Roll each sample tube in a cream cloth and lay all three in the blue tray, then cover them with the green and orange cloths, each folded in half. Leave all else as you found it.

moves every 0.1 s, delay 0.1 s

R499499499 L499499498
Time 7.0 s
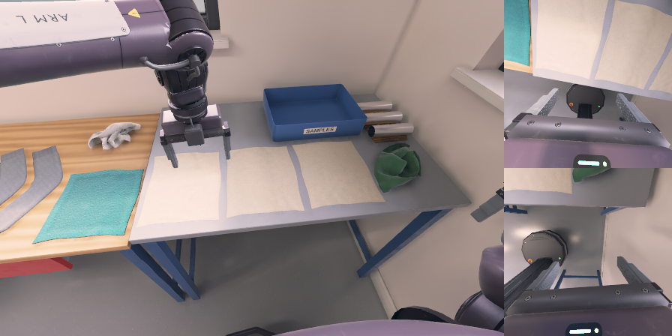C550 R625602303500600500597500523110e557496289 L469598335500600500598500522110e421517279 E487549

R497499500500498500500 L497500497500501500500
R494499502500496500496 L495500495500504500496e498496497
R488499504500494500500 L490500492500507500500e496491493
R484499506500491500497 L487500490500509500496e493489490
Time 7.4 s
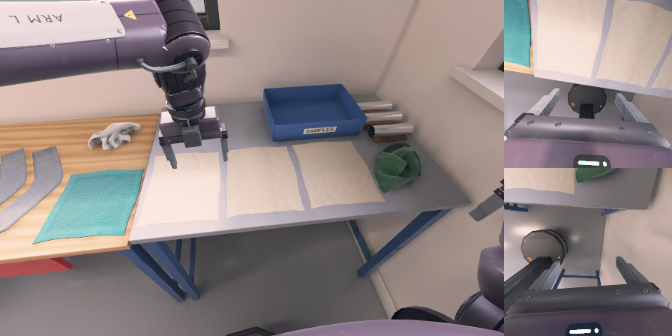C550 R622602305500600500596500528106e555496290 L467598334500600500599500516106e420515277 E487549

R480499508500488500500 L484501487500512500500e489491489
R478500510500486500496 L481502485500514500496e485494489
R476500512501485500500 L480502485500515500500
R475500512501485500497 L480501485500515500496
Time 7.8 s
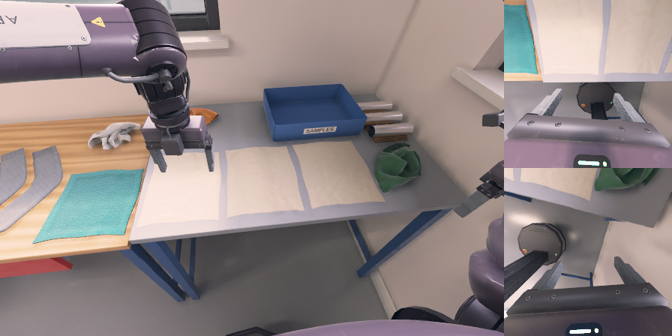C549 R613603310500600500588500548099e547497291 L460599328500600500600500496098e413511271 E487549

R476500511500485500500 L481501484500515500500
R477500511500484500496 L481502484500515500497
R477500511500485500500 L480502485500515500500
R476500512500485500497 L480502485500515500496
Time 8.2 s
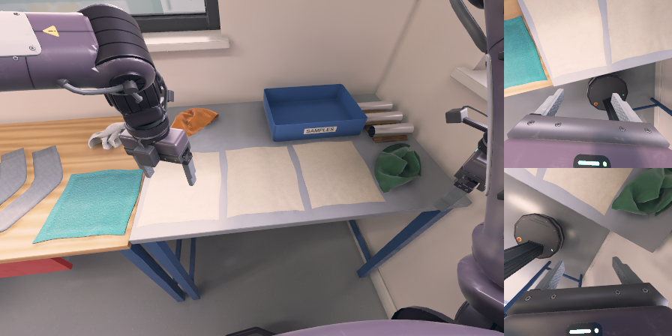C549 R603603316500600500574500567092e539498291 L451600322500600500596500472091e405510265 E487549

R476499512500485500500 L481501485500515500500e487496486
R476499511500485500496 L480501484500515500496e488496485
R476500511500485500500 L481501484500515500500e487498486
R477500512501485500497 L481502485500515500496e487500487
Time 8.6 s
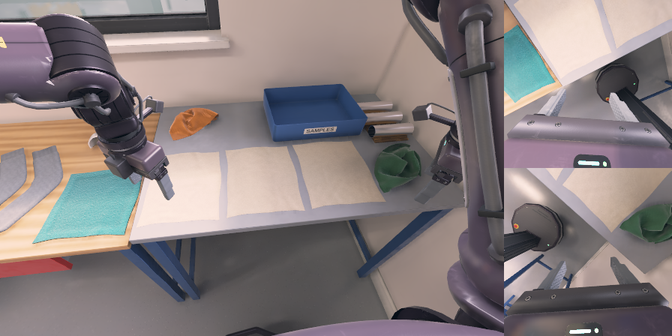C549 R592603322500600500556500583085e531500290 L443601316500600500587500450083e398509258 E487549

R477500512501485500500 L480502485500515500500e488500486
R476500512500485500500 L481502484500515500500
R483500508500489500500e494499496 L486501488500511500500
R493500502e505492494 L494500495500505500500
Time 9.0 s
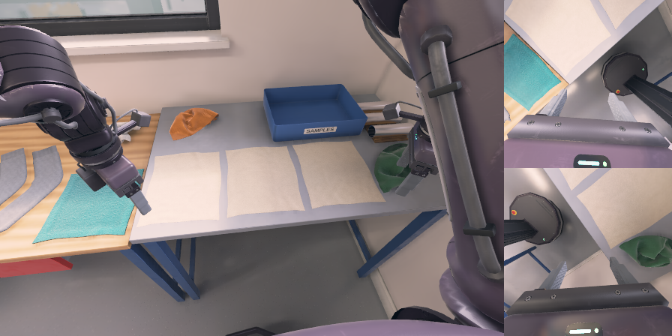C549 R583604327501600500538500593082e526501288 L435602310501600500574500433079e393509251 E487549

Re511489493
R497500502500496501496 L498499496500503501497
R486499507500490500500e497499497 L489501490500509501500
R483499508500490500500e496499496 L486502489500510500500
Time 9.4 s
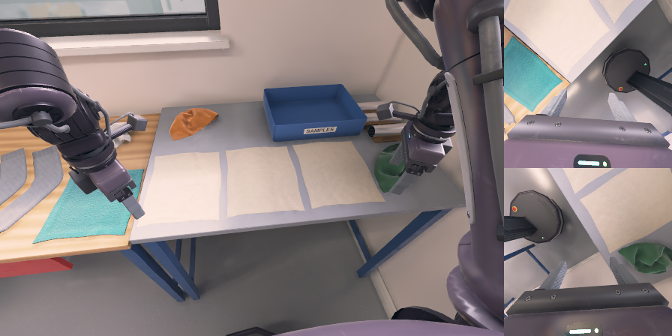C549 R579604329500600500530500595082e526498285 L432602308500600500569500428079e390509249 E487549

Re504495495
R498499500500499500500e511491494 L498499497500502500500
R497500502500496500497e506494496 L498499496500504500496
R488501507500491500500e494502500 L491500491500509500500
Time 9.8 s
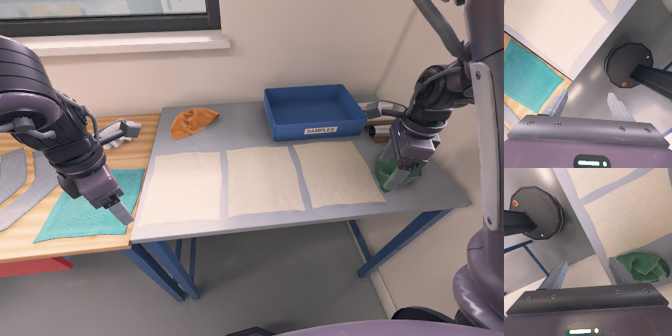C549 R577604330500600500524500597075e529495282 L430602306500600500563500423072e389510247 E487549

R479501511500487500496e490504501 L483502486500513500496
R475500511500485500500e495501498 L479502485500515500500e486510486
R475499511500484500497e500497496 L480502485500515500496e485513487
R477499512501485500500e502497497 L481501485500515500500
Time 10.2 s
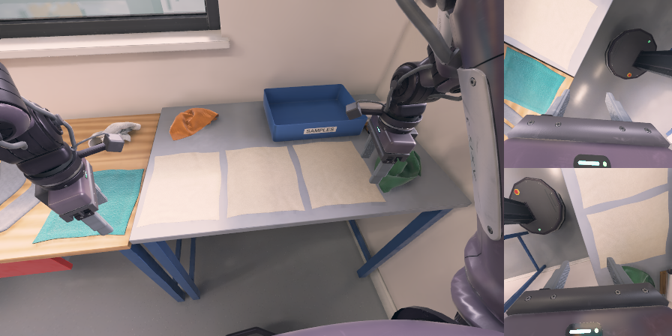C549 R567604336500600500502500600068e527495281 L422604300501600500545500411064e383513239 E487549

R479500511501486500497e501499499 L483501485500515501497
R482501510500487500500e500501501 L485501487500513501500
R485500508500489500500e501501502 L488501490500510500500
R489500506500492501500 L491501492500507500500
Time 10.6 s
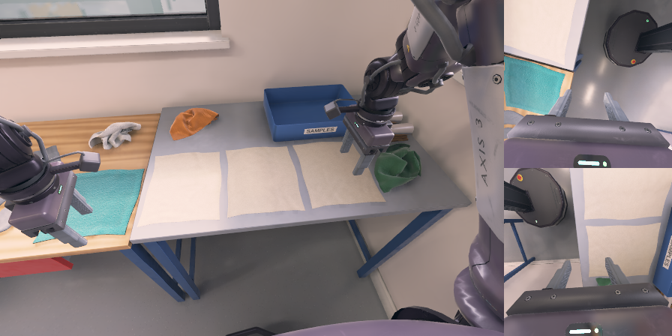C549 R558604341501600500482500598065e526494280 L415605295501600500526500404061e379516232 E487549

R494500503500496501500 L495500494500505501500
R498500500500498500500
L501499499500500500500
hold
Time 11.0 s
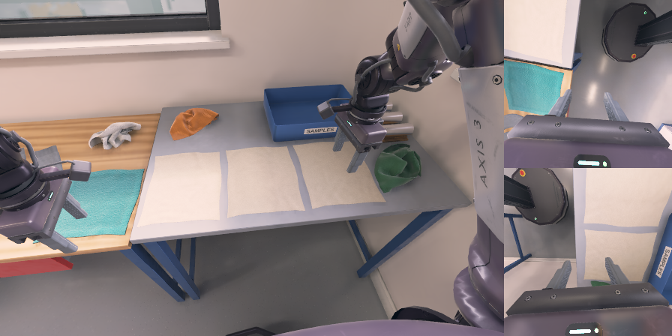C549 R556604342500600500477500597065e526495280 L413605294500600500522500402061e378517230 E487549

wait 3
R502500498 L501498498
hold
hold
R501499499
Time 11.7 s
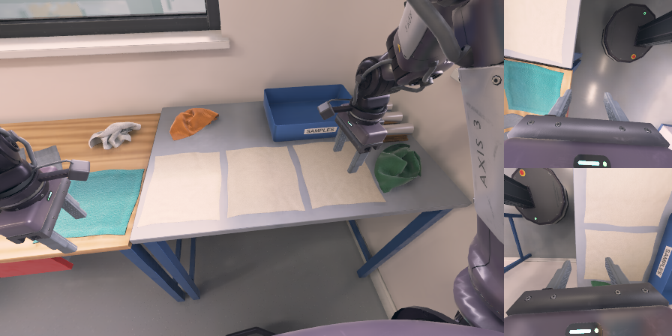C549 R556604342500600500478500597065e526495280 L413605294500600500522500403061e378517230 E487549

hold
L501499499
R501496499e501497502 L501496499e501496503
R501490499e501491502 L501489499e501490503
R501483499e501484502 L501482499e501483503
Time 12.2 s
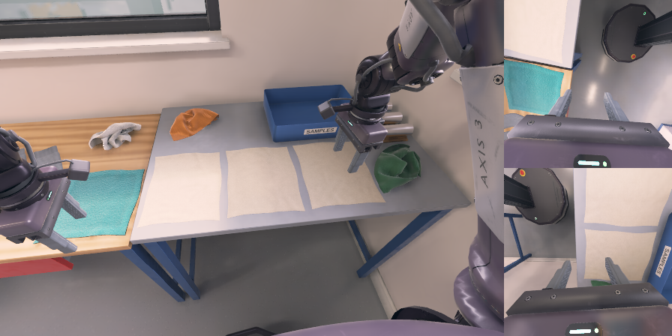C549 R556604342500600500478500597065e526494280 L413604294500600500522500403061e378517230 E487549

R501477499e501480501 L501477499e501479503
R501473499e501478499 L501473499e502477502
R501476499e501480500 L501475499e502478502
R501480499e501482502 L502479499e501480503
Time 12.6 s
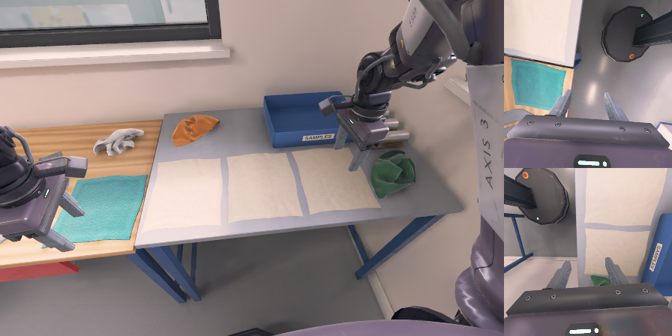C549 R556602342500600500478500597065e526494279 L413602294500600500522500403061e379517230 E487549

R501481499e501482503 L501481499e501480503
R501481499e501482503 L501482499e501480503
R501481499e501482503 L501480499e501480503
R501481499e501482503 L501480498e501480503
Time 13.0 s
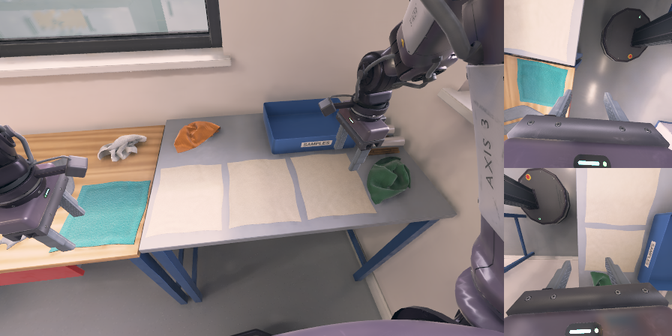C549 R556602342500600500478500597065e526494279 L413603294500600500522500403061e379517230 E487549

R501481498e501482503 L501480498e501480503
R501481498e501482503 L501481499e501480504
R501484499e501483505 L501485499e501481505
R501491499e501489506 L501491499e501486505
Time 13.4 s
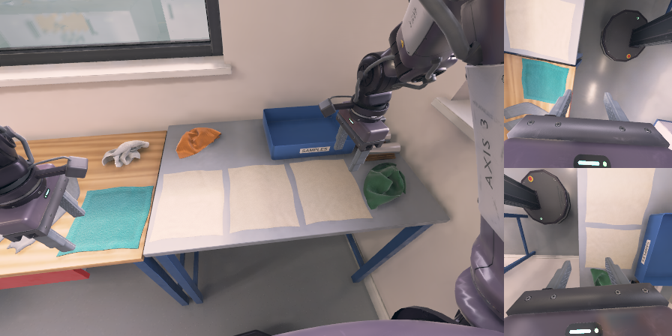C549 R556603342500600500478500597065e526494280 L413604294500600500522500403061e378517230 E487549

Re501497504 L501497499
R501500499
hold
hold
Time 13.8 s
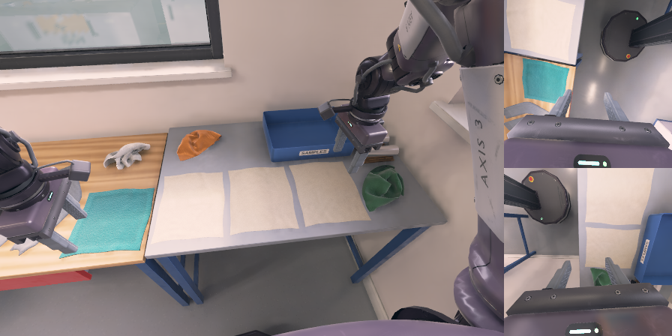C549 R556604341500600500478500597065e526494280 L413605294500600500522500403061e378517230 E487549

hold
hold
R501500501501499501500
R502501503501496501500
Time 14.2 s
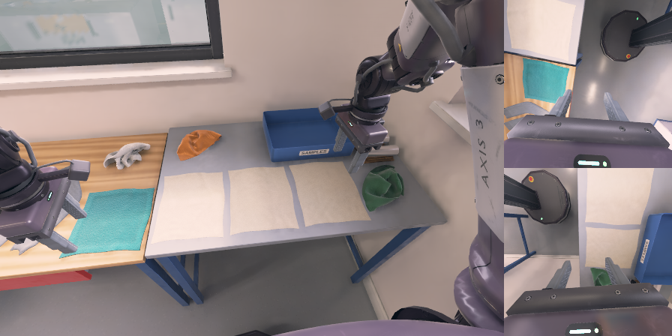C549 R556604342500600501477499597065e526494280 L413604294500600500522500403061e378517230 E487549

R504501504501491500500
R504501506501487500500
R505502508502484500500
R506503510502481499500
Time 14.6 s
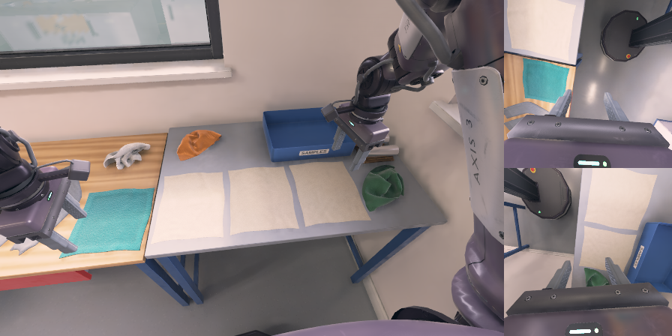C549 R558605345500600502459498591065e526496283 L413604294500600500522500403061e378517230 E487549

R506504511502478499500
R507503512502475499500
R507504513502472499500
R507505514503469498500
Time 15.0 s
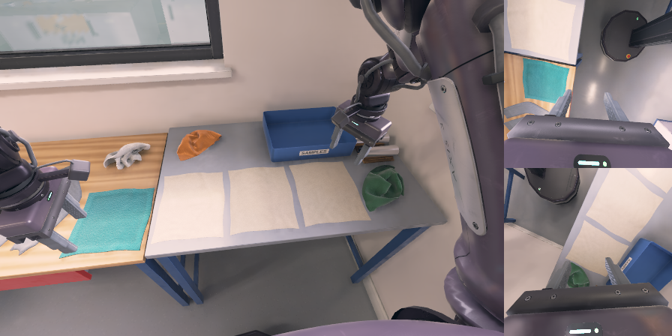C549 R560607351500600505428497569065e525501288 L413604294500600500522500403061e378517230 E487549

R507506514503467498500
R507506515503465497500
R507506514502463497500
R506506514502462496500e497521516
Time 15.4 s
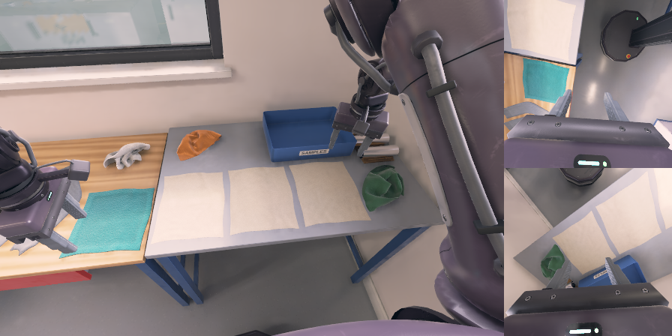C549 R563610358500600509402498521065e524507293 L413604294500600500522500403061e378517230 E487549

R506507513502461496500e496522515
R505508512501460496500
R504508511501461496500
R503509510501461496500
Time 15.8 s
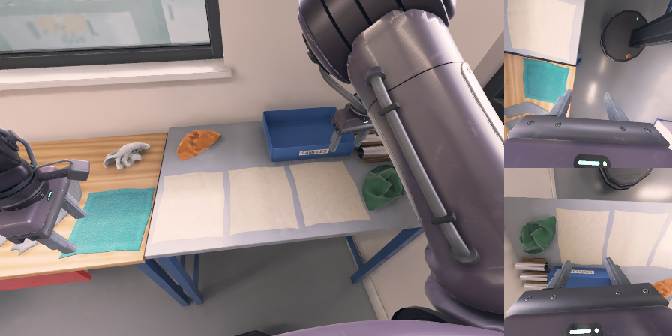C549 R565614364500599511408505462065e523516299 L413604294500600500522500403061e378517230 E487549

R502509509500461496500
R501509507500463496500
R500509506500465496500
R499508505500466496500e498520509
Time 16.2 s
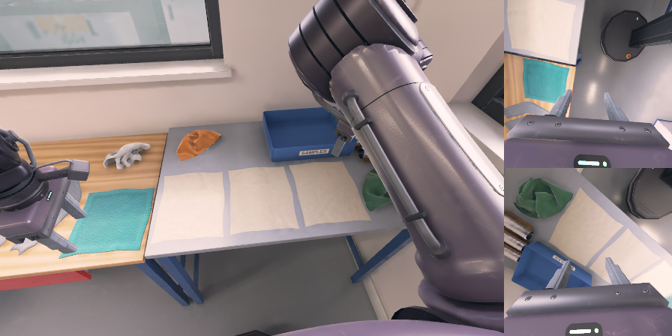C549 R565618367500599511444510418065e522523303 L413604293500600500522500403061e378517230 E487549

R499508504499468497500e499520508
R499508502499472498500e501517507
R499507501499476498500
R499506501499479498500
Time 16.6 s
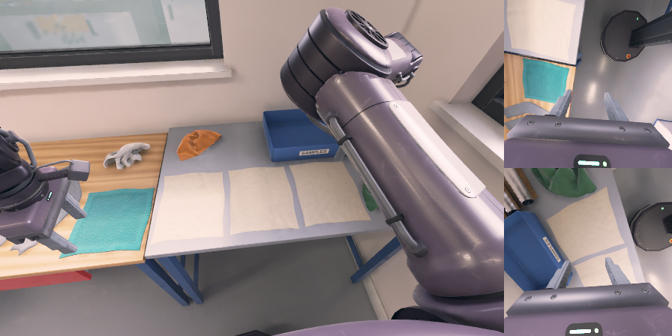C550 R564622369500600510486510402065e521531305 L413604293500600500522500403061e378517230 E487549

R498506500499482499500
R499504500500486499500
R500503499500490499500
R500501499500494500500
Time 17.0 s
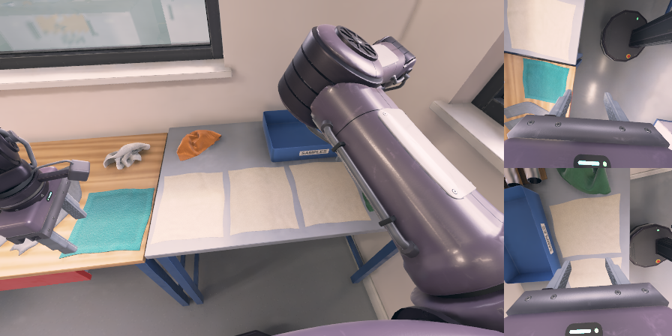C550 R563624370499600509509509401065e521534306 L413604293500600500522500403061e378517230 E487549

hold
hold
R504503507501500499500
R508508517503500498500
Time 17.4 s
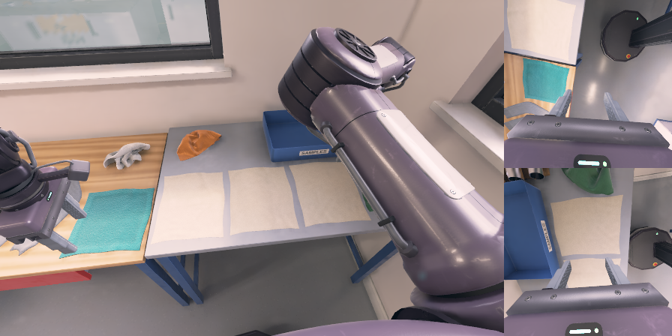C549 R564625371500600510511510401065e522535307 L413604294500600500522500403061e378517230 E487549

R512512527504500497500
R515515535506500497500
R516516537506500497500
R516516538506500496500
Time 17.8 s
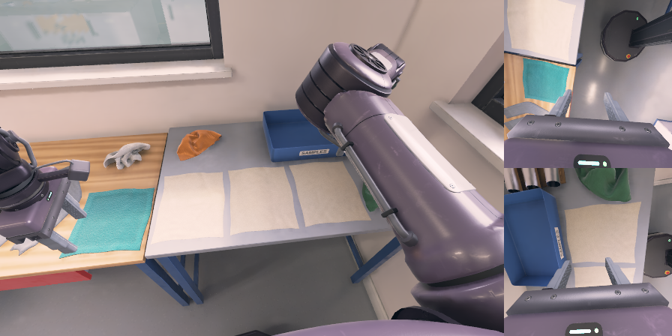C550 R569632386504599516512516402065e531541312 L413604293500600500522500403061e378517229 E487549

R516515538507500496500
R515514536507499496500
R512511529506499497500
R509508520505500498500
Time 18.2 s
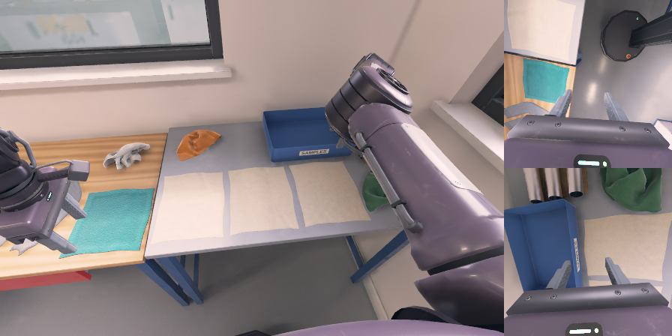C550 R576638401510596525514523404065e544551315 L413604293500600500522500403061e378517229 E487549

R505503510
hold
hold
hold
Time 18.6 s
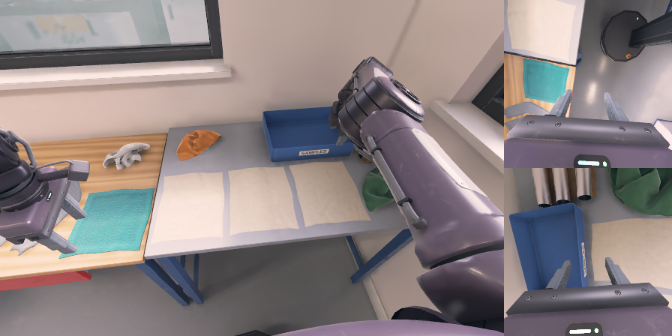C550 R577639405510596527514525404065e547553316 L413604293500600500522500403061e378517229 E487549

hold
hold
R500500497
R499499496
hold
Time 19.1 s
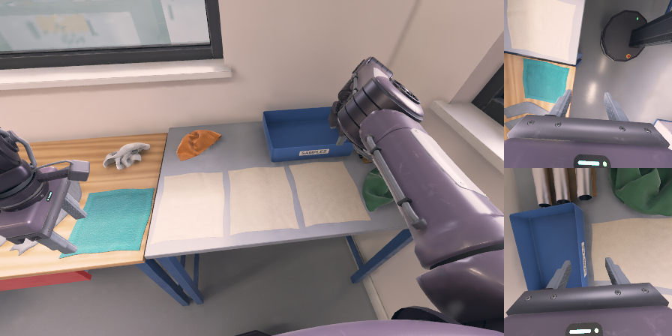C550 R577639404511596527514525404065e547552316 L413604293500600500522500403061e378517229 E487549

hold
hold
hold
hold
R501499498e507510500
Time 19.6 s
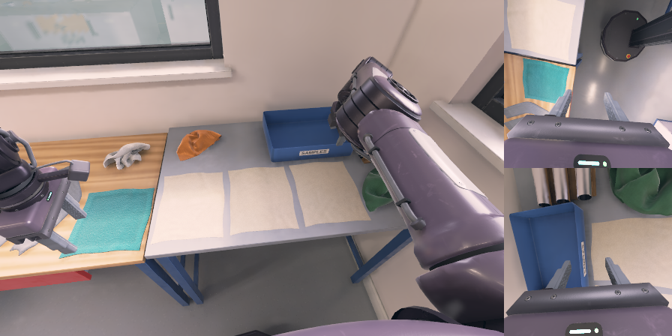C550 R577639404511596527514526404065e547552316 L413604293500600500522500403061e378517229 E487549

Re508517499
Re508517499
R499500497e509514500
Re509511500
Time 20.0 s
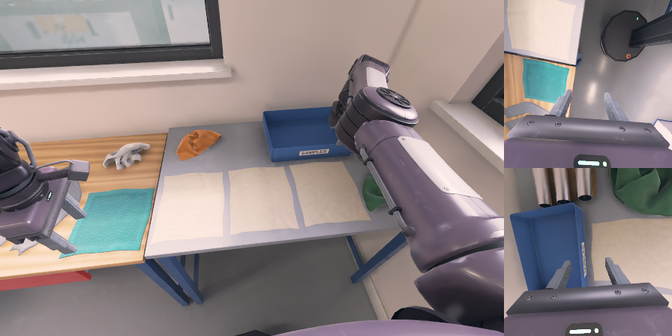C550 R577639404511596527514525404065e548558315 L413604293500600500522500403061e378517229 E487549

R500499497e508511498
Re508510499
Re507509499
R500499497
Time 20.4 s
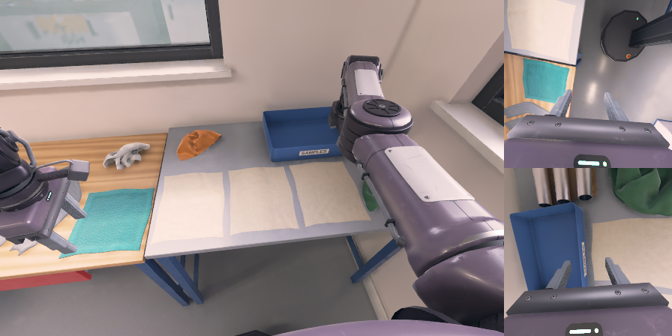C550 R577639405511596527513525404065e549562315 L413604293500600500522500403061e378517229 E487549

R500499497e503509498
Re501512498
R499501496500499500500
Re499510498
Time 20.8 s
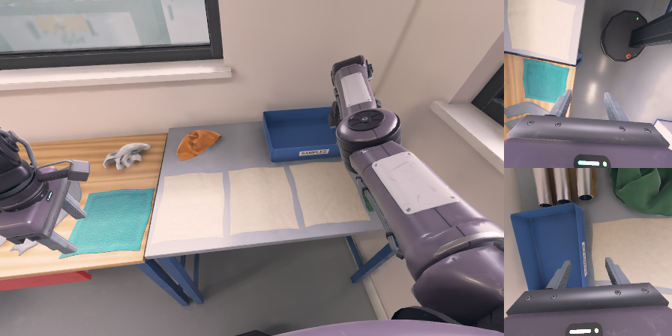C550 R577640404511596526513525404065e548567314 L413604293500600500522500403061e378517229 E487549

Re499513497
Re500513497
Re501513497
Re502515496
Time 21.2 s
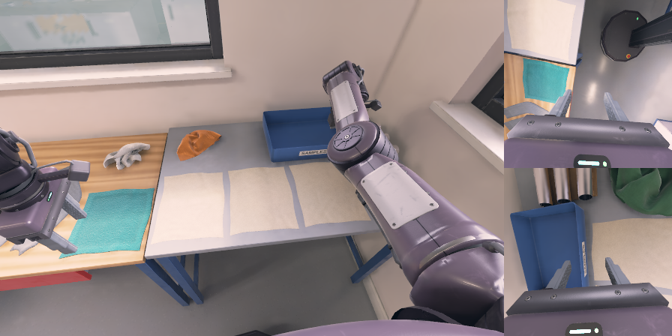C550 R577639404511596527514525404065e547574313 L413604293500600500522500403061e378517229 E487549

Re503516495
Re505515495
Re506516494
Re507517493
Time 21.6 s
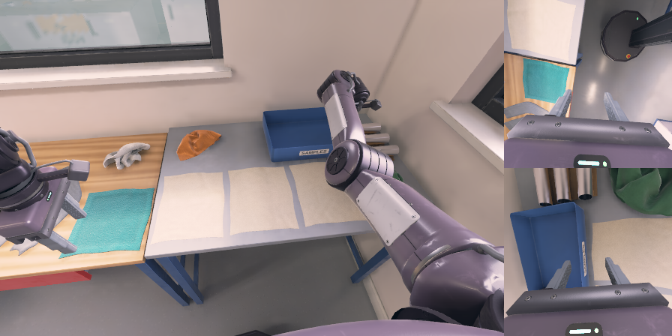C550 R577639404511596527514525404065e548582310 L413604293500600500522500403061e378517229 E487549

R500499498e508517493
Re506511495
hold
R500498498
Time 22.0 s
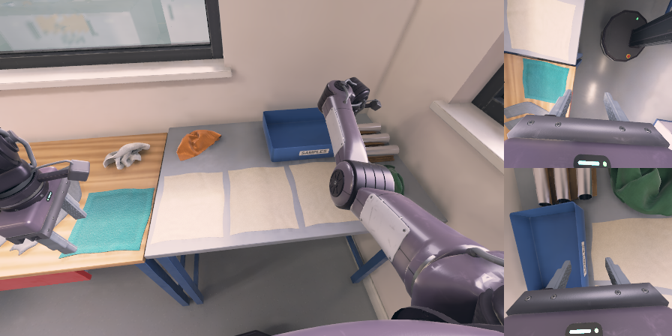C550 R577639404511596527514525404065e551588307 L413604293500600500522500403061e378517229 E487549

hold
hold
hold
hold
R500499497 B501499500
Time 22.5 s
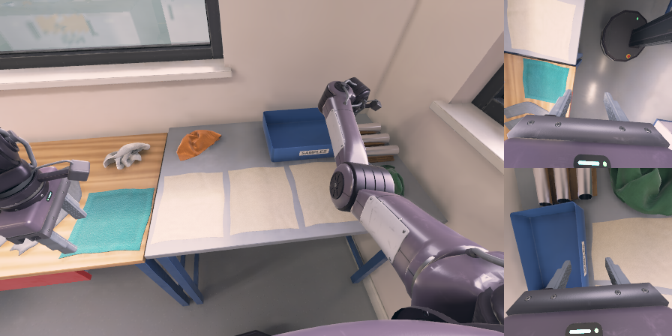C550 R577639404511596527514525404065e551588307 L413604293500600500522500403061e378517229 E487549

R499499496
R499499496 B502498500
R499499495 B503497500
R499499495 B503497500
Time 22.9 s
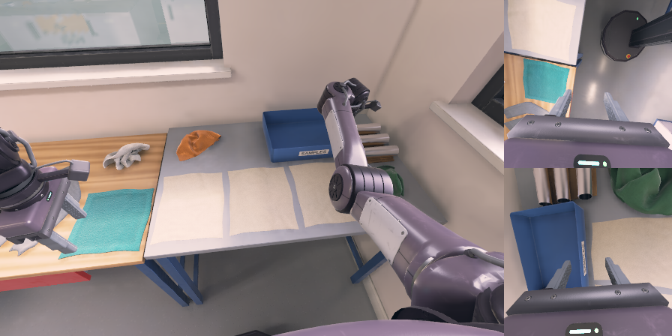C549 R576639403511596527514526404065e550590307 L413604294500600500522500403061e378517230 E487549

R498500494 B504497500
R498499493 B504496500
R497499492 B505495500
R497499492 B505495500
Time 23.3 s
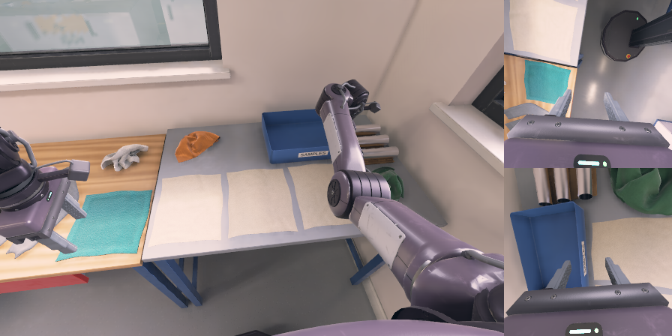C550 R575639401511596527514526404065e550592305 L413604293500600500522500403061e378517230 E487549

R497499492 B506495500
R496500491 B506494500
R495499490 B507493500
R496500490 B507493500
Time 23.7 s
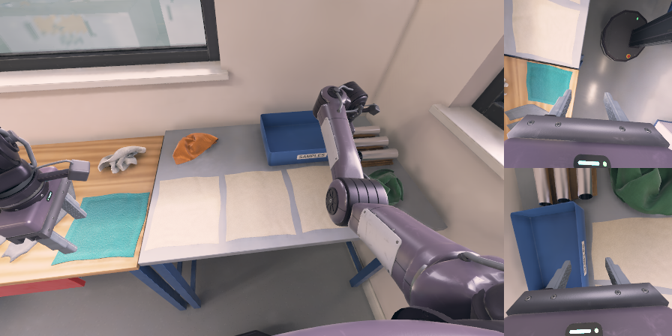C549 R572639398511596527514526404065e549595303 L413604293500600500522500403061e378517230 E487549

R496499490 B508493500
R495499488 B508492500
R494499488 B508492500
R495499488 B509492500
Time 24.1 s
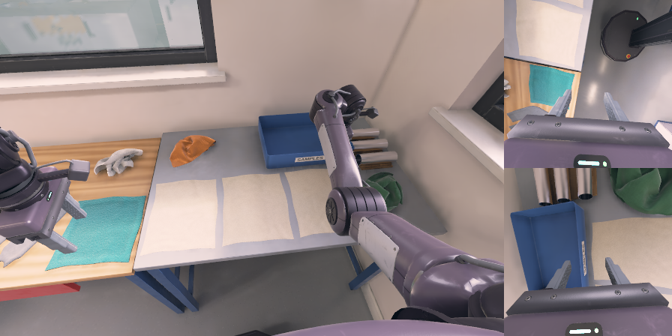C550 R570639393511596527514526404065e550599300 L413604293500600500522500403061e378517230 E487549

R494499487 B510491500
R494499487 B510491500
R494500487 B510490500
R494499486 B510490500
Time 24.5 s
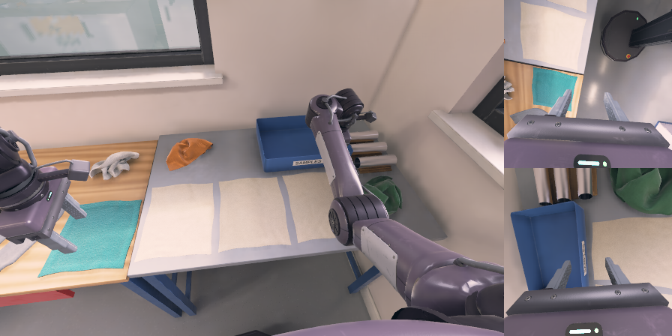C550 R567639388511596527514526404065e552603297 L413604294500600500522500403061e378517230 E487549

R493498486e512506495 B510490500
R494499486e515506493 B511490500
R493499485e516506492 B512489500
R492499485e516506491 B512489501
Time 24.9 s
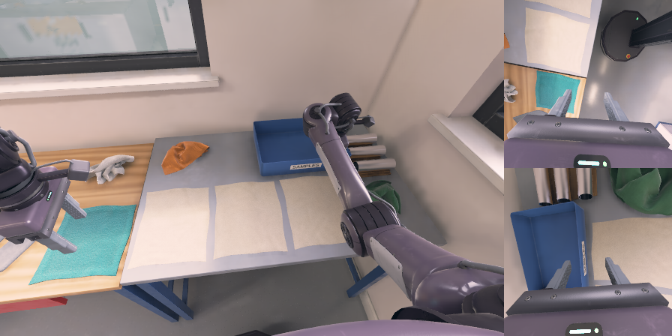C549 R563639383511596528514526404065e560606294 L413604294500600500522500403061e378517230 E487549

R492499485e516505492 B511489501
R492499484e515504493 B511489500
R492498484e513503493 B512489500
R491499484 B512488500
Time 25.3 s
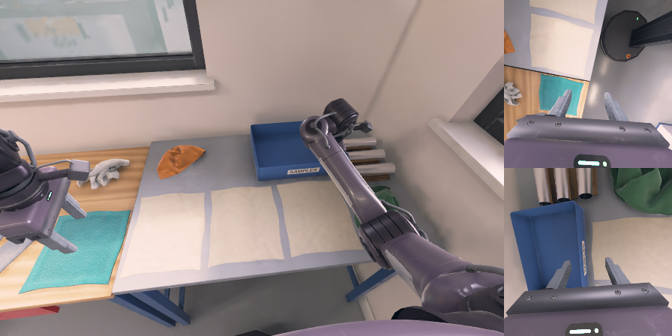C549 R559639376511596527514526404065e569608290 L413604294500600500522500403061e378517230 E487549

R491499485 B512488500
R492500485 B512488500
R492499484 B513489500
R491499484 B513489500
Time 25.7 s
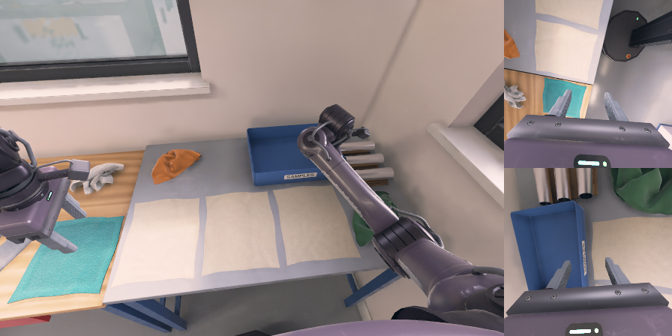C549 R555639370511596527514526404065e575609286 L413604294500600500522500403061e378517230 E487549

R491499485 B512488500
R491500484 B512488500
R492499484 B512488500
R493499485e503504493 B512489500
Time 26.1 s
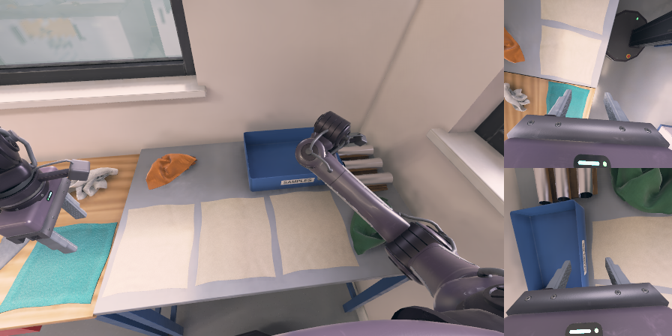C549 R551639363511596527514526404065e580608284 L413604294500600500522500403061e378517230 E487549

R492500485e501506491 B512489500
R491499485e502504493 B512489500
R491499485e503503494 B512489500
R492499486e502503494 B511489500
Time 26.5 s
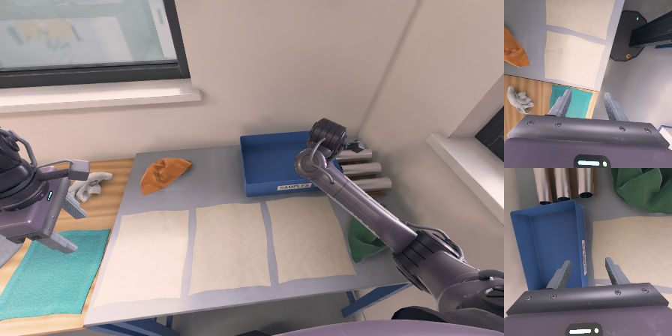C549 R547639357511596527514526404065e583610280 L413604294500600500522500403061e378517230 E487549

R493499486e502503494 B511489500
R493499486e502502495 B511489500
R493500486e501502495 B511490500
R493499487e501502496 B510490500
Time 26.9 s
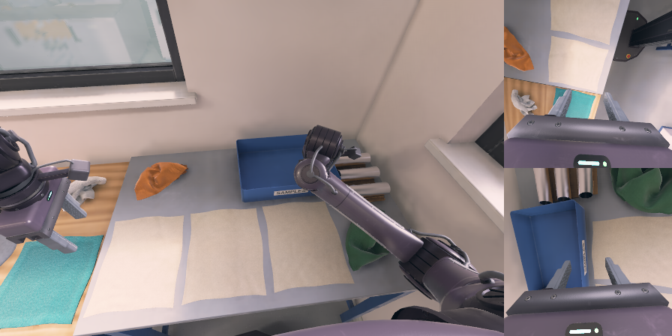C549 R544639351511596527514526404065e584611277 L413604294500600500522500403061e378517230 E487549

R493500487e501502496 B510491500
R493500487e501502497 B510491500
R494499488e501501497 B509491500
R494499489e500501497 B509491501
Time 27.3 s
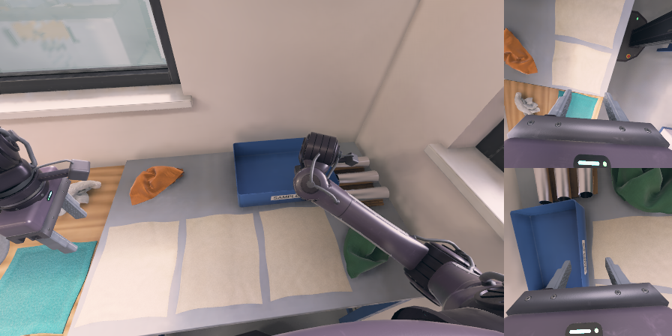C549 R541639346511596527514526404065e587611275 L413604294500600500522500403061e378517230 E487549

R495499489e500501498 B509492500
R495500490e500501498 B508492500
R495499490e500501498 B507493500
R495499490 B507493500
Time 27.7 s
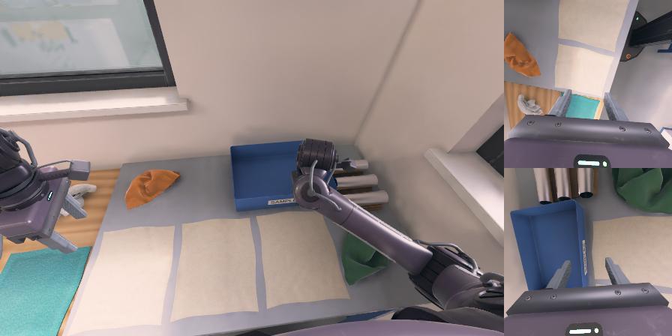C549 R538639342511596527514526404065e587611273 L413604294500600500522500403061e378517230 E487549

R495499490 B507494500
R496500492 B506494500
R496500493 B506495500
R497499493 B505495500
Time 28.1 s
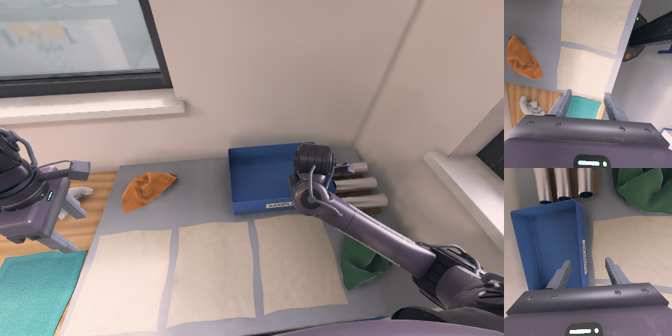C549 R536639339511596527514526404065e589611273 L413604294500600500522500403061e378517230 E487549

R497499493 B505495500
R497499494 B504496500
R498499495e497503498 B503497500
R498499495 B503497500
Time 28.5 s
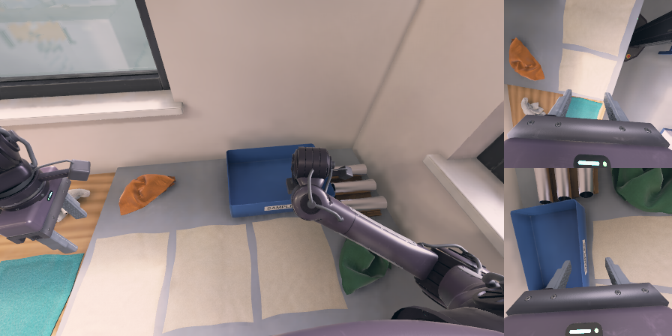C549 R535639337511596527514525404065e589611272 L413604294500600500522500403061e378517230 E487549

B503498500
R500500497 B502498500
R499500498
hold
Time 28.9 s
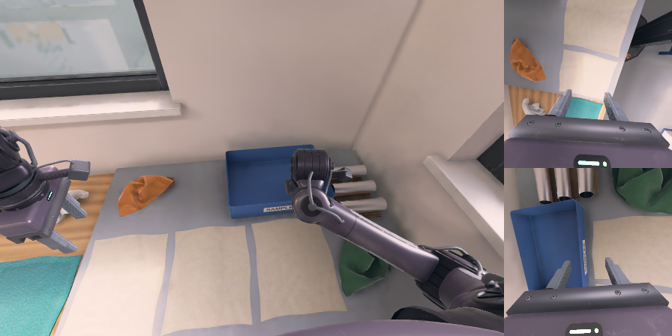C549 R534639336511596527514525404065e589611272 L413604294500600500522500403061e378517230 E487549

hold
R500499498
hold
hold
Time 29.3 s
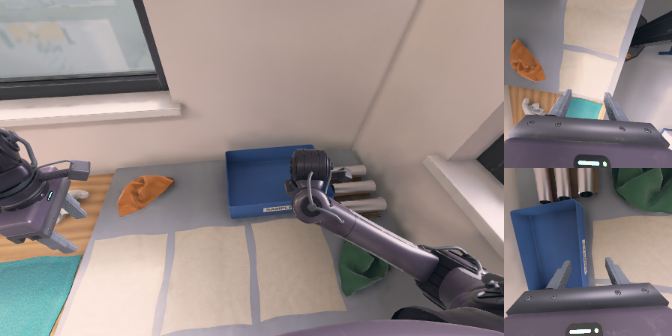C549 R534639336511596527514525404065e589611272 L413604294500600500522500403061e378517230 E487549

hold
R507501501
R514502503499500500500
R522504505497500500500
R529507507496501500500
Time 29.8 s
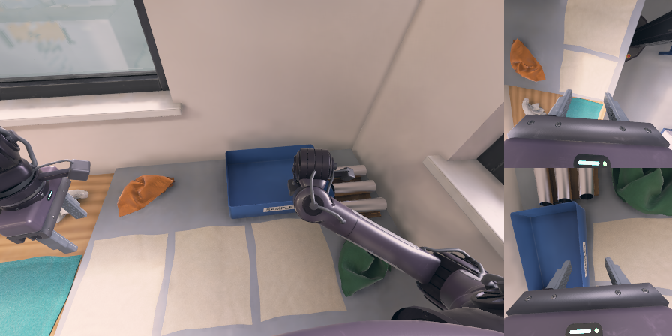C549 R538640337511596526514524404065e590612270 L413604294500600500522500403061e378517230 E487549

R535508510496501499500e494510485
R538508511496500499500e487516481
R540509511496501499500e485515484
R541509511496501499500e488509492
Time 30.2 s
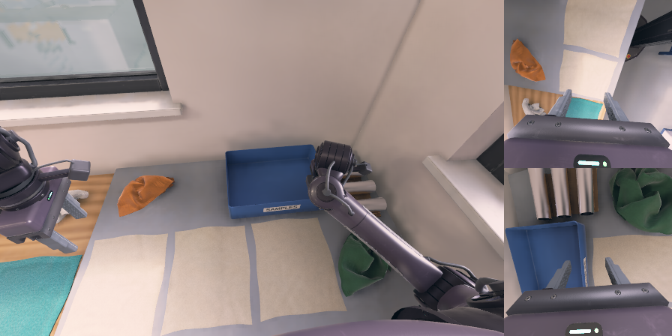C549 R553644342511598519513518402065e585617262 L413604294500600500522500403061e378517230 E487549

R541509511496501499500e491504500
R540509511496500499500e492502504
R539509511496500499500
R539511511496501499500
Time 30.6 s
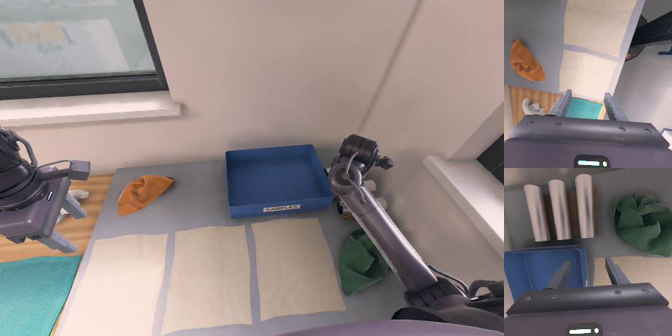C549 R571648347512598512513511401065e582619263 L413604294500600500522500403061e378517230 E487549

R536516509496501499500
R533520507496501499500
R528521505496501499500
R523520503497500499500
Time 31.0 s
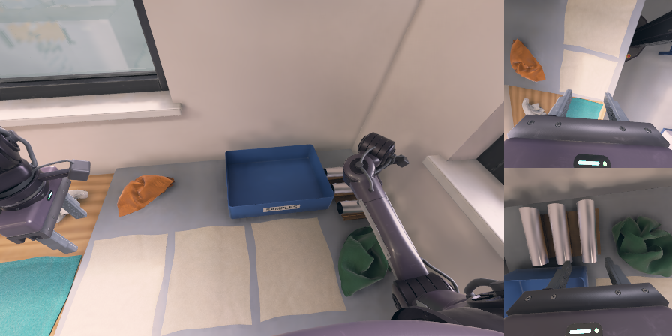C549 R587656351513599505511504401065e577620266 L413604294500600500522500403061e378517230 E487549

R516517502498500499500
R511512501
R505505500499500500500
R501500499
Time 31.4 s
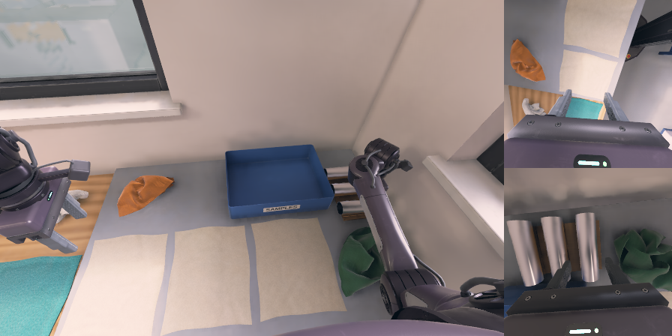C549 R593664352514599502511500401065e573620268 L413604294500600500522500403061e378517230 E487549

hold
hold
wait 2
R501499500
hold
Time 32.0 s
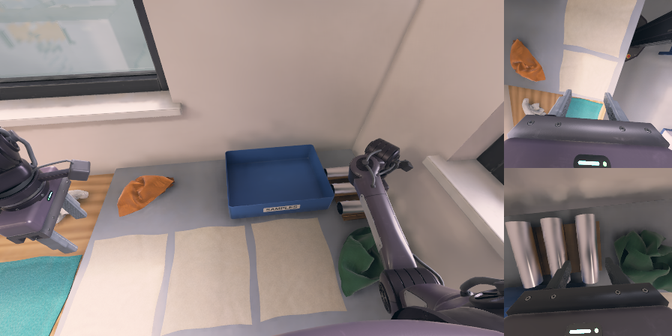C549 R594663352514599501511500401065e573620269 L413604294500600500522500403061e378517230 E487549

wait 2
R500500499
R500502499
R501504499
R501505499
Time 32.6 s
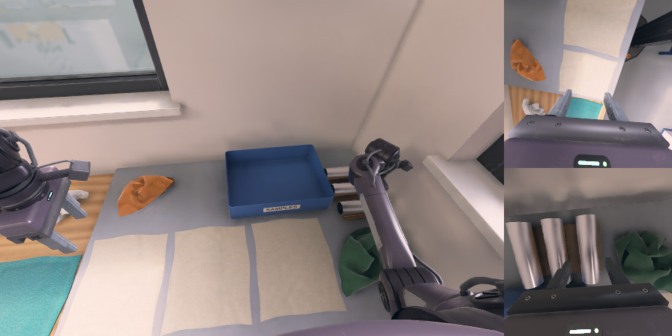C549 R594664352514599501511500401065e573620269 L413604294500600500522500403061e378517230 E487549

R500505499500500500497
R501505499
R501505499
R501505499501500500497
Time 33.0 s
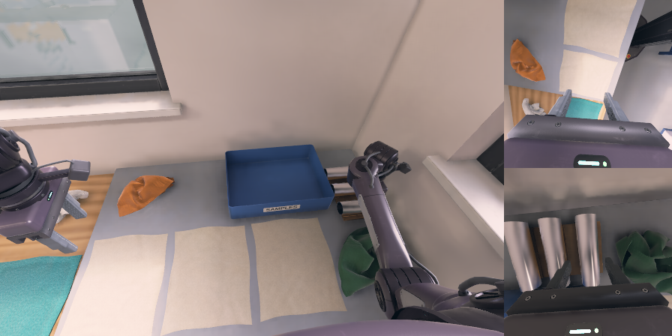C549 R594667352513599501511500401065e571620269 L413604294500600500522500403061e378517230 E487549

R501505499
R501505499
R501504499
R501504499
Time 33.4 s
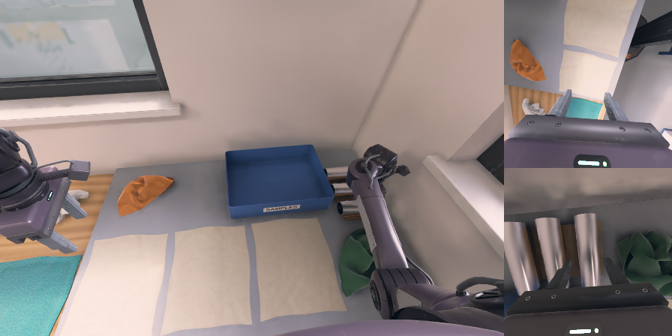C549 R595669353513599502511500401062e569621269 L413604294500600500522500403061e378517230 E487549

R501505499
R500505499
R500504499
R501504499
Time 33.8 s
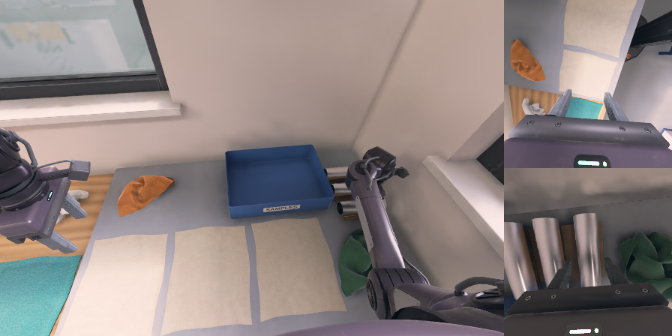C549 R595672352513599502511500401062e567621269 L413604294500600500522500403061e378517230 E487549

R501505499
R501505499
R501504499
R501504499
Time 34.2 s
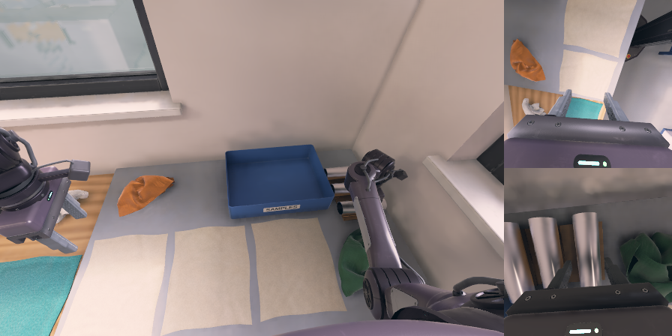C549 R595674352513599502511500401062e566621269 L413604294500600500522500403061e378517230 E487549

R501505499
R501505499
R501505499
R501505499
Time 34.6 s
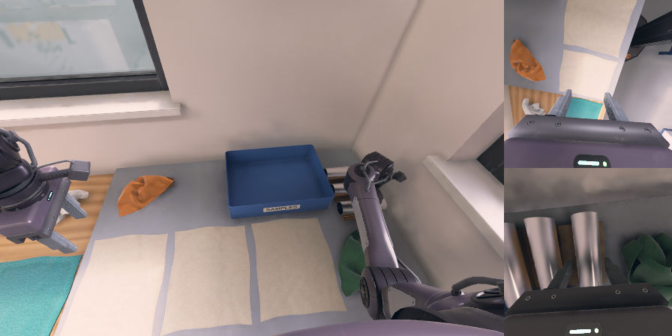C549 R596677353513599502511500401062e564622270 L413604294500600500522500403061e378517230 E487549

R501505499
R501504499
R500503499
hold
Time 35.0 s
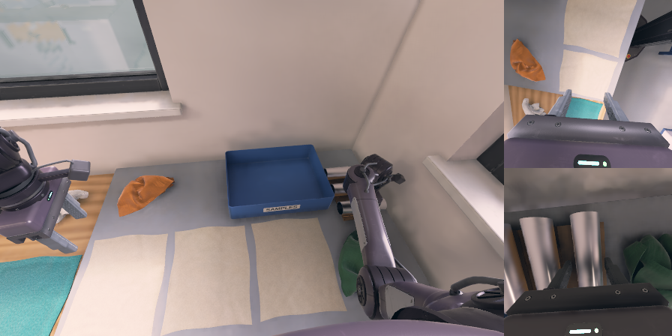C549 R596679353513599502511500401062e563622270 L413604294500600500522500403061e378517230 E487549

hold
hold
R501499499500500500495
hold
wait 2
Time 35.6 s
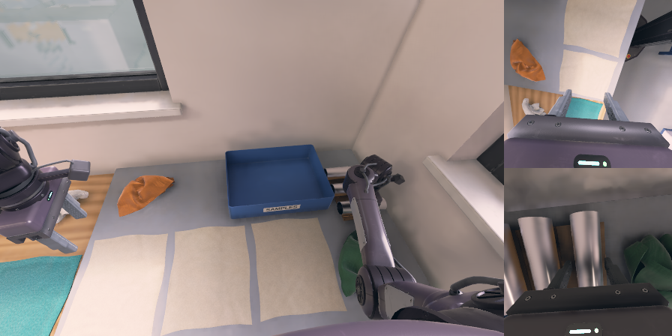C549 R596679353513599502511500401057e563622270 L413604294500600500522500403061e378517230 E487549

R500499499500500500495
hold
R500500499500500500495
hold
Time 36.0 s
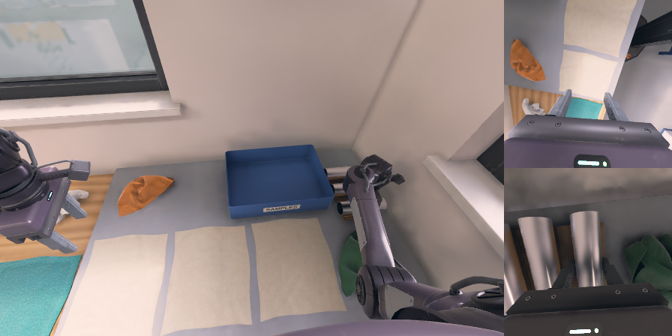C549 R596679353513599501511500401048e563622270 L413604294500600500522500403061e378517230 E487549

R500499499500500500495
hold
hold
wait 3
R500494499
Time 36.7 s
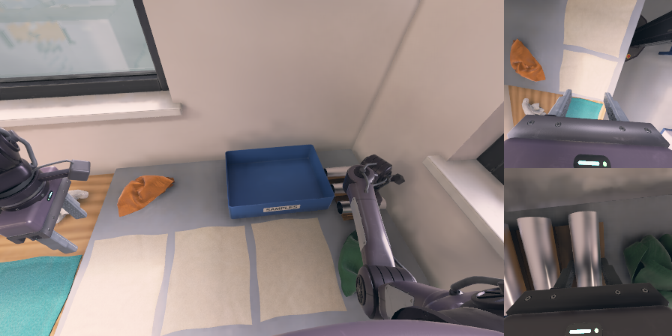C549 R596679353514599501511500401048e563622270 L413604294500600500522500403061e378517230 E487549

R500488499
R500481499
R500475499
R499470497
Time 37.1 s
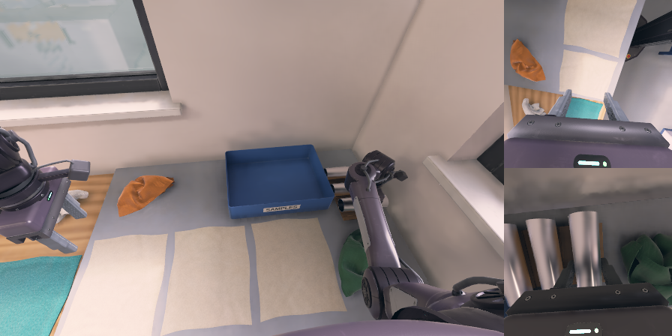C549 R596672352514599502511500401048e568621269 L413604294500600500522500403061e378517230 E487549

R497468495
R492470490
R486473484
R479477478
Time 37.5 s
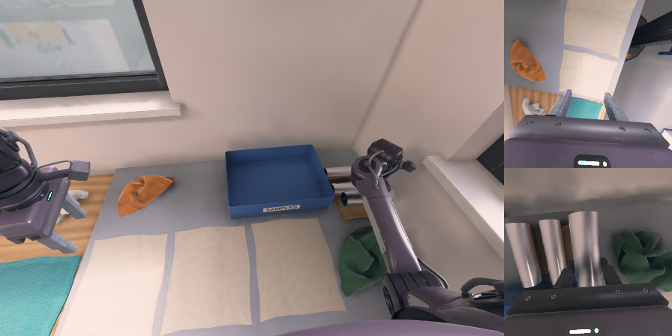C549 R592659349514599502511500401048e577620265 L413604294500600500522500403061e378517230 E487549

R474481474
R471488472
R469494472e509501481
R467498472e506502481
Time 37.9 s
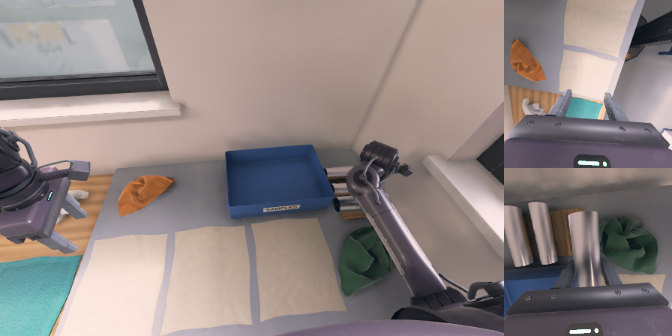C549 R579654337514599502511500401048e585619256 L413604294500600500522500403061e378517230 E487549

R467500471e505501482
R467502471e504500483
R467502472
R467502472
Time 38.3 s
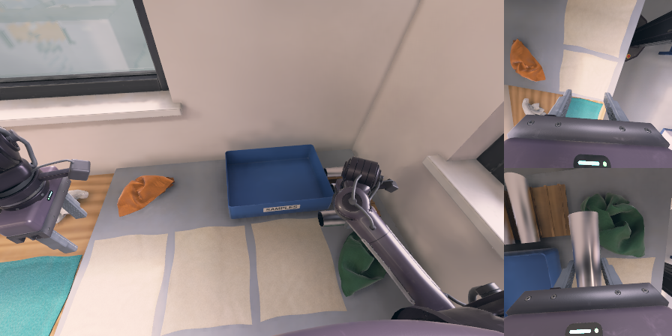C549 R565655325514599502511500401048e588619248 L413604294500600500522500403061e378517230 E487549

R467502471
R467503472
R467504472
R468506473
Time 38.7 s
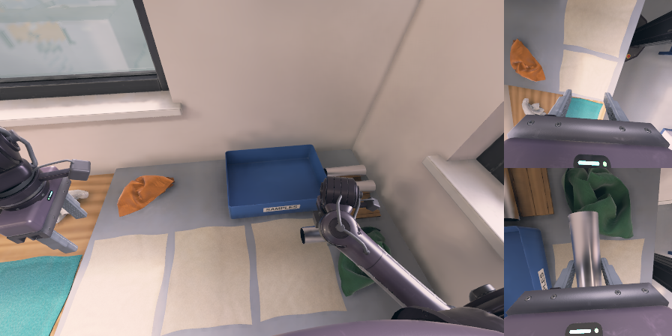C549 R550657313514599501511500401048e591617245 L413604294500600500522500403061e378517230 E487549

R469510475
R470516477
R471520479
R476522483
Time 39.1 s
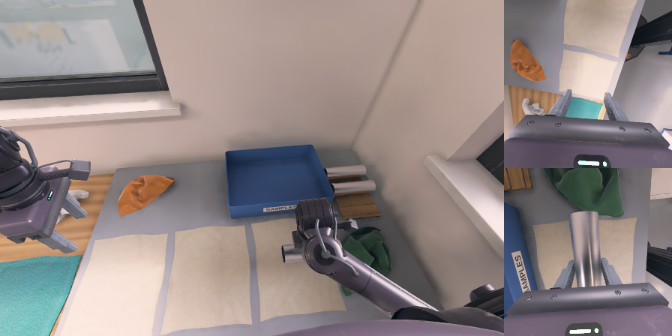C549 R536664303514599501511500401048e590618244 L413604294500600500522500403061e378517231 E487549

R482522487
R489521491
R495519495
R499514498
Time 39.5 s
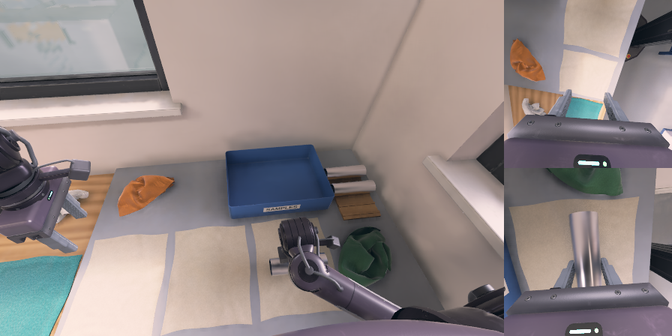C549 R530674299514599501511500401048e586620241 L413605294500600500522500403061e378517231 E487549

R500509499
R501504499
hold
hold
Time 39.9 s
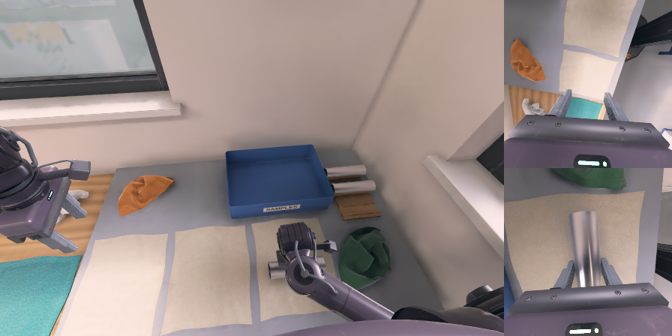C549 R530677299514599501511500401048e585621240 L413605294500600500522500403061e378517231 E487549

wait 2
R501500500
hold
R500501499
R500502499
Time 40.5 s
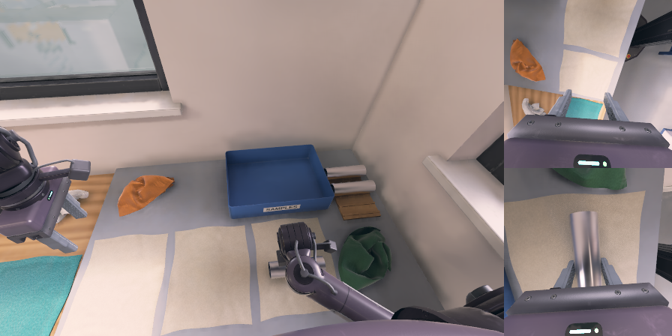C549 R530678299514599501511500401048e584621240 L413605294500600500522500403061e378517231 E487549

R501502499
R501502499
R500503499
R500503499
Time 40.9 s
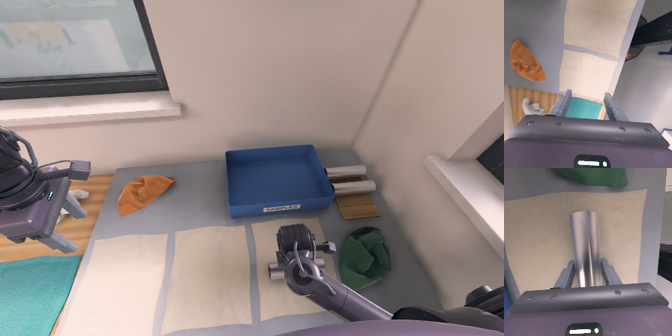C549 R530679299514599501511500401048e583622239 L413605294500600500522500403061e378517231 E487549

R501502499
R501502499
R501503500
R501502500
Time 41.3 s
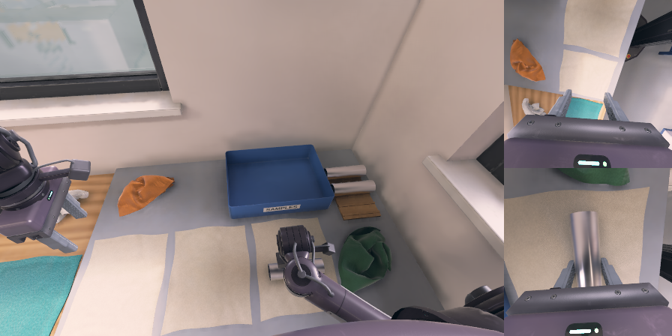C549 R530681299514599501511500401048e582622238 L413605294500600500522500403061e378517231 E487549

R501502499
hold
R501499499
hold
hold
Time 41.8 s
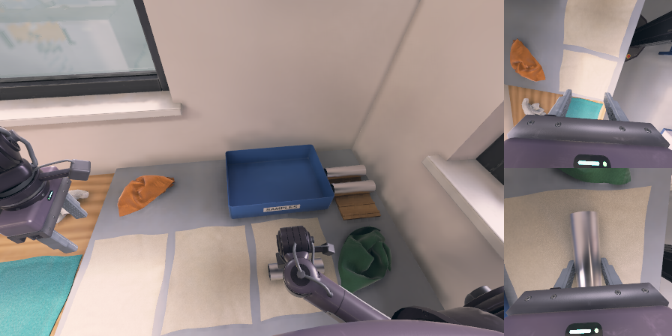C549 R530681299514599501511500401048e582622238 L413605294500600500522500403061e378517231 E487549

hold
hold
hold
R500500499500500500516
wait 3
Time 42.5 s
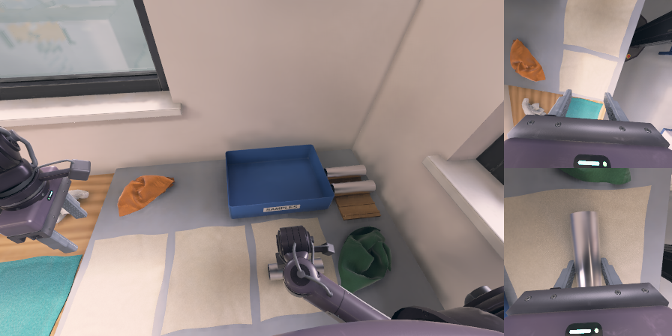C549 R530681299514599501511500401053e582622238 L413605294500600500522500403061e378517231 E487549

hold
hold
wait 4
R502500500
hold
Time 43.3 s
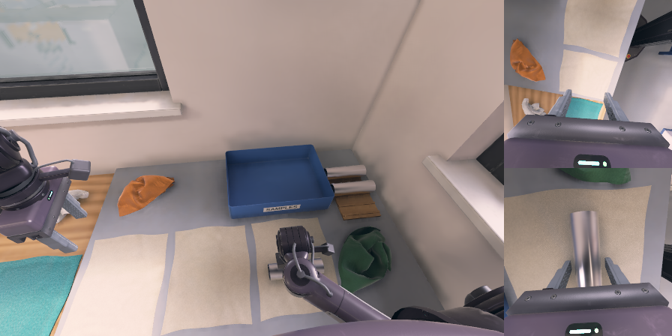C549 R530681299514599501511500401064e582622237 L413605294500600500522500403061e378517231 E487549

hold
hold
R500495499
R499489499
R499482499
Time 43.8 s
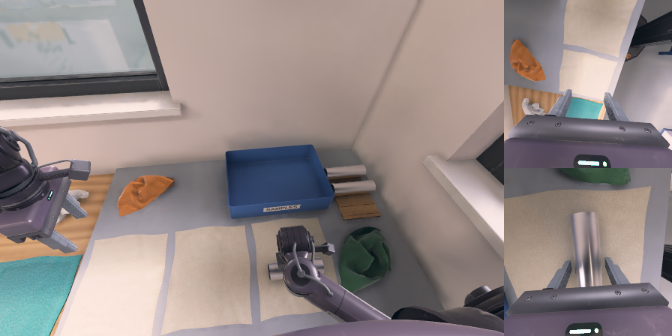C549 R530680299514599501511500401064e583622239 L413605294500600500522500403061e378517231 E487549

R499477499
R501474502
R504473505
R511474511
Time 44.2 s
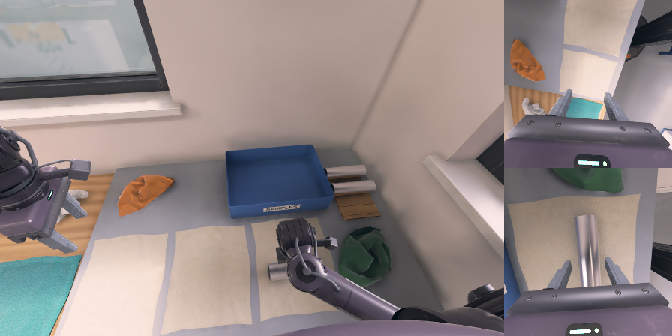C549 R530670300514599501511500401064e588619245 L413605294500600500522500403061e378517231 E487549

R518476517
R524478522
R527480525
R527481526501500500500
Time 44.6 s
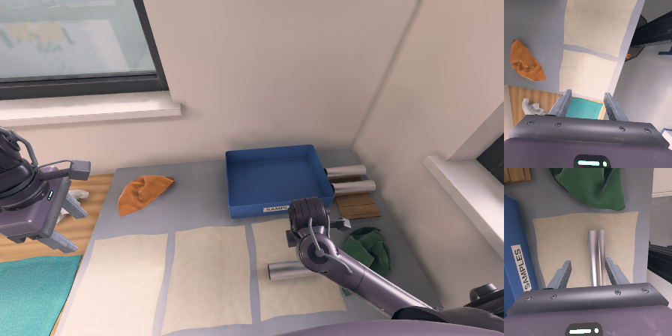C549 R538659308514599501511500401064e589618247 L413605294500600500522500403061e378517231 E487549

R527483527e487507497
R528487528e481510496
R528491529502500500500e486507505
R528493532503500500500e489504511
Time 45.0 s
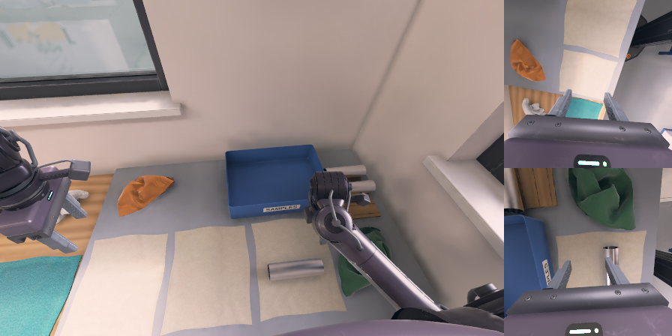C549 R550653321513599502511501401064e584621247 L413605294500600500522500403061e378517231 E487549

R528496532503500499500
R527497533503500500500
R527498533503500500500
R527498533504500500500
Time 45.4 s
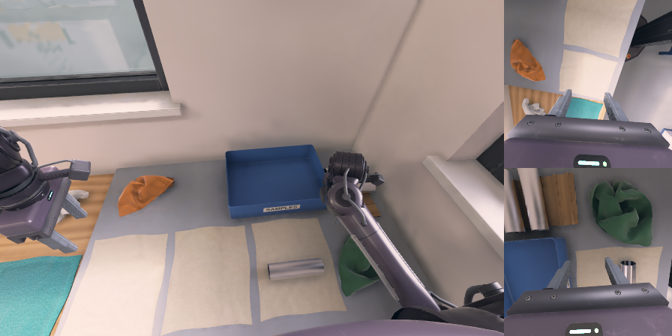C549 R563651336513599506511505401064e578623254 L413605294500600500522500403061e378517230 E487549

R528497533504499500500
R527497533503499500500
R527497533503500500500
R526499532504500500500
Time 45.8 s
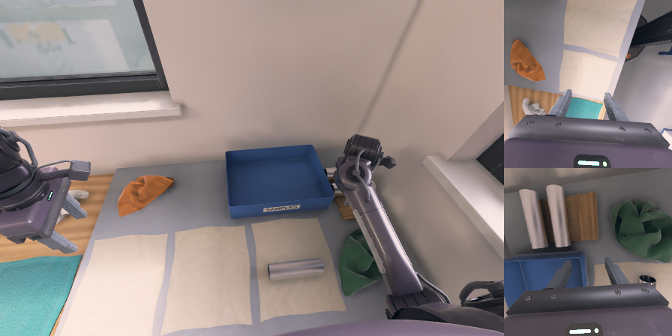C549 R575650351512599511512509401064e573622264 L413605294500600500522500403061e378517230 E487549

R526501530
R524507527503500500500
R522514522
R518520515
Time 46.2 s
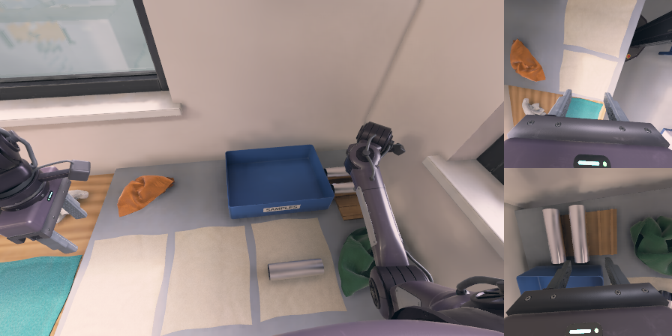C549 R586653364512598514512513402064e567620273 L413605294500600500522500403061e378517230 E487549

R514523510
R510520506
R506514503
R503506501
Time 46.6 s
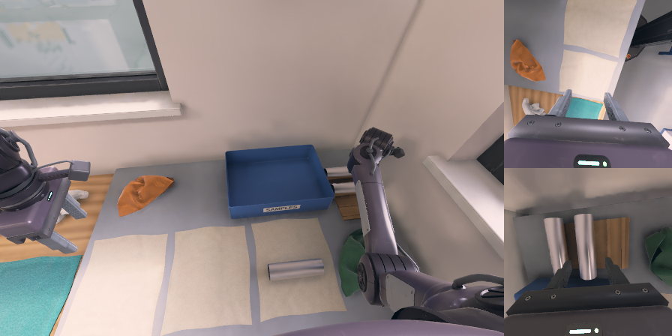C549 R591662369512598515512513402064e564619276 L413605294500600500522500403061e378517230 E487549

hold
hold
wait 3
R500499498
hold
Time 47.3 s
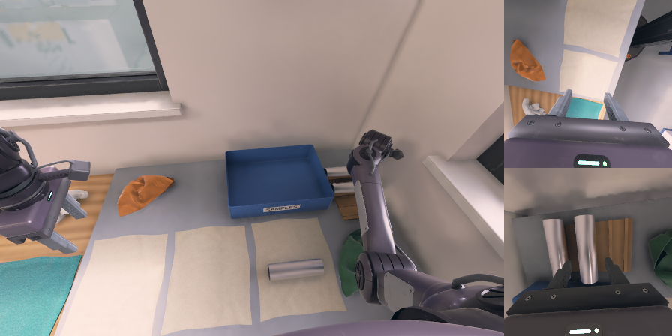C549 R592663369512598515512514402064e564619276 L413605294500600500522500403061e378517230 E487549

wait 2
R500500499
R501503500
R501504500
R500505500
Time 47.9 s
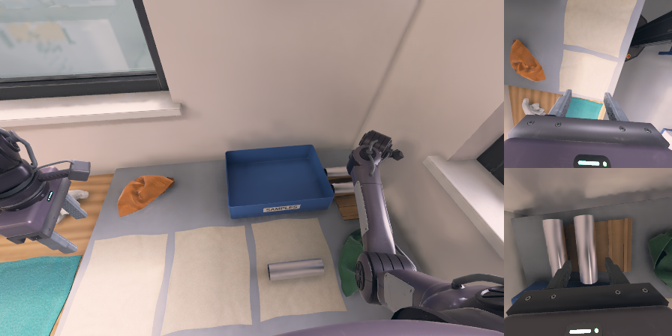C549 R592664369512598515512513402064e563619276 L413605294500600500522500403061e378517230 E487549

R500505500
R501504500501500500500
R501504499
R501505499
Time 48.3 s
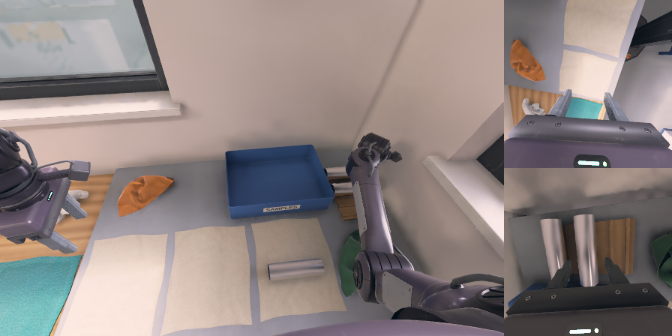C549 R592667370512598516512514402064e562619276 L413605294500600500522500403061e378517230 E487549

R501505500
R501504500
R501504500
R501505500
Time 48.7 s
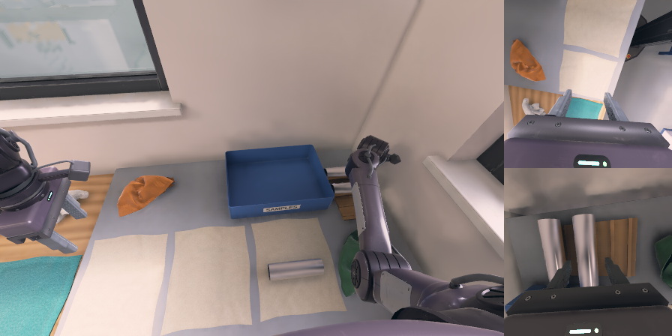C549 R593669370512598516512514402064e561619276 L413605294500600500522500403061e378517230 E487549

R500505500
R500504500
R501504500
R501504500
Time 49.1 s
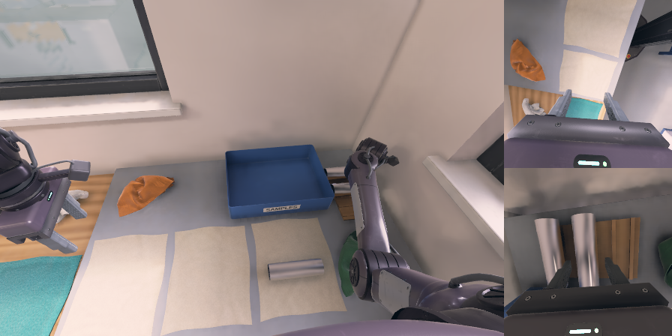C549 R593672371512598516512514402064e561619277 L413605294500600500522500403061e378517230 E487549

R500504500
R500505500
R501505500
R501505500
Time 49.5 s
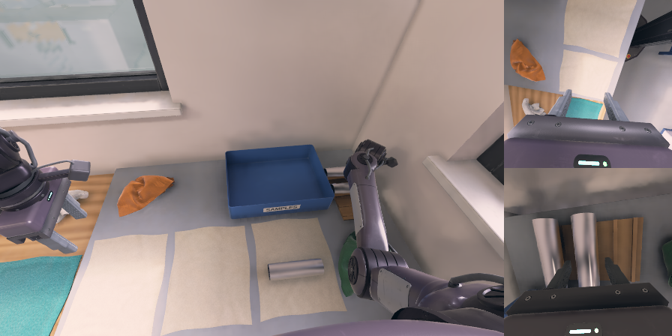C549 R593674371512598516512514402064e560618278 L413605294500600500522500403061e378517230 E487549

R501504499
R501504499
R501505500
R501505500
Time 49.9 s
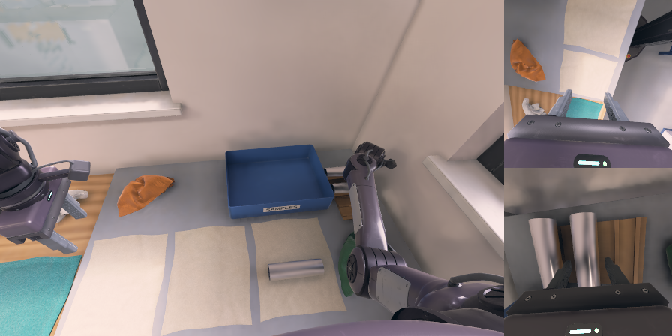C549 R593676371512598516512514402064e560618278 L413605294500600500522500403061e378517230 E487549

R501504500
R501504500
R501503500
hold
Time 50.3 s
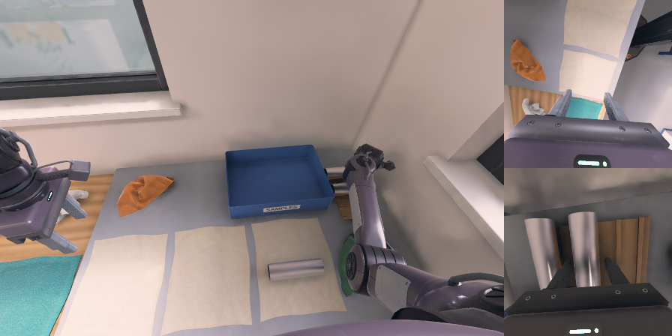C549 R594679372512598516512514402064e559618279 L413605294500600500522500403061e378517230 E487549

hold
hold
R500500499500500500495
hold
R500499499
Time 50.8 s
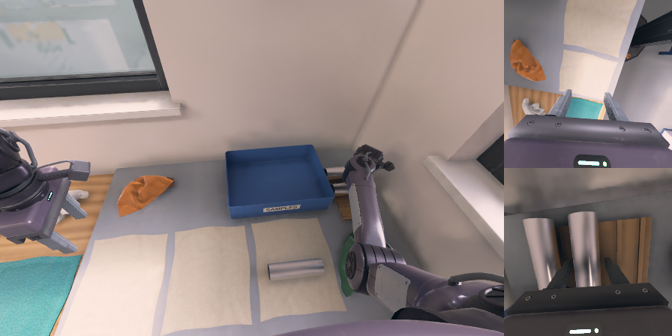C549 R594679372512598516512514402064e559618279 L413605294500600500522500403061e378517230 E487549

hold
R500499498500500500495
hold
R500499499500500500495
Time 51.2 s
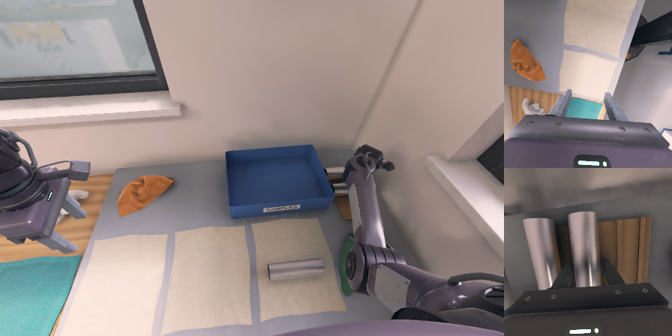C549 R594679372512598516512514402054e559618279 L413605294500600500522500403061e378517230 E487549

hold
R500499499500500500495
hold
hold
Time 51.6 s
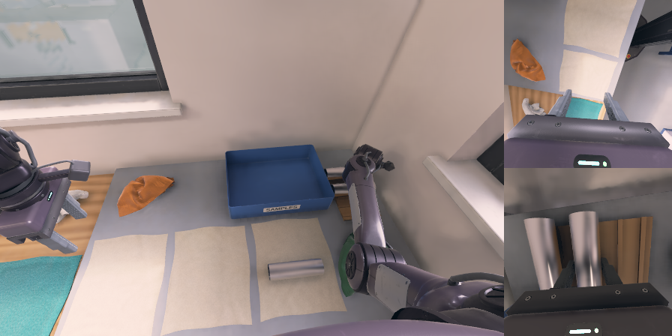C549 R594679372512598515512514402049e559618279 L413605294500600500522500403061e378517230 E487549

hold
R500494498
R500488498
R501481499
R500475499
R500469498
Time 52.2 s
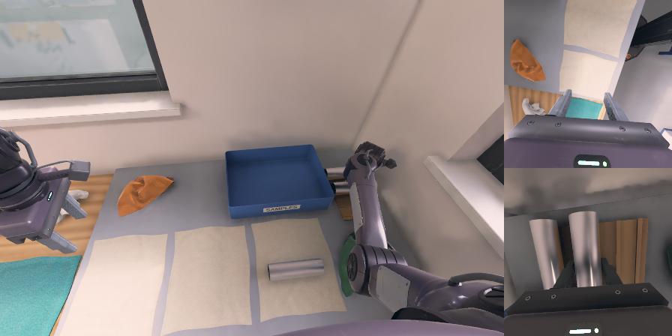C550 R594674372512598515512514402049e561618278 L413604294500600500522500403061e378517230 E487549

R499466497
R495466493
R491468488
R486471483
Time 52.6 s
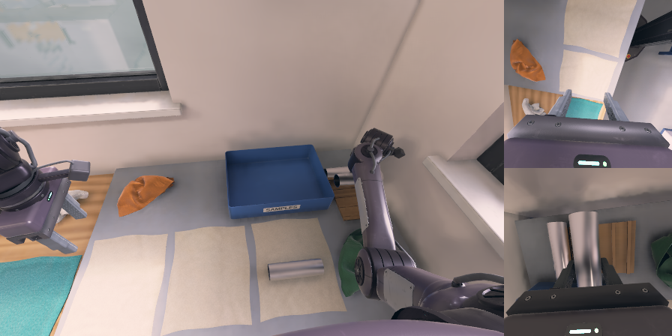C550 R592659370512598516512514402049e565619275 L413604294500600500522500403061e378517230 E487549

R479475478
R474483474
R470490473
R467496473
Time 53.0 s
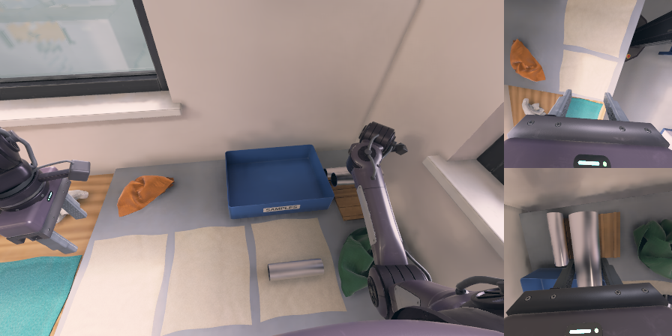C549 R582650360512598516512514402049e570621266 L413604294500600500522500403061e378517230 E487549

R465499473
R464501473
R465501474
R465501473
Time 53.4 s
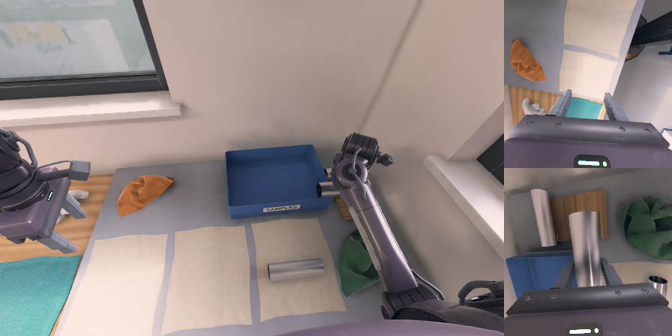C549 R567650349512598516512514402049e575623258 L413605294500600500522500403061e378517230 E487549

R464501473
R465501473
R465501474
R465501474
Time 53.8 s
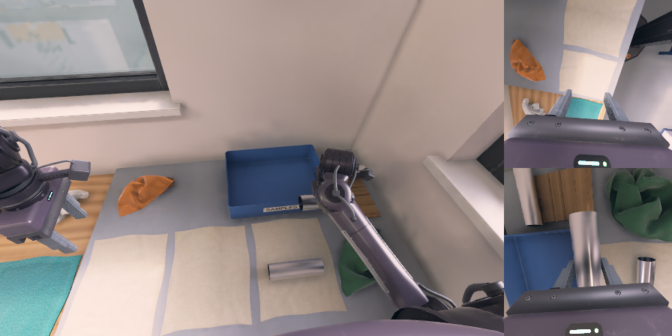C549 R551651337513598516512514402049e580622254 L413605294500600500522500403061e378517230 E487549

R464501475
R464502476
R464503477
R462504478
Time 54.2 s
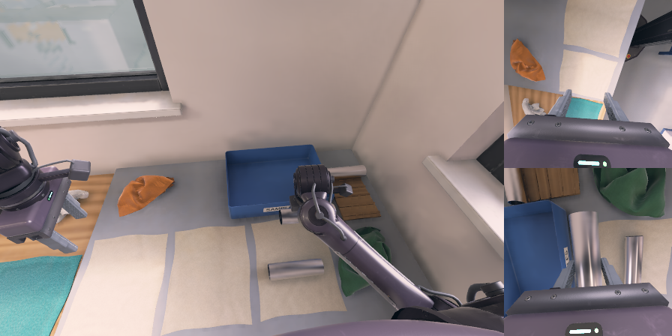C549 R534653327513598516512514402049e582621255 L413605294500600500522500403061e378517230 E487549

R462505478
R462505479
R462505479
R462505479500499501500
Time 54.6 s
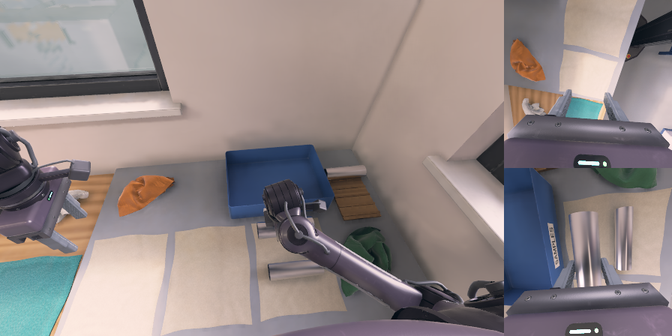C549 R517655317513598516512514402049e579620261 L413605294500600500522500403061e378517230 E487549

R462505479
R462505479
R462505479
R462505479
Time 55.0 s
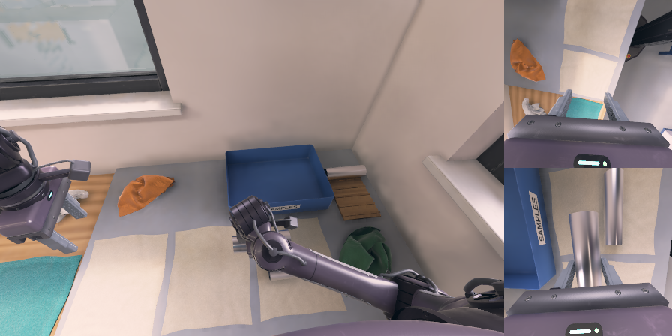C549 R500658308513598516512514402049e571622266 L413605294500600500522500403061e378517230 E487549

R462505479
R463506479
R464507479
R465511481
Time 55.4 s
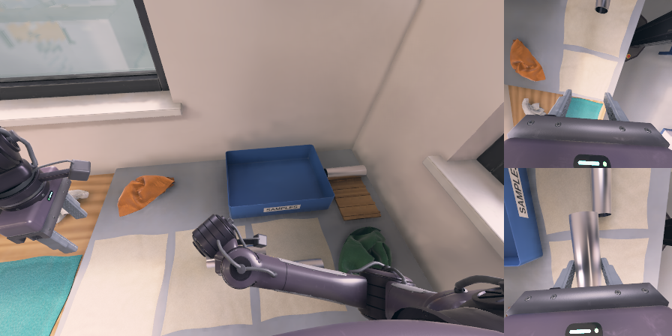C549 R483662299513598516512514402049e558623269 L413605294500600500522500403061e379517230 E487549

R467515483
R471519485
R476521488
R485521492
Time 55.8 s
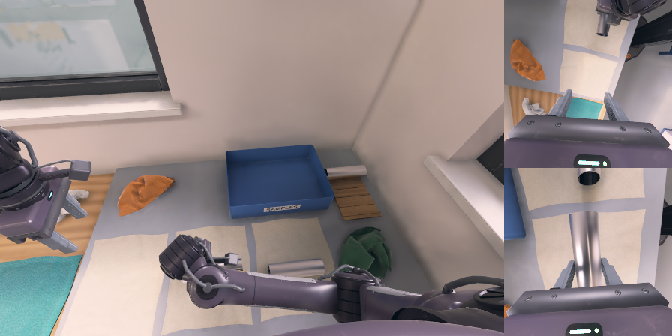C549 R469670293513598516512514402049e546624266 L414605294500600500522500403061e379517231 E487549

R493518496
R499514498
R501509499
R501504499
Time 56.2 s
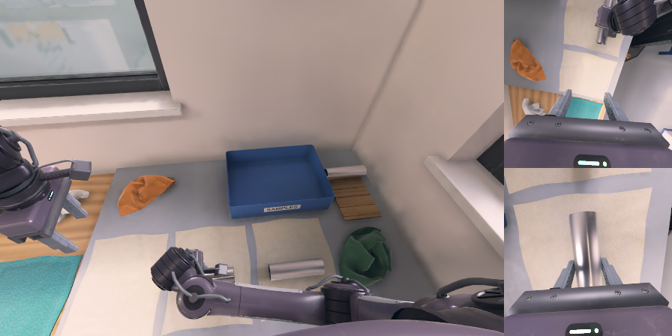C549 R465678291512598516512514402049e544625263 L414605294500600500522500403061e379517231 E487549

hold
hold
hold
hold
hold
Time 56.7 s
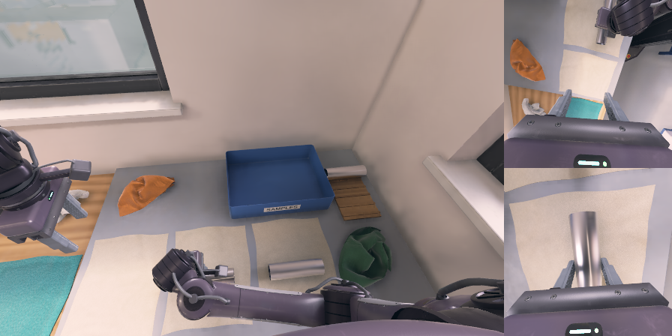C549 R465679291512598516512514402049e544625262 L414605294500600500522500403061e379517231 E487549

hold
R502498500
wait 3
R501499499
R501500499
R501501499
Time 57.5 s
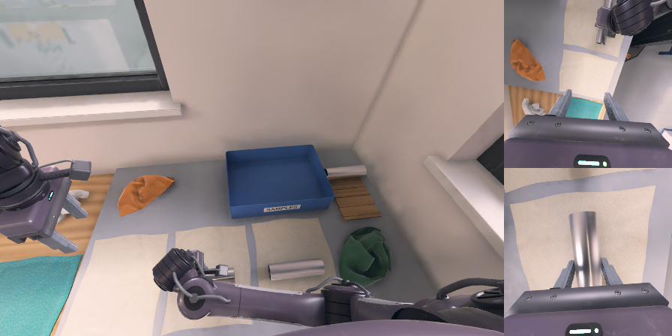C549 R465679291512598516512514402049e544625262 L414605294500600500522500403061e379517231 E487549

R501502499
R501502499
R501502500
R501502500
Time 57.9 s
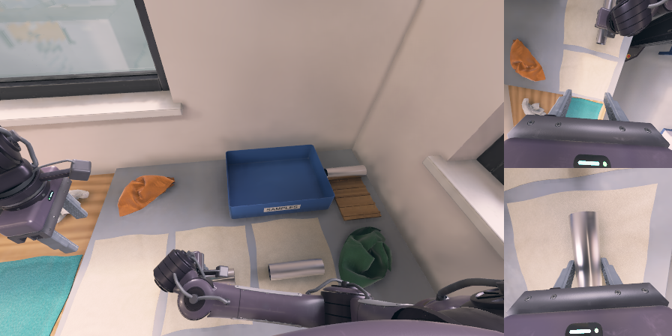C549 R465680291512598516512514402049e544625262 L414605294500600500522500403061e379517231 E487549

R501502499
R501501499
R501499499
hold
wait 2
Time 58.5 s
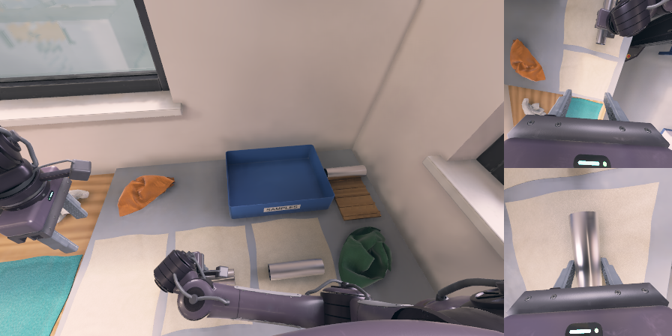C549 R465681291512598516512514402049e544625261 L414605294500600500522500403061e379517231 E487549

hold
R502499500500500500505
R502499500500500500516
hold
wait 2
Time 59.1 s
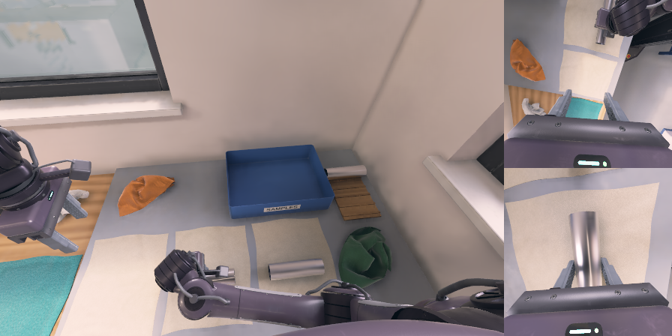C549 R465681291512598516513514402058e544625261 L414605294500600500522500403061e379517231 E487549

hold
R501500499
hold
hold
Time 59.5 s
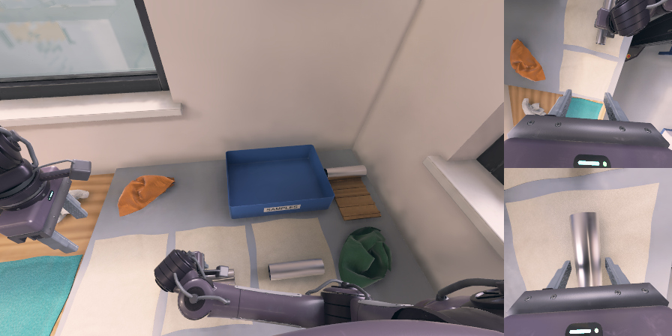C549 R465681291513598516512514402065e544625261 L414605294500600500522500403061e379517231 E487549

R501494498
R500489497
R499483497
R500478497
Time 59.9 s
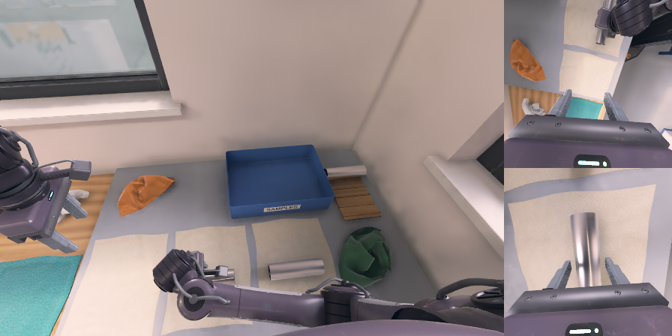C549 R465678291513598516512514402065e544624263 L414605294500600500522500403061e379517231 E487549

R502474499
R506473501
R514475507
R522478514
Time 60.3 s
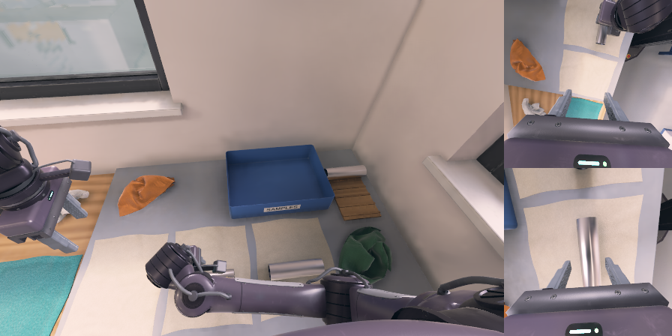C549 R466667291512598516513514402065e547623269 L414605294500600500522500403061e379517231 E487549

R528481519
R531482521
R533484522
R533486523
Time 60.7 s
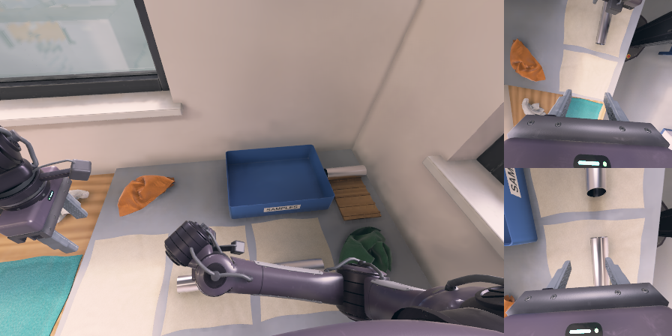C549 R478658300512598516512514402065e557622271 L414605294500600500522500403061e379517231 E487549

R534489523
R534491524
R535493524
R535495524
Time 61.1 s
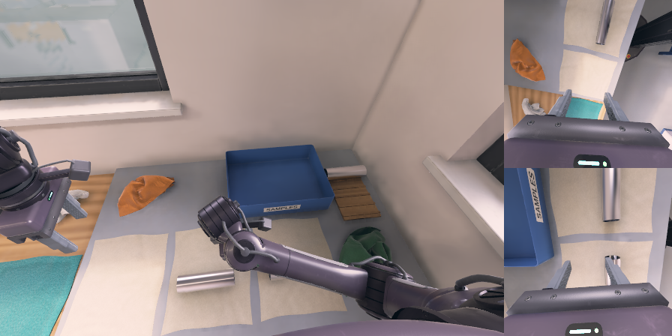C549 R493654311512598515513514402065e566621270 L413605294500600500522500403061e379517230 E487549

R535496524
R535495524
R536495524
R536496524
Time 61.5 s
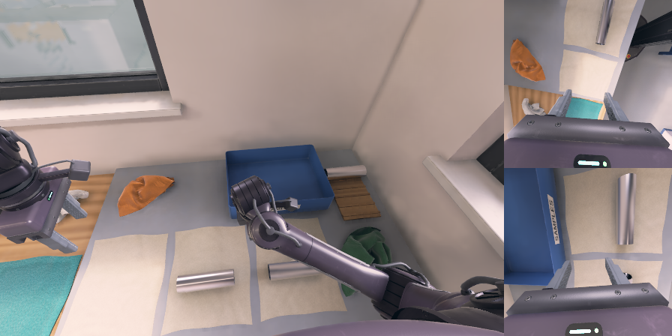C549 R508652322512598515512514402065e572621266 L413605294500600500522500403061e378517230 E487549

R535496524
R535496524
R535495525
R535495524
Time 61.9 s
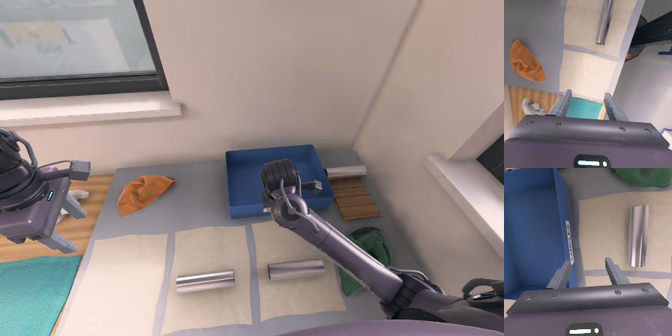C549 R524650333512598515512514402065e574622263 L413605294500600500522500403061e378517230 E487549

R535495524
R535496524
R534496524
R534496525501500499500
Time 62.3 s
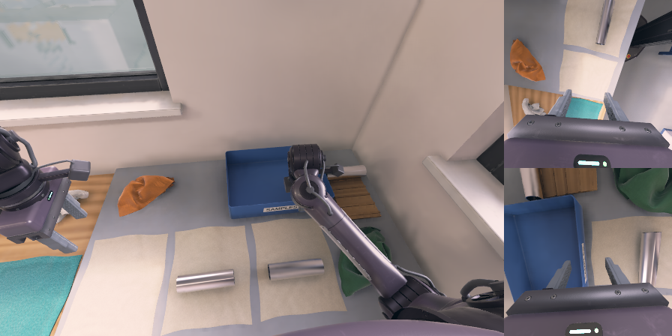C549 R539648344512598515513514402065e572622264 L413605294500600500522500403061e378517230 E487549

R534498526502500500500
R534499526503500500500
R533500526503500500500
R533500527503500500500
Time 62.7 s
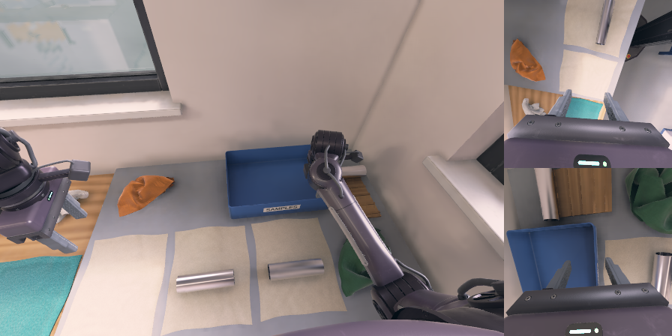C549 R554648356512598518513516402065e569622267 L413605294500600500522500403061e378517230 E487549

R533500527503500500500
R533500527503499500500
R532500527504499500500
R532500527504500500500
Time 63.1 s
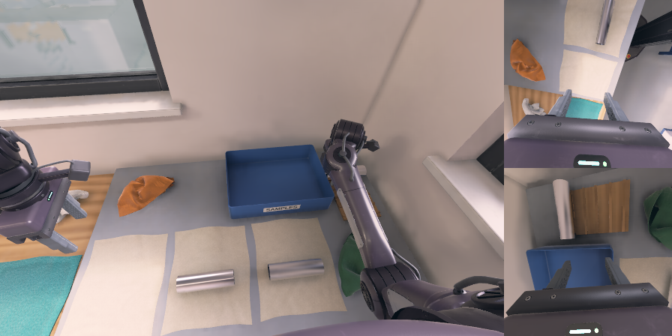C549 R569648369511597522513520403065e564620273 L413605294500600500522500403061e378517230 E487549

R531502526503500500500
R530505525503500500497
R527512522502500500497
R523519518502500500500
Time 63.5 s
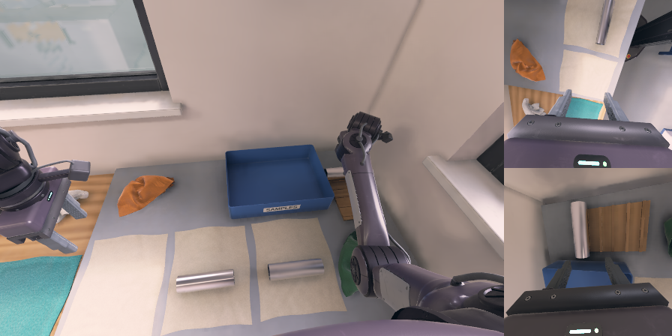C549 R582651381510596526513524404065e561616282 L413605294500600500522500403061e378517230 E487549

R517523513
R512524509501500499496
R509520506
R506514503
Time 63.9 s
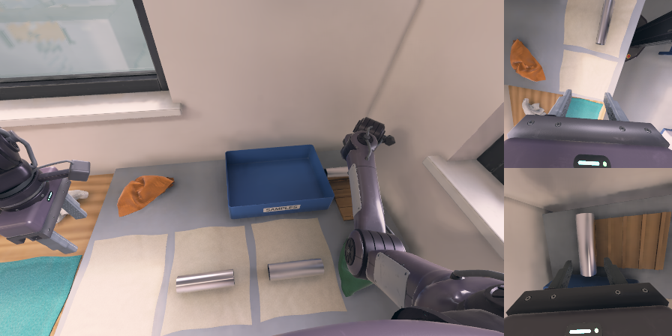C549 R589661386510596527514525404060e559613286 L413605294500600500522500403061e378517230 E487549

R503506501
hold
hold
hold
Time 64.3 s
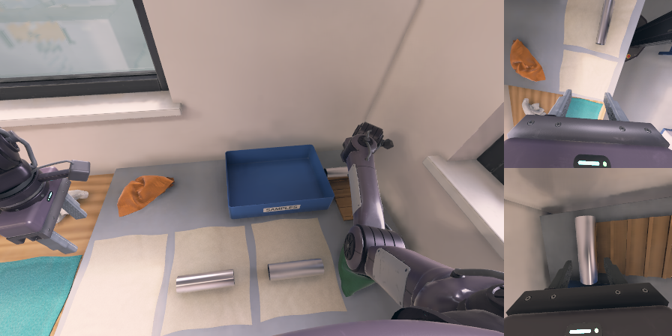C549 R590664387511596527514525404060e559613286 L413605294500600500522500403061e378517230 E487549

hold
hold
R499499498
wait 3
R500500499
R501502500
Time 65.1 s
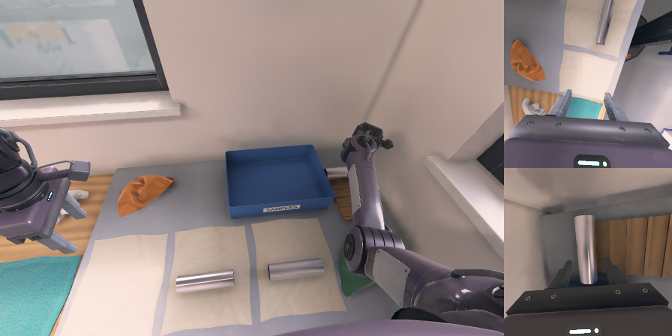C549 R590664387511596527514525404060e559613286 L413605294500600500522500403061e378517230 E487549

R501504500
R501505500
R500505500
R500504501
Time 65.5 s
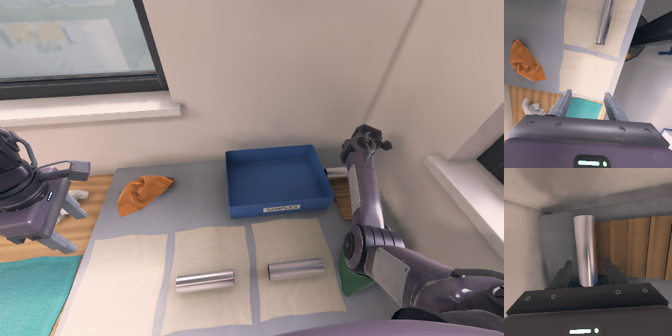C549 R590666388511596527514525404060e559612287 L413605294500600500522500403061e378517230 E487549

R500504500
R501504500
R501504500
R501504500
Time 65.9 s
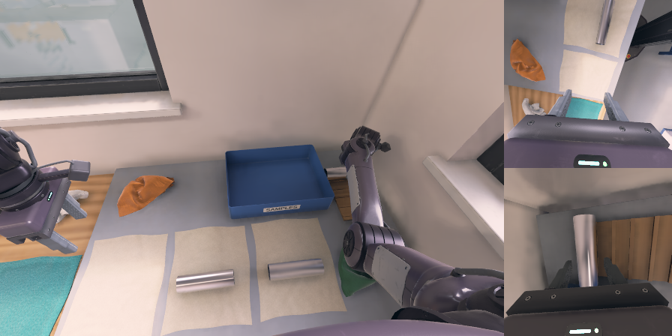C549 R591669388511596527514525404060e559612288 L413605294500600500522500403061e378517230 E487549

R501505501
R501504501
R501504500
R501504500
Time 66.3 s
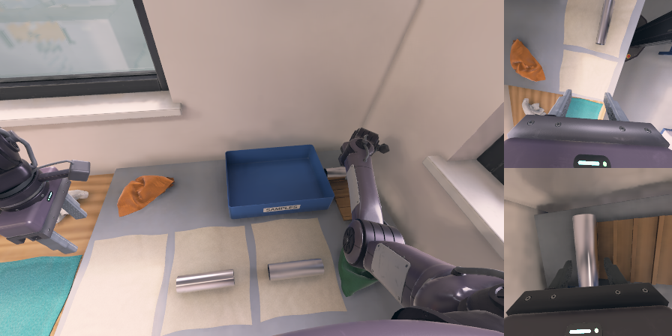C549 R591671389511596527514525404060e559611289 L413605294500600500522500403061e378517230 E487549

R501504500
R500504500
R500504500
R501505500
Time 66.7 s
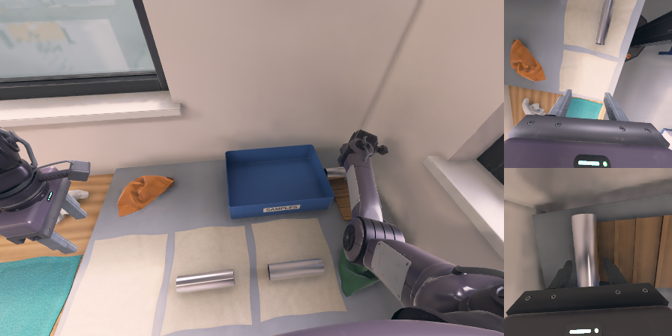C549 R591674390511596527514525404060e559610289 L413605294500600500522500403061e378517230 E487549

R501504501
R500504500
R501504500
R501504500
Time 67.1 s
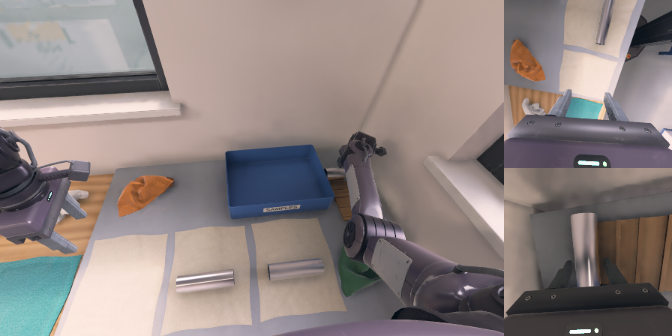C549 R592676390511596527514525404060e559609291 L413605294500600500522500403061e378517230 E487549

R500504500
R500504500
R501504500
R501504500
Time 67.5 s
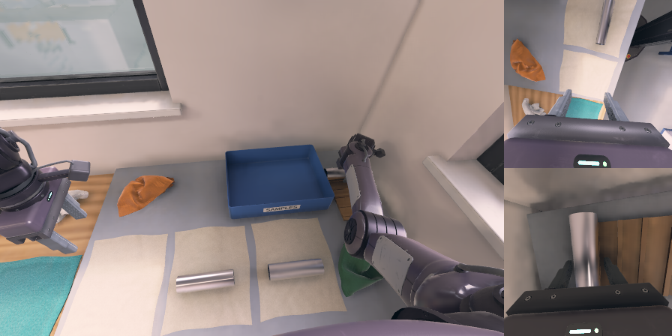C549 R592678391511596527514525404060e559608292 L413605294500600500522500403061e378517230 E487549

R500503500
R500501499
hold
hold
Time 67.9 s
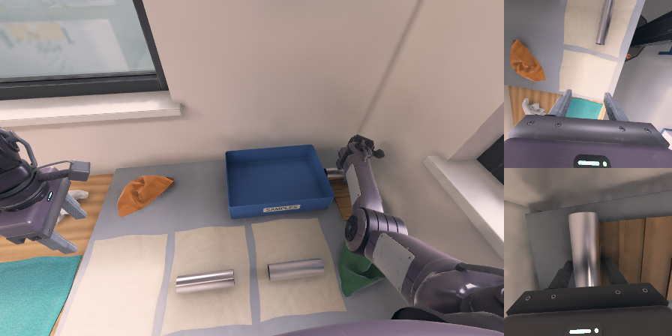C549 R592680391511596527514525404060e560607292 L413605294500600500522500403061e378517230 E487549

hold
R500499499500500501495
hold
R500498499
hold
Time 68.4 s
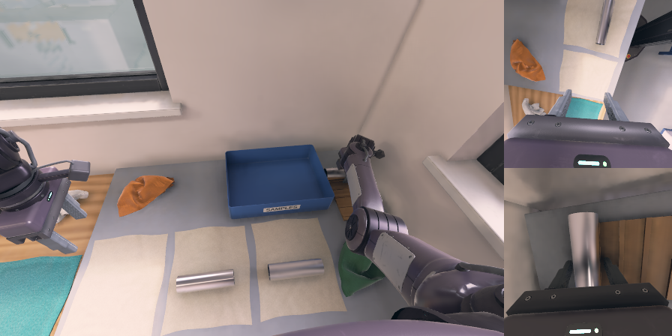C549 R592680391510596527513525404060e560607293 L413605294500600500522500403061e378517230 E487549

R499499498500500500495
hold
R500499498500500500495
hold
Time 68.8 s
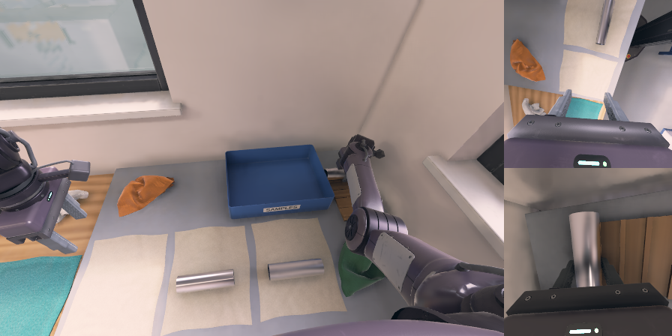C549 R592679392510596527513525404049e560607293 L413605294500600500522500403061e378517230 E487549

hold
hold
R500499498500500500495
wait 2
Re504499500
Re509501497
Re512501497
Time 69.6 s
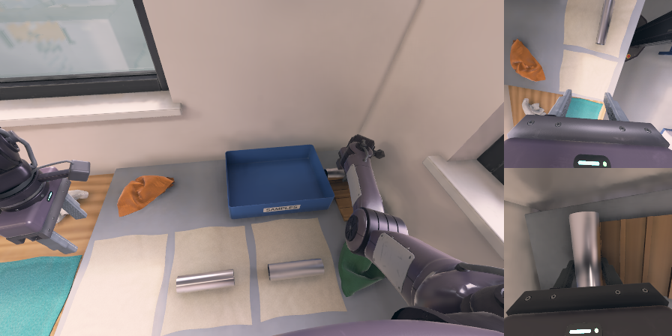C550 R592679391510596527513525404049e561608291 L413605293500600500522500403061e378517230 E487549

Re513499497
Re514498498
Re514496500
R500499499500499500500e513494501
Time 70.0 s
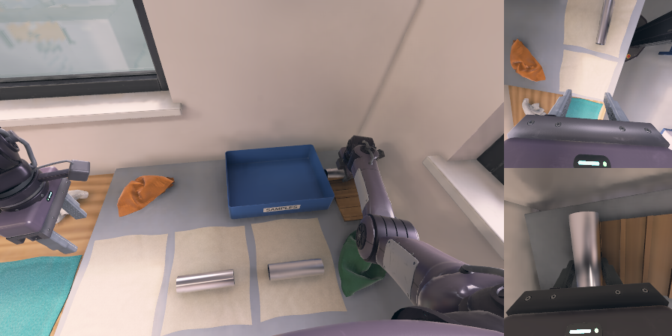C549 R592679391510596527513525404049e567608290 L413604294500600500522500403061e378517230 E487549

Re514493503
Re514492504
R500499498e513490505
R499499498e513488506
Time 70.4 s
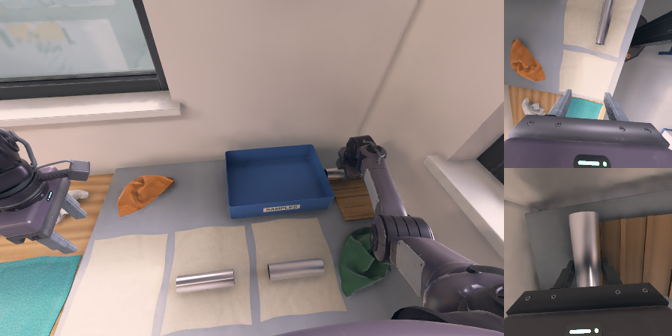C549 R592679392510596527513525404048e573606290 L413604294500600500522500403061e378517230 E487549

Re512487508
Re510487509
Re508486509
Re507485510
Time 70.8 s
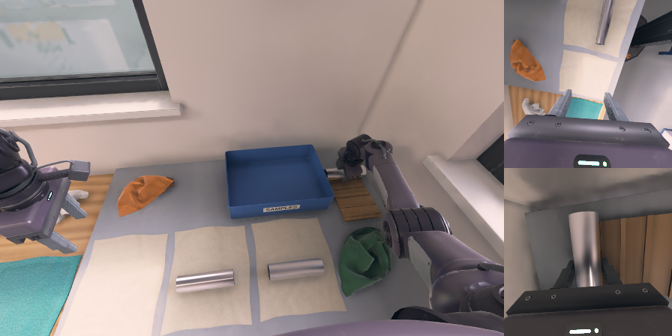C549 R592679392510596527513526404048e579601293 L413604294500600500522500403061e378517230 E487549

R499499498e506484511
Re504484511
Re502485511
R500497497
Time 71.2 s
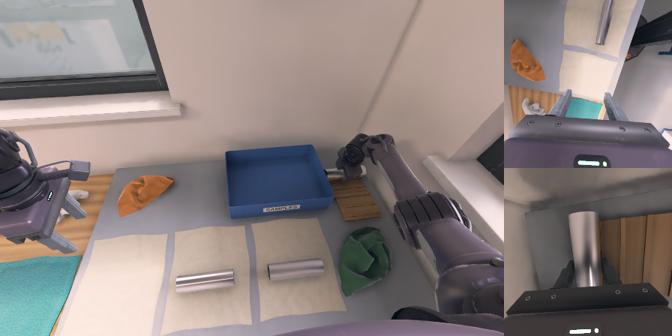C549 R592679392510596527513526404048e582595296 L413605294500600500522500403061e378517230 E487549

R500492497e502494503
R500484497
R501476496
R500471494
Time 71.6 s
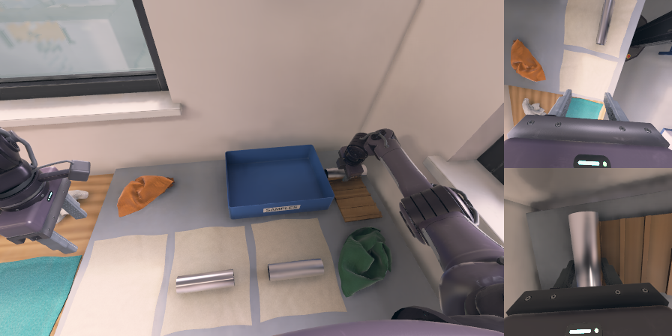C550 R592676391511596527514525404048e585594294 L413605293500600500522500403061e378517229 E487549

R499467494
R496466493500499500500
R493467490499497500500
R487468486499495500500
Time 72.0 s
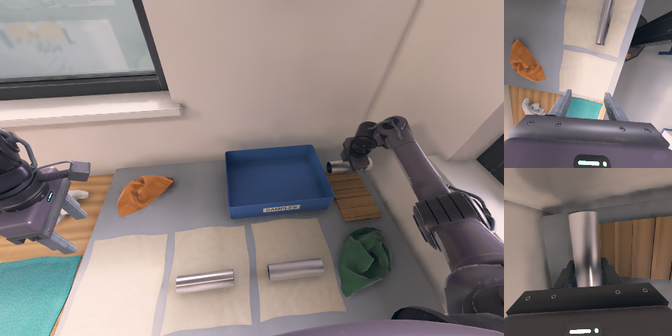C550 R591662388510596527515525404048e589594292 L413605293500600500522500403061e378517230 E487549

R482468482499493500500
R481473482499493499500
R484481485499493499500e501499500
R486486488500494500500e505494502
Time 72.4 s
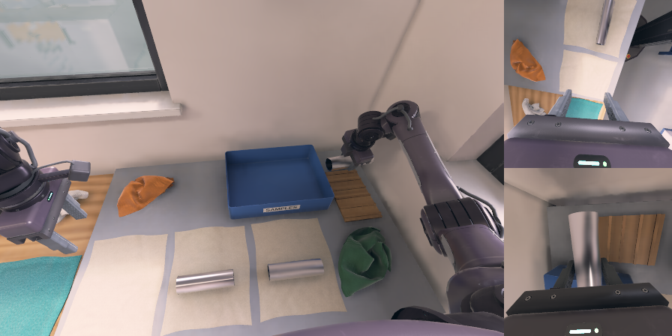C549 R584650382509596527524524406048e591595290 L413605293500600500522500403061e378517230 E487549

R486486491500494500500e515481503
R485488488499492499500e519474503
R483491484498488498500e516477502
R480494483498485498500e511484501
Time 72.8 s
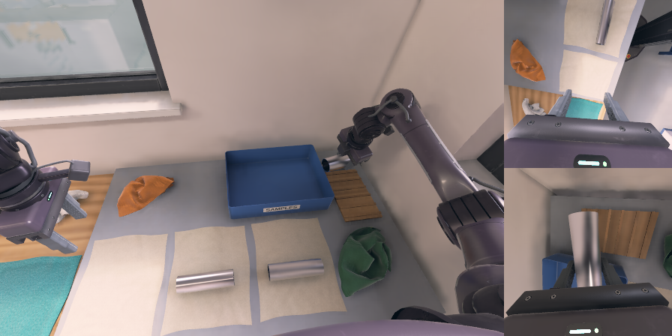C550 R578646377507596527536523409048e599586289 L413604294500600500522500403061e378517230 E487549

R479496484499485498500e506490500
R479498485499484498500e503494500
R480499485499484498500e502494502
R480498485499484497500e501494503
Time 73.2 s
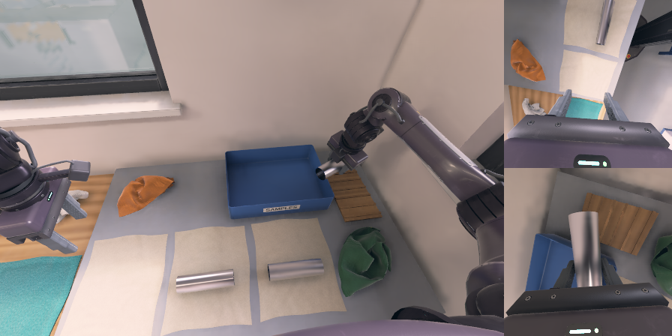C549 R569645371503597526557519420048e602582289 L413605294500600500522500403061e378517230 E487549

R480498485499484497500e500495503
R480498485499484498500e499496503
R480498485499484498500e498496504
R480498485499484498500e498495505
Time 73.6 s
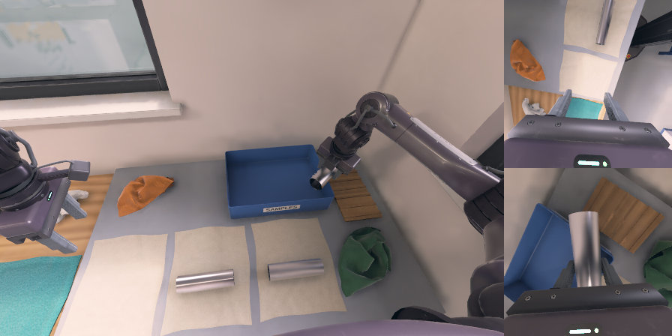C550 R560645365501597525576515437048e603580289 L413604294500600500522500403061e378517230 E487549

R481498485499484497500e497495506
R481498486499484497500e496496506
R481498486498484498500e495495507
R480498485499485498500e495495507
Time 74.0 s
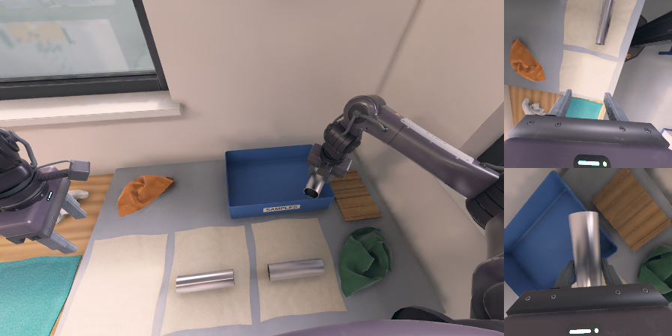C549 R551645359499597523590511458048e603577291 L413604294500600500522500403061e378517230 E487549

R480499485499485498500e495493508
R480500486499484498500e494493509
R480499486500484498500e493493509
R479500486500484498500e493493509
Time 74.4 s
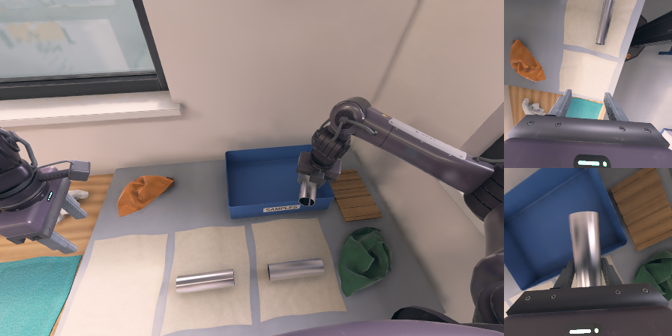C549 R542645353497598520598507481048e601574294 L413604294500600500522500403061e378517230 E487549

R479501487500484498500e491493510
R485500490500488499500e493496507
R494499495e496499503
Re499500501
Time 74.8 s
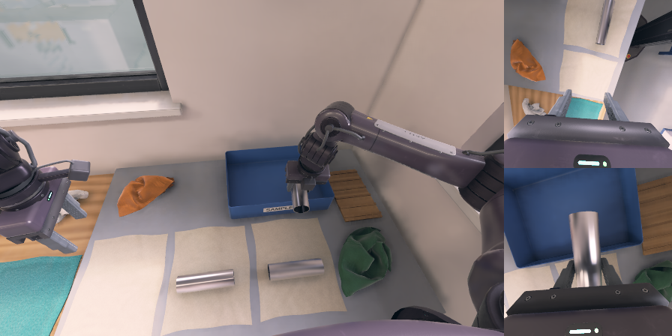C549 R535646349495598519600505501048e600572296 L413605294500600500522500403061e378517230 E487549

hold
hold
R495499496500496499500
R486500490500489498500e492495508
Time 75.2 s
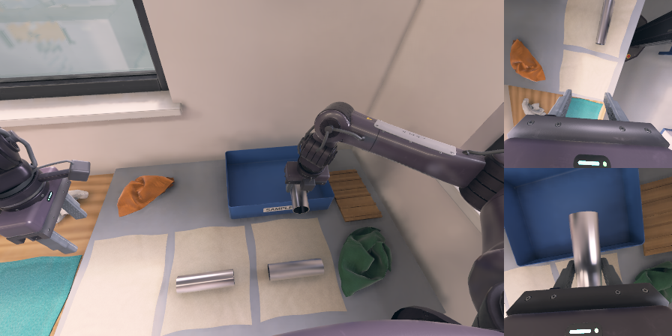C549 R534646348495598519600505501048e599572297 L413604294500600500522500403061e378517230 E487549

R479501487500485498500e490491511
R478501487500484498500e489492511
R479501486500484498500e489494510
R480500486500484499500e488492510
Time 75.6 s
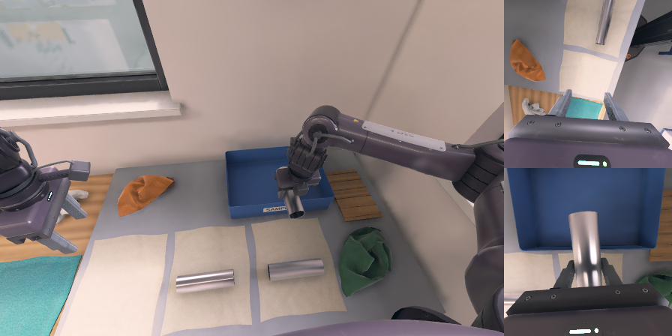C549 R525647344494598518597502524048e595569301 L413605294500600500522500403061e378517230 E487549

R481501486500484498500e487491511
R480501487500484498500e485489512
R480501487500484498500e485491511
R480501487500484499500e484491510
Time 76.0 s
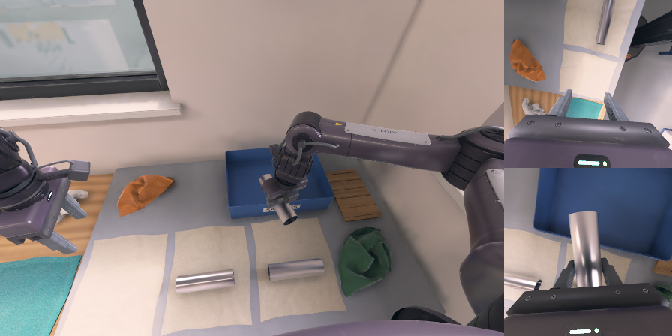C549 R516648338493598516588499547048e589564306 L413604294500600500522500403061e378517230 E487549

R480502487500484499500e482493510
R480501487500484498500e481496510
R480502487500484498500
R479502488500484499500
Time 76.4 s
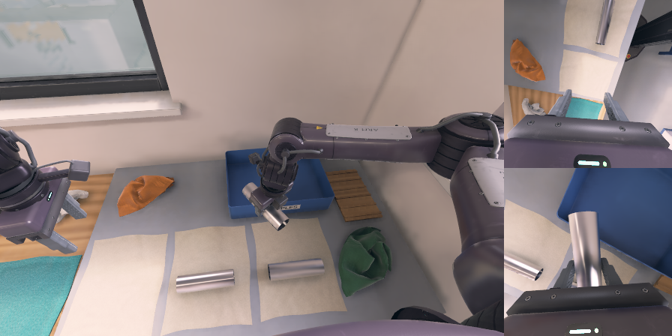C549 R507649333492599513573497568048e581562310 L413604294500600500522500403061e378517230 E487549

R479504489501484500500
R479505489501484500500
R479505489500484500500
R478504489500484500500
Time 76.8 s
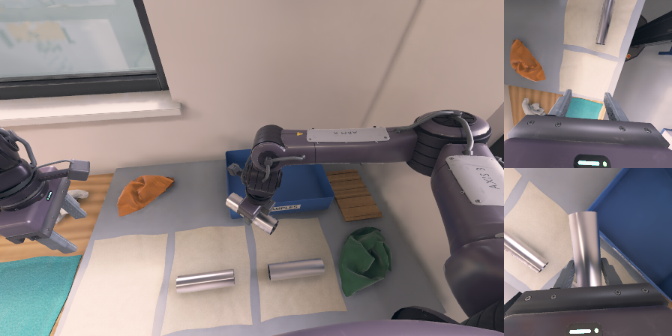C549 R497652328489599512554496584048e574564312 L413604294500600500522500403061e378517230 E487549

R478504489501484500500
R479504489501484500500
R479505490501484500500
R479505489501484500500e479501503
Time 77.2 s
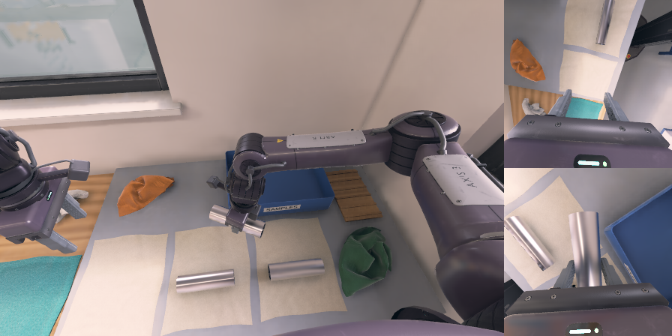C549 R487654324487599509531495595048e565566314 L413604294500600500522500403061e379517230 E487549

R479504489501484500500e478499503
R479504490501484500500e478500502
R479505490500484500500e478502501
R479504489500484500500e477503500
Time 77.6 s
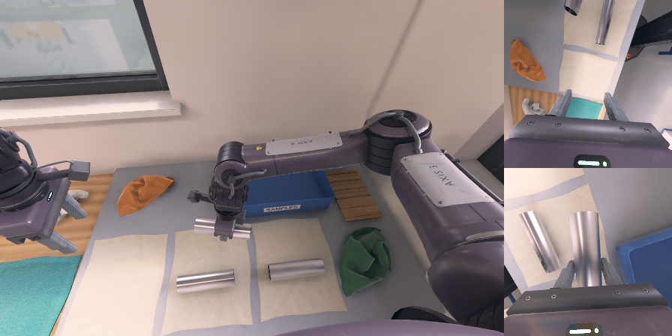C549 R477658319486599507506494600048e556566315 L413605294500600500522500403061e379517230 E487549

R481504490501485501500e480501500
R483503491501487501500
R487502493500490500500
R491501494500493500500e489506498
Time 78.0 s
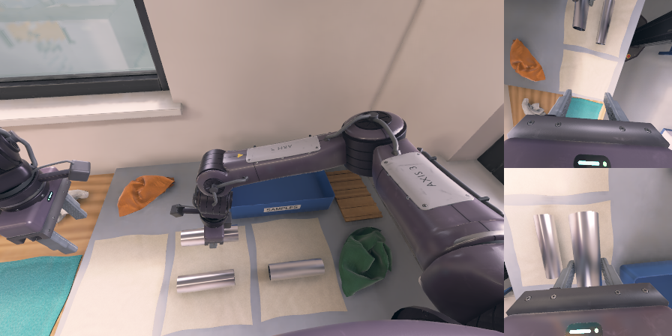C549 R468660316485599504484493598048e548566315 L414605294500600500522500403061e379517230 E487549

R496500496501495500500e495507498
Re498504499
hold
hold
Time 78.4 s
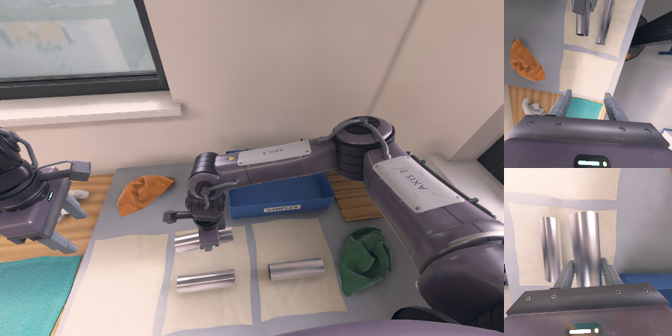C549 R466661315485599504478493597048e547569314 L414605294500600500522500403061e379517230 E487549

hold
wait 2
R501499500
R502499500
hold
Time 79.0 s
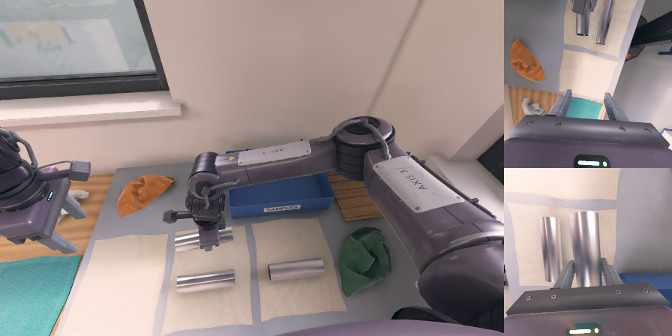C549 R466661315485599504478493597048e547569314 L414605294500600500522500403061e379517230 E487549

hold
hold
B499502499
B498508498
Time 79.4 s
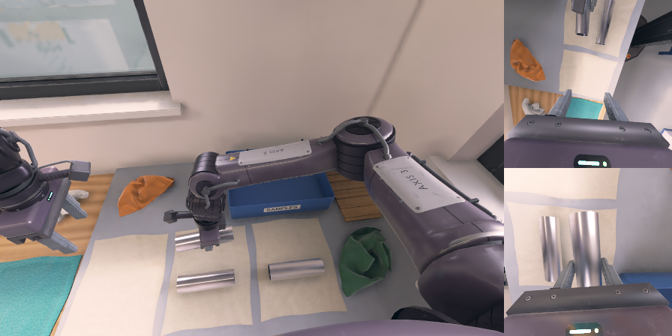C550 R466661315485599504478493597048e547569314 L414605294500600500522500403061e378517230 E487549

B496517497
B493526495
R497498497500500500500 B491533493
R497498497 B490540492
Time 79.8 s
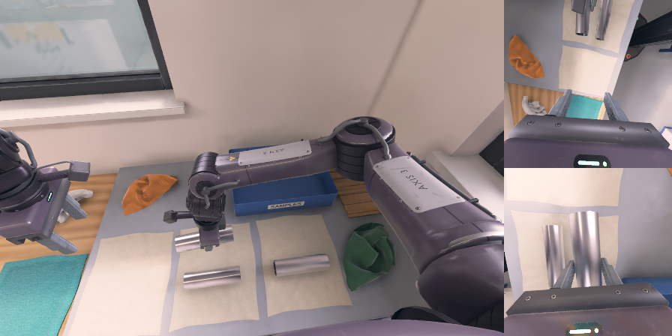C550 R466661314484599504478493597048e546569313 L413604293500600500522500403061e377517229 E487549

B488545491
B487549489
B486552489
B486554489
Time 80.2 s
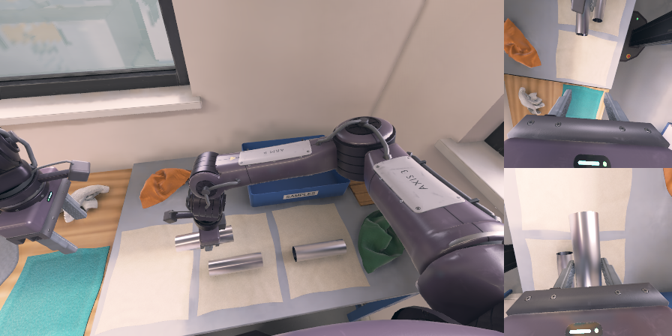C549 R466661315485599504478493597048e547569314 L413605293500600500522500403061e378517230 E487549

B486555488
B486555488
B486553489
B487549490
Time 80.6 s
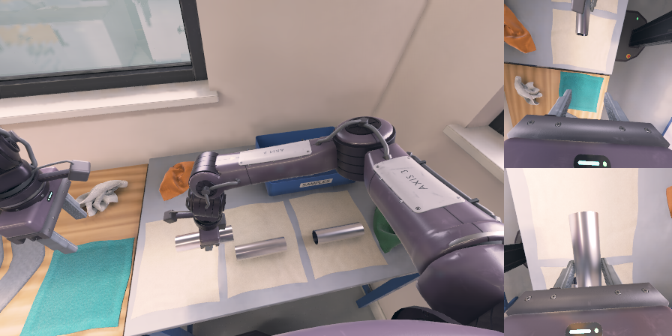C549 R466661315485599504478493597048e548569314 L414605294501600500522500403061e379517230 E487549

B488545490
B490540491
B491534493
B493526495
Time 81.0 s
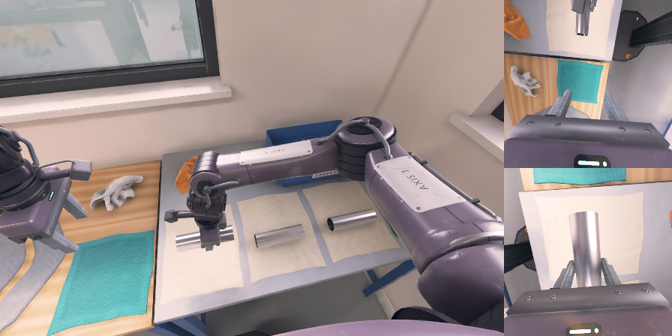C549 R467661315485599504478493597048e548569315 L414605294501600500522500402061e380517231 E487549

B495519496
B497511497
hold
hold
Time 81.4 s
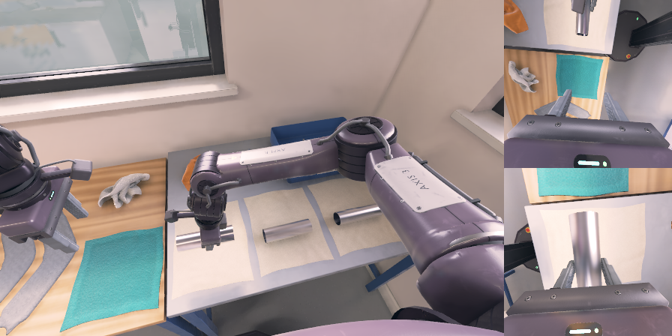C549 R467661315485599504478493597048e549569315 L414605294501600500522500403061e380517231 E487549

hold
hold
hold
R499505498
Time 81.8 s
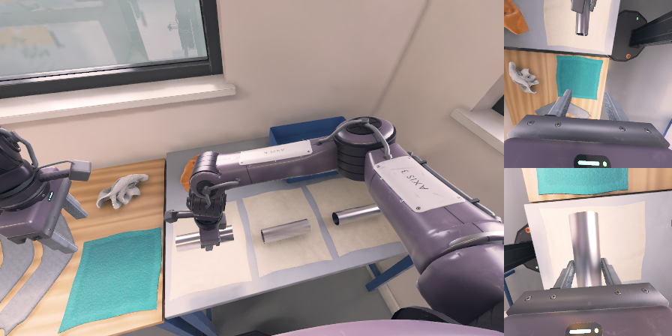C550 R466661315484599504478493597048e547569314 L413605293500600500522500403061e378517230 E487549

R500513498
R500521498
R500525497
R500524498
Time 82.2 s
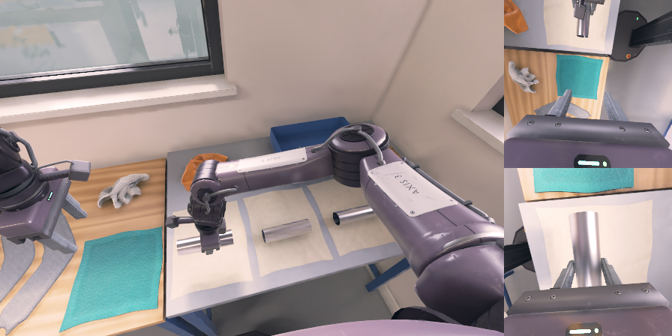C549 R466670314485599504478493597048e545574313 L414605294500600500522500403061e379517230 E487549

R500521498
R500516498
R501510499
R502504499
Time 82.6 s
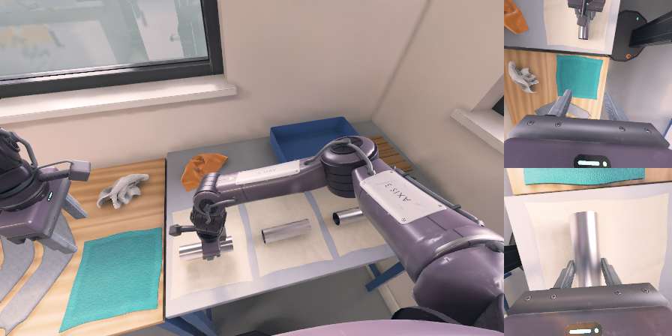C549 R465678314485599504478493597048e544578311 L414605294500600500522500403061e379517230 E487549

R502500499
hold
L502499499
hold
R501499499
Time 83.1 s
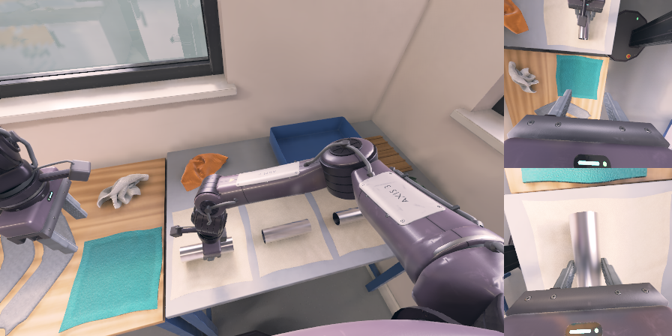C549 R466678314485599504478493597048e544578311 L414605294500600500522500403061e379517230 E487549

R501500499
R501501499
R501502499
R501502499
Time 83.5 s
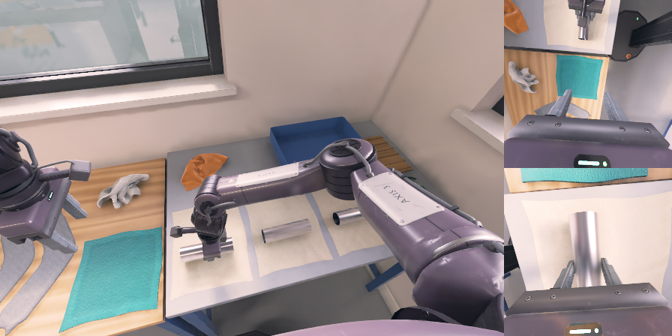C549 R465680314485599504478493597048e544579311 L414605294500600500522500403061e379517230 E487549

R501501499
R501501499
R501502499
hold
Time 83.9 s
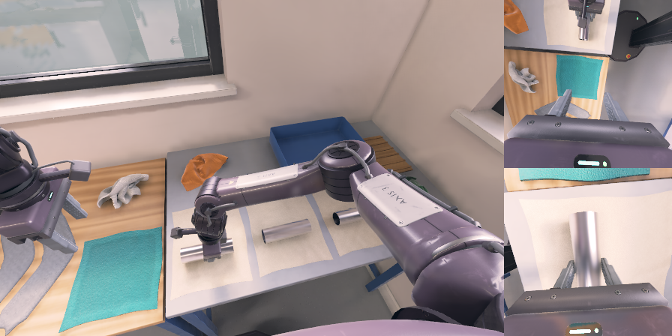C549 R465681314485599504478493597048e543579311 L414605294500600500522500403061e379517230 E487549

R502500499
hold
hold
R501500500500500500516
hold
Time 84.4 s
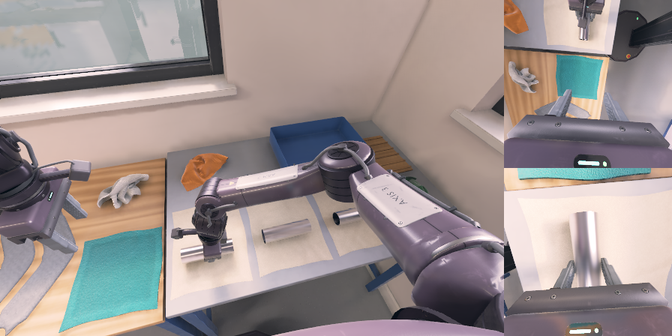C549 R466681314485599504478493597048e543579311 L414605294500600500522500403061e379517230 E487549

hold
hold
hold
hold
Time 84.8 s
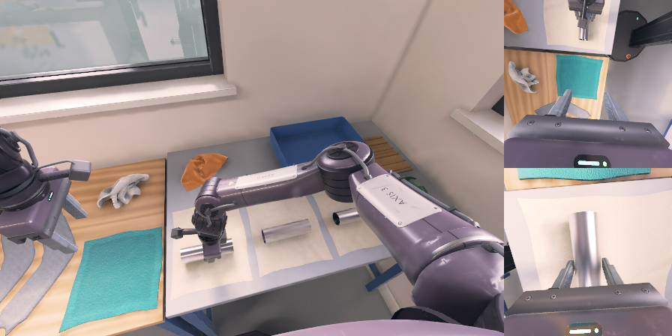C549 R465681314485599504478493597064e543580311 L414605294500600500522500403061e379517230 E487549

hold
hold
hold
hold
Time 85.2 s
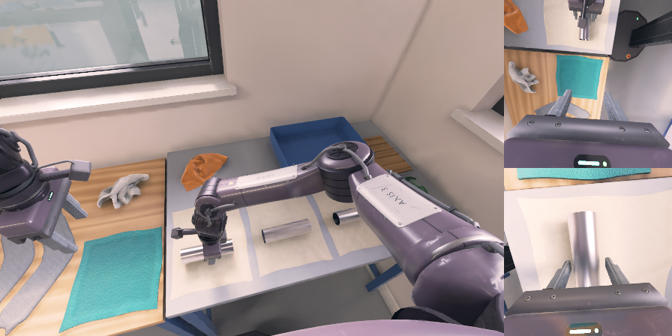C549 R465681314485599504478493597064e543580311 L414605294500600500522500403061e379517230 E487549

hold
hold
hold
R502497499 L504505498500500500497
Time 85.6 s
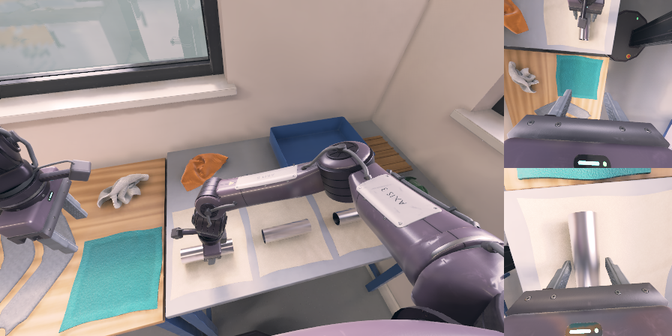C549 R465681314485599504478493597064e543580311 L414605294500600500522500403061e379517230 E487549

R502494498 L506512497
R503490499 L509519496
R503487499e501491503 L512525495e496514513
R504485498 L515530494e495519516
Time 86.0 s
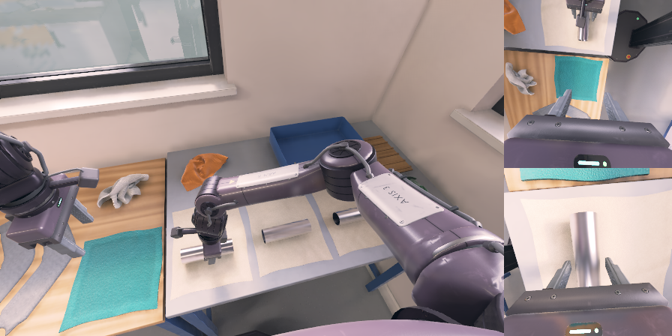C549 R466678314485599504478493597064e544577312 L416612293500600500522500403058e378521234 E487549

R506484497500500499500 L516534494500500500495e496521518
R508485497500500498500 L516536493e498521520
R510486495499500498495 L516536493501499500497e499523520
R512489492499500498500 L517535494e500526520
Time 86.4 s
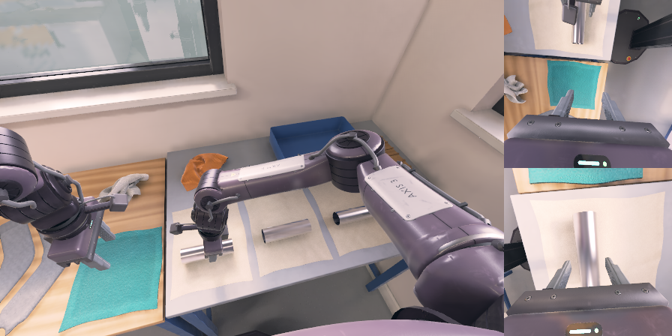C549 R468672313487599504478494597064e547574313 L423627290500600500522500403050e376530242 E487549

R515491491499500497500 L518534495e503525522
R517493490499499495500 L520534497e505525524
R518496489499499495495 L523533499500500500496e509523528
R518499488499500495500 L524531501
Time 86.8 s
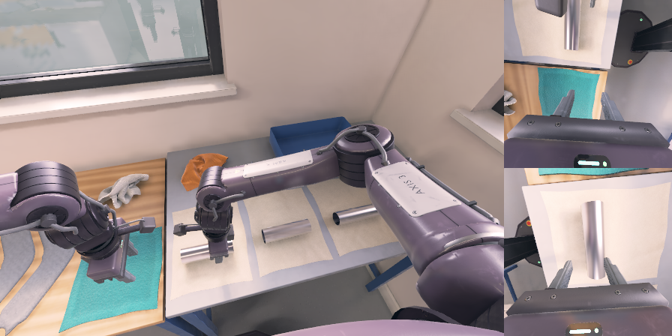C549 R475668309492600502477496597055e549572314 L431643289500600500523500403046e378541252 E487549

R518500488499500495495 L525530502
R516502489499500496500 L526530501
R513505490499500497495 L525530501501500500496
R510508491 L521529502
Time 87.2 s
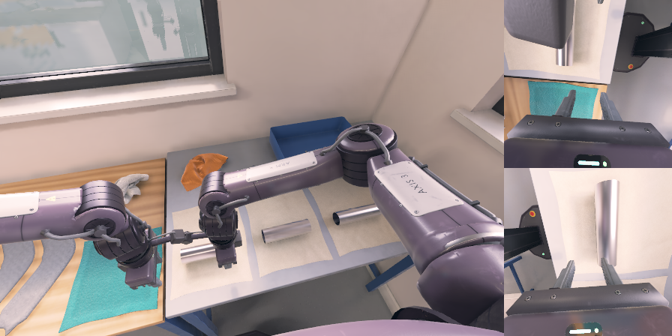C549 R481669304499600500477499597045e550572313 L441657290500600500523500403042e386549265 E487549

R508510492500500499500 L517528501
R506511493 L513526501e516516515
R504511493 L509524500
R503511494 L505521500
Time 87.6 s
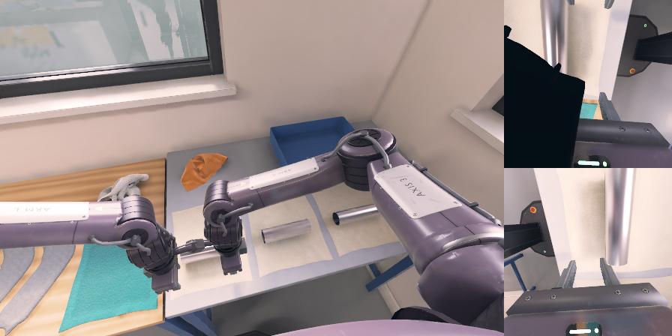C549 R484674301500600500477500597045e551575313 L448670291500600500523500403042e392557271 E487549

R503510495500500500497 L504518500e505518502
R502507496 L503514500e501516499
R501504497 L502509499e500512498
R501502498 L501504499
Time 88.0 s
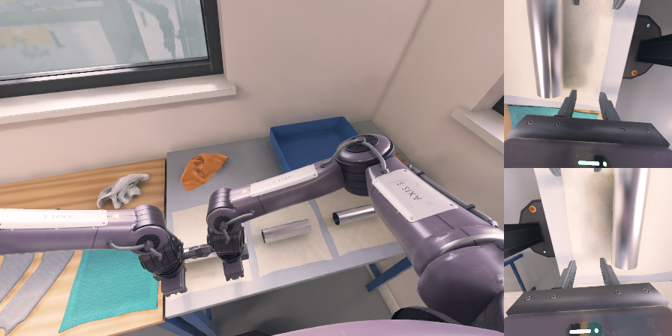C549 R485678299500600500477500597045e551577312 L450678291500600500523500403042e393564271 E487549

hold
hold
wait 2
R501502500 L501502500
R500506500 L500506501
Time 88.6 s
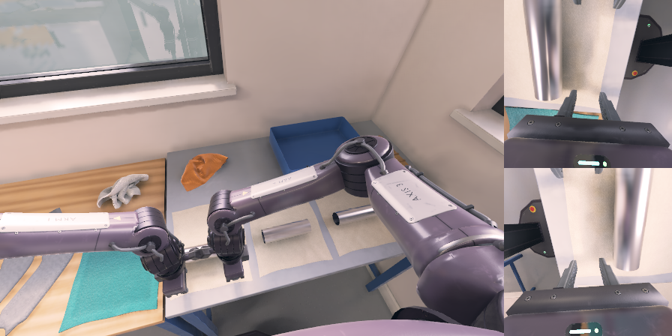C549 R485679299500600500477500597042e551578312 L450679291500600501523500403042e394564271 E487549

R500508500 L500508501
R500507500 L501507500
R501507501 L501506500
R501506500 L500506500
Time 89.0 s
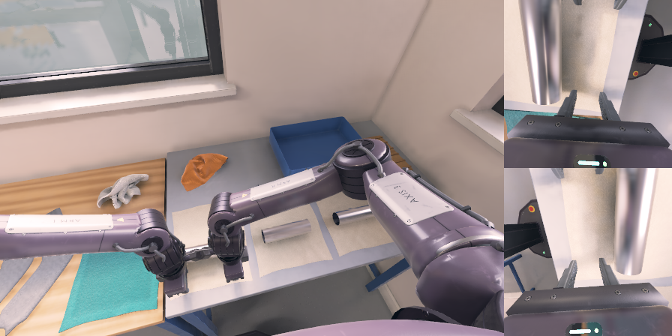C549 R485682300500600500477500597042e550579311 L450682291500600500523500403042e395566272 E487549

R501503499 L501504500
hold
hold
hold
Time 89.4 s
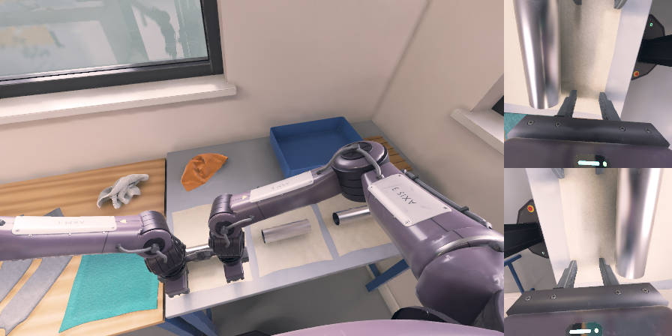C549 R485683300500600500477500597042e550580311 L450684292500600501523500403042e395567272 E487549

R500500500
R500501500 L500500499
R501502499
R501503499
R501503499 L501501499
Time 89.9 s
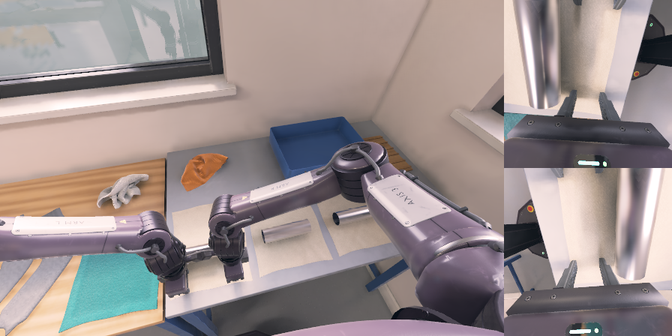C549 R485685300500600500477500597042e550581311 L449684292500600501523500403042e395567272 E487549

R501502499
R501502499
R501503499
L500500499
R501502499 L500501499
hold
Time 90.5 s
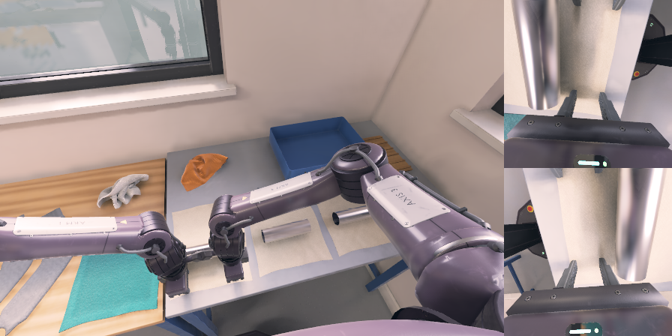C549 R485685300500600500477500597042e549581311 L449684292500600500523500403042e395568272 E487549

hold
R501502499500500500495 L501501499500500500495
hold
L500501499500500500494
hold
L500501500
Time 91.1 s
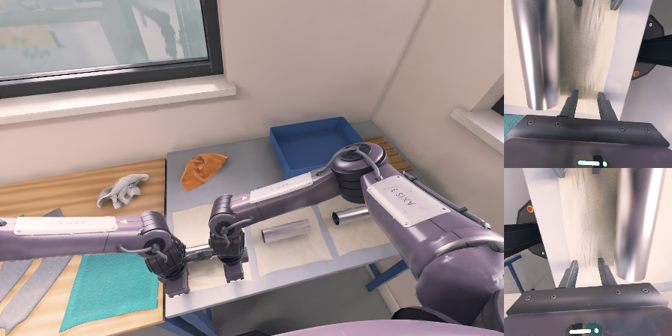C549 R485685301500600500477500597037e549581311 L449684292501600500523500403036e395568272 E487549

hold
R501502499500500500494 L500501500500500501495
R501502501 L500501501
R501502502500500500495 L500501502501500500495
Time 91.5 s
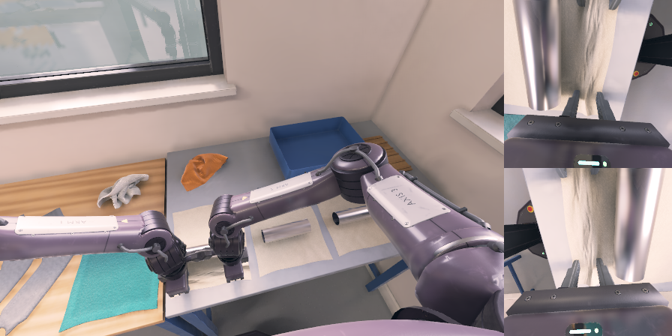C549 R485685301500600500477500597031e549581311 L449684292500600500523500403031e395568273 E487549

R500502502 L499501503
R500502502500500500495 L499502502500500500494
R500502503 L499502502
R501502503501500500494 L500501502500500500495
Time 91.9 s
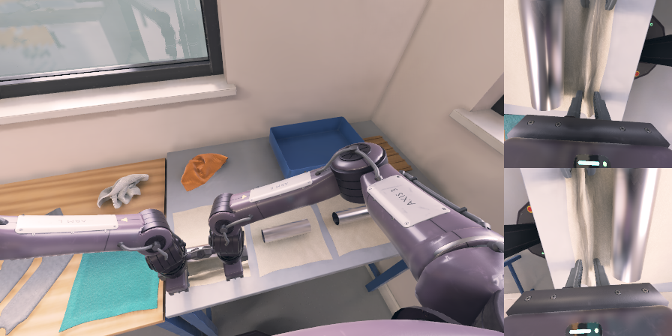C549 R484685302500600500477500597021e549581311 L449685293500600500523500403021e395568273 E487549

R501502503 L499501503
R501502502500500500495 L499502503501500500495
R501503503 L500502503
R501502503500500500497 L500501502500500501497
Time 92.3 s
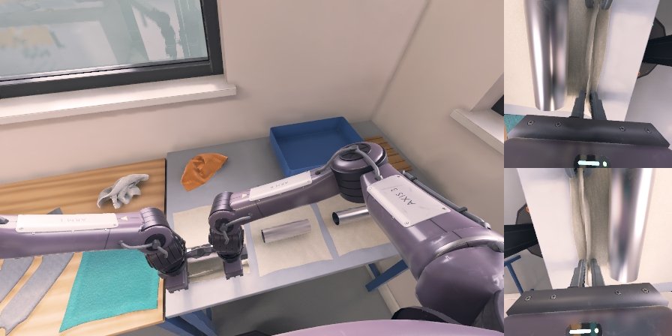C549 R484685303500600500477500597010e549581311 L449685295500600500523500403011e395568273 E487549

R501502503 L499501502
R500502503501500499495 L499501503
R500503503 L499501502
R501502502500500500500 L499501502
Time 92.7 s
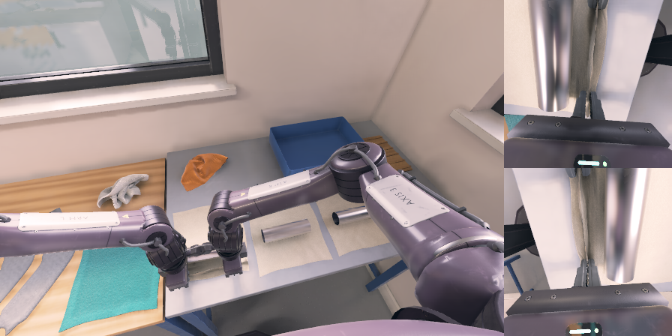C549 R484685304500600500477500597002e548580311 L448684296500600500523500403008e396568273 E487549

R501502502 L499501502
R501502502 L500501502
L500502501
hold
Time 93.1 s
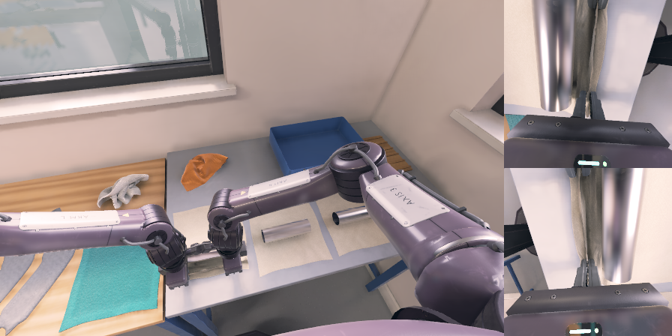C549 R484685305500600500477500597002e548580311 L448685297500600500523500403008e396568273 E487549

R501503500
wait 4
R502501500 L500501500
R502500501 L500499501
R502497501 L501496501500499500500
R503494501 L501494501
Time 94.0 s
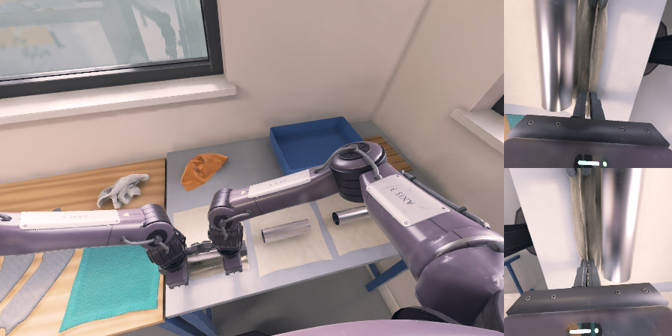C549 R484685305500600500477500597002e549580311 L448684297500600500523500403008e396567273 E487549

R502491501 L501492501
R501491502 L500490502501500500500
R501491503 L500490503
R500491503 L499491503
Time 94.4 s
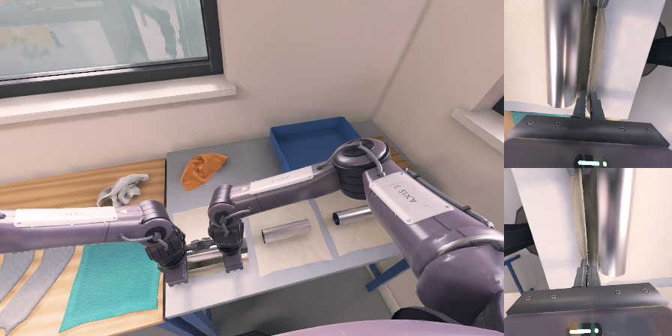C549 R484681306500600500477500597002e550578312 L448681298500600501523501403008e395565272 E487549

R500491504 L499492504
R500491504 L499492504
R500491504 L499491504
R500492504 L500491504
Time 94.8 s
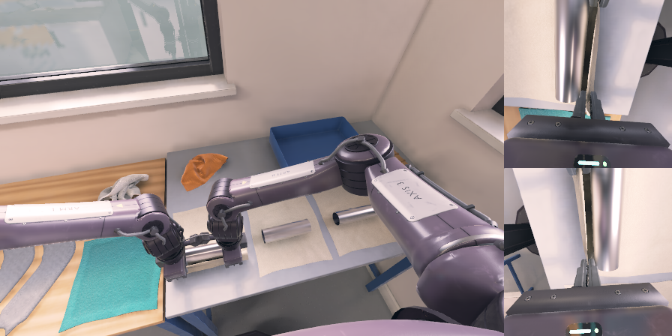C550 R484677308500600500477500597002e550576312 L448677300500600501523500403008e394563272 E487549

R499492504 L499492504499500500500
R499492505 L499493505498500500500
R499493506498500499500 L499494506498500500500
R500494506497500499500 L499494506498500499500
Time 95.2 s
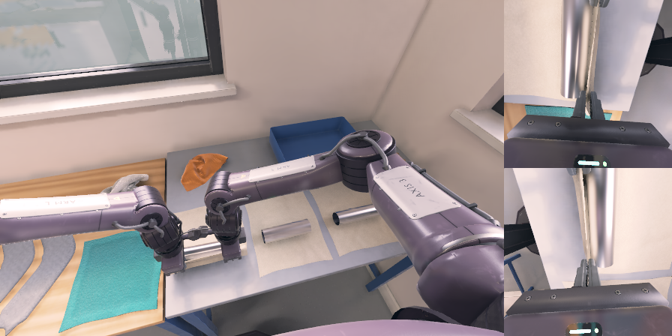C549 R483674311500600499477501597002e550574313 L447674303501600499524499403008e395561273 E487549

R499494506497500499500 L499494506497500499500
R499495506497500499500 L499495506496500500500
R499496506497500499500 L499496506496500500500
R499496507496500500500 L499497507497500499500
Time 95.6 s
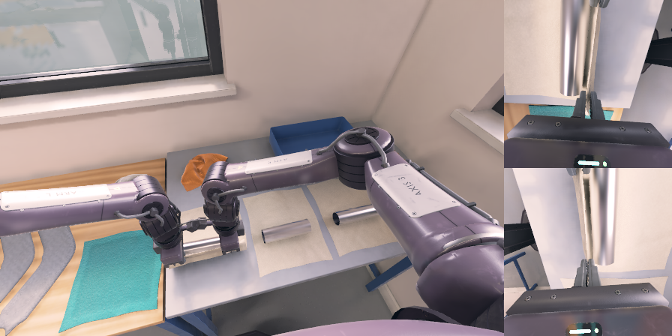C550 R483672314502600494477506597002e548573313 L447672306502600493523493403008e396561274 E487549

R499497507496500499500 L499498507497500499500
R499498507496500499500 L498498507496500499500
R499498507496500499500e489495500 L498498507496500499500
R499498507496500499500e488494500 L499498507496500499500
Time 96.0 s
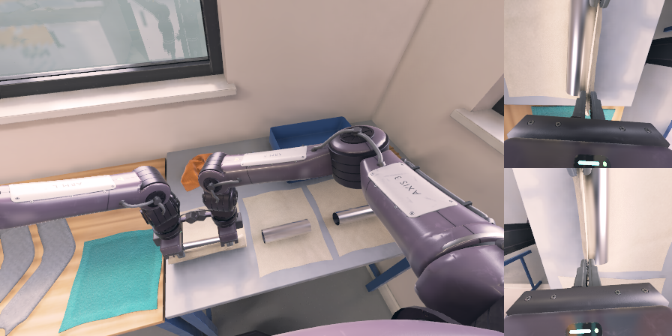C550 R482671317503599488477513597002e545572313 L446671309503599488523487404008e399560276 E487549

R499499507497500499500e487494500 L499499507496500500500
R499499507497500499500e486493500 L499499507497500500500e512499507
R499499507497500499500e487495498 L499499507497500499500
R499499508497500499500e486496497 L498499507497500499500
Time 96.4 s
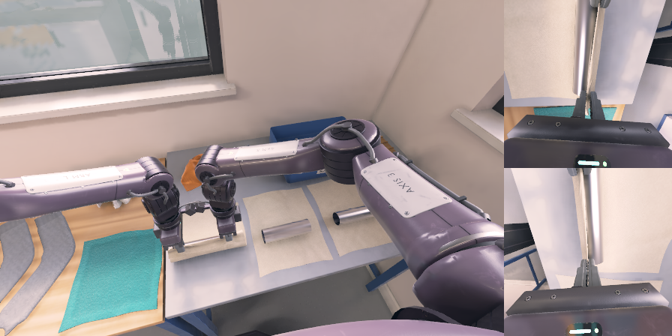C550 R481671321505598483477518596002e540569313 L445670313504598482523482404008e402560278 E487549

R499500507497500499500e484497497 L498500507497500499500
R499500507497500500500e484497498 L498500507497500499500
R499500507497500500500 L499500506498500500500
R500500505498500499500 L500500505498500500500
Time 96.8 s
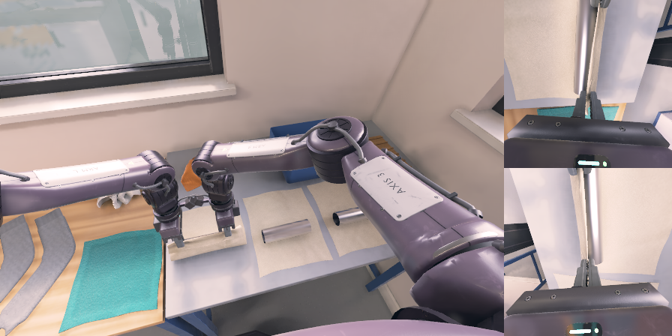C550 R480671325505597478477523595002e534568312 L444671316506597477523477405008e406561281 E487549

R501500503498500499500 L500500503
R500499502 L500499502499500500500
L500499500
hold
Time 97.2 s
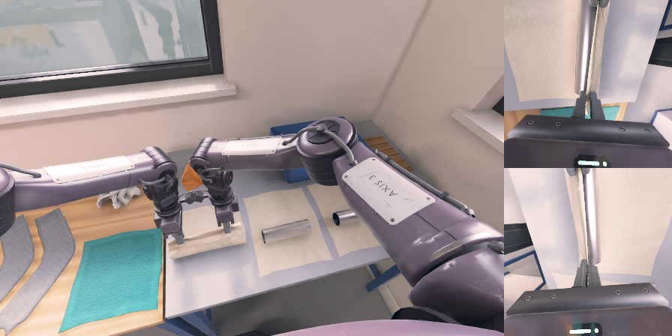C550 R479671327506597475478526594002e532568311 L444671318506597475523475406008e408561282 E487549

hold
hold
hold
hold
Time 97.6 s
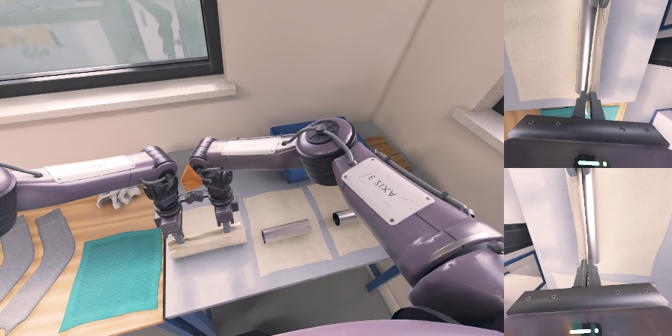C550 R479671327506597475478525594002e532568311 L444671318506597475523475406008e408561282 E487549

R502500498
hold
R502499498
hold
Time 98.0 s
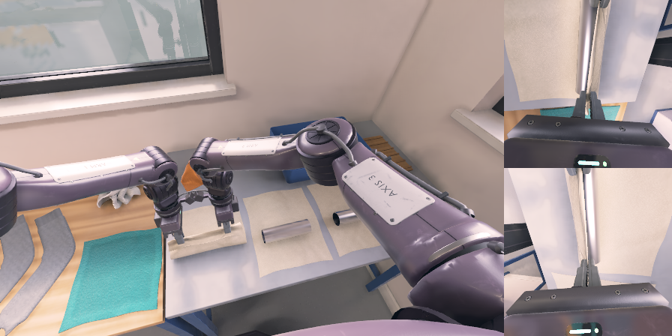C550 R479671326506597475478525594002e532568311 L444671318506597475523475406008e408561282 E487549

hold
hold
Le503505502
Le500510498
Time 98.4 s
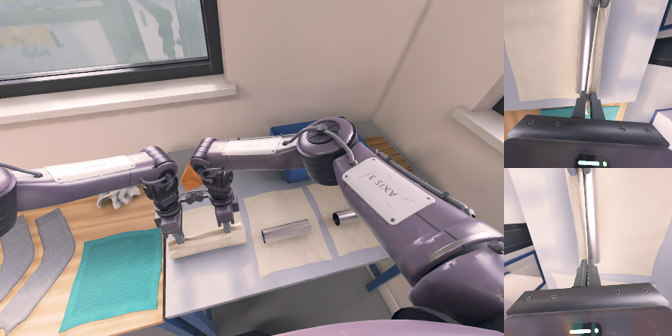C550 R479671326506597475478525594002e532568311 L444671318506597475523475406008e408562281 E487549

Le500512498
R501499500499500500500 L500499500499500500500
R501499501 L500499501
R501499502498500500500 L500499503498501500500
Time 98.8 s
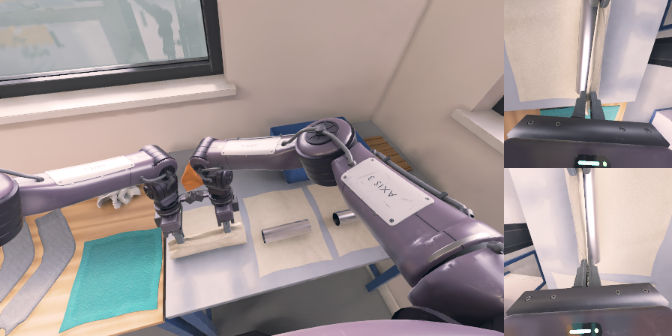C550 R479671327506596475478526594002e531568311 L443671319506596474523474406008e408565281 E487549

R501498504498500500500 L500499504498501500500
R500499504498500500500 L500499504498501500500
R500499504498500499500 L499499504498500500500
R500500504497501499500 L500500504498500499500
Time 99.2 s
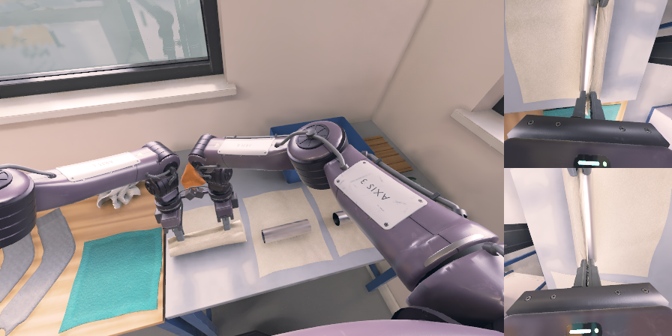C550 R479671329507596471478530593002e526569309 L443671321507595471522470407008e412566283 E487549

R500500504 L499501504498500499500
R500500503499500500500e483503491 L499500503498500500500
R501500502499500500500e484502492 L500499502e513508504
Re488503494
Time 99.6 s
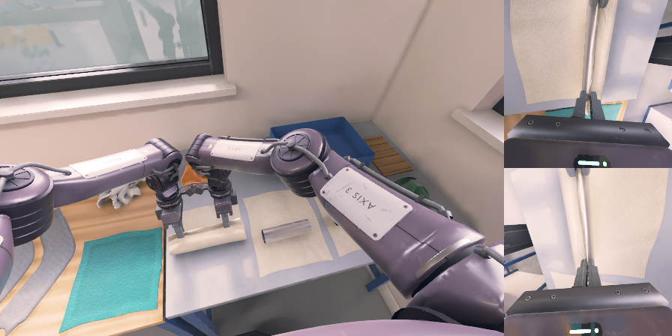C550 R478672332507595468479532592002e520570306 L443671323507595468521468408008e417567284 E487549

L501500498500500500500
L501499499
hold
hold
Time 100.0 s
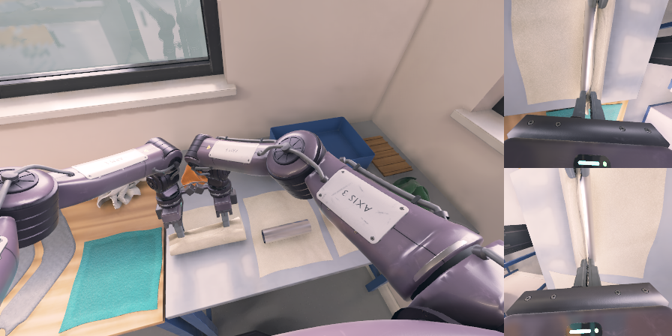C550 R478672332507595468479532592002e519570306 L443672324507595468521467408008e417568284 E487549

hold
R502498497 L501499498
R503498496
L501499497
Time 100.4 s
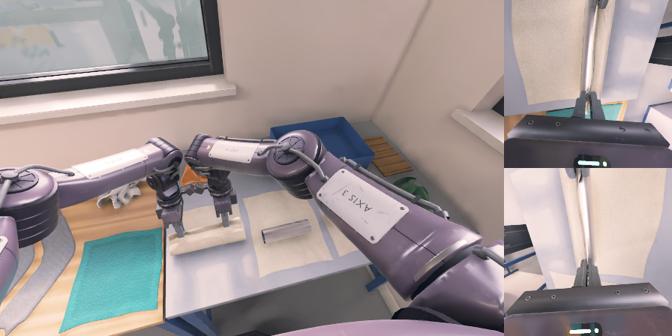C550 R478672332507595468479532592002e520570306 L443672323507595468521467408008e417568284 E487549

hold
hold
R502498497500499500538 L501499499500500500532
hold
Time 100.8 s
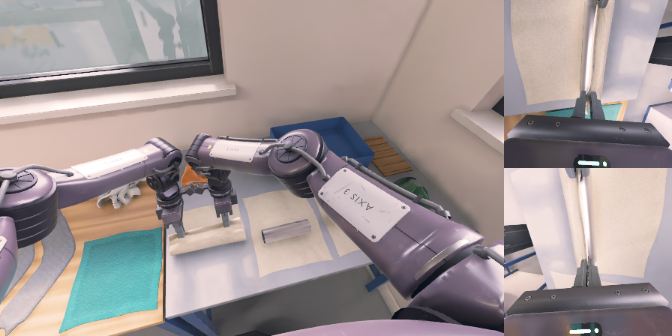C550 R478672332507595468478532592002e520570306 L443672323507595468521468408008e417568284 E487549

hold
hold
hold
hold
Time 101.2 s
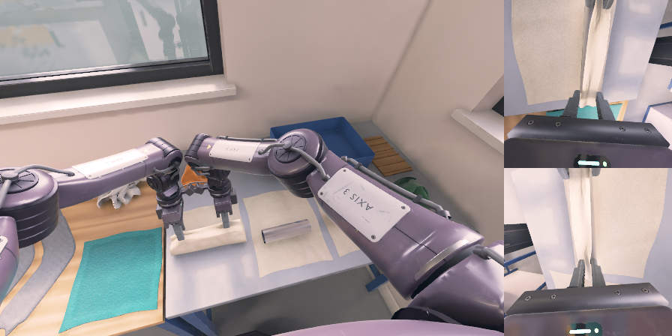C550 R478672332507595468478532592026e520570306 L443672323507595468521467408040e417568284 E487549

hold
hold
L500499498
hold
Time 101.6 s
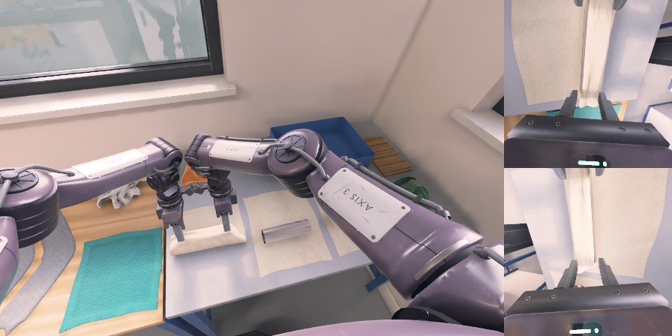C550 R478672332507595468478532592040e520570306 L443672323507595468521467408040e417568284 E487549

hold
L501499498
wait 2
R502494500502501501500 L500493501502500501500
R502488503504500501500 L499487504505500501503e493487501
R502485504506500501500 L499485504507500502500e488483498
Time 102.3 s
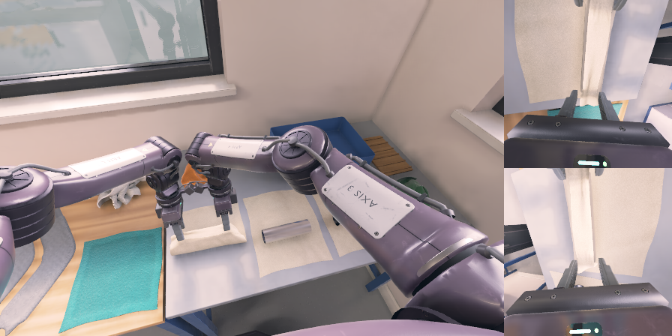C550 R478669333507596471478530593040e524567308 L442669325507596472522471407040e414565284 E487549

R501485502508500502505 L500485502507500502505
R502485501510500502500 L500485501509500502500
R501486501510500502500 L500486501510500502500
R500491500506500502500 L501491500
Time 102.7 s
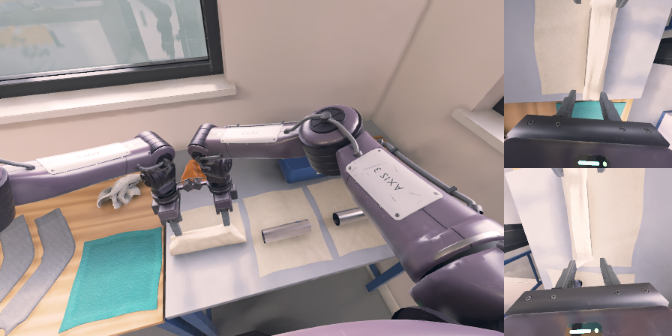C550 R478663334504599485477515596045e534561313 L442663326503599485522484404045e405559280 E487549

hold
L501500499500500500500
hold
hold
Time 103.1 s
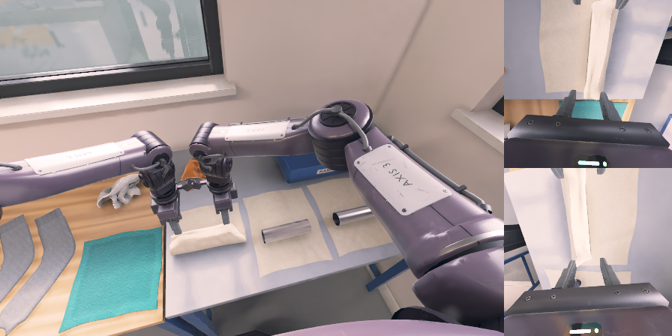C550 R478662334503599486477514596045e536561313 L442662326503599486522486404045e405559280 E487549

hold
hold
hold
R501499500
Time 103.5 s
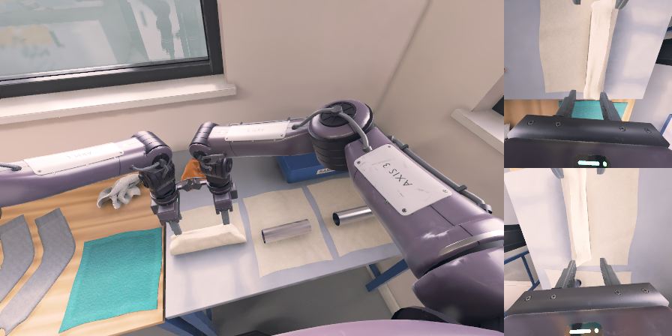C550 R478662334503599486477514596045e536561313 L442662326503599486522486404045e405559280 E487549

R500499500
hold
hold
hold
R503499499 L501497498502502501503
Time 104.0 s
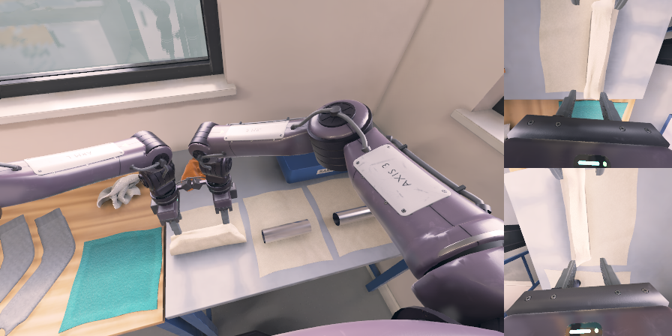C550 R477662335503599486477514596045e535561313 L442662326503599486522485404045e405559280 E487549

R504498500501500500503 L502496498504504501505
R505496500 L503494498505507501500
R506495500502500501504 L504492497507509502510
R508494501502500501500 L504491496509511502500
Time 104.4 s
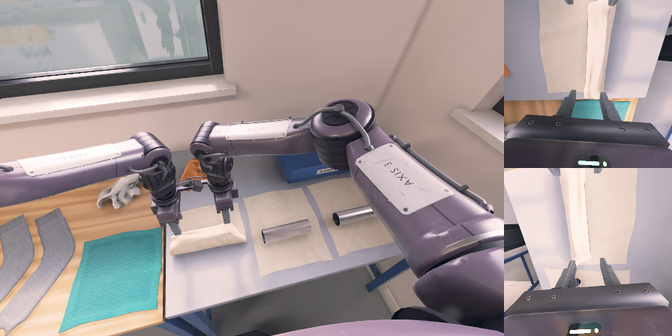C550 R479661335503599487477513596045e538560314 L443661326501600492514492401049e402556278 E487549

R509493501502500500506 L505490496509512502504
R508494501502500500500 L506490497510513503500
R508494501502500501500 L506491496510513503504
R509494501502500501500 L506493497509513503500
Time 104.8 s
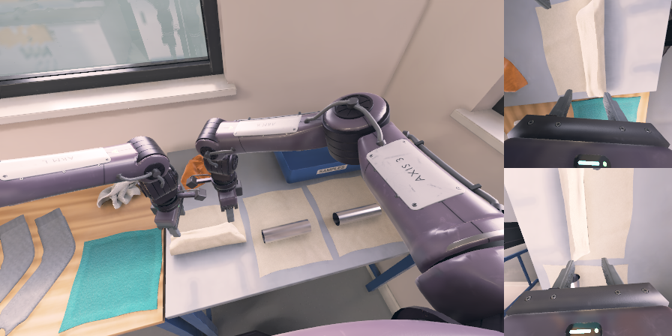C550 R482659336502600491477510597051e543558315 L445657324497600507495507400063e398552275 E487549

R509494502502500500504 L506496497507513505504
R509495502502500500500 L507499497507514506500e507495506
R509495501502500501500 L508500498507514506504
R509495501502500501500 L508501497506513507500
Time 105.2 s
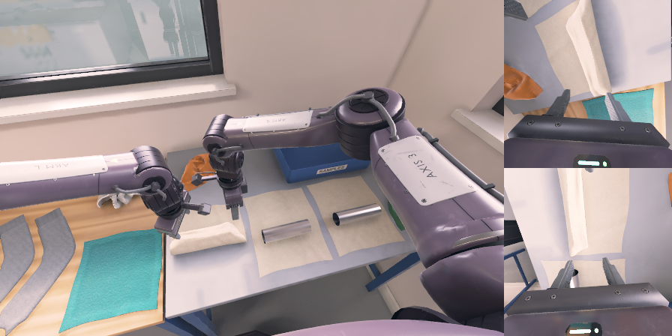C550 R486657337501600494477507597055e548556316 L447656324492598520474517405071e399550276 E487549

R508495501502500500504 L509502497506513507504
R508495501502500500500 L508502498506514507500
R509495502e505494501 L508501497506514507504
R509495502501500501500 L508501497506514507500
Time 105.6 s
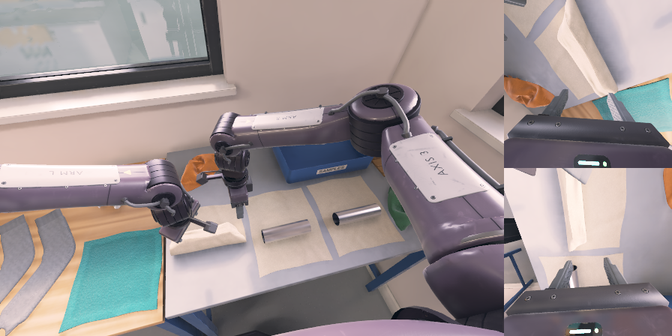C550 R489655338501600497477504597059e551554316 L451657323487594531452522415079e402550279 E487549

R509496502501500501503 L508501498506514507503e511498507
R509497502501500500500 L508501498506513507500e512498508
R509497501501500500500 L509502497506513507504e512499506
R509497501501500500500 L509502497506514507500
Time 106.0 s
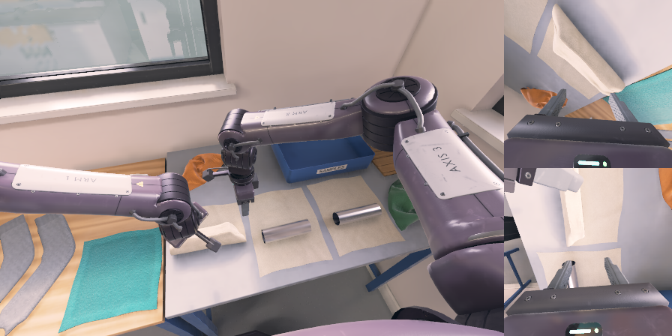C550 R493653340500600498477502597062e556552316 L454657322485589542433523429086e407549282 E487549

R509498502501500500503 L508501498506514507504
R509498503 L508501498506513507500e505507503
R509498502 L507502498507512507503e502512502
R509499502 L506502499508510508500e508512503
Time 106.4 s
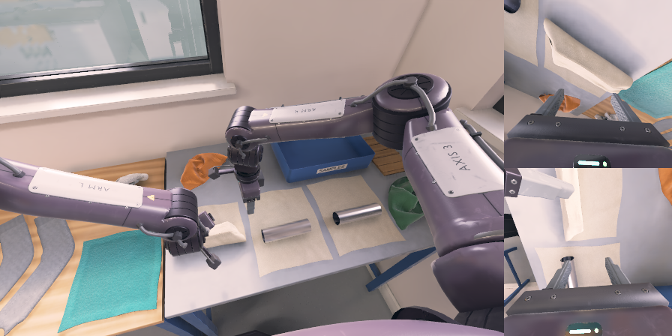C550 R497652341500600499477501597065e559551315 L458658322486583554418520447093e410551283 E487549

R509499502501500500503 L504503499509509510500e511515506
R509499502 L503503500510508511500e513516506
R510499502 L503503500510508510505e512517503
R509499502 L503502500510508510500
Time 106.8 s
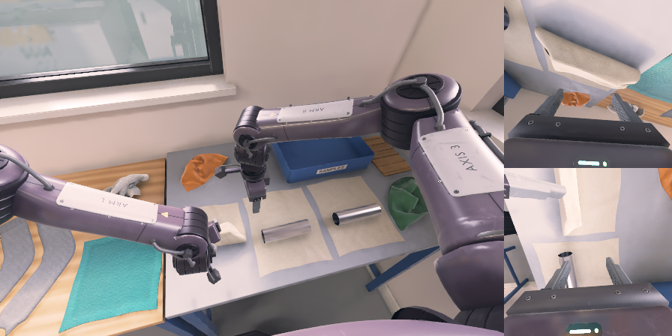C550 R501653343500600500477500597068e562552315 L460661322482572567409513462098e415559285 E487549

R509499501500500500504 L502503500510507511500
R509498502 L503503501510507510500
R509500502 L503505500509506508500
R509500502 L502507499506504506500
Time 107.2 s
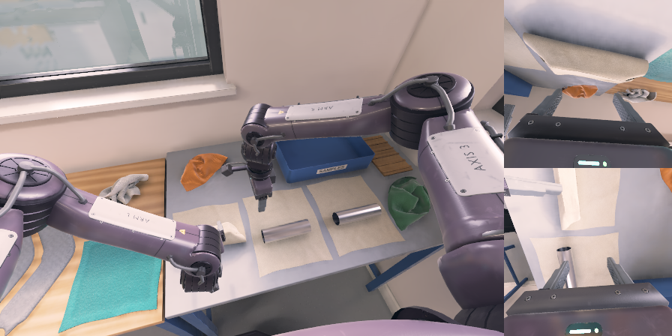C550 R505652344500600500477500597072e565551315 L461662323481558579404504474098e422566287 E487549

R509499502500500500503 L501510498504503504503
R507499502 L500511499
R506499502 L500510499
R505499501 L500508499
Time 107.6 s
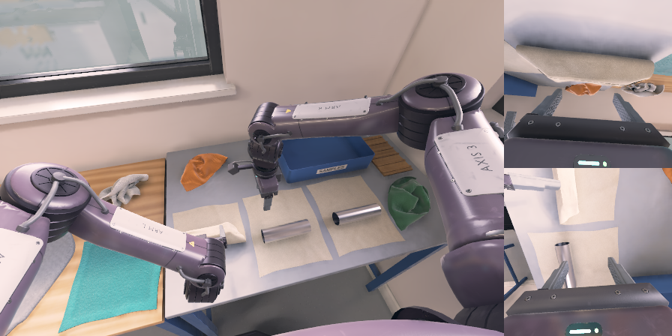C550 R508652346500600500477500597075e568550314 L461666323481553582403500477100e426569287 E487549

R503499500 L500506498
R501499499
hold
hold
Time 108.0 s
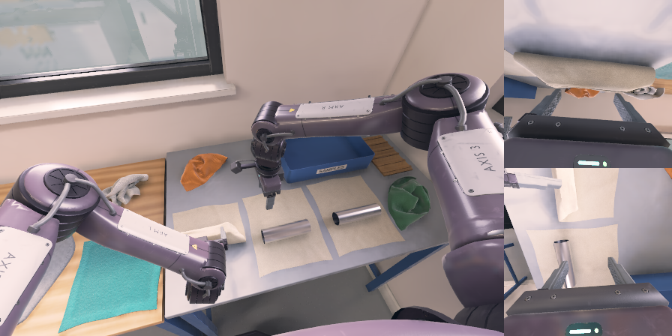C550 R510652346500600500477500597075e568550314 L461669323481553582403500477101e427570287 E487549

hold
hold
hold
R498500498 L499499498
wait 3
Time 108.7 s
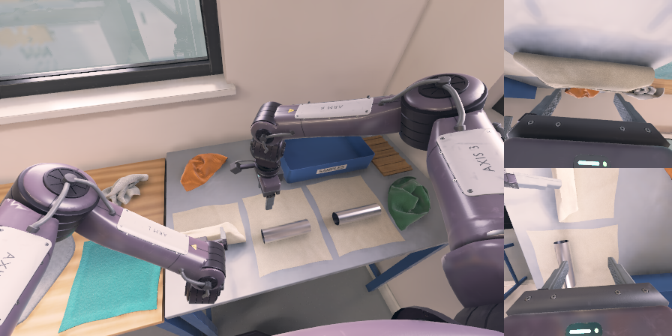C550 R509652346500600500477500597075e568550314 L461669323481554582403500477101e427570287 E487549

L500501499
L500504499
R500499499
hold
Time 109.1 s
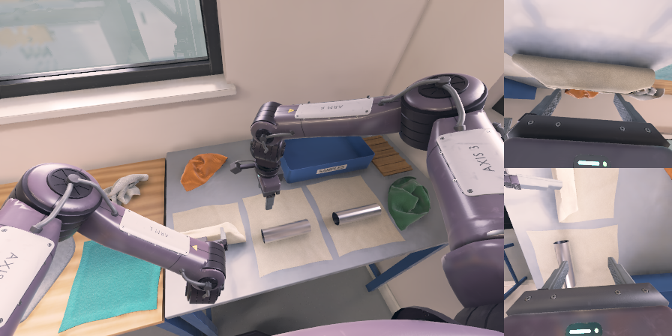C550 R509652346500600500477500597075e568550314 L461670323481553582403500477101e428570287 E487549

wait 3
L500500498
L500500500
L499500502
L498499505
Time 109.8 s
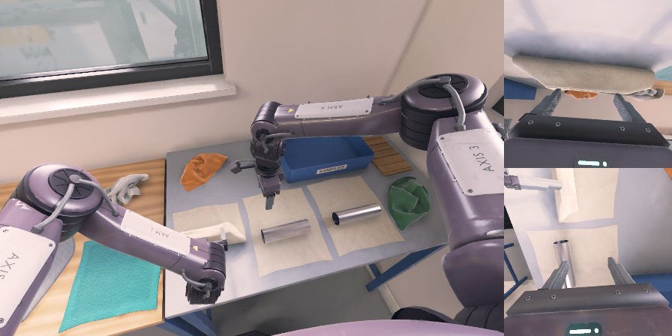C550 R509652346500600500477500597075e568550314 L461670324481554582403500477101e429569288 E487549

L497499508500500501497
L497500510500500500509
L497501510500500500500
L497501510
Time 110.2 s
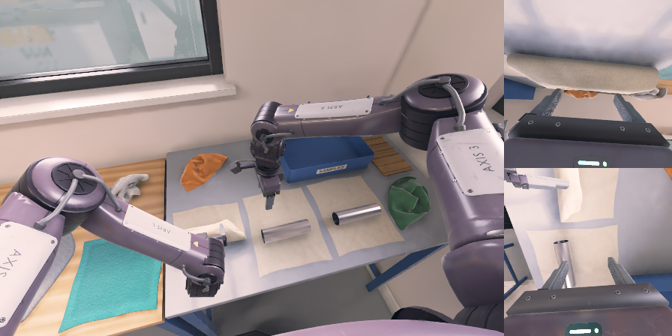C550 R509652346500600500477500597075e568550314 L460670328481553583403500477101e431566289 E487549

L497502509
L497503509
L498502508
L498502508
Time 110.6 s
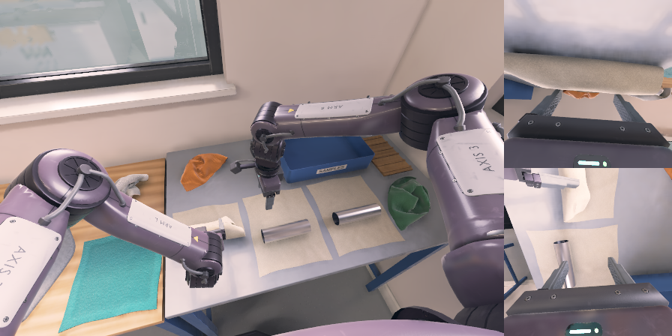C550 R509652346500600500477500597075e568550314 L459671333481553583403500477100e434564290 E487549

L497502509
L496501509
L497501509
L497502509
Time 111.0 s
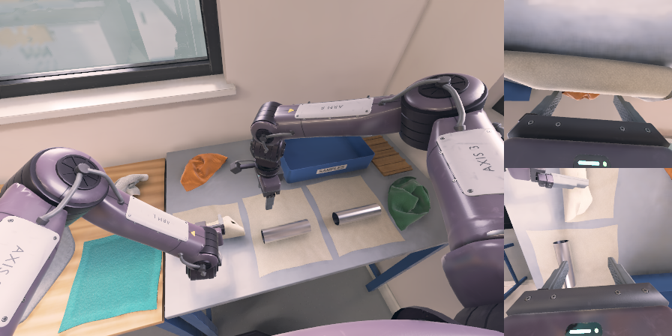C550 R509652346500600500477500597075e568550314 L458672337481553582403500477100e431564289 E487549

L497502509
L498501509
L498502509
L497502509
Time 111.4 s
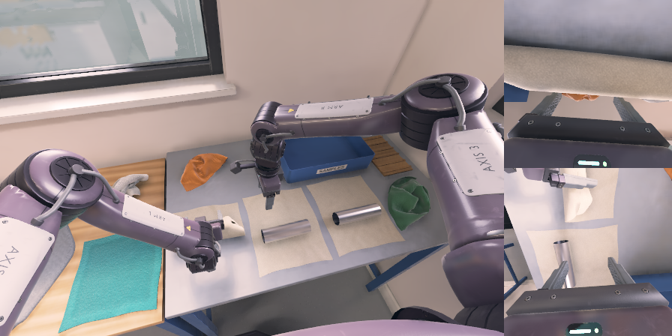C550 R509652346500600500477500597075e568550314 L457673342481553582403500477100e430565289 E487549

L497501508
L497501509
L497502509
L497502509
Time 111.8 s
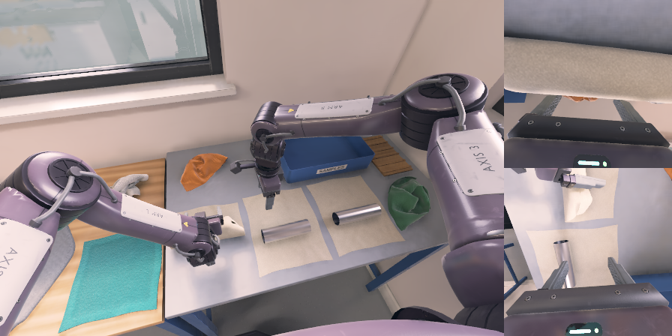C550 R509652346500600500477500597075e568550314 L456674347481553582403500477100e429566288 E487549

L497503509
L497504509
L498503508
L497503509
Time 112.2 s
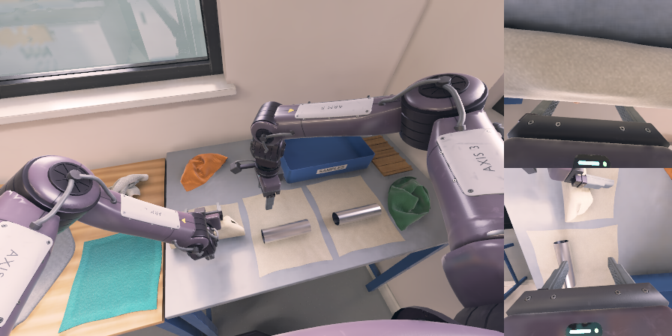C550 R509652346500600500477500597075e568550314 L454676351481554582403500477100e428567288 E487549

L496502509
L496502508
L497501507
L498501505
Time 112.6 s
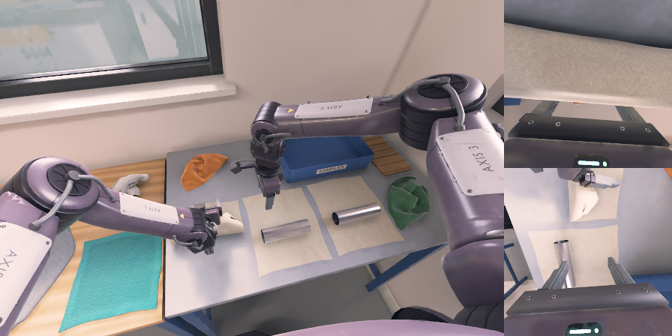C549 R509652346500600500477500597075e568551314 L454676355481555581403500478100e427567288 E487549

hold
hold
hold
Le498507498
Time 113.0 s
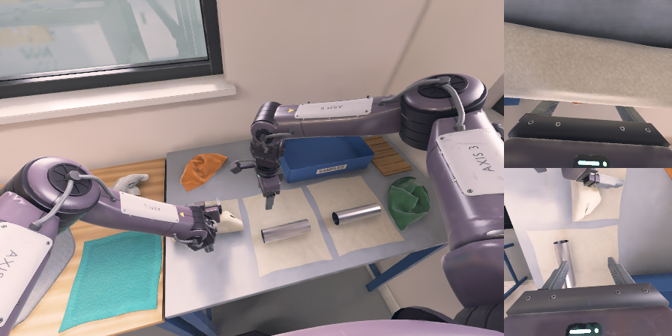C549 R509652346500600500477500597075e568551314 L453676356481555582403500477100e428567288 E487549

L499501499
L499498498
L499495497e496501499
L500490496e489501497
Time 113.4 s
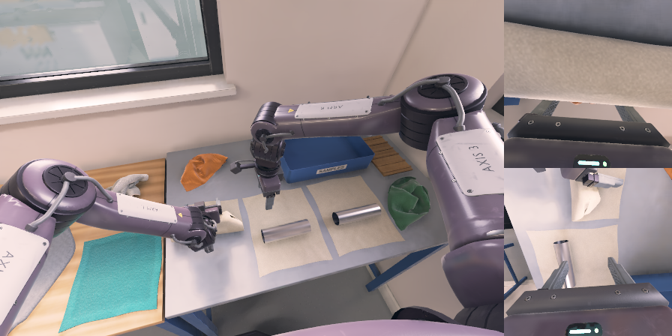C550 R509652346500600500477500597075e568551314 L453675355481554582403500477100e425568287 E487549

L501486493502500500500e485499496
L502484489503500500500e485498496
L503484486504500501500
L503486482506500502500
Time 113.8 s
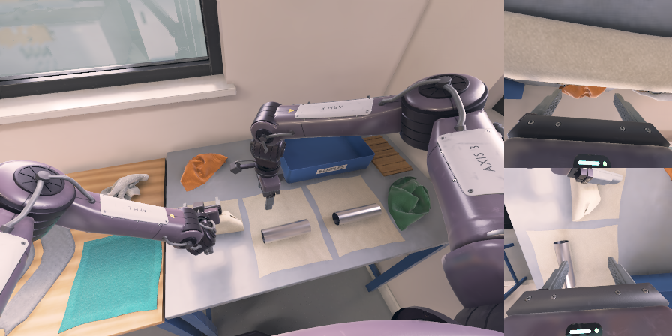C550 R509652346500600500477500597075e568550314 L455669351481551584403500477100e419566286 E487549

L504489478508500502500
L505491475509500502500
L506493474509499502500
L505496476508499502500
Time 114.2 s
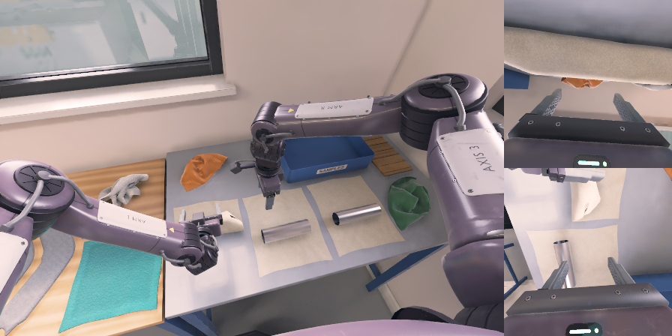C550 R509652346500600500477500597075e568550314 L457665341479539589403500477100e420568286 E487549

L504499479507500502500
L503503483
L503506487502500500500
L502507489
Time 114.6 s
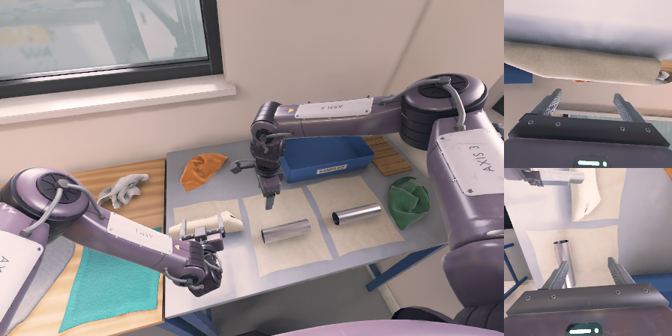C550 R509652346500600500477500597075e568550314 L458666334478533592403500477100e423572286 E487549

L502507491
L501505493
L501503494
hold
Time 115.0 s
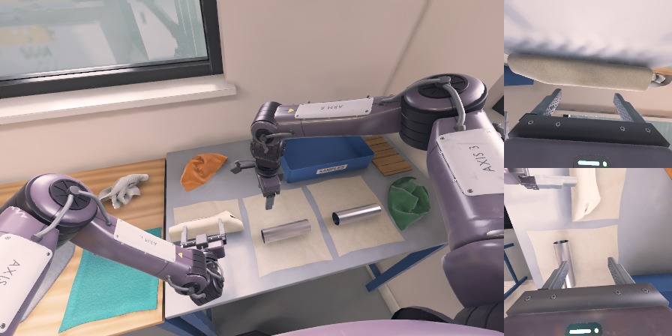C550 R509652346500600500477500597075e568550314 L459669331478533592403500477100e425574286 E487549

L500500498
hold
hold
Le505502501
hold
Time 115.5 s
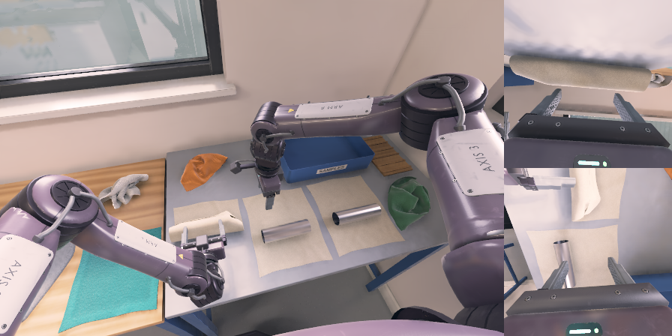C550 R509652346500600500477500597075e568550314 L459669331478533592403500477100e426575286 E487549

Le507503501
L499500499
Le510504501
Le513505501
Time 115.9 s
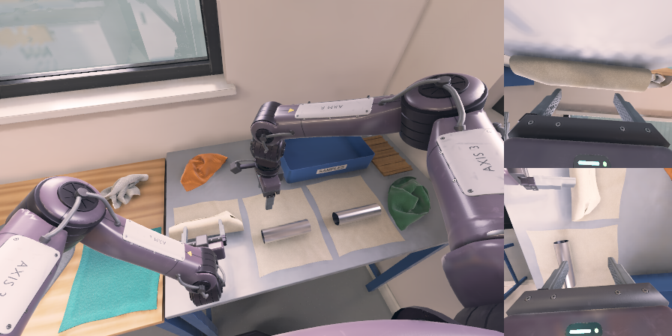C550 R509652346500600500477500597075e568550314 L459669331478533592403500477100e428576286 E487549

Le513504501
Le513504501
Le515504501
Le514502501
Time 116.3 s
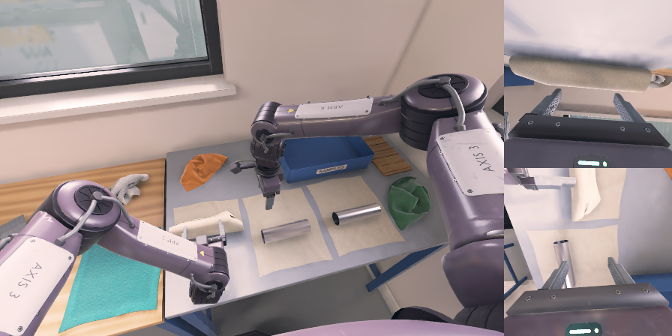C550 R509652346500600500477500597075e568550314 L459669331478533592403500477100e433578286 E487549

hold
hold
hold
L499503500497500499500
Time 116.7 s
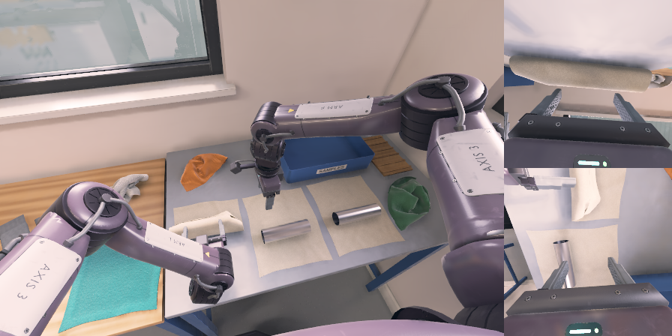C550 R509652346500600500477500597075e568551314 L459669331478533592403500477100e435579286 E487549

L499506500493500498500e505483505
L500503499495500499500
hold
hold
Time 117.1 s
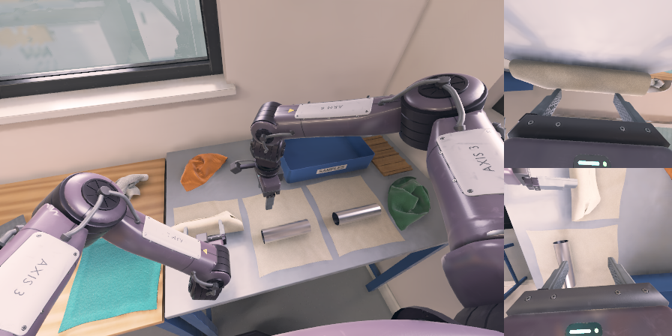C550 R509652346500600500477500597075e568550314 L459671331479539590403500477100e435575287 E487549

hold
L499501499
L499503499
L500504498
L500503498
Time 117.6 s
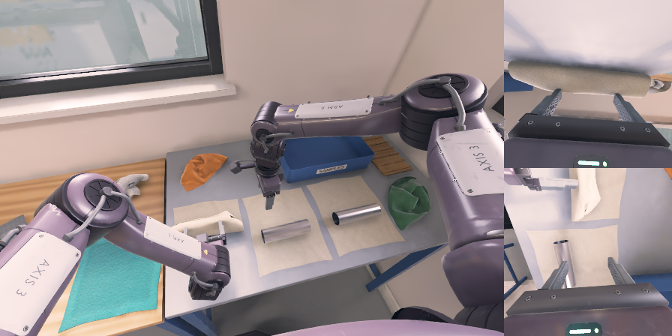C550 R509652346500600500477500597075e568550314 L459672331479539590403500477100e436575287 E487549

hold
hold
L499500500
L499501500
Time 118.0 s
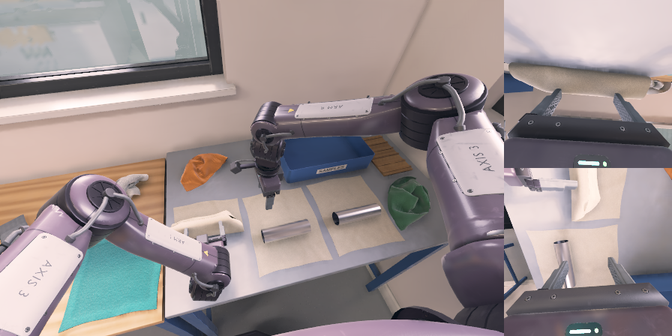C550 R509652346500600500477500597075e568550314 L459673331479539590403500477100e436576287 E487549

L500500500
L499499502
L498499505
L497500508
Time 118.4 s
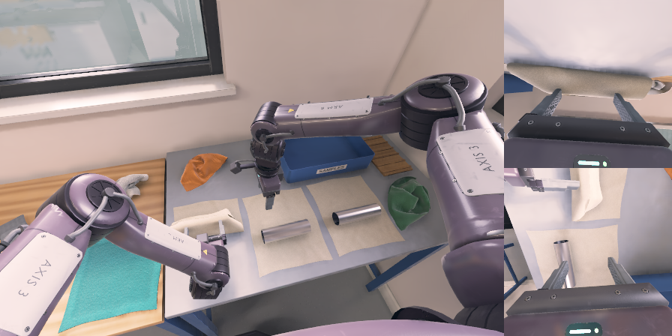C550 R509652346500600500477500597075e568550314 L458673333479539590403500477100e435575287 E487549

L497500509
L497499510500500500500
L498499507
hold
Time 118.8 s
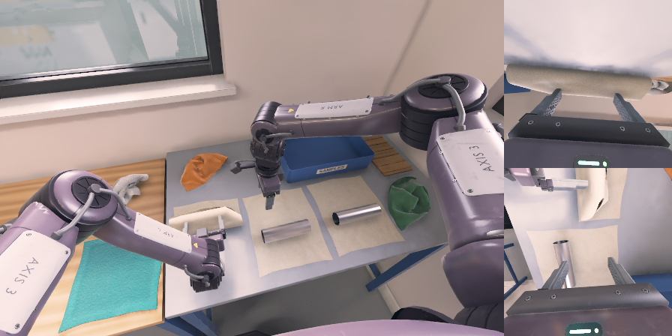C550 R509652346500600500477500597075e568550314 L457673337478539590403500476100e432573287 E487549

hold
L500499498
hold
hold
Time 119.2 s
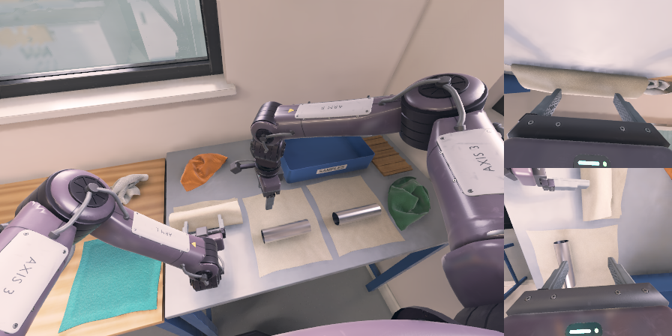C550 R509652346500600500477500597075e568550314 L457673337478539590403500477100e431573287 E487549

Le482502496
hold
hold
L500499499500500500500
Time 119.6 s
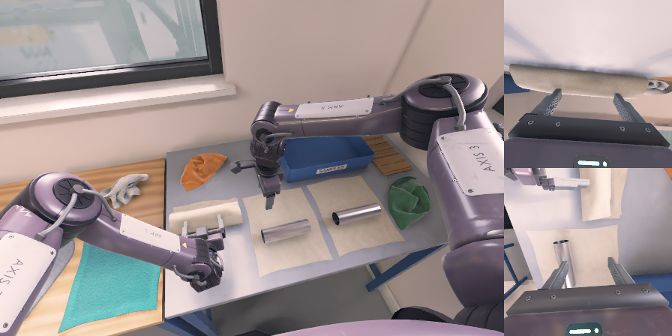C550 R509652346500600500477500597075e568550314 L458673337478539590403500477100e427573286 E487549

hold
hold
hold
hold
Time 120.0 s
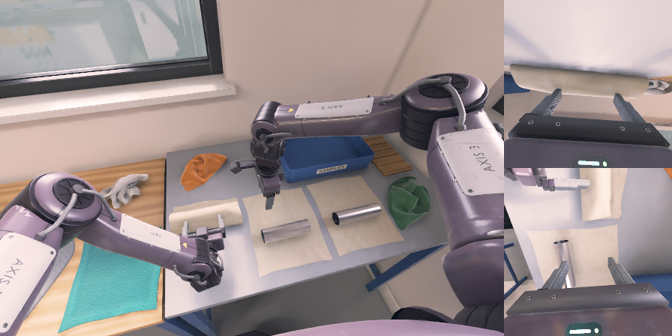C550 R509652346500600500477500597075e568550314 L457673337478539589403500476100e426574286 E487549

hold
L499496498499500498500
L500493497497499496495
L500488496494497493500
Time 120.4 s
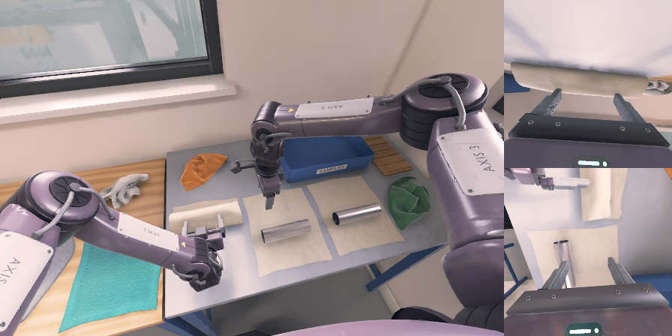C550 R509652346500600500477500597075e568550314 L457672337479542588403502476100e424572286 E487549

L500484496493496491490
L500482496492496490500
L500482497491495489500
L498486498491494488500
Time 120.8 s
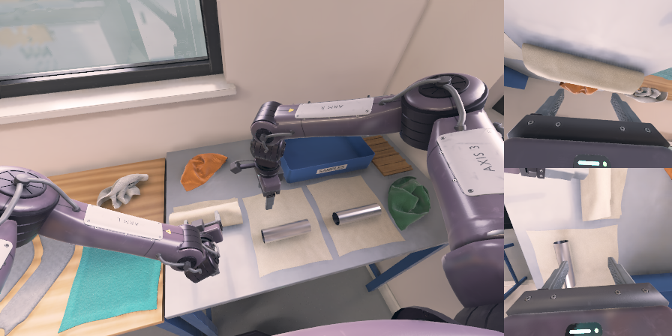C550 R509652346500600500477500597075e568550314 L458664335480556581406513468090e411567282 E487549

L497491499491493488500
L496495500491492488500
L496498501492491488497
L496499501492491489500
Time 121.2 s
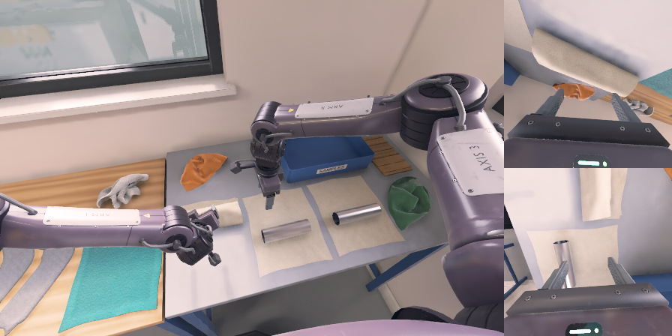C550 R509652346500600500477500597075e568550314 L456662336483570570415525454090e401569276 E487549

L495499501492492489500
L495498501492492489496
L496498501492491489500
L497498500491491488500
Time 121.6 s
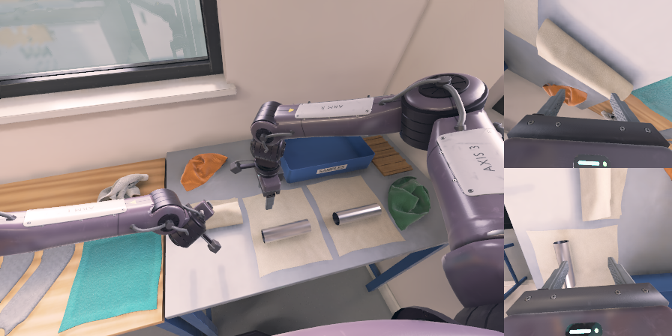C550 R509652346500600500477500597075e568550314 L454662337487580558426532440086e396572272 E487549

L497498501491492488500
L496498501492492489500
L497498501492492489497
L497498501492491488500
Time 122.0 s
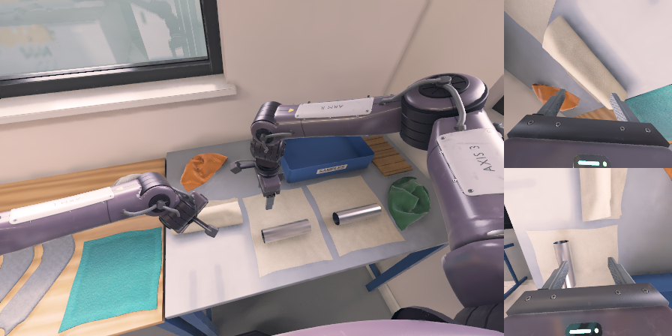C550 R509652346500600500477500597075e568550314 L453661338496589546441535427083e394573269 E487549

L497497501492491488500
L497497501492492489500
L497497501491492489497
L498498501491491489500
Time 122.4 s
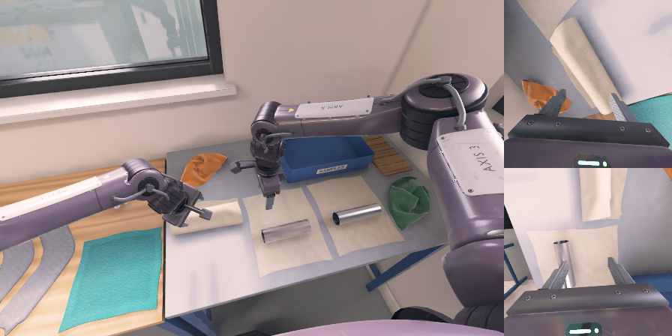C550 R509652346500600500477500597075e568550314 L451660339507594534458534416080e392573268 E487549

L498499501491491490500
L498501502490492491500e506498506
L499503503489491492500
L499504504488491493500
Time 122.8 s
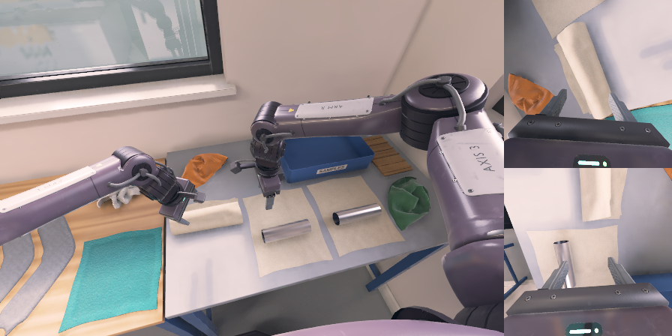C550 R509652346500600500477500597075e569550314 L450661340517596521475524406080e394573269 E487549

L499505503488491493497
L499504503489491493500
L499504503488491493496
L499504503488491493500
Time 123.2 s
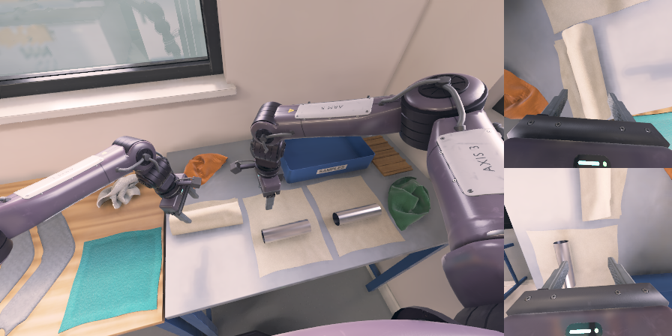C550 R509652346500600500477500597075e568550314 L450663342526596505491508401076e401575274 E487549

L499504503488492494500
L499504503488492494500
L500503503488491494500
L500503501490492495500e541497519
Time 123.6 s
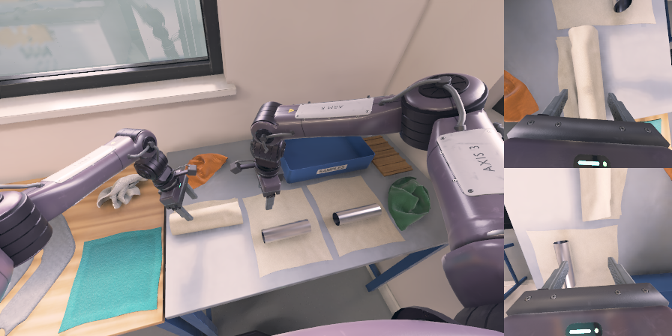C550 R509652346500600500477500597075e569550314 L449666344536593491504489401076e414575281 E487549

L500503500493494496500e541496516
L499503499494495496500e544498513
L499500502494494496497e541501510
L499498504494493496500
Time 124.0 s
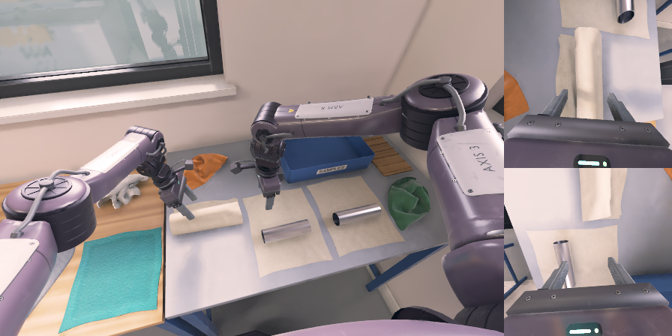C550 R509652346500600500477500597075e568550314 L449668346543589484512477403076e430574286 E487549

L499499502492493495500
L499502499491494495500
L500504497491494495500
L502506496493495496500e497514494
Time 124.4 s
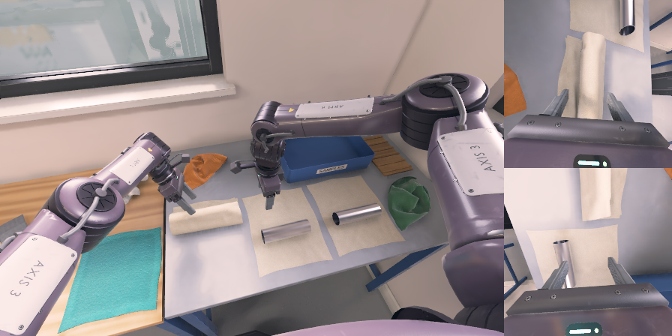C550 R509652346500600500477500597075e568550314 L449668348551583478519464409073e434579285 E487549

L504507494496497497500e491506496
L504505493498498498500e492502498
L503503494e496504498
L503501496e499502499
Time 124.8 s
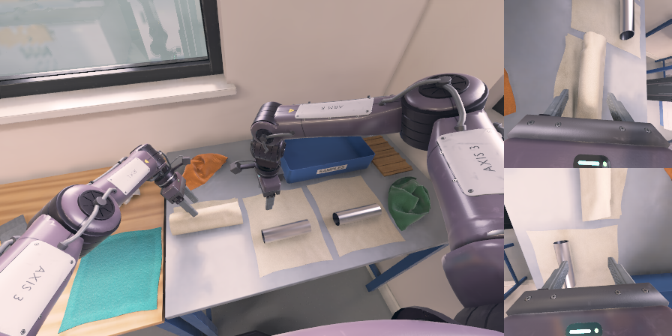C550 R509652346500600500477500597075e568550314 L451671347554581475520459411073e431580285 E487549

L502500496500499500500e500503499
Le502506498
hold
hold
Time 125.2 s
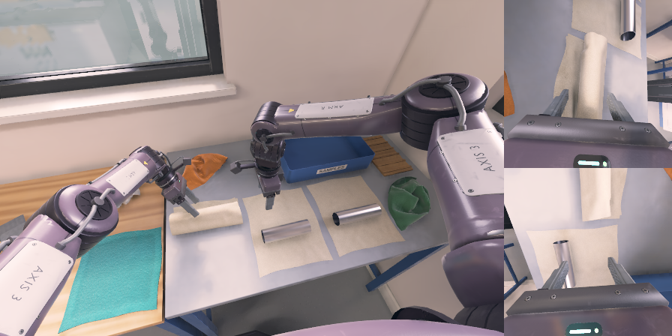C550 R509652346500600500477500597075e568550314 L451672347554580475521459411073e431580285 E487549

hold
hold
L500497495
L499496494
L499496494
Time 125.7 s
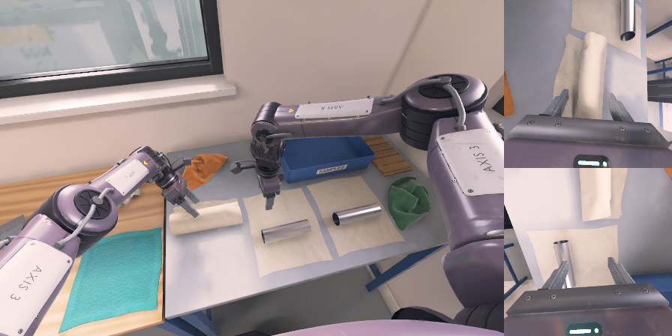C550 R509652346500600500477500597075e568550314 L451672347554581475521459411073e430578285 E487549

L500497495
hold
hold
L501499496
L502501495
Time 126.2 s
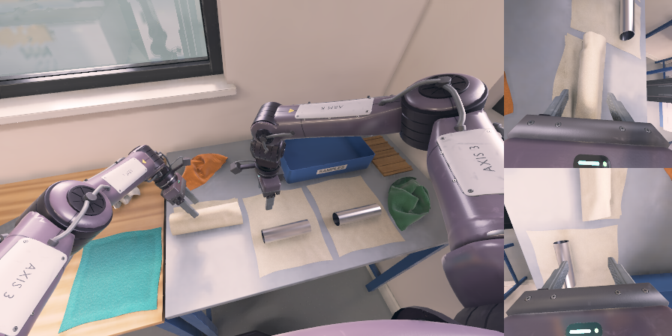C550 R509652346500600500477500597075e568550314 L451672347554581475521459411073e429578285 E487549

L503502494500500500496
L504502495
L504502495
L503502494
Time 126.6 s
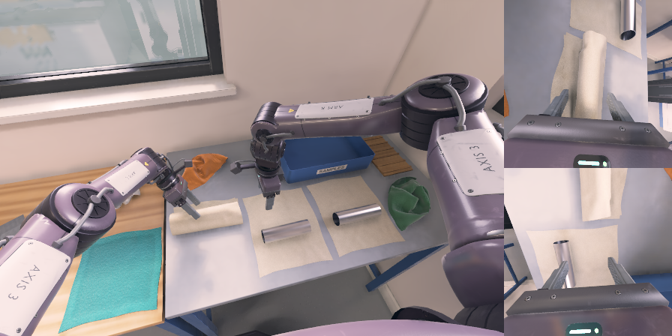C550 R509652346500600500477500597075e568550314 L452674346554580475521459411073e430579285 E487549

L503503494
L503503495
L503502495
L503502494
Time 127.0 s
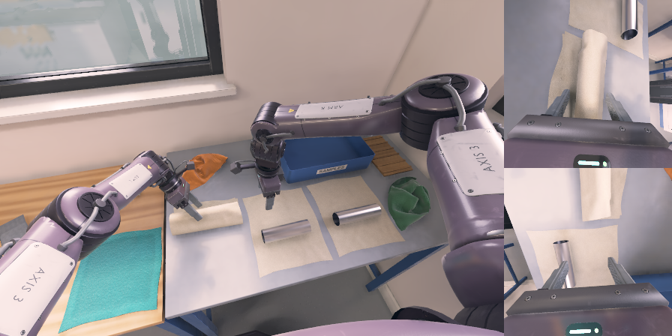C550 R509652346500600500477500597075e568550314 L454676345554580475521459411069e431581284 E487549

L503502494
L503502494
L503502495501500500497
L503502494
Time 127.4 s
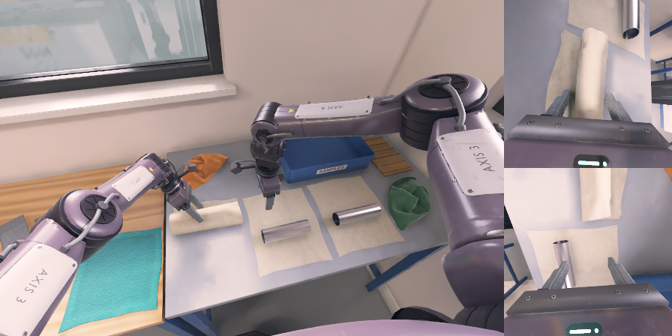C550 R509652346500600500477500597075e568550314 L455678345554581476521459411069e432582284 E487549

L503502494
L503501495
L502500495
hold
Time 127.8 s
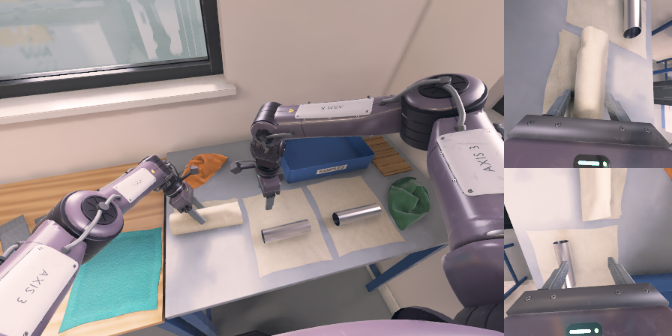C550 R509652346500600500477500597075e568550314 L456679344554581476521460411066e432582284 E487549

hold
hold
hold
L501498496500500500492
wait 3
L500498496500500500492
L500498496500500500492
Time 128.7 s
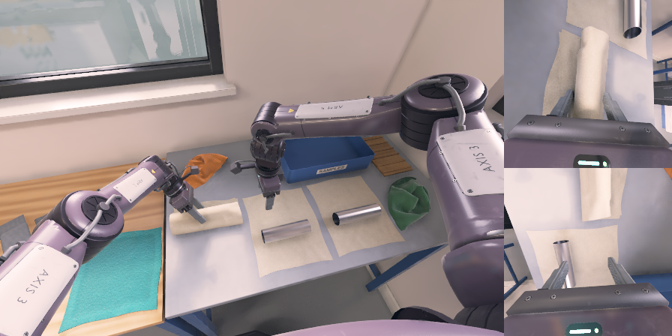C550 R509652346500600500477500597075e568550314 L456679344554581476521459411054e432582284 E487549

L500498496500500500492
L500498496500500500492
hold
hold
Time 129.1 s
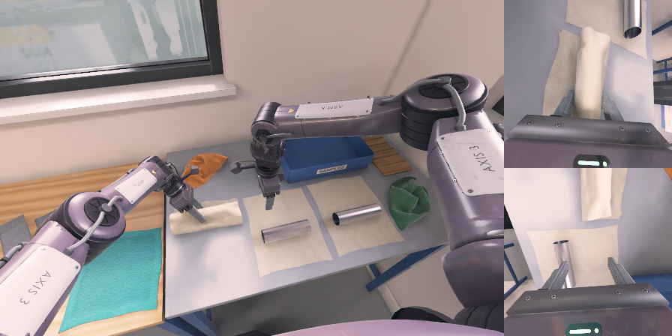C550 R509652346500600500477500597075e568550314 L456679344554581475521459411050e433583284 E487549

hold
hold
L500498494502499500500
L501496491504499501500e485484504
L502495486505500501500e474479502
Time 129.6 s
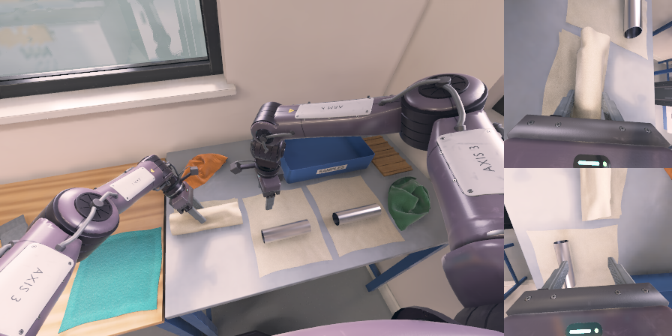C550 R509652346500600500477500597075e568550314 L456679343553582479522462410050e428578285 E487549

L502494482507501502500e464479497
L503494480509501502500e460482490
L505494477510500502500
L505496476510500502500
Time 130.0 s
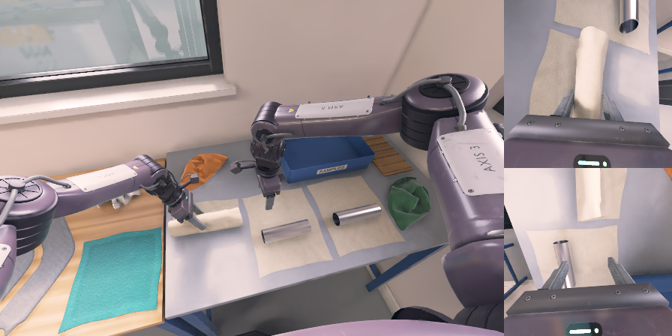C550 R509652346500600500477500597075e569550314 L458677335550586489522475406050e409569280 E487549

L506497478511500502500
L506498478512501502500
L506498479512501502500
L505499479512500502500
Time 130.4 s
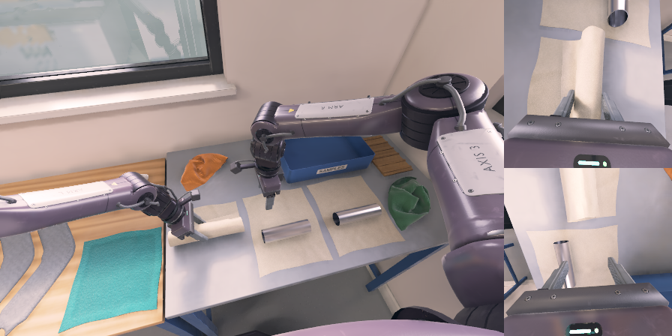C550 R509652346500600500477500597075e569550314 L460677326547588505522494403050e396566272 E487549

L505499479512500502500
L505498479513500503500
L505498479513500503500
L505498480512500502500
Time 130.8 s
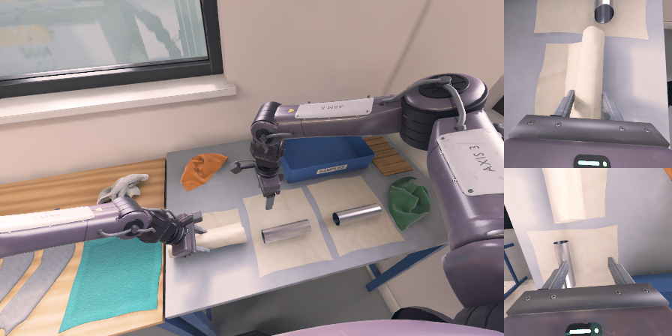C550 R509652346500600500477500597075e569550314 L462677317543587523522514404050e388567265 E487549

L505498480512500502500e488510482
L505499479513500503500e488513480
L505499479513500503500e491516480
L505498479513500503500e491515479
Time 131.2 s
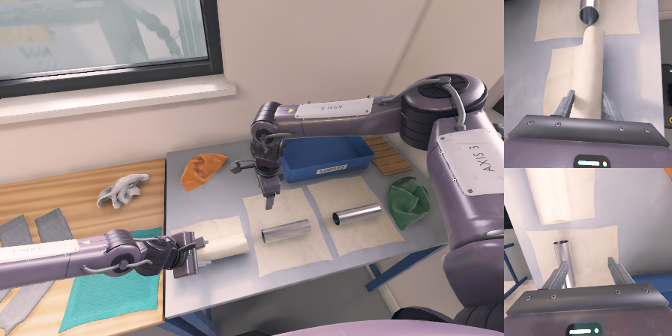C550 R509652346500600500477500597075e568550314 L465677309539583539521533408050e382572256 E487549

L505498479513500502500e494515481
L505499480512500502500e496516482
L504499483510500502500e497517482
L503498488507500502500e499514486
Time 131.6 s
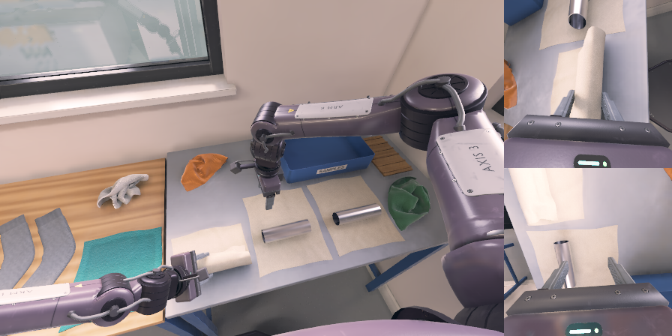C549 R509652346500600500477500597075e568551314 L466677301536576554520550416050e380579247 E487549

L502498492505500501500e500510490
L502498495503500500500
hold
hold
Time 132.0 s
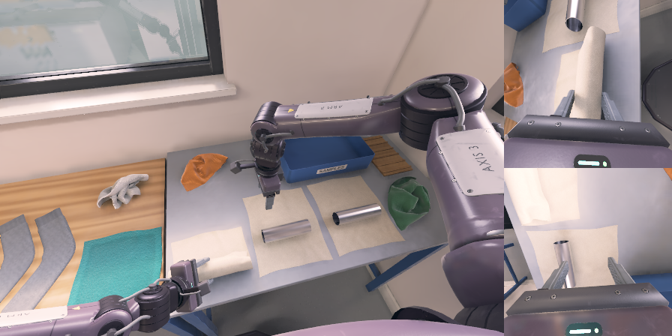C549 R509652346500600500477500597075e568551314 L467676299535574557520554418050e379581244 E487549

hold
hold
L501499499501500500500
L501500500
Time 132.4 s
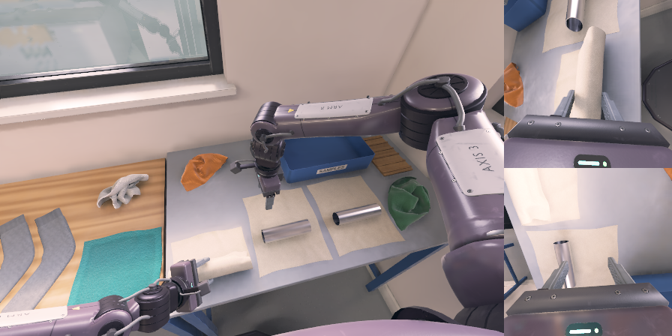C549 R509652346500600500477500597075e568551314 L467676299535574557519554418050e379582244 E487549

L501500501
hold
L501499500
L501499499
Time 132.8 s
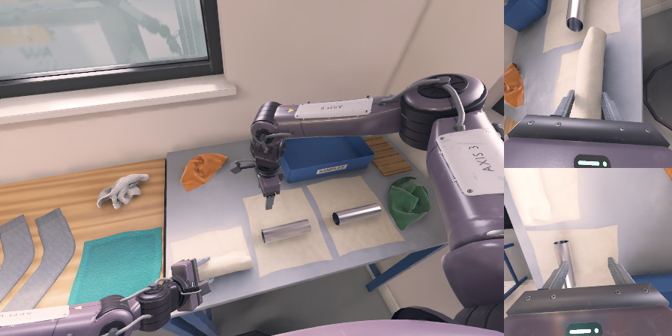C550 R509652346500600500477500597075e568551314 L467677299535574558519554418050e380582245 E487549

hold
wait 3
L501499499497500499500
L501499499493500499500
L500498500490500498500
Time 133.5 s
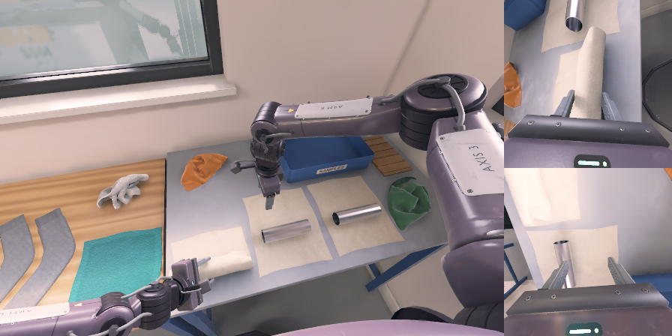C549 R509652346500600500477500597075e568551314 L467677299536577554520550416050e380581245 E487549

L500499500487501497500
L500499501486500496500
L500499500486500496500
L500499499486500497500
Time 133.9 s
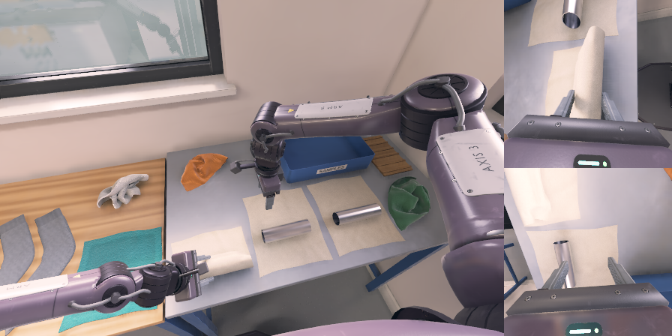C550 R509652346500600500477500597075e568551314 L467677300540584536522530407050e380577248 E487549

L500499500486500497500
L500499500486500497500
L500499500486500497500e508495516
L500499500486500497500
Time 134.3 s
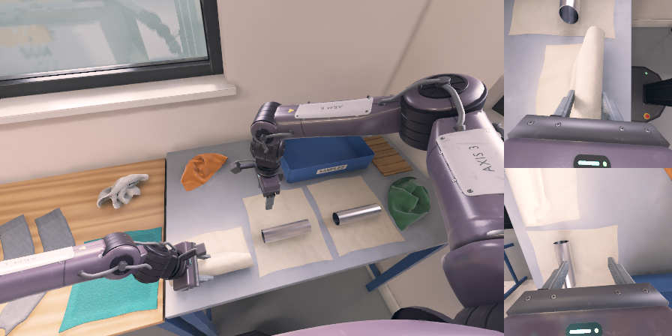C550 R509652346500600500477500597075e568551314 L467677300544588517523507403050e382575254 E487549

L501499500486500496500
L501499500486500496500
L500499500486500497500
L500498500486500497500
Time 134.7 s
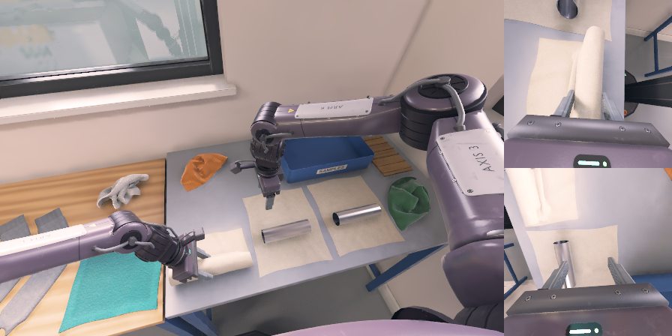C550 R509652346500600500477500597075e568551314 L467677300549587497523484404050e386575260 E487549

L500498499486500497500
L500499499486500497500
L500499500486500496500
L500499500486500496500
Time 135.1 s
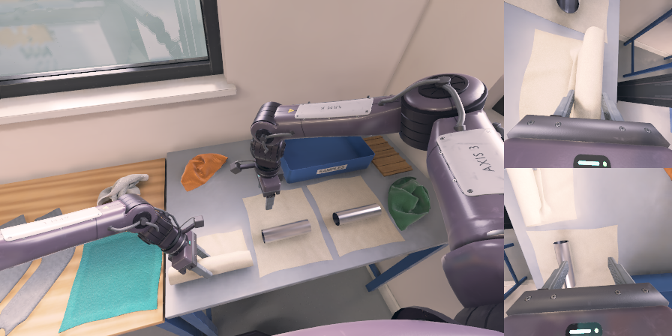C550 R509652346500600500477500597075e568551314 L467677300553582478521462410050e392577266 E487549

L500499500486500497500
L500499500486500497500
L500499499486500496500
L500499499486500497500
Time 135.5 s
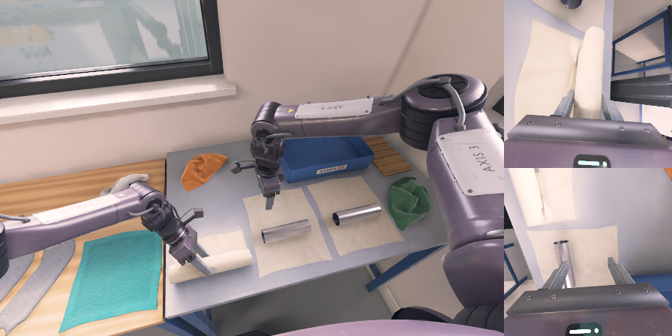C550 R509652346500600500477500597075e568550314 L466678301558572461519442421050e401579273 E487549

L500498499486501497500
L500498499489501497500
L501498500493500498500
L501498499496500499500
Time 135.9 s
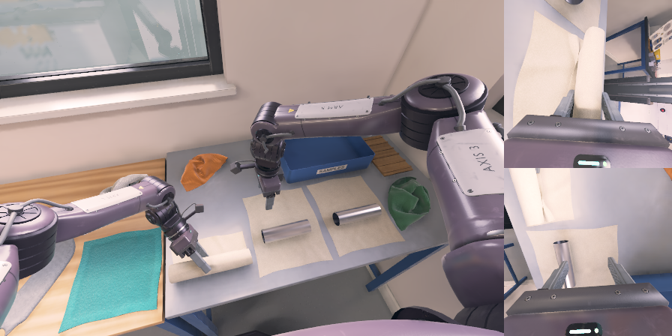C550 R509652346500600500477500597075e568550314 L466677301560562449516429431050e413581279 E487549

L500499498
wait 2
L500500497500500500510
L500500497500500500509
hold
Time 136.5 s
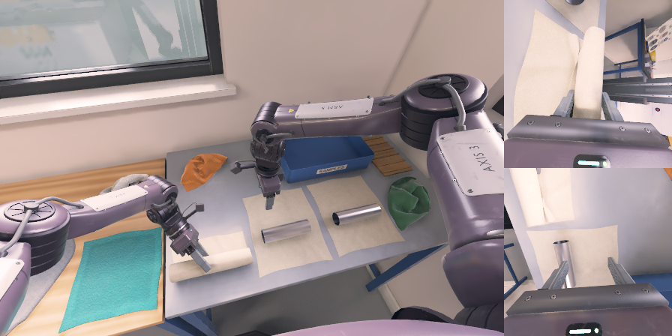C550 R509652346500600500477500597075e568551314 L467677301560561449515428432050e415581279 E487549

hold
L499502498
hold
hold
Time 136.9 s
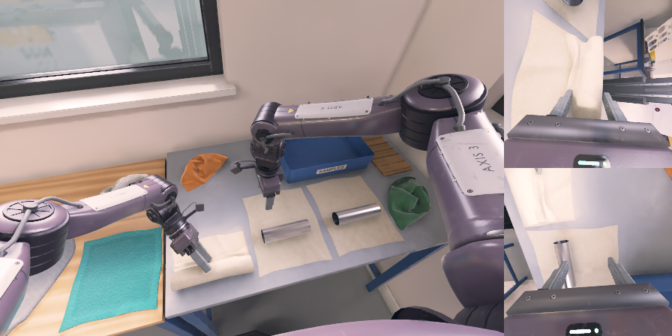C549 R509652346500600500477500597075e568551314 L467677302560561448515428432058e415581280 E487549

L497500500501500501500
L495498501503500501515
L495497501505499502500
L495496501507499502500
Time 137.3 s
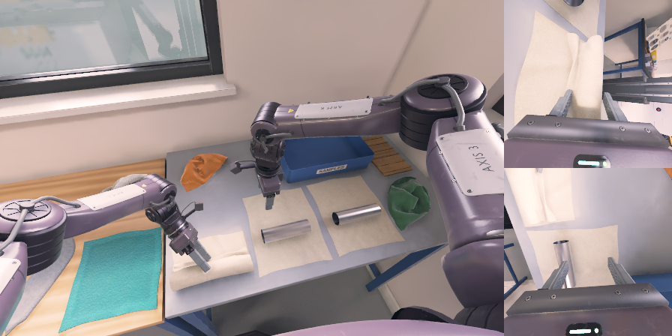C550 R509652346500600500477500597075e568551314 L465676302560563450516430430059e411580278 E487549

L496496499510500503500
L498496498514500503500e471490486
L499498498515500503500e473492484
L500499498515500504500
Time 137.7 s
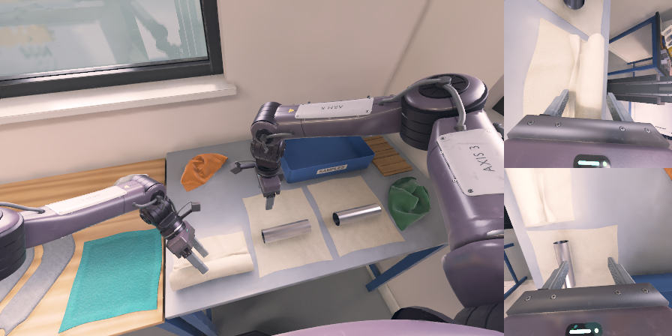C550 R509652346500600500477500597075e568550314 L464675302557573463519444419073e398576271 E487549

L501500498515500504500
L501500497515500503500
L501500497516500503500
L501500497516500503500
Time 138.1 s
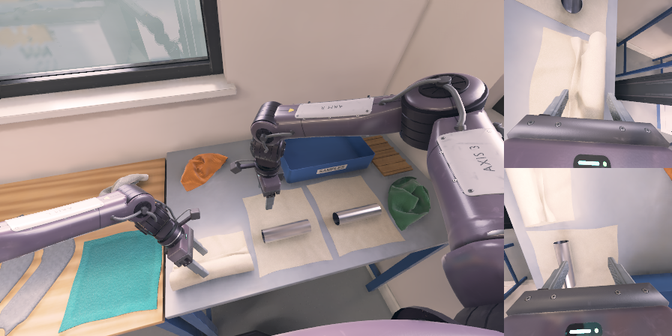C550 R509652346500600500477500597075e568550314 L464675302553583481521466409073e389575263 E487549

L501500497515500504500
L500500497515500504500
L500499497515500503500
L501499497515500503500
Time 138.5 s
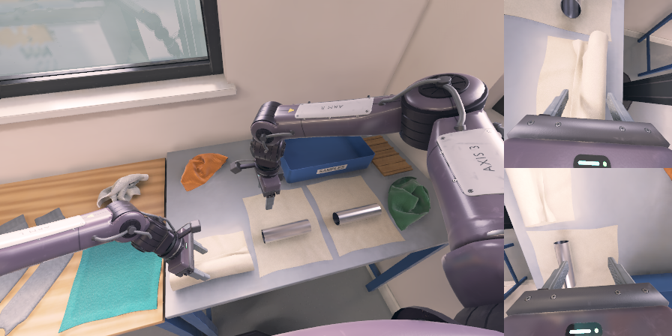C550 R509652346500600500477500597075e568550314 L464675301548588501522489403073e383574256 E487549

L501499497515500504500
L501500497515500504492e494501489
L501500497515500503500
L501500498515500503500
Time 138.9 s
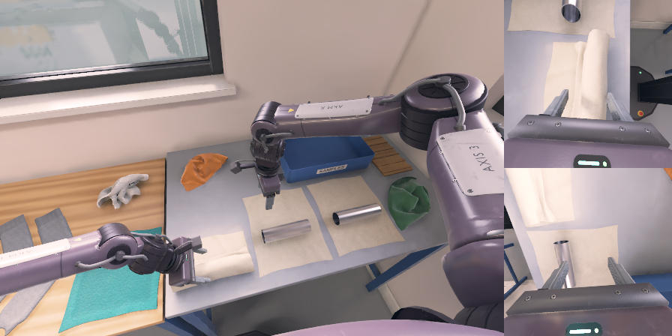C549 R509652346500600500477500597075e568550314 L465675300543588522522513403073e380575250 E487549

L501500497515500503494
L501500497516500503500
L502502498516500504500
L503503500514500503500e502509497
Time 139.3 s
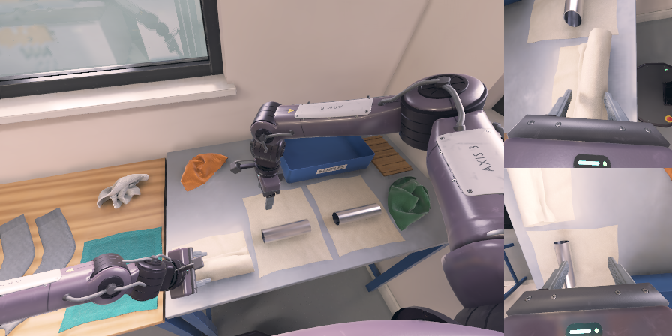C549 R509652346500600500477500597075e568551314 L465676300539582542521537409061e378579244 E487549

L502502500509499502500
hold
hold
hold
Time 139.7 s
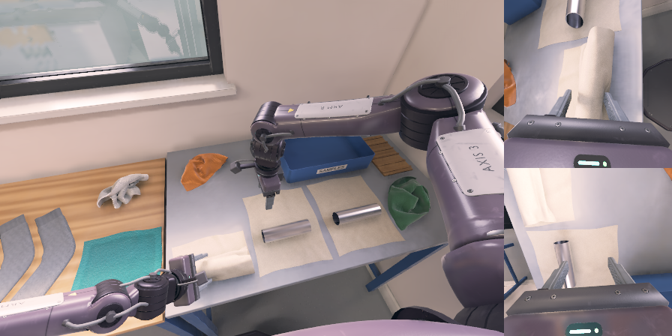C549 R509652346500600500477500597075e568550314 L465676300536578551520547414061e378580244 E487549

hold
hold
L502501499501500500500
L503503498502500500500
L503504498503500501500
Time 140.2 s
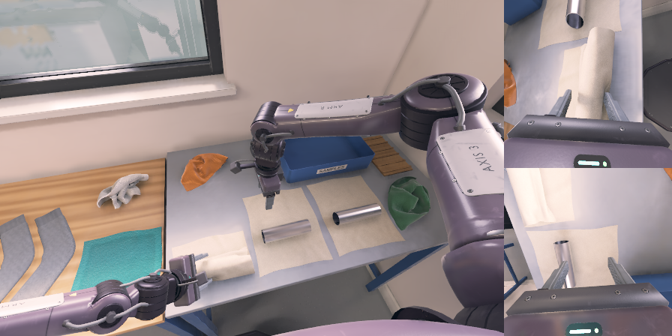C549 R509652346500600500477500597075e568550314 L466677300536578552520548414061e379581244 E487549

L503504499503500501500
L502504498503500501500
L501502498
hold
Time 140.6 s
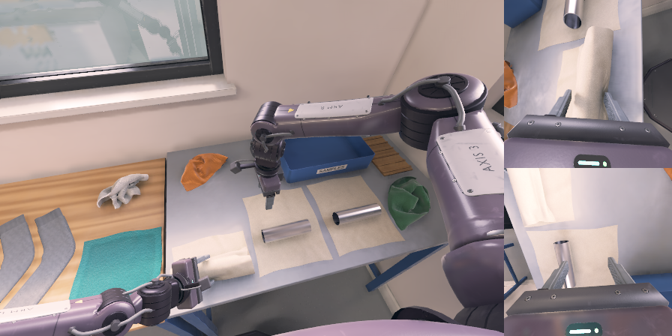C549 R509652346500600500477500597075e568550314 L467678300535576555520551417061e380583244 E487549

hold
L501501499500500500460
L501501499500500500460
L501501499500500500460
hold
L501500499500500500460
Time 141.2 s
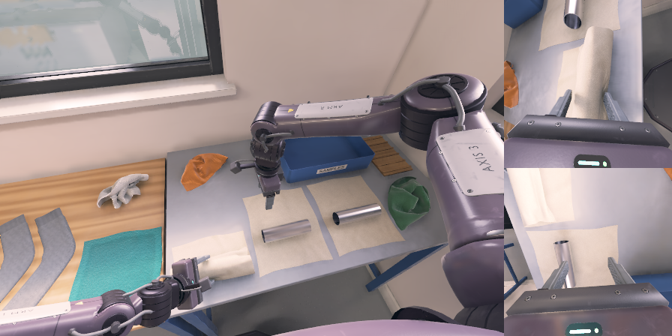C549 R509652346500600500477500597075e568551314 L467679300535576555520551417051e380583244 E487549

L501500499500500500490
L501500499500500500490
L501500499500500500490
L501500499
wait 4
R500499496501500501500 L501498497
R499500492502500503500 L502497495
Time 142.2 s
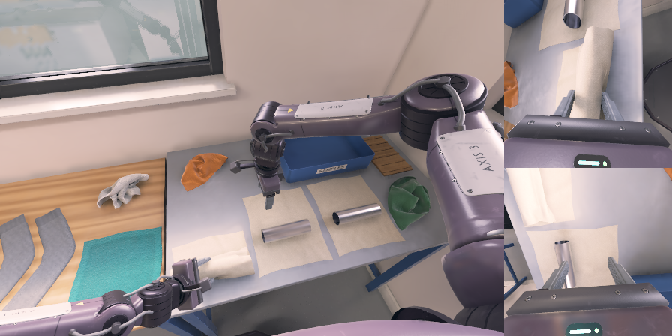C549 R509652346500600500477500597075e569550314 L467679299535576555520551417050e380583244 E487549

R499500488502500504500 L503496493
R499501484503499505500 L503496490
R498501481504499507500 L503498488
R497502479505499507500 L503499488
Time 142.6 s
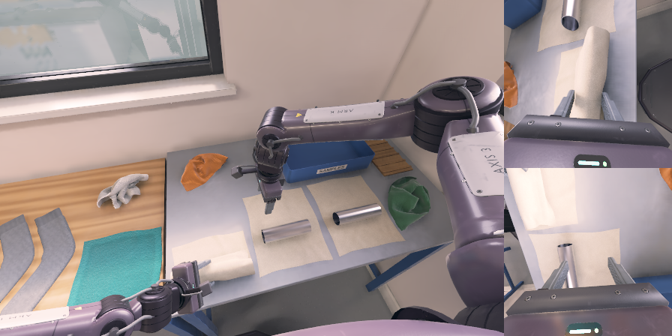C550 R508653341493600504476494597075e577552312 L468678296535576555520551416050e379583242 E487549

R497502479505499507500 L502500492
R496501479505499508500 L501502498
R495502479505499508500e518503493 L500502500499501499500
R495503479504499508500 L499500500496501499500
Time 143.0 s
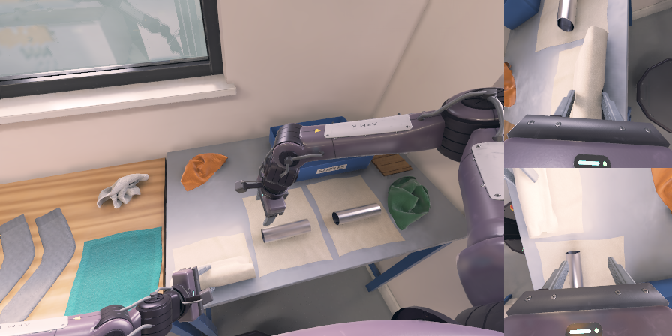C549 R506653332481597512476484596075e586554309 L469678294536576555520551416049e379584242 E487549

R494503480504499507500 L499501500493500499500
R493504480505499507500 L500501501490500498500
R491505479505499506500 L500501501488500497500
R489506480505499506500 L499501501486500497500
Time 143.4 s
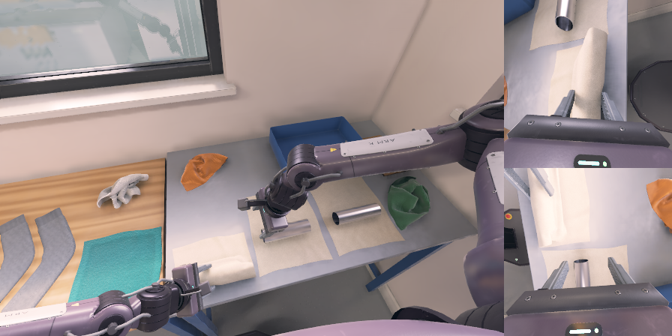C549 R503655323471594518477475594075e591557306 L468678295538580545521540411049e379581244 E487549

R487508481505499506500 L499501501486500497500e505492516
R487509481505498505497 L500501501486500497500
R487509481505498505500 L500501500485500497500
R486509480505498505500 L499501500485500497500
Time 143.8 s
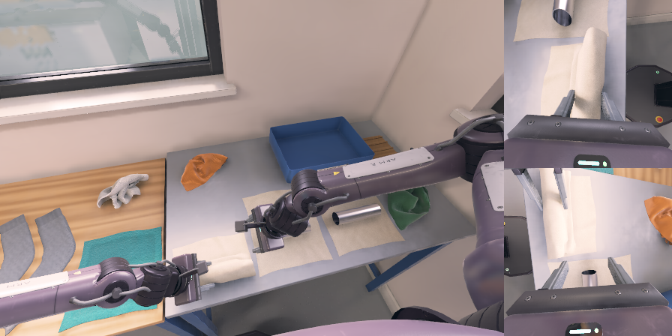C549 R497659315463590525478466591075e591563305 L468678296542586528523520405049e380578250 E487549

R485509480505498505500e493512502 L499501500486501497500
R485508480505499505500 L500501501486501497500
R486508481505499505500 L500501501485500497500
R487509482504498505500 L500501501485500497500
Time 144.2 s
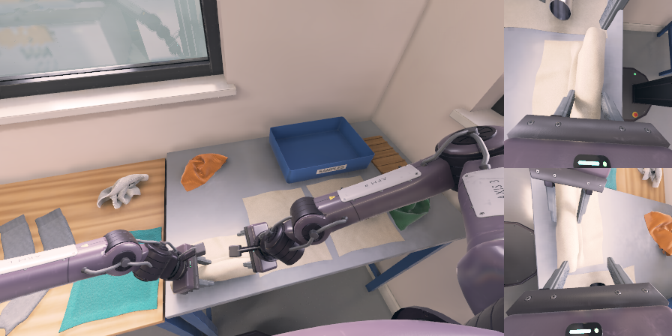C549 R491664306456584531479457588072e588569305 L467679297547588509523497403049e383577255 E487549

R488509484504498505500 L500501501486500497500
R488509487504499504497e492517499 L500501500486500497500
R489509490503499503500e495520496 L500501500486500497500
R490508493502499503495e497519494 L500501500486501497500
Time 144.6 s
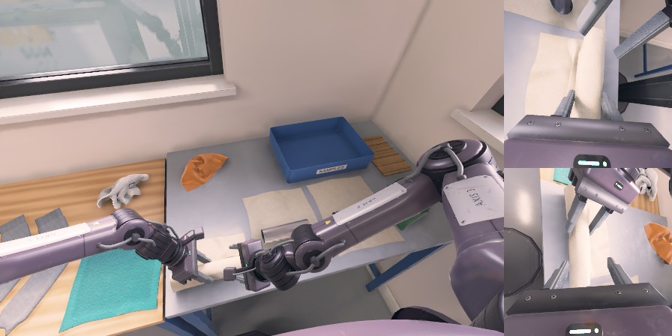C549 R485668300450580534480451585072e585577304 L467679298551585490522475406049e388578261 E487549

R491508497502500502500e495514497 L500501501486501497500
R492509500 L500501501486500497500
R494509502 L500501500488500498500
R495507502500500501497 L501501500489500498500
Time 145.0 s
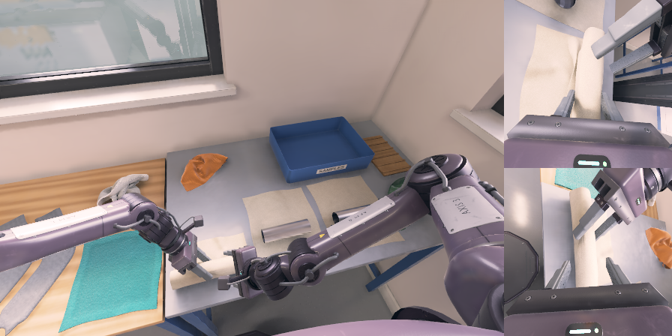C549 R481672300449578536480449584067e582582304 L467678299555579472520455413049e395579268 E487549

R496505501 L501501499492500498500
R498503500 L501501499495500499500
hold
hold
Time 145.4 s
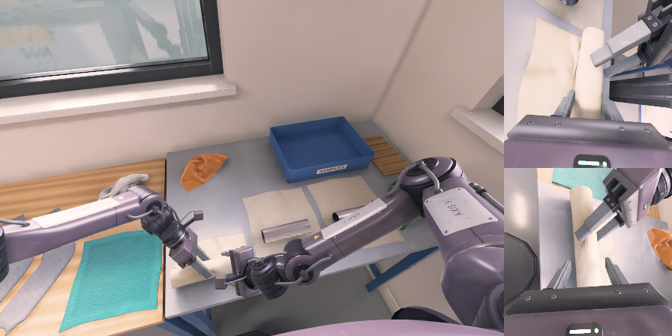C549 R480674300448578536481449584064e581583304 L467678299557574464519445419049e399580271 E487549

hold
R500500499
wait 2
R499502500
R497505502
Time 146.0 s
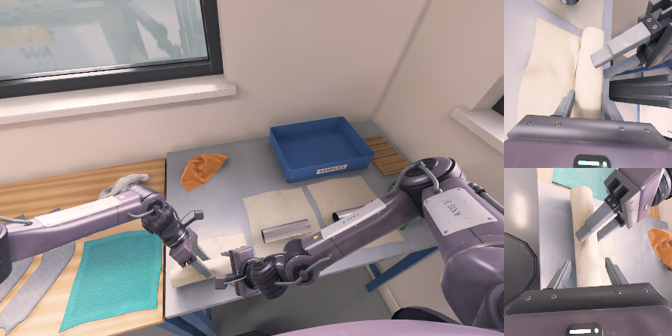C549 R480675300448578536481449584064e581583304 L467678300557574464520445419049e399580271 E487549

R496506502
R496506502
R496506502
R497505502
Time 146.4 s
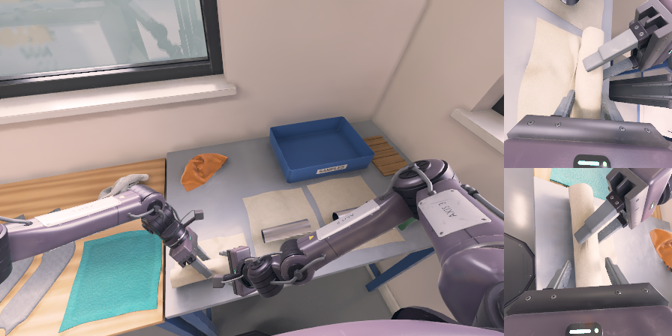C549 R478678302448578536481449584064e578585304 L467678299557574464519445419049e399580271 E487549

R498502500
hold
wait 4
R501500500
hold
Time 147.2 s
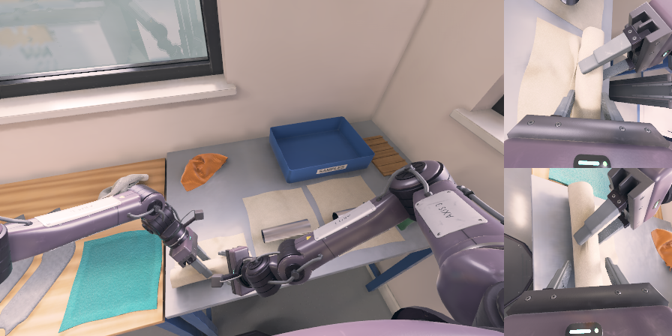C549 R477678302448578536481449584064e578586304 L467678299557574464519445419049e399580271 E487549

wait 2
R500499499500500500460
R500499499500500500460
R501500499500500500460
R501500499
hold
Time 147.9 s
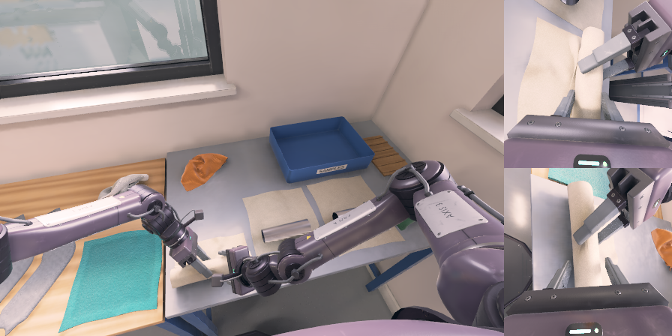C549 R477679302448578536481449584057e578585304 L467678299557574464519445419049e399580271 E487549

R500499500501500500460
R500499500501500500490
R500499500500500500490
R500499500500500500490 L501501497500501500500
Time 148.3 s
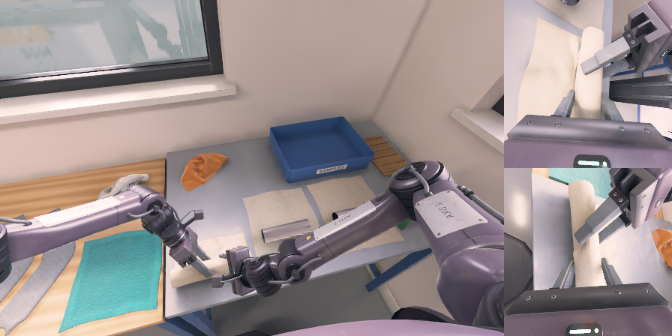C549 R477679302448578535480449584050e578586304 L467678300557574464520446419049e399580271 E487549

hold
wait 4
L500499499500500500500
hold
hold
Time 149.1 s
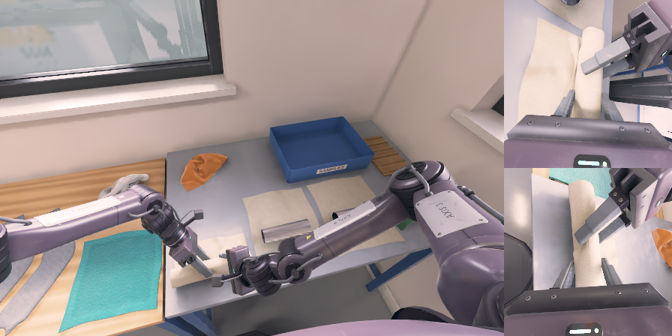C549 R477679302448578535480449584050e578585304 L467678300557574464520445419049e399580271 E487549

hold
L500498499
hold
R500499499
hold
hold
L501500498500500500510
L501500498500500500508
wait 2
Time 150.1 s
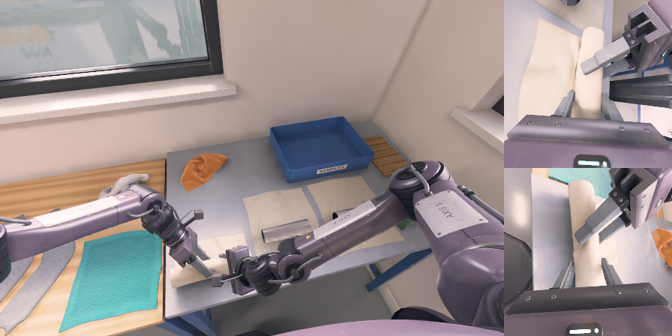C549 R477679302448578535480449584050e578585304 L467678300557574465520446418049e399580271 E487549

hold
hold
L498498500501500500519
R501499500498500500500 L495495501503501501500
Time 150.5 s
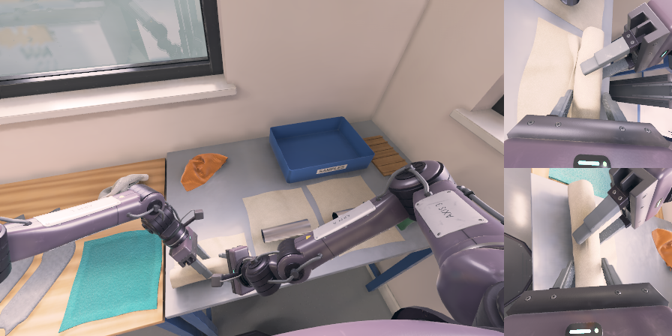C549 R477679302448578535480449584050e578586304 L467678300557574464520446418057e398579270 E487549

R501499500495500499500 L493492502505501501500
R500499501492500498500 L493491502508500502500
R500499501489500497500 L493492502511500503500
R500499501487500497500 L495495501513500503500
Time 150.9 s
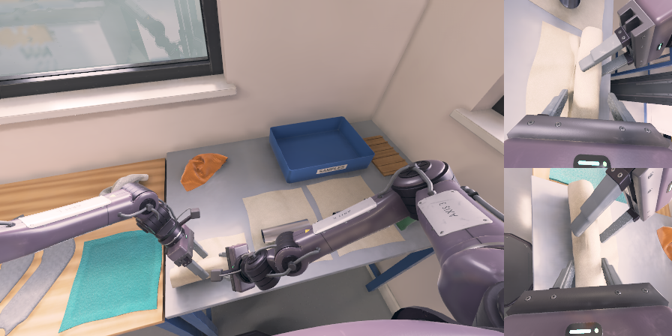C550 R477679303450582528479458588050e578584304 L464675301555579472521455413076e392576266 E487549

R501499502487500497500 L497497500514500503500
R501498502486500496500 L498498499514500503500
R500498501486500496500 L498498499513500503500
R500499501486500497500 L497499499513500503500
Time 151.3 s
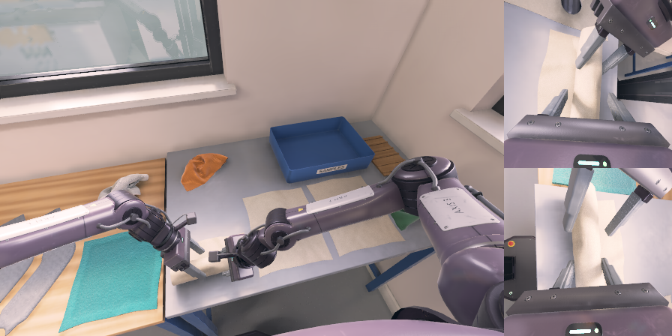C549 R477679304455589510478478595050e576583306 L462674301551585489522475406076e385574259 E487549

R500499501486500497500 L498499498514500503500
R500499502487500497500 L498499498514500503500
R500499501487500497500 L498499499514500503500
R500499501486500497500e484496506 L498500499514500503500
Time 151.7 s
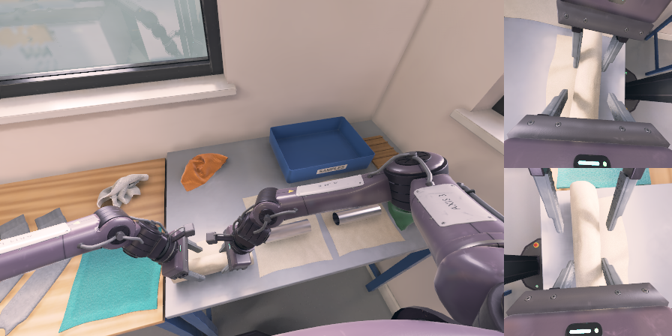C549 R477679305459591491477500597050e572582308 L461674301547588508523496403076e380574252 E487549

R500499502486500496500 L498500499514500503500
R501499502486500496500 L498500500514500503500e494499489
R501500501486500497500 L498500499514500504486
R500500502487500497500 L498499499514500504500
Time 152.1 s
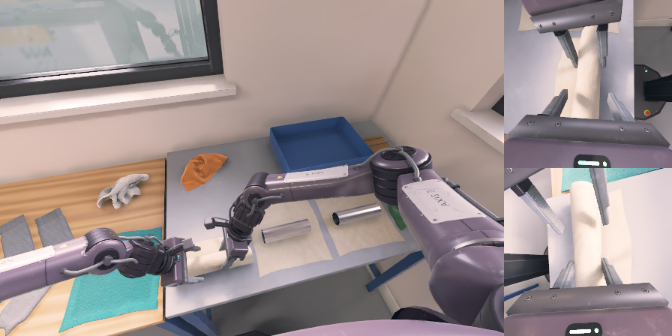C549 R477678306464588471478523595050e565581310 L460674302542587527522519404076e377574246 E487549

R500499501487500497500 L498501499514500503500
R500499501486500497500 L499503500514500503500
R500500501487500497500 L500505502513500503500
R501500501489499497500 L501507504512500502500
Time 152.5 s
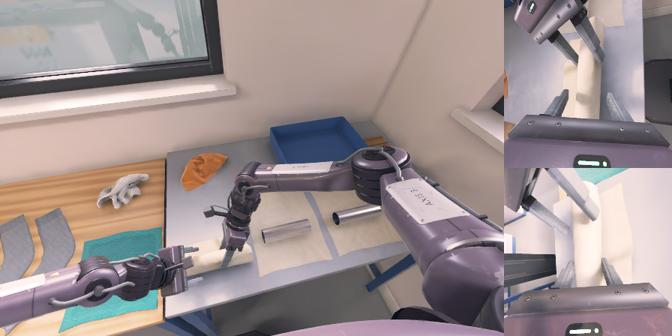C549 R476678308467582452480543588050e555582310 L459675302538581544520539410062e376577240 E487549

R501499501491500498500 L503508506510499502500
R501499500494500498500 L504508505506499502500
R501500499497500499500 L504505504504500501500
R501500499499500500500
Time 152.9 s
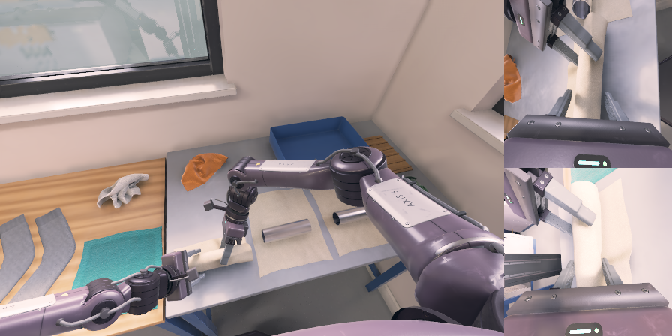C549 R476678308470576443481554582050e548582310 L460679304535576554520551416062e378581240 E487549

L502501501
hold
hold
hold
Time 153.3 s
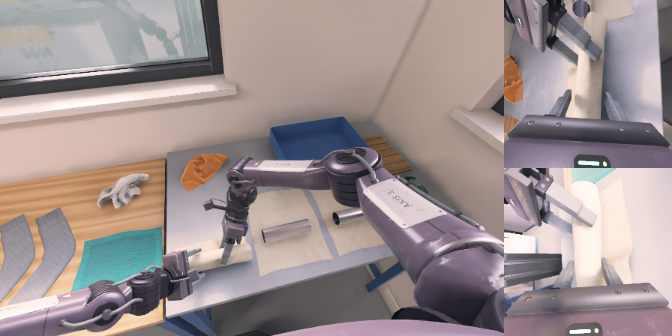C549 R476679308470576442481554582050e547583310 L460678305535576555519551416062e378581241 E487549

L497500500
L493499499
L489499498
R501499499 L489500497
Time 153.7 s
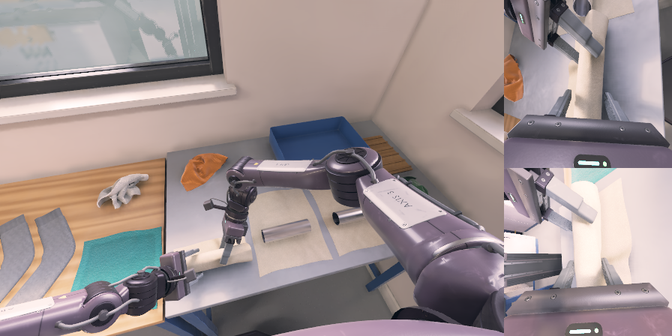C549 R476679308470576442481555582050e547582310 L456678304536576555520551416062e376580238 E487549

L494500497
hold
hold
hold
L501500499500500501460
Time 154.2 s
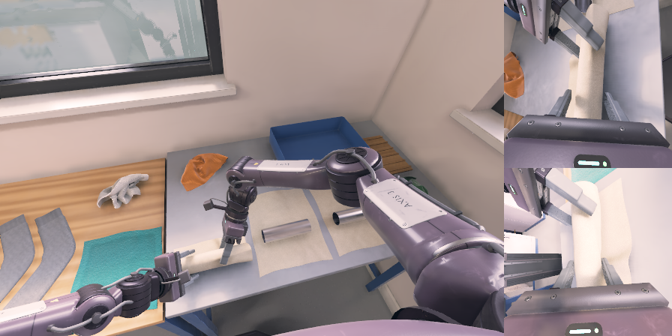C549 R476678308470576442481554582050e547582310 L455678304536575555520552417062e376579237 E487549

L501500499500500500460
L500500499500500500460
hold
hold
L502499500500500500460
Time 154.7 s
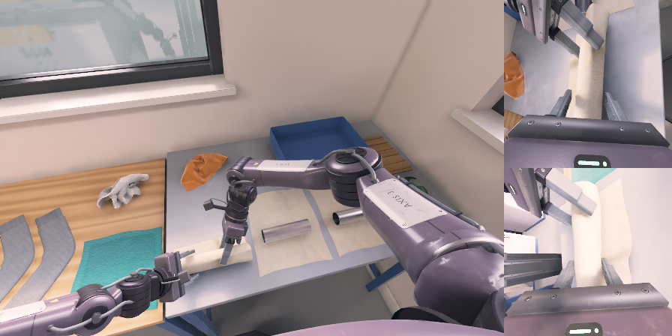C549 R476678308470576442481554582050e547582310 L454679303536576555520551417050e376579237 E487549

L502498500500500500490
L502498500500500500490
L502499500500500500490
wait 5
R501499498500500500510
R501500498500500500507
hold
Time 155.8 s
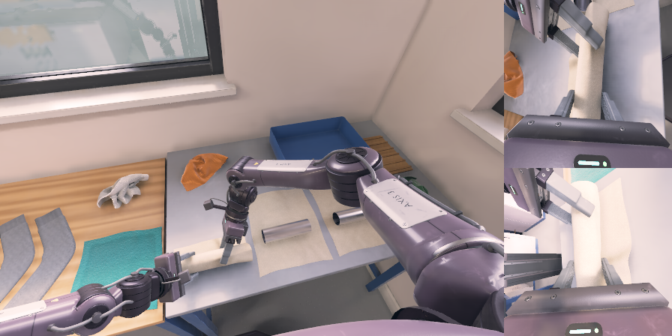C549 R476678308470576442482555582050e547582310 L455679304535576555520551416050e376579237 E487549

hold
hold
hold
R503496501501500501519 L501499499499500500500
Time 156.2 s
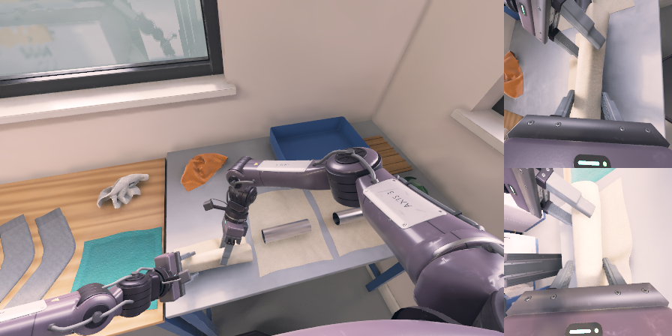C549 R476679308470576442481555582057e547583310 L455679304536576555520551416050e376579238 E487549

R504492505503500501500 L500499500498500500500
R505490507505500501500 L501499500495500499500
R504490506507500502500 L501499501492500498500e501493510
R504492504509500502500 L501499501489500498500
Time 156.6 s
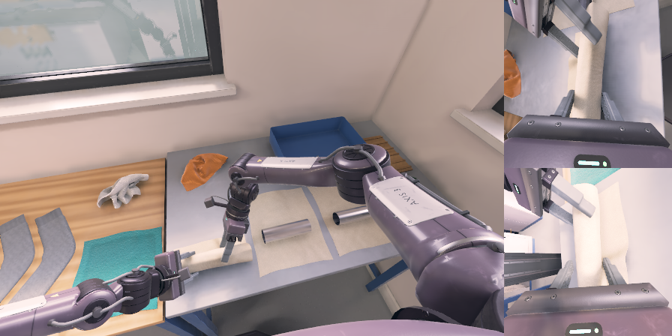C549 R477676311469579447481550585062e553580311 L455679304537578550520546413050e376577240 E487549

R503495503510500502500 L500499501487500497500
R502497501511499503500 L500499501487500497500
R501499500512500503500 L500499502487500497500
R500499500512500503500 L500499501486501497500
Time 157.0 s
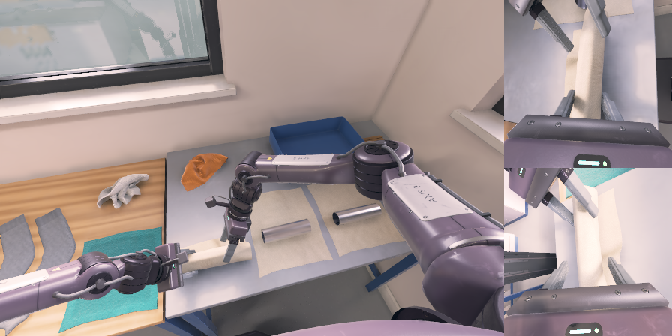C549 R478674312466585460478534591076e562579311 L454679305540585534522527406050e377575244 E487549

R500499500512500503500 L501498501486501497500
R499499499512500502500 L500498502486500497500
R495499498513499500500 L500499502486500497500
R492500498513499499500e495495503 L500499501486500496500
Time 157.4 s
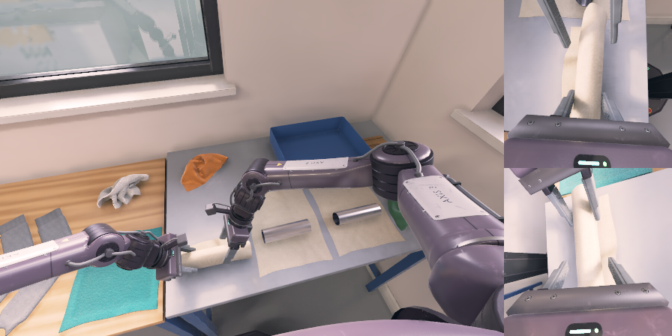C549 R477674312464590476478516596076e567578310 L454679306545588515523505403050e380575252 E487549

R491499498513500498500e492496503 L500499502487500496500
R491499498513500498500 L500499502487500497500
R492500498513500498500 L500498501486500497500
R492501498513500498485 L500498501486500497500
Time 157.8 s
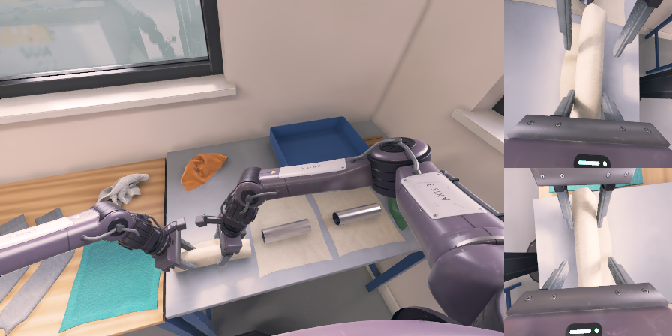C550 R473674312466594495477497597076e564578311 L454679307549587496522483404050e386575259 E487549

R492500498513500499500 L500499502487500497500
R492501498513501499500 L501499502487500497500
R491503498513501498500 L501499501486500497500
R490505499513501498500 L500499501487500497500
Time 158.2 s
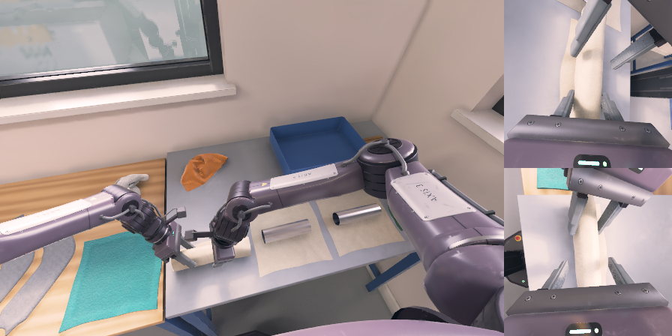C550 R469674311469594514478478595073e558579311 L454679308553582478521462410050e394577268 E487549

R491508501511501499500 L500499501489501497500
R492510502509501499500 L500499500491501498500
R494509503506501499500 L501498500494500499500
R497507502503501500500 L501498499497500499500
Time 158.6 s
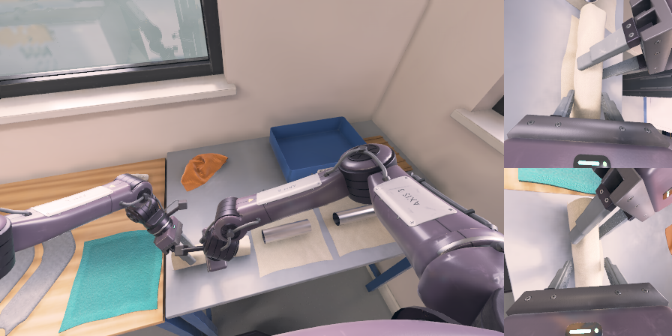C550 R464678312471591529478464591061e551582310 L453679309556575465519447417050e403578274 E487549

R499503500
Re496497501
L501499499
L501499499
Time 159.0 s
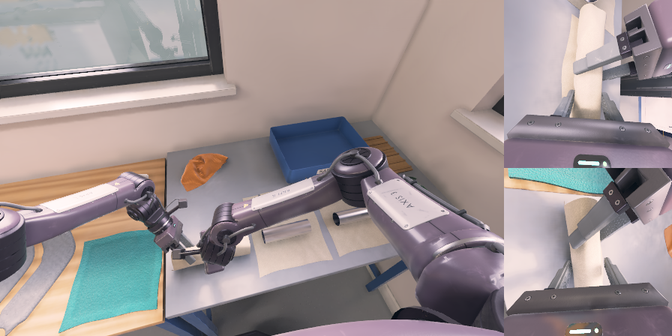C550 R463680313471591531479463590061e550582310 L453679309556574464519446418050e404578275 E487549

hold
hold
hold
R501499499 L501498498
hold
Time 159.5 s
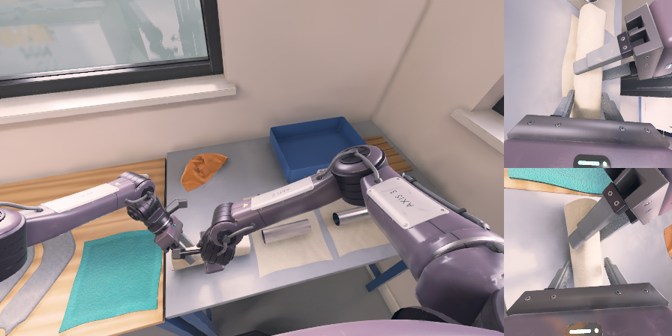C550 R463680313471591531479463590061e550582310 L453679309556574464519446418050e404578275 E487549

hold
R501499499501500500460
R501499499501500500460
R501499499500500500460
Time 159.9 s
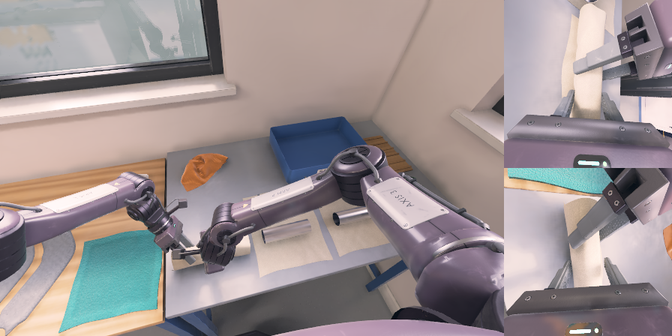C550 R464680313472591531479462590061e550582310 L453679309556574464519446418050e404578274 E487549

hold
hold
R501499500500500500460
R500499500500500500490
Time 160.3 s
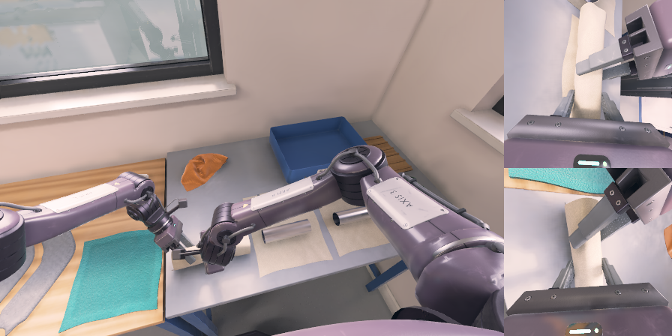C550 R464680312472591531479463590051e550582310 L453679309556574464519446418050e403578274 E487549

R500499500501500500490
R501499500501500500490
hold
L501499497499500499500
hold
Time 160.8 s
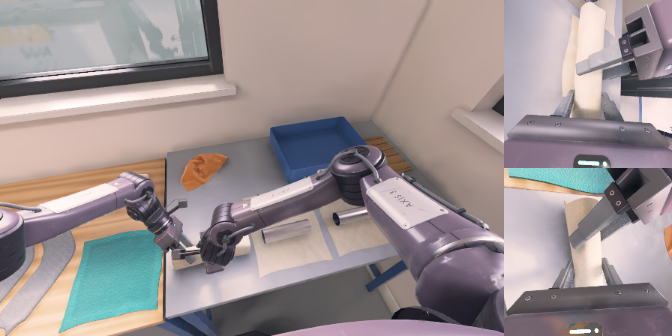C550 R464680313472591531479463590051e550582310 L453679309557574464519446418050e403578274 E487549

hold
hold
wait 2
L501499497500500500510
L501499497500500500508
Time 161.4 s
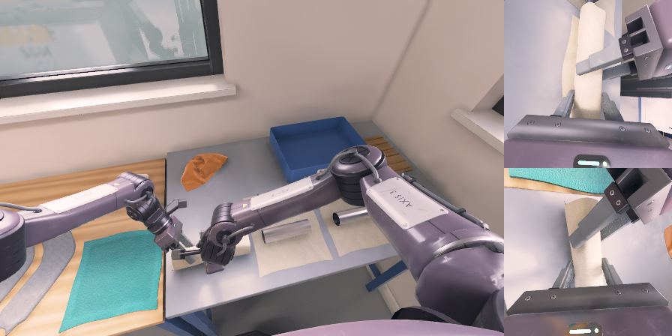C550 R464680312472591531478463590051e550582310 L453679309557574464519446418050e403578274 E487549

hold
hold
hold
hold
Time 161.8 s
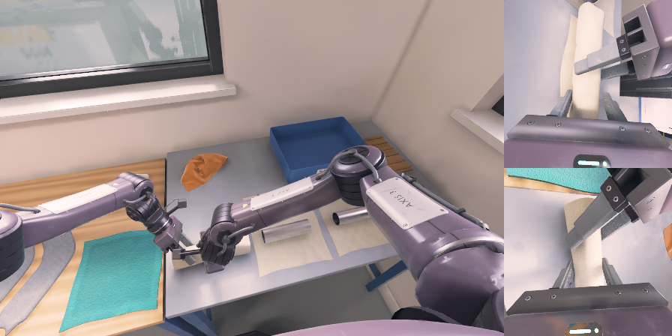C549 R464680313472591531479462590050e550582310 L453678309557574464519446418057e403578274 E487549

L500500499500500501460
R500498499499500500500 L500499499500500501460
L500497499500501500490
R501498501499500500500 L499495499500501500490
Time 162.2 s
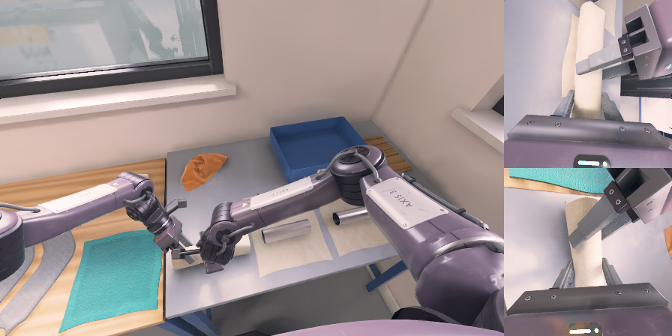C550 R463680313472591530479463591050e550582310 L453678309557574464519446418050e403578274 E487549

R501497501498500500500 L498494500500500500490
R502497501497500499500 L497492501
R503495502496500499500 L495491502500501499510
R504492503496500498500 L493490503501501500506e501490505
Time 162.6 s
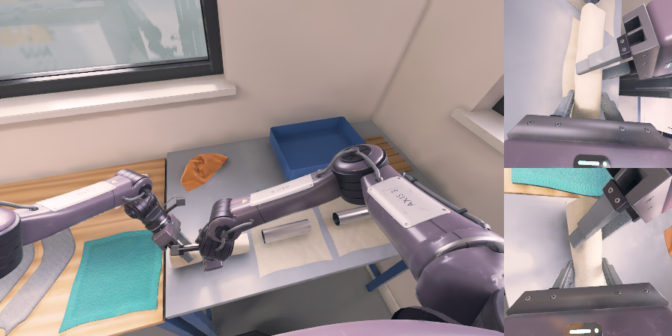C550 R463678313471592527479467592050e550581310 L452676310557574464519445419050e403577275 E487549

R505488503495500497500 L491488503501500501517
R506483502494500497500 L488486503501500501500
R508479503495500497500 L485485503502501502517
R504475503495500499500 L490485501504501503500
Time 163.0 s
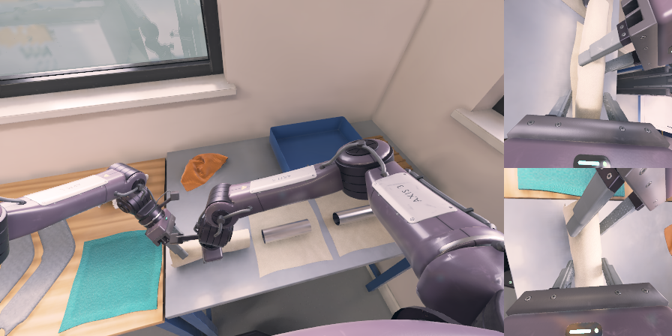C550 R464671315474595519478475594050e552578312 L448670312556575464519447418057e400572274 E487549

R506475504496500499500 L491486499505501505510
R510473506498500499500 L492485497506501505500
R513470508 L493486496506501505496
R514470509e514482504 L493486495506501506500
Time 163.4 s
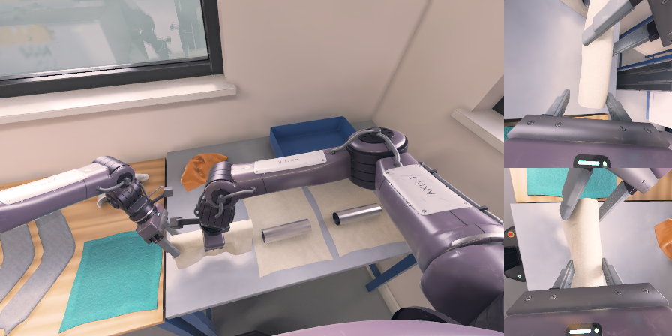C550 R468659318476596515478479595050e556572313 L443665311550582471522455413068e392566269 E487549

R515471510e515482503 L493487494507502507500
R517473511e517483502 L493487494507502506500
R518478512 L493487494507501506495
R520483515 L493487495507501506500
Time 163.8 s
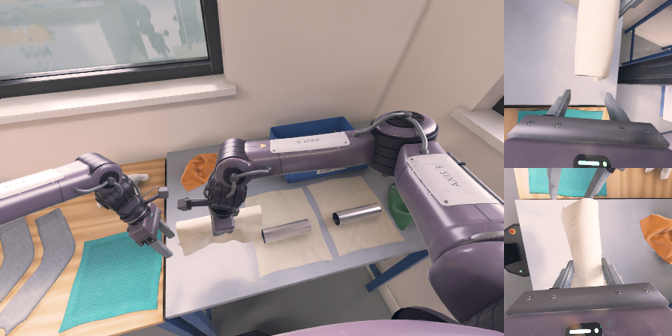C550 R474648323475596515478479595050e564564314 L440659309541589479524467408059e385561263 E487549

R523488518 L493487495507502506500
R525492520 L494487494507502507500
R526493521 L494486494507501507496
R526494521 L493487494507501506500
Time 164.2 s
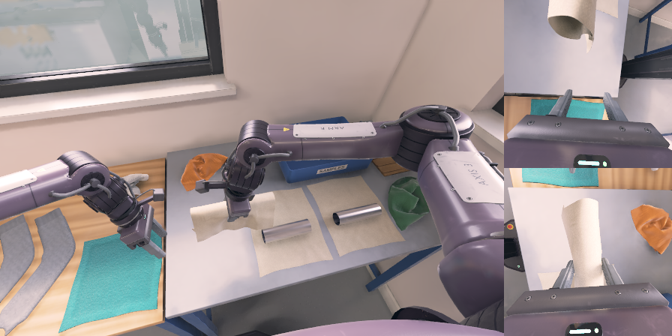C550 R485644332475596515478479595050e574562312 L436653307531594488524480405055e380556256 E487549

R525494521500500500500 L492487494507501506500
R525494520 L492487494507501506500
R524494519 L493487495507502506496
R521495518e511494496 L494488495506502506500
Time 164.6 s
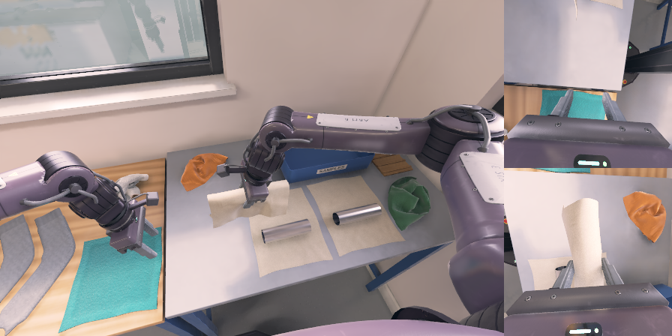C550 R496642342475596515478479595050e582560310 L432648305522597499523493403051e376553250 E487549

R517496514e508495497 L496490496505501504500
R513496510e505497498 L497494497503500503500
R508497505e503497499 L498496498502500502500
hold
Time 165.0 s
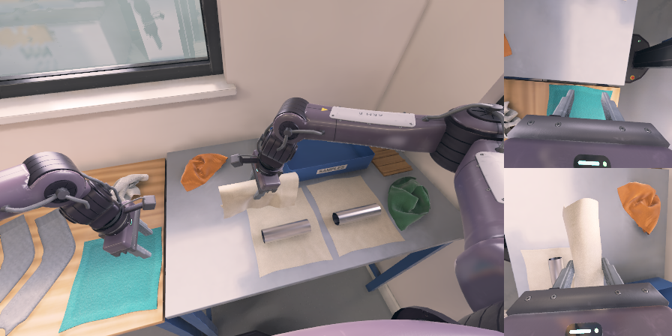C550 R501642347475596515478479595050e585558308 L431645305517598504523500403051e375552247 E487549

L500499498
hold
hold
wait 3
B500499500
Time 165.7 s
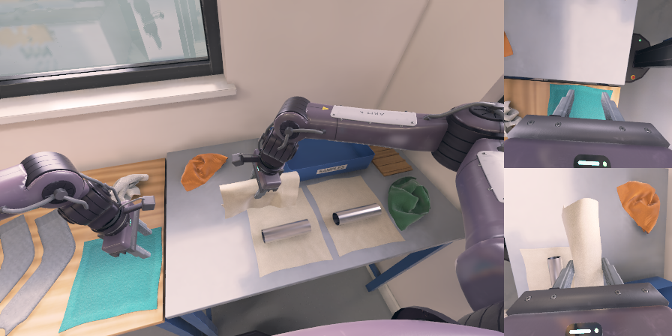C550 R501642347475596515478479595050e585558308 L431645304517598504523500403051e375552247 E487549

B501497500
B502496500
B502495500
B502494500
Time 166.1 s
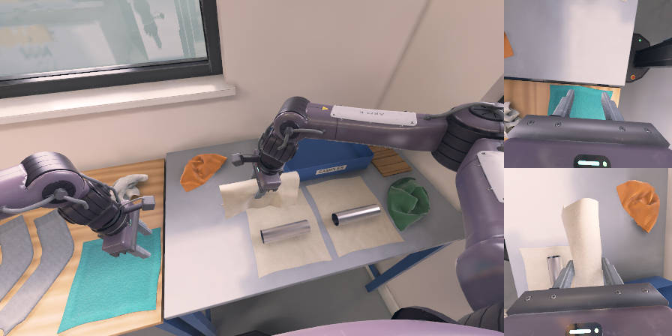C550 R501642347476596515478479595050e585558308 L431645304517598504523500403051e375552247 E487549

B503493500
B503493500
B503492500
B503491501
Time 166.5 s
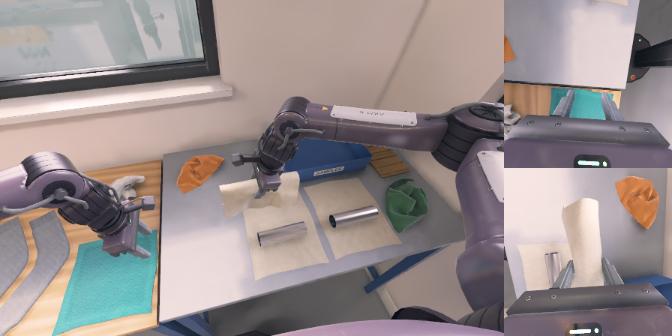C550 R501642347476596515478479595050e585558308 L431645304517598504523500403051e375552247 E487549

B504491501
B504491500
B504491500
B504491500
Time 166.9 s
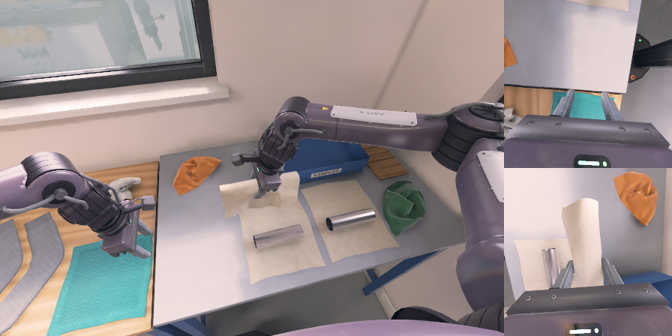C550 R501642347475596515478479595050e585558308 L431645304517598504523500403051e375552247 E487549

B504491500
B503491500
B503491500
B503492500
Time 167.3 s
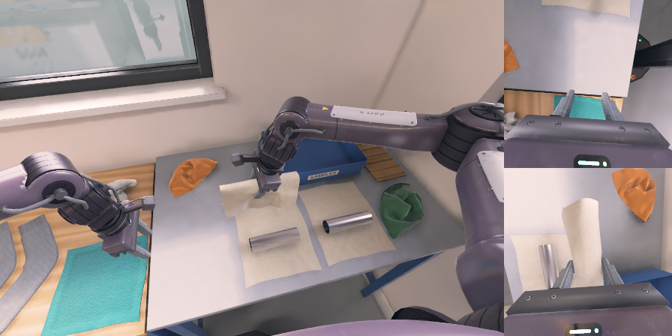C550 R501642347475596515478479595050e585558308 L431645304517598504523500403051e375552247 E487549

B502494500
B502495500
B502496501
B502497501
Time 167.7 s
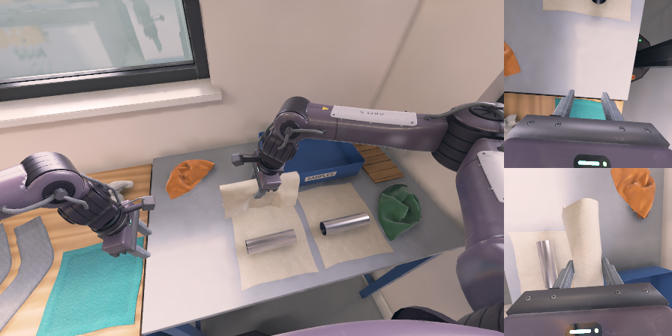C550 R501642347475596515478479595050e585558308 L431645304517598504523500403051e374552247 E487549

B501498500
hold
B500499500
B500498500
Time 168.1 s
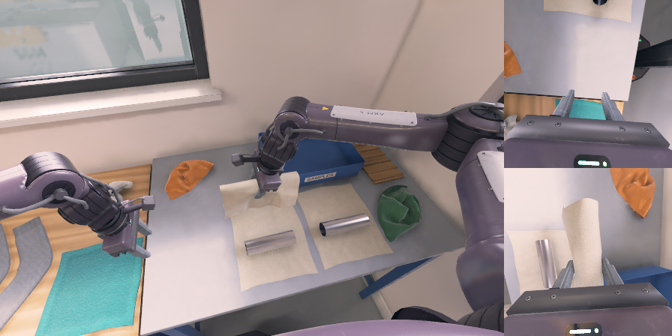C550 R501642347475596515478479595050e585558308 L431645304517598504523500403051e375552247 E487549

B501497500
B502496500
B502495500
B502494500
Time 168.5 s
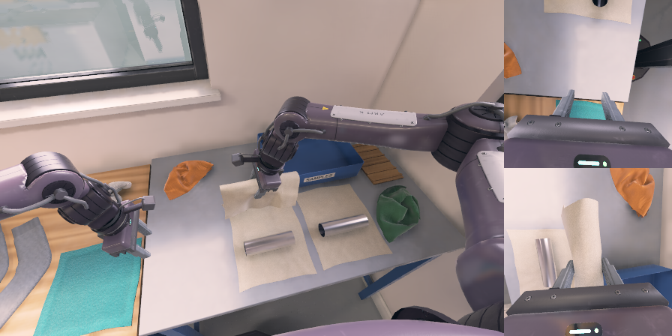C550 R501642347476596515478479595050e585558308 L431645304517598504523500403051e375552247 E487549

B503493500
B503492500
B503491500
B504491501
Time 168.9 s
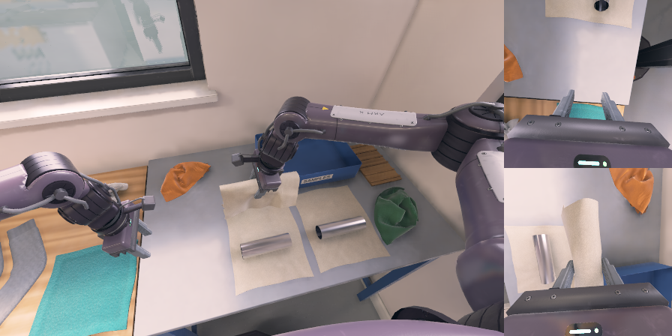C550 R501642347476596515478479595050e585558308 L431645304517598504523500403051e375552247 E487549

B504491501
B504491500
B504491500
B504491500
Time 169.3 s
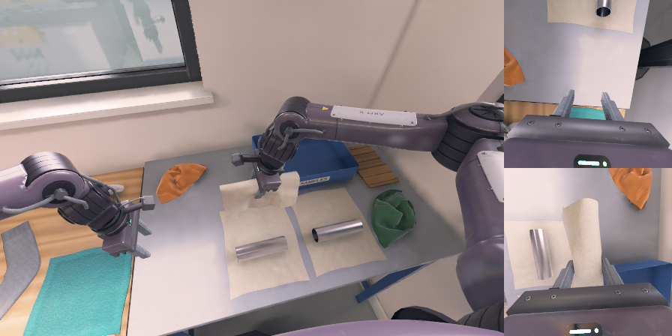C550 R501642347475596515478479595050e585558308 L431645304517598504523500403051e375552247 E487549

B503491500
B503491500
B503492500
B503493500
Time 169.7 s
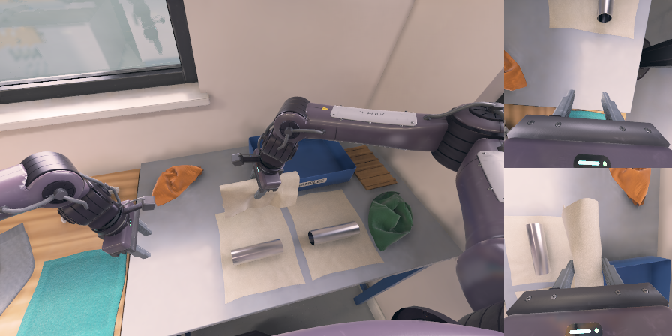C550 R501642347475596515478479595050e585558308 L431645304517598504523500403051e374552247 E487549

B502494500
B502495500
B501497500
B501498501
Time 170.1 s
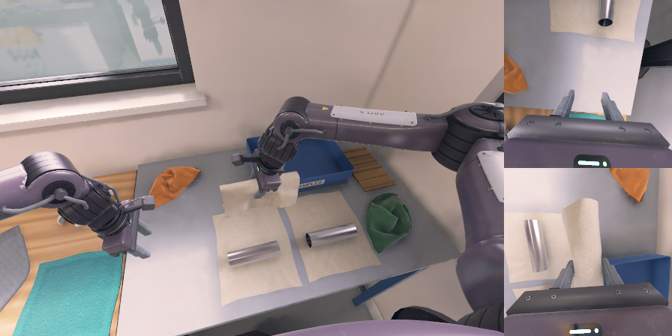C550 R501642347475596515478479595050e585558308 L431645304517598504523500403051e374552247 E487549

hold
B500499500
B500499499
B501497500
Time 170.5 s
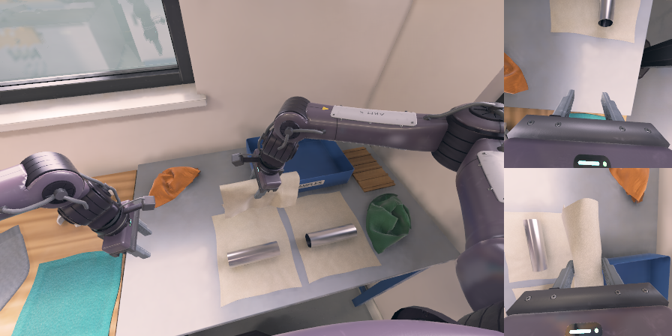C550 R501642347476596515478479595050e585558308 L431645304517598504523500403051e375552247 E487549

B502496500
B502495500
B502494500
B503493500
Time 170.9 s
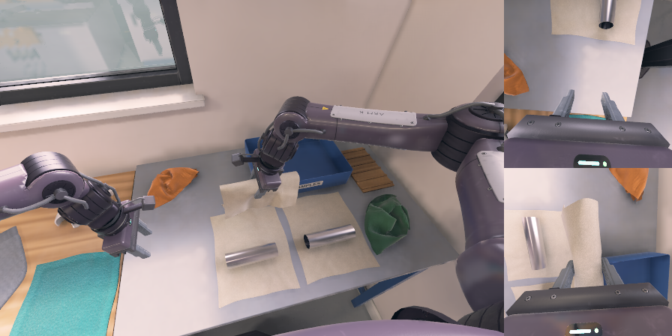C550 R501642347476596515478479595050e585558308 L431645304517598504523500403051e375552247 E487549

B504492500
B504492501
B503491501
B503491500
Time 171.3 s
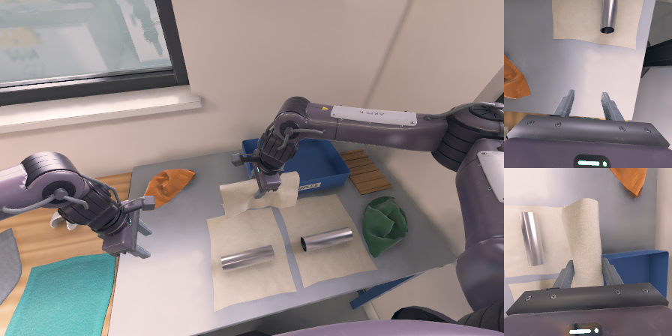C550 R501642347476596515478479595050e585558308 L431645304517598504523500403051e375552247 E487549

B504491500
B504491500
B503490500
B503491500
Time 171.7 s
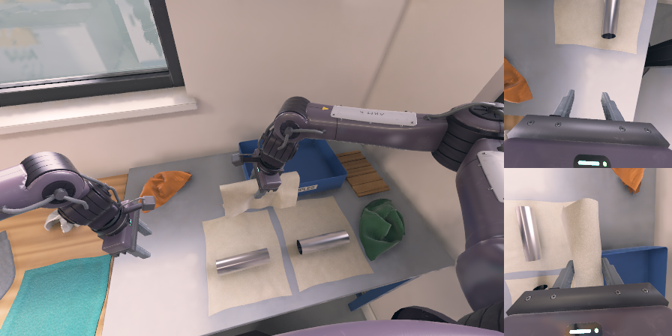C550 R501642347476596515478479595050e585558308 L431645304517598504523500403051e375552247 E487549

B504492500
B503493500
B502493500
B502494501
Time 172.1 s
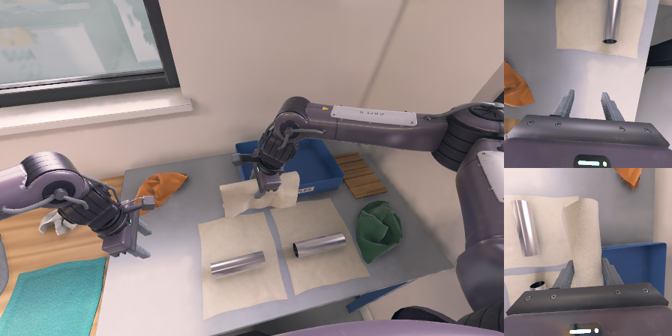C550 R501642347475596515478479595050e585558308 L431645304517598504523500403051e375552247 E487549

B502495501
B502497500
B501498499
hold
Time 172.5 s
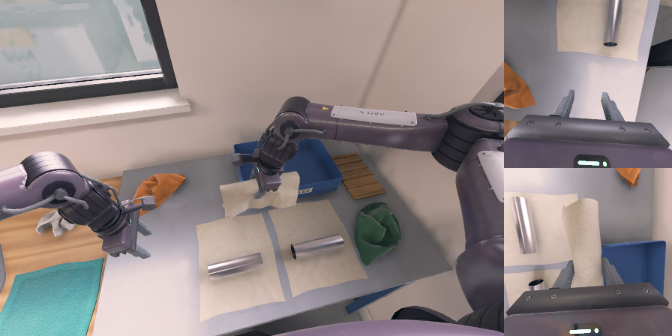C550 R501642347475596515478479595050e585558308 L431645304517598504523500403051e374552247 E487549

B500499500
B501498501
B501497501
B502496500
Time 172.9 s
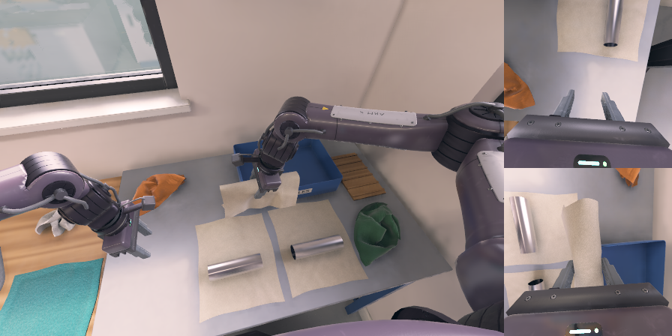C549 R501641347476596515478479595050e585558309 L431645304517598504523500403051e375552247 E487549

B502495499
B502494500
B503493501
B504492500
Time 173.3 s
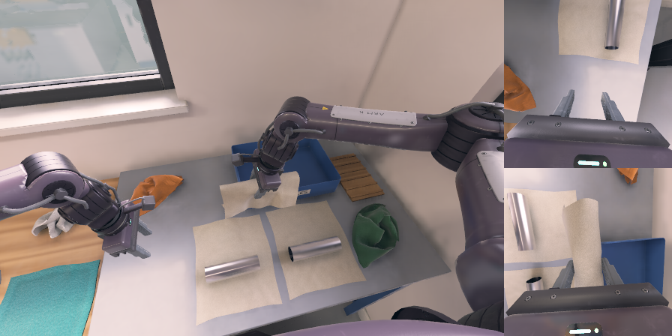C550 R501642347475596515478479595050e585558308 L431645304517598504523500403051e375552247 E487549

B503491500
B503491500
B504490500
B504490500
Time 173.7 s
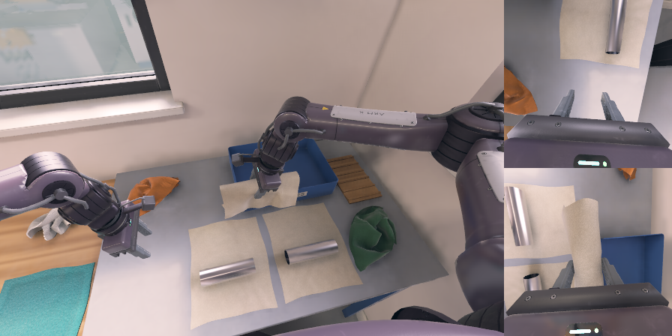C549 R501642347476596515478479595050e585558308 L431645304517598504523500403051e375552247 E487549

B504491501
B503492500
B503492500
B503492500
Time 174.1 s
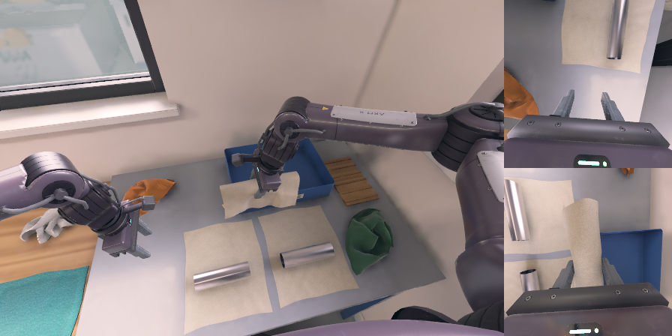C550 R501642347475596515478479595050e585558308 L431645304517598504523500403051e375552247 E487549

B503492500
B503493500
B502495501
B501496500
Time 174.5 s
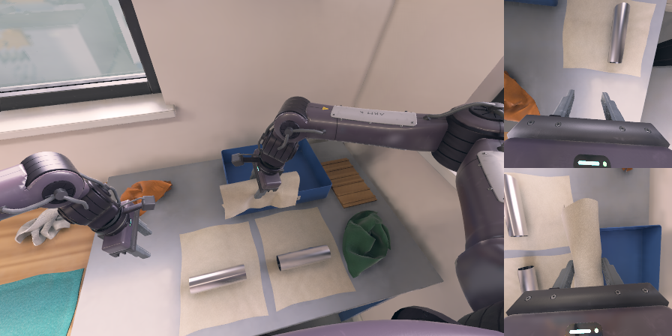C550 R501642347475596515478479595050e585558308 L430645304517598504523500403051e374552247 E487549

B501497500
hold
hold
B501499500
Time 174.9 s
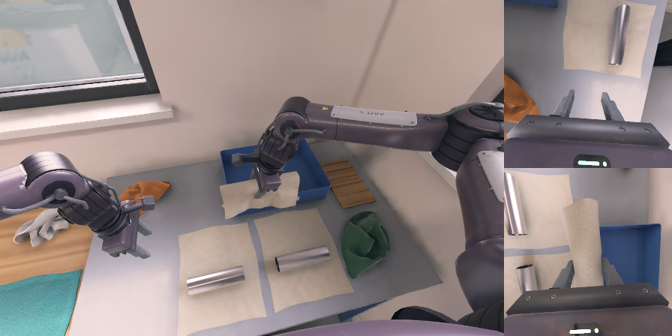C550 R501642347475596515478479595050e585558308 L431645304517598504523500403051e374552247 E487549

B502496500
B502494500
B503492500
B503491500
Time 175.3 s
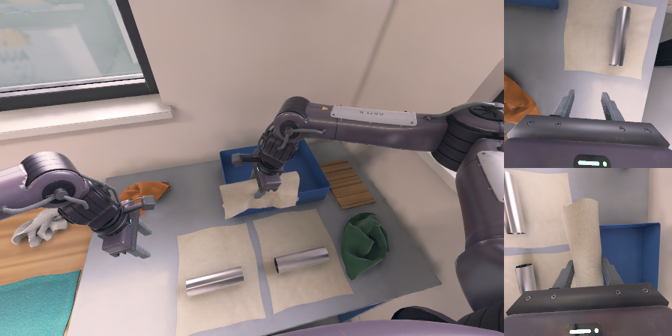C549 R501642347476596515478479595050e585558308 L431645304517598504523500403051e375552247 E487549

B503491500
B503492500
B503493500
B503494501
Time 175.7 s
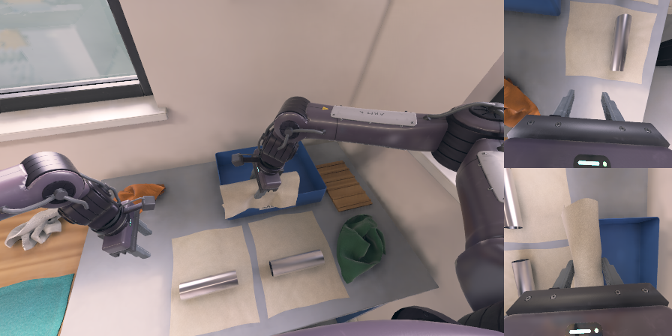C550 R501642347475596515478479595050e585558308 L431645304517598504523500403051e374552247 E487549

B502496501
B501498500
hold
hold
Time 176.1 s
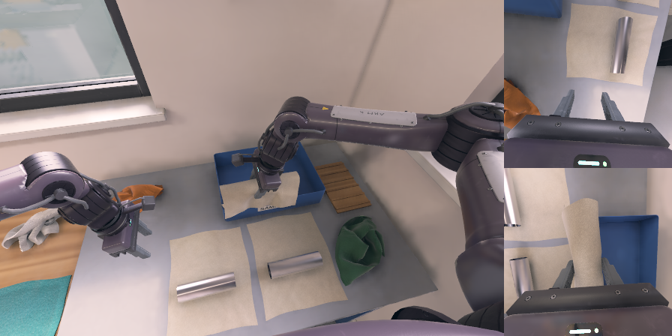C550 R501642347475596515478479595050e585558308 L431645304517598504523500403051e374552247 E487549

hold
hold
hold
hold
hold
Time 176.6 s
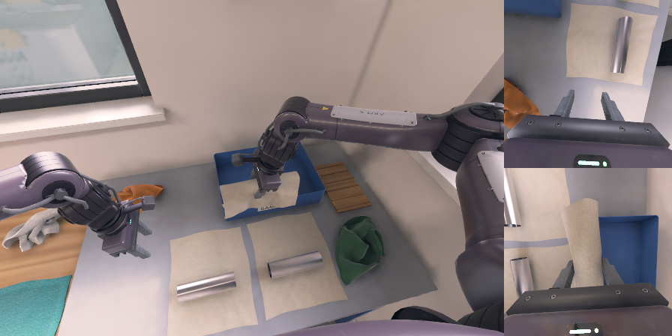C550 R501642347475596515478479595050e585558308 L431645304517598504523500403051e375552247 E487549

hold
R502498505
R504499513
R506499522501500501500
R508500529
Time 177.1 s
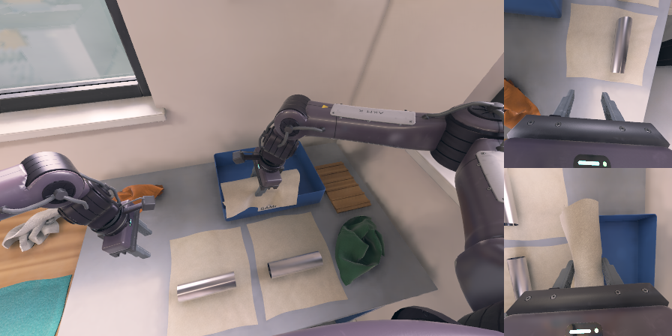C549 R502642352475596515478479595050e584558309 L431645304517598504523500403051e375552247 E487549

R510500535502501500500
R511500539
R511502539502500501500
R510505536
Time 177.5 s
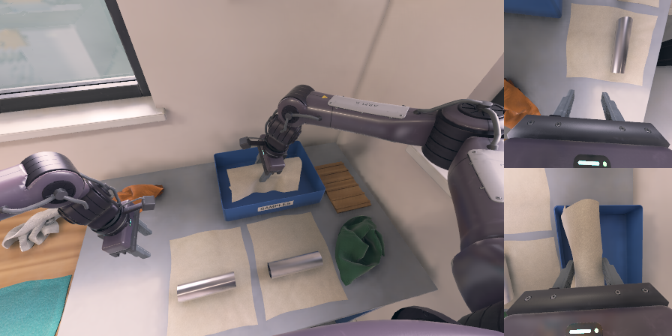C550 R507643368475595517478477595050e580559310 L431645304517598504523500403051e375552247 E487549

R507512529
R505518523
R503522517
R502523514
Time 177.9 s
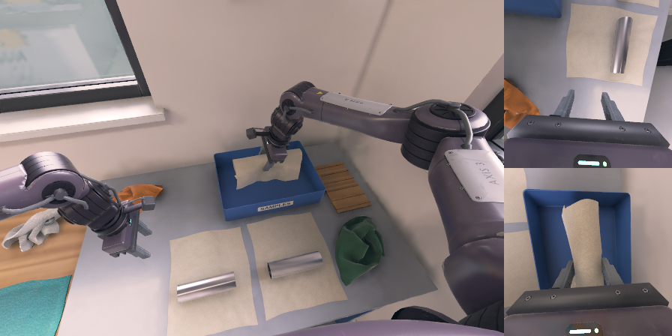C550 R510650381474595518478476595050e571562313 L431645304517598504523500403051e375552247 E487549

R502524508
R501523503
R501522500
R501520497499501500500
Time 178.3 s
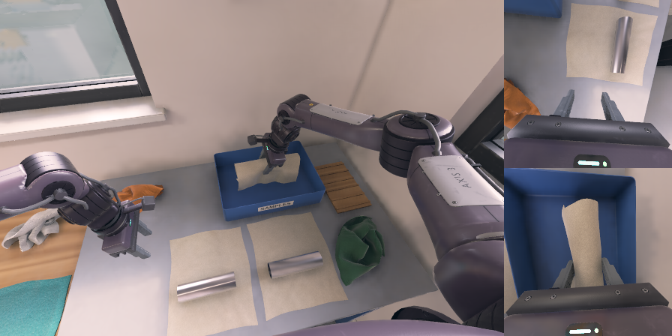C550 R510661385475595518478476595050e566568313 L431645304517598504523500403051e375552247 E487549

R502517492497501499500
R503514488494500499500
R504511485492500498500
R504509482491500498500
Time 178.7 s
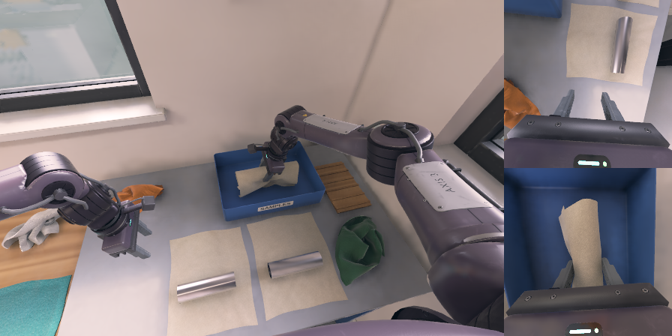C550 R511669382476596512478483596050e560572313 L431645304517598504523500403051e375552247 E487549

R504508481490500498500
R505507482490500497500
R505506482491500497500e469504499
R504504482491500498500e470505497
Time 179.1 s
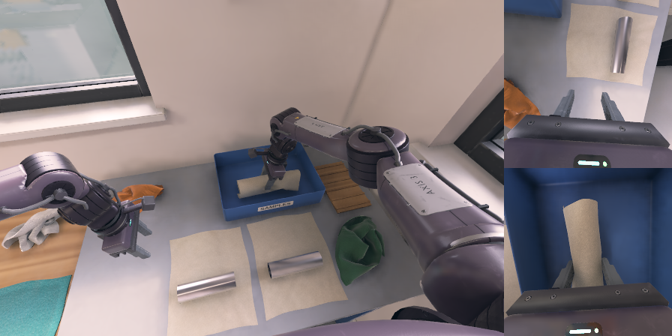C550 R512674375480598497478499598050e550573313 L431645304517598504523500403051e375552247 E487549

R505504482491500498500e466509494
R504503483492500498500e465511492
R503501485494500498500e475509492
R504501485495500498500
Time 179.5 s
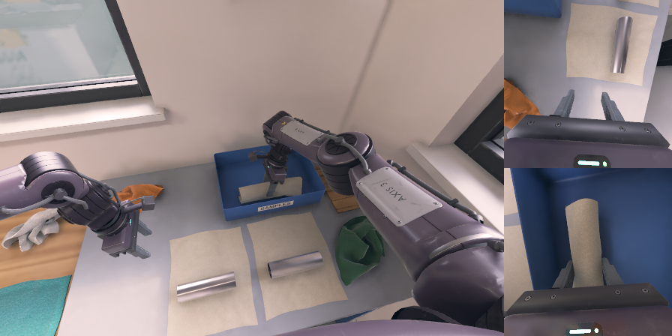C550 R513676369482597484478512597050e539577310 L431645304517598504523500403051e375552247 E487549

R505501486496500499500
R504499488e506498502
R504499490499500500500e510496503
R504498493e508496503
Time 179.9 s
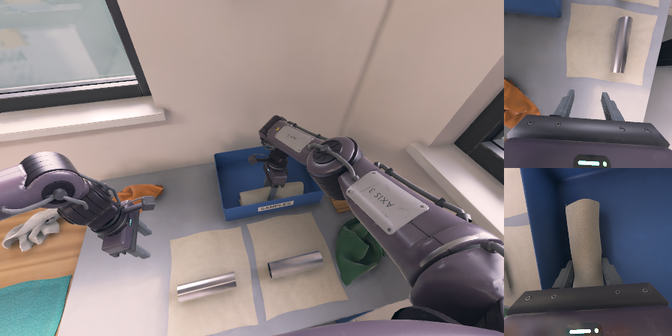C550 R514678365484596479478517596050e541576311 L431645304517598504523500403051e375552247 E487549

R502498494
hold
hold
hold
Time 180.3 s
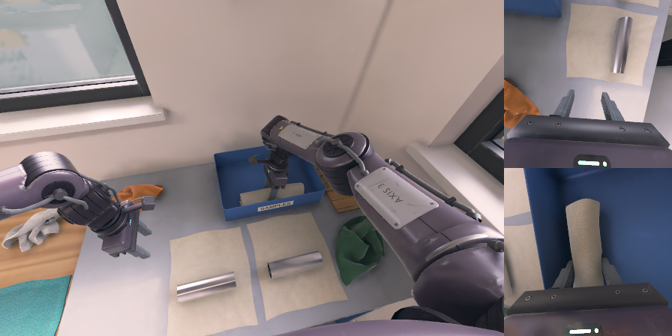C550 R515678364484596479478517596050e542576311 L431645304517598504523500403051e375552247 E487549

hold
R502498496
hold
R502499496
R501500496
R501500496
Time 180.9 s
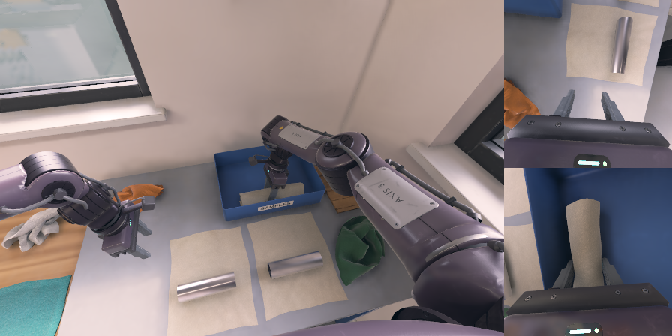C550 R515678364484596479478517596050e542576311 L431645304517598504523500403051e375552247 E487549

R502500496
R502500496
R501501496
R501501496
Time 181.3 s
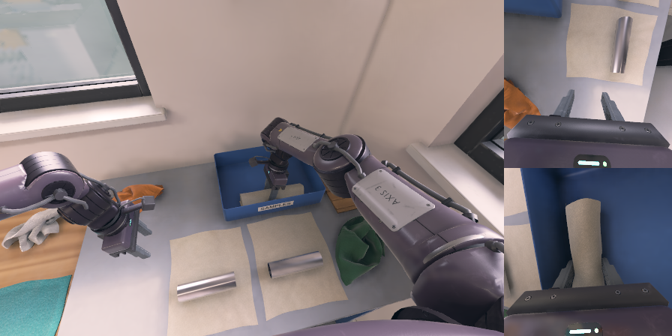C550 R515679364483596479478517596050e541577311 L431645304517598504523500403051e375552247 E487549

R502497496
hold
hold
hold
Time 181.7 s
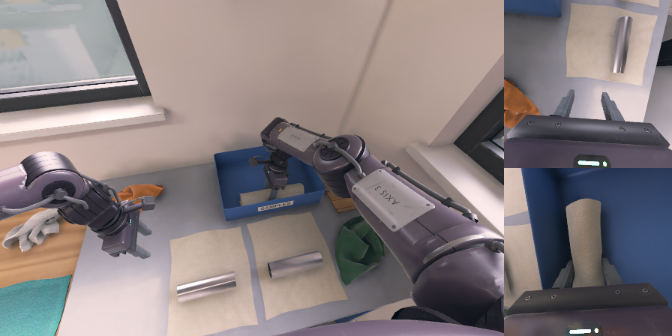C550 R515679364484596479478517596050e541577311 L431645304517598504523500403051e375552247 E487549

hold
hold
hold
R501498496
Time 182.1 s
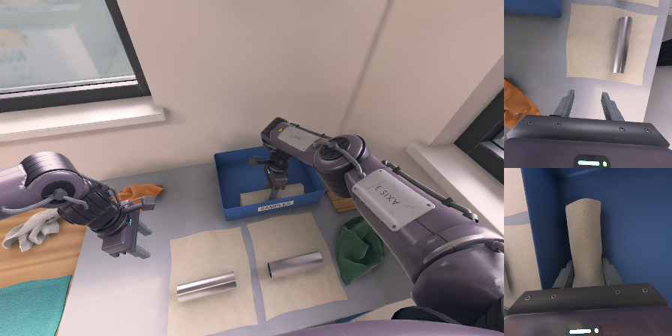C550 R515679364484596479478517596050e541577311 L431645304517598504523500403051e375552247 E487549

R501500496500500500511
hold
hold
hold
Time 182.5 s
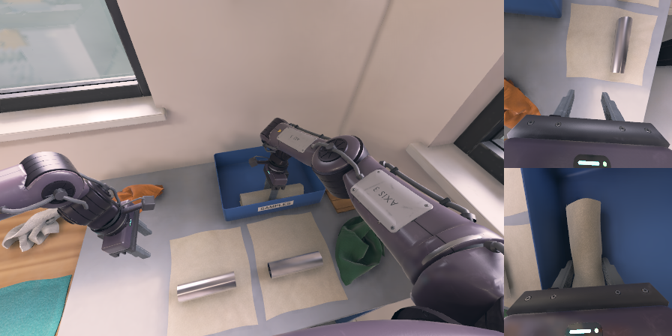C550 R515679364483596479478517596061e541577311 L431645304517598504523500403051e375552247 E487549

hold
hold
hold
hold
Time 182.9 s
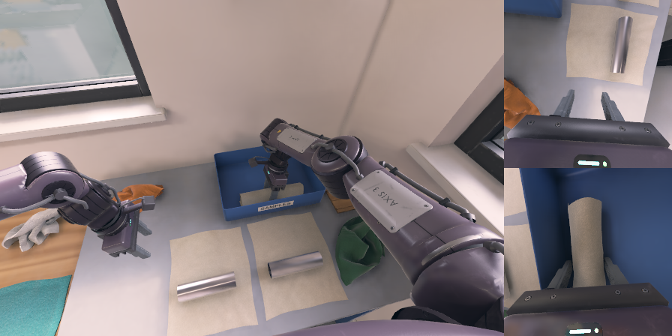C550 R515679364484596479478517596061e541577311 L431645304517598504523500403051e375552247 E487549

hold
hold
hold
hold
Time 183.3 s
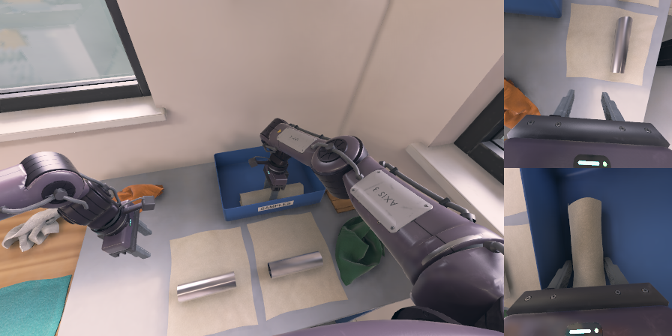C550 R515679364484596479478517596061e541577311 L431645304517598504523500403051e375552247 E487549

hold
R502496497 L502500496500500501497
R503493497 L503501493
R503489498 L505503490500500501500
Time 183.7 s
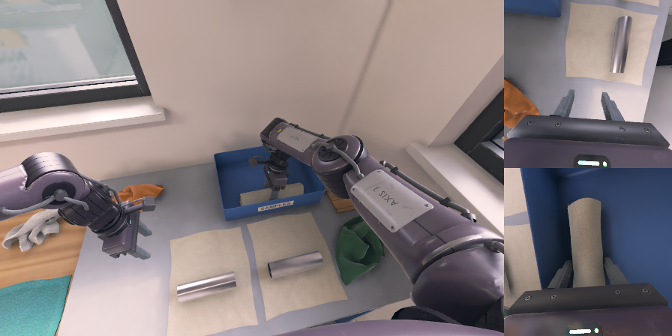C550 R515678364484596479478517596061e541576311 L431645303516599504523500403049e375552247 E487549

R503487498 L506504488500500502496
R504484499 L507505485499500502500
R505481500 L508505483499500502500
R505477500 L508506483500500503500
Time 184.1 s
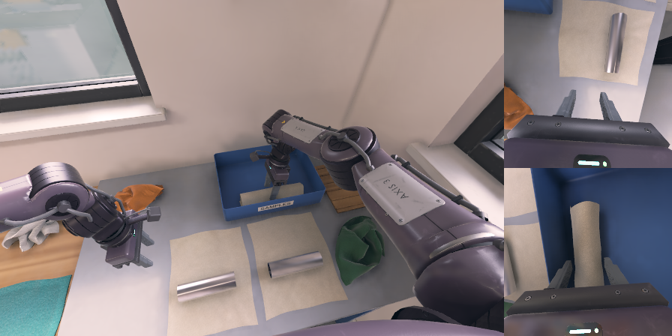C550 R516672366484596479478517596061e545572313 L434648297514599503523500403045e375553247 E487549

R505474500 L508506482500500503495
R505473499 L508505482499500503500
R505473494501500500495 L508505483499500503500
R501477484502500499500 L508506483499501502500
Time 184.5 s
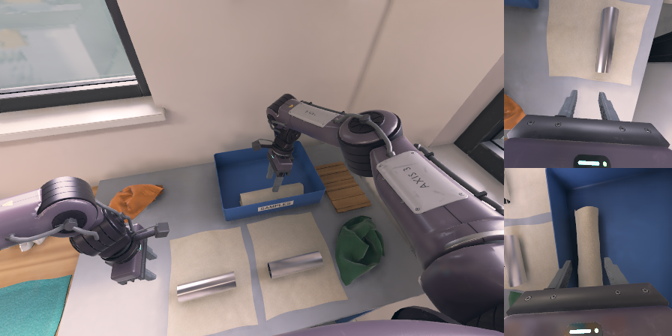C550 R518660366484597480478516596061e554564315 L437650290509600502523500403040e375555248 E487549

R498481475504500498489 L508506482499501502496
R494485467505500498500 L507506482500500503500e504502507
R491488462506500498483 L507506482500500503497e505500509
R489490458507499498500 L507506483499500502500e505504508
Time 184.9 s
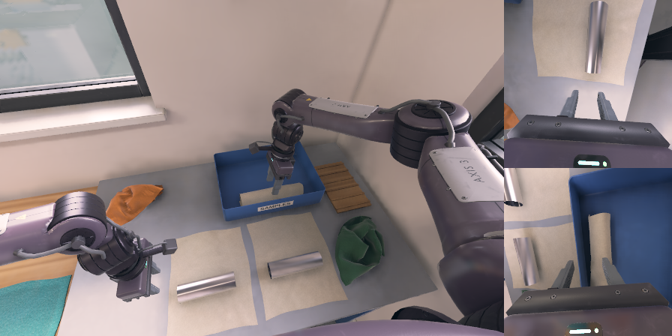C550 R515654354487598488479509597044e573560313 L440654282505600502522500402033e376556250 E487549

R489491458506499498495 L507507484499500502500e506505509
R489493458505500498500 L508507484500500502500
R489496458505500498500 L508507485500500502497
R488500458503499498500 L508508485499500502500
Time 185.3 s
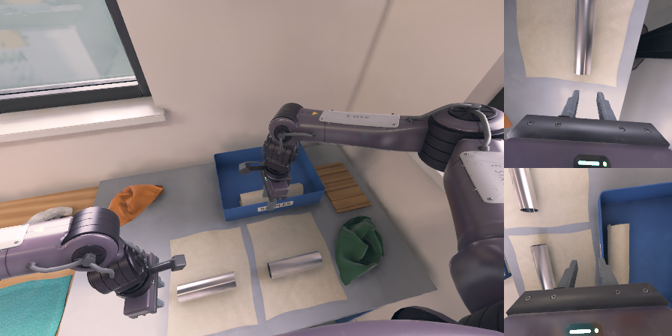C549 R510651335490599497479501598039e581560310 L443657276502600501522500402030e378559253 E487549

R487503459501499498497 L509509486
R486506458501500498500 L509510487500500501500
R486507458501500497500e484501506 L510511487
R486507458e479499507 L510511488
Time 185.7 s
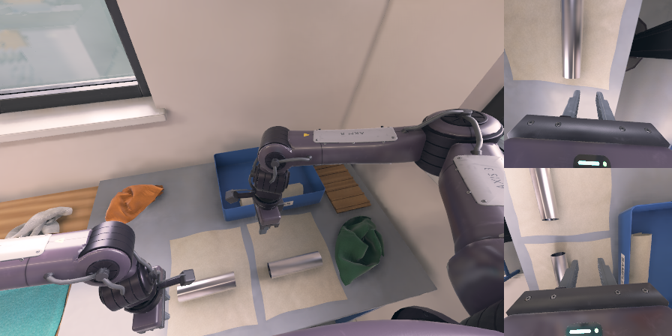C549 R503654317493600499479499598036e577562311 L447662270500600500522500402030e381563257 E487549

R486507459500500498496e478501507 L509511489
R487508458500500497500e472499508 L509511490
R487507459e469501506 L509511491
R486507459500500498500e466498506 L508511492
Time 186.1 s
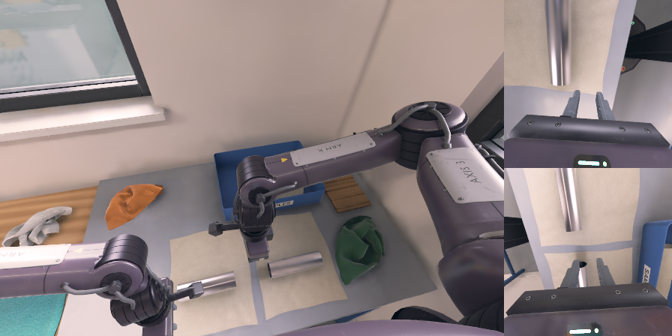C549 R497656299497600500479500598032e566561314 L451667266500600500522500402030e384567260 E487549

R487509459500500498500e462500504 L506511493
R489511461501500498500e464507501 L505511495
R490515461500500499497e468514498 L504510496
R492520464e473521495 L503509497
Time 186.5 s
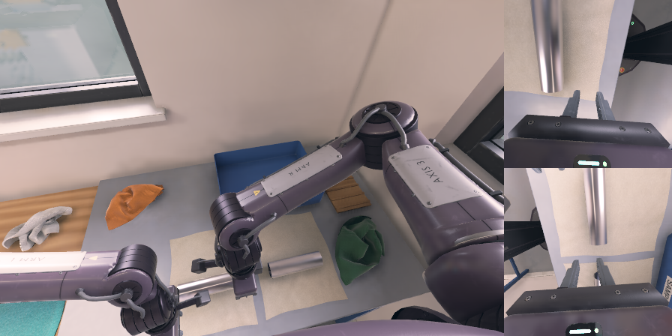C549 R492662282500600500479500598032e550564315 L453672264500600500522500402030e386571262 E487549

R494523469500500500500e478523494 L502509498
R497523478 L502509498
R498522486 L502509499
R500520492 L501508500
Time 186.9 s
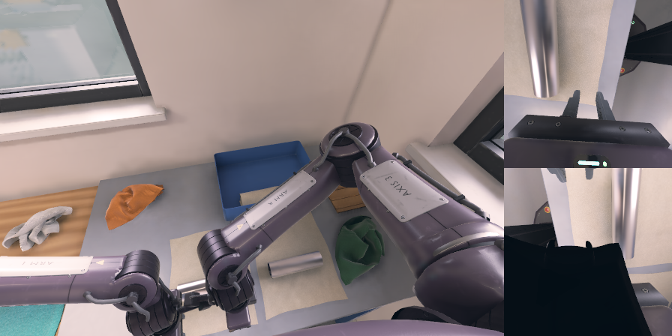C549 R489672272500600500479500598029e542573313 L454676264500600500522500402030e387573262 E487549

R501517496 L501506499
R501512499 L502505499
R501508499 L502503499
R501504499 L501501499
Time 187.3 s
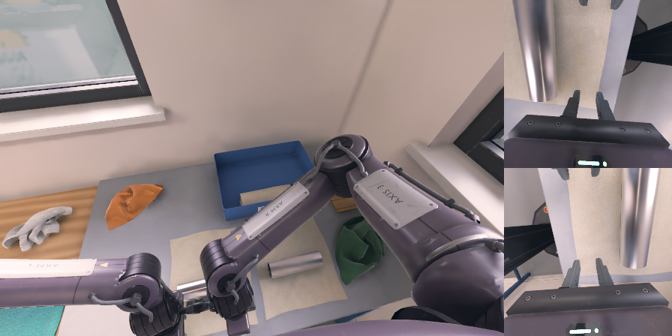C549 R489678271500600500479500598029e542577311 L454679263501600500522500402030e387575262 E487549

hold
hold
R501503500 L501502500
R501506500 L501505500
R501507499 L501507499
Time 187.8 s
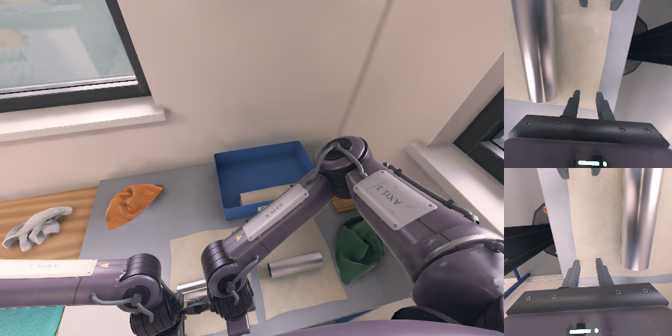C549 R489680271500600500479500598029e542578311 L454680264501600500522500402030e388575262 E487549

R501507499 L501507499
R501507499 L500506499e503501502
R501506499 L500506499
R501504499
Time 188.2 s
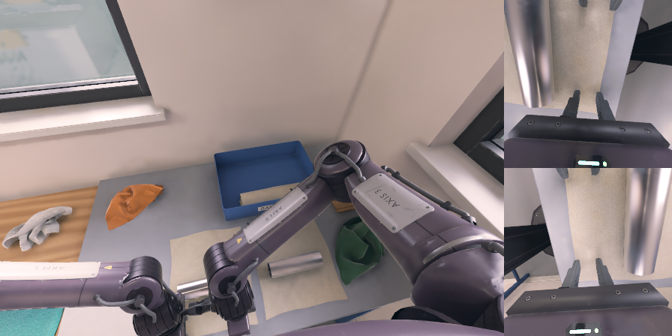C549 R489683271500600500479500598029e542580311 L454683263500600500522500402030e388576262 E487549

hold
hold
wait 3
L501500500
hold
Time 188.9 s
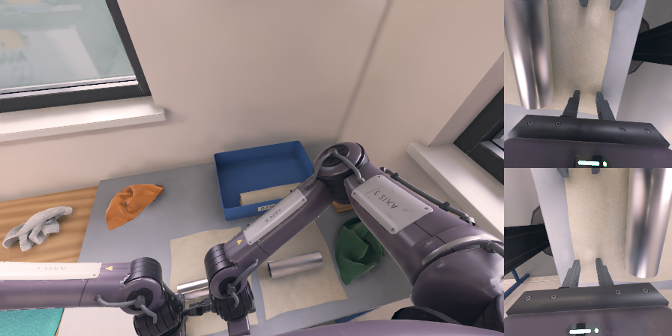C549 R489684271500600500479500598029e542580310 L454684263501600500522500402030e388576262 E487549

hold
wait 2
R501501499 L501501499
R501502499
R500503499 L501501500
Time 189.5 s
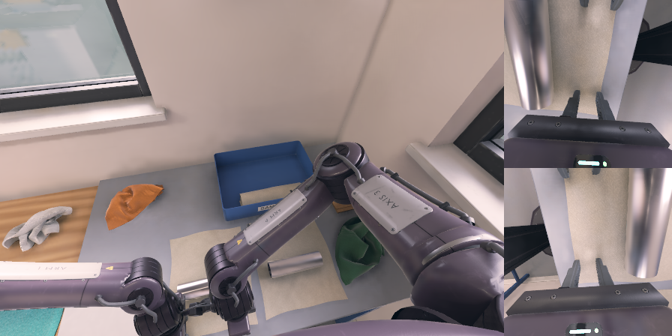C549 R489684271500600500479500598029e542580310 L454684264501600500522500402030e388577262 E487549

R500503499 L501501500
R501503500 L501502499
hold
hold
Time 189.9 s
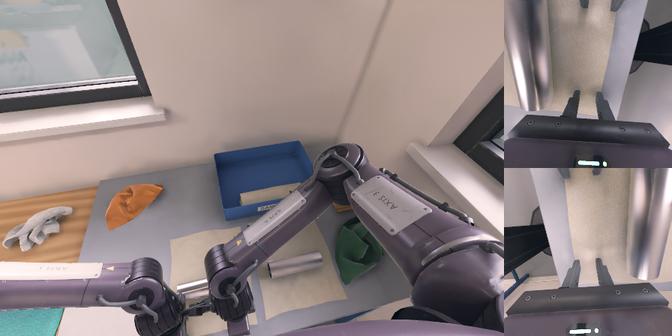C549 R489685271500600500479500598029e541581310 L454684264500600500522500402030e388577262 E487549

R501502500500500500495 L501501500500500501495
hold
hold
hold
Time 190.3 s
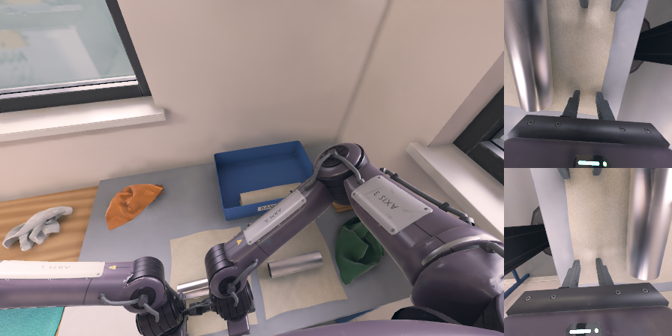C549 R489685271500600500479500598029e542581311 L454684264500600500522500402030e389577263 E487549

hold
hold
R501502500500500500495 L500501500500500500495
R501501501
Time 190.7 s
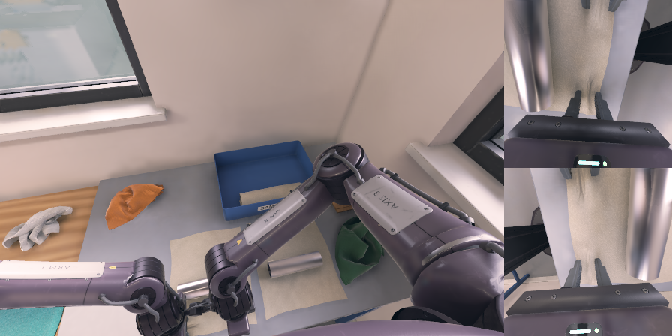C549 R489685271500600500479500598020e542581311 L454684264500600500522500402020e389577263 E487549

R501502502501500500495 L500501502500500500494
R501502502
R501502502500500500493 L499501502501500500493
R501502503500500500493 L499501503501500500493
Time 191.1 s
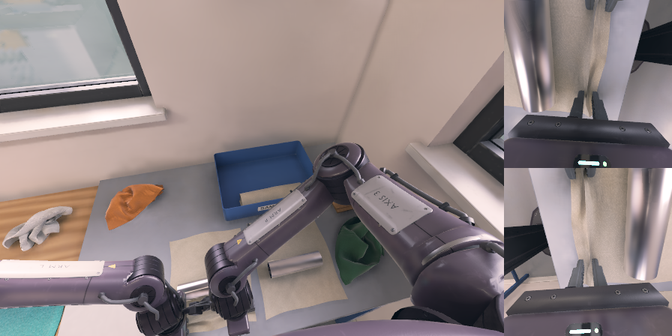C549 R489685272500600500478500598008e542580311 L454684265500600500522500402008e389577263 E487549

R501502504500500500495 L499501503500500500495
R500502504 L500501503
R500502504 L500501503
R500502504 L499501503
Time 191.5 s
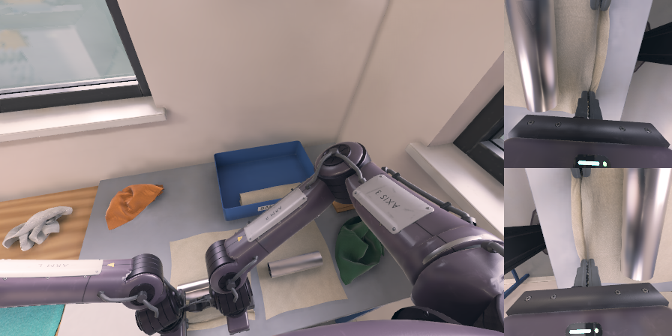C549 R488685273500600499478501598002e542580311 L454684266501600500522500402002e388577263 E487549

R501502503 L499502503
R501502502
hold
hold
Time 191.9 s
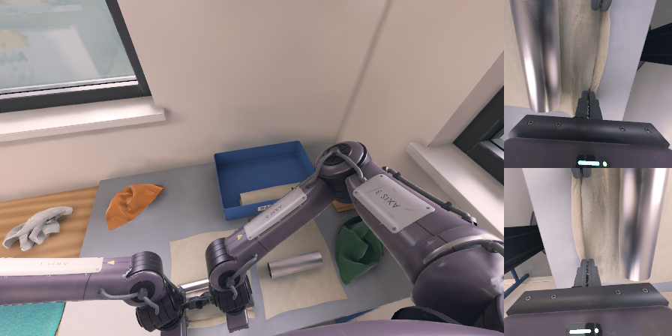C549 R488685274500600499478500598002e542580311 L453684267501600500522500402002e388576263 E487549

hold
R501501502 L500500500
R502499503 L500498500500499501500
R502496504501500500500 L500495501
R502494504 L500492501
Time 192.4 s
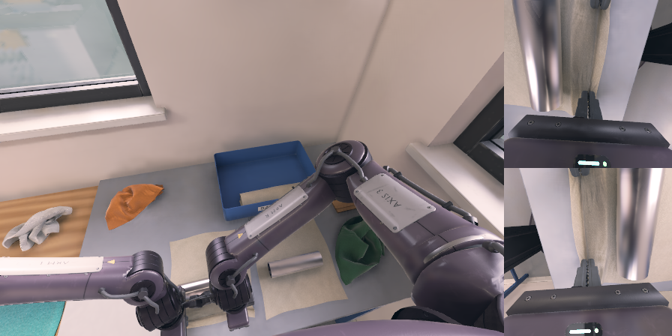C549 R489684275500600500479500598002e543579311 L453683267500600500522500403002e389576263 E487549

R501491504 L500491502
R501490504501499499500 L499490503
R501490504 L499490504
R500490505500500500500 L499490504
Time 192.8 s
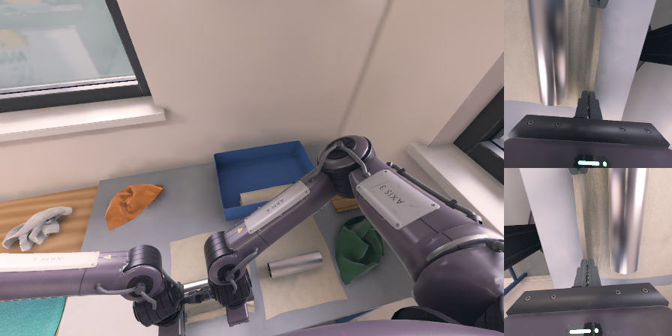C549 R488680277500600501478499597002e543577312 L453679269500600500522500403002e388574263 E487549

R500491506 L499491505
R500491505 L499491506
R500491505 L499491506
R500491506 L499492506
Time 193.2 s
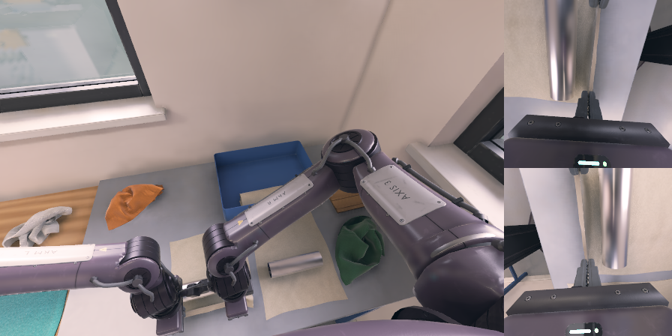C549 R488676279500600500478500598002e545574313 L452675272500600500522500403002e387571263 E487549

R500493507499500499500 L499493506499500500500
R499494508498500499500 L498494507498500500500
R499494508498500499500 L498494508498500500500
R500494508498500499500 L499495509498500500500
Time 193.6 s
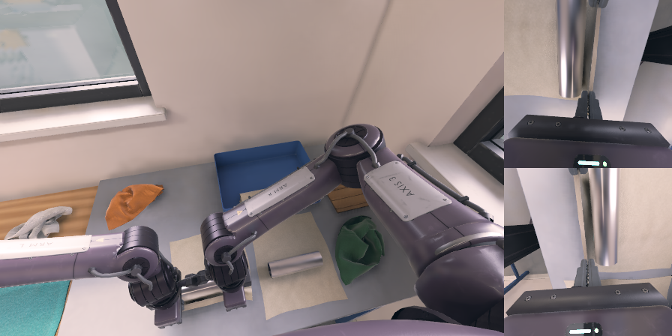C549 R487673283501600498478502597002e546572314 L451672275501600498522497403002e387569263 E487549

R499495508498500500500 L498496508497500500500
R499496508497500500500 L498496508497500500500
R499496509497500499500 L499496509497500500500
R499497509497500499500 L499497508497500499500
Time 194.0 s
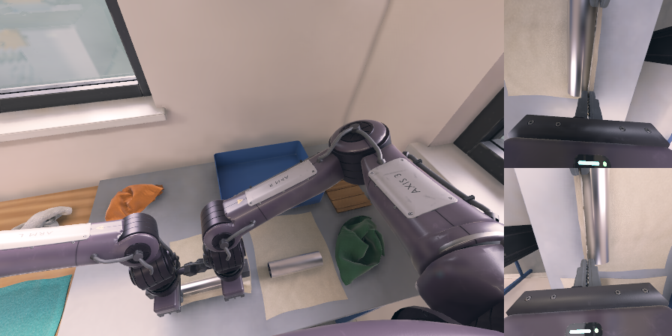C549 R486671287502600494478507597002e547570314 L450671279501600493522493403002e387568265 E487549

R499498509497500499500e499495501 L498498508497500499500e503495505
R499498509497500499500e499495501 L498499509497500500500
R499498509497500499500e498498500 L498499509497500500500
R499499509496500499500e499499500 L499499509496500499500
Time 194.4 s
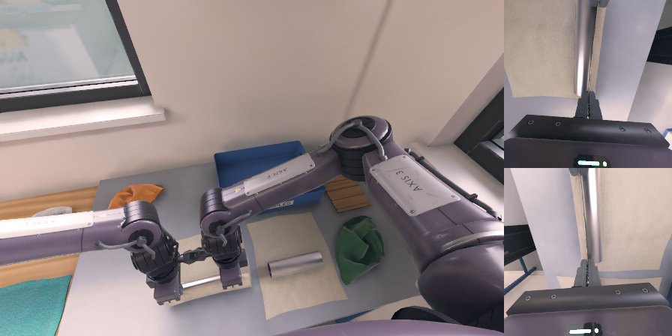C549 R485671292503599489478512597002e547569314 L449671284502599488522488403002e389566266 E487549

R499500509496500499500e499499500 L498499509496500499500
R499499509496500499500e498499500 L498499509496500500500
R499499508496500499500e497499500 L498499508496500500500
R499500509497500499500 L498500508497500499500
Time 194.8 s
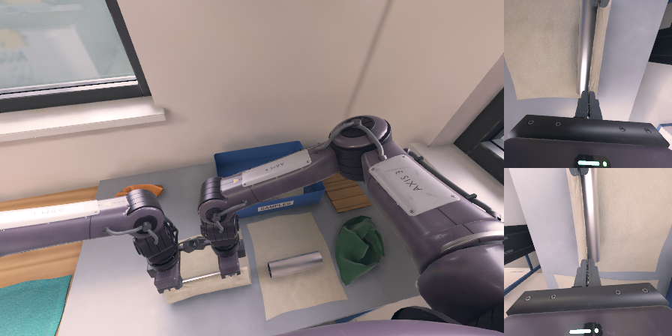C549 R484670296504598482478519596002e546568314 L448670288504598481522481404002e391566268 E487549

R499500509497500499500 L498500509497500499500
R499499508496500499500 L498500508496500500500
R499500509496500499500 L498500508496500500500
R499501509496500499500 L499500509496500499500
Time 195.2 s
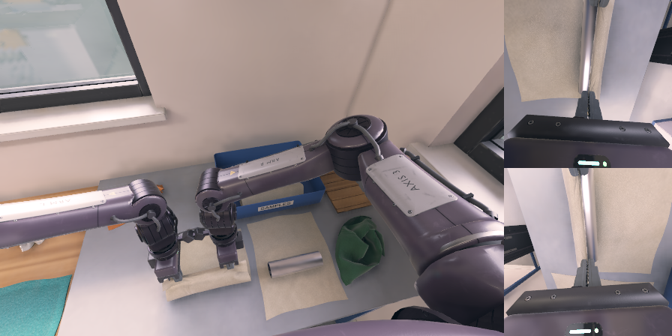C549 R483671300506597477478524595002e544568314 L447671292505597476522476406002e393566271 E487549

R500501509496500499500 L499500509496500499500
R499501509496500499500 L498500508496500500500
R499501508496500499500 L498501508496500500500
R499501508497500499500 L498501508497500499500
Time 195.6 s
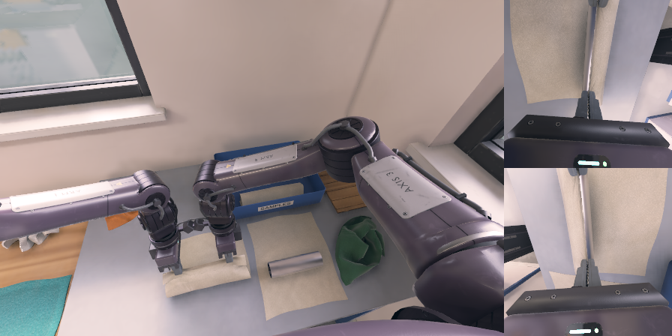C550 R482671305507595470479531593002e540569313 L446671296506595470522469407002e397566273 E487549

R499500507497500499500 L499501507497500499500
R500500506497500499500 L499501506497500500500
R500500505498500500500 L499500504498500500500
R500500503 L500500503
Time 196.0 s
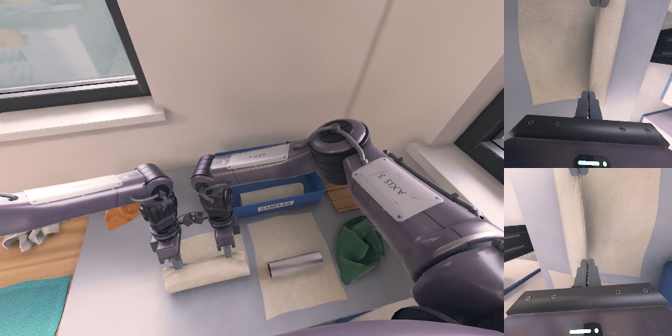C550 R481672308508594466479535591002e537569312 L446672299508594466521465409002e400567275 E487549

R501500500499500500500 L500500501499500500500
hold
hold
hold
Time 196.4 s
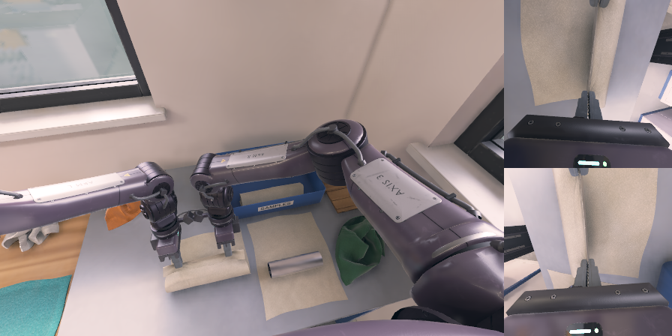C550 R481672308508593465479536591002e537569312 L445672300508593465521464409002e400567276 E487549

hold
hold
hold
hold
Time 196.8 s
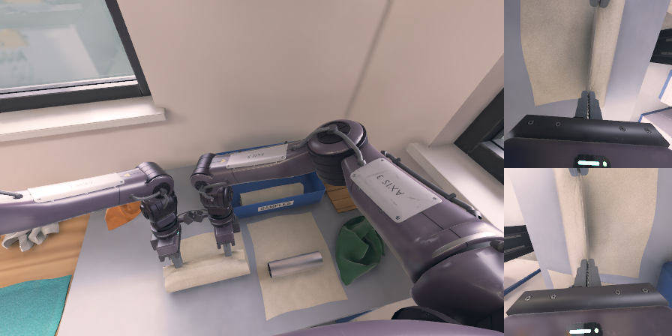C550 R481672308508593465479536591002e537569312 L445672300508593465521464409002e400567276 E487549

hold
R501499499500500500533 L501499499500501500533
hold
hold
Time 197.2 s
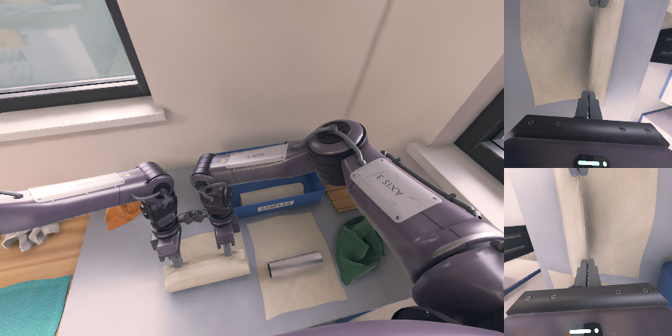C550 R481672308508593465479536591002e537569312 L446672300508593465521464409002e401567276 E487549

hold
hold
hold
hold
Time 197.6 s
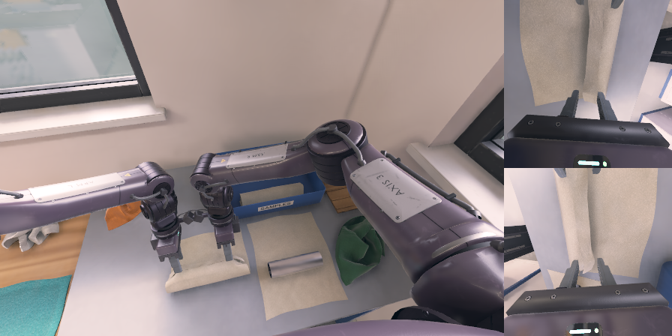C550 R481672308508593465479536591035e537569312 L445672300508593465521464409035e401567276 E487549

hold
hold
hold
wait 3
R501497500 L500498499
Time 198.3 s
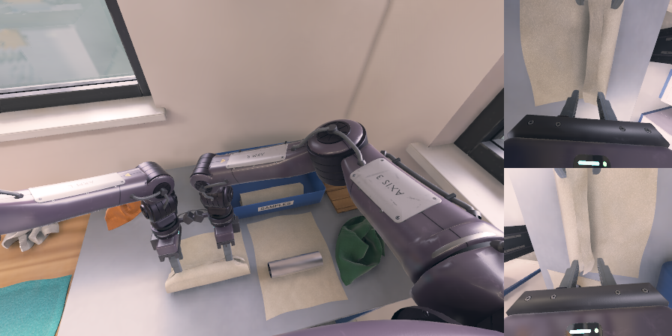C550 R481672308508593465479536591035e537569312 L446672300508593465521464409035e401567276 E487549

R501495501501500500503 L500496500500500500503
R501492502e497492501 L501494501e502494502
R500490502500500500505e497489501 L501492501501500500504e503491504
R499488501501500501500 L500491502
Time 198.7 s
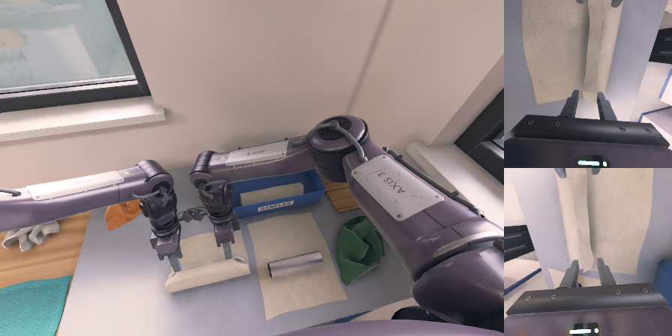C550 R481669310508594466479535591035e537566313 L445670301508594465520465409039e400565276 E487549

R499489500502500502511 L500490502
R497492497505501504500 L500490501501499499500
R496496493507501506507 L501492499502499499506
R494498489509500508500 L501495498504500498500
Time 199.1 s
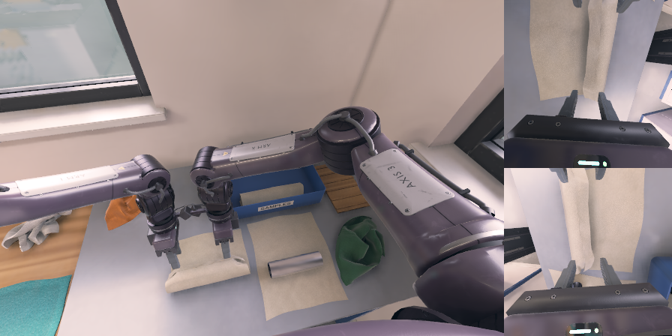C550 R479665308502596472478527594053e542564314 L445666301509594467521466408045e398562275 E487549

R493500487510500509506 L501496497506500497504
R493501486510501509500 L501497495507499496500
R492500486510501510507 L501498493507499495505
R492500486511501510500 L501499493508499495500
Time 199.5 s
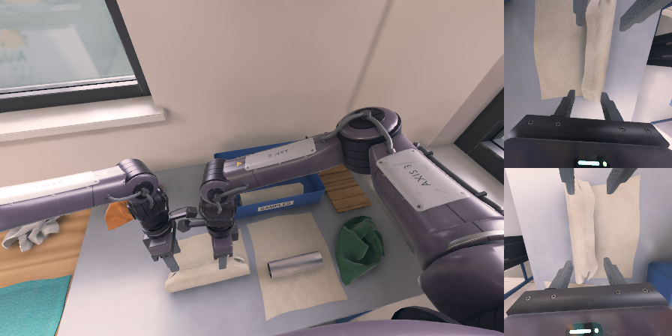C550 R475666303488599488477509597066e550565315 L445665300515596477520474405054e391562269 E487549

R493500487511501510504 L501500493509499495504
R494501488511500509500 L501500493508499495500
R494503490511500509500e506504499 L501499493508499495504
R495504493511499509500 L502499493509500494500
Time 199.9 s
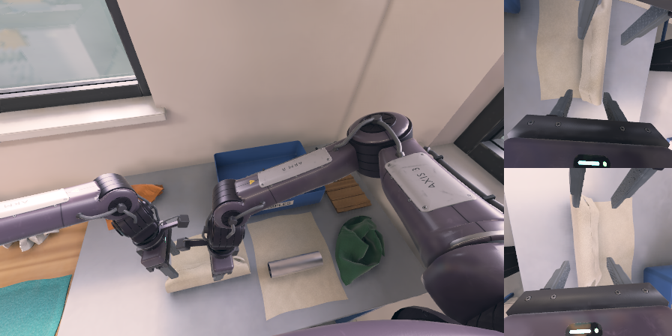C549 R472667298474597505478489597070e554567315 L445665298523597490520485403062e382562260 E487549

R496505494511498509500 L501500493509500494505
R497506495511498509500 L501500493508499495500
R498507496512498509497 L502499493508499495504
R498506496512498508500e504506499 L502498493508499495500
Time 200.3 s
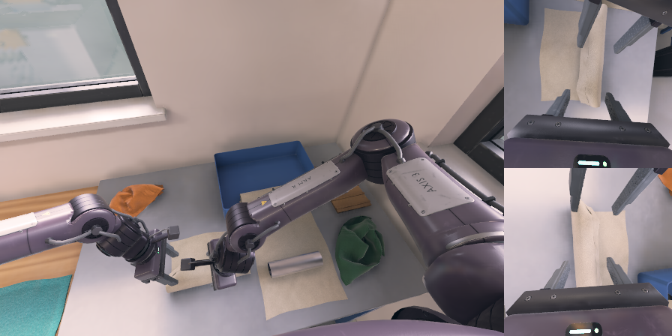C549 R470669296461590521478469592070e558571314 L446665295531595503520496402071e376563249 E487549

R498506496511499508500e500504499 L501499493508499495504
R498505496510499508500e499504499 L501499494508499495500
R498504497509498507500e499506498 L501499495507499496500
R499502498507498505500e501506498 L502499495505500497500
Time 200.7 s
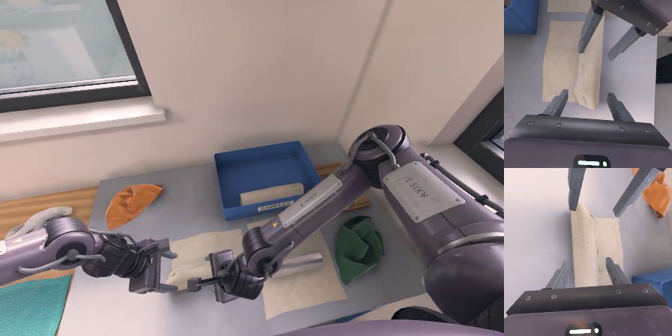C549 R469672295452581533480453586067e558574313 L446665293537592514521506403075e372563239 E487549

R500501498505499504500 L502499496503500498500
Re500503499 L501499499502500499500
hold
hold
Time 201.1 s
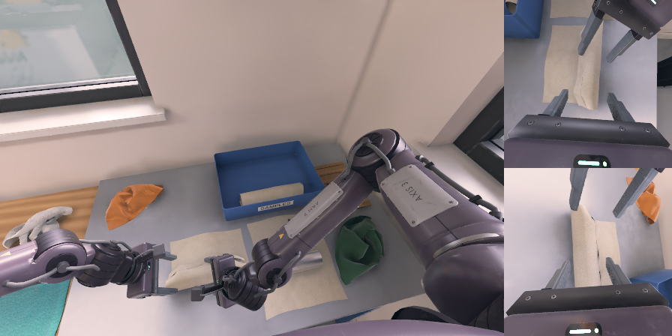C549 R469673295449578537481448583067e558575313 L446665292539590517521509403075e371564236 E487549

hold
R499501500
R498504501500500500497e503508497
R497506502e504513495
R496508502e502511496
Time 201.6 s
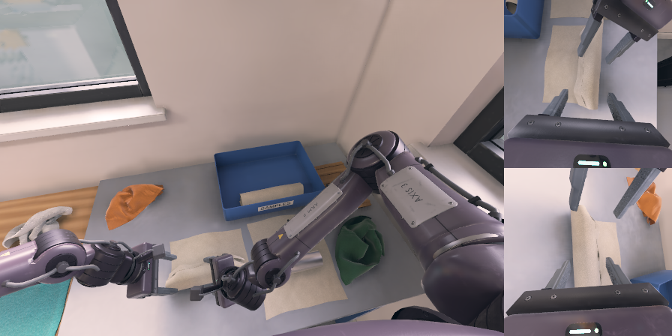C549 R468674296449578536481448583067e559578312 L446665292539590517521509403075e371564236 E487549

R495509503
R495508503
R497506502 L501500499
R498504501
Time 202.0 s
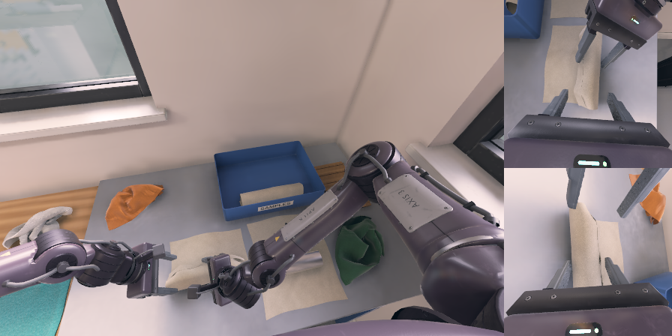C549 R465678297449578536481448583064e557581311 L446665292539590517521509403075e371564236 E487549

hold
R501500499
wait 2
R501500500500500500460
R501500500500500500460
R501499499500500501460
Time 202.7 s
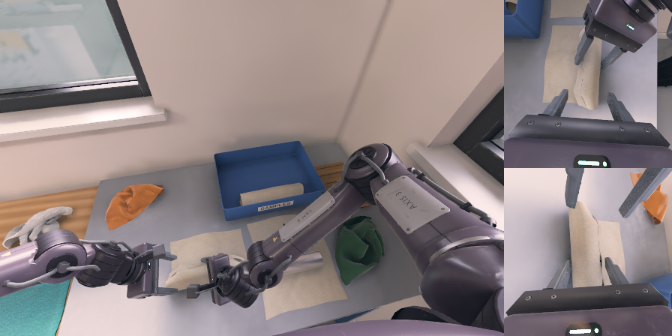C549 R465679297449578536481448583064e557581311 L446665292539590517521509403075e371564236 E487549

hold
hold
R501499500500500500460
R501500500500500500490
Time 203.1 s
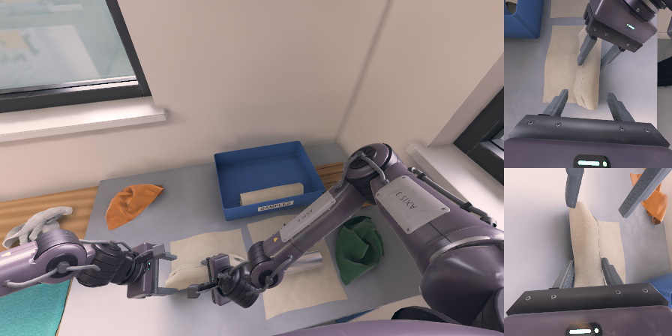C549 R465679297449578536481448584050e557581311 L446665292539590517521509403075e371564236 E487549

R501500499501500500490
R501499499501500500490
hold
hold
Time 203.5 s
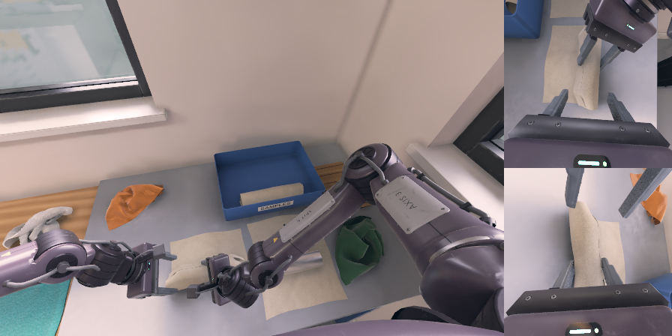C549 R465679297449578537481448583050e557581311 L446665292539590517521509403075e371564236 E487549

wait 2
R501499500498500500500 L502500499502500500500
R501499500496500499500 L502501499504500501500
R501499500493500498500 L503502500506500502500
R501499501491500498500 L504502501508500502500
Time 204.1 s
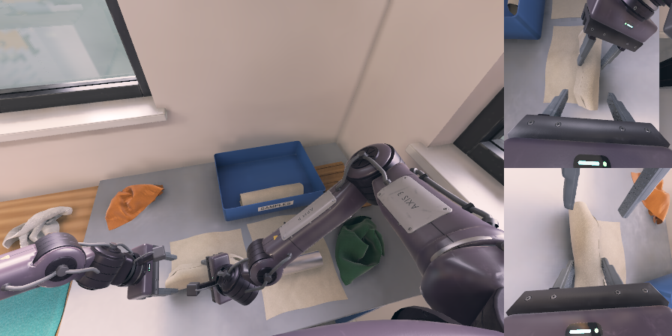C549 R465679298450580533480452585050e559582310 L446665292539590521521513403075e371564235 E487549

R501500501488500498500 L504503501510500502500
R501500501487501497500 L504504501511500502497
R501500501486501496500 L504504501511500502500
R501500501486500496500 L504503501512500503500
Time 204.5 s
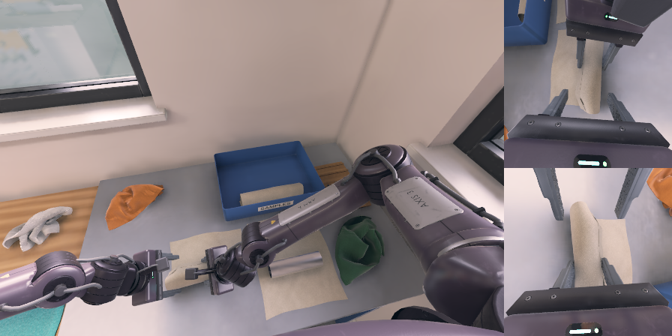C549 R464679299453586518479469593050e561581310 L447667293536587534520528406075e370566231 E487549

R501499501486500497500e496495503 L505503501512500503500
R501500501486500497500 L505504501511500502500
R501501500486500497500 L504504502509500502500e502506503
R501501500486500497500 L504504502508500502494
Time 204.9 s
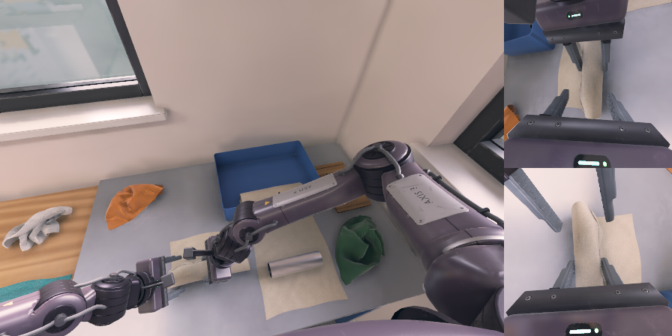C549 R464678300457590499478491597050e560579311 L449669294533581548519544412072e371569230 E487549

R501501501486499496500 L504505503506500501500
R501501501486499496500 L505507503503500501497
R501501501487500497500 L504507505502500501500
R501501500487500497500 L504507505
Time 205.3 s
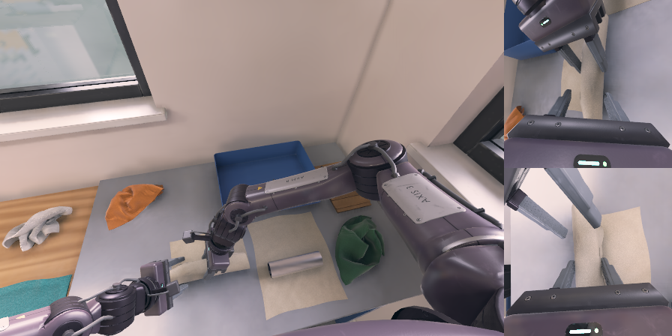C549 R464678300462590479478514597049e556579312 L451672296531578554518551416063e372573232 E487549

R501500500486500497500 L505507504
R501500501486500497500 L505507504
R500501501486500497500 L504506504
R500500501487500497500 L503505504
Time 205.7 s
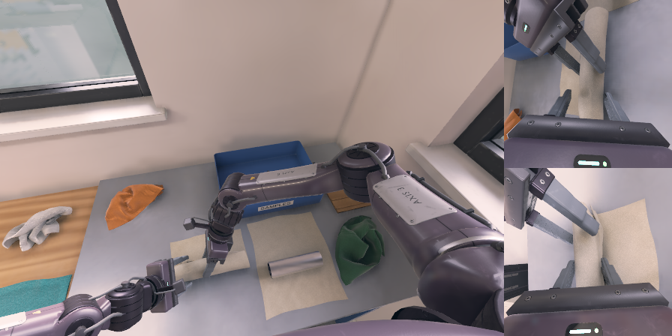C549 R464678301466585460480535591049e549581311 L452675298531578555518552416063e374575235 E487549

R500500500488500497500 L503505504
R500500500490500497500 L503504503
R501500500493500498500 L503503502
R501500499495500499500
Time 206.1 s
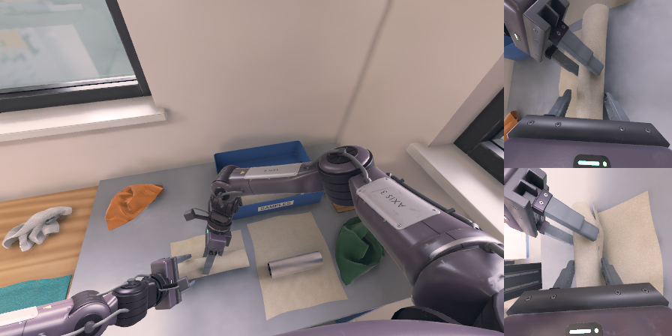C549 R464678302469578445482551584049e541582309 L453678300531578555518552416063e375577237 E487549

R501500499
L501500499
hold
hold
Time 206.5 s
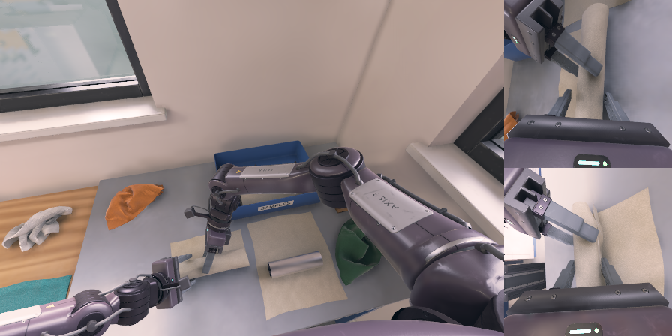C549 R464679302470576443482554582049e540582309 L453678300531578555518552416063e375577238 E487549

L501499499500500500460
L501499499500500500460
L501499500500500500460
hold
L501499500501499500460
L501498501501499500490
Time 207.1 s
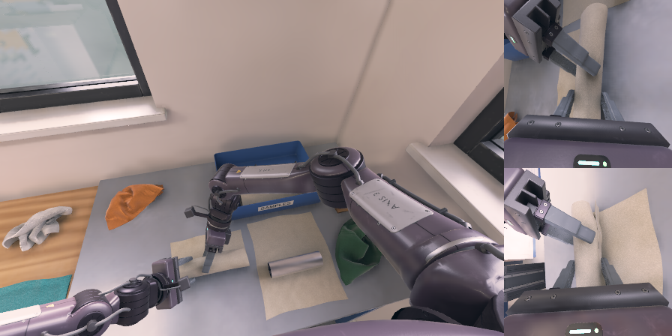C549 R464679302470577443482554582049e540582309 L453678300531578554518551416050e375577238 E487549

L501498501501500500490
L501498501501500500490
hold
hold
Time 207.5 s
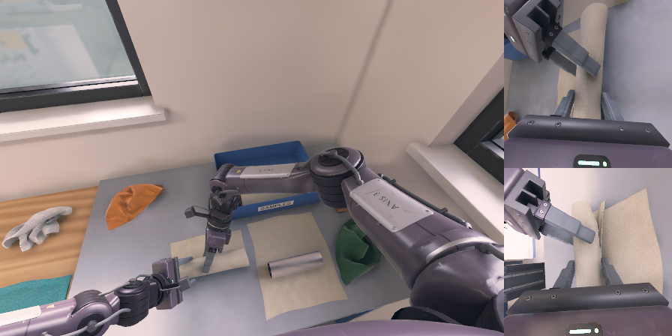C549 R464679302470577443482554582049e540582309 L453678300531578554518551416050e375577238 E487549

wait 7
R502500497500499500510
R502500497500499500508
hold
hold
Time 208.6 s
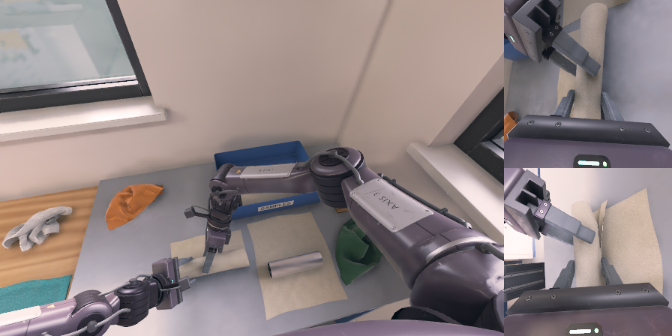C549 R464679302470577443482554582049e540582309 L453678299531578554518551416050e375577238 E487549

hold
hold
R502496501501500501519 L501499500499500500500
R504491505502500501500 L501499500497500499500
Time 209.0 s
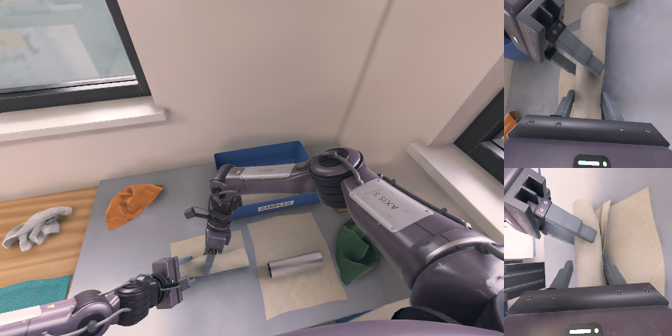C549 R464679302470577443482554582057e540582309 L453678300531578554518551416050e375577238 E487549

R505489507505500501500 L501499500495500499500
R505490506508500502500 L501499500492500498500
R504492504511500503500e520490505 L502498500490500497500
R503494502513500503500 L501499500488500498500
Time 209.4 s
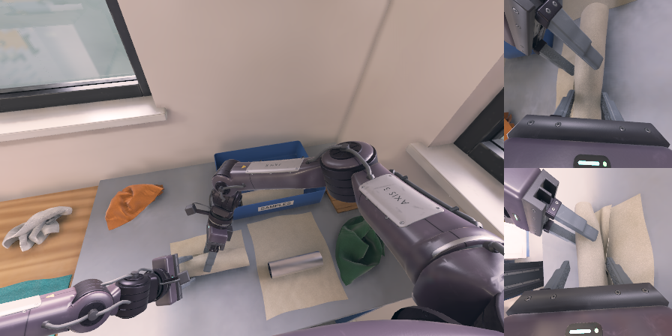C549 R465675305468581451480545587076e548578312 L453678300533582547519542412050e375575240 E487549

R502496500514500503500 L501499501486500498500
R501498499514500503500 L500499500485500497500
R501499499514500503500 L500499500486500497500e506494518
R501499499514500504500 L500499501486500497500
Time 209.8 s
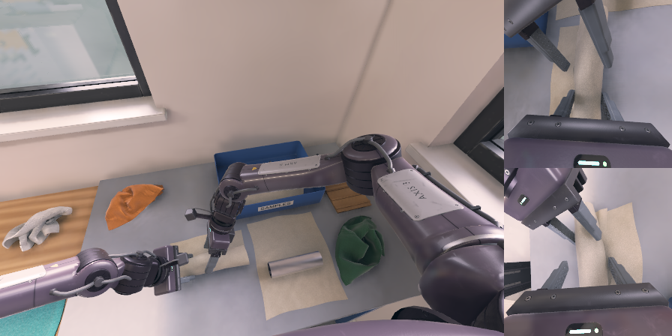C549 R465673305464588469479525595076e556576312 L453678301537588529521522405050e377573246 E487549

R501499499514500504500 L501499501486500497500
R502500499513500503500 L501498501486500497500
R501500498513500503500 L500498501487501497500
R501500498514500504500 L500499501487501497500
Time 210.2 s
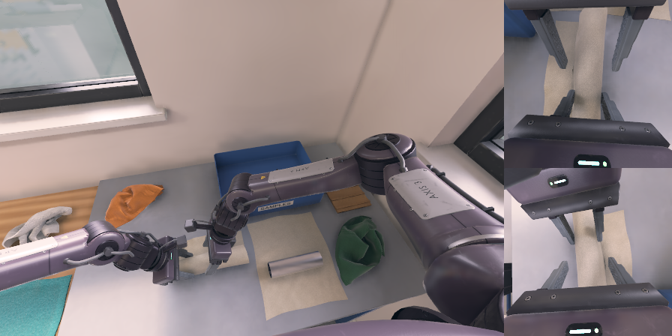C549 R466674305460591488478503598076e561576312 L453678302541591509522500402050e380572253 E487549

R501499498514500504500 L501499500486500497500
R501500499514500503500e503499500 L501499500486500497500
R501500499514500503485 L501499501486500498500
R501500499514500503500 L500499501486500498500
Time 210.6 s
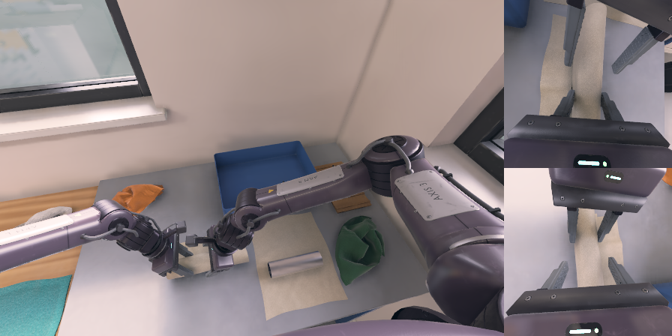C549 R465674305455589508479481596076e563577311 L452678302546588490521478405050e386573261 E487549

R500501499514500503500 L500499501486500497500
R499502500514499504500 L501499500487500497500
R498505501513499504500 L501499500487500497500
R497507502512500503500 L501500500488500497500
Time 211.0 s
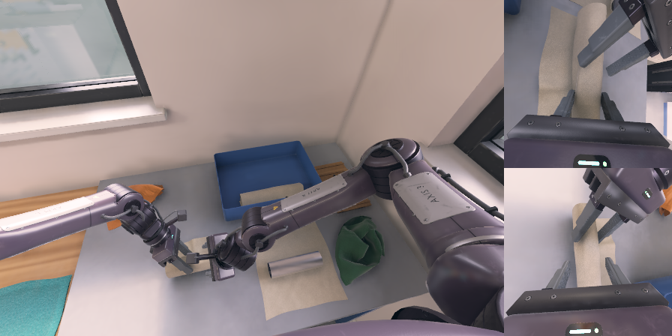C550 R465675305451583526479460589061e564579310 L452678303549582471520458412050e394575269 E487549

R495508503509501502500 L500500500491501498500
R494508503506500502500e487504500 L500499499494501499500
R496506502504500501500 L501499498497500500500
L501499498499500500500
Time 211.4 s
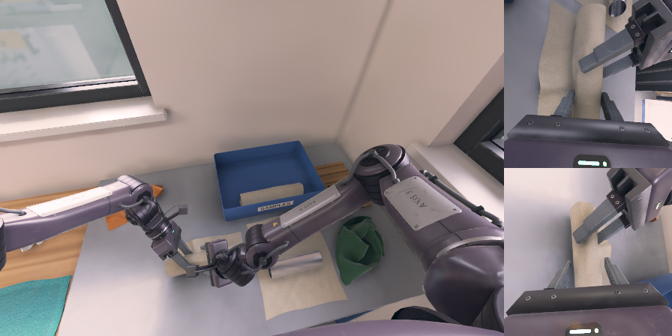C550 R463678306449578536481449584061e559581310 L452678303551576461518446418050e400576273 E487549

hold
hold
R501500500
hold
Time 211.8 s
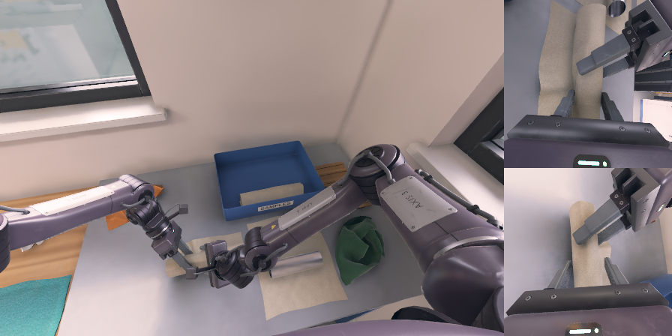C550 R463679307449578537481448583061e559581310 L452678303551576461518446418050e400576273 E487549

hold
L500499498
hold
hold
hold
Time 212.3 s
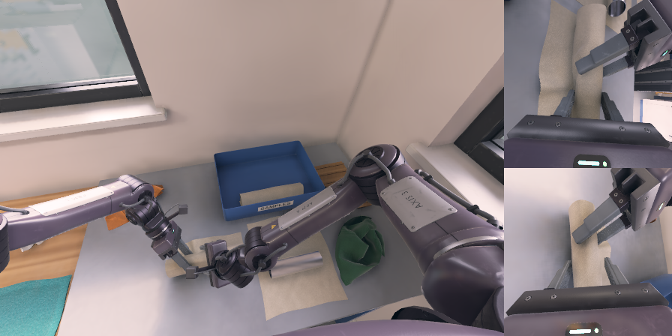C550 R463679307449578537481448584061e559581310 L452678303552576461518446418050e400576273 E487549

R501499499500500500460
R501499499500500500460
R501499499500500500460
hold
R500498501501500501490
R500498501501500501490
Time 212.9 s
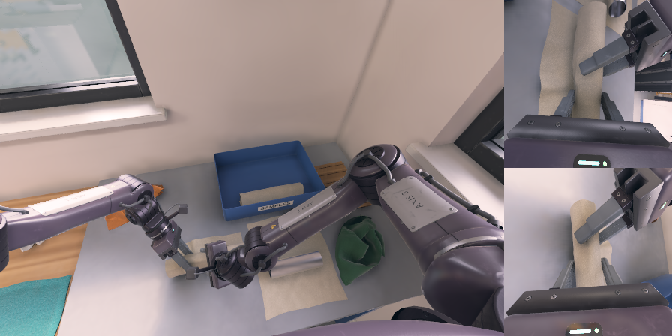C550 R463679306449578536481449584050e559581310 L452678304552576461518446418050e400576273 E487549

R500498501501500500490
L501500497
hold
hold
hold
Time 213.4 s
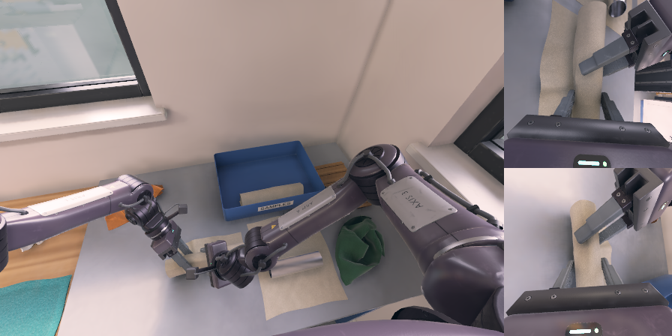C550 R463679306449578536480449583050e559581310 L452678304552576462518446418050e400576273 E487549

hold
L501500497499500500510
L501500497499500500508
hold
L501500497500501500500
hold
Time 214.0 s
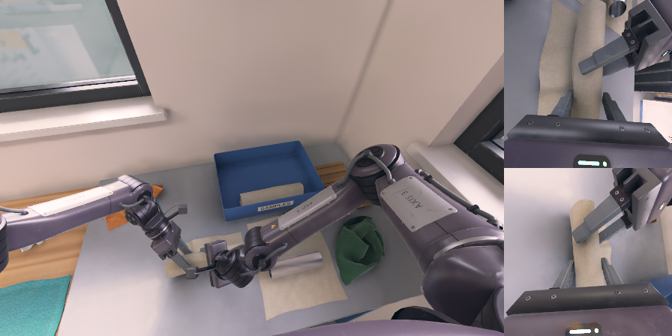C550 R463679307449578537481448583050e559581310 L452678303552576461518446418059e400576273 E487549

hold
R501499498499500500500 L500496500501500500519
R501499498497500500500 L496492503503500501500
R501499499495500499500 L494489504505500501500
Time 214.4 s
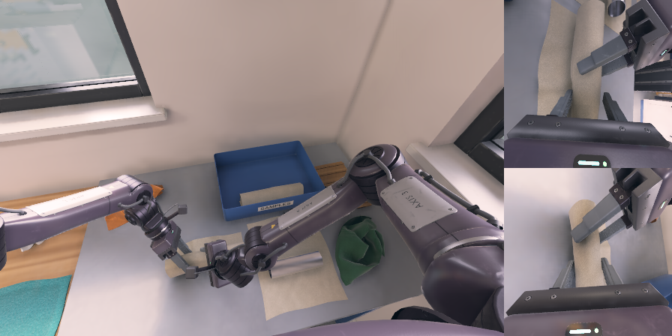C550 R462679307449579535481450584050e559581310 L451677304551577463518448417058e398575272 E487549

R501499499492500498500 L495489502508500502500
R501498499489500498500 L497492500511500503500e482489488
R501498498487500497500 L498495498513500503500
R501498498487500497500 L500496498514500503500
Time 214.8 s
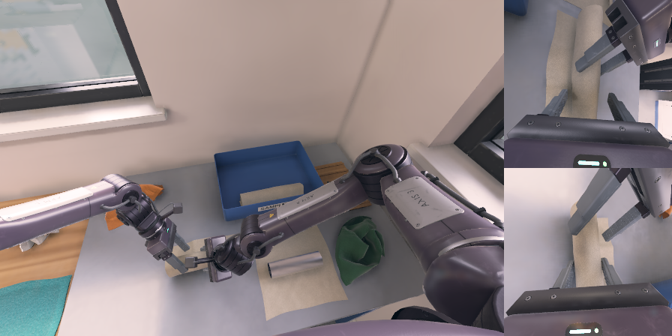C550 R463679307452585522479465591050e561581310 L449674304548584475520462410077e389571265 E487549

R501499498487500497500 L501498498514500503500
R501498499486501497500 L501499497514500503500
R501497499486500497500 L501499497514500503500
R501498499487500497500 L502498497514500503500
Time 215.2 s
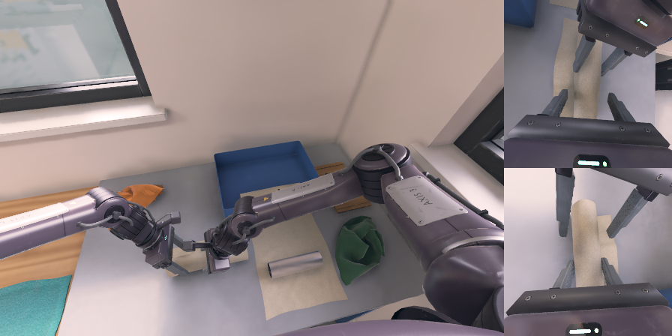C550 R463679306456590503478486597050e560580310 L449673304544590494521483404077e382569257 E487549

R501499499487500497500 L502499497514500503500
R502498499486500497500 L501499496513500503500
R501498499486500497500e488497502 L501499496513500503500
R501499499487500497500 L502499497514500503500
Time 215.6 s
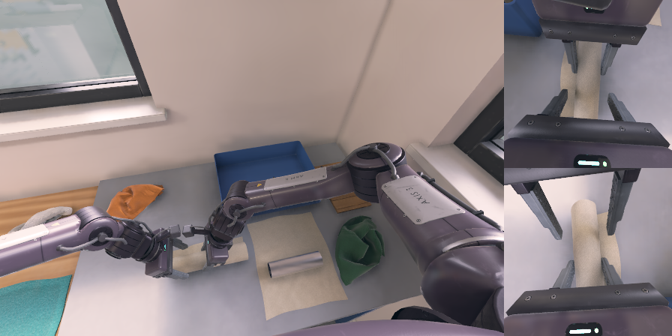C549 R463679306461590483478508597050e556580311 L450673303540591513521505402077e377569248 E487549

R501498499487500497500 L502500497514500503500
R502498499486500497500 L502500497514500503485
R502499499486500497500 L502500497514500503500e495501487
R501499499487500497500 L502501497514500503500
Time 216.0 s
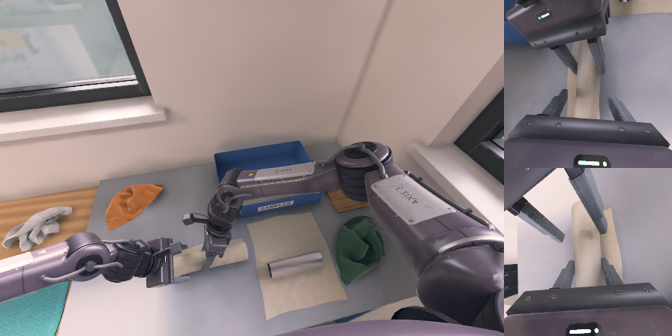C549 R463679306465587464479530593050e549580311 L450673302536588533521527406071e375570241 E487549

R501498499487500497500 L502502499514500503500
R502498499487500497500 L503505500513500503500
R502499499488501498500 L505507502512500502500
R501499499491501498500 L505508503510500502500
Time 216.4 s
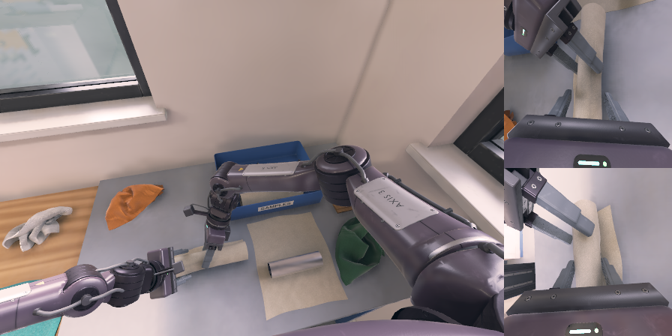C549 R463679306468579448481549585050e540582309 L451676302532581549519545413062e374574238 E487549

R502499499494500498500 L505508504507500502500
R501498499 L503506504504500501500
R501498499499500500500
hold
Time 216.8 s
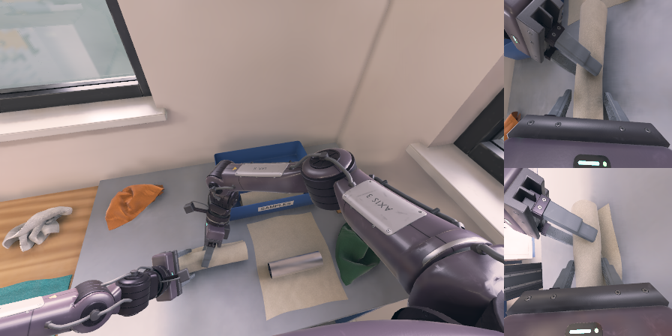C549 R463679306470577443482554582050e536582308 L452678304531578555518552416062e376577239 E487549

hold
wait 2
R502499498 L502499500
hold
hold
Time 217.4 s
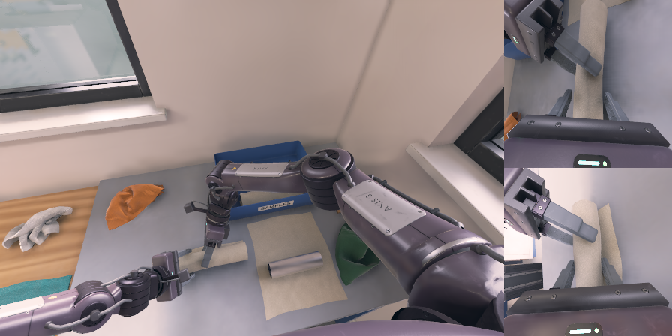C549 R463679306470577443482554582050e536582308 L452678304531578555518552416062e376577239 E487549

R502498499
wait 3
L501500500500500500460
L501500500500500500460
L501499499500500500460
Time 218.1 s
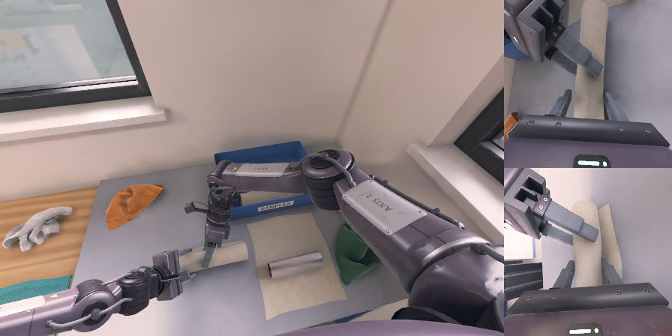C549 R463679306470577443482554582050e536582308 L452678304531578555518552416062e376577239 E487549

hold
L501499499500500500490
L501499499500500500490
L501499499501500500490
hold
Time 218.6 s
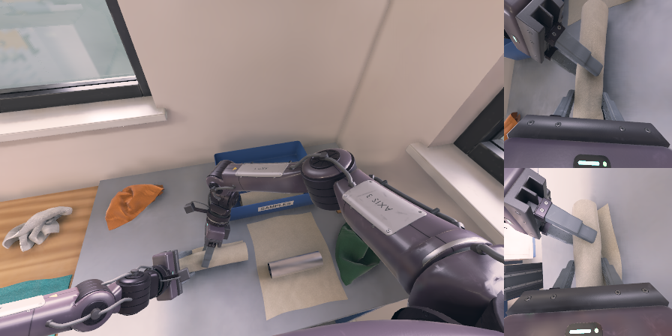C549 R463679306470576443482554582050e536582308 L452678304531578555518551416051e376577239 E487549

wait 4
R502499498500500500510
R502499498500500500507
hold
hold
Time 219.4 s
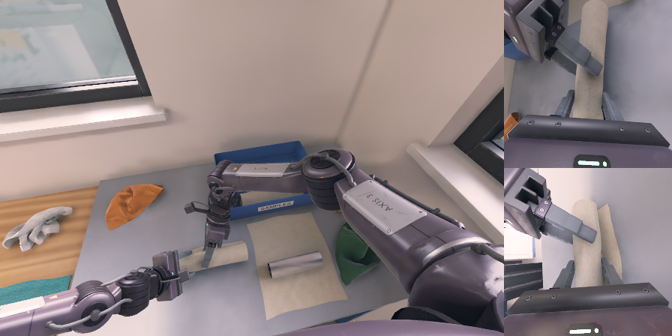C549 R463679306470577443482554582050e536582308 L452678304531578555518552416051e376577239 E487549

hold
hold
R502496501501500500519 L501499500499500500500
R504492504502500501500 L501499500497500500500
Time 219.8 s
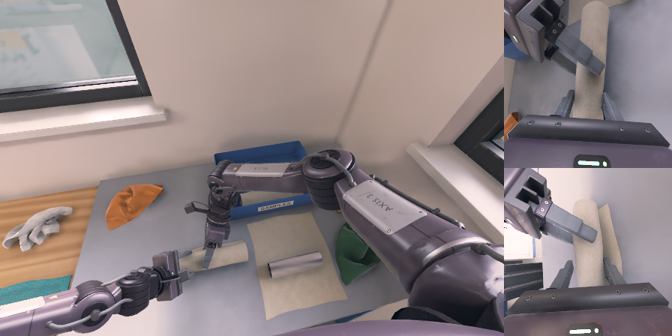C549 R463678306470577444482554582057e536582308 L452679304531578554518551416050e376577239 E487549

R506490506504500501500 L501499499495500499500
R505490506507500502500 L502498500492500498500
R504492503510500502500 L502498500489500498500
R503495500511500502500 L501499499487500497500
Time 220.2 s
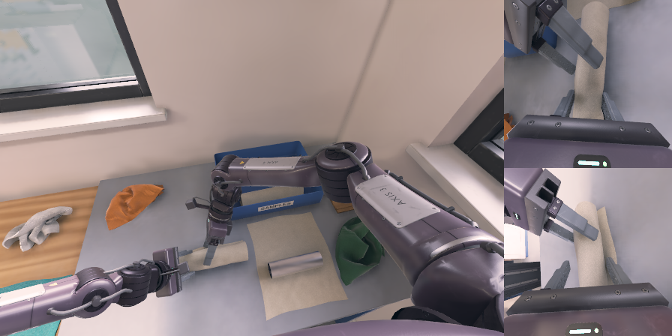C549 R465675309468582452481544588076e545579311 L452678304533583545519540411050e376576241 E487549

R502497499512500503500 L501499500487500497500e504493516
R501498499512500503500 L501498500486500497500
R501499499512499503500 L500498500486500497500
R501499498512500503500 L500499500486500497500
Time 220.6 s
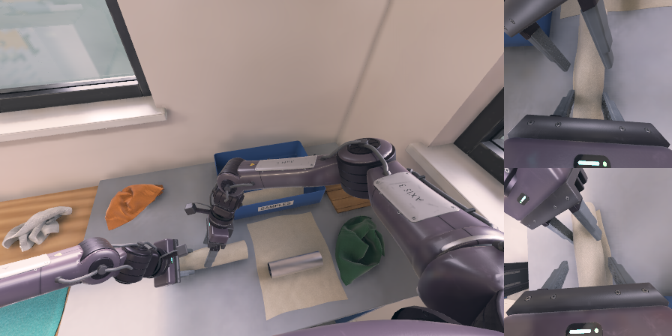C549 R464674309465588467479527594076e553578312 L452678305538589526521519404050e378573247 E487549

R501499498512500502500e510496501 L501499499486500497500
R501500498512499500500 L501498500486500497500
R501499498513499499500 L501498500486501497500
R500499498513500498500 L501499500487501497500
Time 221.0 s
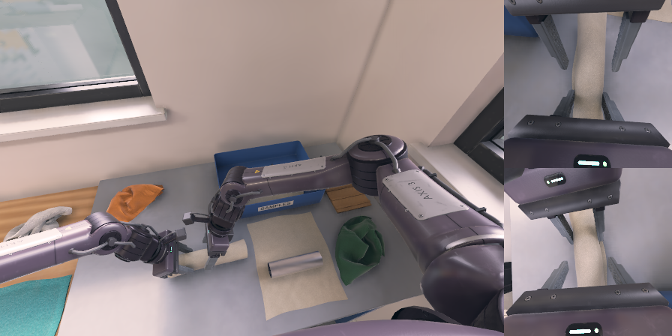C549 R464674308464592484478508597076e556577312 L452678305542591506521497402050e381572254 E487549

R500500498513500498500 L501499500487500498500
R500500498513500498500 L500499499486500498500
R501500498513500498485 L501499500486500497500
R501500498513500498500 L501499500486500497500
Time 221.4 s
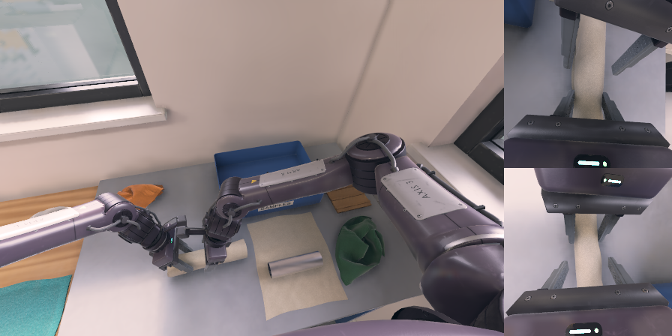C550 R464674308467595503478489597076e555576312 L452678305546588487521475405050e387573262 E487549

R500500499513501498500e489498501 L501499500486500497500
R499502499513501498500 L501499500487500497500
R498505500512501499500 L501498499488500497500
R498509501511501499500 L500498499489500498500
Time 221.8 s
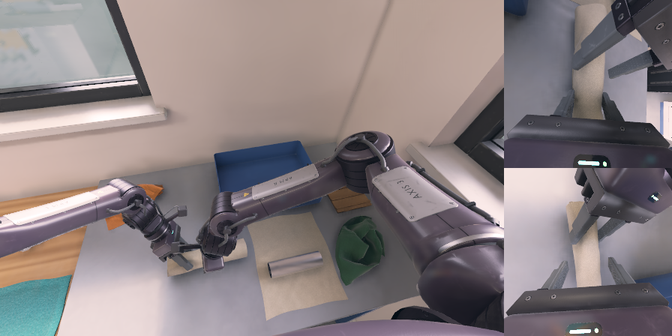C550 R463675308470593522479471593066e550576312 L452678306550581470519455413050e395575269 E487549

R498510502509501499500 L501499499491501498500
R498510502506501499500 L501499499493501498500
R499507502 L501499499496500499500
R500503501502500500500
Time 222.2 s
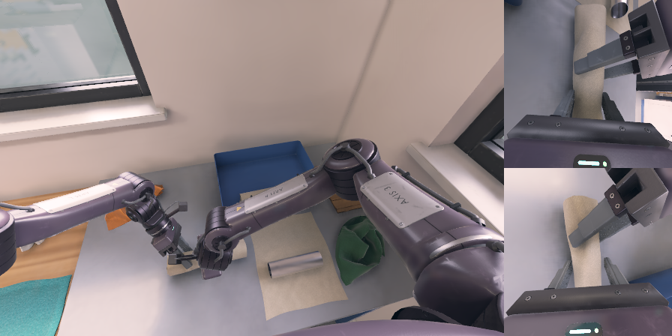C550 R462679309472591531480463591061e545579311 L452678306552576461518446418050e402576274 E487549

R501500500501500500500
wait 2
R501499499
R501499499500500500460
R501499499500500500460
R501499499500500500460
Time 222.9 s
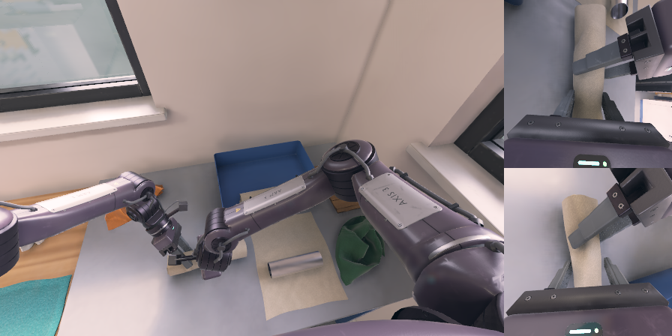C550 R462680309472591532480462590061e545579311 L452678306552576461518446418050e402576274 E487549

hold
R501499499500500500460
R500499500500500500490
R500499500501500501490
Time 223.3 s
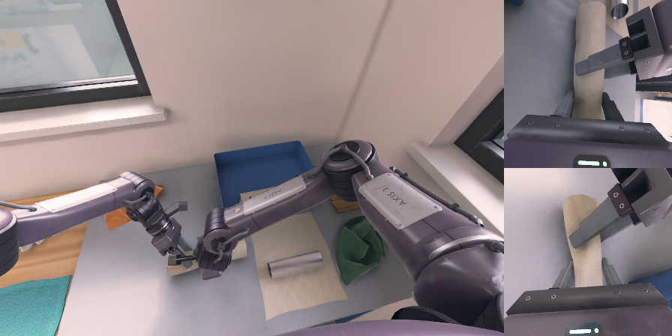C550 R462680309472591531479463591051e545579311 L452678306552576461518446418050e402576274 E487549

R501499500501500501490
R501499499500500500500
hold
hold
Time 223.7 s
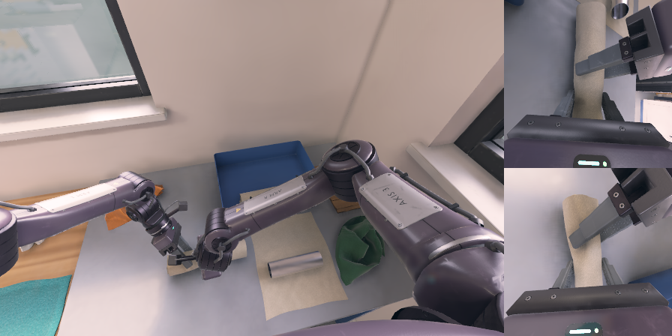C550 R462680309472591531480462590051e545579311 L452678306552576461518446418050e402576274 E487549

hold
hold
L501499498500500500510
L501499498500500500508
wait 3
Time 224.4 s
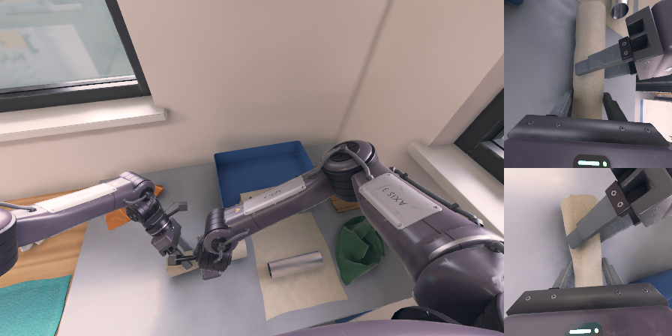C550 R462680309472591531480462590051e545579311 L452678306552576461518446418058e402576274 E487549

hold
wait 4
L501498499500500500460
R501498500 L501498499500500500460
R501498500499500500500 L500497500
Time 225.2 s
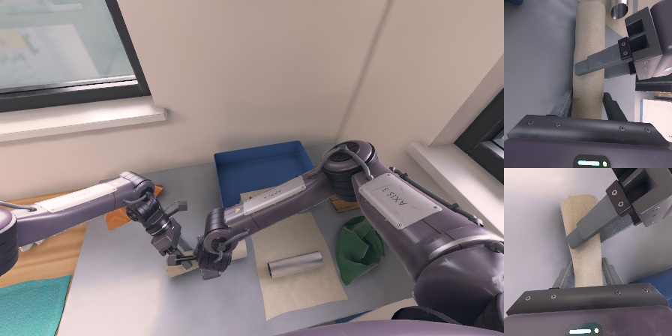C550 R462680309472591531479462590051e545579311 L452678306552576461518446418053e402576274 E487549

R501497500 L499496500
R501496501498500499500 L498494500500500500490
R502495501497500499500 L497493501500500500490
R502491502497500499500e500493502 L496492502500500500503
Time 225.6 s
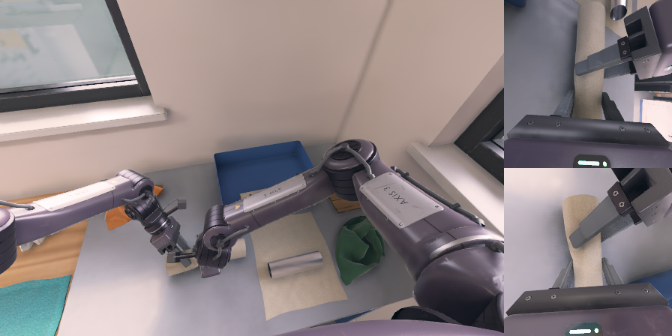C550 R461678310472592529480465591051e546579311 L451676307552576461518445418050e402575274 E487549

R503487502497500498500e500491503 L495492502
R503482503496500498500e501490503 L492491503501501501512
R503479503496500499500e503488504 L490490503501500502500
R503476504497500500500 L494488502502500502505
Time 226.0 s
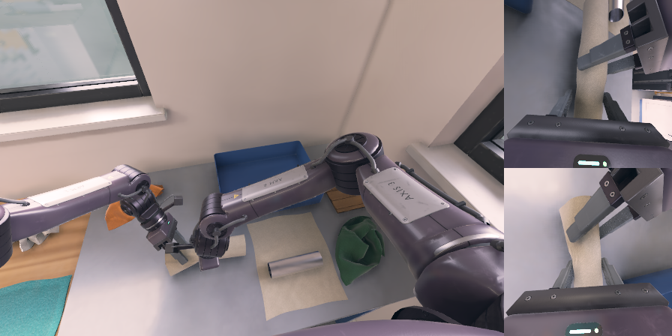C550 R462672311474594524479471593050e547574312 L448672308552576461518446418062e401573274 E487549

R506475505497500499500 L497487500503501503500e494488499
R510475508 L497487498503501504500
R513475511498500500500 L499489495504501505500
R517476514 L502491493505501505495
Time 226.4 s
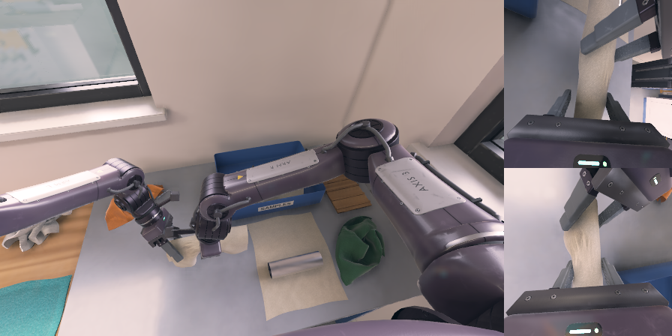C550 R466661315475595520479474594050e552568314 L446668308547581465520451415064e396568272 E487549

R518476516 L504491492506501505500
R518477516 L504491491507501506492
R519478517499500500500 L504491490507501506500
R521482519 L504491490506502506495
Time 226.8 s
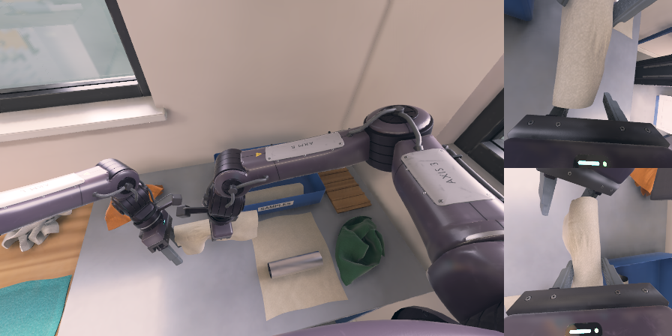C550 R473652323475595519479475595050e561562315 L447664305539588473522462410056e389565266 E487549

R523486522 L504491490506502506500
R525490524e522490497 L505492491506501506500
R526493525e521492496 L504492491507501506500
R527493526e520494495 L504491490507502506495
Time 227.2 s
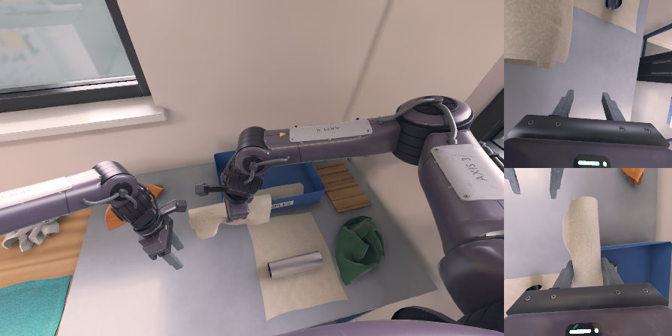C550 R484647334475595519479476595050e572558313 L449660301530593481523473406053e385562263 E487549

R526493526e519494495 L504491490506502506500
R526494527e517495495 L504491490506501507497
R526494527e515496495 L504491490507501507500
R527494527e513497495 L503492490507501506500
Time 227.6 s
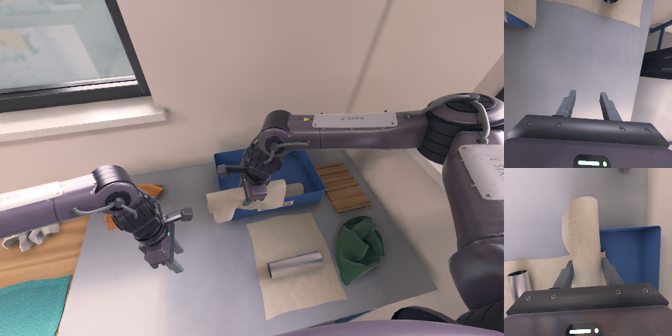C550 R495645347475595519479476595050e580556310 L450657297520598490523486404045e383559261 E487549

R526494526e510496496 L503492491506501506500
R524493525e509495496 L503492491506502506496
R522494522e505496498 L503492491505502505500
R518495517 L502494493504501504500
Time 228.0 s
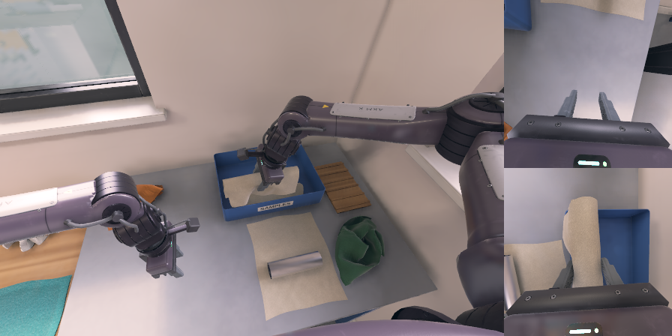C550 R506643358475595519479476595050e585554308 L451653293511599499522496402041e383557262 E487549

R513496512 L502496495503500503500
R508497507 L501497496502500502500
hold
hold
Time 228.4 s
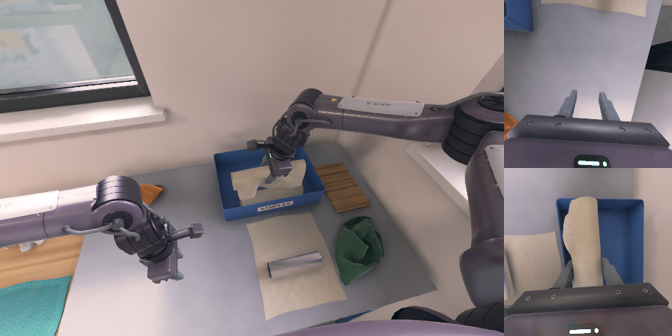C550 R510643362475595519479476595050e586554308 L452652292508600502522501402041e384556262 E487549

hold
hold
hold
R498498498 L500500498
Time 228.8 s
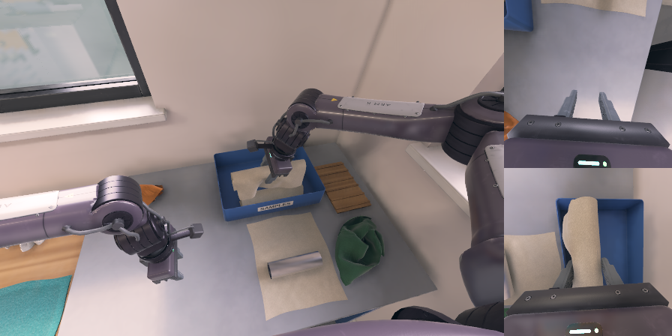C550 R510643362475595519479476595050e586554308 L452652292508600502522500402041e384556262 E487549

hold
L499500498
hold
hold
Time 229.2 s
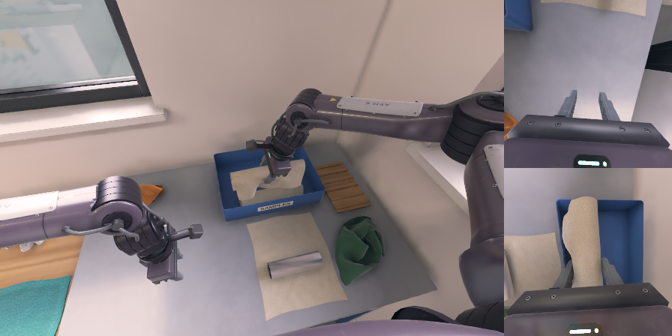C550 R509643362475595519479476595050e585554308 L452653292508600502522500402041e384557262 E487549

hold
R499499506501500501500
R498498514502500501500
R497498523503500500500 L500499499
R495498530505500501500
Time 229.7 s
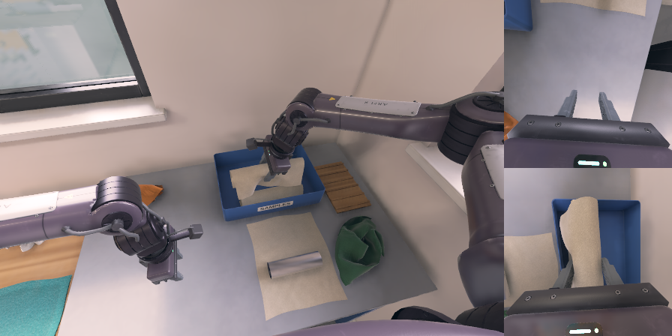C550 R509643367474594521479474594050e582554310 L452653292508600502522500402041e384557262 E487549

R494498537506500502500
R494498541506500501500
R495501540506500501500
R496505536505500501500e470507509
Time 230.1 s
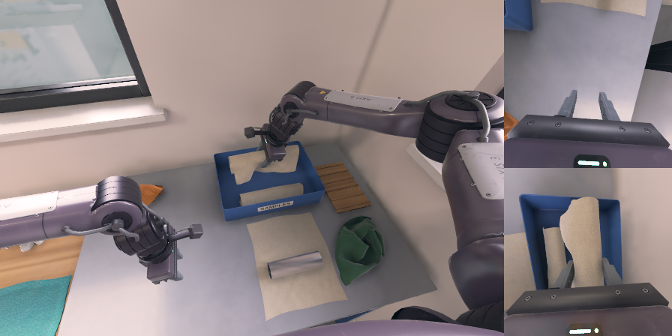C550 R506643384473592528479466592050e573556313 L452652292508600502522500402041e384556262 E487549

R498513529e468509507
R500518522502501501500
R501523516
R502525511501500500500
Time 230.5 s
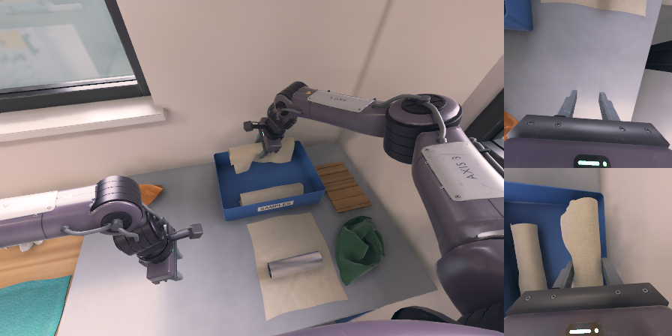C550 R506650397472591531480463591050e562561314 L452652292508600502522500402041e384556262 E487549

R501524506
R501522501
R501521497500500500500
R502520494498500499500
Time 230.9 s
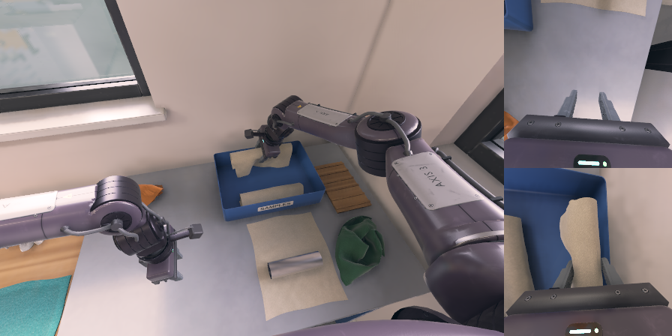C550 R506662400472591531479462590050e555569314 L452652292508600502522500402041e384556262 E487549

R503516490495501499500
R503513486493501498500
R504511483491500498500
R504509481490500498500e467512492
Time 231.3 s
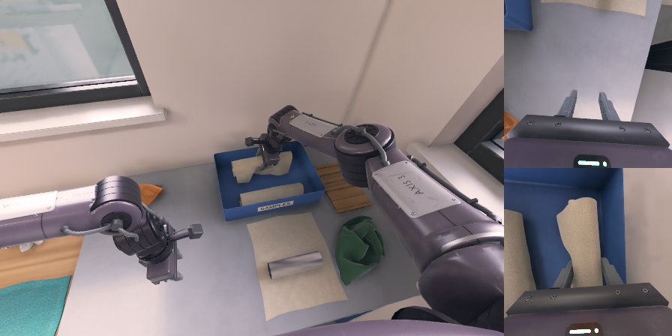C550 R507670396474594523479471593050e544574312 L452652292508600502522500402041e384556262 E487549

R505506480491500498500e475511492
R505504481491500497500e482510493
R505505481491501497500e489509494
R505504482492500498500e496506497
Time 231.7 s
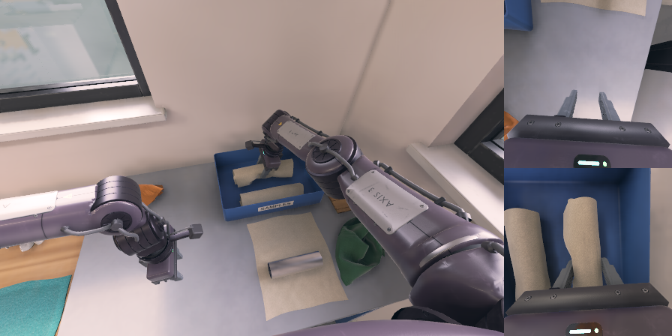C550 R508674390477597509478486597050e536578309 L452652292508600502522500402041e384556262 E487549

R505503482493500499500e502502499
R505502482493500499500e504498501
R505501486495500499500e503499501
R504501488497500499500e501501500
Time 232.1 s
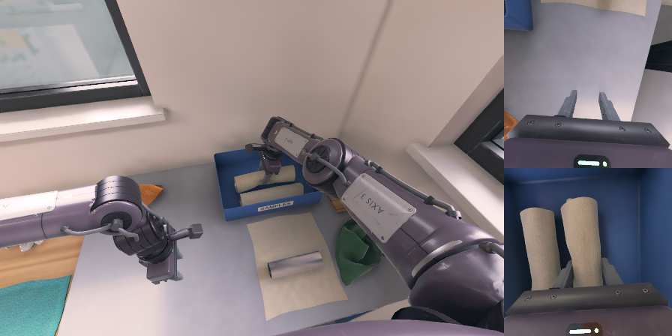C550 R510677384479598498478497597050e537577310 L452652292508600502522500402041e384557262 E487549

R503500491e500501500
R503498493e500501500
Re499502499
Re497503498
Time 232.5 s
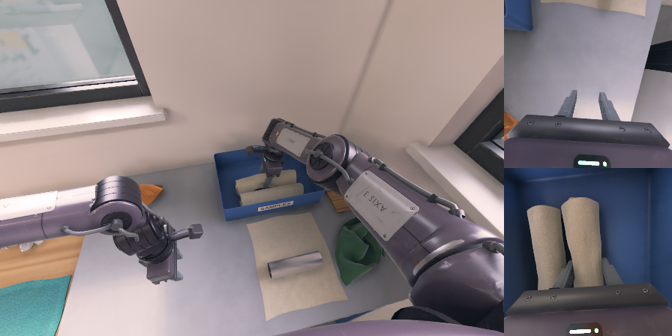C550 R511677382479598496478499598050e539576311 L452652292508600502522500402041e384556262 E487549

R501498496e497503498
R501498496500500499500e497504498
Re496503499
hold
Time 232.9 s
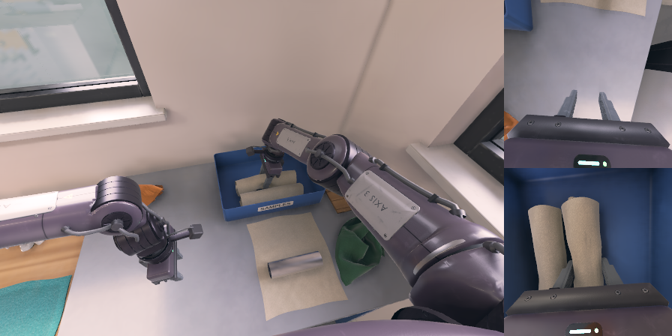C550 R510677382480598496478499598050e538576311 L452652292508600502522500402041e384556262 E487549

R501497496500500500500
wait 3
R501498496
R502499496
R502500496
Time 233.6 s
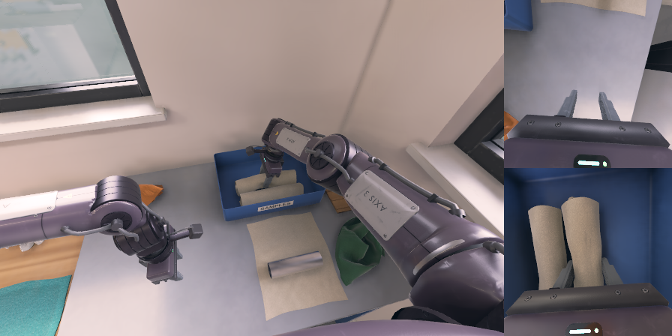C550 R510677382480598496478500598050e538576310 L452652292508600502522500402041e384556262 E487549

R501501496
R501501496
R501497496
hold
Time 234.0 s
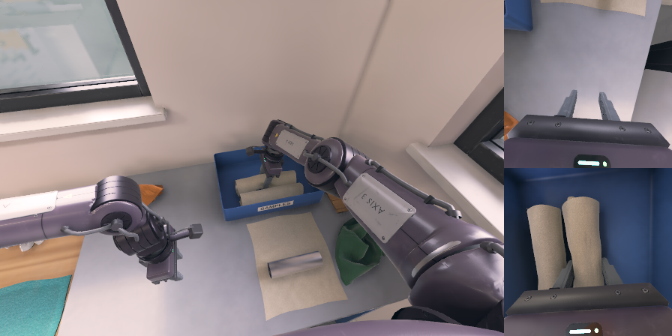C549 R510678382480598496478500597050e538577310 L452652292508600502522500402041e384556262 E487549

hold
hold
hold
hold
R502498496
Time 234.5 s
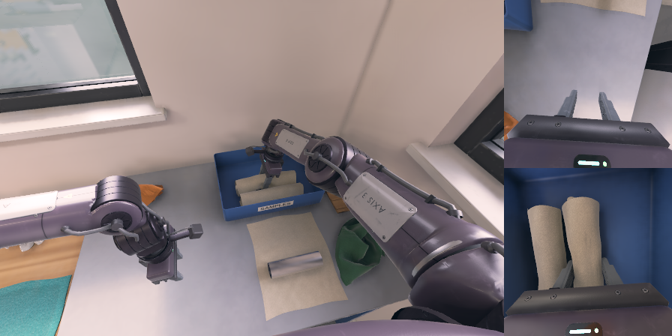C550 R510678382480598496478500598050e538577310 L452652292508600502522500402041e384556262 E487549

hold
R502499496
R502500496
R502501496
hold
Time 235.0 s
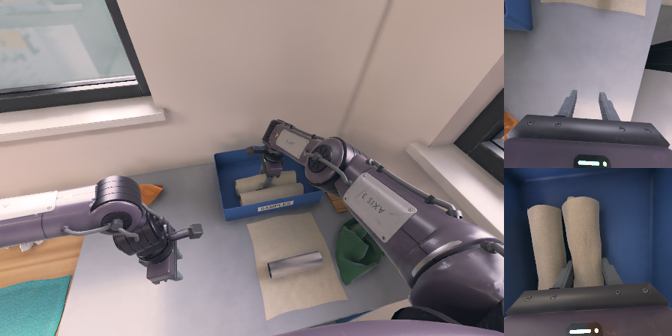C549 R510678382480598496478500597050e538578310 L452652292508600502522500402041e384556262 E487549

R501502495
hold
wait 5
R501498497500500500500
hold
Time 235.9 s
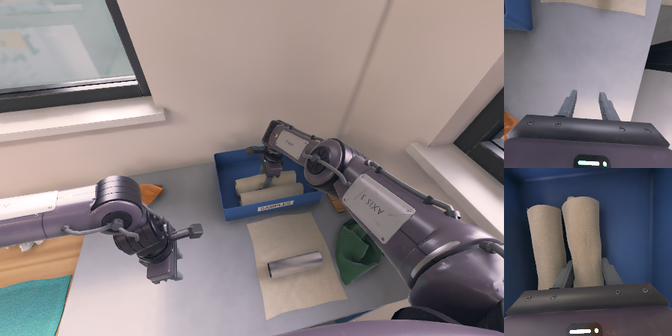C549 R510678382480598496478499598050e537578310 L452652292508600502522500402041e384556263 E487549

hold
hold
hold
R501497496
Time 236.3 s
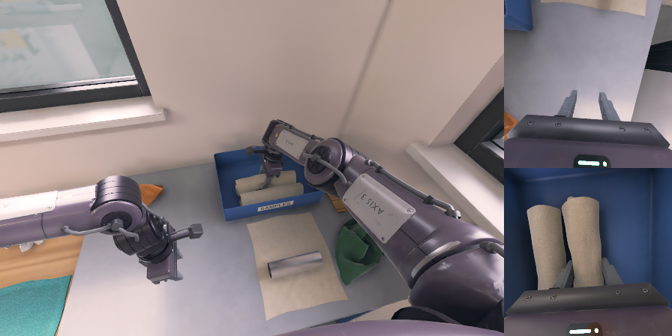C550 R510678382480598496478500597050e537578310 L452652292508600502522500402041e384556262 E487549

hold
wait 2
R501497496
hold
hold
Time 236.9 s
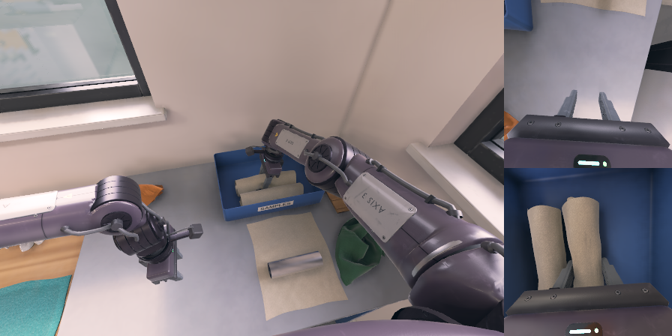C550 R510678382480598496478500598050e538577310 L452652292508600502522500402041e384556262 E487549

hold
R501498496500500500510
hold
hold
hold
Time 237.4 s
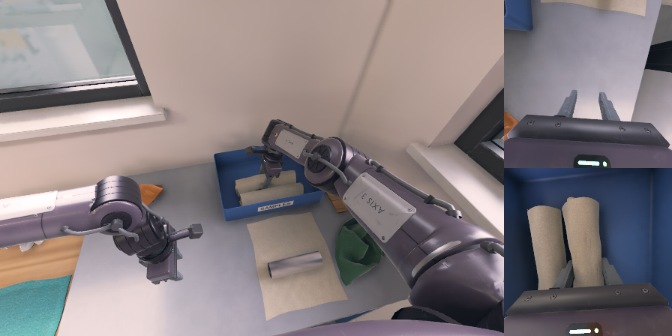C550 R510678382480598496478500597050e537577310 L452652292508600502522500402041e384556262 E487549

hold
hold
hold
hold
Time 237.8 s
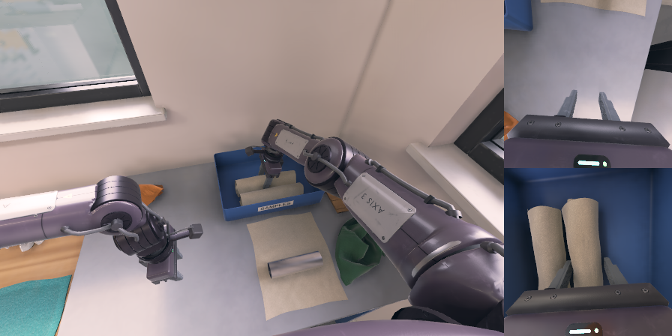C550 R510678382480598496478500597060e537577310 L452652292508600502522500402041e384556262 E487549

hold
hold
R502498495
R503497494
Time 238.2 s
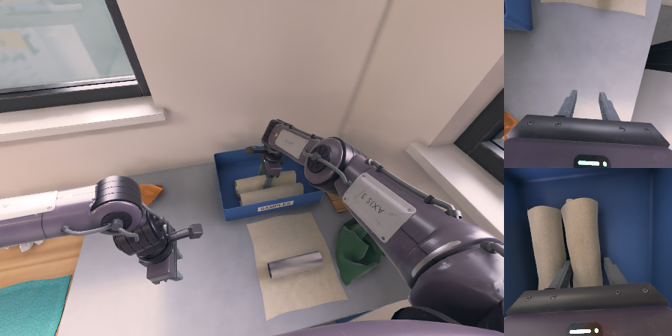C550 R510678382480598496478500598060e538577310 L452652292508600502522500402041e384556262 E487549

hold
hold
hold
hold
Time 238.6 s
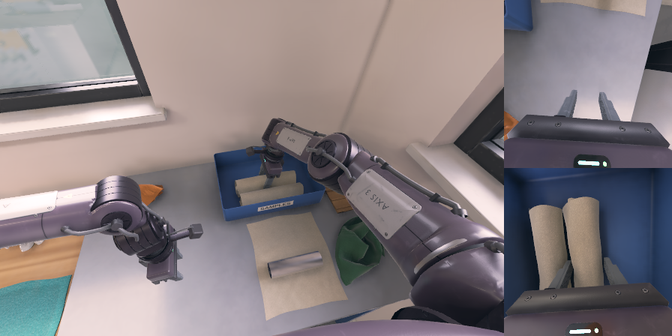C550 R511677381480598496478500598060e539576311 L452652292508600502522500402041e384556262 E487549

R503499496 L502500498
R504498496 L505500498500500500497
R505494497 L509500497500500501500
R505488497 L511500497
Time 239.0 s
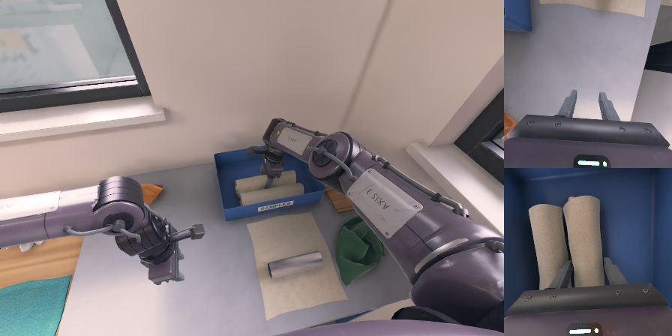C550 R512677381480598496478500598060e540575311 L454652291508600502522500402041e385557264 E487549

R504483497 L513500497500500501500
R504480497 L514500496500500501500
R506477498 L514501496500500501500
R507474498e509486502 L514501495500500501497
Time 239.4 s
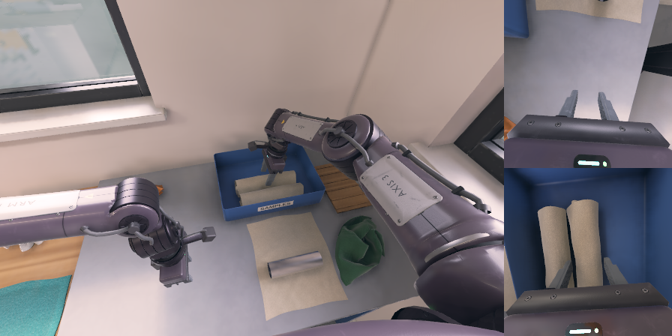C550 R513669381480598496478499598060e546566314 L459653290506600502522501402038e390558268 E487549

R507472495e512487503 L514500495500500502500
R509472490500500499496e519484503 L514500496
R512476481500500498500 L515501496500500501500
R514481471500500497490 L514501496499500501500
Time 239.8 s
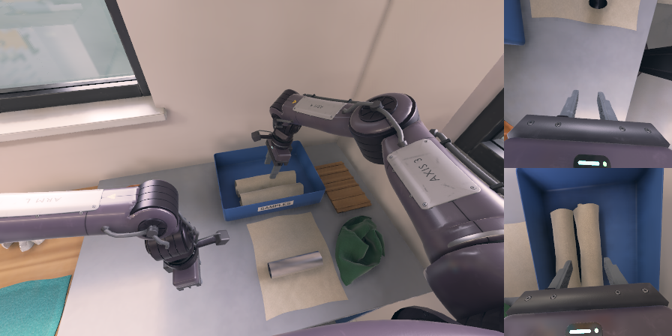C550 R517657378481598496478499598060e558557315 L466653289504600502522501402035e396559274 E487549

R515486464500500497500 L514501496
R515489460500500497484 L514500495500500501497e517496512
R515490458500500497500 L514501495500500502500e517495513
R515490458500500496496 L514501496500500501496e517497511
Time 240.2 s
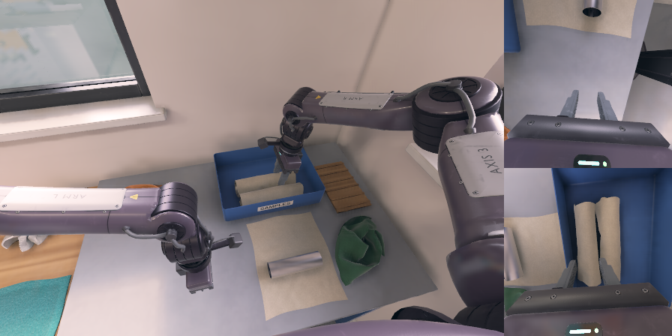C550 R523652361486599497479499598044e577550311 L472654287502600501522500402035e403559279 E487549

R515493458500500496500 L514501496500500501500e518495511
R516497458500499497500 L513501496500500501500e520492511
R517501459500499497500 L515501495500500501500e520496510
R517504459500500497496 L519503494e522504509
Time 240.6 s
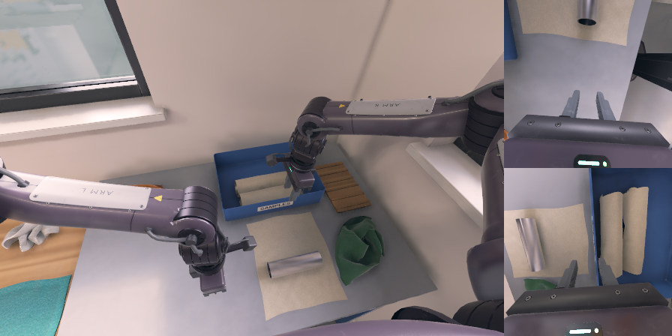C550 R531651343491600498478500598040e590547305 L478655286500600501522501402031e411557284 E487549

R517506459500500498500 L523505494e524506509
R517507459500500498500 L527507494500500500500
R517507459501500497500 L530508493
R518507460501500497497 L532509492
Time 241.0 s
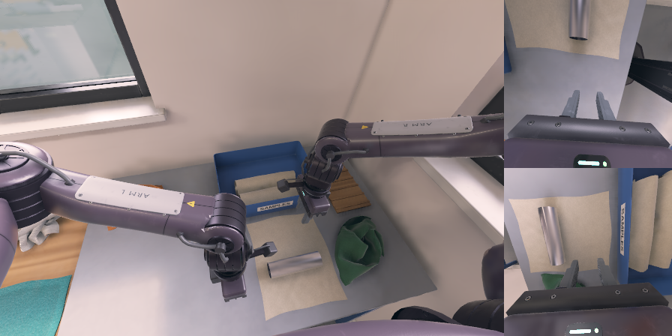C550 R538654326495600499478500598036e601549298 L490658284500600500522500402031e423561288 E487549

R517507460500500498500 L533509492500500500500
R517508459500500498500 L533509492
R517508459500500498500 L532509492
R516509460500500498500 L530510492
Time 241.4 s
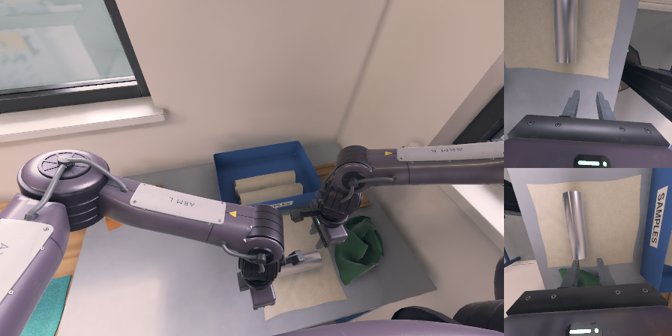C549 R546658308498600500478500598033e609552289 L505663281499600500522500402031e438566290 E487549

R514512461500500498500e516515479 L525512493
R512515462500500498497 L518513495
R510519465 L512514496
R506521470e507512487 L508515497
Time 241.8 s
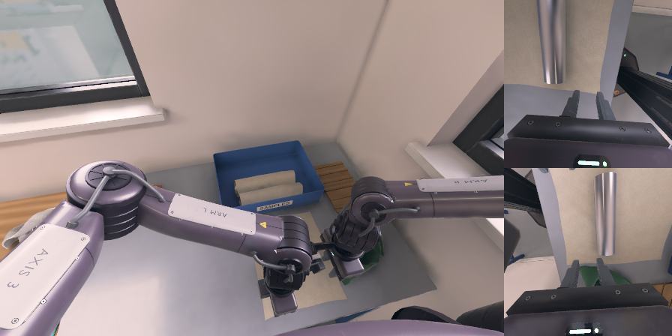C549 R552664292500600500479500598029e615557281 L514668279499600500522500402031e447571289 E487549

R504523476 L504517497
R503522484 L503517496
R501519492e500510499 L502515496
R499516497e498509502 L502512498
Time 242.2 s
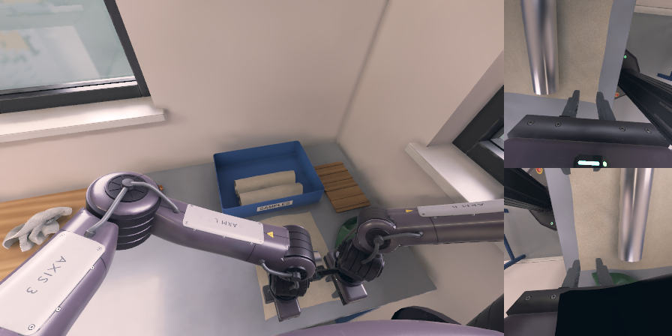C549 R554674285500600500479500598030e616563279 L516676278499600500522500402031e451575287 E487549

R499512499 L502509498e502511496
R499508499 L500506498e500512496
L499503498e500506498
R499500499 Le501502499
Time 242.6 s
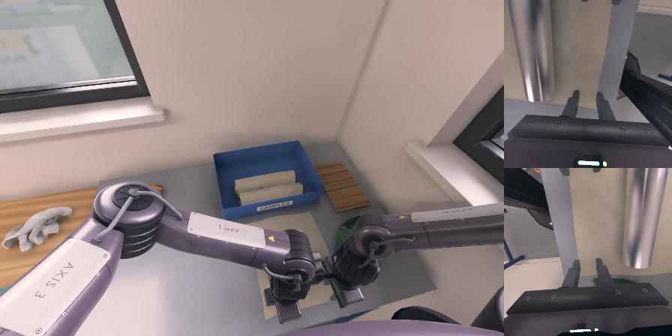C549 R554678284500600500479500598030e615564280 L517679277499600500522500402031e451579286 E487549

hold
hold
hold
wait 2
R497500501
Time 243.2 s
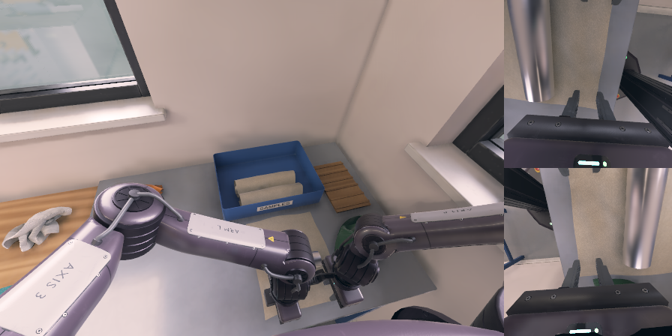C549 R554679285500600500479500598030e614564280 L517679277500600500522500402031e451579286 E487549

L499499499
hold
hold
R499500499 L499500499
R499503499 L499503499
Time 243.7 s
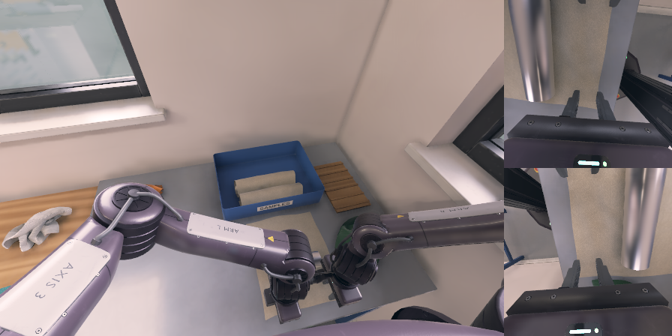C549 R553679285500600500479500598030e614565281 L517679277500600500522500402031e451579286 E487549

R499506500 L499505500
R500507500 L499506500
R500507500 L498507500
R499506499 L499507499
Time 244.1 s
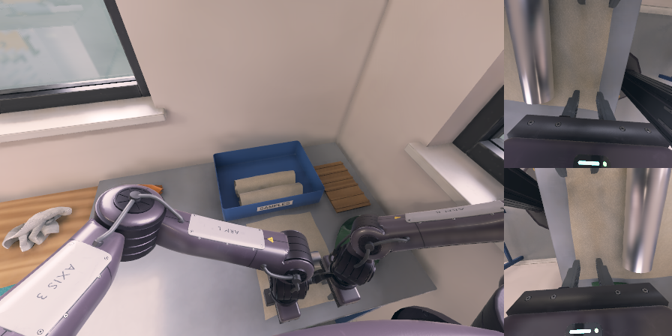C549 R553682285500600500479500598030e613566282 L517682278500600500522500402031e451580285 E487549

R499506499 L500506499e500508497
Le499507497
hold
R499500499
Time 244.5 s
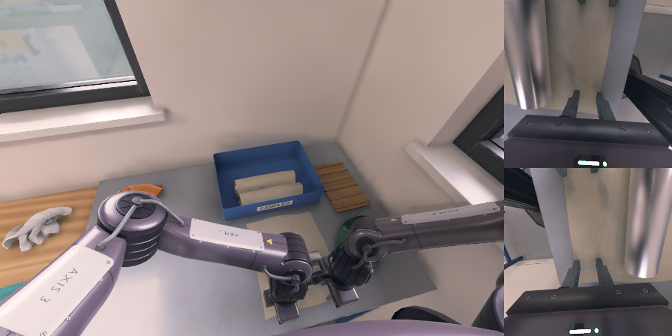C549 R553684286500600500479500598030e612567283 L517684278500600500522500402031e451583285 E487549

R499500499
L499500499
R499500499
R499502499 L499501499
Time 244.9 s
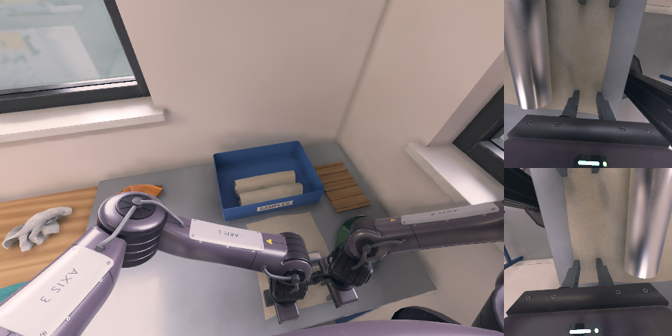C549 R553684286500600500479500598030e612567283 L517684278500600500522500402031e451583285 E487549

R500502499
R500502499
R500503499 L499501499500500500497
L499501499500500500496
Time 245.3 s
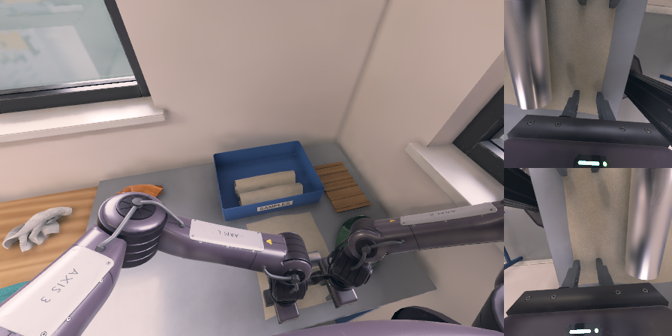C549 R553685286500600500479500598030e612568284 L517685278500600500522500402031e451583285 E487549

R500503499 L499501499500500500509
R500503499500500500495 L499501499500500500504
hold
R500502499
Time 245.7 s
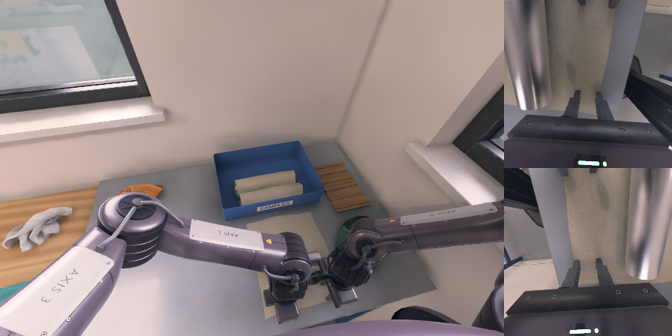C549 R553685286500600500479500598030e612568284 L517685278500600500522500402028e451583285 E487549

hold
L499500499501500500504
L499500499501500500490
R500502499500500500495 L499501499500500500496
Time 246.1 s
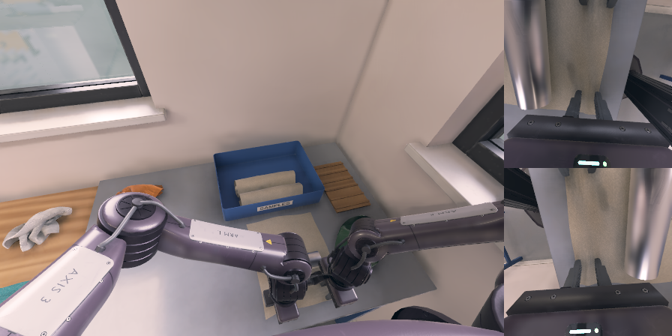C549 R553685286500600500479500598025e612567284 L517685278500600501522501402016e451583285 E487549

R500502500 L499501500
R499502501500500500495 L499500501500500500497
R499502502 L498500502
R499502502501499500492 L498501502500500500490
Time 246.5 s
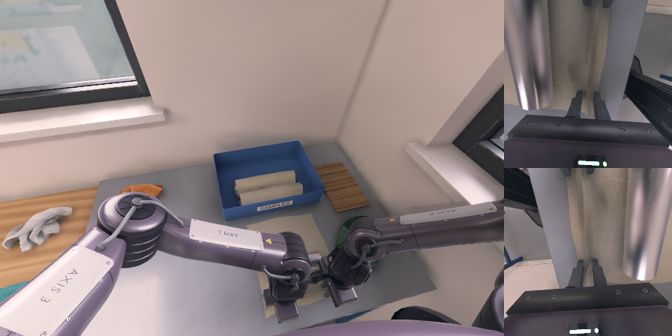C549 R553685286500600499479501598015e612568284 L517685279500600500521500402020e450583285 E487549

R499502502501500500492 L499501502500500500490
R500502502 L499501503501500500490
R499502503500500500495 L498501503501500500494
R499502504 L498501503500500500495
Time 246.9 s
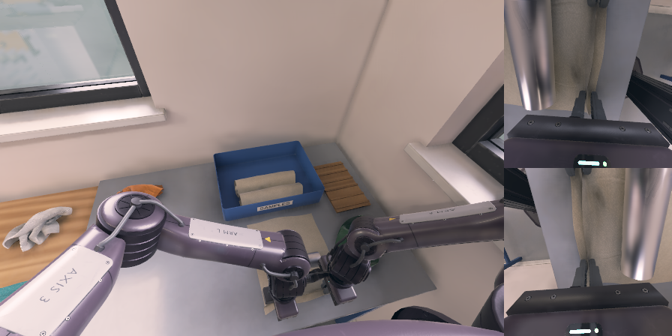C549 R553685288500600500478500598002e612568284 L516685280500600500521500402010e450583285 E487549

R499502504 L498501504500500500495
R499502504 L498502504501500501495
hold
R499501501 L499502500500500500500
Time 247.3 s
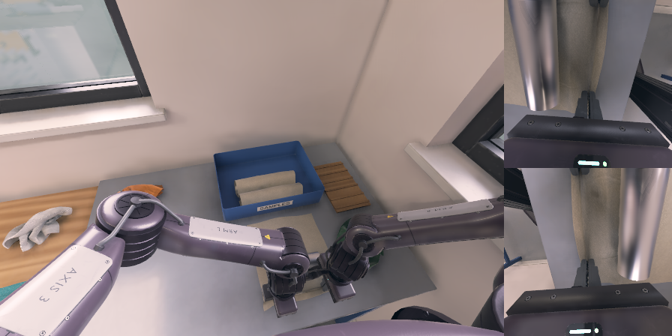C549 R552685289500600500478500598002e611568285 L516685281499600500521500402002e451583285 E487549

hold
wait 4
R499500501 L499500500
R499498502 L499498501501499500500
R499495503 L499495502
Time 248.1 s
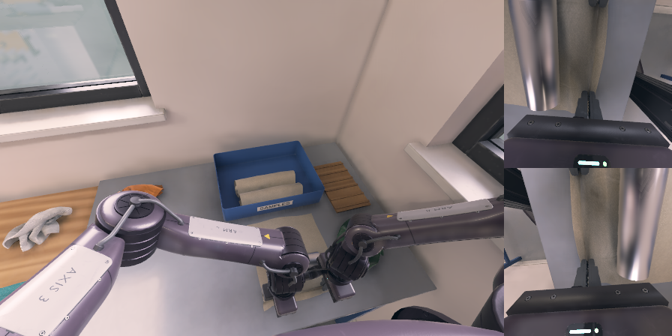C549 R552685289500600500478500598002e611567285 L516684281500600500521500402002e450582285 E487549

R498493502 L499492502
R498491502 L499491502
R498490503501499499500 L498490503
R498490504 L498490504
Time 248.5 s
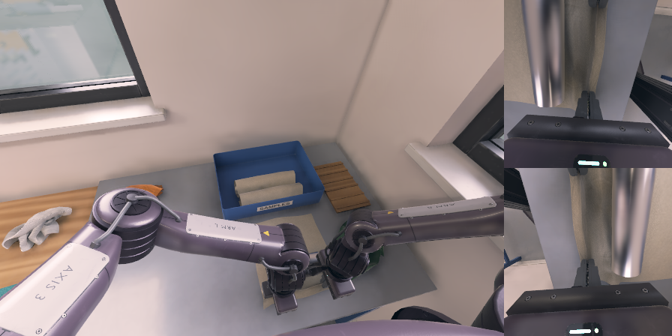C549 R552682291500600500478500598002e612566284 L516681283500600501522501402002e449580286 E487549

R498490505500500500500 L498490504
R498490505 L498491505
R498490505 L498491505
R498491505 L497491505
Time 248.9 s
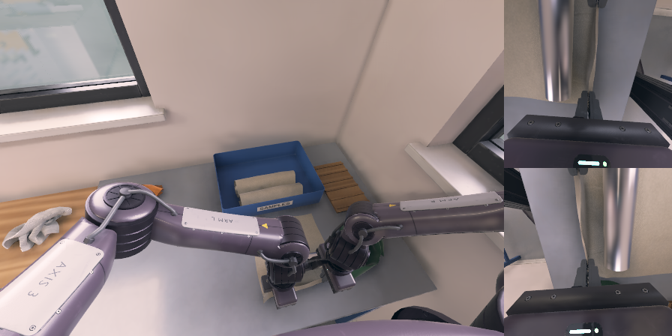C549 R551677293500600500478500598002e612565284 L515677285500600501522501402002e448578287 E487549

R498492506 L497492506499499500500
R497492507499500499500 L498493507
R497493507 L498493507499500499500
R498494508499500500500 L497494507
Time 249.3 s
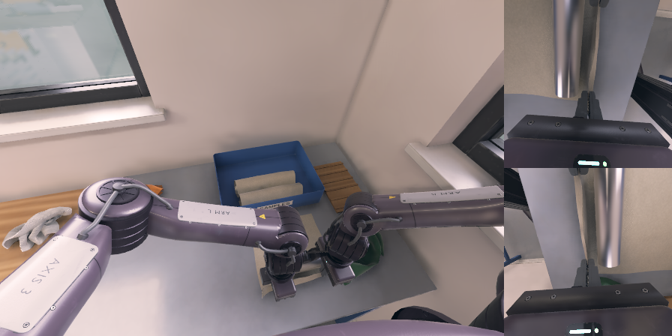C549 R550674297501600499478501597002e611564286 L515674289500600499523499403002e446576287 E487549

R497494508498500500500 L497495507498500500500
R497494508498500499500 L497495508498500500500
R497495508498500499500 L497495509498500499500
R497496508498500499500 L497496509498500499500
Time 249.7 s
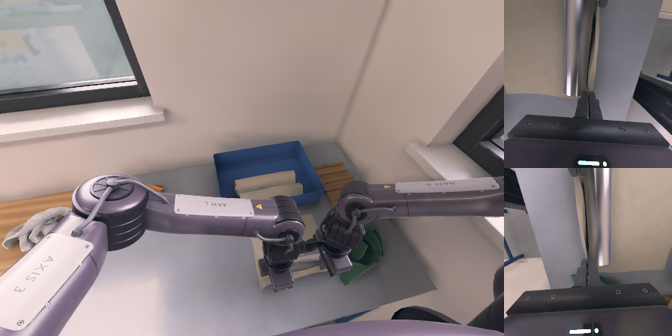C549 R549672301501600497478504597002e609563288 L514672292501600497523497403002e445575288 E487549

R497497508498500499500 L497498508498500499500
R497498508498500500500 L497498508498500499500
R497498509498500500500 L497498509498500500500
R497498509497500499500 L498498508497500500500
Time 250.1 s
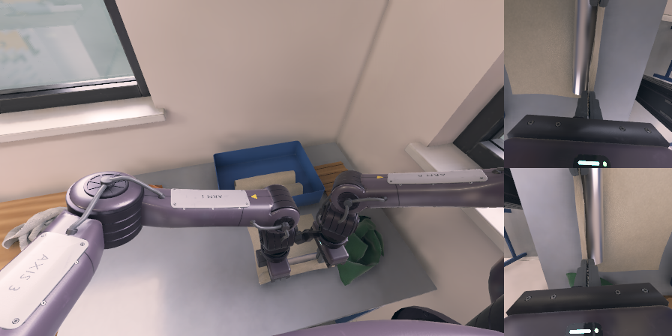C549 R548671305502600493478507597002e607563291 L513671297502600493523493403002e445574288 E487549

R498499509497500499500 L498499508497500499500
R497500509497500499500 L497500509498500499500
R497499508497500499500 L496500509498500499500
R497499508497500499500 L497499508497500499500
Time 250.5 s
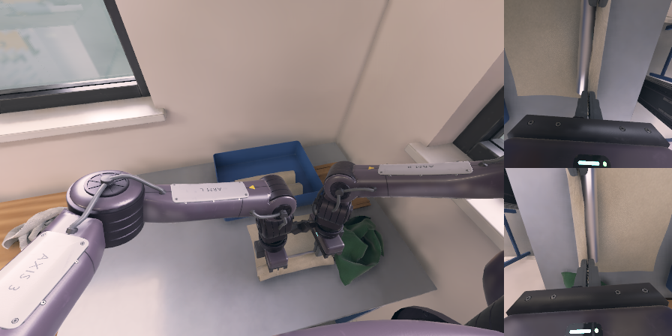C550 R547671309503599488478512597002e603564294 L512671301503599489522489403002e445574288 E487549

R497500509498500499500e490498510 L497499508497500499500
R497500509498500499500 L497499508497500499500
R497499508497500499500 L496500509497500500500
R497499508497500499500 L497500509498500500500
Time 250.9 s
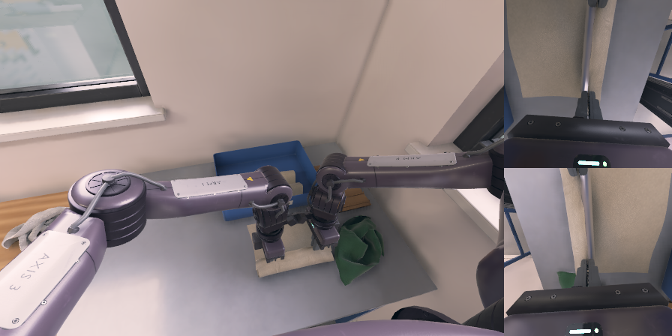C550 R547671314504599484478516596002e599563298 L511670305504599484522483404002e447573288 E487549

R497500509497500500500 L497500508498500499500
R498500509497500500500 L496500508497500499500
R497500508497500499500 L496501508497500499500
R497500508498500499500 L497501508498500500500
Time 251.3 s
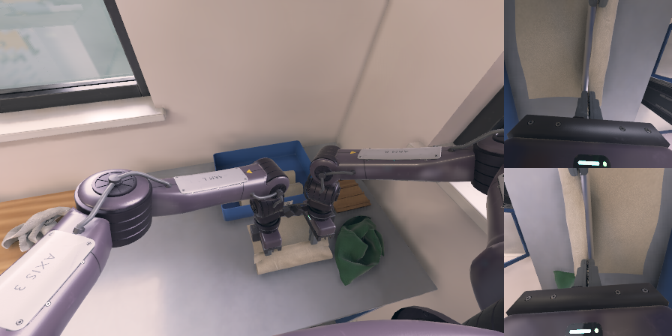C550 R546671318505598479478521595002e595564301 L510671310505598479522479405002e449573288 E487549

R497501509498500499500 L497501508498500500500
R497501508 L498500507498500499500
R497501506498500500500 L498500506
R498500504 L497500504499500500500
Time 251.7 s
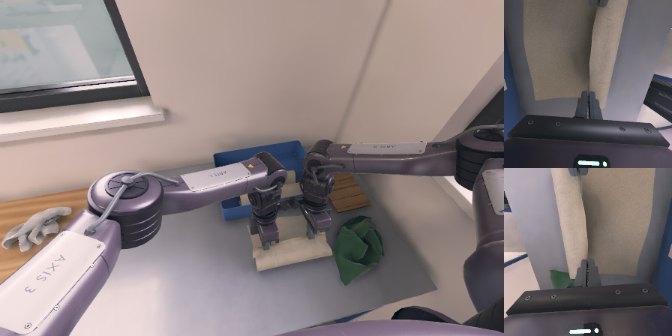C550 R545672322506597476478524595002e591564303 L509671314506597476522476406002e453573287 E487549

R499500502 L498500502
R499499500500500499500
R499499499
hold
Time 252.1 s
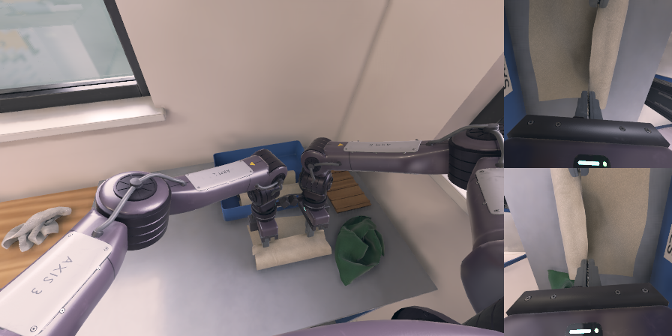C550 R544672323506597475478526594002e590565304 L509672315505597475522475406002e455573287 E487549

hold
hold
hold
hold
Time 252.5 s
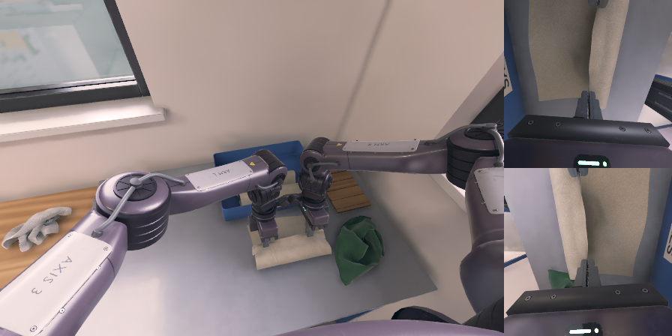C550 R544672324506597475478526594002e590565304 L509672315505597475522475406002e455573287 E487549

L498499497
hold
hold
hold
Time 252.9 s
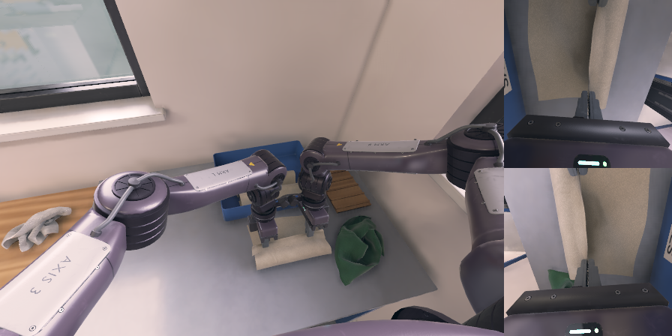C550 R544672323506597475478526594002e590565304 L508672315505597475522475406002e455573287 E487549

hold
R500499499500500500533 L499500498500500500533
hold
L499499498
R499499498
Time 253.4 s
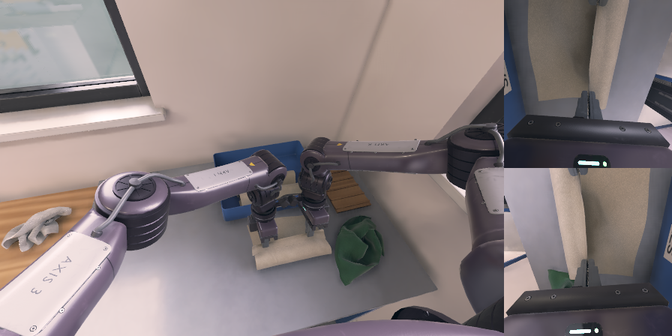C550 R544672324506597475478526594002e590565304 L508672315505597475522475406002e455574287 E487549

hold
hold
hold
hold
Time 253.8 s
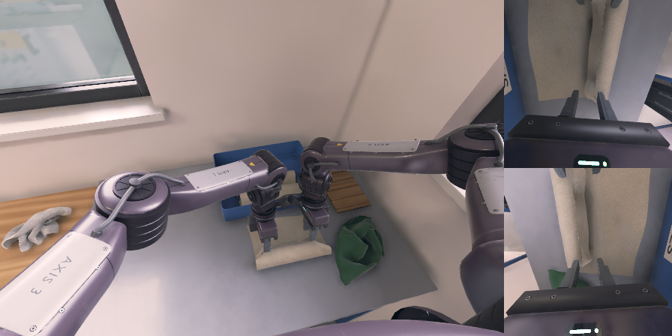C550 R544672323506597475478526594035e590565304 L508672315505597475522475406035e455573287 E487549

hold
hold
hold
hold
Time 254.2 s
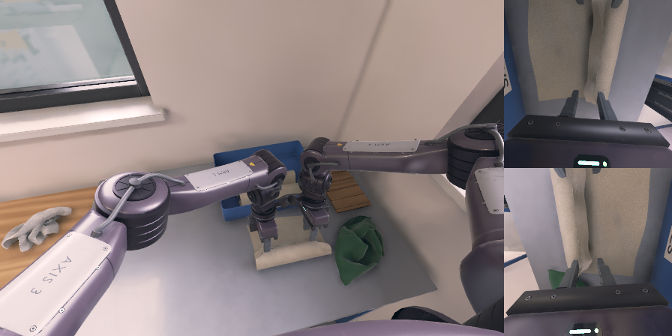C550 R544672323506597475478526594035e590565304 L508672315505597475522475406035e455573287 E487549

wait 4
R499497500 L499497498
R499494500500500500503 L499496499
R499491501e498493502 L498494500
R499489501500500500505e497491503 L498492500500500499503
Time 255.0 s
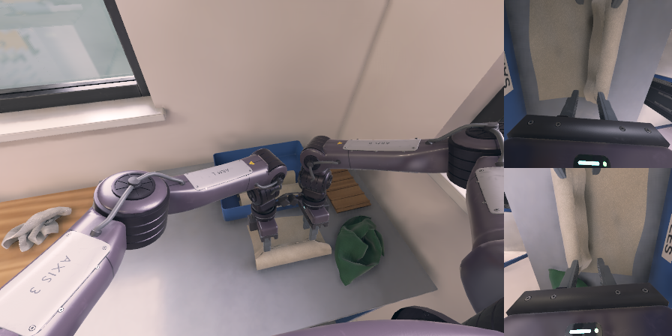C550 R544670324506597475478526594035e590563304 L508670316505597475522475406035e454573287 E487549

R497488500501500501500e501492500 L498490500
R496488497503501502513 L498490500501500500505
R495492493505501505500 L499491499501500499500
R493496489506500507508 L500492497502500498505
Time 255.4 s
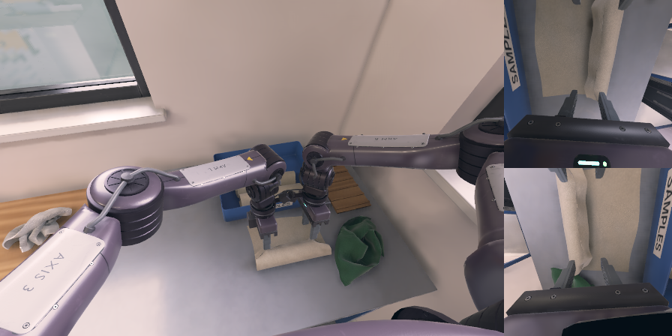C550 R543666323502598479478521595048e594561302 L508667316507597476521475406040e452571288 E487549

R492499485508500509500 L499494496504500497500
R490500483509501511508 L499496495505500496505
R489500483509501511500 L499497493506499495500
R488500484510501511506 L500498492507499494505e473500500
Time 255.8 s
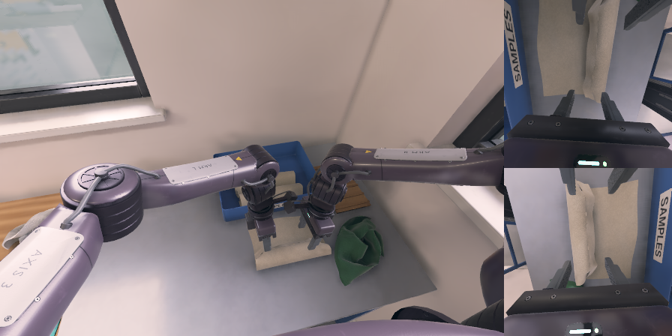C550 R539666317487599492477505597064e605561293 L508666315512598483521481404050e441571289 E487549

R489501484510500511500 L500499492508499493500
R492502487510500510500 L500500492508499493505
R493504490511499510500 L500500492507500494500
R494506493511499509500 L500499492507500494505
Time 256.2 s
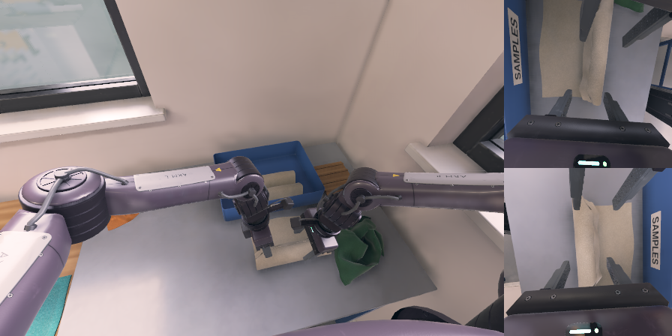C549 R535667312471595508477485596070e614562282 L509665312522597495520490403060e429572288 E487549

R495506495512499509500 L501499492508499493500
R495506495512498509497 L500500492508499493505
R496506495512498509500 L499500491508500493500
R496505496512498509500 L500499491507500494504
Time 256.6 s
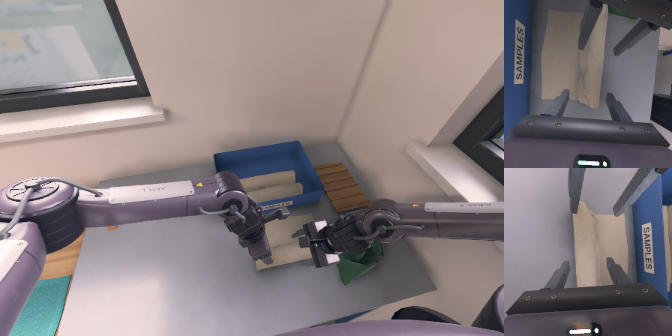C549 R533670310459588523478466591070e619563273 L509665309532594507521500402070e419575284 E487549

R497505496511499508500 L500499492507499494500
R497504497510499506500 L500499494506499495500
R497503498507499505500 L500499496504500496500
R498502498505499504500 L500499496503500497500
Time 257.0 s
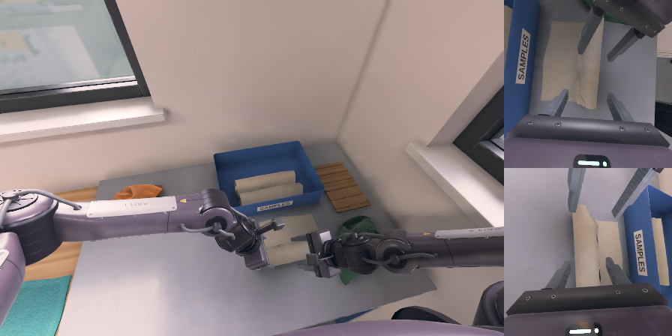C549 R532672309450579534481451585067e620564271 L509665307539591515522507403074e413577281 E487549

hold
L499500498501500500503
hold
hold
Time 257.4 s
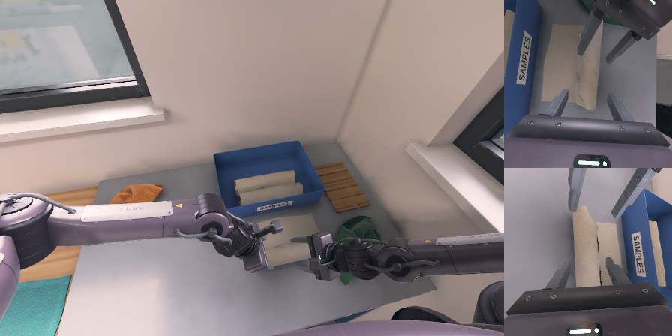C549 R532673309448578536481449584067e620564271 L509665306540590517522509403074e412577281 E487549

hold
hold
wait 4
L500499500
hold
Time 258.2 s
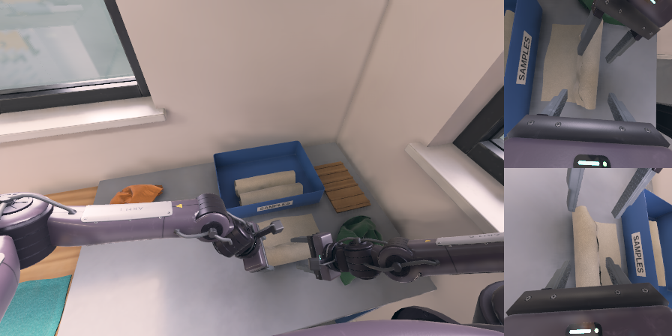C549 R532673309448578536481449584067e620564271 L509665306540590517522509403077e412577281 E487549

hold
hold
R498501500
R496504501500500500497
R495506502
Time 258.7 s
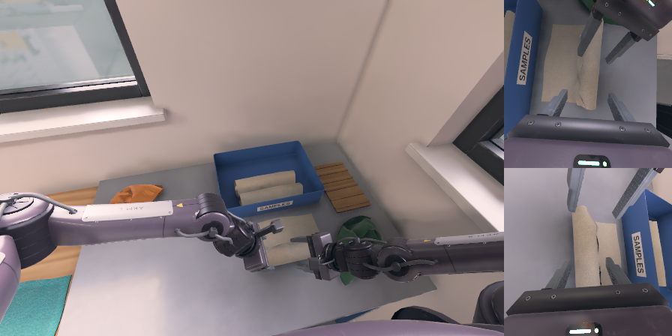C549 R531674310448578536481449584067e619565272 L509665306540590517522509403077e412577281 E487549

R493507503
R493508504
R493508503e492506513
R495507502
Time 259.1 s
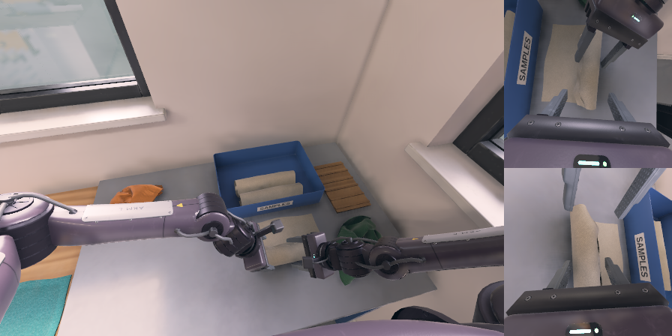C549 R529677311448578536481449584064e616568276 L509665306540590517522509403077e412577281 E487549

R496504501
R498502499
R499500499
hold
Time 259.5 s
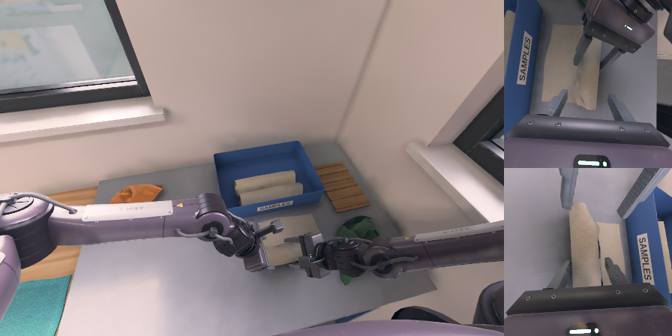C549 R528679312448578536481449584064e615569278 L509665306540590517522509403077e412577281 E487549

hold
R499499499500500500460
R499499499500500500460
R499499499501500500460
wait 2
R500499499500500500460
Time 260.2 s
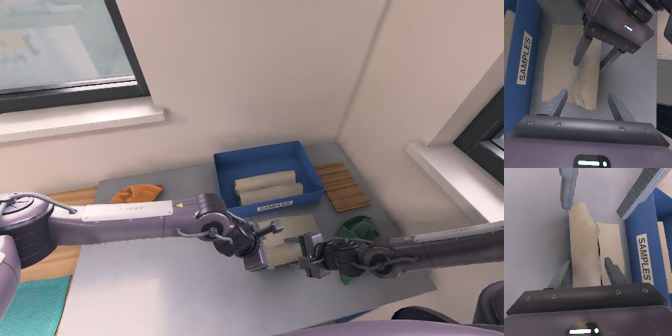C549 R528679312448578536481448584051e615569278 L509665306540590517522509403077e412577281 E487549

R500499499500500500490
R500499499500500500490
R499499499500500500490
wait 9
R500499499498500499500 L500500499502500500500
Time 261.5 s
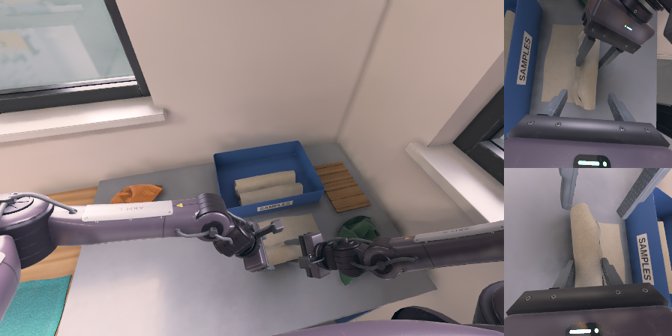C549 R528679312448578536481449584050e615569278 L509665306540590517522509403077e412577281 E487549

R500499499496500499500 L501501499504500500497
R499499499493500498500 L501502498506500501500
R500500499491500497500 L502503498508500502500
R500500499489500497500 L503503497510500502500e507500503
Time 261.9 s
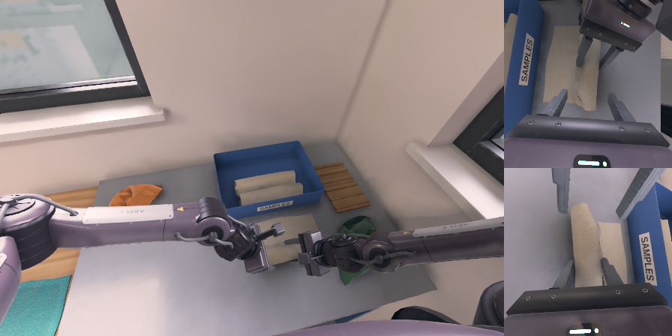C549 R528679312450581529480456588050e615568279 L510666306539589523522516404077e413578281 E487549

R500500498486500497500 L503503498511500502496
R500500498485500497500 L503503498511500503500
R500500499486500496500 L503504498511500503500
R499499499486500496500 L504503498512500502500
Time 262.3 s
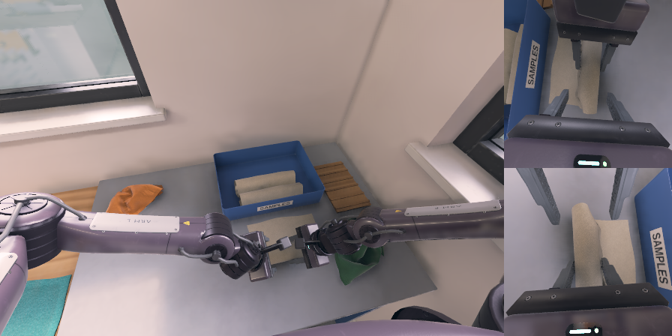C549 R528678312453588512479476595050e612567283 L512667306535586538521532408072e416579282 E487549

R499499499486500496500 L503504498511500502497
R499499498486500496500 L503504498509500502500
R500499498486500497500e485499518 L503504500508500502497
R500500499487500497500 L503505502506500501500
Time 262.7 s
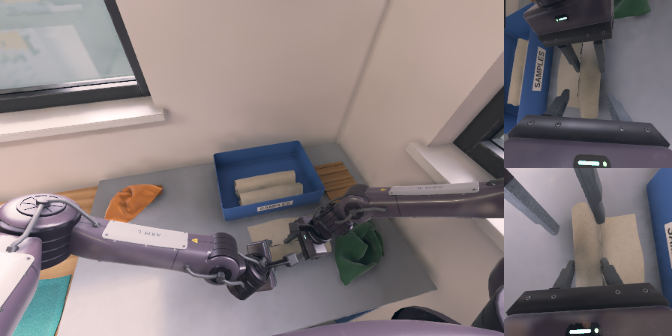C549 R528678312458591493478498598050e607567290 L514669306532580551519547414066e420580282 E487549

R500500499487499496500 L503506503504500500496
R500500499486499496500 L503507504
R499500499486500497500 L503508503
R499500498486500497500 L502507504
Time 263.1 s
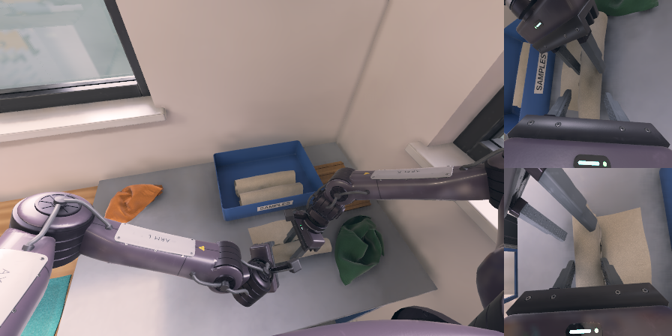C549 R528678313463589474478519596050e599568297 L515673307532578555519551416062e423581283 E487549

R499500498486500496500 L502506504
R499500498486500496500 L502506504
R499500498487500497500 L502506503
R499500498488500497500 L502505503
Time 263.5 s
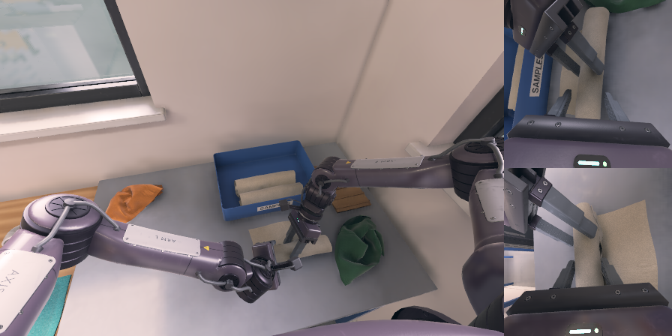C550 R528678313467583455480541589050e590570303 L517676310532578554519551416062e425583283 E487549

R499500498489500498500 L502504502
R499500498492500498500 L501503501e506499501
R499500498496500499500 L500502500
R500500498498500500500
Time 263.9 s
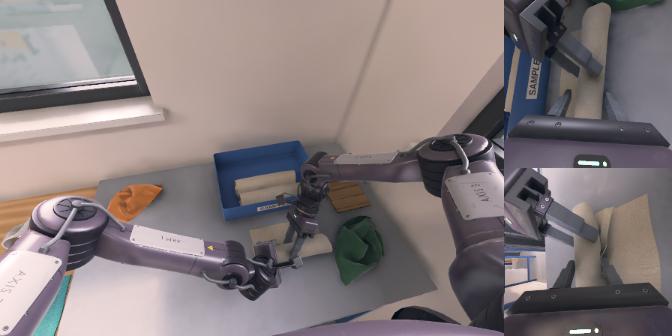C550 R528678313469576443482554582050e582572307 L518678311532578554519551416062e427583283 E487549

hold
hold
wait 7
L500499499500500500460
L500499499500500500460
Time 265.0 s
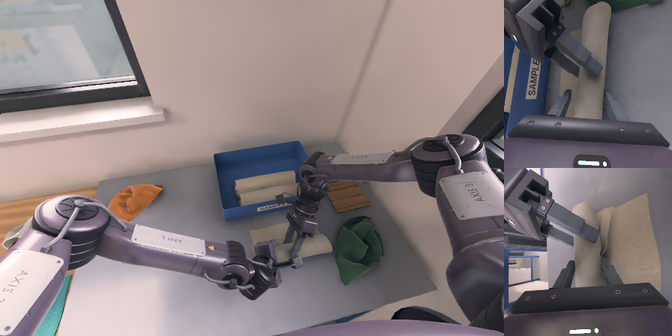C550 R528679313469576443482555582050e582572307 L518678311532578554519551416062e427583283 E487549

L500500499500500500460
L499500499
hold
L499498500501500500460
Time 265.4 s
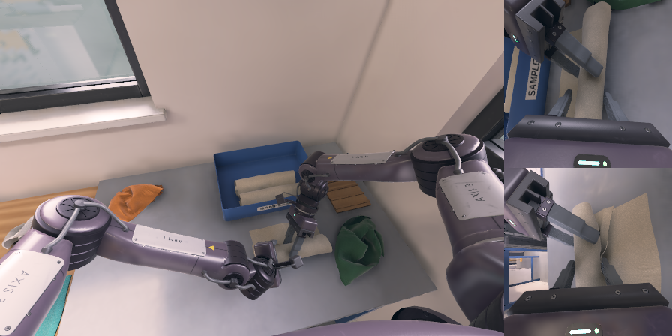C550 R528679313469576443482554582050e582572307 L518679311532578554519550416051e427583283 E487549

L499498500501499500490
L499498500501499500490
L499498500501500500490
hold
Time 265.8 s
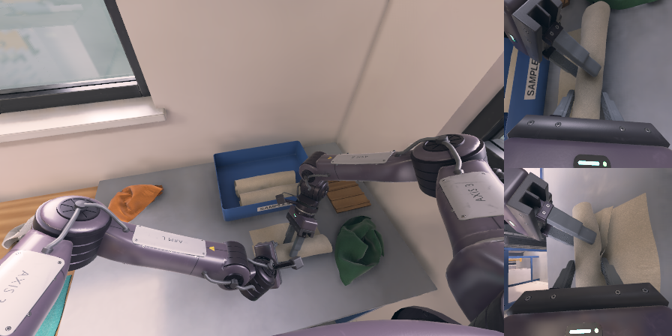C550 R528679313469576443482554582050e582572307 L518679311531578554519551416050e428583283 E487549

hold
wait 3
R499500497500499499510
R499500497500499499507
hold
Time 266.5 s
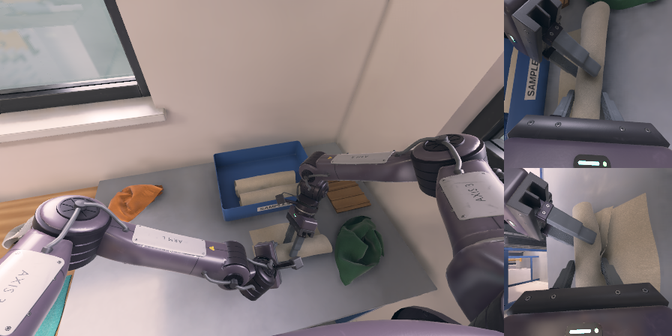C550 R528679313470576443482554582050e581572307 L518679311532578554518551416050e427583283 E487549

hold
hold
hold
R500497501501500500519 L499499499499500500500
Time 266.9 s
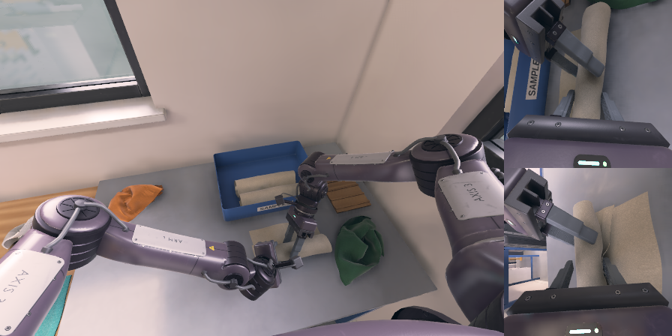C550 R528679312470576443482555582057e581572307 L518679311531578555519551416050e427583283 E487549

R502492504502500501500 L499499499497500499500
R504489505505500501500 L499499498495500499500
R504490504508500502500 L499499498493500498500
R503491502511500503500 L500499498490500498500
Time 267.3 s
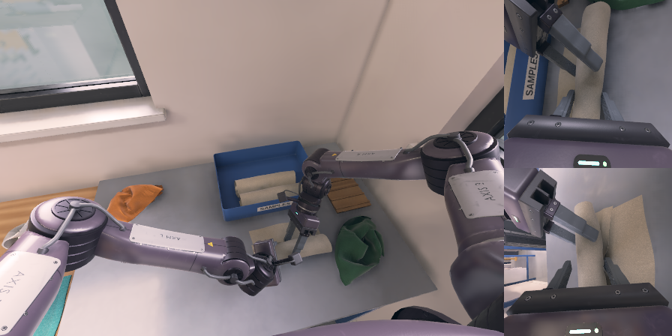C550 R529675315468579448481548586076e587569305 L517679311533581549520545413050e426584282 E487549

R502494499513500503500 L500499498487500497500
R500496498514500503500 L499499498486500497500
R499498497514500503500 L499499498486500497500
R500499497514500503500 L499499498486500497500e499498501
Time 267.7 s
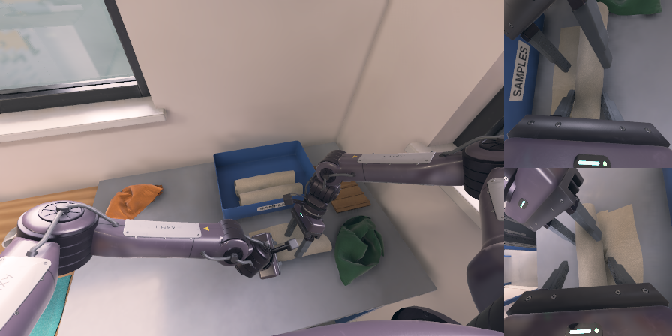C550 R530674315464587466479528594076e598566298 L518678311536588531522525406050e423585281 E487549

R500499497514500503500e518494486 L499499498486500497500
R500499496514500503500 L500498499487500496500
R500499496513500503500 L500499498487500496500
R500499496513500504500 L499499498486501497500
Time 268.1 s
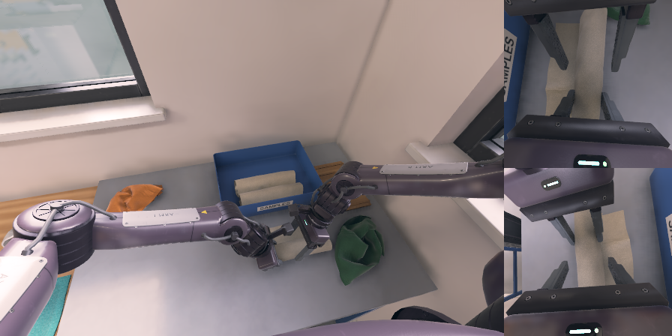C550 R530673314460591484478507597076e607564291 L517678311541590512523503403050e423584282 E487549

R499499497514500504500 L500498499486501497500
R500500496514500503500 L499499499486500497500
R500500496514500503500 L499500498487500497500
R499500497514500503485 L499499498487500497500
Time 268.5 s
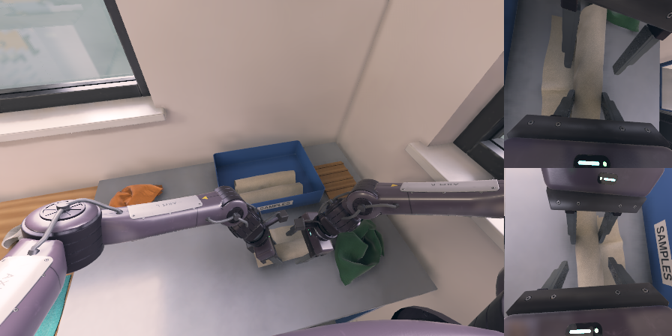C550 R530673313456590504478485596076e613564282 L517678311545589493522481404049e426585282 E487549

R499500497514500504500 L499499498486500497500
R499501497514500504500 L499499498486500497500
R499502497514501503500 L500499498487500497500
R497504499513501503500 L500499498487501497500
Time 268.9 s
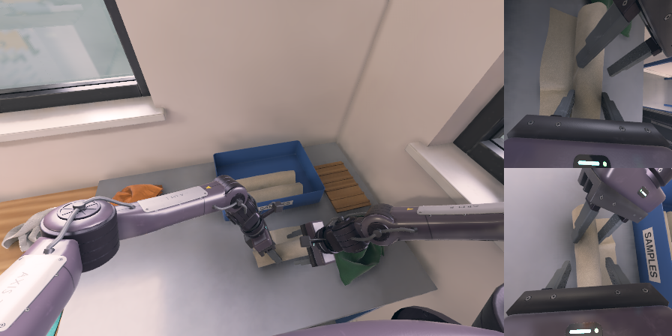C549 R530674312452584523480464591061e617564276 L517678311549583474521460411049e433586283 E487549

R495507500512500503500 L499499498488501497500
R494508502510500502500 L499499499491500498500
R494508502507500502500 L499500499494500499500
R494506501504500501500 L499499498496500499500
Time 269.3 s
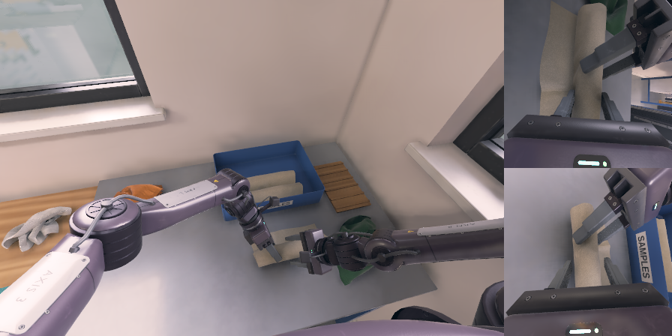C550 R528678313449578535481450585061e616568277 L517678311552577462518447417049e443585284 E487549

hold
hold
hold
hold
hold
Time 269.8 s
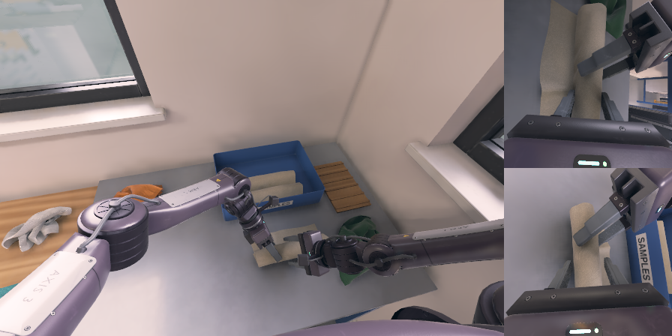C549 R527678313449578536481449584061e615569278 L518678311552576461518445418049e444585284 E487549

L499499497
hold
hold
R499499499501500500460
R499499499501500500460
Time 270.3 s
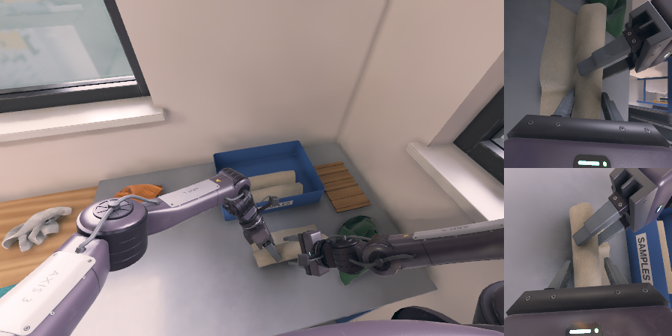C550 R527678313449578536481449584061e615569278 L518678310552576461518445418049e443586284 E487549

R500499498500500500460
R500499499
R499499500500500500460
R499499500501500500490
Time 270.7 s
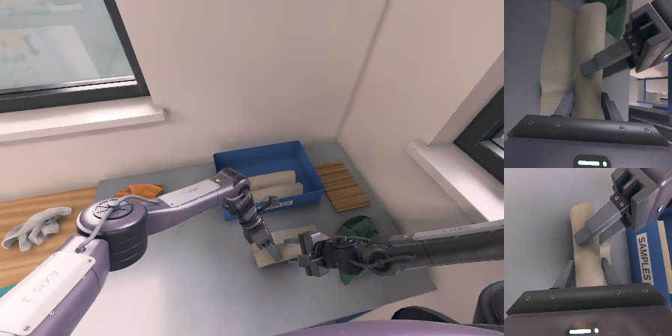C549 R528678313449578536481449584050e615569278 L517678311552576461519445418049e443586284 E487549

R499498500501500500490
R499498500500500500490
hold
hold
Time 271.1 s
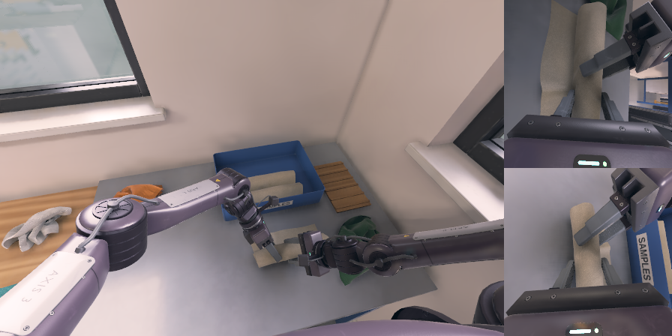C550 R528678313449578536481449584050e615569278 L517678311552576461519445418049e443586284 E487549

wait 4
L499499497500501500510
L499499497500501500508
hold
hold
hold
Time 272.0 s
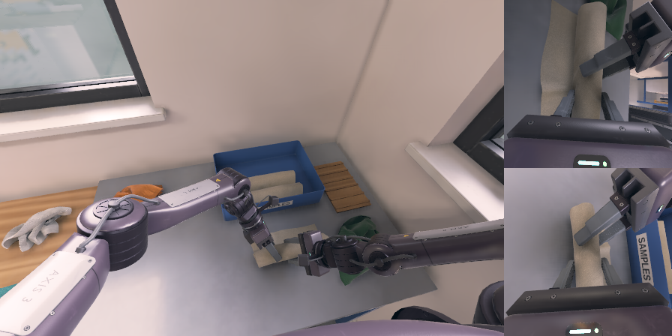C550 R527678313449578536481449584050e615569278 L517678311552576461519445418052e443585284 E487549

hold
L497496499501500500519
R500499498498500499500 L494492501503500500500
R499499498495500499500 L492490502505500501500
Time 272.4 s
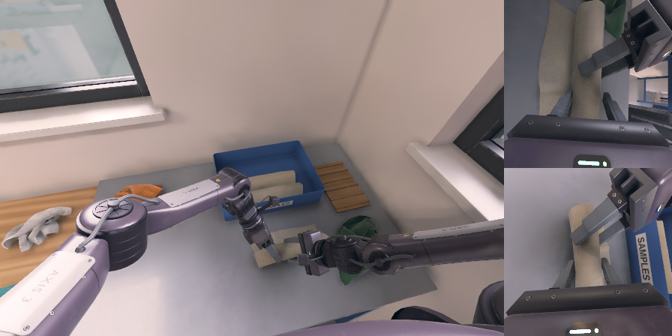C550 R527678313449578535481449584050e615569278 L517677311552576462518446418057e440585284 E487549

R499499499492500498500e497495508 L493490502508500502500e480492502
R499499499489500497500 L495491501510500502500e478492501
R500499498487500497500 L497494499512500503500
R500499498487500497500 L499496497514500503500
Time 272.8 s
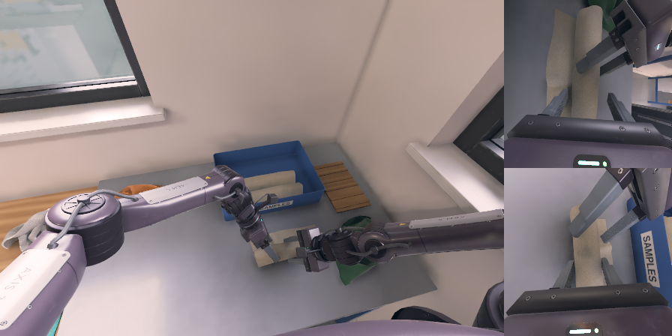C550 R527678313451584524480462590050e614567281 L515674312550582472520458411076e430582284 E487549

R501499498487500496500 L500497497514500503500
R500499498486500496500 L499498497514500503500
R500499498486500497500 L500499496514500503500
R500499498486500497500 L500499496514500503500
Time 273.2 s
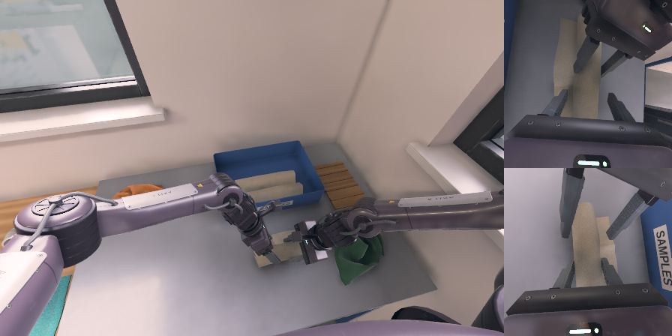C549 R527678313455589506479483596050e610567286 L515673311545589491521479404076e423582283 E487549

R500499498486500497500 L500499497514500503500
R500499499486500496500 L500499497514500503500
R500499498486500496500 L499499496514500503500
R499499498487500497500 L499499496514500503500
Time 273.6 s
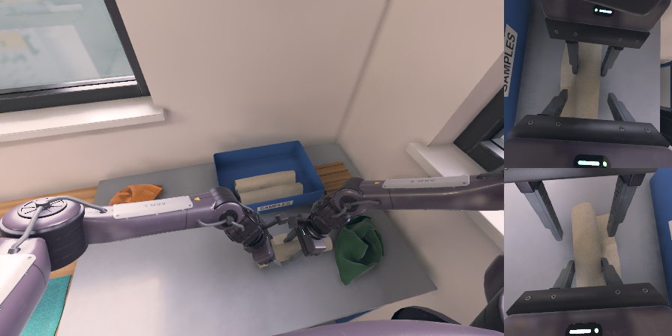C550 R528678313460590486478506597049e604567293 L515673310541591510522502402076e419582281 E487549

R499499499487500497500 L500500496514500503500
R500499498486500497500e478501518 L500500496514500503485e501499501
R500499498486500497500 L500500497514500503500
R500499499487499496500 L501501498514500503500
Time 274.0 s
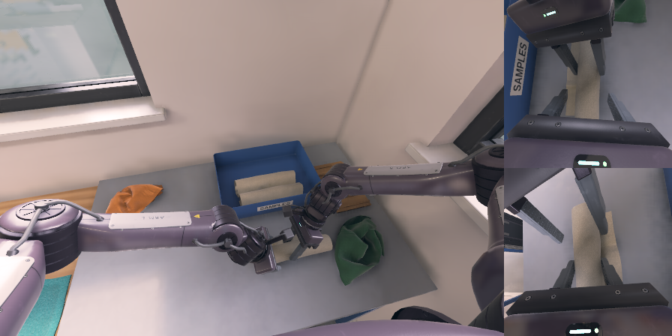C550 R528679313463587467479527594049e596568300 L515673309537588530521524405076e419582281 E487549

R499499499487499496500 L501503497513500503500
R499499498487500497500 L501504499513500502500
R499499498488500497500 L502506501512500502500
R499498499491500497500 L503508503510500502500
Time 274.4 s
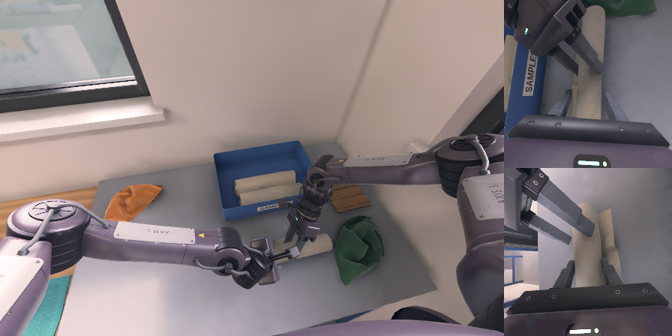C550 R528679312468580449480547586049e586571306 L516675309533582547520543412061e422584281 E487549

R500498499494500498500 L504508504507500501500
R500499498496500499500 L502506503504500501500
L501503501
hold
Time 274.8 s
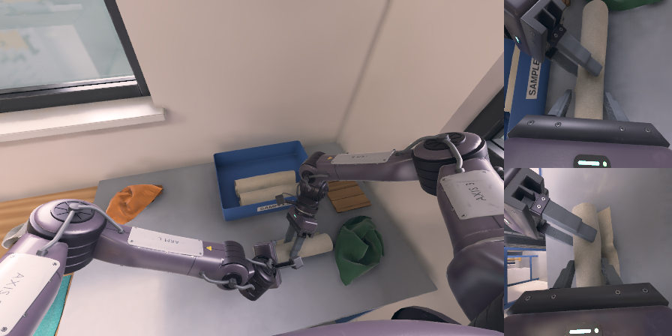C550 R528679312469576442482555582049e581572307 L517678311531578554519551416061e426585282 E487549

R499498499
hold
L499499499
hold
L499499500
Le502497502
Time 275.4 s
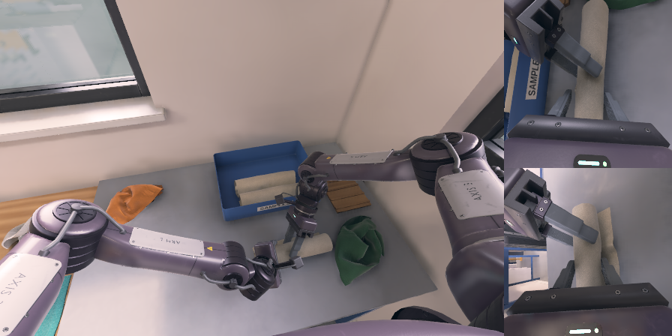C550 R528679312470576442482555582049e581572307 L518678311531578554519551416061e426585282 E487549

hold
hold
hold
L499499499500500500460
L499499499500500500460
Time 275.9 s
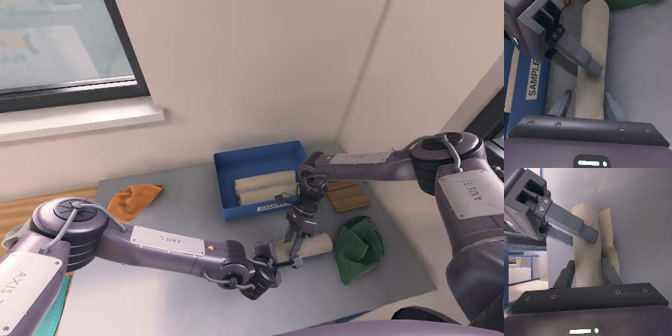C550 R528678313470576443482555582049e581572307 L517678311531578554519551416061e426584282 E487549

L499500499500500500460
L500500499501500500460
L499499500501499500490
L499499500500499500490
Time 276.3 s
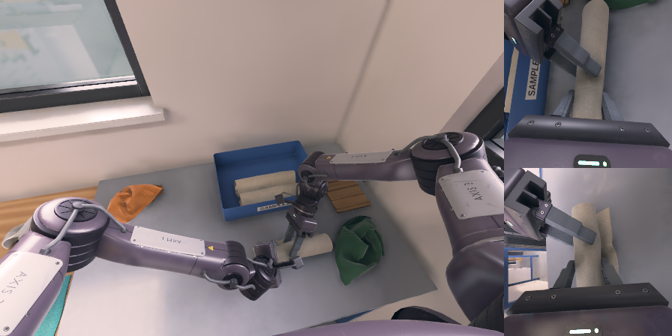C550 R528678313470576443482554582049e581571307 L518678311531578554519551416050e427584282 E487549

L499499500500500500490
hold
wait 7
R500499498500500500510
R500499498500500500508
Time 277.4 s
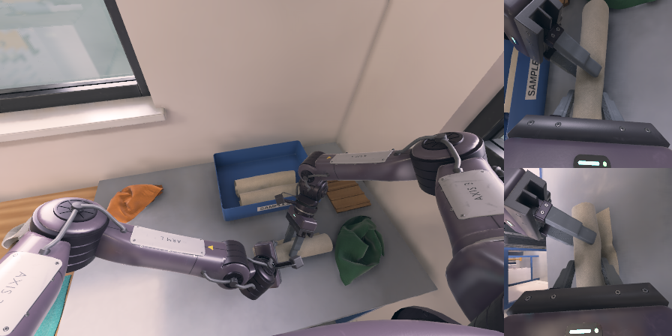C550 R528678313469576443482554582049e581572307 L518678311531578554518551416050e427584282 E487549

hold
hold
hold
hold
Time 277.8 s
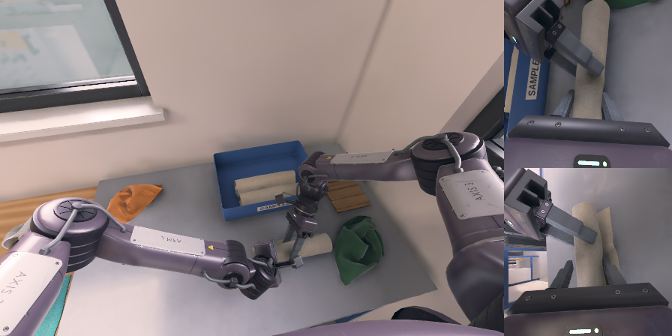C550 R528678313469576443482554582057e582572307 L517678311531578554519551416050e427584282 E487549

R500498499500500500519
R502494502502500500500 L500499498499500499500
R503490505504500501500 L500499498496500499500
R503489505506500502500 L499498498493500498500
R503491503508500502500 L499499498491500497500
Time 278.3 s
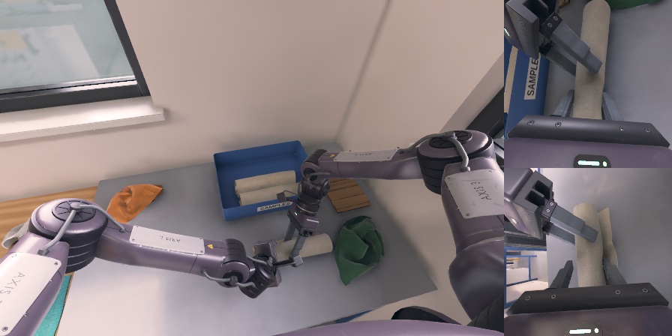C550 R529676314468578446481551584065e586569306 L518678311532580551519547414050e425585282 E487549

R502494500510500502500 L500499498489500497500
R501496499512500502500 L500499498487500497500
R500498497512500502500 L499499498487500497500
R499499497512500503500 L499498498487500497500
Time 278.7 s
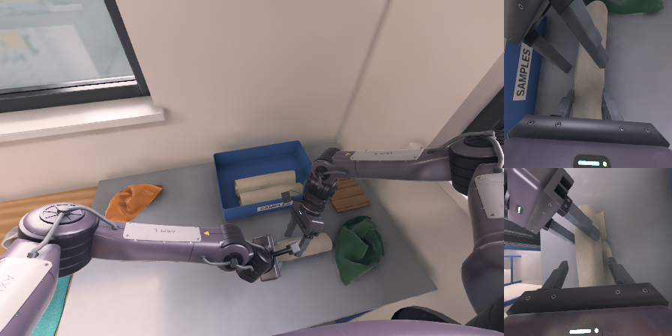C550 R530673315466585459480536591076e596566300 L517678311535586536521530407050e422585281 E487549

R499499497512500503500 L499498498487500497500e501496502
R500499497512500502500 L499498499487500497500
R500499497512500502500 L500498499487500497500
R499499497512499501500 L500499498487501497500
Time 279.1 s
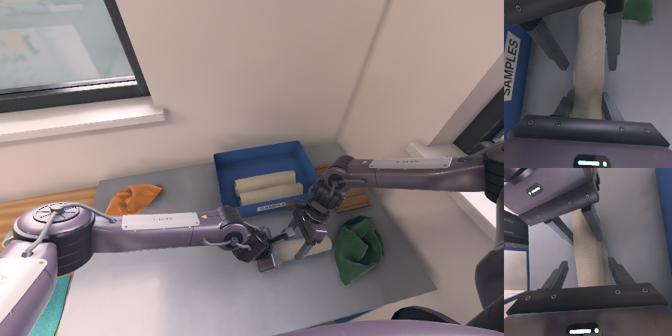C550 R530674314463589475479518596076e604565294 L517678311539590518522509403050e423585281 E487549

R499499496512500499500 L500498499487501496500
R499500496513500498500 L499498499487500496500
R499500497513500498500 L499499498487500497500
R499499497513500499500e507496493 L500499498488500497500
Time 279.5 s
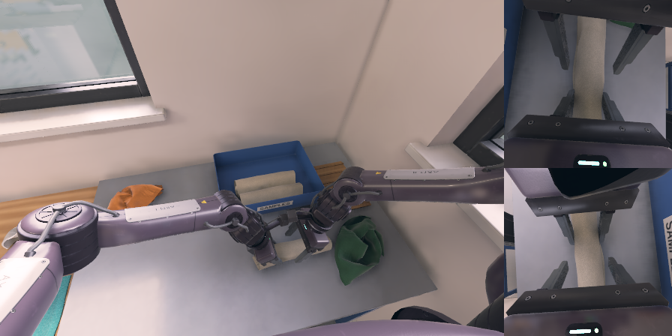C550 R530674313464593493478499598076e608564289 L517678311544590499522488403050e426585282 E487549

R499499497513500499500 L499499498487500497500
R499500497513501499485 L499499499487500497500
R499500496513501498500 L500499499487500497500
R499500496513501498500 L499499498487500497500
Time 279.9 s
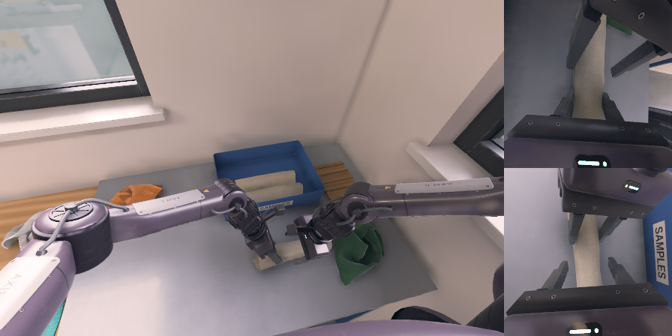C550 R530674313466593512479480596076e611564285 L517678311548586481521468408050e431586283 E487549

R497502498513501499500 L499499498487500497500
R497504499512501499500 L499499498488501497500
R497506500511501499500 L499499498489501497500
R496508501510501499500 L499498498490500498500
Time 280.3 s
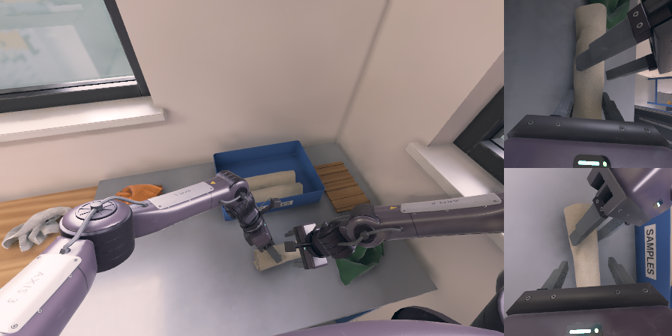C550 R529675312469590530480463591076e612566284 L517678310551578464519449416050e442586283 E487549

R496509502507501500500 L499498498493500498500
R496509502505501500500 L499498499496500499500
hold
hold
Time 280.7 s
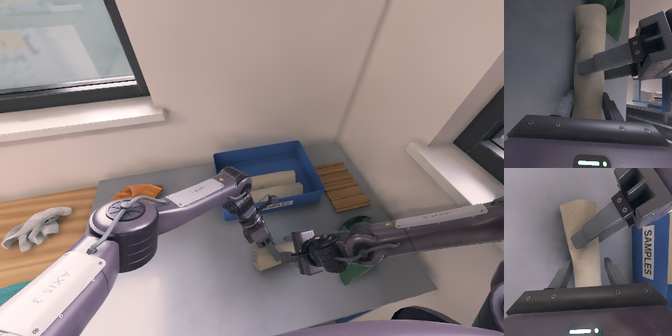C550 R527679313470587539480455587061e610570285 L518678311553573457518441421050e449585283 E487549

hold
L499498497500500499500
hold
hold
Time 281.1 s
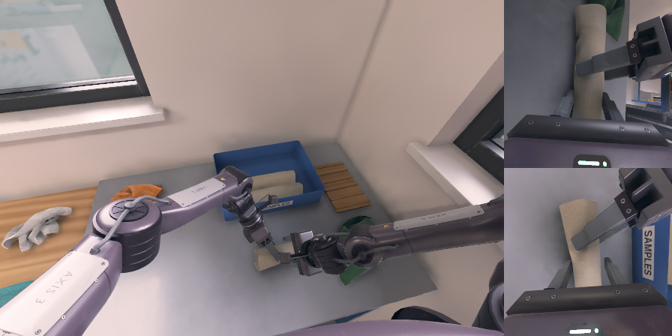C550 R528679314470587539481455587061e610570285 L518678310553573457517441421050e449586283 E487549

R499500499500500500460
R499500499500500500460
R499499498500500500460
R500499498500500500460
R499498499500500500490
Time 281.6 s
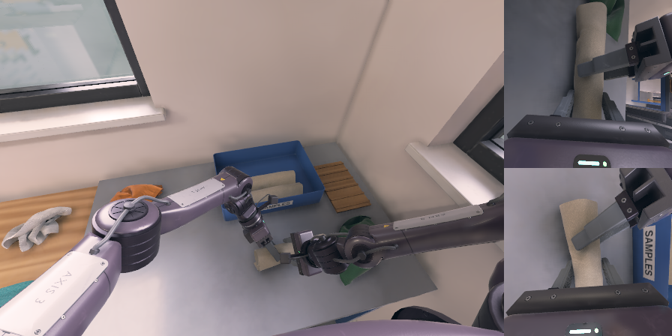C550 R528679313470587539481455587050e610570285 L518678311553573457518441421050e449586283 E487549

R499499500500500500490 L499499498
R499499500500500500490
hold
hold
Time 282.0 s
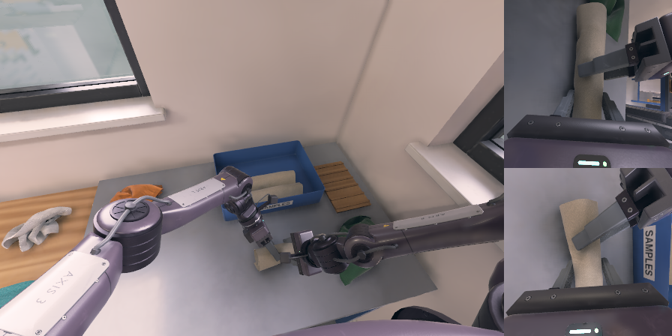C550 R528679314470587538481455587050e610570285 L517678311553573457517441421050e449586283 E487549

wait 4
L499499497500500500510
L499499497500500500507
hold
hold
L499500498501500500460
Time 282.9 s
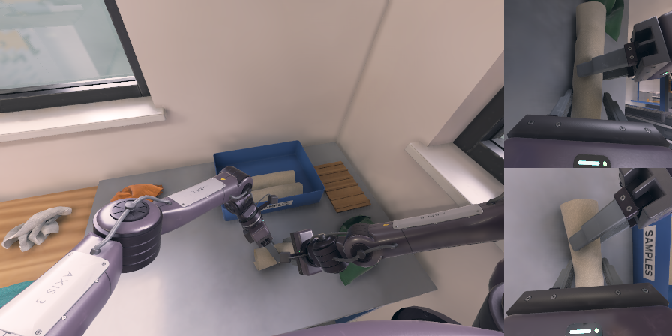C549 R528679314470587538481455587050e610570285 L518678311553573457518441421057e449586283 E487549

L499499498500500500460
R499497499 L498497498
R499496500 L497496499
R499495500500500499500 L496495499501500500490
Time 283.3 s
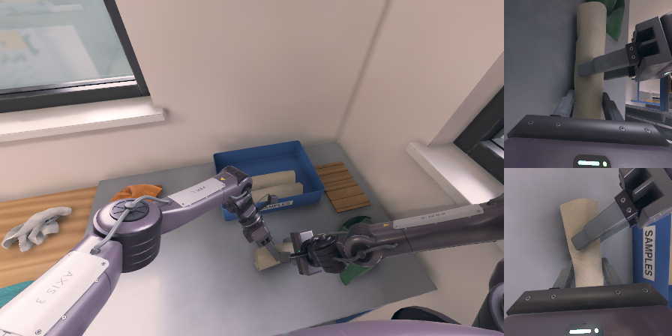C550 R527679314470587538481455587050e610570285 L517678311553573457518441421050e449585283 E487549

R500493500499500499500 L495494500500500500490
R500489501 L494494501500500500497
R501485501498500499500 L493494501
R500481502 L492494501500500501510
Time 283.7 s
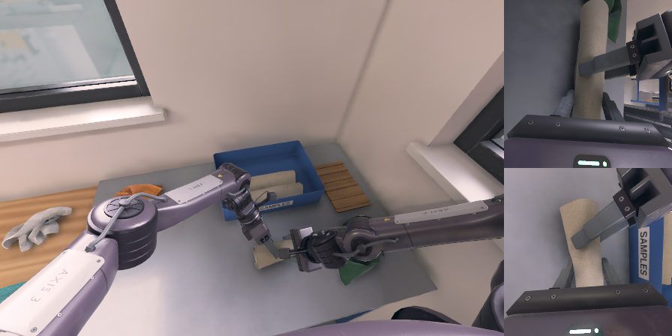C550 R527675315470588536480457588050e611568285 L516675312554572457517441421051e447584284 E487549

R499477504499500500500 L490494502
R499476504499500500500 L491490502501500501504
R497475507499500500500 L488489502502500502500
R496473511499500500500 L487489501503500502500
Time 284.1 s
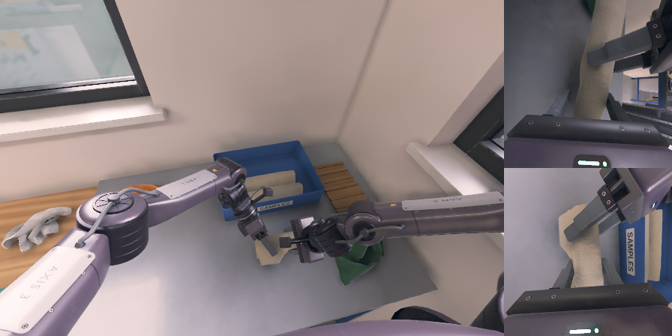C550 R526665318471589535480459589050e613564283 L512671314553574458518442421066e442582285 E487549

R496473514e498487505 L486489499503501503500
R495473517e496489507 L485489497504501504497e479490502
R495475519 L485490494505501504500
R495478520 L484491492505501504496
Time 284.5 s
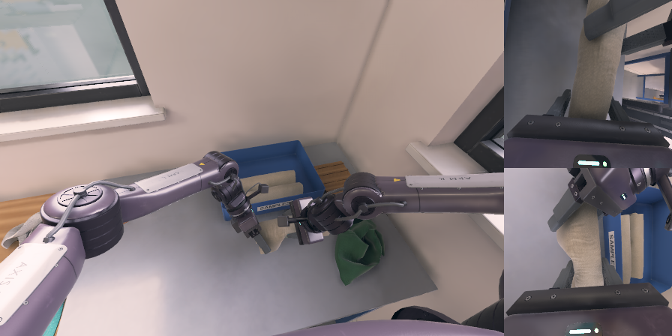C550 R525654326471589534480459589050e612559285 L506667313548579462520448417065e431579285 E487549

R493481523 L485491491506501505500
R492484527 L485491492506501505500
R490488531501500500500 L484492491506502505500
R489492533502500500500 L484492491506502506497
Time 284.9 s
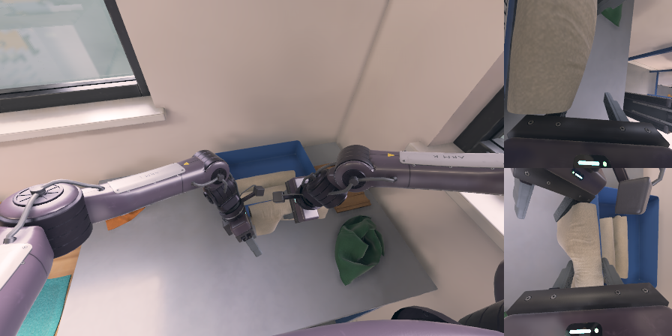C550 R522648339470589534480459589050e608558290 L500663310541586469522458412061e420576284 E487549

R489494534e480497519 L484491491506501505500
R489493534502500500500 L484491491506501505500
R488493534 L484492491506501506500
R489495533 L484492491506502506500
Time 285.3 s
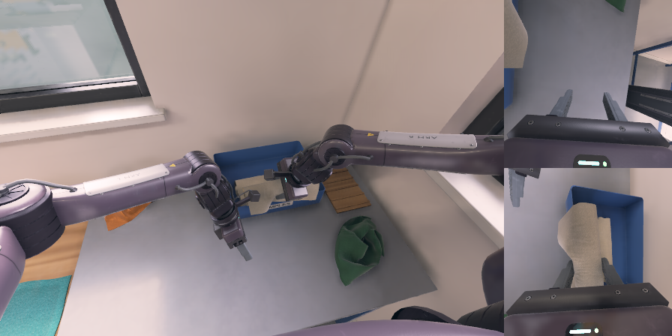C550 R517646354470589536480457588050e600557298 L493660307533592477524468408058e413573282 E487549

R490497533502500500500 L484491491506502505500
R491498532 L484492491506501505496
R491500531e479502514 L485492491506501505500
R492501530502501501500e477501514 L485491491506502505495
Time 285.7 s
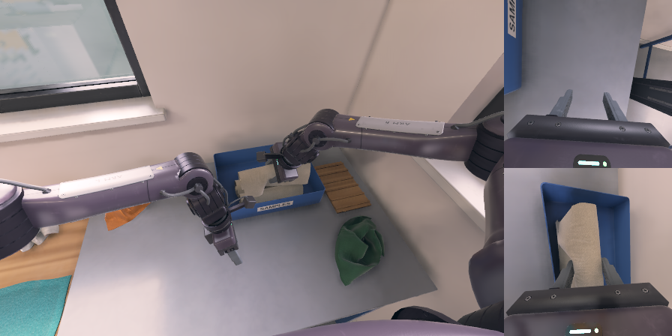C550 R513646370470588537480456588050e592558304 L486657303525596485524479405056e407569280 E487549

R493502529 L484491491506501506500
R493502530502500500500 L484491491506501506500
R492503529 L484491492506501505500
R492502528 L484492492506501505500
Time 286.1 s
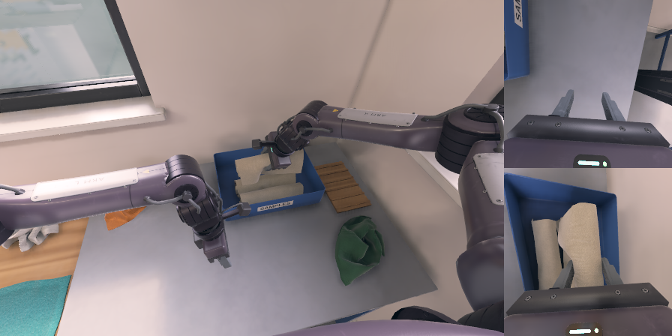C550 R510648384470587539480455587050e582559309 L479653300516598494524490403053e402565278 E487549

R493501526502500500500 L485492492505502505500
R494501521 L488493493504501504497e496489499
R496501515 L492495494504501503500e498489500
R498499510 L495496495502501502500e500491501
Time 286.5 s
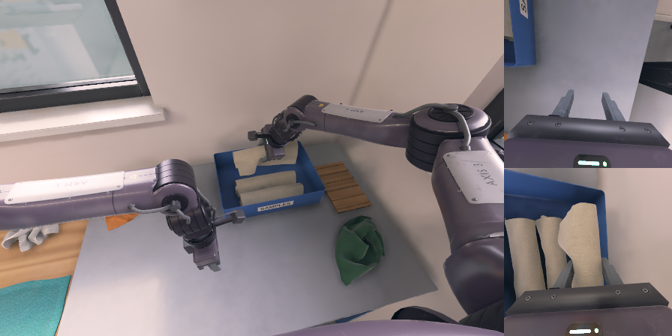C550 R508650394470587540480454586050e574561312 L474650298510599501522499402053e400561277 E487549

L497498497501500501500
R500498499
hold
hold
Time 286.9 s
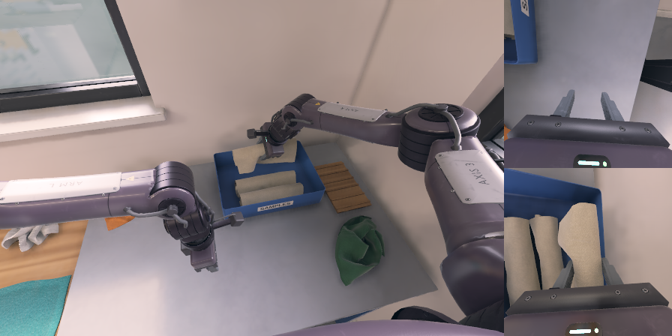C550 R507650395470587540480453586050e573561312 L474650297509600502522500402050e400560277 E487549

hold
hold
hold
hold
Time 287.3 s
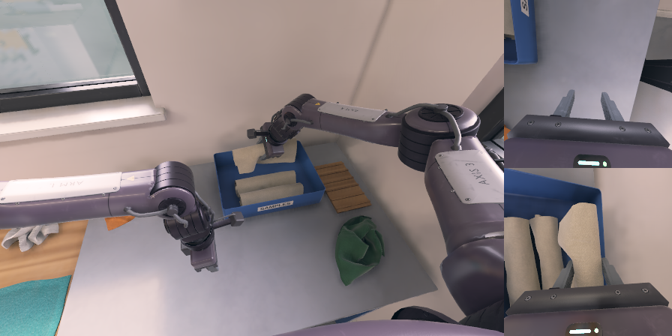C550 R507650395470587540480453586050e573561312 L474650297509600502522500402050e400560277 E487549

hold
L500499498
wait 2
R500498499
R500500501
R499502503 L500500499
R498506507
R497509510
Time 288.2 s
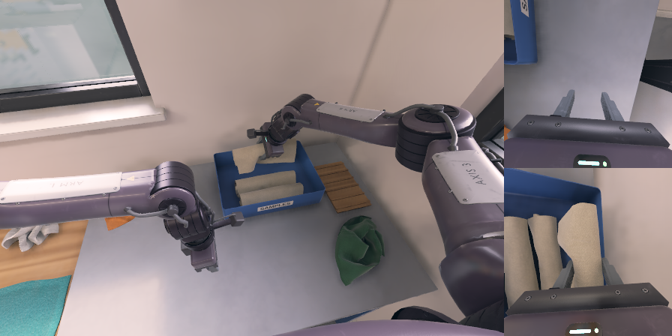C550 R507651397470587540480453586050e570563313 L474650297509600502522500402050e400560277 E487549

R496511512
R496511512
R497512509
R499513505
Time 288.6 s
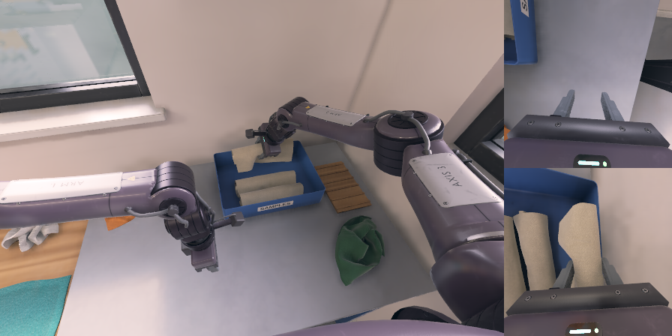C550 R506657403470587540480454586050e560567314 L474650297509600502522500402050e400560277 E487549

R500514501 L500499498
R500514499
R500513498
R500512497
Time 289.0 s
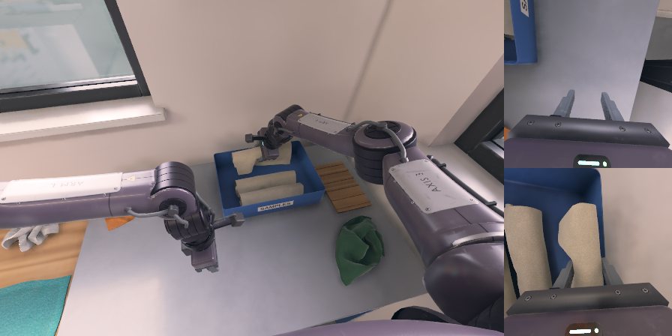C550 R506664405470587540480453586050e554572313 L474650297509600502522500402050e400560277 E487549

R500510495499500500500
R501507493497501500500
R501505492496501499500
R502505491496500499500
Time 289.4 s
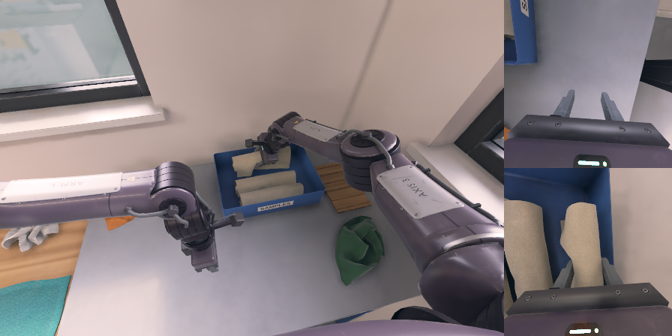C550 R506669403470588537481456588050e549575312 L474650297509600502522500402050e400560277 E487549

R502504490496500499500
R503503490496500499500
R502503490497500499500e481507496
R502504490497500499500e480508494
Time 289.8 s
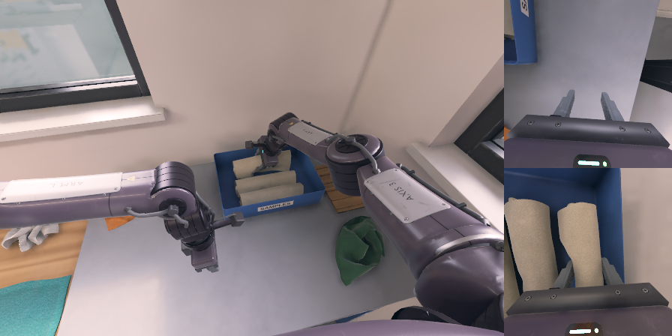C550 R506672401471590532480462590050e544577311 L474650297509600502522500402050e400560277 E487549

R503505490496500499500e479509493
R502502491496500499500e479509493
R501500492497500499500e487508494
R501501492498500499500e495506496
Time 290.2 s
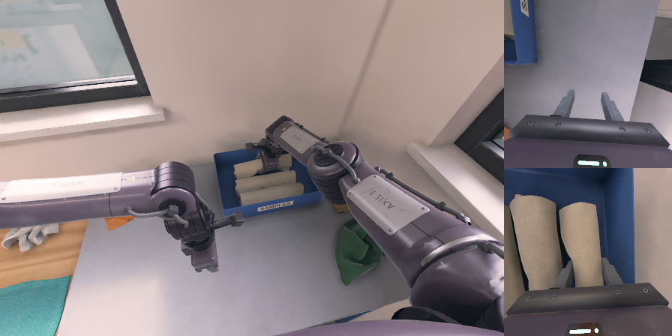C550 R507675399472593526479468592050e536581308 L474650297509600502522500402050e400560277 E487549

R503501492498500499500e500504498
R503500493e501502499
R502498494499501500500e501501500
Re500501500
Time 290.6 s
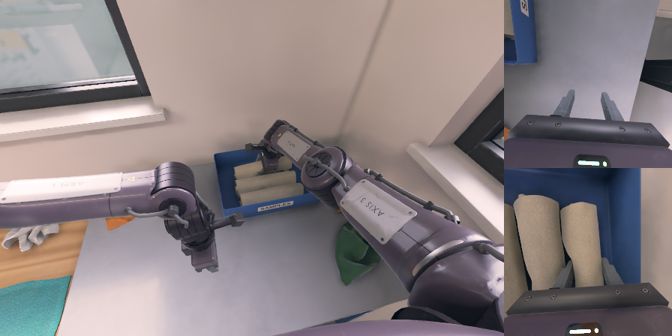C550 R507677398473593523479471593050e536582308 L474650297509600502522500402050e400560277 E487549

hold
hold
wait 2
R501497495
R501498495e502501500
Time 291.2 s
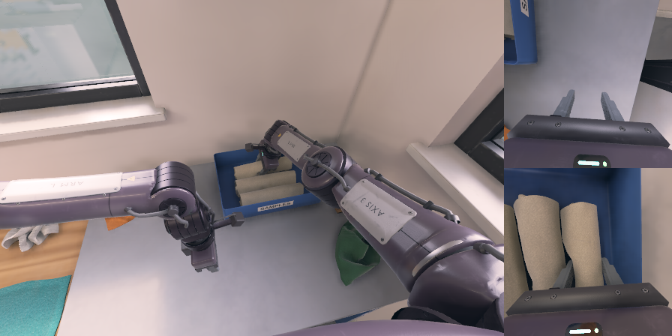C550 R507677398473594523480471594050e536581308 L474650297509600502522500402050e400560277 E487549

R501499495e502501500
R502500496e501503499
R501501495e501505498
R501501495
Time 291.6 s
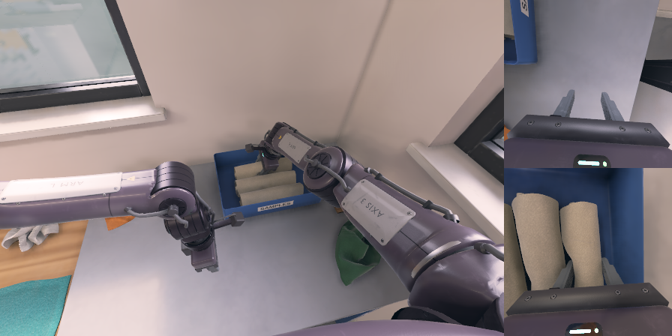C550 R507678398473594523480471594050e537582308 L474650297509600502522500402050e400560277 E487549

R501500495
R501500495
R501499494
R501500494e502500501
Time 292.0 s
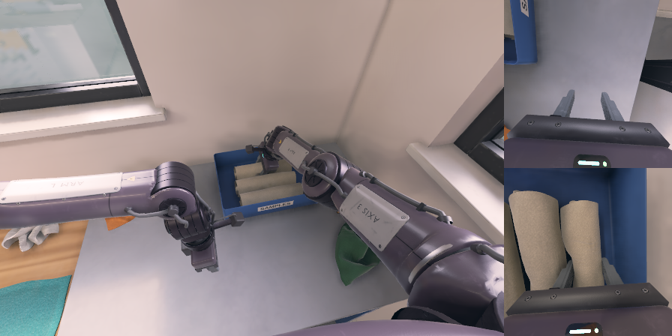C550 R507679398473593523480471593050e537584307 L474650297509600502522500402050e400560277 E487549

R501500494e502500501
R501497495e499502499
hold
hold
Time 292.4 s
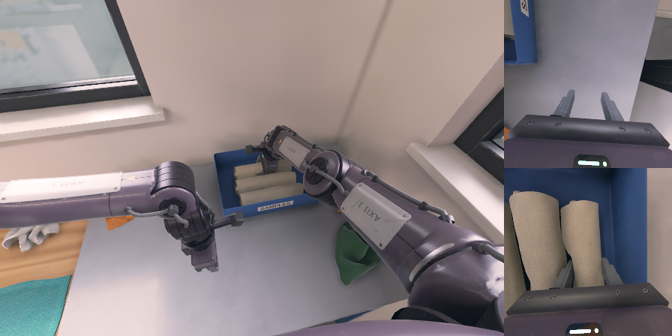C550 R507679398473594523480471594050e537583308 L474650297509600502522500402050e400560277 E487549

hold
R501497495
hold
hold
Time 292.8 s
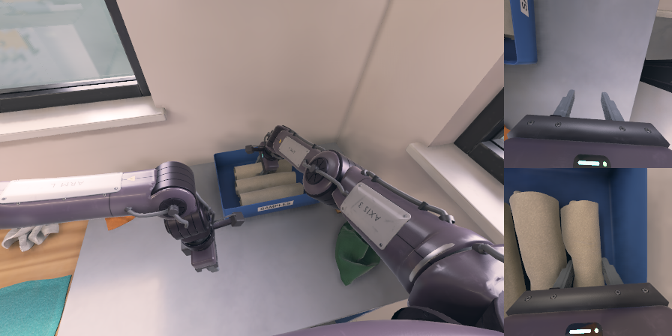C550 R507679398473594523480471594050e537583308 L474650297509600502522500402050e400560277 E487549

hold
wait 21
R501497495501500500510
R501498495500500500509
hold
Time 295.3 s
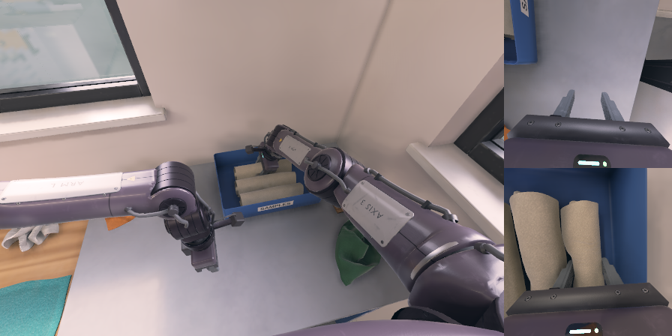C550 R507679398473593523480471594050e537583308 L474650297509600502522500402050e400560277 E487549

hold
hold
hold
hold
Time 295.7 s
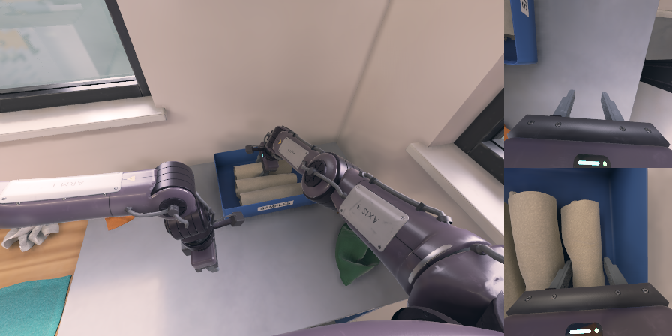C550 R507679398473594523480471594059e537584307 L474650297509600502522500402050e400560277 E487549

hold
hold
hold
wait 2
R502495495
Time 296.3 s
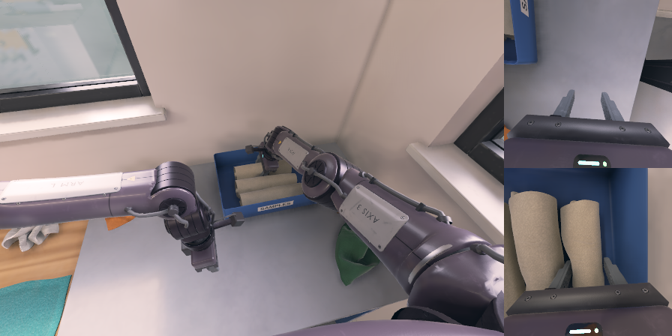C550 R507679398473594523480471594059e537584307 L474650297509600502522500402050e400560277 E487549

R502493494501500500500
R503490495e505488507
R504487493e504492504
R505486491e511490507
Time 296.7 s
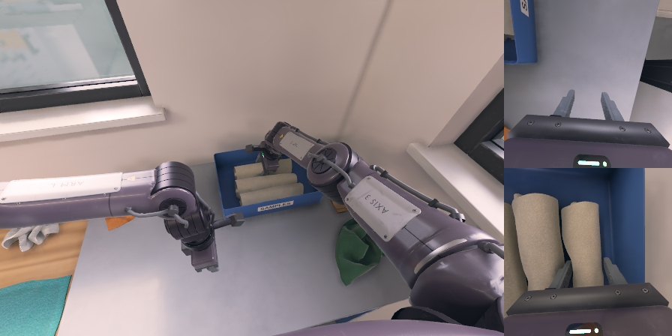C550 R508677398473593524480470593059e540579310 L474650297509600502522500402050e400560277 E487549

R505485491e521486508
R505482491
R506479491499499500500
R507475490
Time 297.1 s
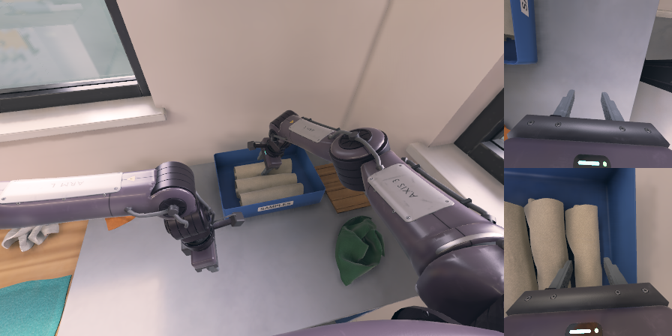C550 R510670396473593524480470593059e553571313 L474650297509600502522500402050e400560277 E487549

R507473489
R510472487
R511473484499500499497
R515476479498501497500
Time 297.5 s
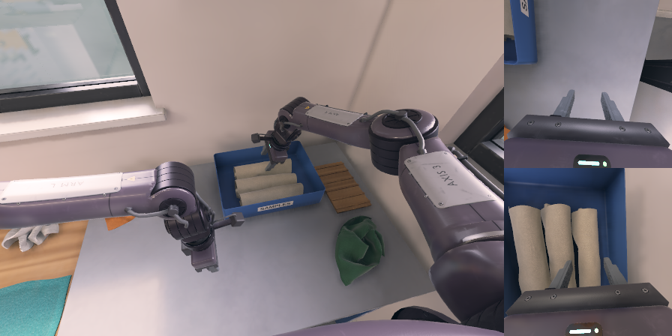C550 R514658391474594523479471593059e568562313 L474650297509600502522500402050e400560277 E487549

R519480473497501497500
R522482469496501496500
R523483467495501495500
R523484466495501495496
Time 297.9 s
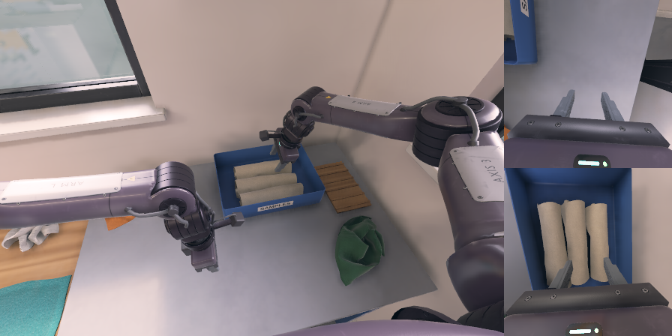C550 R522650380479596519479476595056e581556310 L474650297509600502522500402050e400560277 E487549

R523485465495501496494
R524486465496501496500
R524488465496500495500e521489488
R524491465496500496500
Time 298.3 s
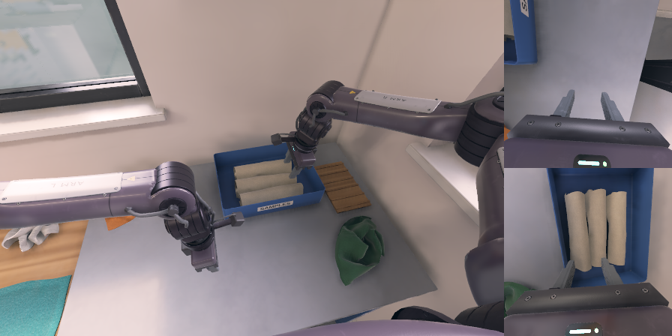C550 R533643365486598514480484597050e593551303 L474650297509600502522500402050e400560277 E487549

R525494464496500496496
R526496464496500496500
R525497464497500496500
R525497465497500497500
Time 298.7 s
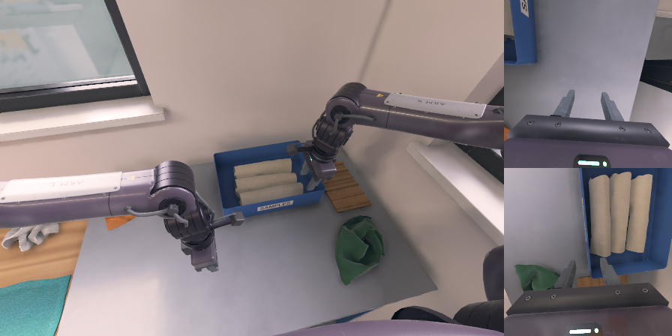C550 R544641349491599508479490597046e604550295 L474649298509600502522500402050e400560277 E487549

R526497465497500497496
R526497464497500496500
R525498464497500496500
R522498468497500497500e514499480
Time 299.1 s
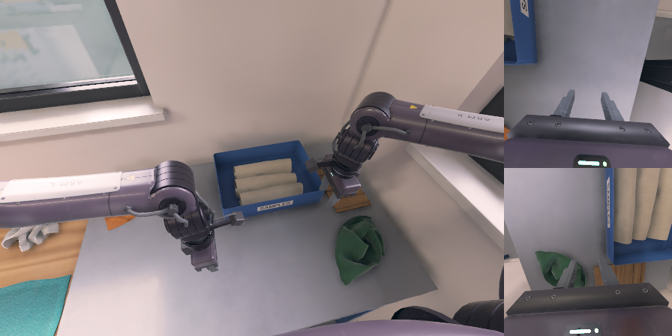C549 R556640334497600504478495598042e613551284 L474649298509600502522500402050e399560277 E487549

R519498473497499497500
R515498479
R509498486499500499500
R504498492
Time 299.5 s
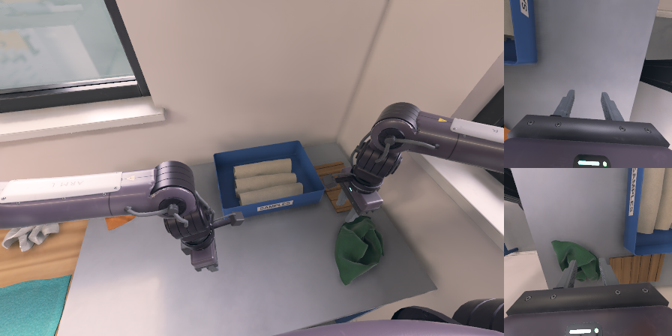C549 R564639323500600501478499597042e618551277 L473650298509600502522500402050e399560277 E487549

hold
hold
hold
hold
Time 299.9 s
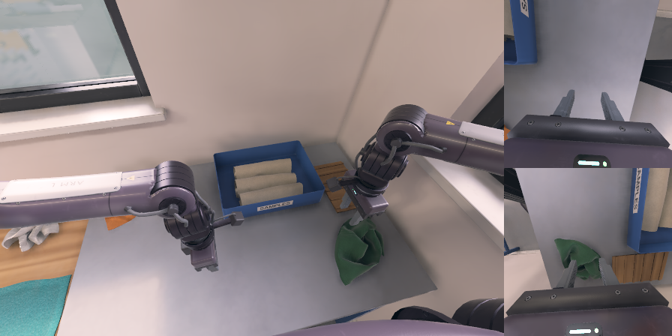C549 R565639322500600501478499597042e618551276 L474650298509600502522500402050e399560277 E487549

hold
R499500497500503500500
R499502496500506500497
R498503494500508500500
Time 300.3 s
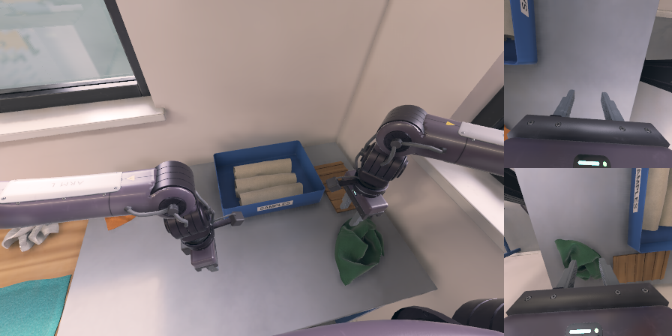C549 R564640322500600500482500598042e618552276 L474650298509600502522500402050e399560277 E487549

R497504492500511500500
R497506490500514499500
R497507489500516499500
R496506489500516500500
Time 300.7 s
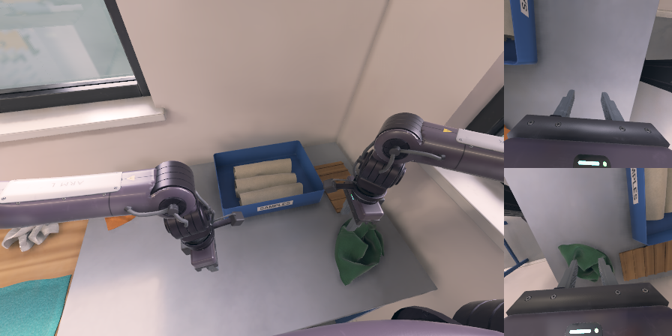C549 R563642318501600500503500600039e619552276 L474650298509600502522500402050e399560277 E487549

R496506489500516500500
R496507489500516500500
R496507489500516500497
R497507489500516500500
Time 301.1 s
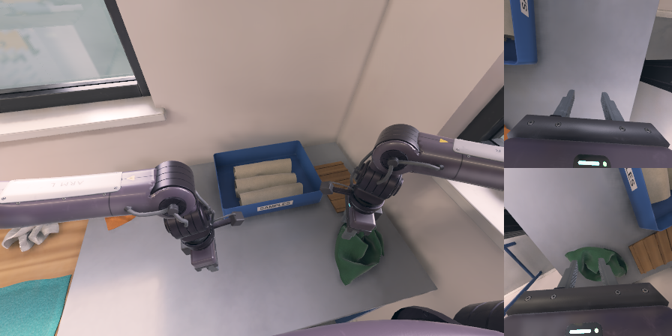C549 R562646314501600500527500596039e619553275 L474650298509600502522500402050e399560277 E487549

R497506490501516500500
R496506489501516500500
R497507489500516500500
R497507489500516500500
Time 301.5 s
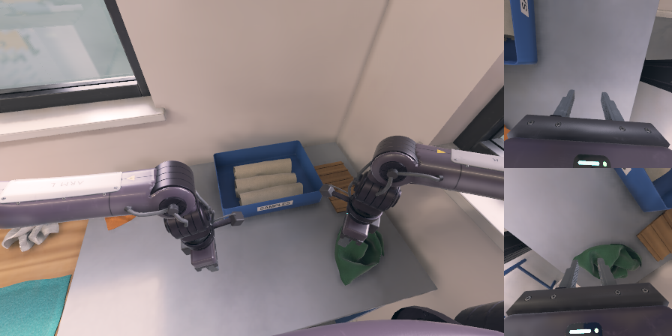C549 R561649310501600500551499586036e619554274 L474650298509600502522500402050e399560278 E487549

R496507489500517500500
R496506489500517500500
R497506489500516500500
R498507490500516500497
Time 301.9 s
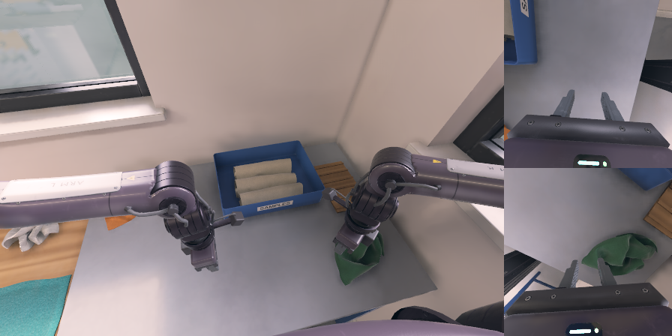C549 R560652305501600500571499570036e619555274 L474650298509600502522500402050e399560277 E487549

R499507490500516500497e500500501
R502506492500516500500e501499499
R504506493501516500500e502500496
R505506493501516500500e502501495
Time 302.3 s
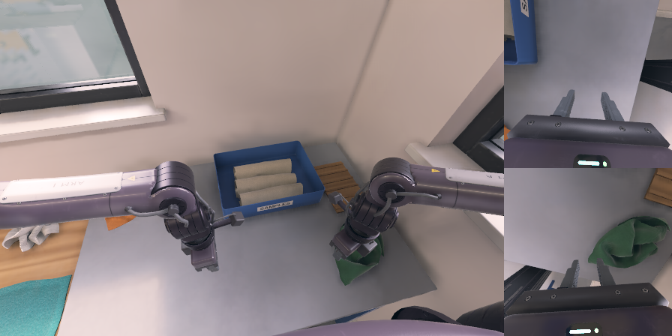C549 R561656302501600500587499550033e620556272 L474650298509600502522500402050e400560277 E487549

R505506493500516500500
R505505494500516500500
R506506494500516500500
R506506494500516500500
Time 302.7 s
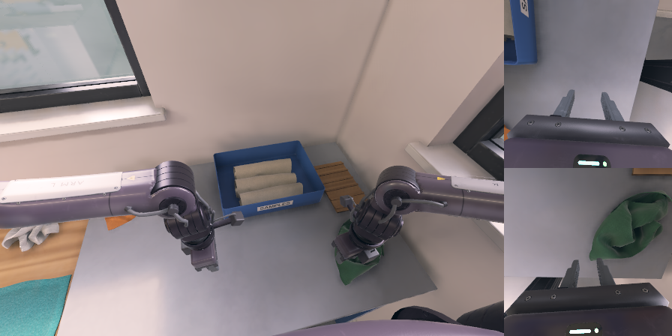C549 R563659300501600500596499527033e621556269 L474650298509600502522500402050e399560278 E487549

R506506493500516500500
R505506493500516500500
R505506494501516500500
R506506494501516500500
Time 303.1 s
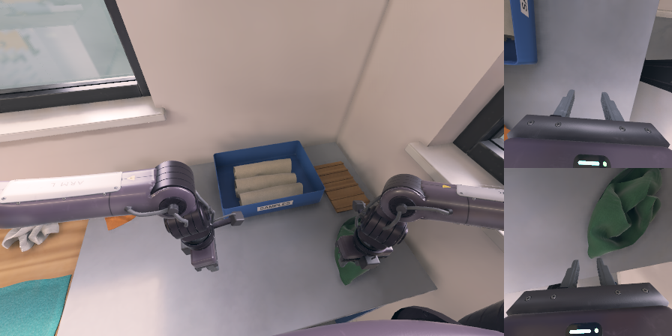C549 R566662297501600500600499502033e623556266 L474650298509600502522500402050e399560278 E487549

R506506494500516500500
R506505494500516500500
R505506494500516500500
R505507494500515500500
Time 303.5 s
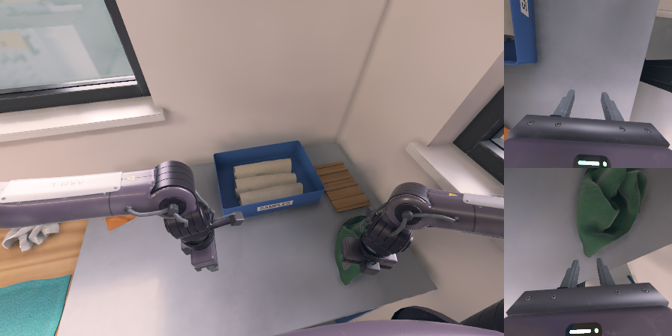C549 R569665295501600500597499477033e623556264 L473650298509600502522500402050e399560278 E487549

R504509495500514500500
R503513496500512500500
R501516497501509500500
R500516498501507500500
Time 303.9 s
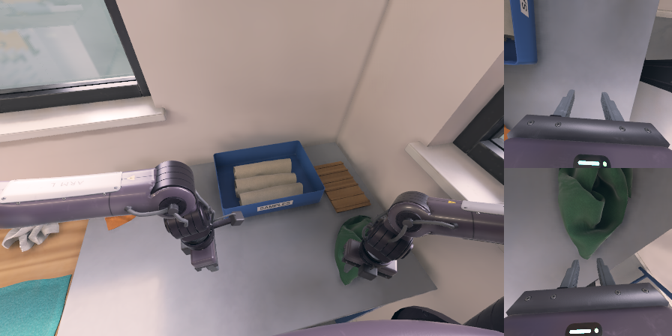C549 R571671294501600500591499459033e623557264 L473650298509600502522500402050e399560278 E487549

R500514499500506500500
R499511499500504500500
R499508499500502500500
hold
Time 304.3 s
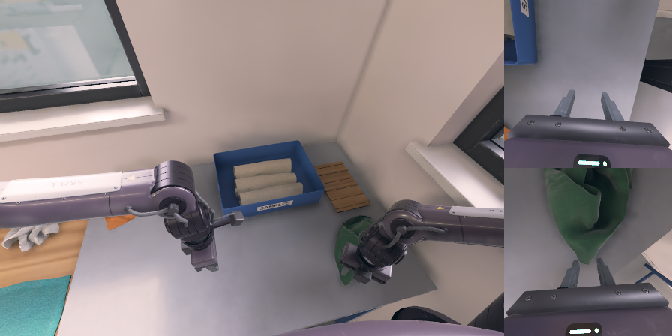C549 R571677294501600500588499453033e622559268 L473650298509600502522500402050e399560277 E487549

hold
hold
R499499499
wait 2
R499500499
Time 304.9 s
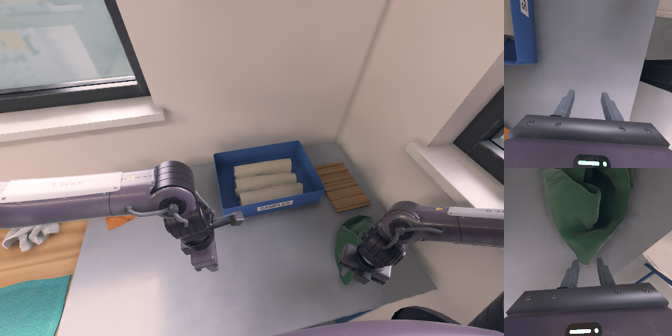C549 R571677294501600500588499453033e622559268 L473650298509600502522500402050e399560278 E487549

hold
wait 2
R499500499500500500505
R499502500500500500514
R498505500
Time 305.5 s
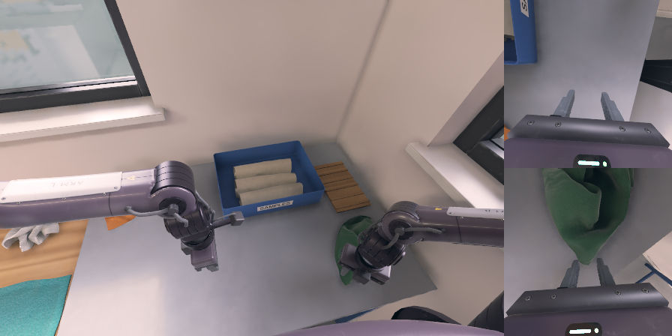C549 R570677294501600500588499453033e621559269 L473650298509600502522500402050e399560278 E487549

R498507499500500500515
R499507499
R499507499
R499507499
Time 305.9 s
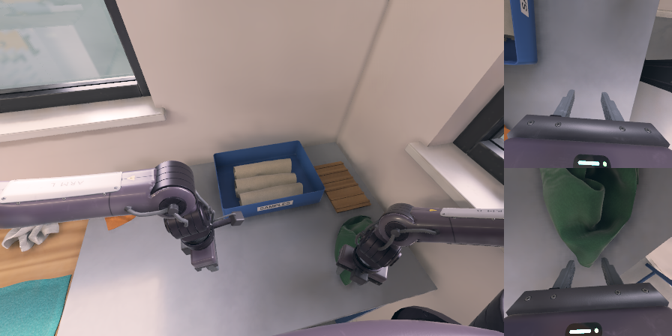C549 R570681294501600500588499453050e620560271 L473650298509600502522500402050e399560277 E487549

R499506499
R499505499
R500504499
hold
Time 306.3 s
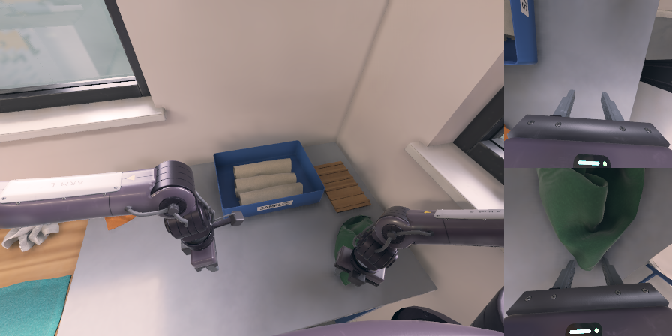C549 R570684294501600500588499453050e619561273 L473650298509600502522500402050e399560278 E487549

hold
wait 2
R499500499
R499501499
R499501498
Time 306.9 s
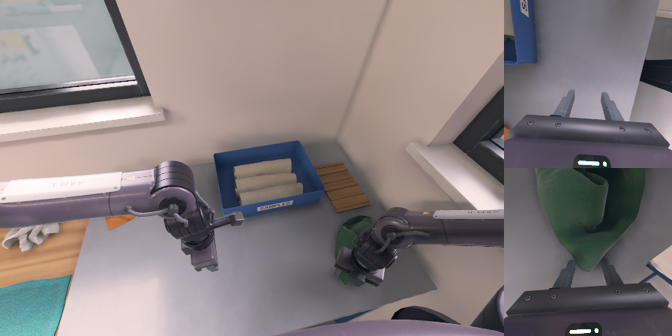C549 R570684294501600500588499453050e619562273 L473650298509600502522500402050e399560278 E487549

R500501498
R500501499
R499501499500500500492
hold
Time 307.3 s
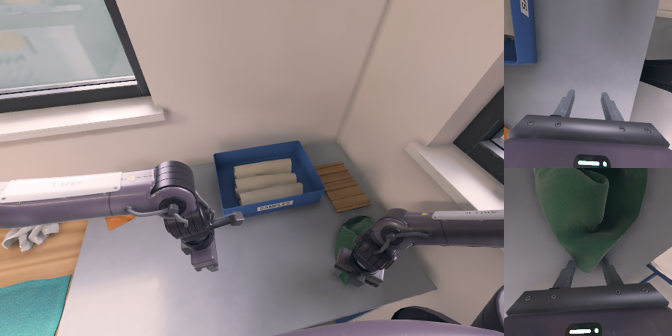C549 R570685294501600500588499453050e619562273 L473650298509600502522500402050e399560278 E487549

hold
hold
hold
hold
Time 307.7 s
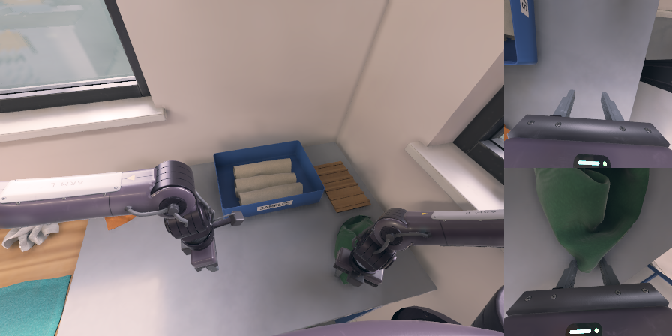C549 R570685294500600500588500453042e619562274 L474650298509600502522500402050e399560278 E487549

hold
R500501498
R500501498500500500490
R500501498500500500490
R500501499
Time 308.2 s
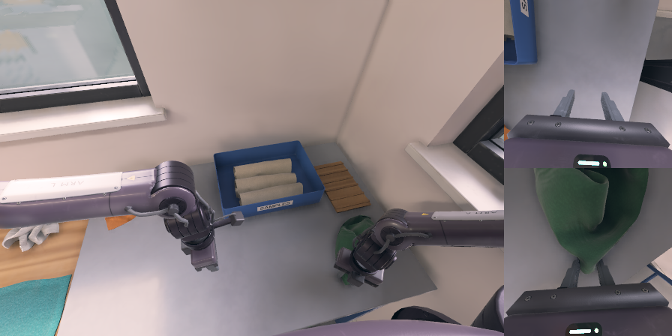C549 R570685294500600500588500453032e619562273 L474650298509600502522500402050e400560278 E487549

hold
R500501499500500500493
hold
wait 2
R500501499500500500493
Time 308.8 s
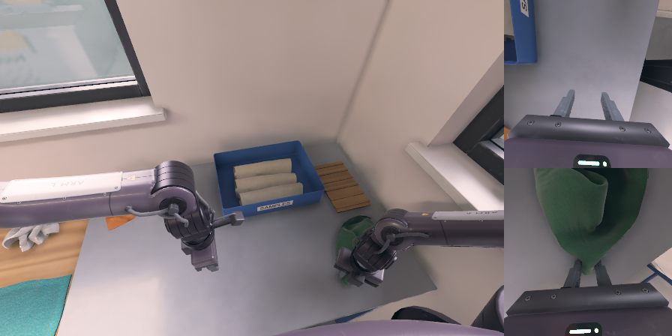C549 R570685294500600500588500453025e619562273 L474650298509600502522500402050e400560278 E487549

hold
hold
hold
R500501499500500500491
R500501499500500500491
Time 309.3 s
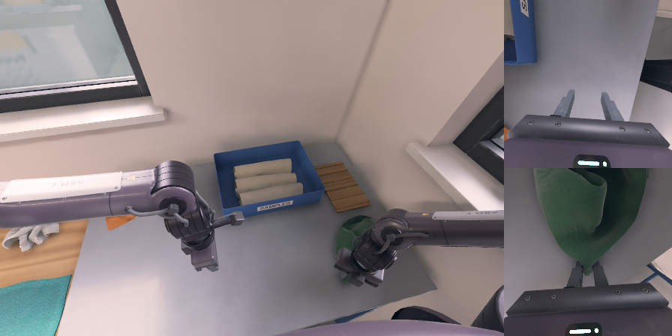C549 R570685294500600500588500453011e619562273 L474650298509600502522500402050e400560278 E487549

R499501499500500500495
hold
hold
hold
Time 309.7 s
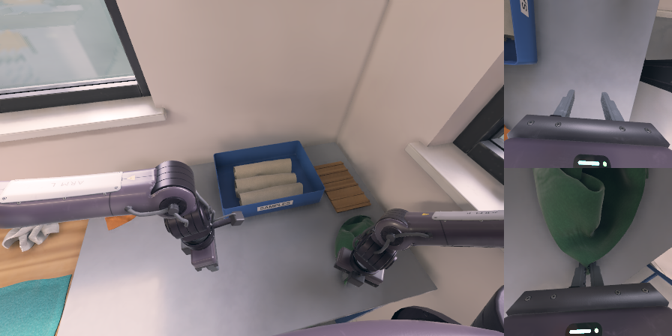C549 R570685294500600500588500453008e619562273 L474650298509600502522500402050e399560278 E487549

R500500499
hold
R500501499
hold
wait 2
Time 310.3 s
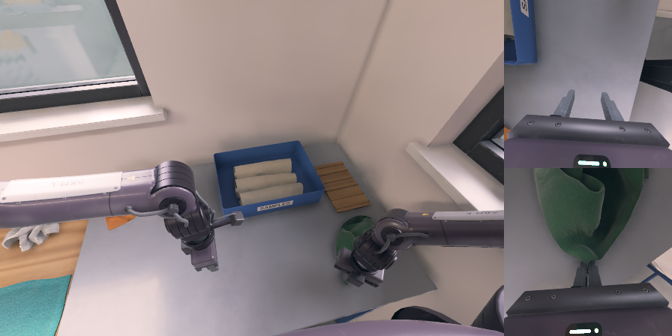C549 R570685294500600500588500453003e619562273 L474650298509600502522500402050e400560278 E487549

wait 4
R499498499 L494499498
R499495499 L488499497500500499500
R498491499 L480498497501500497500
R497487499 L474498496501500497500
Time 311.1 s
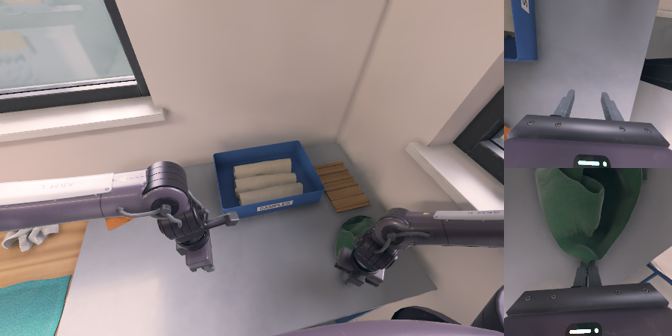C550 R569683294500600500588500453003e619561272 L468649297511599502522500402050e393559273 E487549

R495483500500499500500 L468498495501500497500
R494481501500497500500 L465497495501500496500
R491478501500493500500 L464497495501500496500
R488475503500489500500 L464497495501500496500
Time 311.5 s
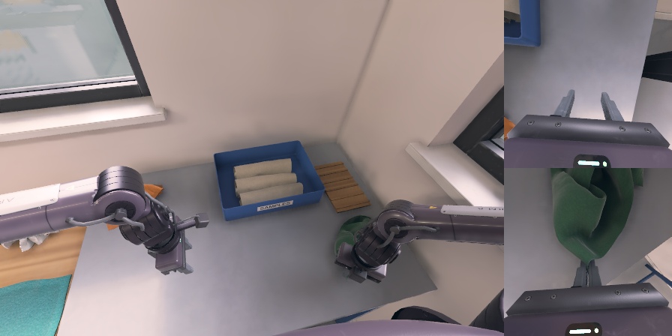C549 R567675295500600500591500458003e621559270 L454648296517599504522500402050e381559259 E487549

R485474503500487500500 L464497495501500496500e478495463
R482473504501486500500 L465497496501500495500e480493462
R480476505502485501500 L465498496502500495500
R478479507502485502500 L465497495502500495500
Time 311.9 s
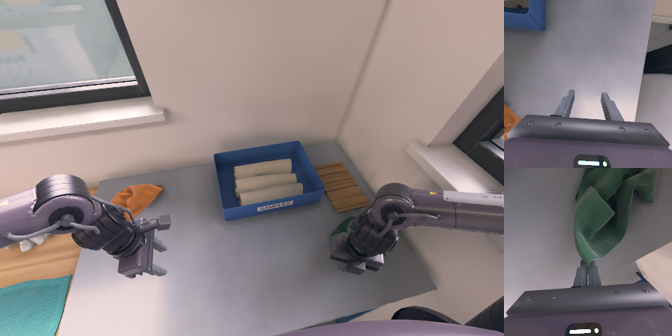C549 R560663297499600501598501478003e621558271 L438647295524597506522500402050e372556241 E487549

R477482508503485503500 L465496495503499494500
R476486508503486504500 L465496496504499492497
R475487509504486504500 L466495496505499491500
R475486509505486504500 L466495496505498490500
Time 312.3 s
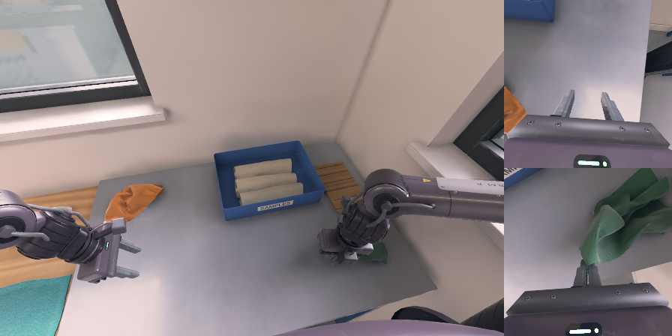C549 R549657302493600505600507501003e619558277 L423645293535593512524503403050e368556222 E487549

R475486510505486505500 L467495496506498490500
R475487510504485505500e492496513 L467494497506498490500
R475486510504485505500 L467494497506498490496
R475486509504486505500 L467495496506498490495
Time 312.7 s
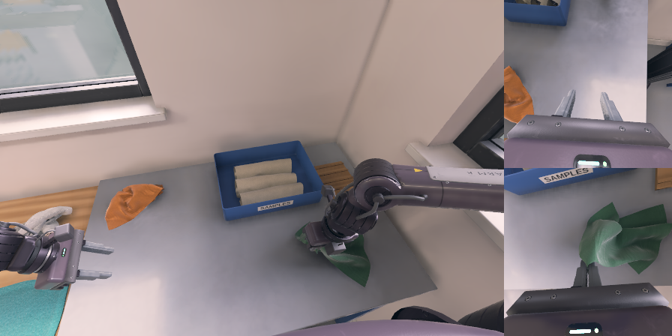C549 R538650307484598510596513524003e616556282 L408643292549585521527508404043e368555208 E487549

R475487509504486505500 L467494496506498489500
R475487509504486504500 L468494497505498490500
R475485508505486504500 L472495497505498491500
R475485508505486505500 L476495497504498492500
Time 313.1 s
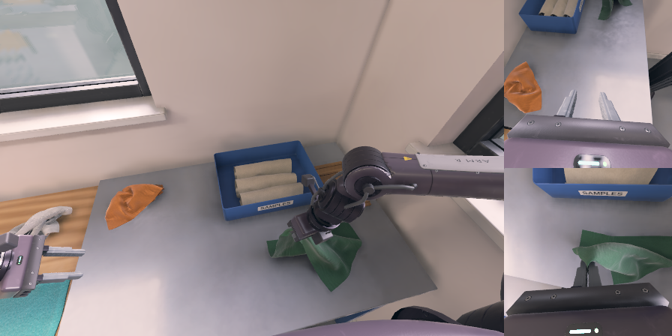C549 R526644311476596512588517545003e612556287 L394641291560574529532511406042e369555203 E487549

R474483506506487506500 L483496497503499495500
R473481504507488506500 L491497498502500497497
R473479503508488506500e492494509 L497499499501500499497
R472479503508489507500 L499499499500500500497
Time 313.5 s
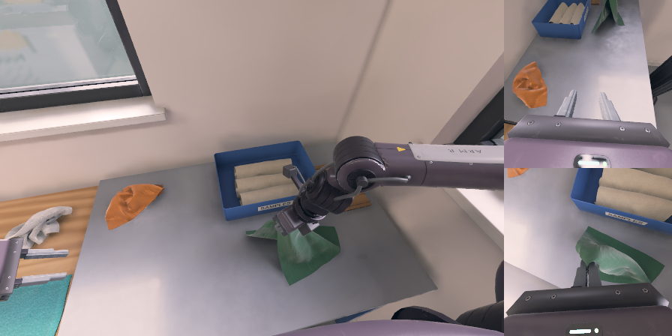C549 R513636314465592516575518563003e609554291 L388640290564569532533512406042e369555203 E487549

R471478502508489507500
R470478502509489507500
R471478502509489507500
R471477501508488507500
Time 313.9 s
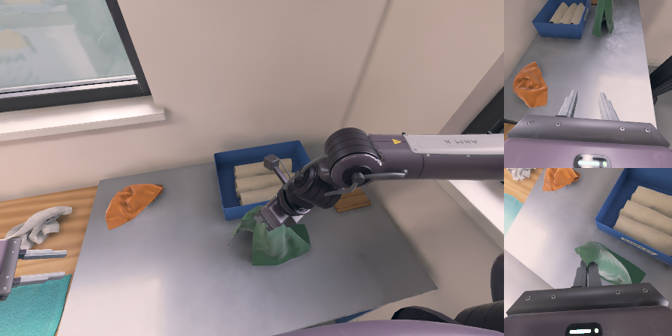C549 R500626315453586520562516577003e606553294 L388640290564570532533512406039e369555203 E487549

R471476501508489507500
R471476501509489506500e488494511
R471474500509489506500e487493512
R472472499508490506500e486492511
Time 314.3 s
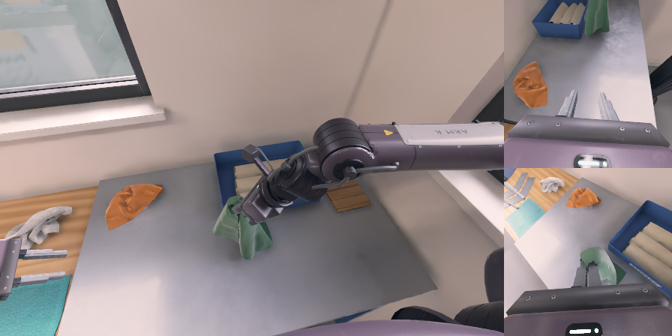C549 R486616316441578522546510588003e601551299 L388640290564570532533512406039e369555203 E487549

R472469497507491506500
R472466496507491506500
R472466495507491505500
R472466494507492505500
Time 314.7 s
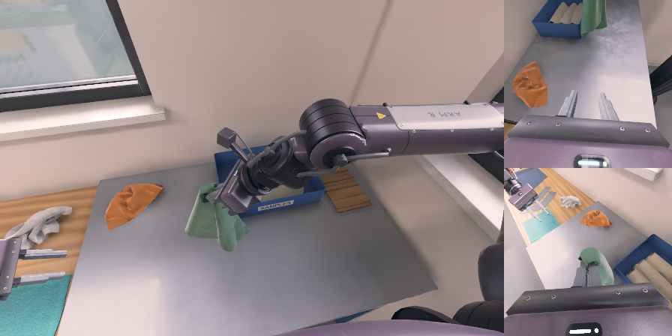C549 R473601315432571521533503594003e595546303 L388640290564570532533512406039e369555203 E487549

R472465494507492505500
R473465495507492505500e480486509
R475468495506492504500e483484507
R479473496505493504500e484488505
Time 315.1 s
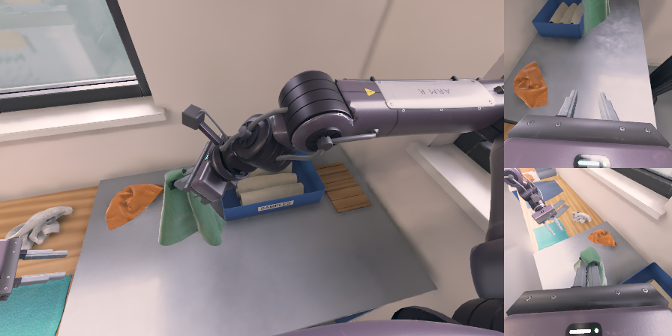C549 R460587313425564519521495598003e587540307 L388640290564570532533512406039e369555203 E487549

R485480496504495503500e487496505 L501499499
R491485497503497502500e491498504
R497493498e495499502
R500497499e498500501
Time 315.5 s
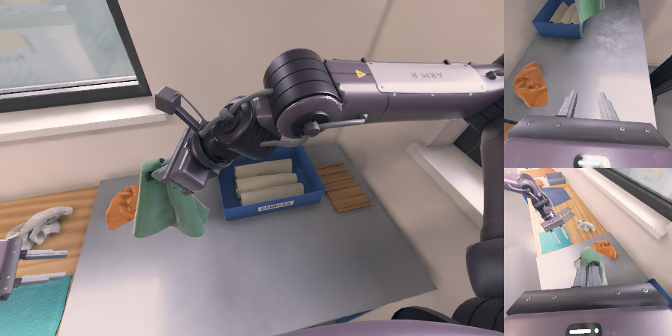C549 R455580312423561518516492598003e583538309 L388640290564570532533512406039e369555203 E487549

Re499501501
hold
hold
hold
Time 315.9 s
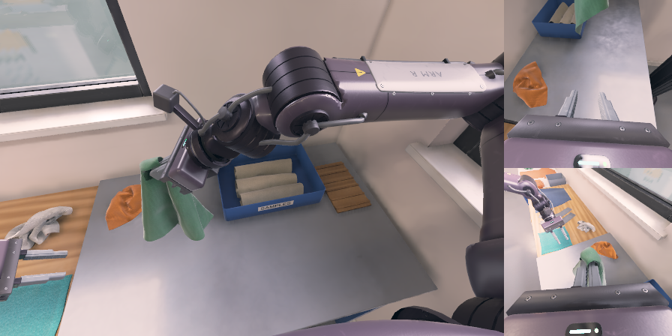C549 R455580312423561518516492598003e583539309 L388640290564570532533512406039e369555203 E487549

R503500499 L502499499
R504500499 L503499500
hold
L502499499
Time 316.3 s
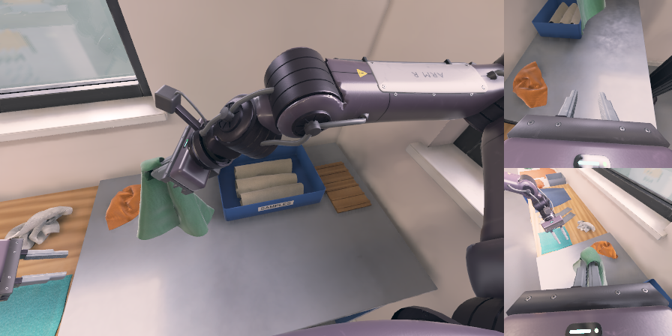C549 R455580312423561518516492598003e584539308 L388640290564570532533512406039e369555203 E487549

hold
hold
hold
hold
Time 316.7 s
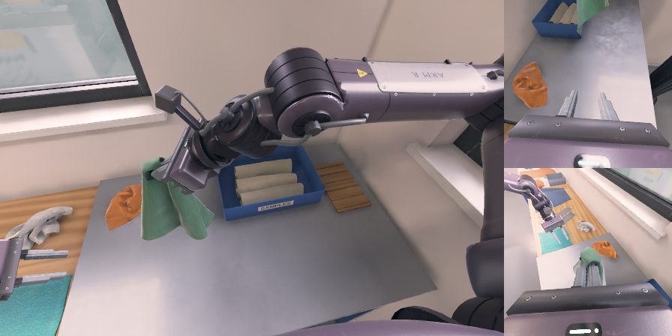C549 R455580312423561518516492598003e584539308 L388640290564570532533512406039e369555203 E487549

hold
hold
hold
hold
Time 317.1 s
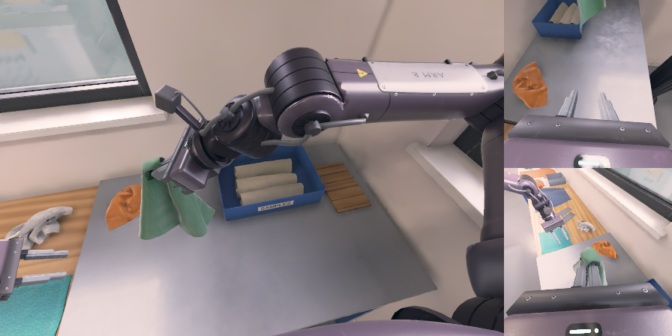C549 R455580312423561518516492598003e584539308 L388640290564570532533512406039e369555203 E487549

hold
hold
hold
hold
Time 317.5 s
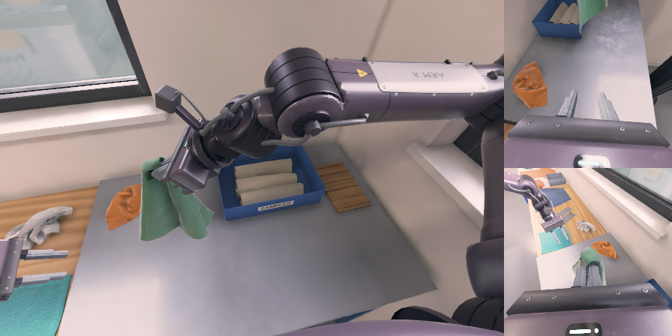C549 R455580312423561518516492598003e584539308 L388640290564570532533512406039e369555203 E487549

hold
hold
hold
hold
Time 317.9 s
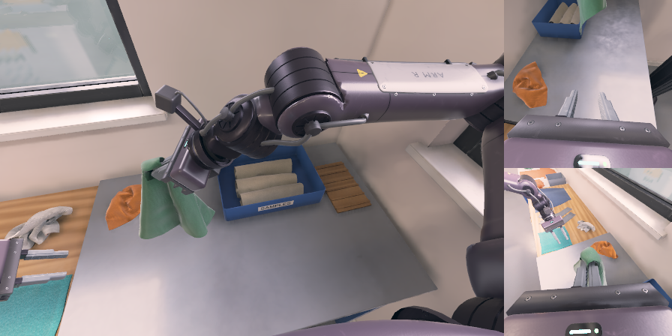C549 R455580312423561518516492598003e584539308 L388640290564570532533512406039e369555203 E487549

hold
hold
hold
hold
hold
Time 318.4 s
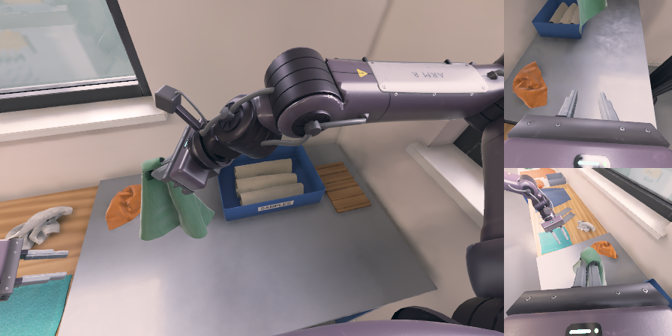C549 R455580312423561518516492598003e584539308 L388640290564570532533512406039e369555203 E487549

hold
R502497499 L503497499501499498500
R502495499 L505496498501498496500
R502493499 L508494497502498494500
R501491499 L510492497503497492497
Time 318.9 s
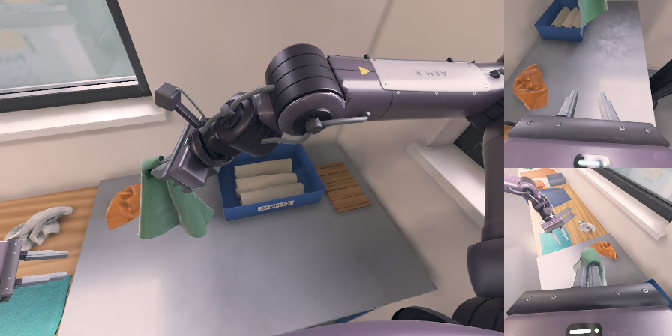C549 R455579312423561518516492598003e584538308 L390639290568565534536512407039e370555201 E487549

R501488499 L511490497503496491500
R502487499 L512489497504496489500
R502486498 L513489497504496488500
R502487499 L513489496504496489500
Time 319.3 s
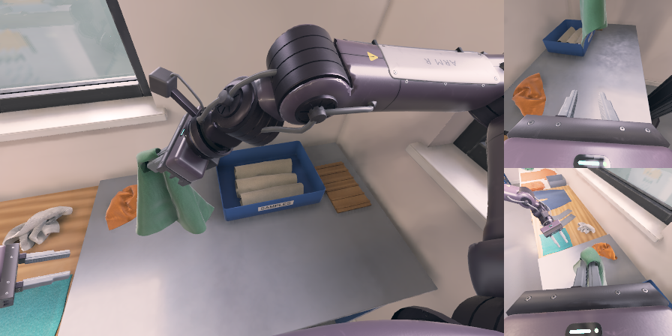C549 R455573312423561518516492598003e584536308 L395635289575552542543510410036e371554197 E487549

R501487499e499492498 L513488496504496489500e503504490
R501487499e499491498 L512489496504495488497e503504490
R501486499 L512488497505495488500
R502486499 L512489497504496489500
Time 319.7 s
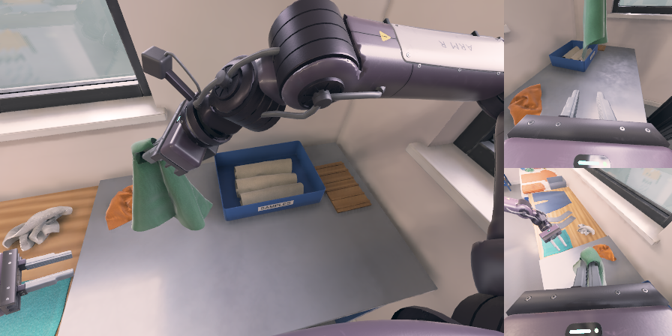C549 R455568312423561518516492598003e583532307 L400630288579535550551507414033e372555192 E487549

R502487499 L513489498504496489500
R502487499 L513489498505496489497
R501487499 L513488498505496489500e500502500
R501487499 L513489499505497489500e498501505
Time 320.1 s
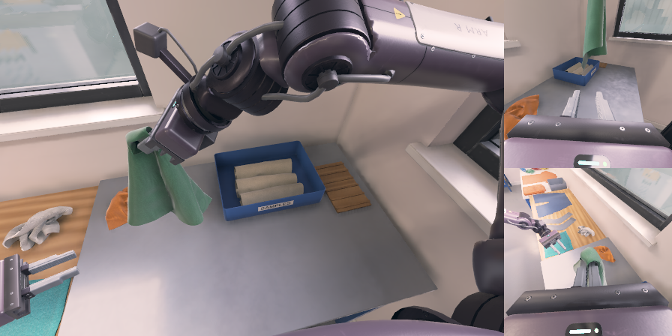C549 R455562312423561518516492598003e583530306 L405625288581518556557503418030e373556189 E487549

R502487499 L514490500506497489500e497504510
R502486499 L514489502507497490500e495504516
R501487499 L514489502507497490500e492504524
R501488499 L514490503507497491500e490504537
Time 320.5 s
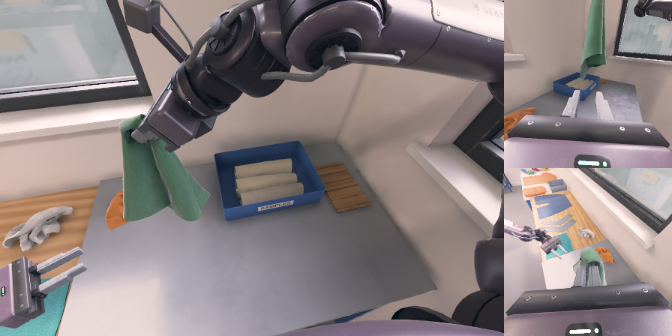C549 R455556312423561518516492598003e582527306 L411621289580499561561501420030e371557196 E487549

R502488499 L515489503508498491500e491507546
R502487499 L516487504509498490500e495514545
R502486499 L517487504509498490500
R501486498 L518488504509498490500
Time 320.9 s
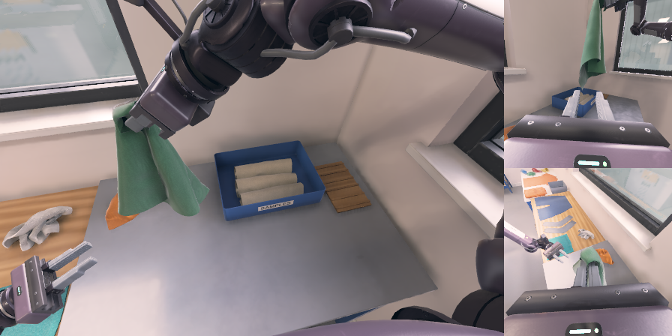C549 R455551312423561518516492598003e582525304 L417617290576481562563501422030e369561212 E487549

R501487498 L517489504509498490500e504525518
R502488499 L516490503509498491500e505526503
R502488498 L515491503509498491500e507529496
R502489498 L515491504509498491500e508529494
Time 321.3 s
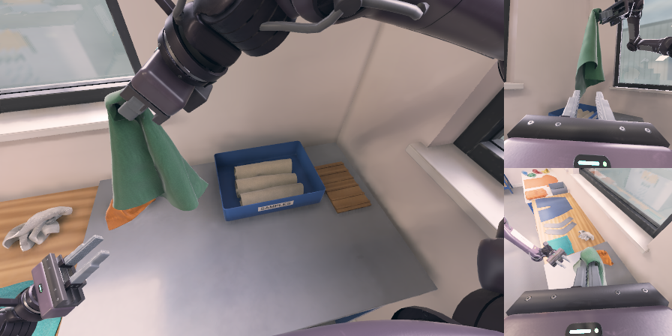C549 R455546312423561518516492598003e581522304 L424613293570462560565502424030e371573216 E487549

R501491499 L515491504508498491500e510530494
R501494500 L516490504508498491500e512531494
R502496500 L515491504508498490500e514531496
L515491504509498490500e517533497
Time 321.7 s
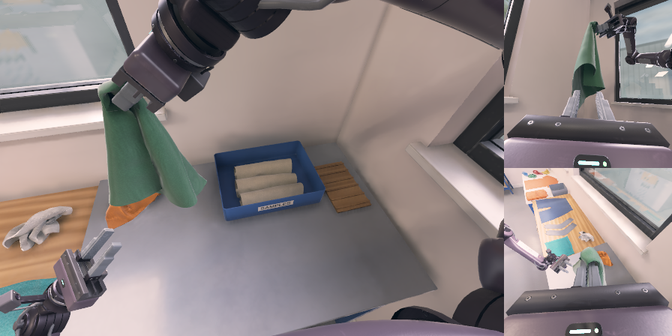C549 R455543312423561517516492598003e581521304 L430609295562445556568502427030e376586213 E487549

L515490504509498491500e518532497
L515491504508498491500e520530498
L515491503508498491500e522531501
L515491503509498491500e525531500
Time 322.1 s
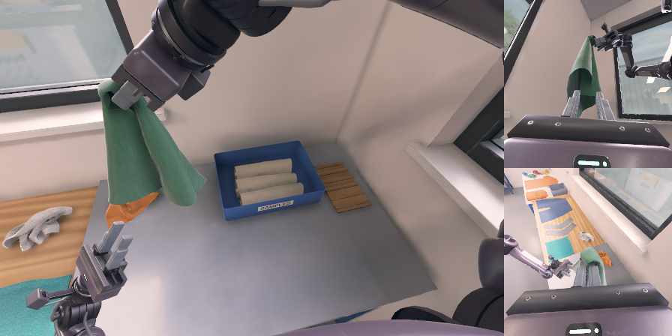C549 R455543312423561518516492598003e580521303 L436605297551429549570501429030e384600212 E487549

L514492503508498491500e527529500
L513493503507498492500e526525500
L511494502505499494500e522520499
L508496501504499496500e517514499
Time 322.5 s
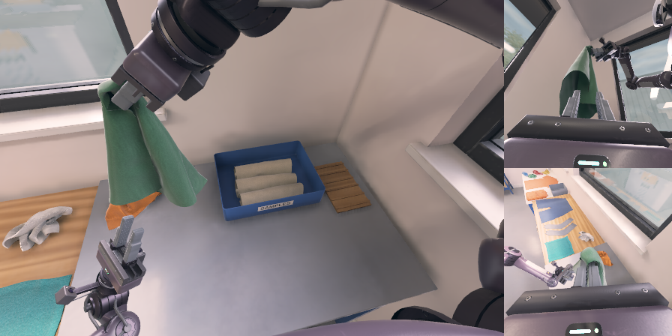C549 R455543312423561518516492598003e580521303 L441603298540419542572500431030e395611211 E487549

L504497500
L502498499501500499500
hold
hold
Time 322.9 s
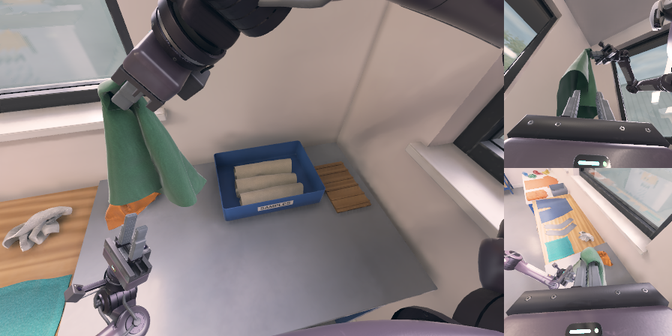C549 R455543312423561518516492598003e580521303 L442602298538417541573500431030e398613211 E487549

hold
hold
hold
hold
hold
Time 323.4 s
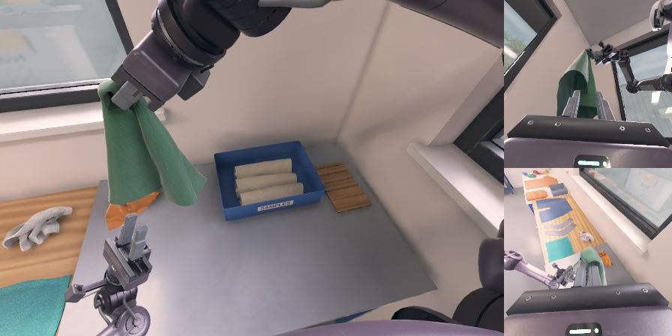C549 R455543312423561518516492598003e580521303 L442602298538417541573500431030e398613211 E487549

hold
hold
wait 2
L502496501
L504492503500500500497e497498500
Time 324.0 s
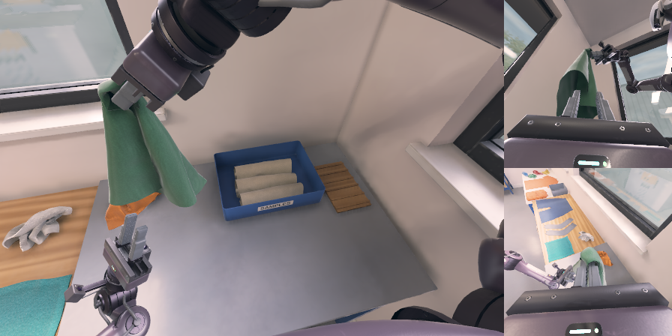C549 R455543312423561518516492598003e580521303 L442602299538417541573500431030e397613212 E487549

L506489504e496497499
L507486505e495496500
L508484506e495495500
L508484507e495496500
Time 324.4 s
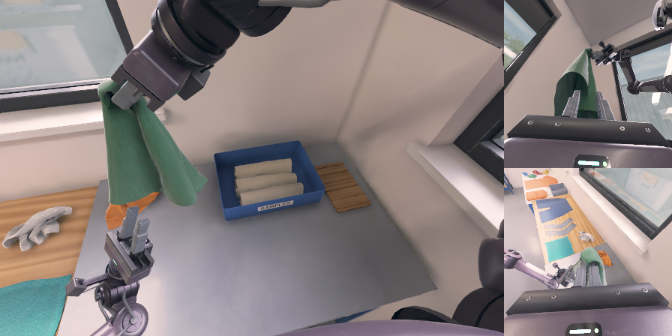C549 R455543312423561518516492598003e580521303 L444597301538417541573500431028e395611211 E487549

L508484506
L508484506
L508484506
L508485506500500500497
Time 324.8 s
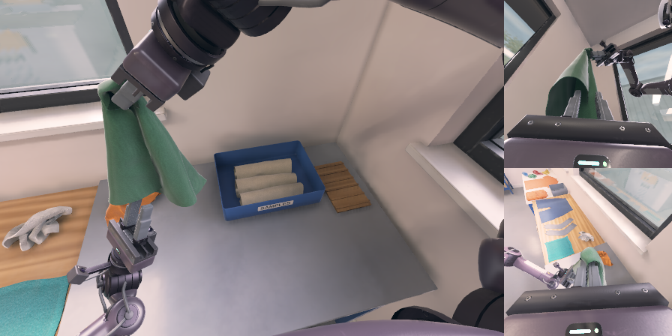C549 R455543312423561518516492598003e580521303 L448589305538417541573500431027e392609213 E487549

L506487505
L505491503
L503495501
hold
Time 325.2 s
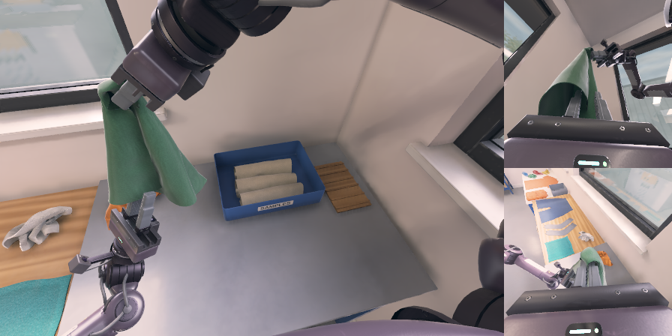C549 R455543312423561518516492598003e580521303 L450585307538417541573500431024e391608215 E487549

hold
hold
hold
L501499499500500500476
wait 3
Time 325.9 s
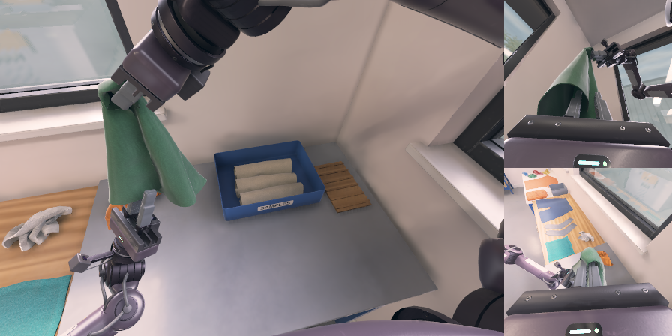C549 R455543312423561518516492598003e580521303 L450585307538417541573500431009e391608215 E487549

hold
hold
hold
hold
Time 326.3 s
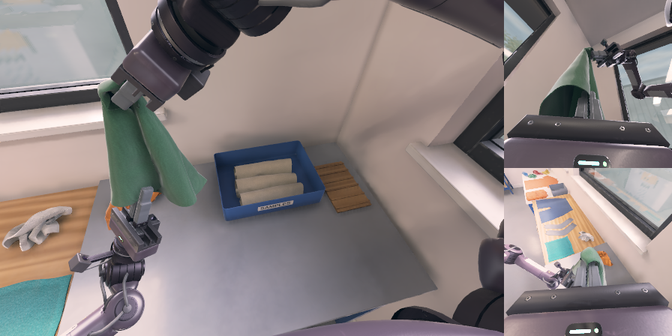C549 R455543312423561518516492598003e580521303 L450585307538417541573500431002e391608215 E487549

hold
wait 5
R501500499 L500500498498502501500
R501502499 L498500498496504501500
R502504499499500499500 L496500497495506502500
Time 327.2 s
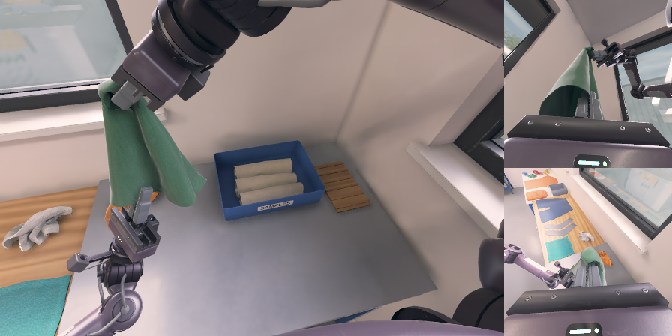C549 R455543312423561518516492598003e580521303 L449585307540419542571498429002e389606214 E487549

R502506499498500498500 L495499496493508502500
R502507500498499498500 L494500496491510503500
R502507500498499498500 L493500495490511503500
R502507500498500498500 L493500495489512503500
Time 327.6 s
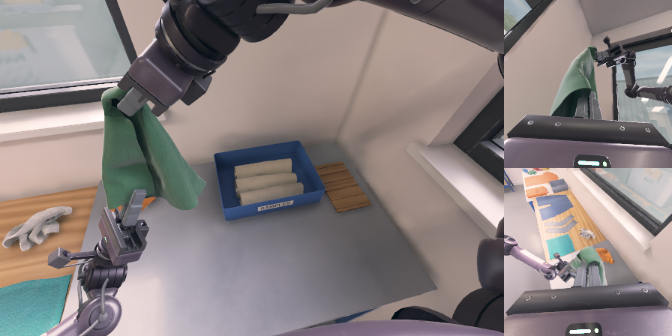C549 R456546312424564515515495599003e580522304 L446585305550426546560491421002e382597210 E487549

R502508500499500498500 L494500495489512503500
R503508500499499498500 L494500495489512503500
R503507500498499498500 L494500494489512503500
R503507500497500498500 L493501494489512503500
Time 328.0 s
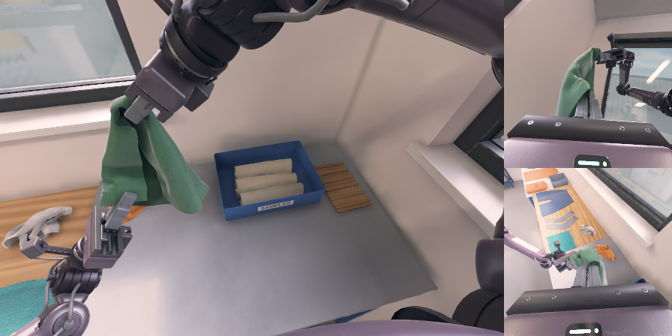C549 R456550313426566513514497599003e580523305 L443585304561437548545478413002e376586207 E487549

R503508500498500498500e500499500 L493500494489512503500
R503508500498500498500 L493500494490512503500
R503508500498499498500 L494501494490512503500
R503508500498499498500 L494500494490512503500
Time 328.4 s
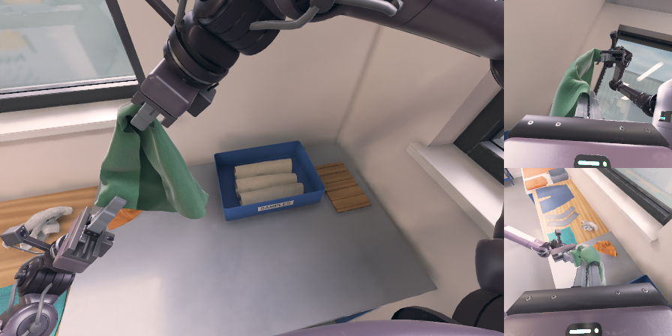C549 R457554314429569510514500599003e579523305 L439586301573448545530466411002e372576206 E487549

R503508500498500498500 L493500494489512503500
R503508500498500498500 L493500494489512504500
R503507500498499498500 L494500493489512504500
R503507500498499498500 L493500493489512503500
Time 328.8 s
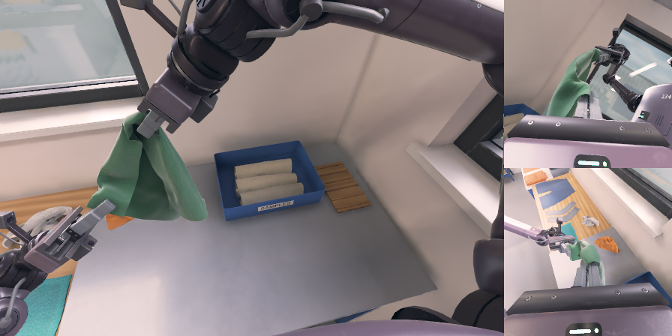C549 R457558314431572507513503599003e579524306 L436587299583460538516451414002e370567205 E487549

R503508501498500498500 L493500494489512503500
R503508501498500498500 L493500494490511503500
R503509500498500498500 L493500495490510503500
R503509500498501497500 L493501496489510503500
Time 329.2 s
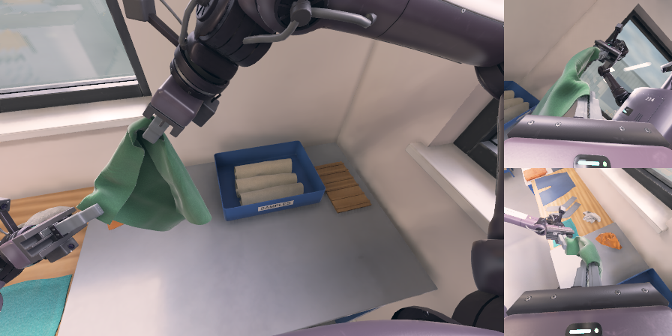C549 R458562315433574505513505599003e578525307 L432587297590469529504438422002e370563204 E487549

R503510501498501496500 L493501497489509504500
R502511502498501496500 L493501500489507505500
R502512502497501496500 L493502502489506505500
R503513502497502495500 L493502504489505505500
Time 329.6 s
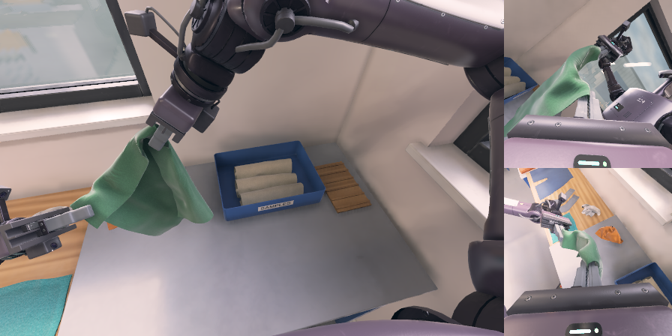C549 R458567316438579503515508598003e575526308 L428588297595480523500426433002e369560205 E487549

R502513503498502494500 L493502506489504505500
R502514503498502494500 L493502507490503506500
R502514503497503494500 L493503507490502506500
R502515502497503493500e486496502 L493503507489502506500
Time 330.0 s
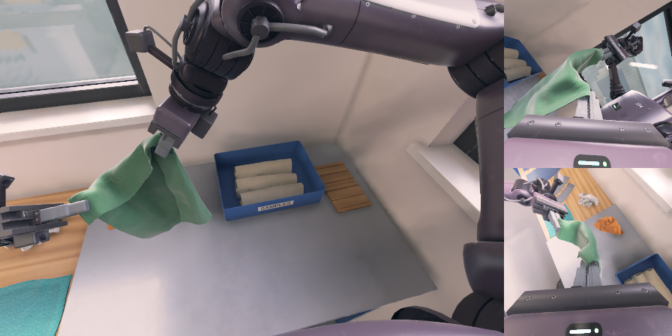C549 R459574318446584502520511597003e570525309 L424590301598491520503416446002e369559206 E487549

R502514502497503493500e486495501 L493503507489502506500
R502514503498502494500 L493503506489502506500
R502514503498502494500 L493503506489502506500
R503514503497503494500 L493502507489503506500
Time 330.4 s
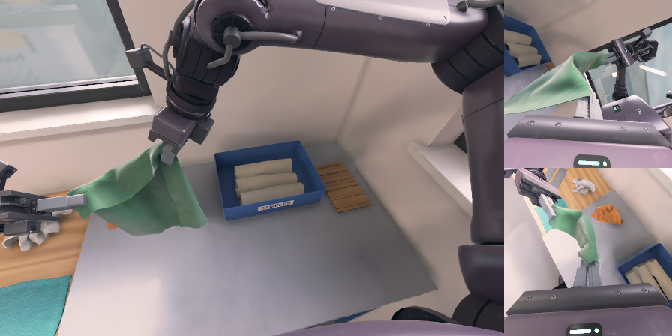C549 R459581319455589500525512596003e564524310 L420591305598502518509409460002e369561210 E487549

R502514503497503494500 L494502507489503506500
R502515503497503493500 L494502506489503507500
R502514502497503493500 L494503506489503507500
R502514502498503494500 L494502506489503506500
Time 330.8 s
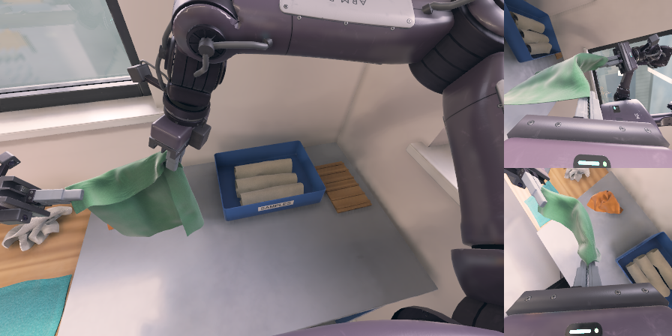C549 R459587321465594497531514594003e558524310 L416593308598514512517405475002e369560223 E487549

R502514502498502494500 L495501506489502506500e504481532
R503513502498502494500e484497499 L496501506490502506500e505476529
R503511501498502495500e486495498 L496501505492502505500e506476527
R502507501498502497500e489496498 L497500503494501504500
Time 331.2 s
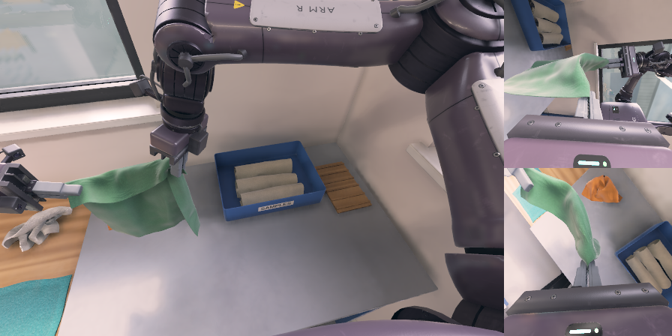C550 R459594322473596495535514593003e552523310 L413594311597523506524403489002e371551234 E487549

R502504500499501498500e491496498 L498500501496501503500
Re494498499
R502500499 L502499499499500500500
hold
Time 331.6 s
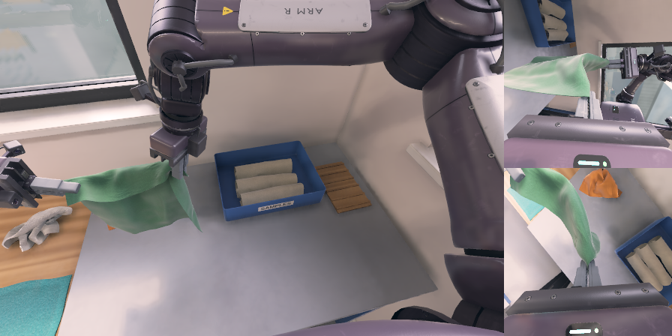C549 R460595322475597495536514592003e551522309 L411595312597526504526404492002e372548238 E487549

hold
L503500499
hold
hold
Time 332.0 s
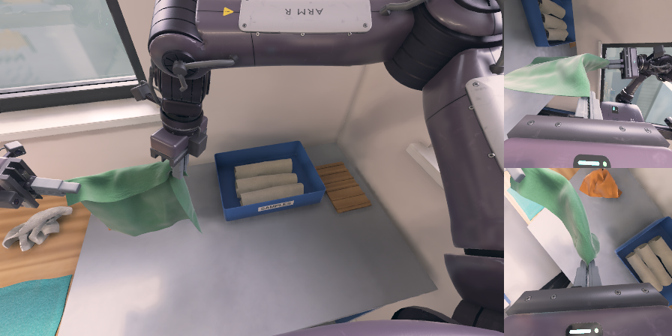C549 R460595323475597495536514592003e551522309 L411595312597526504526404493002e372548238 E487549

hold
hold
hold
hold
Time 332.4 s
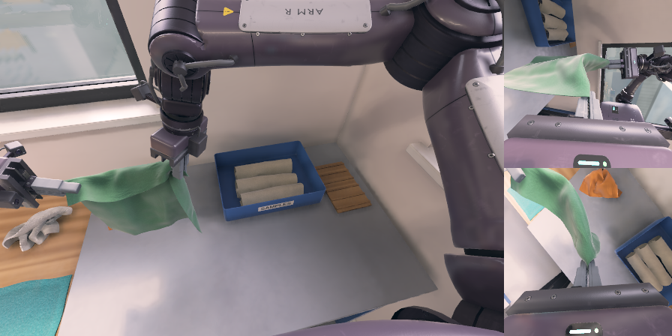C549 R460595323475597495536514592003e551522309 L411595312597526504526404493002e372548238 E487549

hold
hold
hold
hold
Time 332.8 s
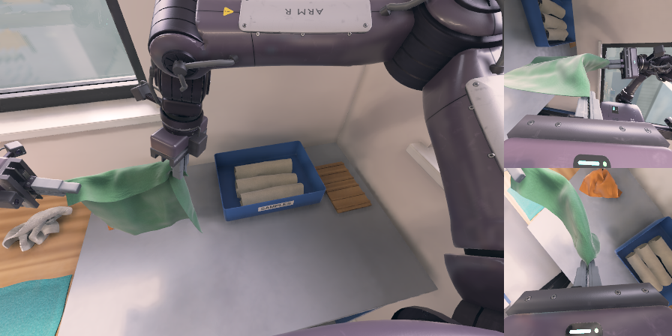C549 R460595323475597495536515592003e551522309 L411595312597526504526404493002e372548238 E487549

hold
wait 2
R501501499500499500500 L502500499500500501500
R501503500500497499500 L502502499e501498502
R501504501500495499500 L501505500501500502500e501498502
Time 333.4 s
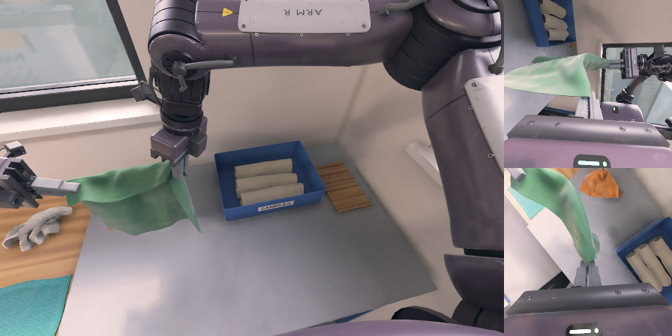C549 R459596323476597494534514593003e550522309 L411595312596526504527404493002e372547238 E487549

R501505501500493499500 L499506501e501498504
R502508502500491498500 L499507502501499502500e502500505
R502509503501490498500 L499508502501500503500e502499508
R501509502501490498500 L498509501501500503500e503499509
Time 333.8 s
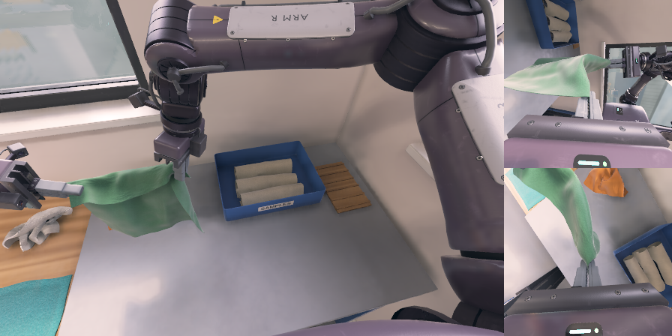C549 R459600324479597491522513597003e546522309 L410599313595529505530405491002e372547238 E487549

R501509502501490498500 L498508501501500503500
R501508502500490498500 L498508502501500503500
R502509502500490498500 L499509502502500503500
R502509503501489498500 L499509501501500503500
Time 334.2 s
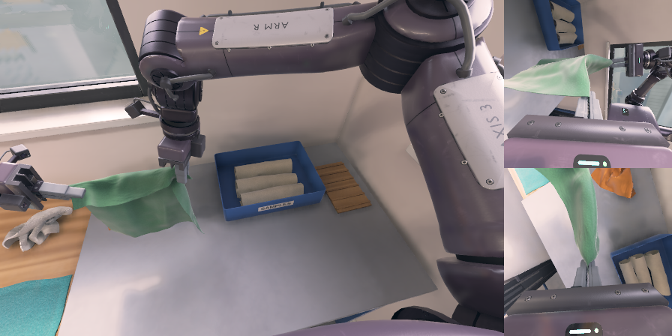C549 R459604326484598489507512599003e542523309 L408604314594533505533406489002e373547240 E487549

R501509502501489498500 L498509501501499503500
R501509502501490498500 L498509502502499503500
R501509502500490499500 L498509502501500503500
R502509503500490498500 L499508502501500503500
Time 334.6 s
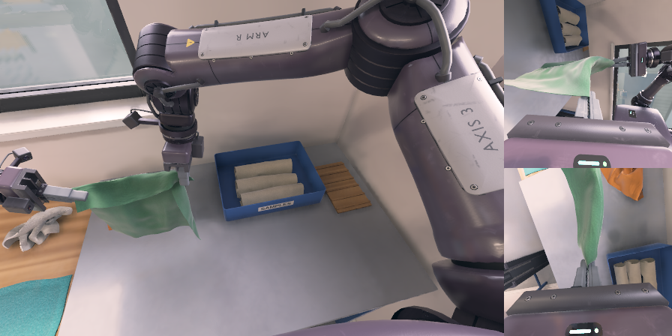C549 R459608327489599487491512599003e537523308 L407608316593537506537408488002e373548242 E487549

R502508504501490498500 L499508502501500503500
R501508503501490498500 L498509501501500503500
R502509502501490498500 L499508501502500502500
R502508501501490499500 L499508501502500502500
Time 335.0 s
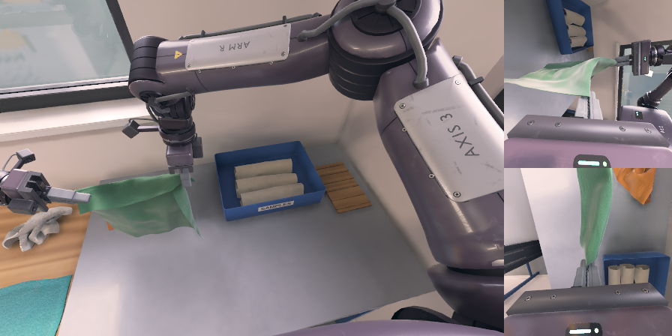C550 R459613329495599487476511596003e531524306 L405612317591540507540410486002e374549243 E487549

R502506501500492499500 L499506501501500502500
R502504502500494499500 L500504501500500502500
R502503501500496499500 L501503500500500502500
hold
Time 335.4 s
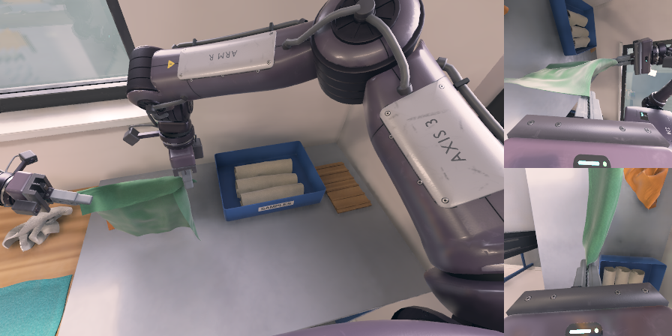C550 R459615330498599487466512593003e528525305 L404615318590542507543411485002e374549245 E487549

R502500498
R502500498
hold
hold
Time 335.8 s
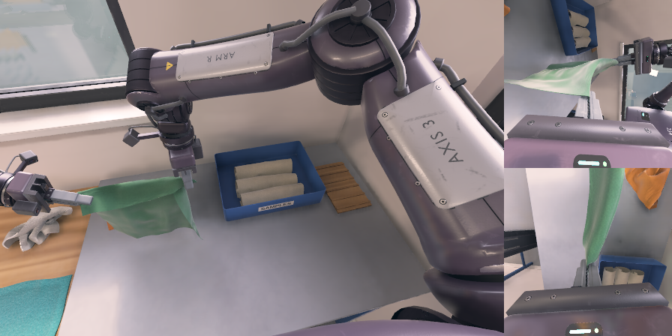C549 R459615330498599487466512593003e527525306 L404615318590542507543411485002e374549245 E487549

hold
hold
hold
hold
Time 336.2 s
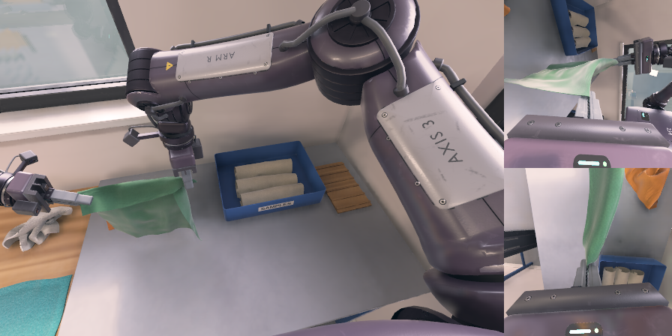C550 R459615330498599487466512593003e527525305 L404615318590542507543411485002e374549245 E487549

hold
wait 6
R501502498 L501502498
R501504498 L501504498
R501507498 L501507498
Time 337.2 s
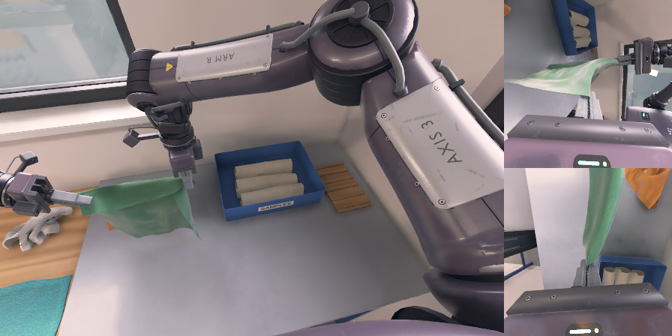C549 R459616330498599487466512593003e527525306 L404616318590542507543411485002e374550245 E487549

R501510497e494505499 L501510497
R500513496 L500512496
R499513495 L500513496
R499513495 L499513495500500501500
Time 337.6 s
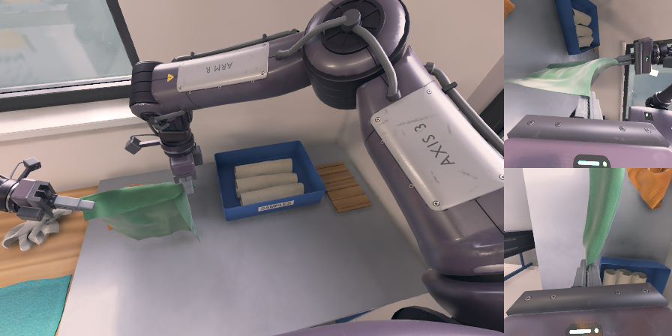C550 R458622329498599487466512593003e526527306 L404621317590542507543411485002e375552246 E487549

R499512495501501500500 L498512494
R498511493501502501500 L498511493499500502500
R496510491500503501500 L497509492499500503500
R496509491500503501500 L496508491499500503500
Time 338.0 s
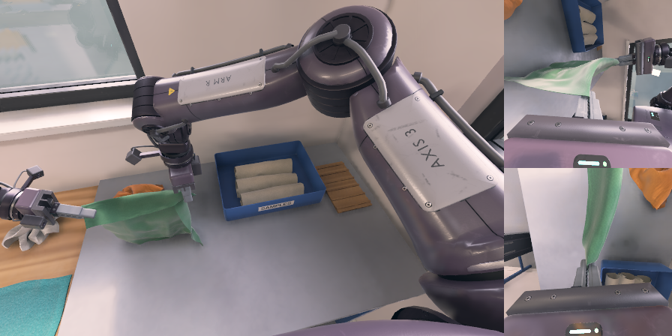C550 R456627326497599487469511595003e526531307 L402627314589545506545412486002e375553246 E487549

R495508490501503501500 L495508489498500503500
R495508490501504501500 L495508489498500503500
R495508489500504500500 L495507489498500503500
R495507489500504500500 L495507490498500503500
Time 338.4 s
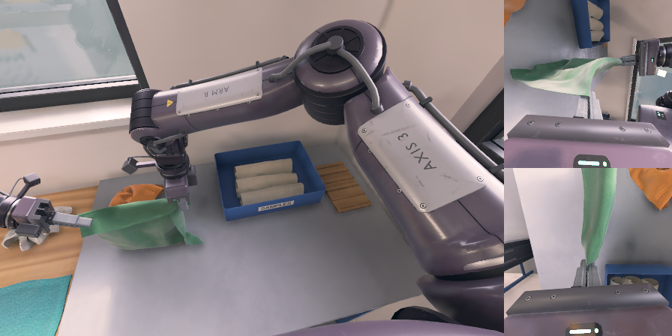C549 R453631322495599488475510596003e525534308 L399630310587548505549413488002e374553245 E487549

R495507490501504501500 L496508490498500503500
R496509489500504501500 L497508489499500504500
R498509489500505500500 L497508488499500504500
R499508488500505500500 L498508488498500503500
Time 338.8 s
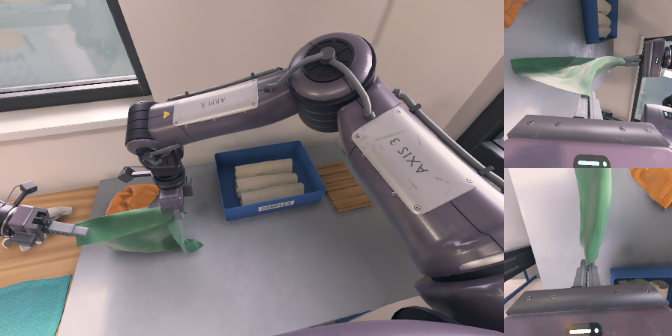C550 R451635318494599489481510598003e524537308 L396634306585553504553416490002e374553243 E487549

R500509487499505500500 L500509487498500503500
R501510488499506500500 L501510487499500503500
R502510487498507500500 L501510487499499503500
R502510487498507499500 L502509487498500503500
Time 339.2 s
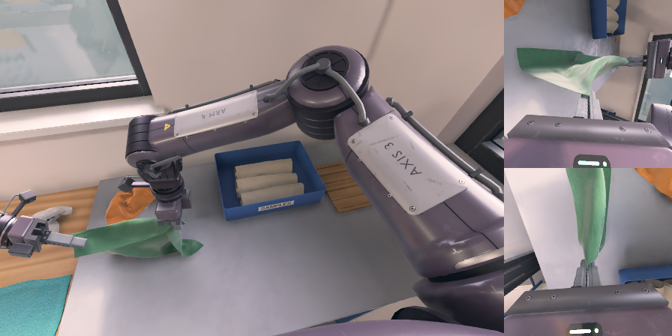C549 R451640313493599488491512599003e524541309 L396639300583556503556418492002e372554239 E487549

R502510487498507499500 L502509487498500503500
R502510487499507499500e497507500 L503510487499500503500
R503510487499507499500 L502510487499500503500
R503509488498506500500 L502509488
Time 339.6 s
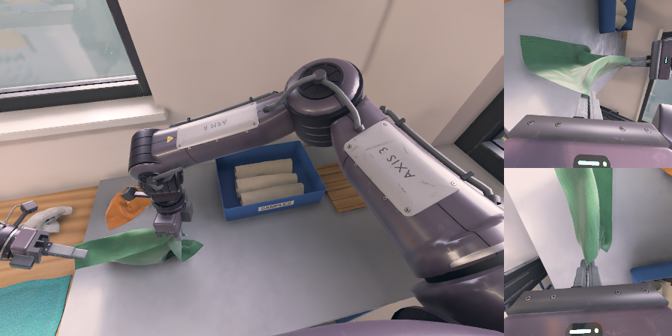C549 R451645307494599486502514599003e524545310 L396644295580560502560420494002e371555235 E487549

R502507490498505500500 L502507490499500502500
R502505492499504500500 L502505492499500502500
R502503495500503500500 L502503494
R502501497
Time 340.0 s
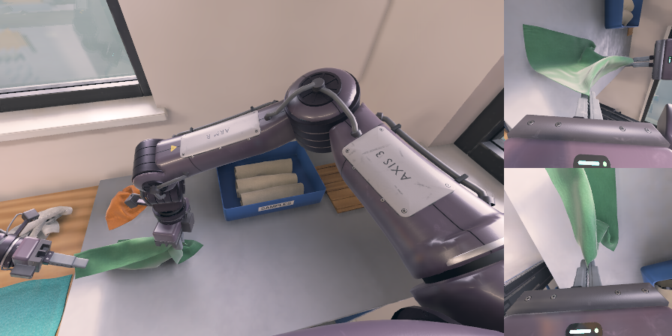C549 R451648304493599485508516598003e525547310 L396647292579561501561421495002e371556233 E487549

hold
hold
hold
hold
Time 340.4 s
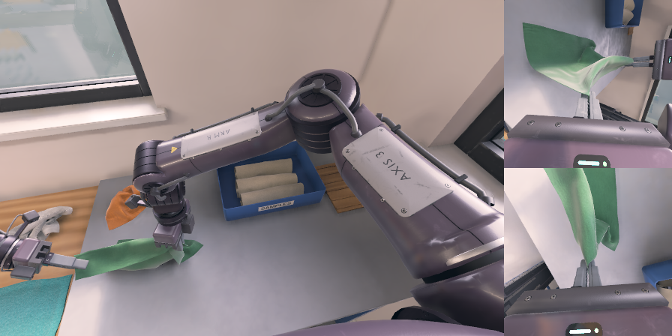C549 R451648304493599485508516598003e525547310 L396647292579561501561421495002e371556233 E487549

hold
R502501497 L502501496500500501500
R502503495500501500500 L502503494
R503505491500502499500 L503505491499499501500
R504507489500503499500 L503507489499499502500
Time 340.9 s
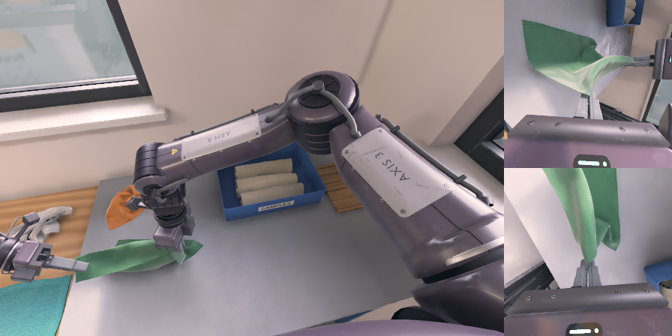C549 R452649302493599484510516598003e524549310 L396649290579562501562422496002e370556231 E487549

R504509487500504499500 L504508486500500502500
R505510485500504500500 L504509485499500502500
R505510484500503500500 L505510484499500502500
R505510485500503499500 L505510485499500503500
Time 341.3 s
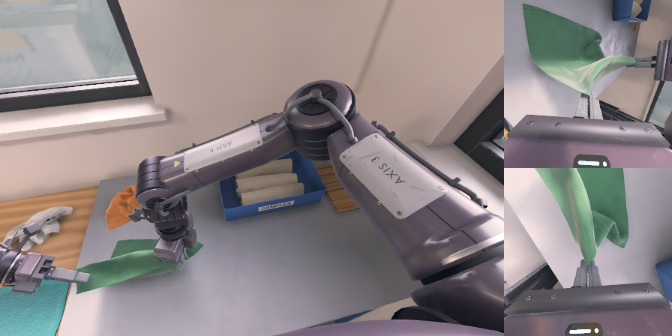C549 R453654296493599485515516598003e525552311 L398653284577564500564423497002e369557227 E487549

R505510485499504499500 L504510485
R504510485500504499500 L504510485500500502500
R504510485500504499500e494507498 L504510484500500502500
R505510484500504499500e495507498 L504510484499500502500
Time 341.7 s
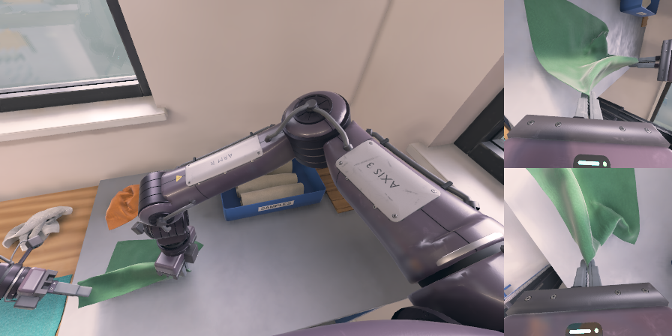C549 R454659290494599485521516596003e524556310 L399658277575566500566425497002e369558223 E487549

R505510485500504500500e497509499 L504510484499500503500
R505510485500503500500e496508498 L504509486
R505510486500503499500e496509497 L504509486499500502500e500502497
R504511486501504500500e496510497 L504511485499500502500e500504496
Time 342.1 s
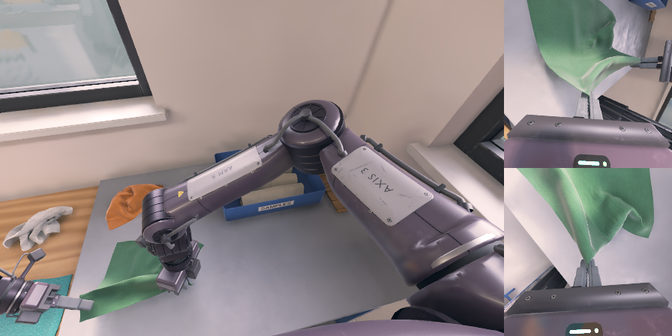C549 R456664284495599485527516595003e523560310 L400663271573569499569427498002e369559220 E487549

R504511486501504500500 L504510486500500502500e500503495
R504510487502503500500 L503509488500500502500e500502498
R504510488502503500500 L504510488500500502500
R504510489502504500500 L504510488500500502500
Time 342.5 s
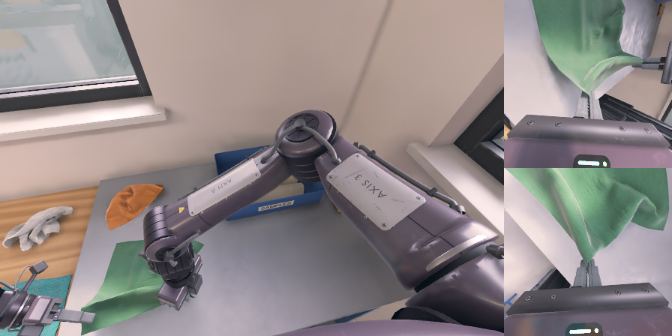C549 R457669278494599488532514594003e522563309 L402668266571570498570429498002e369560217 E487549

R504510489503503501500 L503510488500500502500
R504510488503503501500 L503510489500501502500
R503510489503503500500 L503510488500501502500
R503510489503503500500e496514495 L504510488
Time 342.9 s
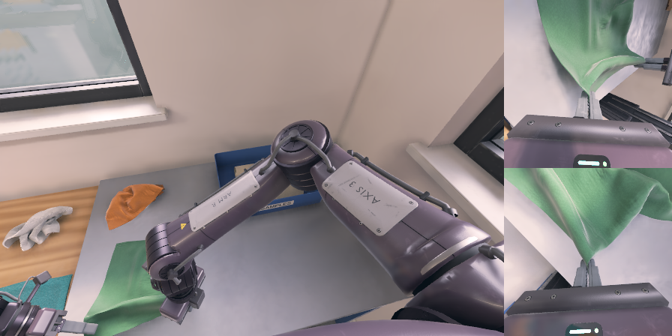C549 R458674273493599492536510593003e521567308 L402673261569572498572431497002e369560216 E487549

R504510489503503501500e502520496 L503510488500500502500
R504510489502503501500 L503510489
R503509490502503501500 L504508490500500502500
R503508491502503500500 L503507491
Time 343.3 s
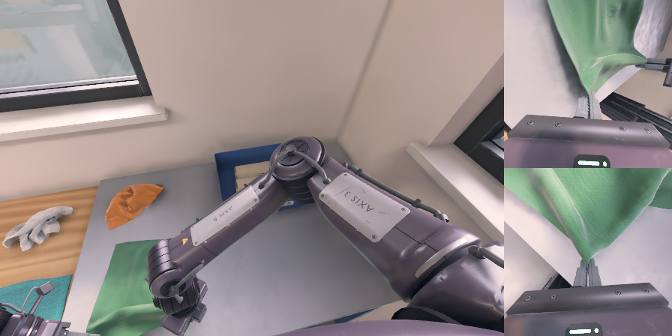C549 R459678269492600496540507591003e521574306 L404678256568574497574432497002e369561215 E487549

R503506493502502500500 L502506493
R502504495e500509497 L501504496500500501500
L501501497
R502500499500501500500
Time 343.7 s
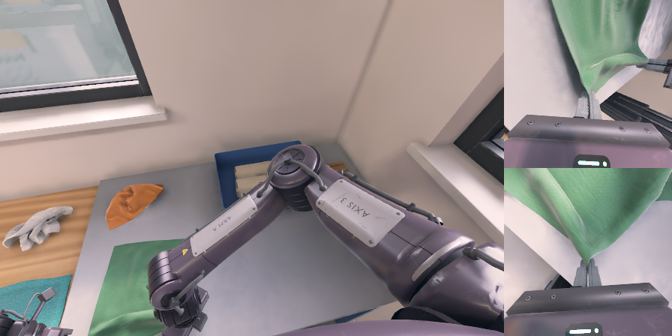C549 R460680267492600498542505591003e521577305 L404680254567574497574433497002e369561215 E487549

hold
hold
R501500499
R502502499501500499500 L501500499
R503504498501500497500
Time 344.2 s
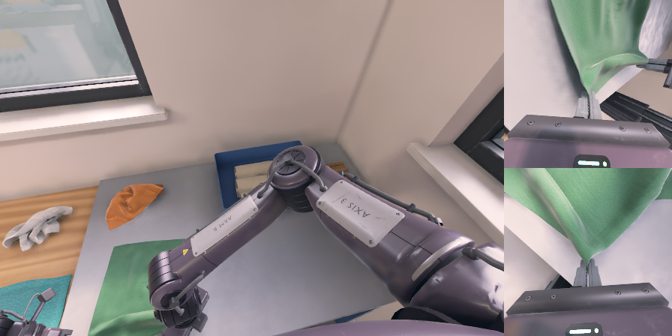C549 R460680267492600498543505590003e520577304 L404680254567574497574433497002e369561215 E487549

R503504497501500496500e495509493 L502499498
R503505497501500496500e497512493 L502499497
R504505498501500497500e496510493
R504504498501500498500e496506495 L501500498
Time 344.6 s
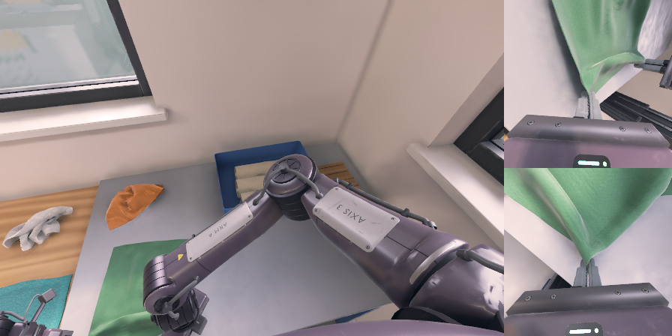C549 R461683266498600499543502590003e519582302 L404680253567574497574433497002e369561215 E487549

R503502498501500498500e495503496
R502501499
hold
hold
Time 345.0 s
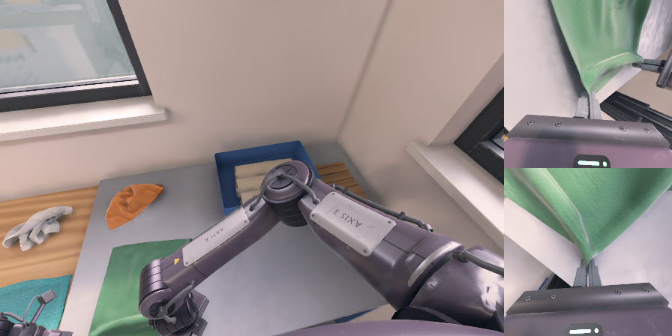C549 R461684265500600500543500590003e518582301 L404680253567574497574433497002e369561214 E487549

R501500499500500500510 L501499499500500500510
L501499499500500500508
hold
hold
hold
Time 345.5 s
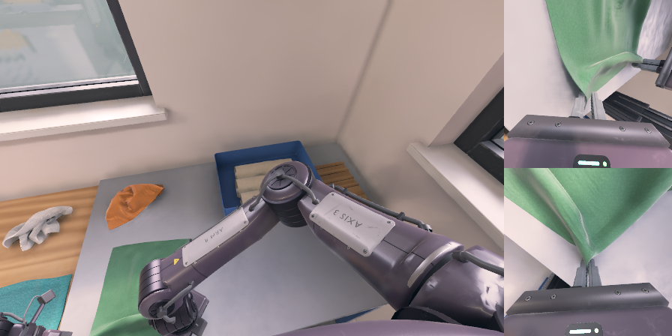C549 R461684265500600500543500590012e518582301 L404680253567574497574433498012e369561215 E487549

hold
R501499500500500500497
hold
hold
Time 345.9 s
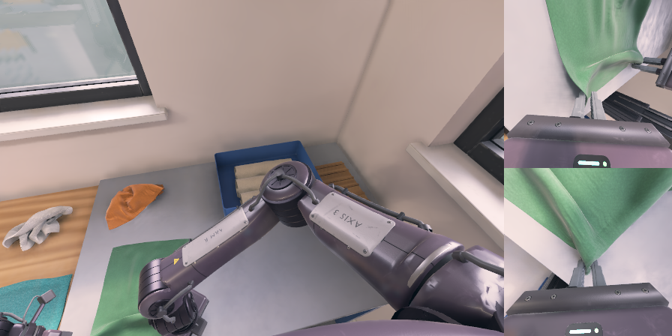C549 R461684265500600500543500590013e517582301 L404680253567574497574433498010e369561215 E487549

hold
hold
hold
R502499499500500500515 L502499499500500500508
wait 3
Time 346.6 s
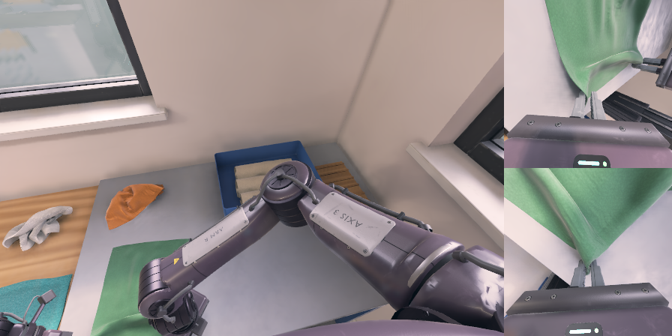C549 R461684265501600500543500590012e518582301 L404680253567574497574433498014e369561214 E487549

hold
hold
hold
L501499500
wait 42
R501500499500500501512
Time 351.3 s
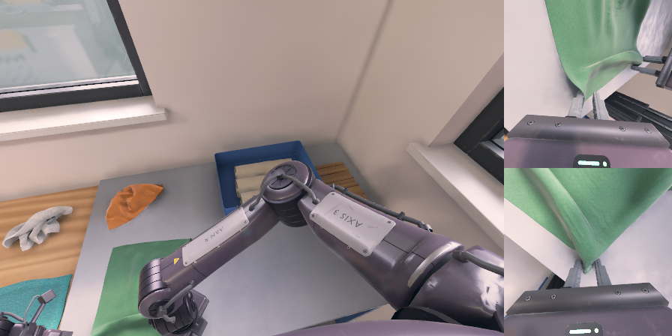C549 R461684265501600500543500590024e518582301 L404680253567574497574433498018e369561215 E487549

hold
L501499499
hold
hold
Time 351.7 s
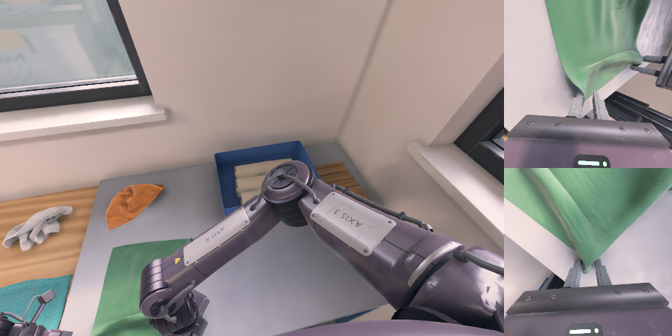C549 R461684265500600500543500590037e518582301 L404680253567574497574433498018e369561215 E487549

hold
R501499499500500500509
hold
hold
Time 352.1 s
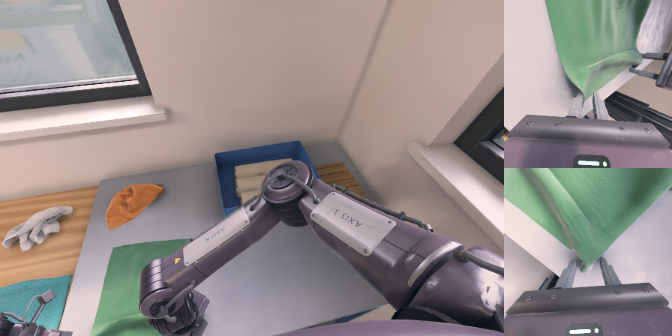C549 R461684265500600500543500590045e518582301 L404680253567574497574433498018e369561215 E487549

hold
R501498500 L499499499
R501496500 L497499499
R501493499 L495498499
R501491499 L493497499
R501490499 L490497499
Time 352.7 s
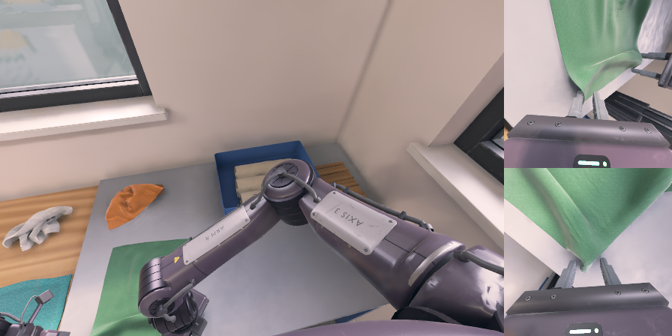C549 R461682265500600500543500590045e518581302 L402679253567574497574433497018e369561214 E487549

R502489499 L489497499
R502489500 L489496499501501500500
R502489501 L489496499502501501500
R502489502500499501500 L490495501503502501500
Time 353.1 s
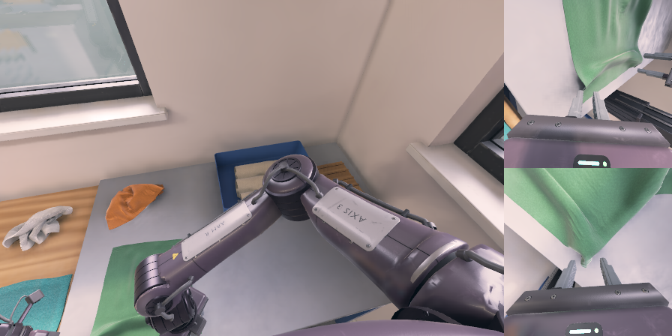C549 R462677266500600500543500590045e519579303 L396678253567574497574433496018e369561214 E487549

R503489503500497501500 L491494502504504501503
R505489506500496501500 L492493503506506502500
R505489507500495502497 L492491504509507503505
R506489508500495503500 L493489506511508504500
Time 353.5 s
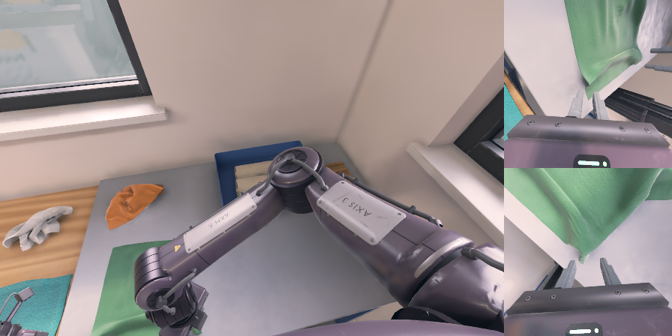C549 R463672268498600500538501592045e522576306 L392676254565576499575435486022e369559212 E487549

R507489510500494504500 L494489507512509504500
R507490511500493504500 L495488507512511504500
R507490511500493503500 L494488508513511504505
R507490511500493503500e514488508 L494487509513511504500
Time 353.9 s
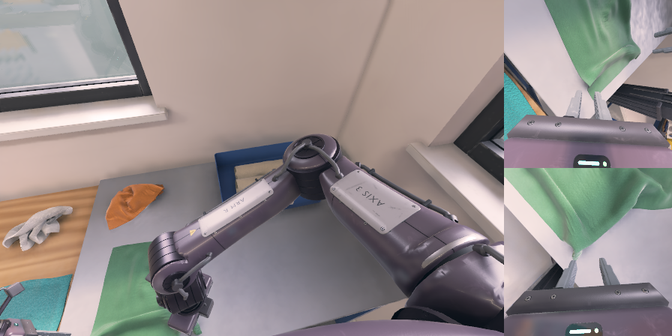C549 R465668273493600499529503596042e529572310 L389671258561579504575445463028e369557207 E487549

R507490511500493504500e516487508 L495488507512511504500
R507490511500493504500 L496488508512511504500
R506490511500493504497 L496488508511511505504
R504490511500493504500 L497488508509510505500
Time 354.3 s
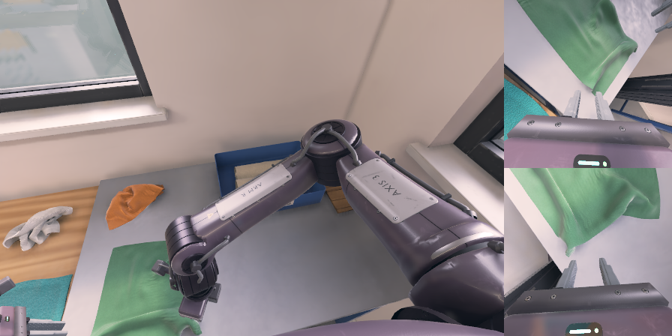C549 R468664278487599498518504598042e537567314 L386666262557582509569459441032e370556203 E487549

R504491511500493504500 L499489509508511505500
R503492510500494504500 L500490508506511505500
R502492511501494504500 L500489509506511506500
R502491511501493504500 L500489509505511506500
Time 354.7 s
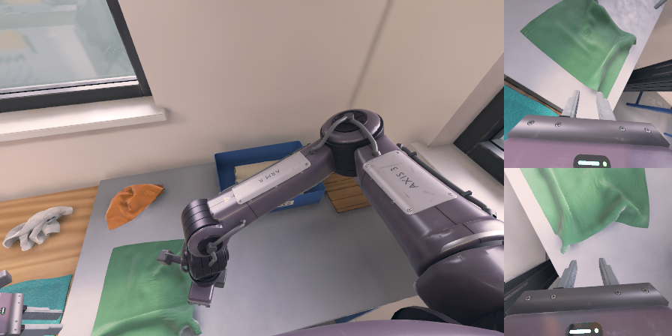C549 R468660283482598497508505600039e544564315 L385662266552585510561471426032e370556202 E487549

R502491510501493504500 L500490508505511505504
R502492510501493504500 L501490508505511505500
R502492511501493504500 L501489509505511506505
R502492511500494504500 L501489509505511506500
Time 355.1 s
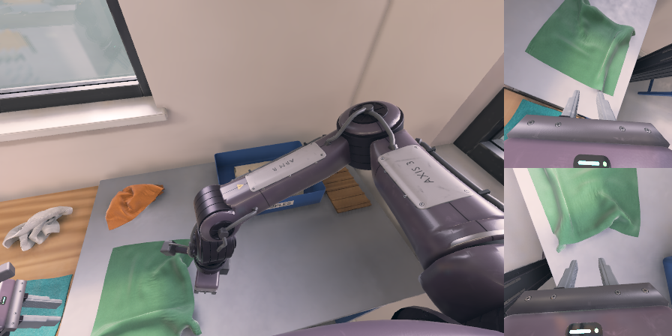C549 R469657288476597496496503600039e551561316 L384657270546589508549483415036e370555202 E487549

R502492511500494504500 L501490509504511506500
R502491510501493504500 L501490509504511506500
R502491510501493504500 L501490509505511506503
R501492509501494504500e509493500 L500491508504510505500
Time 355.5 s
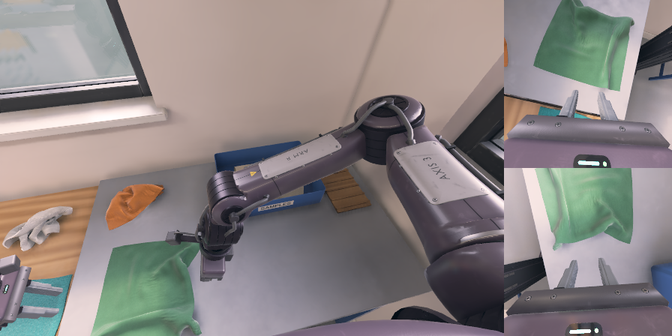C549 R469653293471595494486502599039e557559316 L384653274539592507534493406040e369555203 E487549

R501494507501495503500e506494500 L500492506503509504500
R502495505501496502500e505496500 L501493505503507503500
R502496504500498502500e505497500 L501495503502504503500
R502498502500499501500 L501497501501502502500
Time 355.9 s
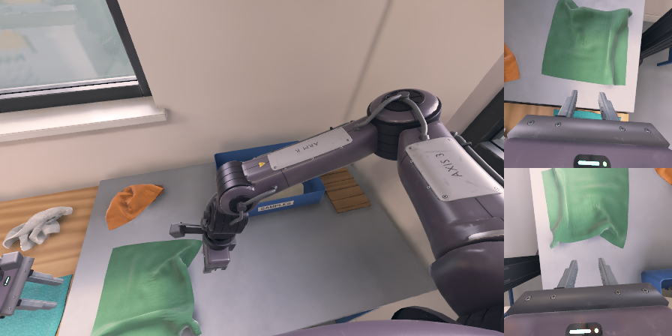C549 R469650297467594493479500598039e560556316 L384650277534594507523499403040e369555204 E487549

hold
hold
hold
E509505
E532517
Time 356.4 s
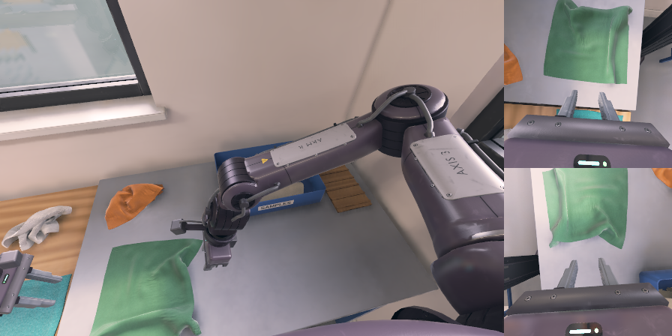C549 R469649297467594493478500598039e560555316 L384649278533594507522500402040e369555204 E487549

E559532
E576542
E571539
E547526
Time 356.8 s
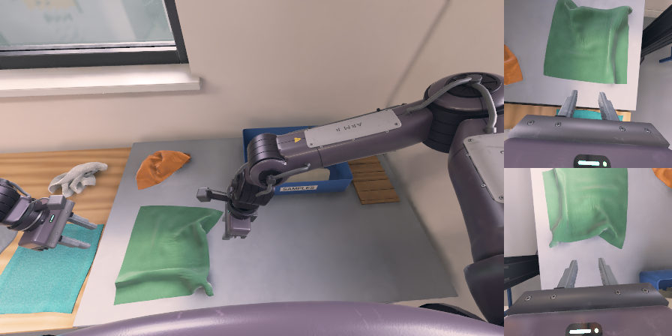C557 R488646304466594501503500600039e580552300 L400646306534594499497500400040e368551238 E501556

hold
hold
hold
hold
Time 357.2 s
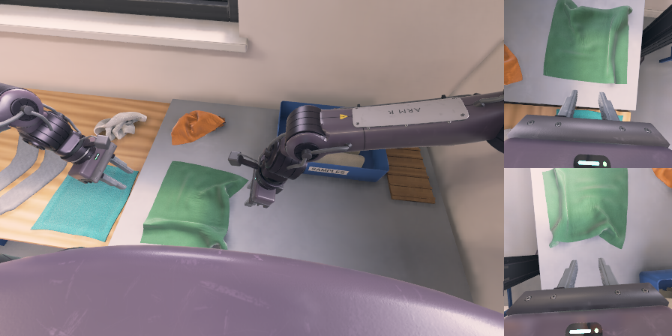C561 R497645305467594505515500599039e589551291 L410644318534594495485500401040e370550255 E508560

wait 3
L502499499 B500500501
L504499500 B500500503
L505499502500501500500 B500500505
L505499503500502500500 B500500506
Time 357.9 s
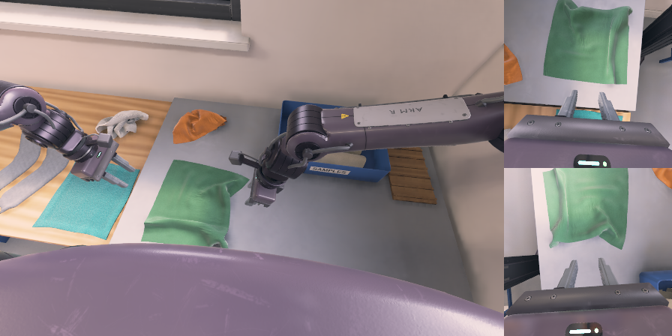C561 R497645306467594505515500599039e589551291 L411644319534594495485500401040e371550256 E508560

L506499504 B500500508
L508499505500502500500 B500500510
L509499505 B500500511
L510499506500502500500 B500500512
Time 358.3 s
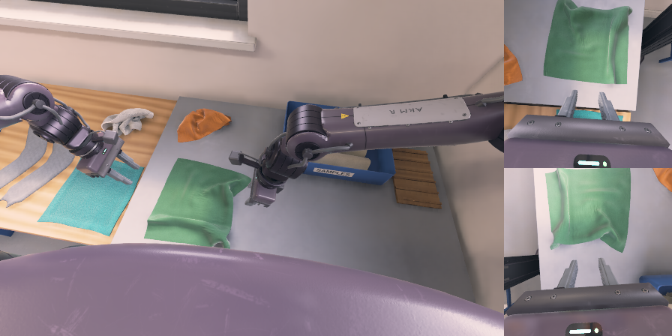C561 R497645305467594505515500599039e589551291 L414644321534594493482499402040e372550260 E508560

L512499507501503500500 B500500514
L513499507501504500500 B500500516
L514499508500504500500 B500500517
L515499509500504500500e508497520 B500500518
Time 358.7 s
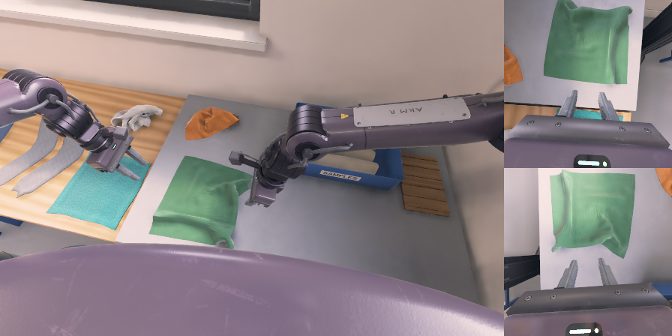C561 R497645305467594505515500599039e588551291 L419644325533594492477500403040e373550266 E508560

L516499509500504500500 B500500519
L517499509500504500500 B500500520
L517499509500504500500 B500500521
L518499509500504500500 B500500522
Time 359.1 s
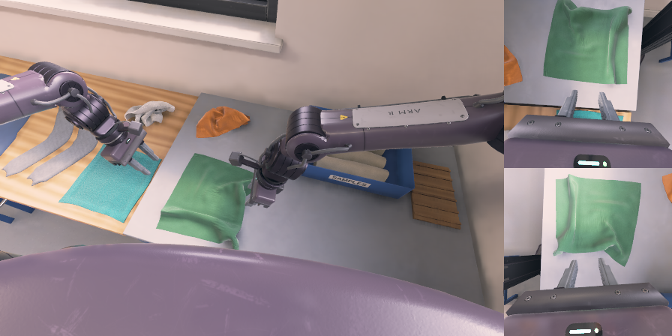C561 R497646305467594505515500599039e588551291 L427645330533594490470500404040e377550274 E508560

L519499509500504500500 B500500523
L519499509501504500500 B500500523
L520499509501504500500 B500500523
L521499509500505500500 B500500523
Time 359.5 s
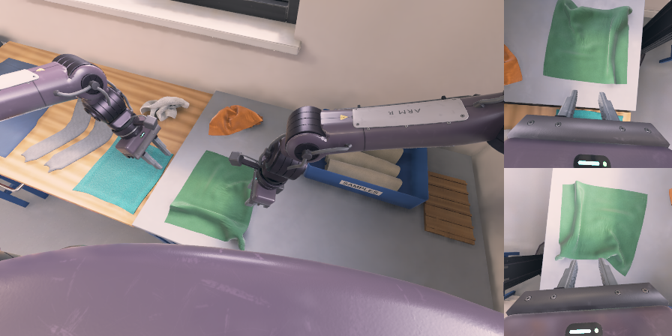C561 R497645305467594505515500599039e588551291 L435645335532594488464500407040e381551281 E508560

L521498509500505500500 B500500524
L521498508500505500500 B500500524
L520499507500505500500 B500500523
L520499507500504500500 B500500523
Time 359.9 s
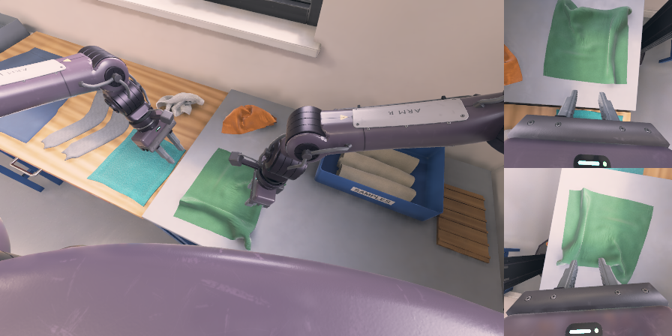C561 R497645305467594505515500599039e588551290 L444645339531594485457500410040e387551289 E508560

L520499506500504500500 B500500523
L520499506501504500500 B500500522
L520499505501504500500e516497516 B500500521
L519499505500504500500e518497516 B500500520
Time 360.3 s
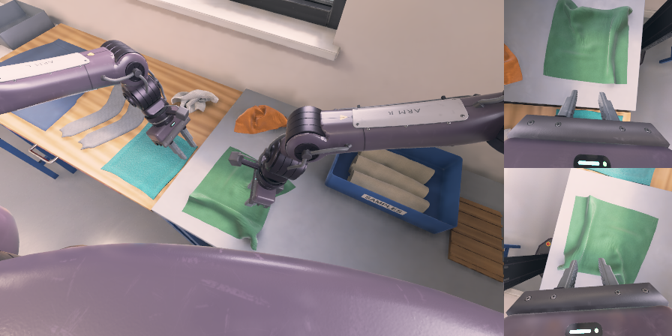C561 R497645305467594505515500599039e588551290 L452645342530594483451500413040e394551295 E508560

L518499505500504500500 B500500519
L517499503500504500500 B500500519
L516499503500504500500 B500500518
L515499503501503500500 B500500516
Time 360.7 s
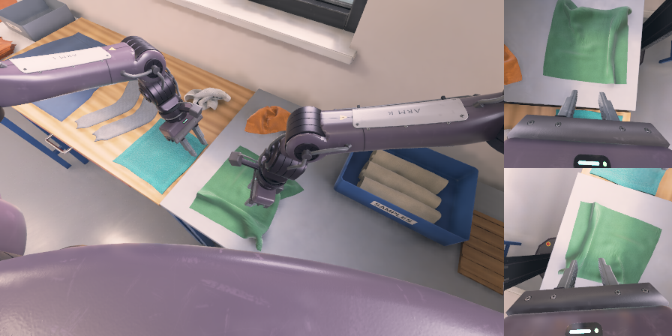C561 R497645305467594505515500599039e588551290 L460645344529594481446500416040e400551300 E508560

L514499502501503500500 B500500514
L513499501500502500500 B500500513
L512499501500502500500 B500500512
L510499501500502500500 B500500511
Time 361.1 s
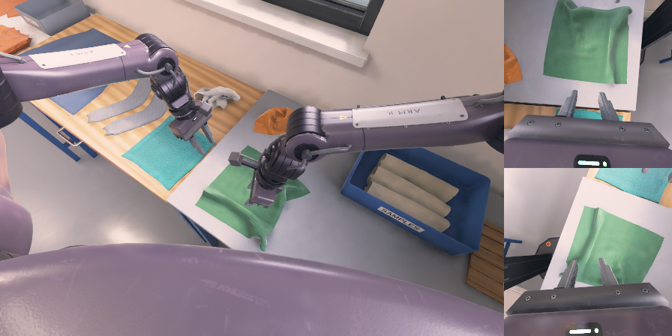C561 R497645305467594505515500599039e588551290 L465645346528594480443500418040e404552303 E508560

L508499501500502500500 B500500509
L507499500 B500500507
L506499499 B500500505
L504499499500501500500 B500500503
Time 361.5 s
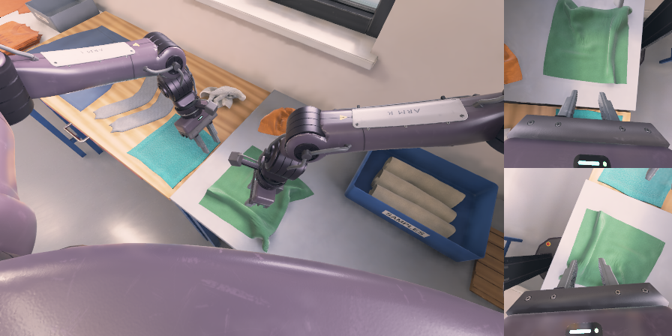C561 R497645305467594505515500599039e588551290 L468645346528594480441500419040e407552304 E508560

hold
hold
R503500501500499499500 L501500496500498501500
R505501504501497499500 L501501493500495502500
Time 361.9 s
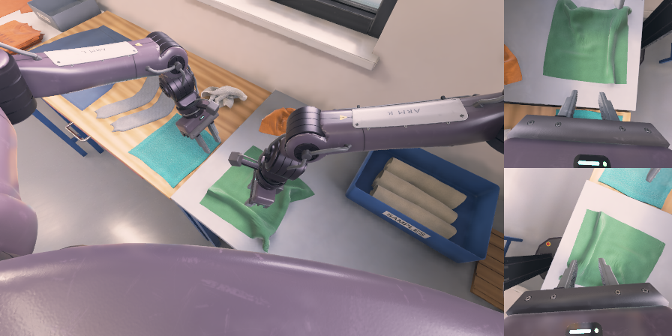C561 R497646306467594505514500599039e588551291 L468645346528594480442500419040e407552305 E508560

R507503507502496498500 L502501489500493502500
R510504510502495497500 L502502486499491503500
R512504512502493496500 L502503484499488504500
R513505513502492495500 L503504483499487505500
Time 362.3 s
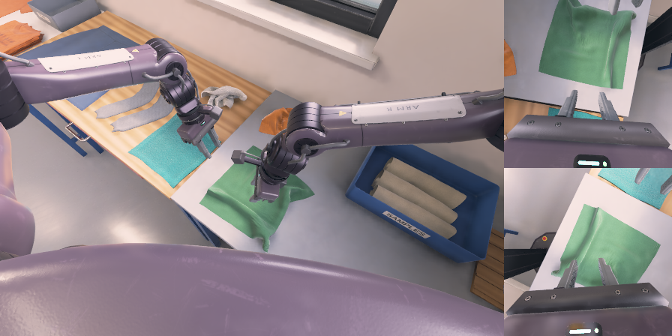C561 R501647310471596505506497600039e587550291 L469647341526595482454496411040e403553302 E508560

R514505514502492495500 L503504482499487505500
R514505515503493496500 L503504482499487504500
R514505514503492496500 L503504481499486504500
R513505514503492495500 L503504481499486505500
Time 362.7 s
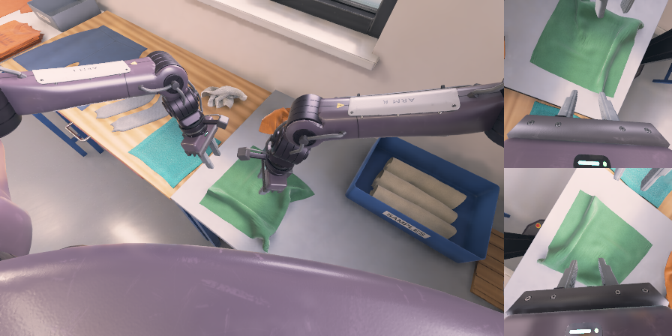C561 R507650317477597505493493599039e585548292 L470649333523596486474492404040e400556300 E508560

R513505515503492495500e490493504 L503504482499487505500
R514506514502492495500e493495504 L503504482499487505500
R513505514502492496500e493498502 L503503482499486505500
R513506514502492496500e493498503 L503504482499486504500e500504500
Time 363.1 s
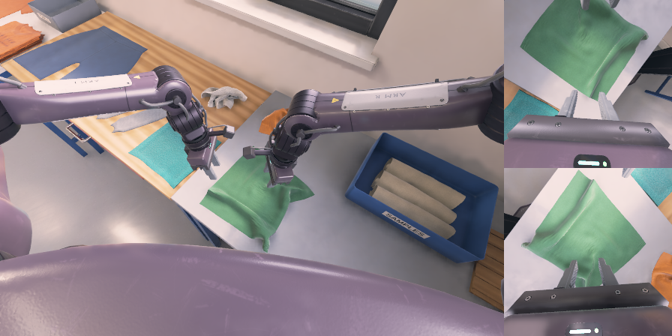C561 R512653324484598506480491597039e582545293 L471650326518598489496489401040e399557299 E508560

R512504513502492496500 L504504482499487504500e502502501
R510504512502492496500 L506504483499487504500
R510507511501492497500 L507507482499486504500
R509506511501492497500 L508506484500486504500
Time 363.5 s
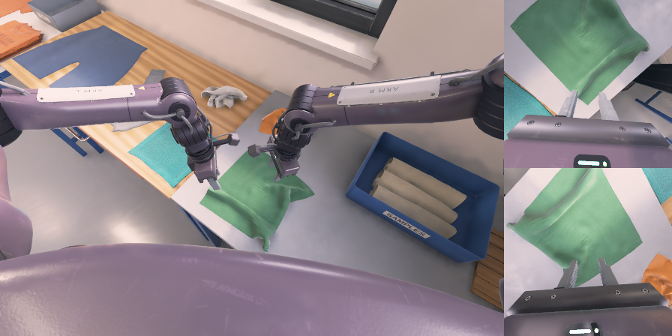C561 R517655330488599506467490594039e579545294 L473653318514599491518489402040e399559299 E508560

R508506509500492497500 L509507484500486504500
R507506508500492497500 L510507484501485503500
R507506508500491498500 L510508484501485503500
R506506508499491498500 L510508484501485503500
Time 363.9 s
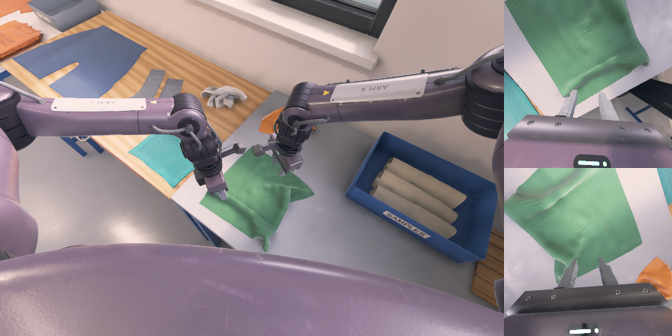C561 R520658335492600505454492589039e576546295 L477657312510599495540491409040e402563300 E508560

R506506508499491498500 L511508484501486503500
R506506508499492498500 L510508485501486503500
R506507508500492497500 L510508484500485503500
R506506508500491497500 L511508484500485503500e517508507
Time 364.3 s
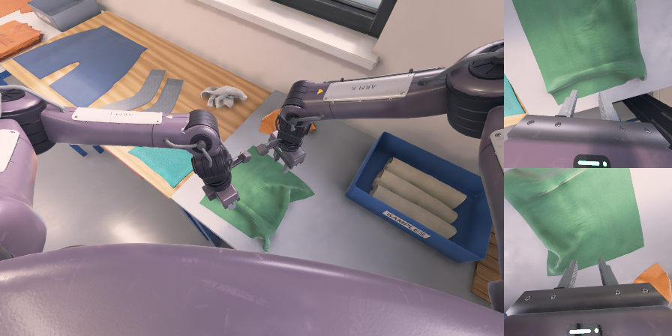C561 R523662339495600503443495582039e571547296 L481661305507600498560494420040e407568302 E508560

R506506508499491498500e491512502 L511508484501485504500
R506506508499492498500e492514501 L510507485501486504500
R506506506499492498500e491512501 L509507486501487503500
R505504505500493498500e493511501 L508506487501488502500
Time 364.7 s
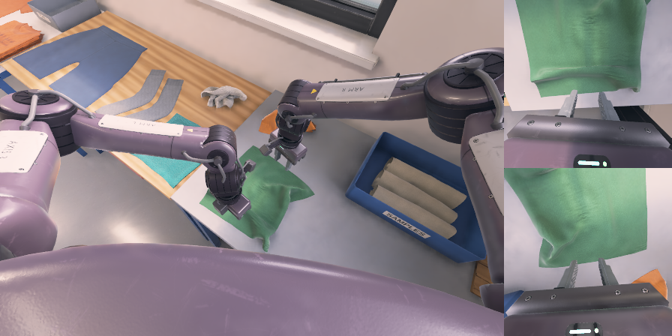C561 R525665343499600500432499573039e567551297 L486664299502600500576498435040e415572305 E508560

R503503504500495499500e493506500 L506504490500491502500
R502502502500497499500e492504501 L504503493500495501500e510500504
L502501496500498500500e505497503
L501499498500499500500
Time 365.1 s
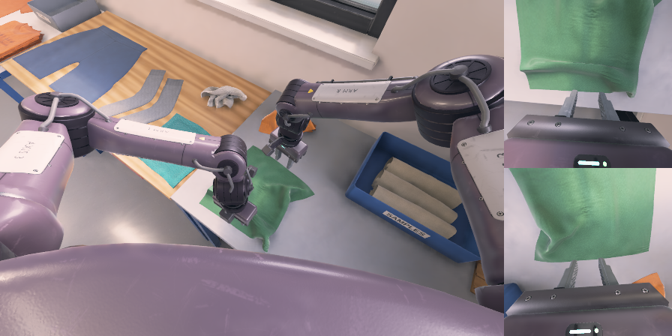C561 R526666344500600500428500570039e566553297 L488666296500600500582500442040e419573306 E508560

R501499499
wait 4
R500499499 L500500500
hold
hold
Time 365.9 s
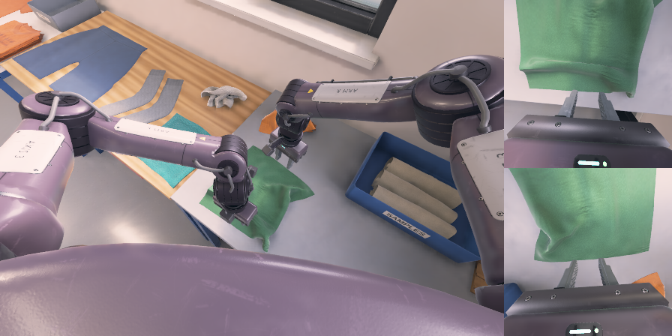C561 R526666345500600500428500570039e566553297 L488666296500600500582500443040e419573306 E508560

hold
R500502498 L500502498
R501506499e497511500 L500506498
R501510499e497515499 L501510499
R501513499e495516499 L501512499
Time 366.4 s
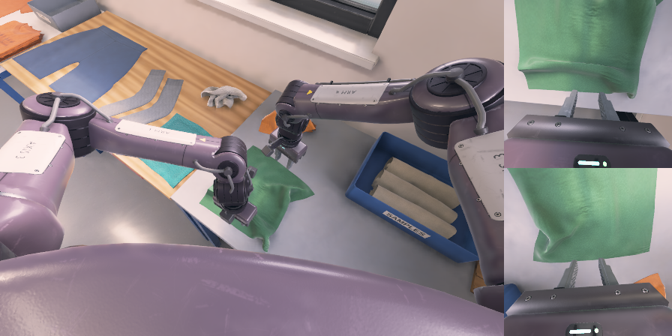C561 R526668345500600500428500570039e566556297 L487668296500600500582500443040e420574306 E508560

R500514499 L501513499
R500513499 L501513499
R500513499 L501514498
R500513498 L501513498
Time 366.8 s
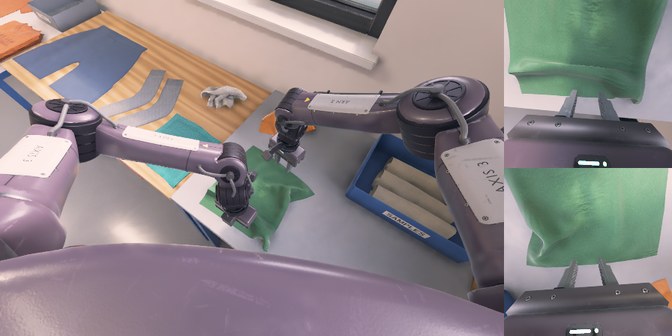C561 R526675345500600500428500570039e563561296 L488674296500600500582500443040e420577305 E508560

R501511498 L501510499
R501507499 L501507499
R501503499 L501503499
hold
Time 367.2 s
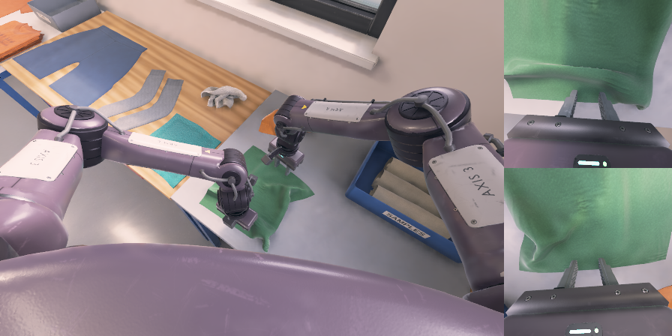C561 R526679345500600500428500570039e562564296 L488679296500600500582500443040e421579304 E508560

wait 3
R500499499
R500498499
hold
hold
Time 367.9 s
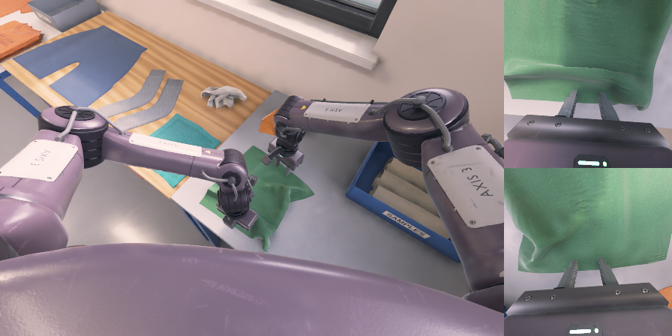C561 R526679345500600500428500570039e562564296 L488679296500600500582500443040e421579304 E508560

hold
R500500499 L500500499
R500501499 L500501499
R500502498
R500503498 L500501499
R501503498
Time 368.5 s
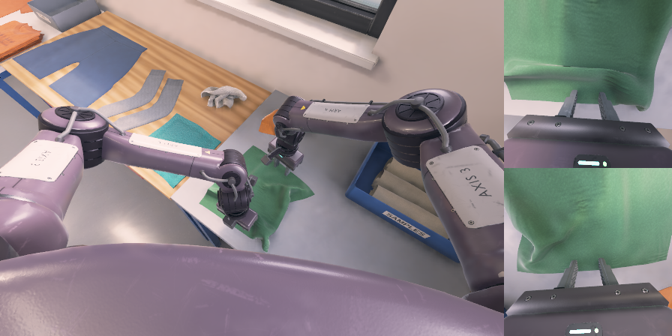C561 R526680345500600500428500570039e561565296 L488679296500600500582500443040e421579304 E508560

R501503498 L501501499
hold
L500501499
R501503498499500500492 L500502499500500500491
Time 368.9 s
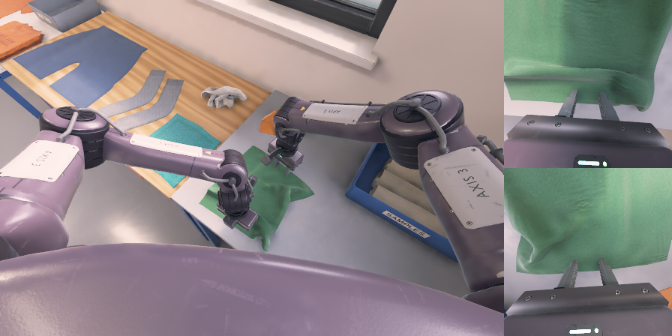C561 R526680346500600500428500570039e561565297 L488680297500600500582500443040e421579304 E508560

hold
R501502498
hold
hold
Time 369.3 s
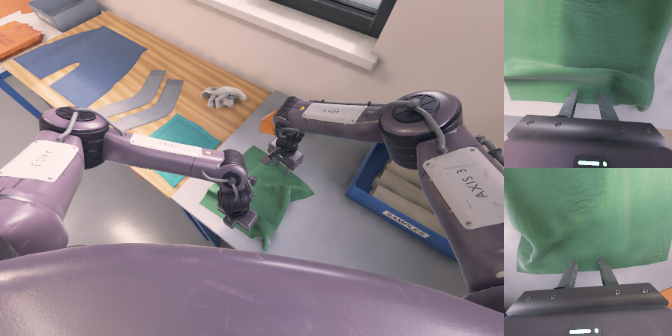C561 R526680346500600500428500570032e561565297 L488680296500600500582500443031e421579304 E508560

R501502498500500500500
R501502498500500500492 L500501499500500500492
hold
hold
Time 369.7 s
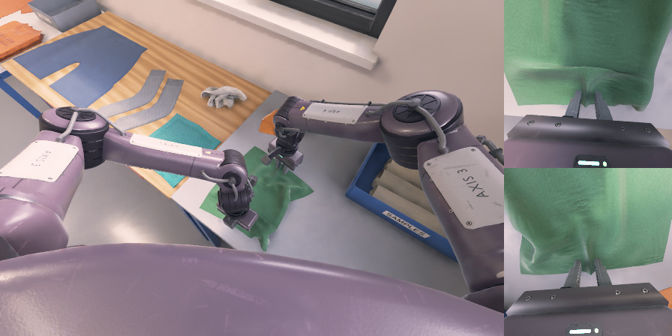C561 R526680346500600500428500570024e561565297 L488680296500600500582500443023e421579304 E508560

hold
R501502497500500500491 L500502499500500500492
hold
R501503498
L500501499
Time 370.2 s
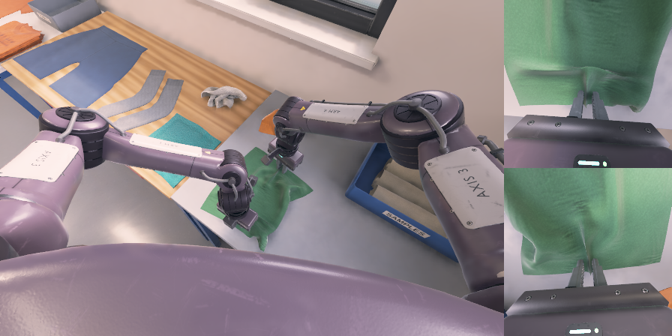C561 R526680346500600500428500570015e561565296 L488680296500600500582500443016e421579304 E508560

R501502498500499500494 L500501499500500500493
hold
R501503498 L500502499
hold
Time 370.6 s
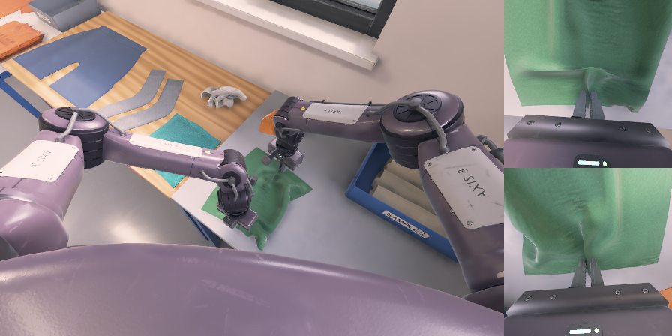C561 R526680346500600500428500569008e561565297 L488680296500600500582500443007e421579304 E508560

R501502497500500500495 L500502499500500500495
hold
L500501499
R501503498
L500502499
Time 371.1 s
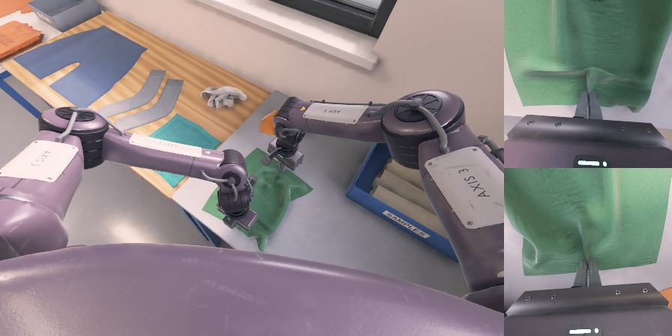C561 R526680346500600501428500569003e561565296 L488680296500600500582500443003e421579304 E508560

R501502497
hold
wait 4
R501503498
hold
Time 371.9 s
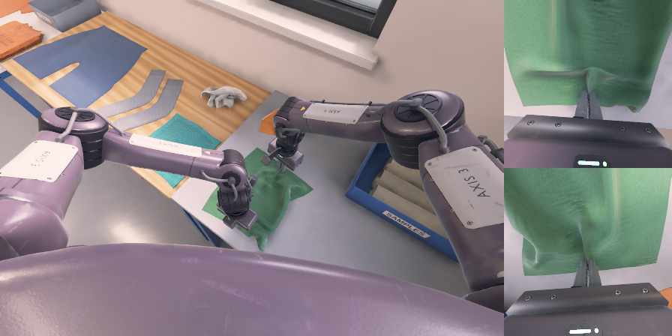C561 R526680346500600501428500569003e561565296 L488680296500600500582500443003e421579304 E508560

hold
R501501498 L500499499
R502498498 L500497500
R502494498 L500494500501501501500
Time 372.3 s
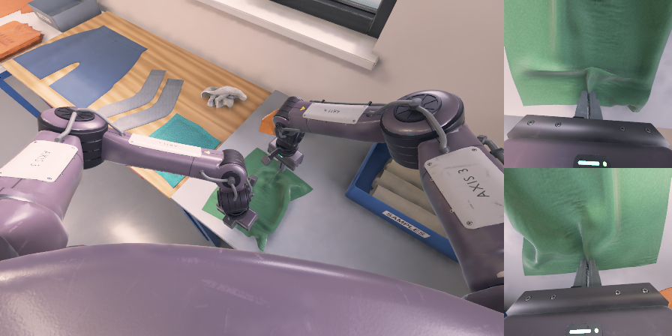C561 R526680345500600500428500569003e561565296 L488679296500600500582500443003e421579304 E508560

R502490498 L500490499
R503487499 L501487499500501500500
R503485499 L500486500500502500500
R503485499499500500500 L500486500500502500500
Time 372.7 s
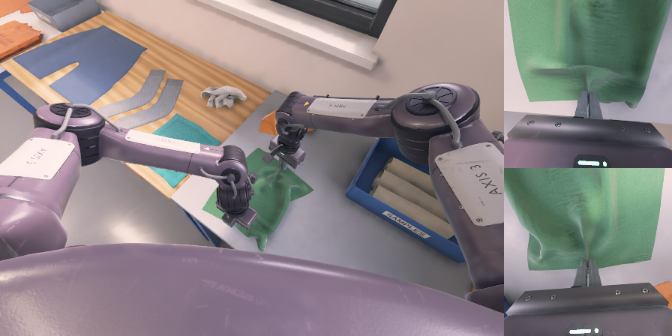C561 R527675345500600500428500569003e564561297 L488674297500600500581500441003e420577305 E508560

R504485500 L500486500500502500500
R505485500 L501485501500503500500
R506484499500501500500 L501485502500503501500
R507483498500502500500 L501484503500503501500e504485507
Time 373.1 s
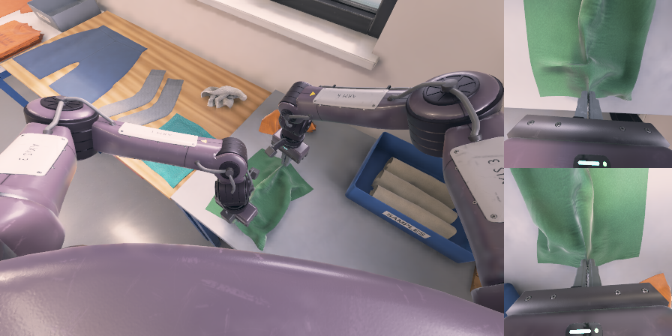C561 R529668346500600499428501570003e567557297 L488668297500600500578500438003e420574306 E508560

R508483498500502501500 L502483503500504500500e505478509
R509482497500502501500 L502482503500505500500e504481507
R510482497500503500500 L502482504500505500500e504481506
R510482497500504500500 L502482505500506500500e506476507
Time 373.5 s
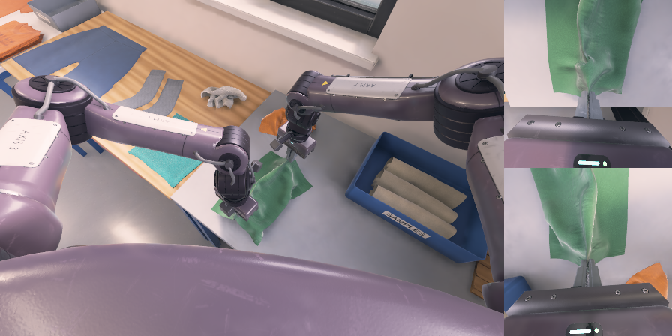C561 R532660345500600500431500572003e573551296 L489660299500600500574500433003e421565309 E508560

R510481498500504500500 L502482505500506500500e505474507
R511481497500504500500 L502481504500505500500e505476505
R511481497500504500500 L502481505500505501500e503480504
R510481497500504500500 L502482505500506501500e503486502
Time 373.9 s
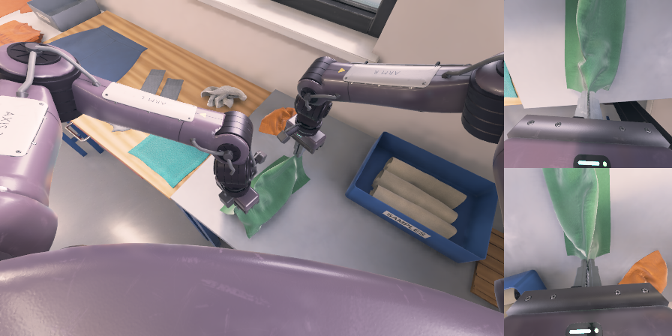C561 R537652345499600500435500576003e579546294 L489651302499600500568500426003e423554311 E508560

R510482496500504500500 L503482505500506500500e502482502
R511482496500505500500 L503482507501507500500
R512483495500505500500 L503483507501507500500e505481501
R512483495501506500500 L504483508501507500500
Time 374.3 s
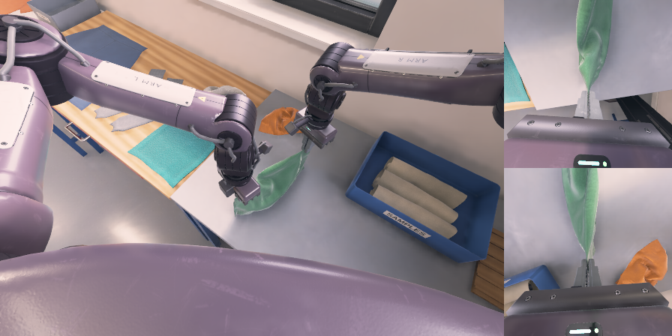C561 R542644343499600500441500581003e585542291 L491644305499600501560501420003e424546312 E508560

R512485494501507500500 L505485508501508501500
R513486492501508500500 L505486509502508501500e507485501
R513486492502509501500 L506485510502508501500e509478500
R513486492502509501500 L506486510502509501500e510481499
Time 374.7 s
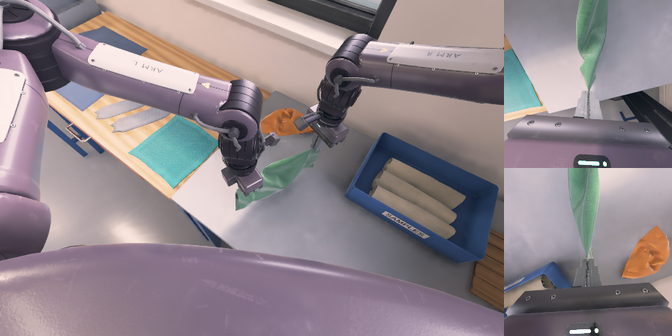C561 R548638341499600503451497587003e593539287 L493638310499600503550504413003e427539312 E508560

R513486491502509501500e515493489 L505486510502510501500
R513485492502509500500 L506486510502509500500
R513487491502509500500 L506487511503509500500
R512487492502509501500 L505487511503509501500e510485498
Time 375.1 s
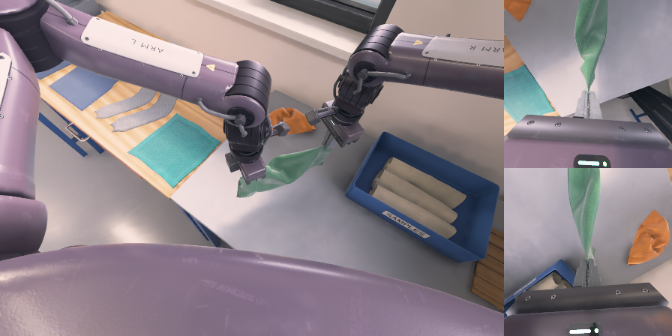C561 R553632337499600506464494593002e600535281 L496631315498600507536507407003e429533312 E508560

R513487492502509501500 L505486510502509501500e511480497
R514486491502509500500 L506486510502509501500e508484497
R513486491502509500500 L506487511502509501500e507489498
R512486492502509501500 L506487511502509501500
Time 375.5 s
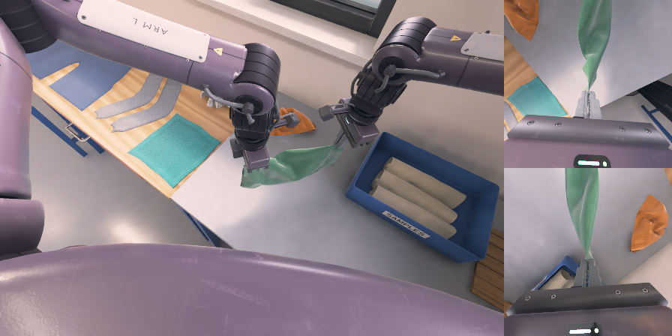C561 R559626334499600509478491597002e607533275 L498626321498599510523510403003e433526310 E508560

R512486493502509501500 L505486510502509500500
R511488492502508500500 L504488509502509500500
R510490493501507500500 L504489508502507501500
R507492495501505500500 L503492506502505501500
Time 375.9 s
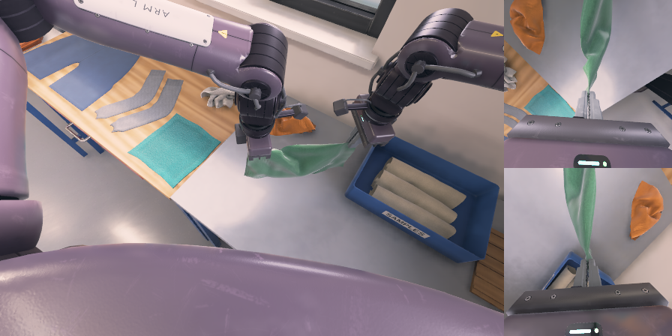C561 R565621331499599512490488599002e612533269 L501620325498599513510513401003e435522309 E508560

R504494496501504500500 L501495504501504500500
L499497501
R499498499
hold
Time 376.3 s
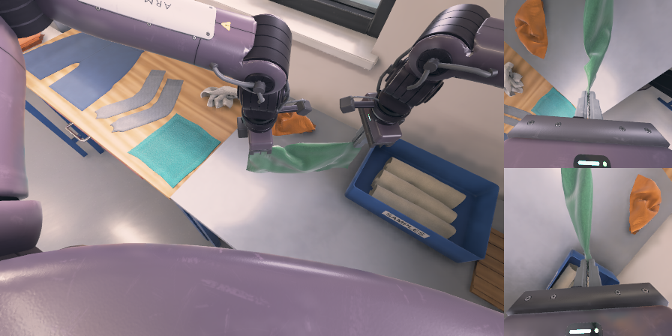C561 R566620331499599513494487599002e613532267 L502619326499599514507514401003e435522309 E508560

R499499499
hold
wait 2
R498500499
hold
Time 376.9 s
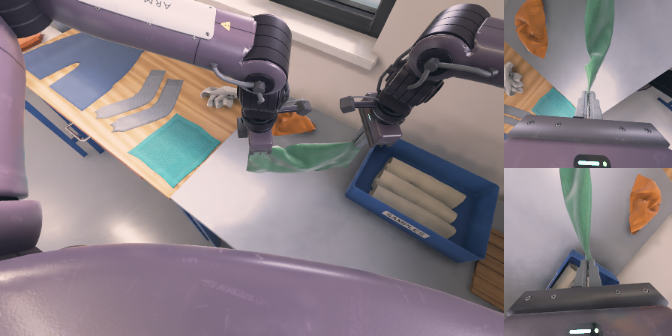C561 R566620331499599513494487599002e613532267 L502619326499599514507514401003e435522309 E508560

R498499499
hold
hold
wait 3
B500500497
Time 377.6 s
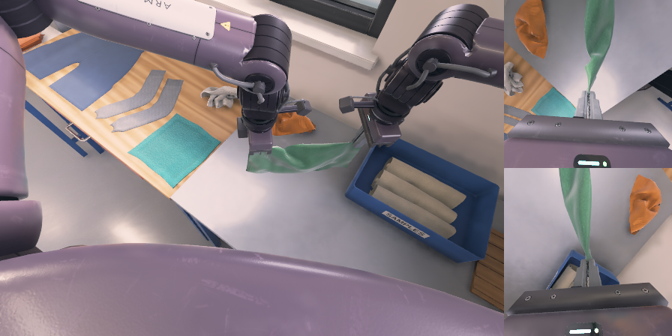C561 R566620331499599513494487599002e613532267 L502619326499599514507514401003e435522309 E508560

B501500489
B503500476
B505500464
L500500499 B506500453
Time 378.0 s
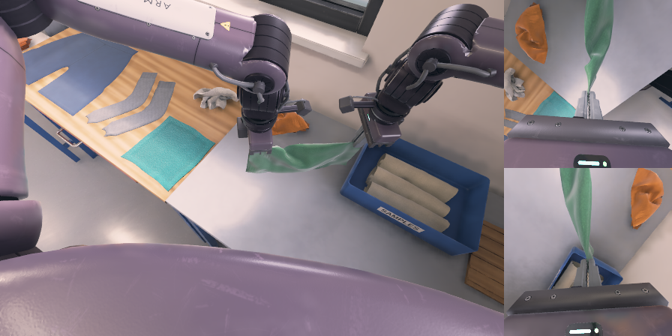C561 R566620331500599513494487599002e614532268 L502619327499599514507514401003e435522309 E508560

B506499444
B507499436
B508499431
B509499427
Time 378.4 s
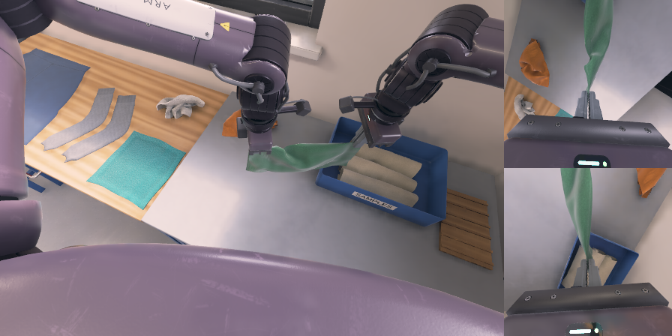C561 R566620331499599513494487599002e613532267 L501619326499599514507514401003e435522309 E508560

B509499425
B508500427
B508500430
B508499435
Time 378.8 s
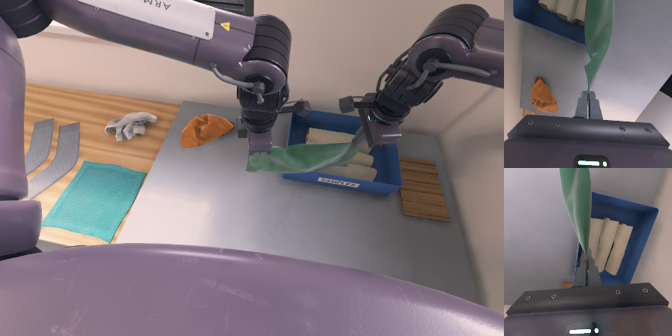C561 R566620331499599513494487599002e613532267 L501619326499599514507514401003e434522309 E508560

B507499442
B505499452
B504500462
B503500473
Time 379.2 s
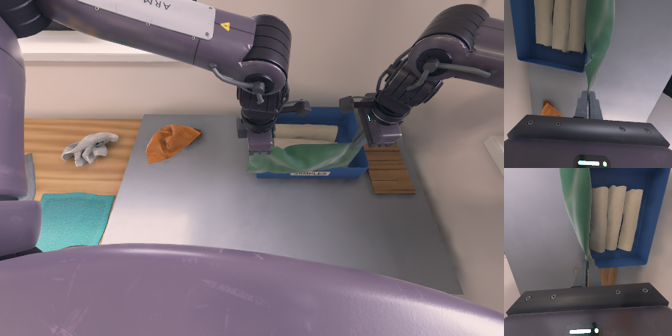C561 R566620331499599513494487599002e612532267 L501619326498599514507514401003e434522309 E508560

B502500485
hold
hold
hold
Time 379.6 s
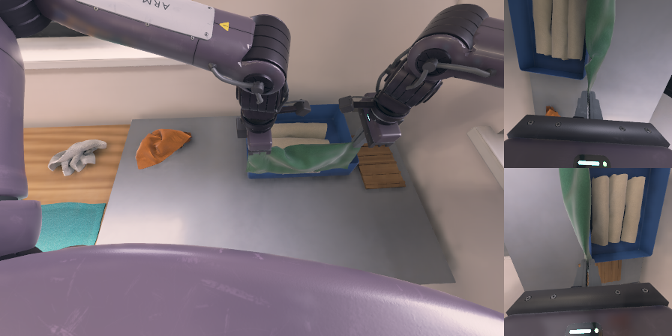C561 R566620331499599513494487599002e613532267 L501619326499599514507514401003e434522309 E508560

hold
hold
hold
hold
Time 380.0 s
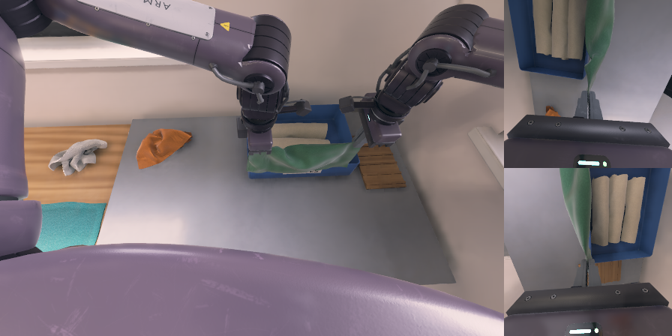C561 R566620331499599513494487599002e613532267 L501619326499599514507514401003e434522309 E508560

hold
hold
hold
hold
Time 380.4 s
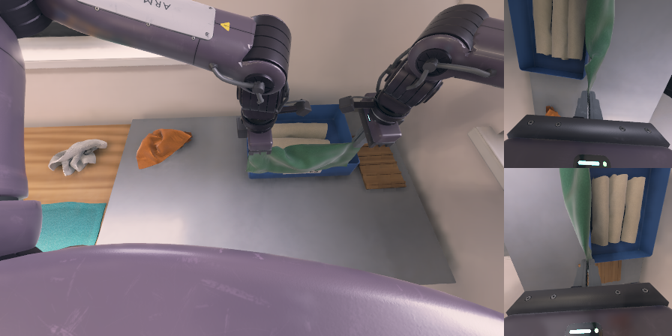C561 R566620331499599513494487599002e613532267 L501619326499599514507514401003e435522309 E508560

hold
hold
hold
hold
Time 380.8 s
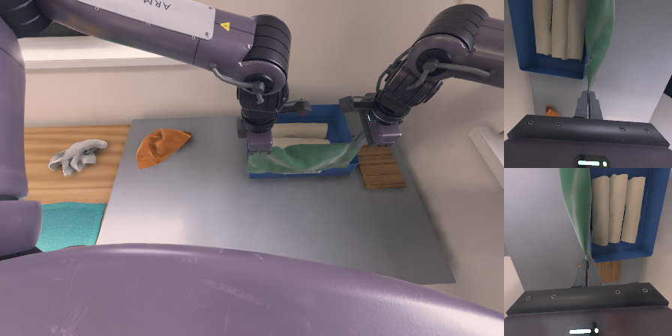C561 R566620331499599513494487599002e613532267 L501619326499599514507514401003e435522309 E508560

hold
hold
hold
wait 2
R499499502501500500500 L499499503501500500500
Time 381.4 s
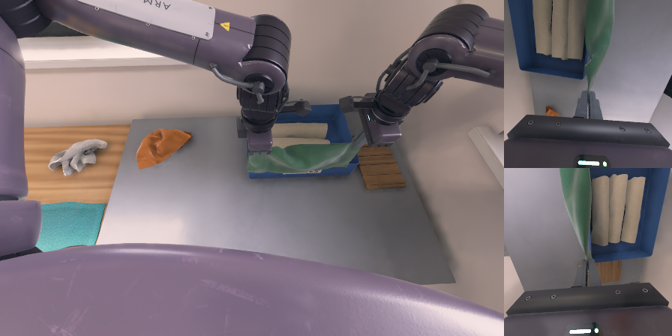C561 R566620331499599513494487599002e613532267 L501619326499599514507514401003e435522309 E508560

R499499506502500500500 L499499507502500500500
R500499511503500500500 L500499511503501500500
R501499515504501500500 L501499516504501500500
R501498518505501500500 L501499520504500500500
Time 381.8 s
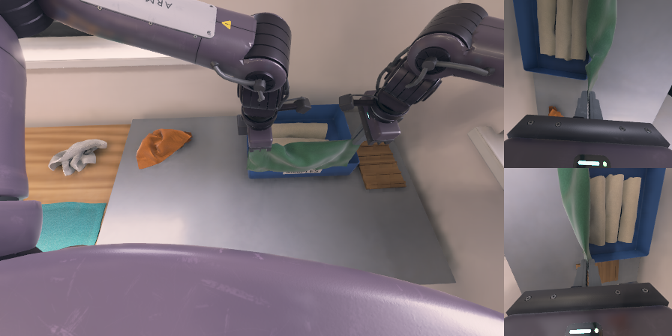C561 R567620335499599516494484598002e612533268 L502619331499598517506517402003e436522309 E508560

R501498520505500500500 L501499521505500500500
R501499521505500501500 L501499522506501500500
R501498521506501501500 L501499522506501500500
R502498521506501500500 L501499522505501500500e508499500
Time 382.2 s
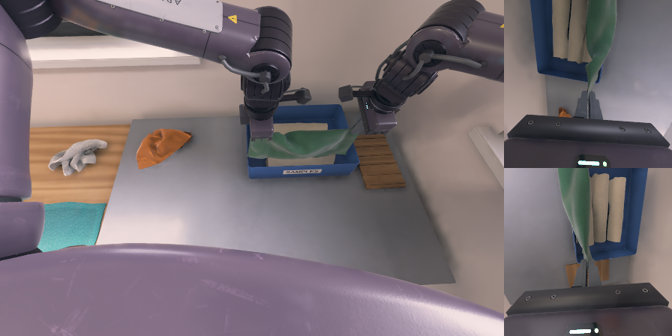C561 R568619344498597524495476597002e611534270 L503619341499597525505525403003e438522309 E508560

R502498521506500500500 L501499522505501500500
R501499521506500500500 L501499522506501500500
R501499521505501500500e493500508 L501499522506500500500
R501499521505501500500e493500508 L500499522505500500500
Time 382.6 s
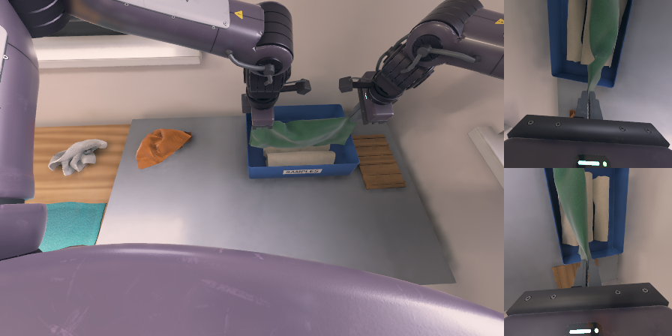C561 R569619354499595532495468595002e609534272 L504619351499595532504532405003e440522310 E508560

R501499520506500500500e494502507 L500500521505500500500
R500500519506500500500 L501502519505501500500
R500500518505500500500 L500502519505501500500
R501501518504500501500 L500502519505500500500
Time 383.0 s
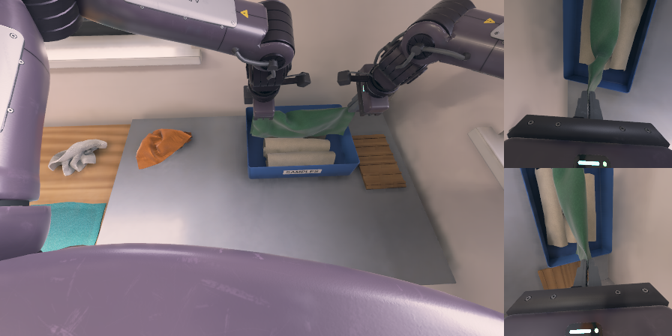C561 R570620364499592539496461592002e607535275 L505620361498592539503539408003e443524310 E508560

R500502518505500501500 L500502518505500500500
R500503518505500500500 L500502518505500500500
R500503518504500500500 L499503518504500500500
R500502518504500500500 L499503517504500500500
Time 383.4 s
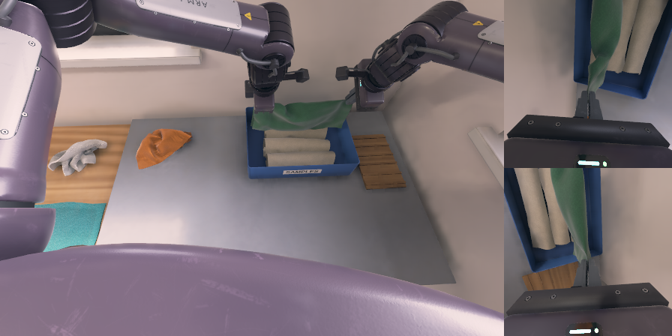C561 R570621372498589545496455589002e605538277 L505621370498589545504545411003e445526311 E508560

R500502517505500500500 L499502517505500500500
R500503517505500500500 L500503517505500500500
R500502517505501500500 L500503518504500500500e506516504
R500502517504500500500 L500503518504500500500
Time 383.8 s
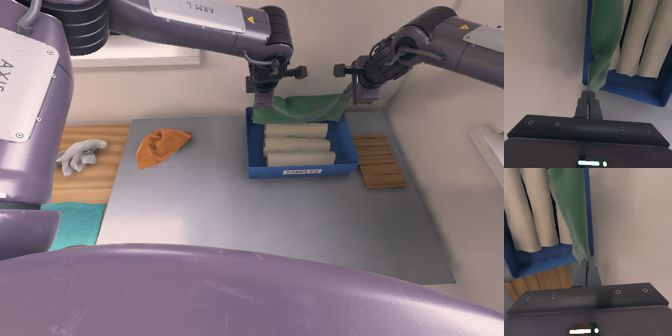C561 R571623381498586551496449586002e602540280 L505623378498586551503551414003e447530312 E508560

R500503517504500500500 L499503517504500500500
R499502516504500500500 L499502515504500500500
R499501512504500500500 L499501512504500500500
R500500509503500500500 L499501509503500500500
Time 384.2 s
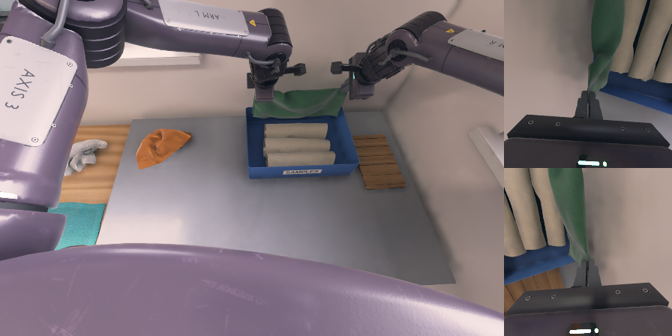C561 R571625388498583555496445583002e599543282 L506625386498583555503555417003e450534312 E508560

R500500506502500500500 L500501505502500500500
L499500502
hold
hold
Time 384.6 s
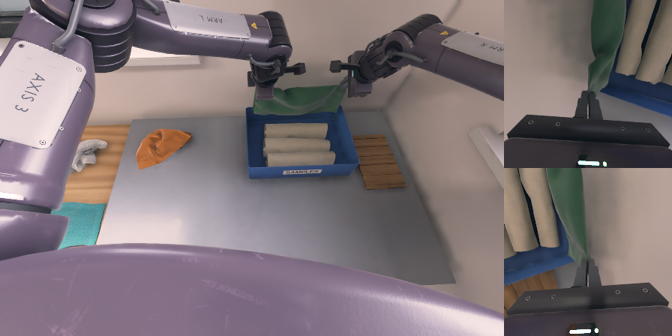C561 R572625391498582557496443582002e598544283 L506625388497582557503557418003e450535312 E508560

hold
hold
hold
hold
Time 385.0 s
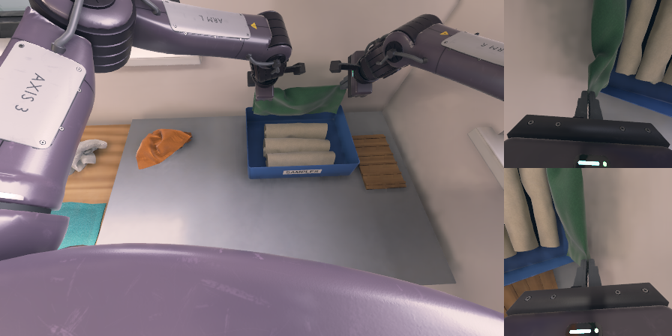C561 R572625391498582557497443582002e598544283 L506625388497582557503557418003e450535312 E508560

hold
R499501499 L499501499
R499503499 L499503499
R499506500 L499506500
R499507500e493505505 L498507500
R499509500e492505506 L498509500
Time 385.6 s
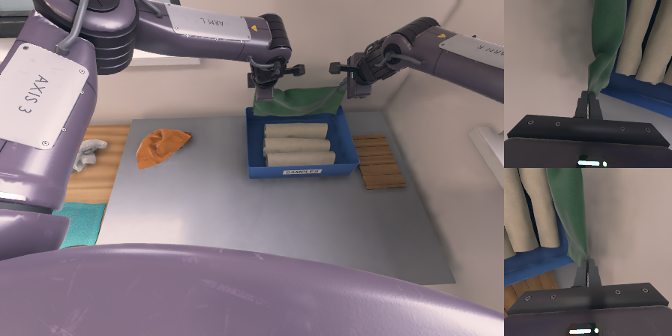C561 R572627392498582557497443582002e597545284 L506627389497582557503557418003e451536313 E508560

R499510501e491505506 L499511500
R500511500e492508506 L499512500
R500511499 L499511500
R500511498 L499510498
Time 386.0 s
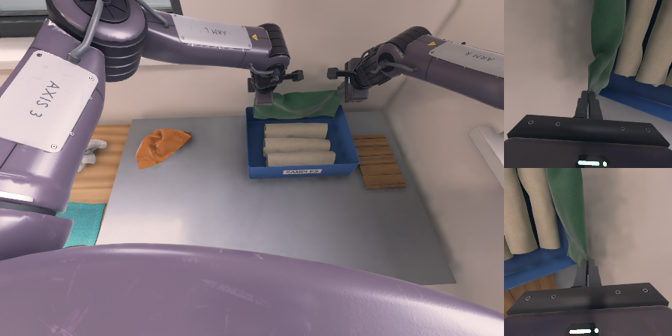C561 R572632392498582557496443582002e596547285 L506633389497582557503557418003e452540313 E508560

R500509497501500500500 L499509497
R500508494 L499508494
R499507491 L499508491501500500500
R499506489501500500500 L499507489
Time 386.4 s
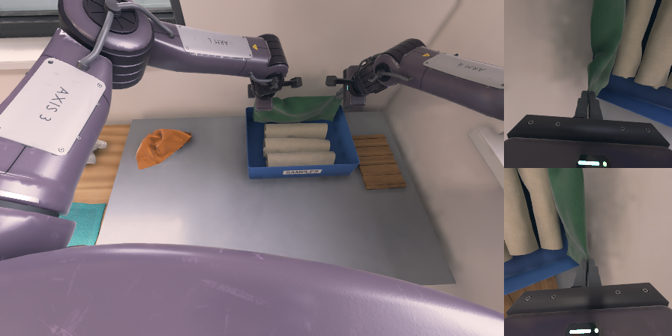C561 R572637391498582558497442582002e597549284 L506637388498582557503557418003e452542313 E508560

R500506488 L499506488
R500506487 L499506488501500500500
R500506487 L499506487
R499507487501500500500 L499507487
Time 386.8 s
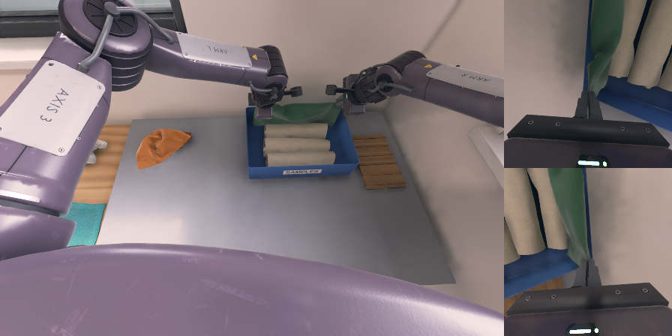C561 R573640386498581558497442581002e601550282 L506640383497581558503558419003e451543313 E508560

R500507487 L499507487
R499507487 L499508487501500500500
R499507488501500500500 L499508487
R499509487 L500509487
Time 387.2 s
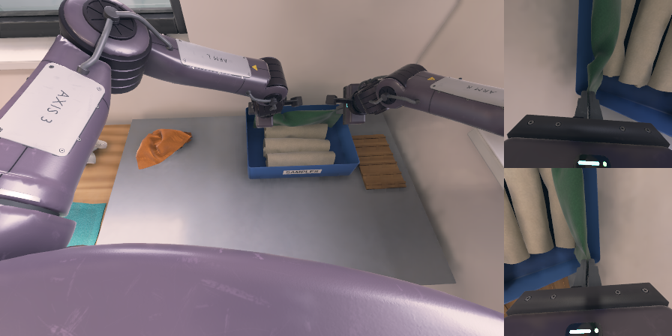C561 R573644381498581559497441581002e604552279 L506644378497581559503559419003e451545314 E508560

R500510487 L499509488
R499509487 L499510487501500500500
R499509487501500500500 L499510487
R500510488 L500510487
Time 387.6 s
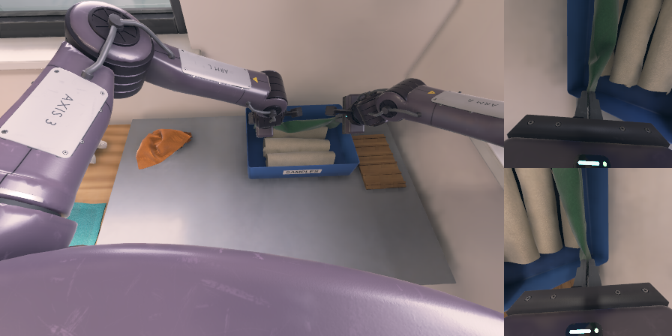C561 R573649376498580559497440580002e607554276 L507649373497580560503560420003e451547314 E508560

R499510488e500504499 L500510488501500500500e498515501
R500510488501500500500e500503500 L499511489e496517500
R499510489 L498511489e499512500
R499512489 L499511489501500500500e503508500
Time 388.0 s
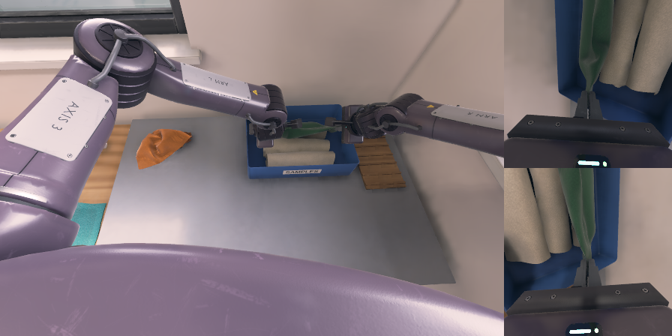C561 R573654371497580560497440580002e608555274 L507654368497580560503560420003e449552314 E508560

R500512490 L500512489
R500511490501500500500 L500512489
R499512489 L499512490
R499510491501500500500 L499510491501500499500
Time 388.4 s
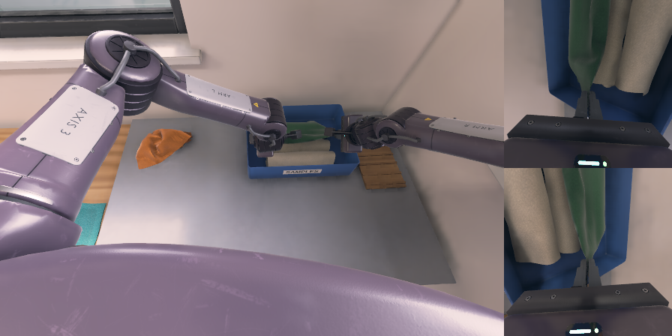C561 R573659366497579561497439579002e609558273 L507659364497579561503561421003e451556313 E508560

R499508492 L499509492
R499506493 L499506494
R499504495 L499504495
R499502498 L499502497
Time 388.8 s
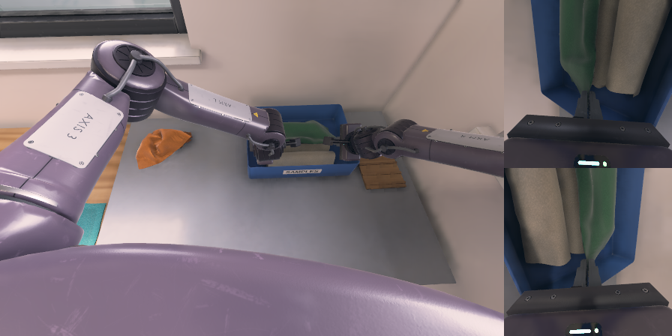C561 R574663364497579561497439579002e610559272 L507663361498579561504561421003e451558313 E508560

R499500499
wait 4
R499498499
hold
hold
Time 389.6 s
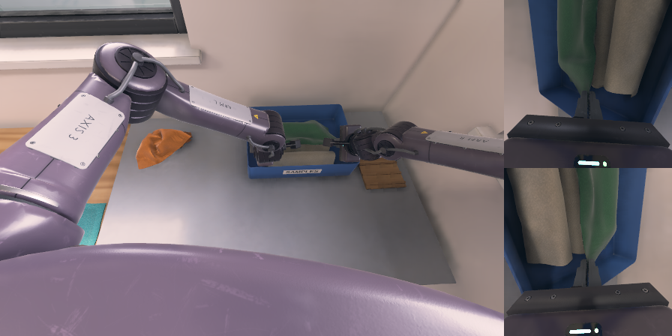C561 R574664363497579561497439579002e610559272 L507664361498579561504561421003e451558313 E508560

L498499499
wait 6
L499499499
hold
hold
hold
R499499497 L499499497
R499500495 L499500495
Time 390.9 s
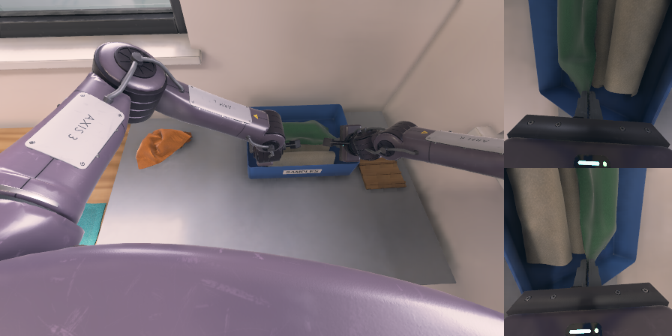C561 R574664363497579561497439579002e610559272 L507664361498579561504561421003e451558313 E508560

R499500494 L499500494
R499500494 L499500494
R499500494 L499500494
R500500494 L499500494
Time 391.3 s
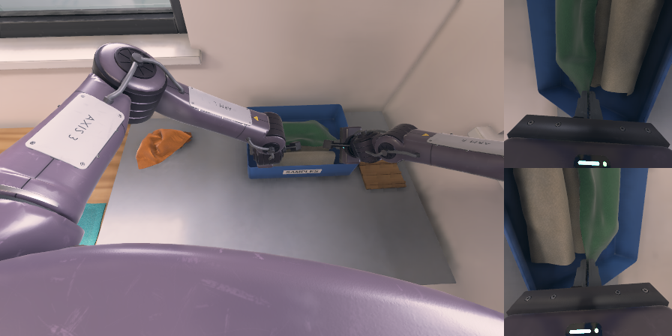C561 R573664361497579561497439579002e611559271 L507664359498579561504561421003e451559313 E508560

R499500496
hold
hold
hold
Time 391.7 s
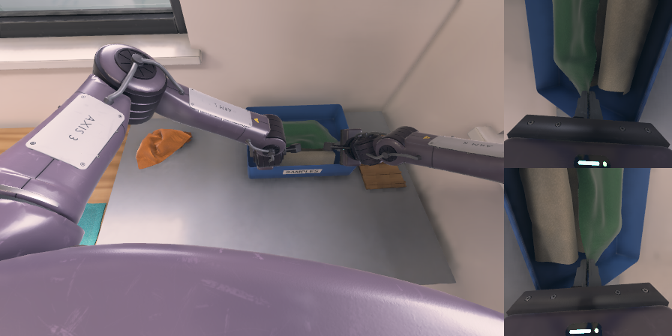C561 R573664360497579561497439579002e611560271 L507664358498579561504561421003e451559313 E508560

hold
hold
hold
R499499499501500500518 L499500499500500500518
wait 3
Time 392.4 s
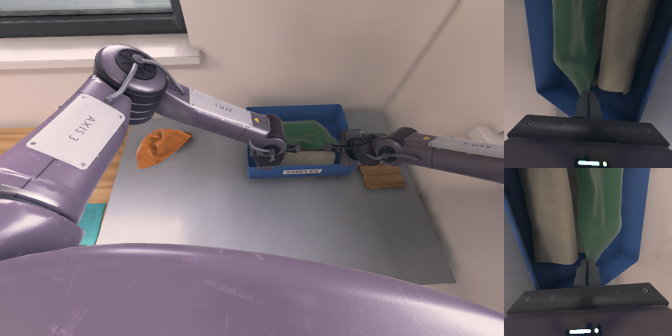C561 R573664360497579562497438578014e611560270 L507664358498579561504561421011e451559313 E508560

hold
hold
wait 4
R499497498 L499497498
R500496496 L499496497
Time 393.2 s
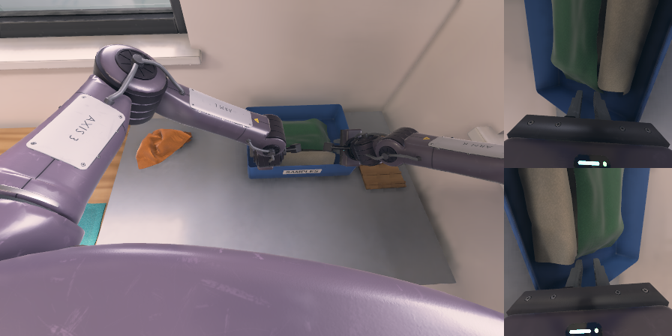C561 R573664360497579562497438578020e611560270 L507664357498579561503561421021e451559313 E508560

R500494495 L499495495
R499493494 L499493494e503495500
R499492493 L499491493
R500491492 L499491491
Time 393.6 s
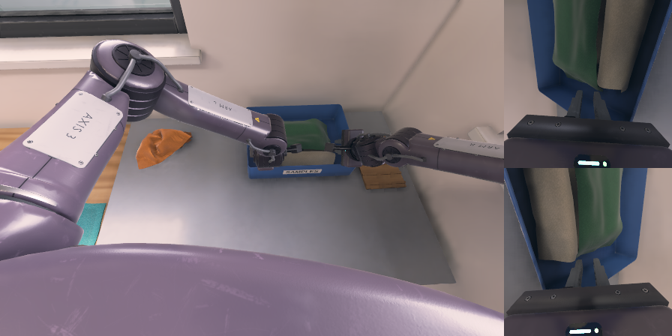C561 R574662358497578562497438578020e613558268 L507661355498579561503561421021e451557313 E508560

R499490491499500499500 L499491491
R500489491 L499490492
R500488492499500500500 L499489491499500500500
R500487491498500500500e502491498 L498488491498500500500
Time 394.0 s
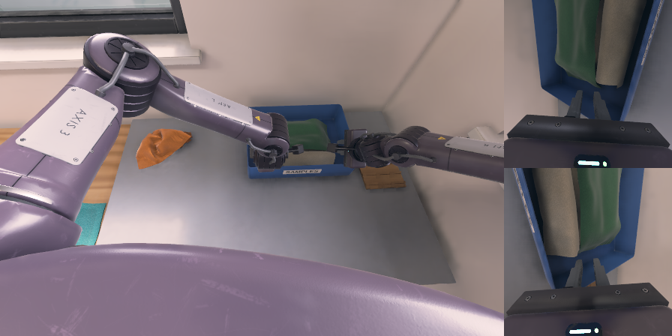C561 R574657354498579561497439579020e616556265 L507657352498579561503561421021e449555314 E508560

R500486490497500500500 L498486490497500500500
R501484490496500500500 L497484490496500500500
R501483489496500500500 L498483489496500500500
R501482489495500499503 L498482489495500500503
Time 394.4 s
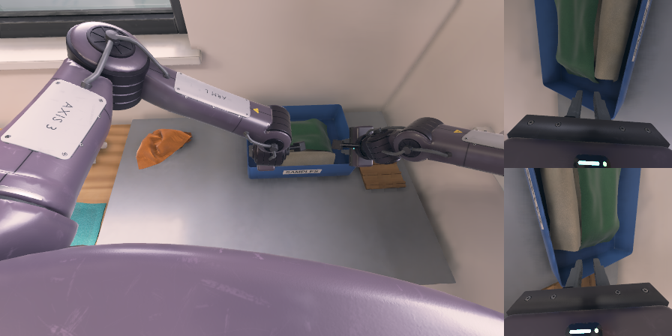C561 R575651350497582557497443582020e618551262 L507651348498583556503556417021e446551314 E508560

R502481489495500499500 L497481489495500500500
R501480489495500500500 L497481489495500500500
R502480488494500500500 L497481489494500500500e495487500
R502480489494500500500 L497481489494500499504
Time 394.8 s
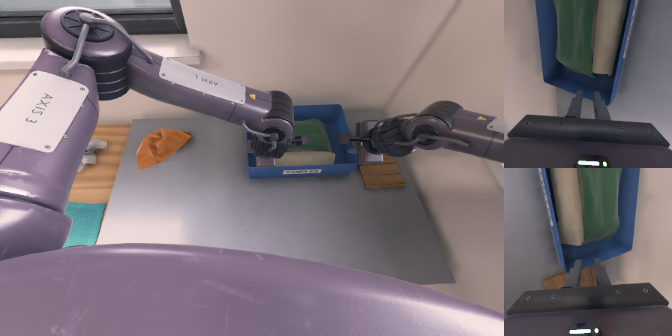C561 R576642346498587550497450587023e620547259 L506642343498587549503549413024e443545314 E508560

R501483490495500499500e499490502 L497482489495500500500
R501484492495500499500e498488502 L498484491496500500500
R500488493496500500500 L498489493497500500500
R500492495498500500500 L498492495498500500500e500491499
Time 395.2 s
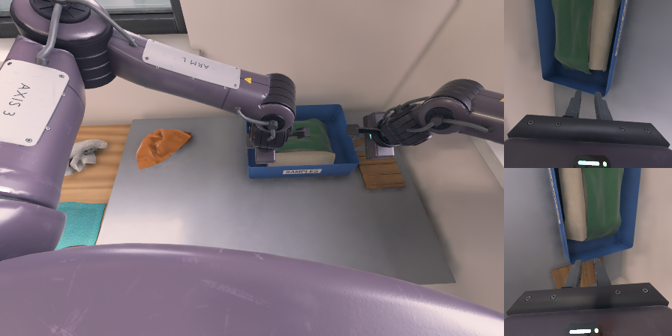C561 R577636342498590543497457590023e621542258 L506636339498590543503543410025e440542314 E508560

R500496497
hold
hold
L499499499
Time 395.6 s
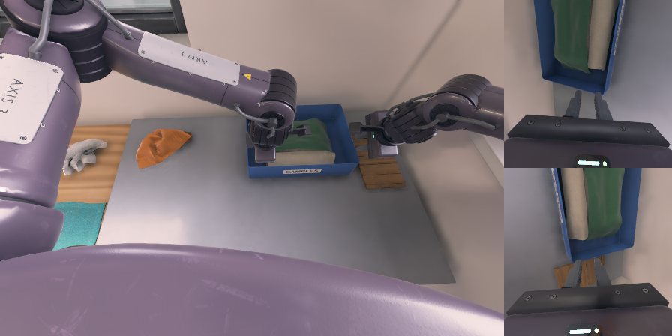C561 R577635342498590543496457590023e621542257 L505635339498590543503543410025e441539314 E508560

hold
hold
R495499497499501501503 L494500499499499499500
R491499495 L487501499498499499500
R487500493498501502500 L479501499498498499500
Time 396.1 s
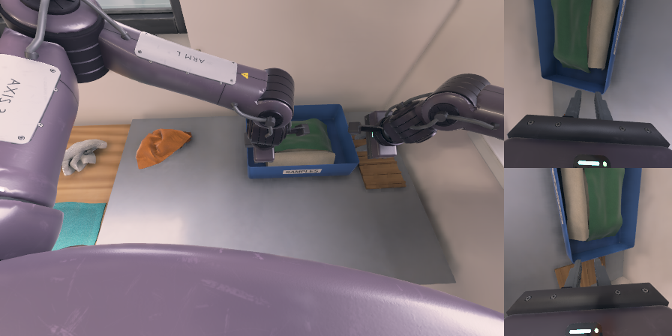C561 R575635341498591542498458591023e620542258 L503635339498591541504541409025e437540314 E508560

R483500491498502504500 L473501500497498499503
R479500488498503505500 L468502501497498499500
R478501487497503506500 L464503501496497499500e467498493
R478501487497503506500 L463503500496497499500
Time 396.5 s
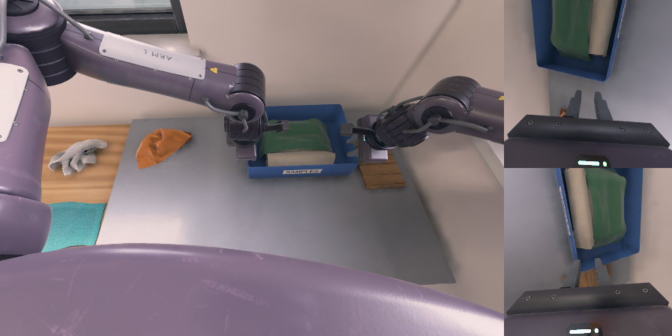C561 R567636336492592539504462592026e620543259 L490636340498593536508536407028e425539312 E508560

R478500487497504505500 L464502501496497499500
R477501487497503505500 L464503501496497499500
R477501487497503506503 L463503500496497499500
R477500487497503506500 L463503500496497499500
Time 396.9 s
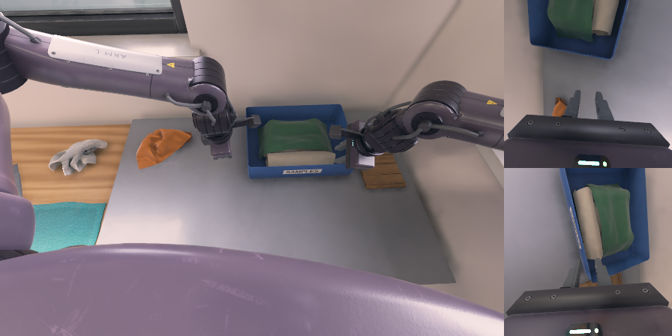C561 R558636331486593535512467593026e619544261 L474638340498595531513531406028e409540306 E508560

R478501487497503505500 L464502501496497499500e472500484
R478502487497503505500 L464503501496497499500e475500484
R478501487498503506500 L465504501496497499503e477502484
R478501488497503506500 L465505502496497499500e479503484
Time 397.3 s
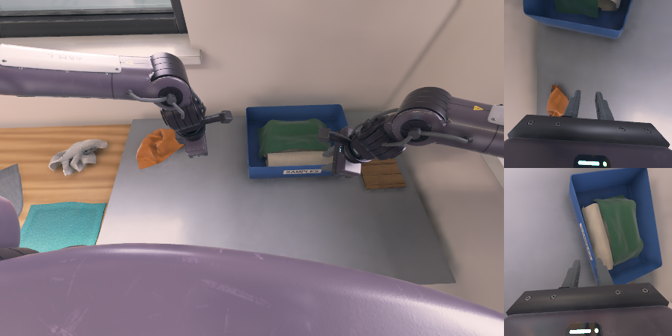C561 R548637326480593532519472594029e618546263 L458639341499597524518524405028e397541298 E508560

R478501488497503506500 L465507502496497499500e482503485
R477501489497503505500 L466509503496497499500
R477502489497502505500e493502510 L467511503496497499500
R477503489497502505500e493503511 L467512504497497500500
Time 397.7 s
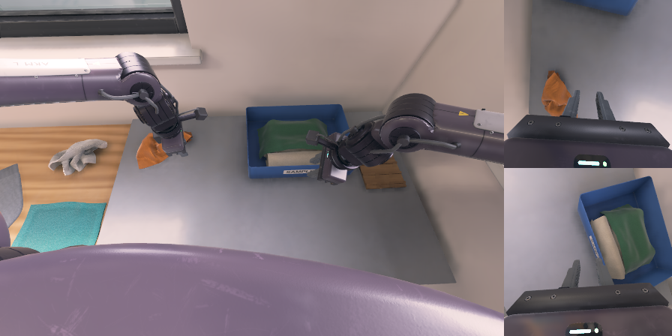C561 R538638321473592528525478594029e616547266 L443644343500598518523518404031e389542291 E508560

R478503489497502505500e493504509 L468514505497497500500
R478502489497502506500 L469515505496497500500
R477502490497502506500 L469515505496497500500
R477503490497502505500 L469515505497497500500e496512497
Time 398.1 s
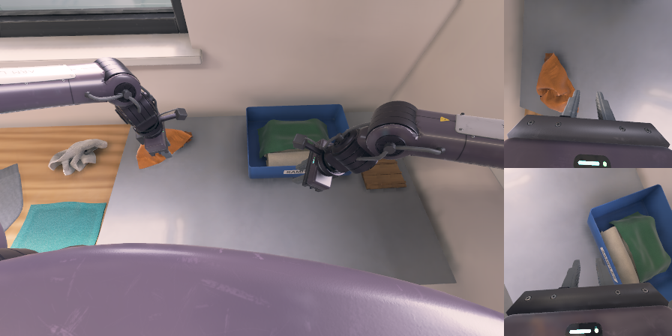C561 R527639317467591525530485594029e614549270 L429650346499599512527512405031e387545289 E508560

R478502490498503505500 L469515505497497499500
R478502490497502505500 L469515505497497499500
R478503490497502505500 L469515505496497500500
R478503490497502505500 L469515505496497500500
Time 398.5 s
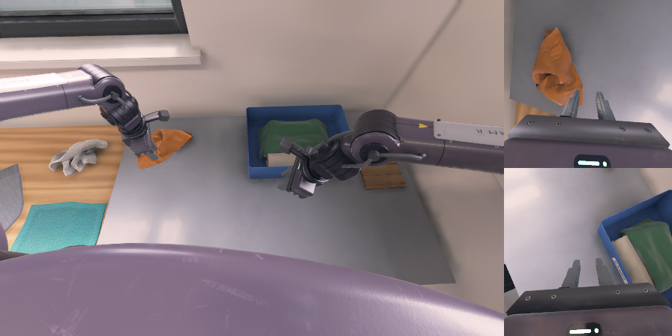C561 R517641313461589522535492593029e611553274 L414658349500600506532506405031e386550288 E508560

R478502491497502505500 L471515505497497500500
R480502491498502505500 L474513504497498500500
R483502492498502504500 L477511503497498500500
R488501493498501503500e494502506 L483507502
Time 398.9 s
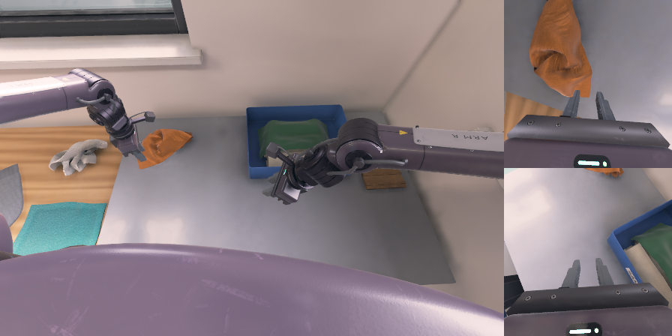C561 R508642310455587520538498593029e607557276 L402665351500600501535501406031e388553290 E508560

R493500495499501502500 L489504501499499500500
R497500497 L494502500
hold
hold
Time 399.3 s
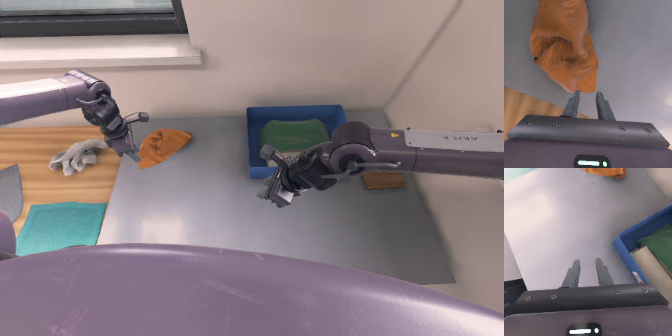C561 R505643309454587519539500592029e606557277 L399667352500600500536500407031e389554291 E508560

hold
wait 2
R503500499 L502499498
L503499498
hold
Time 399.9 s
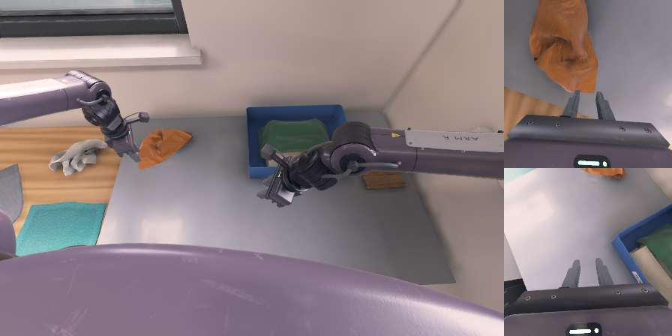C561 R506643309454587519539500592029e607557277 L399667352500600500536500407031e389554291 E508560

hold
hold
L501503499
L501507499
L500512500
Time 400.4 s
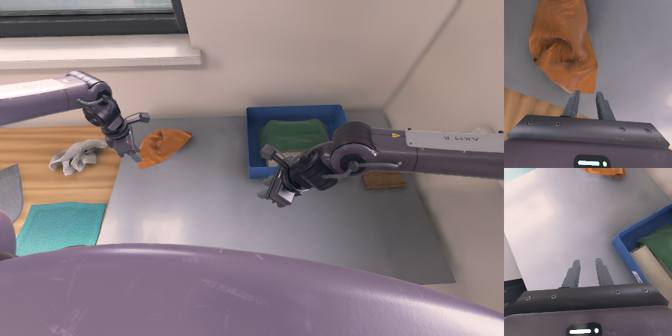C561 R506643309454587519539500592029e607557277 L399668352500600500536500407031e390555291 E508560

L500516500e511506509
L500517500e511508509
L501516500
L500513499
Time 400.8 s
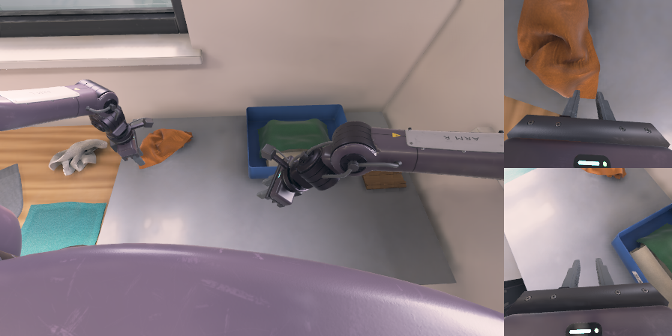C561 R506642309454587519539500592029e607557277 L399675352500600500536500407031e393558294 E508560

L500508500
L501504499
hold
hold
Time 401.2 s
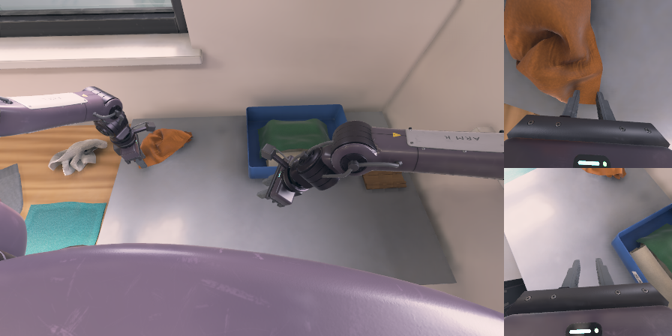C561 R506642309454587519539500592029e607557277 L399679353500600500536500407031e394560295 E508560

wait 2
L500500498
L500501498
L501502499
hold
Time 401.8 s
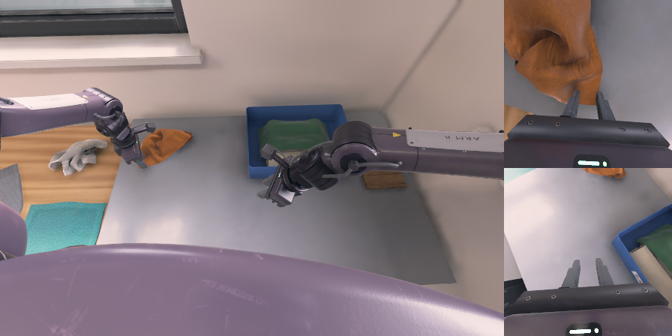C561 R506642309454587519539500592029e607557277 L399679353500600500536500407031e395560295 E508560

L501500499
L501501498500500500492
hold
hold
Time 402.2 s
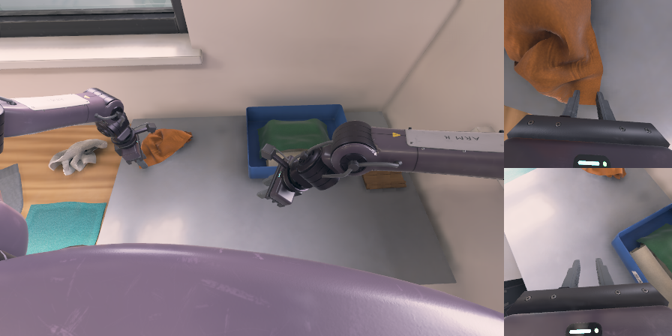C561 R506642309454587519539500592029e606557277 L399680353500600500536500407031e395560295 E508560

hold
hold
hold
L500500498500500500491
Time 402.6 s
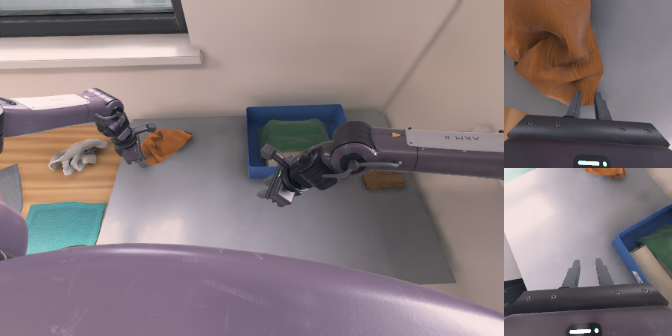C561 R506642309454587519539500592029e606557277 L399679353500600500536500407023e395560295 E508560

hold
hold
L500501498
L500501498500500500494
L500500498
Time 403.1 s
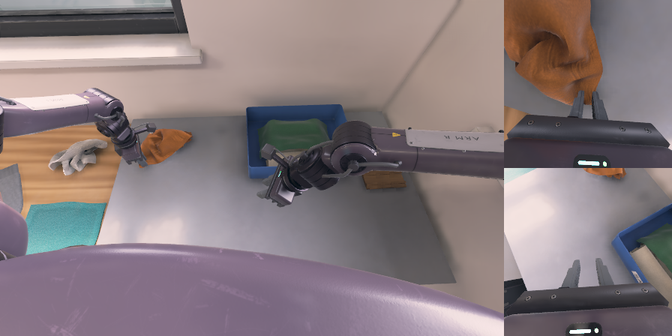C561 R506642309454587519539500592029e606557277 L399679353500600500536500407011e395560295 E508560

hold
hold
L500501498500500501495
hold
L500500498500500500500
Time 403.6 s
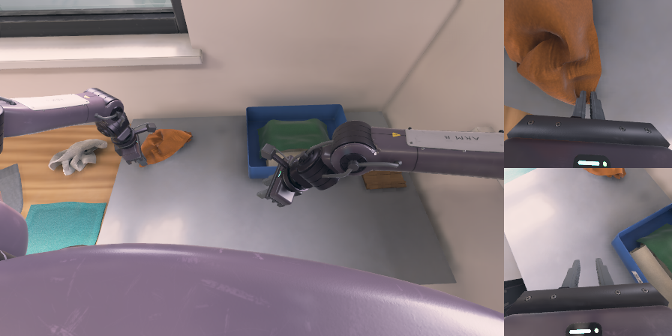C561 R506642309454587519539500592029e606557277 L399679353500600500536500407002e395560295 E508560

hold
L501501499
hold
hold
hold
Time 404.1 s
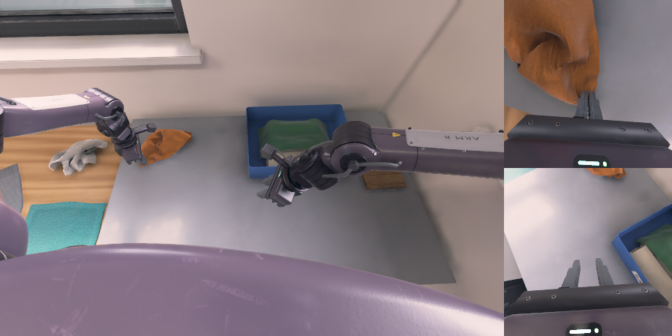C561 R506642309454587519539500592029e606557278 L399679353500600500536500407002e395560295 E508560

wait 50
L501498497501500501500
L501494495
L501487493501501502500
L502482492502501503500
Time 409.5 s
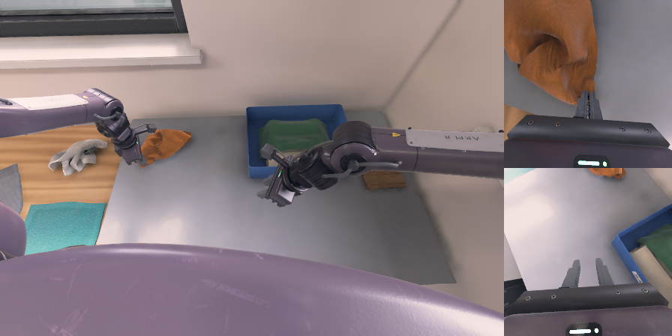C561 R506642309454587519539500592029e607557277 L399678351499600501536501407002e392558293 E508560

L503478490502501504500
L503476489502502505500
L503476489502502505500
L503476489502502505500
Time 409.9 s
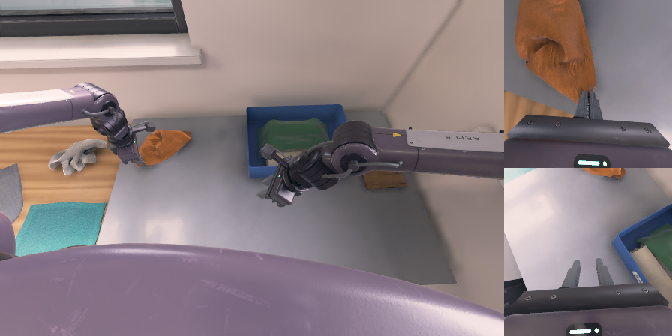C561 R506642309454587519539500592029e607557277 L400668348492600504533507406002e386552288 E508560

L503476489502502505500e491495489
L503476489502501505500
L503476488502501504500
L504477489502502504500
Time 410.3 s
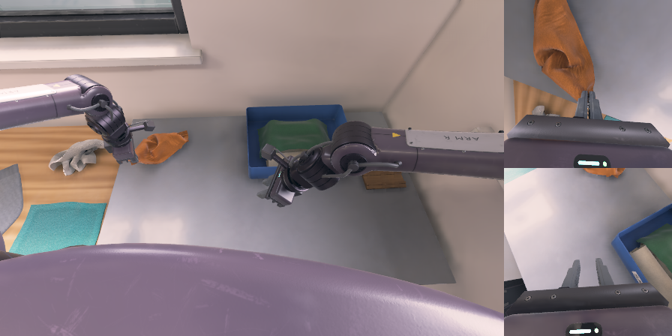C561 R506643309454587519539500592029e607557277 L401658343485599508530512406002e381550281 E508560

L506478488502502505500
L507479487502502505500
L509480485501502505500
L511482484500502505500
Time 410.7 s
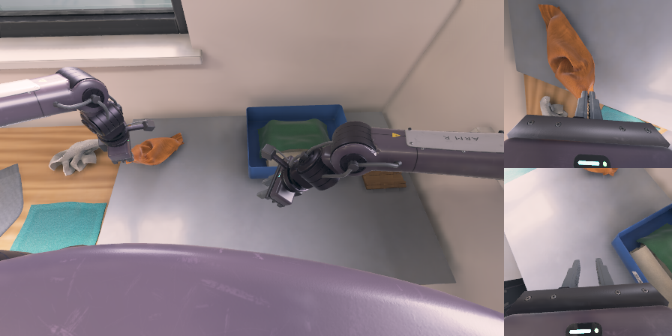C561 R506643309454587519539500592029e607557277 L403649338479597512526517405002e379548277 E508560

L512484484500501505500
L513484483501501504500e503492505
L514485482500502504500e503493505
L515485482500502504500e505495508
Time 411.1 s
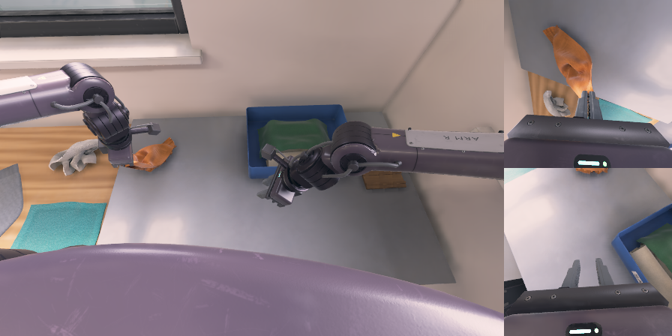C561 R506643309454587519539500592029e607557277 L409642331472595513523520405002e379545277 E508560

L516486481500502505500
L516486482500502505500e508489512
L516486482500502504500e513480516
L516485482500501504500e518473519
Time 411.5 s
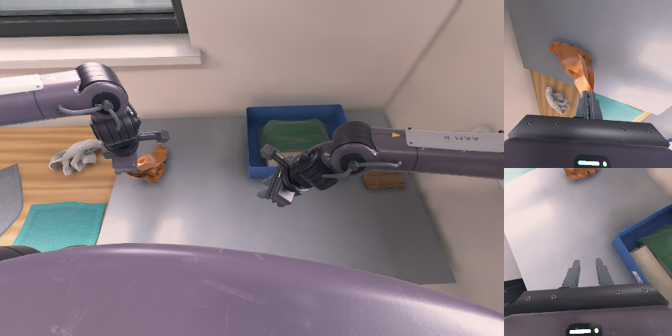C561 R506643309454587519539500592029e606557277 L415636324466593514518522404002e382540282 E508560

L515485481500501505500e519472519
L515486481500502505500e522473519
L515486481500502504500e525473518
L515486482500501504500e527474517
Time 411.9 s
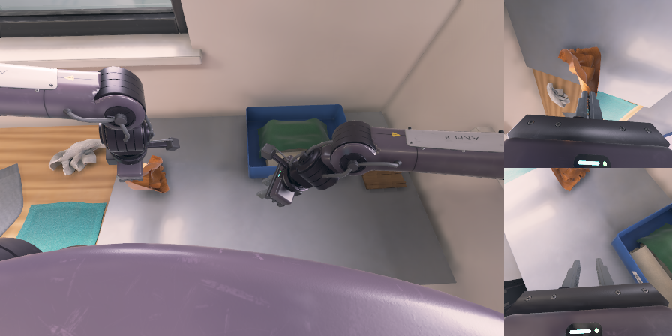C561 R506643309454587519539500592029e606557277 L422629316460590516514523404002e391528289 E508560

L513487484499501504500e526478515
L511489486499501504500e524483513
L509491489500501503500e518487509
L506494492e512492505
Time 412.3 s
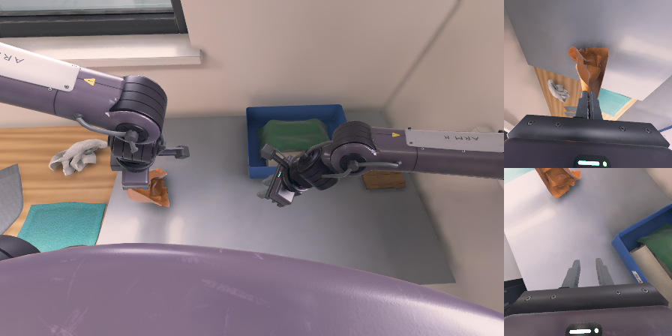C561 R506643309454587519539500592029e606557277 L427624309455588516511524403002e401519294 E508560

L503497495
hold
hold
hold
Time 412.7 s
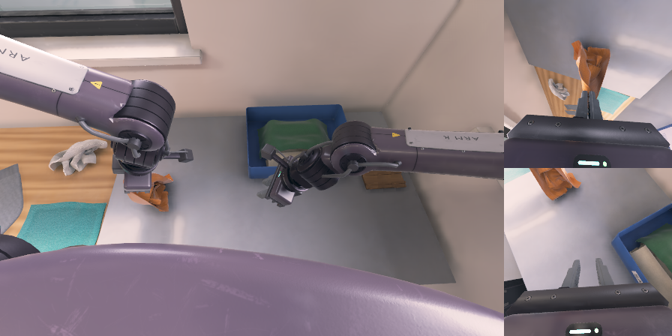C561 R506643309454587519539500592029e606557277 L428623308455588516511524403002e402518295 E508560

hold
hold
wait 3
L501496500501501499500e500496497
L502493501501501497500e498492492
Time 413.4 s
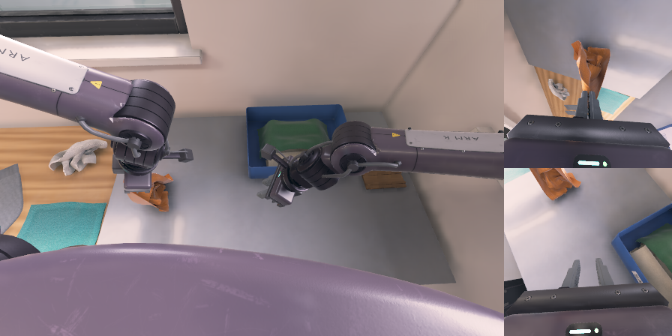C561 R506643309454587519539500592029e606557277 L428623308455588517511524403002e402518294 E508560

L503490502501501496500e493488487
L504487503502502494500e486491482
L505484505503502492500
L505482506503502491500
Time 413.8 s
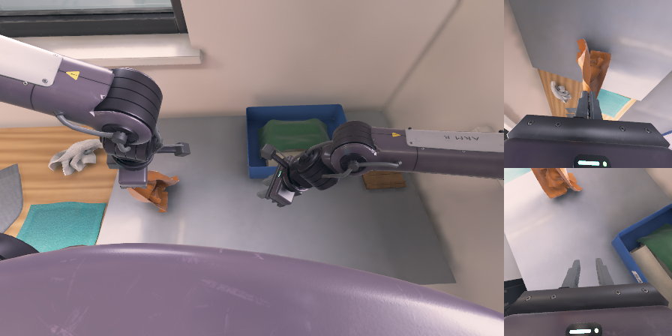C561 R506643309454587519539500592029e606557277 L429618310463591520510525404002e395514286 E508560

L505481506502502491500
L505481506502502492500
L506481507503502492500
L506481507503502491500
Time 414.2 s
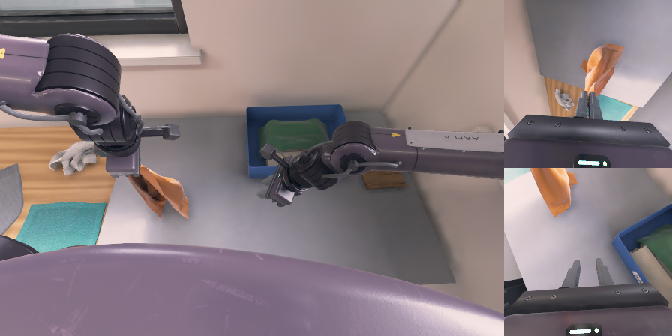C561 R506643309454587519539500592029e606557278 L432610313476594524511527404002e384518274 E508560

L506481506503502491500
L506481506503502491500
L507481505503502491500
L508480506503502491500
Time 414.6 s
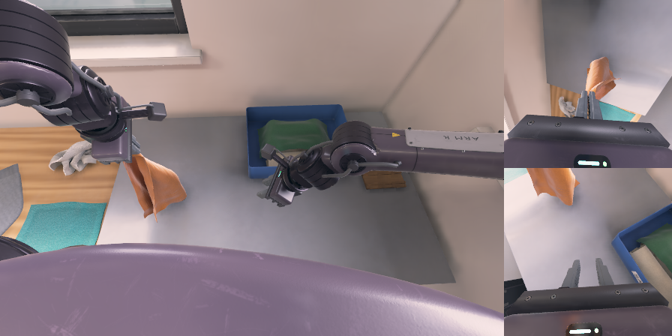C561 R506643309454587519539500592029e606557278 L434602317491595529512530405002e376527264 E508560

L509480506503502491500e492512487
L509480505503501490500e495510487
L510480505502501490500
L511480505502502490500
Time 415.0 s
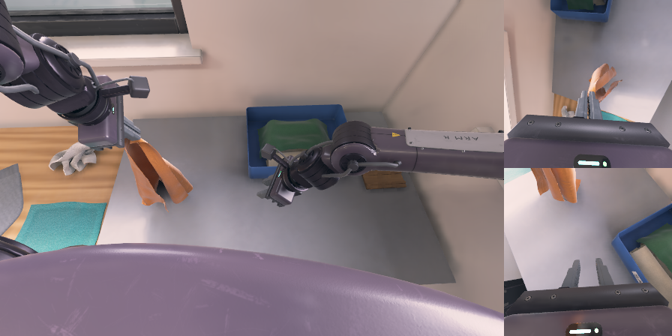C561 R506643309454587519539500592029e606557278 L438593320506594533515532406002e372533258 E508560

L511480505503502490500
L511479505503501489500
L511479504502501489500
L512479504502501489500
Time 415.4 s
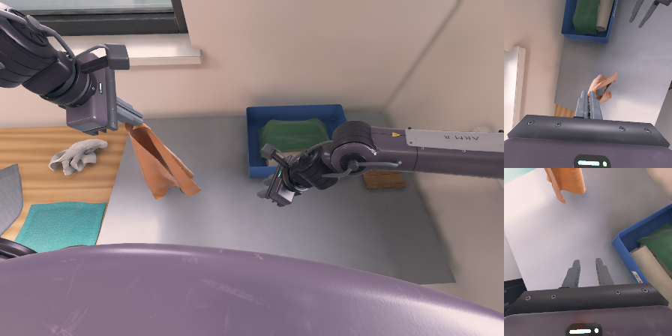C561 R506643309454587519539500592029e606557278 L443584323522591536518533407002e371540256 E508560

L512479504503501489500
L511479504503502490500
L510481504502502491500
L509484503502501492500
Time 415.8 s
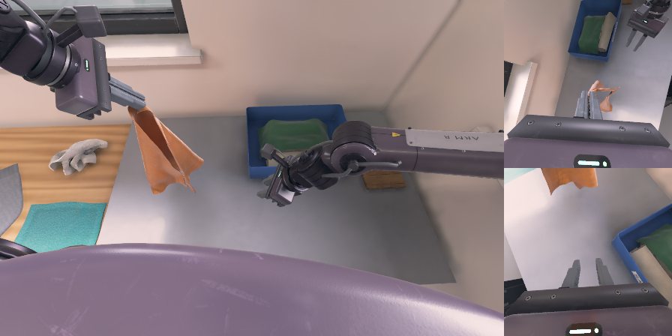C561 R506643309454587519539500592029e606557278 L447575325537585538521533408002e370544255 E508560

L507487502502500493500
L505491501501500495500
L503495499
hold
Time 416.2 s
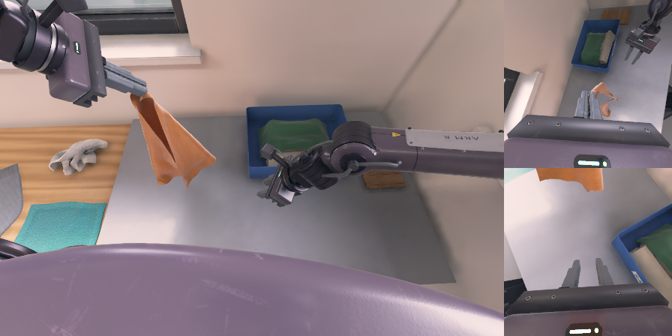C561 R506643309454587519539500592029e606557278 L450571327545580540523532408002e370546254 E508560

hold
hold
hold
hold
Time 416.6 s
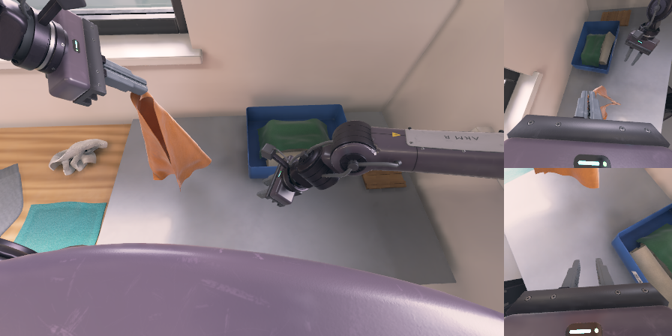C561 R506643309454587519539500592029e606557278 L450570326544580540523532408002e370546254 E508560

L501500499
hold
hold
L501499498
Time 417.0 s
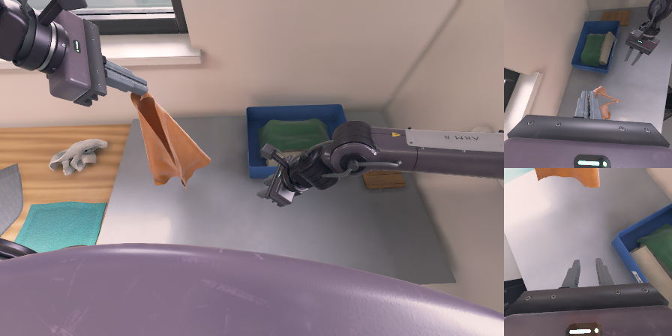C561 R506643309454587519539500592029e606557278 L450571327544580540523532408002e370546254 E508560

hold
hold
hold
hold
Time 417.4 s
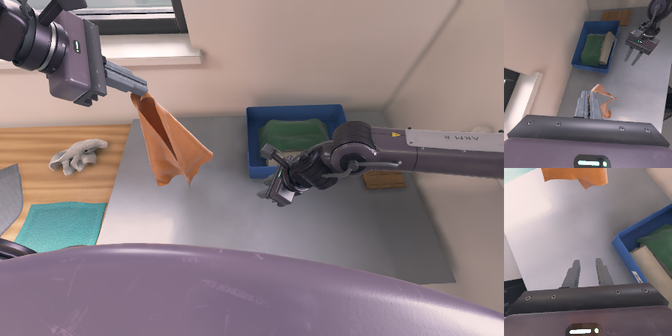C561 R506643309454587519539500592029e606557278 L450571327544580540523532408002e370546254 E508560

hold
hold
hold
hold
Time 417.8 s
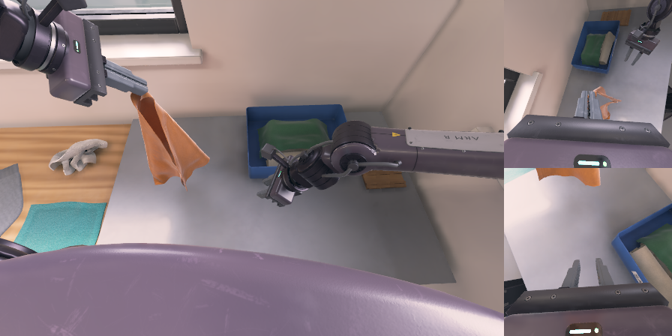C561 R506643309454587519539500592029e606557278 L450571327544580540523532408002e370546254 E508560

hold
hold
hold
hold
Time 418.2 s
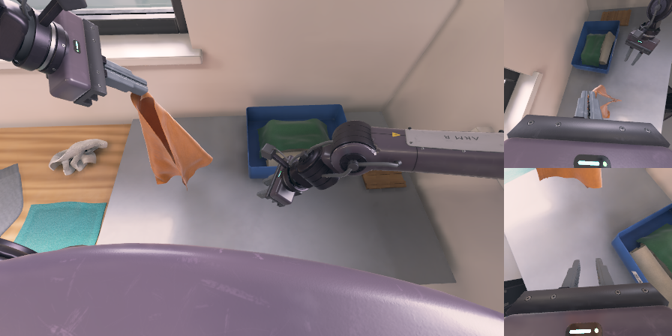C561 R506643309454587519539500592029e606557278 L450571327544580540523532408002e370546254 E508560

hold
hold
hold
hold
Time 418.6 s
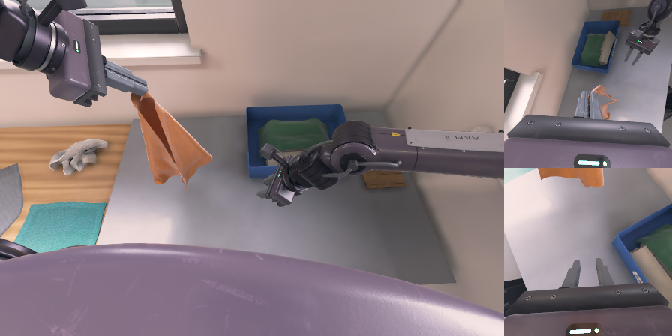C561 R506643309454587519539500592029e606557278 L450571327544580540523532408002e370546254 E508560

hold
hold
hold
hold
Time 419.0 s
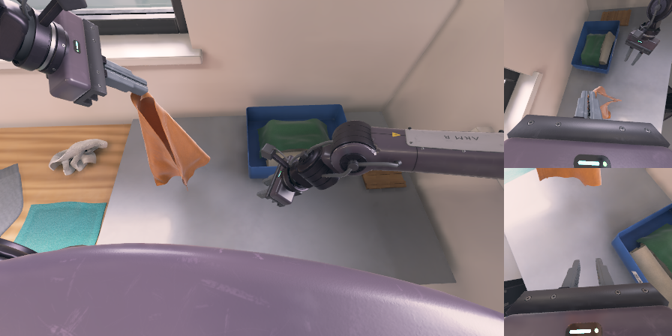C561 R506643309454587519539500592029e606557278 L450571327544580540523532408002e370546254 E508560

hold
hold
hold
hold
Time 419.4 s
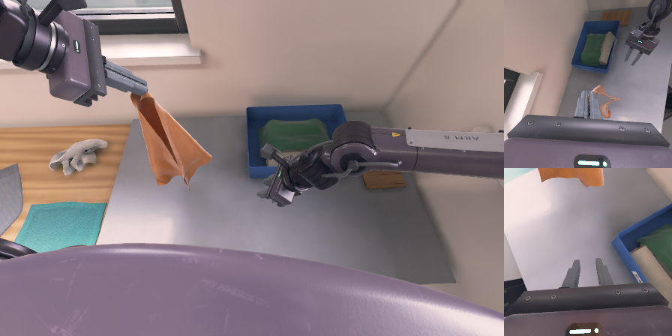C561 R506643309454587519539500592029e606557278 L450571327544580540523532408002e370546254 E508560

hold
hold
hold
hold
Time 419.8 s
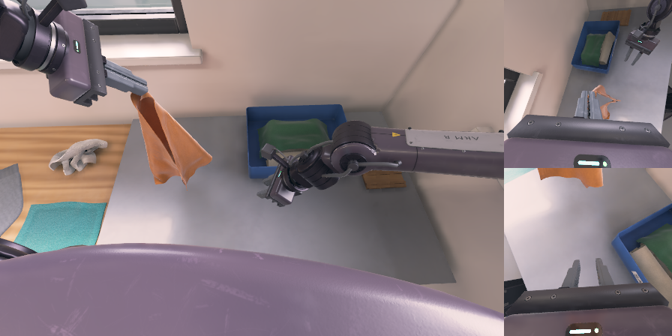C561 R506643309454587519539500592029e606557278 L450571327544580540523532408002e370546254 E508560

hold
hold
hold
hold
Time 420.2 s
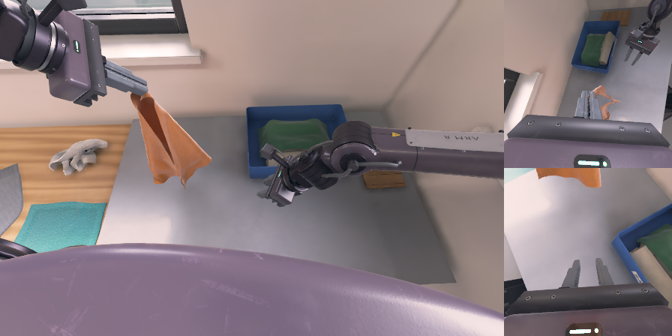C561 R506643309454587519539500592029e606557278 L450571327544580540523532408002e370546254 E508560

hold
hold
hold
hold
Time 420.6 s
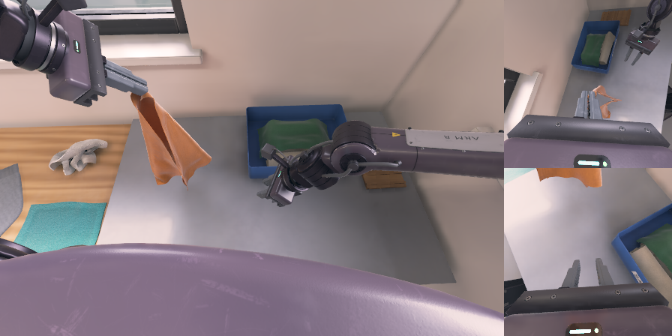C561 R506643309454587519539500592029e606557278 L450571327544580540523532408002e370546254 E508560

hold
hold
hold
R501499499501500502500 L502499499500499500500
R501498499501500504500 L502498499500497500500
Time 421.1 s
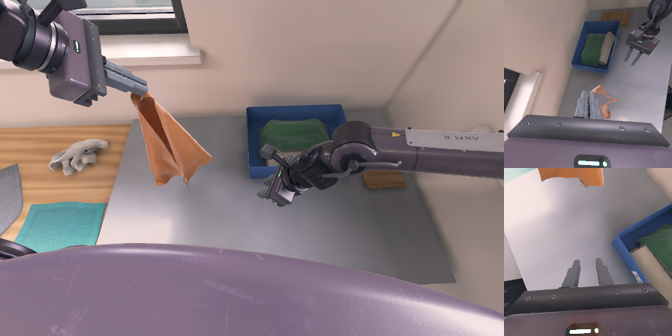C561 R506642309454587520539500592029e607557277 L450571327544580540523532408002e370546254 E508560

R501497498502500505500 L503498499501495500500
R501495499503500507500 L505498500501493500500
R501494499504500508500 L505497500500491500500
R501494500504500509500 L505497501500490500500
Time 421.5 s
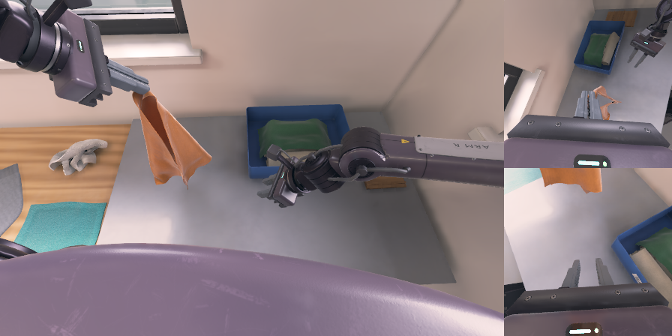C561 R506641310446581523539500592029e612559271 L451570327541580544532533411002e370543255 E508560

R501494500504500510500 L505497501500490500500e502488507
R501494500505501510500 L505497501500490500500
R501494499505501510500 L505498501500491500500
R501493499504500510497 L504497501500491500500
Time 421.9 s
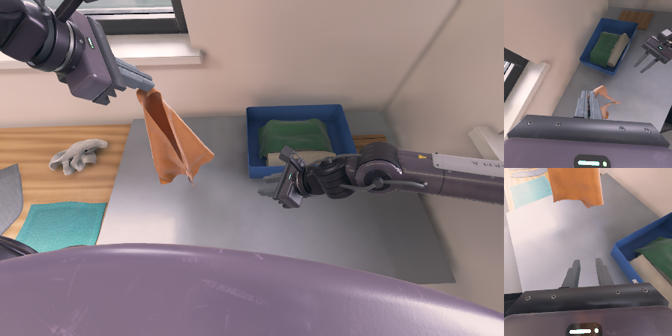C561 R506639310436571528540499592029e617562263 L453569328533580549545532417002e371537258 E508560

R501493500504500510500 L504497500500490500500
R501494500504500510500 L505497500500490500500
R502494499504501510500 L505497501500490500500e507484512
R502493499504501510500 L504498501500490500500
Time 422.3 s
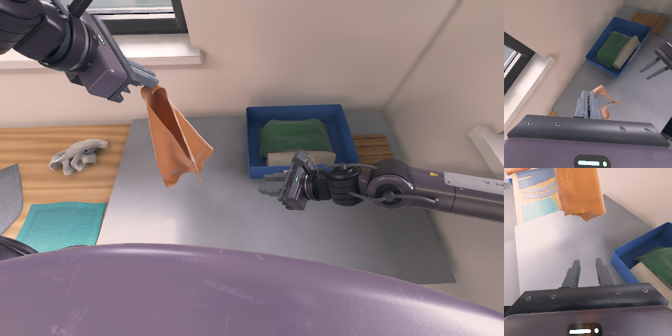C561 R506636310426559532540500592028e621564256 L455568329526580554557532425002e374530262 E508560

R501493499504500510500 L504498501500490500500
R501494500505500509500 L504497501501490500500
R501494499505500509500 L504497501501490500500
R501493499504500510500 L504497500500490500500
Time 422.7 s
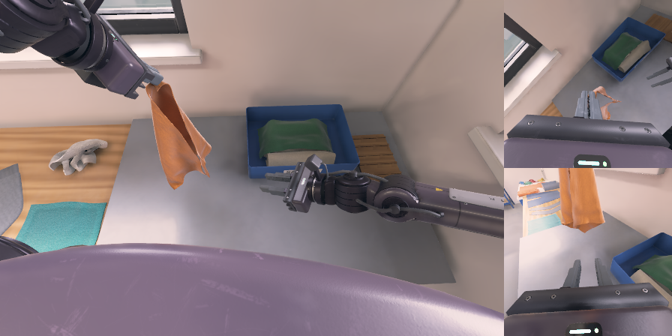C561 R507633310419545536540499591026e622566252 L456568330517580558568533435002e378523266 E508560

R502493499504501510500e501503496 L504497500500490500500
R502493499504501510500 L504497500500490500500
R501493499504500510500 L504497500500490500500e515478508
R501493499504500510497 L504497500500491500500e516476505
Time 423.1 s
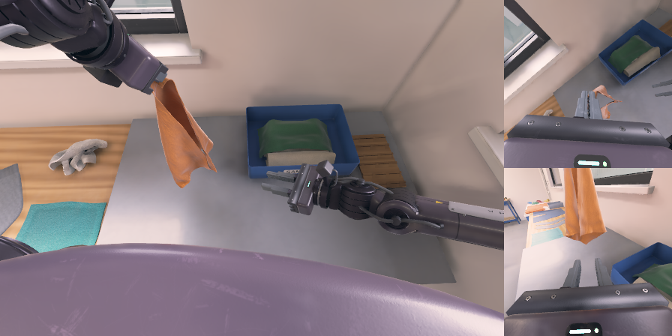C561 R508630310413530539541500591026e622568249 L458566331508580559578532446002e384514270 E508560

R501493499504500509500 L503497500500491500500e516479504
R501494499503500507500 L502498500500492500500
R501496499502501505500 L502498500500494500500e512485502
R501497500502501504500 L501499499500496500500
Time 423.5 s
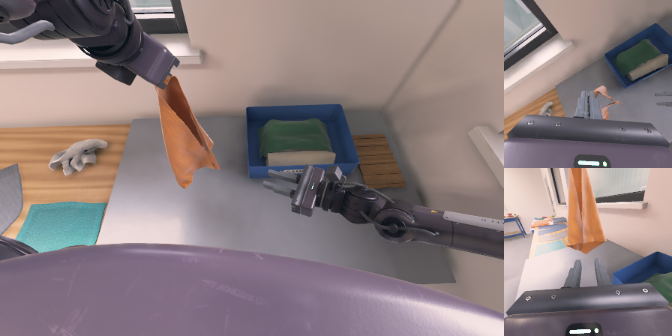C561 R508628311410517541541500591023e622570248 L459566332500580560584532456002e390506271 E508560

R500498499
hold
L499499499
hold
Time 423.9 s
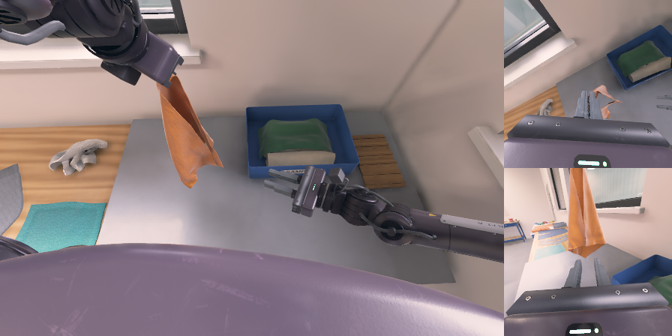C561 R508628311410514542542500591023e622571248 L459566332498580560585532459002e390505271 E508560

hold
hold
R499500499
L499499499
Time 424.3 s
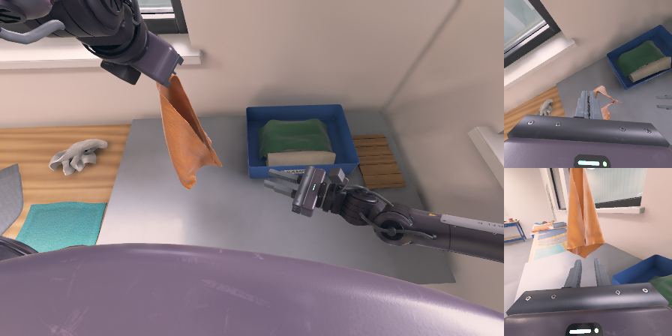C561 R508628311410514542542500591023e622571248 L459566332499580560585532459002e390505271 E508560

R499499499
hold
hold
hold
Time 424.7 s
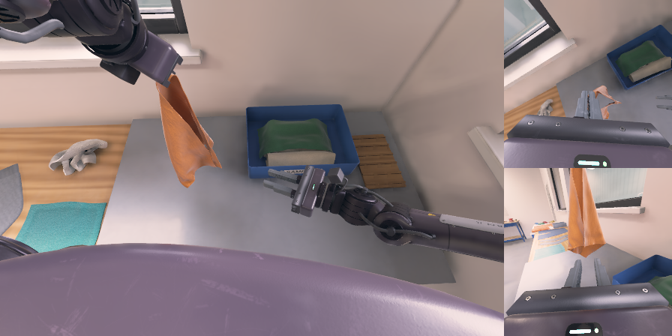C561 R508628311410514541542500591023e622571248 L459566332499580560585532459002e390505271 E508560

hold
hold
hold
hold
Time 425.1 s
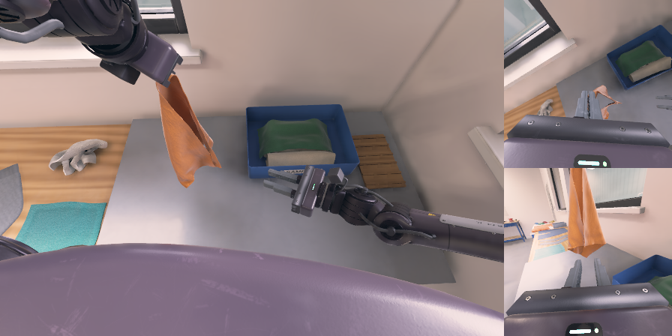C561 R508628311410514541542500591023e622571248 L459566332499580560585532459002e390505271 E508560

hold
hold
hold
hold
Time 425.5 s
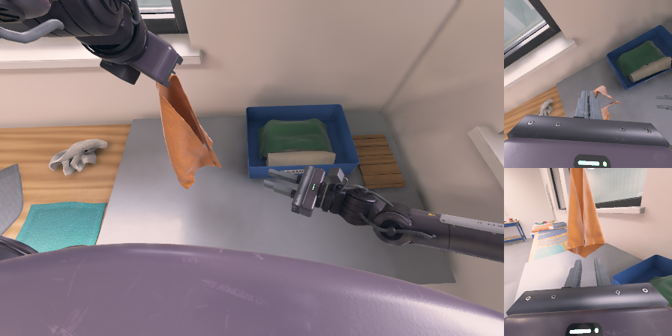C561 R508628311410514541542500591023e622571248 L459566332499580560585532459002e390505271 E508560

hold
hold
hold
hold
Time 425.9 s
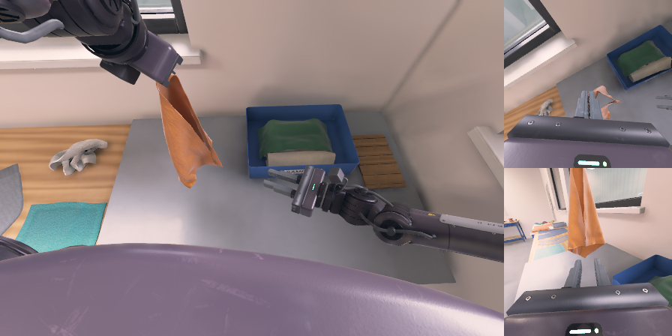C561 R508628311410514541542500591023e622571248 L459566332499580560585532459002e390505271 E508560

hold
hold
hold
hold
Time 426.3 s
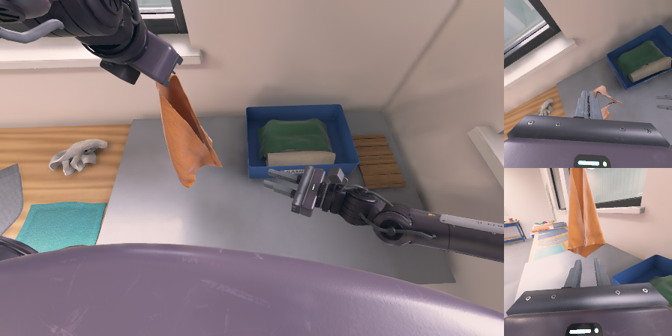C561 R508628311410514541542500591023e622571248 L459566332499580560585532459002e390505271 E508560

hold
hold
hold
R496500500
R492499501
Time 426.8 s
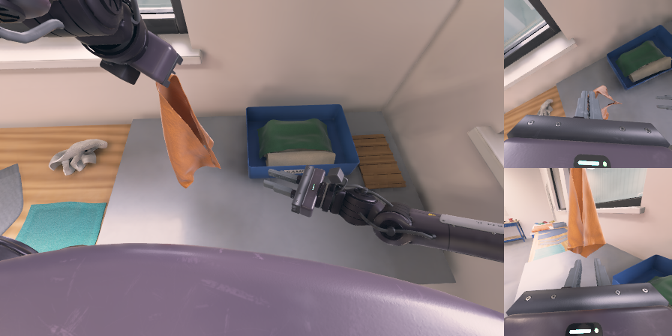C561 R508628311410514542542500591023e621572249 L459566332499580560585532459002e390505271 E508560

R487499503
R482500504
R479500506
R477499507
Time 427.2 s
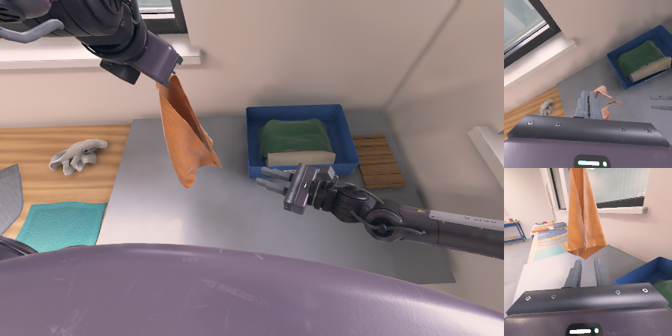C561 R501628313410514541542500591023e618575254 L459566332499580560585532459002e390505271 E508560

R476498506
R476499506 L500499498
R477499506
R479499506500500500497e486506517
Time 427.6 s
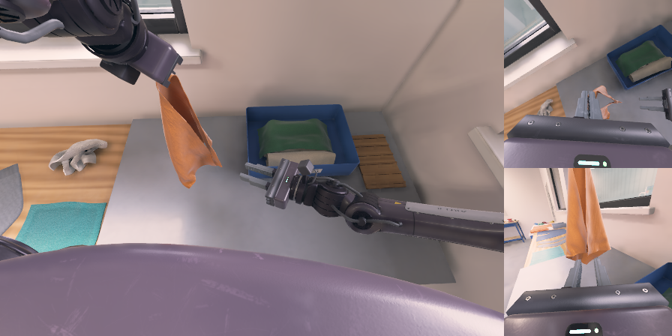C561 R491627316410514541542500591023e612580260 L459566332499580560585532459002e390505271 E508560

R482500506
R484500506
R486501505
R486501504
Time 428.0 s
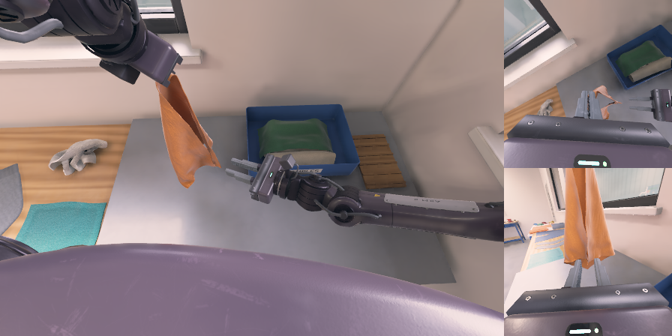C561 R483628319410514541542500591021e607582266 L459566332499580560585532459002e390505271 E508560

R487501505
R487501505
R488501504
R490500503500500500497
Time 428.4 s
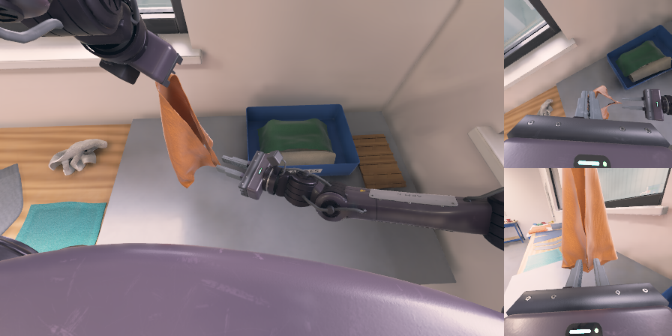C561 R476628322410514541542500591020e602585269 L459566332499580560585532459002e390505271 E508560

R493500502
R495500501500500500497
hold
hold
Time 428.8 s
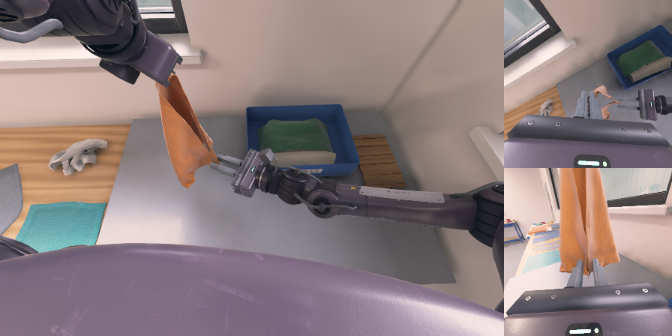C561 R473629323410514541542500591017e600586270 L459566332499580560585532459002e391505271 E508560

hold
hold
hold
R501499499
hold
hold
R501499498500500500483
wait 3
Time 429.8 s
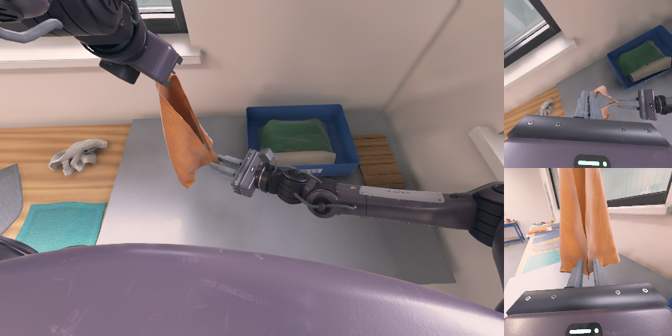C561 R473629323410514541542500591012e600586270 L459566332499580560585532459002e390505271 E508560

hold
hold
hold
hold
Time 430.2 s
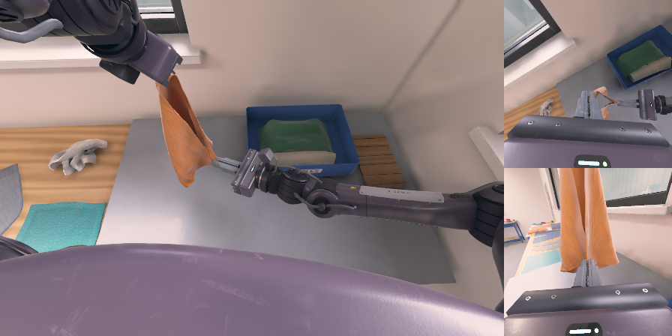C561 R473629323410514541542500591002e600586270 L459566332499580560585532459002e391505271 E508560

hold
hold
hold
hold
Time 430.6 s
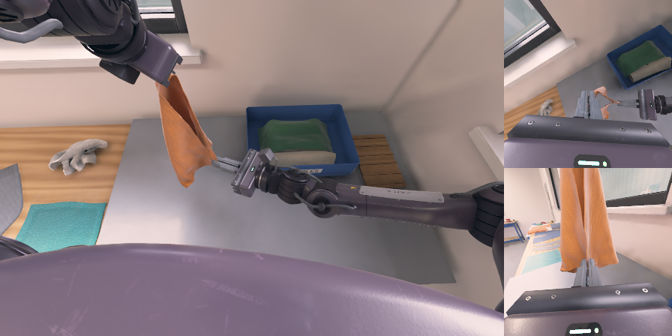C561 R473629323410514541542500591002e600586270 L459566332499580560585532459002e391505271 E508560

hold
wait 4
R501499500500500499500 L499500499500501500500
R503498501500499497500 L496501499499502501500e496502497
R504496501500499495500 L492502499498504502500
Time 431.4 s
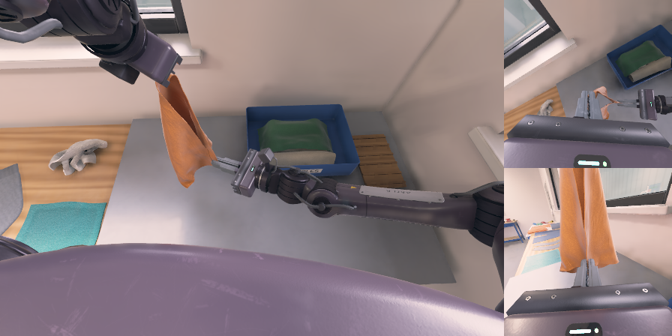C561 R474629324410515541541500591002e600585271 L459566332499580559585532458002e389505270 E508560

R505495501500498494500 L490502500498505502500
R506495503500498493500 L488503500498506502500
R507494504499498492500e504481508 L486504500497507503500
R507494503499497492500e504479509 L485505501497507503500
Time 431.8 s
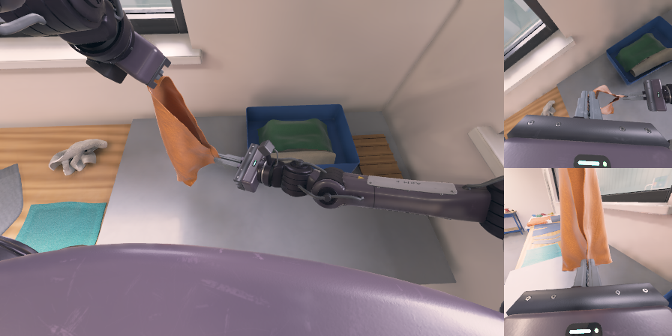C561 R476627325411524539539496592002e603578273 L454567333501582557579534449002e384512267 E508560

R507494503499497492500 L485505501497507503500
R507494503499498492500 L486505500497507503500
R507493503499498491500 L487504499497507503500
R507492503499497491500 L487505500498507503500
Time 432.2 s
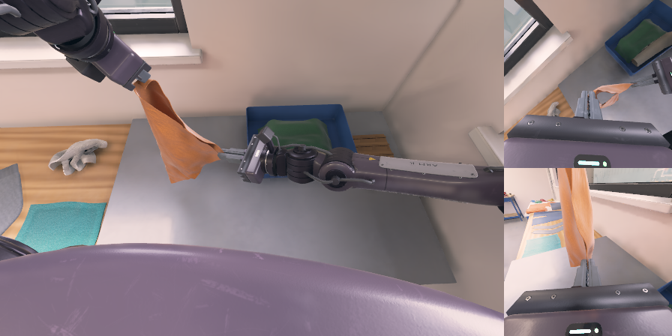C561 R479624327413536535535493594002e604570275 L447570333504585552572534439002e379519265 E508560

R507492503500497492500 L487506500498507503500
R506492503500497492500 L487506500497507503500
R506492504499498491500 L488506500497507503500e496506496
R505492504499498491500 L488507500497506503500e497504496
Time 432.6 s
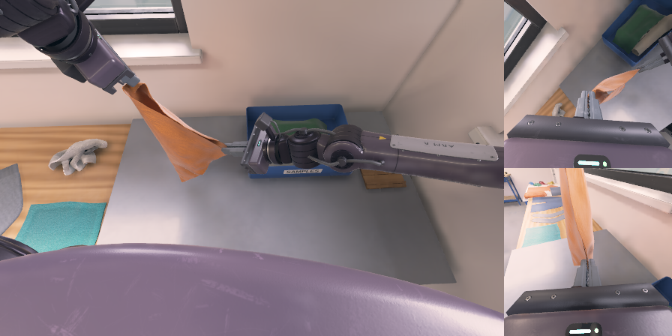C561 R481621329417548531530490595002e604562278 L441573334506588548563534430002e376524263 E508560

R505491503499497492500 L488507500497507503500e497505496
R505491503499497492500 L489507500497507503500e497504496
R505490503499498492500 L489507500497507503500e498503497
R505490503499498491500 L489507500497507503500e498503498
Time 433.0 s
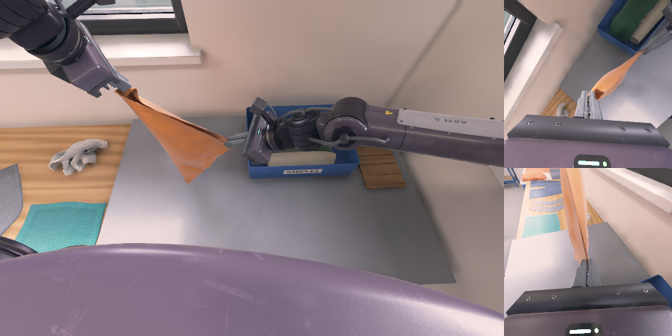C561 R483617331423558527525488596002e602555281 L435577335507590543553533422002e374527260 E508560

R505490504499497491500 L490507500497507503500e498503499
R504490504499497491500 L490508499498507503500e500503500
R504490504499498491500 L490509499498507504500
R503489503500498492500 L491509500497507504500
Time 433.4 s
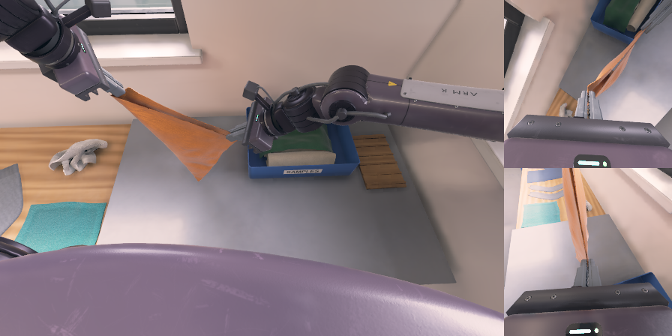C561 R485613333431568523519487597002e598547285 L430581336508592538543532415002e373530259 E508560

R503489503500497492500 L491509500497507503500
R503489504499497491500 L491509500497507503500
R502488504499498491500 L492509499497507503500
R501488503499498491500 L492509499497507503500
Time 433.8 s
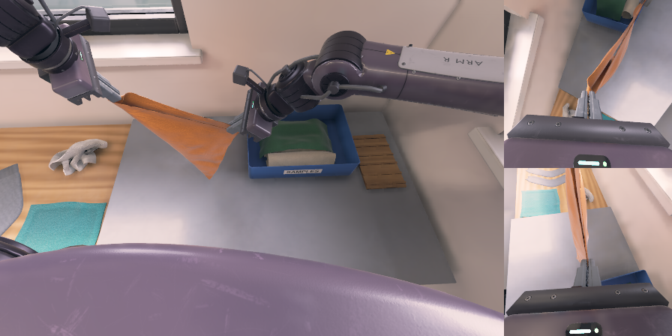C561 R485608336439577519513486598002e592539288 L426586336507594533531529410002e373532260 E508560

R501488503499498491500 L493509499497506503500
R501488503499498492500 L493510500497506503500
R501488503499497492500 L494510500498507504500
R500487503500497491500 L494510500498507504500
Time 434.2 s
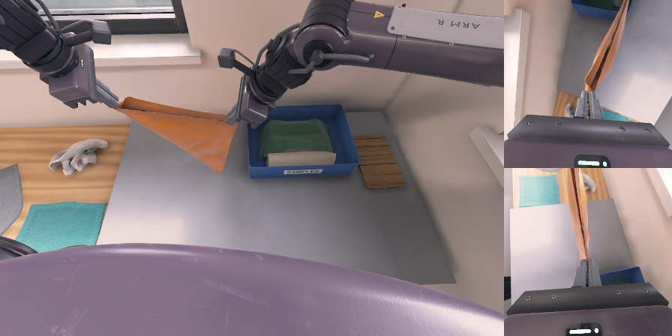C561 R485603338449584516508486599002e585532290 L423591337507596527521525405002e374532261 E508560

R500488503500498491500 L494510499497507503500e503499507
R500489503499498492500 L494509499497506503500e502501507
R501491503499498493500 L495508499498505503500
R500492501500498496500 L498505499499505502500
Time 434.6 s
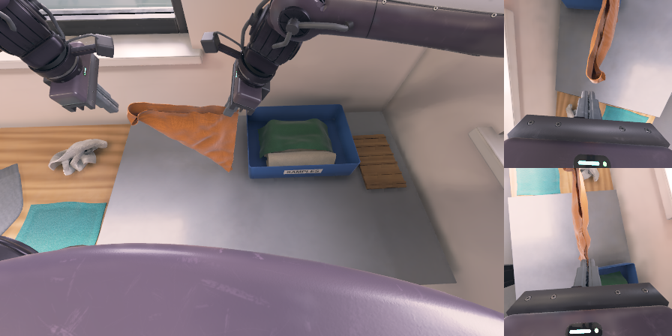C561 R484598340459590513503487599002e576525292 L420595337505597523510522403001e374532262 E508560

R500495500500499498500 L500502499499503501500
R501497499
hold
R501499499
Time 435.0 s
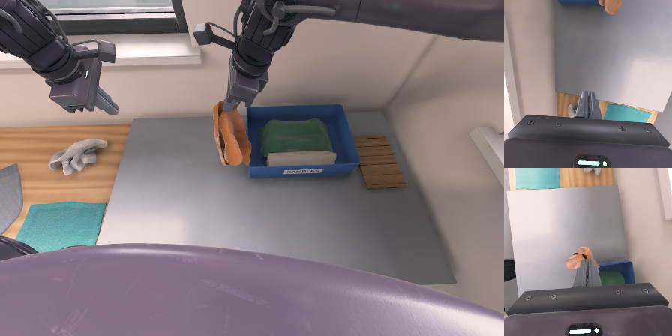C561 R484596340462592513502487599002e574524292 L420596338505598521506521402001e374532263 E508560

hold
hold
hold
hold
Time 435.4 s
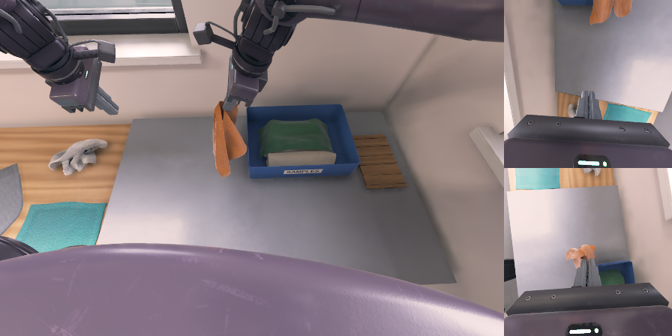C561 R484596341462592513502487599002e574524292 L420596337505598521506521402001e374532263 E508560

hold
hold
hold
hold
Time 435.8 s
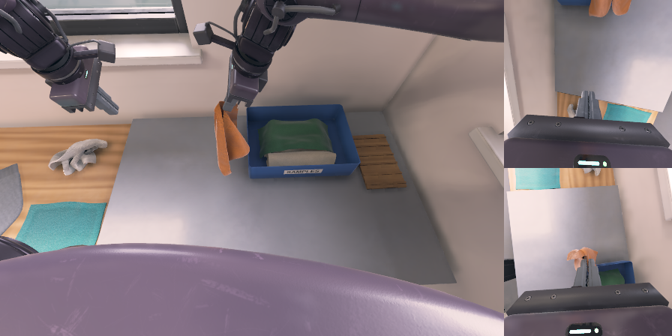C561 R484596340462592513502487599002e574524292 L420596337505598521506521402001e374532263 E508560

hold
hold
hold
hold
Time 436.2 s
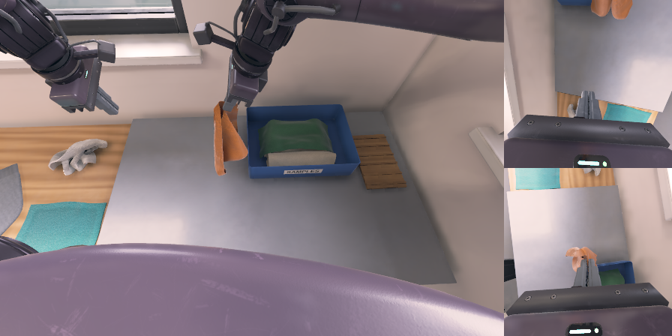C561 R484596340462592513502487599002e574524292 L420596337505598521506521402001e374532263 E508560

hold
hold
hold
hold
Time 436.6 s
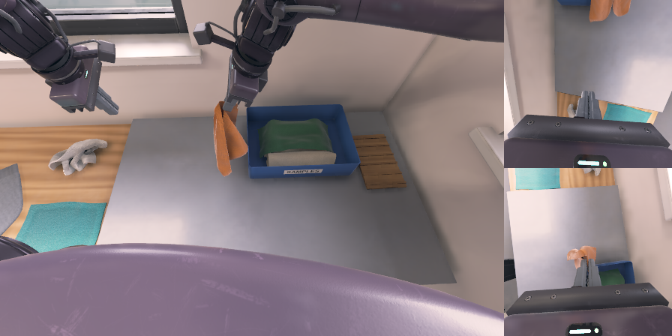C561 R484596340462592513502487599002e574524292 L420596337505598521506521402001e374532263 E508560

hold
hold
hold
hold
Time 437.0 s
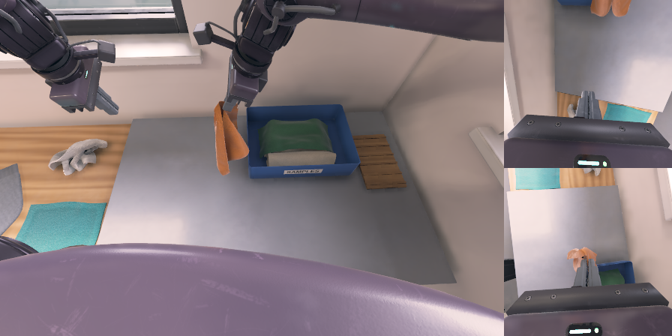C561 R484596340462592513502487599002e574524292 L420596337505598521506521402001e374532263 E508560

hold
hold
hold
hold
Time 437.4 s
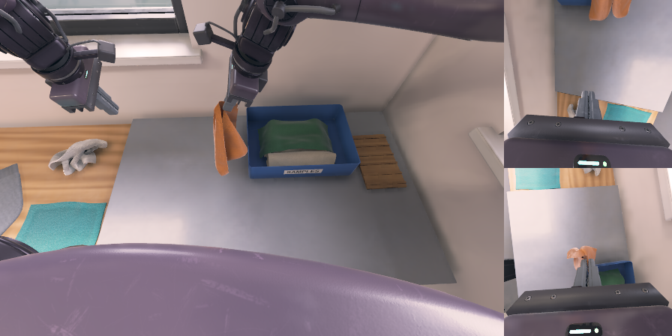C561 R484596340462592513502487599002e574524292 L420596337505598521506521402001e374532263 E508560

hold
hold
hold
hold
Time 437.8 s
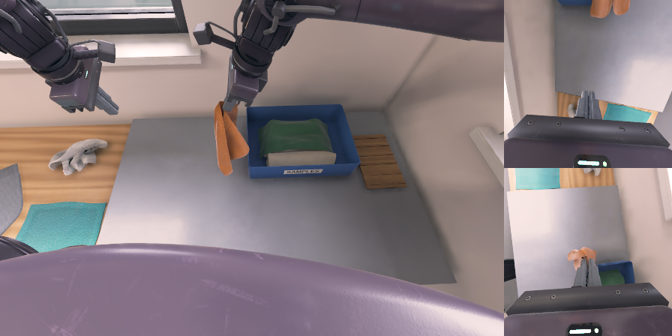C561 R484596340462592513502487599002e574524292 L420596337505598521506521402001e374532263 E508560

hold
hold
hold
hold
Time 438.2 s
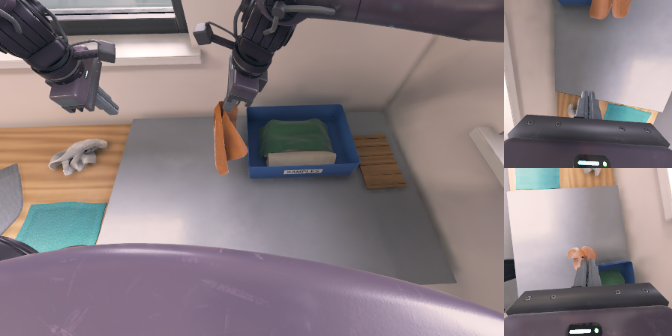C561 R484596340462592513502487599002e574524292 L420596337505598521506521402001e374532263 E508560

hold
hold
hold
hold
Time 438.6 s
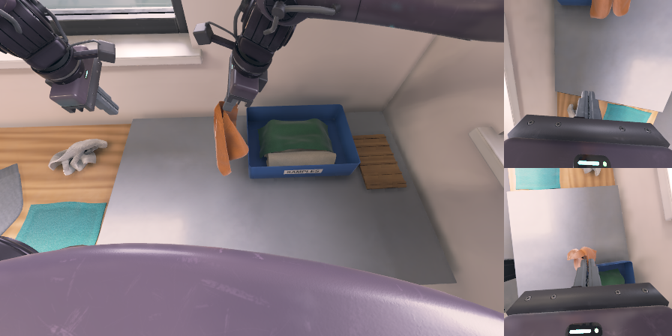C561 R484596340462592513502487599002e574524292 L420596337505598521506521402001e374532263 E508560

hold
R501498498500501500500 L502500498501499499500
R501496498500503500500 L503502498502498497506
R501494498500504500500 L504503497503496495500e495517495
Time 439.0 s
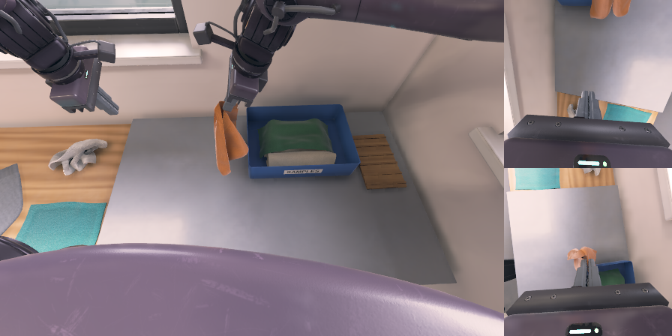C561 R484596340462592513503487599002e574524291 L420597337506597522507522403001e374534262 E508560

R501492498500505500500 L505504496503494493508e494523493
R501491498500507500500 L506506495504493491500
R501490498500508500500 L507506496505493491510
R501489498500508500500 L507506496505493490500
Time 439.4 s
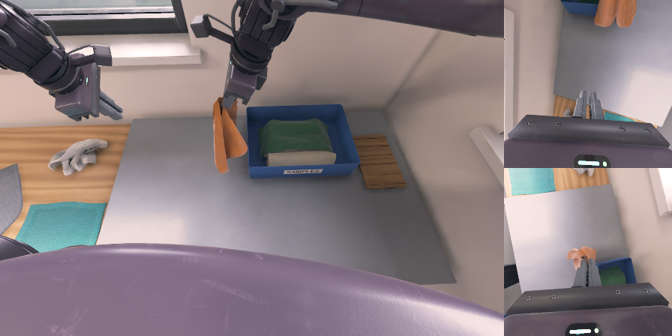C561 R484593340464592516512487598002e575522291 L422599336515595529519526405011e371545256 E508560

R502490498501509500500 L507506496505492490504
R501490498501509500500 L507506496505492490500e497521480
R501489498500508500500 L507506496505492490503e498516478
R501490498500508500500 L506506496505492490500e499515476
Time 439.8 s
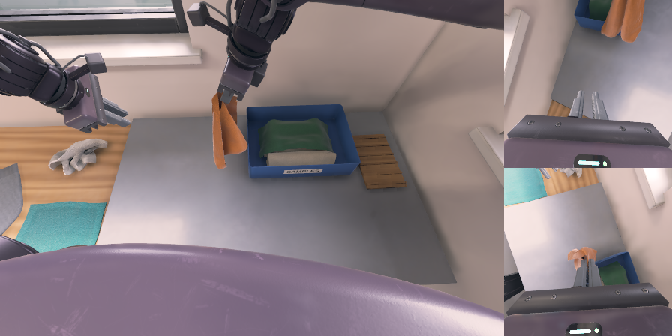C561 R484588340466592522525487596002e574520290 L425603335525589538535528411018e369556247 E508560

R501490499500508500500 L506505496505492490504e500513476
R501489499500509500500 L507506496505493490500e502514478
R501489498500509500500 L506506496505493491504
R501490498500508500500 L506505496505492491500
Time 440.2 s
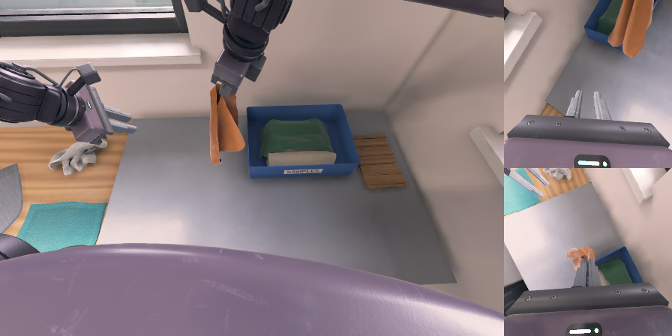C561 R484584340469592526537487592002e573518290 L427606334533581548549528418026e370563236 E508560

R502490498500508500500 L506506496505492490503
R502489498500509500500 L506506496505492490500
R501490498500509500500 L506505496506493490504
R501490498500508500500e493491497 L506505496506493490500
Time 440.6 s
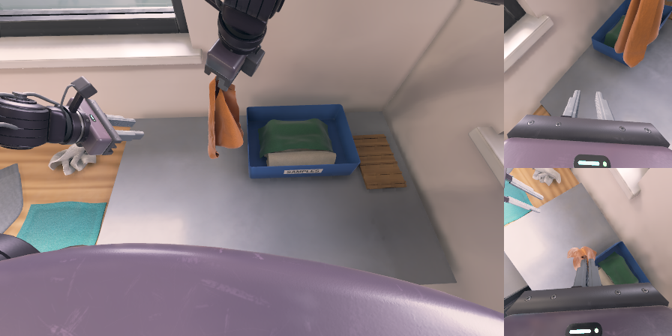C561 R484579340473592529549487586002e571516289 L429609333538572558563526427033e374570224 E508560

R501490498500508500500e493488495 L506505496505492490503
R501489498500508500500e493488495 L505505496505492490500
R502489498501508500500e492488495 L506505496505492490504
R502490498500509500500e492489495 L506505496505493491500e513510479
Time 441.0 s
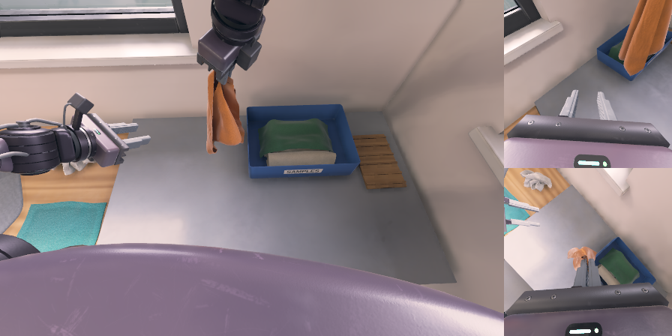C561 R484575340477592532559487579002e568510287 L432611332541561568575520437040e380577213 E508560

R502490498500509500500e491490495 L505506496505493491503e510502480
R501490498500508500500e491490495 L505505496506493491500e508497482
R501490498500508500500e491489494 L506504496506493491504e507495484
R501489498500508500500e491489494 L507504496506493491500e506495487
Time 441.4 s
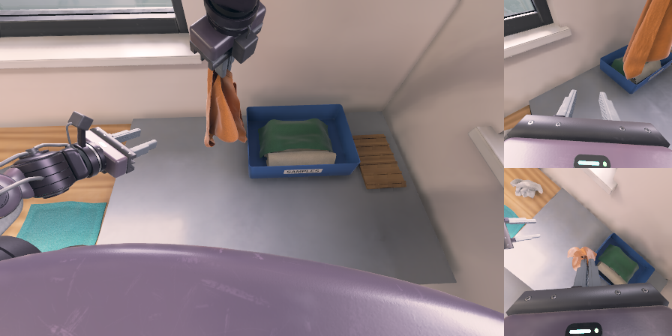C561 R484571340481592535569487571002e565505285 L434614331540549577584514447047e384577204 E508560

R501490498501508500500e491491495 L506504496506493492500e504496491
R501494498501505500500e494495497 L504502497504496495500e502498496
Re497499499
hold
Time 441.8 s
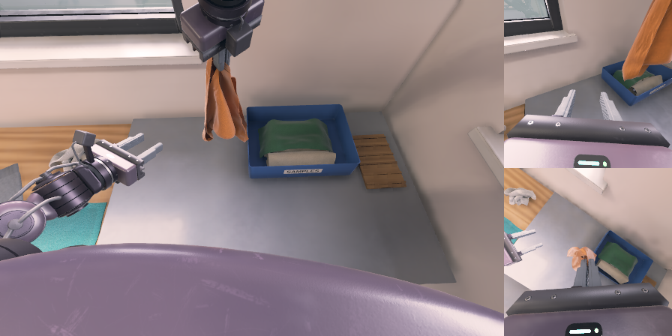C561 R484568340485592537575487564002e563503283 L435616331539540583589508455047e386576201 E508560

hold
hold
hold
R502499497
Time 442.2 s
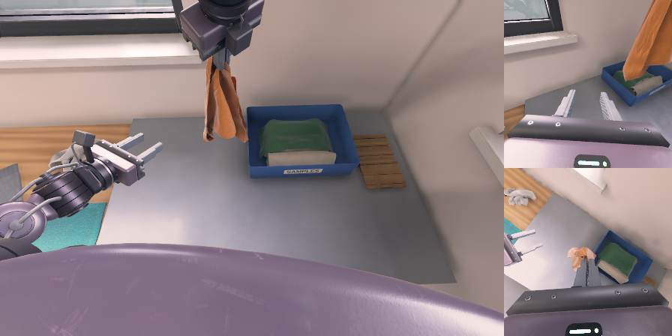C561 R484568340485592537575487564002e563503283 L435616330539540583589508455047e386576201 E508560

L502499499
L502499499
hold
hold
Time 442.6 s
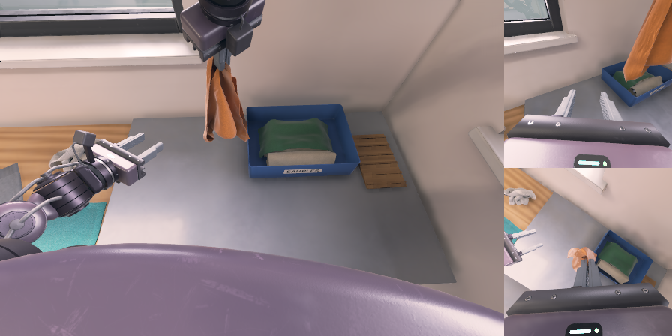C561 R485568340484592537575487564002e563503283 L436615331539540583589508455047e386576201 E508560

hold
hold
hold
hold
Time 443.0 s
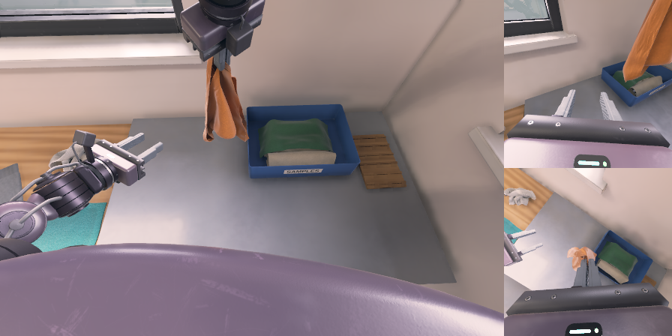C561 R485568340485592537575487564002e563503283 L436615331539540583589508455047e386576201 E508560

R501498499500502500500 L503499498501499499503e497496502
R501496499500503500500 L504500498502498498500e495493503
R502495498500503500500e496496497 L500501498503497499500e488483507
R502495498500503501500e496495496 L494501499503496501500e471456526
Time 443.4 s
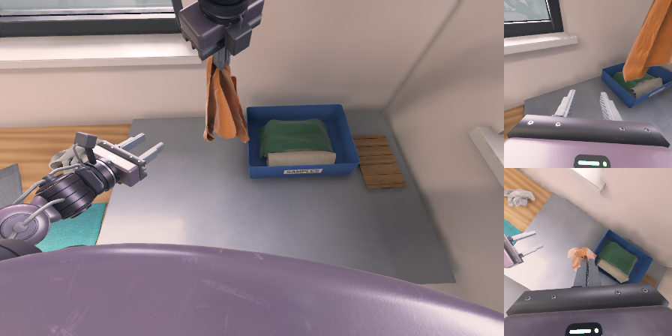C561 R485567340486592537577487562002e562502282 L436616330538537585590508457047e383572202 E508560

R501496498500503501500 L500500498503498499500e461437551
R501495498500504500500 L512500498504499495500e470453562
R501493499500507500500e491493495 L515501499506497494500e481477562
R502490498500508500500e489490492 L512500499509495495500e488489570
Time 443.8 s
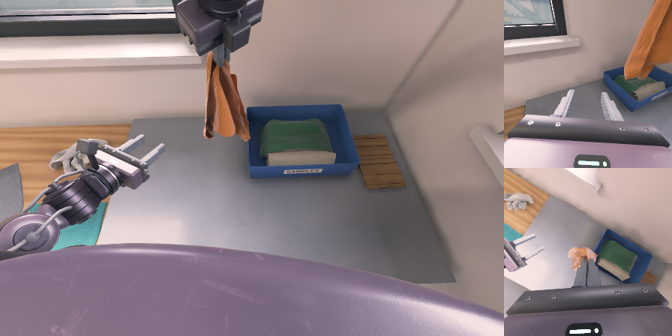C561 R485565339487592538581487558002e560499280 L438617330536531588592506460050e370551226 E508560

R502489497500508500500e488490492 L511499497510494495500e496500578
R502489496500508500500e488492492 L511498497510494496500e504512576
R502489497500509500500e487492493 L512497498511495497500e512523569
R502490498500508500500e488494493 L511498498510496497500e515527552
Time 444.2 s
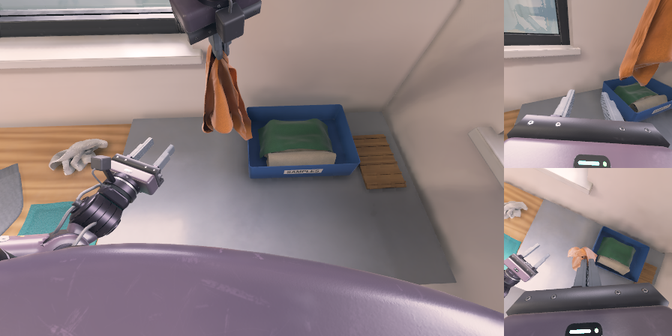C561 R485561339492592539587487547002e556495277 L443617329531517594595505468050e371555258 E508560

R501493498500506500500e490495495 L509497499508496497500e512526529
R501494497501505500500e492496496 L508497499507497498500e508524510
R501494497501504500500e493497496 L508498497506498499500e504523497
R501494497500504500500e492498497 L508498497506498499500e503524490
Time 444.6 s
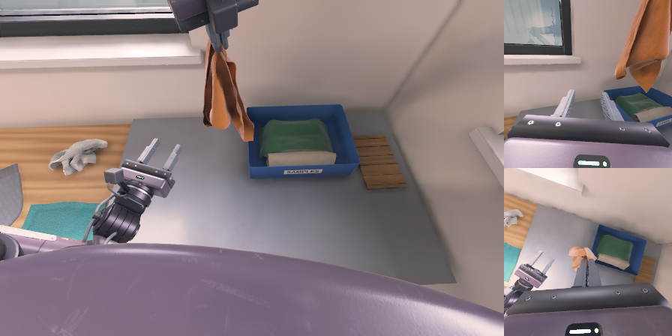C561 R485558338496592540591487539002e553493274 L447617329527505596596505473050e375566264 E508560

R502494498500505500500e491497497 L508499498506497499500e503525486
R502494498500505500500e491497496 L508499498506497499500e505526485
R501493498500505500500e491497495 L508499498507497499500e506526485
R501493498500506500500e490496494 L511498498509497499500e510531483
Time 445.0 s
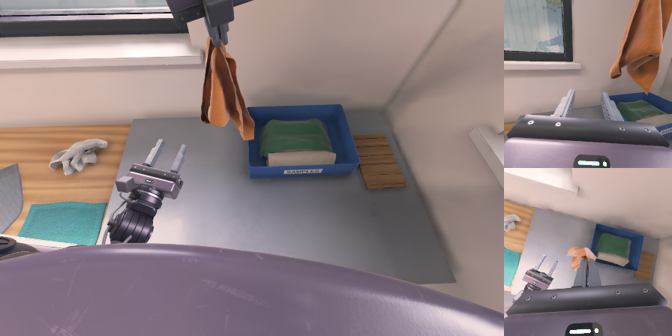C561 R485555338499592540594487532002e550491272 L450616329523495597597505478050e377578258 E508560

R501493498500506500500e489496493 L513498497510496498500e514535482
R502494498500505500500e491496493 L513498497510495498500e517536482
R502495498501503500500e493497495 L513498497511496498500e520533483
Re496499498 L514498497511496498500e522531484
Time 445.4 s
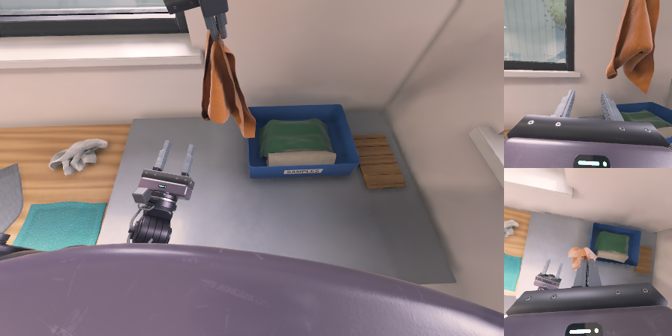C561 R485553338502592540596487525002e547489269 L455616328516480597599506485050e385594249 E508560

R501499498500501500500 L514498497511496498500e524530485
L513499496511496499500e525527486
R501499499 L513499496510496499500e526525487
L514498496510496498500e529524487
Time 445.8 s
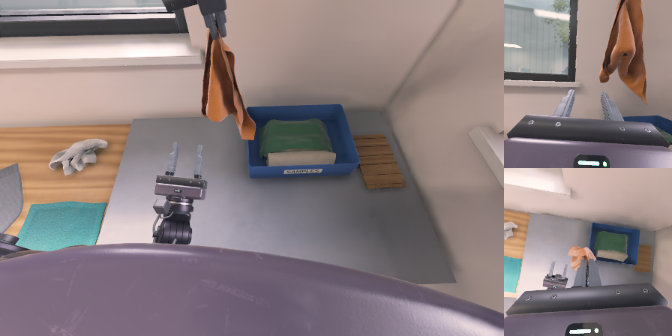C561 R485552338503592540596487524002e546489269 L460616327509463592600505492050e396606243 E508560

L514498496511496498500e531523488
L514498496511496498500e532521489
L513498496510496498500e533518490
L512498497509496498500e531515491
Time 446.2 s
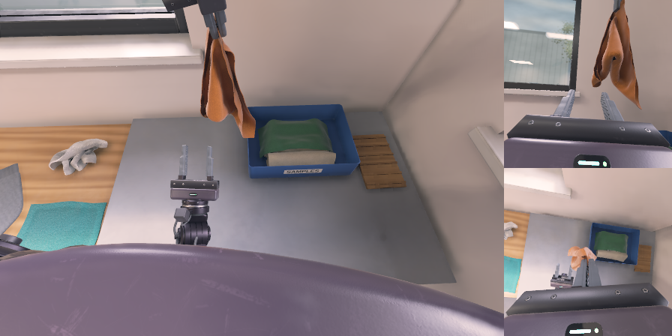C561 R485552338503592540596487524002e546489269 L466615326502448586600502499050e410615237 E508560

L510499497508497499500e528512493
L508499497506498499500e521508494
L506499497504499499500e515505496
L503499498502499500500e508503498
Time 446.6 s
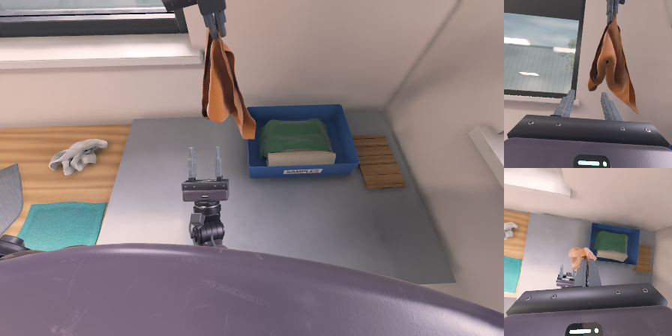C561 R485552338503592540596487524002e546489269 L470615325497439579600500504050e420619234 E508560

L501499499
hold
hold
hold
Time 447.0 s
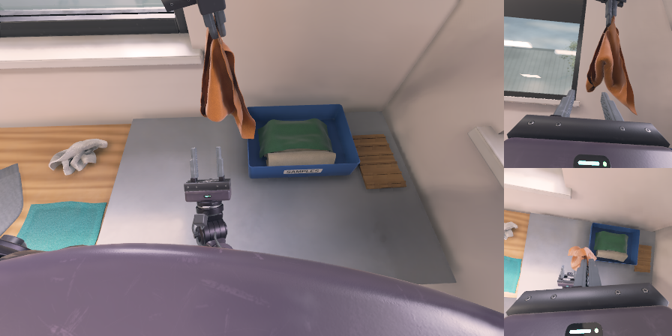C561 R485552338503592540596487524002e546489269 L470615325497439579600500504050e420620234 E508560

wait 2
L504500498
L507500498499500500494e506501495
L511500498497499500500e509502490
L515501498496499500489e512502488
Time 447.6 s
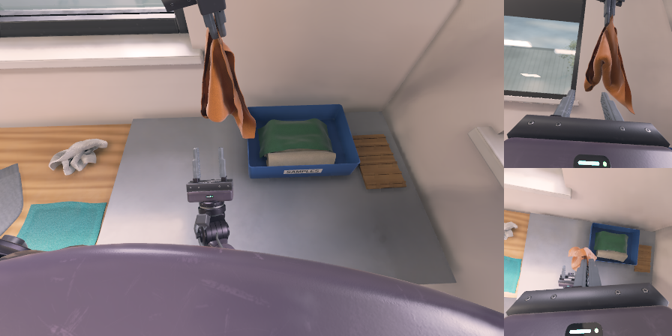C561 R485552338503592540596487524002e546489268 L473615325496440580600500505046e423620231 E508560

L518501497495499500500e515502488
L520501497494498499495e516502487
L521501497494498499500e518502487
L521502497494498500494e518501488
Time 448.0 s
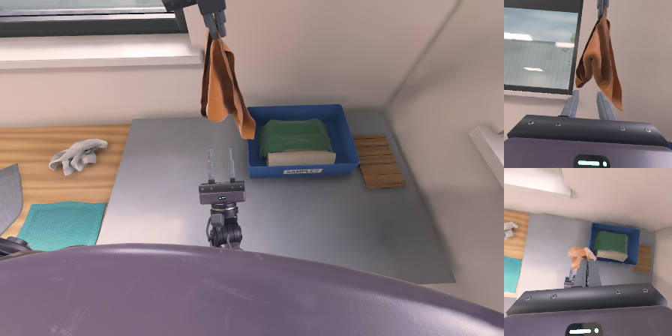C561 R485552338503592540596487524002e546489269 L481616324493447585600500508034e430621226 E508560

L520502497495499500500e517501493
L519501498495499500495
L518501499495499500500
L516500501496499500500
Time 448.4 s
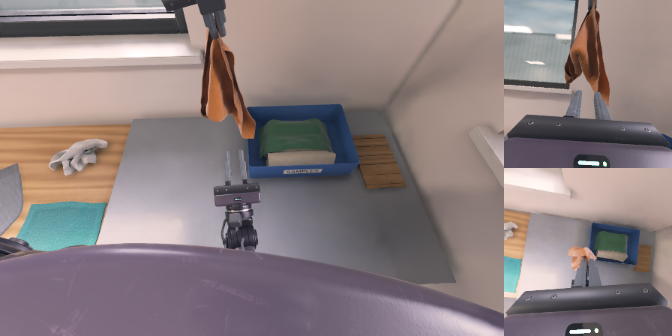C561 R485552338503592540596487524002e545489269 L489617324491454589600500510023e436621223 E508560

L511498504497499500500
L506495507498499500500
L502494509
L500495509500500500497
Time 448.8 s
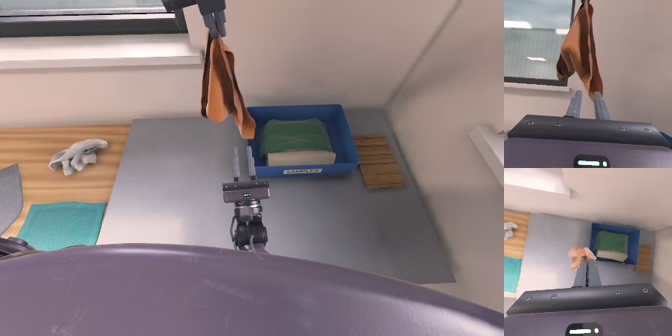C561 R485552338503592540596487524002e545489269 L492615327490457590599500511023e439622225 E508560

L499496507
L500497505
L500498502
hold
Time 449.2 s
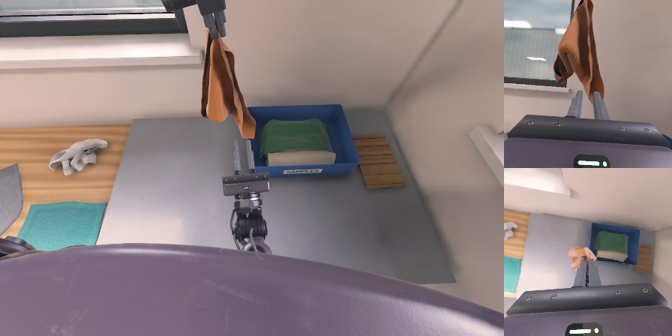C561 R485552338503592540596487524002e545489269 L492614330490457590599500511020e439622227 E508560

hold
hold
hold
L501499499
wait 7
L500498501
L500496505
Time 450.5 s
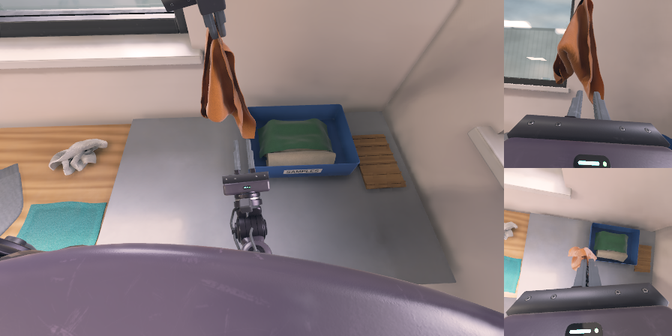C561 R485552338503592540596487524002e545489269 L492614330490457590599500511020e439622227 E508560

L500495509
L500495511
L500494512
L500494512
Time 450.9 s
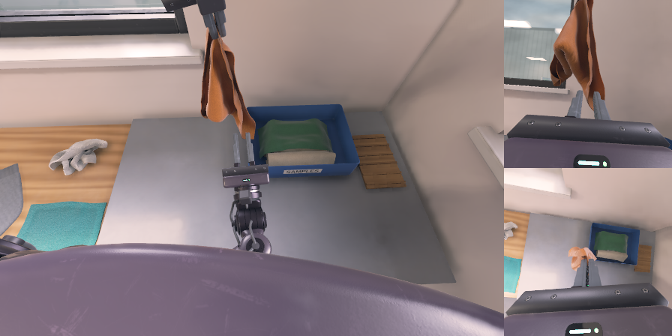C561 R485552338503592540596487524002e545489269 L492612336490457590599500511020e440623230 E508560

L500495509
L500496506
hold
hold
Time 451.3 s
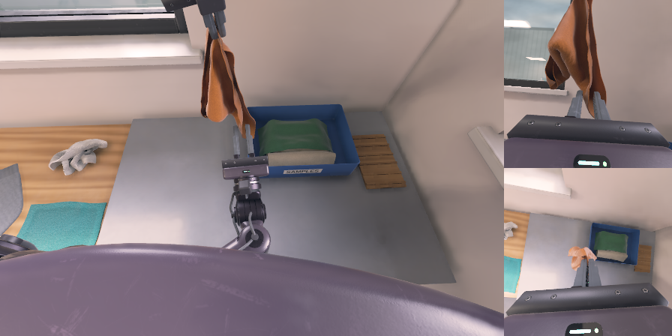C561 R485552338503592540596487524002e545489268 L492611339490457590599500511020e440623232 E508560

hold
hold
L501499499500500500480
hold
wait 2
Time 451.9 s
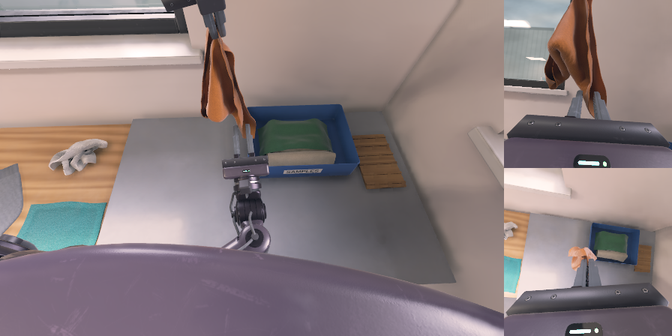C561 R485552338503592540596487524002e545489269 L492611339490457590599500511010e440623232 E508560

hold
hold
hold
hold
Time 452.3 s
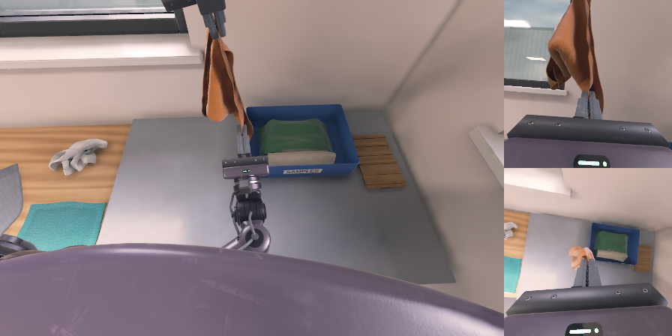C561 R485552338503592540596487524002e545489269 L492611339490457590599500511002e440623232 E508560

hold
hold
hold
hold
hold
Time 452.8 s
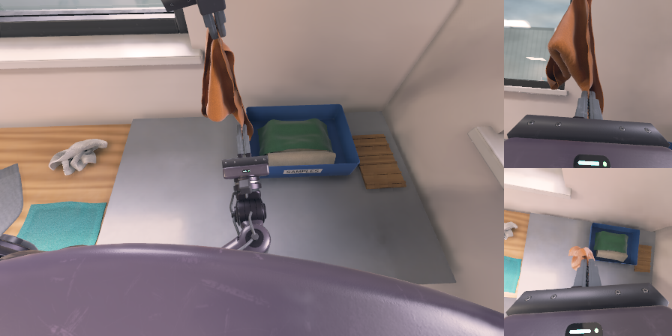C561 R485552338503592540596487524002e545489269 L492611339490457590599500511002e440623232 E508560

hold
R501498498500500500509
R501496498
R501495498
R501494498
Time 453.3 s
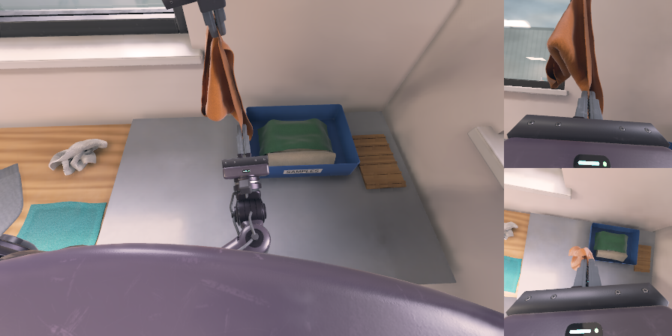C561 R485551338503592540596487524002e545488268 L492611339490457590599500511002e440623232 E508560

R500494499
R500494499e497497495
R501493498e497495492
R501493498e497496493
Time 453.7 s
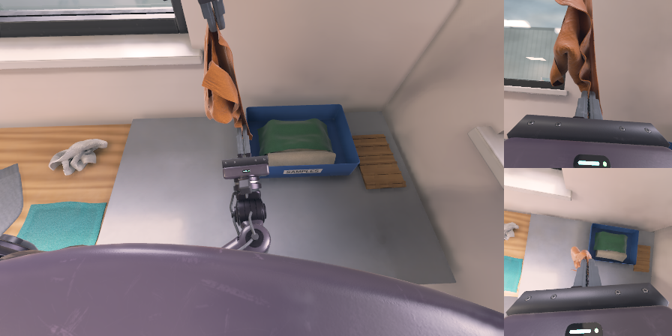C561 R485549338503592540596487524002e544487266 L492611339490457590599500511002e440623232 E508560

R500493498e498498496
R501493499e498499498
Re499500499 L500500499
hold
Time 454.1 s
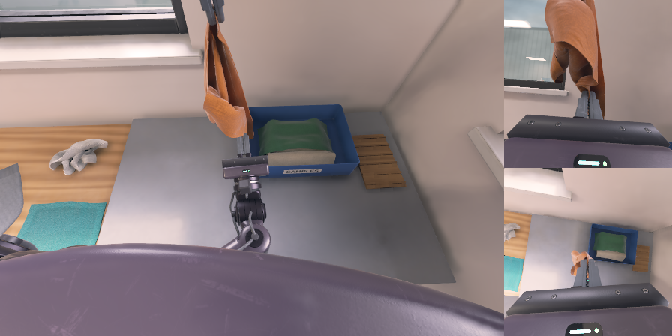C561 R485547338503592540596487524002e543486264 L492611339490457590599500511002e440623232 E508560

hold
hold
hold
hold
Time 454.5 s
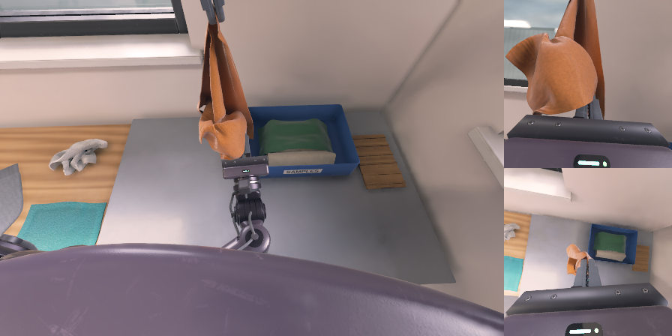C561 R485547338503592540596487524002e543486264 L492611339490457590599500511002e440623232 E508560

hold
hold
hold
hold
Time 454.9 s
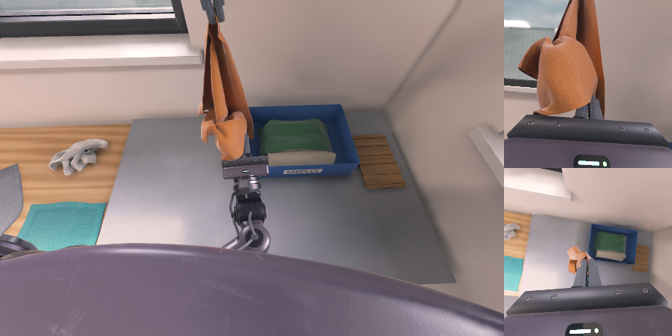C561 R485547338503592540596487524002e543486264 L492611339490457590599500511002e440623232 E508560

hold
hold
hold
hold
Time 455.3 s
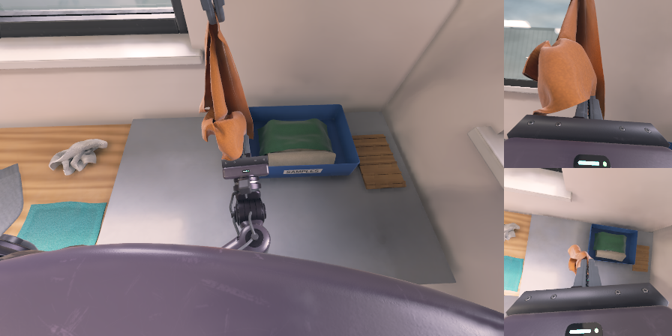C561 R485547338503592540596487524002e543486264 L492611339490457590599500511002e440623232 E508560

hold
hold
hold
hold
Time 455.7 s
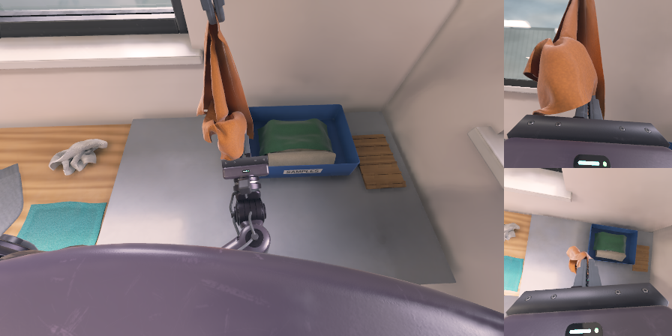C561 R485547338503592540596487524002e543486264 L492611339490457590599500511002e440623232 E508560

hold
hold
hold
hold
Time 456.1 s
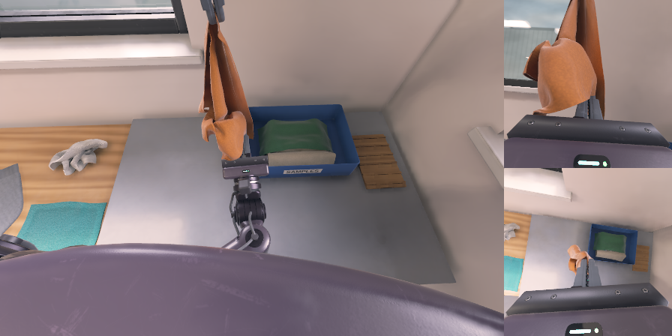C561 R485547338503592540596487524002e543486264 L492611339490457590599500511002e440623232 E508560

hold
hold
hold
R501499498500500501490 L499499498499502497500
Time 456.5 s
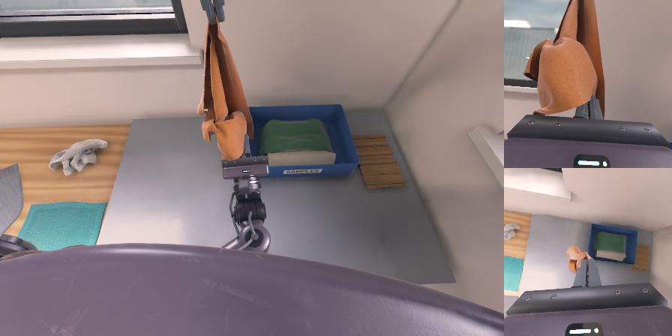C561 R485547338503592540596487524002e543486264 L492611339490457590599500511002e440623232 E508560

R501500498499500502500 L498499496498504495500
R501501499499500503500 L497498494497505492500
R501502499498501504500 L495497494497507489500
R502502500498501504500 L493498493496509487500
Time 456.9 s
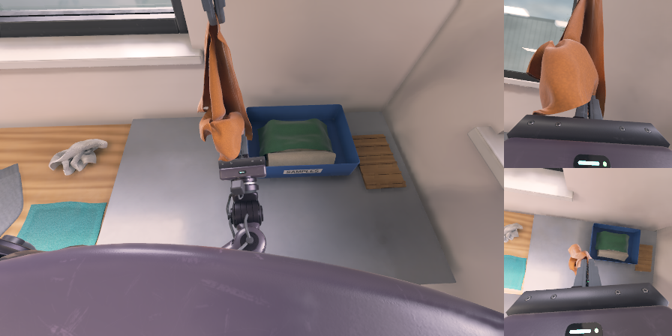C561 R485547338499593538597492524002e546487266 L490610337492462592599488504002e436622229 E508560

R502503500498501505500 L492497492496510486500
R502503500497501505500 L492497491496510485500
R502502500497501505500 L492497491495510485500e479495492
R502503499497501505500 L493496491495510485500e478494493
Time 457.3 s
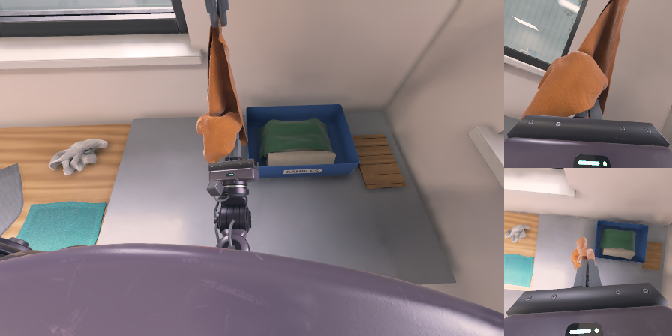C561 R486549339493594534597500522002e550488269 L486609334499470596594466490002e426620224 E508560

R502503499497501505500 L493496491496510484500
R502503500497501505500 L492497491496510484500
R502503500497501505500 L493497491495510485500
R502503500498501505500 L493496491495510485500
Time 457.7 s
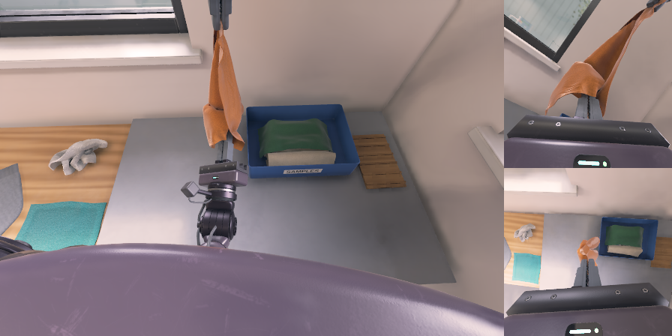C561 R486550340486595529598508521002e555490271 L483608331508477597580443480002e416616220 E508560

R502503499498501505500 L493496491496510485500
R502502499497501506500 L493496490496510485500
R502503500497501506500 L493496491495510485500
R503503500497501505500 L493496491495510486500
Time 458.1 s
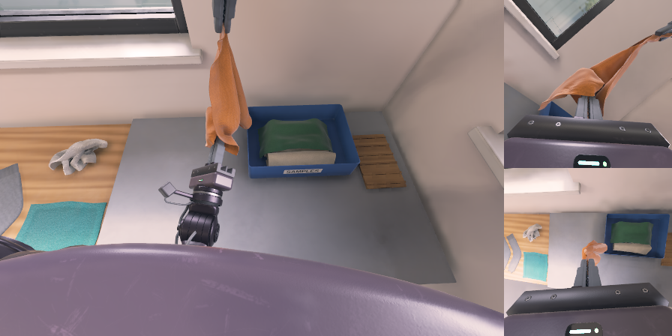C561 R487552340479594526597517519002e561493274 L479606327518481597561425474002e406609217 E508560

R503504500497501505500 L492496492495510486500
R502504500497501506500 L490497493494510487500
R501505499497501506500 L489497494494510489500
R502507500496501506500 L488497496493509490500e469473510
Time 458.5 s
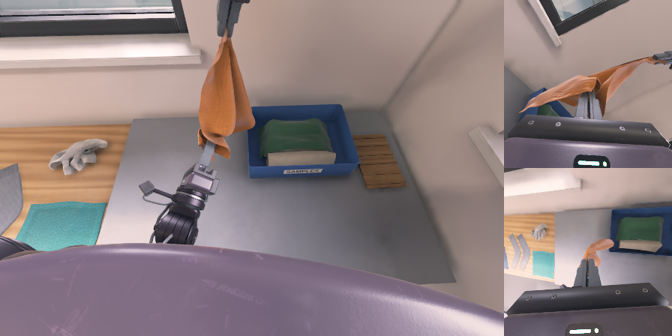C561 R487554341471593522595525516002e566496277 L474605324530486594541413474002e393599217 E508560

R502508500496501507500 L486497498492509492500
R501509500496502507500 L485498499492509494500
R501510500496502507500 L484498500491509495500
R501510499496501508500 L482498500491508496500
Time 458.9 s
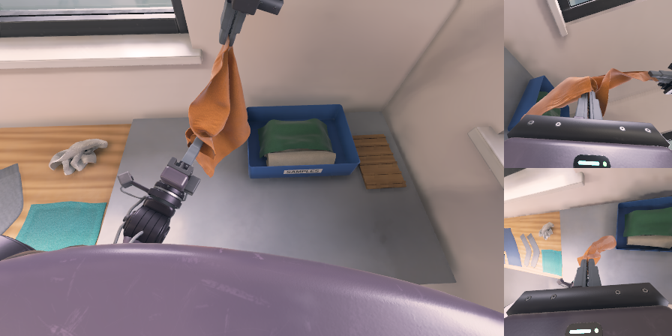C561 R487559341463591517593536512002e572502280 L467605324542494590528406481002e378582224 E508560

R502510499496501508500 L483497501491508496500
R502507499497501505500 L487498501493506497500
R501504500499501503500 L492499500496503499500
R501502499499500502500 L495498499498502499500
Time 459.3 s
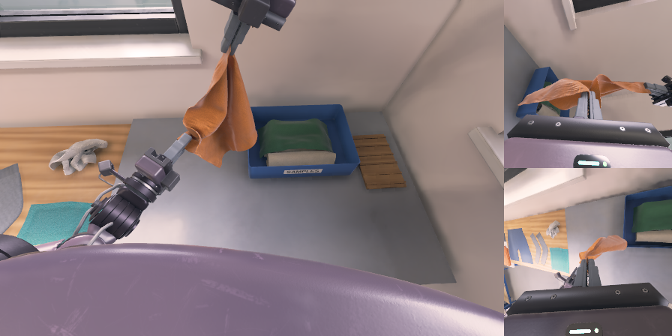C561 R487563342455588513589544509002e577507282 L461604325551502586523403489002e370562238 E508560

R501502497499500502500 L498498498498502499500e498478532
R501502498499501502500e503508504 L497501498497502499500e503469558
R501503499499501502500e502509505 L496502499497502499500e514463577
R502503501499500502500e502508504 L495498501498502499500e527463581
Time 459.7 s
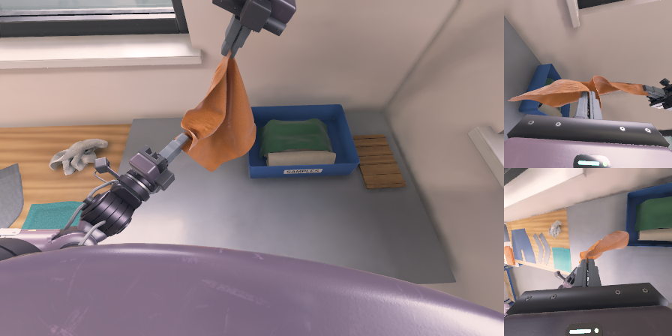C561 R487564342453587512588546507002e579509284 L460605325554505584521403492002e372548263 E508560

R502505501498500504500 L493494501497504498500e529463559
R501508499497501506500 L487494501494507497500e521456528
R501509497496502508500 L482495500492508497500e515456509
R500510497496502508500 L480496500491508497500e512461500
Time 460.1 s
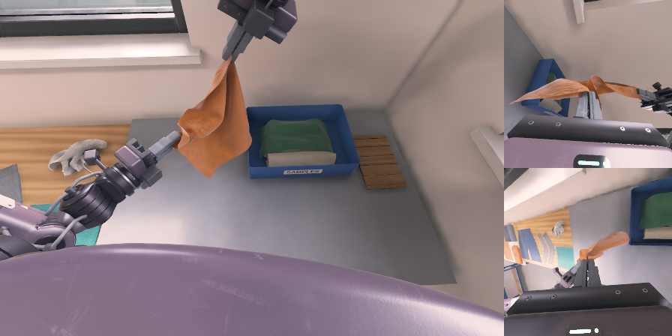C561 R487567342446584509584554504002e582515284 L454603325563510577517401499002e382529278 E508560

R500511499496501508500e509525508 L481497501491509498500e510467496
R500512500496501508500e508527508 L481498503491509499500e507473493
R500513501495502508500 L482499506492509500500e505479491
R499514500495502508500 L482498506493509501500e497484481
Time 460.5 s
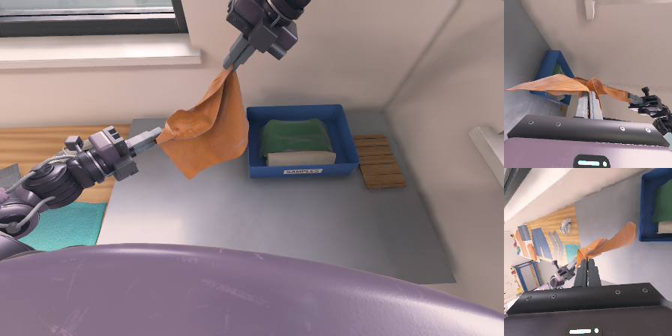C561 R487573343437577505577563498002e587525287 L445602328573519566516402510002e386517276 E508560

R499512499496501508500 L483498505494507502500e485491463
R499508497497501506500e505520503 L487498504495506501500e477502452
R500507496498501505500e503520503 L490498502496505501500e479510455
R499508498498501505500e503519503 L491498503497505502500e484512462
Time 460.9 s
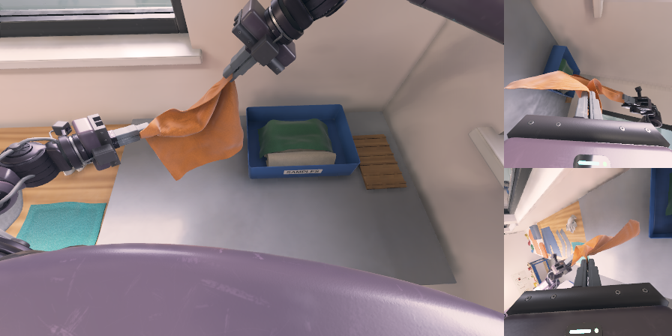C561 R486578343430571502571570493002e591534288 L439602330579525557519403516002e378516258 E508560

R499511499496501507500 L489498507496507503500e486516467
R500514500495502508500 L485498510494509503500e488518474
R499515500495502509500 L483498510494510503500e491518484
R498515499495501509500e503528500 L482498509494509504500e494515495
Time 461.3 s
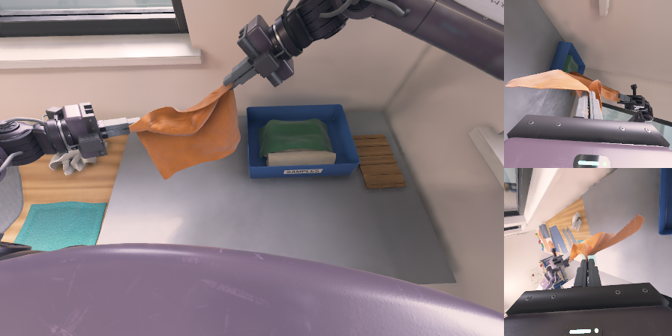C561 R485584343422563499562577487002e593543288 L432602334584532544525405521002e373523246 E508560

R498514498495502509500e502531499 L482498508495509504500e496513501
R499514498495502509500e502528498 L482498508495509504500e496515504
R499513498496501508500 L484497507495508503500e496516506
R499510498497501507500 L486497506496507503500e497514508
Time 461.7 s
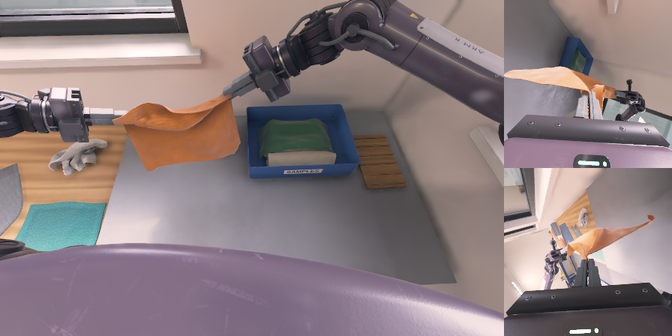C561 R484591343415552497551583479002e595555287 L424601338587539529533409524002e372528247 E508560

R500508498497501505500 L490498504497505503500e498512508
R500505498498501504500 L494499502498503502500e499508507
R501502499 L497499500499502501500e499506505
hold
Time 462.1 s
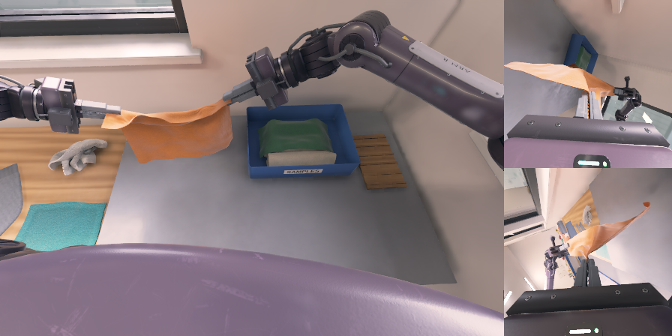C561 R484594343412547496546586476002e596559286 L420601340588542523536410525002e371532249 E508560

hold
hold
hold
hold
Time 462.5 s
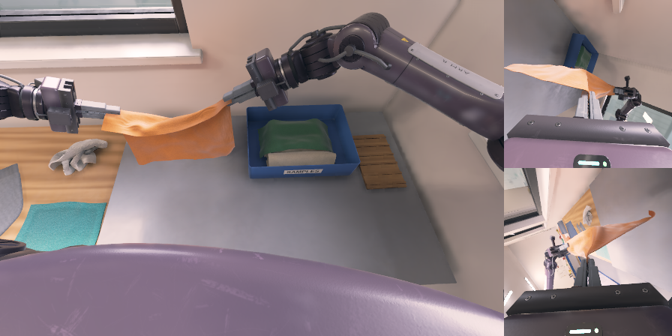C561 R484594343412547496546585476002e596559286 L420601340588542522537410525002e371532249 E508560

hold
hold
hold
hold
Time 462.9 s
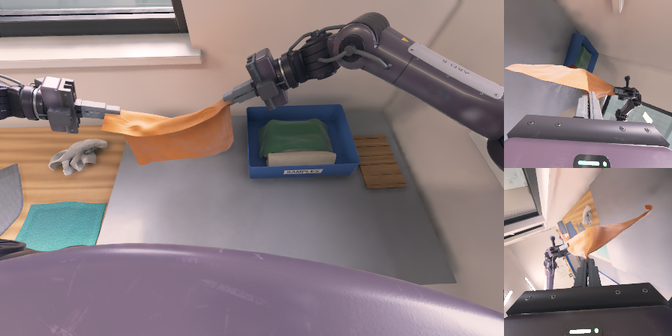C561 R484594343412547496546585476002e596559286 L420601340588542523537410525002e371532249 E508560

hold
hold
hold
hold
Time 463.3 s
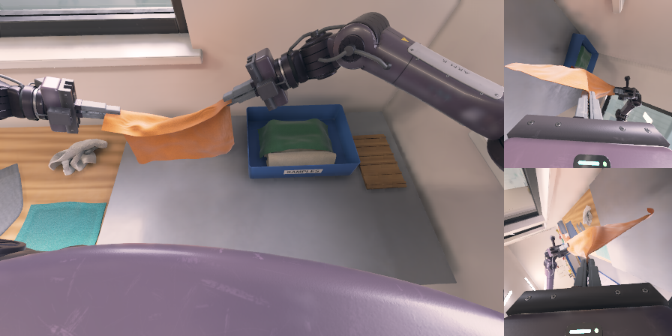C561 R484594343412547496546585476002e596559286 L420601340588542523537410525002e371532249 E508560

hold
hold
hold
hold
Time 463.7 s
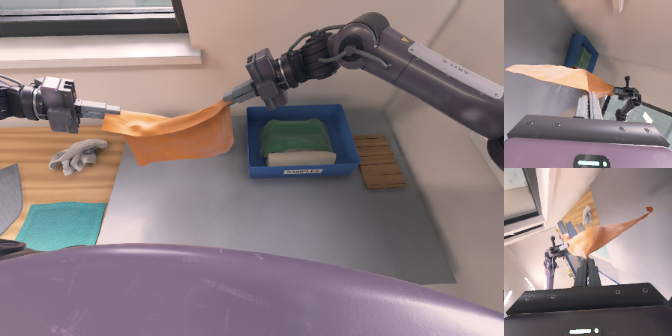C561 R484594343412547496546585476002e596559286 L420601340588542523537410525002e371532249 E508560

hold
hold
hold
R501502498500500500500 L501502498
R501505498500500499500 L500505498500500501500
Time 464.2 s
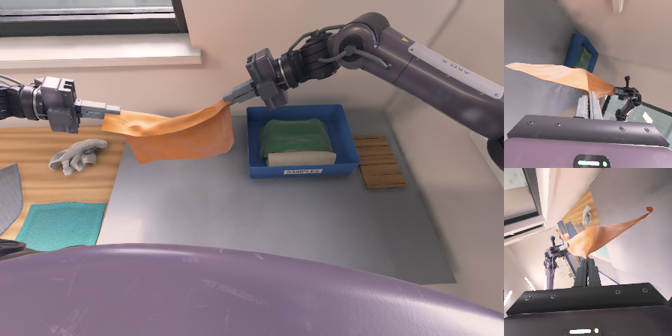C561 R484594343412547496546585476002e596559286 L420601340588542523537410525002e371532249 E508560

R500509498501499499500 L499509498500500503500
R500513499502499498500 L499512497501500504500
R501516499503499498500 L499515497501500504500
R501517498503499498500 L499518498501501504500
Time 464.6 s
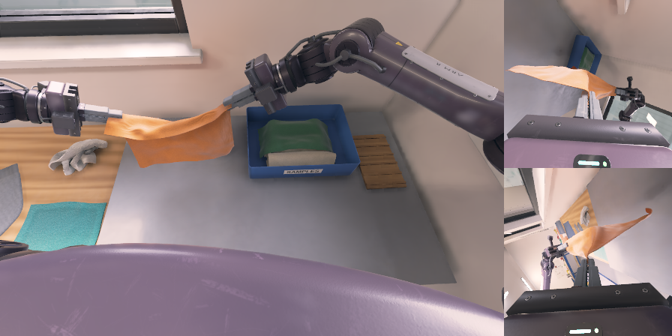C561 R483599343413549496549585479002e594560286 L419606340586546523540412525002e371533250 E508560

R501518498502499498500 L498518498501501504500
R501519498502499497500 L498517497501500504500
R501518496502499498500 L499517495500500504500
R501517494502499498500 L499517494500500504500
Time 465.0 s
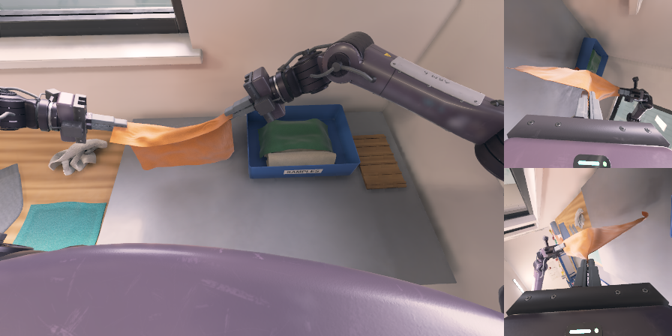C561 R483607342415553497553583483002e593562286 L418615340584550523545414523002e371536253 E508560

R501516492 L500515492501500503500
R501515490501499499500 L500514490
R502514488 L501514488500500501500
R502514487501500500500 L501514487
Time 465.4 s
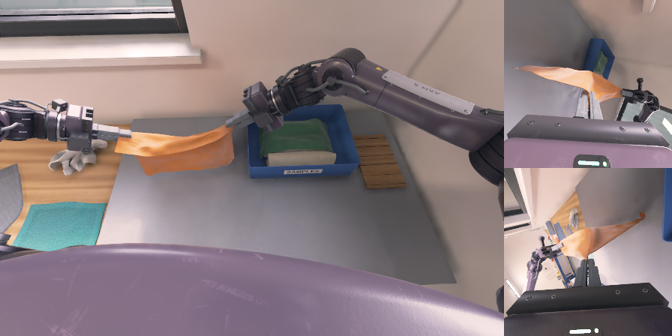C561 R483615339416555496554582485002e594565285 L418622337582553523548415523002e371537253 E508560

R502514486501500500500e504505496 L502513487500500501500
R502514485501499499500e503503497 L502513487500500502500
R502514485501499499500e502504498 L501512487
R501515485501499498500 L501512487500501503500
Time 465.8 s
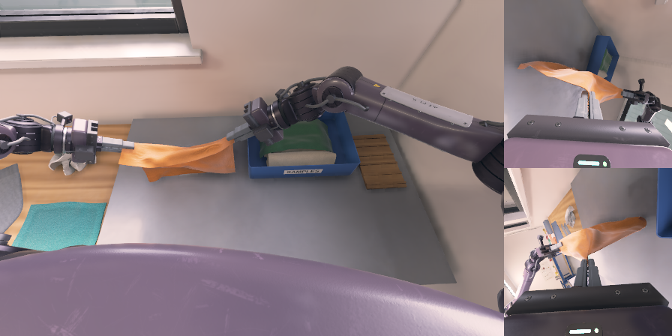C561 R484622333417556496556582486002e596567283 L418629332581554523550416523002e371537253 E508560

R501515485502499498500 L501512486500501504500
R502515485503498497500 L501512486500500504500
R502515485503498497500 L501512487500500504500
R501515485502498497500 L502512487500500504500
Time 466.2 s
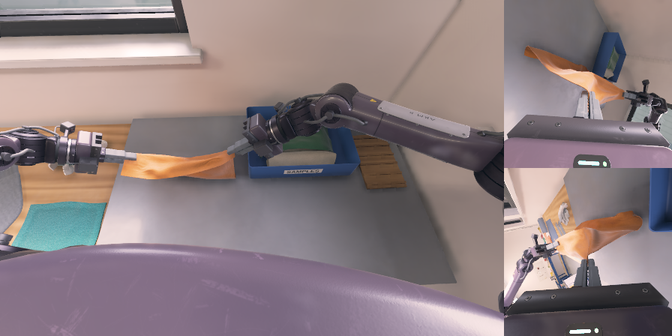C561 R484628327419559496559580490002e597569282 L418635327578558522554419522002e371536253 E508560

R501515485502498497500 L502512487500501504500
R502515485503498496500 L501512487500501504500
R502515485503498496500 L501512486500500504500
R501514486502499497500 L501511487501500504500
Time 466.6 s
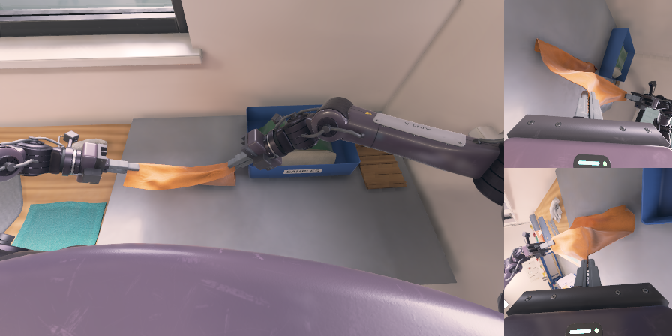C561 R484636321423563496563577495002e598571281 L418641322575562521559422522002e371535253 E508560

R501508491 L501506492
hold
hold
R501499500501499500500
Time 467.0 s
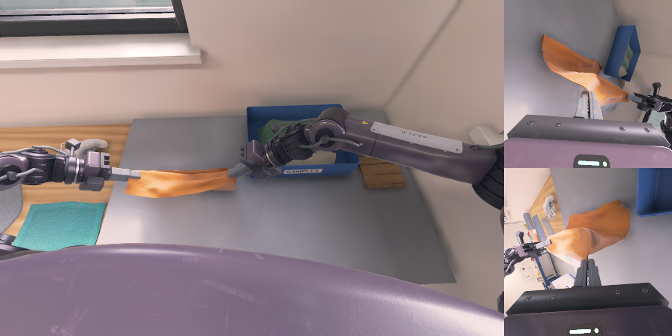C561 R484639318424565497565576496002e598572281 L418643320573564522561423521002e371535254 E508560

hold
R501499498500500500500
R501499498
hold
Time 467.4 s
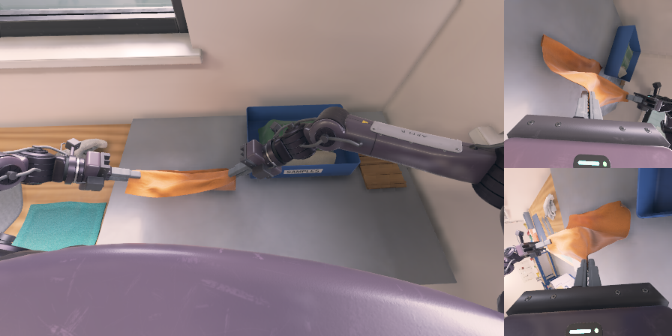C561 R484639318424565496565576496002e598572280 L418643320573564522561423521002e371535253 E508560

hold
hold
R501506493501499498500 L501505494500500502500
R501513487502498497500 L501511488500500504500
R501515484503498497500e499502500 L501512485500500504500
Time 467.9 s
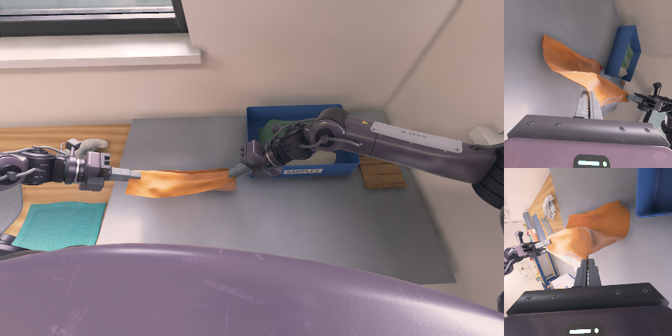C561 R484641317425566496566575497002e598573280 L419645318572566522562425521002e371535253 E508560

R502515484503499497500e499502500 L501512486500501504500
R502515484502499497500e499504499 L502512486500501504500
R502515484502498498500e499505498 L502511486500500503500
R502513483 L501511485500500502500
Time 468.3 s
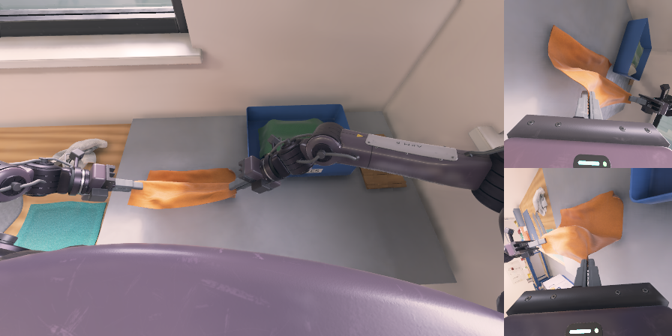C561 R485648310428570497570572501002e598574279 L419651312569569521566428521002e371535254 E508560

R502513481501500499500 L501511483
R502512481501500499500 L501510482500500501500
R502511480 L501509481
R502512479 L502509482
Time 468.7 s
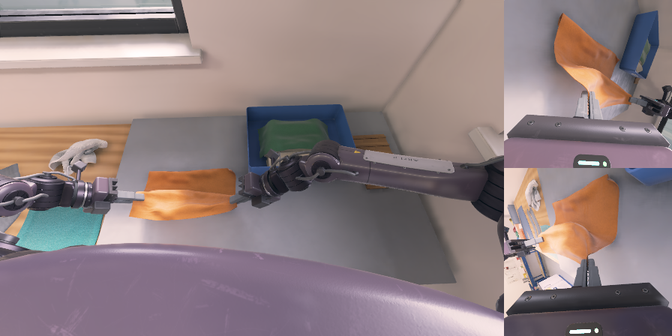C561 R485654303429570498570571503002e600578276 L419656305568571521567429521002e371536254 E508560

R501512480 L502510482
R501512481 L501510482
R502511480e501505496 L501510482
R502512479 L501510481
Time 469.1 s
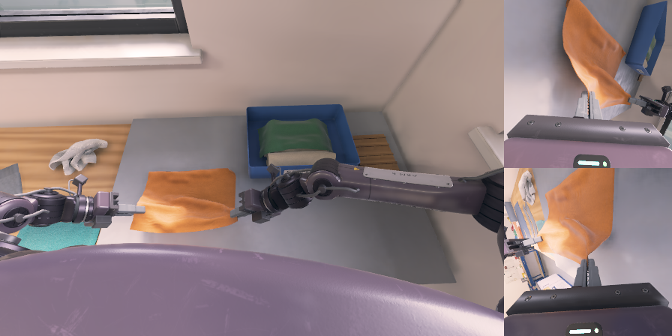C561 R485660294429571497570571503002e601581273 L419661298568571521567429521002e371538254 E508560

R502511480 L501509481
R502511480 L501510482
R501512481 L501510483
R501513482 L501510483
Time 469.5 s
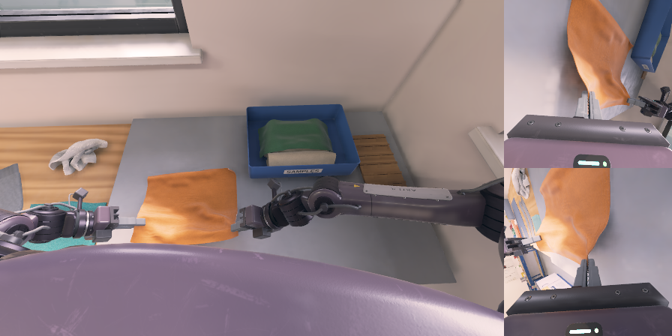C561 R486665285429571497570571503002e602585270 L419666290568571521567429521002e370541254 E508560

R502512485 L501510485
R502512487 L501511488
R501513490 L501512491
R501512492e496504500 L501511492
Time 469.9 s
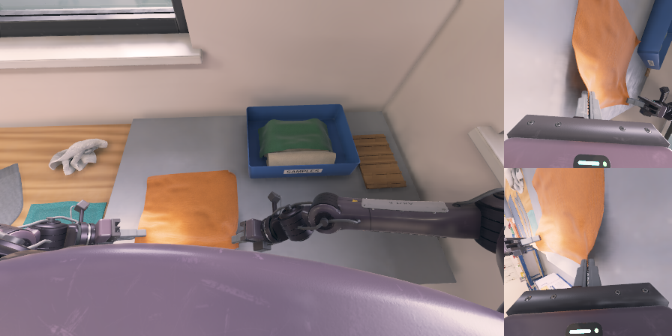C561 R486671279429571497571571503002e601588268 L419671285568570521567429521002e370546253 E508560

R501510495 L501509494
R501508496 L501507496
R501505496 L501505498
R501502498 L501502498
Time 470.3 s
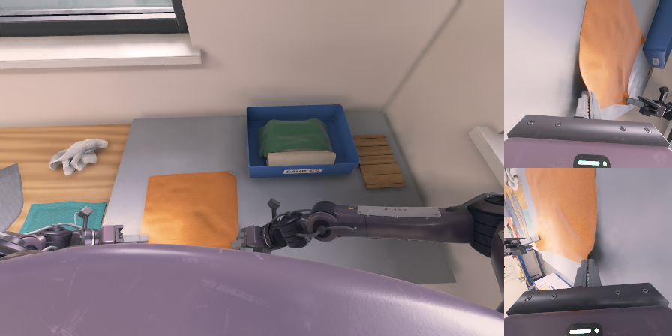C561 R486675277429571497571571503002e601590267 L420675283568571521567429521002e370549252 E508560

hold
hold
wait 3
R500500500 L501499500
hold
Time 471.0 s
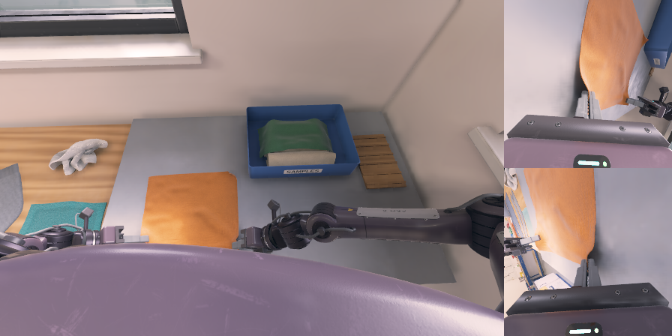C561 R486676277429571497571571503002e600590267 L420675283568571521567429521002e370549252 E508560

hold
R501499499 L500500499
hold
hold
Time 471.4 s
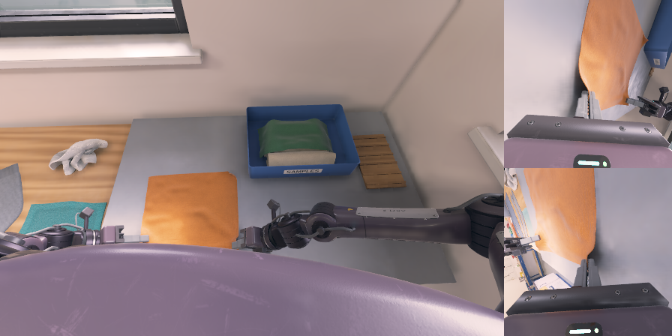C561 R486676278429571497571571503002e600590267 L420675283568571521567429521002e370549252 E508560

R501500499500500500514 L501499499500500500514
hold
hold
hold
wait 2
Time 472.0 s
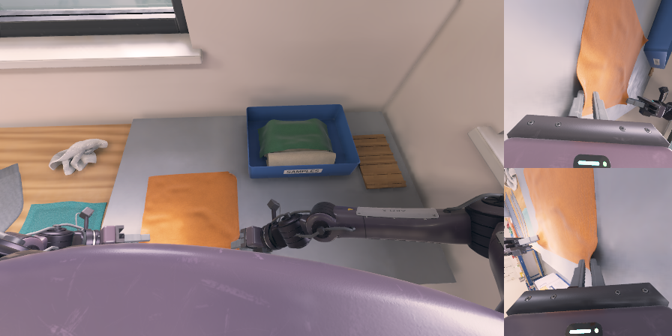C561 R486676278429571497571571503016e600590267 L420675283568571521567429521016e370549252 E508560

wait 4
R503499499 L498499499
R505498499 L495498499
R508498499 L493498498
R510498500 L491498498
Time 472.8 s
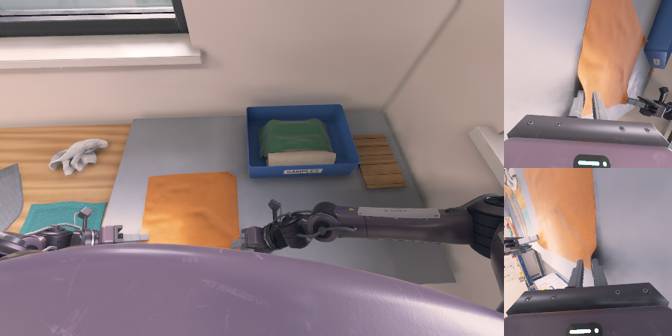C561 R487675278429571497571571503016e602589267 L418675283568571521567429521016e370549252 E508560

R511498500 L488497498
R512497500500499500500 L487497498500501501500
R512496500501498499500 L488496499501502502500
R510496501502496499503 L490495500502504502503
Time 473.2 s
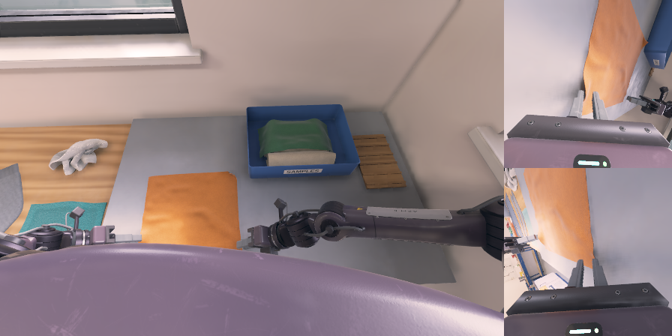C561 R492674278430571497571570504016e605586265 L412674283567571520568430520016e370547253 E508560

R508496503503494498500 L493495501502507503500
R504494504503492497500 L496494502503510504500
R502493505504490496500e493489517 L498493503504512505500
R501493506505489495505 L500492503504513505505
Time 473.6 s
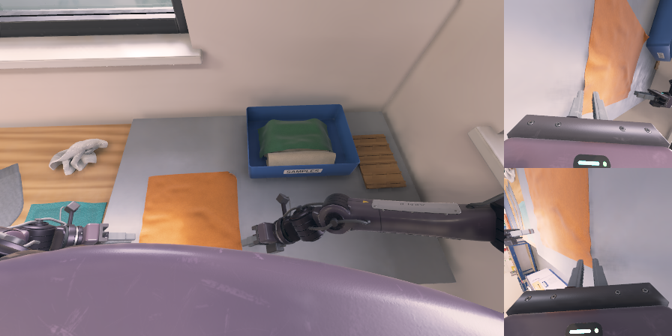C561 R494672280433574493572567514016e604582270 L409672283566574515574433509019e370543254 E508560

R500493506505489495500 L500492503504513506500
R501492506505489495507 L500492503504513506500
R501492505505488496500 L501492502504514506500
R500492505505488496509 L501492503504514506504e503491508
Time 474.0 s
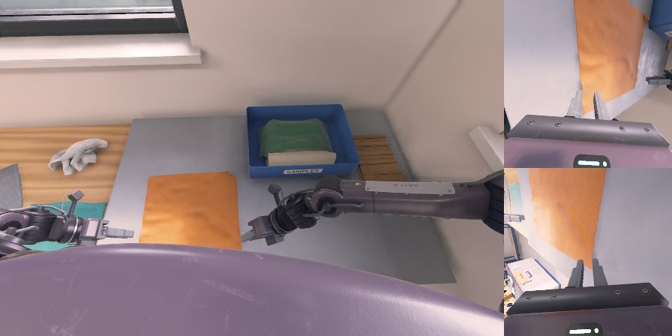C561 R495669283440579488573560532021e600578276 L409669285561579507579440489021e371538255 E508560

R501493506505488495500 L500492503504513506500e503491507
R501493507505488495500 L500493503504513506500
R501493507505488495500 L500492504504514506500
R501492506505489495503 L500492503504514506503
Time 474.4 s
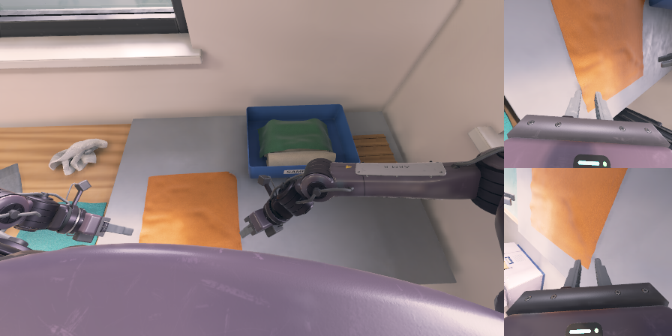C561 R495666286449584483569552550025e595573283 L409666287554584500580448469025e372534257 E508560

R500492506505489495500 L500492503504514506500
R500493507506488496500 L501492503504513506500
R500494507505488496500e483485514 L501494504504513506500
R500495507505488495503 L501495504504514506503
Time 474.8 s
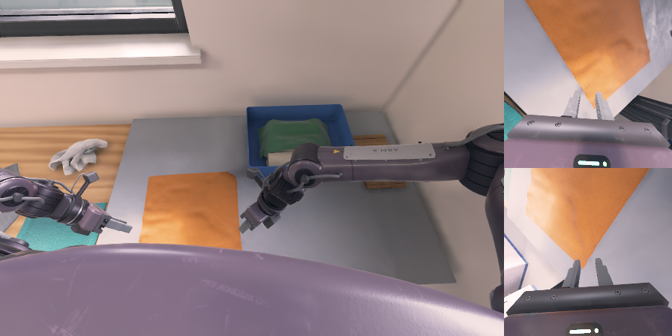C561 R494663290458589482562542566028e588567288 L409663289546589495575458449028e374530259 E508560

R498496507505488495500 L503496505504514506500
R497497507505489495500 L504497505504513506500
R497499508506489495500 L505499505504513506500
R496501508505488496503 L505500506504514506503
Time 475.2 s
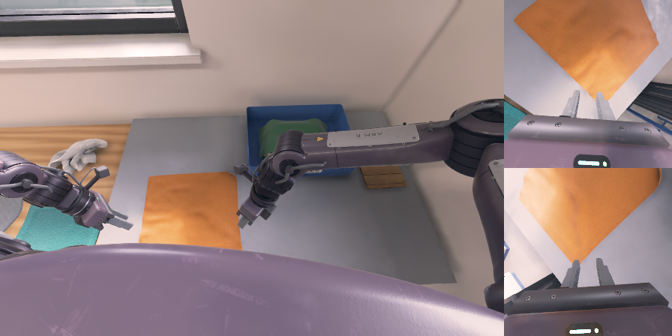C561 R493661293468593483552532579031e579562293 L410661292536593492566468432031e374530261 E508560

R496501508505488496500 L506500505504514506500e500507506
R496501508506489495500 L506500506504513506500
R495501508506489495500 L506500507504513506500
R495500508505488495500 L506501506504514506500
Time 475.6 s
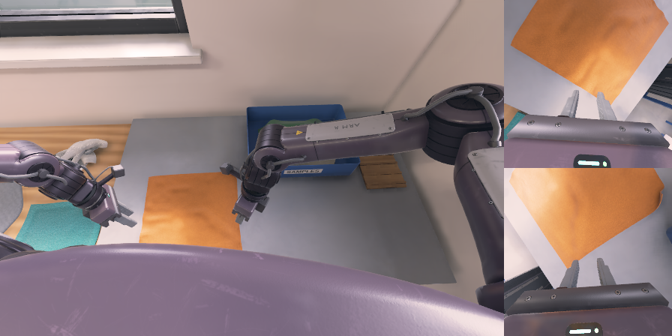C561 R491662297478597485538522590034e569560296 L412662295525596491552478417034e374534263 E508560

R495500508505488495500 L505501506504514506500
R496501508505488496503 L505500506504513506503e501508507
R496501508505489496500 L506499506504513506500
R496500508505489495505 L506499507505514506505
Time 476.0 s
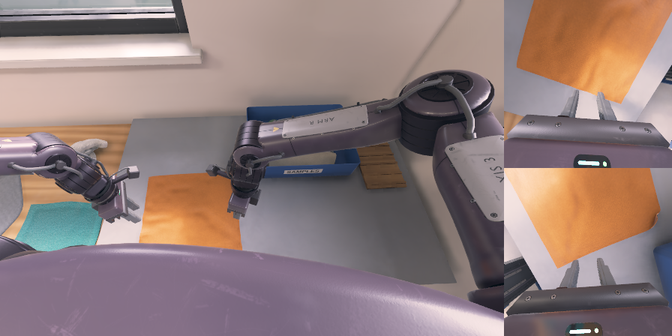C561 R489663302487599490522513597034e560557298 L414663299514599492535488407034e375537266 E508560

R495500509505488495500 L506500507505514505500
R495501509506488496500e476492500 L506500506504513505500
R496501507505490496500 L506500506503512505500
R497500506504491496500 L505500505503510505500
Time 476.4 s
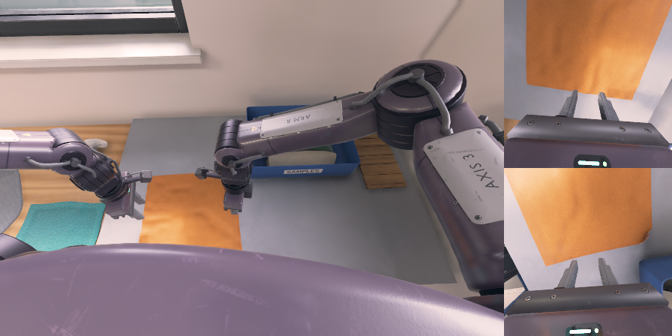C561 R486663306496600496505504600039e550554298 L417663302505600497515496401039e379535274 E508560

R498499505503493498500 L504500503503508504500
R499499503502496499500 L503499502502505502500
R500500500502498499500 L502498501501502501500
hold
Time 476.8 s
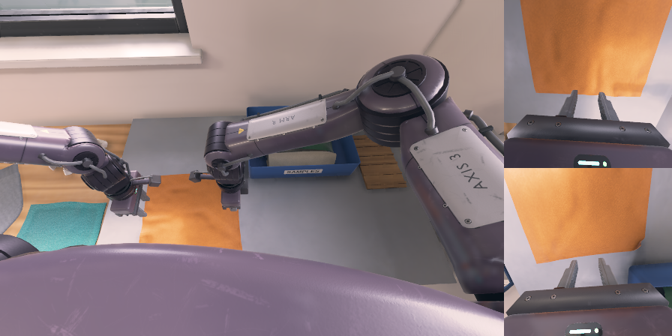C561 R485664308500600500496500600039e546553298 L418664304500600500505500400039e381534278 E508560

R500499498500500500500
hold
hold
L500499499
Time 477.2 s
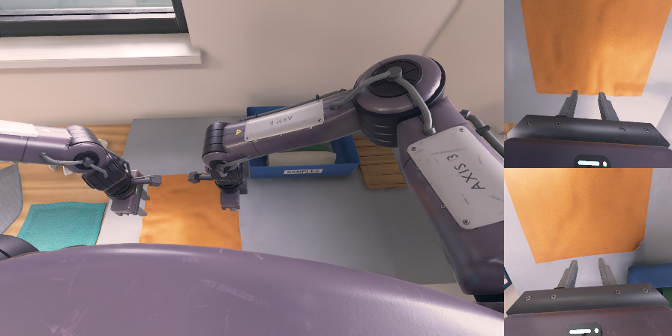C561 R484664308500600500496500600039e546553298 L418664304500600500504500400039e381534278 E508560

L498499499
L496498499
L494496499501499501500
L491496500501498502500e499496497
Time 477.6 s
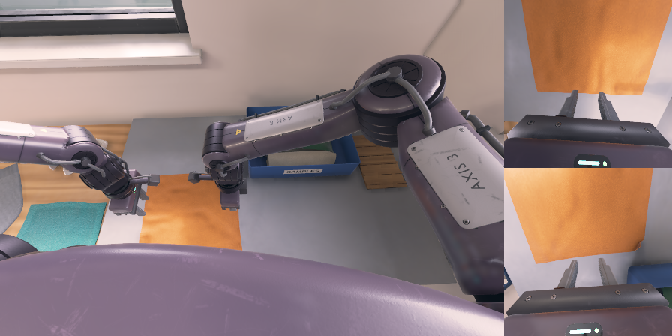C561 R484664308500600500496500600039e546553298 L416663304499600500505500400039e380534276 E508560

L489496500501498502500e500495498
L487495500501498502500e498496495
L486494500501497503500e496496492
R501500499 L484494499501497503500e497496492
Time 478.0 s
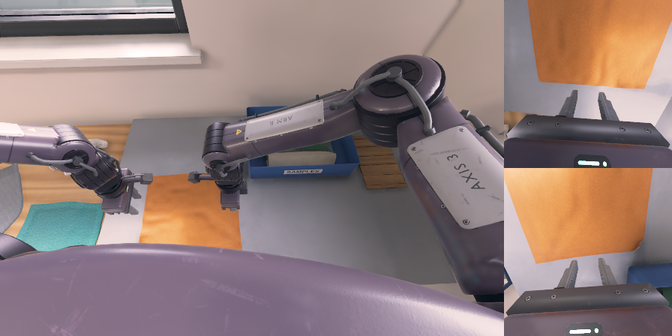C561 R484664308500600500496500600039e546553298 L410661305496600502509502400039e379532273 E508560

L483494498501496503500
L483494498502496502500
L484494497502496502500e495498488
L484494496501496502500e495500488
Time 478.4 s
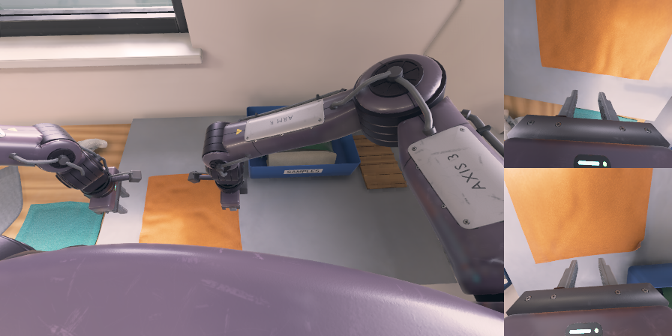C561 R485664308500600500496500600039e546553298 L403659305493600504515505401039e377530268 E508560

L484495494501495502500e495501487
L486496494501495502500e493503484
L489497493501496501500e493506484
L490498492500496500500e494506485
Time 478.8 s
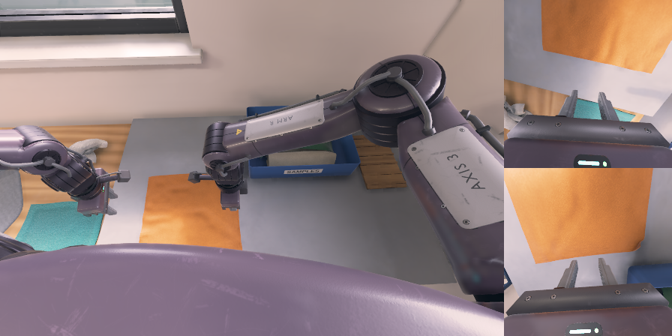C561 R485664308500600500496500600039e546553298 L396658303490599504522506403039e375530261 E508560

L493499492500496500500e494509486
L495500493500496500500e494510486
L498502492500496499500e495512488
L501503492500497498500e495513487
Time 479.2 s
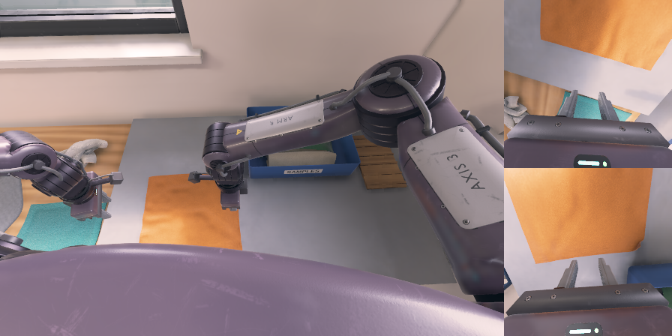C561 R485664308500600500496500600039e546553298 L393658300491600503528506404039e372533255 E508560

L504504493500498498500e495514488
L506505494500498498500e496515492
L509505495499499498500e496515493
L511505496499500498500e497516495
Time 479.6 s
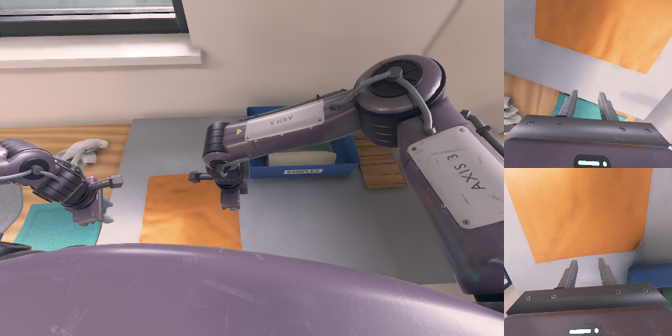C561 R485664308500600500496500600039e546553298 L396661298495600503531504405039e371539251 E508560

L513506496499500497500e498515497
L514505497500501497500e499513500
L514504499500502498500e498514499
L514504500499503498500e499515502
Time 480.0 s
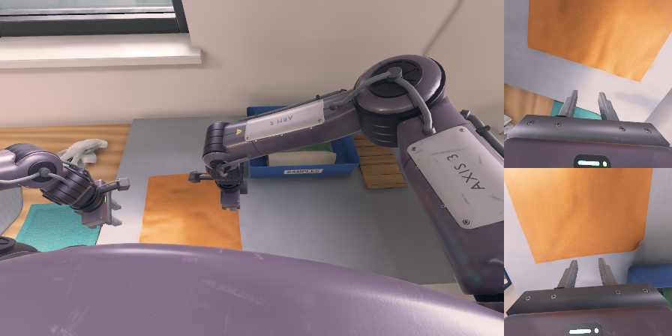C561 R485664308500600500496500600039e546553298 L401663297499600502529502404039e370544249 E508560

L515503501499503498500e499512505
L515503500499503498500e501510506
L514502501500504498500e501509506
L513502502500504499500e501509507
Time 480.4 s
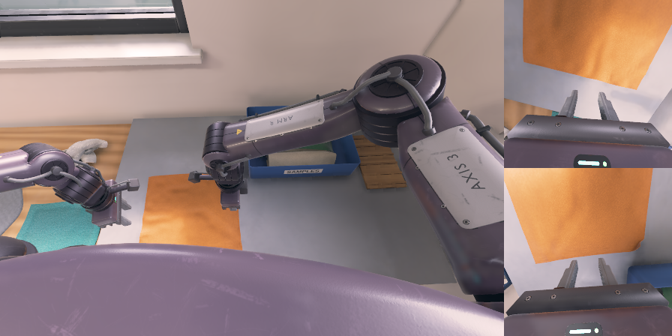C561 R485663308500600500496500600039e546553298 L407665298502600501524500403039e370548251 E508560

L511501502500504500500e501508508
L510500503500504500500
L509499503500504500500
L507499503500504500500
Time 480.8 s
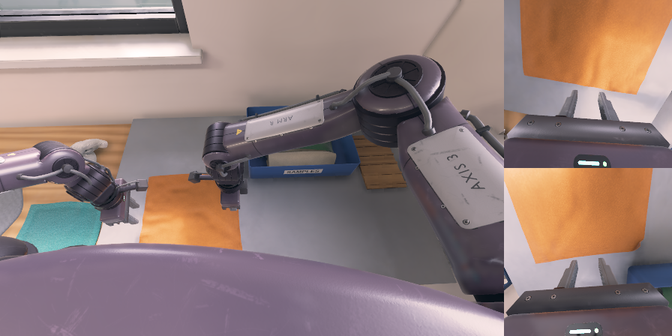C561 R485664308500600500496500600039e546553298 L412666299502600500518500402039e371551254 E508560

L507499503500504500500e501506506
L505498502500503501500e501505506
L504498502500503501500e501503507
L504498502500503501500e501502507
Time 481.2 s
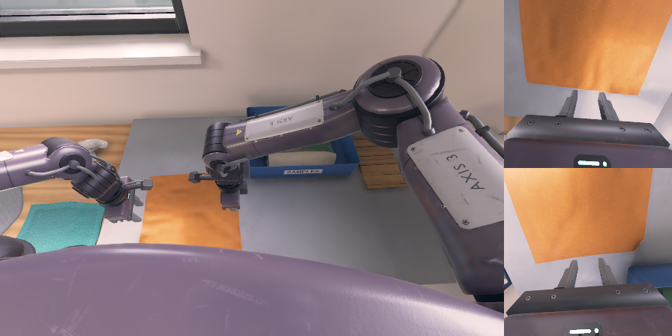C561 R485664308500600500496500600039e546553298 L414666301502600500512499401039e371553256 E508560

L503498502500502501500e501502506
L502498501500502501500e501502505
L501498501e500501505
L501499501500501500500e500499505
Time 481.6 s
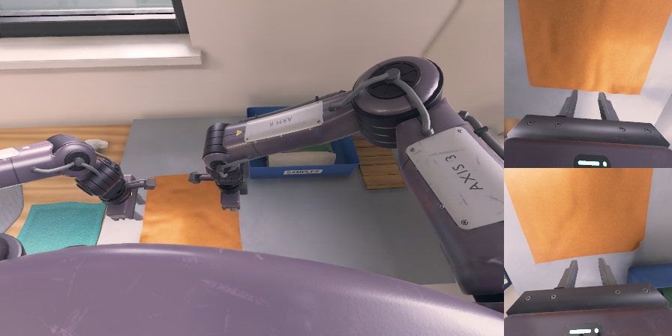C561 R485664308500600500496500600039e546553298 L414665302500600499510499400039e371554258 E508560

L501499500501501500500e500498505
L501499499e500498504
hold
hold
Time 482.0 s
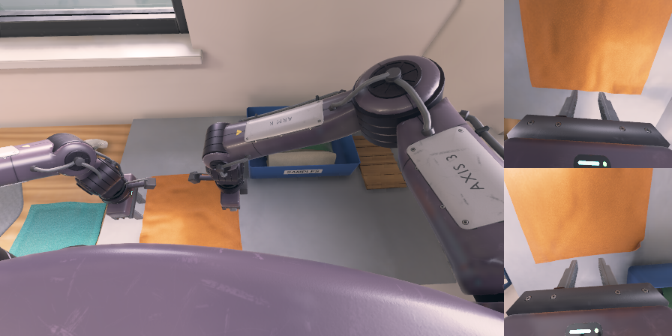C561 R485664308500600500496500600039e546553298 L415665302500600500509500400039e372552259 E508560

hold
hold
R499500501 L501501499
R498501505501500501494 L501503499
R496503509502500501500 L501505499
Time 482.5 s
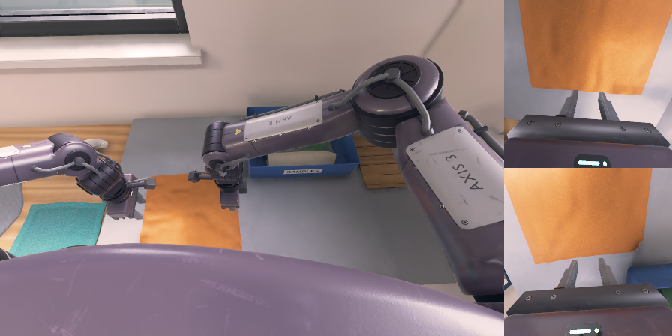C561 R484664310499600501496499600039e545553298 L415666302500600500509500400039e372553259 E508560

R495504512502500501488 L500507499
R493505514502500502500e496509498 L500509498
R492505516503500502488e495514498 L501511498
R491506517503500502500e493513497 L501511499500501501500
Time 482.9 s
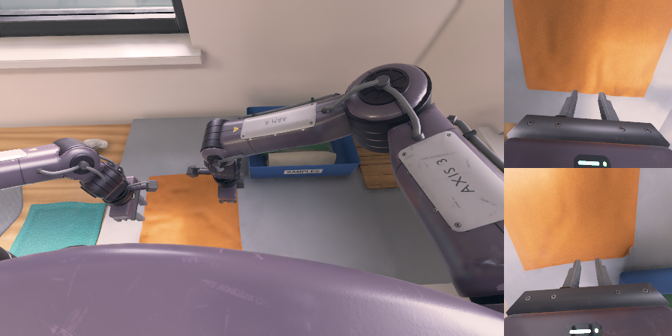C561 R481666316497600504496496600020e543557297 L415670302500600500509500400039e372554261 E508560

R492506517503500502494e492513497 L501511499
R492505517503500502500e494515496 L501511499500500500500
R492505517503500502495e492516496 L501511499
R492506516502500502500e492516495 L501510499e505502509
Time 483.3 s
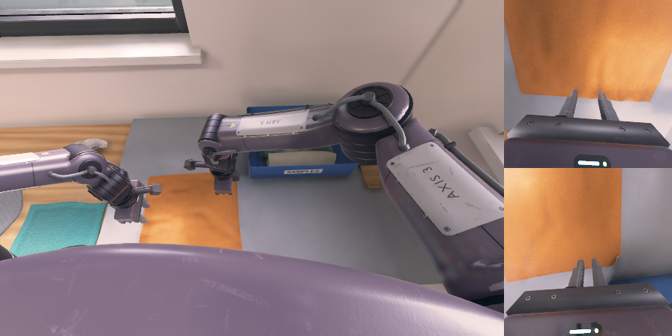C561 R477669324495600508496492600008e541563296 L415676302500600500508500400039e374556264 E508560

R493507514502500502500e492517494 L501508499e504501510
R495509511e493517492 L500505499
R497511509501500501492e492517492 L501504498
R500511507e491514493 L501502499
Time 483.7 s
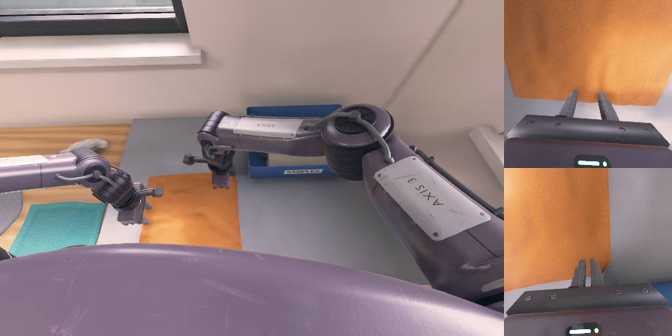C561 R474674330493599509496490599000e538570293 L415679302500600500508500400039e375556267 E508560

R501510506e490512493 L501501499
R503507506
R507504507 L500500499
R509502508
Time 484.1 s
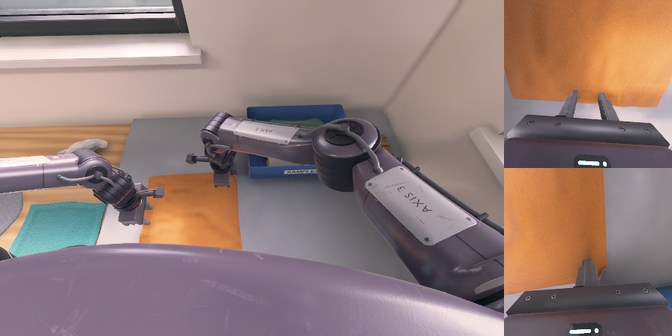C561 R475678334493599510496490599000e536574291 L415679302500600500508500400039e375556267 E508560

R510500508
R510499508
R510499508
R509500506
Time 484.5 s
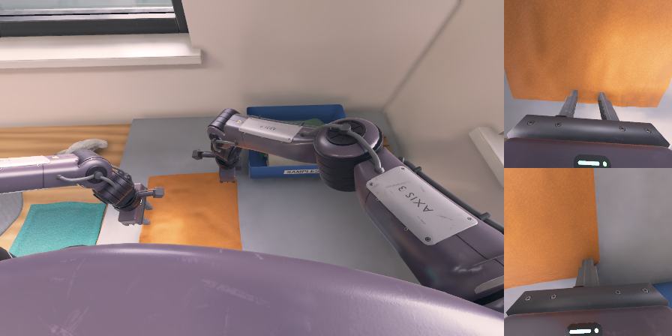C561 R479678338493599510496490599000e537574292 L414679302500600500508500400039e375556267 E508560

R507500505
R506499504
R504499502
R503502500
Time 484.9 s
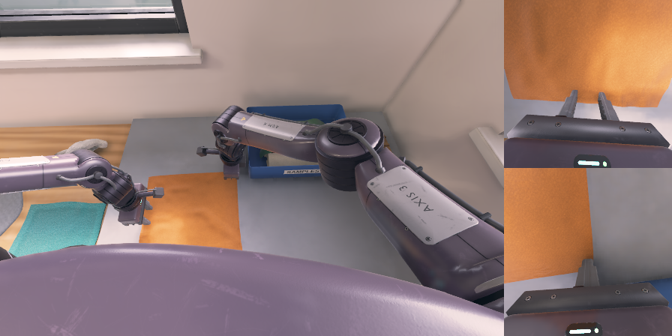C561 R481678341493599510496490599000e537574292 L414679302500600500508500400039e375556267 E508560

R501504498
R501503498
hold
hold
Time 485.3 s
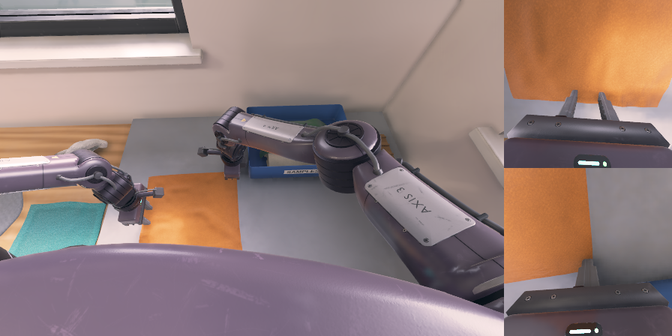C561 R481680341493599510496490599000e536575291 L414679302500600500508500400039e375556267 E508560

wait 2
R501497498
R501493498
R501488498
R501485497
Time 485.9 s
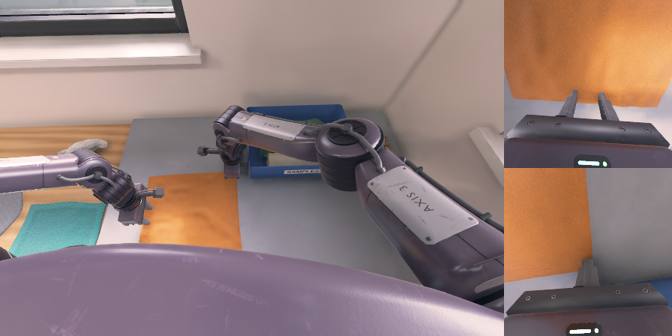C561 R481677340493599510496490599000e538573292 L414679302500600500508500400039e375556267 E508560

R502484495
R502485492500500500510
R502489486499500499508
R502494482499500499513
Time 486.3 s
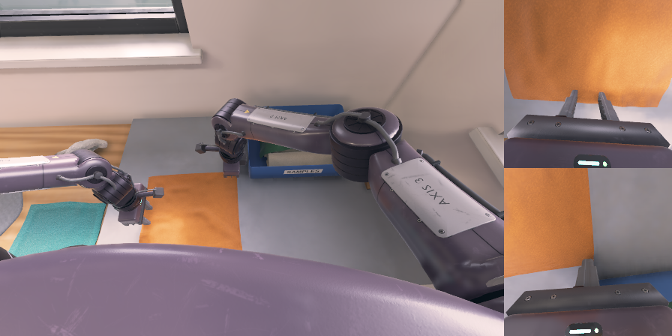C561 R482671337493599509496490599000e543570294 L414679302500600500508500400039e375556267 E508560

R501498478498499499500
R502499476498499498510
R502500476498499498500
R502501476498499499520
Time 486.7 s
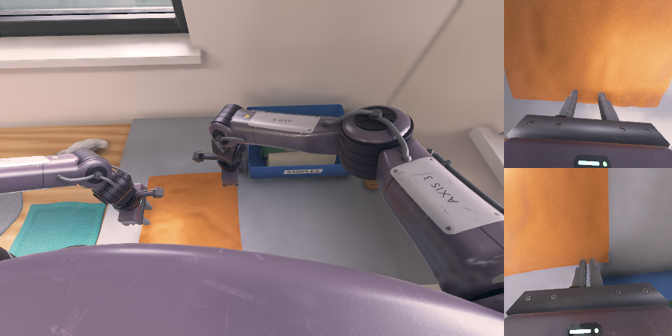C561 R482671328496600507495493600014e546570295 L414679302500600500508500400039e375556267 E508560

R502500476498499499500
R502500475498499498507
R502500476498499498500
R502500477497499498505
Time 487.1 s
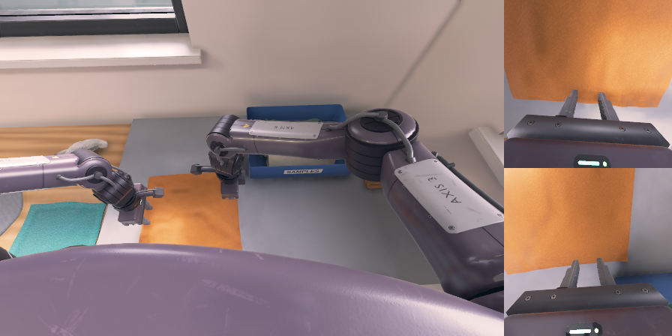C561 R482671317498600504493496600033e548572294 L414679302500600500508500400039e375556267 E508560

R502500478
R501501481498499499500
R502500485
R501500489
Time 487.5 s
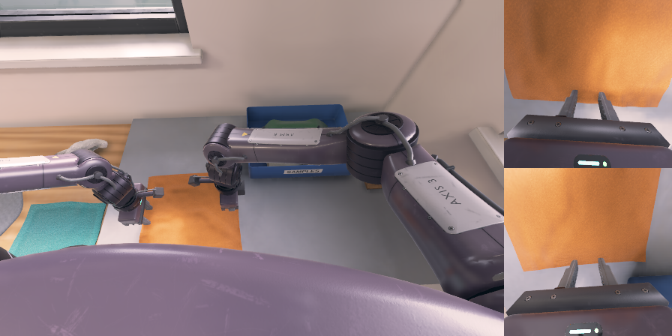C561 R483672309500600500492500600038e549573294 L414679302500600500508500400039e375556267 E508560

hold
R501499498500500500503
hold
hold
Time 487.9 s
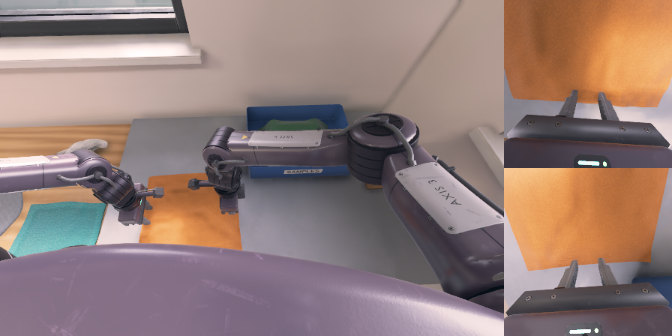C561 R483672308500600500492500600039e549573294 L414679302500600500508500400039e375556267 E508560

hold
hold
hold
R501504499
R501509499
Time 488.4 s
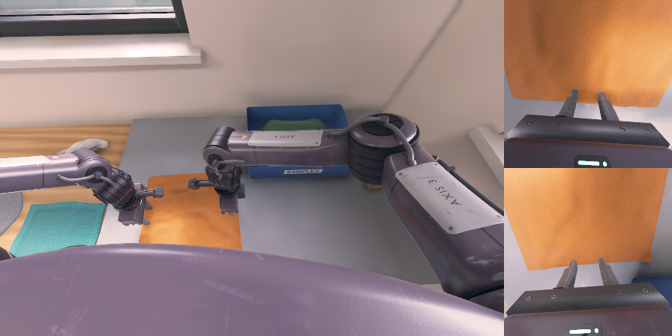C561 R483672308500600500492500600041e549574294 L414679302500600500508500400039e375556267 E508560

R501511498
R501511498e492502499
R500511498e494503498
R501509499500500500500e494504498
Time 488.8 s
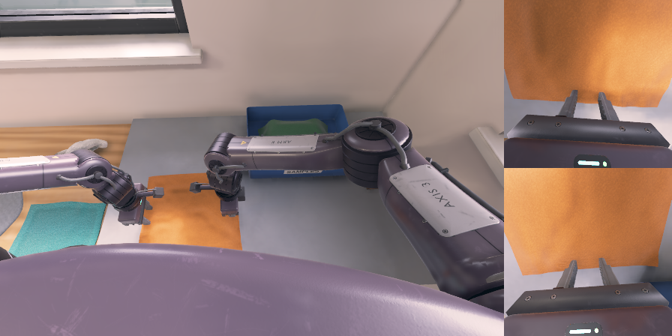C561 R483678308500600500492500600041e548575293 L414679302500600500508500400039e375556267 E508560

R501505499e497504498
Re498501499
hold
hold
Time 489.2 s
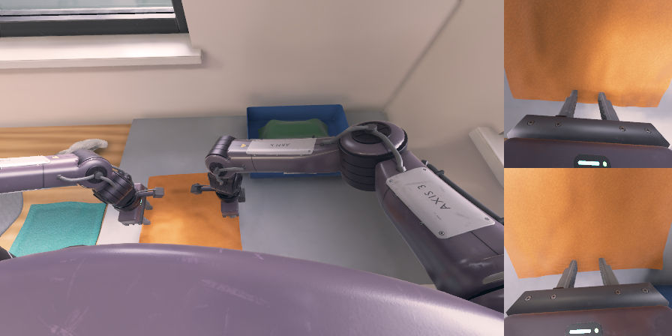C561 R483679308500600500492500600041e547576293 L414680302500600500508500400039e375556268 E508560

R501500498
R501501498 L501500499
R501502499 L501501499
R501502499
R501502498
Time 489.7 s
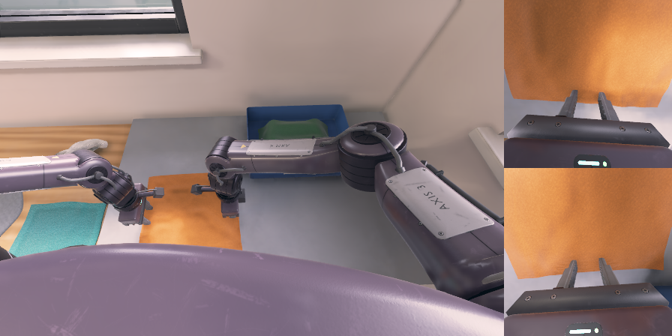C561 R483680308500600500492500600041e547577293 L414680302500600500508500400039e375556268 E508560

R501503499500500500497
R501502499500500500490 L501502499500500500492
hold
L501501499
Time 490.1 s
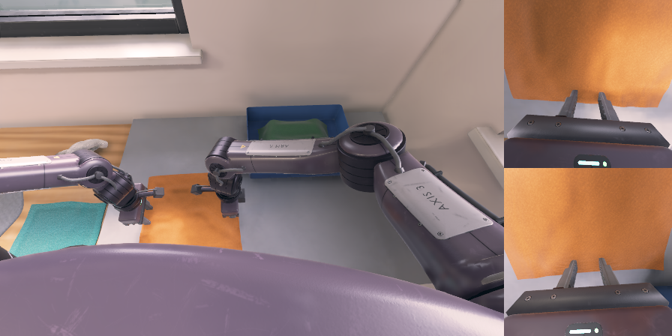C561 R483680308500600500492500600041e547577293 L414680303500600500508500400039e375556268 E508560

hold
hold
hold
R501502498500500500492 L501501499500500500492
hold
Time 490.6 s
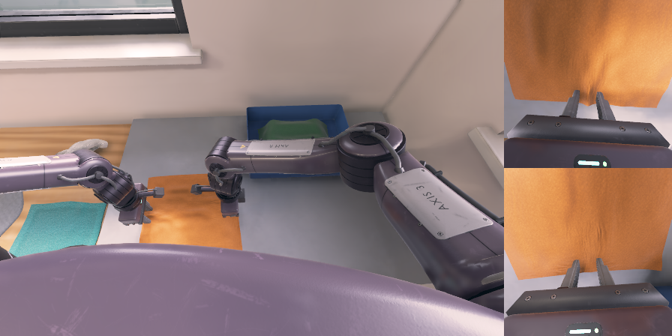C561 R482680308500600500492500600025e547577293 L414680303500600500508500400025e375556268 E508560

hold
hold
R501502499500500500492 L501501499500500500492
hold
hold
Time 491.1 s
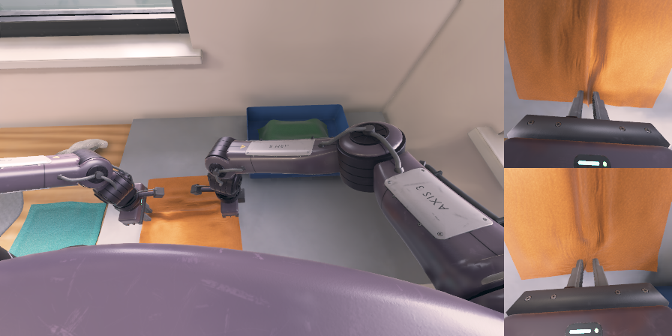C561 R482680308500600500492500600016e546577293 L414680303500600500508500400016e375556268 E508560

hold
R501503499500500500493 L500501498500500500493
hold
R502502498
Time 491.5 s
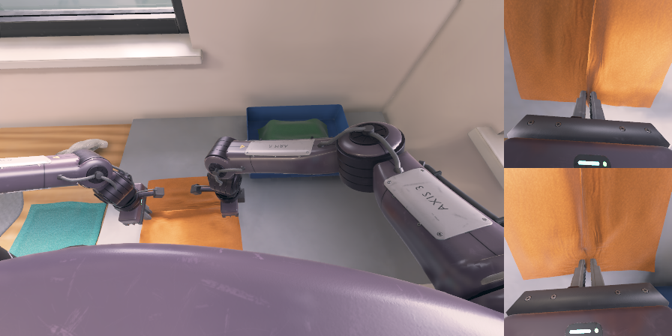C561 R482680308500600500492500600009e546577293 L414680303500600500508500400007e375556268 E508560

hold
R501502499500500500495 L501501499500500500495
hold
L500502499
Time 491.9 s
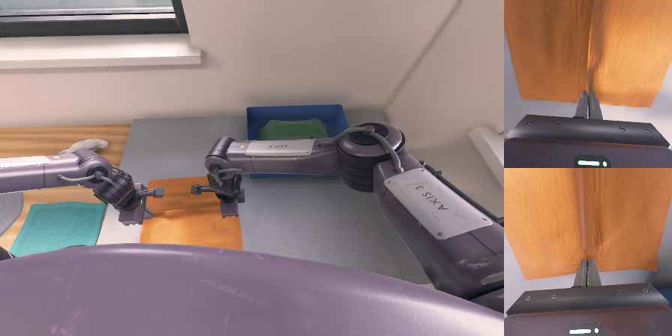C561 R482680308500600500492500600002e546577293 L414680303500600500508500400003e375556268 E508560

hold
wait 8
R502499499 L501498499
R502495500 L501494499
R502489500 L501489500
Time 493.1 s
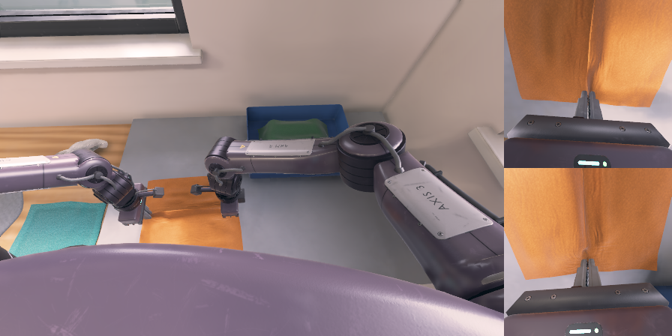C561 R483679308500600500492500600002e547576293 L415679302500600500508500400003e375556267 E508560

R502483499 L501484499
R503479499 L503480498
R504478499 L503478499
R504478501 L504478501
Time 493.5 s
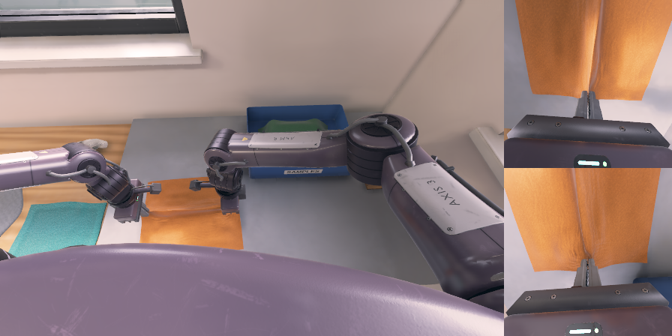C561 R484671308500600500492500600002e550572294 L415671302500600500508500400003e373554263 E508560

R506478502 L505478502
R508478502501500500500 L507478503501500500500
R510478503502500500500e510482505 L509478504502500500500
R512477504502500500500e509475506 L511478503502500500500
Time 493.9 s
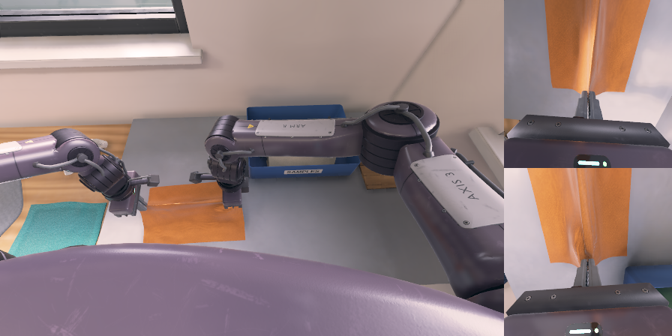C561 R487661310500600502492498600002e555566296 L418661304500600502508502400003e372552260 E508560

R512477504502500500500e509476505 L512477504502501501500
R513478504502501500500e512479503 L513477505502501501500
R514478504502500500500e512478502 L514478506502500500500
R515479506502500500500e513479501 L515479505502500500500
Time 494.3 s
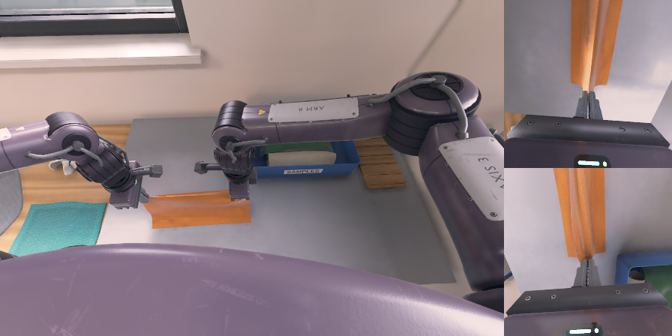C561 R492651312499600505492495600002e560556298 L423651307499600505508505400003e372551261 E508560

R515480506502500500500e511477501 L515479506503500500500
R516480505502500500500e512475500 L516479507503500500500e503499511
R517480506502501500500e515479498 L517480507502500500500
R519482508503501500500 L519482508502500500500
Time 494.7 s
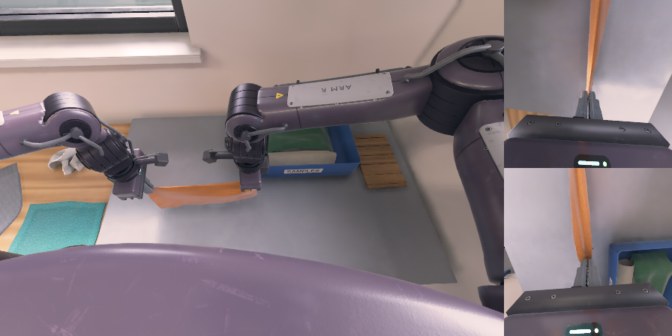C561 R499642315499600509493491599002e567545298 L430641310500600509507509401003e373550265 E508560

R521484508503500500500 L520484509503501501500
R522485509503500500500 L522484511503501501500
R523486509503501500500 L523486511503501500500
R523486510503501500500 L523486511504501500500
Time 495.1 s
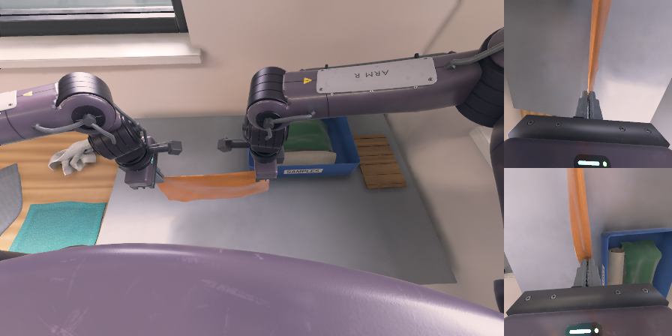C561 R508635320499599513494487599002e576540295 L439635315499599513506513401003e377548274 E508560

R523486510503500500500 L524487511504500500500
R523487509503500500500 L524487511503500500500e517489526
R524487510503501500500 L524487511503501500500e518483525
R524488510503501501500 L524486512504501500500e521478524
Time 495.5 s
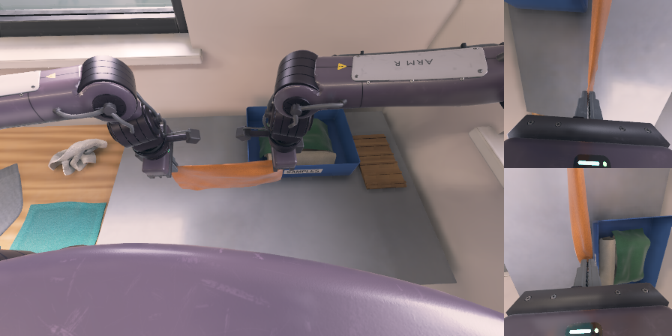C561 R518630325499598518494482598002e585537291 L449630321499598518505518402003e384544284 E508560

R522488509503501501500 L522488511503501500500e521478521
R514492505502500500500 L513492506502500500500
R505497501 L504497500501500500500
L499499498
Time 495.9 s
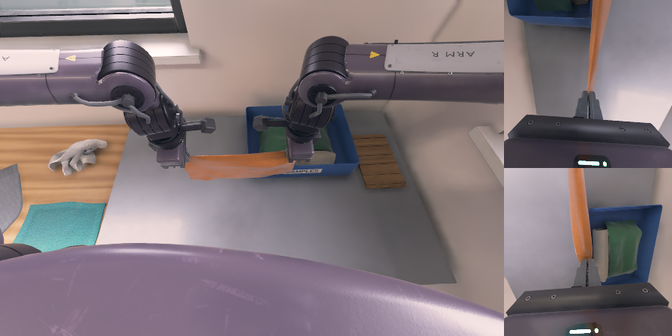C561 R524626328498598520495480598002e589535288 L455626324499598521505521402003e388538289 E508560

hold
hold
hold
R502500499501500500500
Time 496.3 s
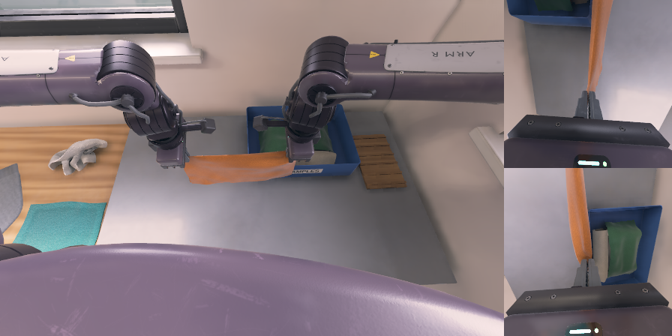C561 R524626328499598520495480598002e590535288 L455626324499598521505521402003e389538289 E508560

R502500498
hold
hold
hold
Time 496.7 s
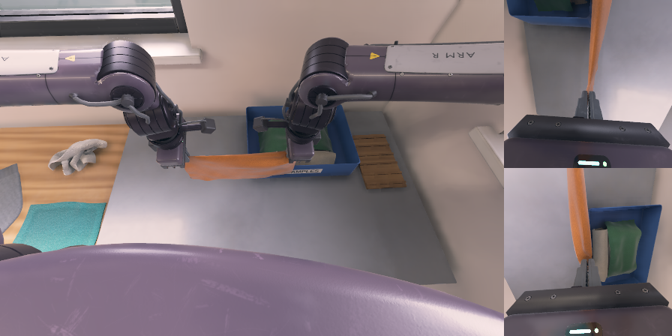C561 R524626328499598521495479598002e590535288 L455626324499598521505521402003e388538289 E508560

hold
hold
hold
R511494504501501500500 L511494505502500500500
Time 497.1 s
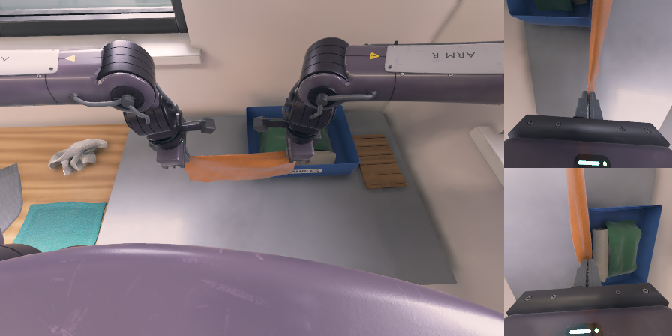C561 R524626328499598521495479598002e590535288 L455626324499598521505521402003e388538289 E508560

R521490510503501500500 L521490511503500500500e521487518
R526489513504500501500 L526489513503501501500e526481520
R526491513503500501500 L526490515504501501500e525486518
R524493514503501500500 L525492516504500500500e523492516
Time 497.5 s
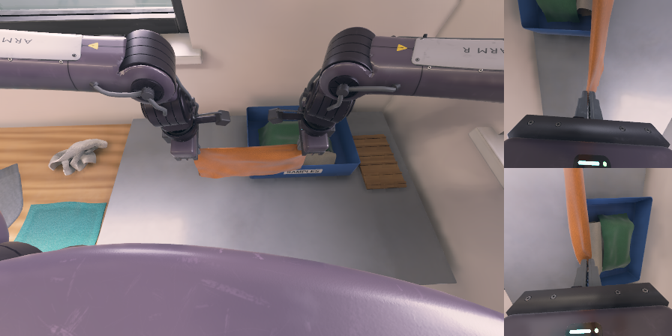C561 R534623333498597525496475597002e597534283 L465622330499597525504525403003e398532297 E508560

R522494516504501500500 L523494516503500500500
R522496517504500500500 L522496517503500500500
R523497519503500500500 L522497519504500500500
R523498519503500500500e507500494 L523498519504500500500
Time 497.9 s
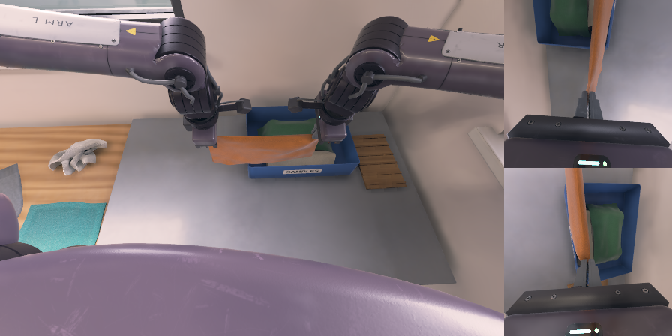C561 R544621341498595530496470595002e603534279 L475621338498595530504530405003e409530303 E508560

R523498519504500500500e506498494 L523498519504500500500
R523498520504500500500 L523498520504500500500
R522498520504500500500 L522498520504501500500
R521499520504500500500 L522499520504501500500
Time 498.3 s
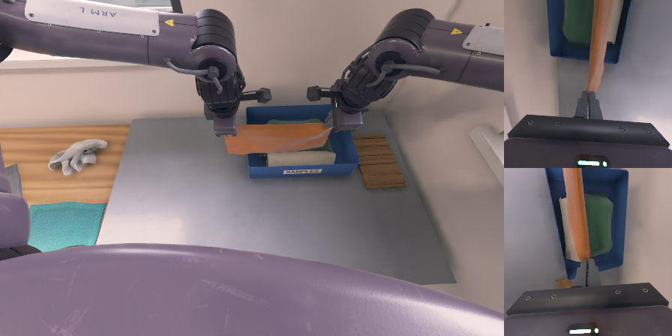C561 R554620351498594535496465594002e605534276 L485620348498594535503535406003e419530308 E508560

R521500520504500500500 L521500520504500500500
R520501520503500500500 L520500520504500500500e525501507
R518501521503500500500 L518501521504500500500e524502506
R515502521504500501500 L516502521504500500500e522504505
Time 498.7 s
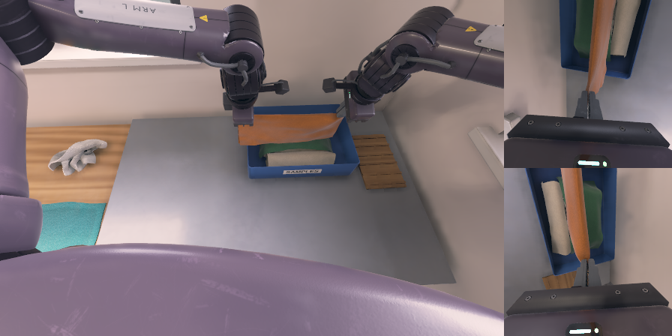C561 R563621361498592539496461592002e607535275 L494621358498592540503540408003e429531311 E508560

R514503521504500500500 L514504521504500499500e519505504
R513504522504500500500 L512504522504500500500e519508504
R510505522504500500500 L510505522504500500500e516512504
R509506522504500500500 L509506522504500500500e516514504
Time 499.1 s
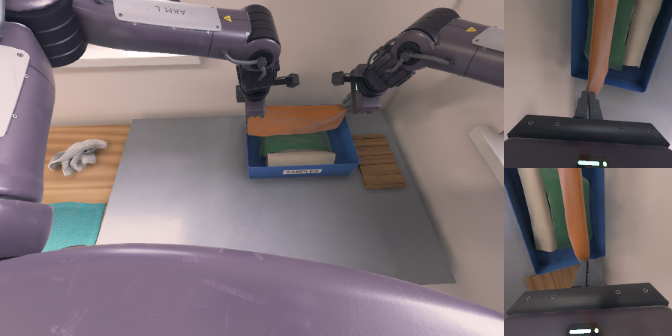C561 R570624371498590544496456590002e605538277 L501623368498589545503545411003e437534313 E508560

R509506522504500500500 L509507522503500500500e518512503
R508506520503500500500 L508506520503500500500
R507504517503501500500 L507505516503500500500
R504503512 L505503512503500500500
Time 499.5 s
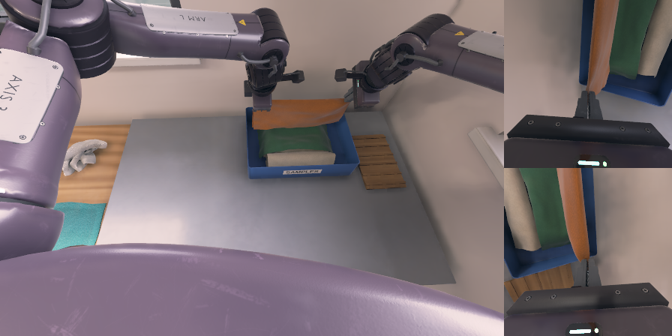C561 R574627380498588548497452587002e602541280 L505626377498588548503548413003e444538313 E508560

R502501507502500500500 L502501508
R500499503 L500500503
L499499499501500499500
hold
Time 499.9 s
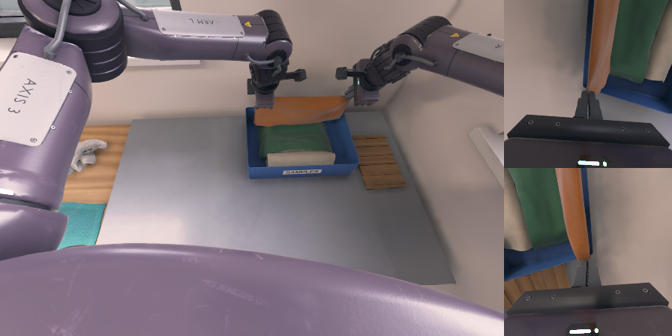C561 R575628383498587550497450587002e601542281 L506627379498587550503550413003e445539313 E508560

hold
hold
hold
R498499499 L498500499
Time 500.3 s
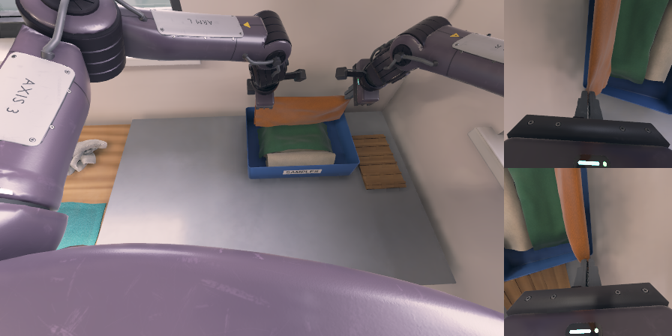C561 R575628383498587550497450587002e601542281 L506627380498587550504550414003e445539313 E508560

R497499498 L497500499
hold
hold
R499498499
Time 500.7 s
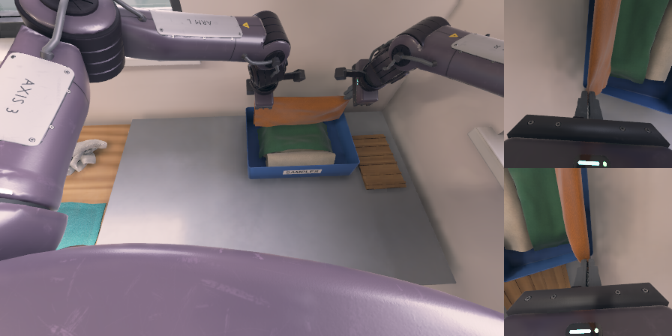C561 R574628382498587550497450587002e601542281 L505627380498587550504550413003e445539313 E508560

hold
hold
hold
hold
R499501496 L499500496
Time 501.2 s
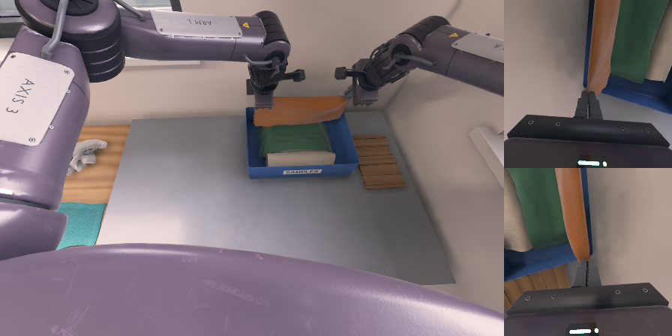C561 R574627383498587550497450587002e601542281 L505627380498587550504550413003e445539313 E508560

R499503494 L499502494
R499505492 L499505492
R499506490 L499507490
R500508488 L499509488
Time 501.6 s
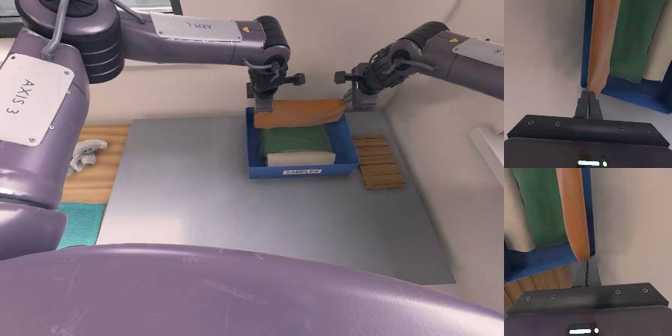C561 R574630380498587550497450587002e603543280 L506630377498587550504550414003e444540314 E508560

R500509486 L499510486
R500510486 L499510485
R500510486 L499510486
R499510486 L499511487
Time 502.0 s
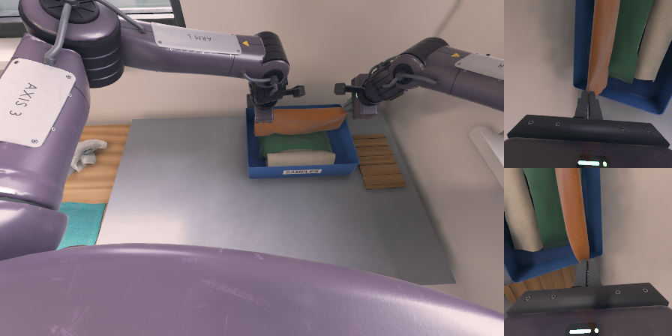C561 R574635374498587550497450587002e606544277 L506634371498587550503550414003e443542314 E508560

R499511486 L499511487
R499511486 L499511486e504505501
R500510487e502502498 L499510486e503504500
R499510487 L500510486e503505500
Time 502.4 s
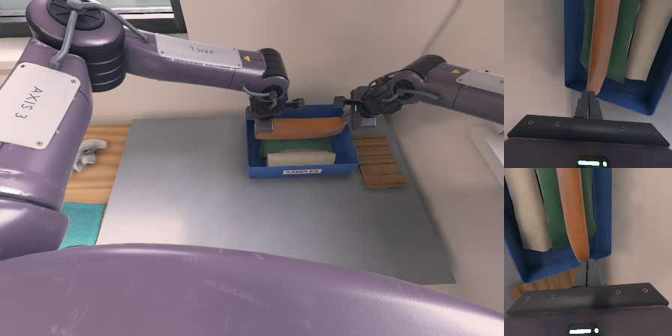C561 R574640368498587550497450587002e609546274 L506639365498587550503550414003e443544314 E508560

R500510487 L499511487
R500511486 L499511487
R499510487 L500510487
R499510487 L500511487499500500500
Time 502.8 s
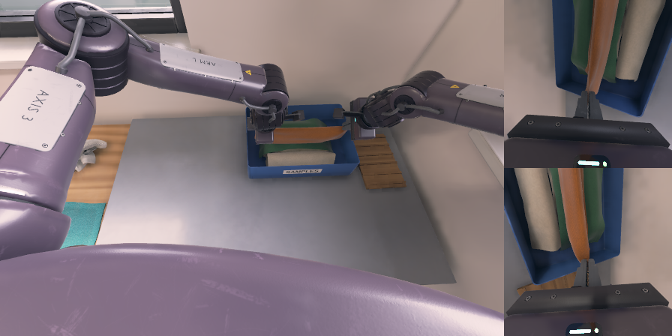C561 R575645363498587550497450587002e611547272 L506644360498587550504550414003e444546314 E508560

R499510488 L499511487
R500511488499500500500 L499511488
R500511488 L499511488
R499511488 L499511488
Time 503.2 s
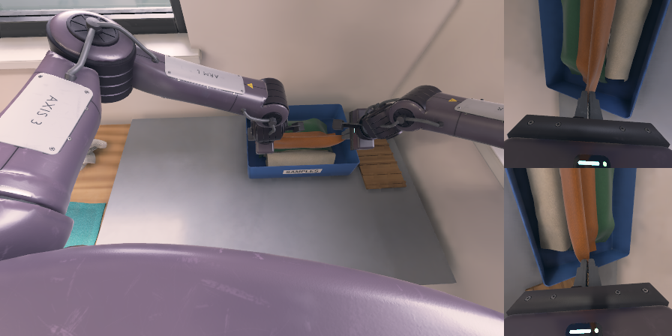C561 R575650358498587549497451587002e613550270 L506650355498587549504549413003e444549314 E508560

R499510488 L499511488499500500500
R499510488 L499510488
R499510488499500500500 L499509489
R500509489 L499509489
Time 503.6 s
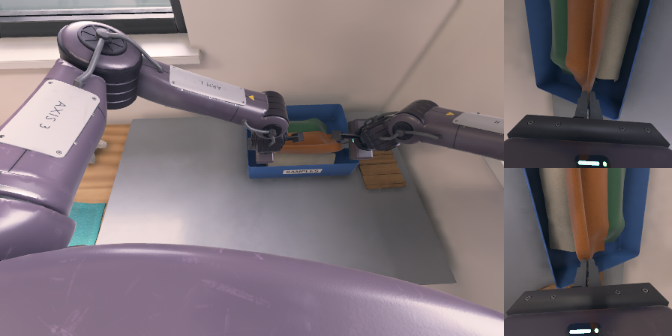C561 R575655353498588548497452588002e614552268 L506655350498588548504548413003e445553314 E508560

R500508489e500501500 L499509489499500500500
R499508488 L500509489
R499507490499500500500 L500508489
R499508490 L499507489
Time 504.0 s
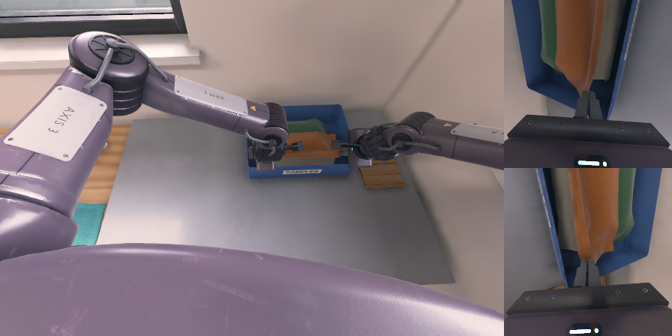C561 R575660349498588547497453588002e615553267 L507659346498588547504547412003e446556314 E508560

R499506492 L499505491
R499504493 L499504494499500500500
R500501495 L499503495
R500500497
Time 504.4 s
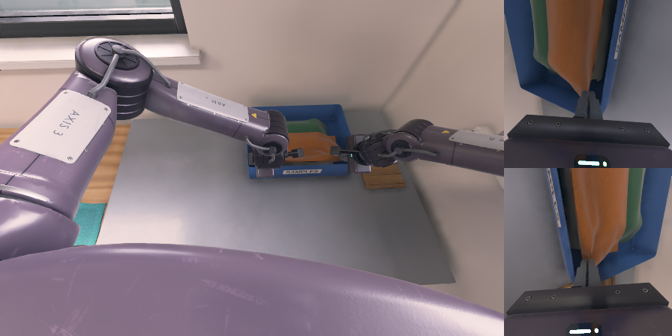C561 R575662346498588547497453588002e615554266 L507662343497588547504547412003e446557314 E508560

hold
hold
hold
R498498500500500500508 L499498500500500500510
R498498501500500500512 L499498502500500500512
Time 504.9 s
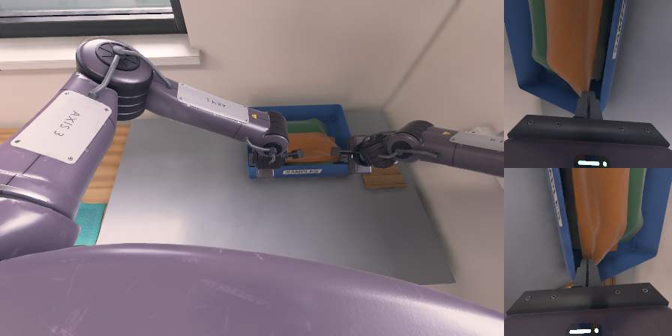C561 R575662346498588547497453588002e615554266 L507662343497589546503546412003e446557314 E508560

R499497502 L498498502e501496501
R499497502 L498498502
hold
R499499500
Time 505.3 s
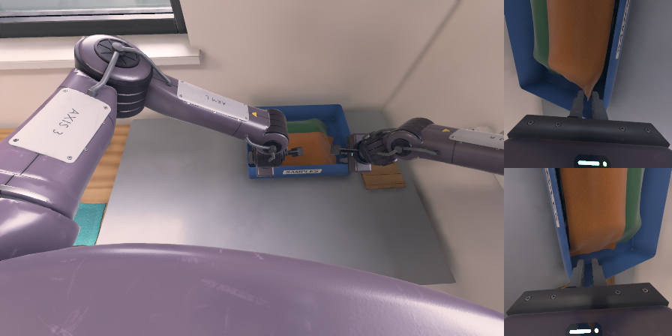C561 R575661347497588547497453588014e615554267 L507661344497589546503546411015e447556314 E508560

hold
hold
L499499499
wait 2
R499497498 L499497498
R499495497 L499495497
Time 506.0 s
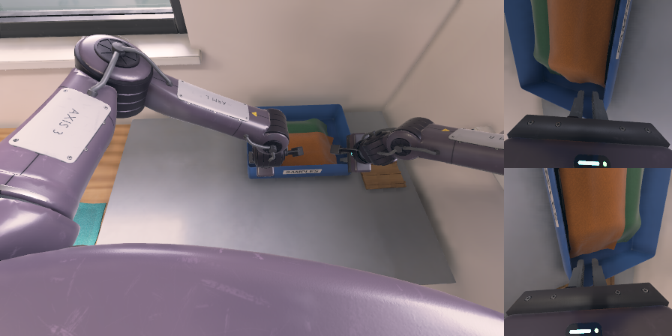C561 R575661347497588547497453588014e615554267 L507661344497589546503546412015e447556314 E508560

R500492496 L499493496
R500491495 L499491495
R499489494 L499489495
R499488494 L498489494500500499500
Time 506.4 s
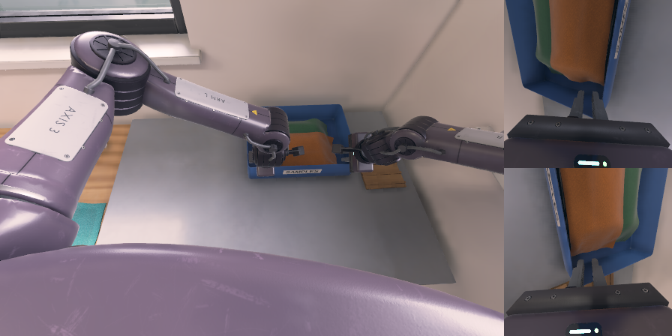C561 R575658346498588547497453588014e617552264 L507658343498588547503547412015e446554314 E508560

R498487495499500500500 L497488494
R498486495499499500503 L497486495499500499503
R497485496498499501500 L495485495498500498500
R497484497497500502506 L493485495498500497506
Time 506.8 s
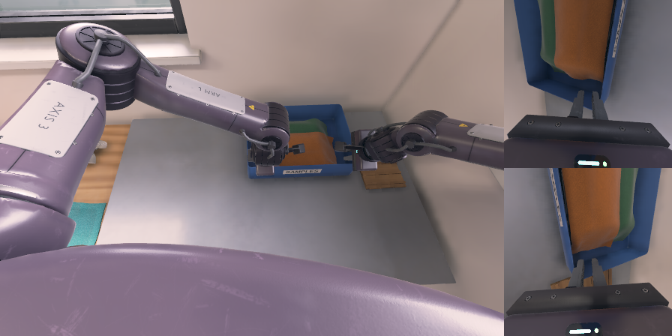C561 R575653344497589546496454589014e618549262 L506652341499589546504546411015e442551314 E508560

R495482499497500503500e498490502 L491483497498501497500
R495482499497500503503 L490482497497501497503e481488499
R495482499496500503500 L490483497496500497500e482487497
R496483499496500503504 L490483497496500496503
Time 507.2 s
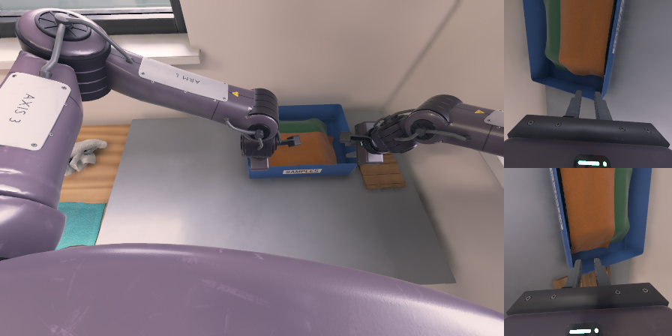C561 R574645344493591541498458591023e619545262 L502645340504591542505542409024e433546314 E508560

R496482500497500503500 L490482497497500496500
R496482499496500503500 L490483497497500497500
R496484499496500503500 L491484497497500497500
R496486499497500503503 L492486497497500497504
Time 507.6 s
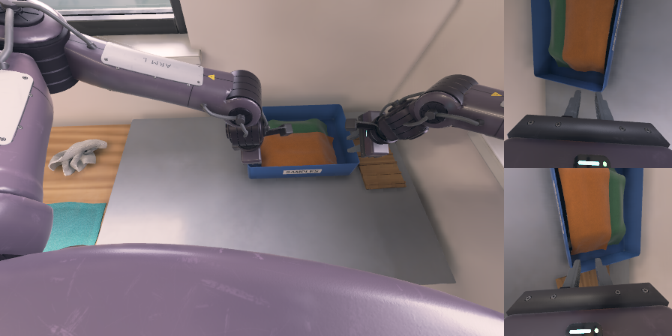C561 R572637344488593536500464593027e619543261 L498637339508593537508536407027e424542312 E508560

R496489499 L494490498498500498500
R497492499499499501500 L495493498499500499500
hold
hold
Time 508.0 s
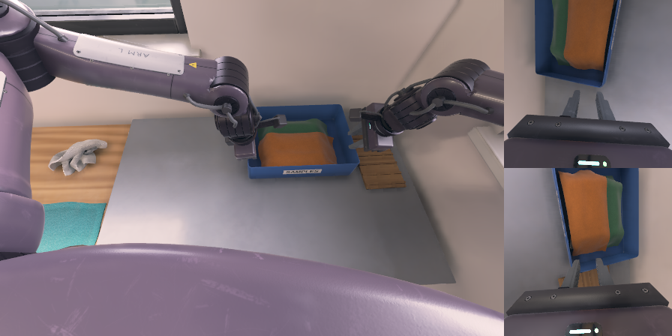C561 R571633344485593534501466594030e619542261 L496633338511593535508534406031e420541310 E508560

hold
hold
R495498496500500500503 L494498496500500499503
R490498492499500501511 L488498493499500499510
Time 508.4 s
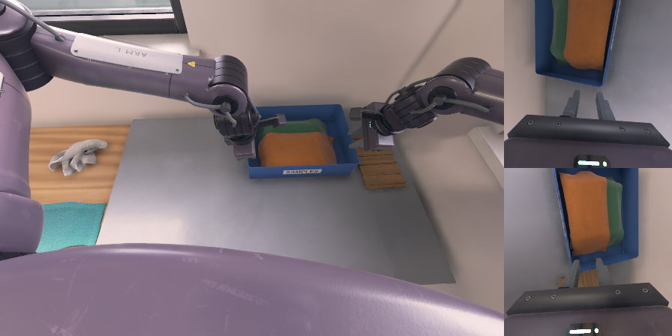C561 R571634344485593533501466594030e619541261 L496633338511593534508534406031e419541310 E508560

R485497488 L480497489499500499500
R481496485498500501520 L475496485499501498518
R477495482498500501500 L470496482498501498500e468498484
R473495479498500501510 L467496481498500498510e466496480
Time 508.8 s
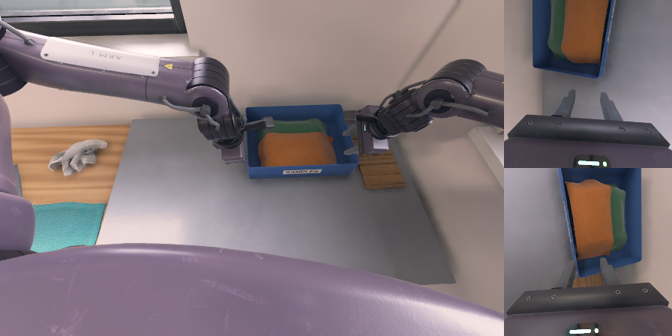C561 R564632339483594531501469595050e619541261 L487632333514594533509532406051e407540305 E508560

R473495478498499502500 L466496480498500498500
R473495479498499502510 L466495481498501498509
R474496479498500502500 L466495480498501498500
R474496479497500502510e494497509 L466495480498500498510
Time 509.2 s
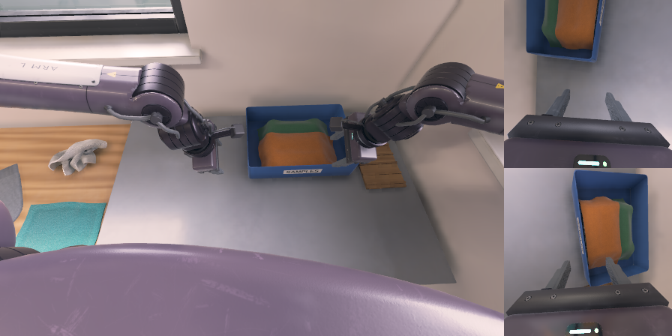C561 R553630330481594528501471596070e618541263 L472630325517594530509529405070e389541291 E508560

R474495479497499502500e494495509 L467496480498500498500
R474495479498499502509e492496510 L467496481497500498510
R474495479498500502500 L467496480
R474495479498500502510 L467495480498501499509
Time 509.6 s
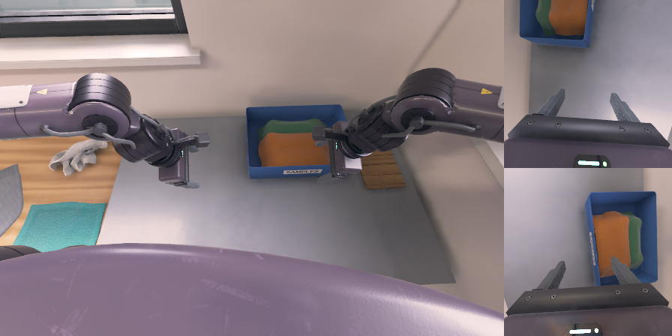C561 R541629321478594525502475597089e616539266 L458628317520594526510525404090e375545270 E508560

R474496479498499502500 L467495480498501498500
R475496479498499501507 L468496481498500498508
R477495481498499501500 L471496482498500499500
R481497484498500502504 L475497484498500499503
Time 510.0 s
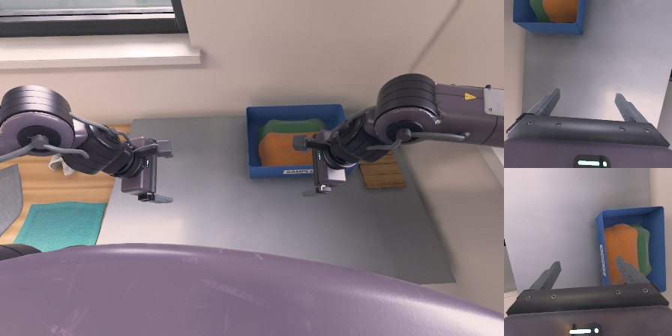C561 R529626312475594522501478598106e612539272 L443626308523594524509522403107e369552246 E508560

R487498488 L482497488
R491498491499500501500 L488498491499500499500
R496499495 Le501505492
L499499498
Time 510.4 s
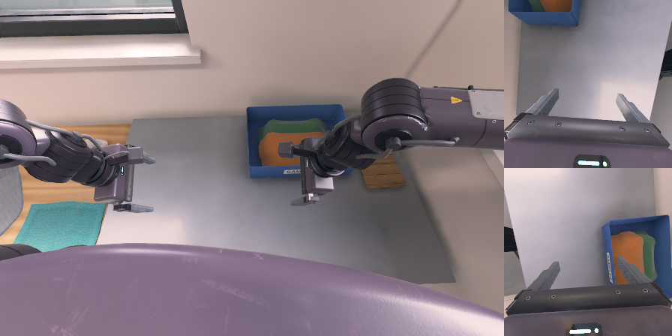C561 R523626308474594520502480598110e610539274 L436626304525594522509520402110e369555235 E508560

R501499499
hold
hold
hold
R502500499 L502499499
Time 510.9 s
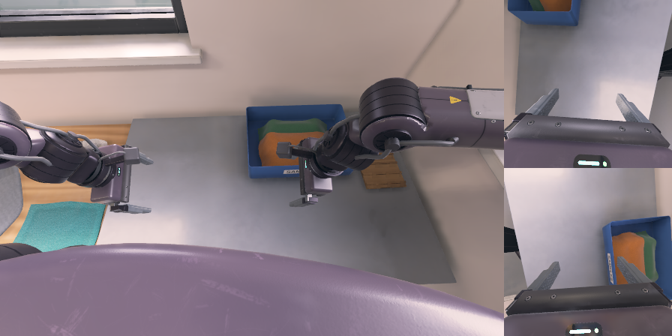C561 R523625308474594520502480598110e610539274 L436625304525594522509520402110e369556234 E508560

hold
R502500499
hold
hold
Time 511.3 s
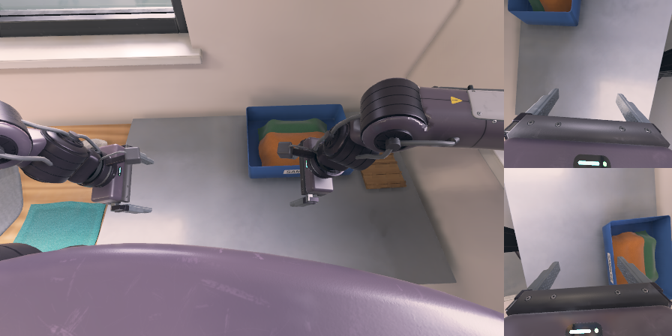C561 R524626308474594520502480598110e610539274 L436625304525594522509520402110e369555235 E508560

hold
hold
hold
hold
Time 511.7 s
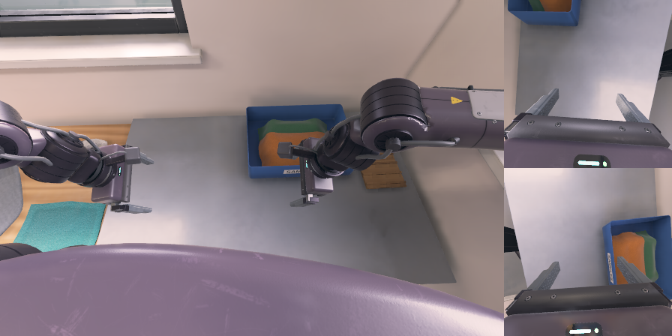C561 R524626308474594520502480598110e610539274 L436625304525594522509520402110e369555235 E508560

hold
hold
hold
hold
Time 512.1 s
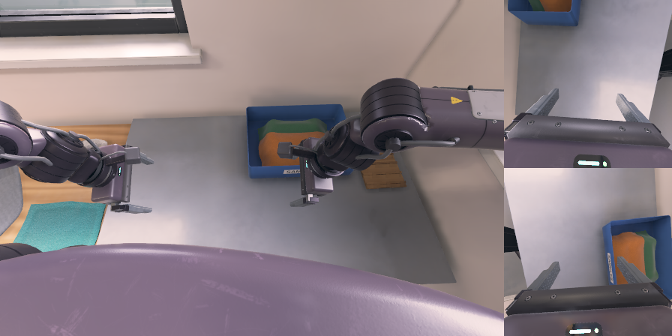C561 R524626308474594520502480598110e610539274 L436625304525594522509520402110e369555235 E508560

done
